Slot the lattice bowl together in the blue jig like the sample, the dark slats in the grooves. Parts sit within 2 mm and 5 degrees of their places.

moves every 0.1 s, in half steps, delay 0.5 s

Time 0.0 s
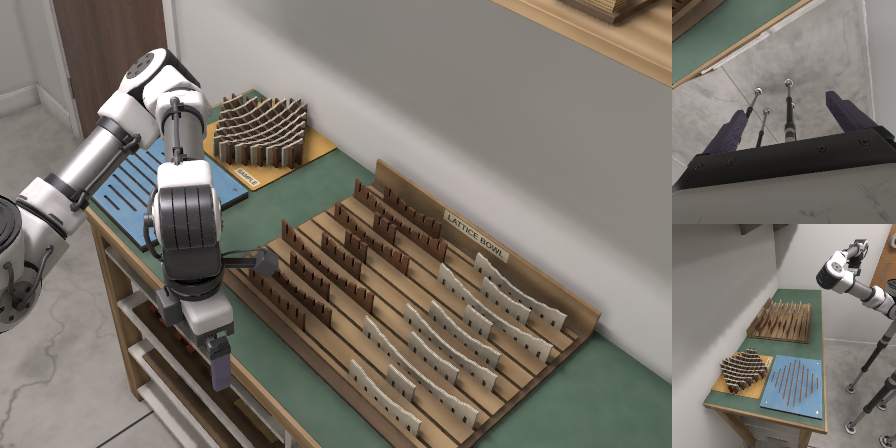C543 R469691394500600501549501413110e445649479

hold
B501498502
B504493506
B508487511
B511480517
B515473523
B518468528
B521464532
B523461534
B525459536
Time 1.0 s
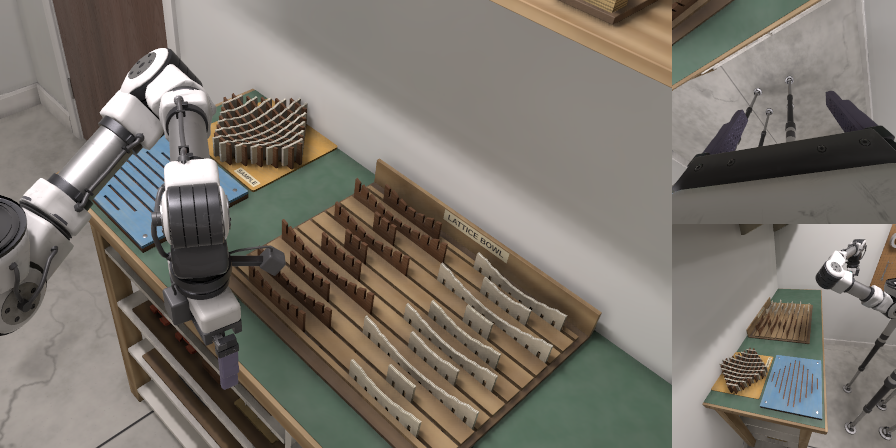C543 R472691395500600500551501414110e446649479

B525458537
B525458537
B524460536
B522463533
B520466530
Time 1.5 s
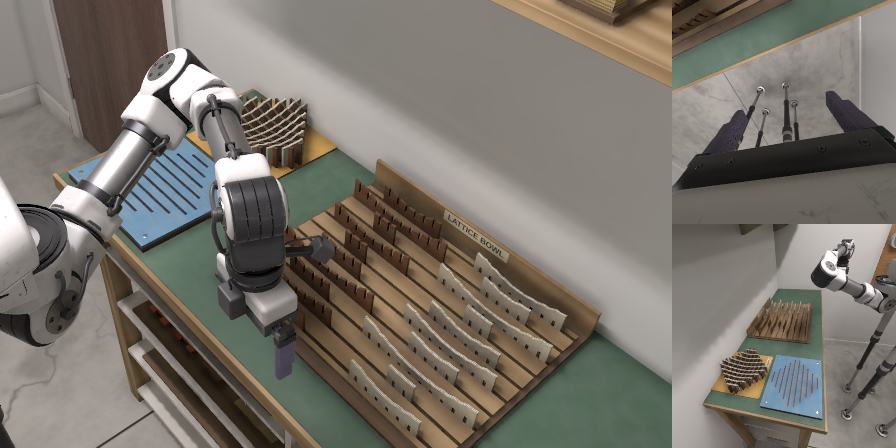C543 R488691399500600500560500420110e453649480

B517470526
B514476521
B510483515
B506489509
hold
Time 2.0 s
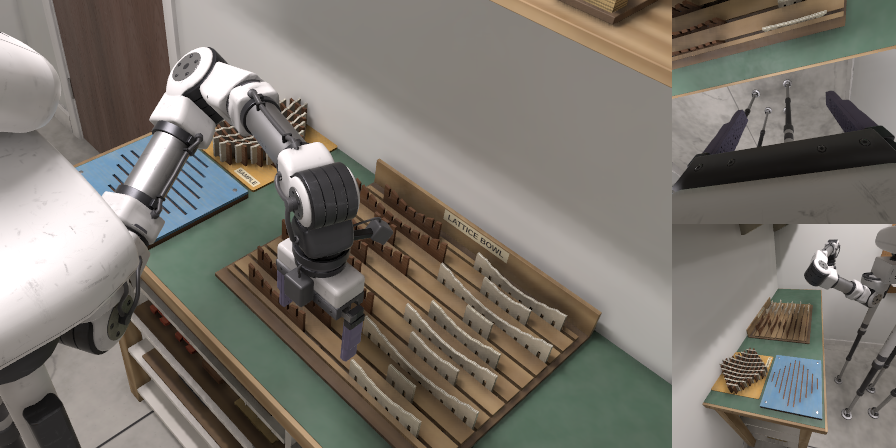C543 R506691406499600500570501428110e461649482

hold
hold
hold
hold
hold
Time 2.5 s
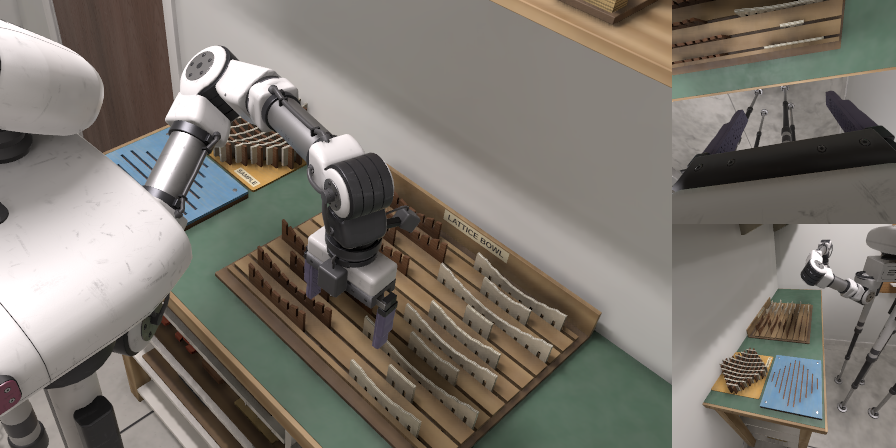C543 R515691410499600500574501433110e466649483

hold
R499500503500500500460
R500506513500500500460
R499512525500502500460
R498518537500508500460
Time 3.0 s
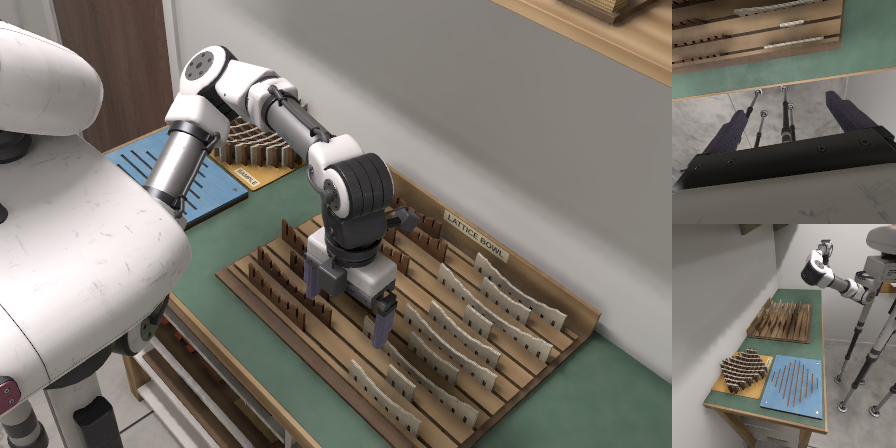C543 R515691409500600500574501433110e466649483

R497520539500518500460
R498518537500528500460
R498516532500534500460
R498518537500538500460e474526515
R497522544502538499500e460512513
R497526553502538499500e451512513
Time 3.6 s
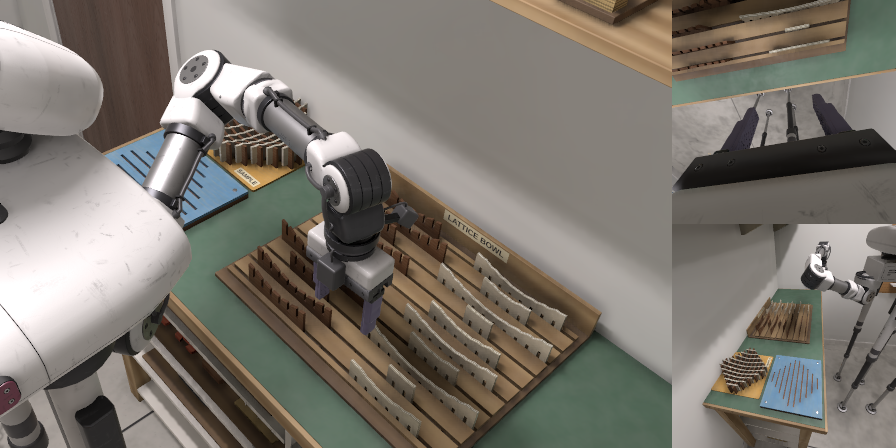C543 R514694415500600500571500430070e463652485

R497528557500538500500e445510512
R498530559500538500500e445510510
R498528559500538500500e445504507
R497528557502538499500e453516508
R496530560502538499500e458530510
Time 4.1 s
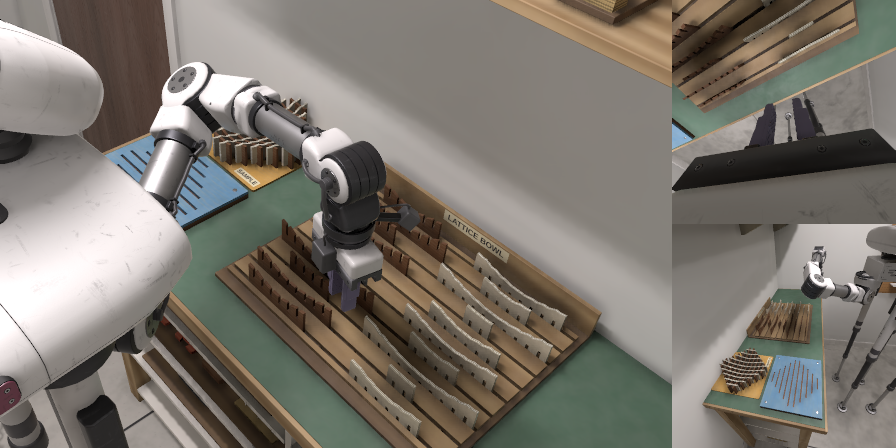C543 R514699425500600500546500411025e457660490

R496530560500538500500e455516505
R498530559500540500500e456508502
R497528557502540499500e463518503
R497530557502538499500
R496530560500538500500
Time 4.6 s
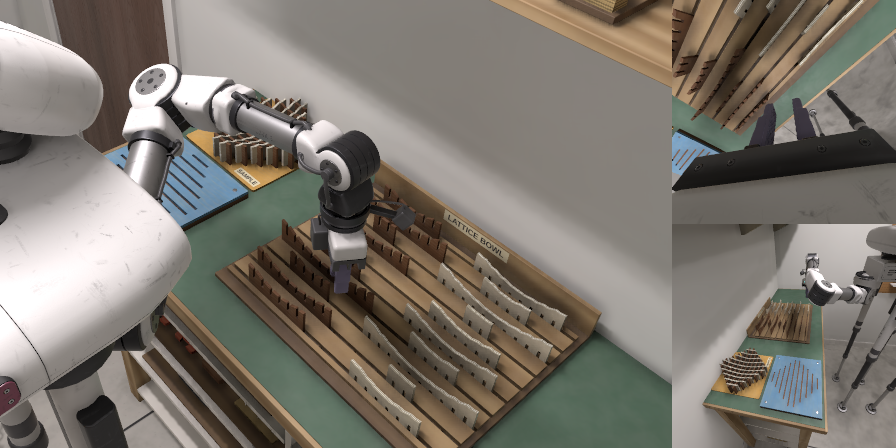C543 R513707440500600500514500401025e443663493

R498528559500538500500
R496526555502538499500e476528501
R497524548502538499500e479506497
R498522541500538500500e478488496
R498520537500538500500e485496496
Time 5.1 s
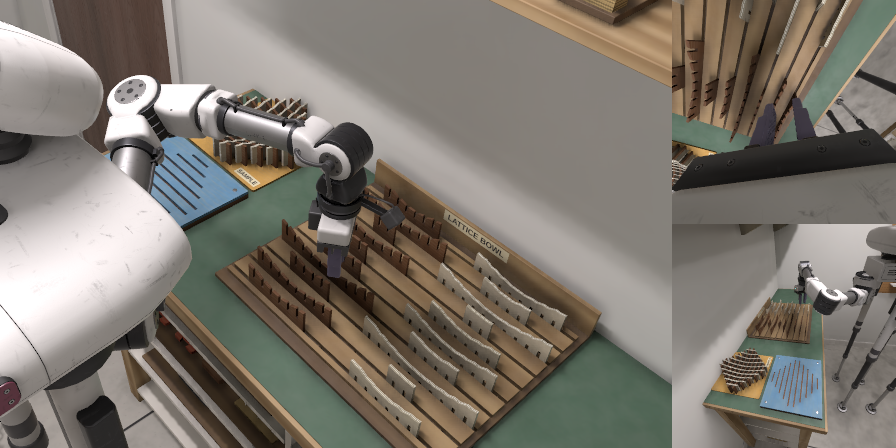C543 R512714455500600500479500402025e433670494

R498518532502538499500e490508498
R498516528502538499500
R499520534500532500500
R498526541500524500500
R496530547500514500500
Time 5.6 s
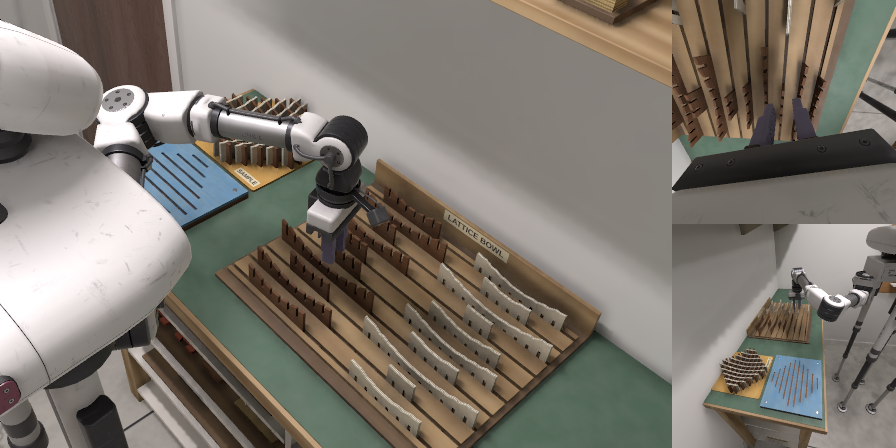C543 R511721468500600499448499415025e427675494

R496532547
R498528532
R499522516
R501512506
hold
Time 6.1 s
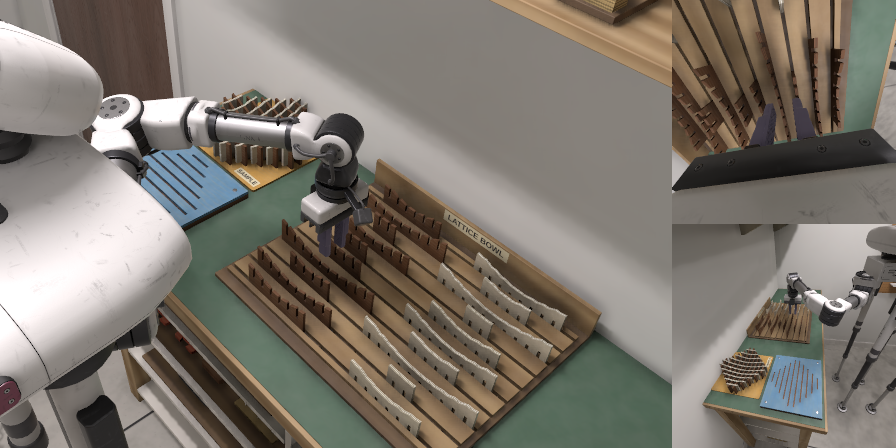C543 R511726477500600500426500432025e424679494

hold
hold
hold
R495512503
R492526506501498502500e488508499
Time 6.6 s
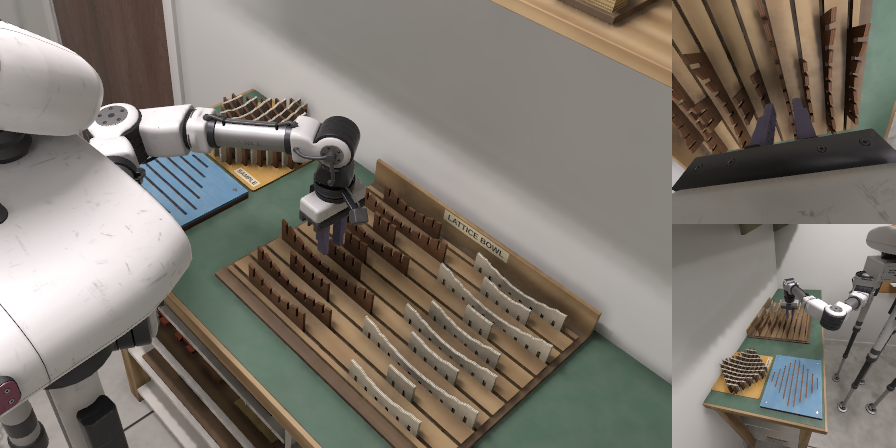C543 R511732483500600500426500433025e422684494

R492544506e493514499
R496556504
R496560502
R498554501
R500540500
R500526500
R502512499
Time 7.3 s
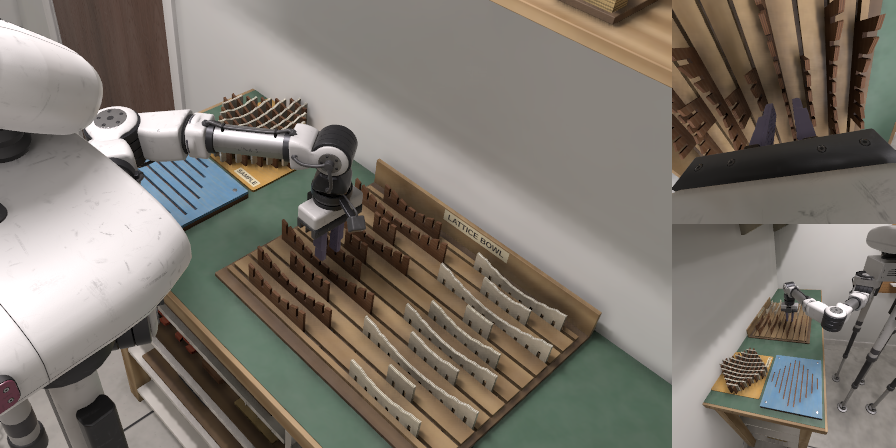C543 R509738484499600500426499432025e421685494

hold
R500500500
R500500500500500500475
hold
hold
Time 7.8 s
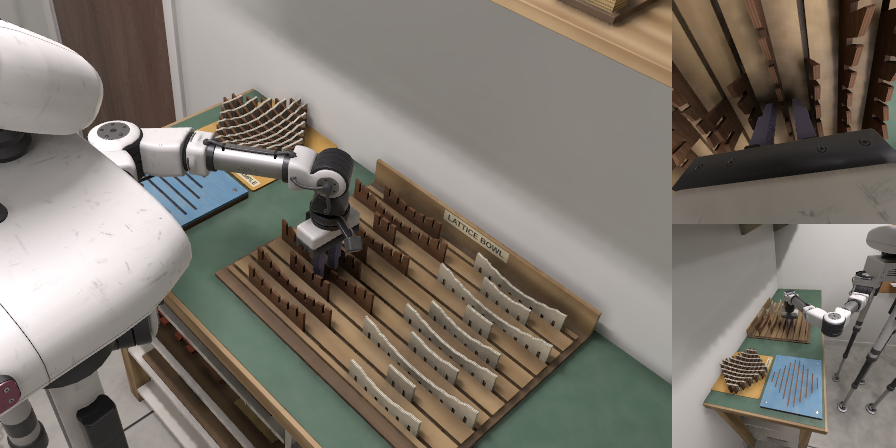C543 R509749484499600500426499432025e420692494

hold
hold
hold
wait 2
R500486500e498488501
R500468500e496474502
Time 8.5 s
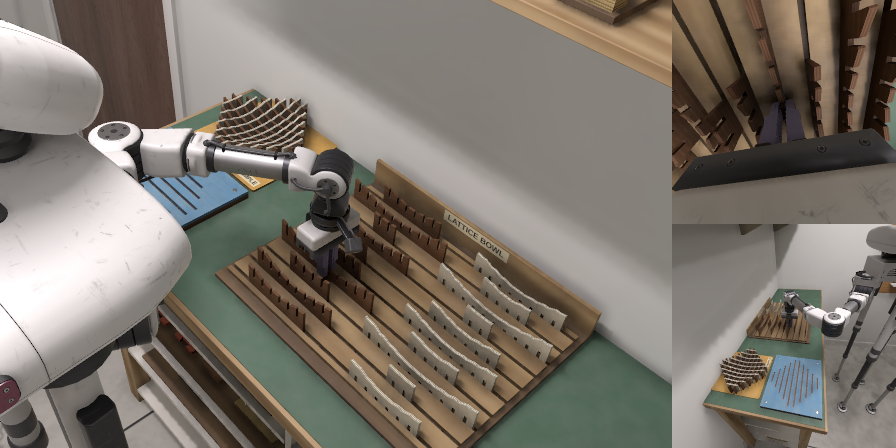C543 R509749484499600500426499432005e420692494

R500442500
R496424502
R475420517
R450432534
R427456550497500504500e435480481
R415478558496500504500e428488476
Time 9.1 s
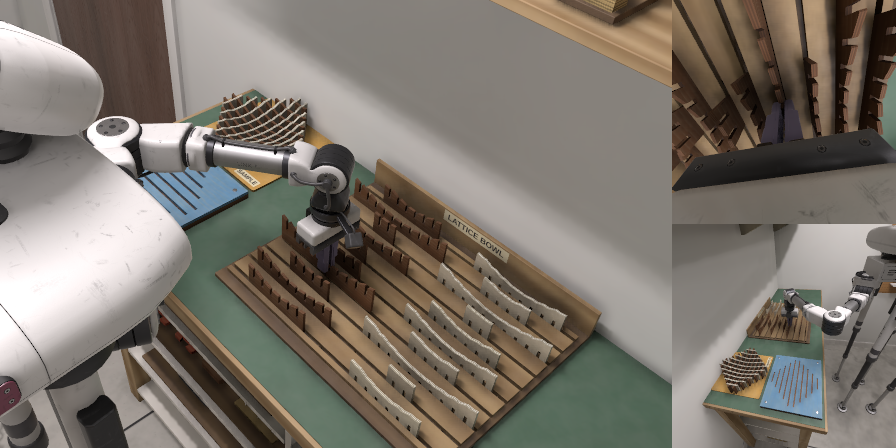C543 R509745484499600500426499432005e420690494

R409494564496500504500e423498471
R406500563496500504500e428496469
R406500563e433470464
R407500565498500505500e437466464
R407498565498500505500e445480467
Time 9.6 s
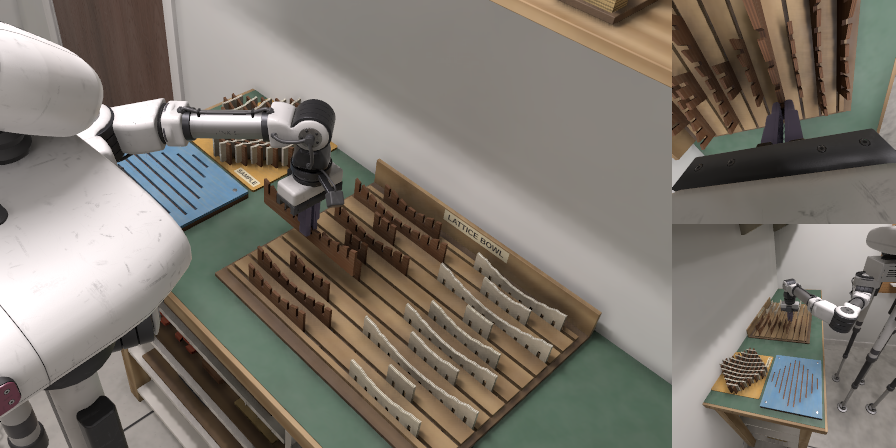C543 R498729492498600499426498433005e412682492

R409500564497500504500e454500471
R408502562497500504500e460504473
R406500563497500504500e465502475
R408500562497500504500e470494477
R409500564496500506500e478468478
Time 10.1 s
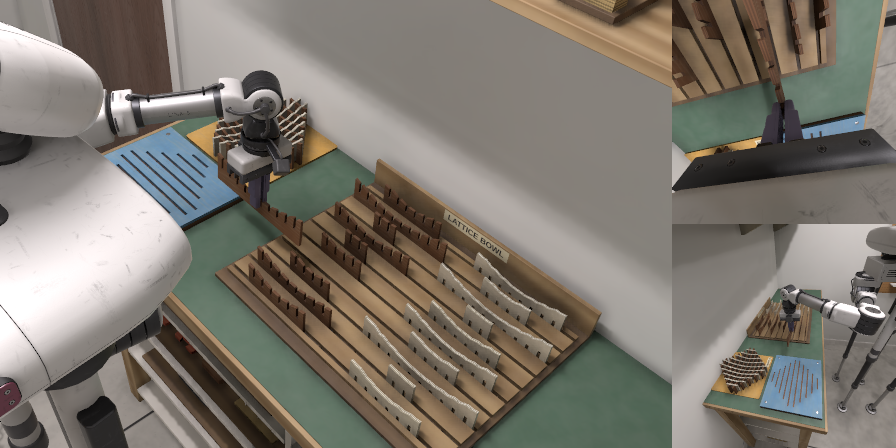C543 R474729508495600495426493433005e393678483

R409498564e484462481
R409498564497500504500e490482489
R406502563496500504500e492500493
R408508562496500506500e500500500
R419520556498500505500
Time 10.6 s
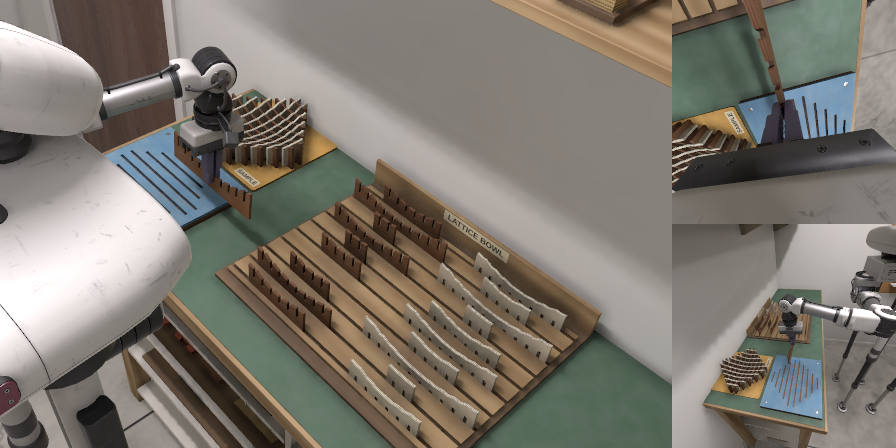C543 R450729524492599492426489433005e383678476

R430534548
R457546530
R480552514
R497542504
R500526500
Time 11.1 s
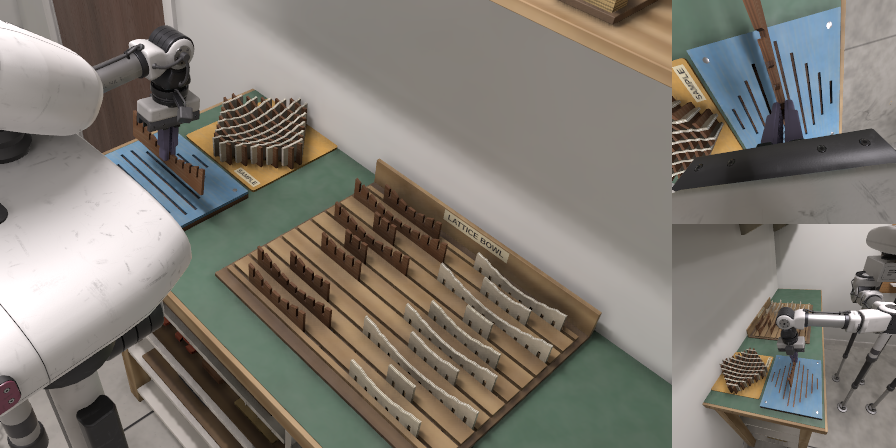C543 R426730540488599488427483434005e380674474

R502512499
hold
hold
hold
hold
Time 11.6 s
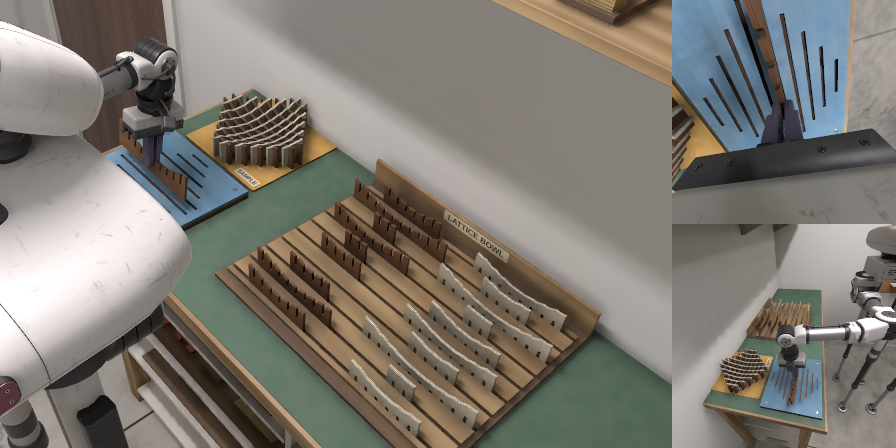C543 R419740545487598488427483434005e380680474

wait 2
R498510496e501496502
R496522493498500501500
R496524493498498501500
R499518494
R500514496
R499512498
R501510502
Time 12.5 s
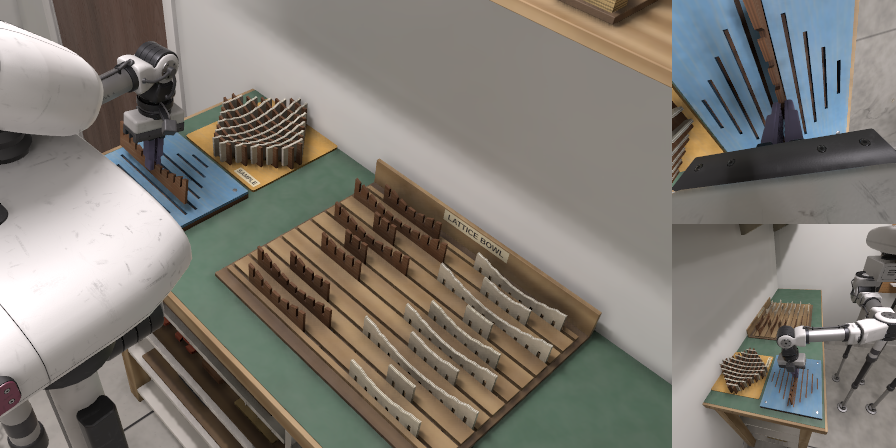C543 R419742545487598488427483434005e380680474

R502506504
R504502503503500496500
R503502501505500493500
R500504500509500491500
R500506500512500487500
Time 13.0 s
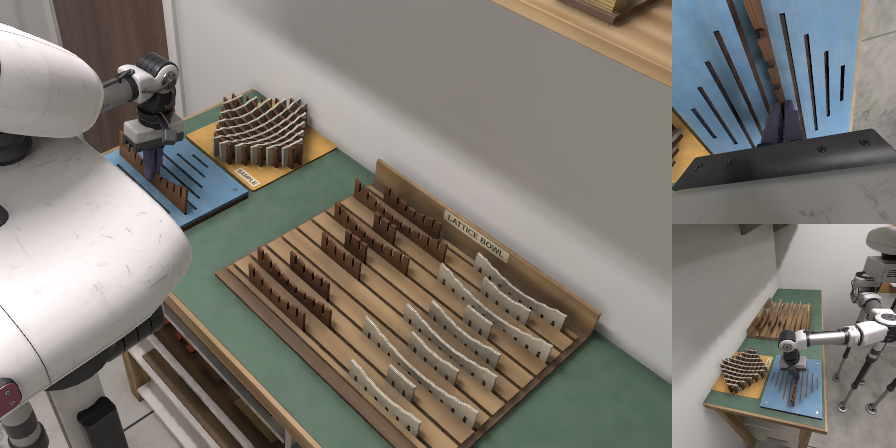C543 R418747543487598488428482433005e380682474

R499506498513500485500
R496506497513500485500
R497504499509500491500
R499502498
hold
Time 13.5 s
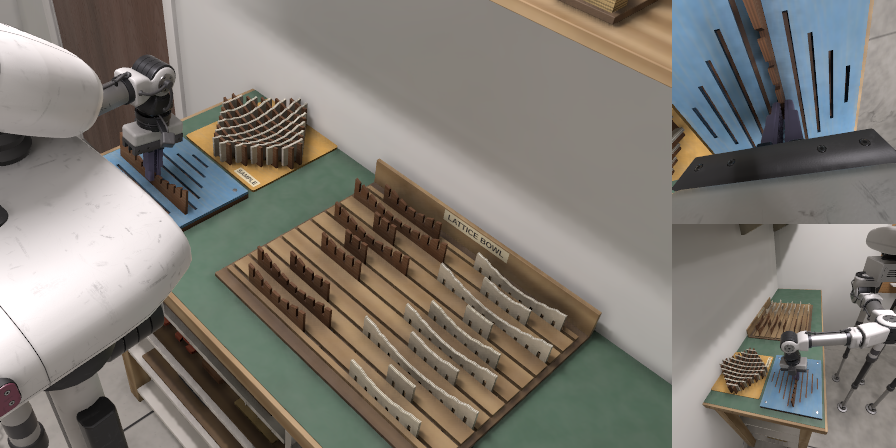C543 R418748544490599491427487433005e378684472

hold
hold
hold
hold
R500500500500500500511
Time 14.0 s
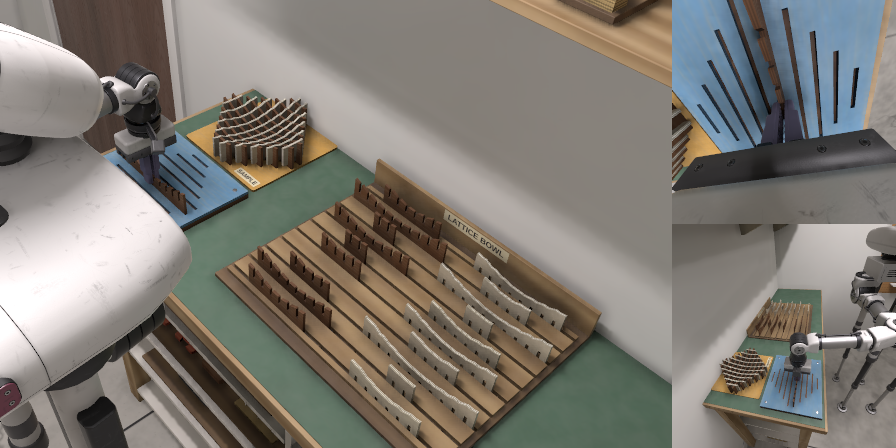C543 R418749543500600499426499432005e372687466

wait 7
R500492500
R500478500
R504456500500500500508e501470502
R510432497e504460503
R537430493e512460510
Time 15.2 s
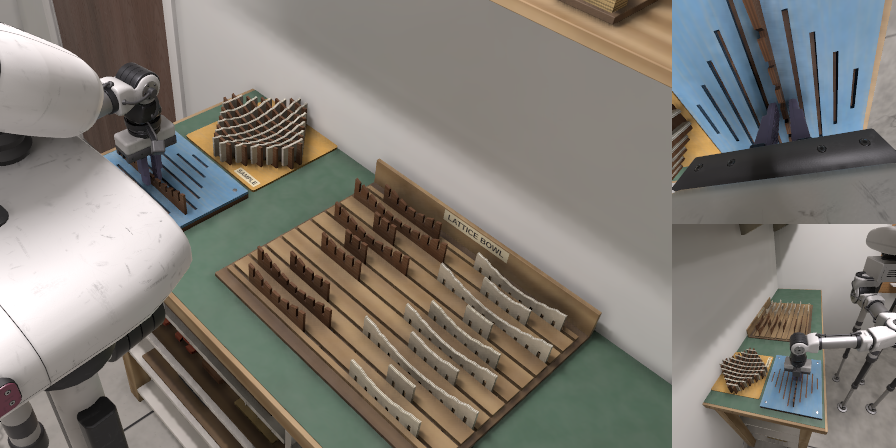C543 R418749543500600499427499432016e372687466

R574452483e521476519
R606472478e534482532
R615490476e541490538
R615498476e547494541
R615500476
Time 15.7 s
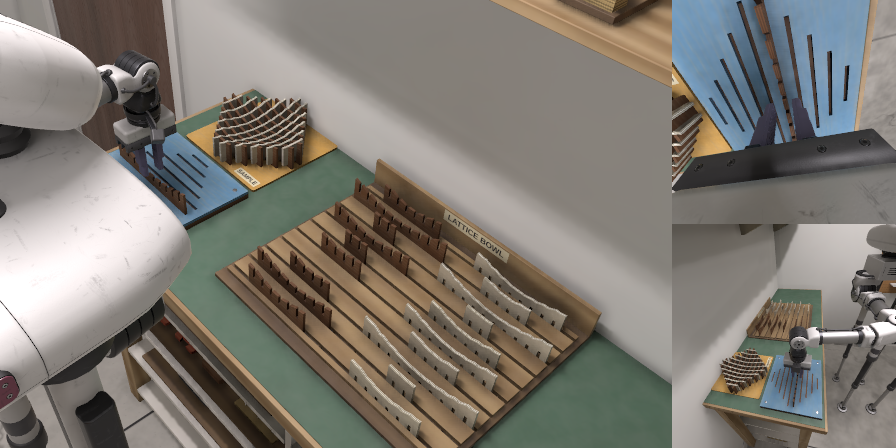C543 R419740543500600500427499432024e372682467

R617502475
R617502475e562500543
R615500476e565498541
R615500476e572496540
R615500476e578498539
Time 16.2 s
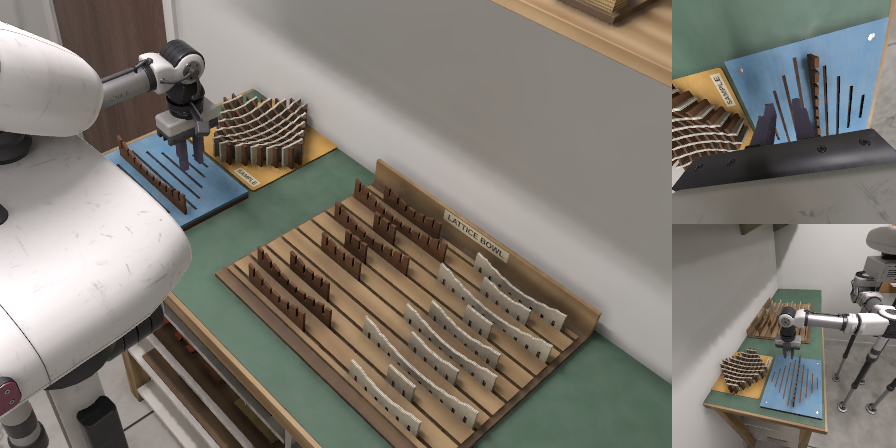C543 R443734538499600499427499432024e381678474

R615500476e583496537
R615500476e582496530
R614500474
R614500474
R615500476
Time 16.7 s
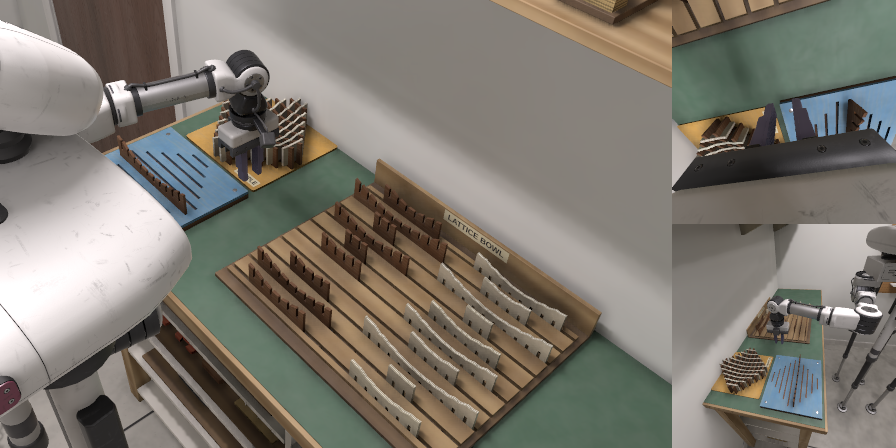C543 R473734532499600500427499432024e397678485

R615500476e601496514
R615500476e598494507
R611500476e602498503
R607504478e597506496
R595508479e590506493
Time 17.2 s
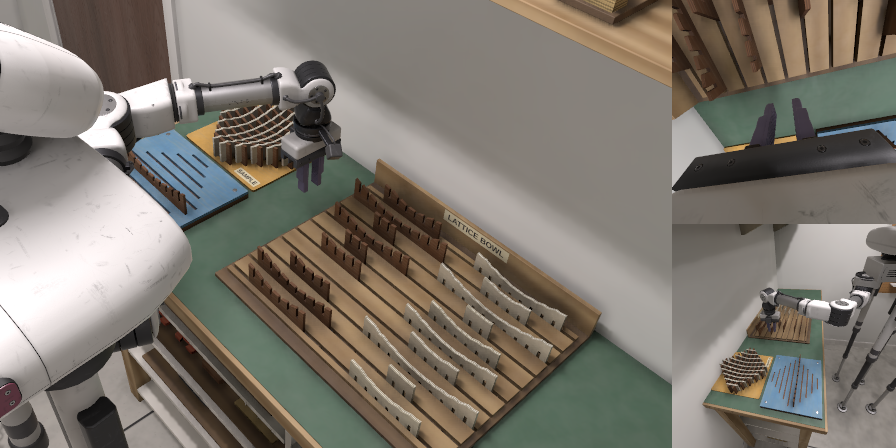C543 R503734526499600500427499432024e420677493

R579510483
R555512488
R533514495
R514512497
hold
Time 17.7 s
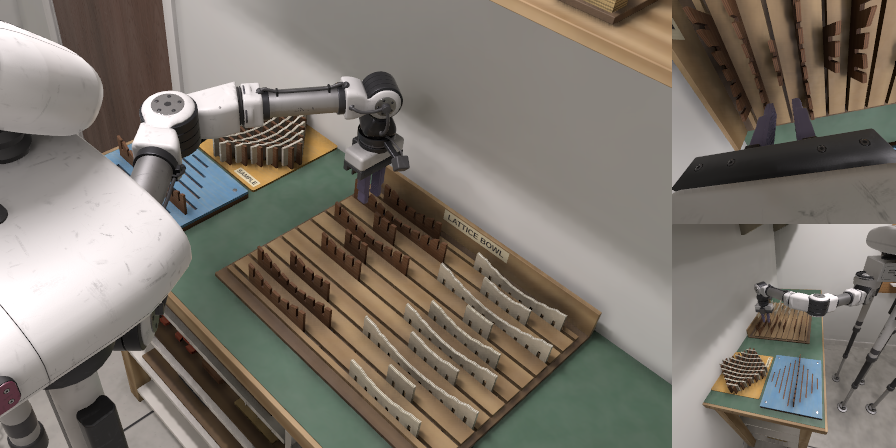C543 R532734520499600499427499432024e446677495

hold
hold
hold
hold
R500514500
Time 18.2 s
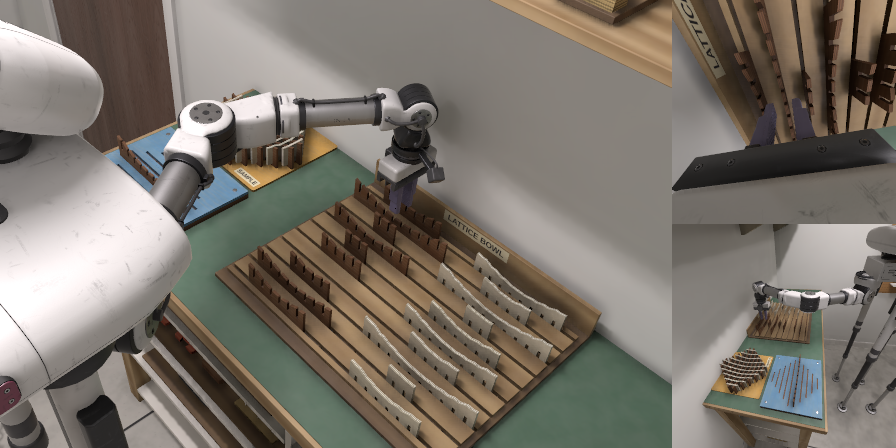C543 R545737517499600500427499432024e459680493

R500532500502502499500
R500548500
R501552502e498524501
R500544500e500516500
R500530500
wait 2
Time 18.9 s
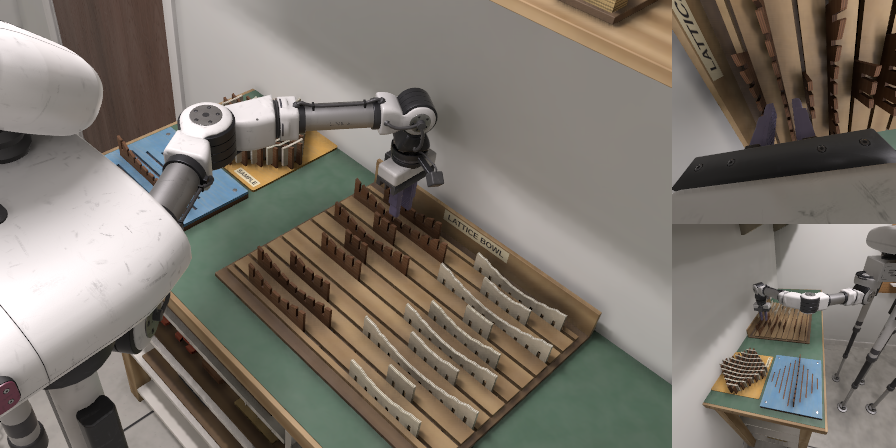C543 R545740517499600500426500432024e458681493

R500500500500500500476
hold
hold
hold
hold
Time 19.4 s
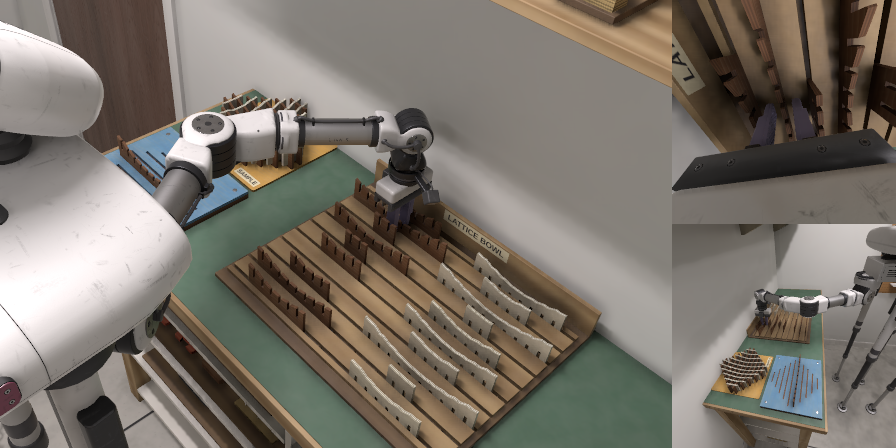C543 R545750517499600500426500433024e458685494

hold
hold
hold
R500484500
R500466500
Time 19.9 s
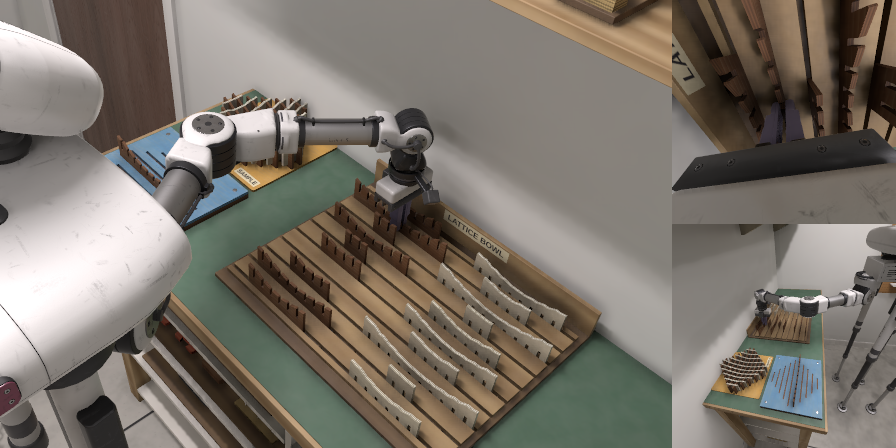C543 R545750517499600500426500433005e458685494

R500436500
R494418501e497458499
R464420509498500501500e468456503
R428436518e435466508
R401464525497500504500e418480510
R389484529496500504500e410492507
R386498528494500505500e410498503
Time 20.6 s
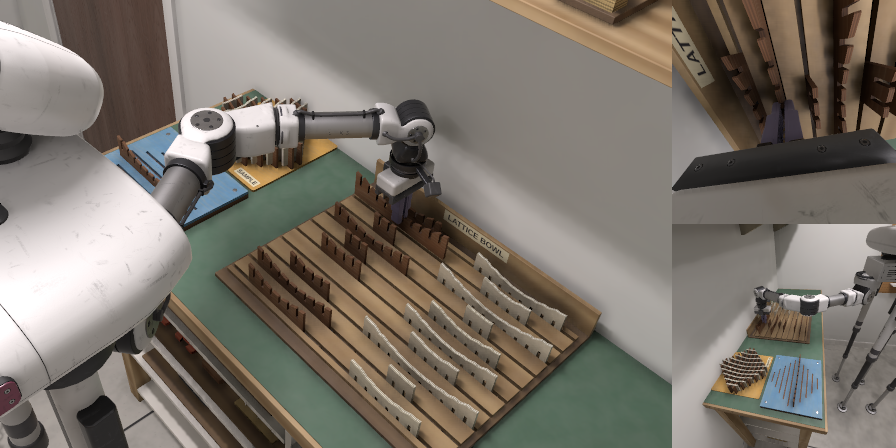C543 R545743517500600501426500433005e458683493

R386500531496498504500e410498498
R386500531496500504500e411498493
R386498531496500504500e414500489
R386500528e417500486
R386500528497500504500e422500483
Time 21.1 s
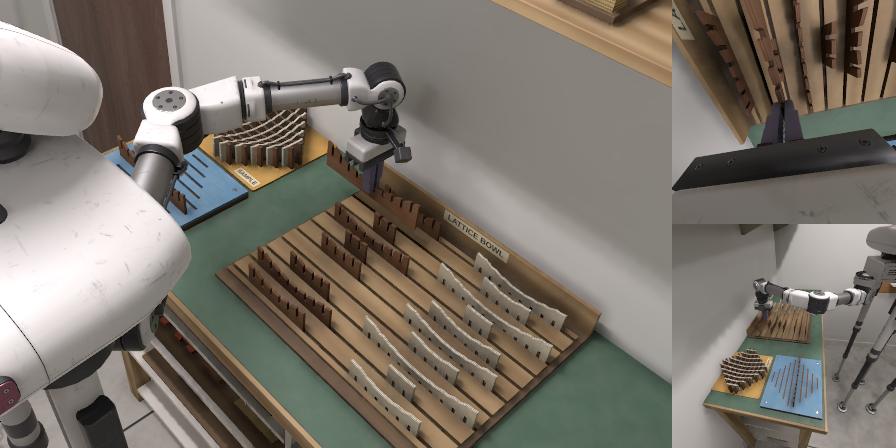C543 R527729522498600499426498433005e442675495

R387500530496500504500e427498479
R387500530496500504500e433496478
R386500531497500504500e434496475
R385500529497500504500e438500475
R385500529497500504500e442500473
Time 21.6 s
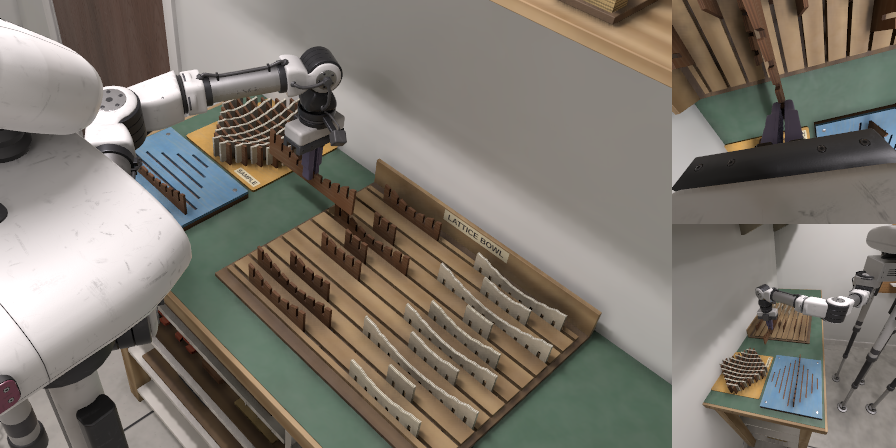C543 R497729529495600495426493433005e419675493

R387500530496500504500e448496472
R387500530496498506500
R387500530
R386504528496500504500
R388512527496500504500e470498481
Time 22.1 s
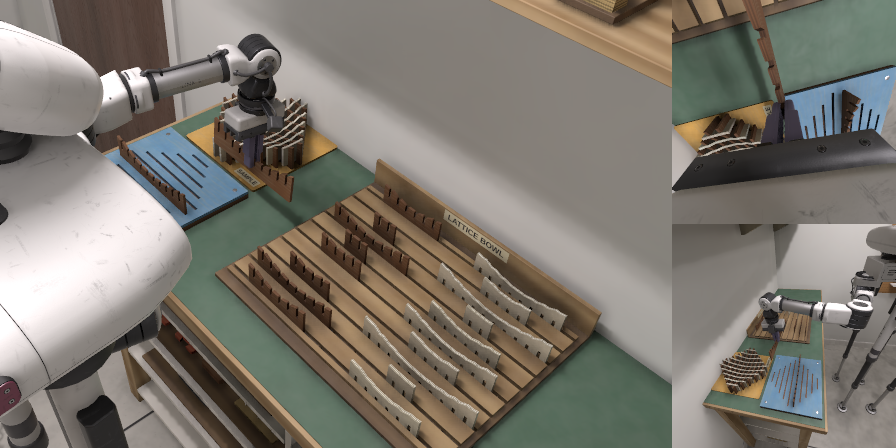C543 R468729536492599492427489433005e401675487

R405532525497500504500
R425550520
R456562511
R485560505501500502500
R501546502
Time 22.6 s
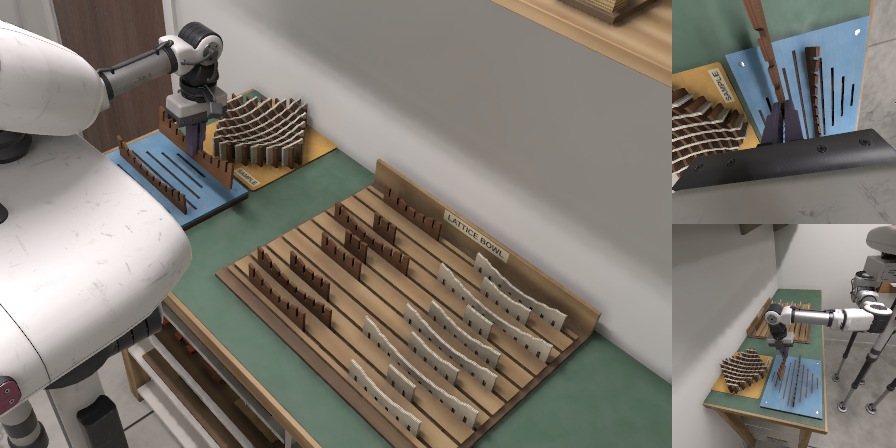C543 R438729544489599489427484433005e389675480

R502530499
R500512500
hold
hold
hold
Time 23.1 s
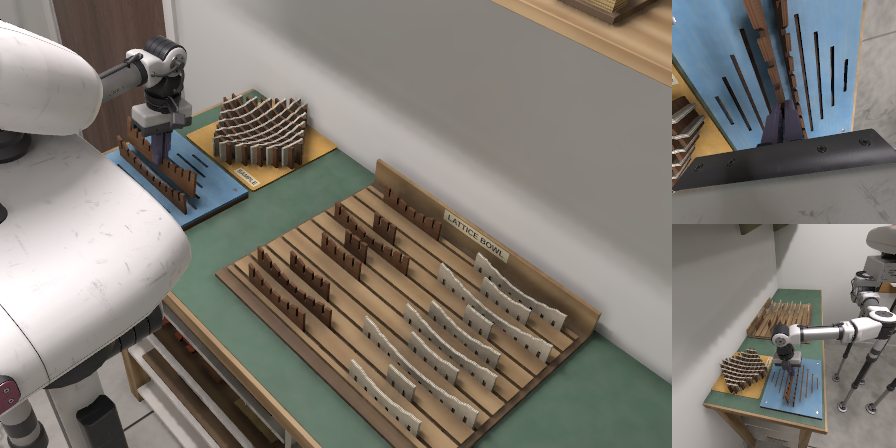C543 R422741548487598487428482433005e384681477

hold
R500500500
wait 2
R500508500
R500514500
R501514502
R501508502
R503504501503500496500e496494497
R503504501505500493500e486498494
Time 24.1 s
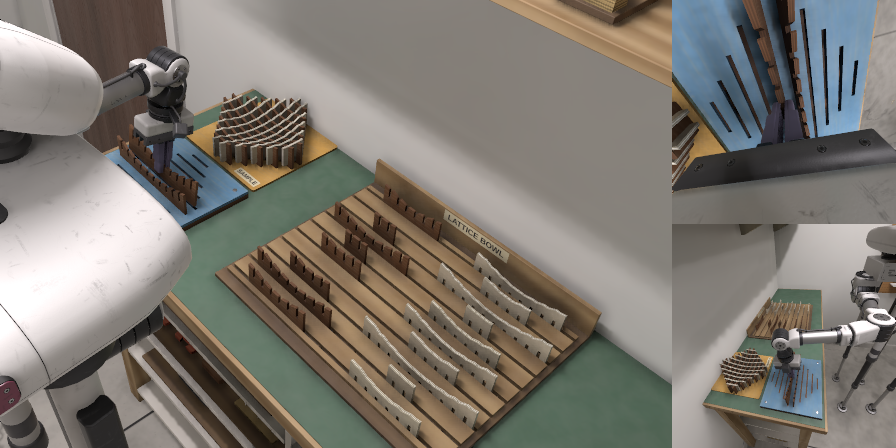C543 R423745548487598487428482433005e384683478

R500504500510500488500
R500502500512500487500
R497506499513500487500
R497504499513500487500
R497504499
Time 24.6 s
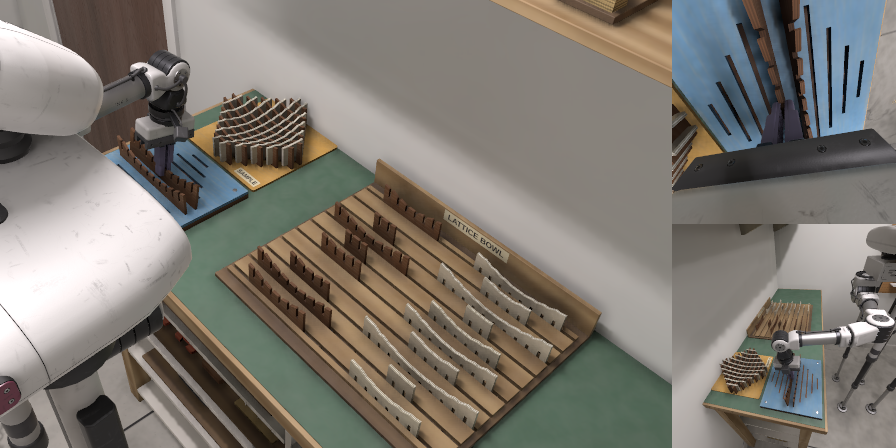C543 R423748548487598488428483433005e384684478

R499504498503500496500
hold
hold
hold
hold
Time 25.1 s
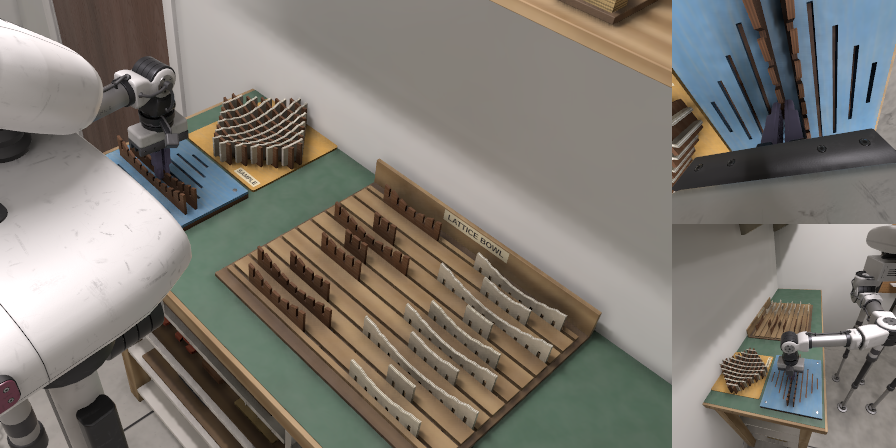C543 R422749548498600498427497432005e377686472

hold
R500502500500500500511
hold
hold
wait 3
R500492500
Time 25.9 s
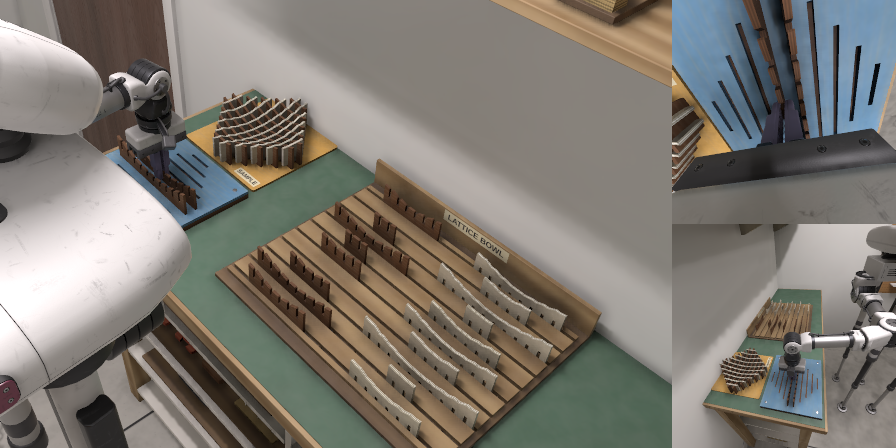C543 R422749547500600500427500432005e376687471

R500476500
R501454497500500500508
R507430492e499462498
R524430472e494460492
R553448444e493466490
R571474424e489484487
R579492416e495494494
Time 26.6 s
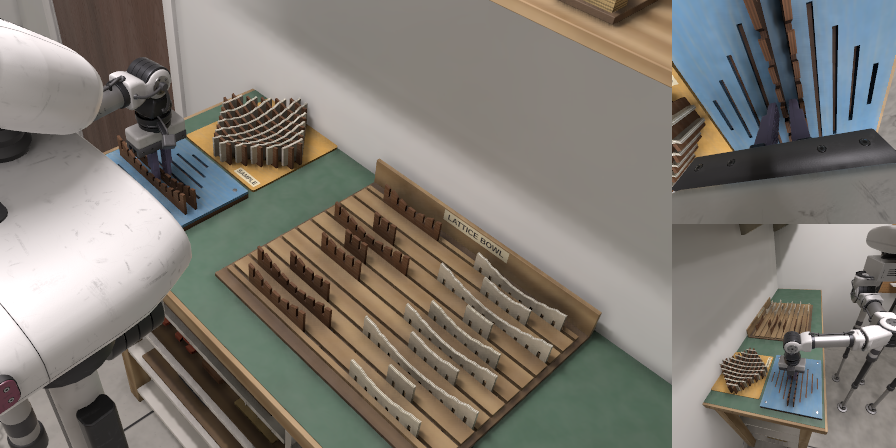C543 R422748547500600500427499432016e376686471

R580498415e496496496
R581502412e504494503
R581500412e508494507
R582500414e517498516
R582502414e521498521
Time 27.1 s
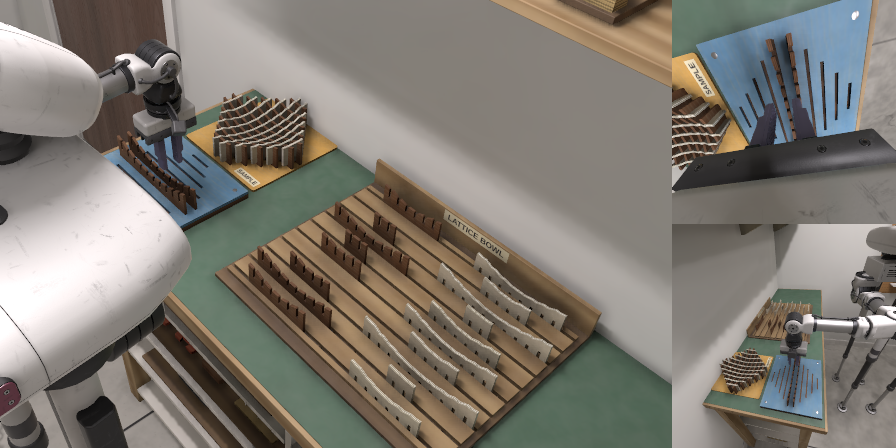C543 R432734537499600500426499432024e374679469

R582502414e529496526
R580500413e532496529
R580500413e541492533
R580500413e550492538
R582502414e559492542
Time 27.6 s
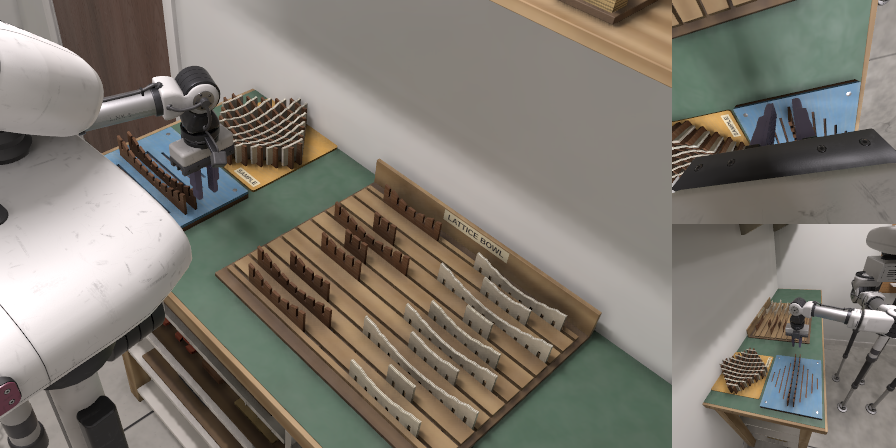C543 R452734515499600500427500432024e375677469

R580502418500502500500e569492544
R576504419e571494543
R567506428e568494537
R555510441
R538514459
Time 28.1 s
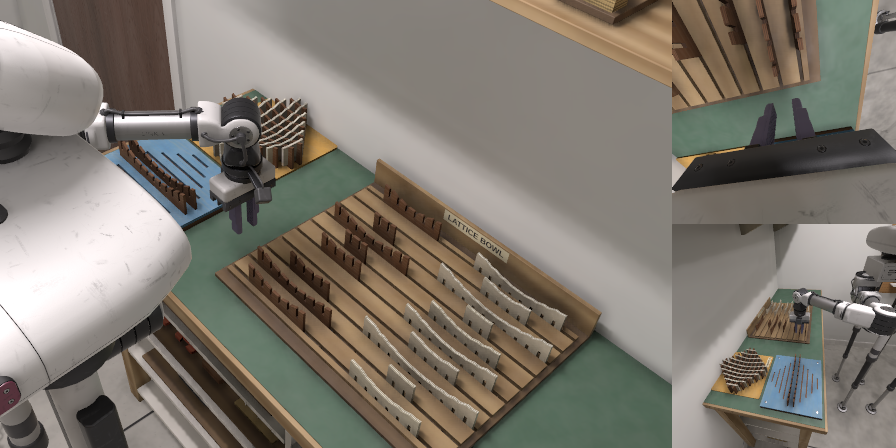C543 R473734493499600500427500432024e385676477

R523514475499500498500
R510510488
R503506496
hold
hold
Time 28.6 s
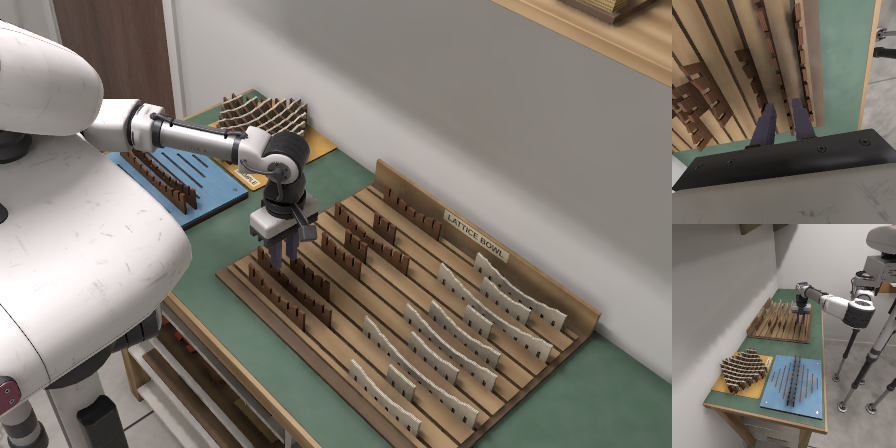C543 R491735474499600501426500433024e403674487

hold
hold
R502514499
R502530499498500501500
R502544499
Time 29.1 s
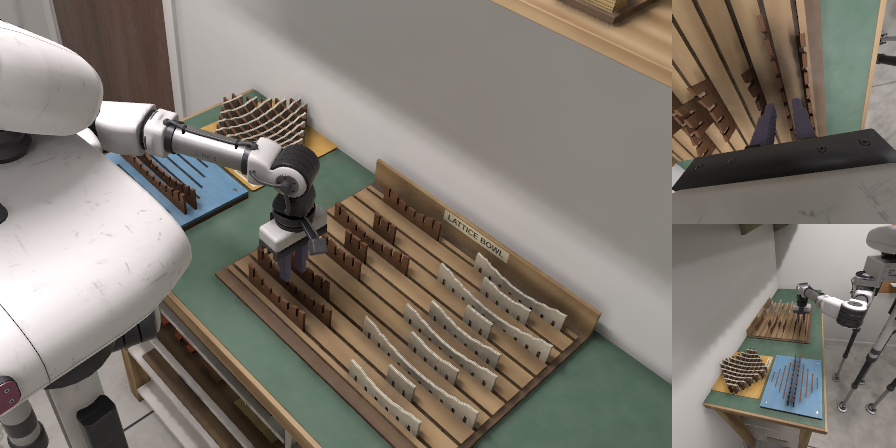C543 R494737471500600500426500433024e406675489

R502548499
R502540499e504516503
R500526500e503504501
R500512500e498504501
R500504500e500502500
hold
R500500500500500500476
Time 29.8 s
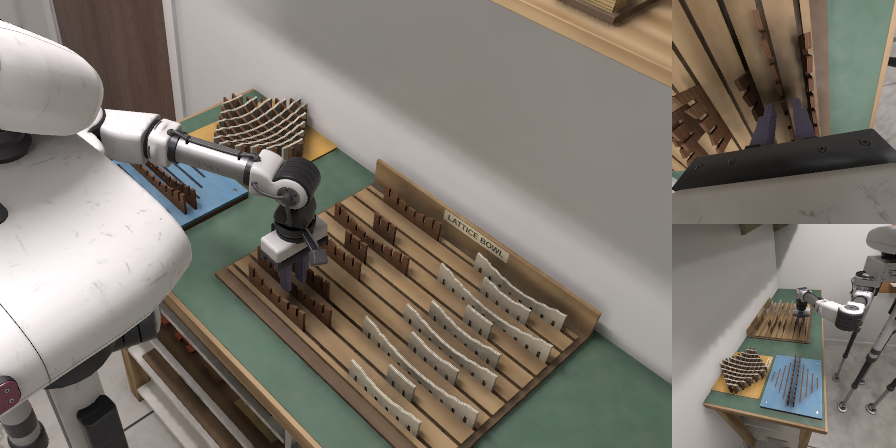C543 R495745471499600499426499433024e407680490

hold
hold
hold
hold
hold
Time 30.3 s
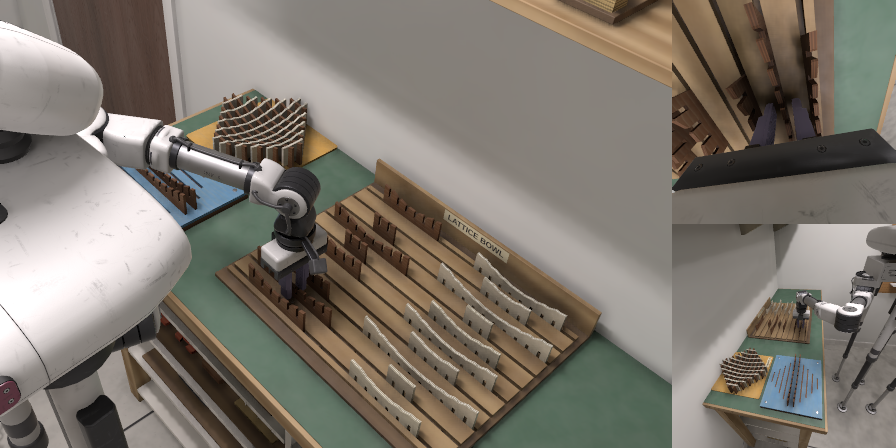C543 R495749471499600499426499433024e408681490

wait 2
R500488500
R500470500
R500442500
R496424504
R477422521e467462483
R454432541498500501500e445468471
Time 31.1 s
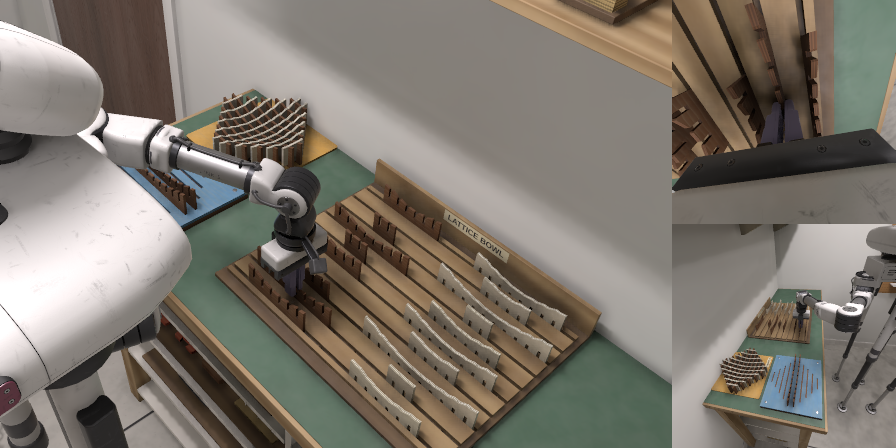C543 R495749471499600500426499433005e408680490

R431456559497500504500e428486464
R420480569496498504500e427502461
R415496572496498504500e428510458
R414500574496500504500e436506458
R413500573496500506500
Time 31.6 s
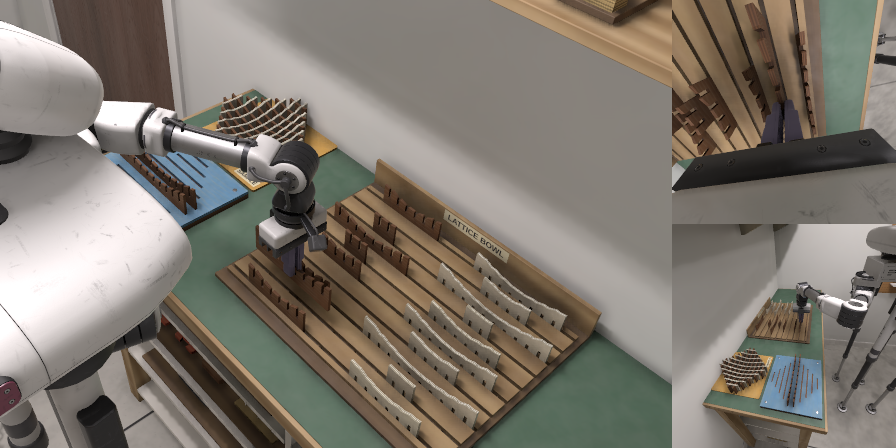C543 R493734472499600500426499433005e405674488

R415500572498500505500
R416500573498500505500e456506466
R416500573497500504500e468502471
R416500573497500504500e471502474
R416500573497500504500e479500479
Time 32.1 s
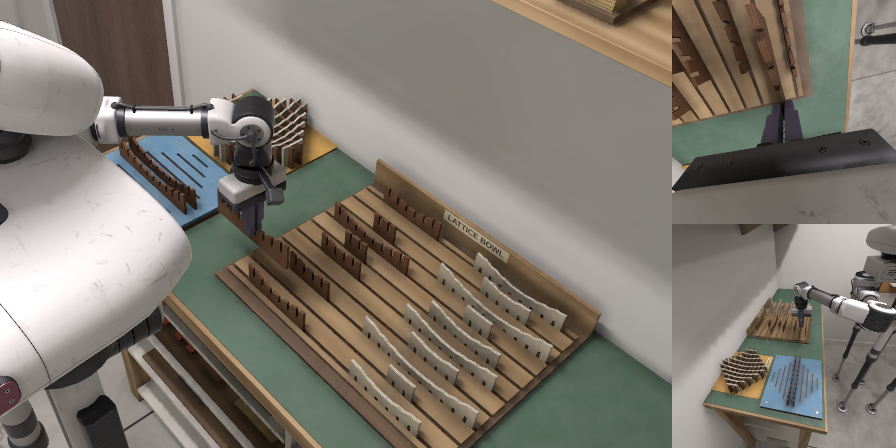C543 R473728489497600496426495432005e386674478

R414500574498500505500e482498482
R413498573498500505500e490498489
R415500572498500505500e495498494
R416500573496500506500e499496498
R416506573496500506500e504500504
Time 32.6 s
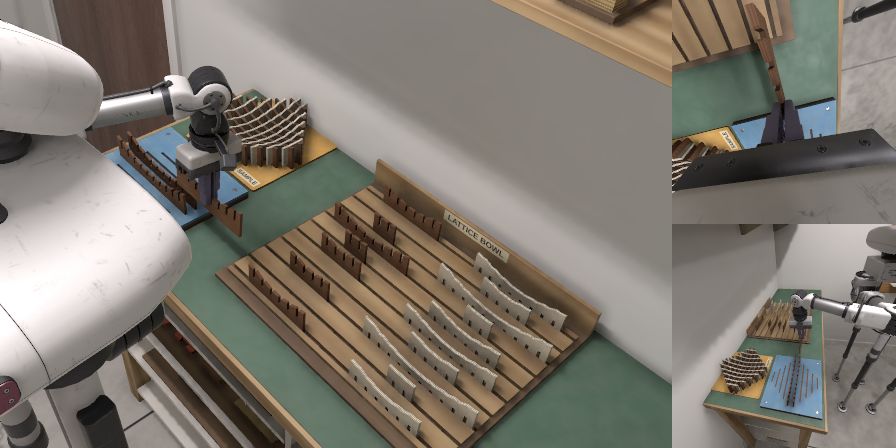C543 R451728508493599493427490433005e376675470

R419514570496500504500e510504511
R433534558
R451552545
R474562524
R493560508
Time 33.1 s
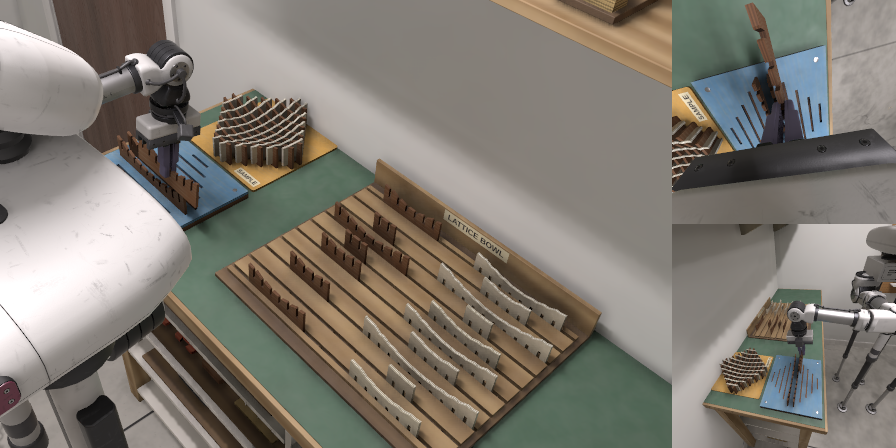C543 R429729526489599489427485433005e374675467

R503544501
R502526499501500502500
R502510499
R500504500
hold
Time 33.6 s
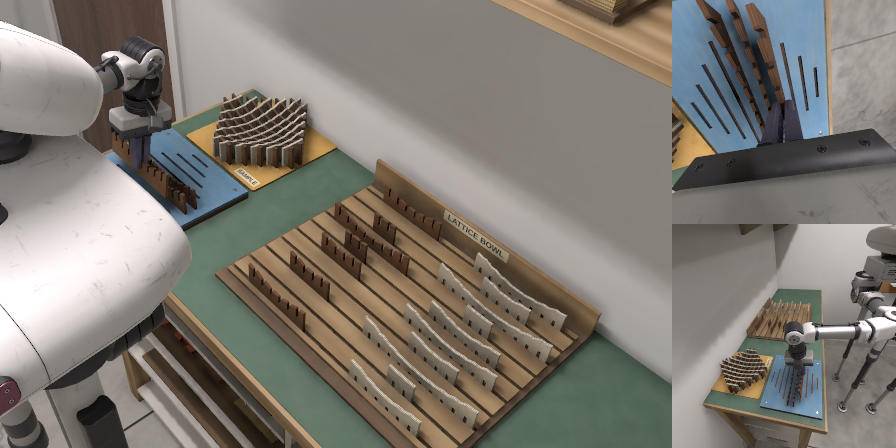C543 R414738539487598487428482433005e375680470

hold
hold
hold
hold
R502508499e499496498
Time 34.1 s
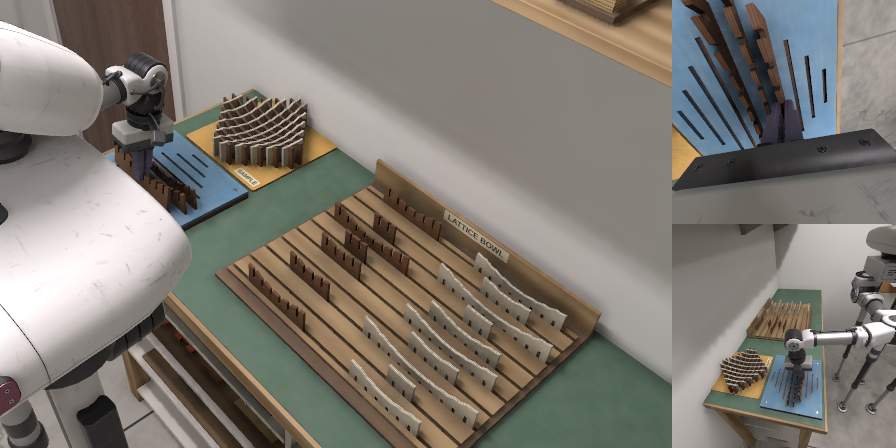C543 R414745539487598487428482433005e375684470

R502516499501500497500
R503514501
R503508501
R504502503504500498500
R503504501505500493500
R500504500508500489500
R500506500512500487500
R497506499513500487500
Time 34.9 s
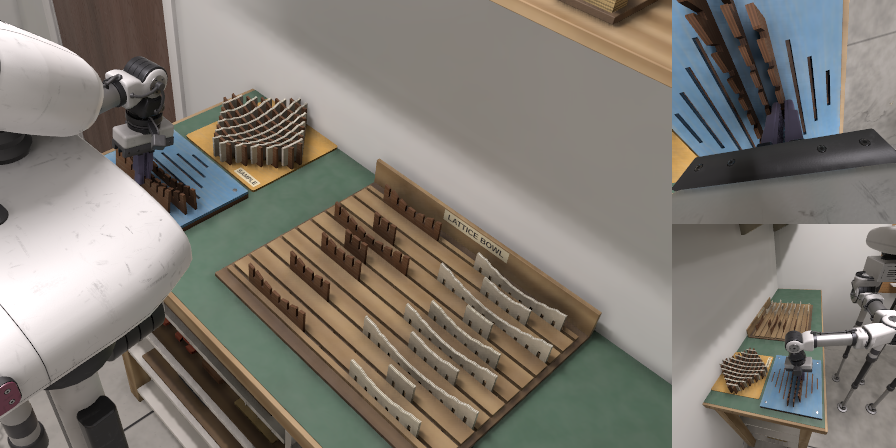C543 R414747539488598488428483433005e375684470

R497506499513500485500
R499504498508500489500
R499502498
hold
hold
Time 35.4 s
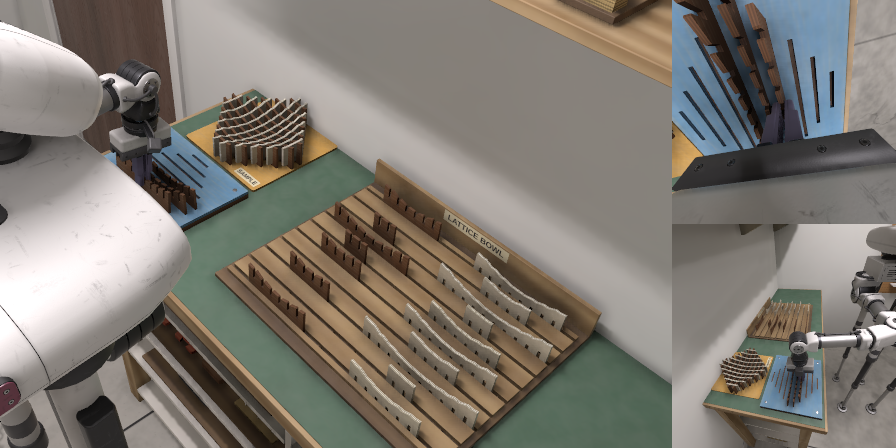C543 R414748539493600493427490432005e372686466

hold
hold
hold
R500502500500500500511
hold
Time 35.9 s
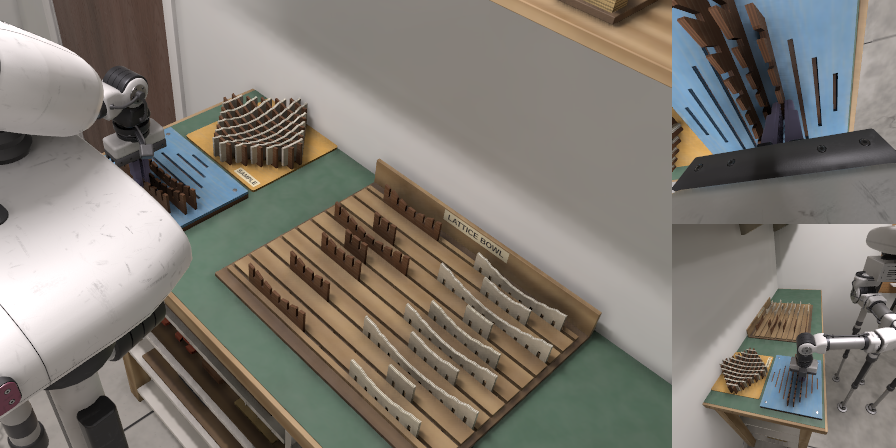C543 R414749539500600500426500432005e368689462

hold
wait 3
R500492500
R500478500
R504458498500500500508e499474503
R510436497
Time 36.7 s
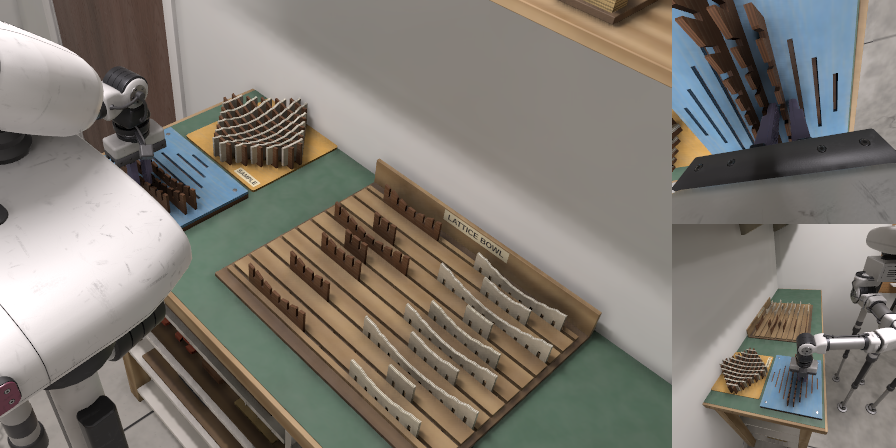C543 R414749539500600499426500432016e368689462

R531432491
R568450479e515472517
R595474470e521480523
R606490467e530490532
R606498467e533496535
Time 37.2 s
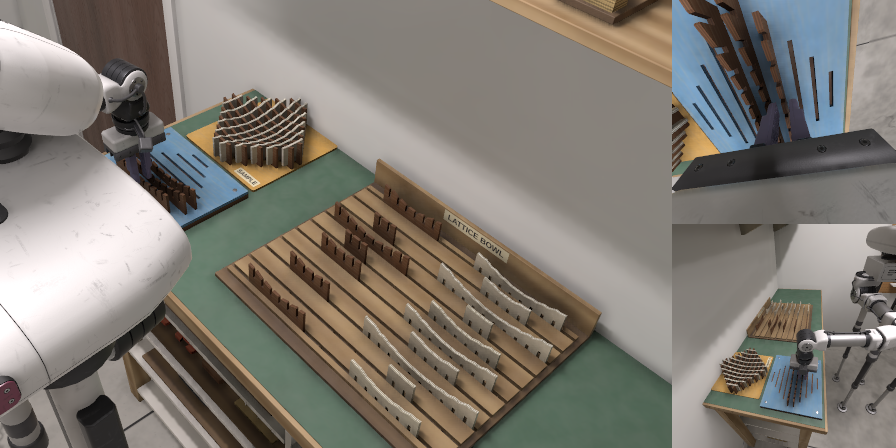C543 R414743539500600499426500432016e368687462

R606500467e539496538
R606500467
R608502466
R609500468
R608500466e561496546
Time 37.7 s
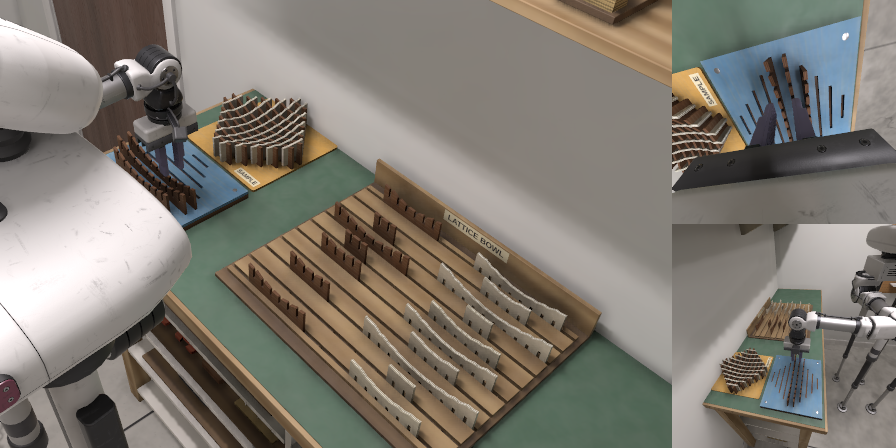C543 R434734533500600500426500432024e372680466

R606500467e567490545
R606500467e571492543
R606502467e574500541
R606500467500500500500e580494538
R606500467e585496536
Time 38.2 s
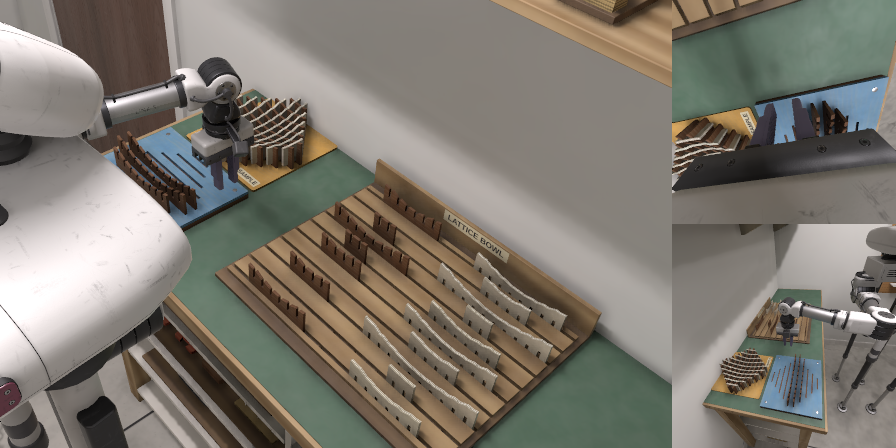C543 R462734525500600500426500432024e384681477

R609500468e588498532
R609500468e595498529
R606500467e597498523
R603502469e594502518
R597504471e591500512
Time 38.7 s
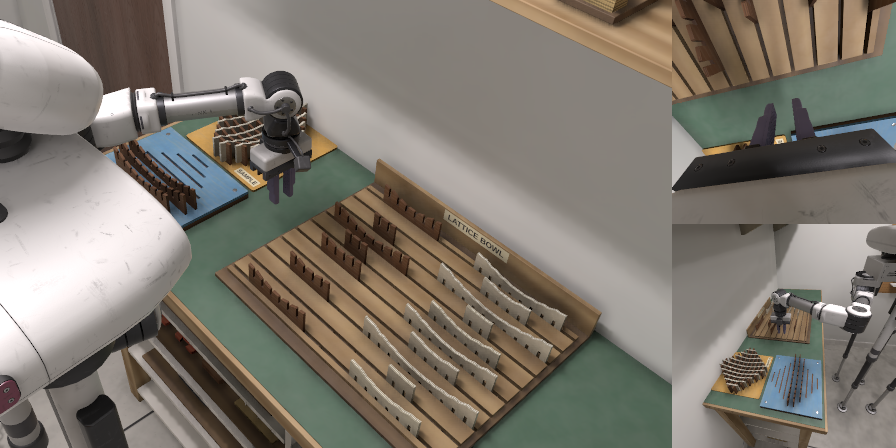C543 R489734516499600500426499432024e402679488

R585508473e580502507
R569510477e562504503
R548512485
R530512492
R513510496
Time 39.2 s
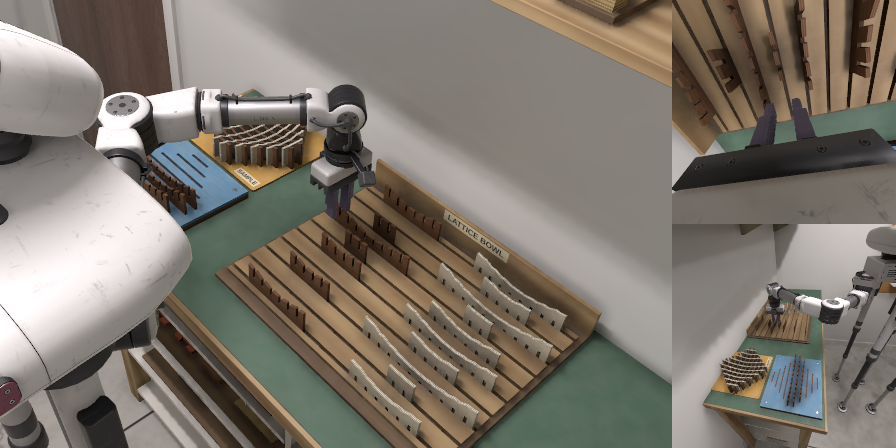C543 R517734508499600500426499432024e426678494

R504506498
hold
hold
hold
hold
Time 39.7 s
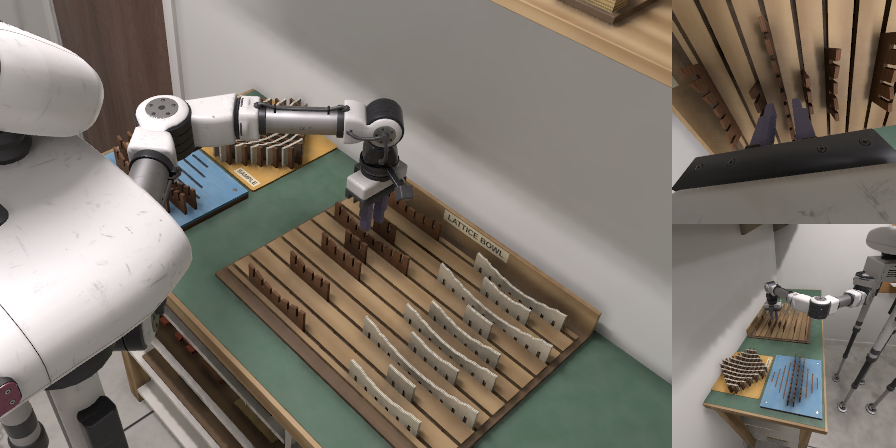C543 R530737504499600500426499432024e441679495

R498514501498500501500
R498530501
R498546501
R500550500
R500540500e498516501
R500526500e498508501
R500512500
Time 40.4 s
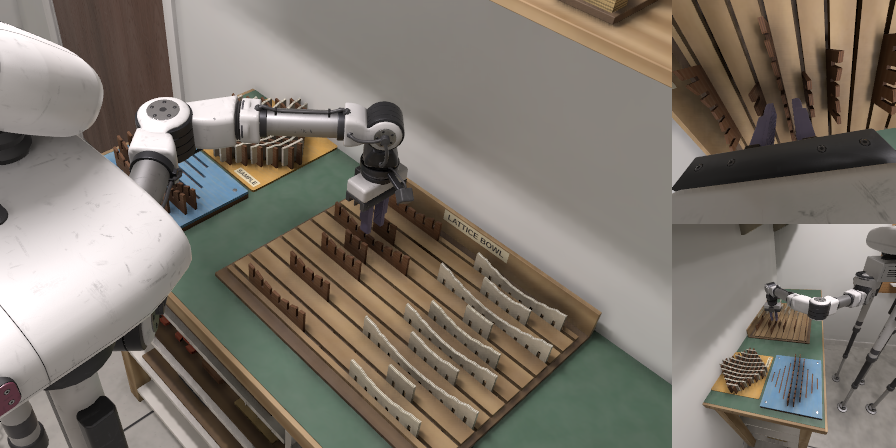C543 R530739504499600499426499432024e441680495

hold
hold
R500498500500500500476
hold
hold
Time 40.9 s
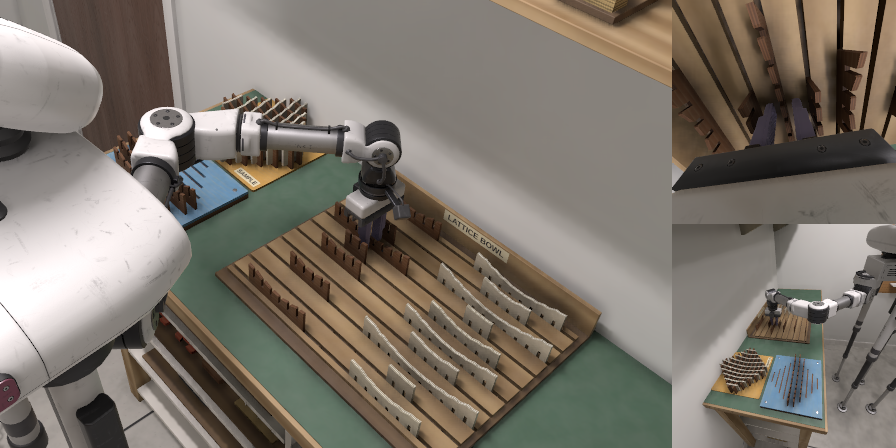C543 R530749504499600499426499432024e441685496

hold
hold
hold
hold
hold
hold
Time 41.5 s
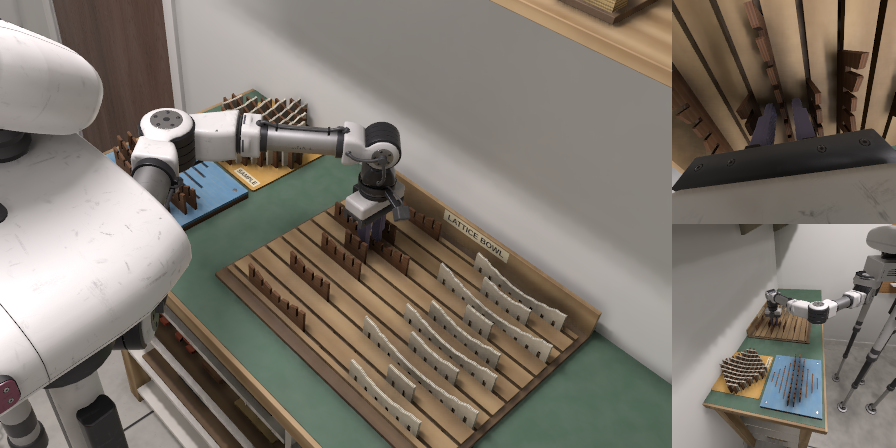C543 R530749504499600499426499432024e441686496

hold
R500486500
R500468500
R500438500
R495416503e495456498
R466418517e470454497
R435434530499500503500e445466496
R410462543497500504500e426482495
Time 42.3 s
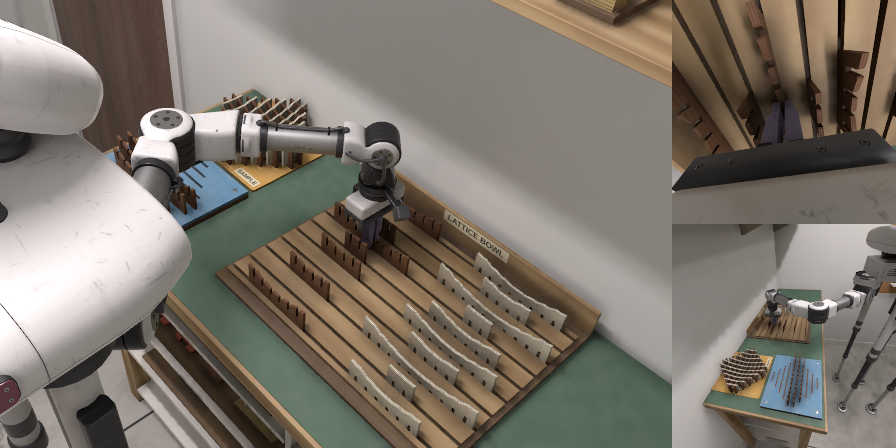C543 R530748504499600499426499432005e441686496

R399484548496500504500e422492492
R394496551496500504500e419500489
R393498549496500504500e421500486
R393500549496500504500e424500482
R393502549e430502481
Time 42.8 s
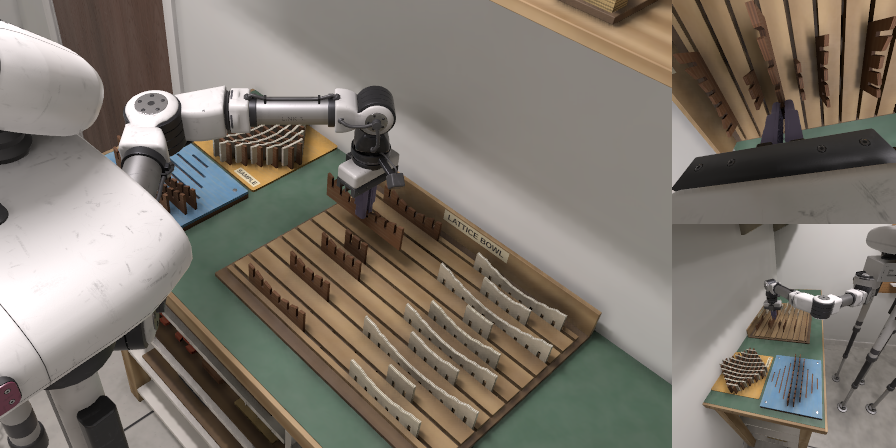C543 R524731507499600499426499432005e435677495

R394500551497500504500e433498478
R394500551498500505500e439496477
R395500550496500506500e446502478
R395498550e448500477
R393500549497500504500e456500479
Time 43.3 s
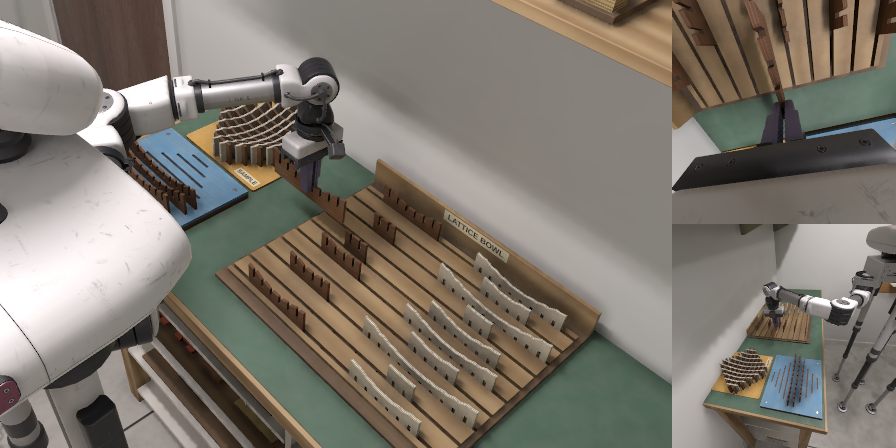C543 R497728519496600495427493432005e415676492

R394500551497500504500e461498479
R394500551496500504500e469498482
R394500551496500506500e474496484
R393504549496500506500e481498489
R396510548496500506500e483502488
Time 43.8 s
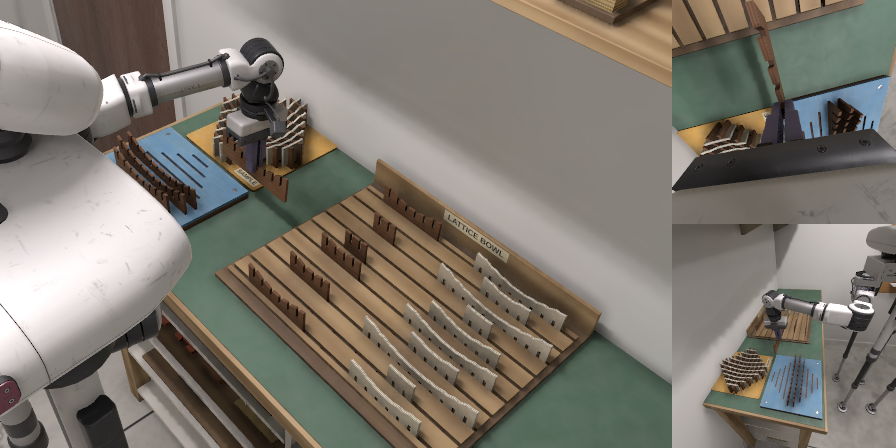C543 R470728532492599492427489433005e400676486

R412532542e487512493
R432552534
R461564520
R486562507
R498546501
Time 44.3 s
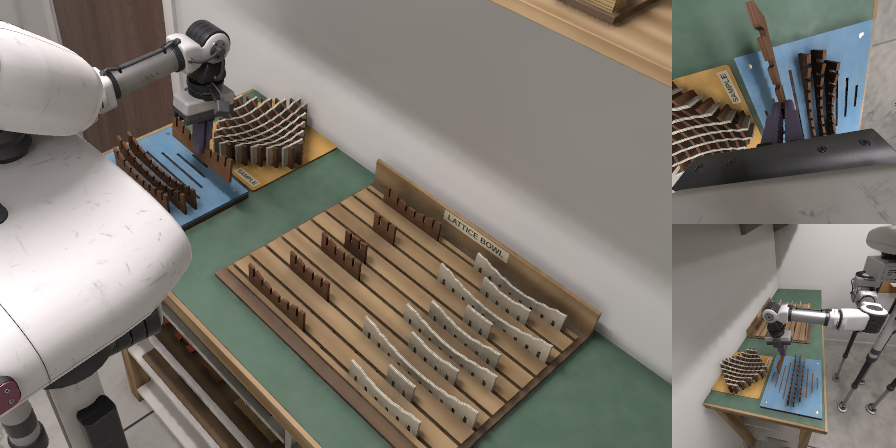C543 R442729545489599489427484433005e392676482

R502530499
hold
hold
hold
R500500500
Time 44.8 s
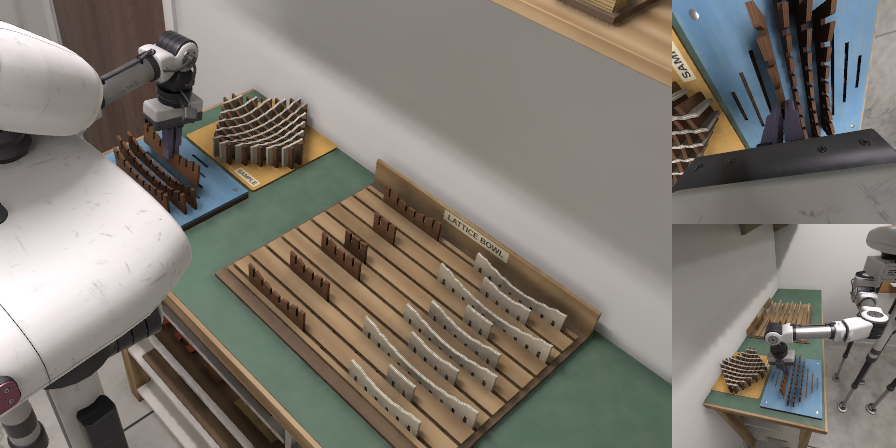C543 R427741552487598487428482433005e389682481

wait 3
R498508501
R499514503498498501500
R499514503
R502506504
R501502502503500496500
R503504501505500493500
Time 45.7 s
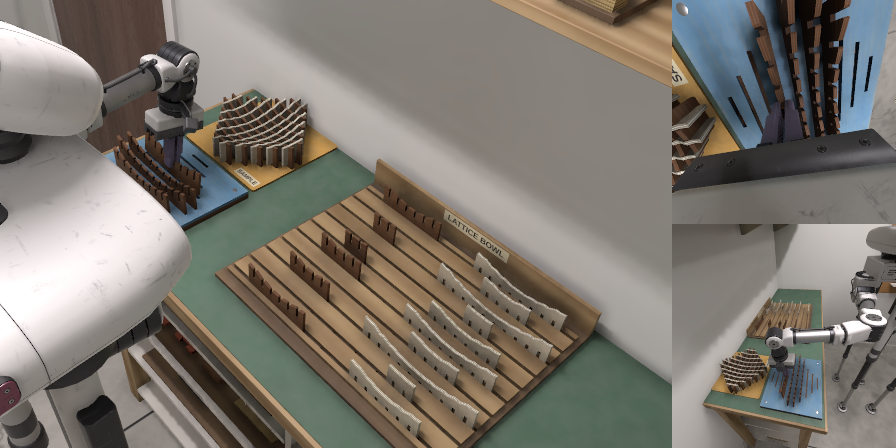C543 R427745552487598488428482433005e389684481

R500504500510500488500e474504484
R500506500512500487500
R499506498513500487500
R497506499513500487500
R497504499508500489500
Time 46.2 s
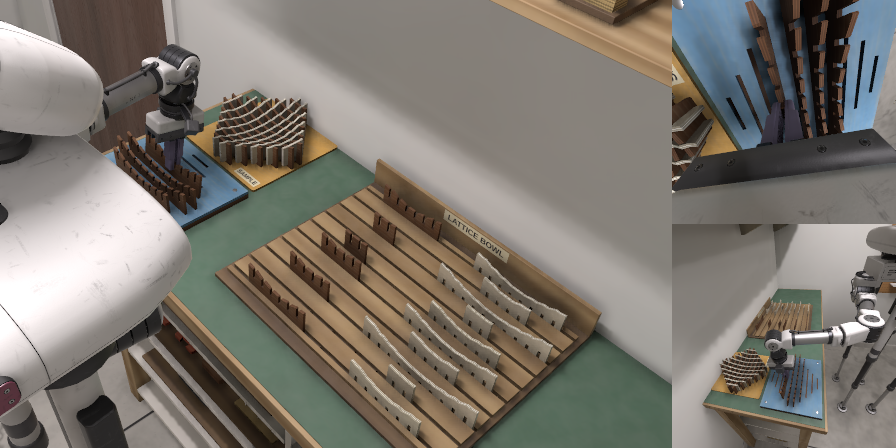C543 R427747552487598487428482433005e390686482

R499502498
hold
R500502500
hold
hold
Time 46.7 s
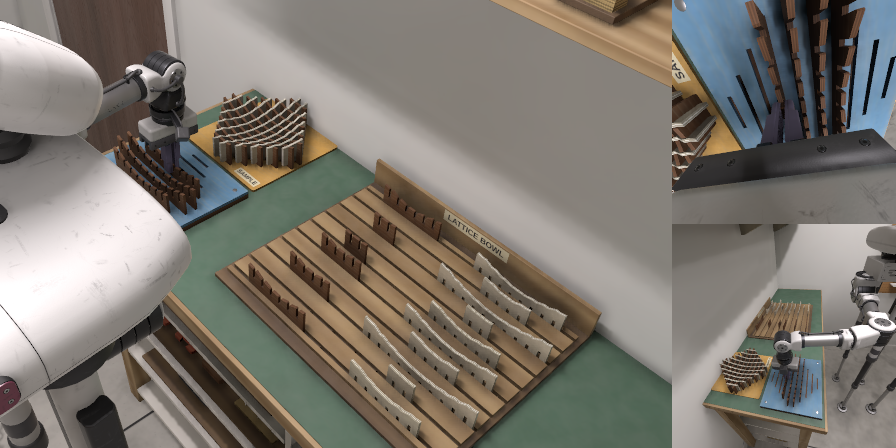C543 R427748552498600497427497432005e382688476

hold
R500502500500500500511
hold
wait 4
R500490500
R500476500
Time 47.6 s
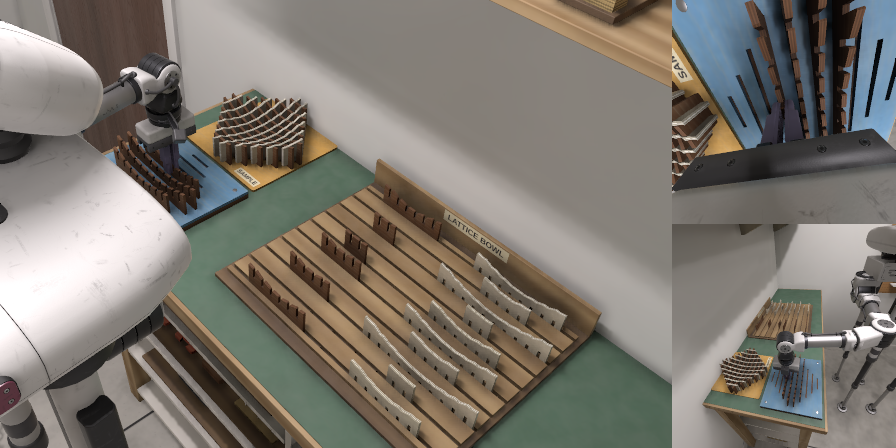C543 R427749552500600499427499432005e381689475

R503454496500500500508
R508432489
R523432466e492456493
R544452436e483464484
R559476412e479480479
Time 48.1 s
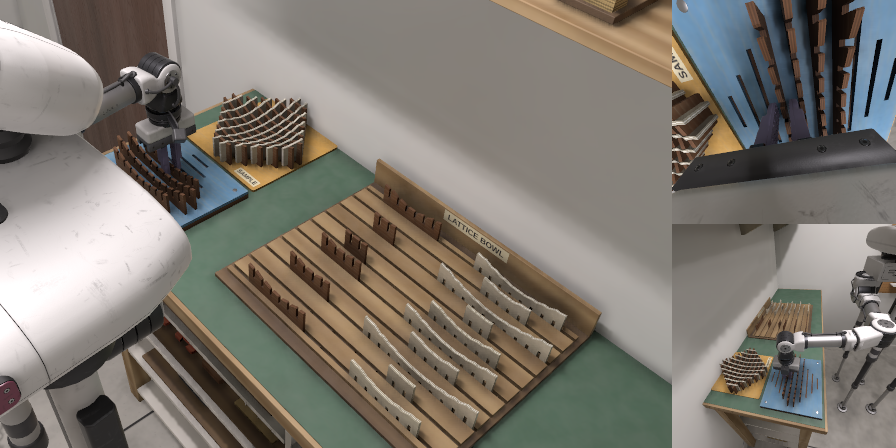C543 R427748552500600499427499432016e381689475

R565492402e479496481
R567498402e484502486
R569502401e491498491
R569502401
R569502401
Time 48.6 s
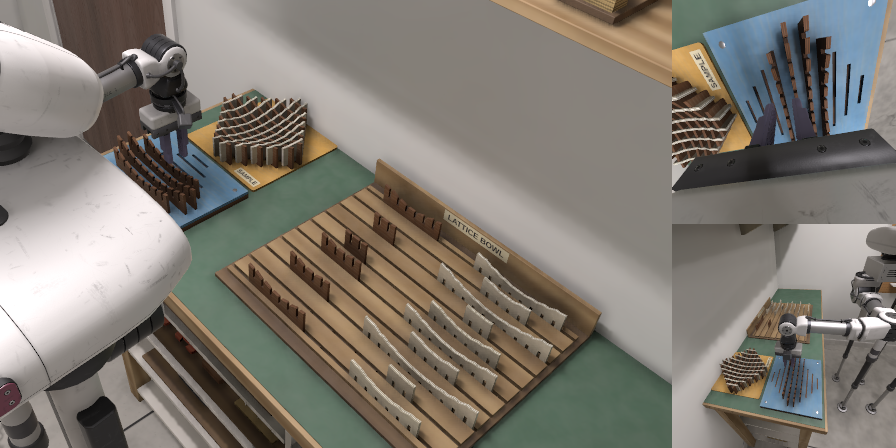C543 R433734542500600499427499432024e379681473

R569500401e512498510
R569502401e516494514
R568502403498502501500e521494521
R568502403e529494526
R567500402e536496531
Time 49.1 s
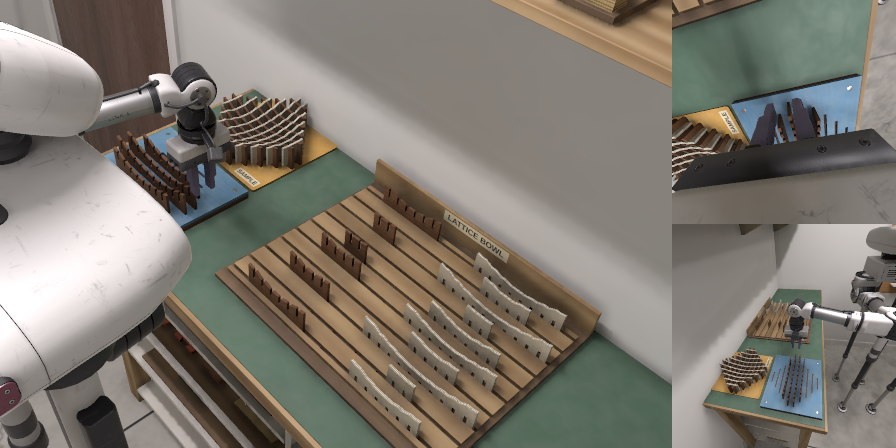C543 R450733517499600500427499432024e375680469

R567500402e542492535
R566502404e556490539
R563506408e561492541
R557506418e560496539
R547510434e559496533
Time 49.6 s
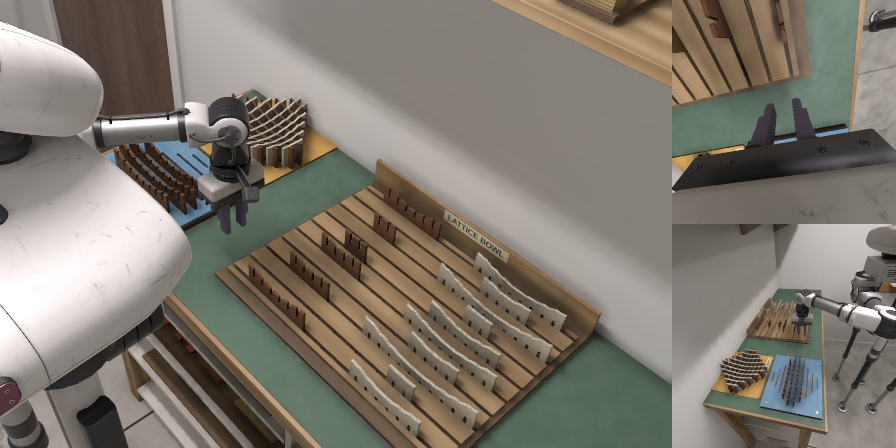C543 R468734492499600499426499433024e379679473

R533512454e541502524
R518514473
R509512487
hold
hold
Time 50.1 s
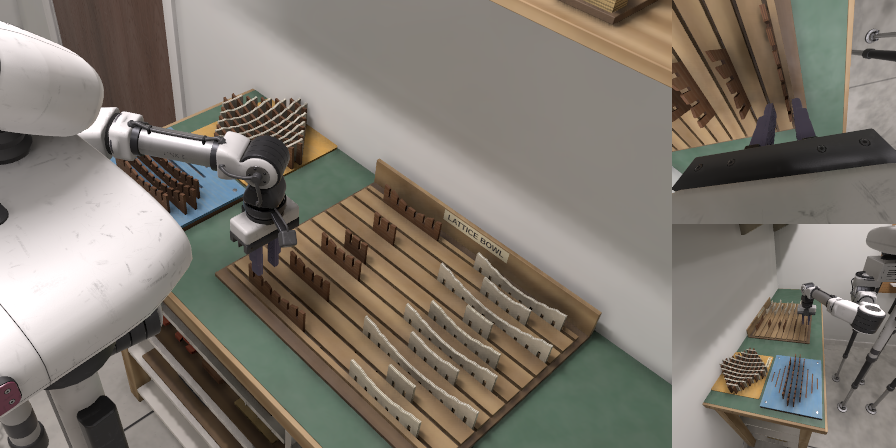C543 R483735469499600499426499433024e394676483

hold
hold
hold
R500512500
R502526499502500499500
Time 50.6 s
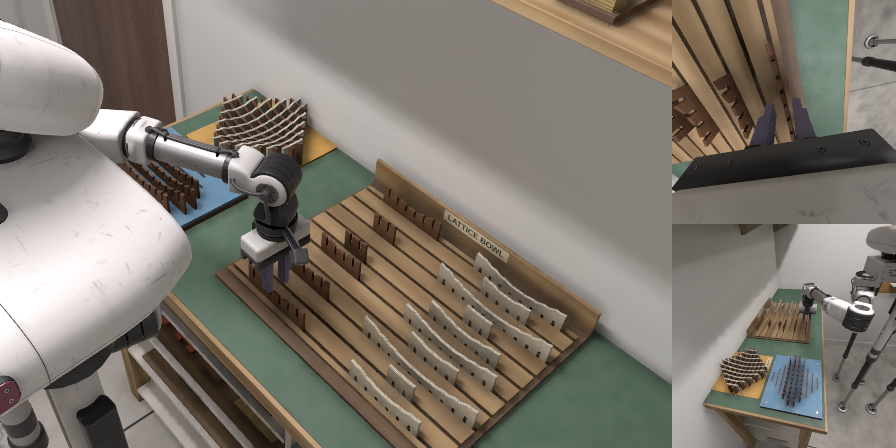C543 R487737464499600499426499433024e400677487

R502540499
R502544499
R500536500
R500524500
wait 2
R500500500
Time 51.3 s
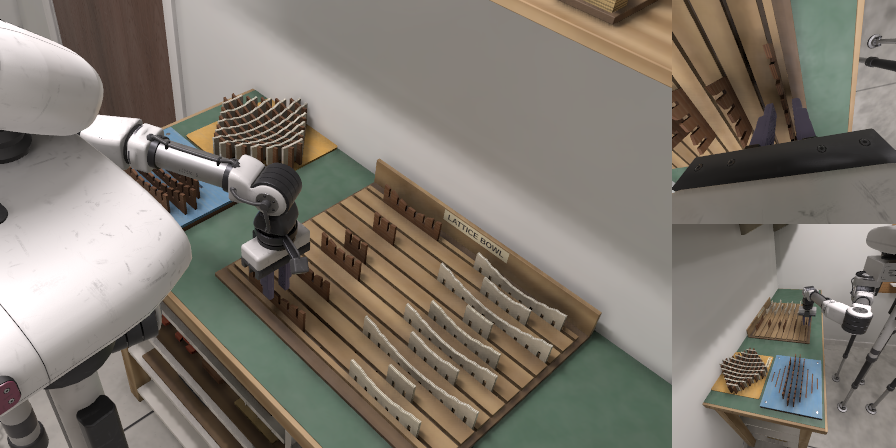C543 R487743464499600500426499433024e401680487

R500500500500500500476
hold
hold
hold
hold
hold
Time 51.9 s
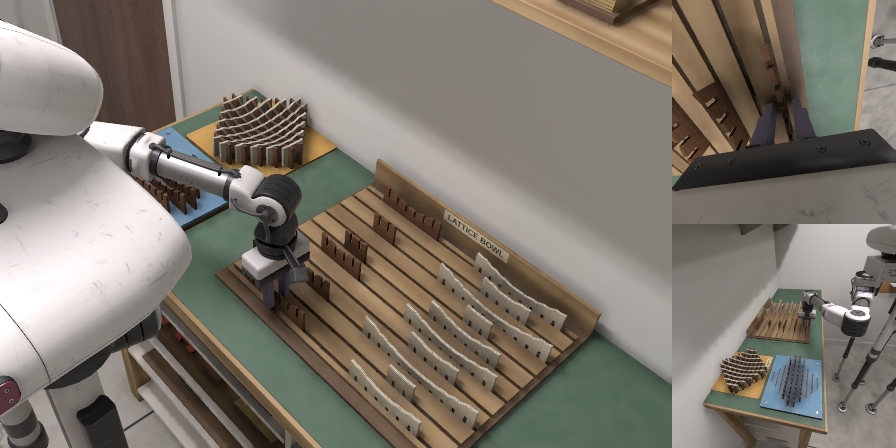C543 R487747464499600500426499433024e401683487

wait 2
R500486500
R500470500e499478498
R500444500e496468497
R496424502e492458493
R477422521
R454434543498500501500
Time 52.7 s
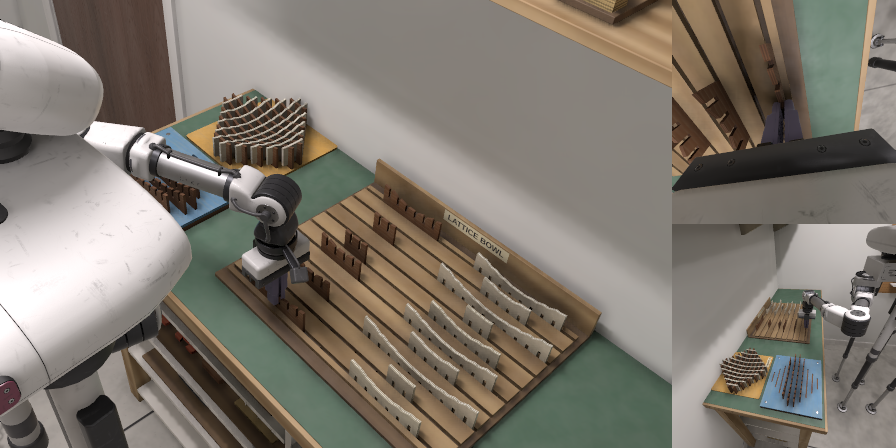C543 R487747464499600500426499433004e401683487

R433458563497500504500
R422480573496500504500e427504452
R420496576496500504500e430508450
R418500577496498504500e438512453
R417500575496500506500e447512457
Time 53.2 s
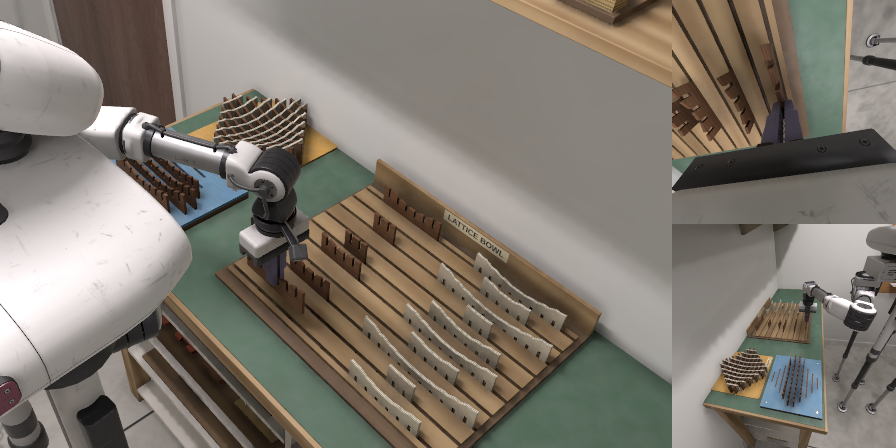C543 R486733466500600500426500433004e398675485

R417500575498500505500e454504458
R420502576498500505500
R420500576498500505500e470482466
R420500576497500504500e478464469
R417498575497500504500e483472475
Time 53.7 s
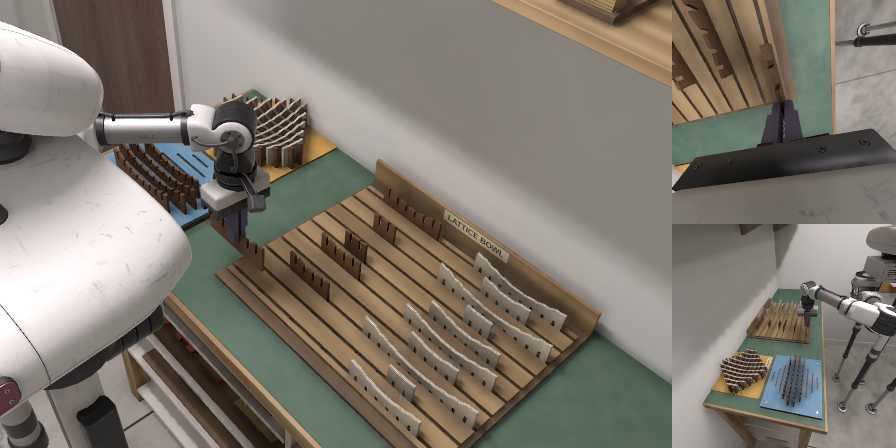C543 R467727483497600496426495433004e380676473

R418498577497500504500e487494484
R420500576498500505500e495500494
R420500576498500505500e499498498
R417500575498500505500e504496504
R417506575496500506500e506504508
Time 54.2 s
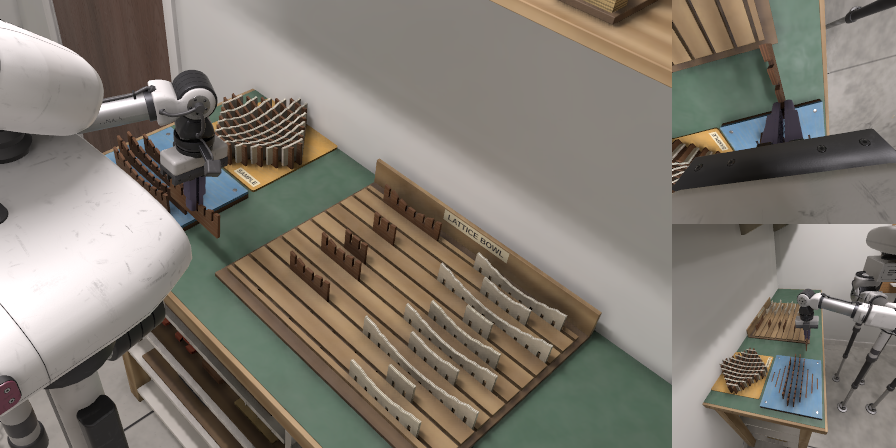C543 R446727503493599493427490433004e371674464

R422514573496500506500e513506516
R437534561e510518515
R454552546e505526511
R475562526e501532506
R494558510e499530503
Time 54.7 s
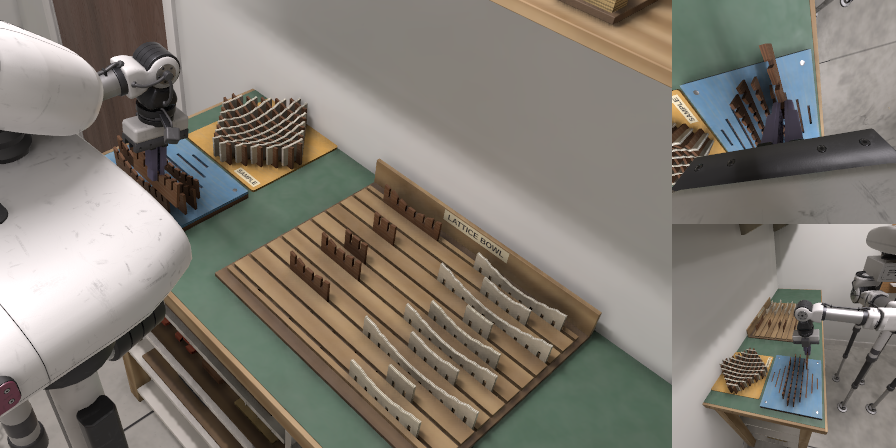C543 R424727522490599489427485433004e369673462

R503544501e502518504
R502528499e501510502
Re501504502
hold
hold
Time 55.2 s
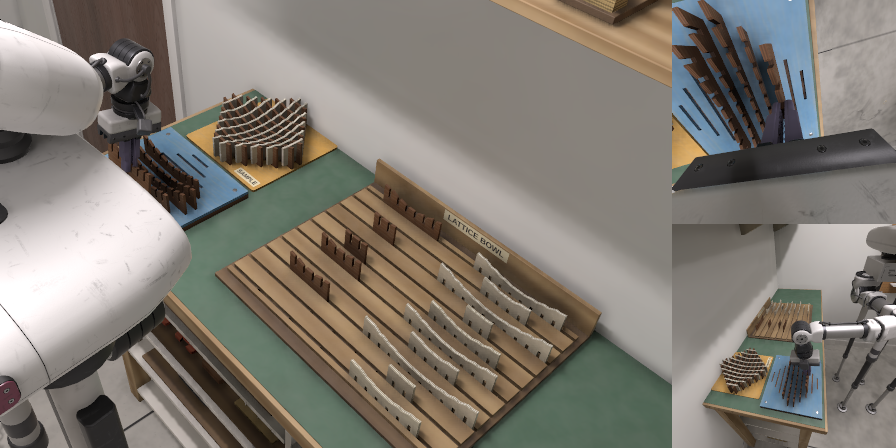C543 R409737535487598487428482433004e371678465

hold
hold
hold
hold
R500510500498498501500
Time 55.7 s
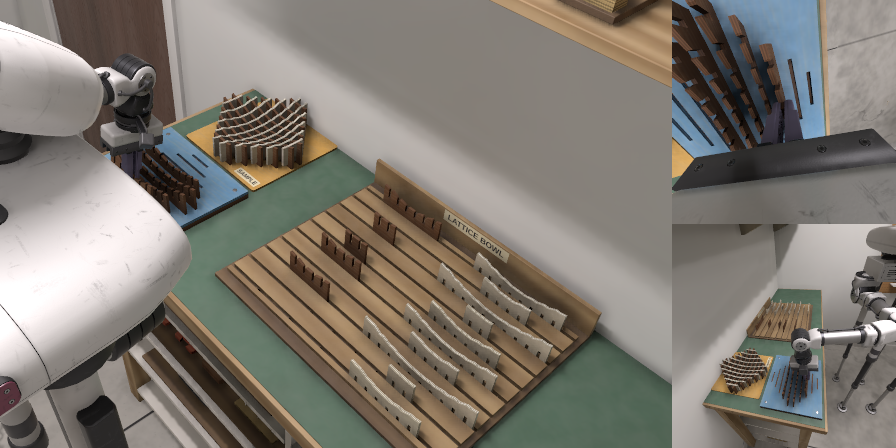C543 R410743536487598488427482434004e371681465

R500518500
R503516501
R503508501
R503504501503500496500
R501504502505500493500
R500506500508500489500
R499508498512500487500
R496506497515500486500
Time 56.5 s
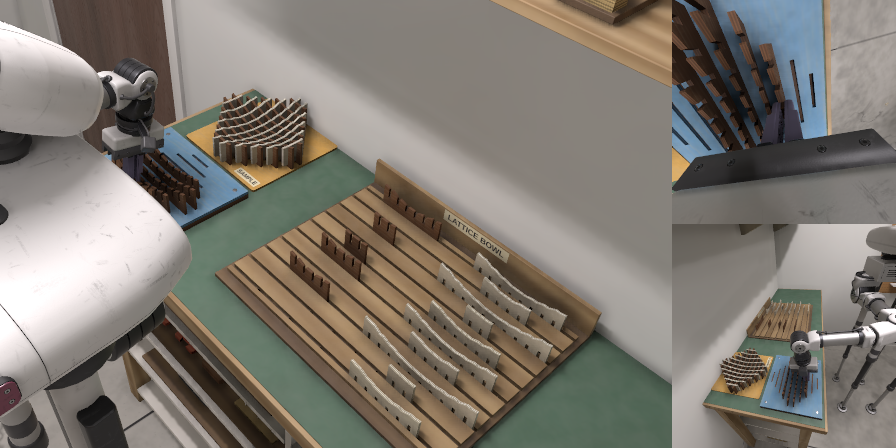C543 R410746536487598487428481433004e372682466

R496506497513500487500
R497504499507500492500
R499502498503500496500
hold
hold
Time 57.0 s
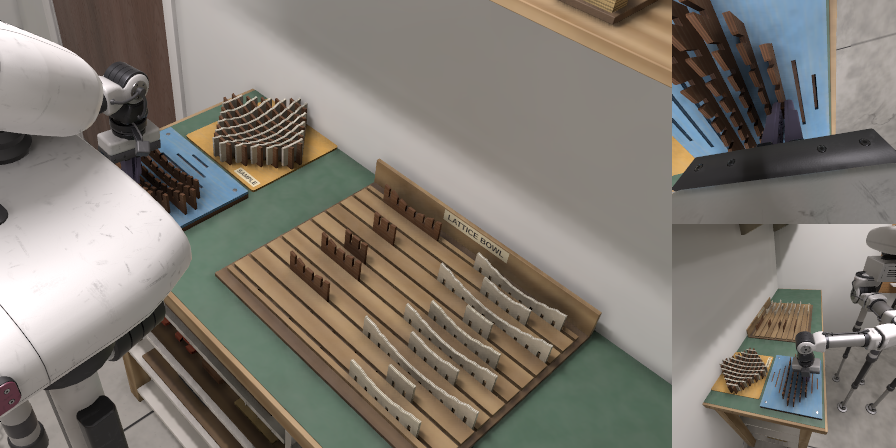C543 R410747535494600494427491432004e368684463

hold
hold
hold
R500502500500500500512
hold
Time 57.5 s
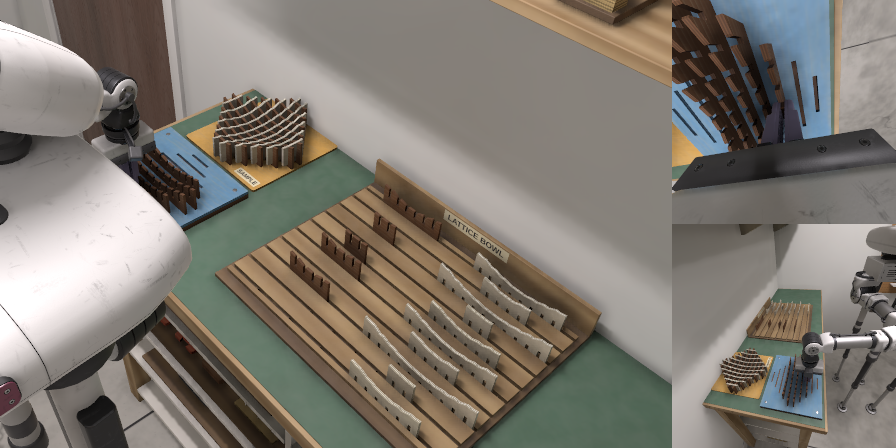C543 R409747535499600499427499432004e365687458

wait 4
R500492500
R500478500
R506456499500500500508
R520436499e505464506
R549436495e517458521
R584458494
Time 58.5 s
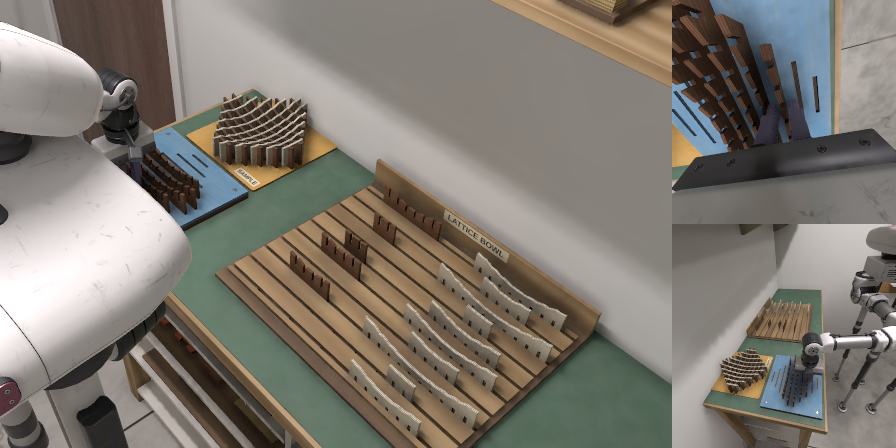C543 R409748535500600499427499432016e365687458

R609482490
R616494491
R618500490e547494550
R618500490e552490550
R618500490
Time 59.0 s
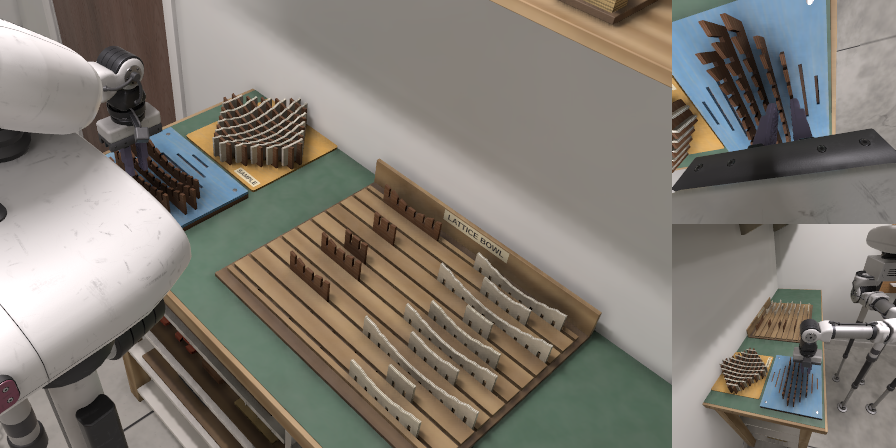C543 R416735534499600499427499432024e366681459

R618500490
R618500490
R617500488e573498548
R617502488e579494546
R618500490e584496543
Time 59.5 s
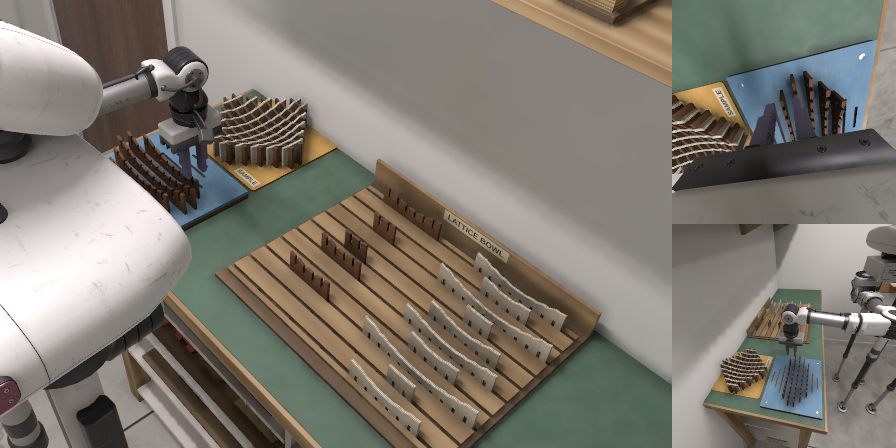C543 R446734532499600499427499432024e378679472

R616500491e586496537
R616500491
R618500490
R618500490
R617500488e601498519
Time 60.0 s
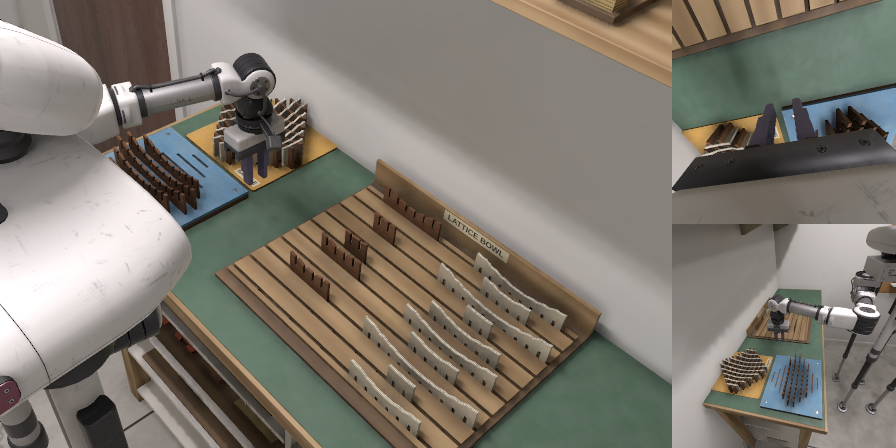C543 R476734530499600499427498432024e396678485

R617500488e602494512
R618500490502502499500e606496505
R616502491e612502500
R614502490e606504492
R609502490e609502486
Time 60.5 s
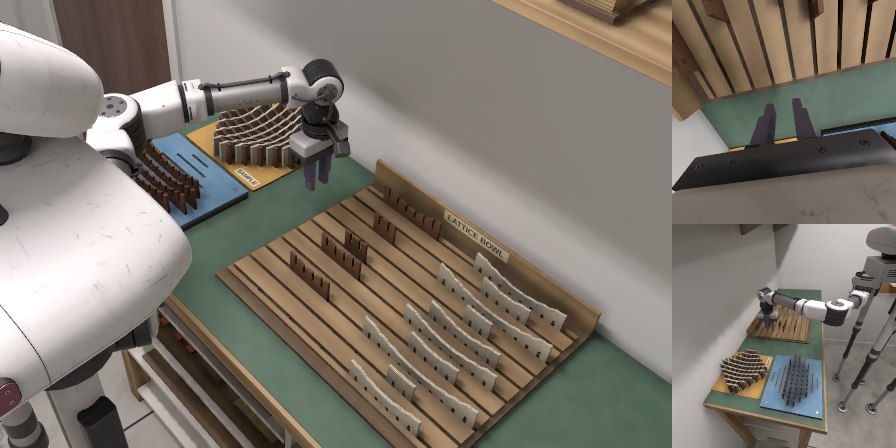C543 R506734527499600499427498432024e421679494

R598506491
R580510494
R556514496
R532514497
R515510499
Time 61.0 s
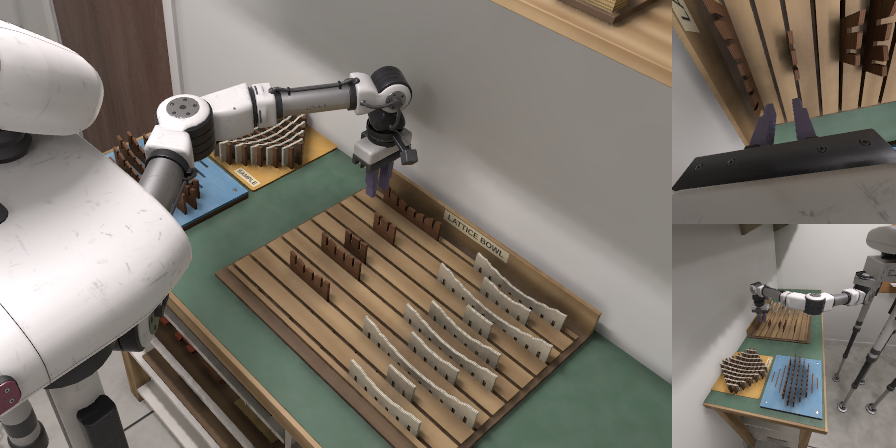C543 R536734525499600499426498433024e449678495

hold
hold
hold
hold
hold
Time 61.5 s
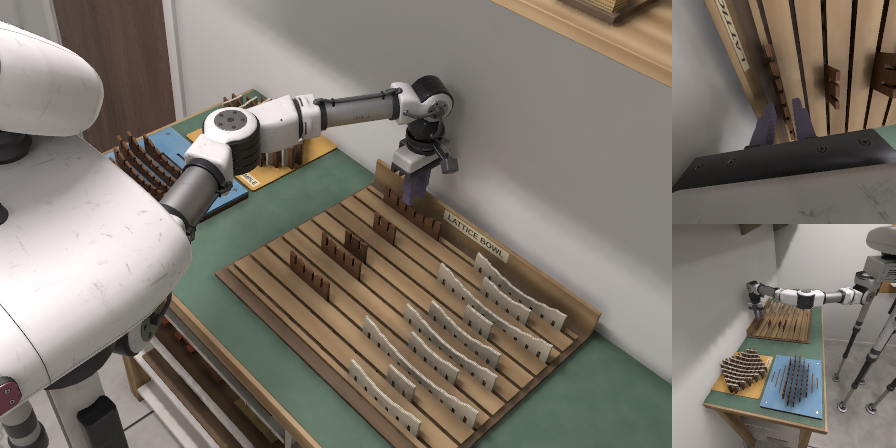C543 R552737523499600499426499433024e469680490

R498514501
R498528501502498499500
R498542501
R500544500
R500538500
R500524500
R500510500e498500501
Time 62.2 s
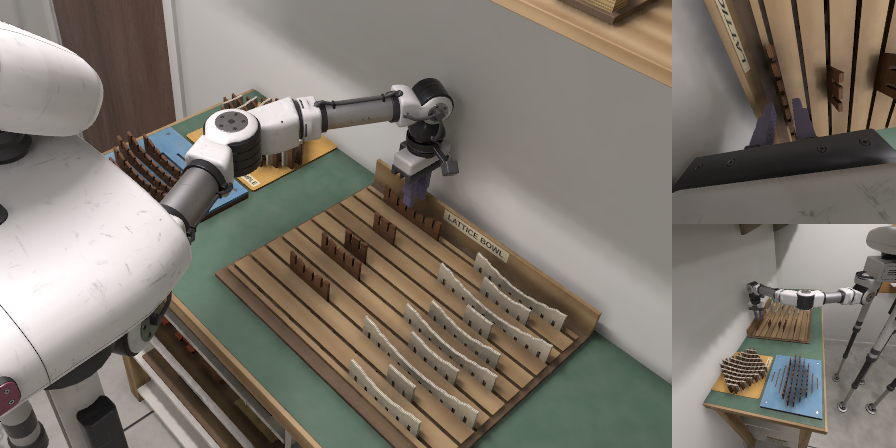C543 R552739524499600500426499433024e469681490

Re500496500
hold
R500500500500500500476
hold
R500500500
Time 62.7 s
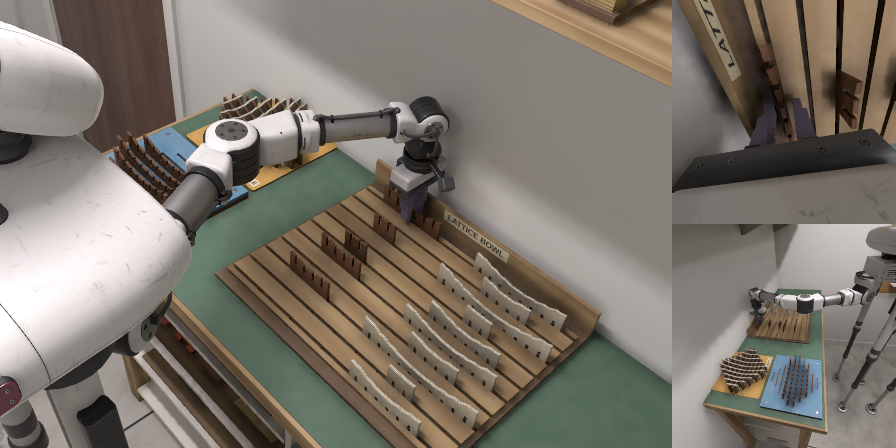C543 R552748524499600500427500432024e468686491

hold
hold
hold
hold
hold
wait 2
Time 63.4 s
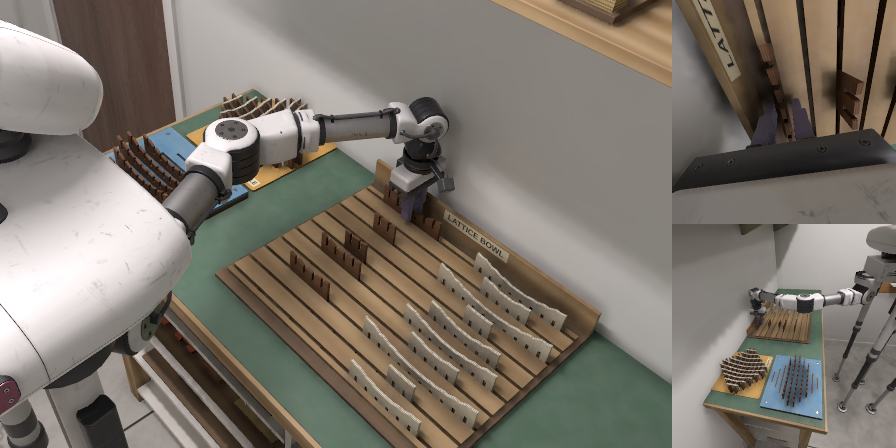C543 R552748524500600500427500432015e468686491

R500486500
R500468500
R500438500
R494418501e493456499
R464418509498500501500e470454506
R431434519e443464515
R404462528496500502500e416482520
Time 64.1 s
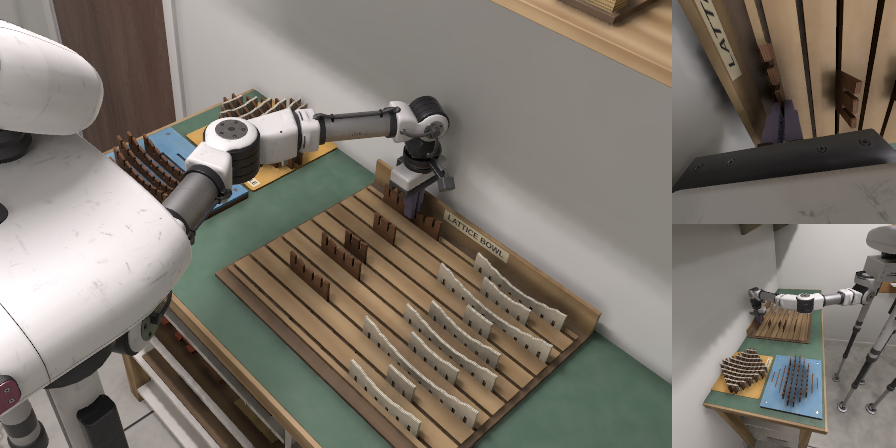C543 R552746524499600500427500432004e468686491

R392482530496500504500e411492518
R388496531496500504500e411494514
R388500531496500504500e412496508
R386500531496500504500e412498504
R387500530496500504500e414498498
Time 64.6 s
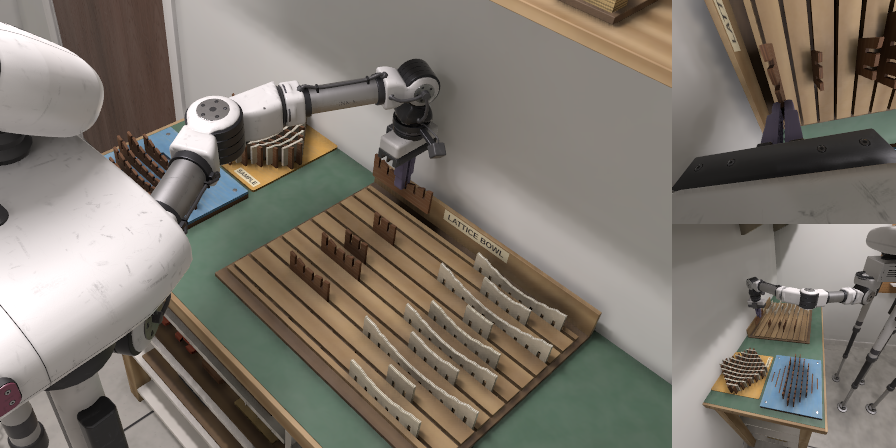C543 R543729526499600500427499432004e462676492

R388500531496500504500
R388500531496500504500
R388500531496500504500
R388500531497500504500e431496488
R386500532497500504500e434490484
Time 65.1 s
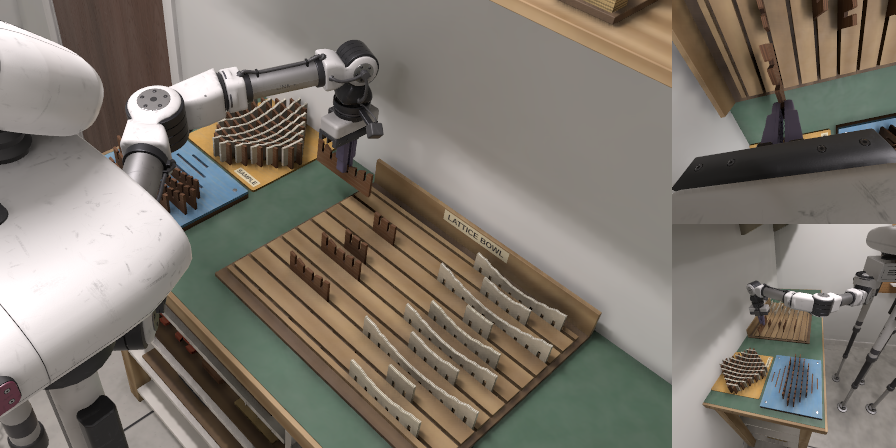C543 R514727534496600496427494432004e438675495

R386500531497500504500
R386500531496500504500
R388500531496500504500
R388500531e453496483
R388500531498500505500e456490479
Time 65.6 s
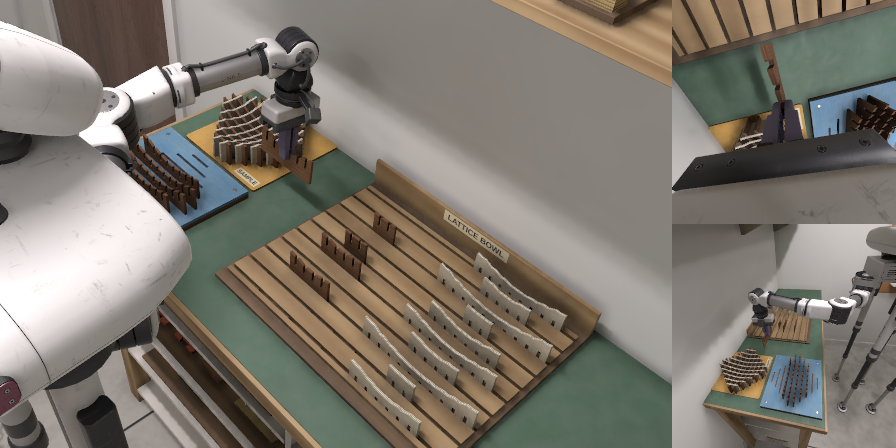C543 R485727542493599493427490432004e419675493

R388502531496500506500e464496482
R392514530496500506500e471504488
R407534524497500504500e475512490
R428554521
R459564512
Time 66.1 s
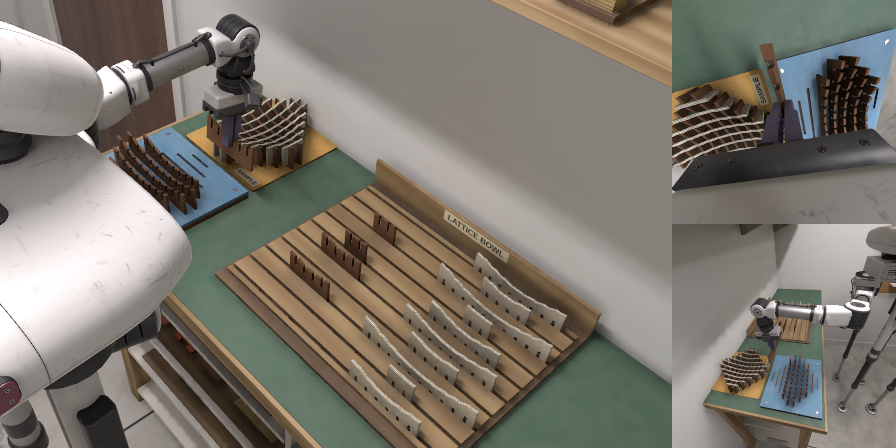C543 R456727549490599489427486433004e404675488

R487560504
R500546500
R502528499
R500514500
hold
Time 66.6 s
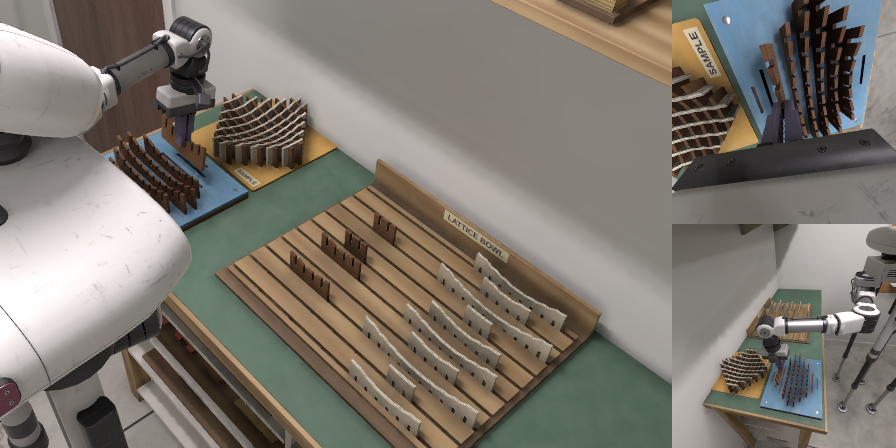C543 R432735556487598487428482433004e396677485

hold
hold
hold
hold
hold
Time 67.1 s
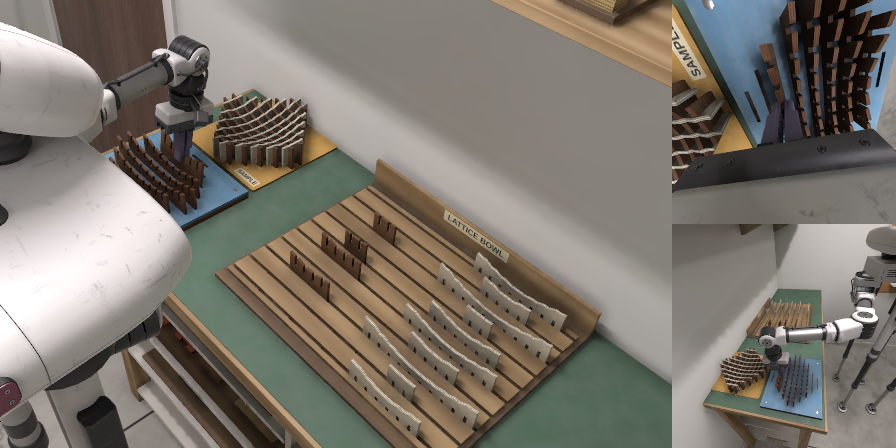C543 R432744556487598487428482433004e395683485

R500504500500498500500
R501510502502498499500
R501510502
R501508502
R501504502503500496500
R501504502505500493500
R500504500508500489500
R500504500512500487500e464502482
R499504498513500487500
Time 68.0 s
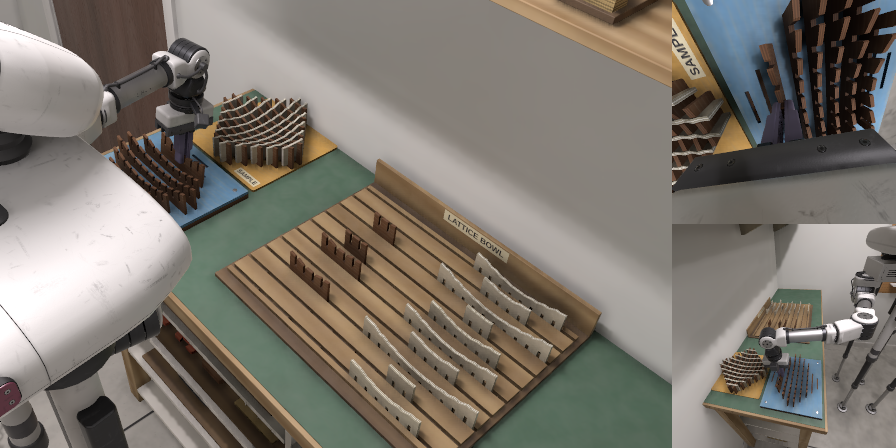C543 R432746556487598488428483432004e395684485

R496504497513500487500
R499506498509498491500
R499504498
R500502500
R498502501500500500500
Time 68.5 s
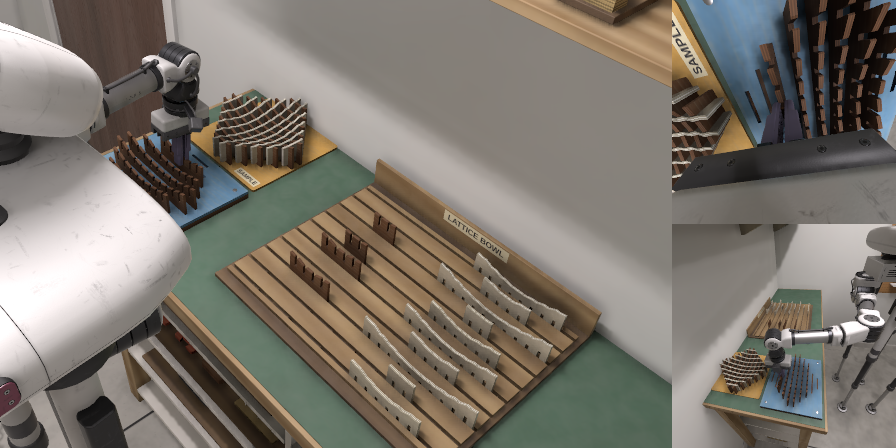C543 R431747556495600495427492432004e390685482

hold
R500500500
hold
hold
R500500500500500500512
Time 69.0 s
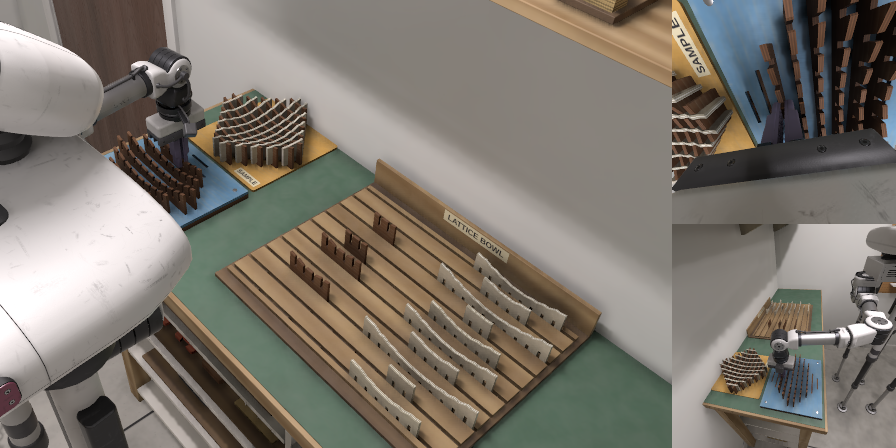C543 R431747556500600500427500431004e385687478

hold
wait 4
R500492500
R500478500
R504456496500500500508
R511436486e495462494
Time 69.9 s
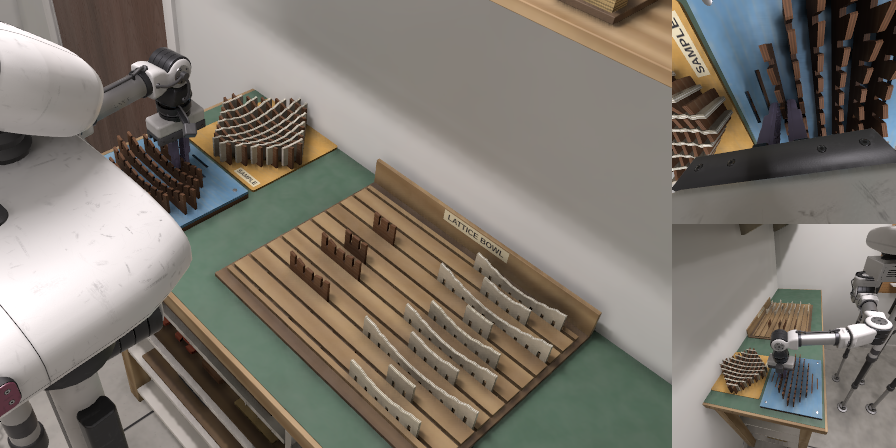C543 R431747556500600500427500432016e385687478

R530436467
R554456439
R573480419
R578494414e488494490
R577500412e496490496
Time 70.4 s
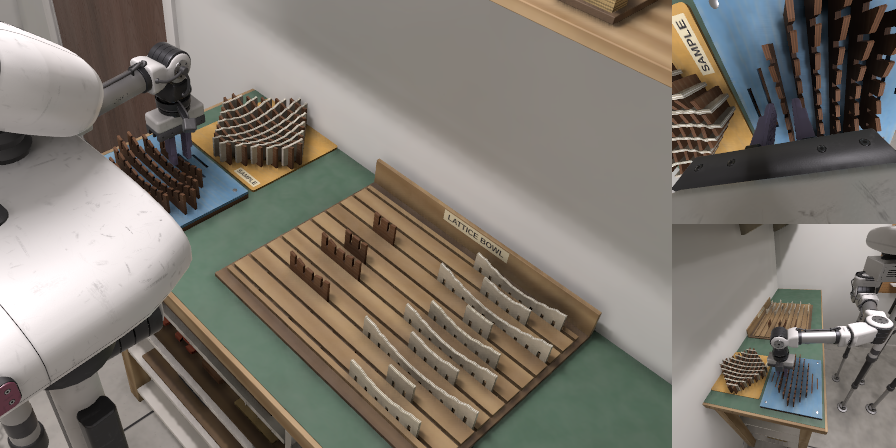C543 R431743555500600500427500432024e385685478

R579502411e504496503
R579502411e507496505
R580500413e514496511
R578500414e524496517
R580500413e525498519
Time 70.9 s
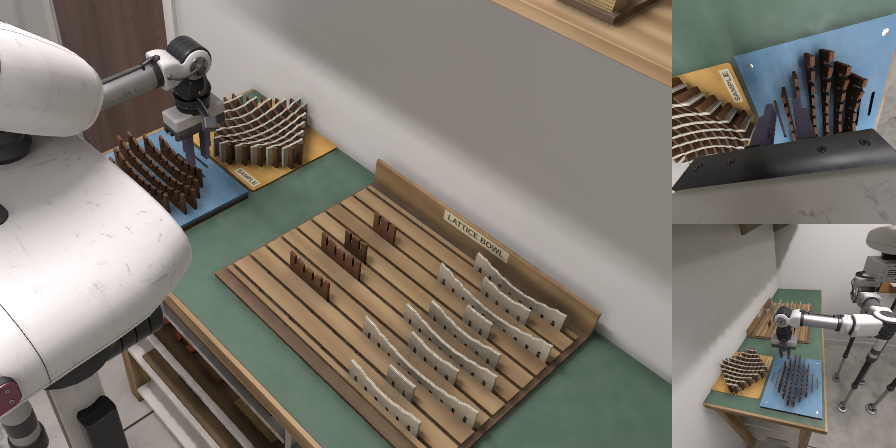C543 R445733540500600500427500432024e382679476

R579500411e534496523
R577500412e542492526
R577500412e548496529
R578502414497502499500e554496531
R577502417e565492532
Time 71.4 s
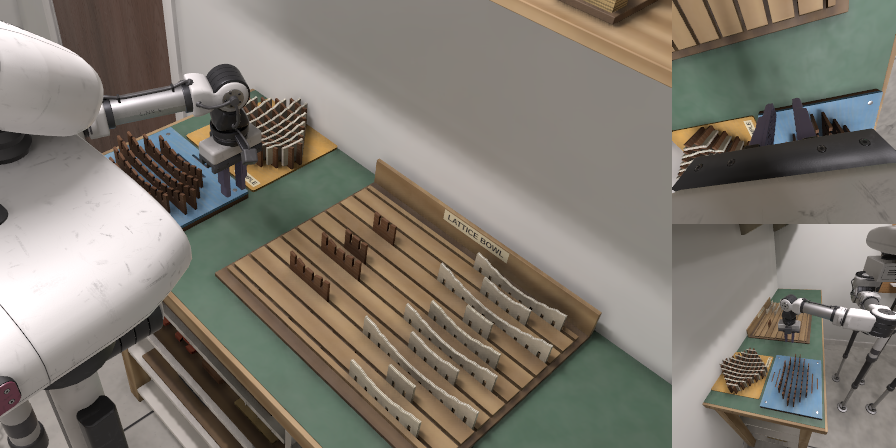C543 R465733518500600500427500431024e385678478

R573506419
R564508427500500500500
R551510441
R536512460
R521514476
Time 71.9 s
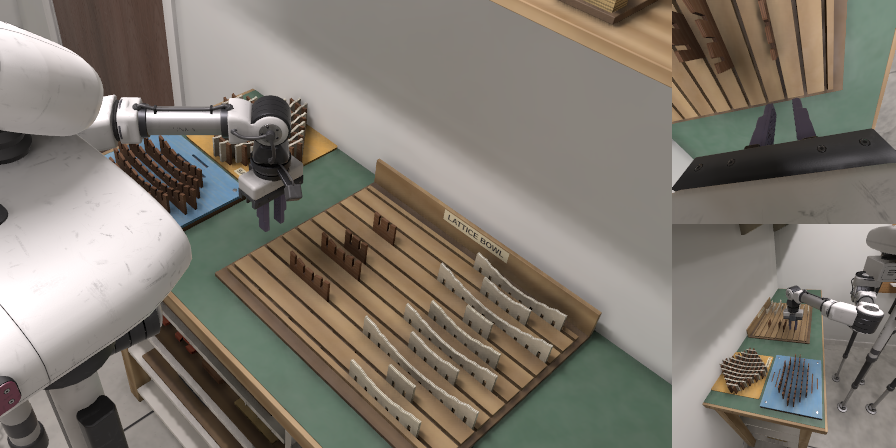C543 R485733495500600500427500432024e396676485

R510512488
hold
hold
hold
hold
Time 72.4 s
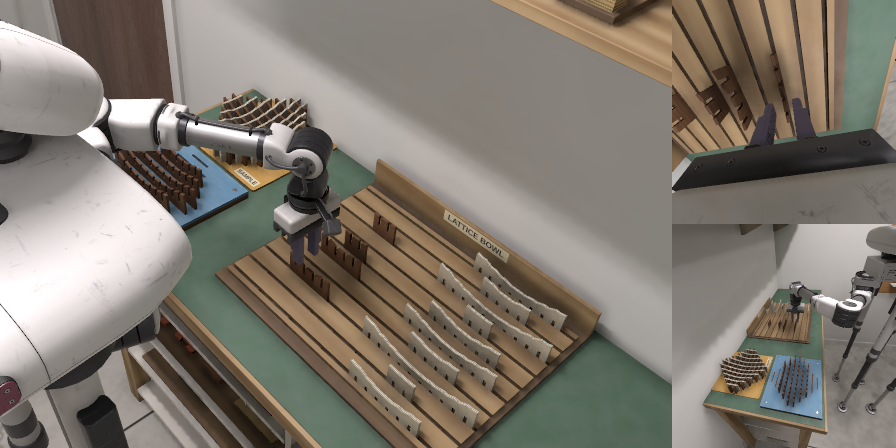C543 R500736479499600500427500432024e411676491

hold
R502510499
R503522501e503502501
R503534501
R501538502
R500532500
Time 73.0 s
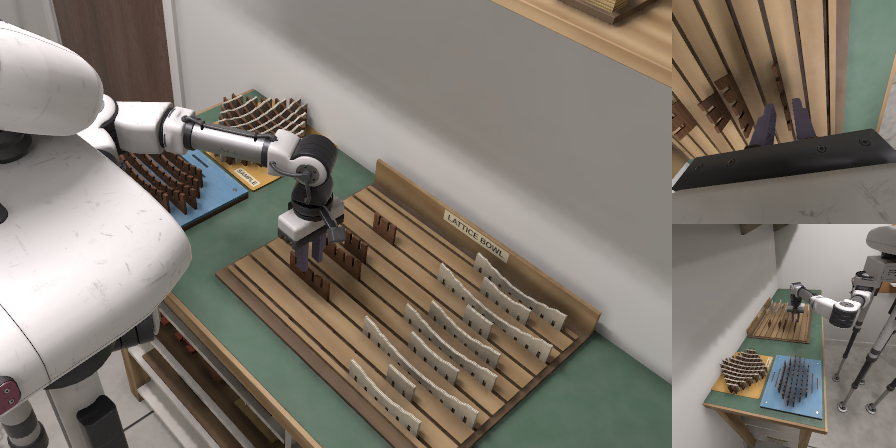C543 R502737477500600500427500432024e413677492

R500520500
R500508500
hold
hold
R500500500500502500476
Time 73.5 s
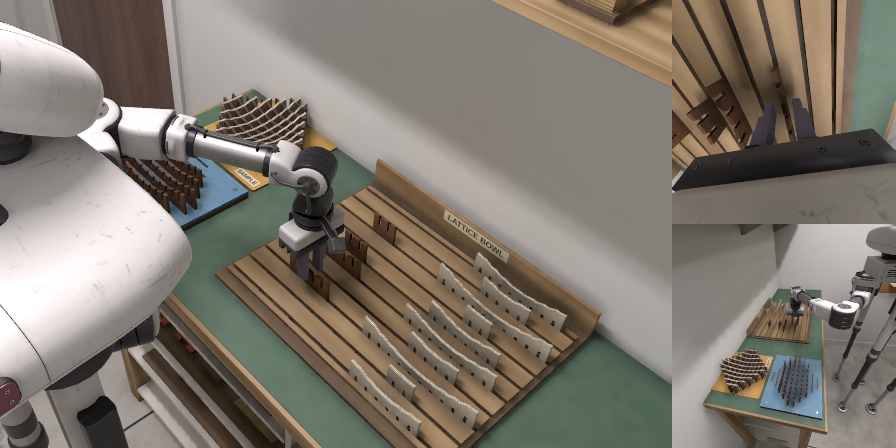C543 R502744477500600500427500432024e413679492

hold
hold
hold
hold
hold
hold
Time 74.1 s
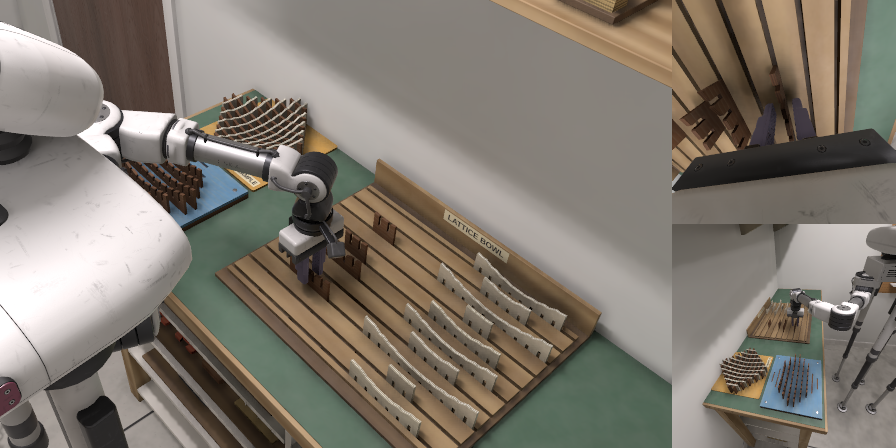C543 R502746477500600500426500433024e413681492

hold
R500486500
R500468500
R500440500
R495420503e495458494
R471420517498500501500e468458485
R441434534e440470474
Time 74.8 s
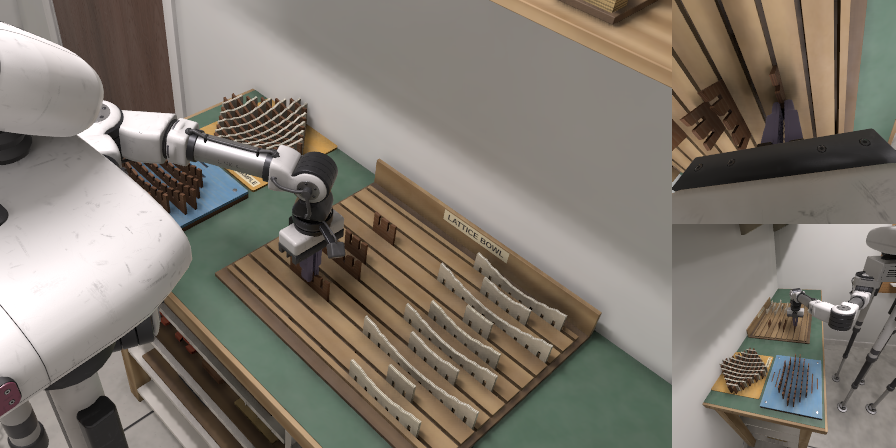C543 R502746477500600500426500433004e413681492

R416460547497498504500e420488466
R404482555496498506500e414504463
R401496556495500507500e417508459
R401500556e424508455
R399500557496500504500e427508454
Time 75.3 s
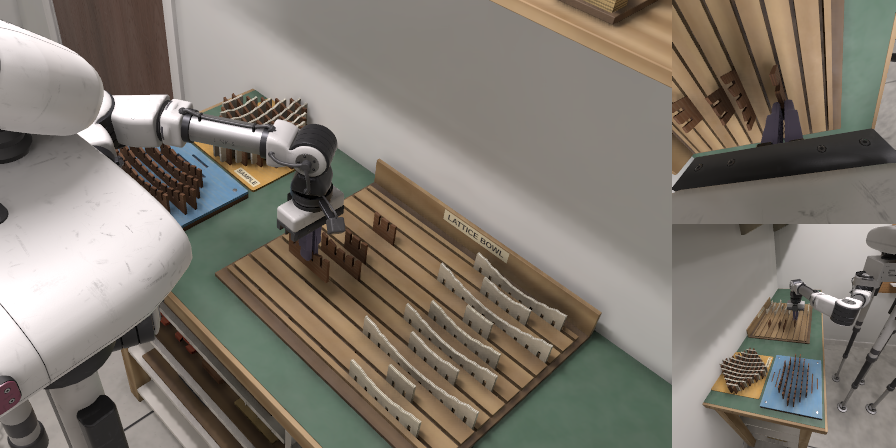C543 R500731479499600500426500433004e411673490

R399500557e434510453
R400500559497500504500e444508456
R401500556498500505500e452498457
R401500556496500506500e457470454
R399500557496500506500e466466459
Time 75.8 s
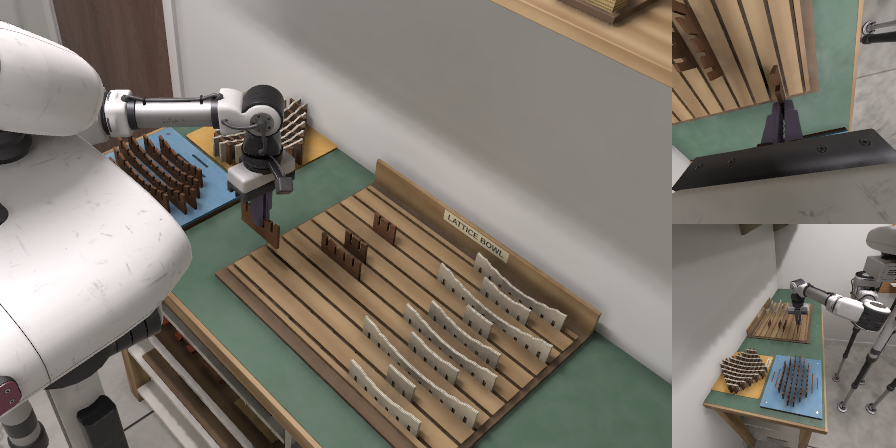C543 R476725492496600496426495433004e390673480

R400498559e471482465
R401500556497500504500e475502472
R401500556497500504500e479504477
R401500556496498506500e488500486
R399504557496498506500e494498492
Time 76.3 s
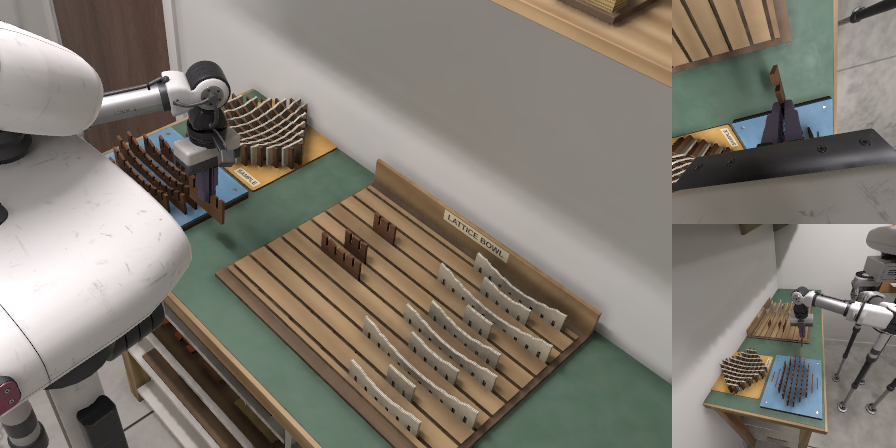C543 R450725506493599493427490433004e375673468

R403512556496500506500e501484497
R417532548e501484497
R436550537e501500502
R464562522501500502500
R488560508
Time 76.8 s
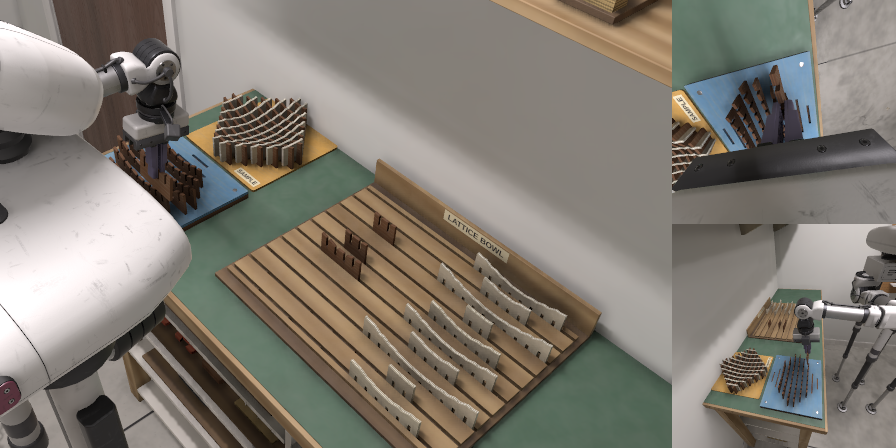C543 R425725521490599489427485433004e369671461

R501544502
R502528499
R502512499
hold
R500500500
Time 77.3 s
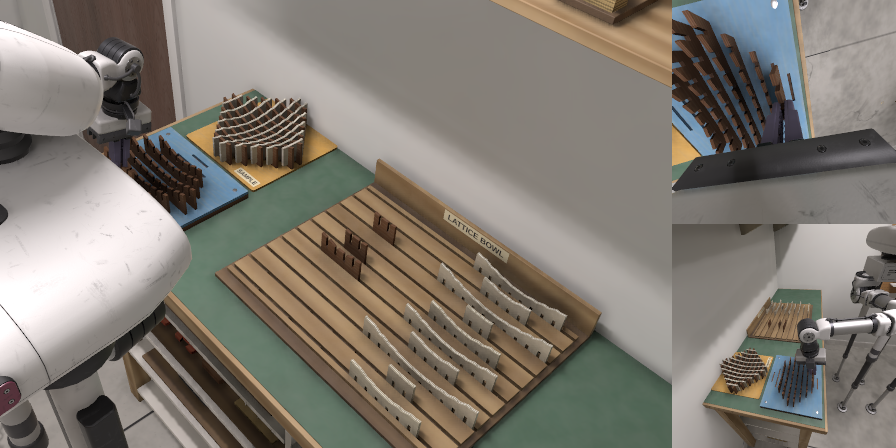C543 R405735531487598487428482433004e369672461

hold
hold
hold
hold
R500510500
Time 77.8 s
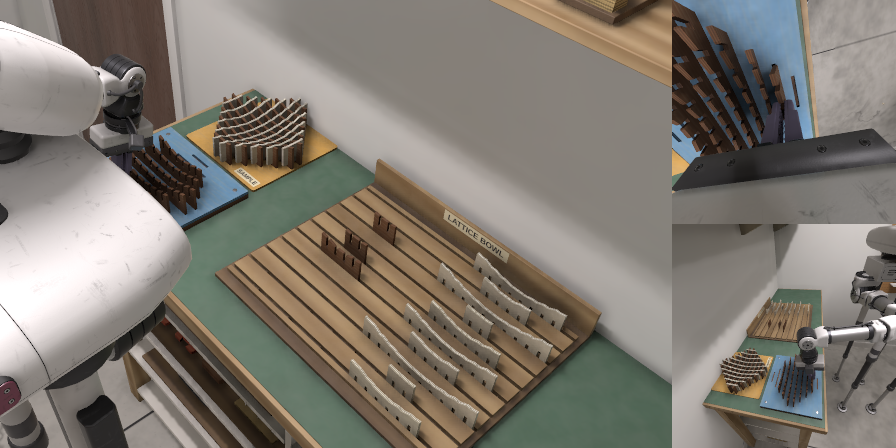C543 R405741532487598487428481433004e368675461

R500518500
R501518502
R503508501501500497500
R503502501503500496500
R501504502505500493500
R498506501508502489500
R497506499513500487500
R496506496515500486500e471510461
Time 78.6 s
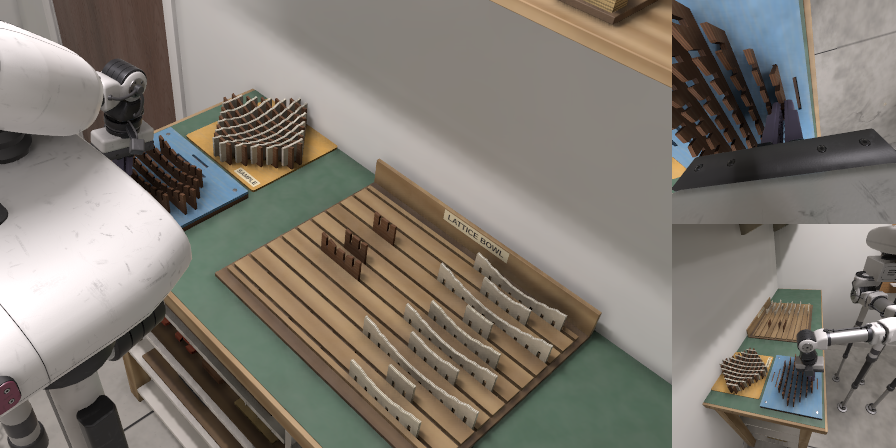C543 R406744532487598487428481433004e368677462

R496506496513500487500
R496504497507500492500
hold
hold
hold
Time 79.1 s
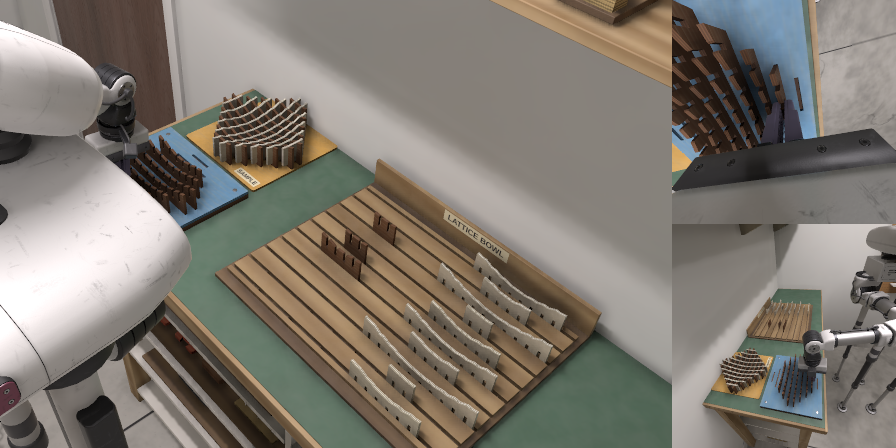C543 R405745531495600494427492432004e365679458

hold
hold
hold
R499502498500500500512
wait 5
R501492502
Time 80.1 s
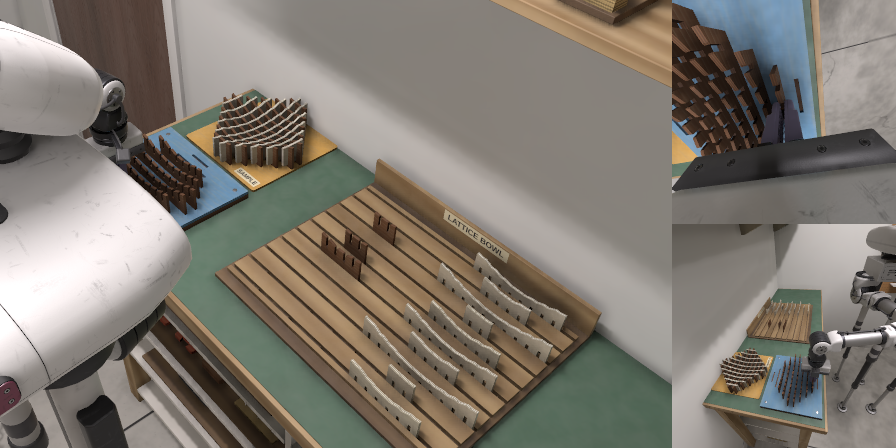C543 R405746531500600499427499432004e362681453

R501476502
R510458497500500500508
R524442490
R551446481e508468507
R581466470e515470517
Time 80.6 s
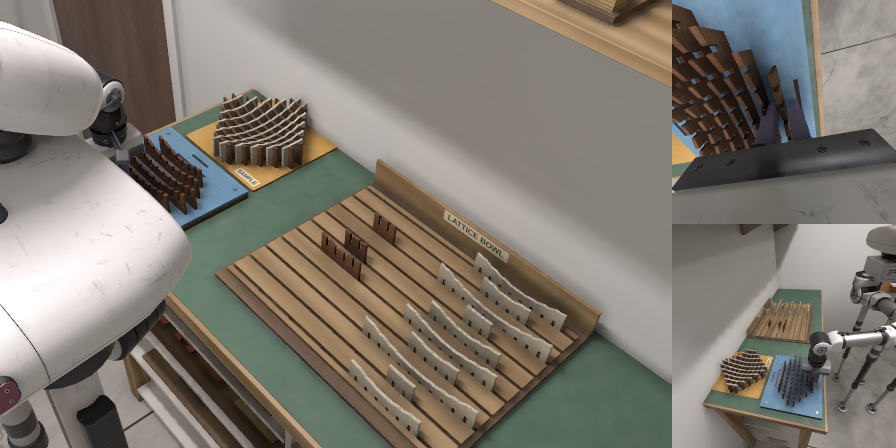C543 R405746531500600499427499432016e361681452

R602486462e519482524
R609496459e522492529
R610500461e527492536
R610500461
R610500461
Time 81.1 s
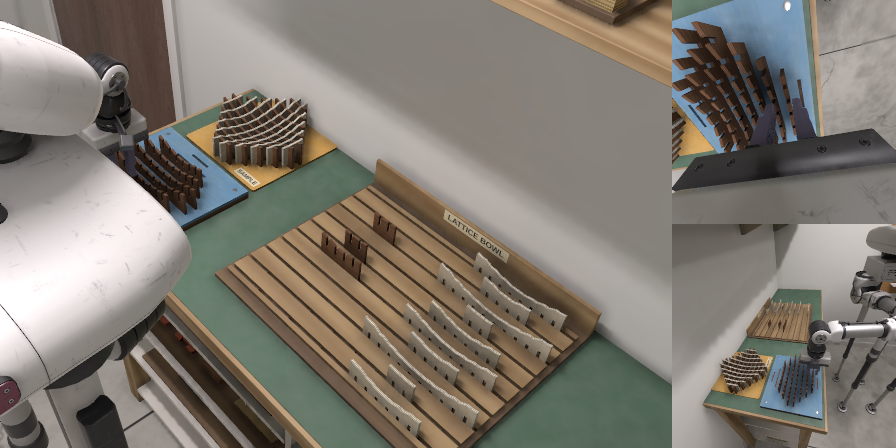C543 R410735529500600499427499432024e362676453

R609500459e545496549
R609502459e550492551
R610500461e558492554
R610500461e563494554
R609500459e569494553
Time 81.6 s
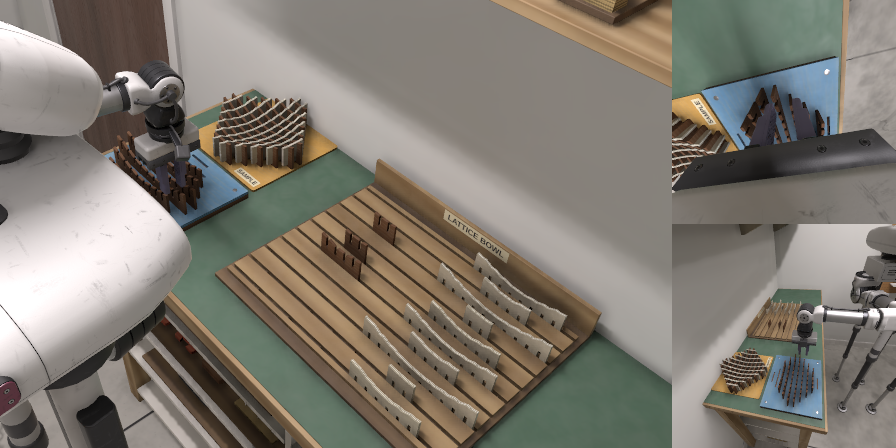C543 R437734519499600499427499432024e369673461

R609500459e575494552
R609502459e583494550
R610502461e589496547
R610500461e596498544
R607500460e598500538
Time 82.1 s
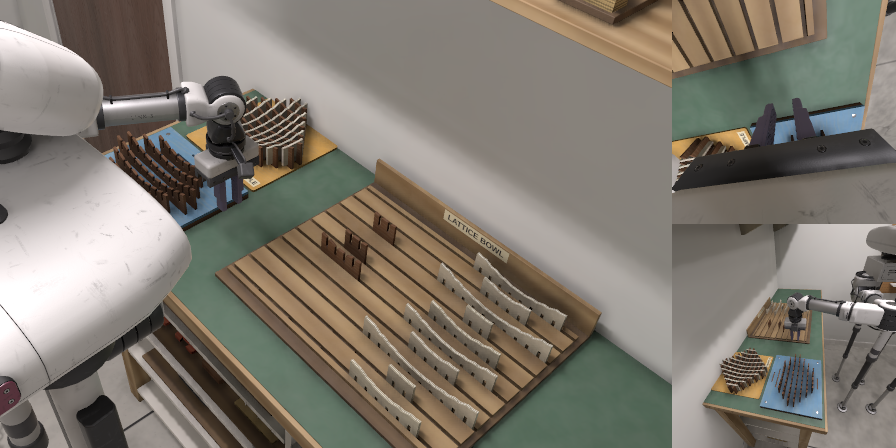C543 R465734509499600499427499432024e383671475

R602504462e594502531
R589508467e583502523
R572510473
R551512481
R530514489
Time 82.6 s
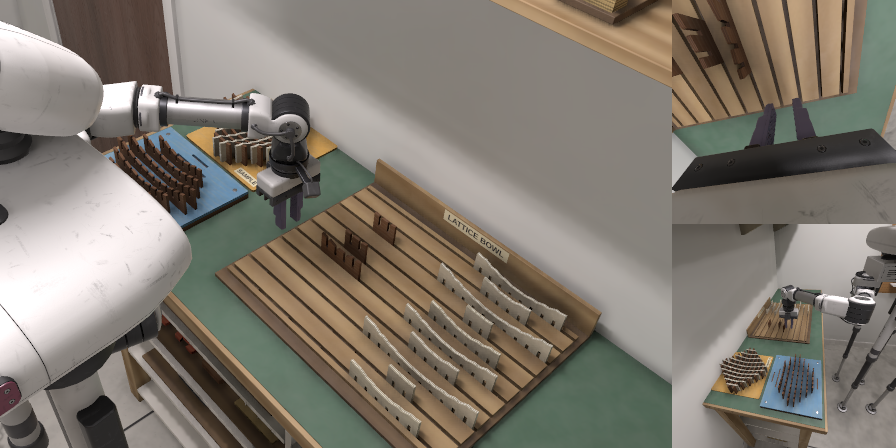C543 R493734499499600499427499432024e405670488

R515512495
hold
hold
hold
hold
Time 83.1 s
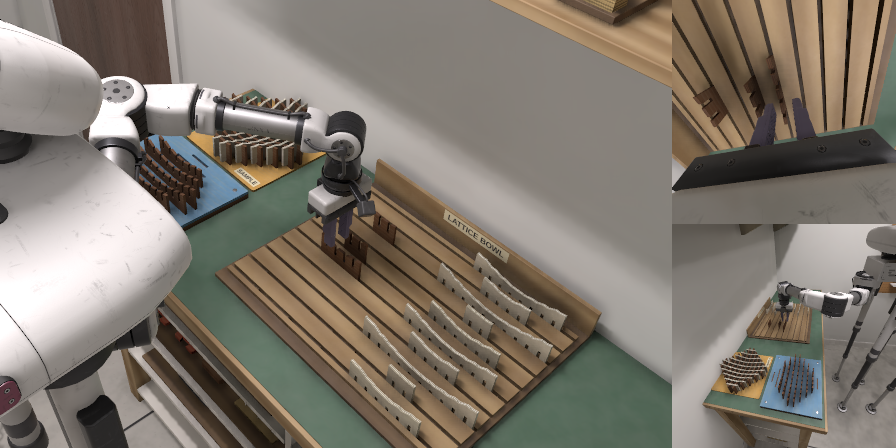C543 R514736491499600499427499432024e425671493

hold
R498510501500502500500
R498520501
R498532501
R501538502e499516503
R500532500e501510502
R500520500
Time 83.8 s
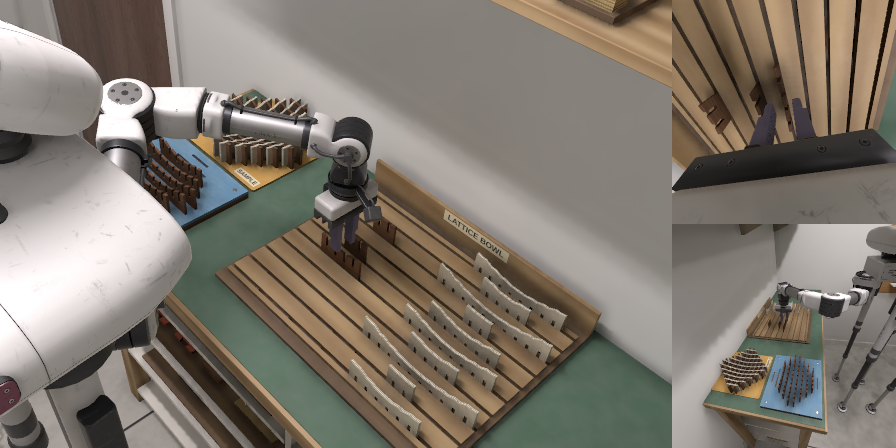C543 R516737490499600500427499432024e427672494

R500508500
hold
hold
R500500500500500500476
hold
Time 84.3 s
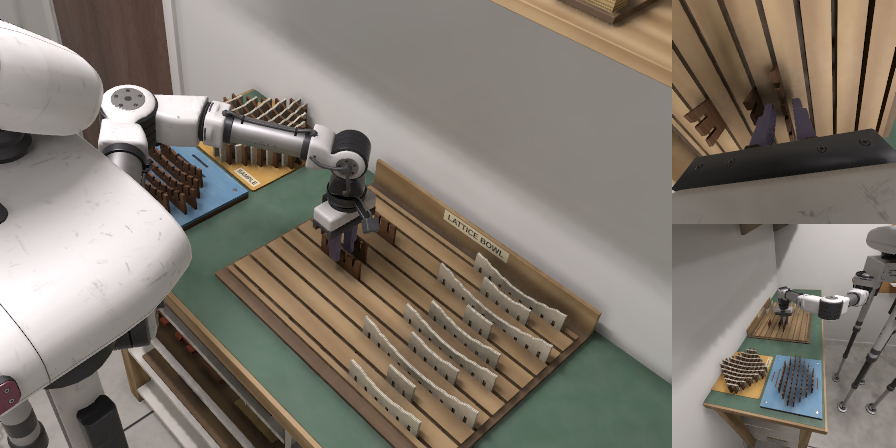C543 R516745491499600499426499433024e427675494

hold
hold
hold
hold
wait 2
R500486500
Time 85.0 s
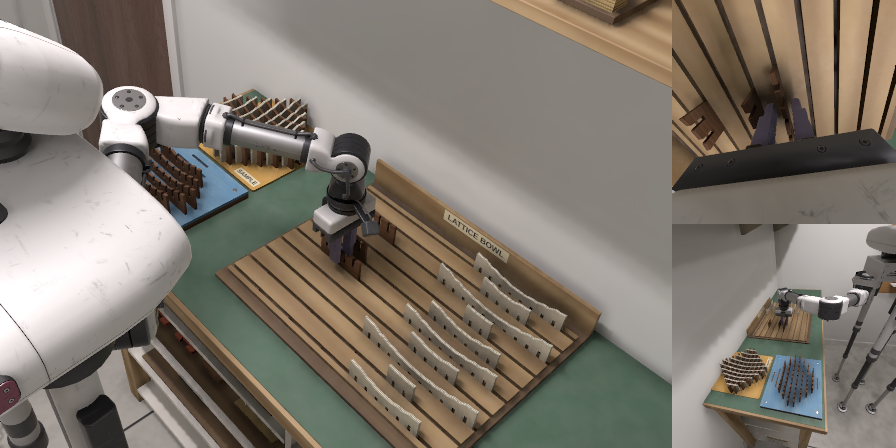C543 R516746491499600500426499433015e427675494

R500470500
R500442500
R495424503e494458492
R477420521
R454432541
R432458561496500502500
R420480569496500504500e441496485
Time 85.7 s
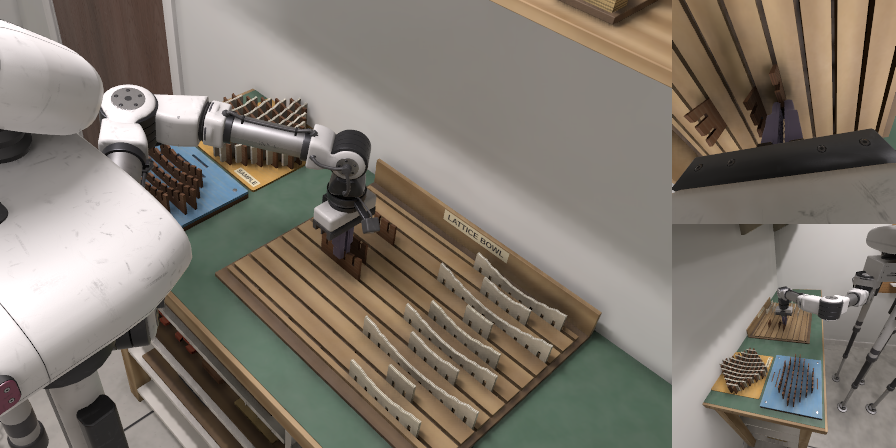C543 R516743491499600500426499433004e427674494

R416496573496500506500e443498484
R416500573496500506500e447500484
R416502573e449504483
R414500574497498504500e456504484
R415498576497498504500e462506486
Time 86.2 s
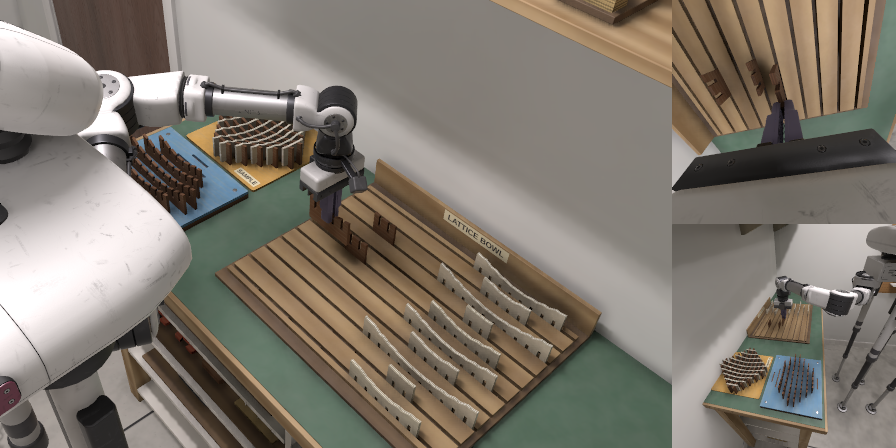C543 R508726498499600499426499433004e419667491

R417498575496500504500e470506488
R416500573496500504500e474504488
R416502573498500505500e483504493
R416500573498500505500e486504494
R416500573497500504500e492504497
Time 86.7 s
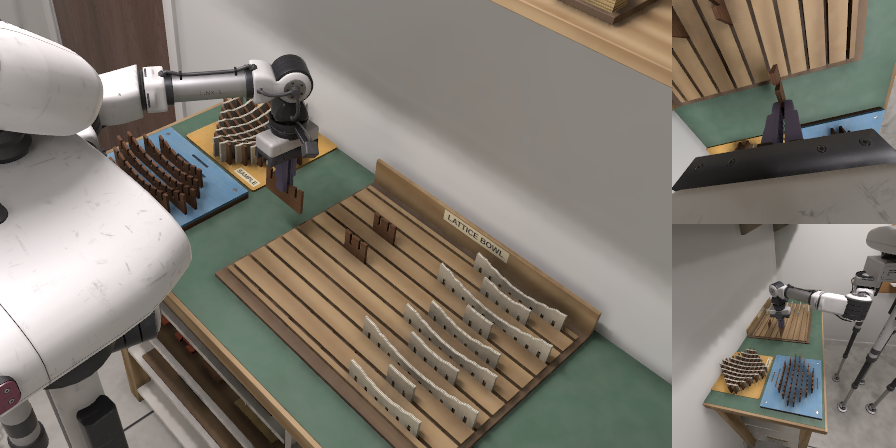C543 R486726517495600495426493433004e405668487

R416500573497500504500e497502499
R416502573498500505500e504504503
R416506573496500506500e513508507
R420516572496500506500e522512513
R436536559
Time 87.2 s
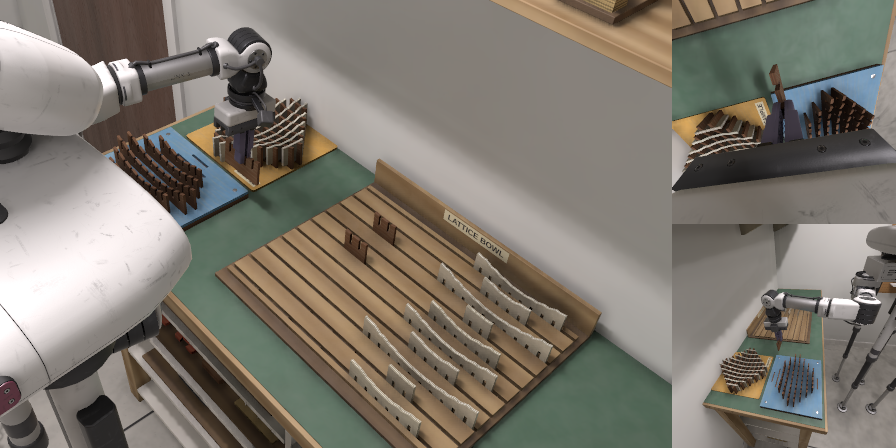C543 R464725536492599492427488433004e399669485

R453554544
R476562523
R493560508
R500544500
R500526500
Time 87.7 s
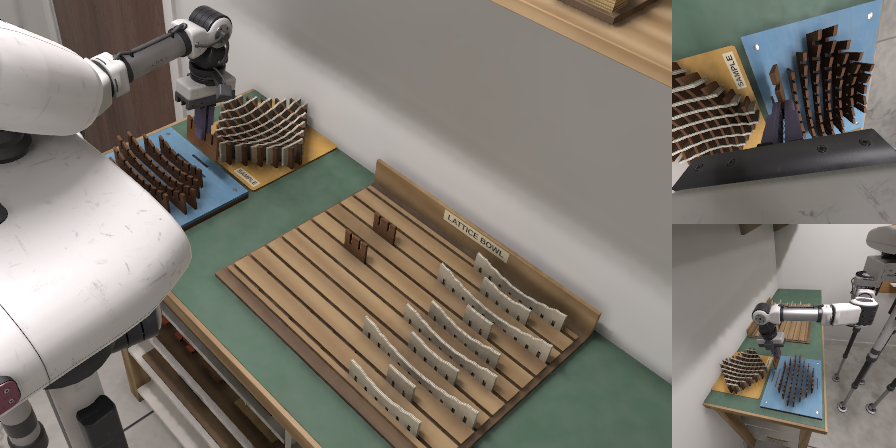C543 R443727554488598487428483433004e401671486

R500512500
hold
hold
hold
hold
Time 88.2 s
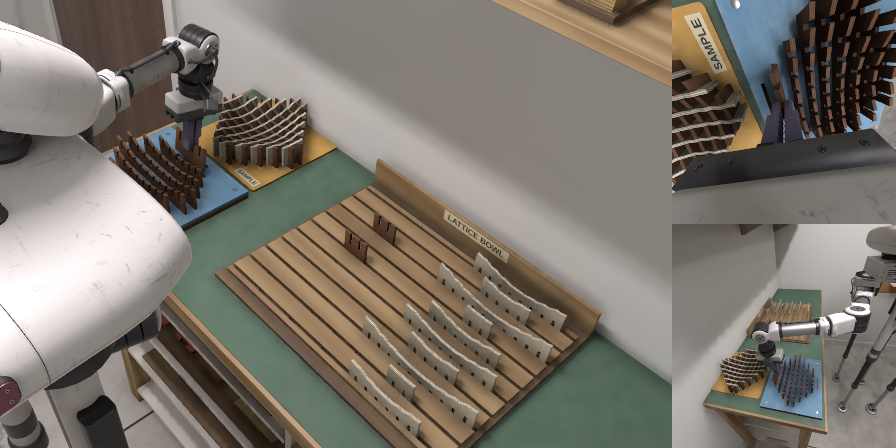C543 R436741560487598488428482433004e402679488

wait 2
R501506502498500501500e509496504
R501512502
R503512501499500503500
R501508502
R504502503503500496500
R501502502505500493500
R498504501511500490500
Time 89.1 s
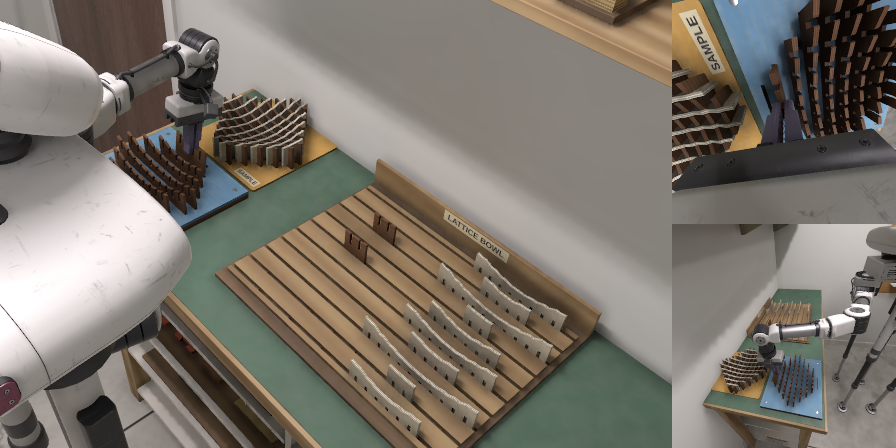C543 R436742560487598487428482433004e402680488

R497506499513500487500
R496506497513500485500
R496506496513500485500
R498504496
R499504498
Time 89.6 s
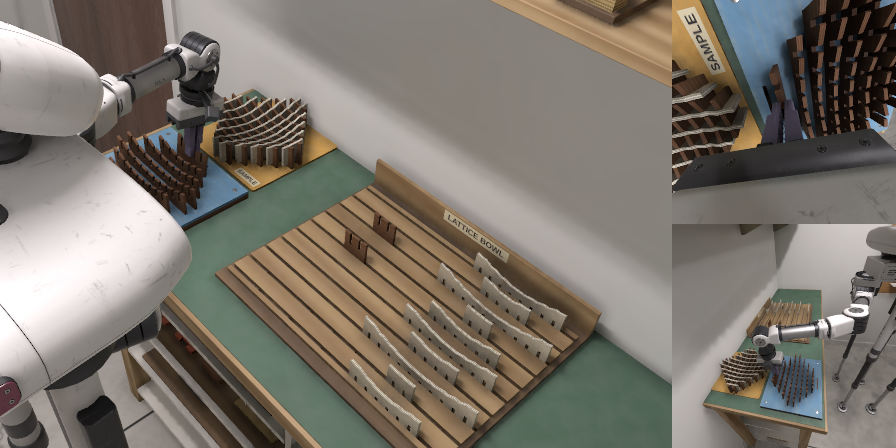C543 R436744560488599488428483433004e402680488

hold
hold
hold
hold
hold
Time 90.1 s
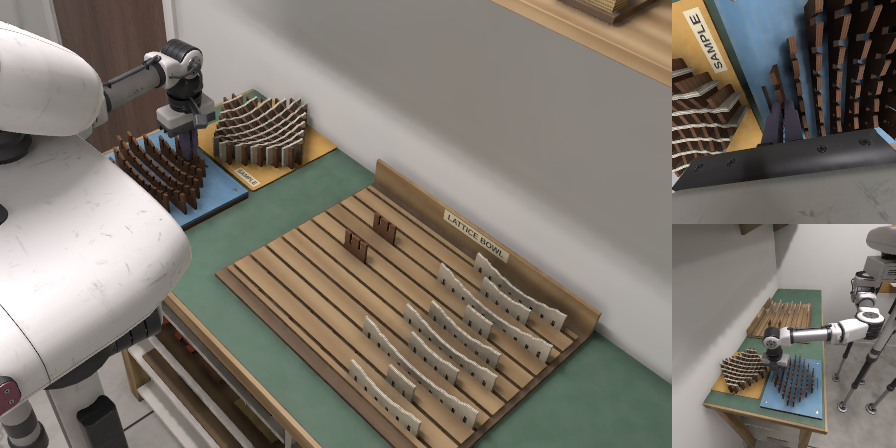C543 R436745560499600499427498432004e391683482

R499500498500500500512
hold
R500500500
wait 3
R500492500
R500478500
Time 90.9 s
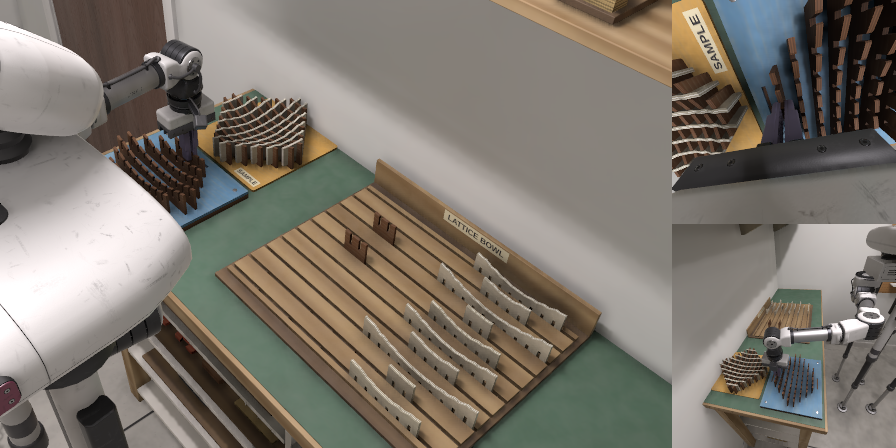C543 R436746560499600499427498432004e391683482

R509458496500500500508e502472499
R521442485e501462497
R545444469e500466496
R571466449e502480499
R590486435e505488502
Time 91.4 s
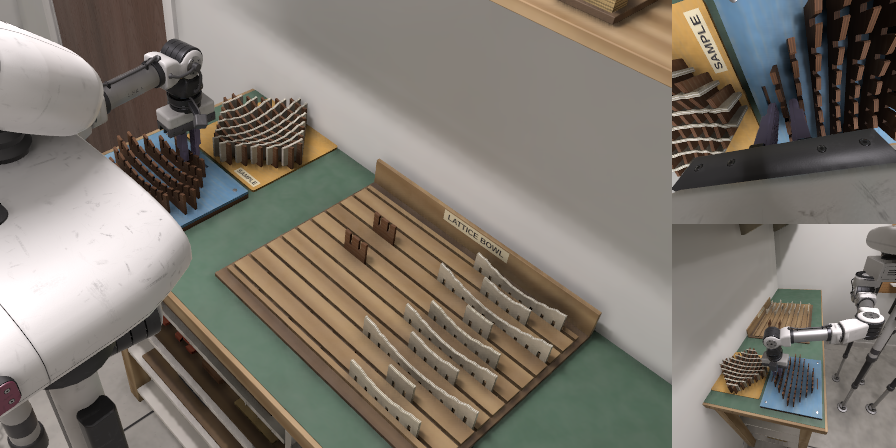C543 R436745560499600498427498432016e391682482

R597498431e508492503
R596500432e515496508
R596500432e521496512
R595500430499500498500e530494516
R596502432e536494518
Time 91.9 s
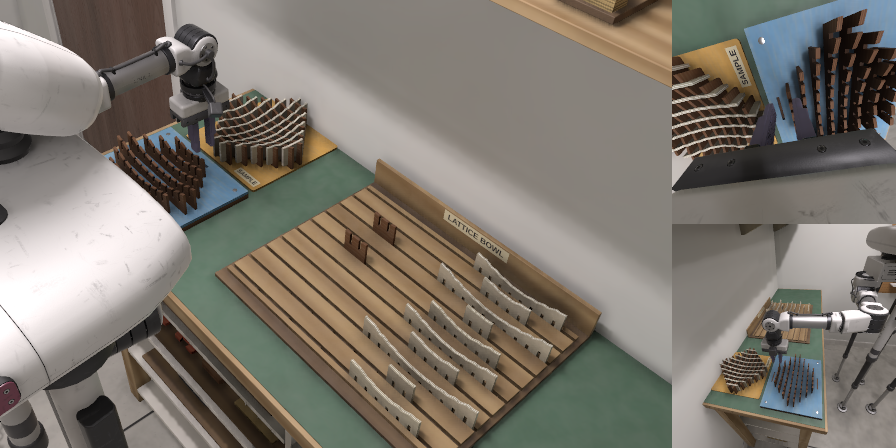C543 R447734552499600499427498432024e391675482

R596500432e541496520
R596500432e547498521
R595500430e554498522
R595500430e560494521
R596500432e564498521
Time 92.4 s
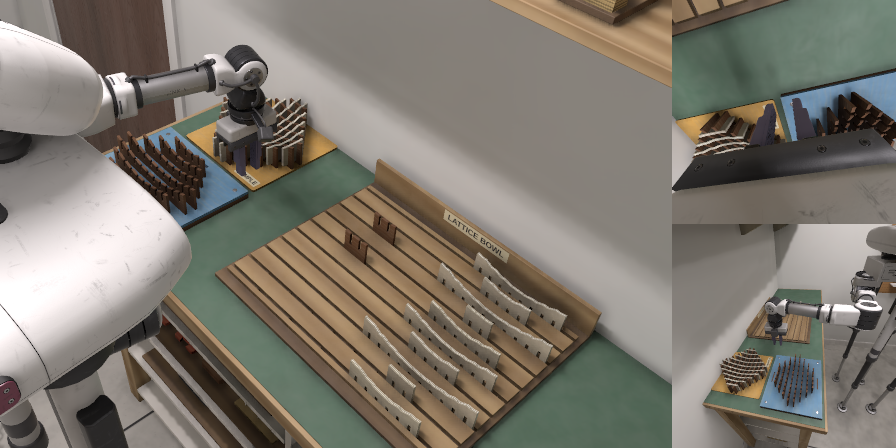C543 R471733534499600499427499432024e396674484

R596502432e571496520
R594502433502502499500e572498518
R588504435e574498514
R579508443e568500511
R564510454
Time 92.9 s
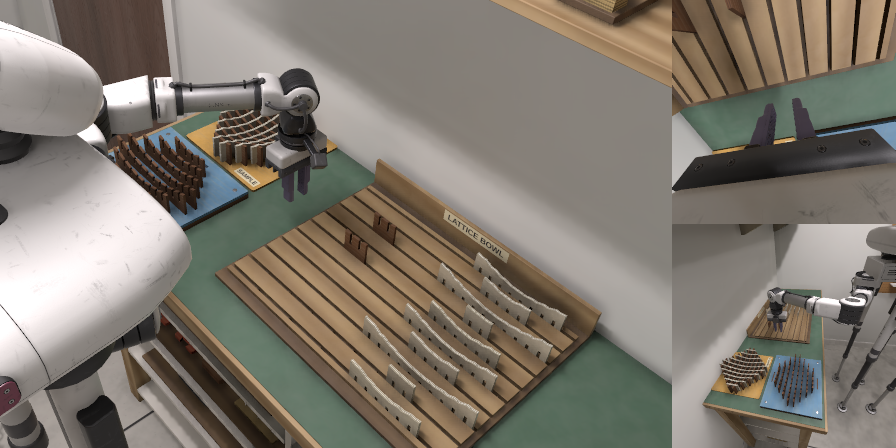C543 R496733517499600499427499432024e409672490

R545512469
R527514482
R513512491
hold
hold
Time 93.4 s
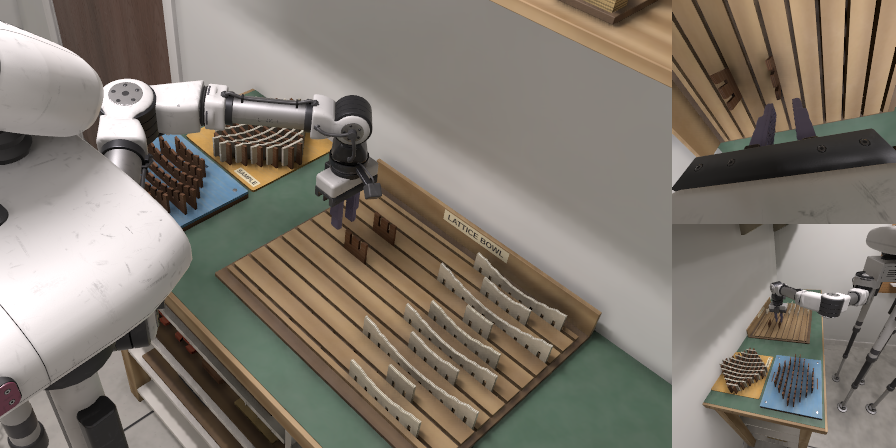C543 R518735501499600500426499433024e427672494

hold
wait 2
R499508498
R499516498498498501500
R499526498
R500528500
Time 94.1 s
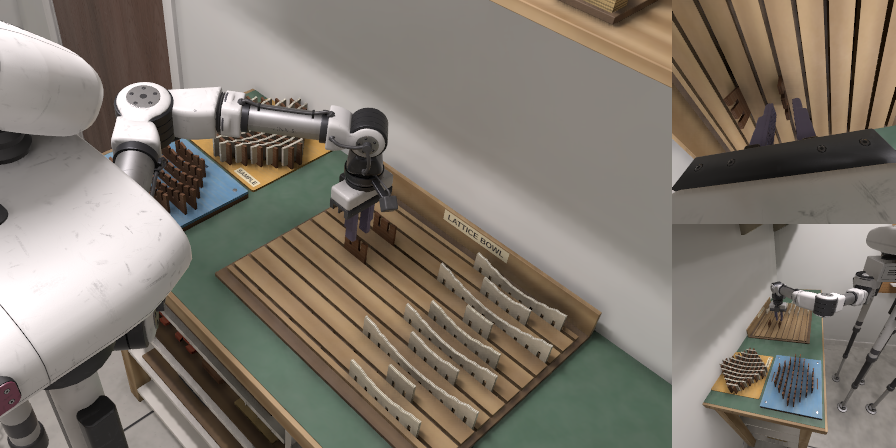C543 R523737497499600500426500433024e434673495

R500524500
R500516500
hold
hold
hold
R500500500500500500476
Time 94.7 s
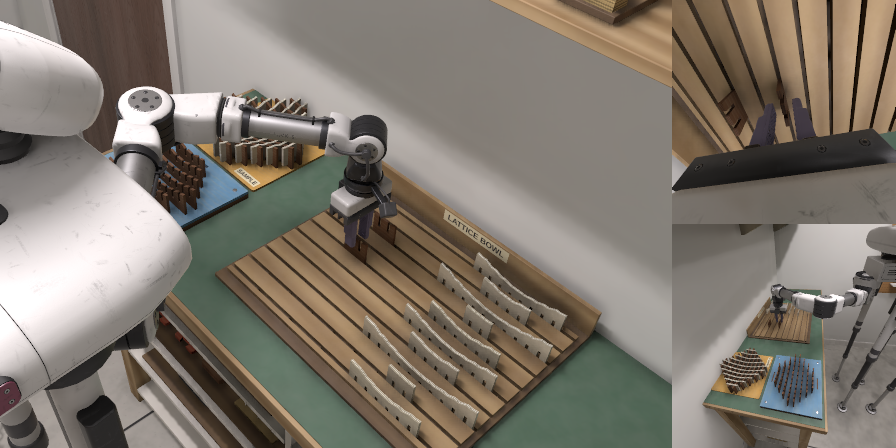C543 R523742497499600499427499432024e434676495

hold
hold
hold
hold
hold
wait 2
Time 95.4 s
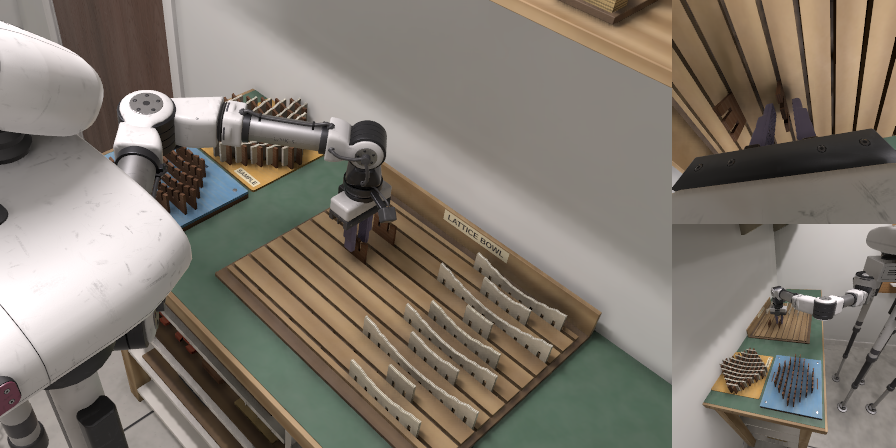C543 R523744497499600499427499432024e434677495

R500484500e499484498
R500466500
R500438500
R494420501
R466418508e462458490
R431434519498500501500e437462487
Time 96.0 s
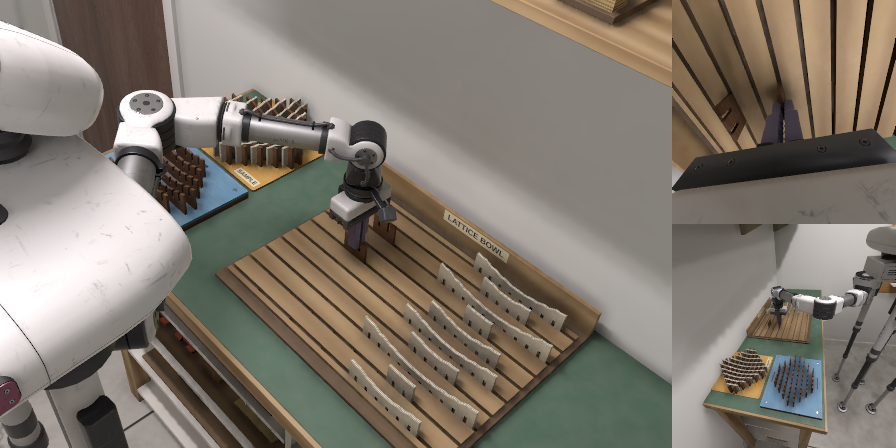C543 R523743497499600499427499432004e434677495

R403462526496500502500e413478483
R391484528496500504500
R387496530496500504500
R387498530496500504500e410502471
R386500531496500504500e411500466
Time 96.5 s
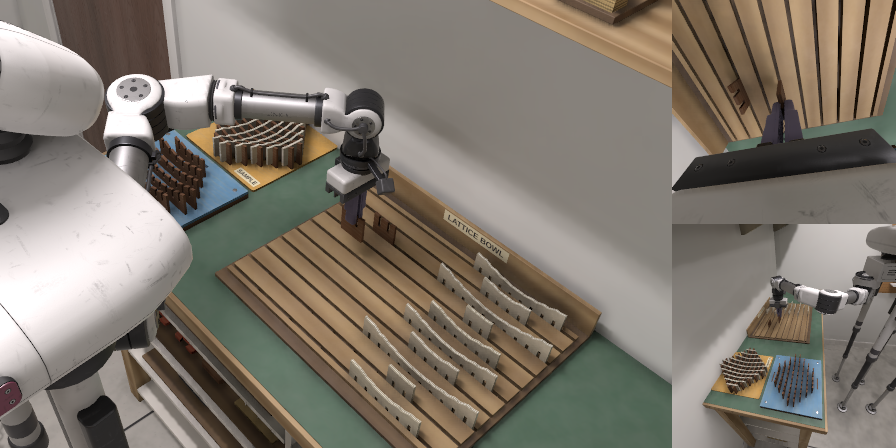C543 R519727498499600500427499432004e431669494

R385500529498500505500e413498461
R386500528498500505500e419504460
R387500530497500504500e425506457
R386500532496500504500e431506456
R386500531e434504453
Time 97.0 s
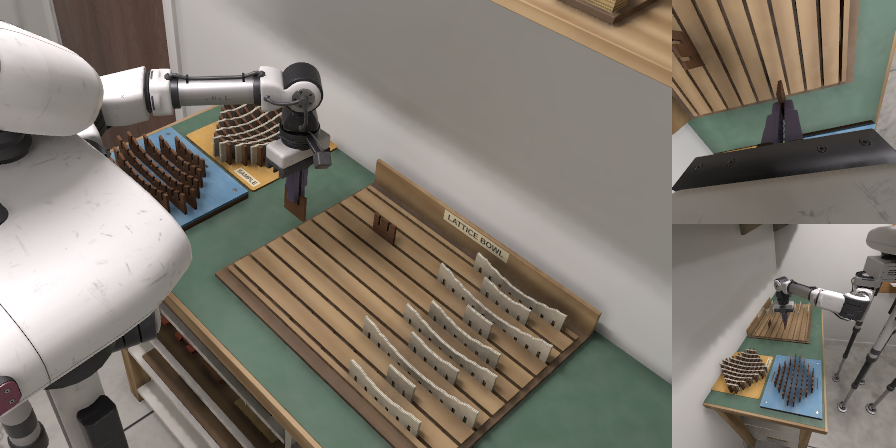C543 R491723505497600496427495432004e408667488

R387500530498500505500e441502454
R386500528498500505500e445504454
R387500530496500504500e453502456
R387500530496500504500e460502460
R387500530e461502459
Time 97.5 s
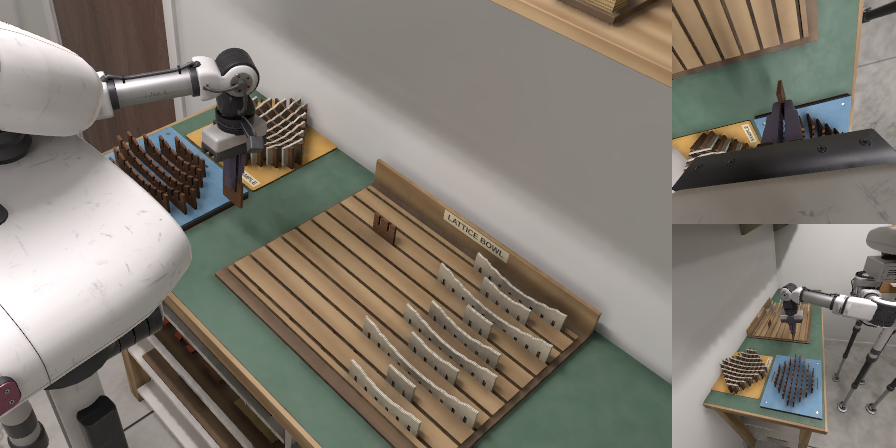C543 R461723513493600493427490433004e387668477

R387500530498500505500e468484458
R385504529496500506500e479466463
R389510529496500506500e484478472
R403530526497500504500e483506479
R423550521
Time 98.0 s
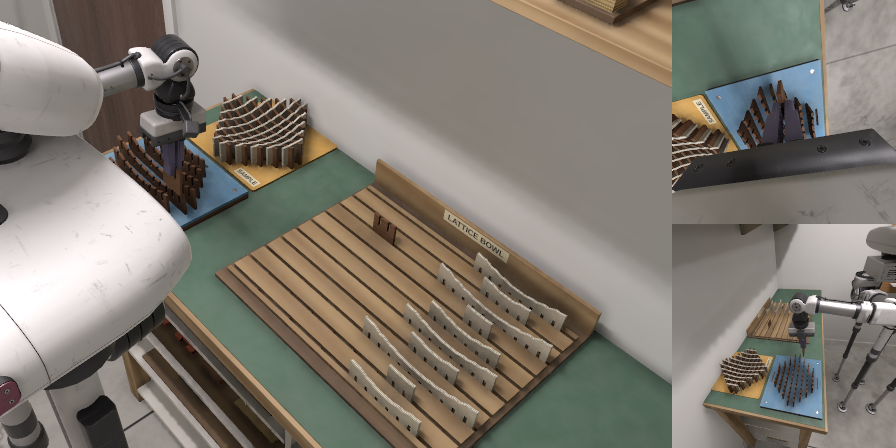C543 R432723520490599490427486433004e373669466

R457560513
R485560505
R500546500
R502530499
hold
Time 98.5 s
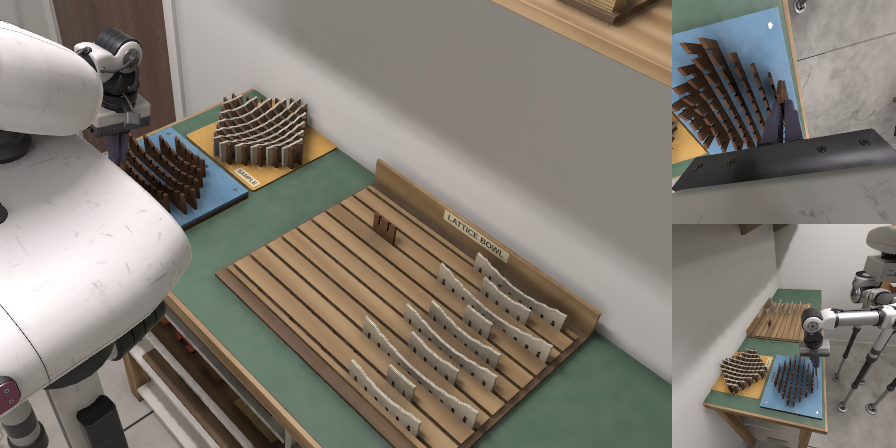C543 R405727527487598487428482433004e367666457

R500504500
hold
hold
hold
hold
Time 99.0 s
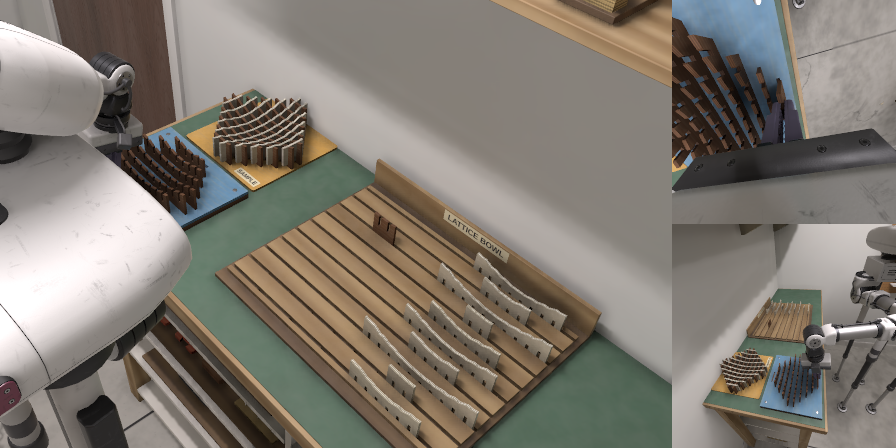C543 R402739528487598487428481433004e365674457

hold
R500510500
R498520501e501502502
R500520500
R501510502
R503504501503500496500
R501504502506500495500
R499506498511500490500
R496508497512498487500
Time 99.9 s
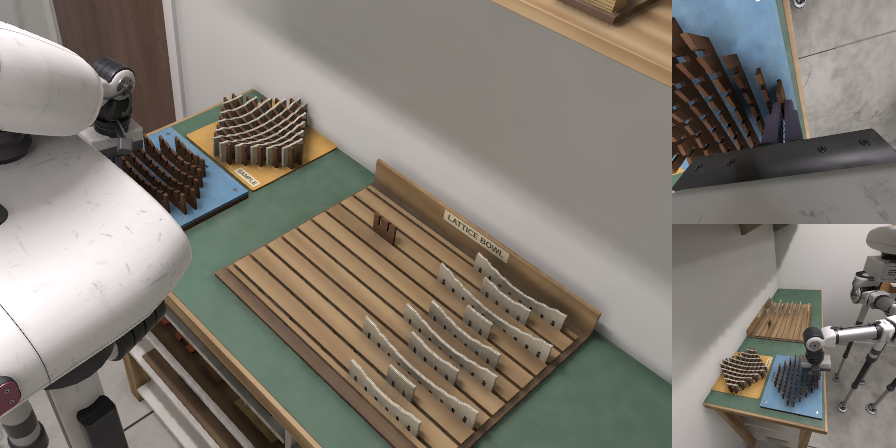C543 R401741528486598487428481433004e365675457

R494508496513498485500
R493504495513500485500
R496504496
hold
R499502498500500500500
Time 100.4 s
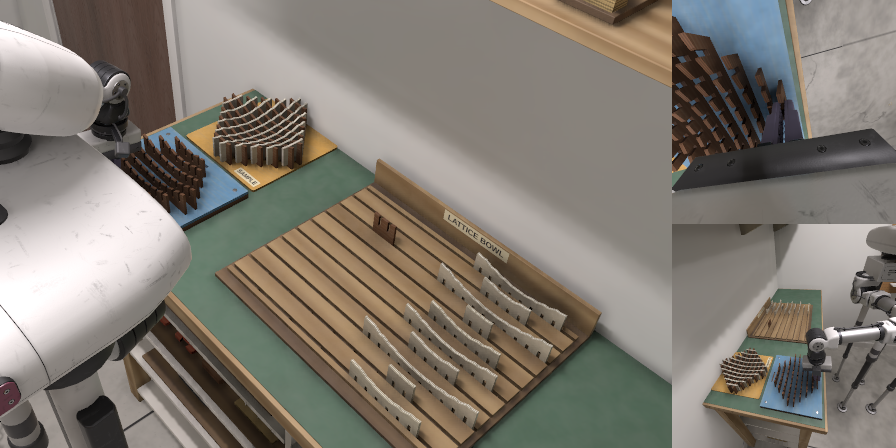C543 R401742528491599492427488433004e364676455

hold
hold
hold
hold
R500502500498500501512
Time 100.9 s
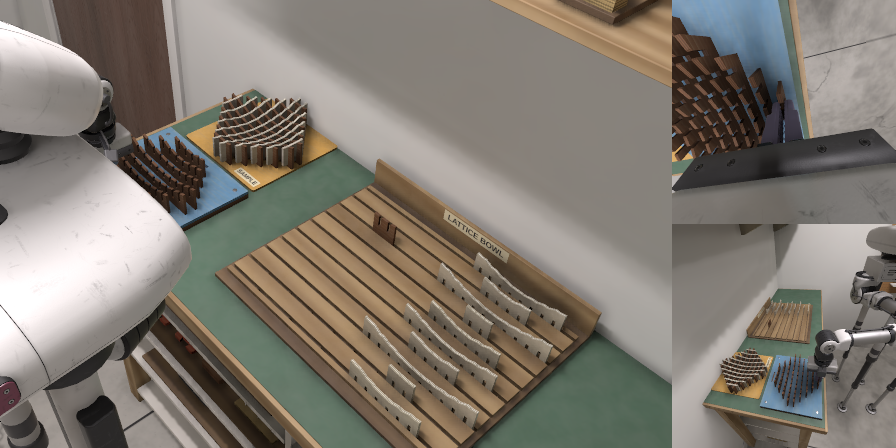C543 R400743527499600499427499432004e359680448

hold
hold
hold
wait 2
R500492500
R500478500
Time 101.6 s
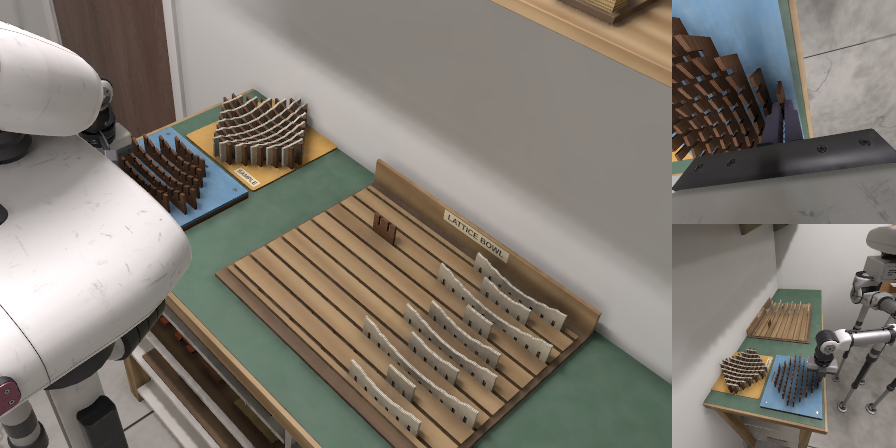C543 R400743527499600499427499432004e359680448

R511462499500500500508
R528450497e509466509
R557456494
R586474488
R607490486
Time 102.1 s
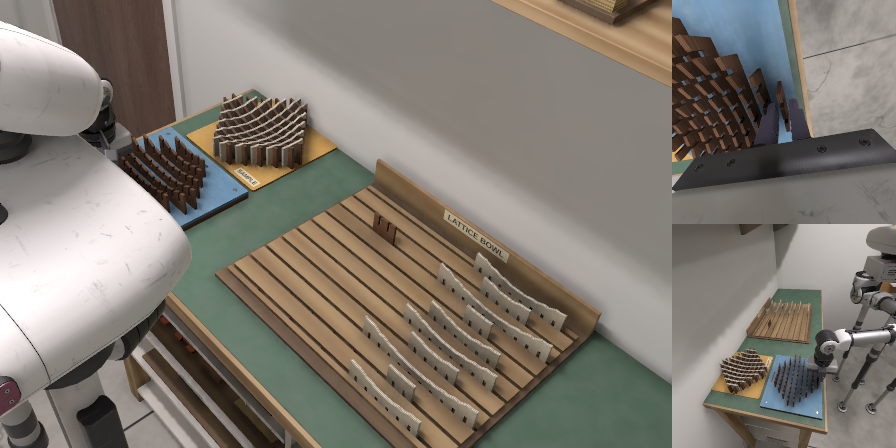C543 R400743527499600499427499432016e359680448

R612498486e533490548
R612502486
R611502485
R614500486e545498554
R614500486e553494556
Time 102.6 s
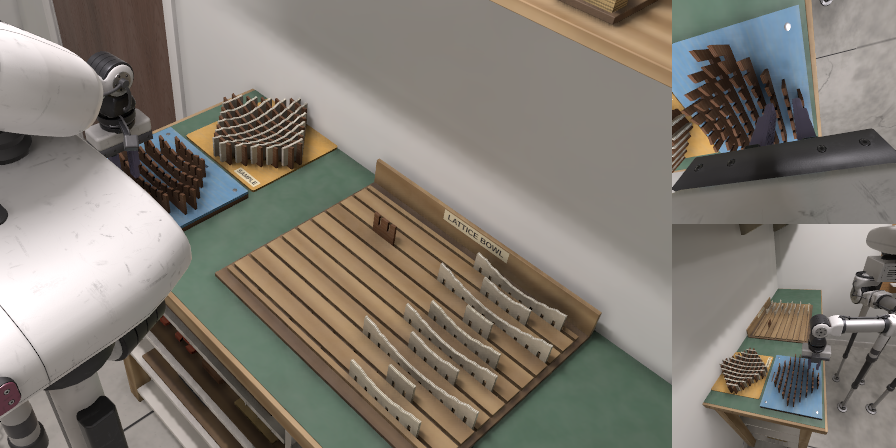C543 R414733525499600499427499432024e362674451

R614500486e557494556
R611500485e564496557
R612500486e568496555
R612500486e571496552
R612500486e577502551
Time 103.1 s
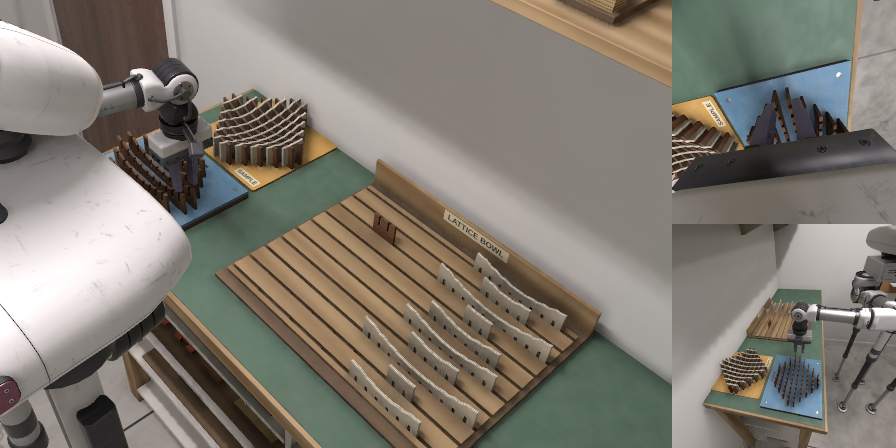C543 R443733522499600499427498432024e372673465

R611500485e581498546
R613500484
R612500486
R612500486
R612500486e595500529
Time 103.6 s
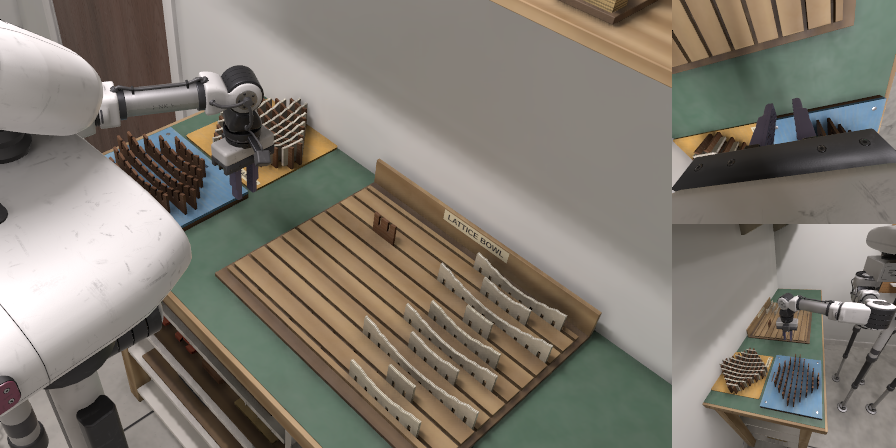C543 R472734518499600499427498432024e389671479

R611500485501500497500e597500523
R611500485e603500518
R609504486e598504512
R604504488e599504506
R589508489
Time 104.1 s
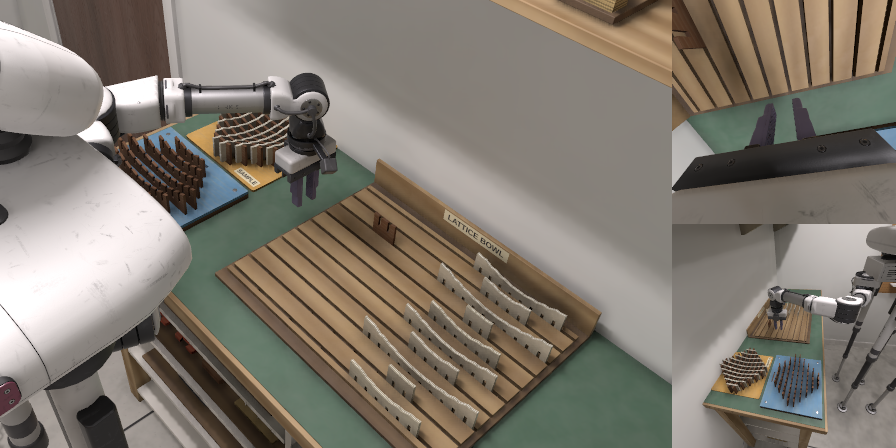C543 R500733515499600499427498432024e412672491

R572510491
R550512493
R530512496
R513510500
R504506500
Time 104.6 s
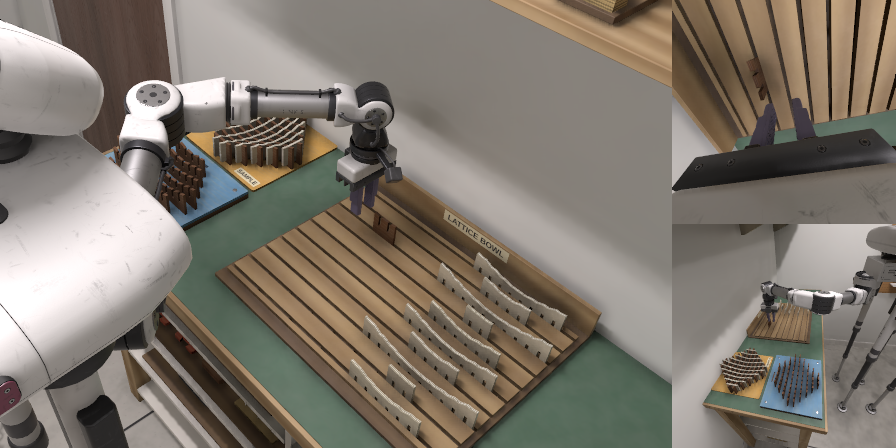C543 R528734511499600499427499432024e438672495

hold
hold
hold
hold
R500508500
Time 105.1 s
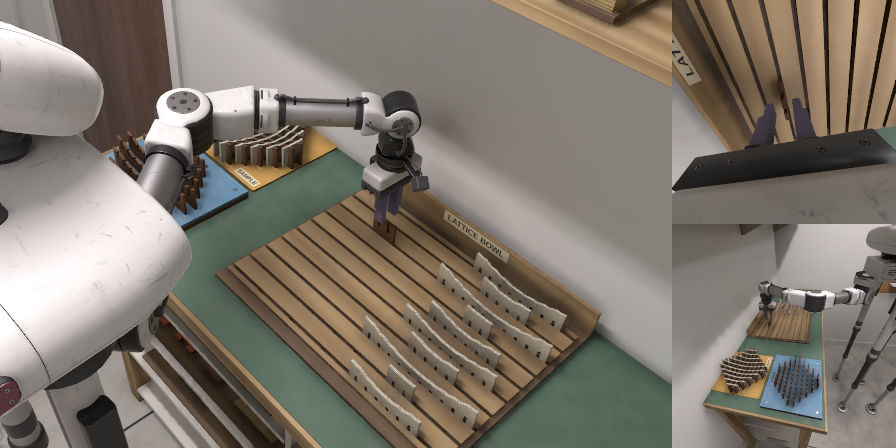C543 R538737510499600499427499432024e449675494

R500516500501502502500
R500526500
R500528500e503510501
R500524500e496506500
R500516500e500502500
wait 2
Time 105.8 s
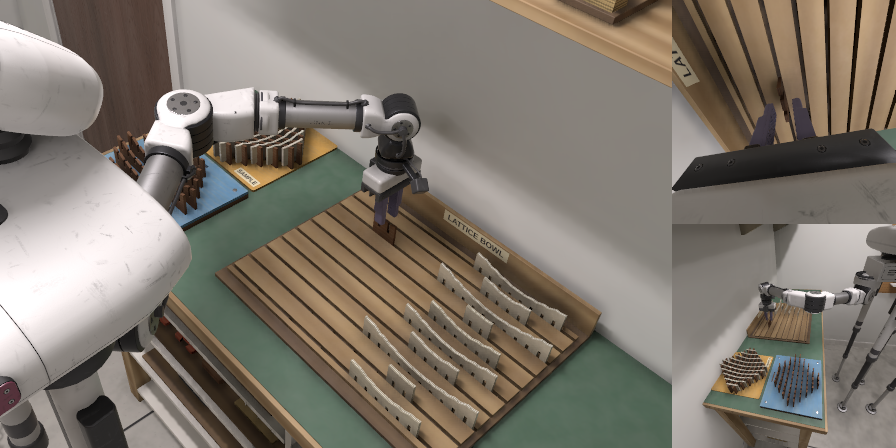C543 R537739510499600499426499432024e449676495

R500500500500500500476
hold
hold
hold
hold
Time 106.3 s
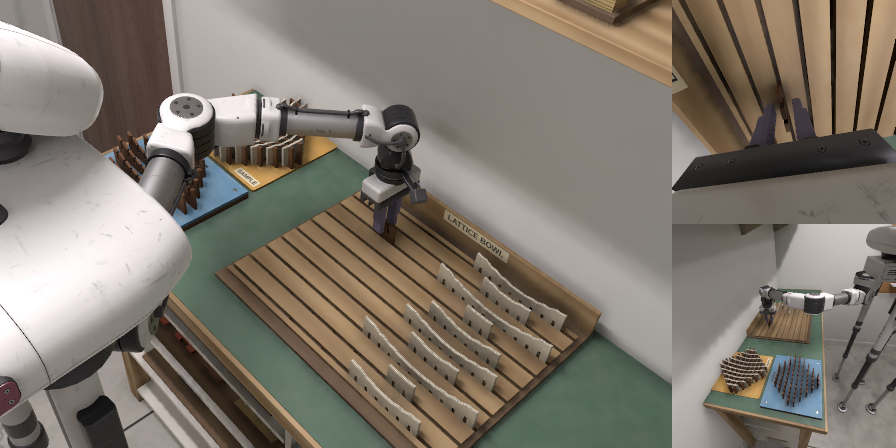C543 R538744510499600500426499433024e450678495

hold
hold
hold
R500484500
R500466500
R500438500
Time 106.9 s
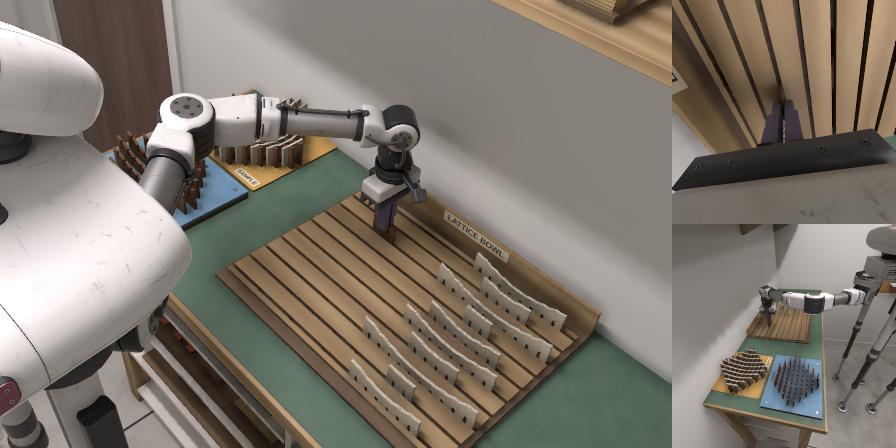C543 R538744510499600500426499433005e450678495

R495420503e493458495
R471420517
R441434534
R414460548496500502500e436480501
R403484556496500504500e430490499
R399496557496500504500e432496498
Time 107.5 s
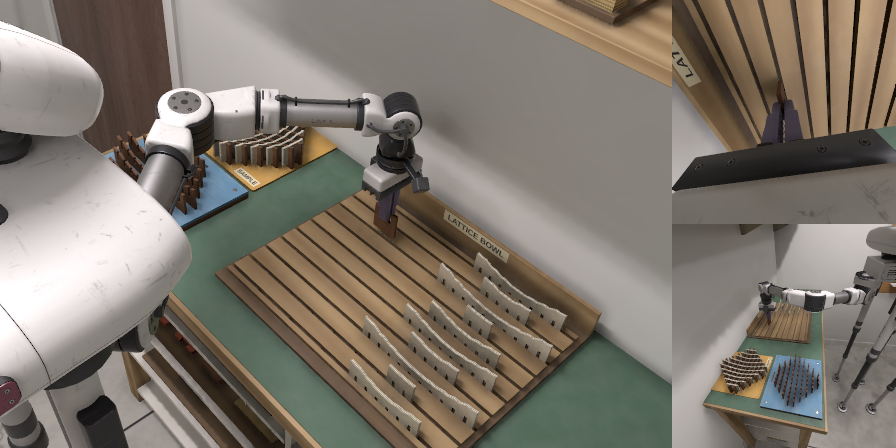C543 R538735510499600500426499433004e450675494

R401500556496500504500
R399498557496500506500
R399500557e443500493
R399500557497500504500e446496491
R399500557496498504500e450500489
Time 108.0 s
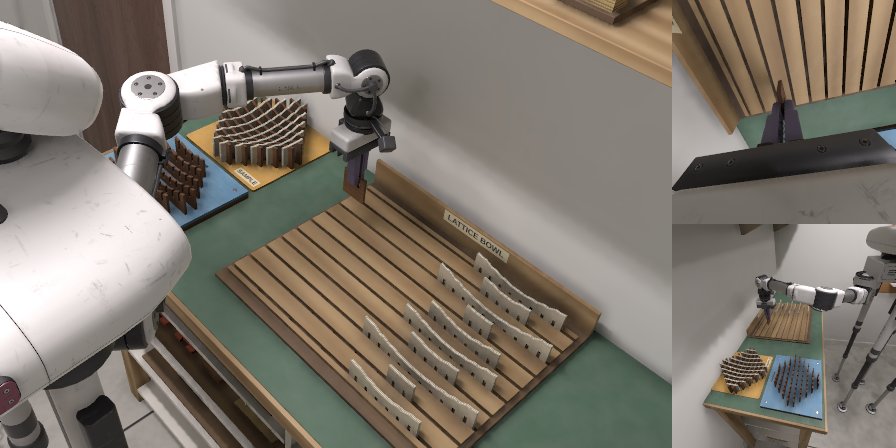C543 R519723521497600498426496433004e437668494

R399500557496498504500e454504489
R400502559497500504500e462504492
R399500557497500504500e467502492
R399500557498500505500e474502493
R399500557496500506500e481502494
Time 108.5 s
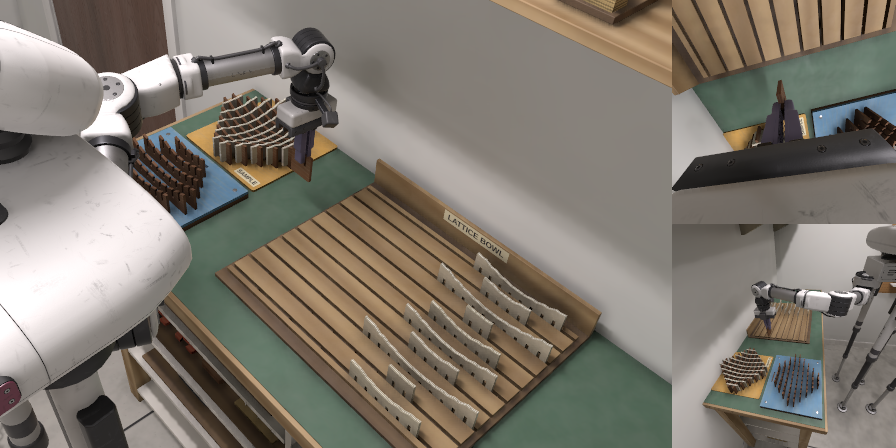C543 R493723535494600494426492433004e421668492

R399500557496500504500e487504497
R399504557496500504500e492506497
R403514556496500506500e500512500
R420536547e501520502
R440556537e500528504
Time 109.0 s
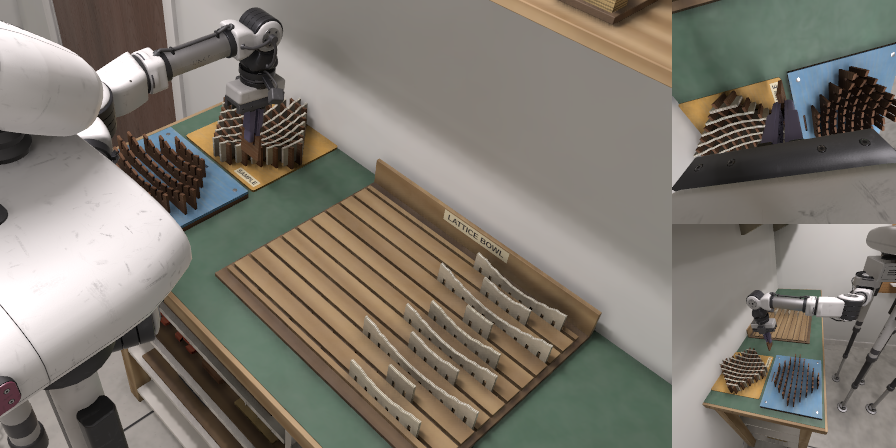C543 R467723550490599491427487433004e411669490

R466564522
R488560508
R500546500
R502530499
R502512499
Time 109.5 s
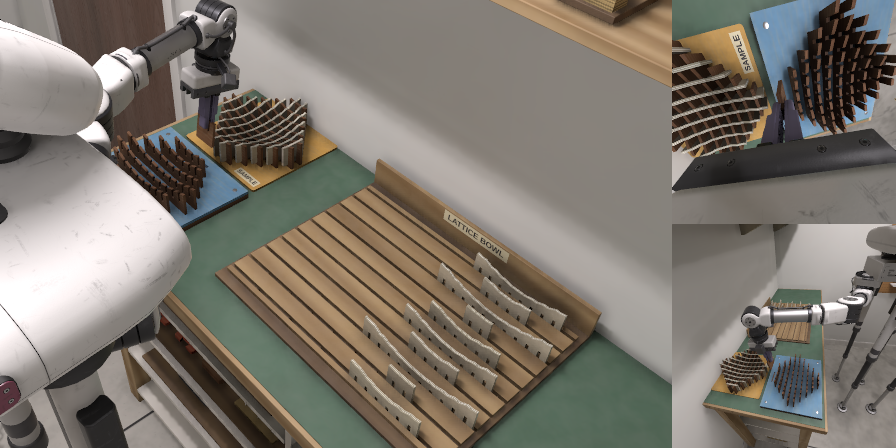C543 R444728563487598487428482433004e410672490

R502504499
hold
hold
hold
hold
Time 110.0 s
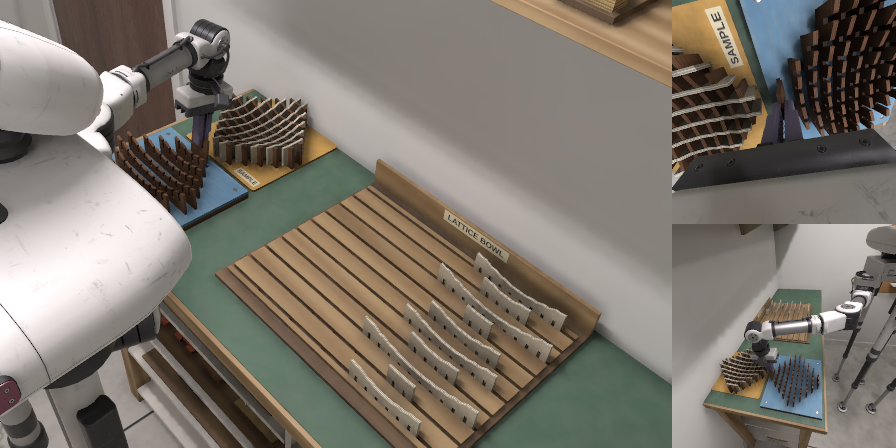C543 R441740565487598488428482433004e409679491

hold
R500506500
R500514500500498500500
R501514502
hold
R501502502504500498500
R500504500506500495500
R497504499510500488500
R496504497511500486500
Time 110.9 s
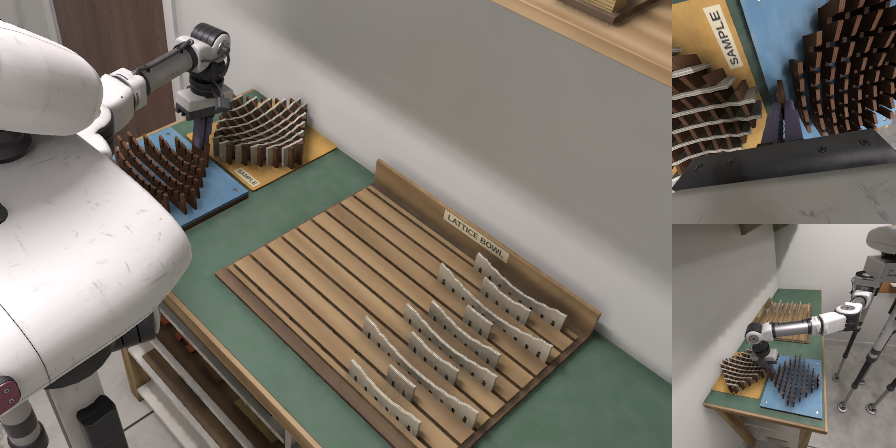C543 R441742564487598487428482433004e409680491

R496506496513500487500e448502477
R496506496513500487500
R496504497
R497502499
R500502500
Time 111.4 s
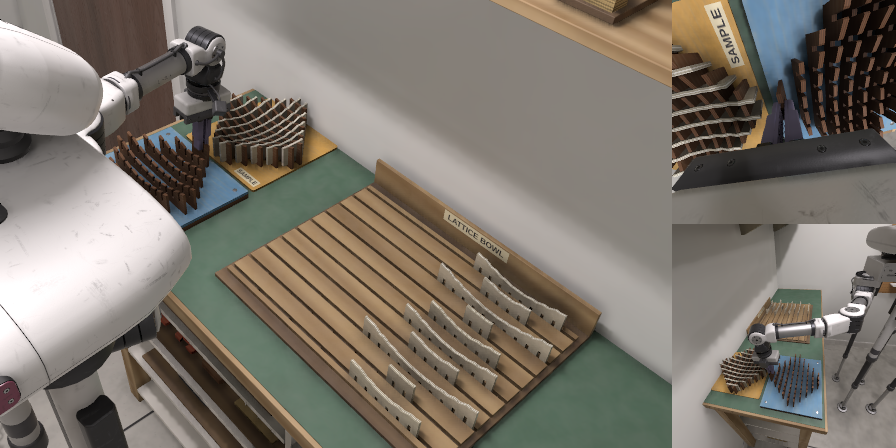C543 R441743565492599492428489432004e406681489

hold
hold
hold
hold
R500502500500500500512
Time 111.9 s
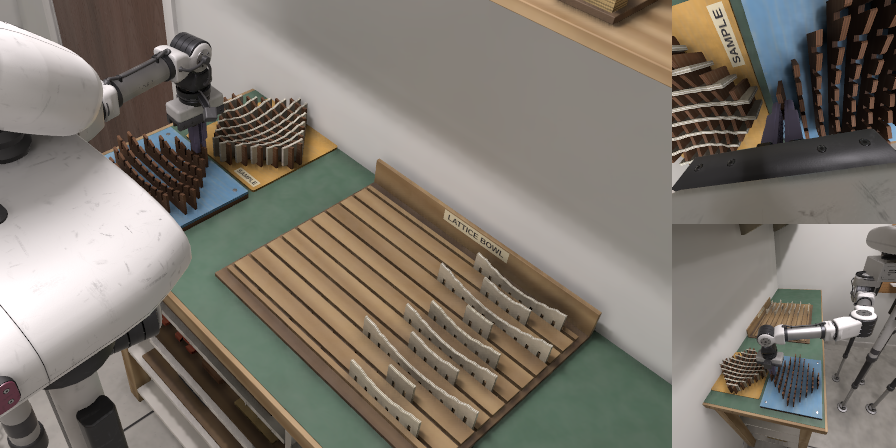C543 R440744564499600500427499431004e397681485

hold
hold
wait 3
R500492500
R500478500
R506462490500500500508
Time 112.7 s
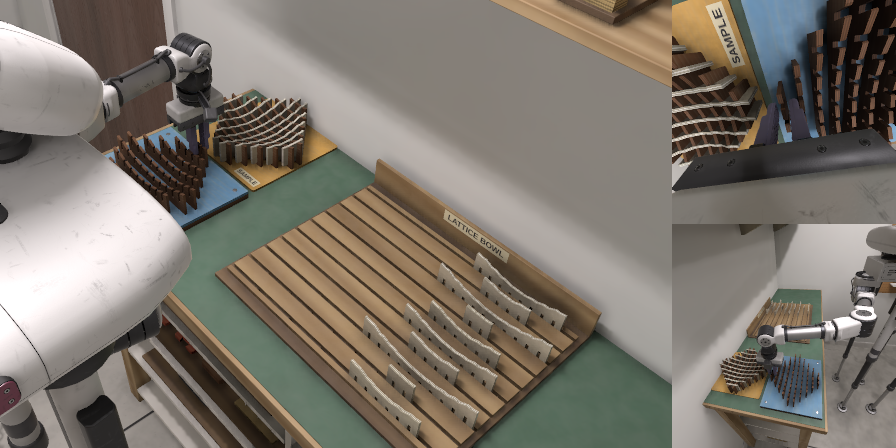C543 R440744564499600499427499431016e397682485

R518450478e492468493
R534454456e481468485
R553472431e476478483
R565490416e476486483
R570498411e482486487
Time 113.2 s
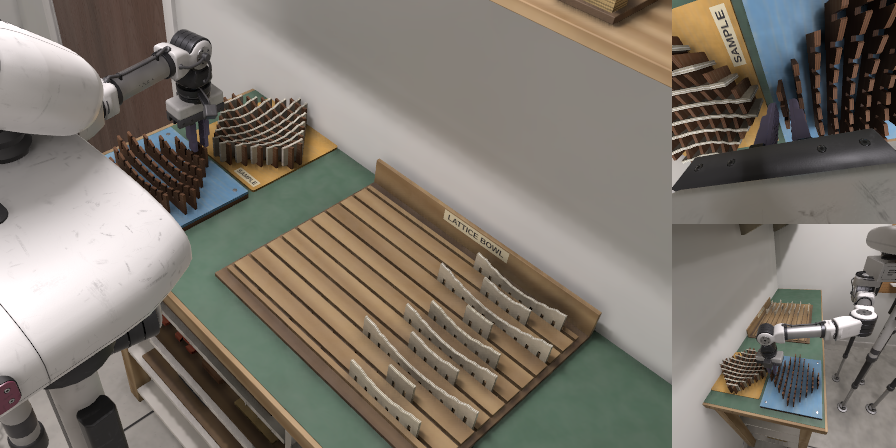C543 R440741564499600499427499431016e397681485

R570500411e489490492
R571502410e496496497
R571502410e503496501
R570502411499502498500e505492502
R570500411e512490505
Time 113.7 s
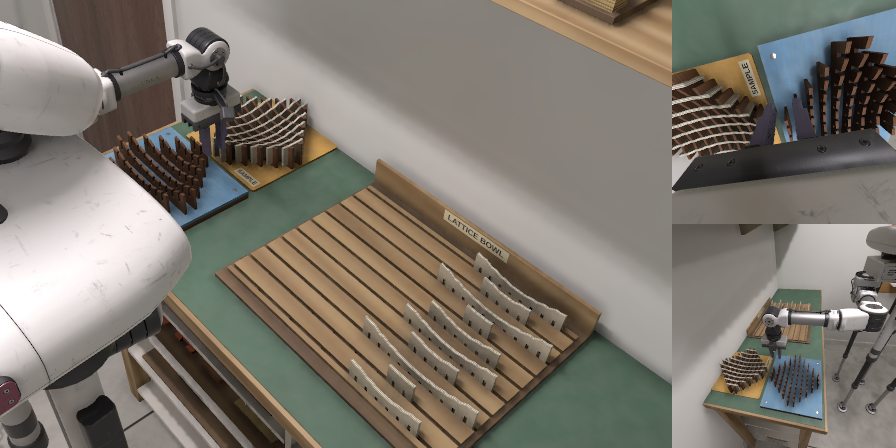C543 R452733549499600500427499431024e392675482

R571500409e521494512
R571500409e528496515
R570500411e533494517
R570500411e541494520
R570500411e548490521
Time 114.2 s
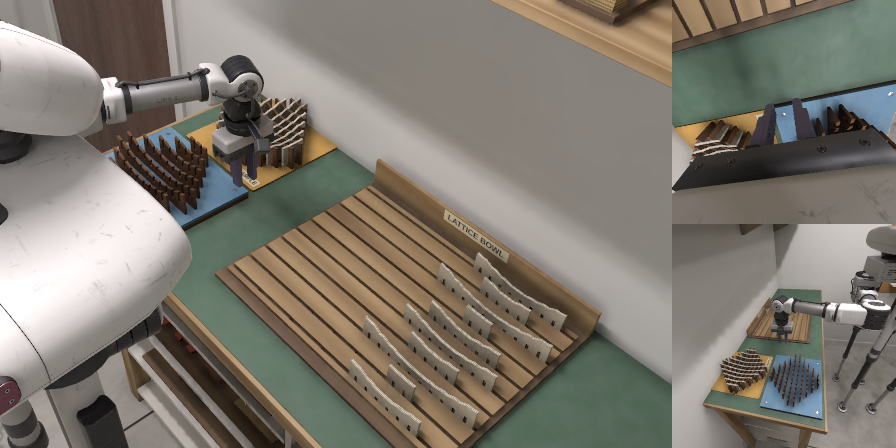C543 R470734526499600500427500432024e391672481

R570500411e554492522
R570500411e561492523
R570502411e570492523
R570502411e578492521
R569500410e581494520
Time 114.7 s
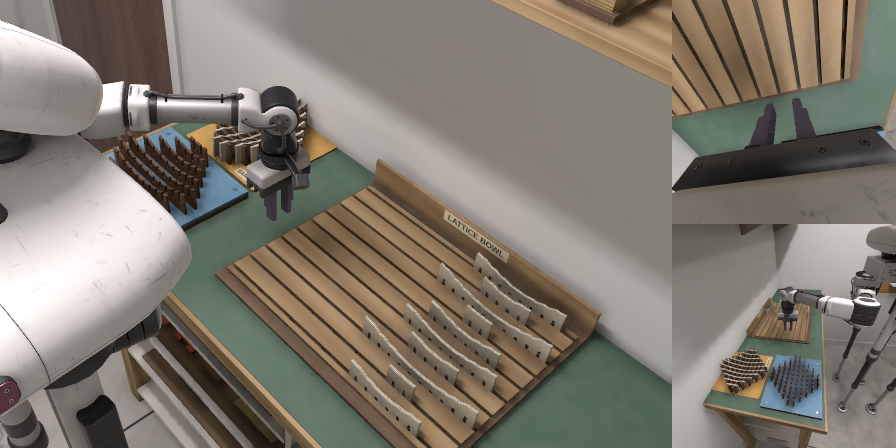C543 R488734503500600500427500432024e399670485

R569500410e589494516
R570500411e593490512
R570500411e598492507
R570500411e602496503
R570500411e606498496
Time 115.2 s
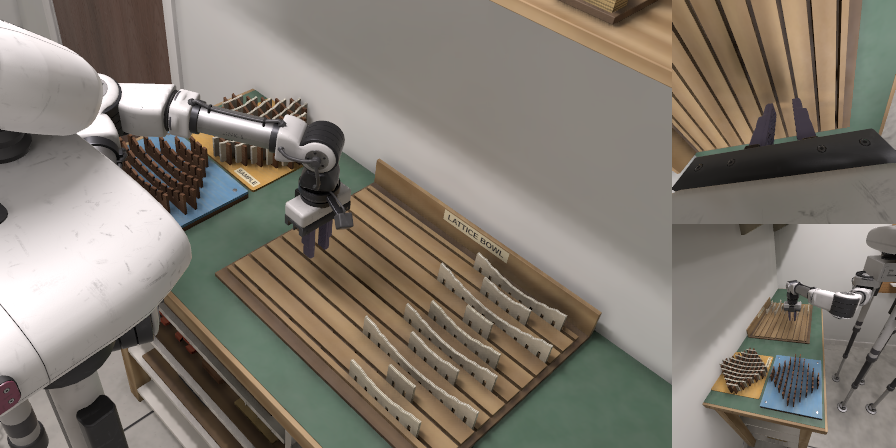C543 R506734480499600500427500432024e415668491

R570500411498502501500e606496489
R569500410e607496482
R566502413e605500477
R563504417e598504473
R556508429e586504470
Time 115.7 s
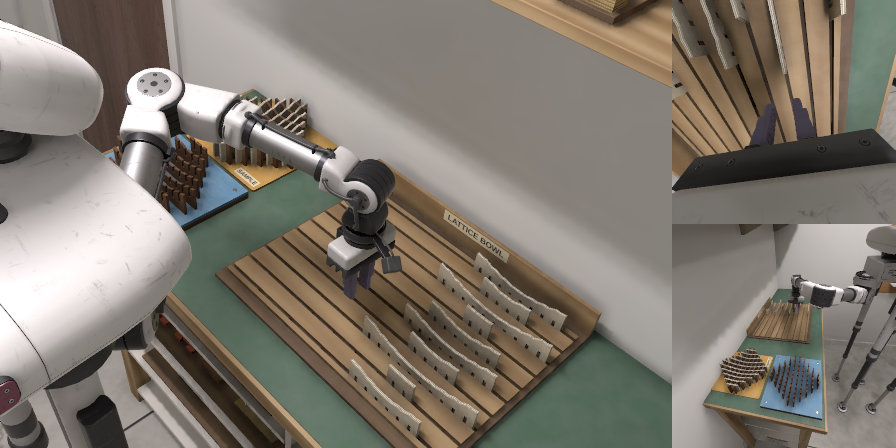C543 R524734457499600500427500432024e440666493

R545512442
R531512460
R520514477
R508512489
R503506496
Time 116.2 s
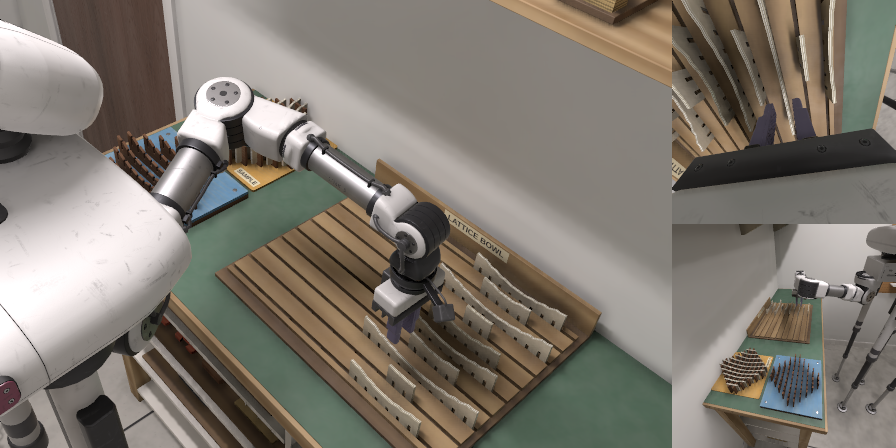C543 R541734435499600500426499433024e467665489

hold
hold
hold
hold
R501514502
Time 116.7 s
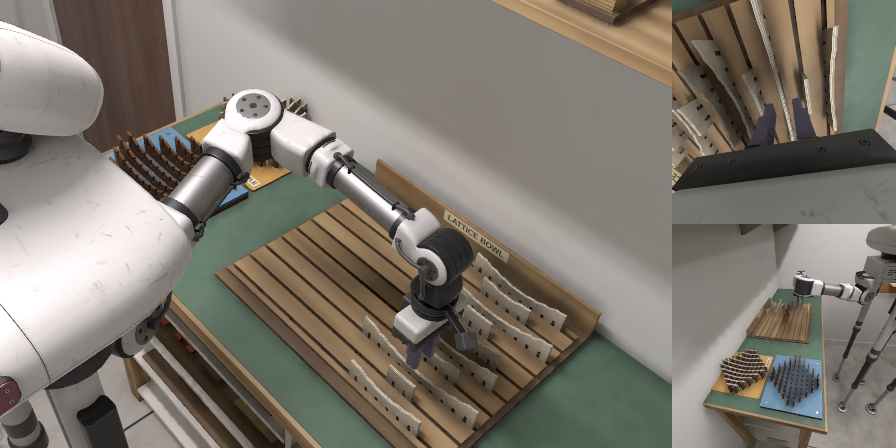C543 R547738427499600500426499433024e479667484

R502530504
R502546504499498498500
R502552504e506520499
R501542502
R501526502
R500512500
R500506500
hold
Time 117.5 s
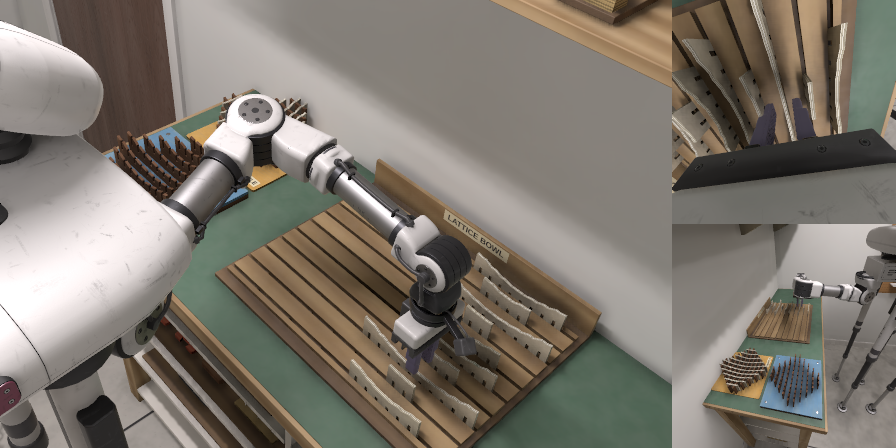C543 R547743428499600500426499432024e479671485

R500500500500500500476
hold
hold
hold
hold
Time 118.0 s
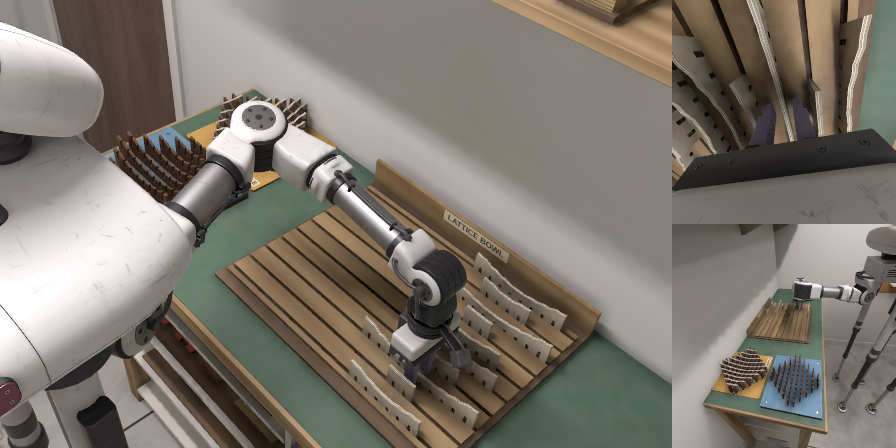C543 R548749428500600500427500432024e480673485

hold
hold
hold
hold
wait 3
R500486500
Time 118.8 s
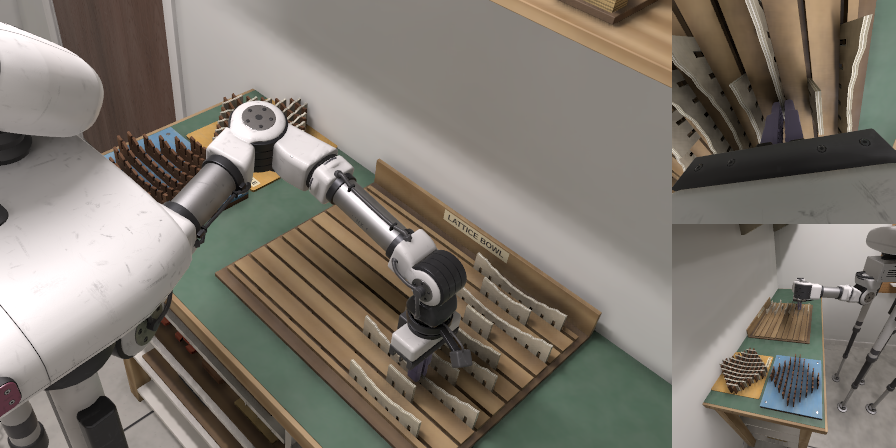C543 R548749428500600500427500432005e480673485

R500468500
R500440500
R495420503e487458497
R475420521e463454507
R454436541501496502500e437460518
R442462554501482502500
R439482557500470500500
R431496564500466500500e404490523
R422500573500468500500e392494521
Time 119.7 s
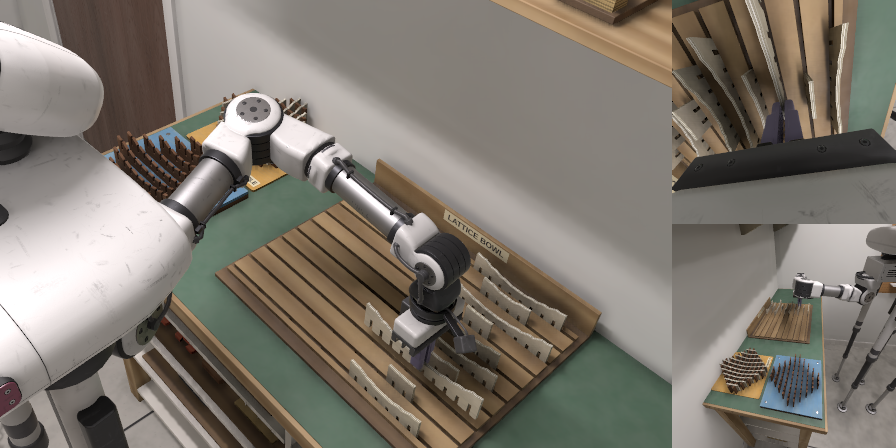C543 R547738428500600500427500432005e478668485

R416500578501468502500e385494515
R417500580501468502500e381498508
R416500578501470502500e381498499
R416500578498470501500e384502491
R416500578500470500500e385500484
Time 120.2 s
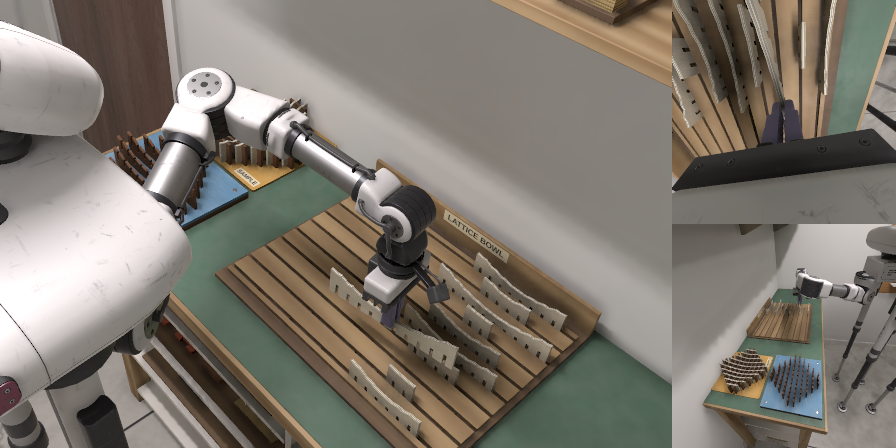C543 R533729441500600500439500420005e458662490

R417500580500470500500e385502477
R416500578501470502500e394502471
R416500578501470502500e402504466
R416500578501470502500e410504463
R414498579500468500500e414504458
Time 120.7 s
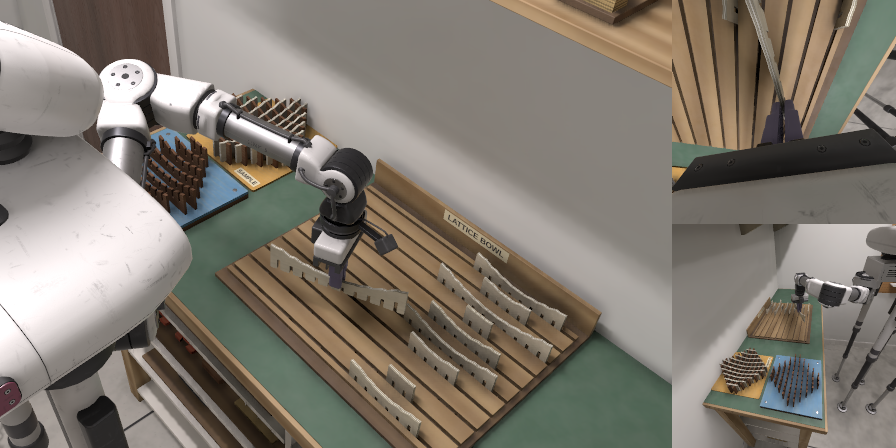C543 R511729461500600500464500407005e427662492

R414498579500468500500e422504456
R416500578501470502500e432504458
R416500578501470502500e442504460
R416500578500470500500e449502461
R416500578500470500500
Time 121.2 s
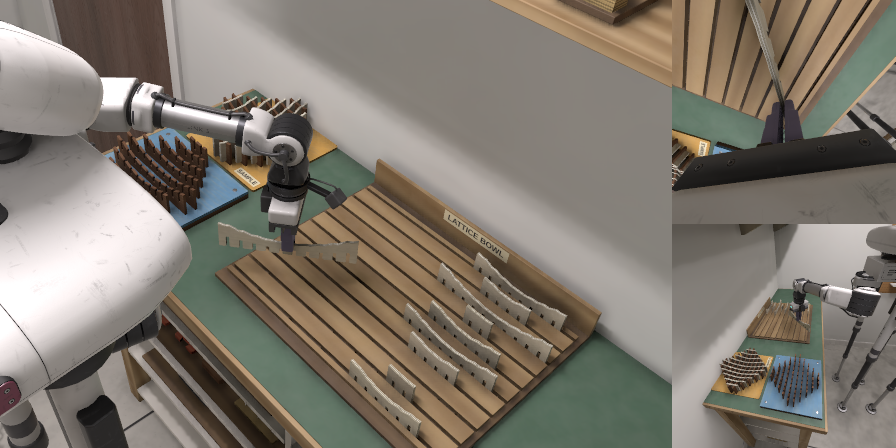C543 R490729481500600500490500401005e400663484

R416500578501470502500
R416498578501470502500e471504474
R416498578501470502500e475502477
R416498578502470499500e482502482
R416500578500468500500e487502488
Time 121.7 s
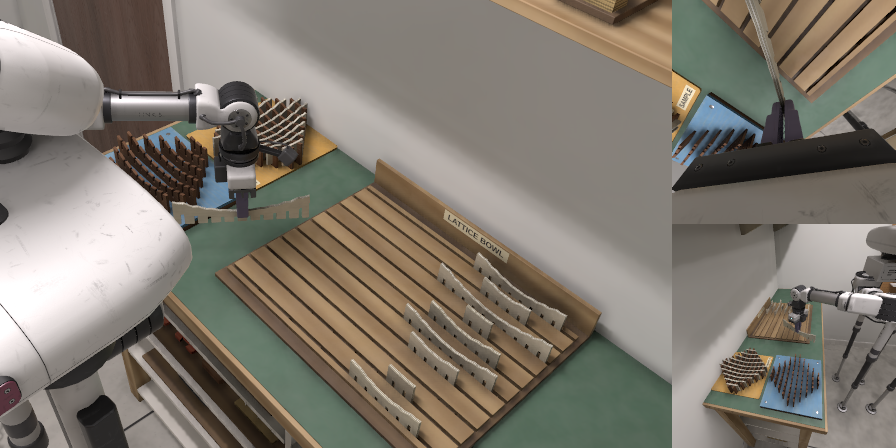C543 R468729501500600499518499402005e383664473

R422500573501466502500
R432500565501466502500
R444502553503470501500
R451502545502474499500e501504502
R455504540500484500500e501504502
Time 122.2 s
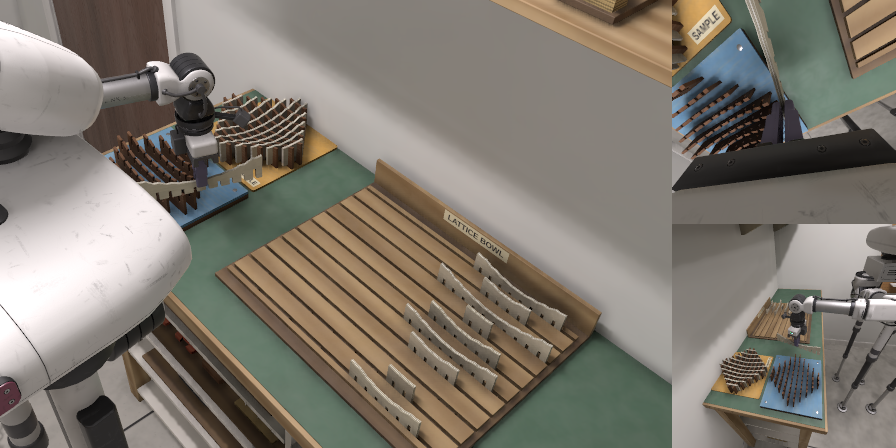C543 R446729521500600499543499410005e375666466

R459506539e506504508
R470510529
R482510518
R493504508
hold
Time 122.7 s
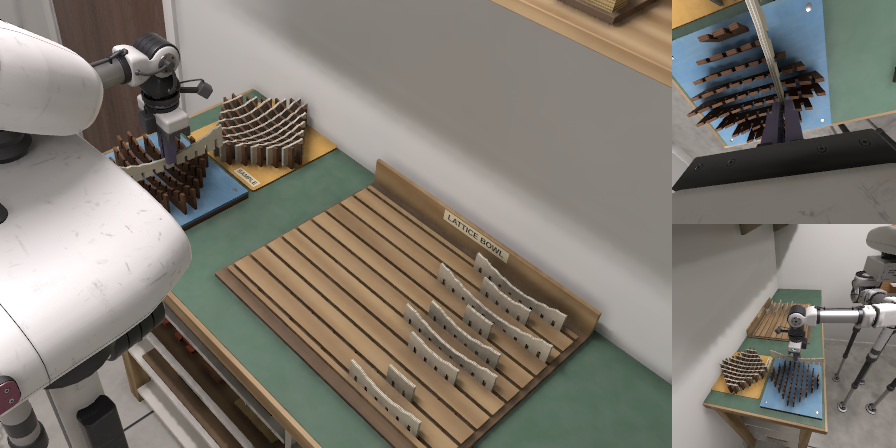C543 R429729537500600499566500425005e374667466

hold
hold
hold
hold
hold
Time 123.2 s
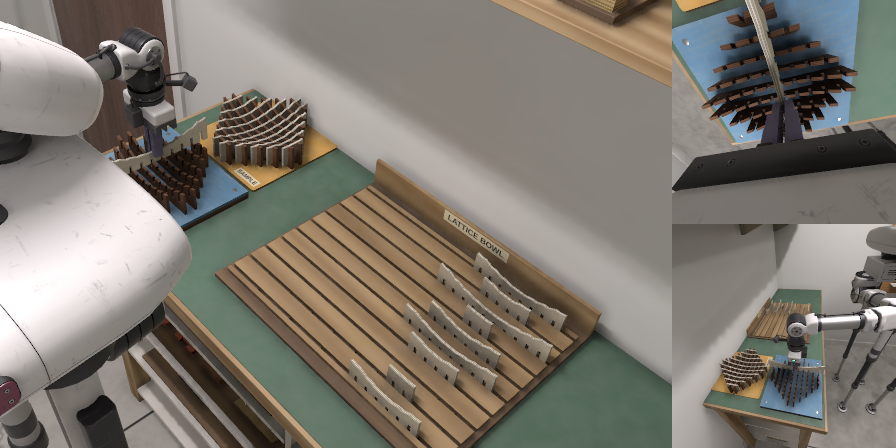C543 R422731543500600499568499427005e375669467

R501508502503500501500
R501518502
R501530502502500499500
R501536502502500499500
R500538500
R500536500
R497530499
R496522497
R496514497
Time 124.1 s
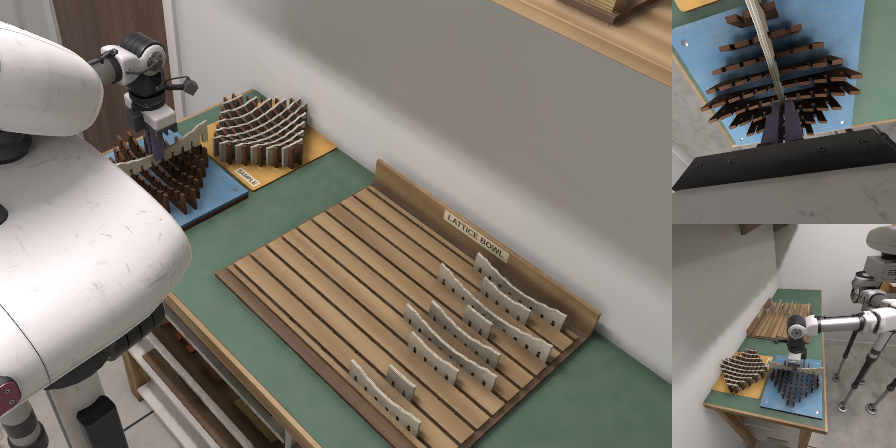C543 R422734543500600500568501427005e374670467

R496512497
R496512497e500496500
R500508500e504496504
R500508500
R498508501
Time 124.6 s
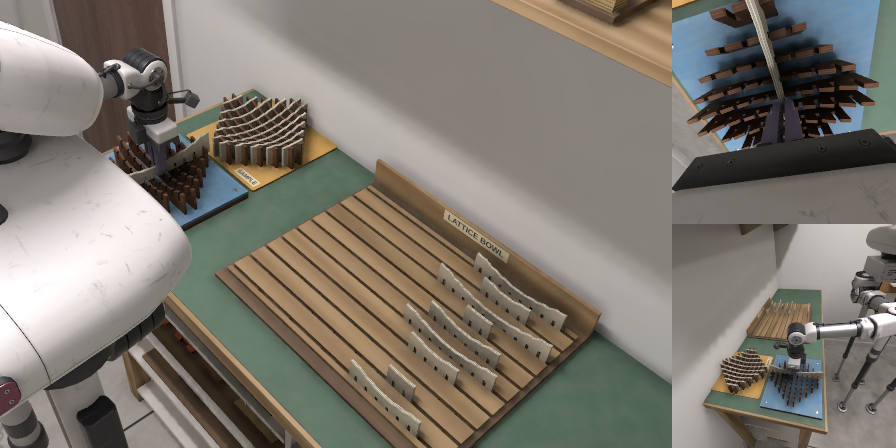C543 R423741544500600501568501427005e374675468

R498506501
R500508500
hold
hold
hold
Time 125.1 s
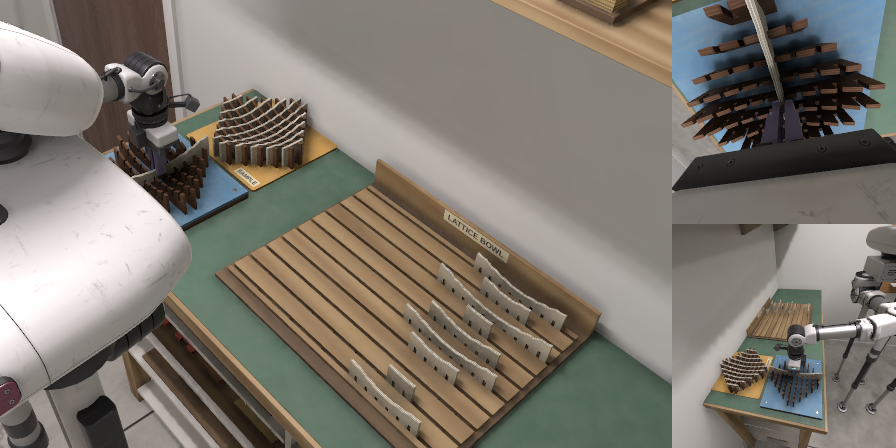C543 R422743543500600501568501427005e374675467

hold
hold
R500500500500500500510
R500500500500500500508
hold
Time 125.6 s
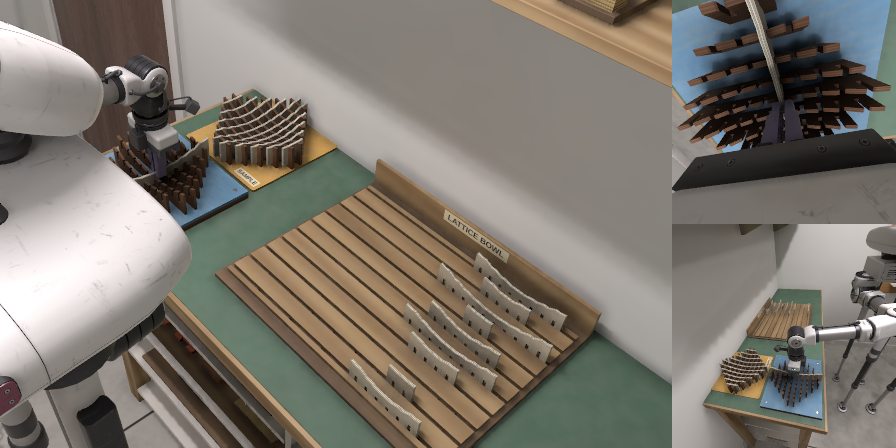C543 R422745543499600501568501427005e374676468

hold
hold
hold
R500494500
R500484500497500499500
R497478504
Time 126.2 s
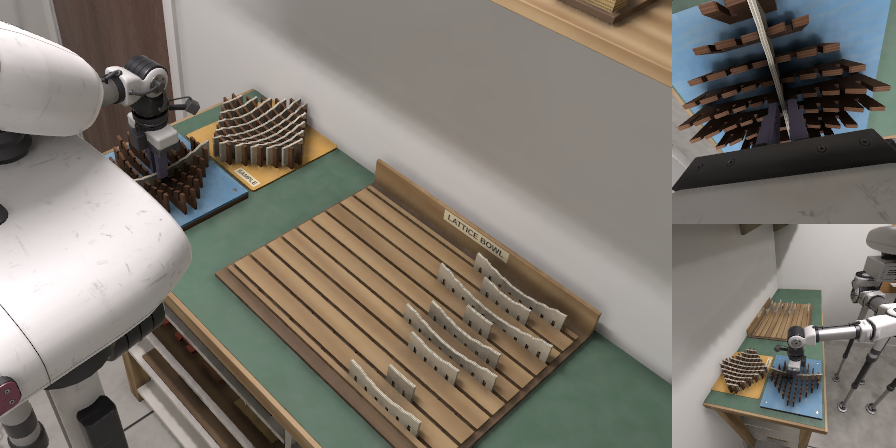C543 R422745543499600501568501427015e374676468

R494484510
R490496512
R489504510
R492508506
R497510504
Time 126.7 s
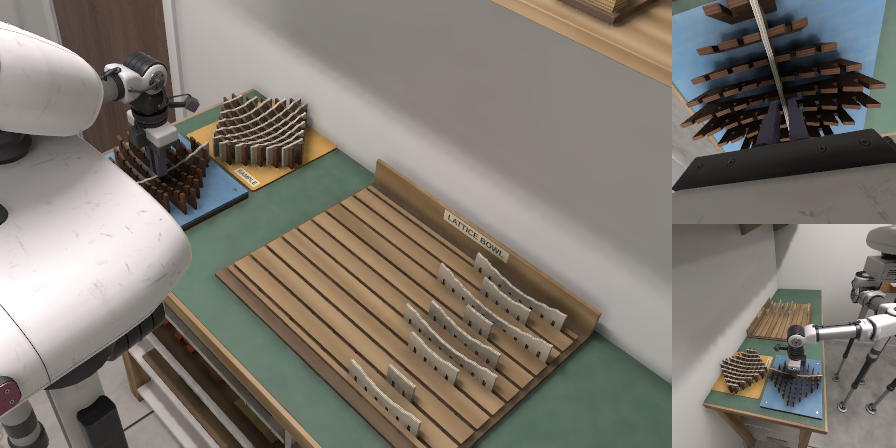C543 R422743543500600500568500427013e374675468

R500510500
R500510500
R500510500
R500510500
R500510500
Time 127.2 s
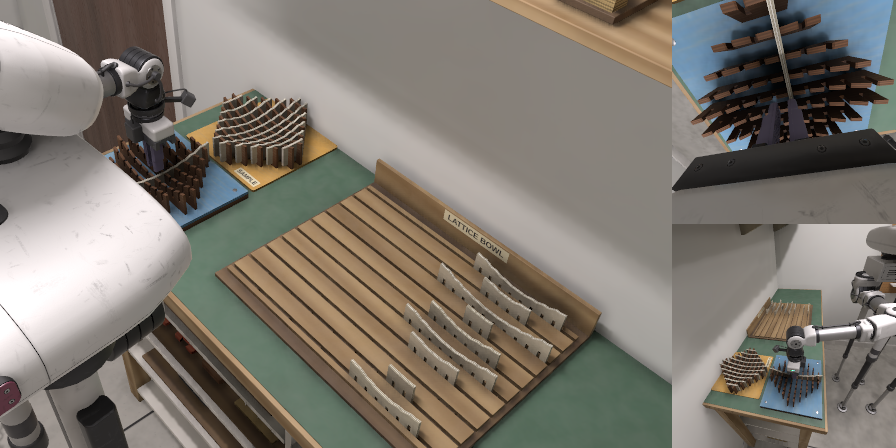C543 R420742546500600500568500427013e375675468

R500510500
R500508500
hold
hold
hold
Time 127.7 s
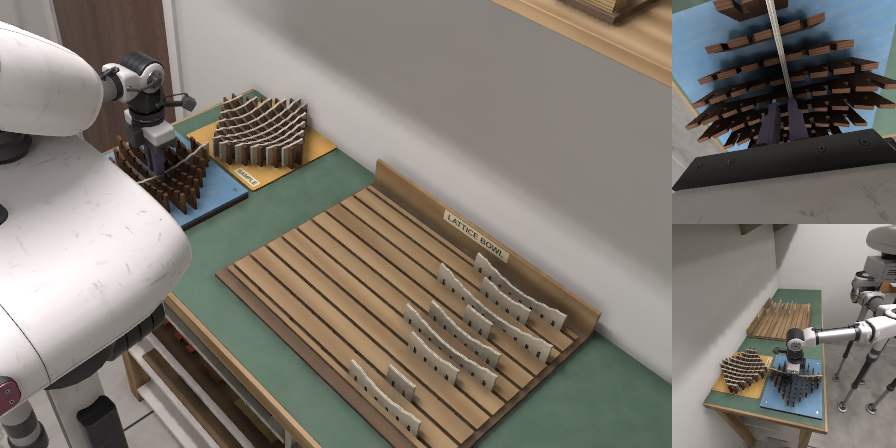C543 R420745546500600500568500427013e375677469

hold
hold
R500492500500500500503e503486501
R502476499500500500511
R511450495
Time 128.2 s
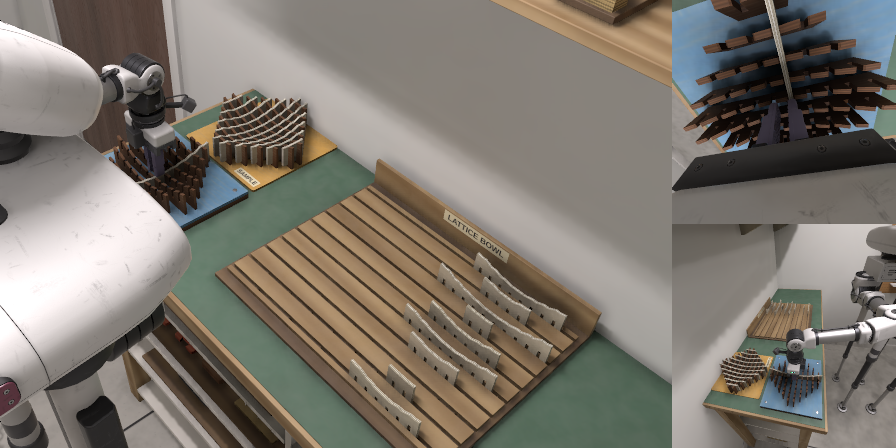C543 R420745546500600500568500427013e375677469

R525436487500502500500
R544448476500510500500
R563474469500518500500e509480504
R576492460500524500500e514484511
R587496454500528500500e515490513
R596500450500530500500e521498519
R599500448500528500500e528498524
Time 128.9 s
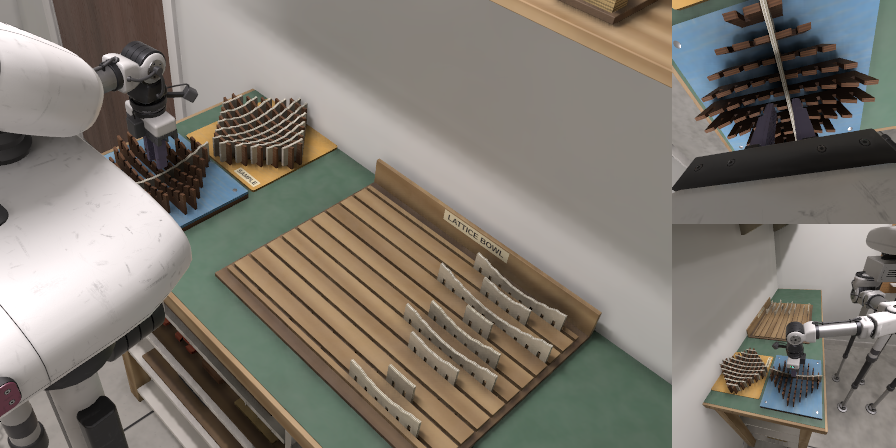C543 R422737544500600500568500427024e375672468

R601502447497528499500e534496528
R601500447497528499500e538496530
R601500447500528500500e547498535
R599500448500528500500e548500534
R599500448500528500500e553498534
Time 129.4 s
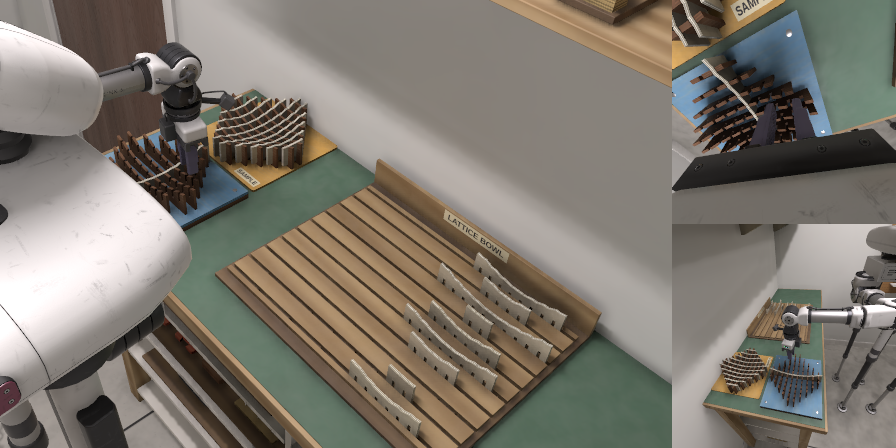C543 R442733534500600500551500414024e379669471

R600500450499528498500e558502536
R601500447499528498500e564498535
R601502447500526500500
R601500447500526500500
R601500447500528500500e581504531
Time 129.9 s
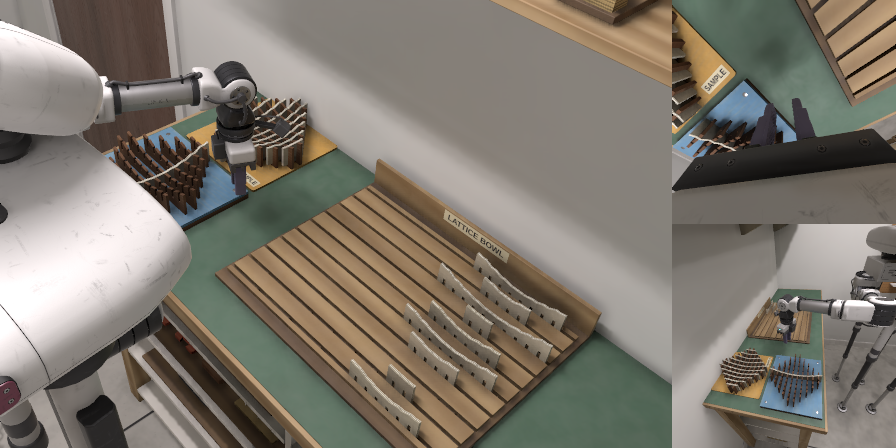C543 R468733521499600500528500404024e389668479

R599500448499528498500e585500527
R599500448499528498500e589500522
R599500448500528500500e592504519
R601500447500528500500e597506514
R601500447500528500500e598506509
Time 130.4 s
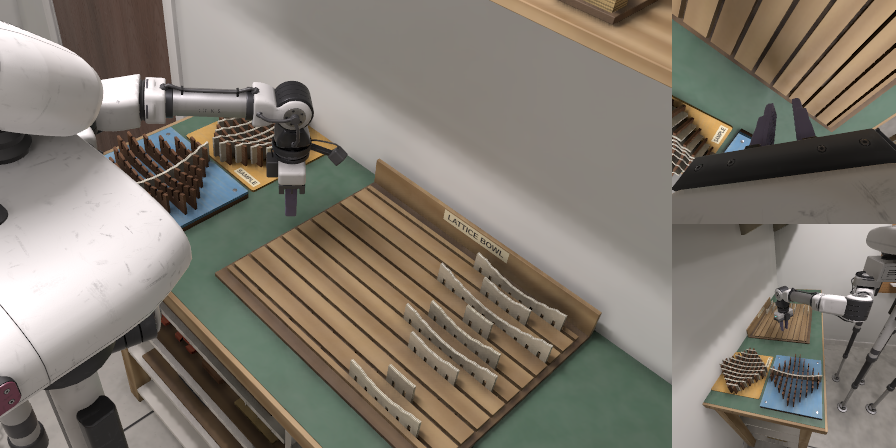C543 R494733508499600500504500400024e407668488

R599500448499528498500e597504503
R599500448501528497500
R599500448502526499500
R601502447500526500500e606510485
R601502447500528500500e603504478
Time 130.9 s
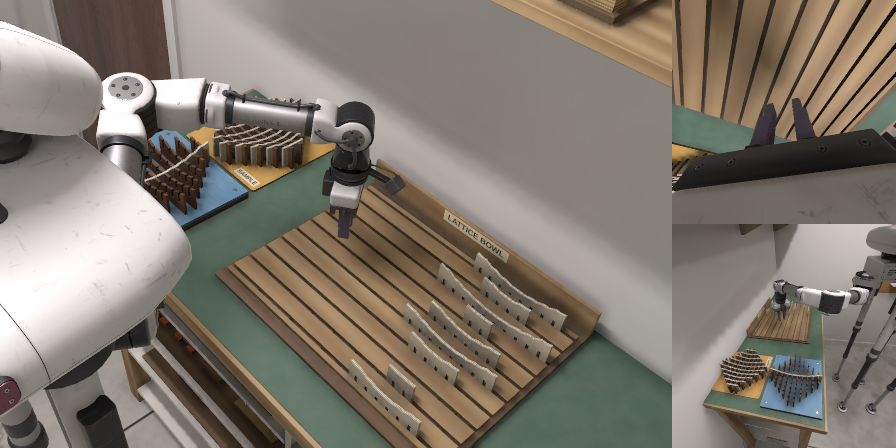C543 R520733494499600500479500402024e431669494

R599500448499528498500e600506472
R597500447499530498500e597510467
R585500455499532498500e584510467
R571502462502534499500
R564502468502528499500
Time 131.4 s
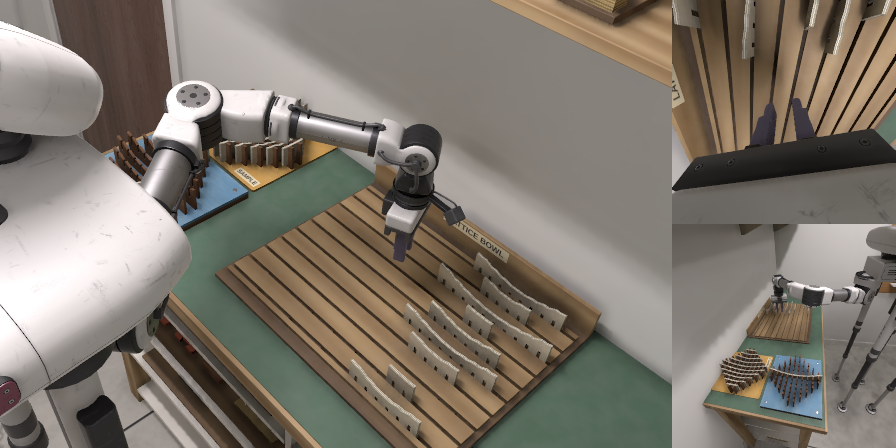C543 R546733481499600500456499410024e457671492

R563506466502518499500
R561508470499508498500
R551512472e546506468
R534512483
R520512490502500499500
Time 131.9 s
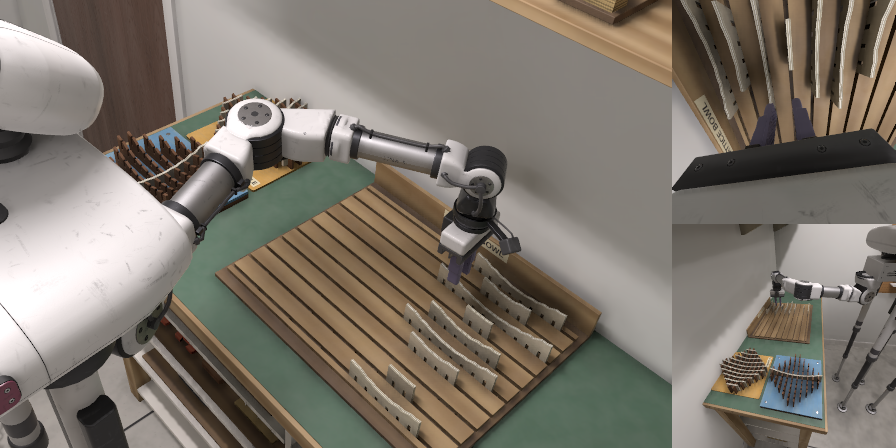C543 R569734469499600500433499426024e480673484

hold
hold
R500500500
hold
hold
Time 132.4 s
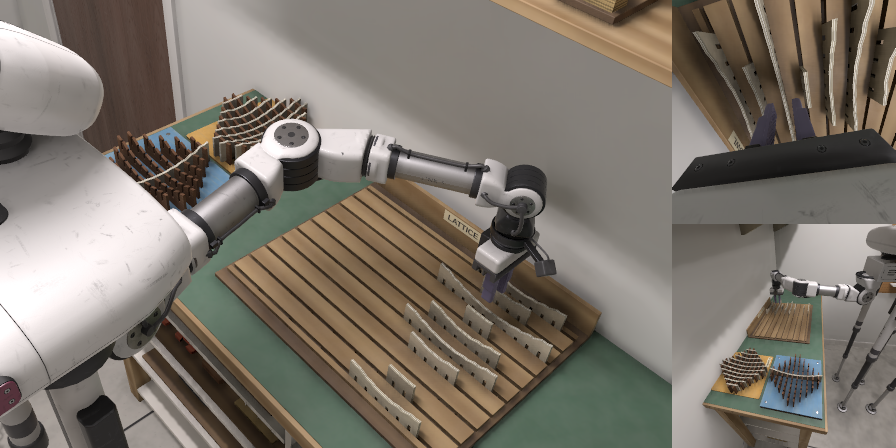C543 R583736462499600499427499432024e494675476

R499510498
R499520498
R499534498
R499542498
R499544498
R500540500
R501528502
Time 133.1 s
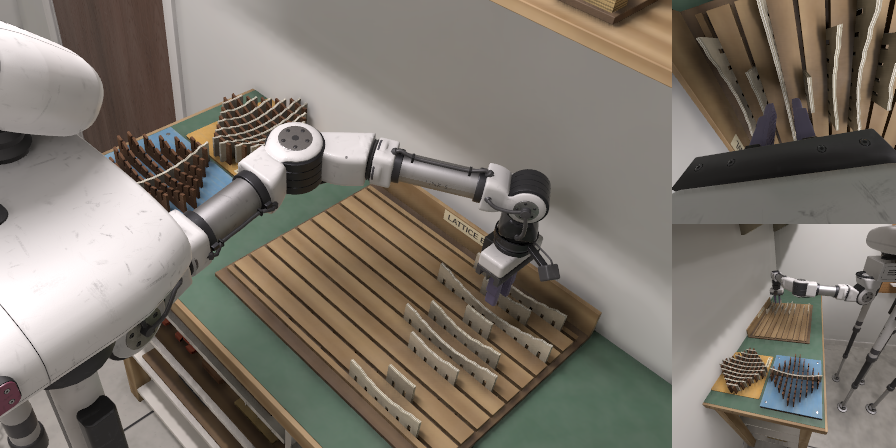C543 R584738461500600500427500432024e495676475

R500518500
hold
hold
hold
R500500500500500500476
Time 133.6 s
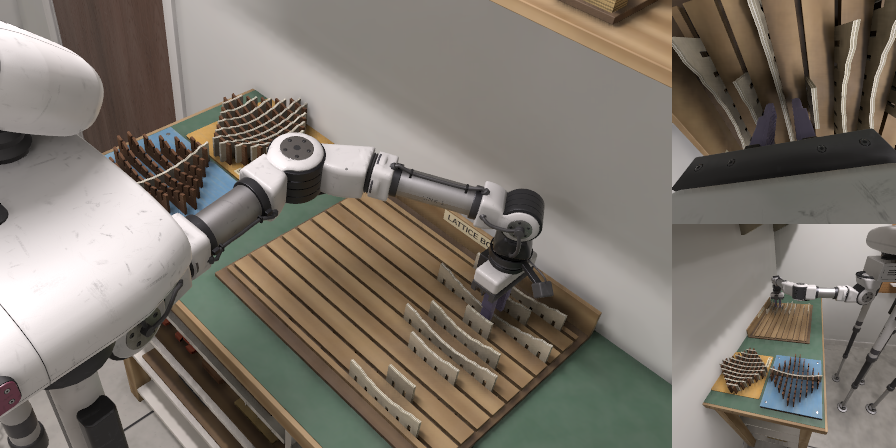C543 R583747461500600500427500432024e495682476

hold
hold
hold
hold
hold
hold
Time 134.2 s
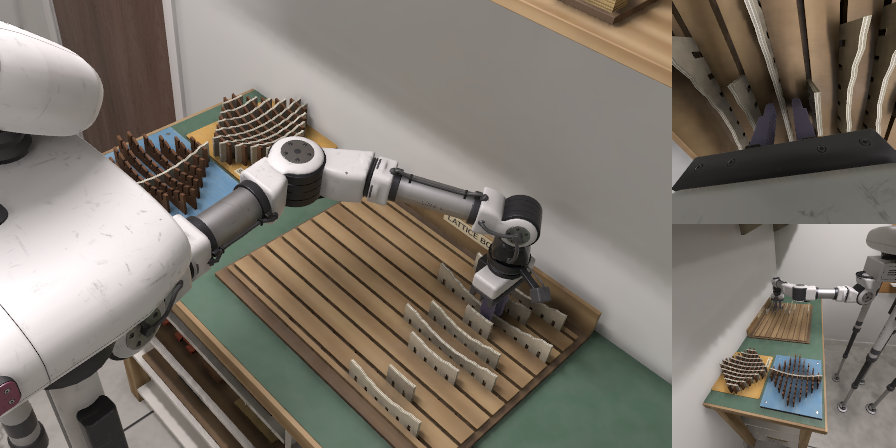C543 R583750461500600500427500432024e495683476

hold
R500484500e504486498
R500466500e497474499
R500436500
R495418503
R471418517
R442436531498494501500e444462535
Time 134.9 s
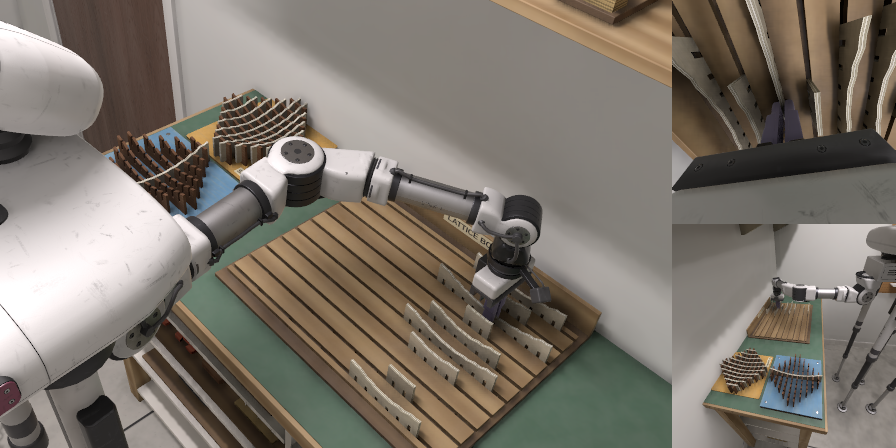C543 R583750461500600500427500432005e495683476

R424462540498482501500e426468544
R419484543498470501500e421480544
R412498547501468502500e414490543
R403500553501470502500e404490541
R398500556500472500500e395488537
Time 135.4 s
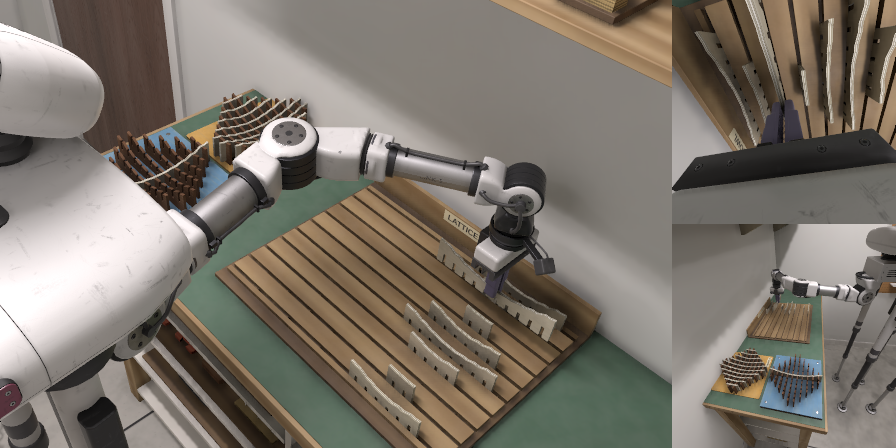C543 R580733463500600500427500432005e492675477

R396500556498472501500
R397500554498472501500
R397500554499472503500e396494516
R396500556501472502500e394488508
R396498556501472502500e396492503
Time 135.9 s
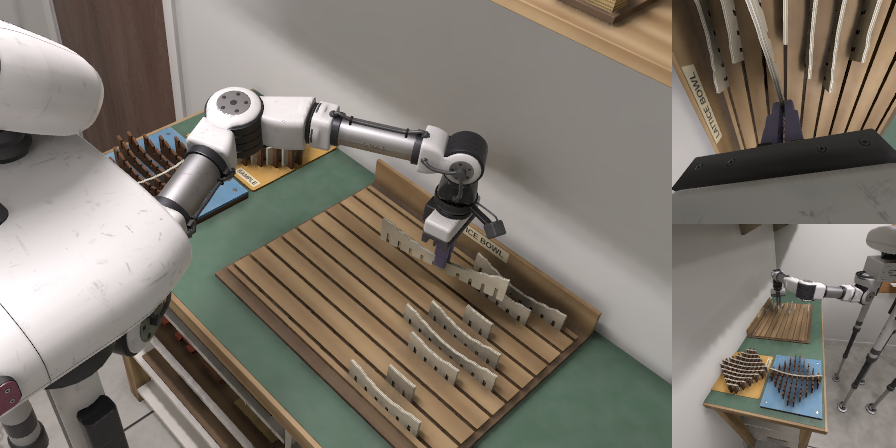C543 R557729475500600500446500416005e471669488

R398500556500472500500e395494497
R398500556498472501500e397496491
R398500556498472501500e401496485
R397498554500472500500e405498480
R397500554501470502500e410498476
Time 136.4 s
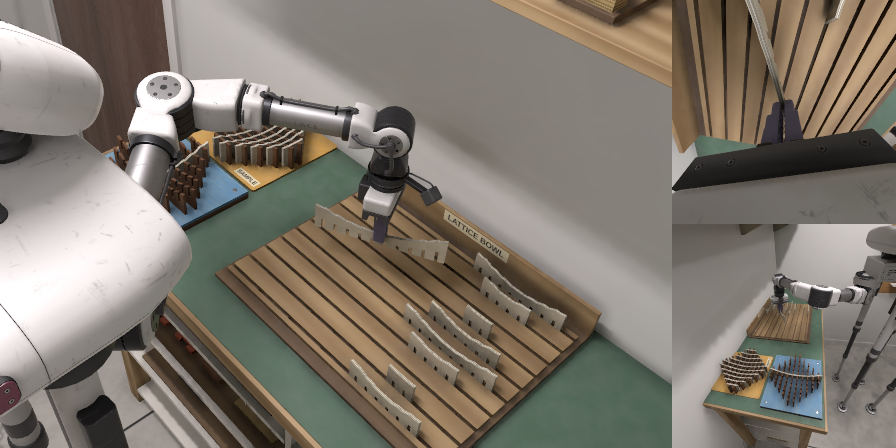C543 R530729489500600500468500405005e443668494

R396500556501470502500e414496471
R396500556500472500500e419500469
R396500556500472500500e423502467
R398500556500472500500e429504466
R398500556501472502500e435498463
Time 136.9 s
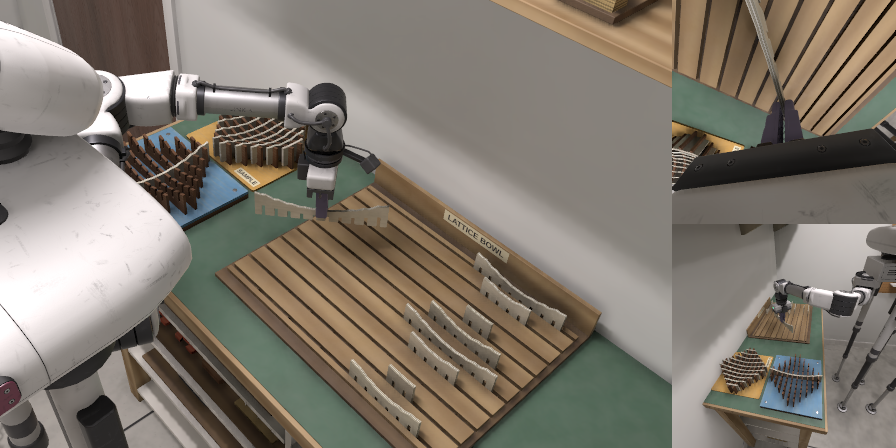C543 R503729503500600500493500400005e417667491

R397500554501472502500e442500464
R395500555500472500500e446502464
R396500556500472500500e452504466
R398500556500472500500e460502469
R398498556501472502500e466502472
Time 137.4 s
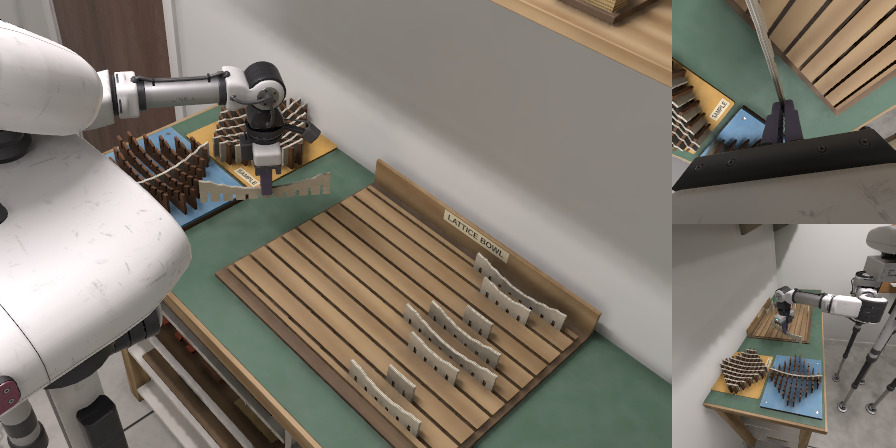C543 R477729517500600499519499402005e396667483

R397498554501472502500e470504475
R403500551500470500500e477504480
R412502547500468500500e484502486
R427502541501470502500e487504488
R437504534501476502500e493504495
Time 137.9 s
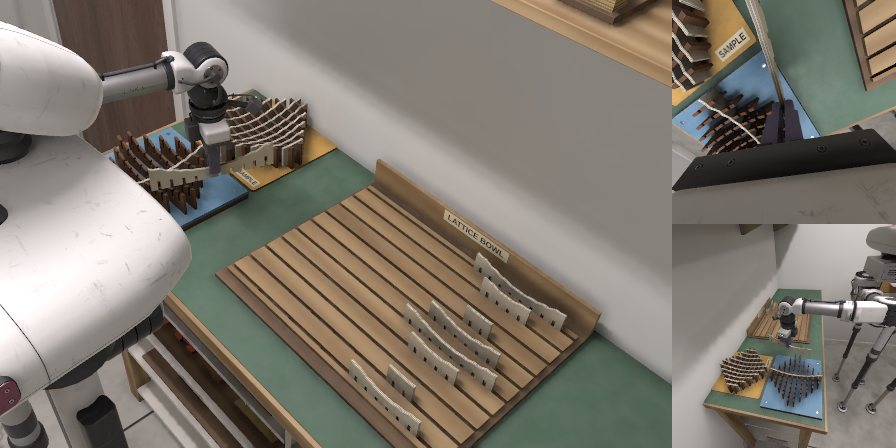C543 R450729531500600499543499410005e382668474

R444512530500486500500e494508496
R449516528
R465518520
R482518509
R495510503
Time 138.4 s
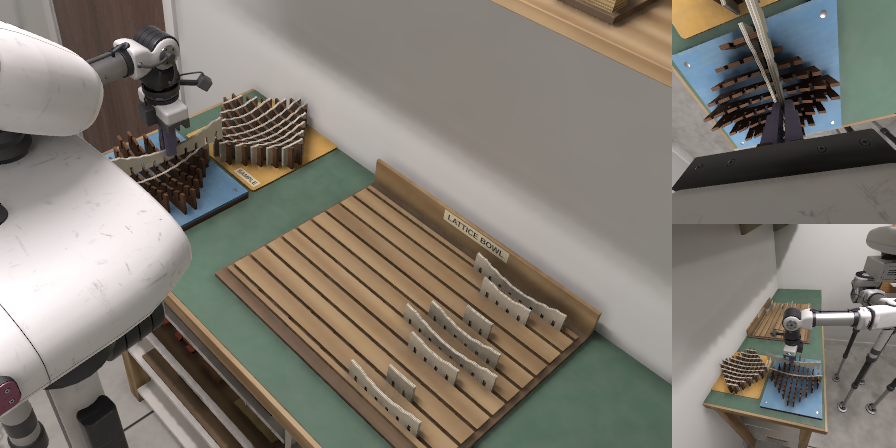C543 R428729543500600499565500424005e377669469

hold
hold
hold
hold
R500500500
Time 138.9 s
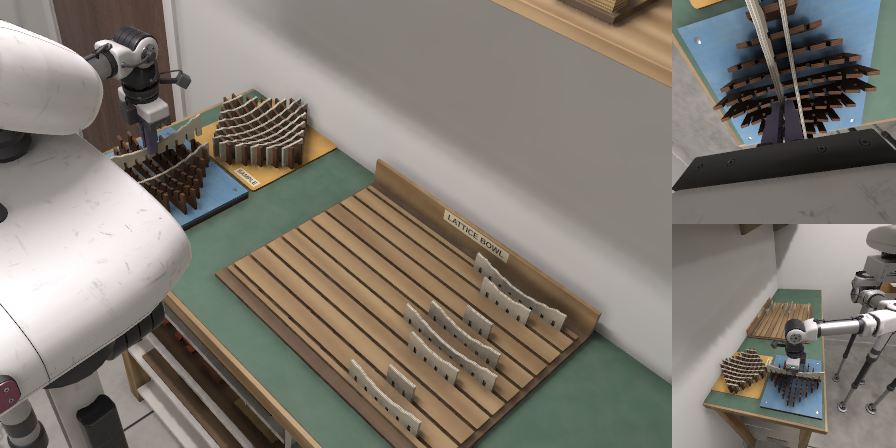C543 R418733548500600499568499427005e376672469

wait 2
R500512500
R500524500
R500536500
R500540500
R500532500
R500524500
R499514498e499498498
R499510498
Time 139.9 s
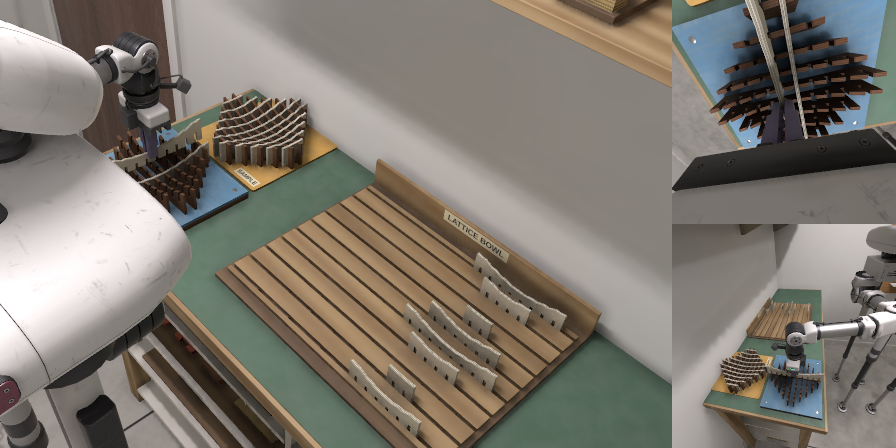C543 R418737548500600499568499427005e376673469

R500508500
R500510500
R498512501
R497512499
R497512499
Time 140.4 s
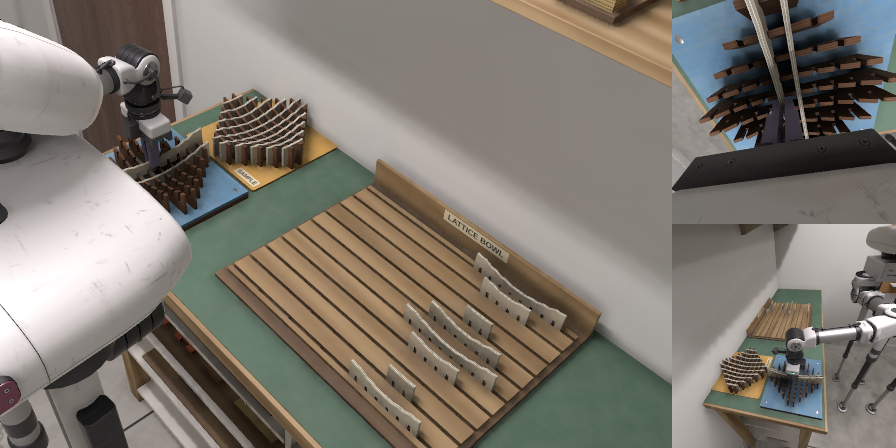C543 R418742548500600500568500427005e375676469

R499512498
R499506498
hold
hold
hold
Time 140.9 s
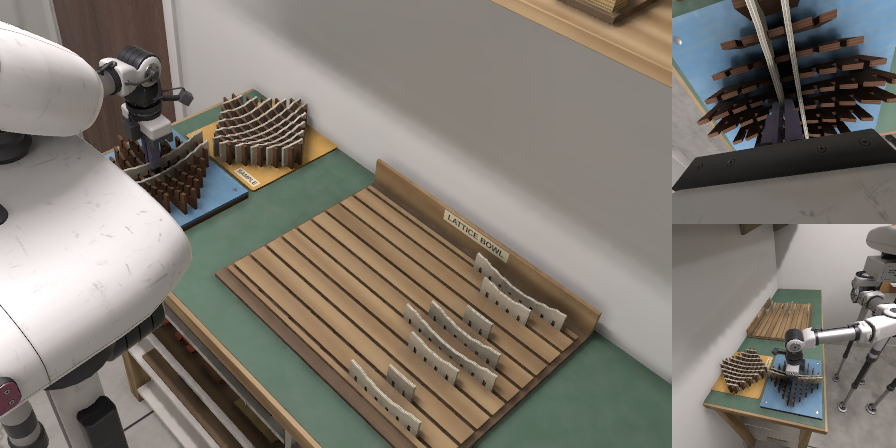C543 R418743548500600499568500427005e376676470

hold
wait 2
R500502500498500501510
R500502500498500501508
hold
hold
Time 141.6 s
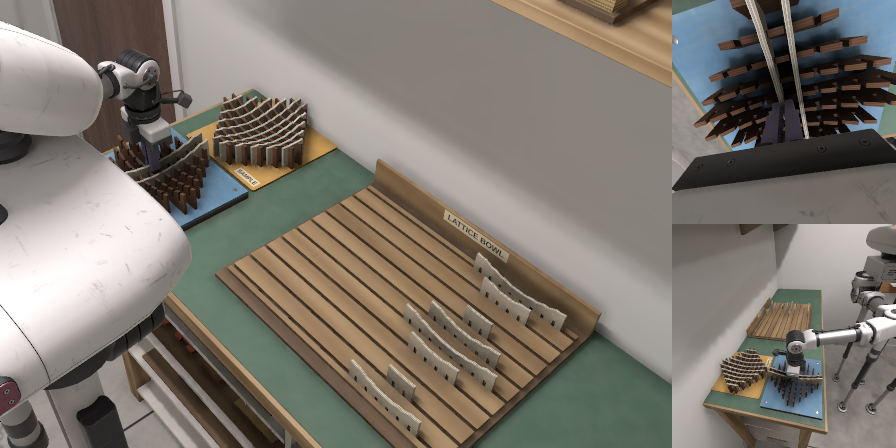C543 R418744548501600500568499427005e375677469

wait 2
R500492500
R502480499
R504476496501500502500
R507482492
R508494489
R509502491
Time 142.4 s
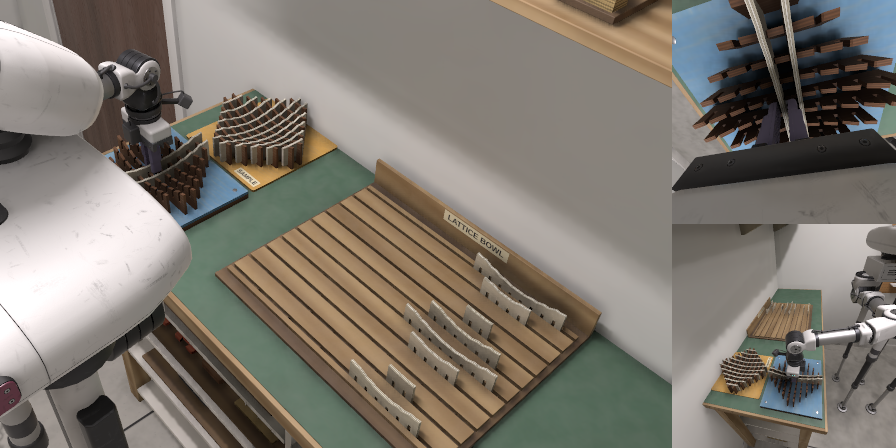C543 R418745548500600499568499427013e375677469

R508508494
R503510496
R500512500
R500512500
R500512500
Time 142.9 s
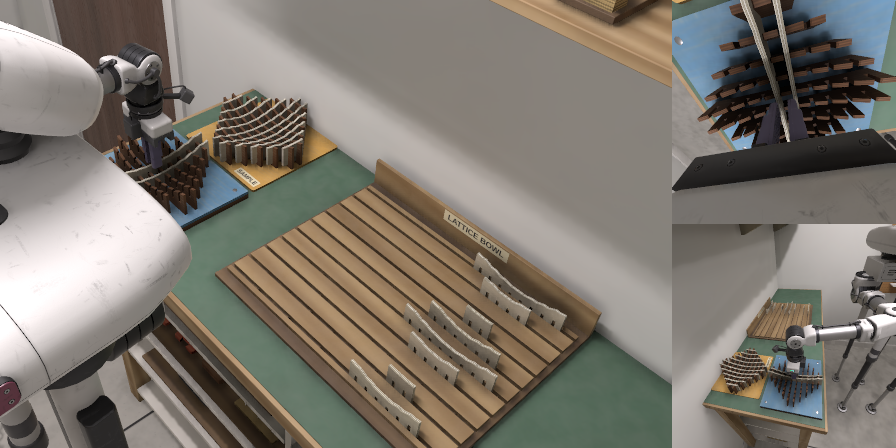C543 R420741546499600500568500427013e375675469

R500512500
R500512500
R500512500
R500510500
hold
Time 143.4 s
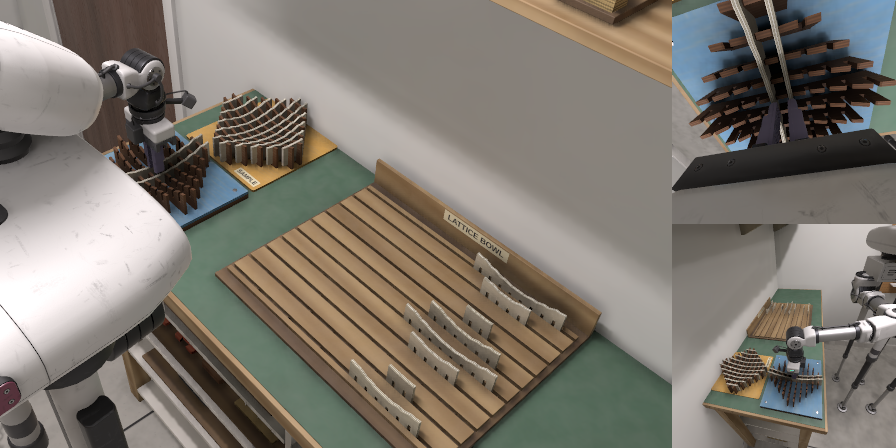C543 R420743546500600500568500427013e375677469

hold
hold
hold
hold
R500492500499500498503e499492498
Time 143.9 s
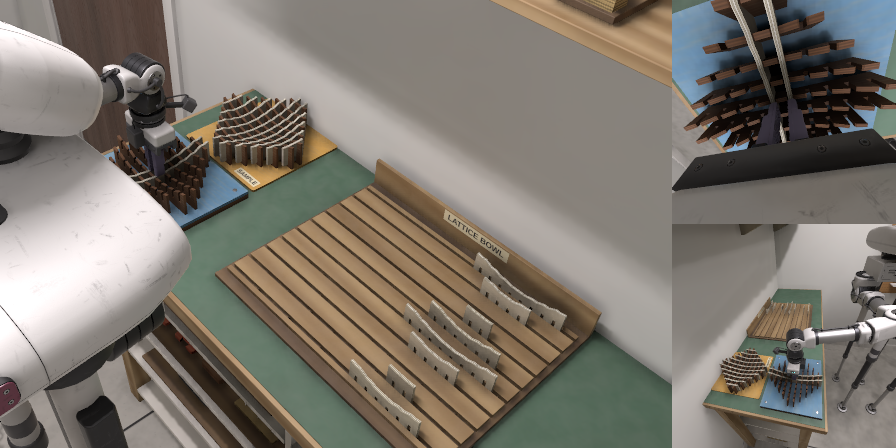C543 R420745546500600500568500427013e375678469

R501476497499500498511e502478499
R511450490
R526438480500502500500
R543450470500510500500
R555474459500518500500
R570492447500526500500e503490501
R580498440500530500500e507490505
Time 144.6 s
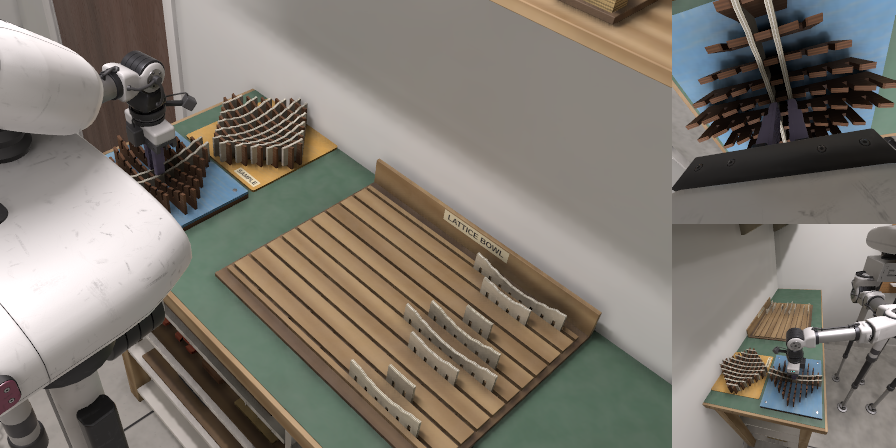C543 R421743546500600499568500427013e375676469

R588500435498532501500e512490510
R591500432498532501500e516494514
R593500431500530500500e524498521
R593500431499530498500e528496524
R593502431499530498500e534494528
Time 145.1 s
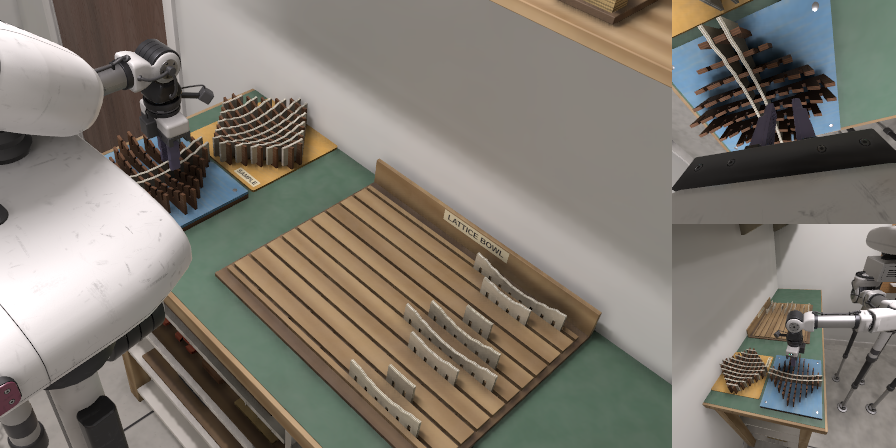C543 R432733537500600500559500420024e375671467

R593502431499530498500e540496531
R593502431500528500500e547498535
R593500431498528501500e556498539
R593500431498530501500e558500540
R593500431499530498500e566498538
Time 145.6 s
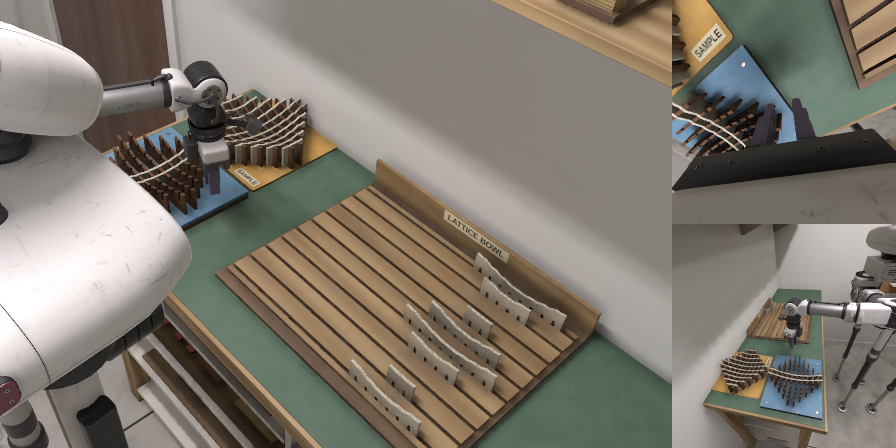C543 R455733520499600500535500406024e380669472

R593500431499530498500e572498537
R593500431500530500500e581498537
R593500431500530500500e589500536
R593500431499530498500e594502531
R593500431499530498500e598502527
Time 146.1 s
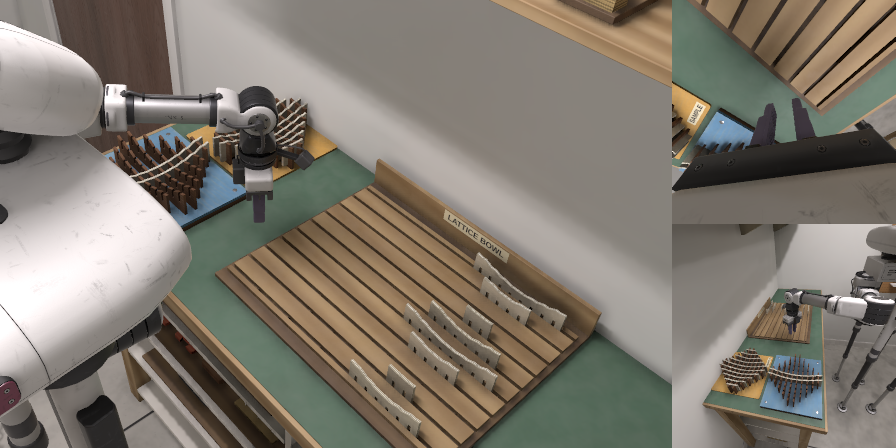C543 R479734502499600500509500400024e393668481

R592500429500530500500e603502522
R590500430500528500500e608502515
R591500432499528498500e609504508
R593500431499530498500e608504502
R593500431499530498500e614508494
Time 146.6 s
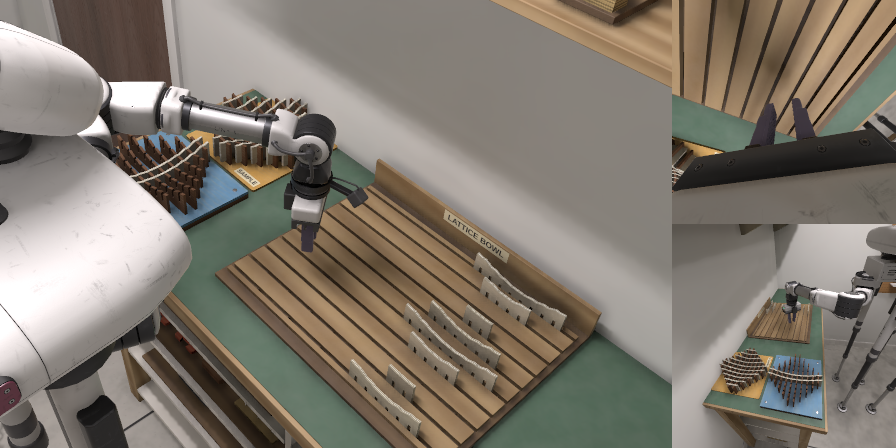C543 R503734484499600500482500402024e414667490

R593500431500530500500e613508488
R589502433500530500500e607506482
R578502441500534500500e592506478
R565502452499536498500e574508478
R556502456499530498500
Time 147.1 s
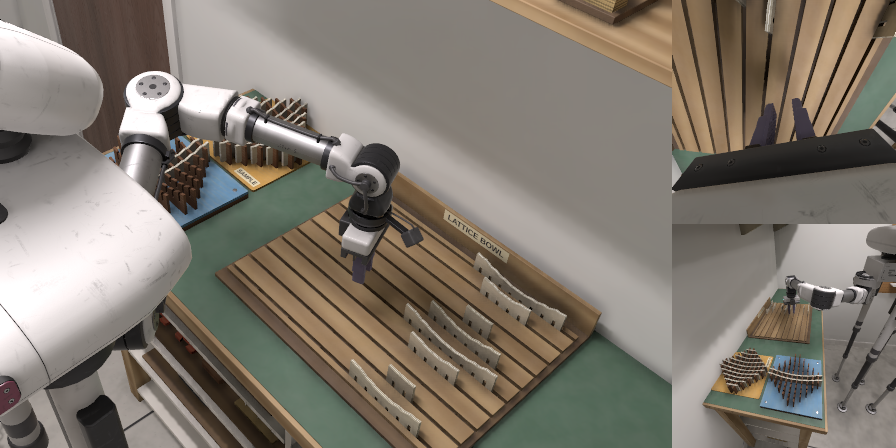C543 R527734467499600500457499410024e442668494

R556504456501520497500
R554508460
R549512464500504500500
R533514477e536504482
R518514487
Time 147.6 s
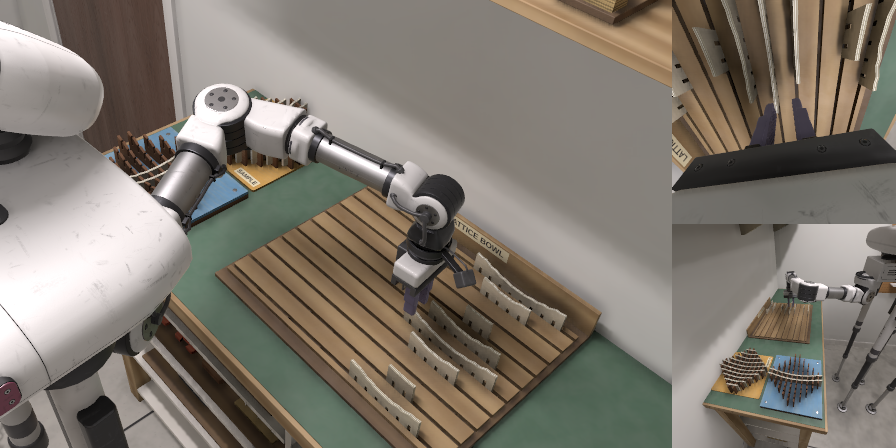C543 R548734451499600500433499426024e468669489

R507508496
hold
hold
hold
hold
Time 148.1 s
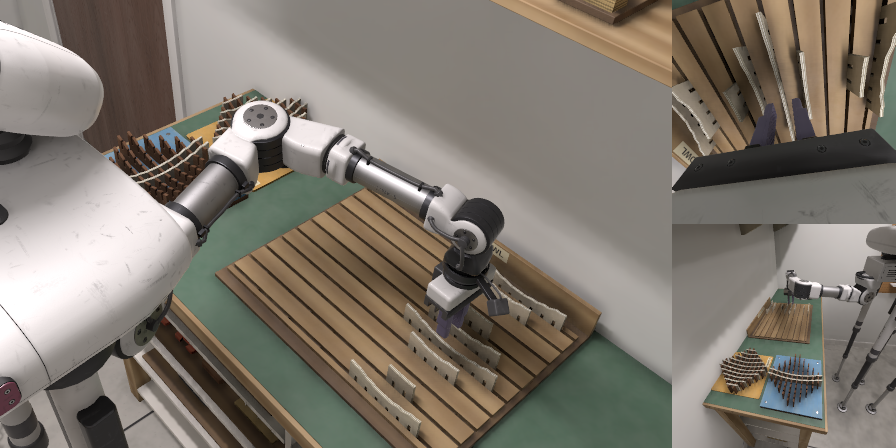C543 R561736442499600500426499433024e482672483

R500514500500498500500
R502530499
R502546499
R501550502
R501542502
R500526500e502506499
R500512500
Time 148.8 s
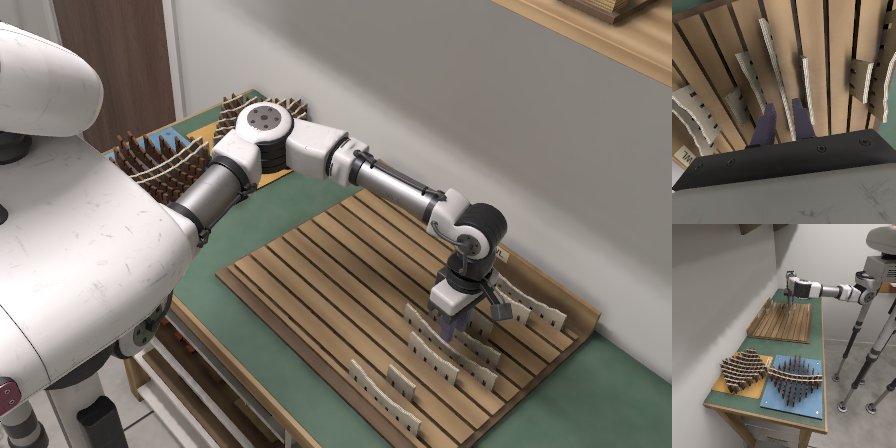C543 R562738441499600500426499432024e483673483

hold
hold
R500500500499500498476
hold
hold
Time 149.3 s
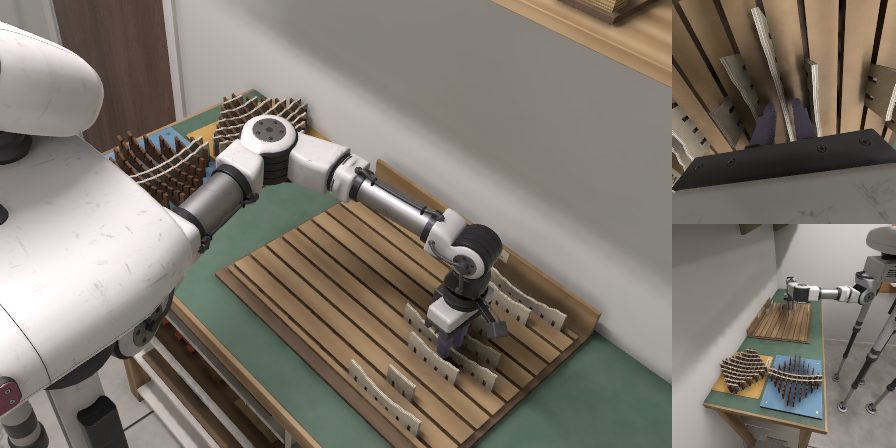C543 R562748441499600500427499432024e484678483

hold
hold
hold
hold
hold
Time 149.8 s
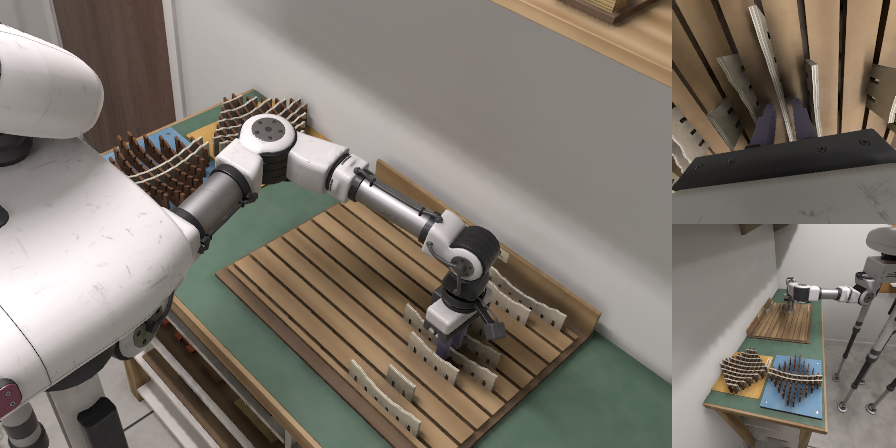C543 R562749441500600500427500432024e483678483

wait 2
R500486500
R500468500
R500440500
R495422503e491460500
R473420518501498502500e469452509
R451434536500494500500
R437462547500482500500
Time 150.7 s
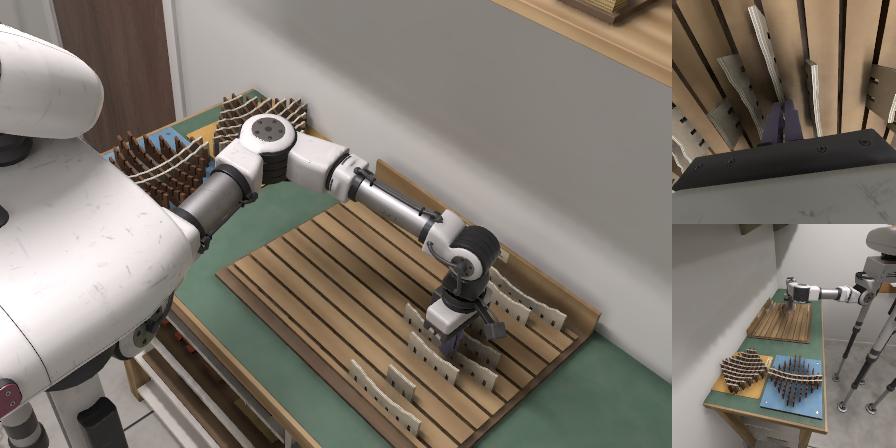C543 R562748441500600499427499432005e483678483

R435482548500470500500
R426494553501466502500e415484527
R414498561499468503500e403488526
R406500567498470501500e393492522
R407502569500470500500e392498516
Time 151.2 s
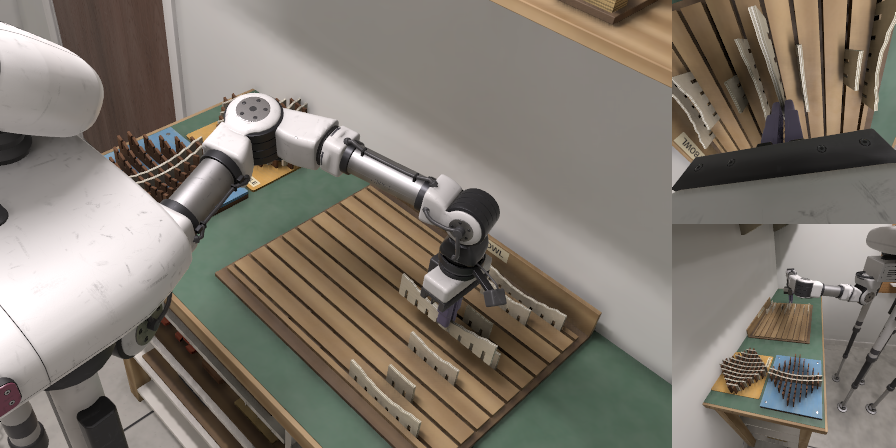C543 R557731445500600500428500431005e477669485

R409500568501468502500e390494508
R409500568501468502500e389496502
R409500568500470500500e390496495
R409500568500470500500e394498488
R408500566499470503500e397498482
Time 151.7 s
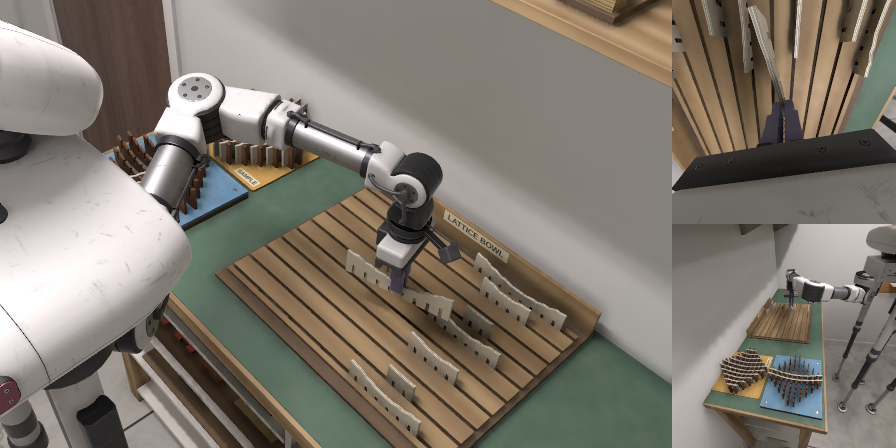C543 R537729459500600500449500414005e453666492

R406500567499470503500e401500476
R407500569500470500500e402502471
R409498568500468500500e405502467
R409498568501468502500e415502464
R408500566501470502500e420504462
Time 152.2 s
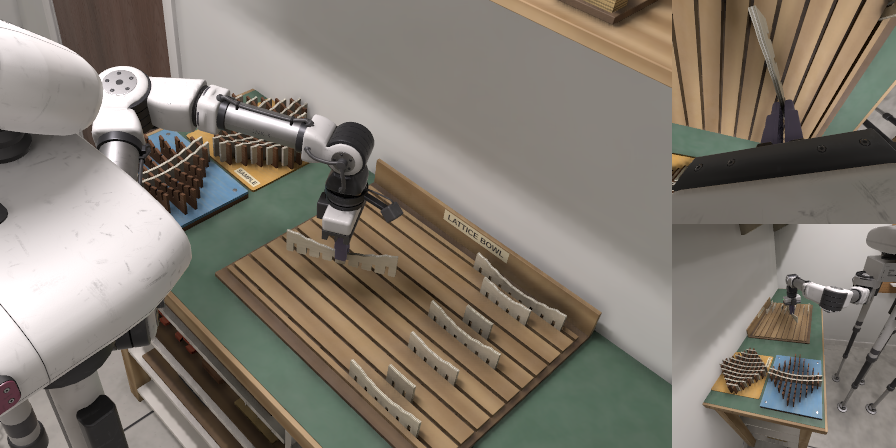C543 R513729476500600500475500403005e424665492

R408500566500470500500e428502460
R409500568500470500500e435498459
R407500569501470502500
R409500568501470502500
R409500568500468500500e456504466
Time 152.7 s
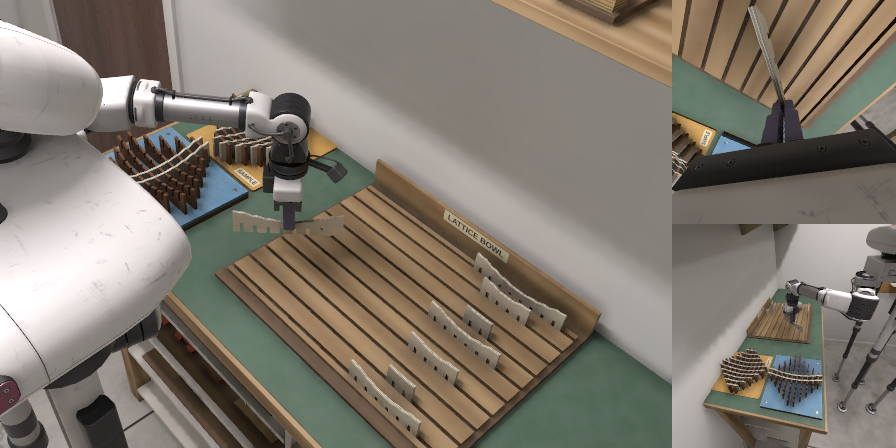C543 R489728494500600499502499400005e400666484

R406500567500468500500e462502468
R406498567501470502500e464502469
R410498565501470502500e475504477
R419500561501466502500e483502484
R430502553500466500500e487500487
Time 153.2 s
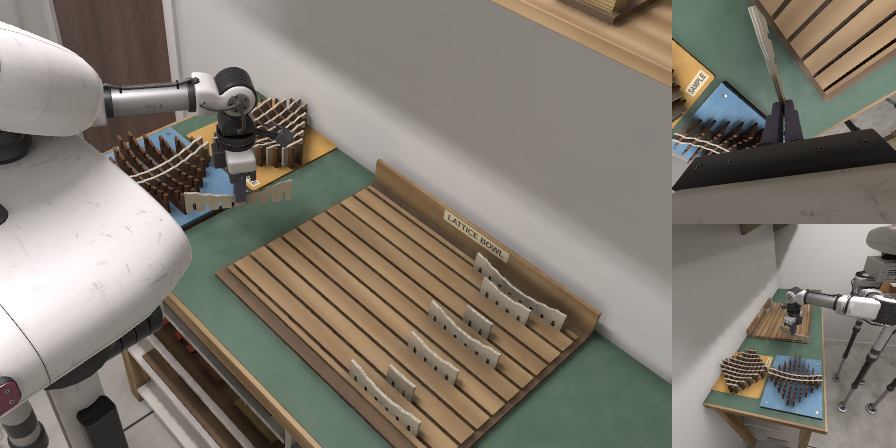C543 R465728511500600499529499404005e383667474

R439504544500470500500
R444508539502478499500
R451514536503488501500
R456520533
R471520522
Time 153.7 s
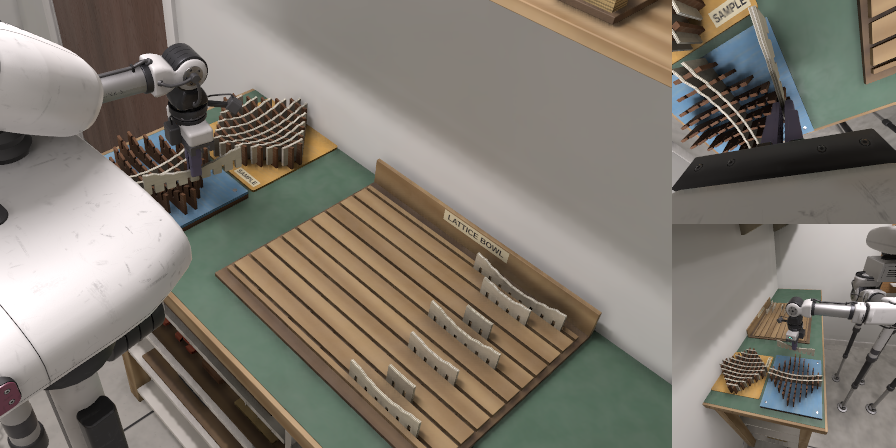C543 R442728528500600499555499416005e376668468

R486518512e501502502
R497510504500500500500e500500500
R500504500e500500500
hold
hold
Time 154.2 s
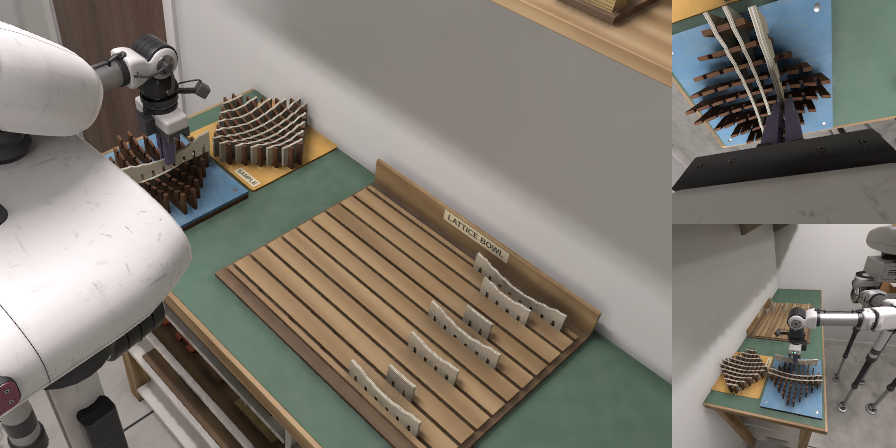C543 R428731538500600500568500426005e373671466

hold
hold
hold
R501510502
R501520502501498502500
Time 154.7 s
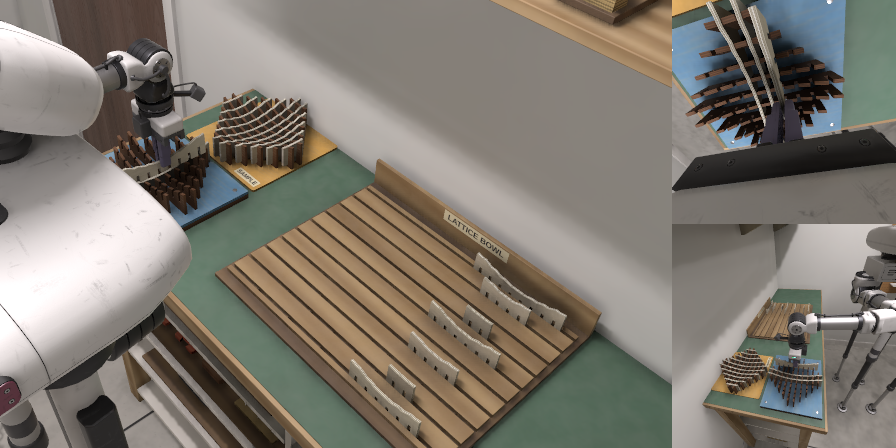C543 R426734539500600500568500426005e373672466

R501534502
R500538500
R500530500
R500518500
R500512500
R500510500
R500510500
R501508502
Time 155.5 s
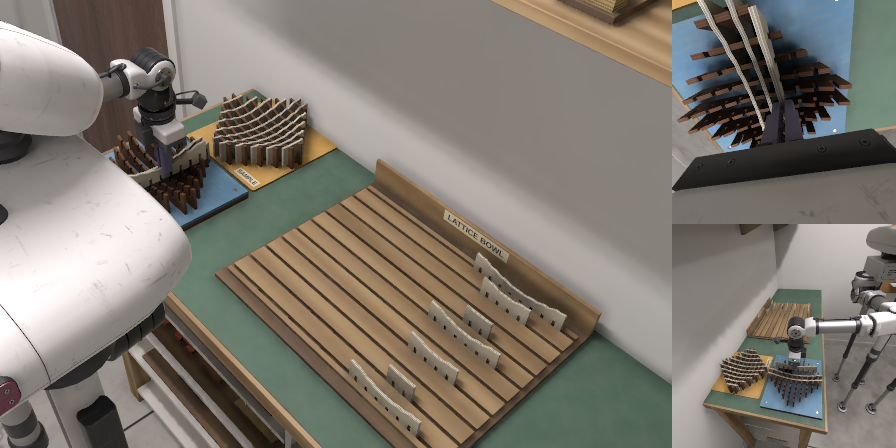C543 R427739539499600500568501427005e373674467

R501508502
R500508500
hold
hold
hold
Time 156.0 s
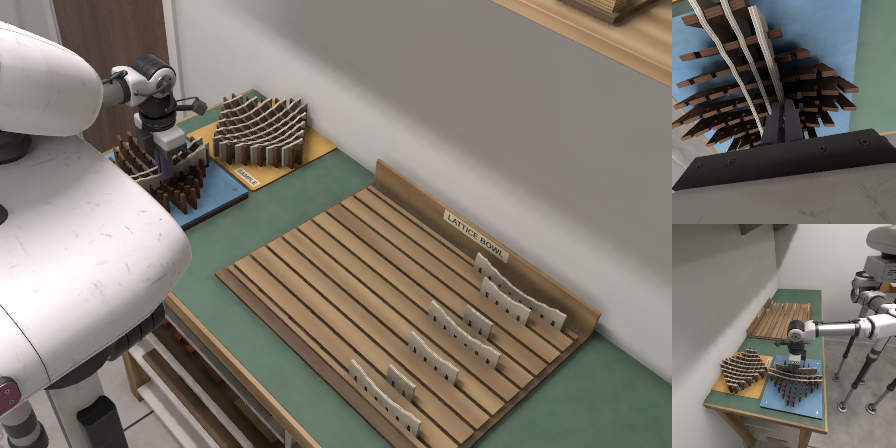C543 R426742539499600500568501427005e373676467

hold
hold
R500500500500500500510
R500500500500500500508
hold
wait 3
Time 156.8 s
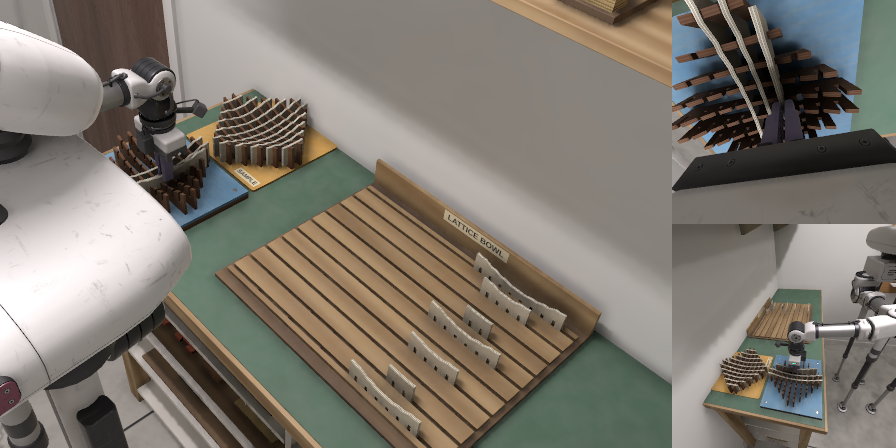C543 R426743539499600500568501427005e373677467

R500494500
R498480501498502501500e503486501
R496476504e506480504
R493482508497500499500
R491496509
R492502511500500500500
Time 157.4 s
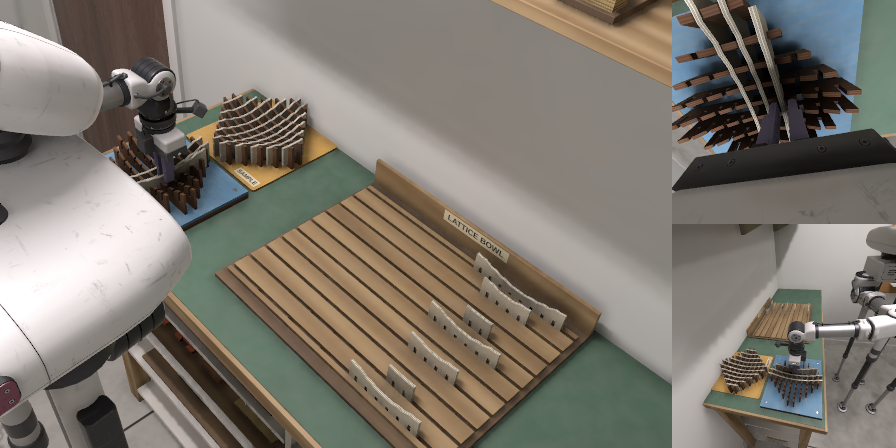C543 R427743539499600500568501427013e373677467

R495508507
R497510504
R498510501
R500510500
R500510500
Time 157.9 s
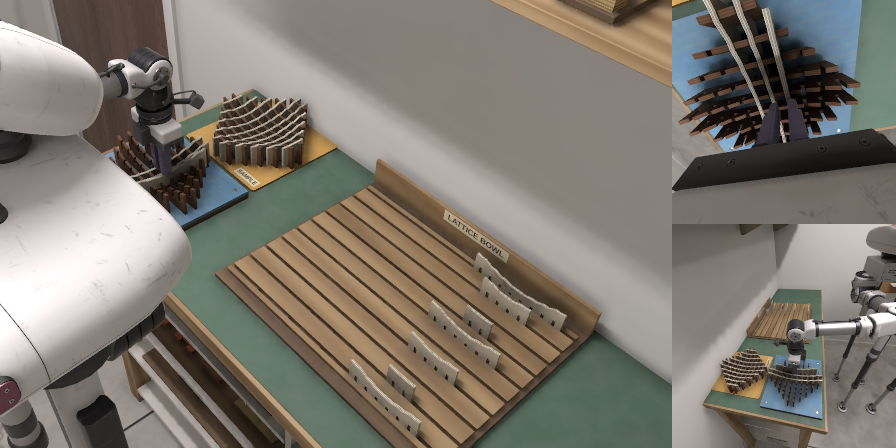C543 R425740541500600499568499427013e374674468

R500510500
R500510500
R500510500
R500510500
R500510500
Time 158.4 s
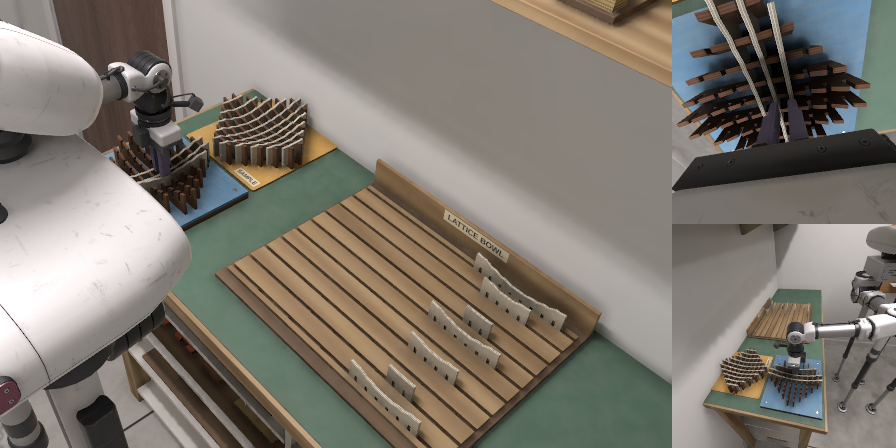C543 R424742541499600499568500427013e374676468

hold
R500504500
hold
hold
hold
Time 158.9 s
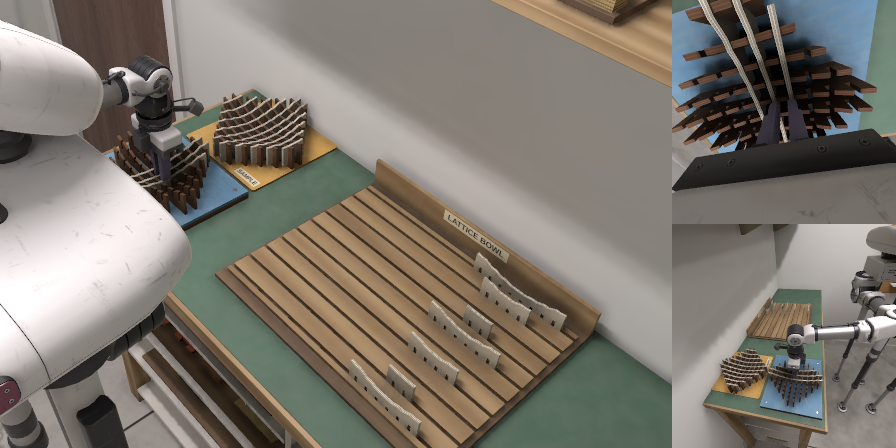C543 R424744541499600499568500427013e374677468

hold
R500490500500500500503
R504474498500500500511
R515452495e504470498
R530442487500502500500e512462505
R548454480498510501500
R565476474500518500500
R582494468500526500500
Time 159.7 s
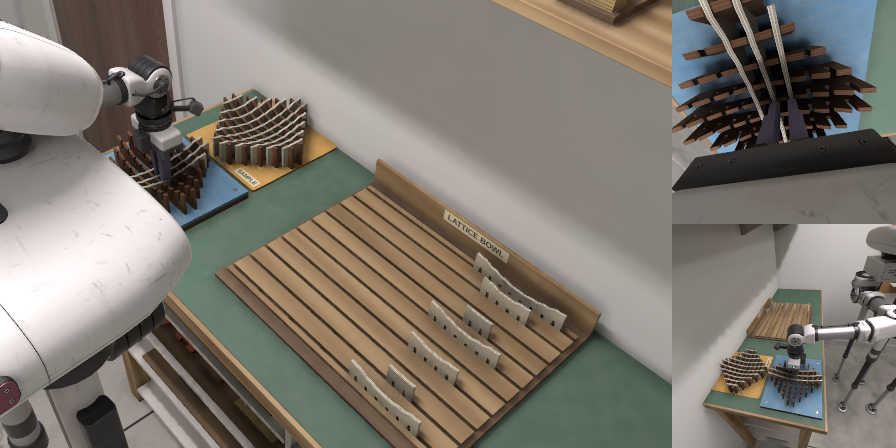C543 R424743541500600499568500427013e374677468

R596500463500528500500e529498526
R603500460500528500500e538494532
R605500459500528500500e541494533
R605500459499528498500e547496535
R606500458499528498500
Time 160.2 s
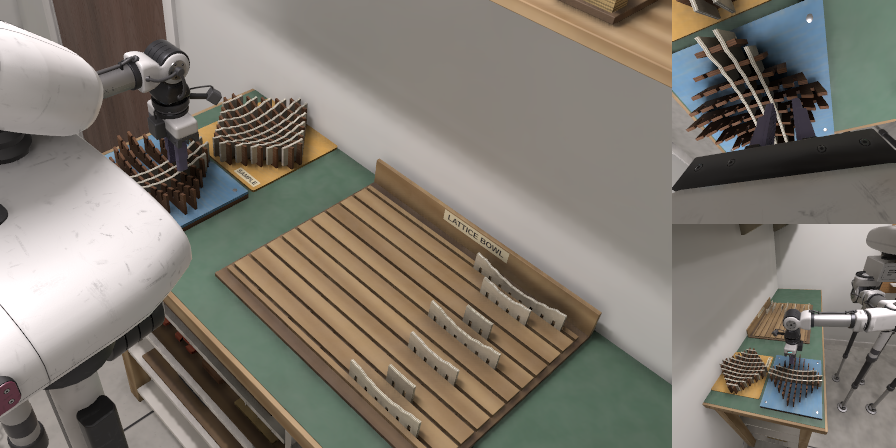C543 R436733537499600499561500421024e376671469

R606500458500528500500
R606500458500528500500e564502539
R605502459499528498500e567496536
R605500459499528498500
R606500458500526500500
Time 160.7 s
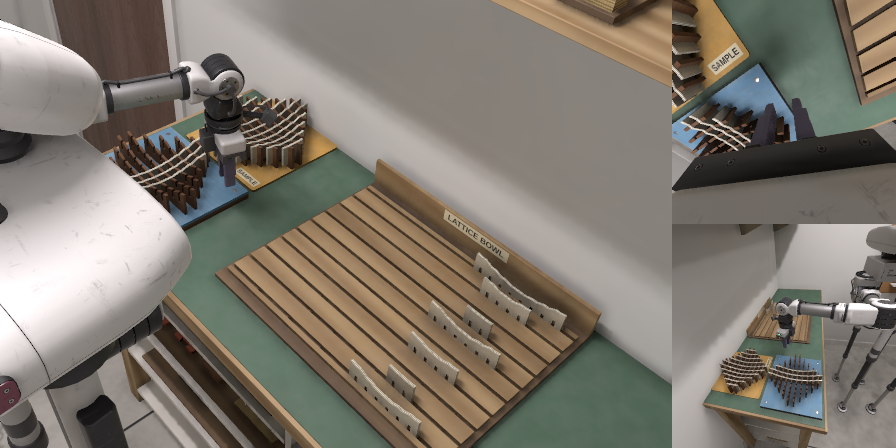C543 R462733527499600499540500408024e386670477

R606500458500526500500
R606502458500528500500e585502527
R605500459499528498500e589500522
R605500459499528498500e594500518
R605500459500526500500e594506513
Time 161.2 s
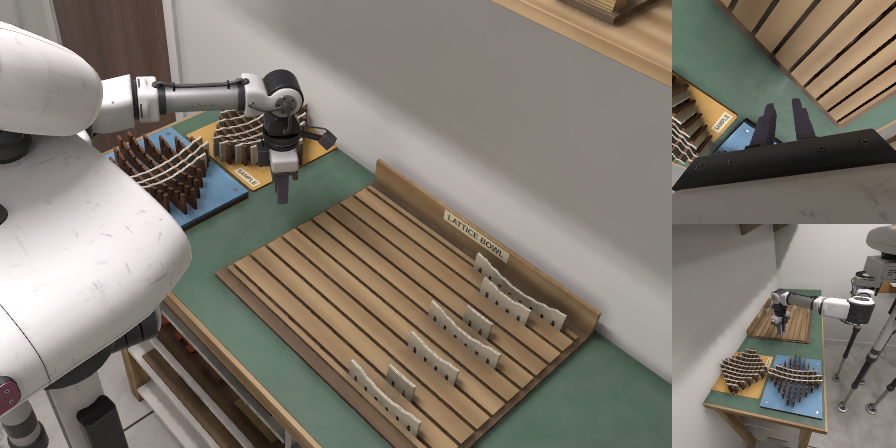C543 R489733516499600499515500401024e402670487

R606500458502528499500e598508509
R606500458501528497500e597504503
R605500459499528498500e601504496
R605500459500526500500e605506490
R606500458500526500500e604508484
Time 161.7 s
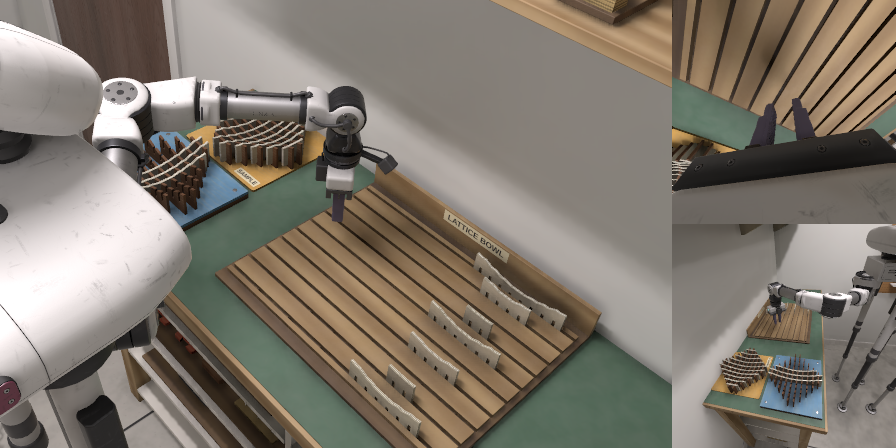C543 R517734506499600499491499400024e425671494

R606500458502528499500e603508478
R605500459501528497500e600510472
R605500459501528497500e601510465
R605500459500528500500e603508455
R603500460500528500500e599508448
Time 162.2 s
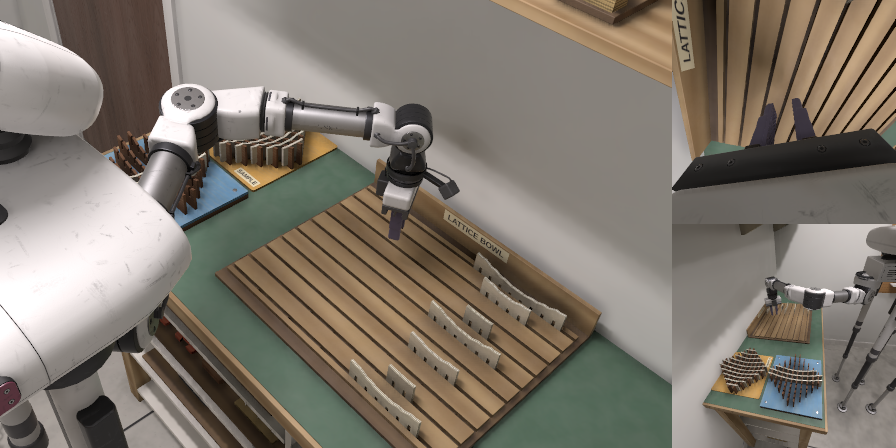C543 R544734495499600499467499406024e452673494

R591502463501532497500e588506449
R577502470501534497500
R570502474502528499500
R568504475500518500500
R563510475
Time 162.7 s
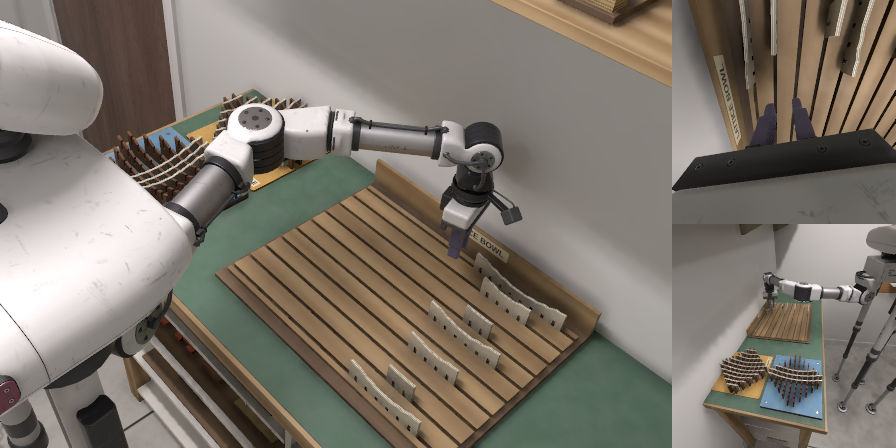C543 R571734484499600499445499417024e479675485

R555512479501504497500
R538514486
R521512492
R508508498
hold
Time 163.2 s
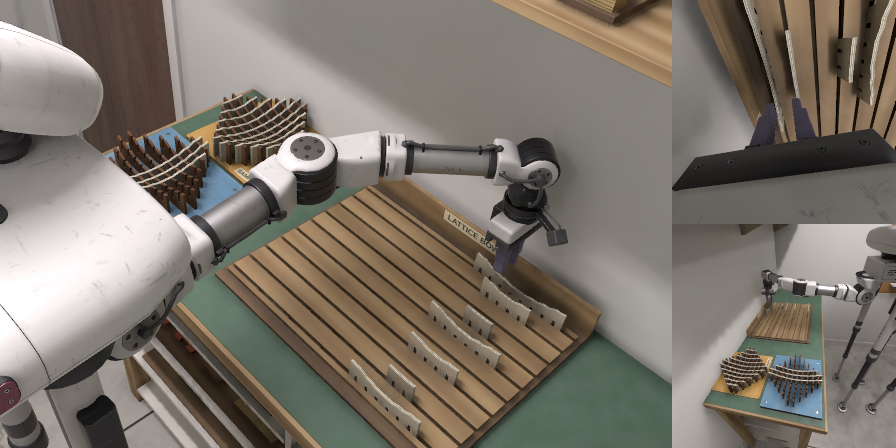C543 R591734477499600499427499431024e500677471

hold
hold
hold
R502514499501500502500
R502530499
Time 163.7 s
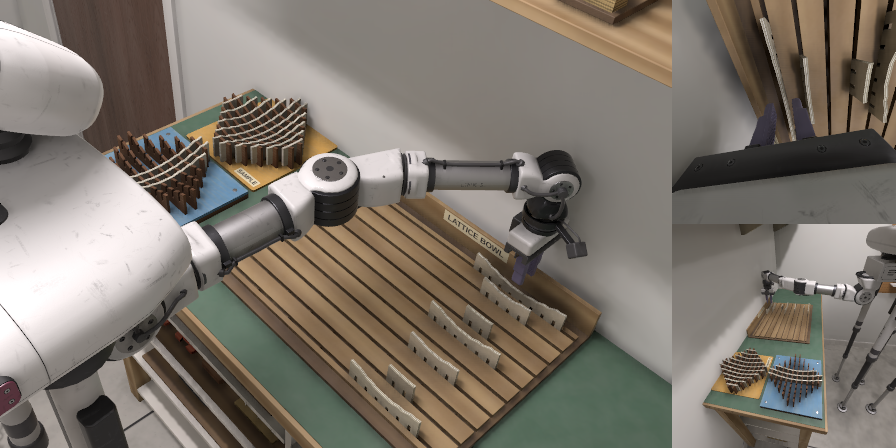C543 R598737474500600500426500432024e508680463

R501546497
R500552500
R498542501
R500528500
R500512500
Re503494496
hold
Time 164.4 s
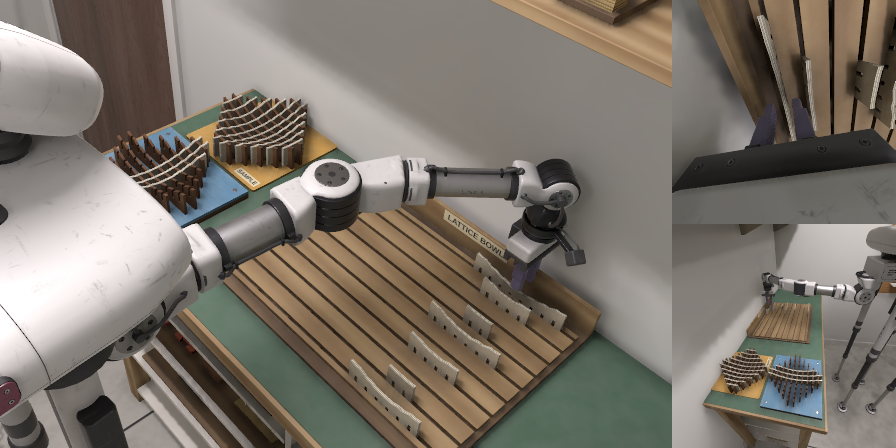C543 R598743474499600500426500432024e509683462

R500498500500500500476
hold
hold
hold
hold
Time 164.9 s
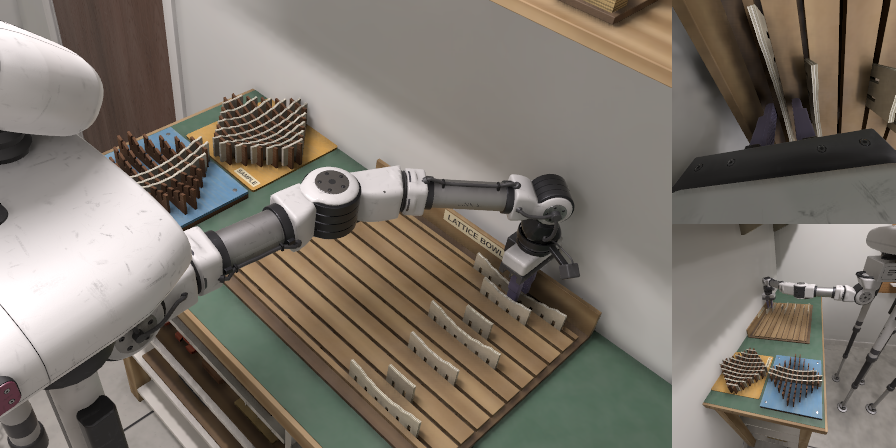C543 R598749474499600500426500432024e509686462

hold
hold
hold
R500486500
R500466500
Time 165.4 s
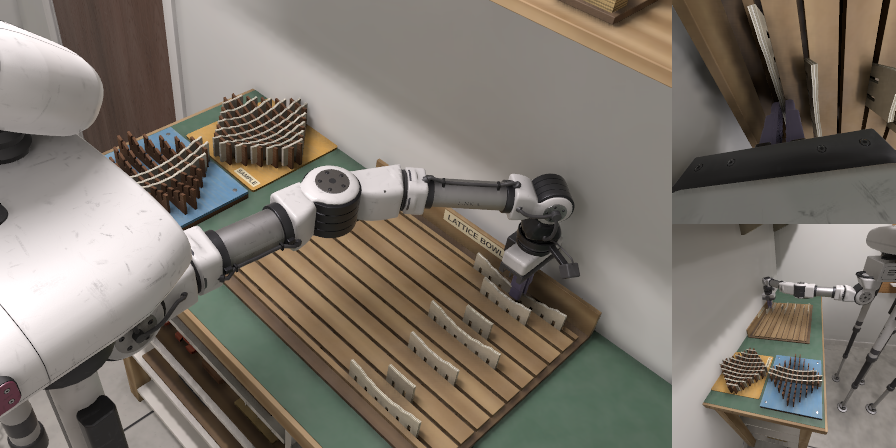C543 R598749474499600500426500432005e509686462

R500436500
R496418502e496452500
R470418513498498501500
R439432526498494501500
R418460537498482501500
R411482538500472500500
R404498541498470501500e403486571
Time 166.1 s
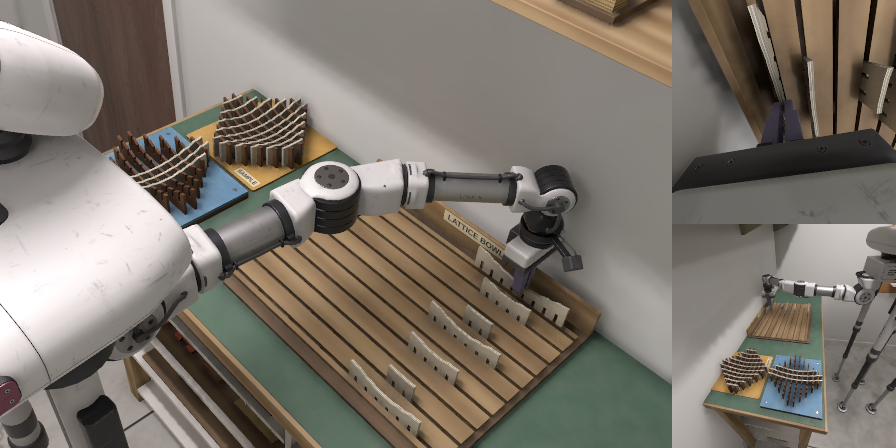C543 R598742474499600500426500432005e509683462

R397500545498472501500
R392500548498472501500
R391500546499472503500e396490548
R392502548499472503500e395490539
R392502548501474502500e395492532
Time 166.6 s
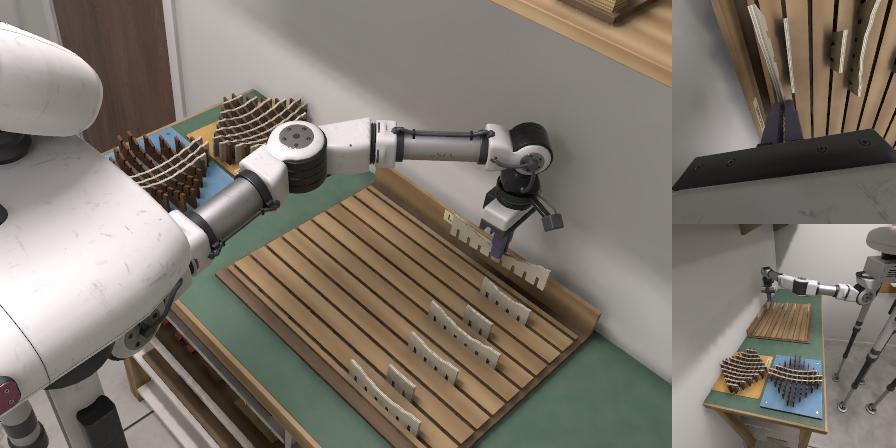C543 R583728480499600500435500424005e493674476

R392500548500474500500e390496526
R392500548498474501500e393494518
R392500548498472501500e396494512
R391500546500472500500e397492505
R392500548501474502500e399496499
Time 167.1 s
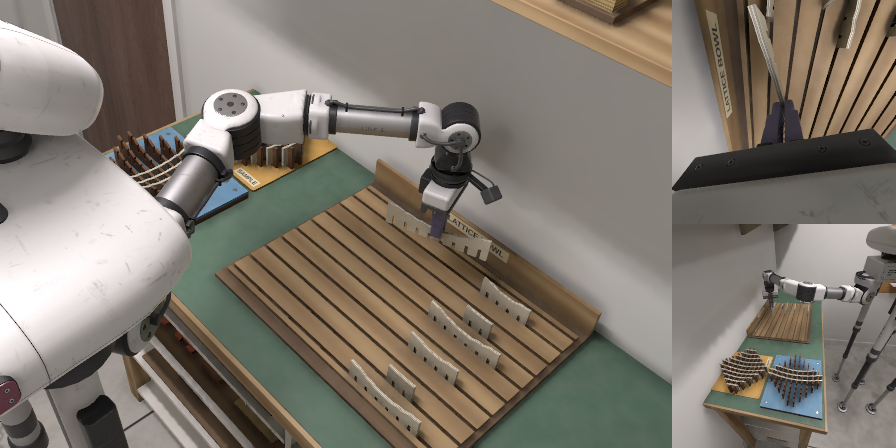C543 R556728492499600500455499411005e467671490

R392500548499474503500e402498493
R394500547498474501500e407498488
R394500547500474500500e409496483
R394498547500474500500e411498480
R392500548501474502500e416498475
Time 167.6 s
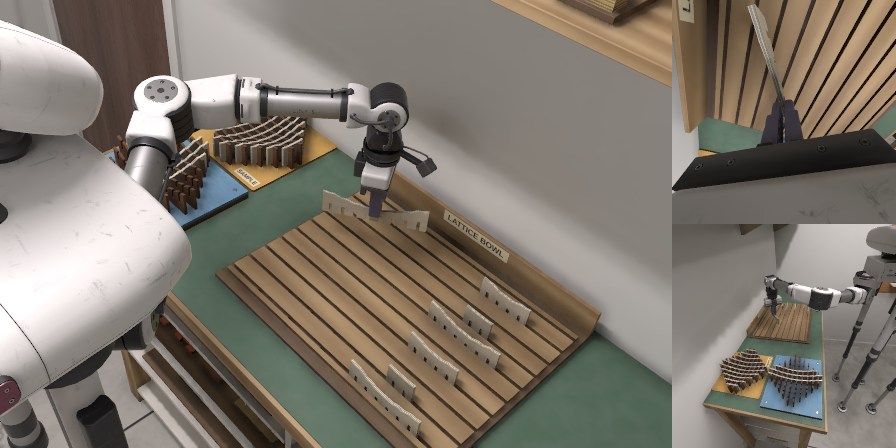C543 R528728504499600500478500402005e439669494

R392500548501474502500e421498472
R393500545500474500500e424498469
R394500547500474500500e430498468
R392500548500474500500
R392500548501474502500
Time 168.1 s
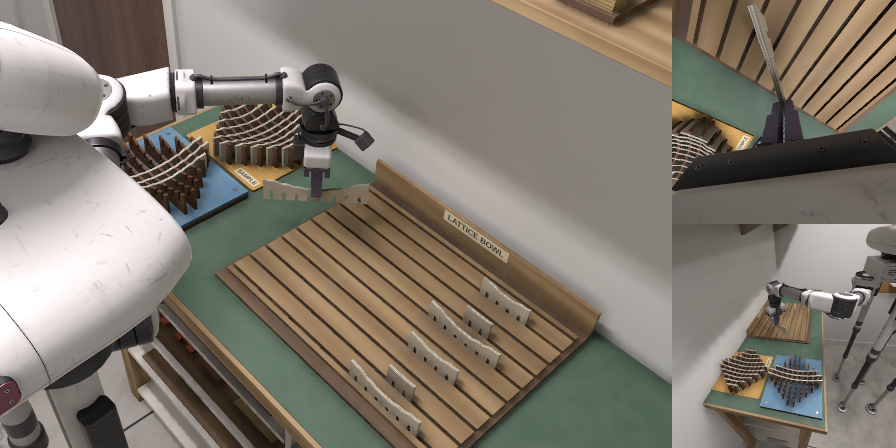C543 R500728516499600499501499400005e414669491

R394500547501474502500e449504470
R394500547500472500500e453498468
R394498547500472500500e458498470
R391498546500474500500e465502475
R394500547501474502500e471504479
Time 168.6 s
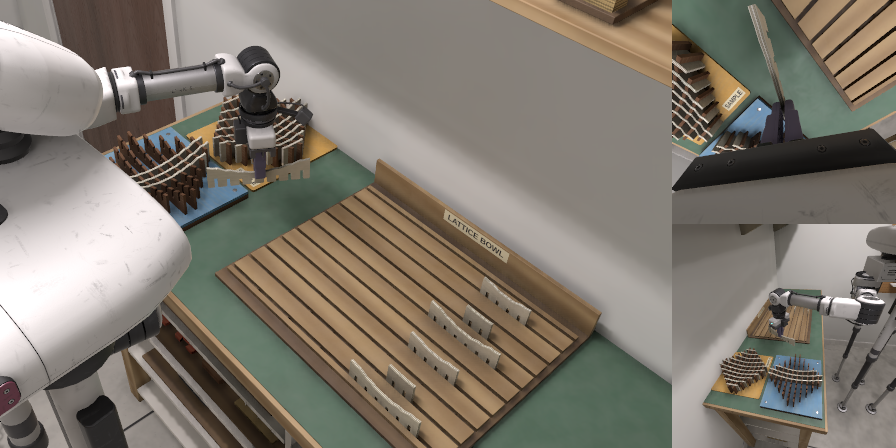C543 R473728527499600499524499403005e395669483

R399502544501470502500e478502482
R406502540501470502500e481502485
R417502535500472500500e486506489
R428506531500478500500e488508490
R439516526500488500500e494510496
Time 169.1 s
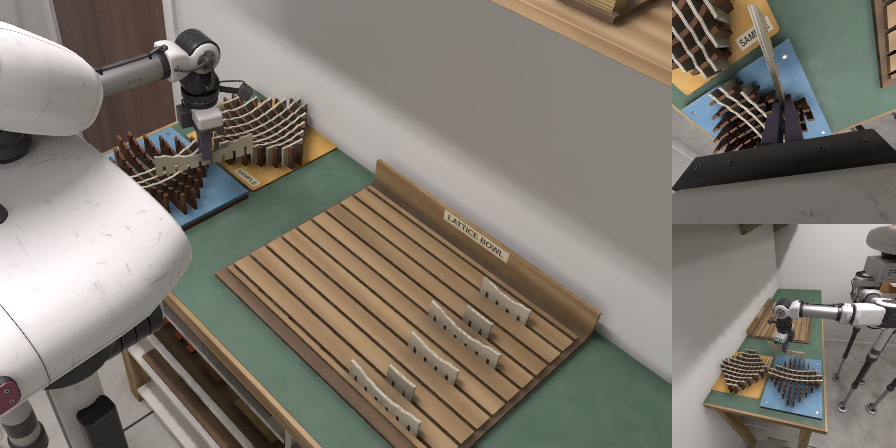C543 R445728539499600499547499411005e383670475

R449522523e494512496
R465522515
R484518508
R496512502
hold
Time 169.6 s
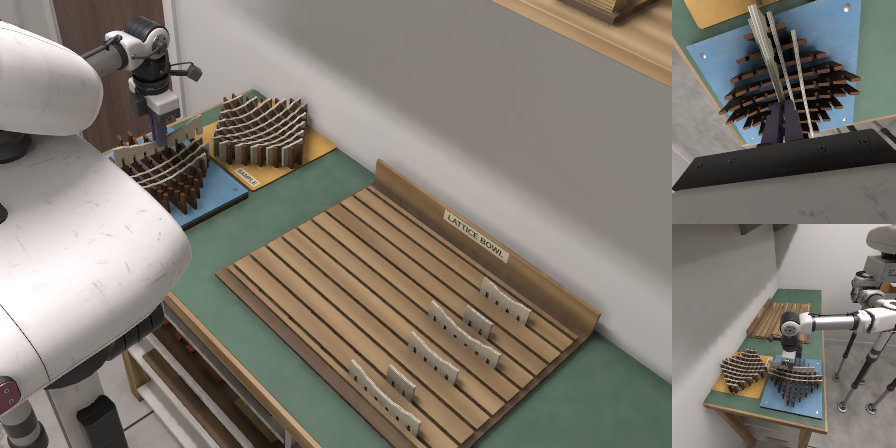C543 R422729549499600499567499425005e378671471

hold
hold
R500500500
hold
hold
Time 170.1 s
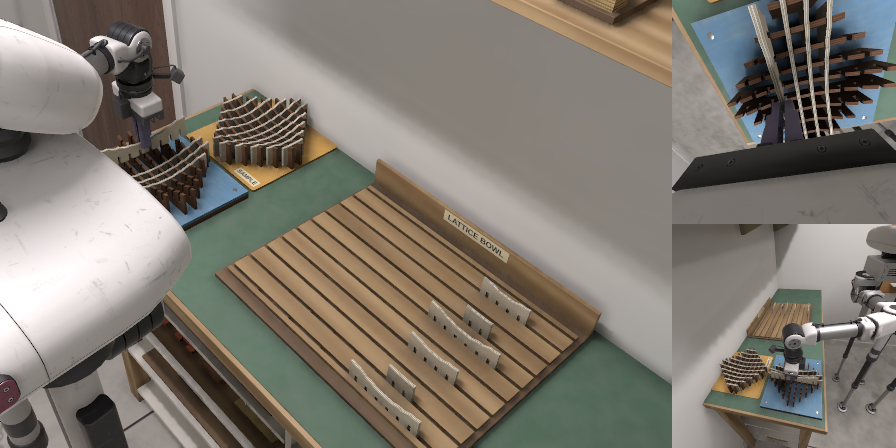C543 R414733552499600499568500426005e377674471

R499510498
R499522498502498499500
R499536498
R500538500
R500530500
R498518501
R500512500
R500510500
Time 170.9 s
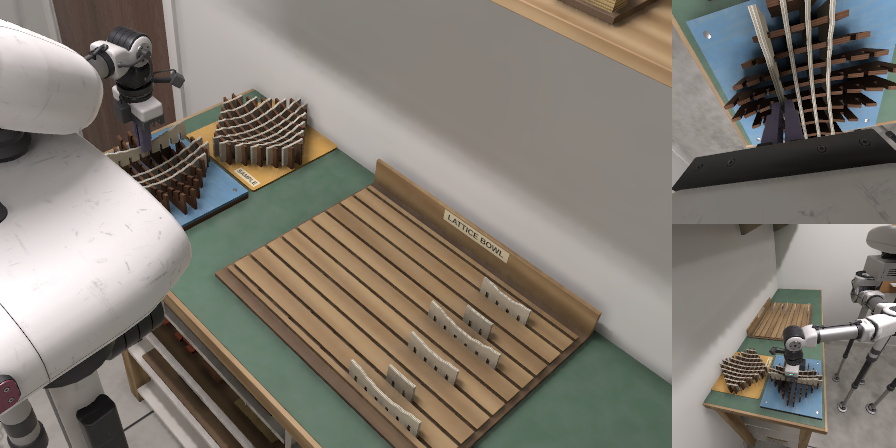C543 R414736552500600499568500427005e377675471

R500510500
R499512503e504498503
R500514500499500498500
hold
R499506498
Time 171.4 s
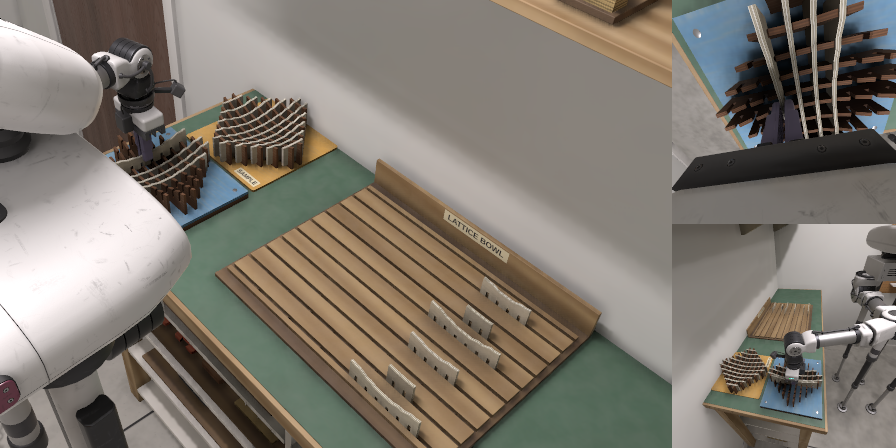C543 R414741552500600500568500427005e377679471

hold
hold
hold
hold
R499502498498500501510
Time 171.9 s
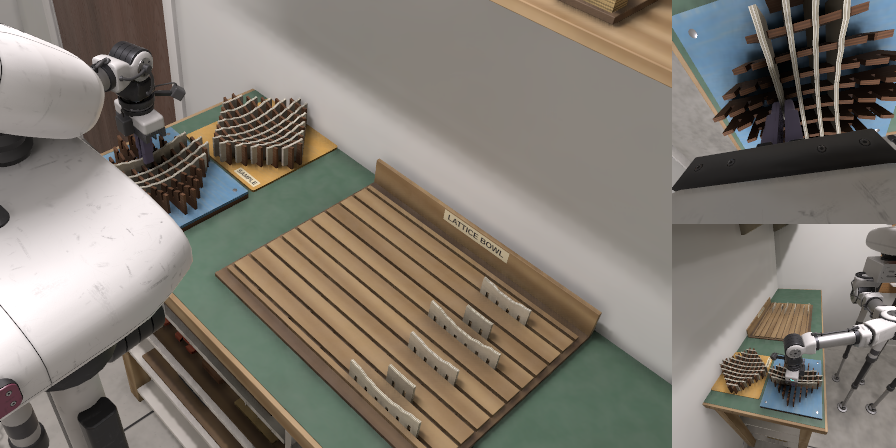C543 R414743552501600499568499427005e377679471

R499502498498500501508
hold
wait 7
R501492502
R503480501501500502500
R505476497
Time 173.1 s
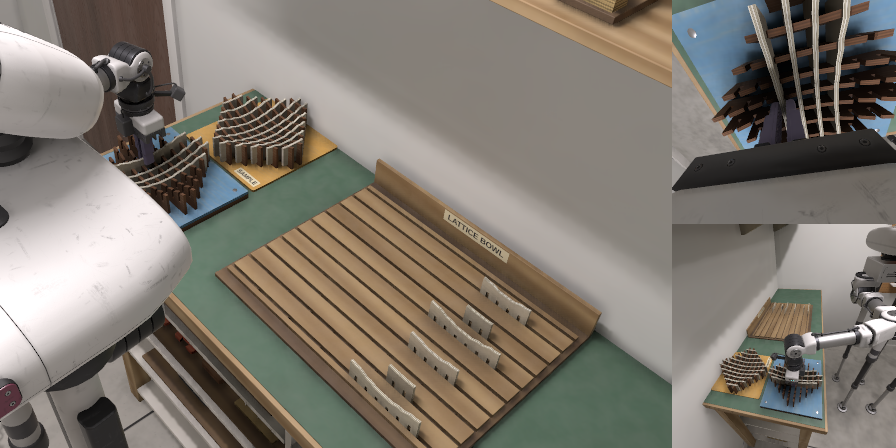C543 R414744552500600499568499427013e377679471

R509484491
R508494489
R509502491
R506506495
R503510496
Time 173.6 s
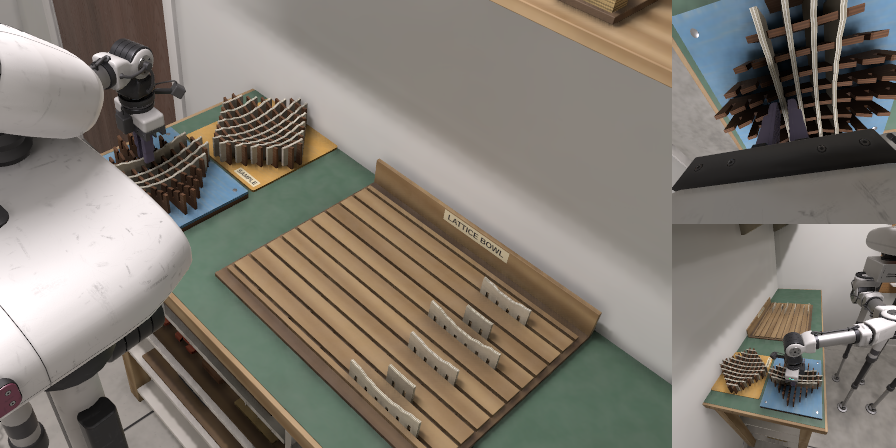C543 R414741552499600499568500427013e377678471

R500510500
R500510500
R500510500
R500510500
R500510500
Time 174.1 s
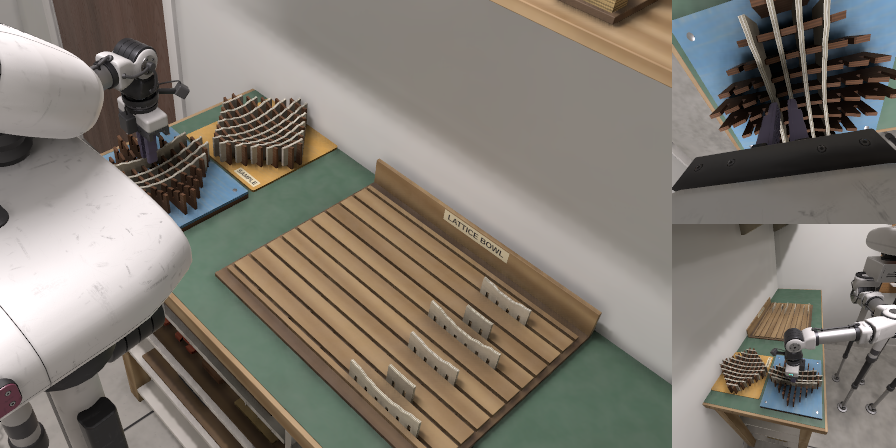C543 R416741550499600499568500427013e376677470

R500510500
R500510500
R500510500
R500508500
hold
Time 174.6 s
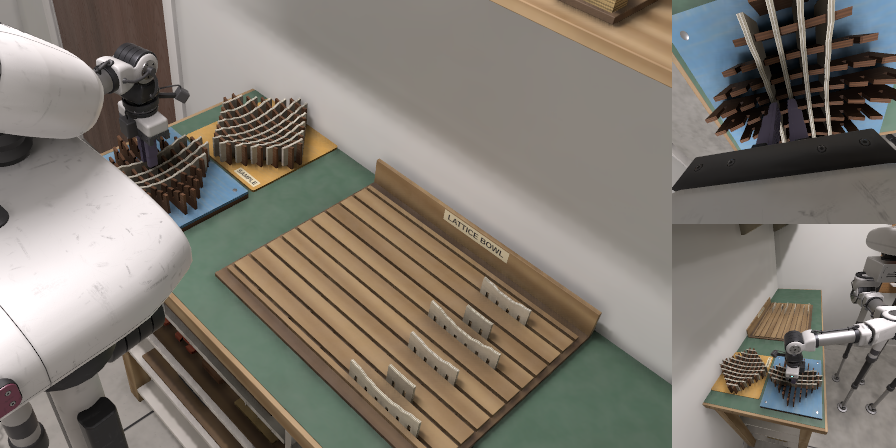C543 R416743550499600499568500427013e376679470

hold
hold
hold
hold
R500490500500500500503
R504474498500500500511e498482496
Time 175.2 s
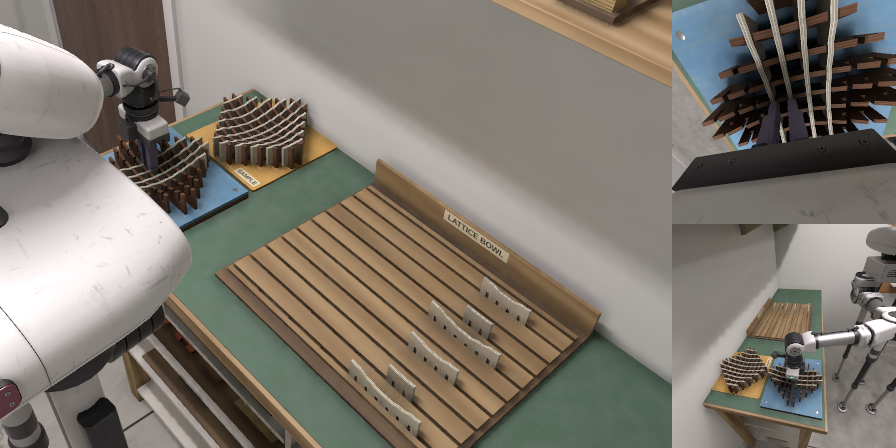C543 R416745550499600499568500427013e376680470

R512450487e496468493
R522438473500502500500e495462489
R535452458500512500500e490472485
R546474448500520500500e487482484
R558494433497528499500e488490486
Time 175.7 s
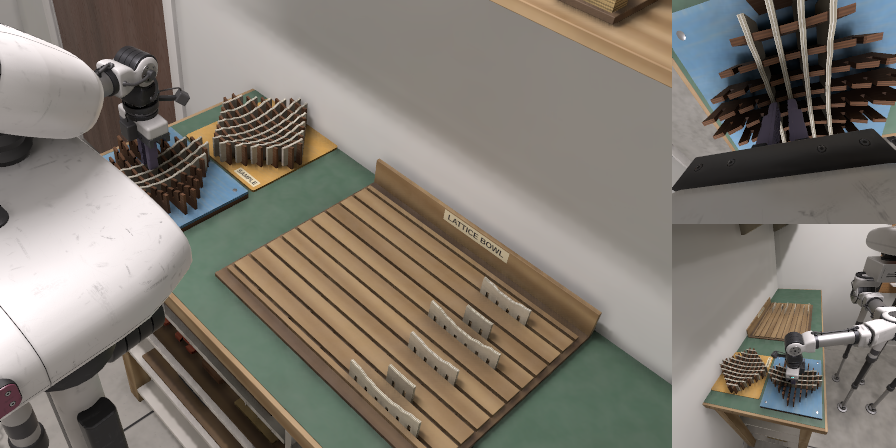C543 R416743550499600499568500427013e376680470

R568500421497530499500e488492486
R573502414500530500500e488494486
R574500411500530500500e494494492
R576500410498530501500e499494498
R577500412498530501500e505498506
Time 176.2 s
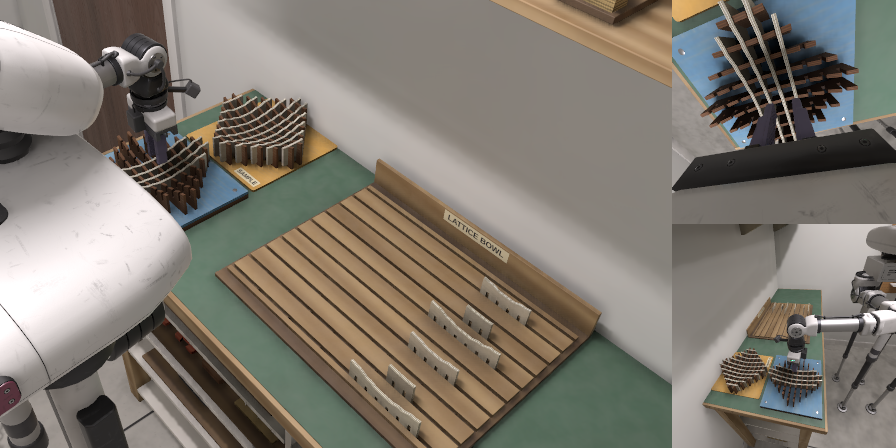C543 R424733541499600500561500421024e374673467

R577502412499530498500e509498509
R576502410499530498500e513496513
R576500410498530501500e522492522
R577500412498528501500e530492529
R577500412499528498500e537496533
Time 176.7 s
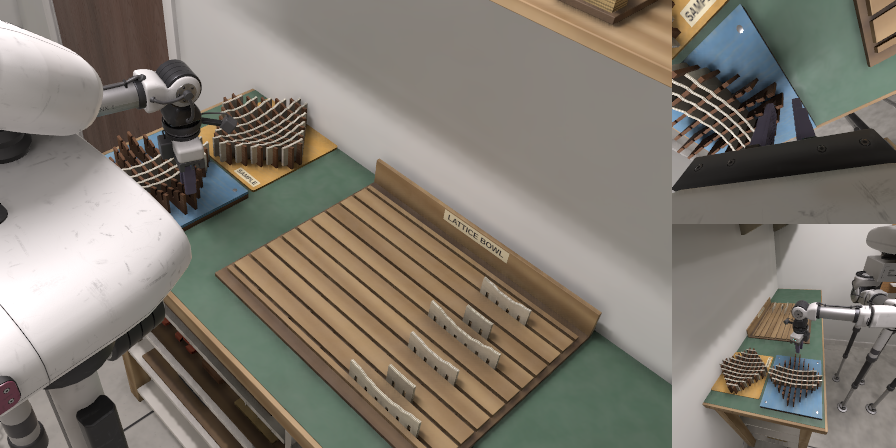C543 R443733518499600500538500407024e372670465

R576502410499530498500e546496538
R576502410497530499500e556496544
R577502412498530501500
R577500412500530500500
R576500410499530498500e587494548
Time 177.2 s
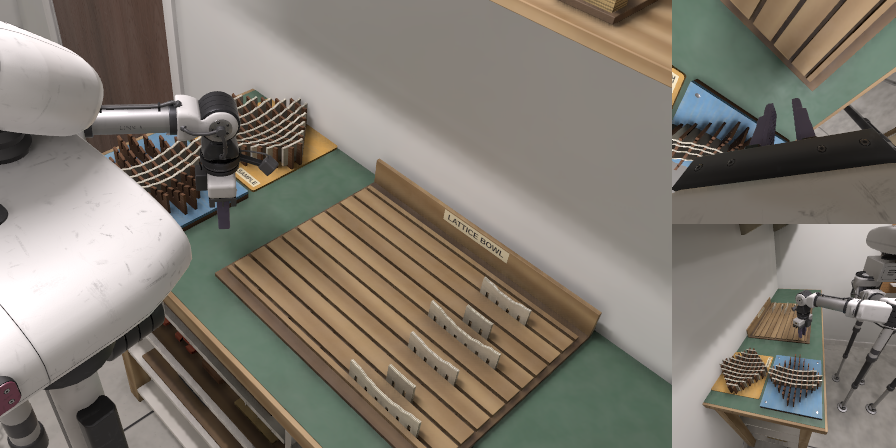C543 R463733496499600500512500401024e377669469

R576500410499528498500e595492546
R576500410500528500500e606490545
R576500410500530500500e616494540
R576500410497530499500e623496532
R574502411497530499500e628496523
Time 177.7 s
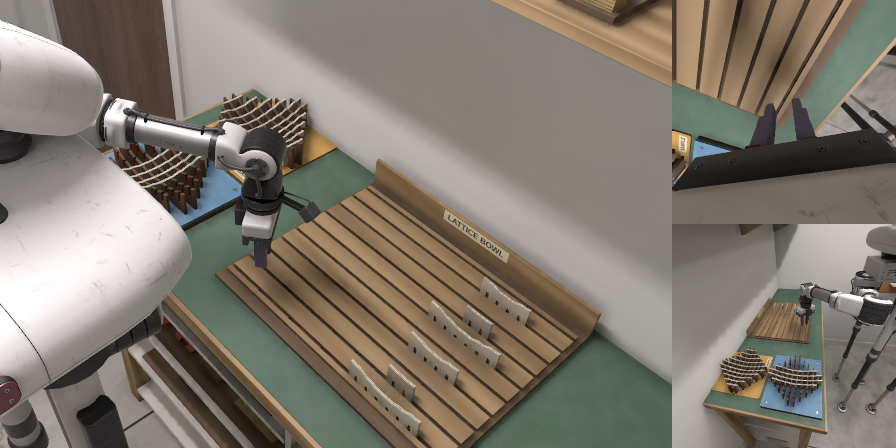C543 R483733473499600500485500401024e392668481

R575502413500528500500e635498515
R576500410500530500500e639500504
R575500413499530498500e632500492
R564500423499534498500e614500486
R554502435499536498500e596502481
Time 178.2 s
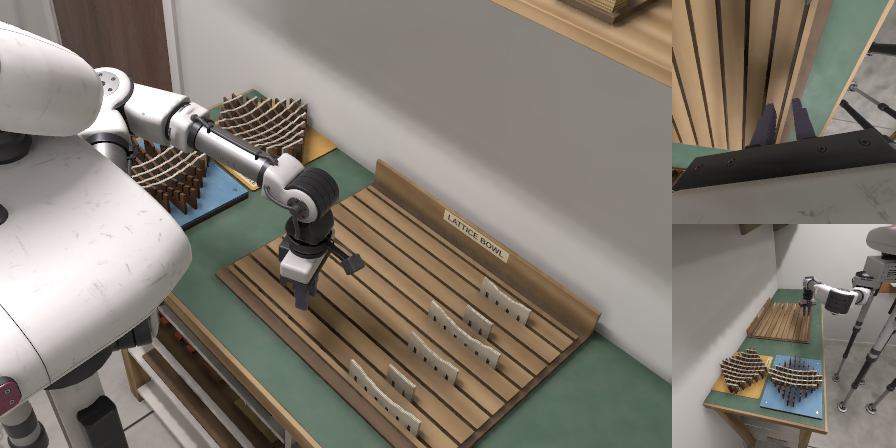C543 R502733450499600500460499408024e421666492

R549502442498530501500
R548506444500520500500
R546508448499510498500
R539512453499504498500
R529514468
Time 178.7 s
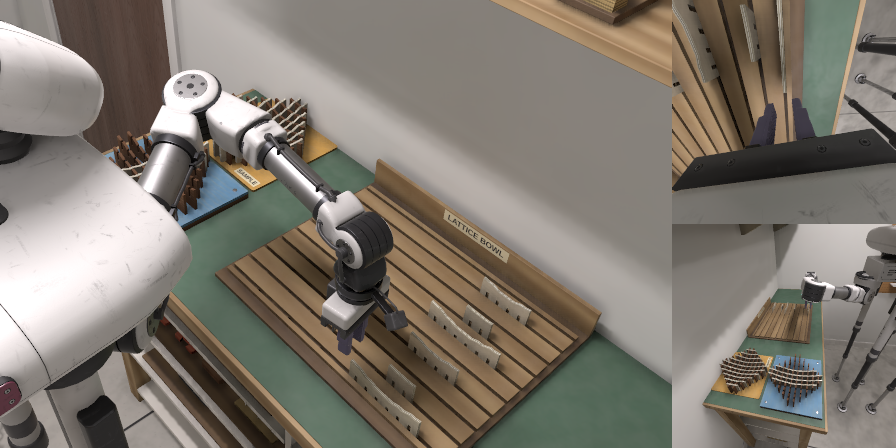C543 R521734429499600501436500423024e455665492

R516512483
R506508495
hold
hold
R500500500
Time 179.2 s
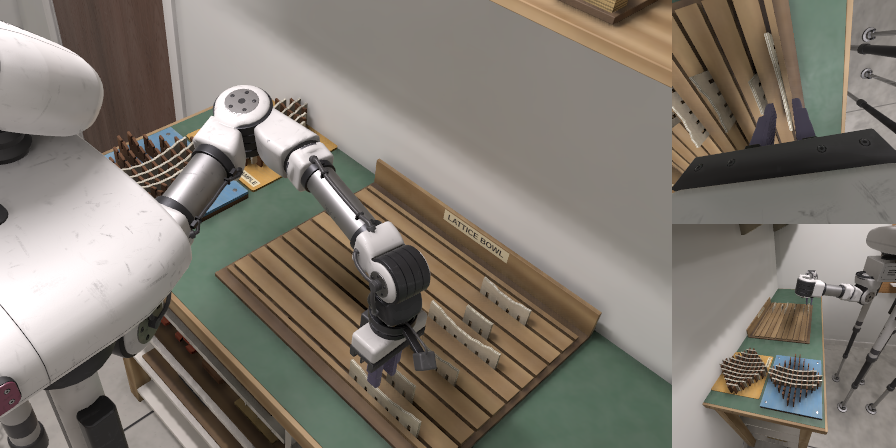C543 R532736416499600500426499432024e475667486

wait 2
R500512500e500498500
R499526503
R499538503
R500544500
R500536500
R500524500
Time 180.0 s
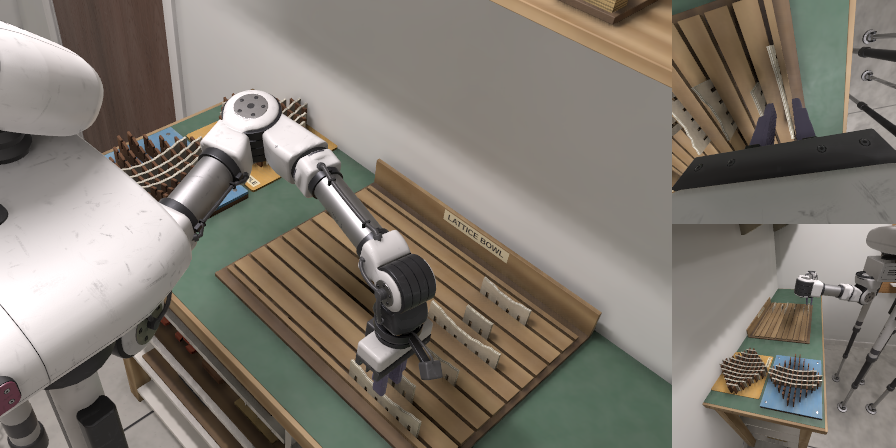C543 R533737414499600500427499432024e478668485

R500510500
hold
hold
R500500500500500500476
hold
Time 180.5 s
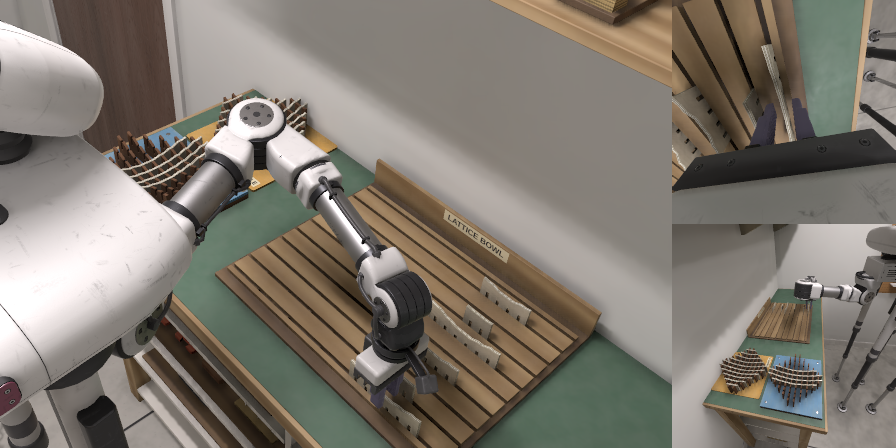C543 R533746415499600500426499432024e479672485

hold
hold
hold
hold
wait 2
R500486500
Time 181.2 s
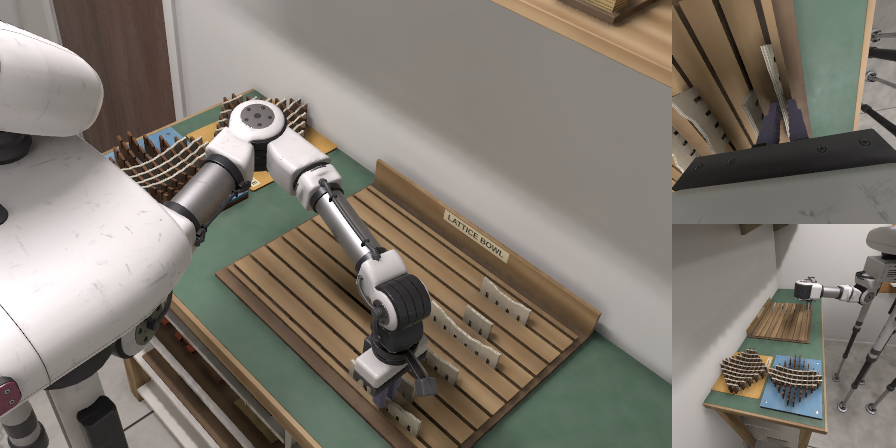C543 R533747415499600500426499432006e479673485

R500466500e494482501
R500438500e490462498
R496420504e482456500
R478422527500498500500e453462513
R458440550498492501500e423474525
R448464562498480501500e410486530
R446484563501468502500e411488524
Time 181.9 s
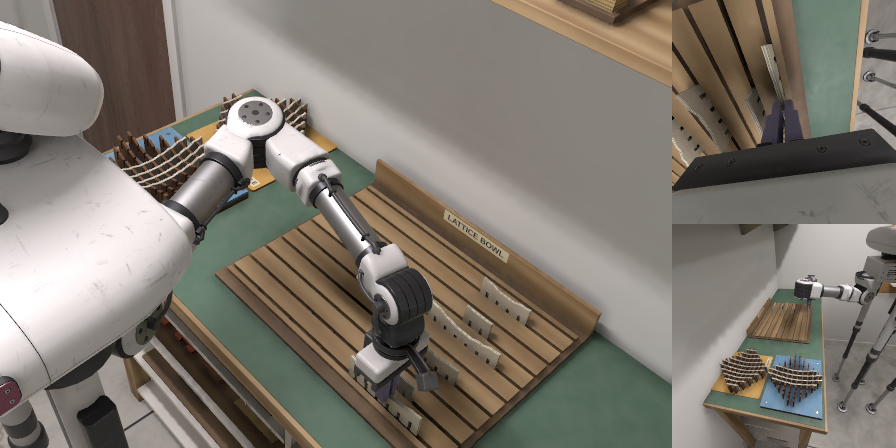C543 R533743415499600500427499432005e479671485

R439496571501464502500e395494523
R431500581500466500500e376500520
R424500590500466500500e363502513
R424500590501466502500e366508505
R426500589501468502500e367506493
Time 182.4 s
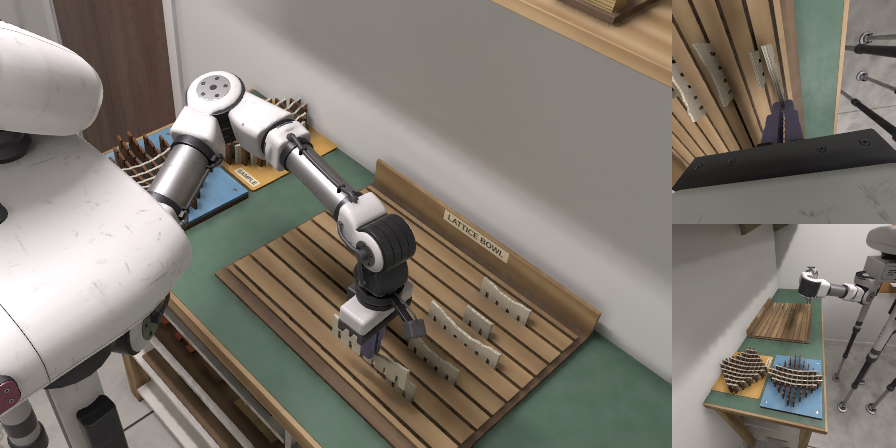C543 R525728425499600499433499425005e465663489

R426500589501468502500e368506483
R424500590501466502500e375508473
R426498589500466500500e382510465
R426500589502468499500e392510458
R426500589503468501500e397508455
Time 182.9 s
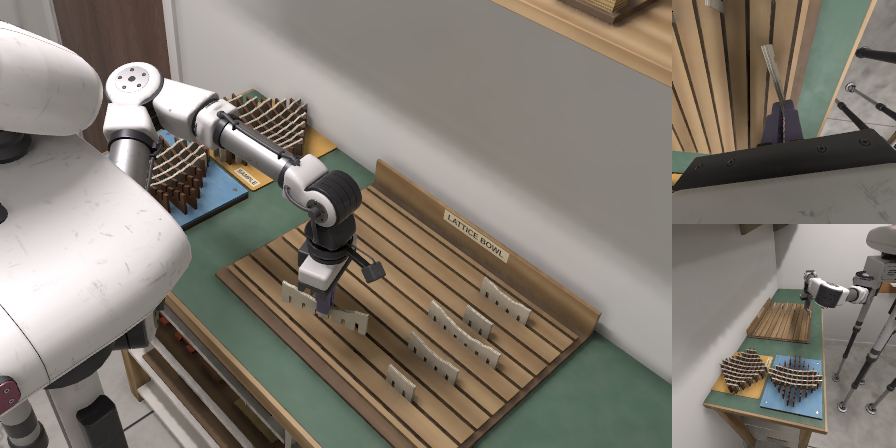C543 R507727446499600499459499409005e433663493

R424500590501466502500e410512454
R424498590501466502500e423510454
R424500590500466500500e434506453
R426500589500468500500e442504455
R426500589500468500500e451504460
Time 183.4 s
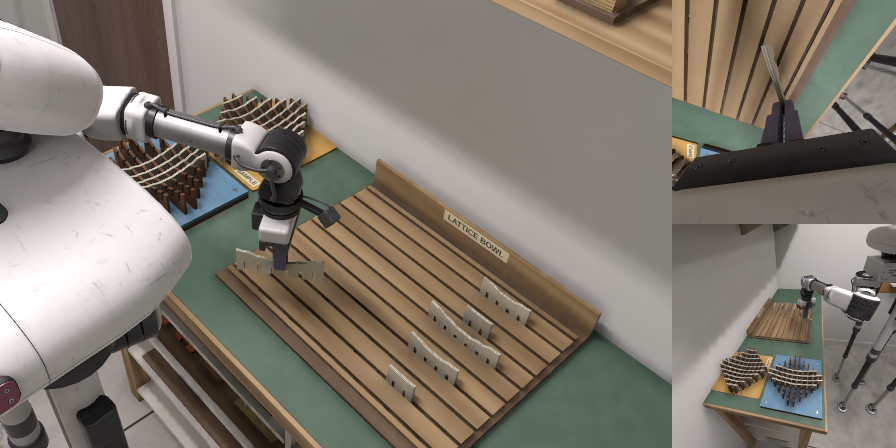C543 R487727468500600499488499401005e401666485

R426498589501466502500e461504466
R426498589503466501500e467504470
R426500589503466501500e474504475
R424500590501468502500e482502482
R427498586500468500500e487504487
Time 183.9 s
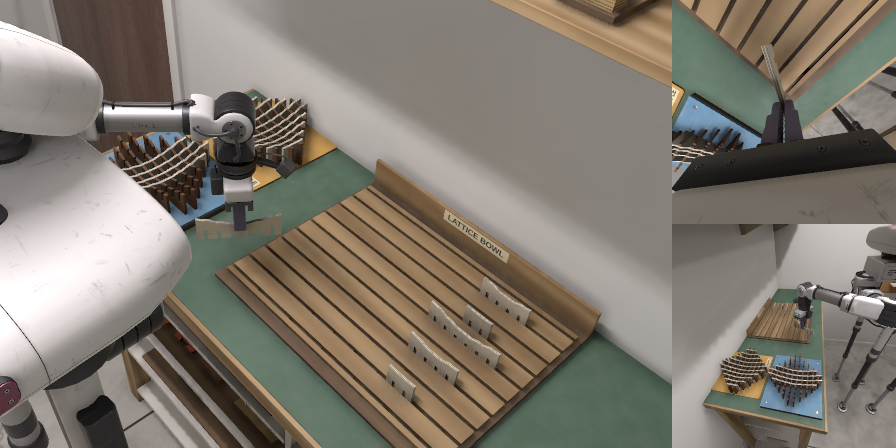C543 R468727491500600499517499402005e381668473

R434500578500464500500e491502491
R444502566503464501500e496502496
R453504557503470501500e501504502
R459506552501476502500e502506504
R461514547500486500500e502506504
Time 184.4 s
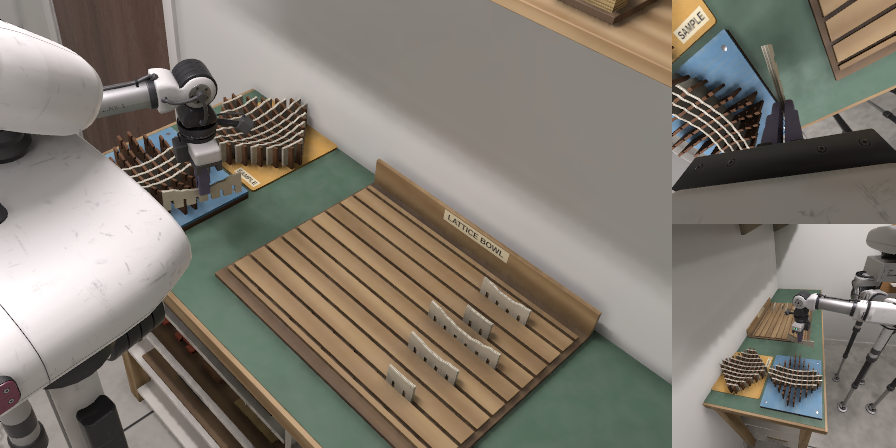C543 R448727514499600499545499411005e373670466

R465520542
R476522528
R489520514
hold
hold
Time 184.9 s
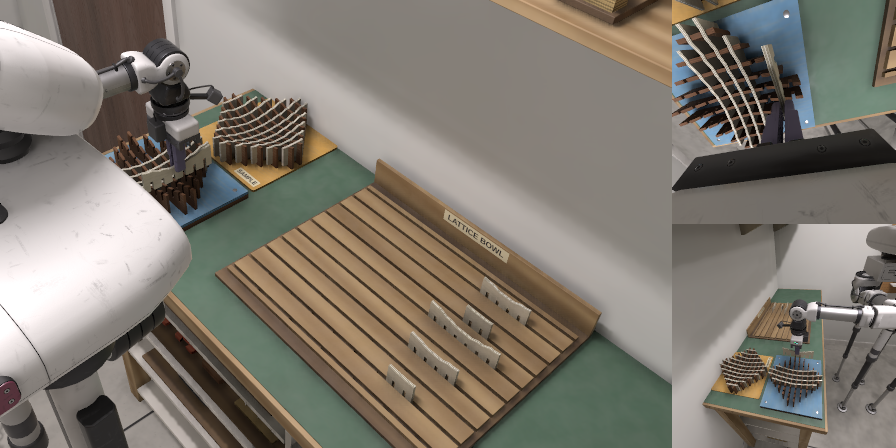C543 R435728530499600499568500426005e372671465

hold
R500500500
hold
hold
hold
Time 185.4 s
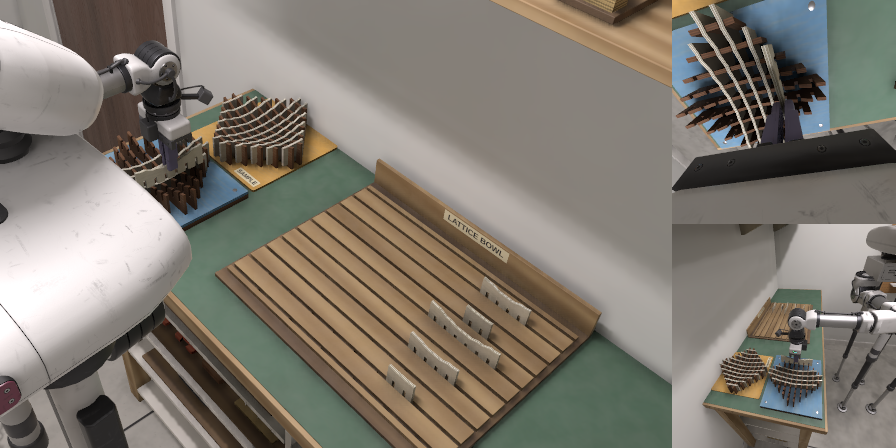C543 R431732535500600499568500427005e373674466

R500510500
R499522498499498498500
R500534500
R500536500
R500530500
R500520500
R500514500
R500510500
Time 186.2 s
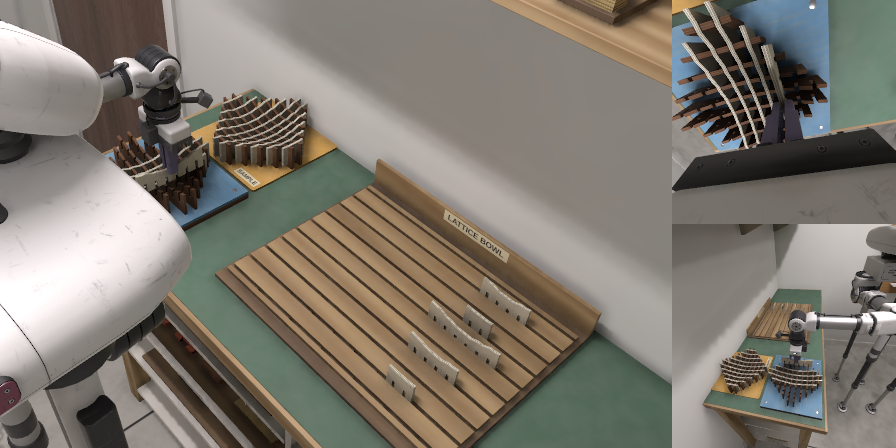C543 R430735535500600499568499427005e373675466

R501508502
R501510502
hold
R500510500500500500500e500500500
R500506500e504494503
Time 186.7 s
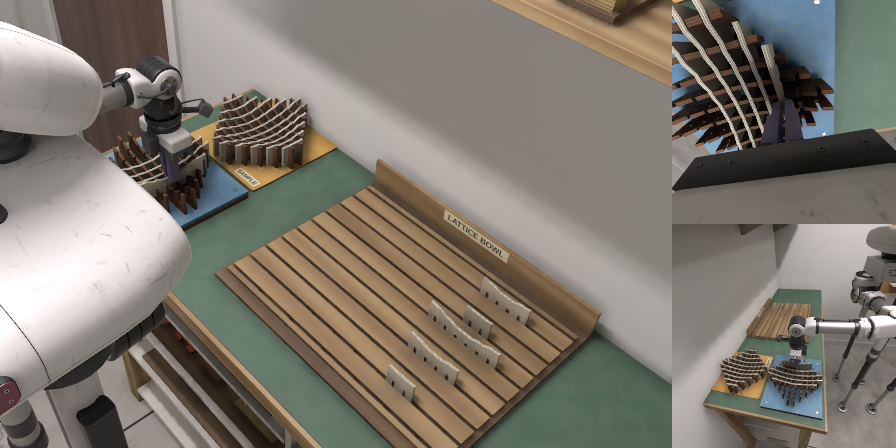C543 R430740535500600499569499427005e372678466

hold
hold
hold
hold
R500502500500500500510
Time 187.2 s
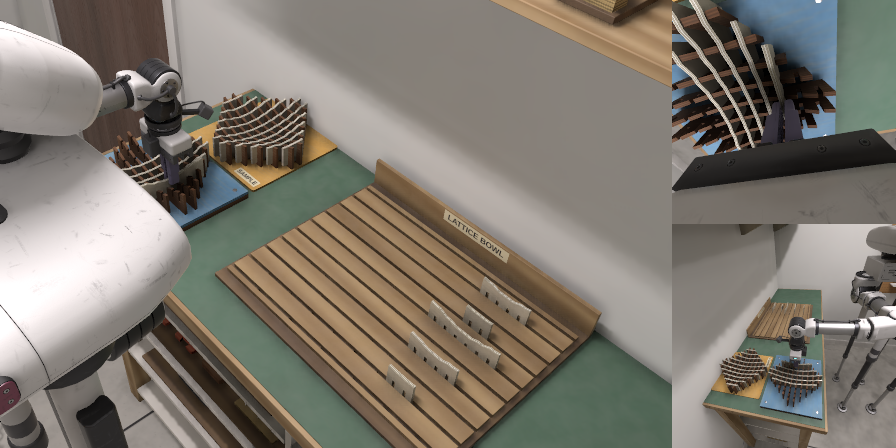C543 R430741535500600499569499427005e372679467

R500502500500500500508
hold
hold
R500494500
R500482500
R497476504503502501500
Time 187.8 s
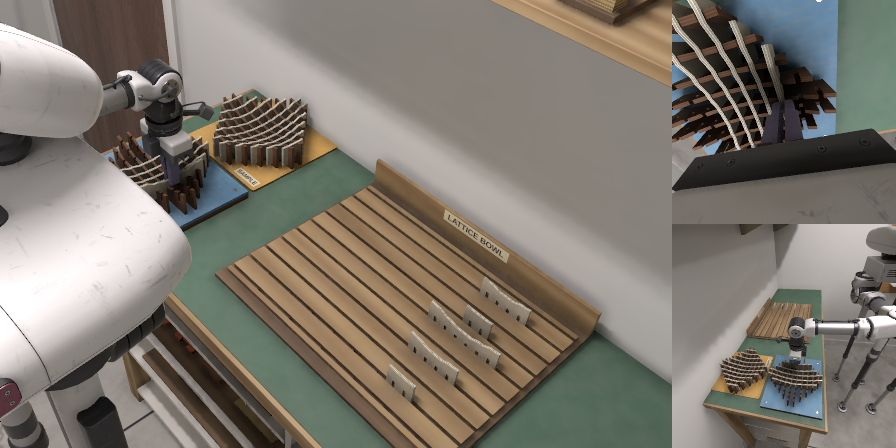C543 R430742535500600498568499427005e373678467

R493482508
R490494512500500500500
R490502512
R495508507
R496510502
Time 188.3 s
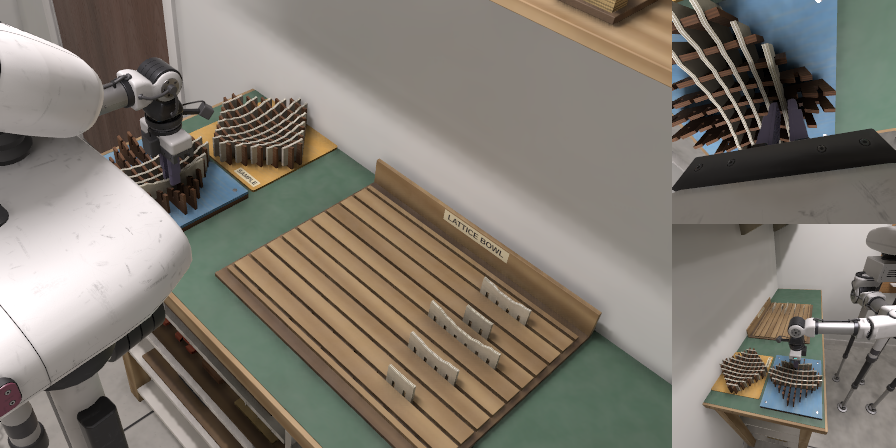C543 R430741535500600499568499427013e373678467

R500510500
R500510500
R500512500
R500516500
R501516502
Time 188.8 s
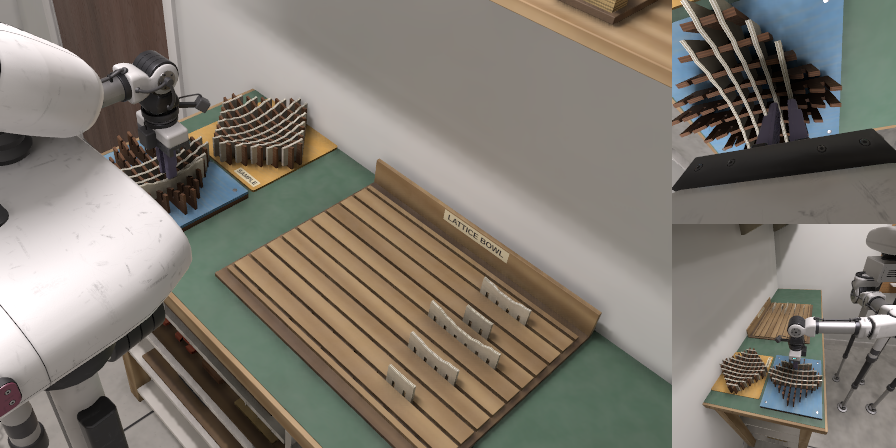C543 R429739537500600499568499427013e373677467

R500510500
R500510500
R500510500
R500508500
R500506500
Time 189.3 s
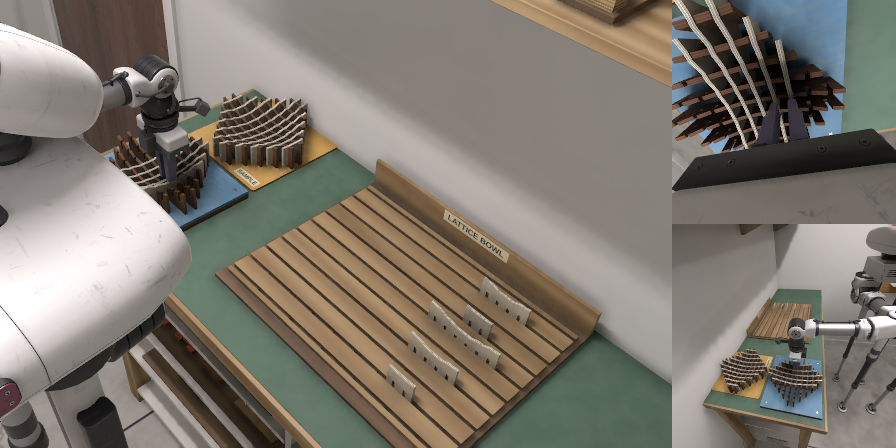C543 R428742537500600499568499427013e373679467

hold
hold
hold
hold
R500490500500500500503e499486498
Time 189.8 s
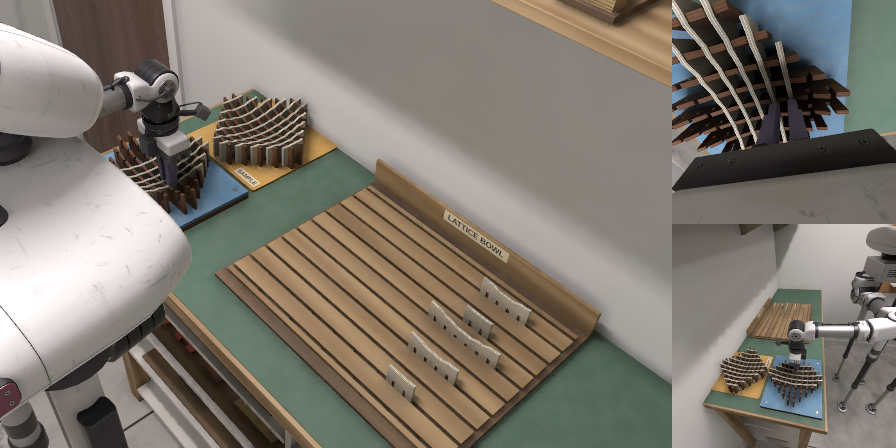C543 R428743537500600499568500427013e373680467

R504474498500500500511
R517454489
R534446478500502500500
R547458470501512502500
R558480464500522500500e511486508
R573496454498530501500e516490514
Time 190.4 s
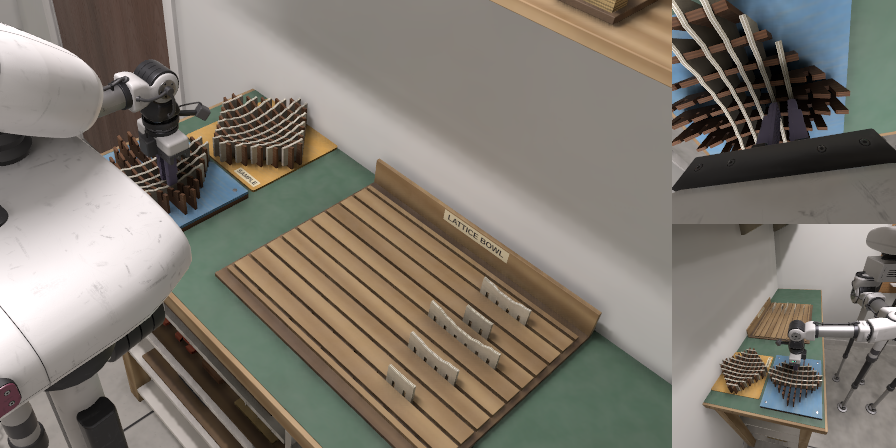C543 R428743537500600499568499427013e373679467

R587500445498532501500e525494523
R595500439500534500500e529496526
R598500437499532498500e532498529
R597500435499532498500e538498532
R598502437500532500500e548500538
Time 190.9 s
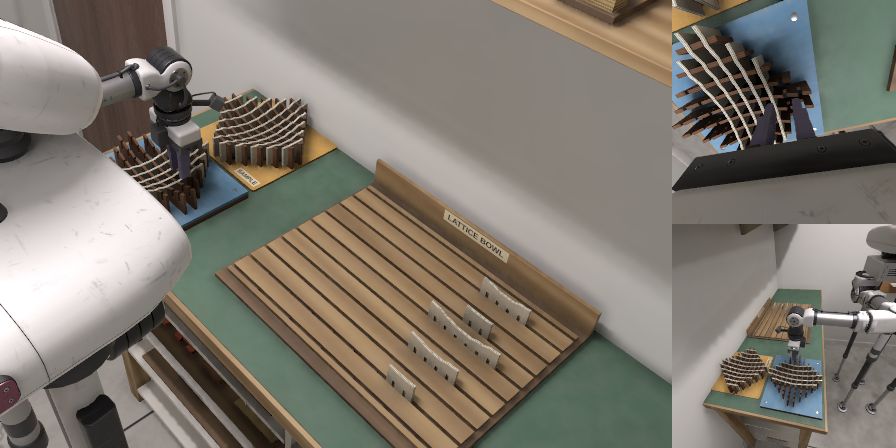C543 R437733531500600500562500422024e374674468

R598502437500532500500e554500540
R600500436499532498500e561498541
R599500435499532498500e567496540
R598500437500532500500
R598502437500532500500
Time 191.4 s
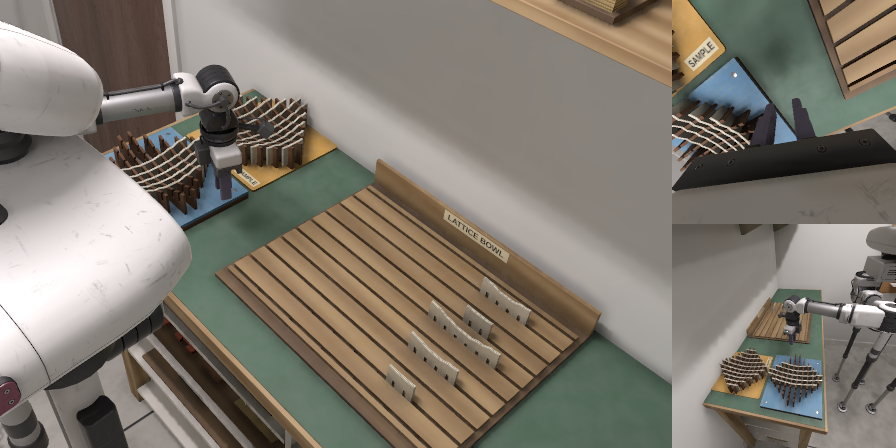C543 R461733516499600499537500407024e382673475

R598500437500530500500e586504537
R597500435499530498500e592498532
R598500437499532498500e597498528
R598502437500532500500e606500523
R598502437500532500500e607502518
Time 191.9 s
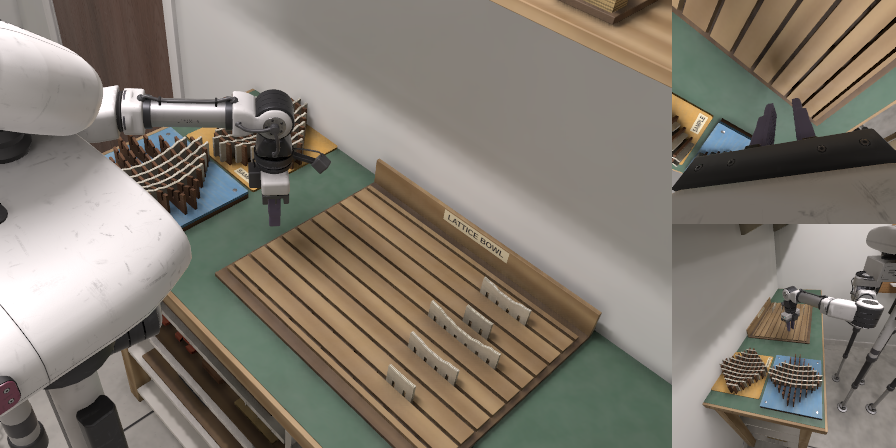C543 R487733500499600500509500400024e398672485

R598500437500532500500e608502511
R598500437499532498500e609504503
R597500435499532498500e610504496
R597500435499532498500e611504489
R597500435500532500500e610506483
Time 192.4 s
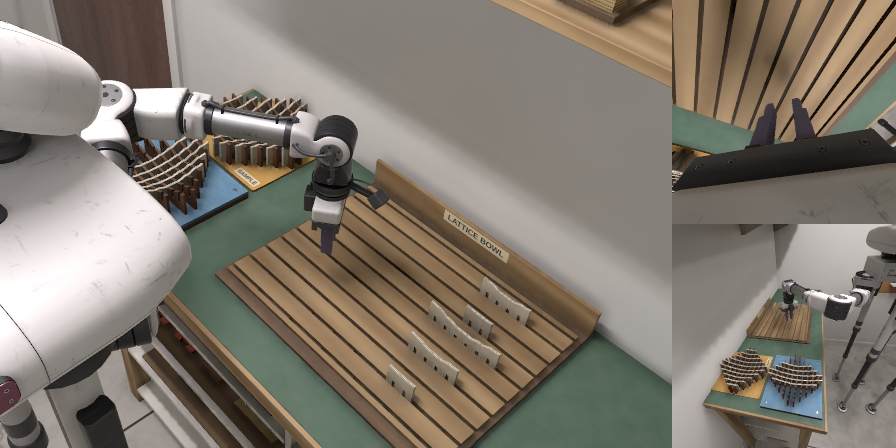C543 R512733484499600500481500402024e423672493

R595500439500532500500e605504477
R583502447499534498500e590506475
R568502457499536498500e571504476
R561502461499532498500
R559504461502522499500
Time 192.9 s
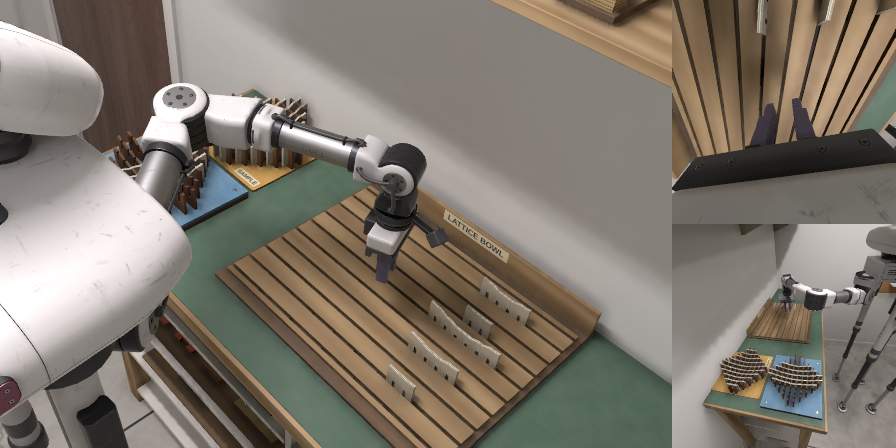C543 R537734468499600500454499411024e452673494

R558508464502512499500
R551512468
R536514478
R521514487
hold
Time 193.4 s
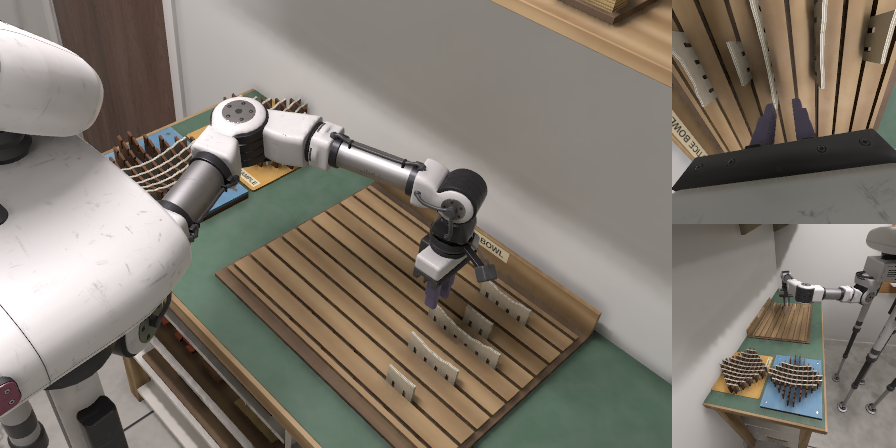C543 R558734455499600499430499429024e474674487

hold
hold
R500500500
hold
hold
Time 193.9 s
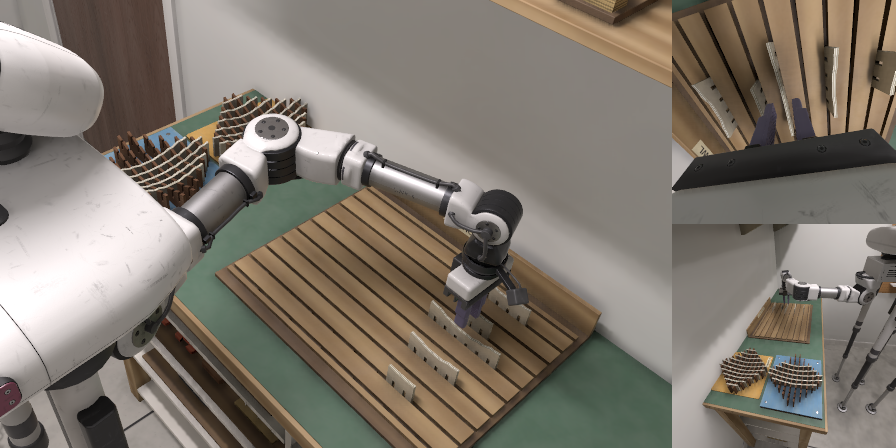C543 R569737448499600500426499433024e486677482

R500512500
R497526499e499510503
R497542499e501516502
R500546500e501520502
R500540500e500520500
R502524499499500498500e496508502
R500512500e496504502
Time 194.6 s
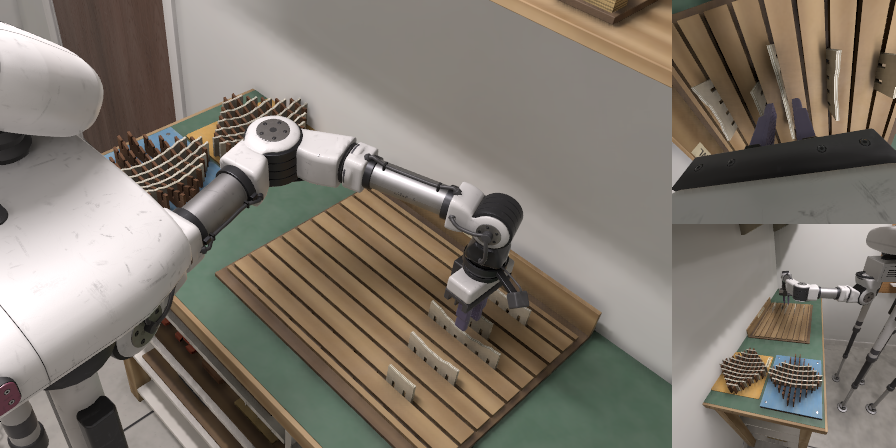C543 R569739448499600500426499432024e486678482

hold
hold
R500500500500500500476
hold
hold
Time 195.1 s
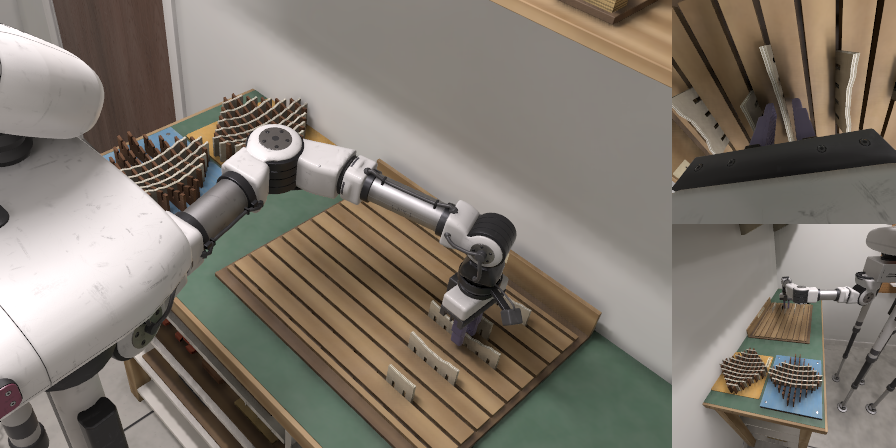C543 R569748447500600500426500432024e486682482

hold
hold
hold
hold
hold
R500486500
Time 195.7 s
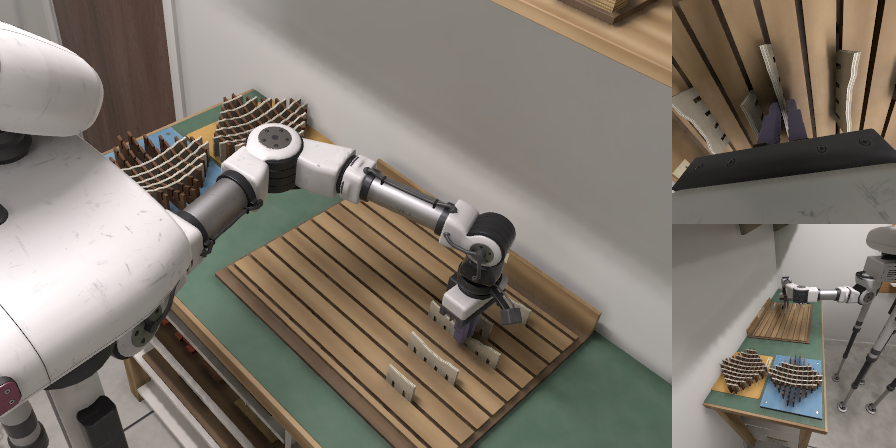C543 R569748448500600500426500432005e486682482

R500468500
R500440500
R495422503
R473420518e474458511
R448434535498496501500e445462525
R432458547498482501500e427470532
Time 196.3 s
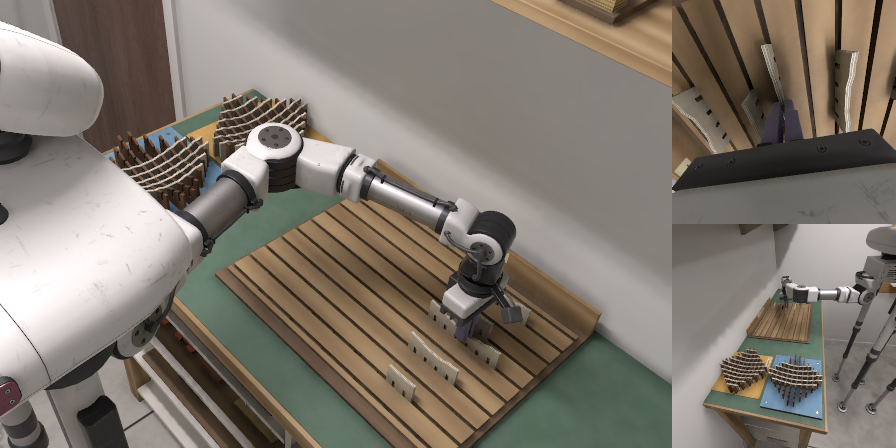C543 R569746448500600500426500432005e486681482

R427482550499470503500
R420496556501468502500
R412500562501472502500e402494531
R408500566500474500500e395496528
R405500565500474500500e392496521
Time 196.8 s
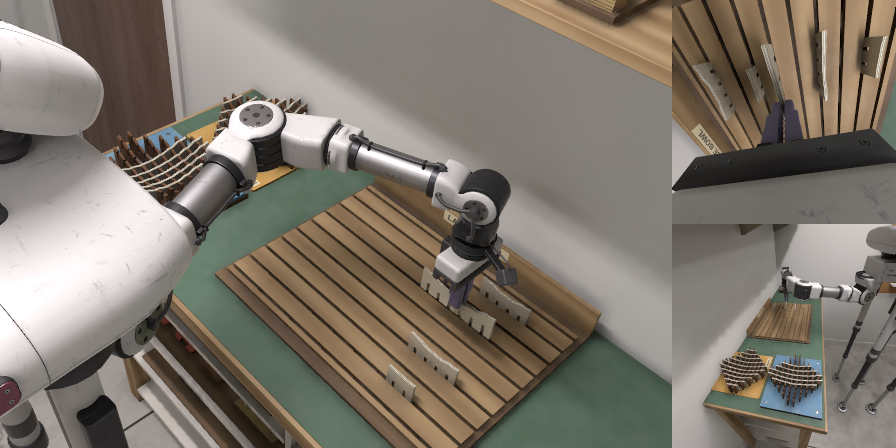C543 R562729452500600499428500431005e480673484

R407500565500472500500e397500514
R407500565499472503500e396500507
R408500566499474503500e395498501
R405500565501474502500e396498494
R405498565500474500500e398502488
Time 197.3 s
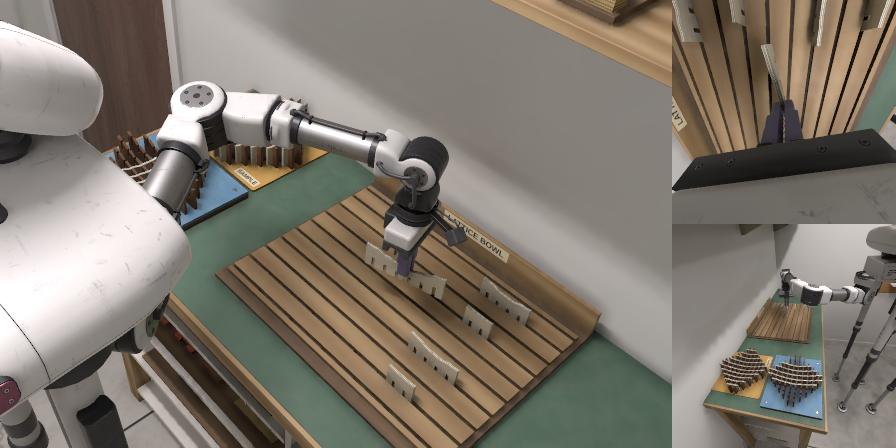C543 R540727467500600500448500414005e457670492

R407500565500474500500e400502483
R408500566500472500500e409502479
R407500565501472502500e413500474
R405500565501474502500e416502471
R405500565501474502500e421502468
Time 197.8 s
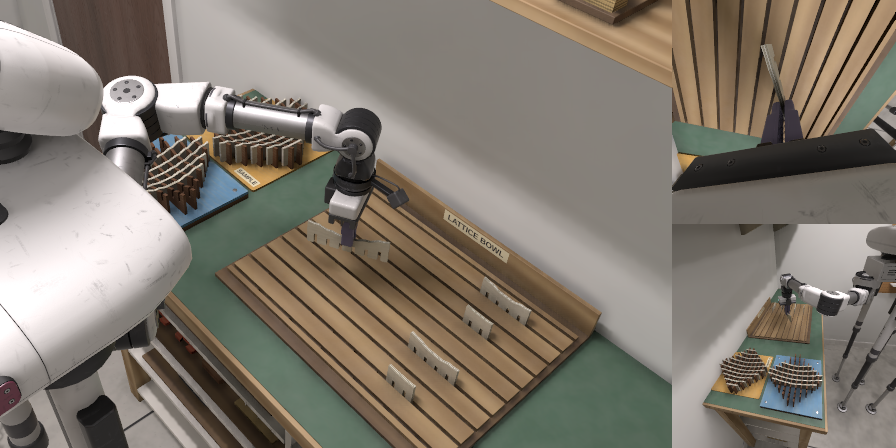C543 R516727484499600500470500404005e429670494

R407500565500474500500e427500465
R407498565500474500500
R406498567500472500500
R406500567501472502500e448504468
R407500565501474502500e455498469
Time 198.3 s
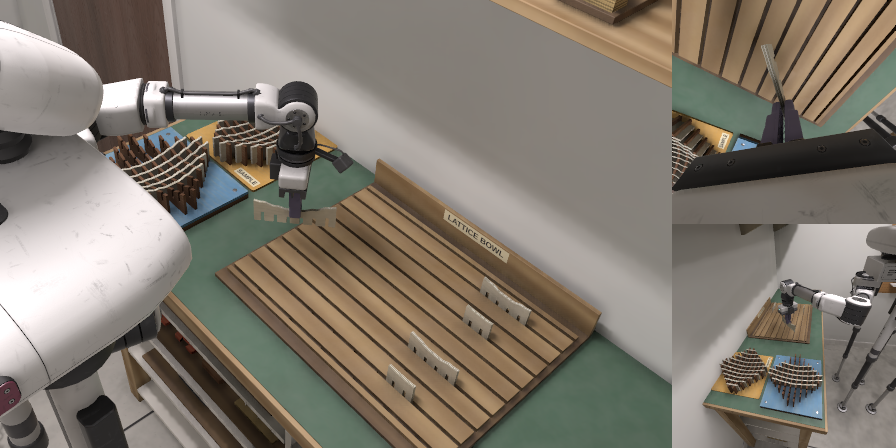C543 R492727501500600500494499400005e405671488

R407500565501474502500e461496471
R407500565500474500500e463500471
R407500565500474500500
R407498565500474500500
R405498565501472502500e480502483
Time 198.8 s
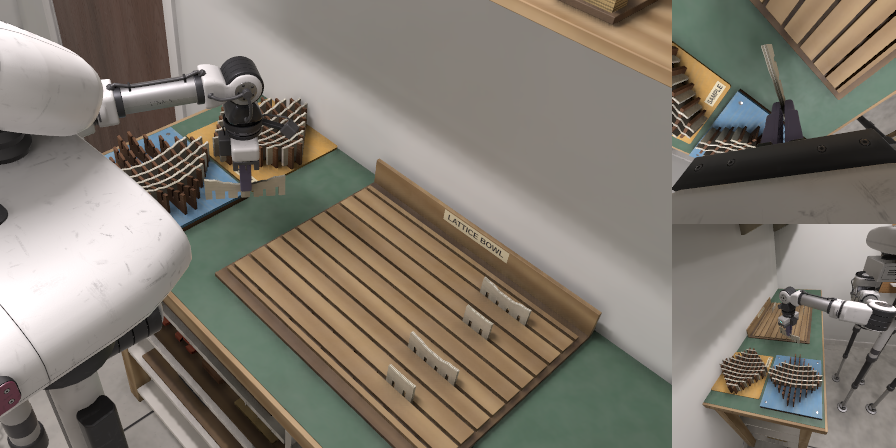C543 R467727517500600499518499402005e388672479

R405498565501472502500e487498488
R407500565501472502500e491500491
R415502558501470502500e496502496
R424502554501468502500e499504498
R434504547500474500500e504502504
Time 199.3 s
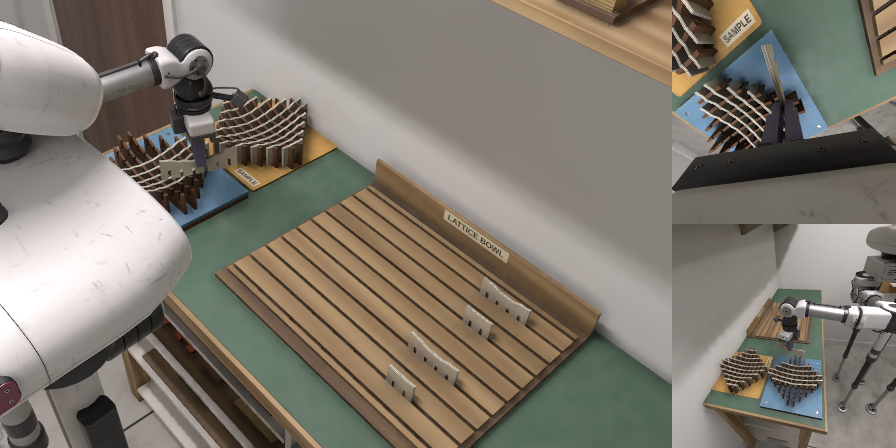C543 R443727534500600499541499409005e379673472

R440508541500480500500
R447514538
R455522531
R472522521
R487518509
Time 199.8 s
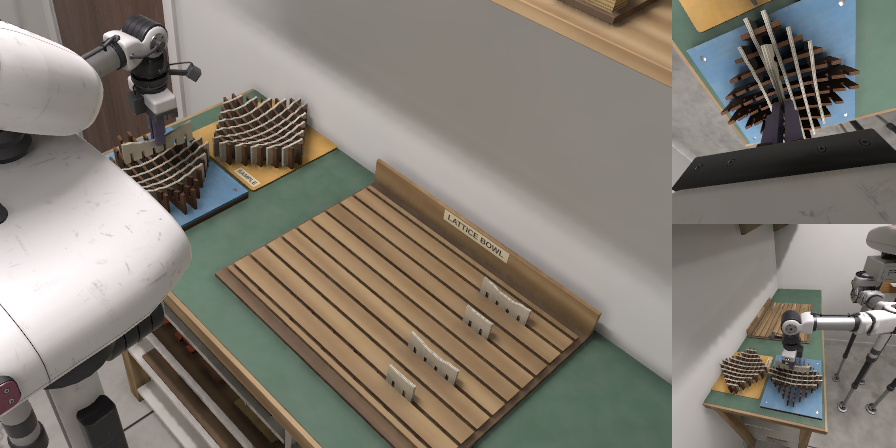C543 R421727549499600499563499423005e378673471

R496510502
hold
hold
hold
hold
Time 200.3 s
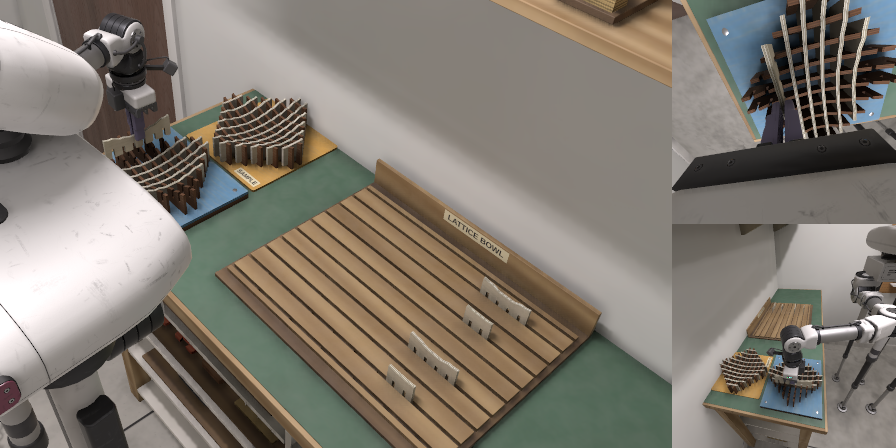C543 R410732556500600498568499427005e379676473

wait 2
R501510502502500499500
R501522502503500496500
R501536502
R500538500e498514501
R500530500
R500522500
R500514500
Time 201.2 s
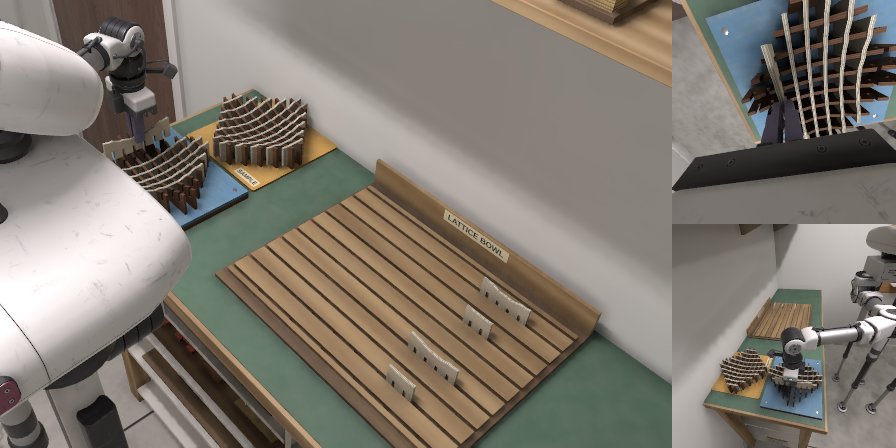C543 R410734557500600499568500427005e379678473

R499510498
R500508500
R501510502
R501512502
R500512500
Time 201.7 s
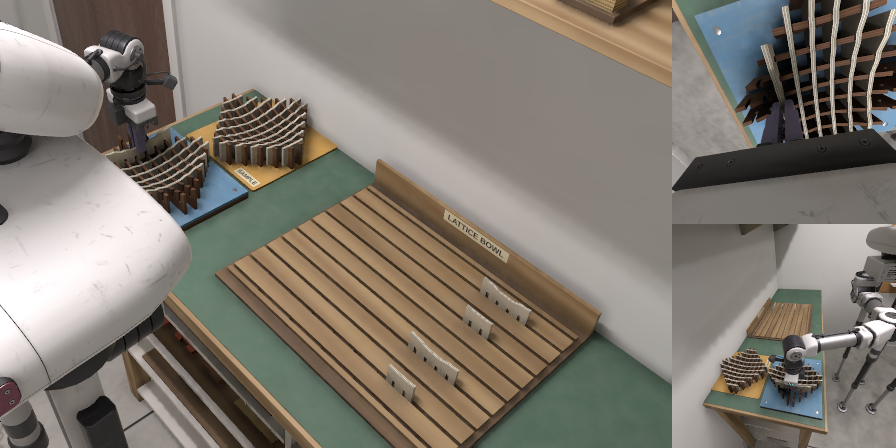C543 R410740557501600500568499427005e378681472

hold
hold
hold
hold
hold
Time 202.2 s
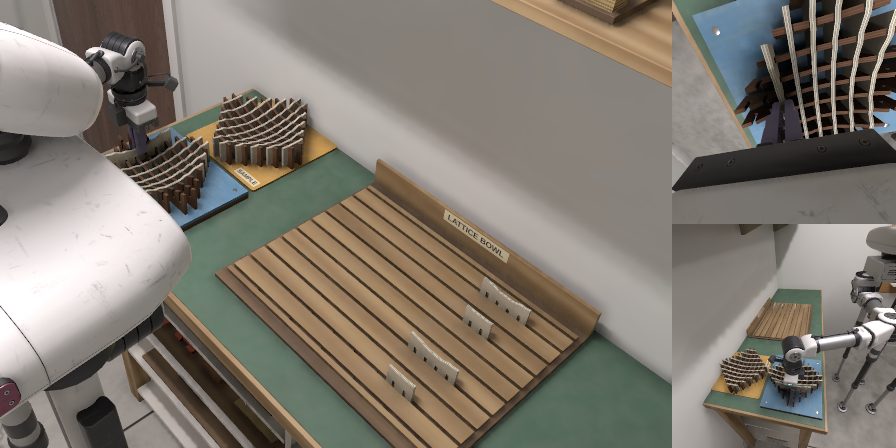C543 R410741557501600500568499427005e378681473

R499504498498500501510
R499504498498500501508
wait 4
R500492500
R502480499501500502500
R505474497
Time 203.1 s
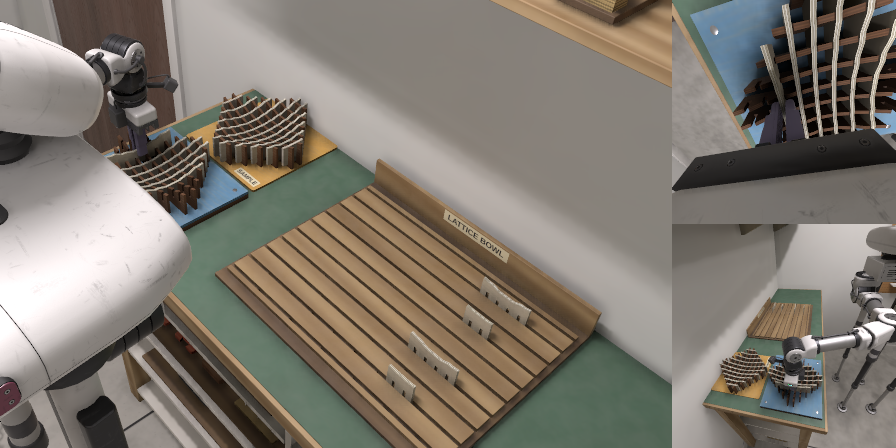C543 R410742557501600500568499427014e378682473

R509482491
R510494488
R509504491
R506508495
R503510496
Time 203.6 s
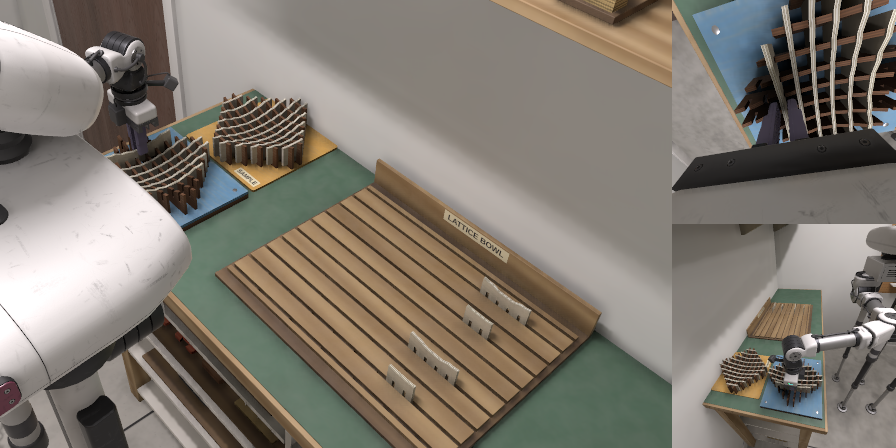C543 R410740557500600500568500427013e378681472

R500510500
R500512500
R500514500
R500518500
R500518500
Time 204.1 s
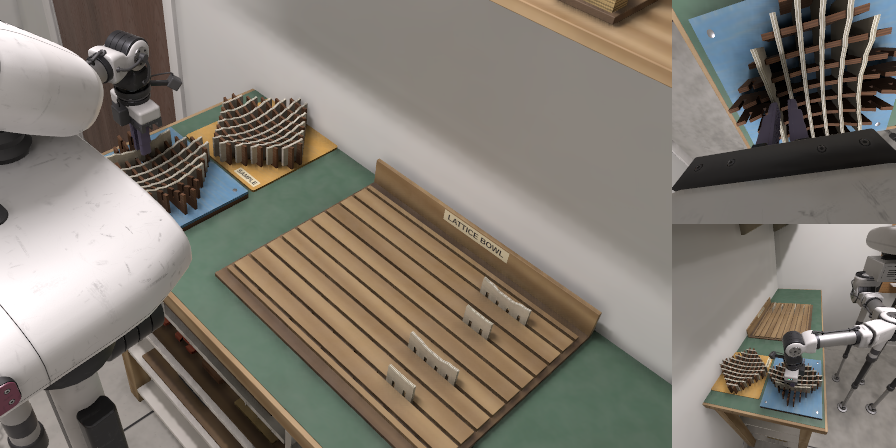C543 R412739555500600500568500427013e377680472

R500522500
R500526500e500504500
R500532500
hold
R500534500
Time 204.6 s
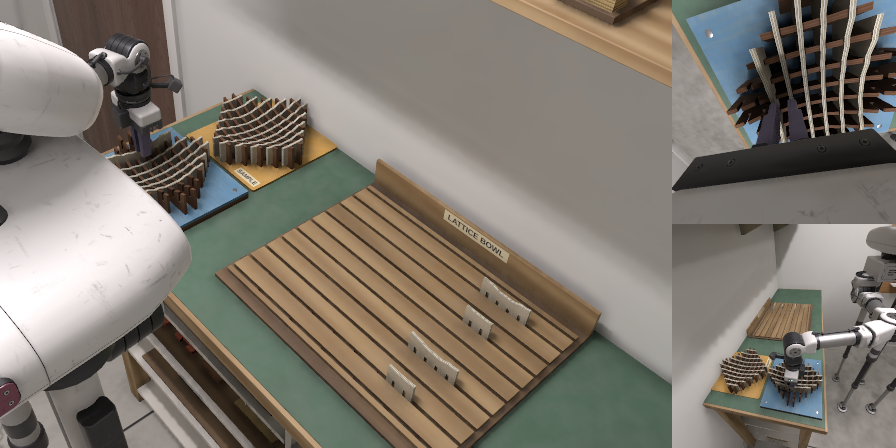C543 R412740555500600500568500427013e377681472

hold
R499506498
hold
hold
R499492498498500501503
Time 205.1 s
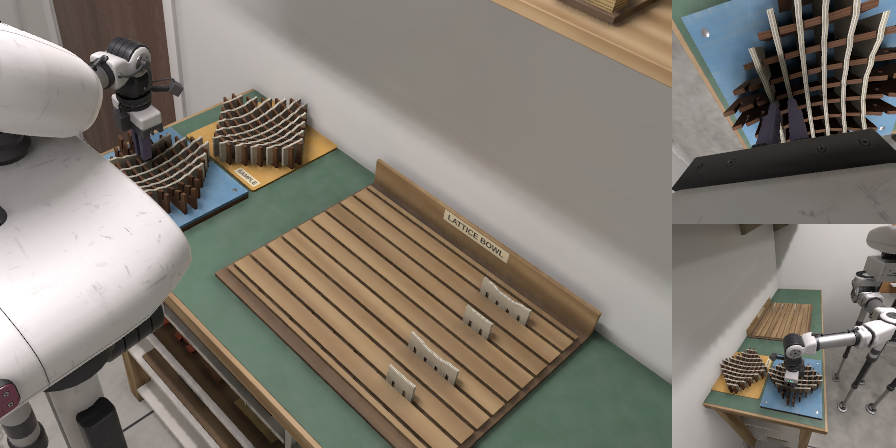C543 R413743555500600500568501427013e377681472

R501476497498500501511
R514454488
R529446477
R542458463500510500500e493472490
R554480455499520498500
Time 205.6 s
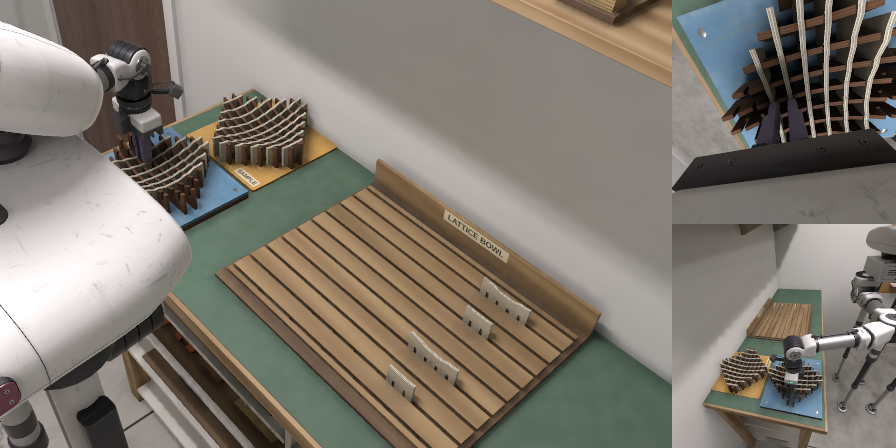C543 R412743555500600500568500427013e377682472

R566494444499526498500
R577498435500528500500e491498491
R585502428500530500500e495492494
R586502426500528500500
R586502426497528499500
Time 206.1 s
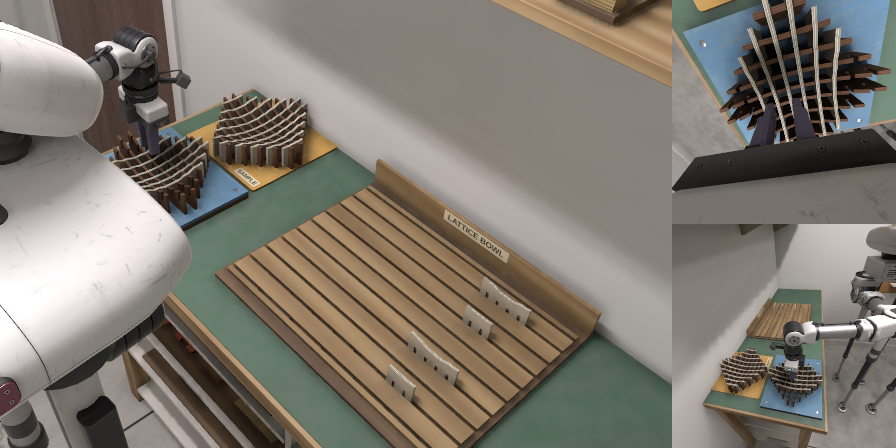C543 R419734549499600500565500424024e376677470

R587500427497528499500e513502513
R587500427499528498500e520494517
R588500427500528500500e524494521
R586502426500528500500e528496524
R587502427500528500500e535498529
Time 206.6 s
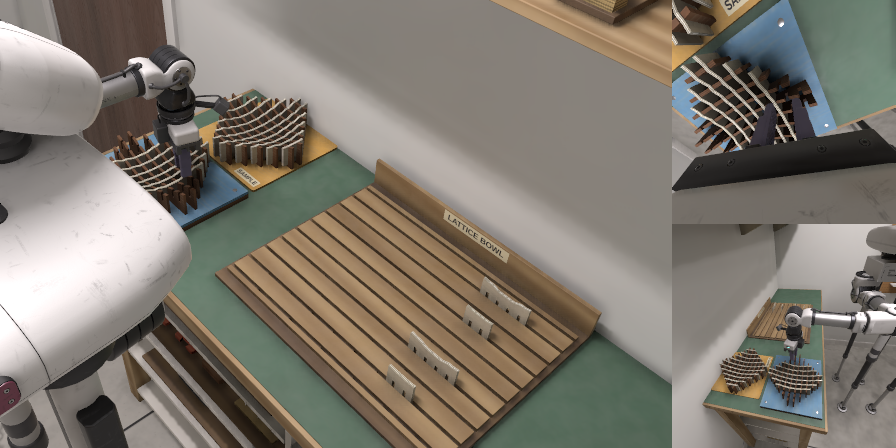C543 R439733532499600500544501410024e375676469

R586502426497526499500e541502533
R586500426497526499500e549498536
R587500427499528498500e555500538
R587500427500528500500e564494539
R588500425500528500500e574498541
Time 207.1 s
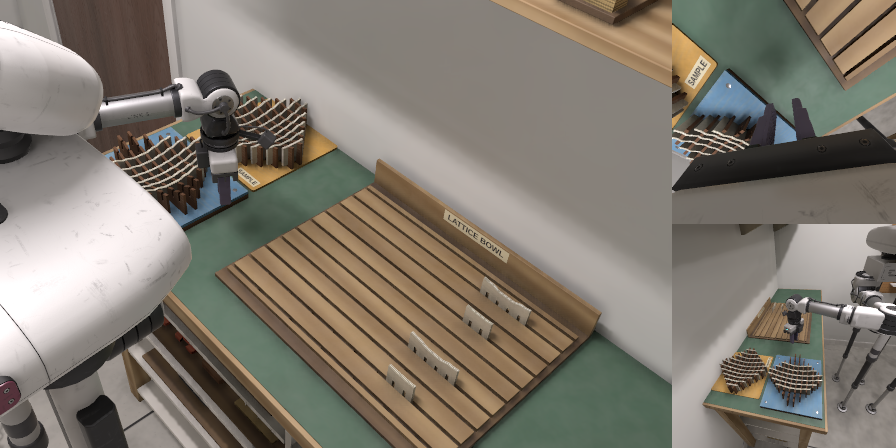C543 R462733513499600500520500402024e380675473

R586502426500528500500e578500539
R587500427499528498500e583498537
R586500426497526499500e589498534
R586500426497526499500e598498529
R587502427500528500500e600498526
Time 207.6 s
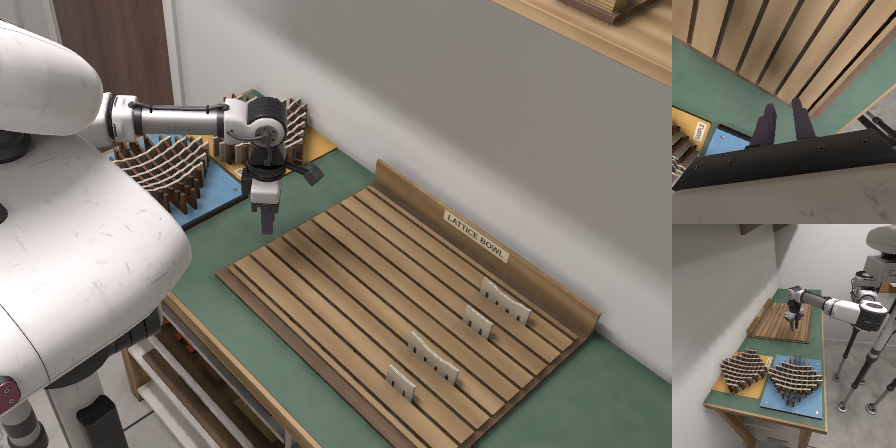C543 R484734494499600500496500400024e393674483

R587500427500528500500e608498520
R587500427499528498500e609500512
R586500426499526498500e610500505
R586500426499526498500e613498497
R586500426500528500500
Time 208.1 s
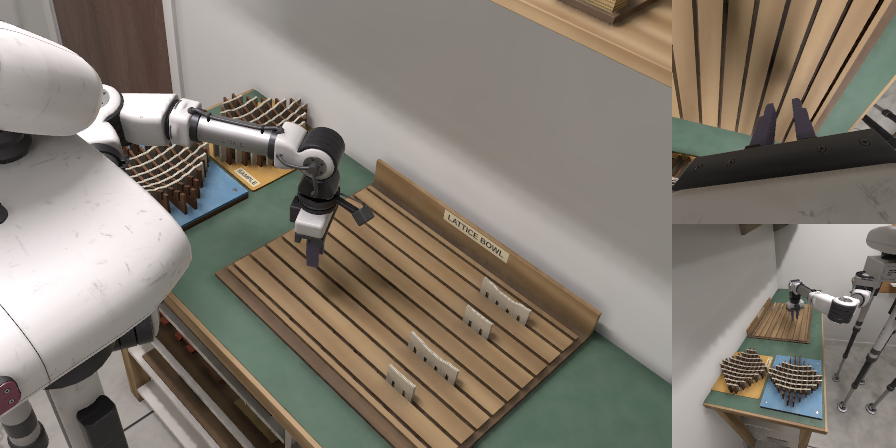C543 R506734475499600499472499404024e415673492

R585502428500530500500
R574502438499532498500
R563502446499534498500e578506481
R556502452499528498500e570500478
R556504452502518499500e569502477
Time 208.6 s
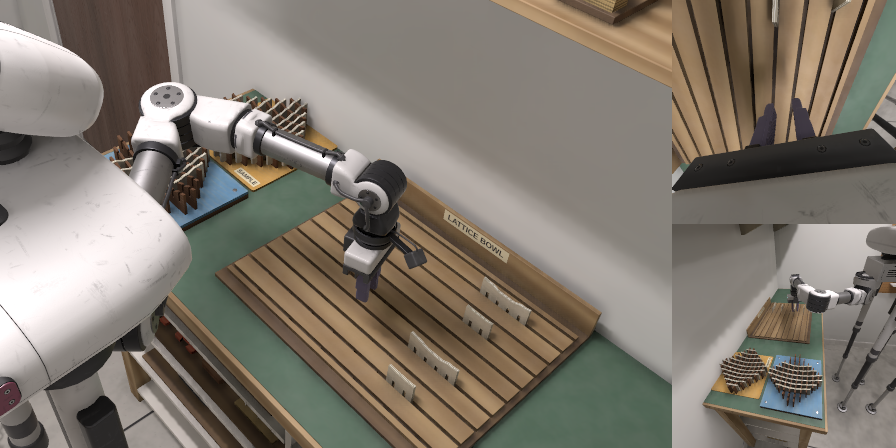C543 R529734456499600499449499414024e444673495

R552510456502510499500e562504476
R544512462e553504476
R530514476
R518510487
R506508495
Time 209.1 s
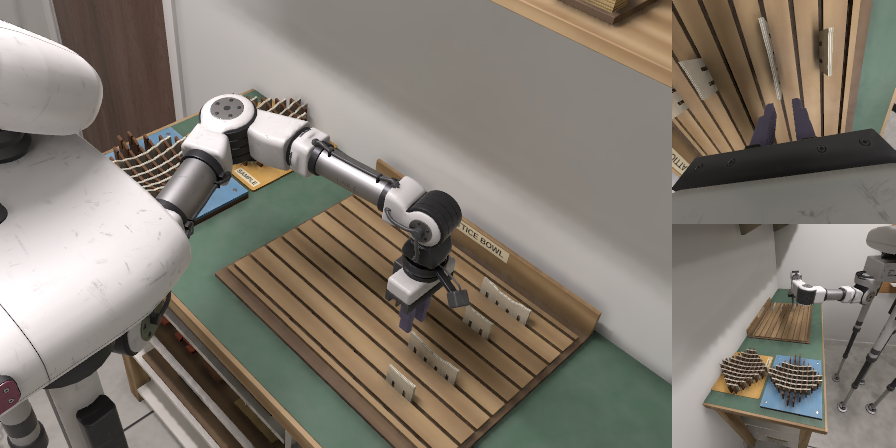C543 R546734442499600499428499430024e468674490

hold
hold
hold
hold
R500510500
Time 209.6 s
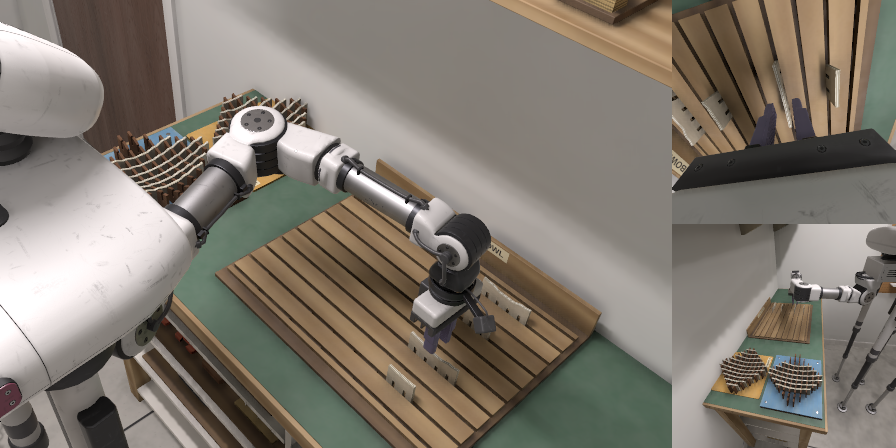C543 R555737435499600500426500432024e480675485

R500522500
R500534500498500501500
R500538500
R500532500
R500520500
R500510500
hold
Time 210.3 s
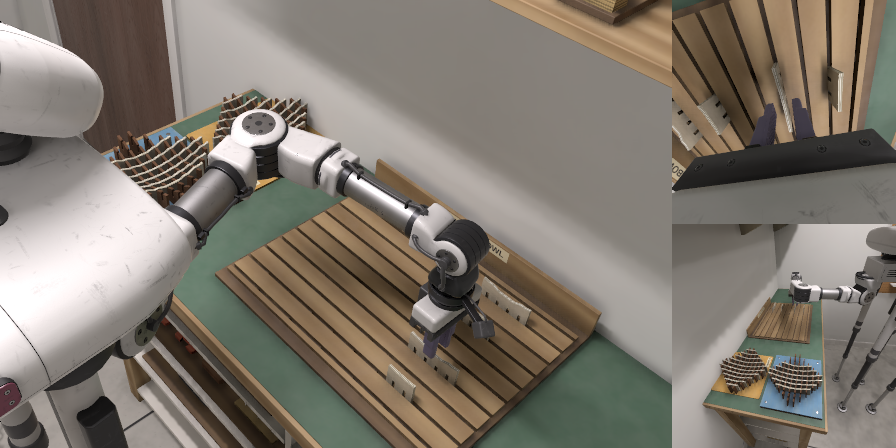C543 R555740434499600500426499432024e481677485

hold
R500498500500500500476
hold
hold
hold
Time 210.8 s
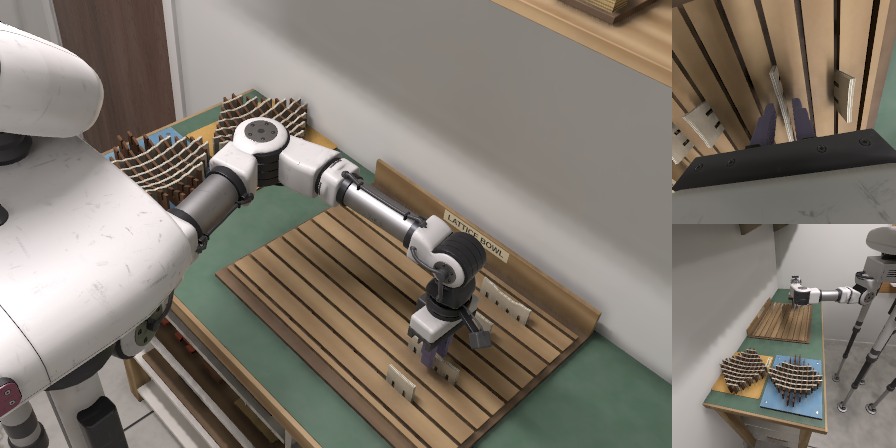C543 R555746434499600499426499432024e481681485

hold
hold
hold
hold
R500486500e496488502
R500468500e499474498
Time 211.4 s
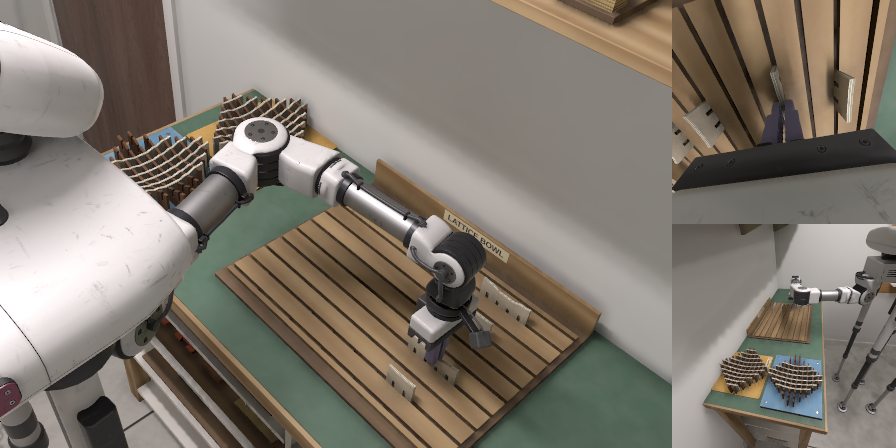C543 R555746434499600499426499432005e481681485

R500440500
R495422503500498500500
R476422519
R452438538500494500500e442466522
R441462547500482500500e428474527
R442482549500470500500e428486525
R432496556501464502500e416492524
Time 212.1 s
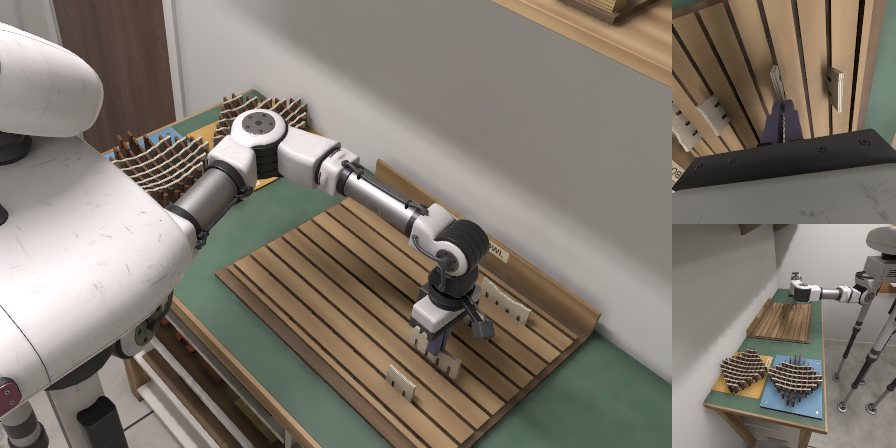C543 R555738434499600499426499432005e480677485

R420500567501464502500e396494525
R411500572498466501500e387498521
R411498572498466501500
R412500571501466502500
R412500571501466502500e387500498
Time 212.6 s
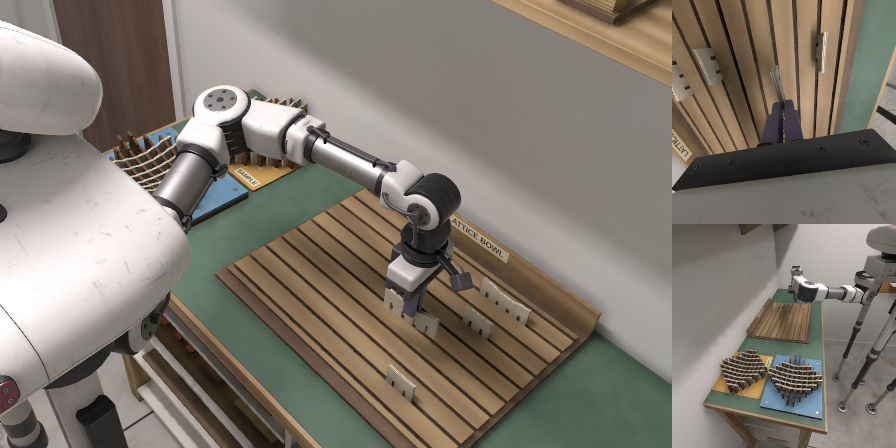C543 R542726444500600499438500422005e467670490

R411500572500468500500e387498489
R412500573500466500500e386500483
R412500573501466502500e393504478
R412500573501466502500e401504471
R411500572501468502500e402502466
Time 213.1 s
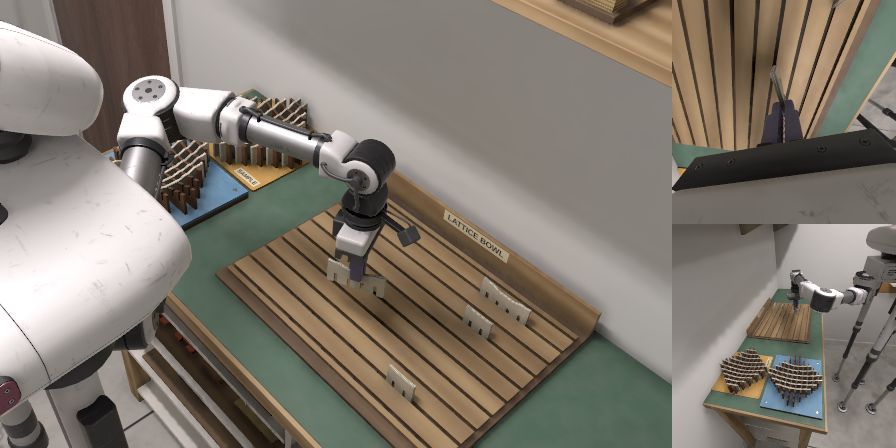C543 R520726462500600499465499407005e438670494

R411500572500468500500e407504462
R411500572500466500500e417504459
R413500573500466500500e423506458
R412500571501466502500e432504458
R411498572501466502500e439504459
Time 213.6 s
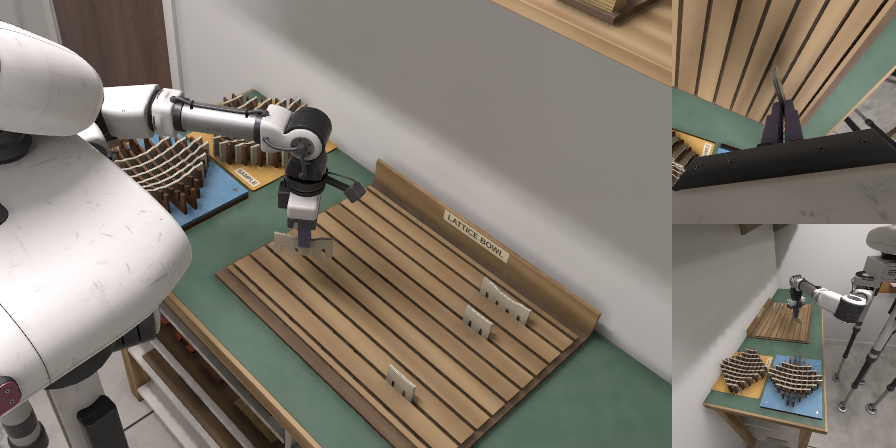C543 R497726481500600499494499400005e410671490

R411498572501466502500e446502460
R412500573500468500500e452504462
R412500573500468500500e461504466
R412498571501466502500e468504471
R423500561501464502500e474498475
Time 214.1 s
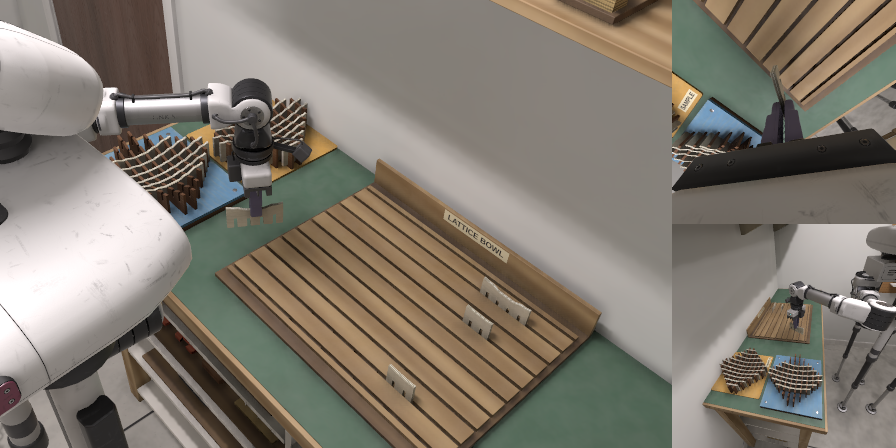C543 R474726499500600499524499403005e388672479

R437502552503464501500
R448504544502470499500
R453506539500476500500
R454512537
R457518535e492508493
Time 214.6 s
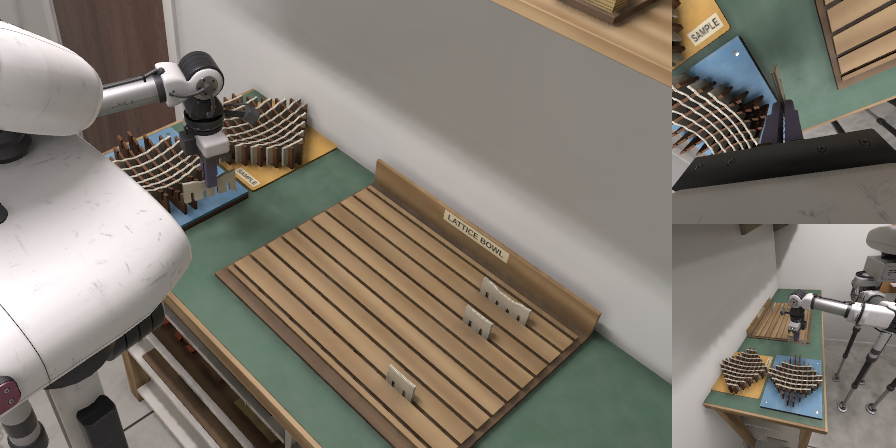C543 R451726517500600499552499414005e376673470

R471520523
R486516512
R497510504
hold
R500500500
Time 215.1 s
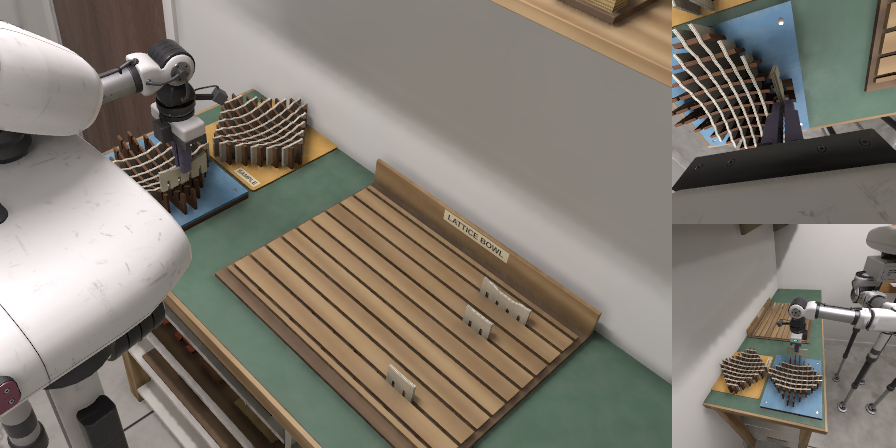C543 R438728528500600499568499427005e373675466

hold
hold
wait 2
R500510500500498500500
R500522500
R500536500
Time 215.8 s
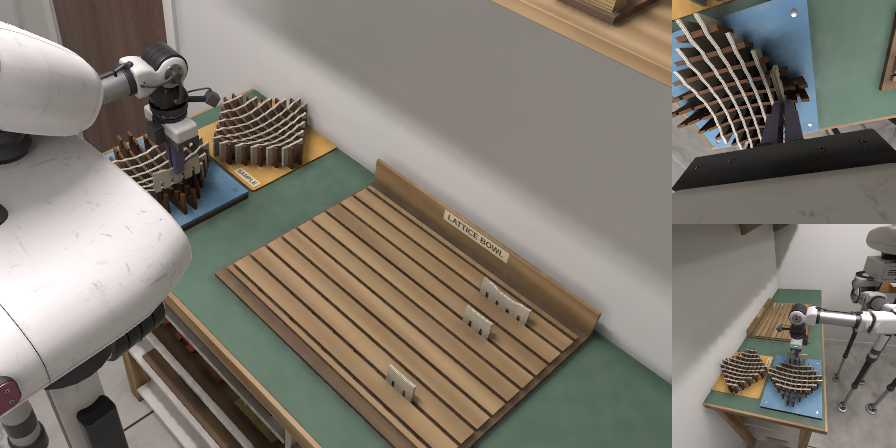C543 R435731530500600499568499426005e372676466

R500540500
R498530501
R498518501
R499510498
R499508498
R500508500
R501506502e500498500
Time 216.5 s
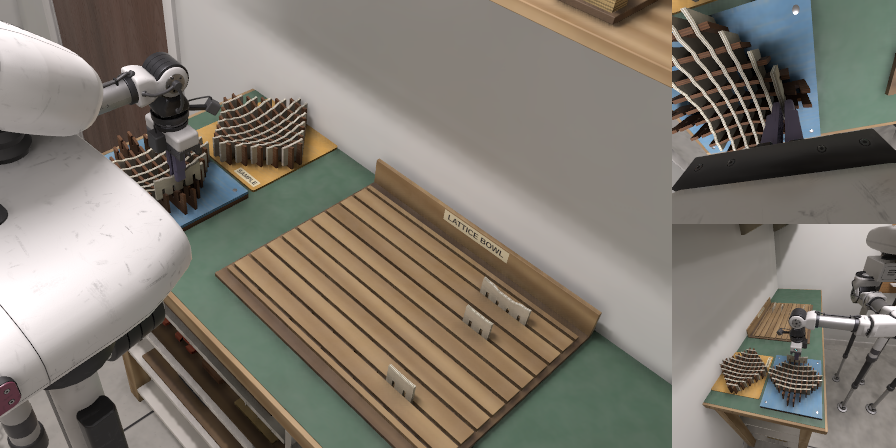C543 R435736530500600499568499427005e372679466

R501506502e500496500
R500504500
hold
hold
hold
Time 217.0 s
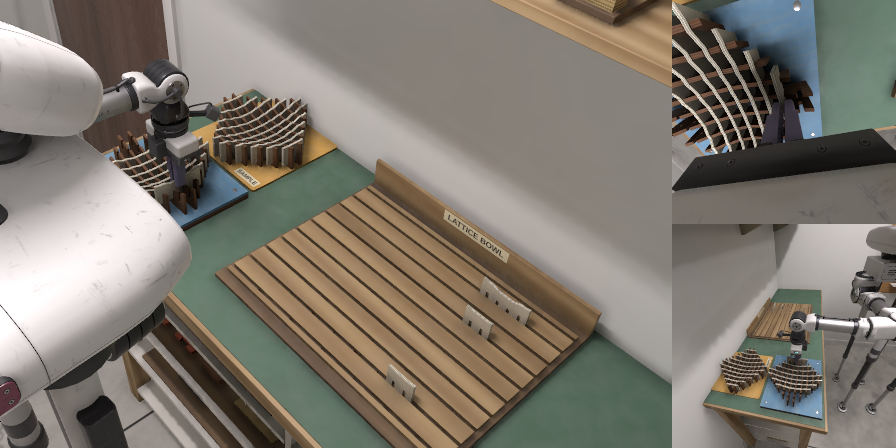C543 R435739530500600500568500427005e372681466

hold
hold
R500502500500500500510
R500502500500500500508
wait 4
R500492500
R498480501
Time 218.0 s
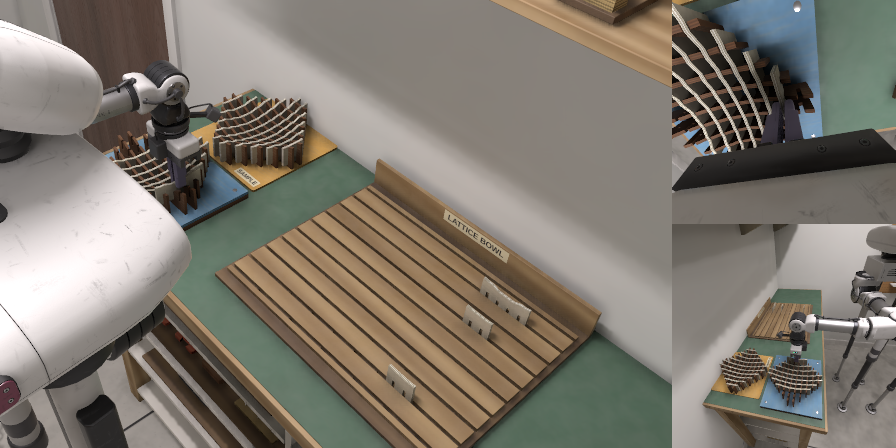C543 R435740530500600499568499427005e372680466

R496474504501500502500
R493482508
R492494511
R489504510
R492508506
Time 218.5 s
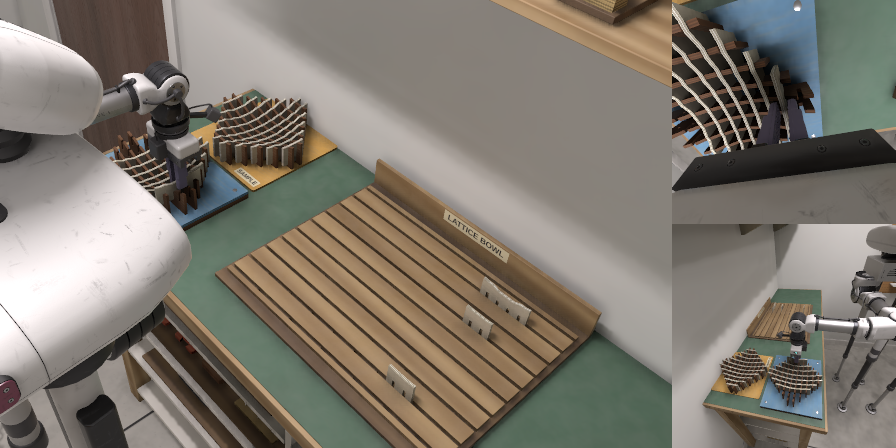C543 R435739530500600499568499427013e372680466

R497510504
R500510500
R500512500
R500514500
R500514500
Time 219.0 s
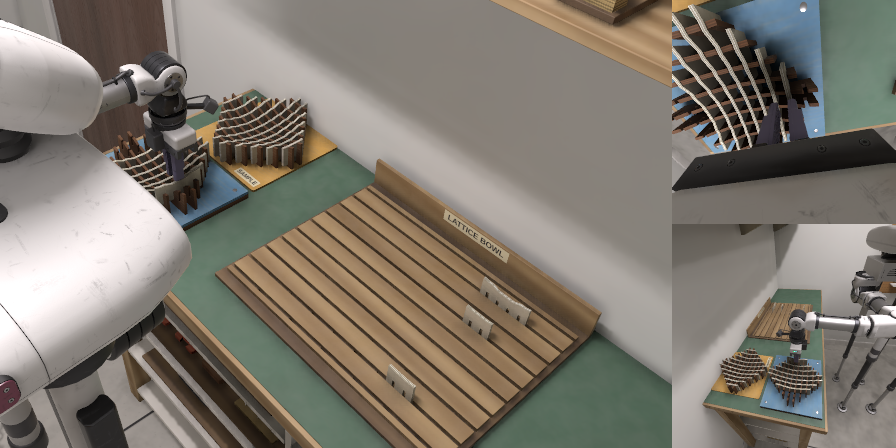C543 R433736532499600500568500427013e372679466

R500514500
R500514500
R500514500
R500512500e500500500
R500510500e499494498
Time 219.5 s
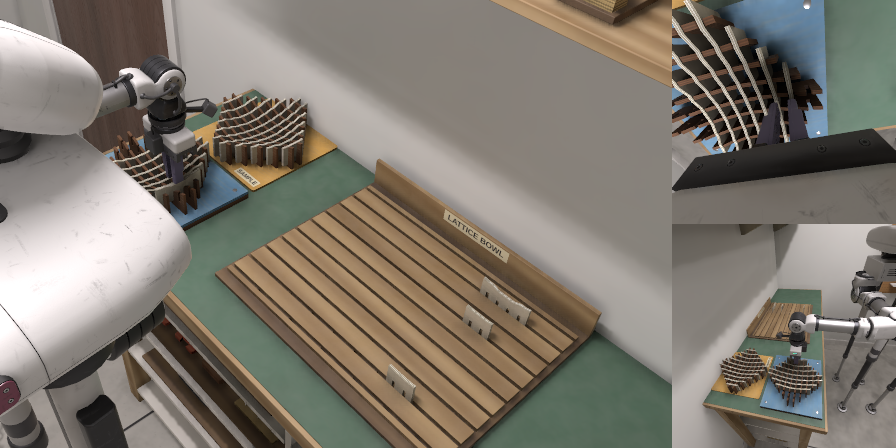C543 R433738533500600500568500427013e372680466

R500506500e500500500
Re500502500
hold
hold
hold
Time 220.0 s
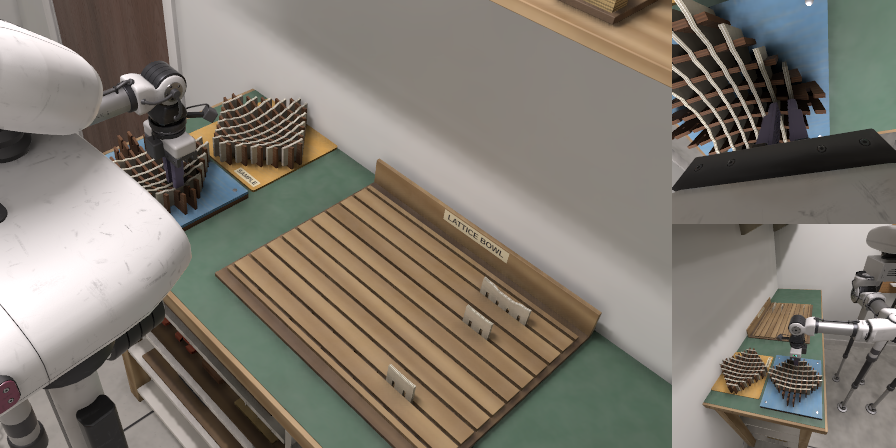C543 R432742533499600500568500427013e372682467

R500490500500500500503
R504474498500500500511
R526460489
R548460480500504500500
R562474476500514500500
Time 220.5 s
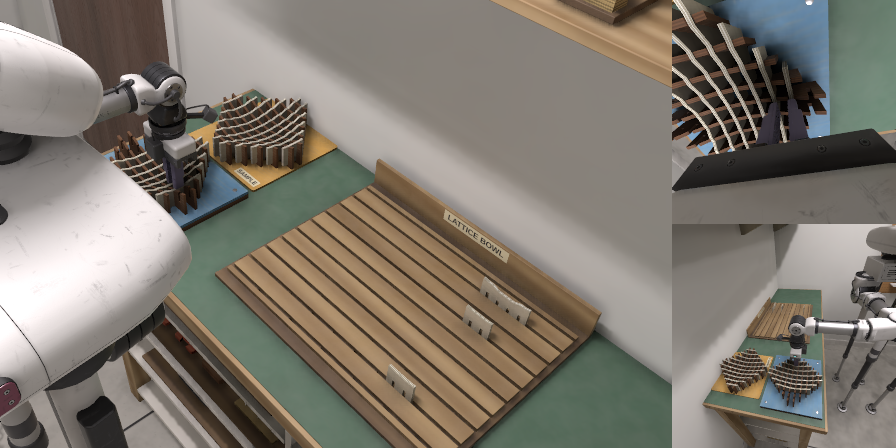C543 R432742533499600500568500427013e372681466

R565488474500526500500e521492521
R581498466500532500500e530494528
R597500458500534500500e540494536
R609502454498532501500e550496542
R609500454497532499500e558498545
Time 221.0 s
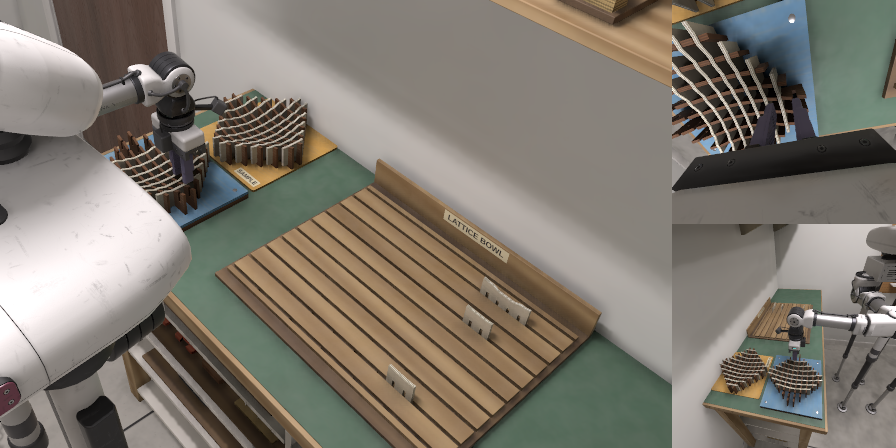C543 R439734530499600500567500426024e373678468

R609500454499532498500e565500546
R609500454499532498500e569498544
R611502453500530500500
R609500454500530500500
R609500454500530500500
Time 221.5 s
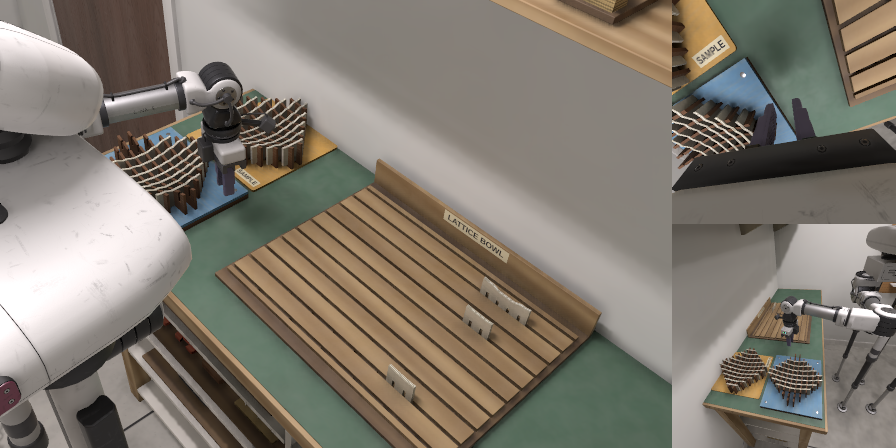C543 R462734520499600500544500410024e383677476

R609500454499532498500e586500533
R609500454499532498500e595494529
R609500454499532498500e599498524
R609500454502530499500e601500519
R609500454502530499500e603504513
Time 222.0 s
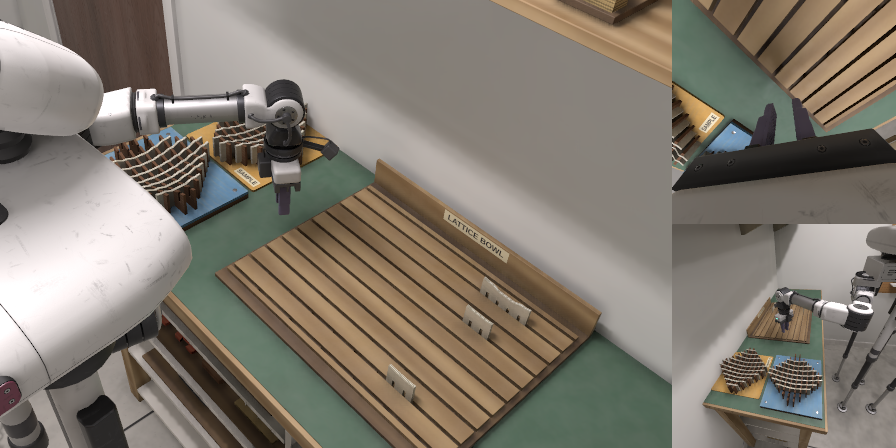C543 R490734509499600499517500402024e401677487

R609500454500530500500e606504507
R609500454499532498500e607500500
R609500454499532498500
R609500454499532498500
R609500454500530500500
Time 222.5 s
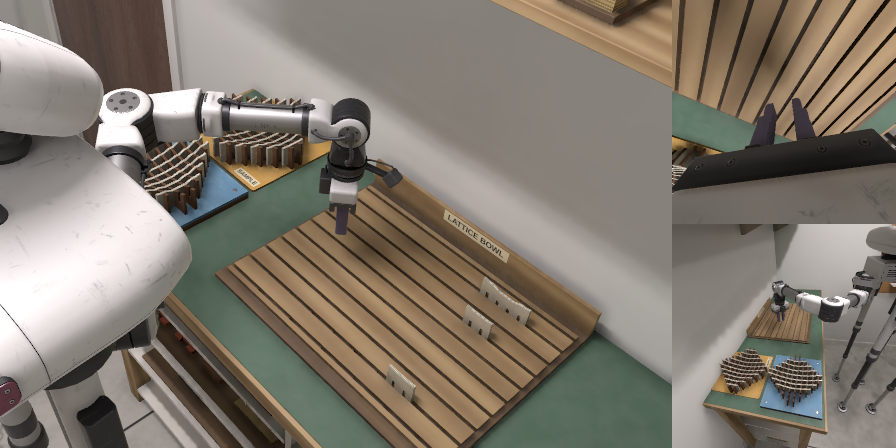C543 R518734497499600500489500401024e426676494

R606500453502530499500e605500472
R609500454501532497500e607500464
R605500456501532497500e600502459
R592502461500534500500e592504456
R578502468502536499500e573500459
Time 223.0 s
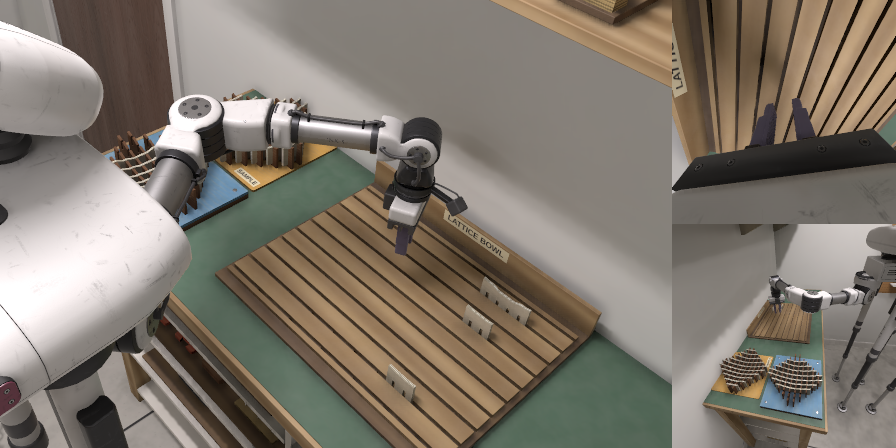C543 R547734486499600499462499408024e455678494

R569502472501532497500
R567504473501522497500
R565508474499512498500
R557512476
R539512485
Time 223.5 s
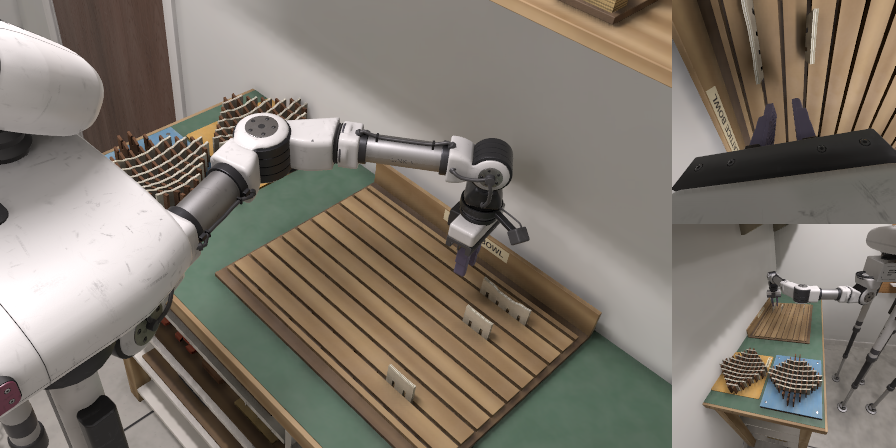C543 R573734475498600499437498422024e482678484

R522512491
R510508497
R502504499
hold
hold
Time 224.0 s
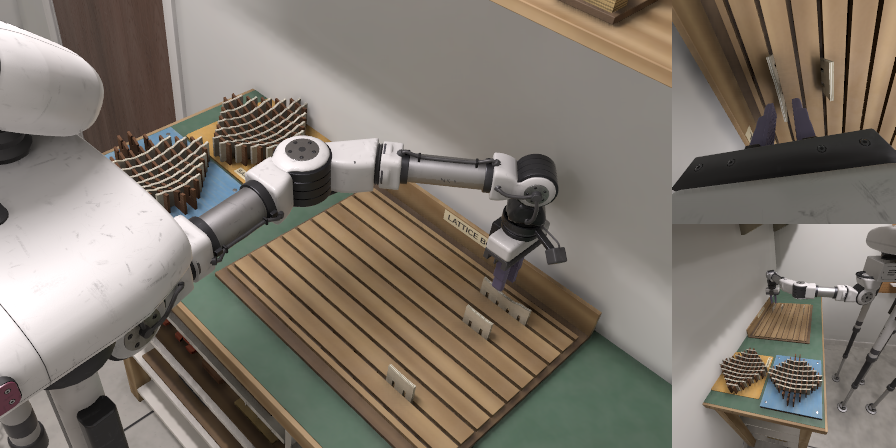C543 R589736468499600499426499432024e498680473

R500500500
hold
hold
R500510500501500502500
R500522500
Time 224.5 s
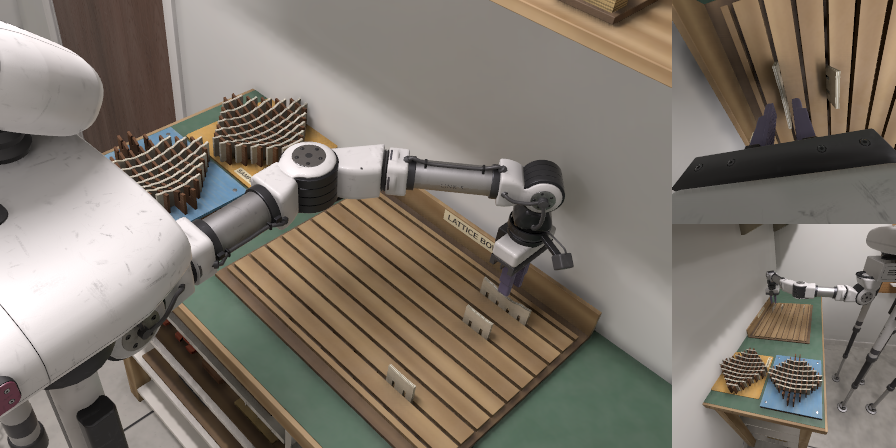C543 R590737467500600499427499432024e501681471

R500534500e502510499
R500538500
R500530500
R500520500
R500510500
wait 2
R501498502502500499476
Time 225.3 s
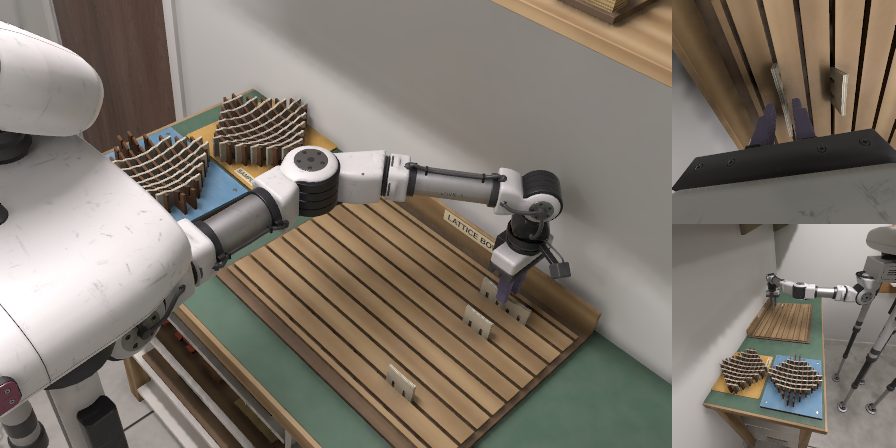C543 R590743468499600500427499432024e501684471

hold
R500500500
hold
hold
hold
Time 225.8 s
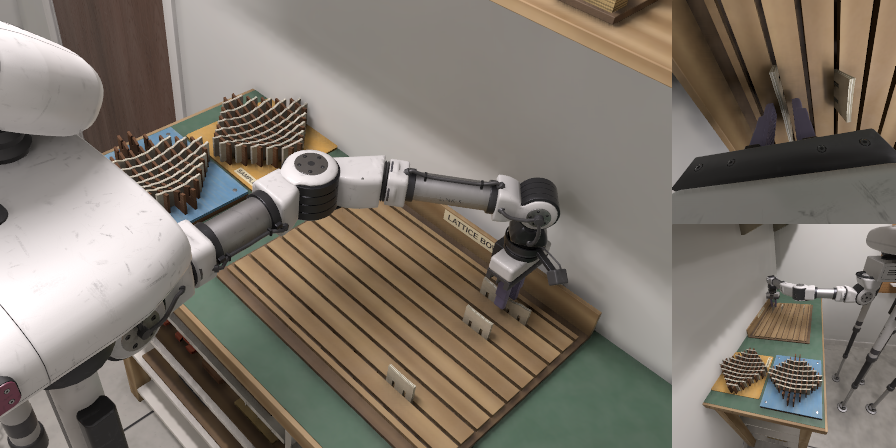C543 R590746467499600500427499432024e501685471

hold
hold
R500486500
R500468500
R500438500
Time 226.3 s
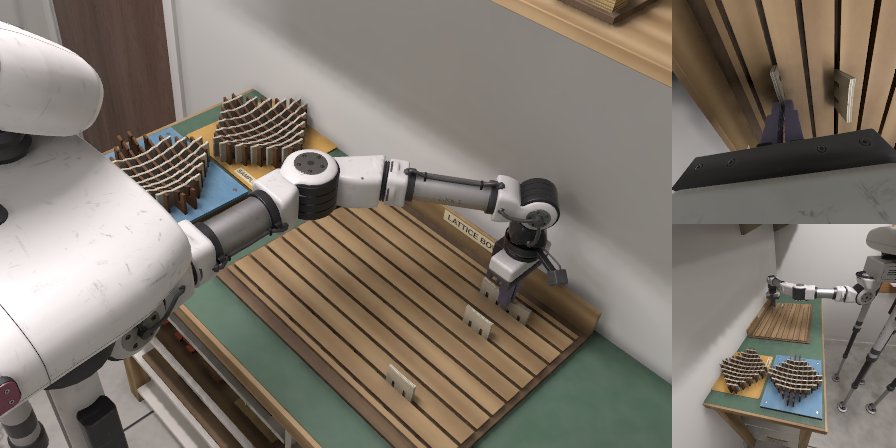C543 R590746467499600500427500432005e501685471

R496420502e499456498
R471418514e476454519
R443432529498498501500e451462540
R424458540498486501500e429474554
R420480542498472501500
R411496545501468502500
R403500548501472502500
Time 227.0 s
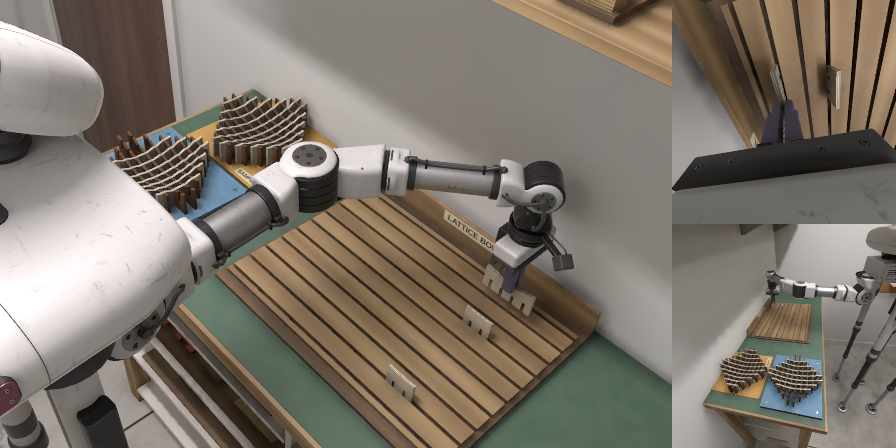C543 R590735468499600500427500432005e501680471

R397500554498474501500e401498548
R397500554498476501500e397496540
R397500554498476501500e400492532
R398500551500474500500
R399500553500474500500
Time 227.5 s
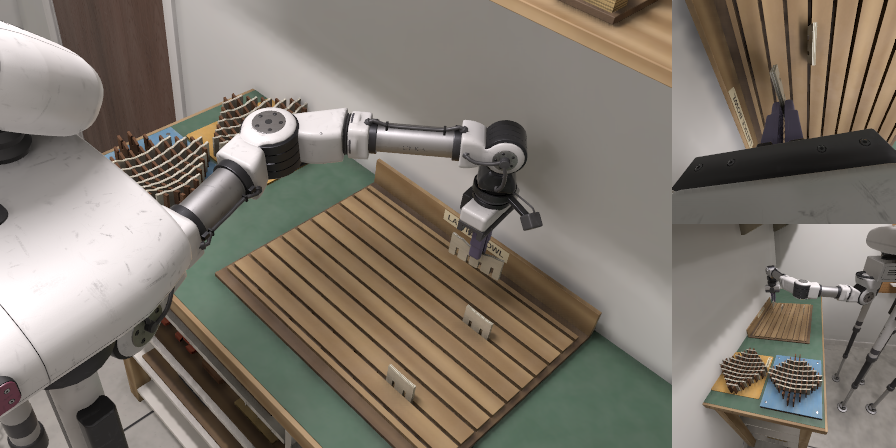C543 R572725477499600500438500422005e483674483

R399500553501476502500e403498513
R399500553499476503500e403496506
R396500552498474501500e400498501
R397500554500474500500e404502497
R399500553501476502500e403500490
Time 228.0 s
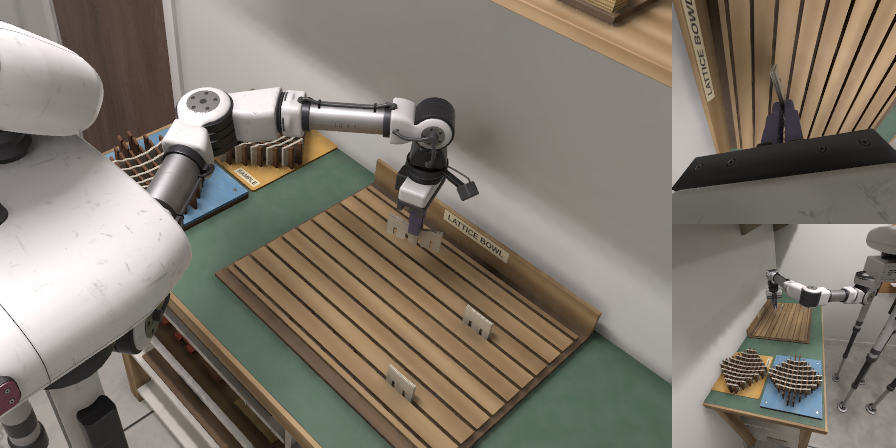C543 R546725490500600500457500410005e456673493

R399500553501476502500e411502487
R399500553500474500500e412498481
R399500553500474500500
R398500551500476500500
R399498553500476500500e427504474
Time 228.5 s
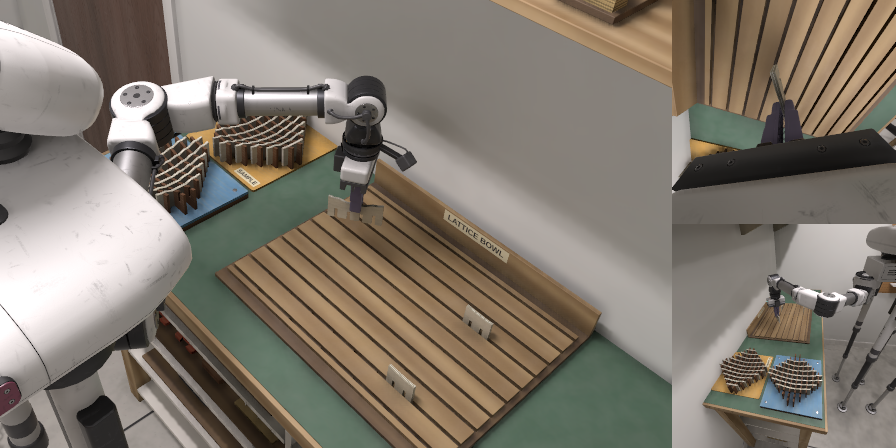C543 R519725504500600500478500402005e430673494

R397500554500476500500e432500471
R397500554499474503500e438498471
R398500551501474502500e443504471
R399498553500474500500e447502471
R399500553500476500500e452500471
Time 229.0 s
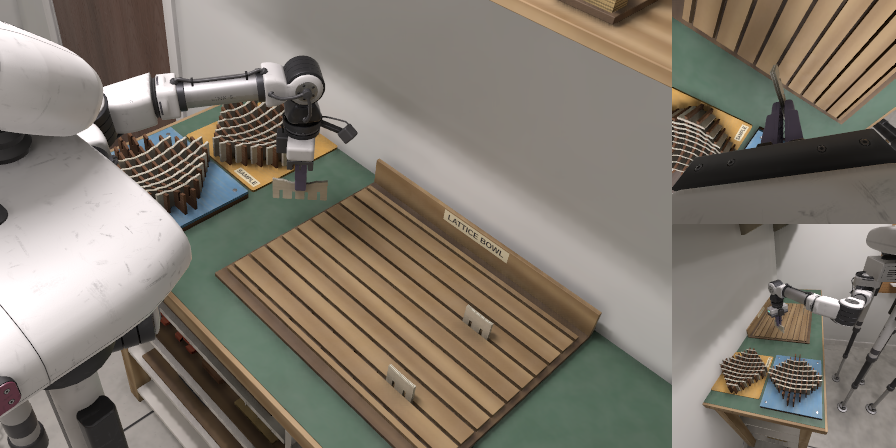C543 R493725517500600500501500400005e408674490

R397500554500476500500e460498473
R398500551501474502500e462498472
R396500552501474502500e469502478
R399498553501476502500e475504481
R399500553500476500500e482502487
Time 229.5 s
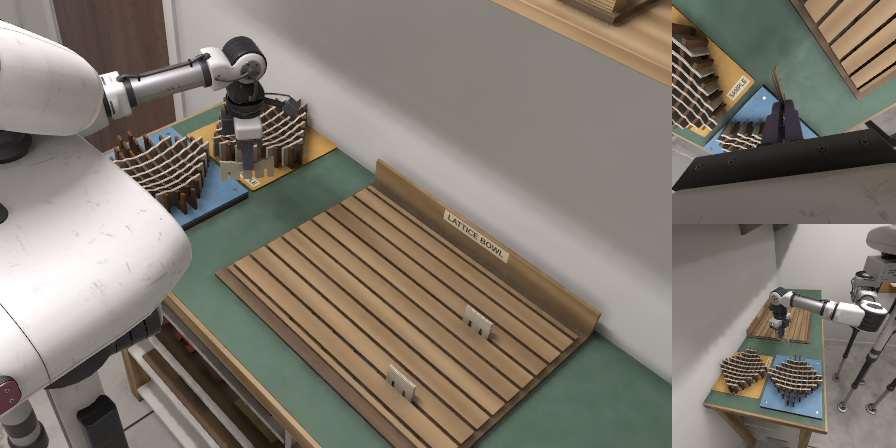C543 R467725530500600500523500403005e392674482

R399500553500474500500e484502486
R404500550501472502500e492500493
R412502544501470502500e496500496
R423504539503474501500e497500499
R431508537502480499500e501504502
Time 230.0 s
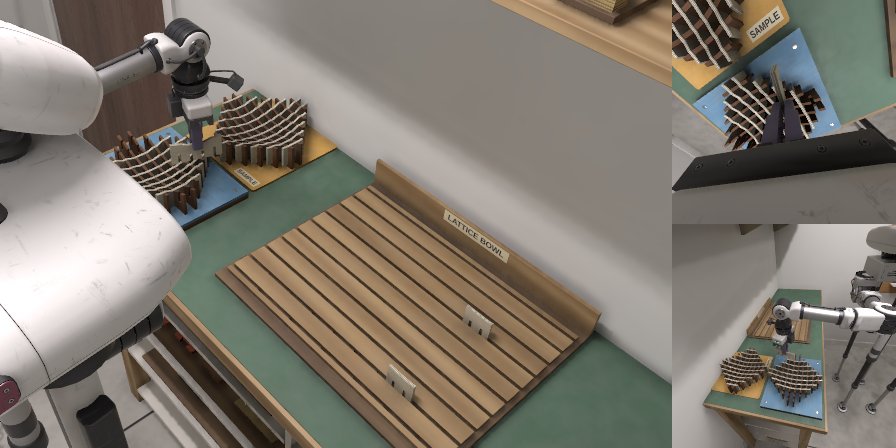C543 R440725544499600499544500410005e383675476

R440514532500488500500
R450522525
R470522515
R486520507
hold
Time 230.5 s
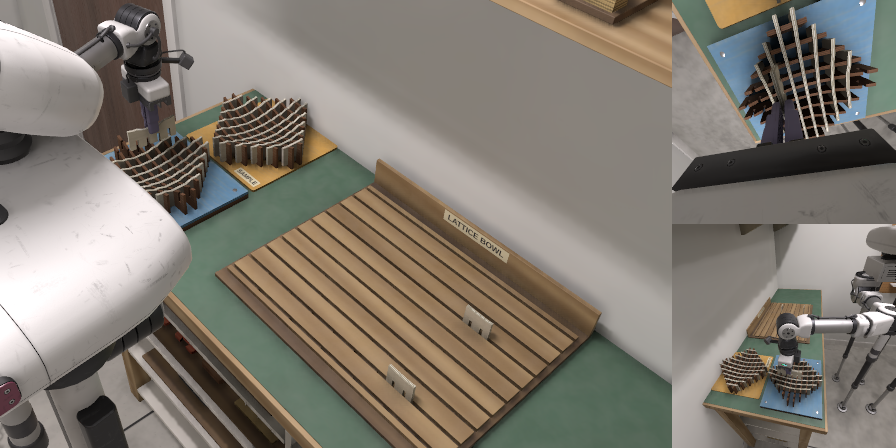C543 R417725556499600499564500423005e381675474

R498504501
hold
hold
hold
hold
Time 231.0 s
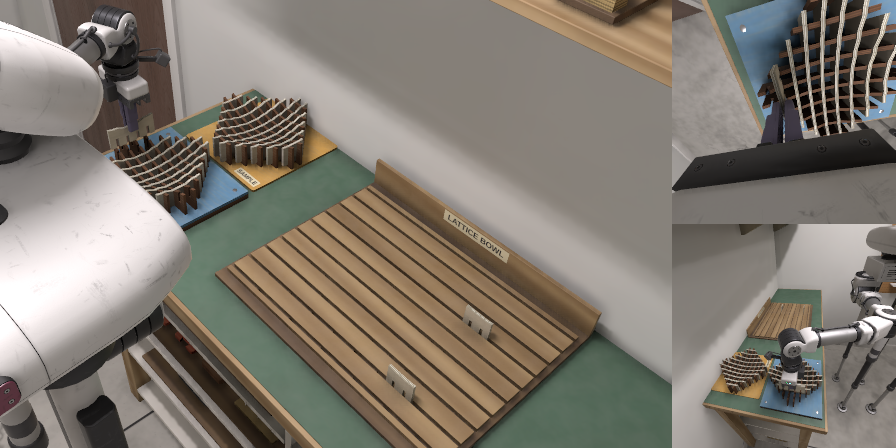C543 R406730561500600499568500427005e382678475

hold
R502512499
R502524499
R502536499499500498500
R501540502
R500532500
R501520502
R500510500
R500508500
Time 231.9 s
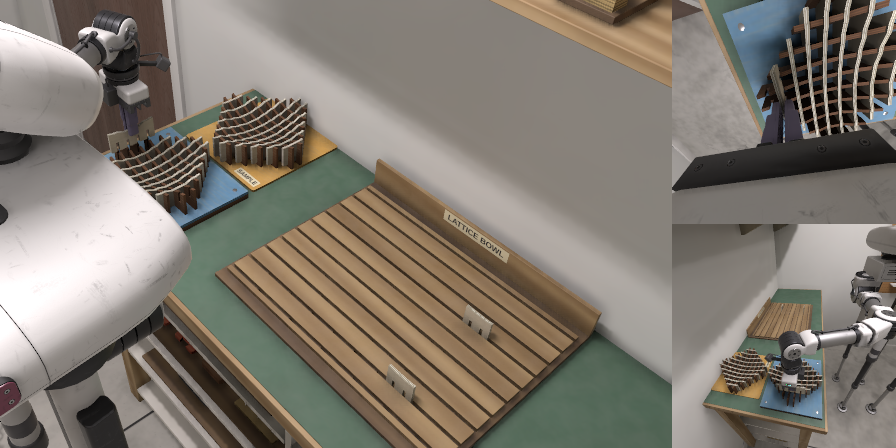C543 R406733561499600499568500427005e381680475

R500506500
R501508502e502498504
R501510502e501496502
hold
hold
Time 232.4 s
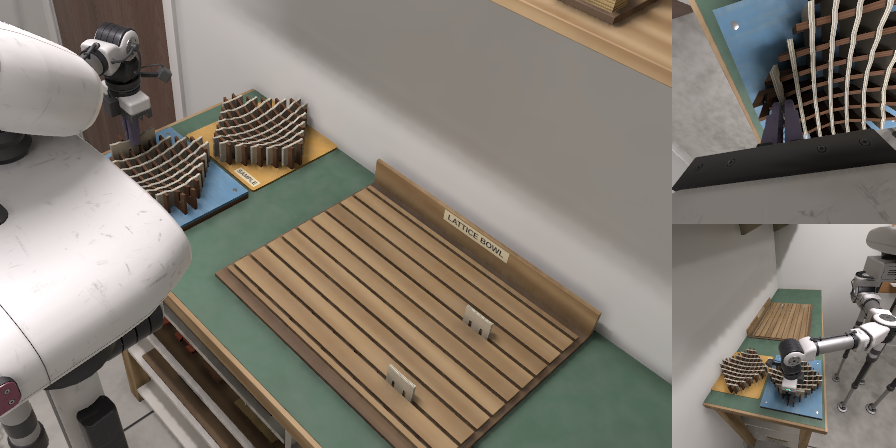C543 R406739561500600499568499427005e381683475

hold
R502504499
hold
hold
R500504500500500500510
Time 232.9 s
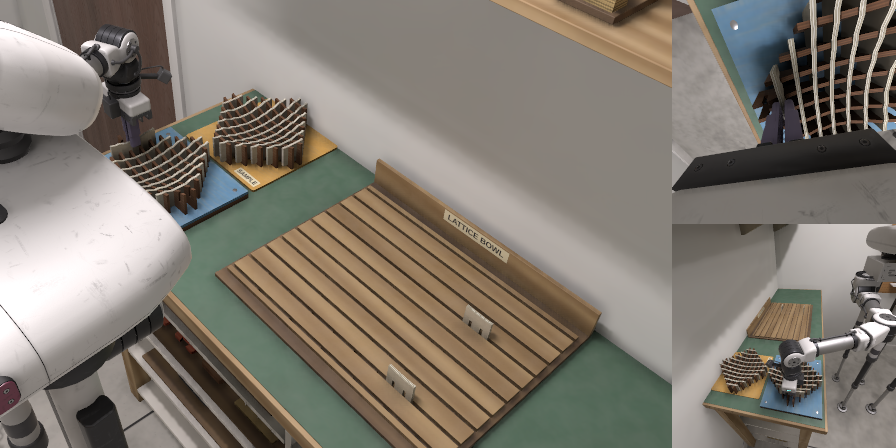C543 R406740561500600499568499427005e381683475

R500504500500500500508
hold
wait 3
R502494499
R502480499
R504474496500502500500
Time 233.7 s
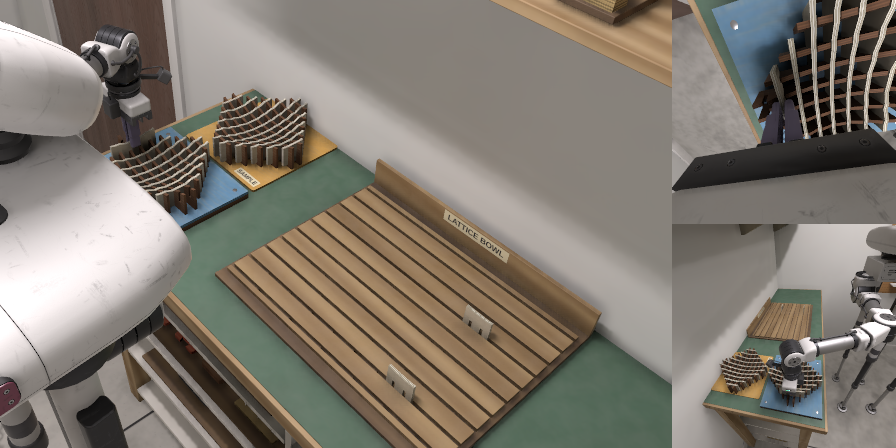C543 R406740561500600499568500427005e381683475

R507482492
R508496489
R509504491
R506506495
R504508498
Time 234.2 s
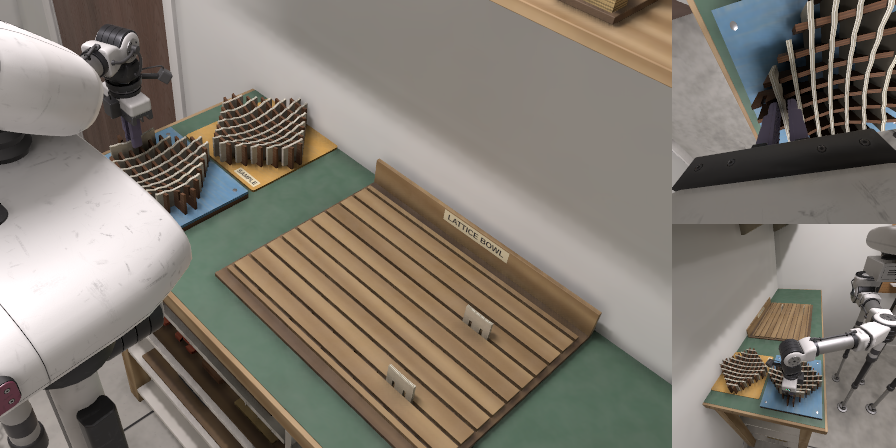C543 R407739561500600499568499427013e381682475

R502510499
R500512500
R500514500
R500516500
R500514500
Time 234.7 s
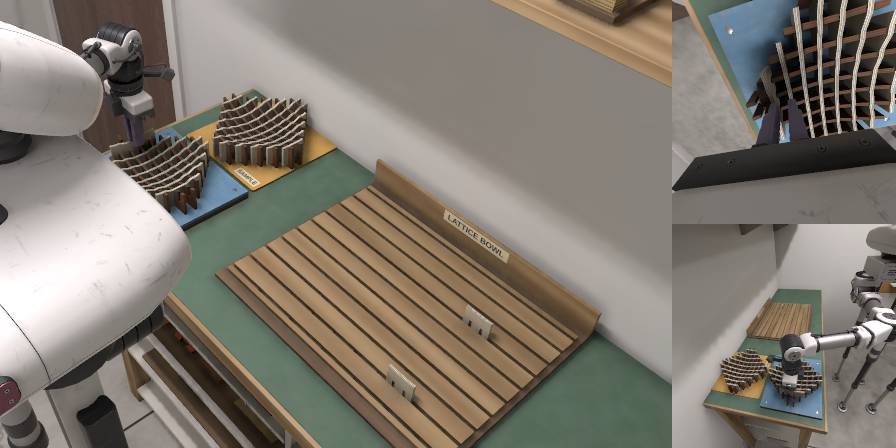C543 R408737559500600499568499426013e380682474

R500514500
R500514500
R500514500
R500512500
hold
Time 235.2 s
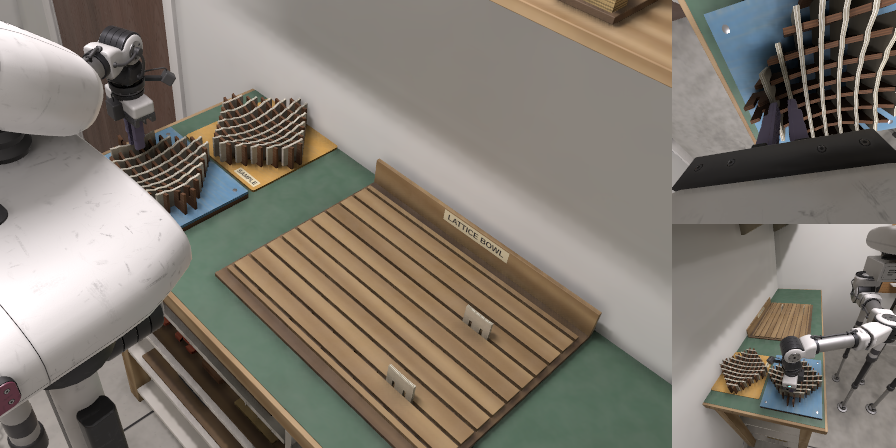C543 R408739559500600499568500426013e380683474

hold
hold
hold
hold
R500492500500500500503
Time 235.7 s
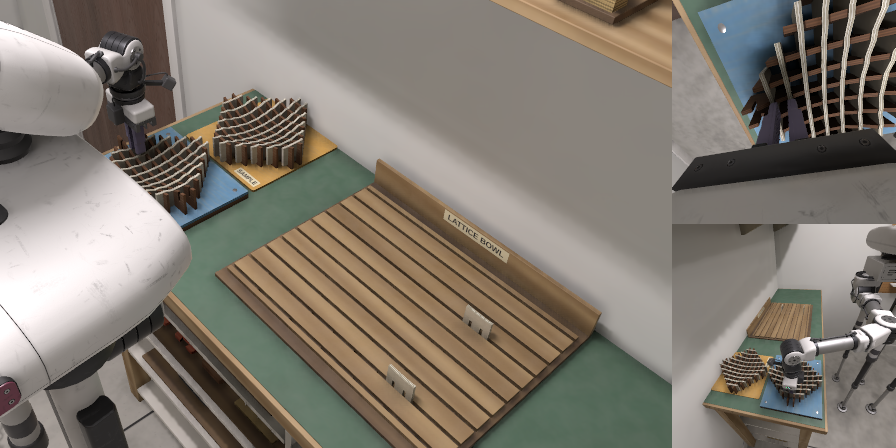C543 R408742559500600499568500426013e380684474

R503476496500500500511
R516458483e492474493
R530452467e487468487
R543466456500512500500e482480482
R549486446498522501500e482492482
R563496435497528499500e482494482
R571502424499528498500
R578500419500528500500
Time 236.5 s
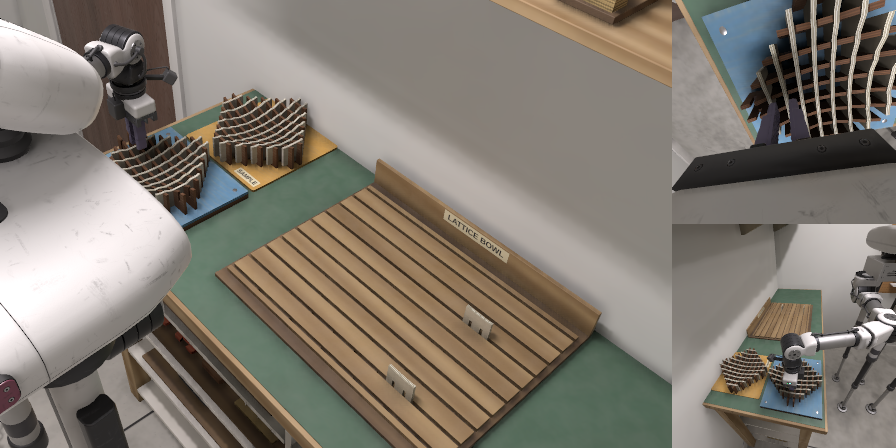C543 R411736557500600500568500426022e379682473

R579500416500528500500e491502491
R581500417498528501500e496498496
R581502417497528499500e500496500
R580502415497528499500e504496504
R579502416499526498500e509500509
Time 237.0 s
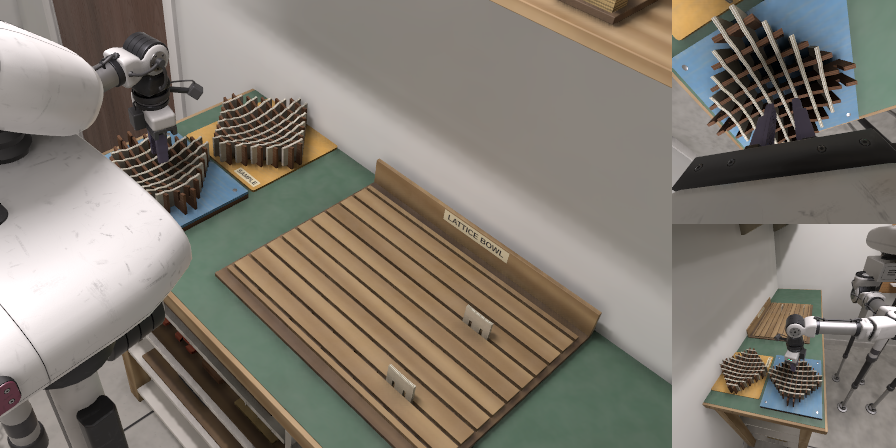C543 R426733541500600500552500414024e374679468

R580500418500526500500e518502518
R580500418500528500500e522500522
R580500418497528499500e530498528
R580500418497528499500e537498533
R581502417500526500500e543494537
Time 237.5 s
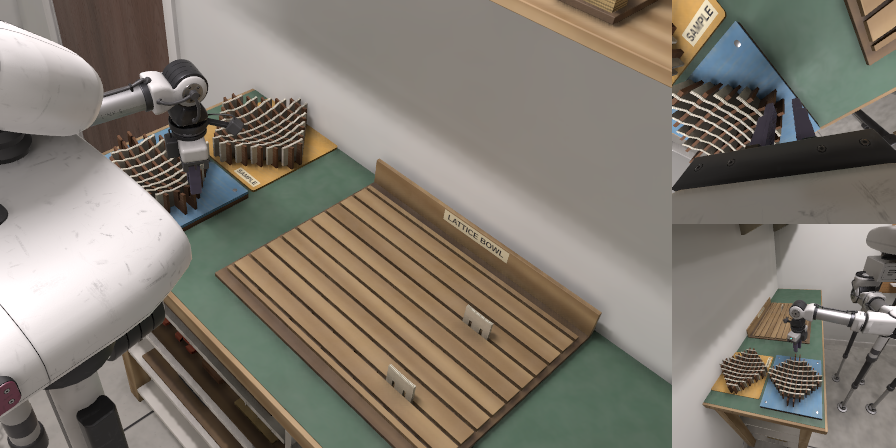C543 R446733519499600499529500404024e373679467

R581502417500526500500e549496540
R579500416499528498500e556498541
R579500416499528498500e569496544
R579502416500526500500e577498546
R580502418498526501500e590498546
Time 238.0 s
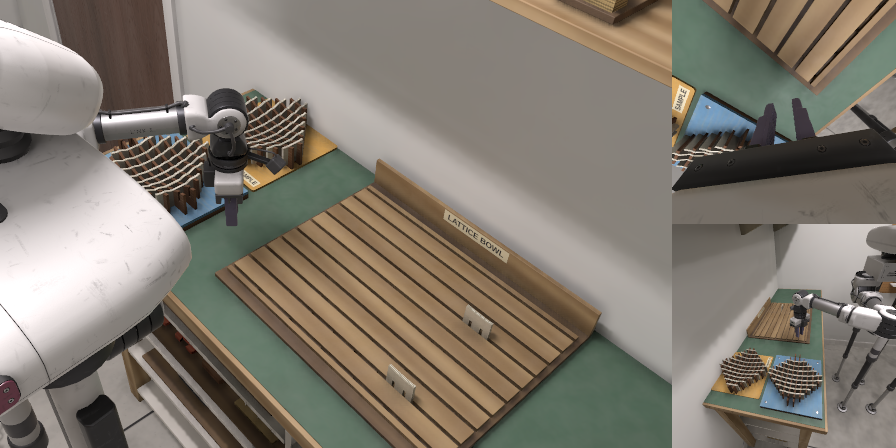C543 R467733498499600499505499400024e380678473

R580500418498528501500e596496544
R579500416499528498500e606494537
R579500416499528498500e614492530
R580500418499526498500e615494525
R580500418500526500500e625496518
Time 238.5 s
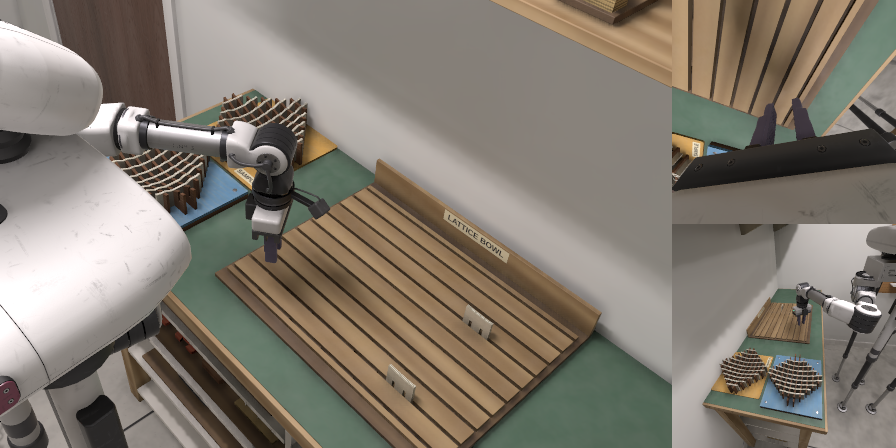C543 R487733477499600500481500402024e396677485

R579500416500526500500e628498510
R579500416500528500500e628498501
R578502419499528498500e621498491
R569502427499532498500e606500485
R560502436500534500500e592502483
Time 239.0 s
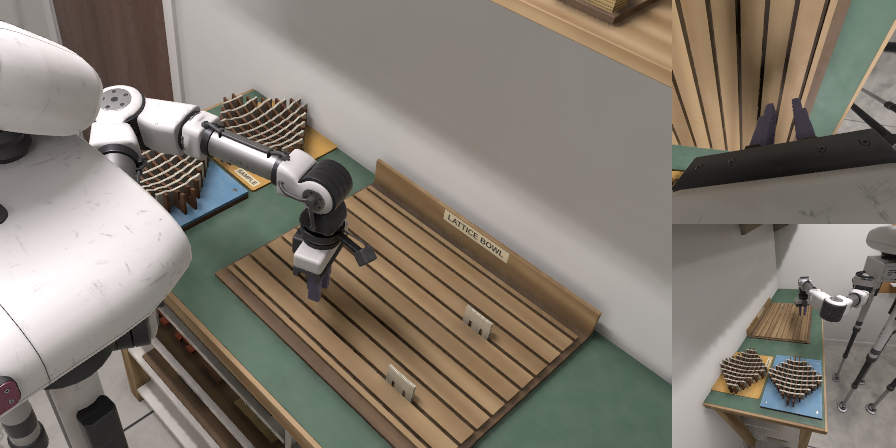C543 R508733455499600500458500409024e424675494

R554502444500530500500e585502478
R551504445500520500500e579500474
R546508450499510498500
R541510457
R529514470
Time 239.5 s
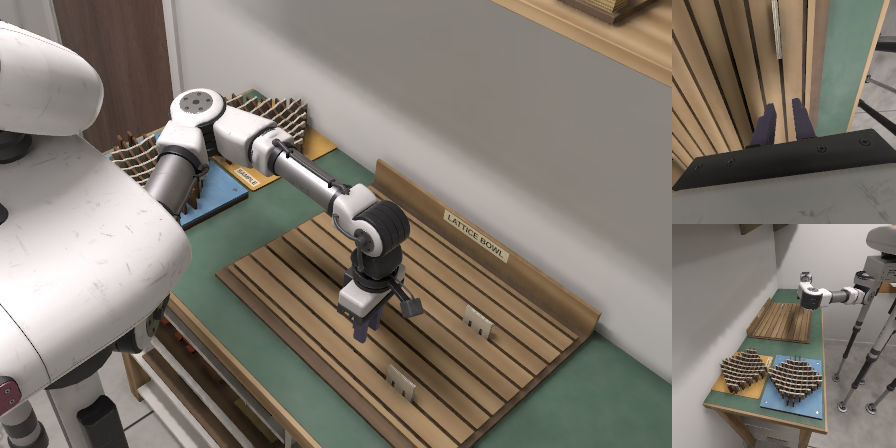C543 R527734435499600500435500424024e456674493

R516512483
R506508495
hold
hold
hold
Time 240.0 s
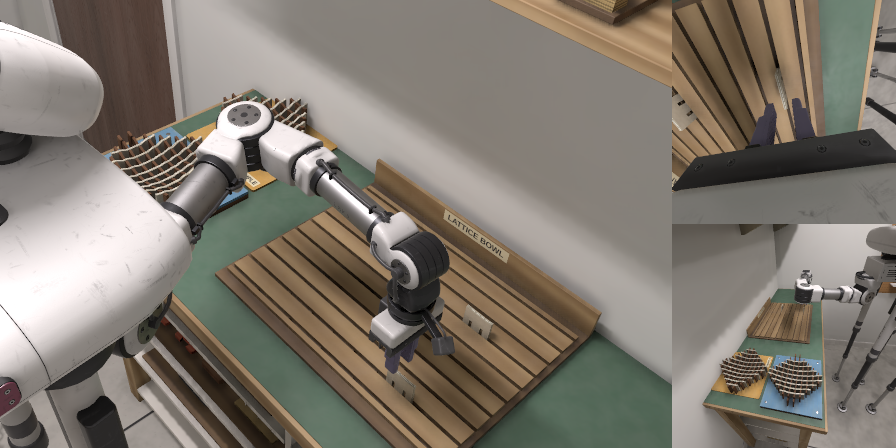C543 R539736423499600500426500433024e475675487

hold
R500508500
R500516500498500501500
R499526498
R500530500
R500524500
R500514500e502502499
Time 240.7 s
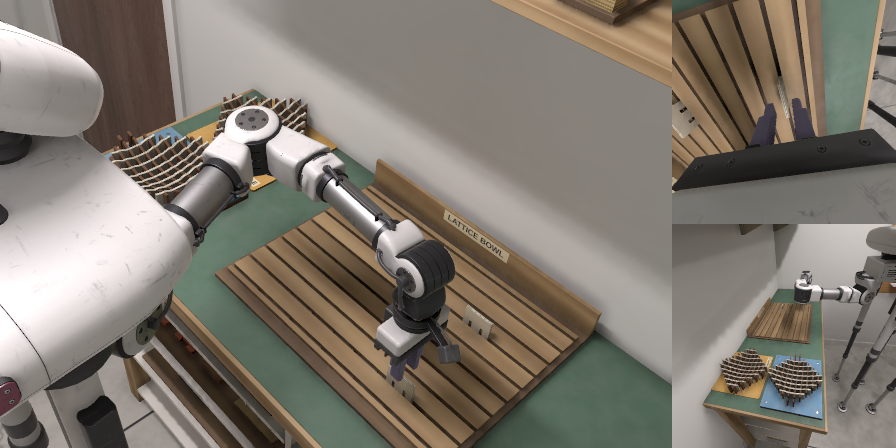C543 R540737421499600500426500432024e478676486

R500506500e500496500
hold
hold
R500500500500500500476
hold
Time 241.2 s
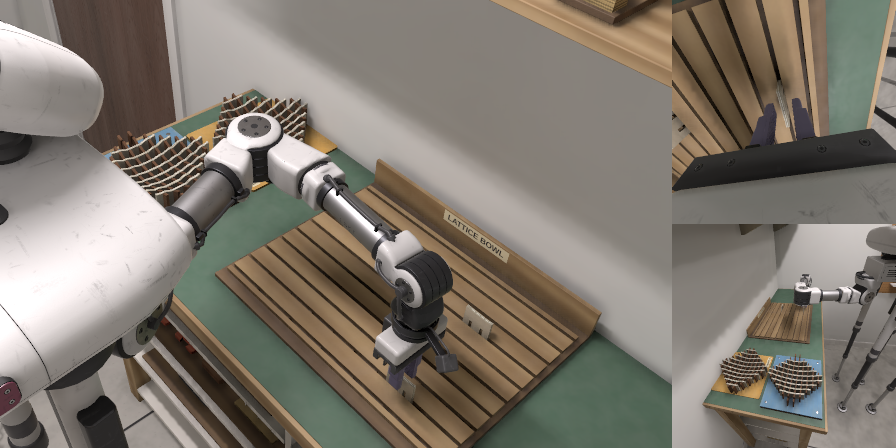C543 R540743421499600500426499432024e478680486

hold
hold
hold
hold
hold
hold
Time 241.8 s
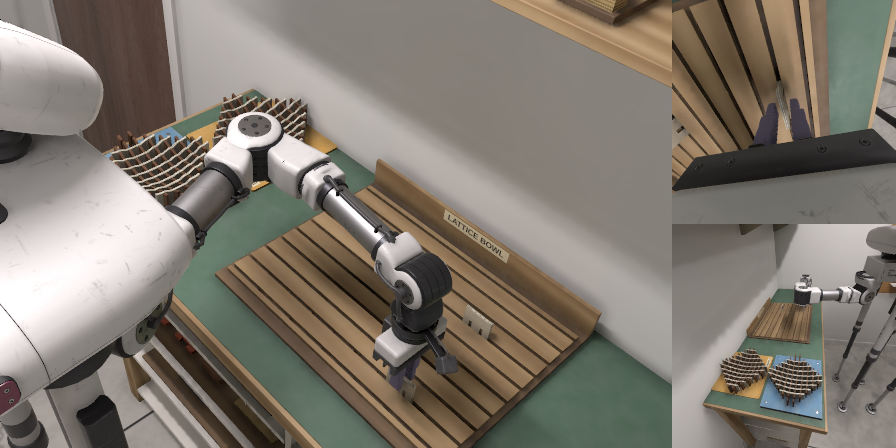C543 R540744421499600500426499432011e478679486

R500486500
R500466500
R500438500
R496420504e492456497
R477422525500496500500
R455440545500492500500
R446466556500480500500
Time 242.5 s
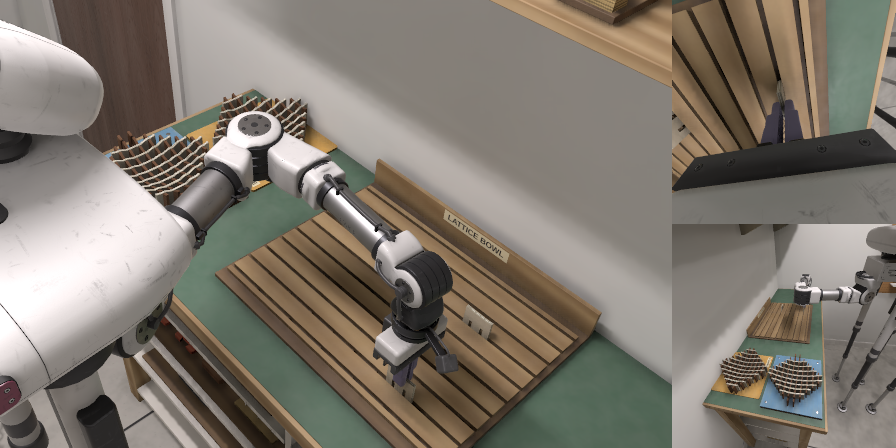C543 R540742421499600500426499432005e478679486

R446486556501468502500
R438496564501462502500e405496525
R427498577500462500500e384498522
R420500585498464501500e368498517
R418500586498464501500
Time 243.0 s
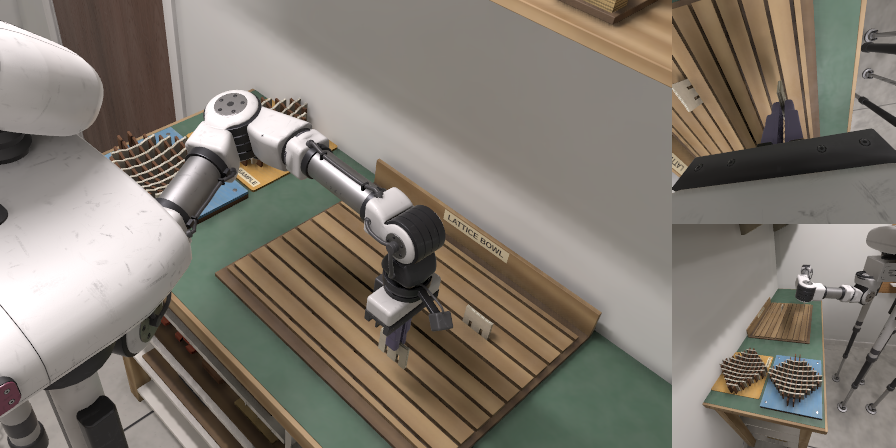C543 R534725427500600500429500429005e471671488

R419500583501464502500
R419500583501464502500
R420500585501464502500e378506480
R420500585501464502500e381504472
R420500585501464502500e389508466
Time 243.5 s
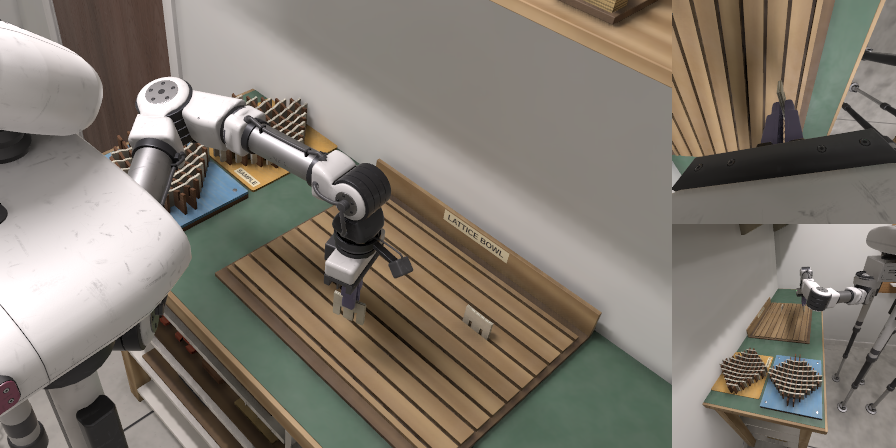C543 R517724446500600499456499410005e444670494

R420500585500464500500e397512460
R420500585500464500500e406506455
R420498585501464502500
R419500583501464502500
R420500585501464502500
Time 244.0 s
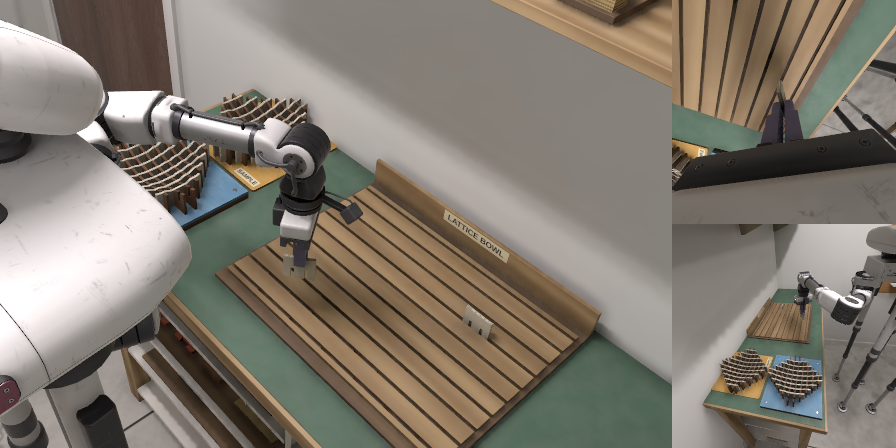C543 R496724467499600499487499401005e412672491

R420500585502464499500e442502455
R420498585502464499500e450496458
R419498583501464502500
R420500582501464502500
R429502573501462502500
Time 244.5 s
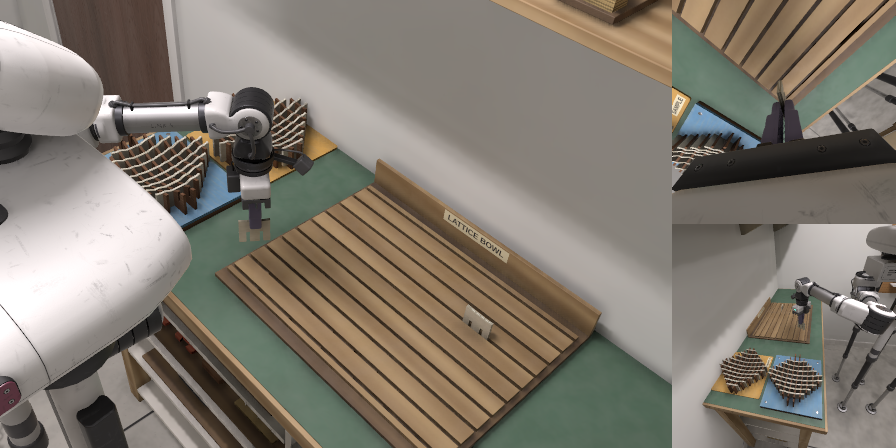C543 R475724489500600498519499402005e388675480

R441502561500462500500e482498482
R452502551500466500500e490496489
R458502546503474501500e491500491
R461508542503486501500e496504496
R462514539500494500500e496504496
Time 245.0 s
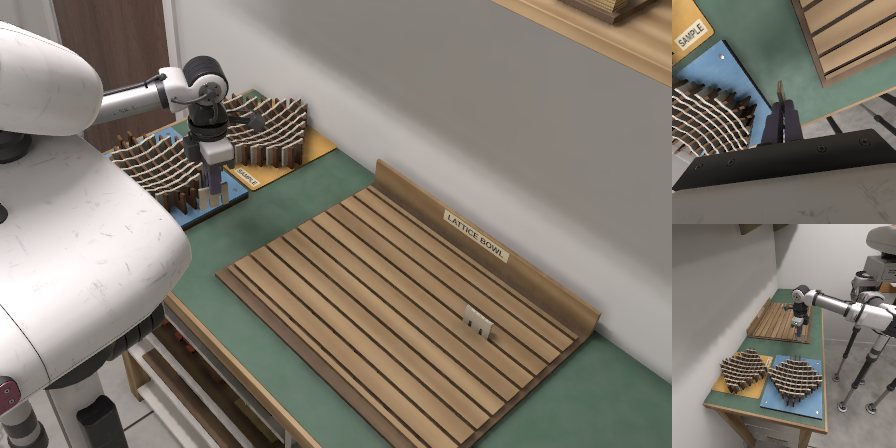C543 R454724510500600499549499413005e376677470

R471516530
R484514517
R496508506
R498504501
hold
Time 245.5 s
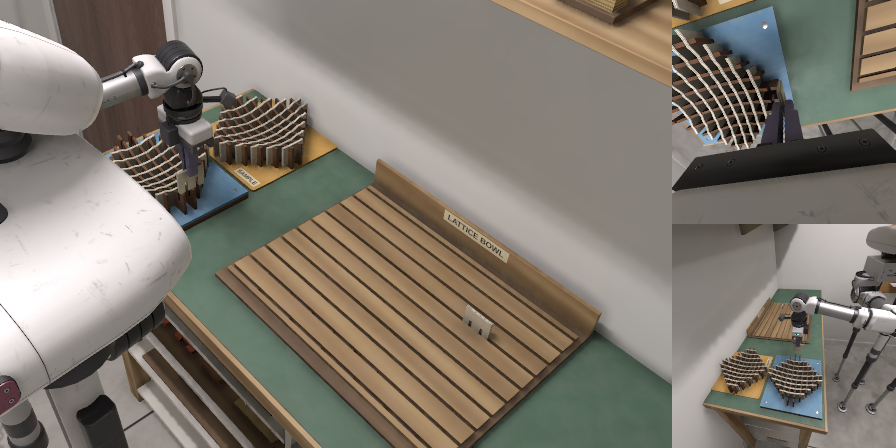C543 R442725523500600499568499426005e373677467

hold
hold
hold
hold
R501510502
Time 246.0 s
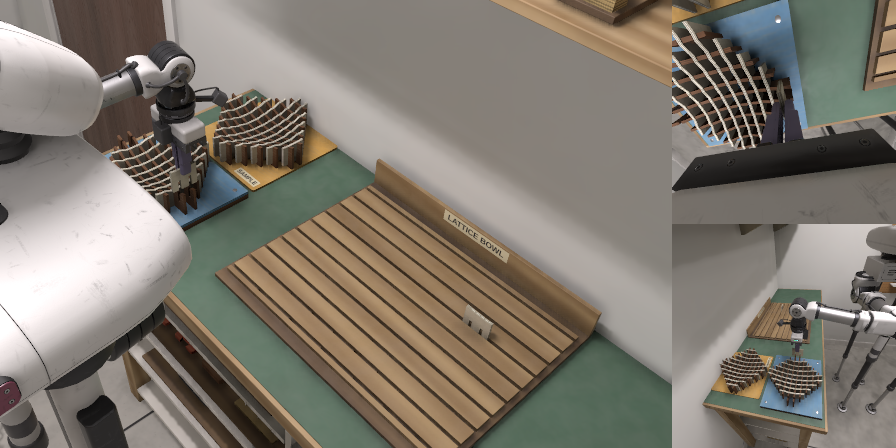C543 R439727526500600499568499427005e372678467

R501524502
R501538502
R500542500
R498532501
R498520501
R500514500
R499512498
R500510500
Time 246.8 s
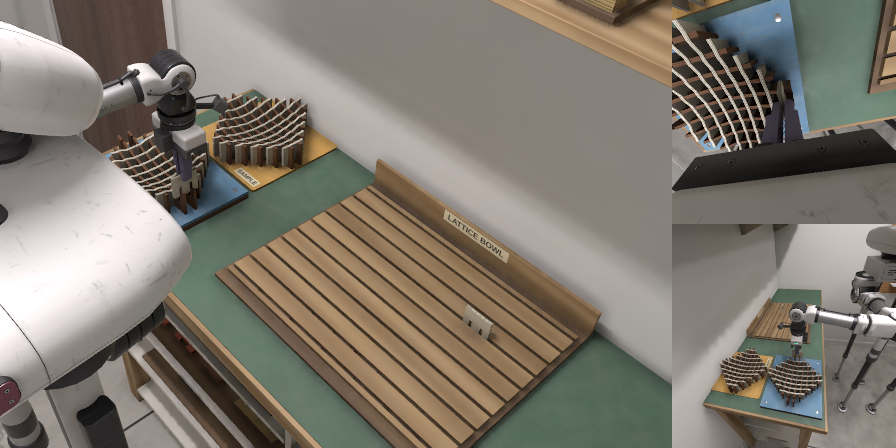C543 R439732526500600499568499427005e372681467

R501512502
R501514502500500500500
R500512500
hold
hold
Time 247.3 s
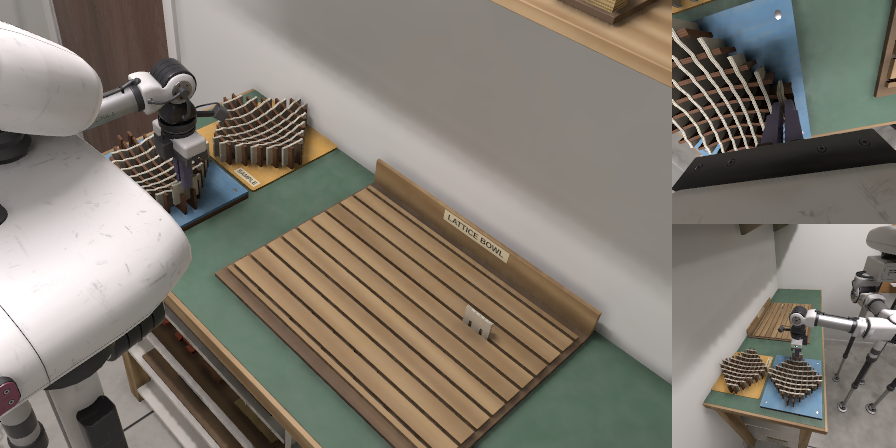C543 R439736526500600499568499427005e372684467

hold
hold
hold
R499502498500500500510
R499502498500500500508
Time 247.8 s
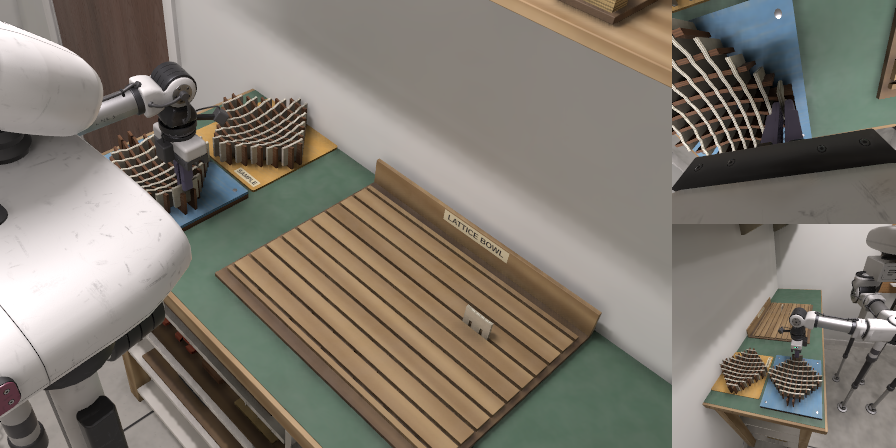C543 R439738526500600499568499427005e372685467

hold
hold
hold
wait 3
R500492500
R501480502e499480498
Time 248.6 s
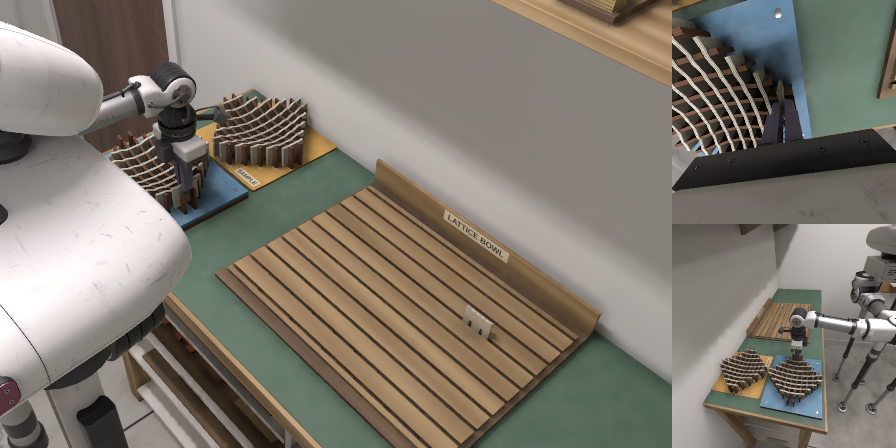C543 R439738526500600499568499427009e372685466

R497474504e499478498
R493482508
R489494510
R490504512
R493508508501500502500
R497510504
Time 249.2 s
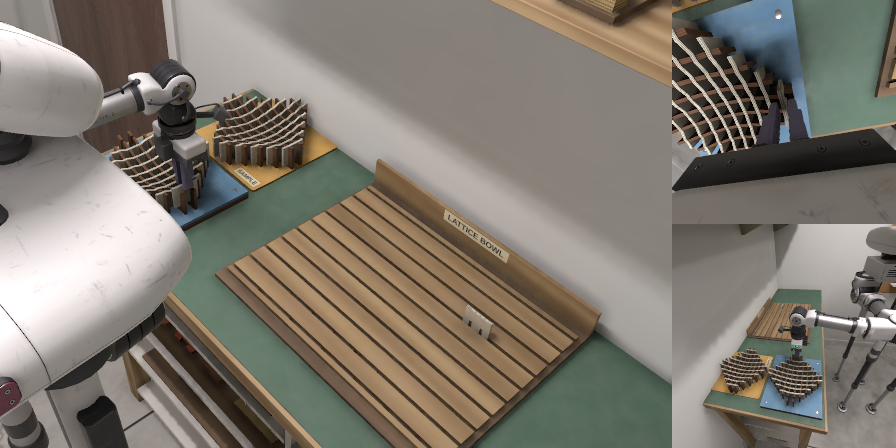C543 R439736526500600499568499427013e372683466

R500510500
R502510499
R500512500
R500514500
R499514498
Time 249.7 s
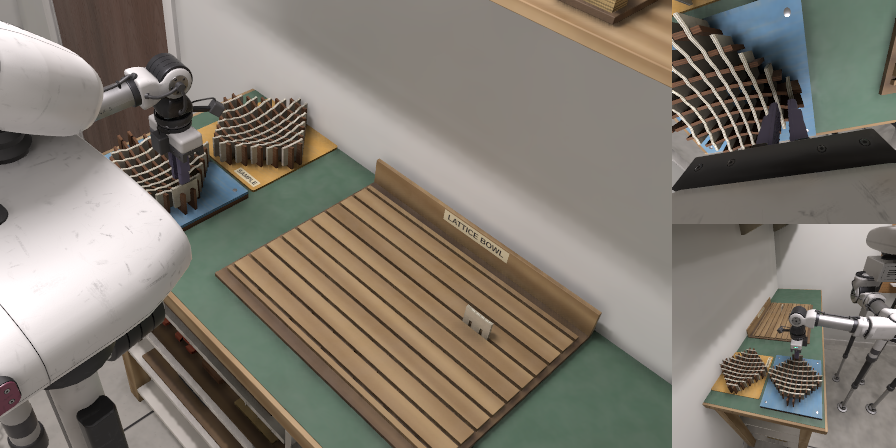C543 R437735528500600499568500427013e372682467

R499514498
R500514500
R500514500
R500512500
hold
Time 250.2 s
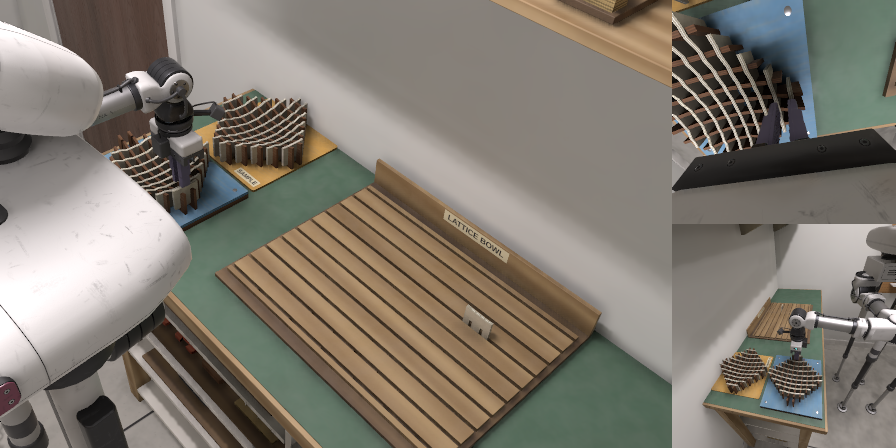C543 R437737529499600499568500427013e372683467

hold
hold
hold
hold
R500490500500500500503
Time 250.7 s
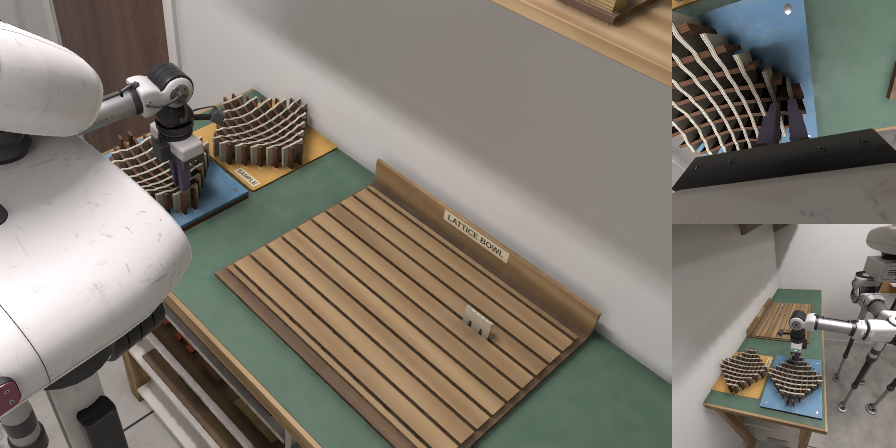C543 R437739528500600500568500427013e372685467

R504476496500500500511
R528470484
R553474471500502500500e513480513
R562486467500516500500
R562496467500530500500
R574500461500536500500
R592500452500536500500e540496536
R603500446500534500500e550494542
R604502444499534498500e561498546
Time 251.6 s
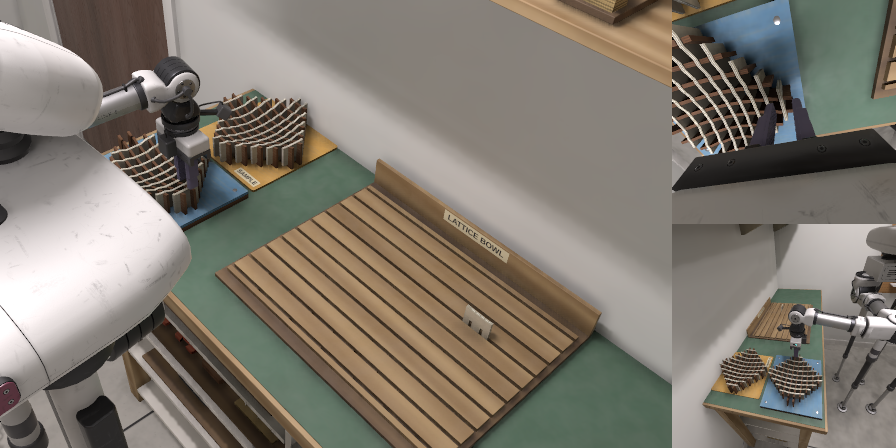C543 R442734526500600500568500426024e373682468

R605500443499534498500e563498545
R604500444499534498500
R604500444500534500500
R604500444498534501500
R604500444500534500500e594496540
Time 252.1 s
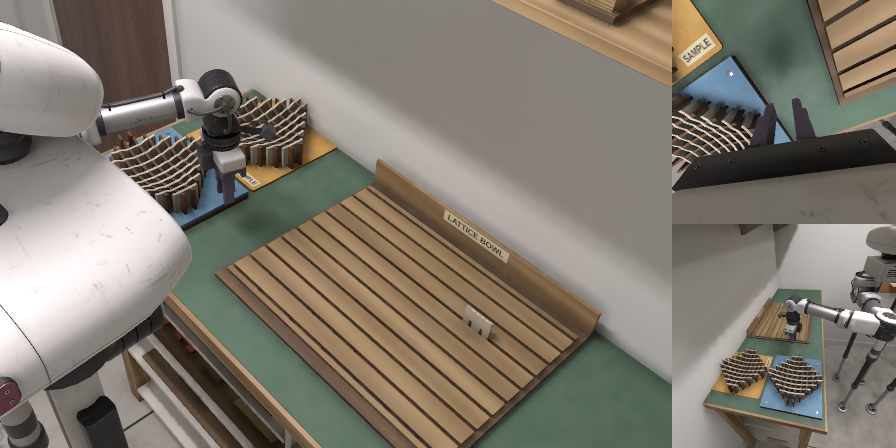C543 R463734515499600500544501410024e382681476

R605500445499532498500e596496535
R605500445499532498500e598492529
R604502444500534500500
R604502444500534500500
R604500444499534498500
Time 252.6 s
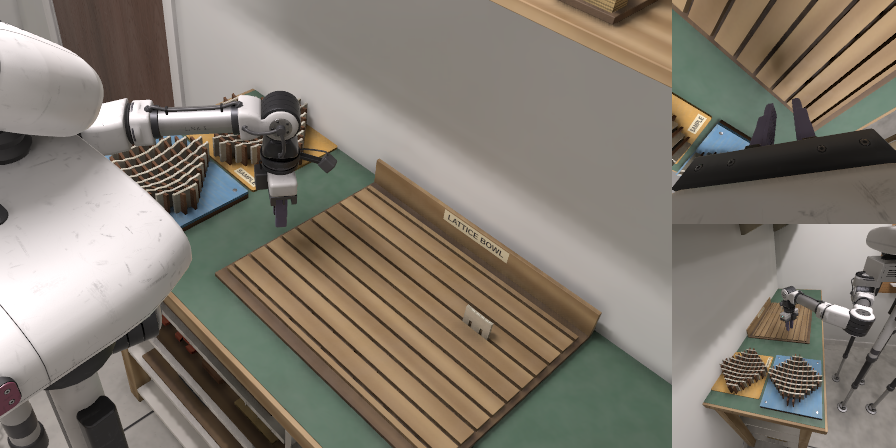C543 R490734500499600500514500401024e401681488

R604500444499534498500e612498504
R604500444500534500500e613494497
R604500444500532500500e609492490
R602500444499532498500
R603498446501534497500
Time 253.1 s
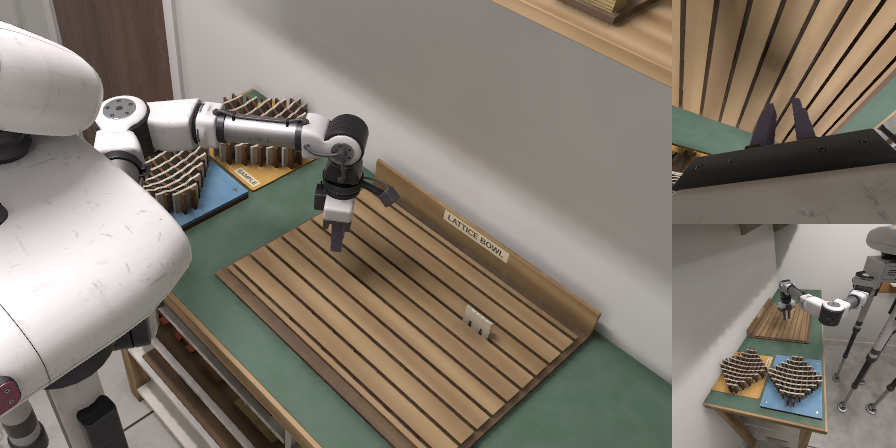C543 R516734486499600500485499401024e428680495

R601500447501534497500
R586502452500536500500e588496469
R570502461500538500500
R562502467501532497500
R562506467499524498500
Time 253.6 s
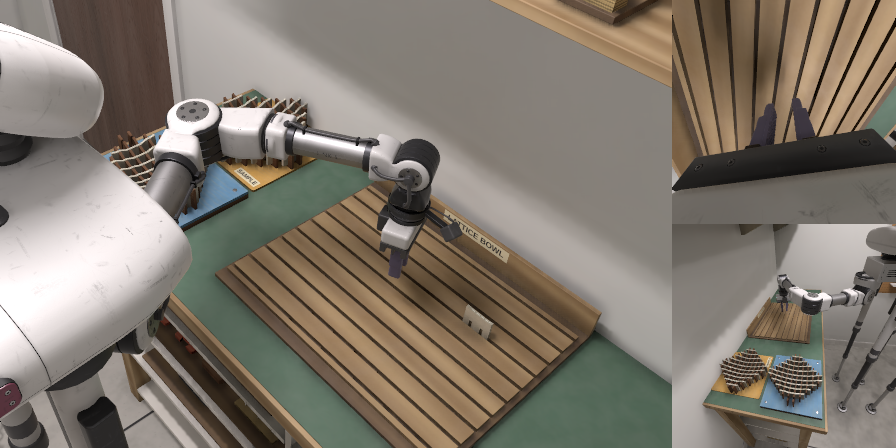C543 R543734472499600499456499410024e457680494

R561508470500514500500
R555510470
R537514479
R521514489
hold
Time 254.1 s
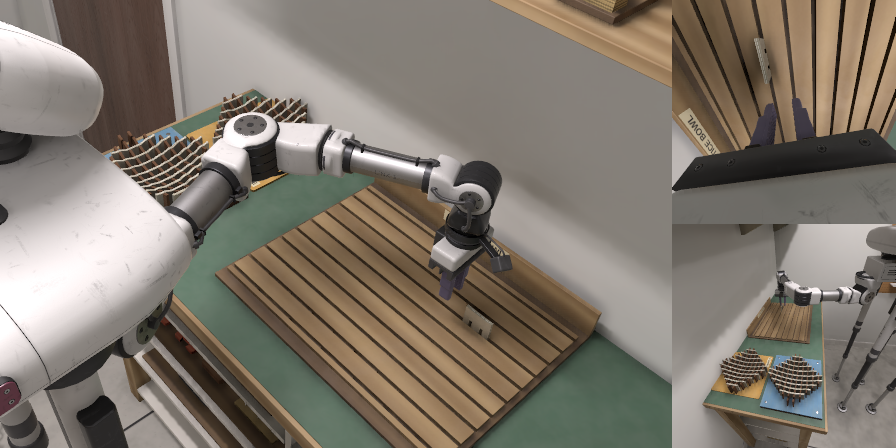C543 R564734460499600500430499428024e479680486

R504502498
hold
hold
hold
R498508501e495496503
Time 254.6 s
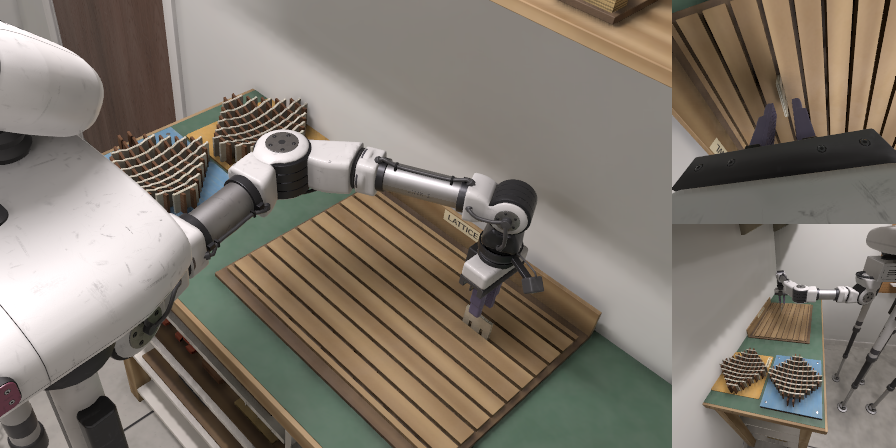C543 R576737454498600500426499433024e490683479

R498516501501498497500
R500524500
R500528500
R500522500
R500514500
hold
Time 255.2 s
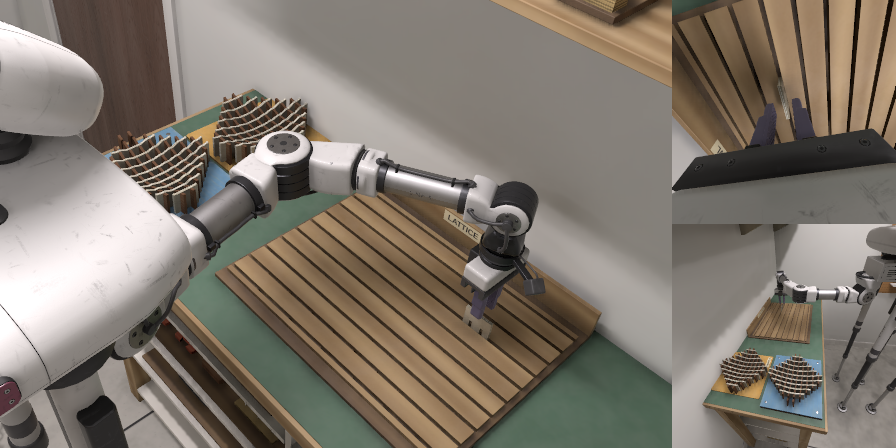C543 R576738454499600500426499433024e490682479

hold
R500500500500500500476
hold
hold
hold
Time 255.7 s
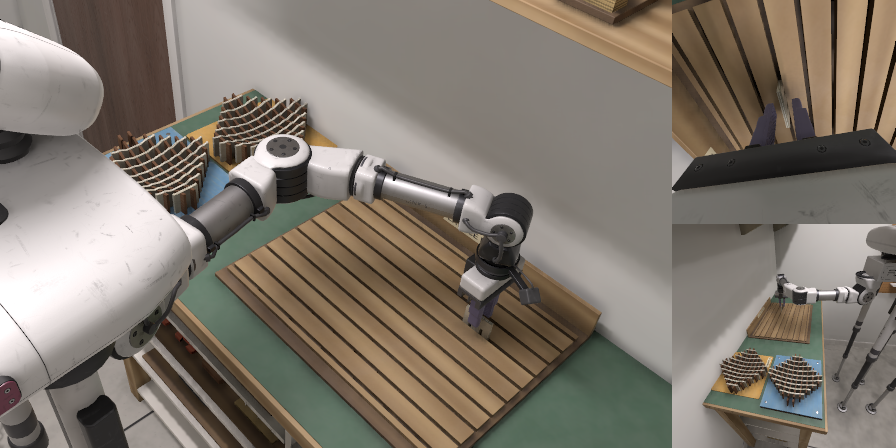C543 R576743454500600500427500432024e490685480

hold
hold
hold
hold
R500486500
R500468500
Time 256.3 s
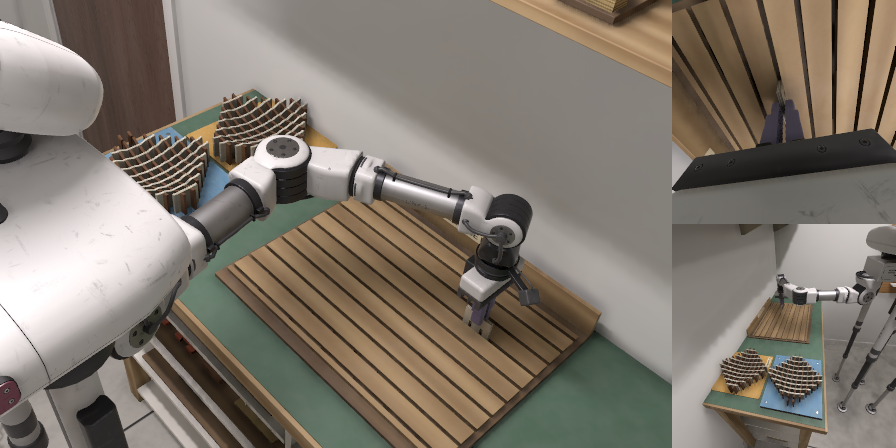C543 R576744454500600500427500432005e490685480

R500440500
R495422503e497456499
R472420516e473452513
R445434534500496500500
R429460547498484501500
R422482550499474503500
R418496555499470503500e416496538
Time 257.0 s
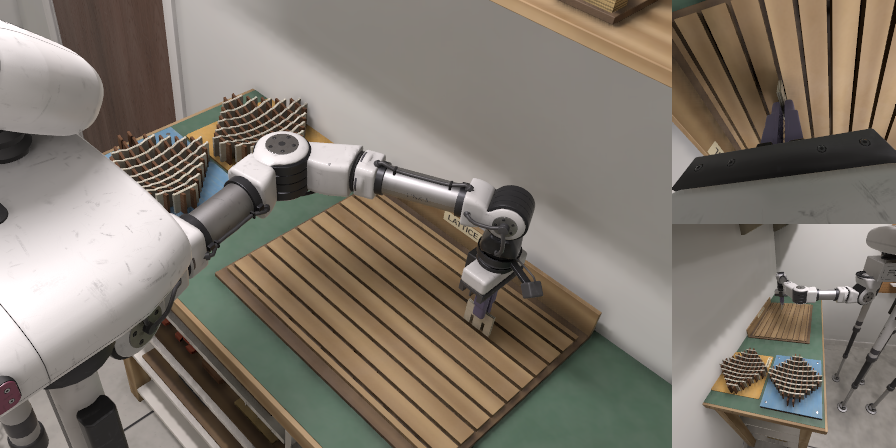C543 R576738454500600500427500432005e490683480

R409500559500472500500e404494537
R403500562500474500500e398500533
R403500562500476500500e399500526
R406500563499476503500e398504520
R406498563499474503500e397502514
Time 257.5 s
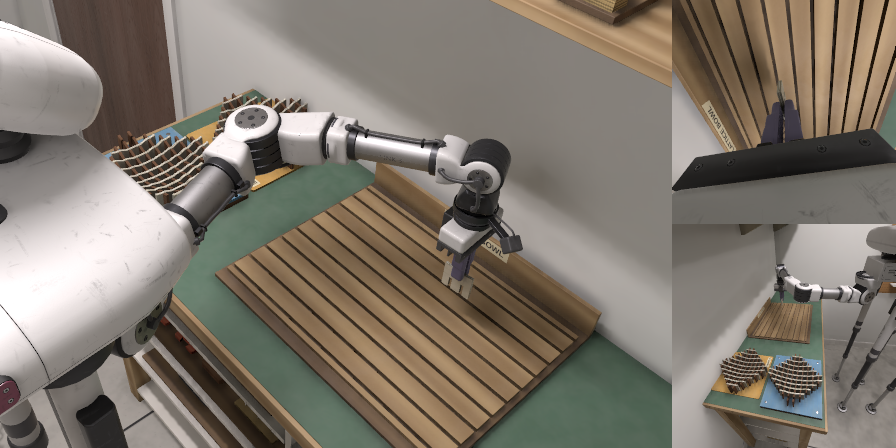C543 R563723463500600500434500425005e477676487

R403500562500474500500e396502507
R403500562500476500500e400500501
R403500562501476502500e402504496
R406500563499476503500e406506491
R406500563500476500500e408504486
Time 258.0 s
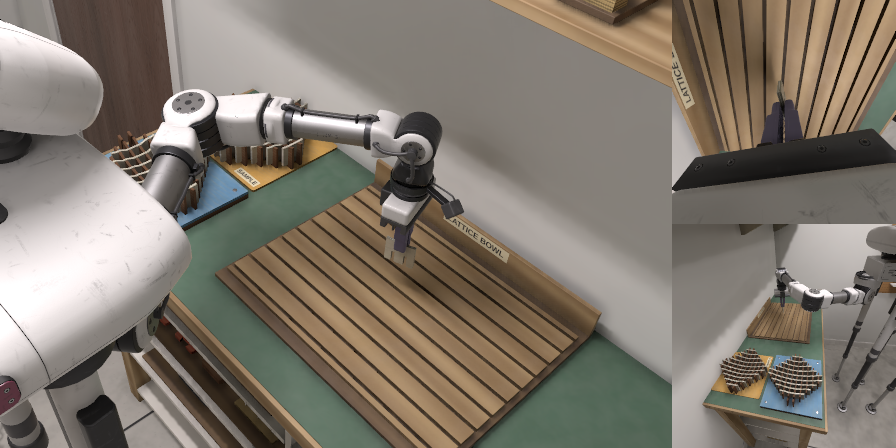C543 R539723478500600500453500412005e451675494

R404500564500474500500e412504481
R403500562500474500500e412506477
R403500562501476502500e422502474
R403500562501476502500e426504472
R403500562501476502500e431502470
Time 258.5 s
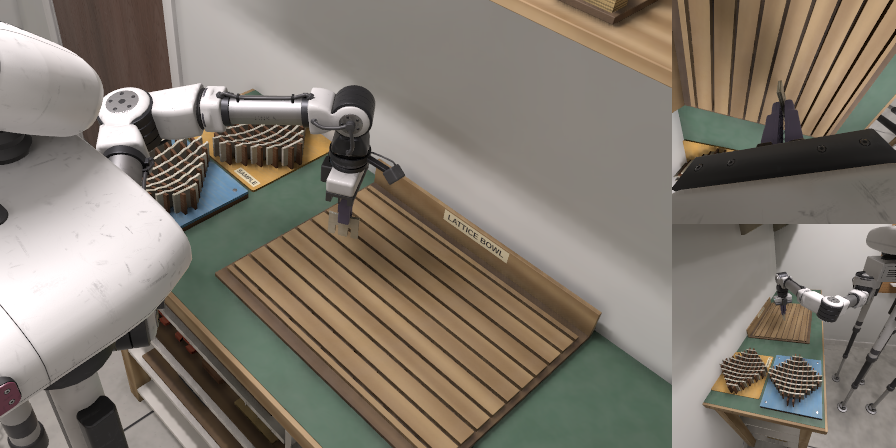C543 R514723494500600500474500404005e425676494

R406498563500474500500e438502471
R404500564500474500500e442502469
R404498564500476500500e446500469
R403502562501476502500e454504471
R405500561501476502500e460502473
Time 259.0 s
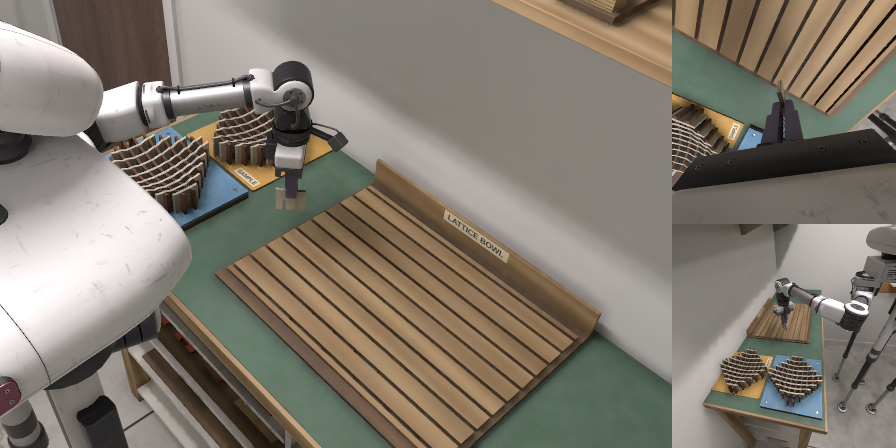C543 R489723510500600500496500400005e403678488

R405500561500474500500e465500475
R403500562500474500500e471498479
R404500564500476500500e474500479
R404498564501476502500e481502485
R403498562501476502500e488498490
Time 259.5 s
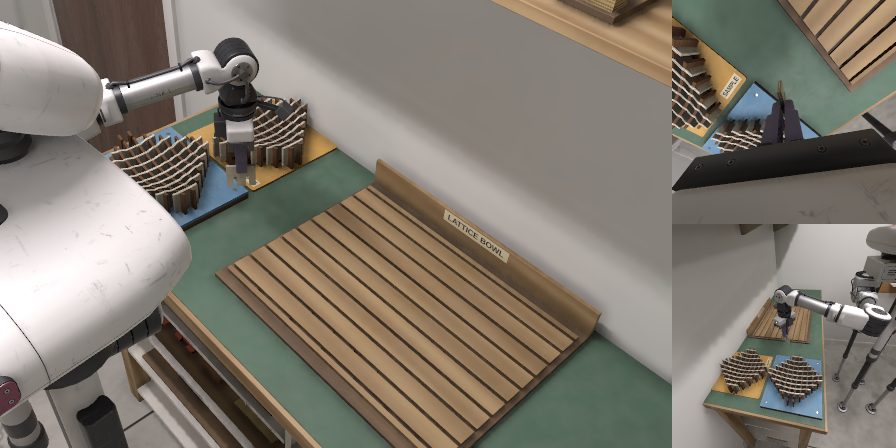C543 R465723526500600500518500402005e388678480

R405500561501476502500e491500491
R405500561503474501500e496496496
R411500558502472499500e504494504
R416500556500470500500e511494508
R428502547501474502500
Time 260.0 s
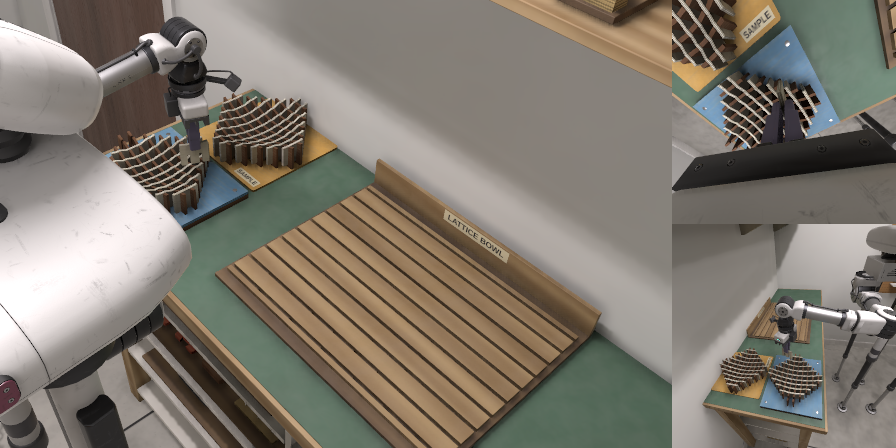C543 R440723541500600499539499408005e381679475

R436504541501480502500
R446512536501488502500
R454516532
R469518522
R483516511
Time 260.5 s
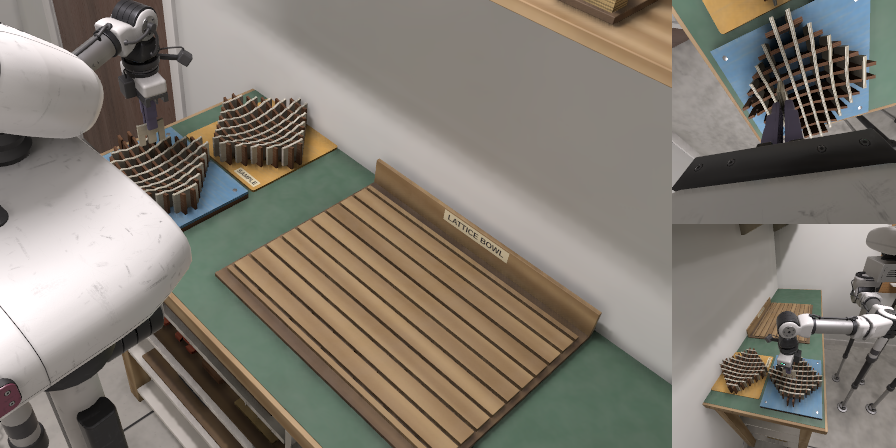C543 R416723556500600499560499420005e381678475

hold
hold
hold
hold
hold
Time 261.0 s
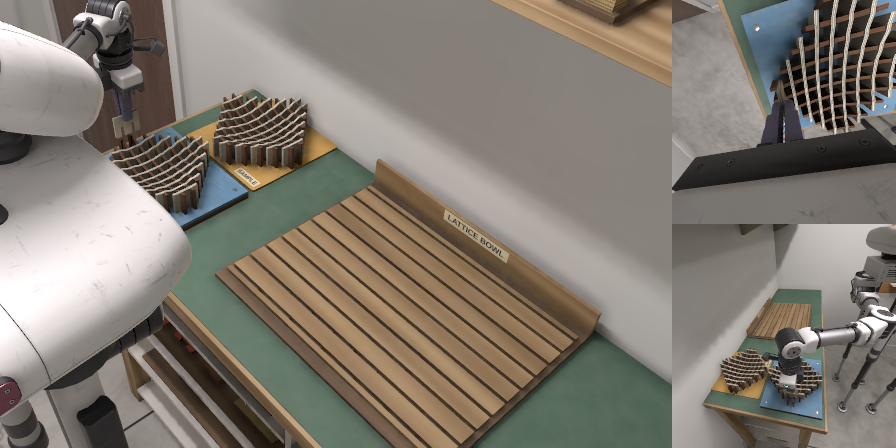C543 R403726565500600499568500427005e385679478

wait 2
R501514502499500498500
R501528502498498496500
R501540502e499516498
R498540501e496516496
R498532501e498514501
R498522501e500508500
R500516500
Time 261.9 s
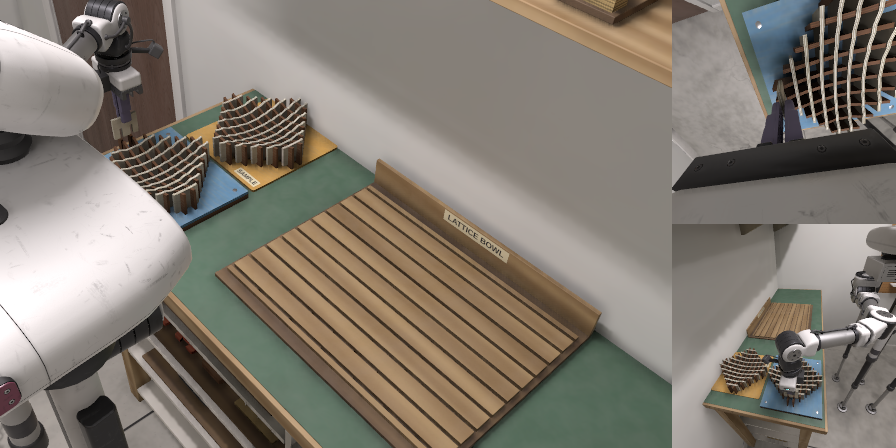C543 R402728566500600499568500426005e385680478

R499514498
R500506500
R501508502
R501510502
R500510500
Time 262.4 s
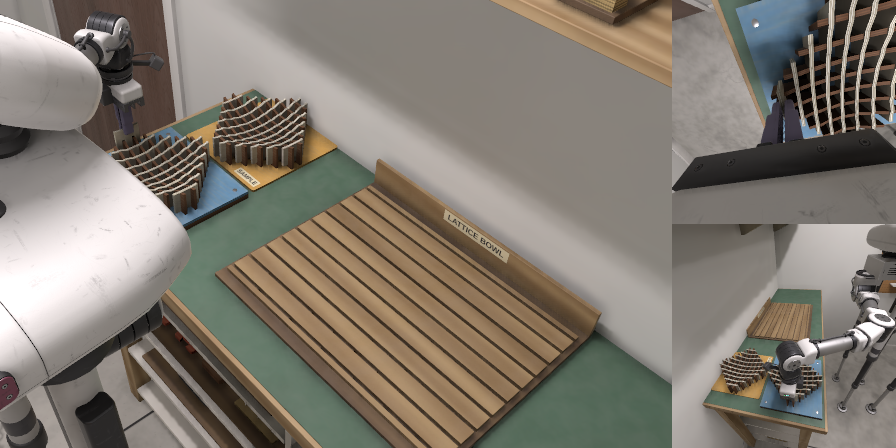C543 R402735566501600499568499427005e385683478

hold
hold
hold
hold
hold
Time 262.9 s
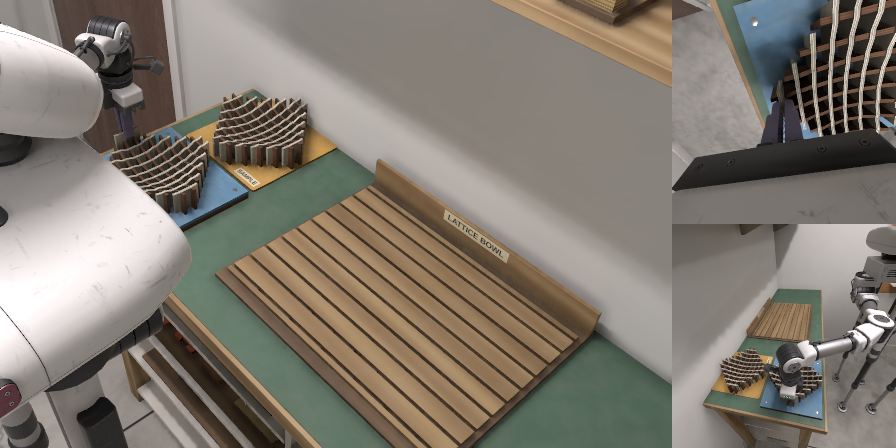C543 R402738566501600499568499427005e385685478

R500504500500500500510
R500504500500500500508
hold
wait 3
R500494500
R500480500
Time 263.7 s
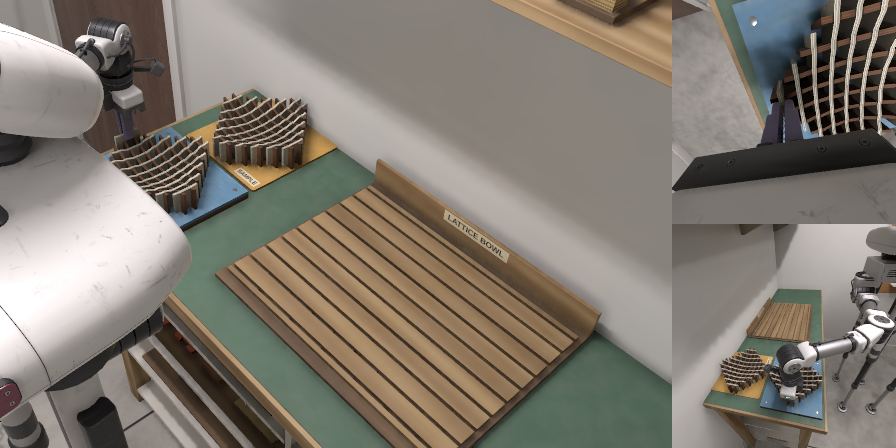C543 R402738566501600499568499427007e385685478

R503474496
R507482492
R510496488
R511504490
R508506494
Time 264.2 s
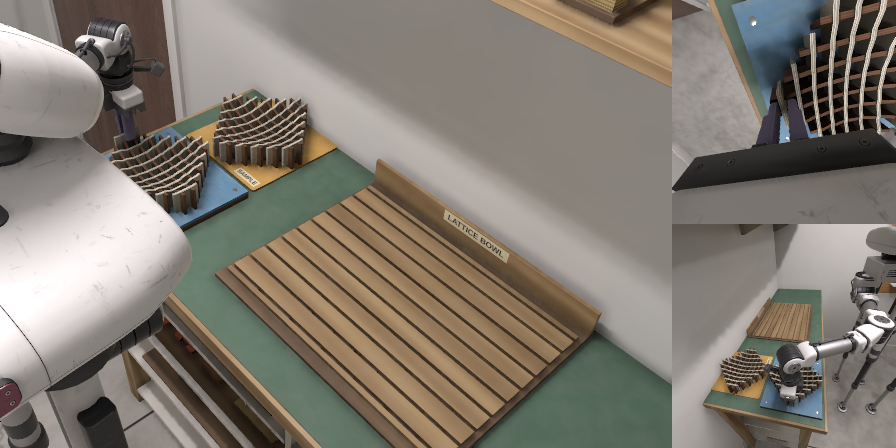C543 R402738566501600499568499427013e385685478

R503508496
R499510498
R500510500
R500512500
R500514500
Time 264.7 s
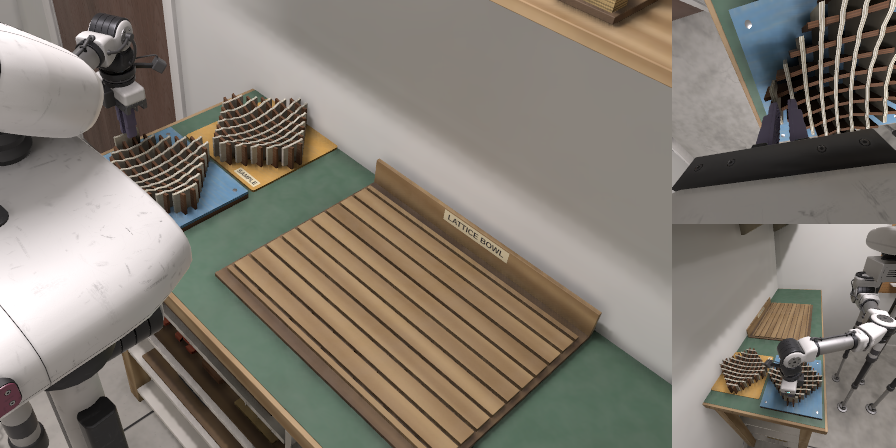C543 R404735564501600499568499427013e383684477

R500514500
R500514500
R500514500
R500514500
R499512498
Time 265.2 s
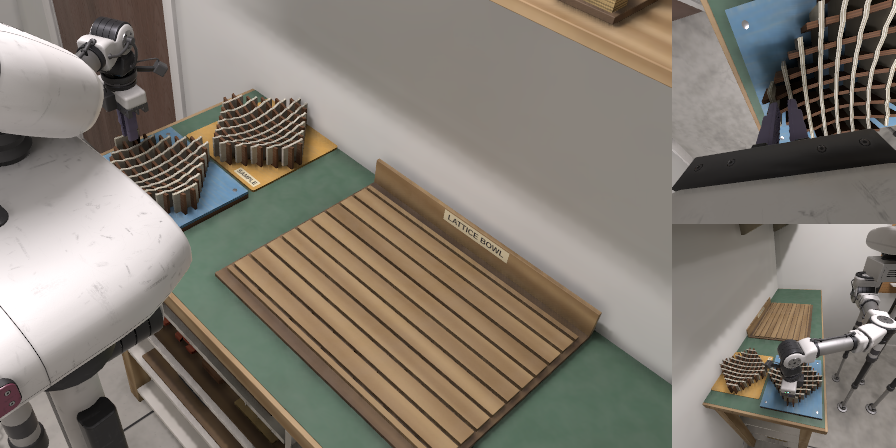C543 R404737563501600499568499427013e383685477

hold
R500508500
hold
hold
hold
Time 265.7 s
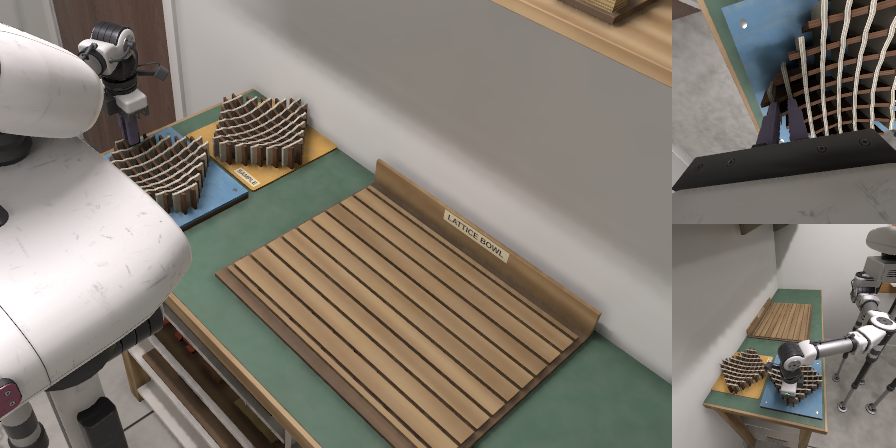C543 R404739564501600499568499427013e383686477

R500494500498502501503
R499474498498502501527
R505444493500500500500e497464499
R513426482
R538430459
R559454435e470480471
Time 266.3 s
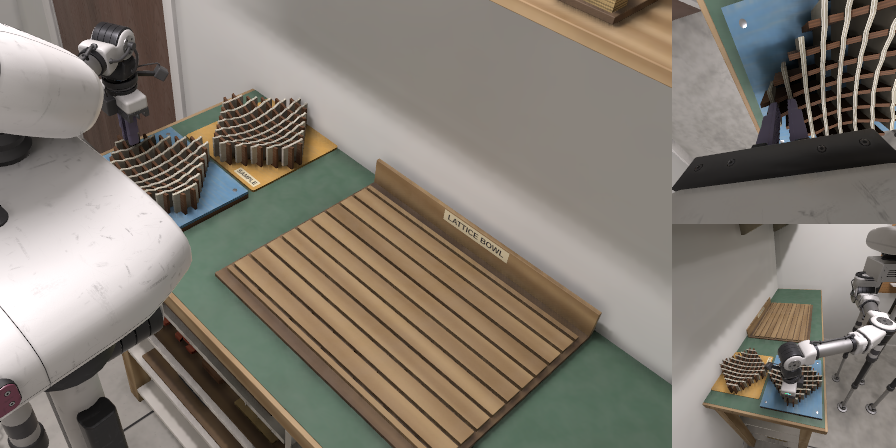C543 R404739563501600499568499427013e383686477

R572472421
R575488413
R579494411e475500477
R580502413e479504479
R580502413e487504488
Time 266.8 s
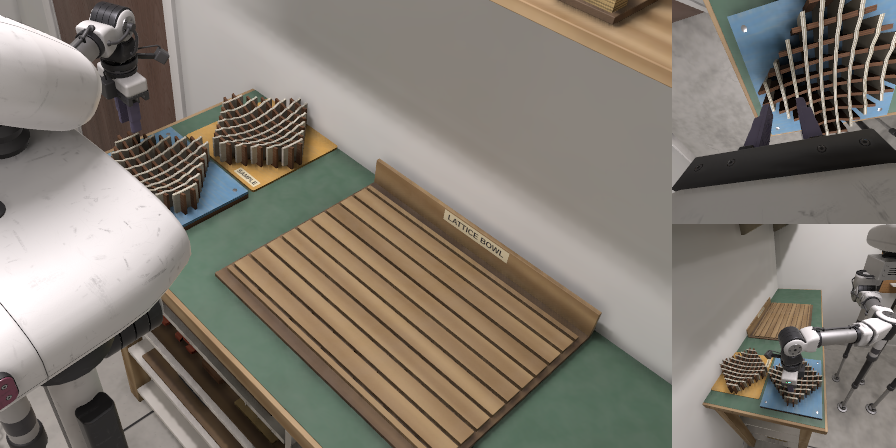C543 R408727559500600499568499427040e381680475

R580502413e491502491
R580502413e496500496
R580502413e504500504
R576502415e509500509
R571502422e510498511
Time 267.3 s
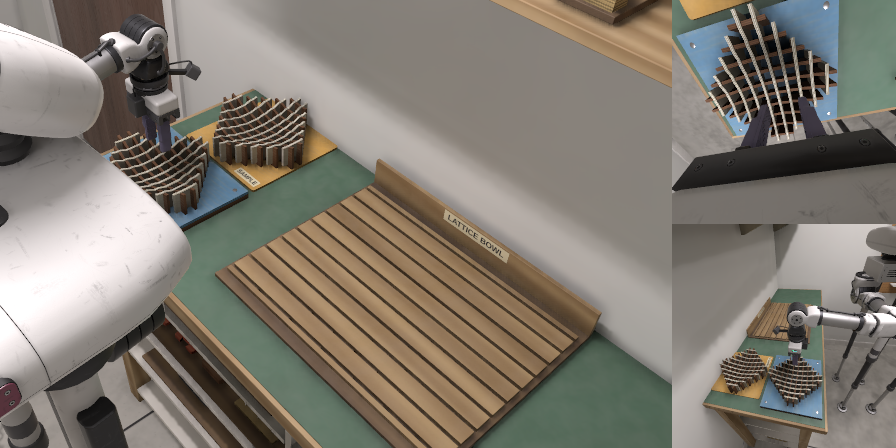C543 R427723538500600500568500427040e373679468

R559500435e510496511
R547500447e510496511
R532502466
R521500479
R511500490
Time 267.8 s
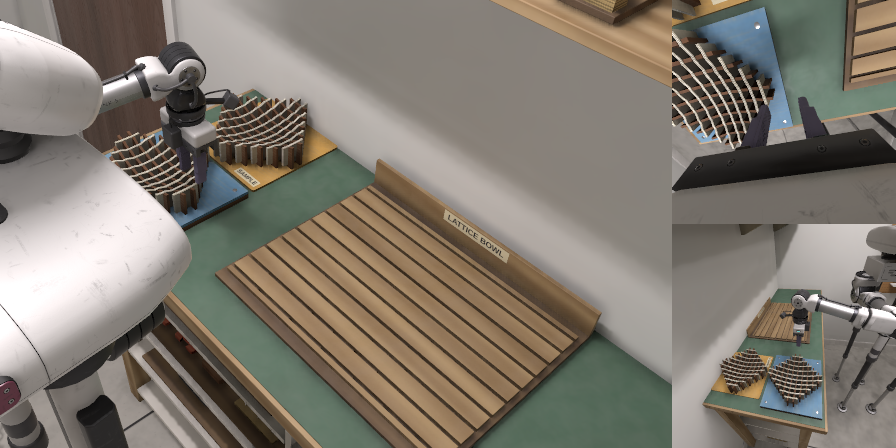C543 R447723516500600500568500427040e373679467

hold
hold
hold
hold
hold
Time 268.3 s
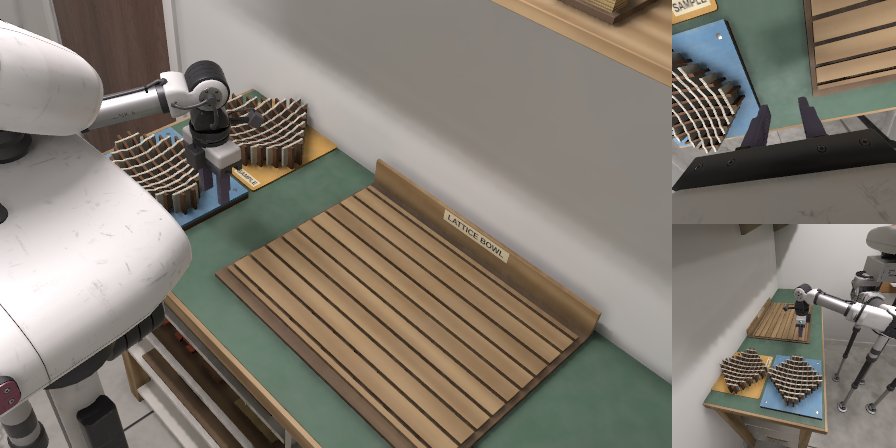C543 R457723504500600499568500427040e376678470

hold
hold
hold
hold
hold
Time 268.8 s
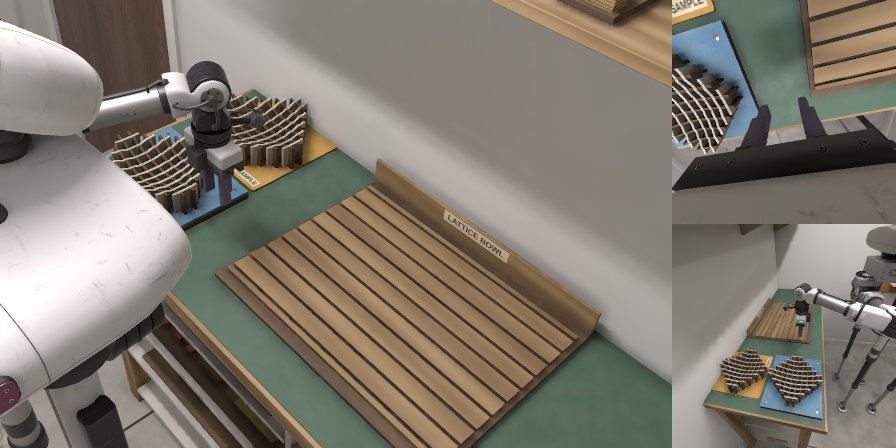C543 R458723504500600499568499427040e376678470

hold
hold
hold
hold
hold
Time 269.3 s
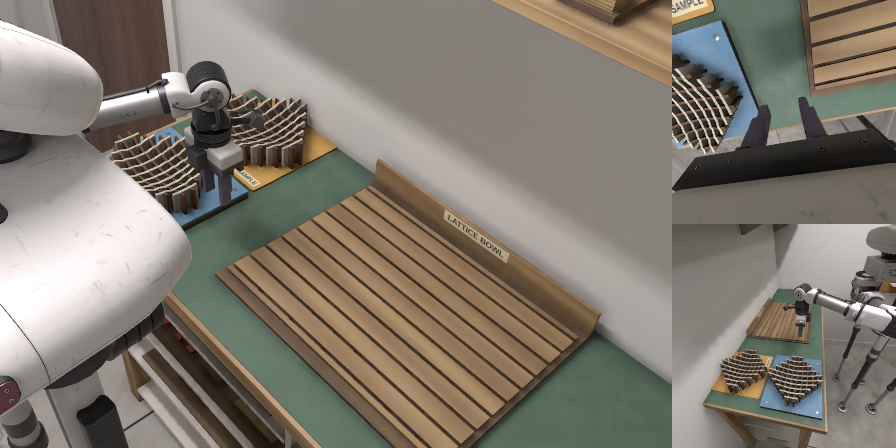C543 R458723504500600499568499427040e376678470

done
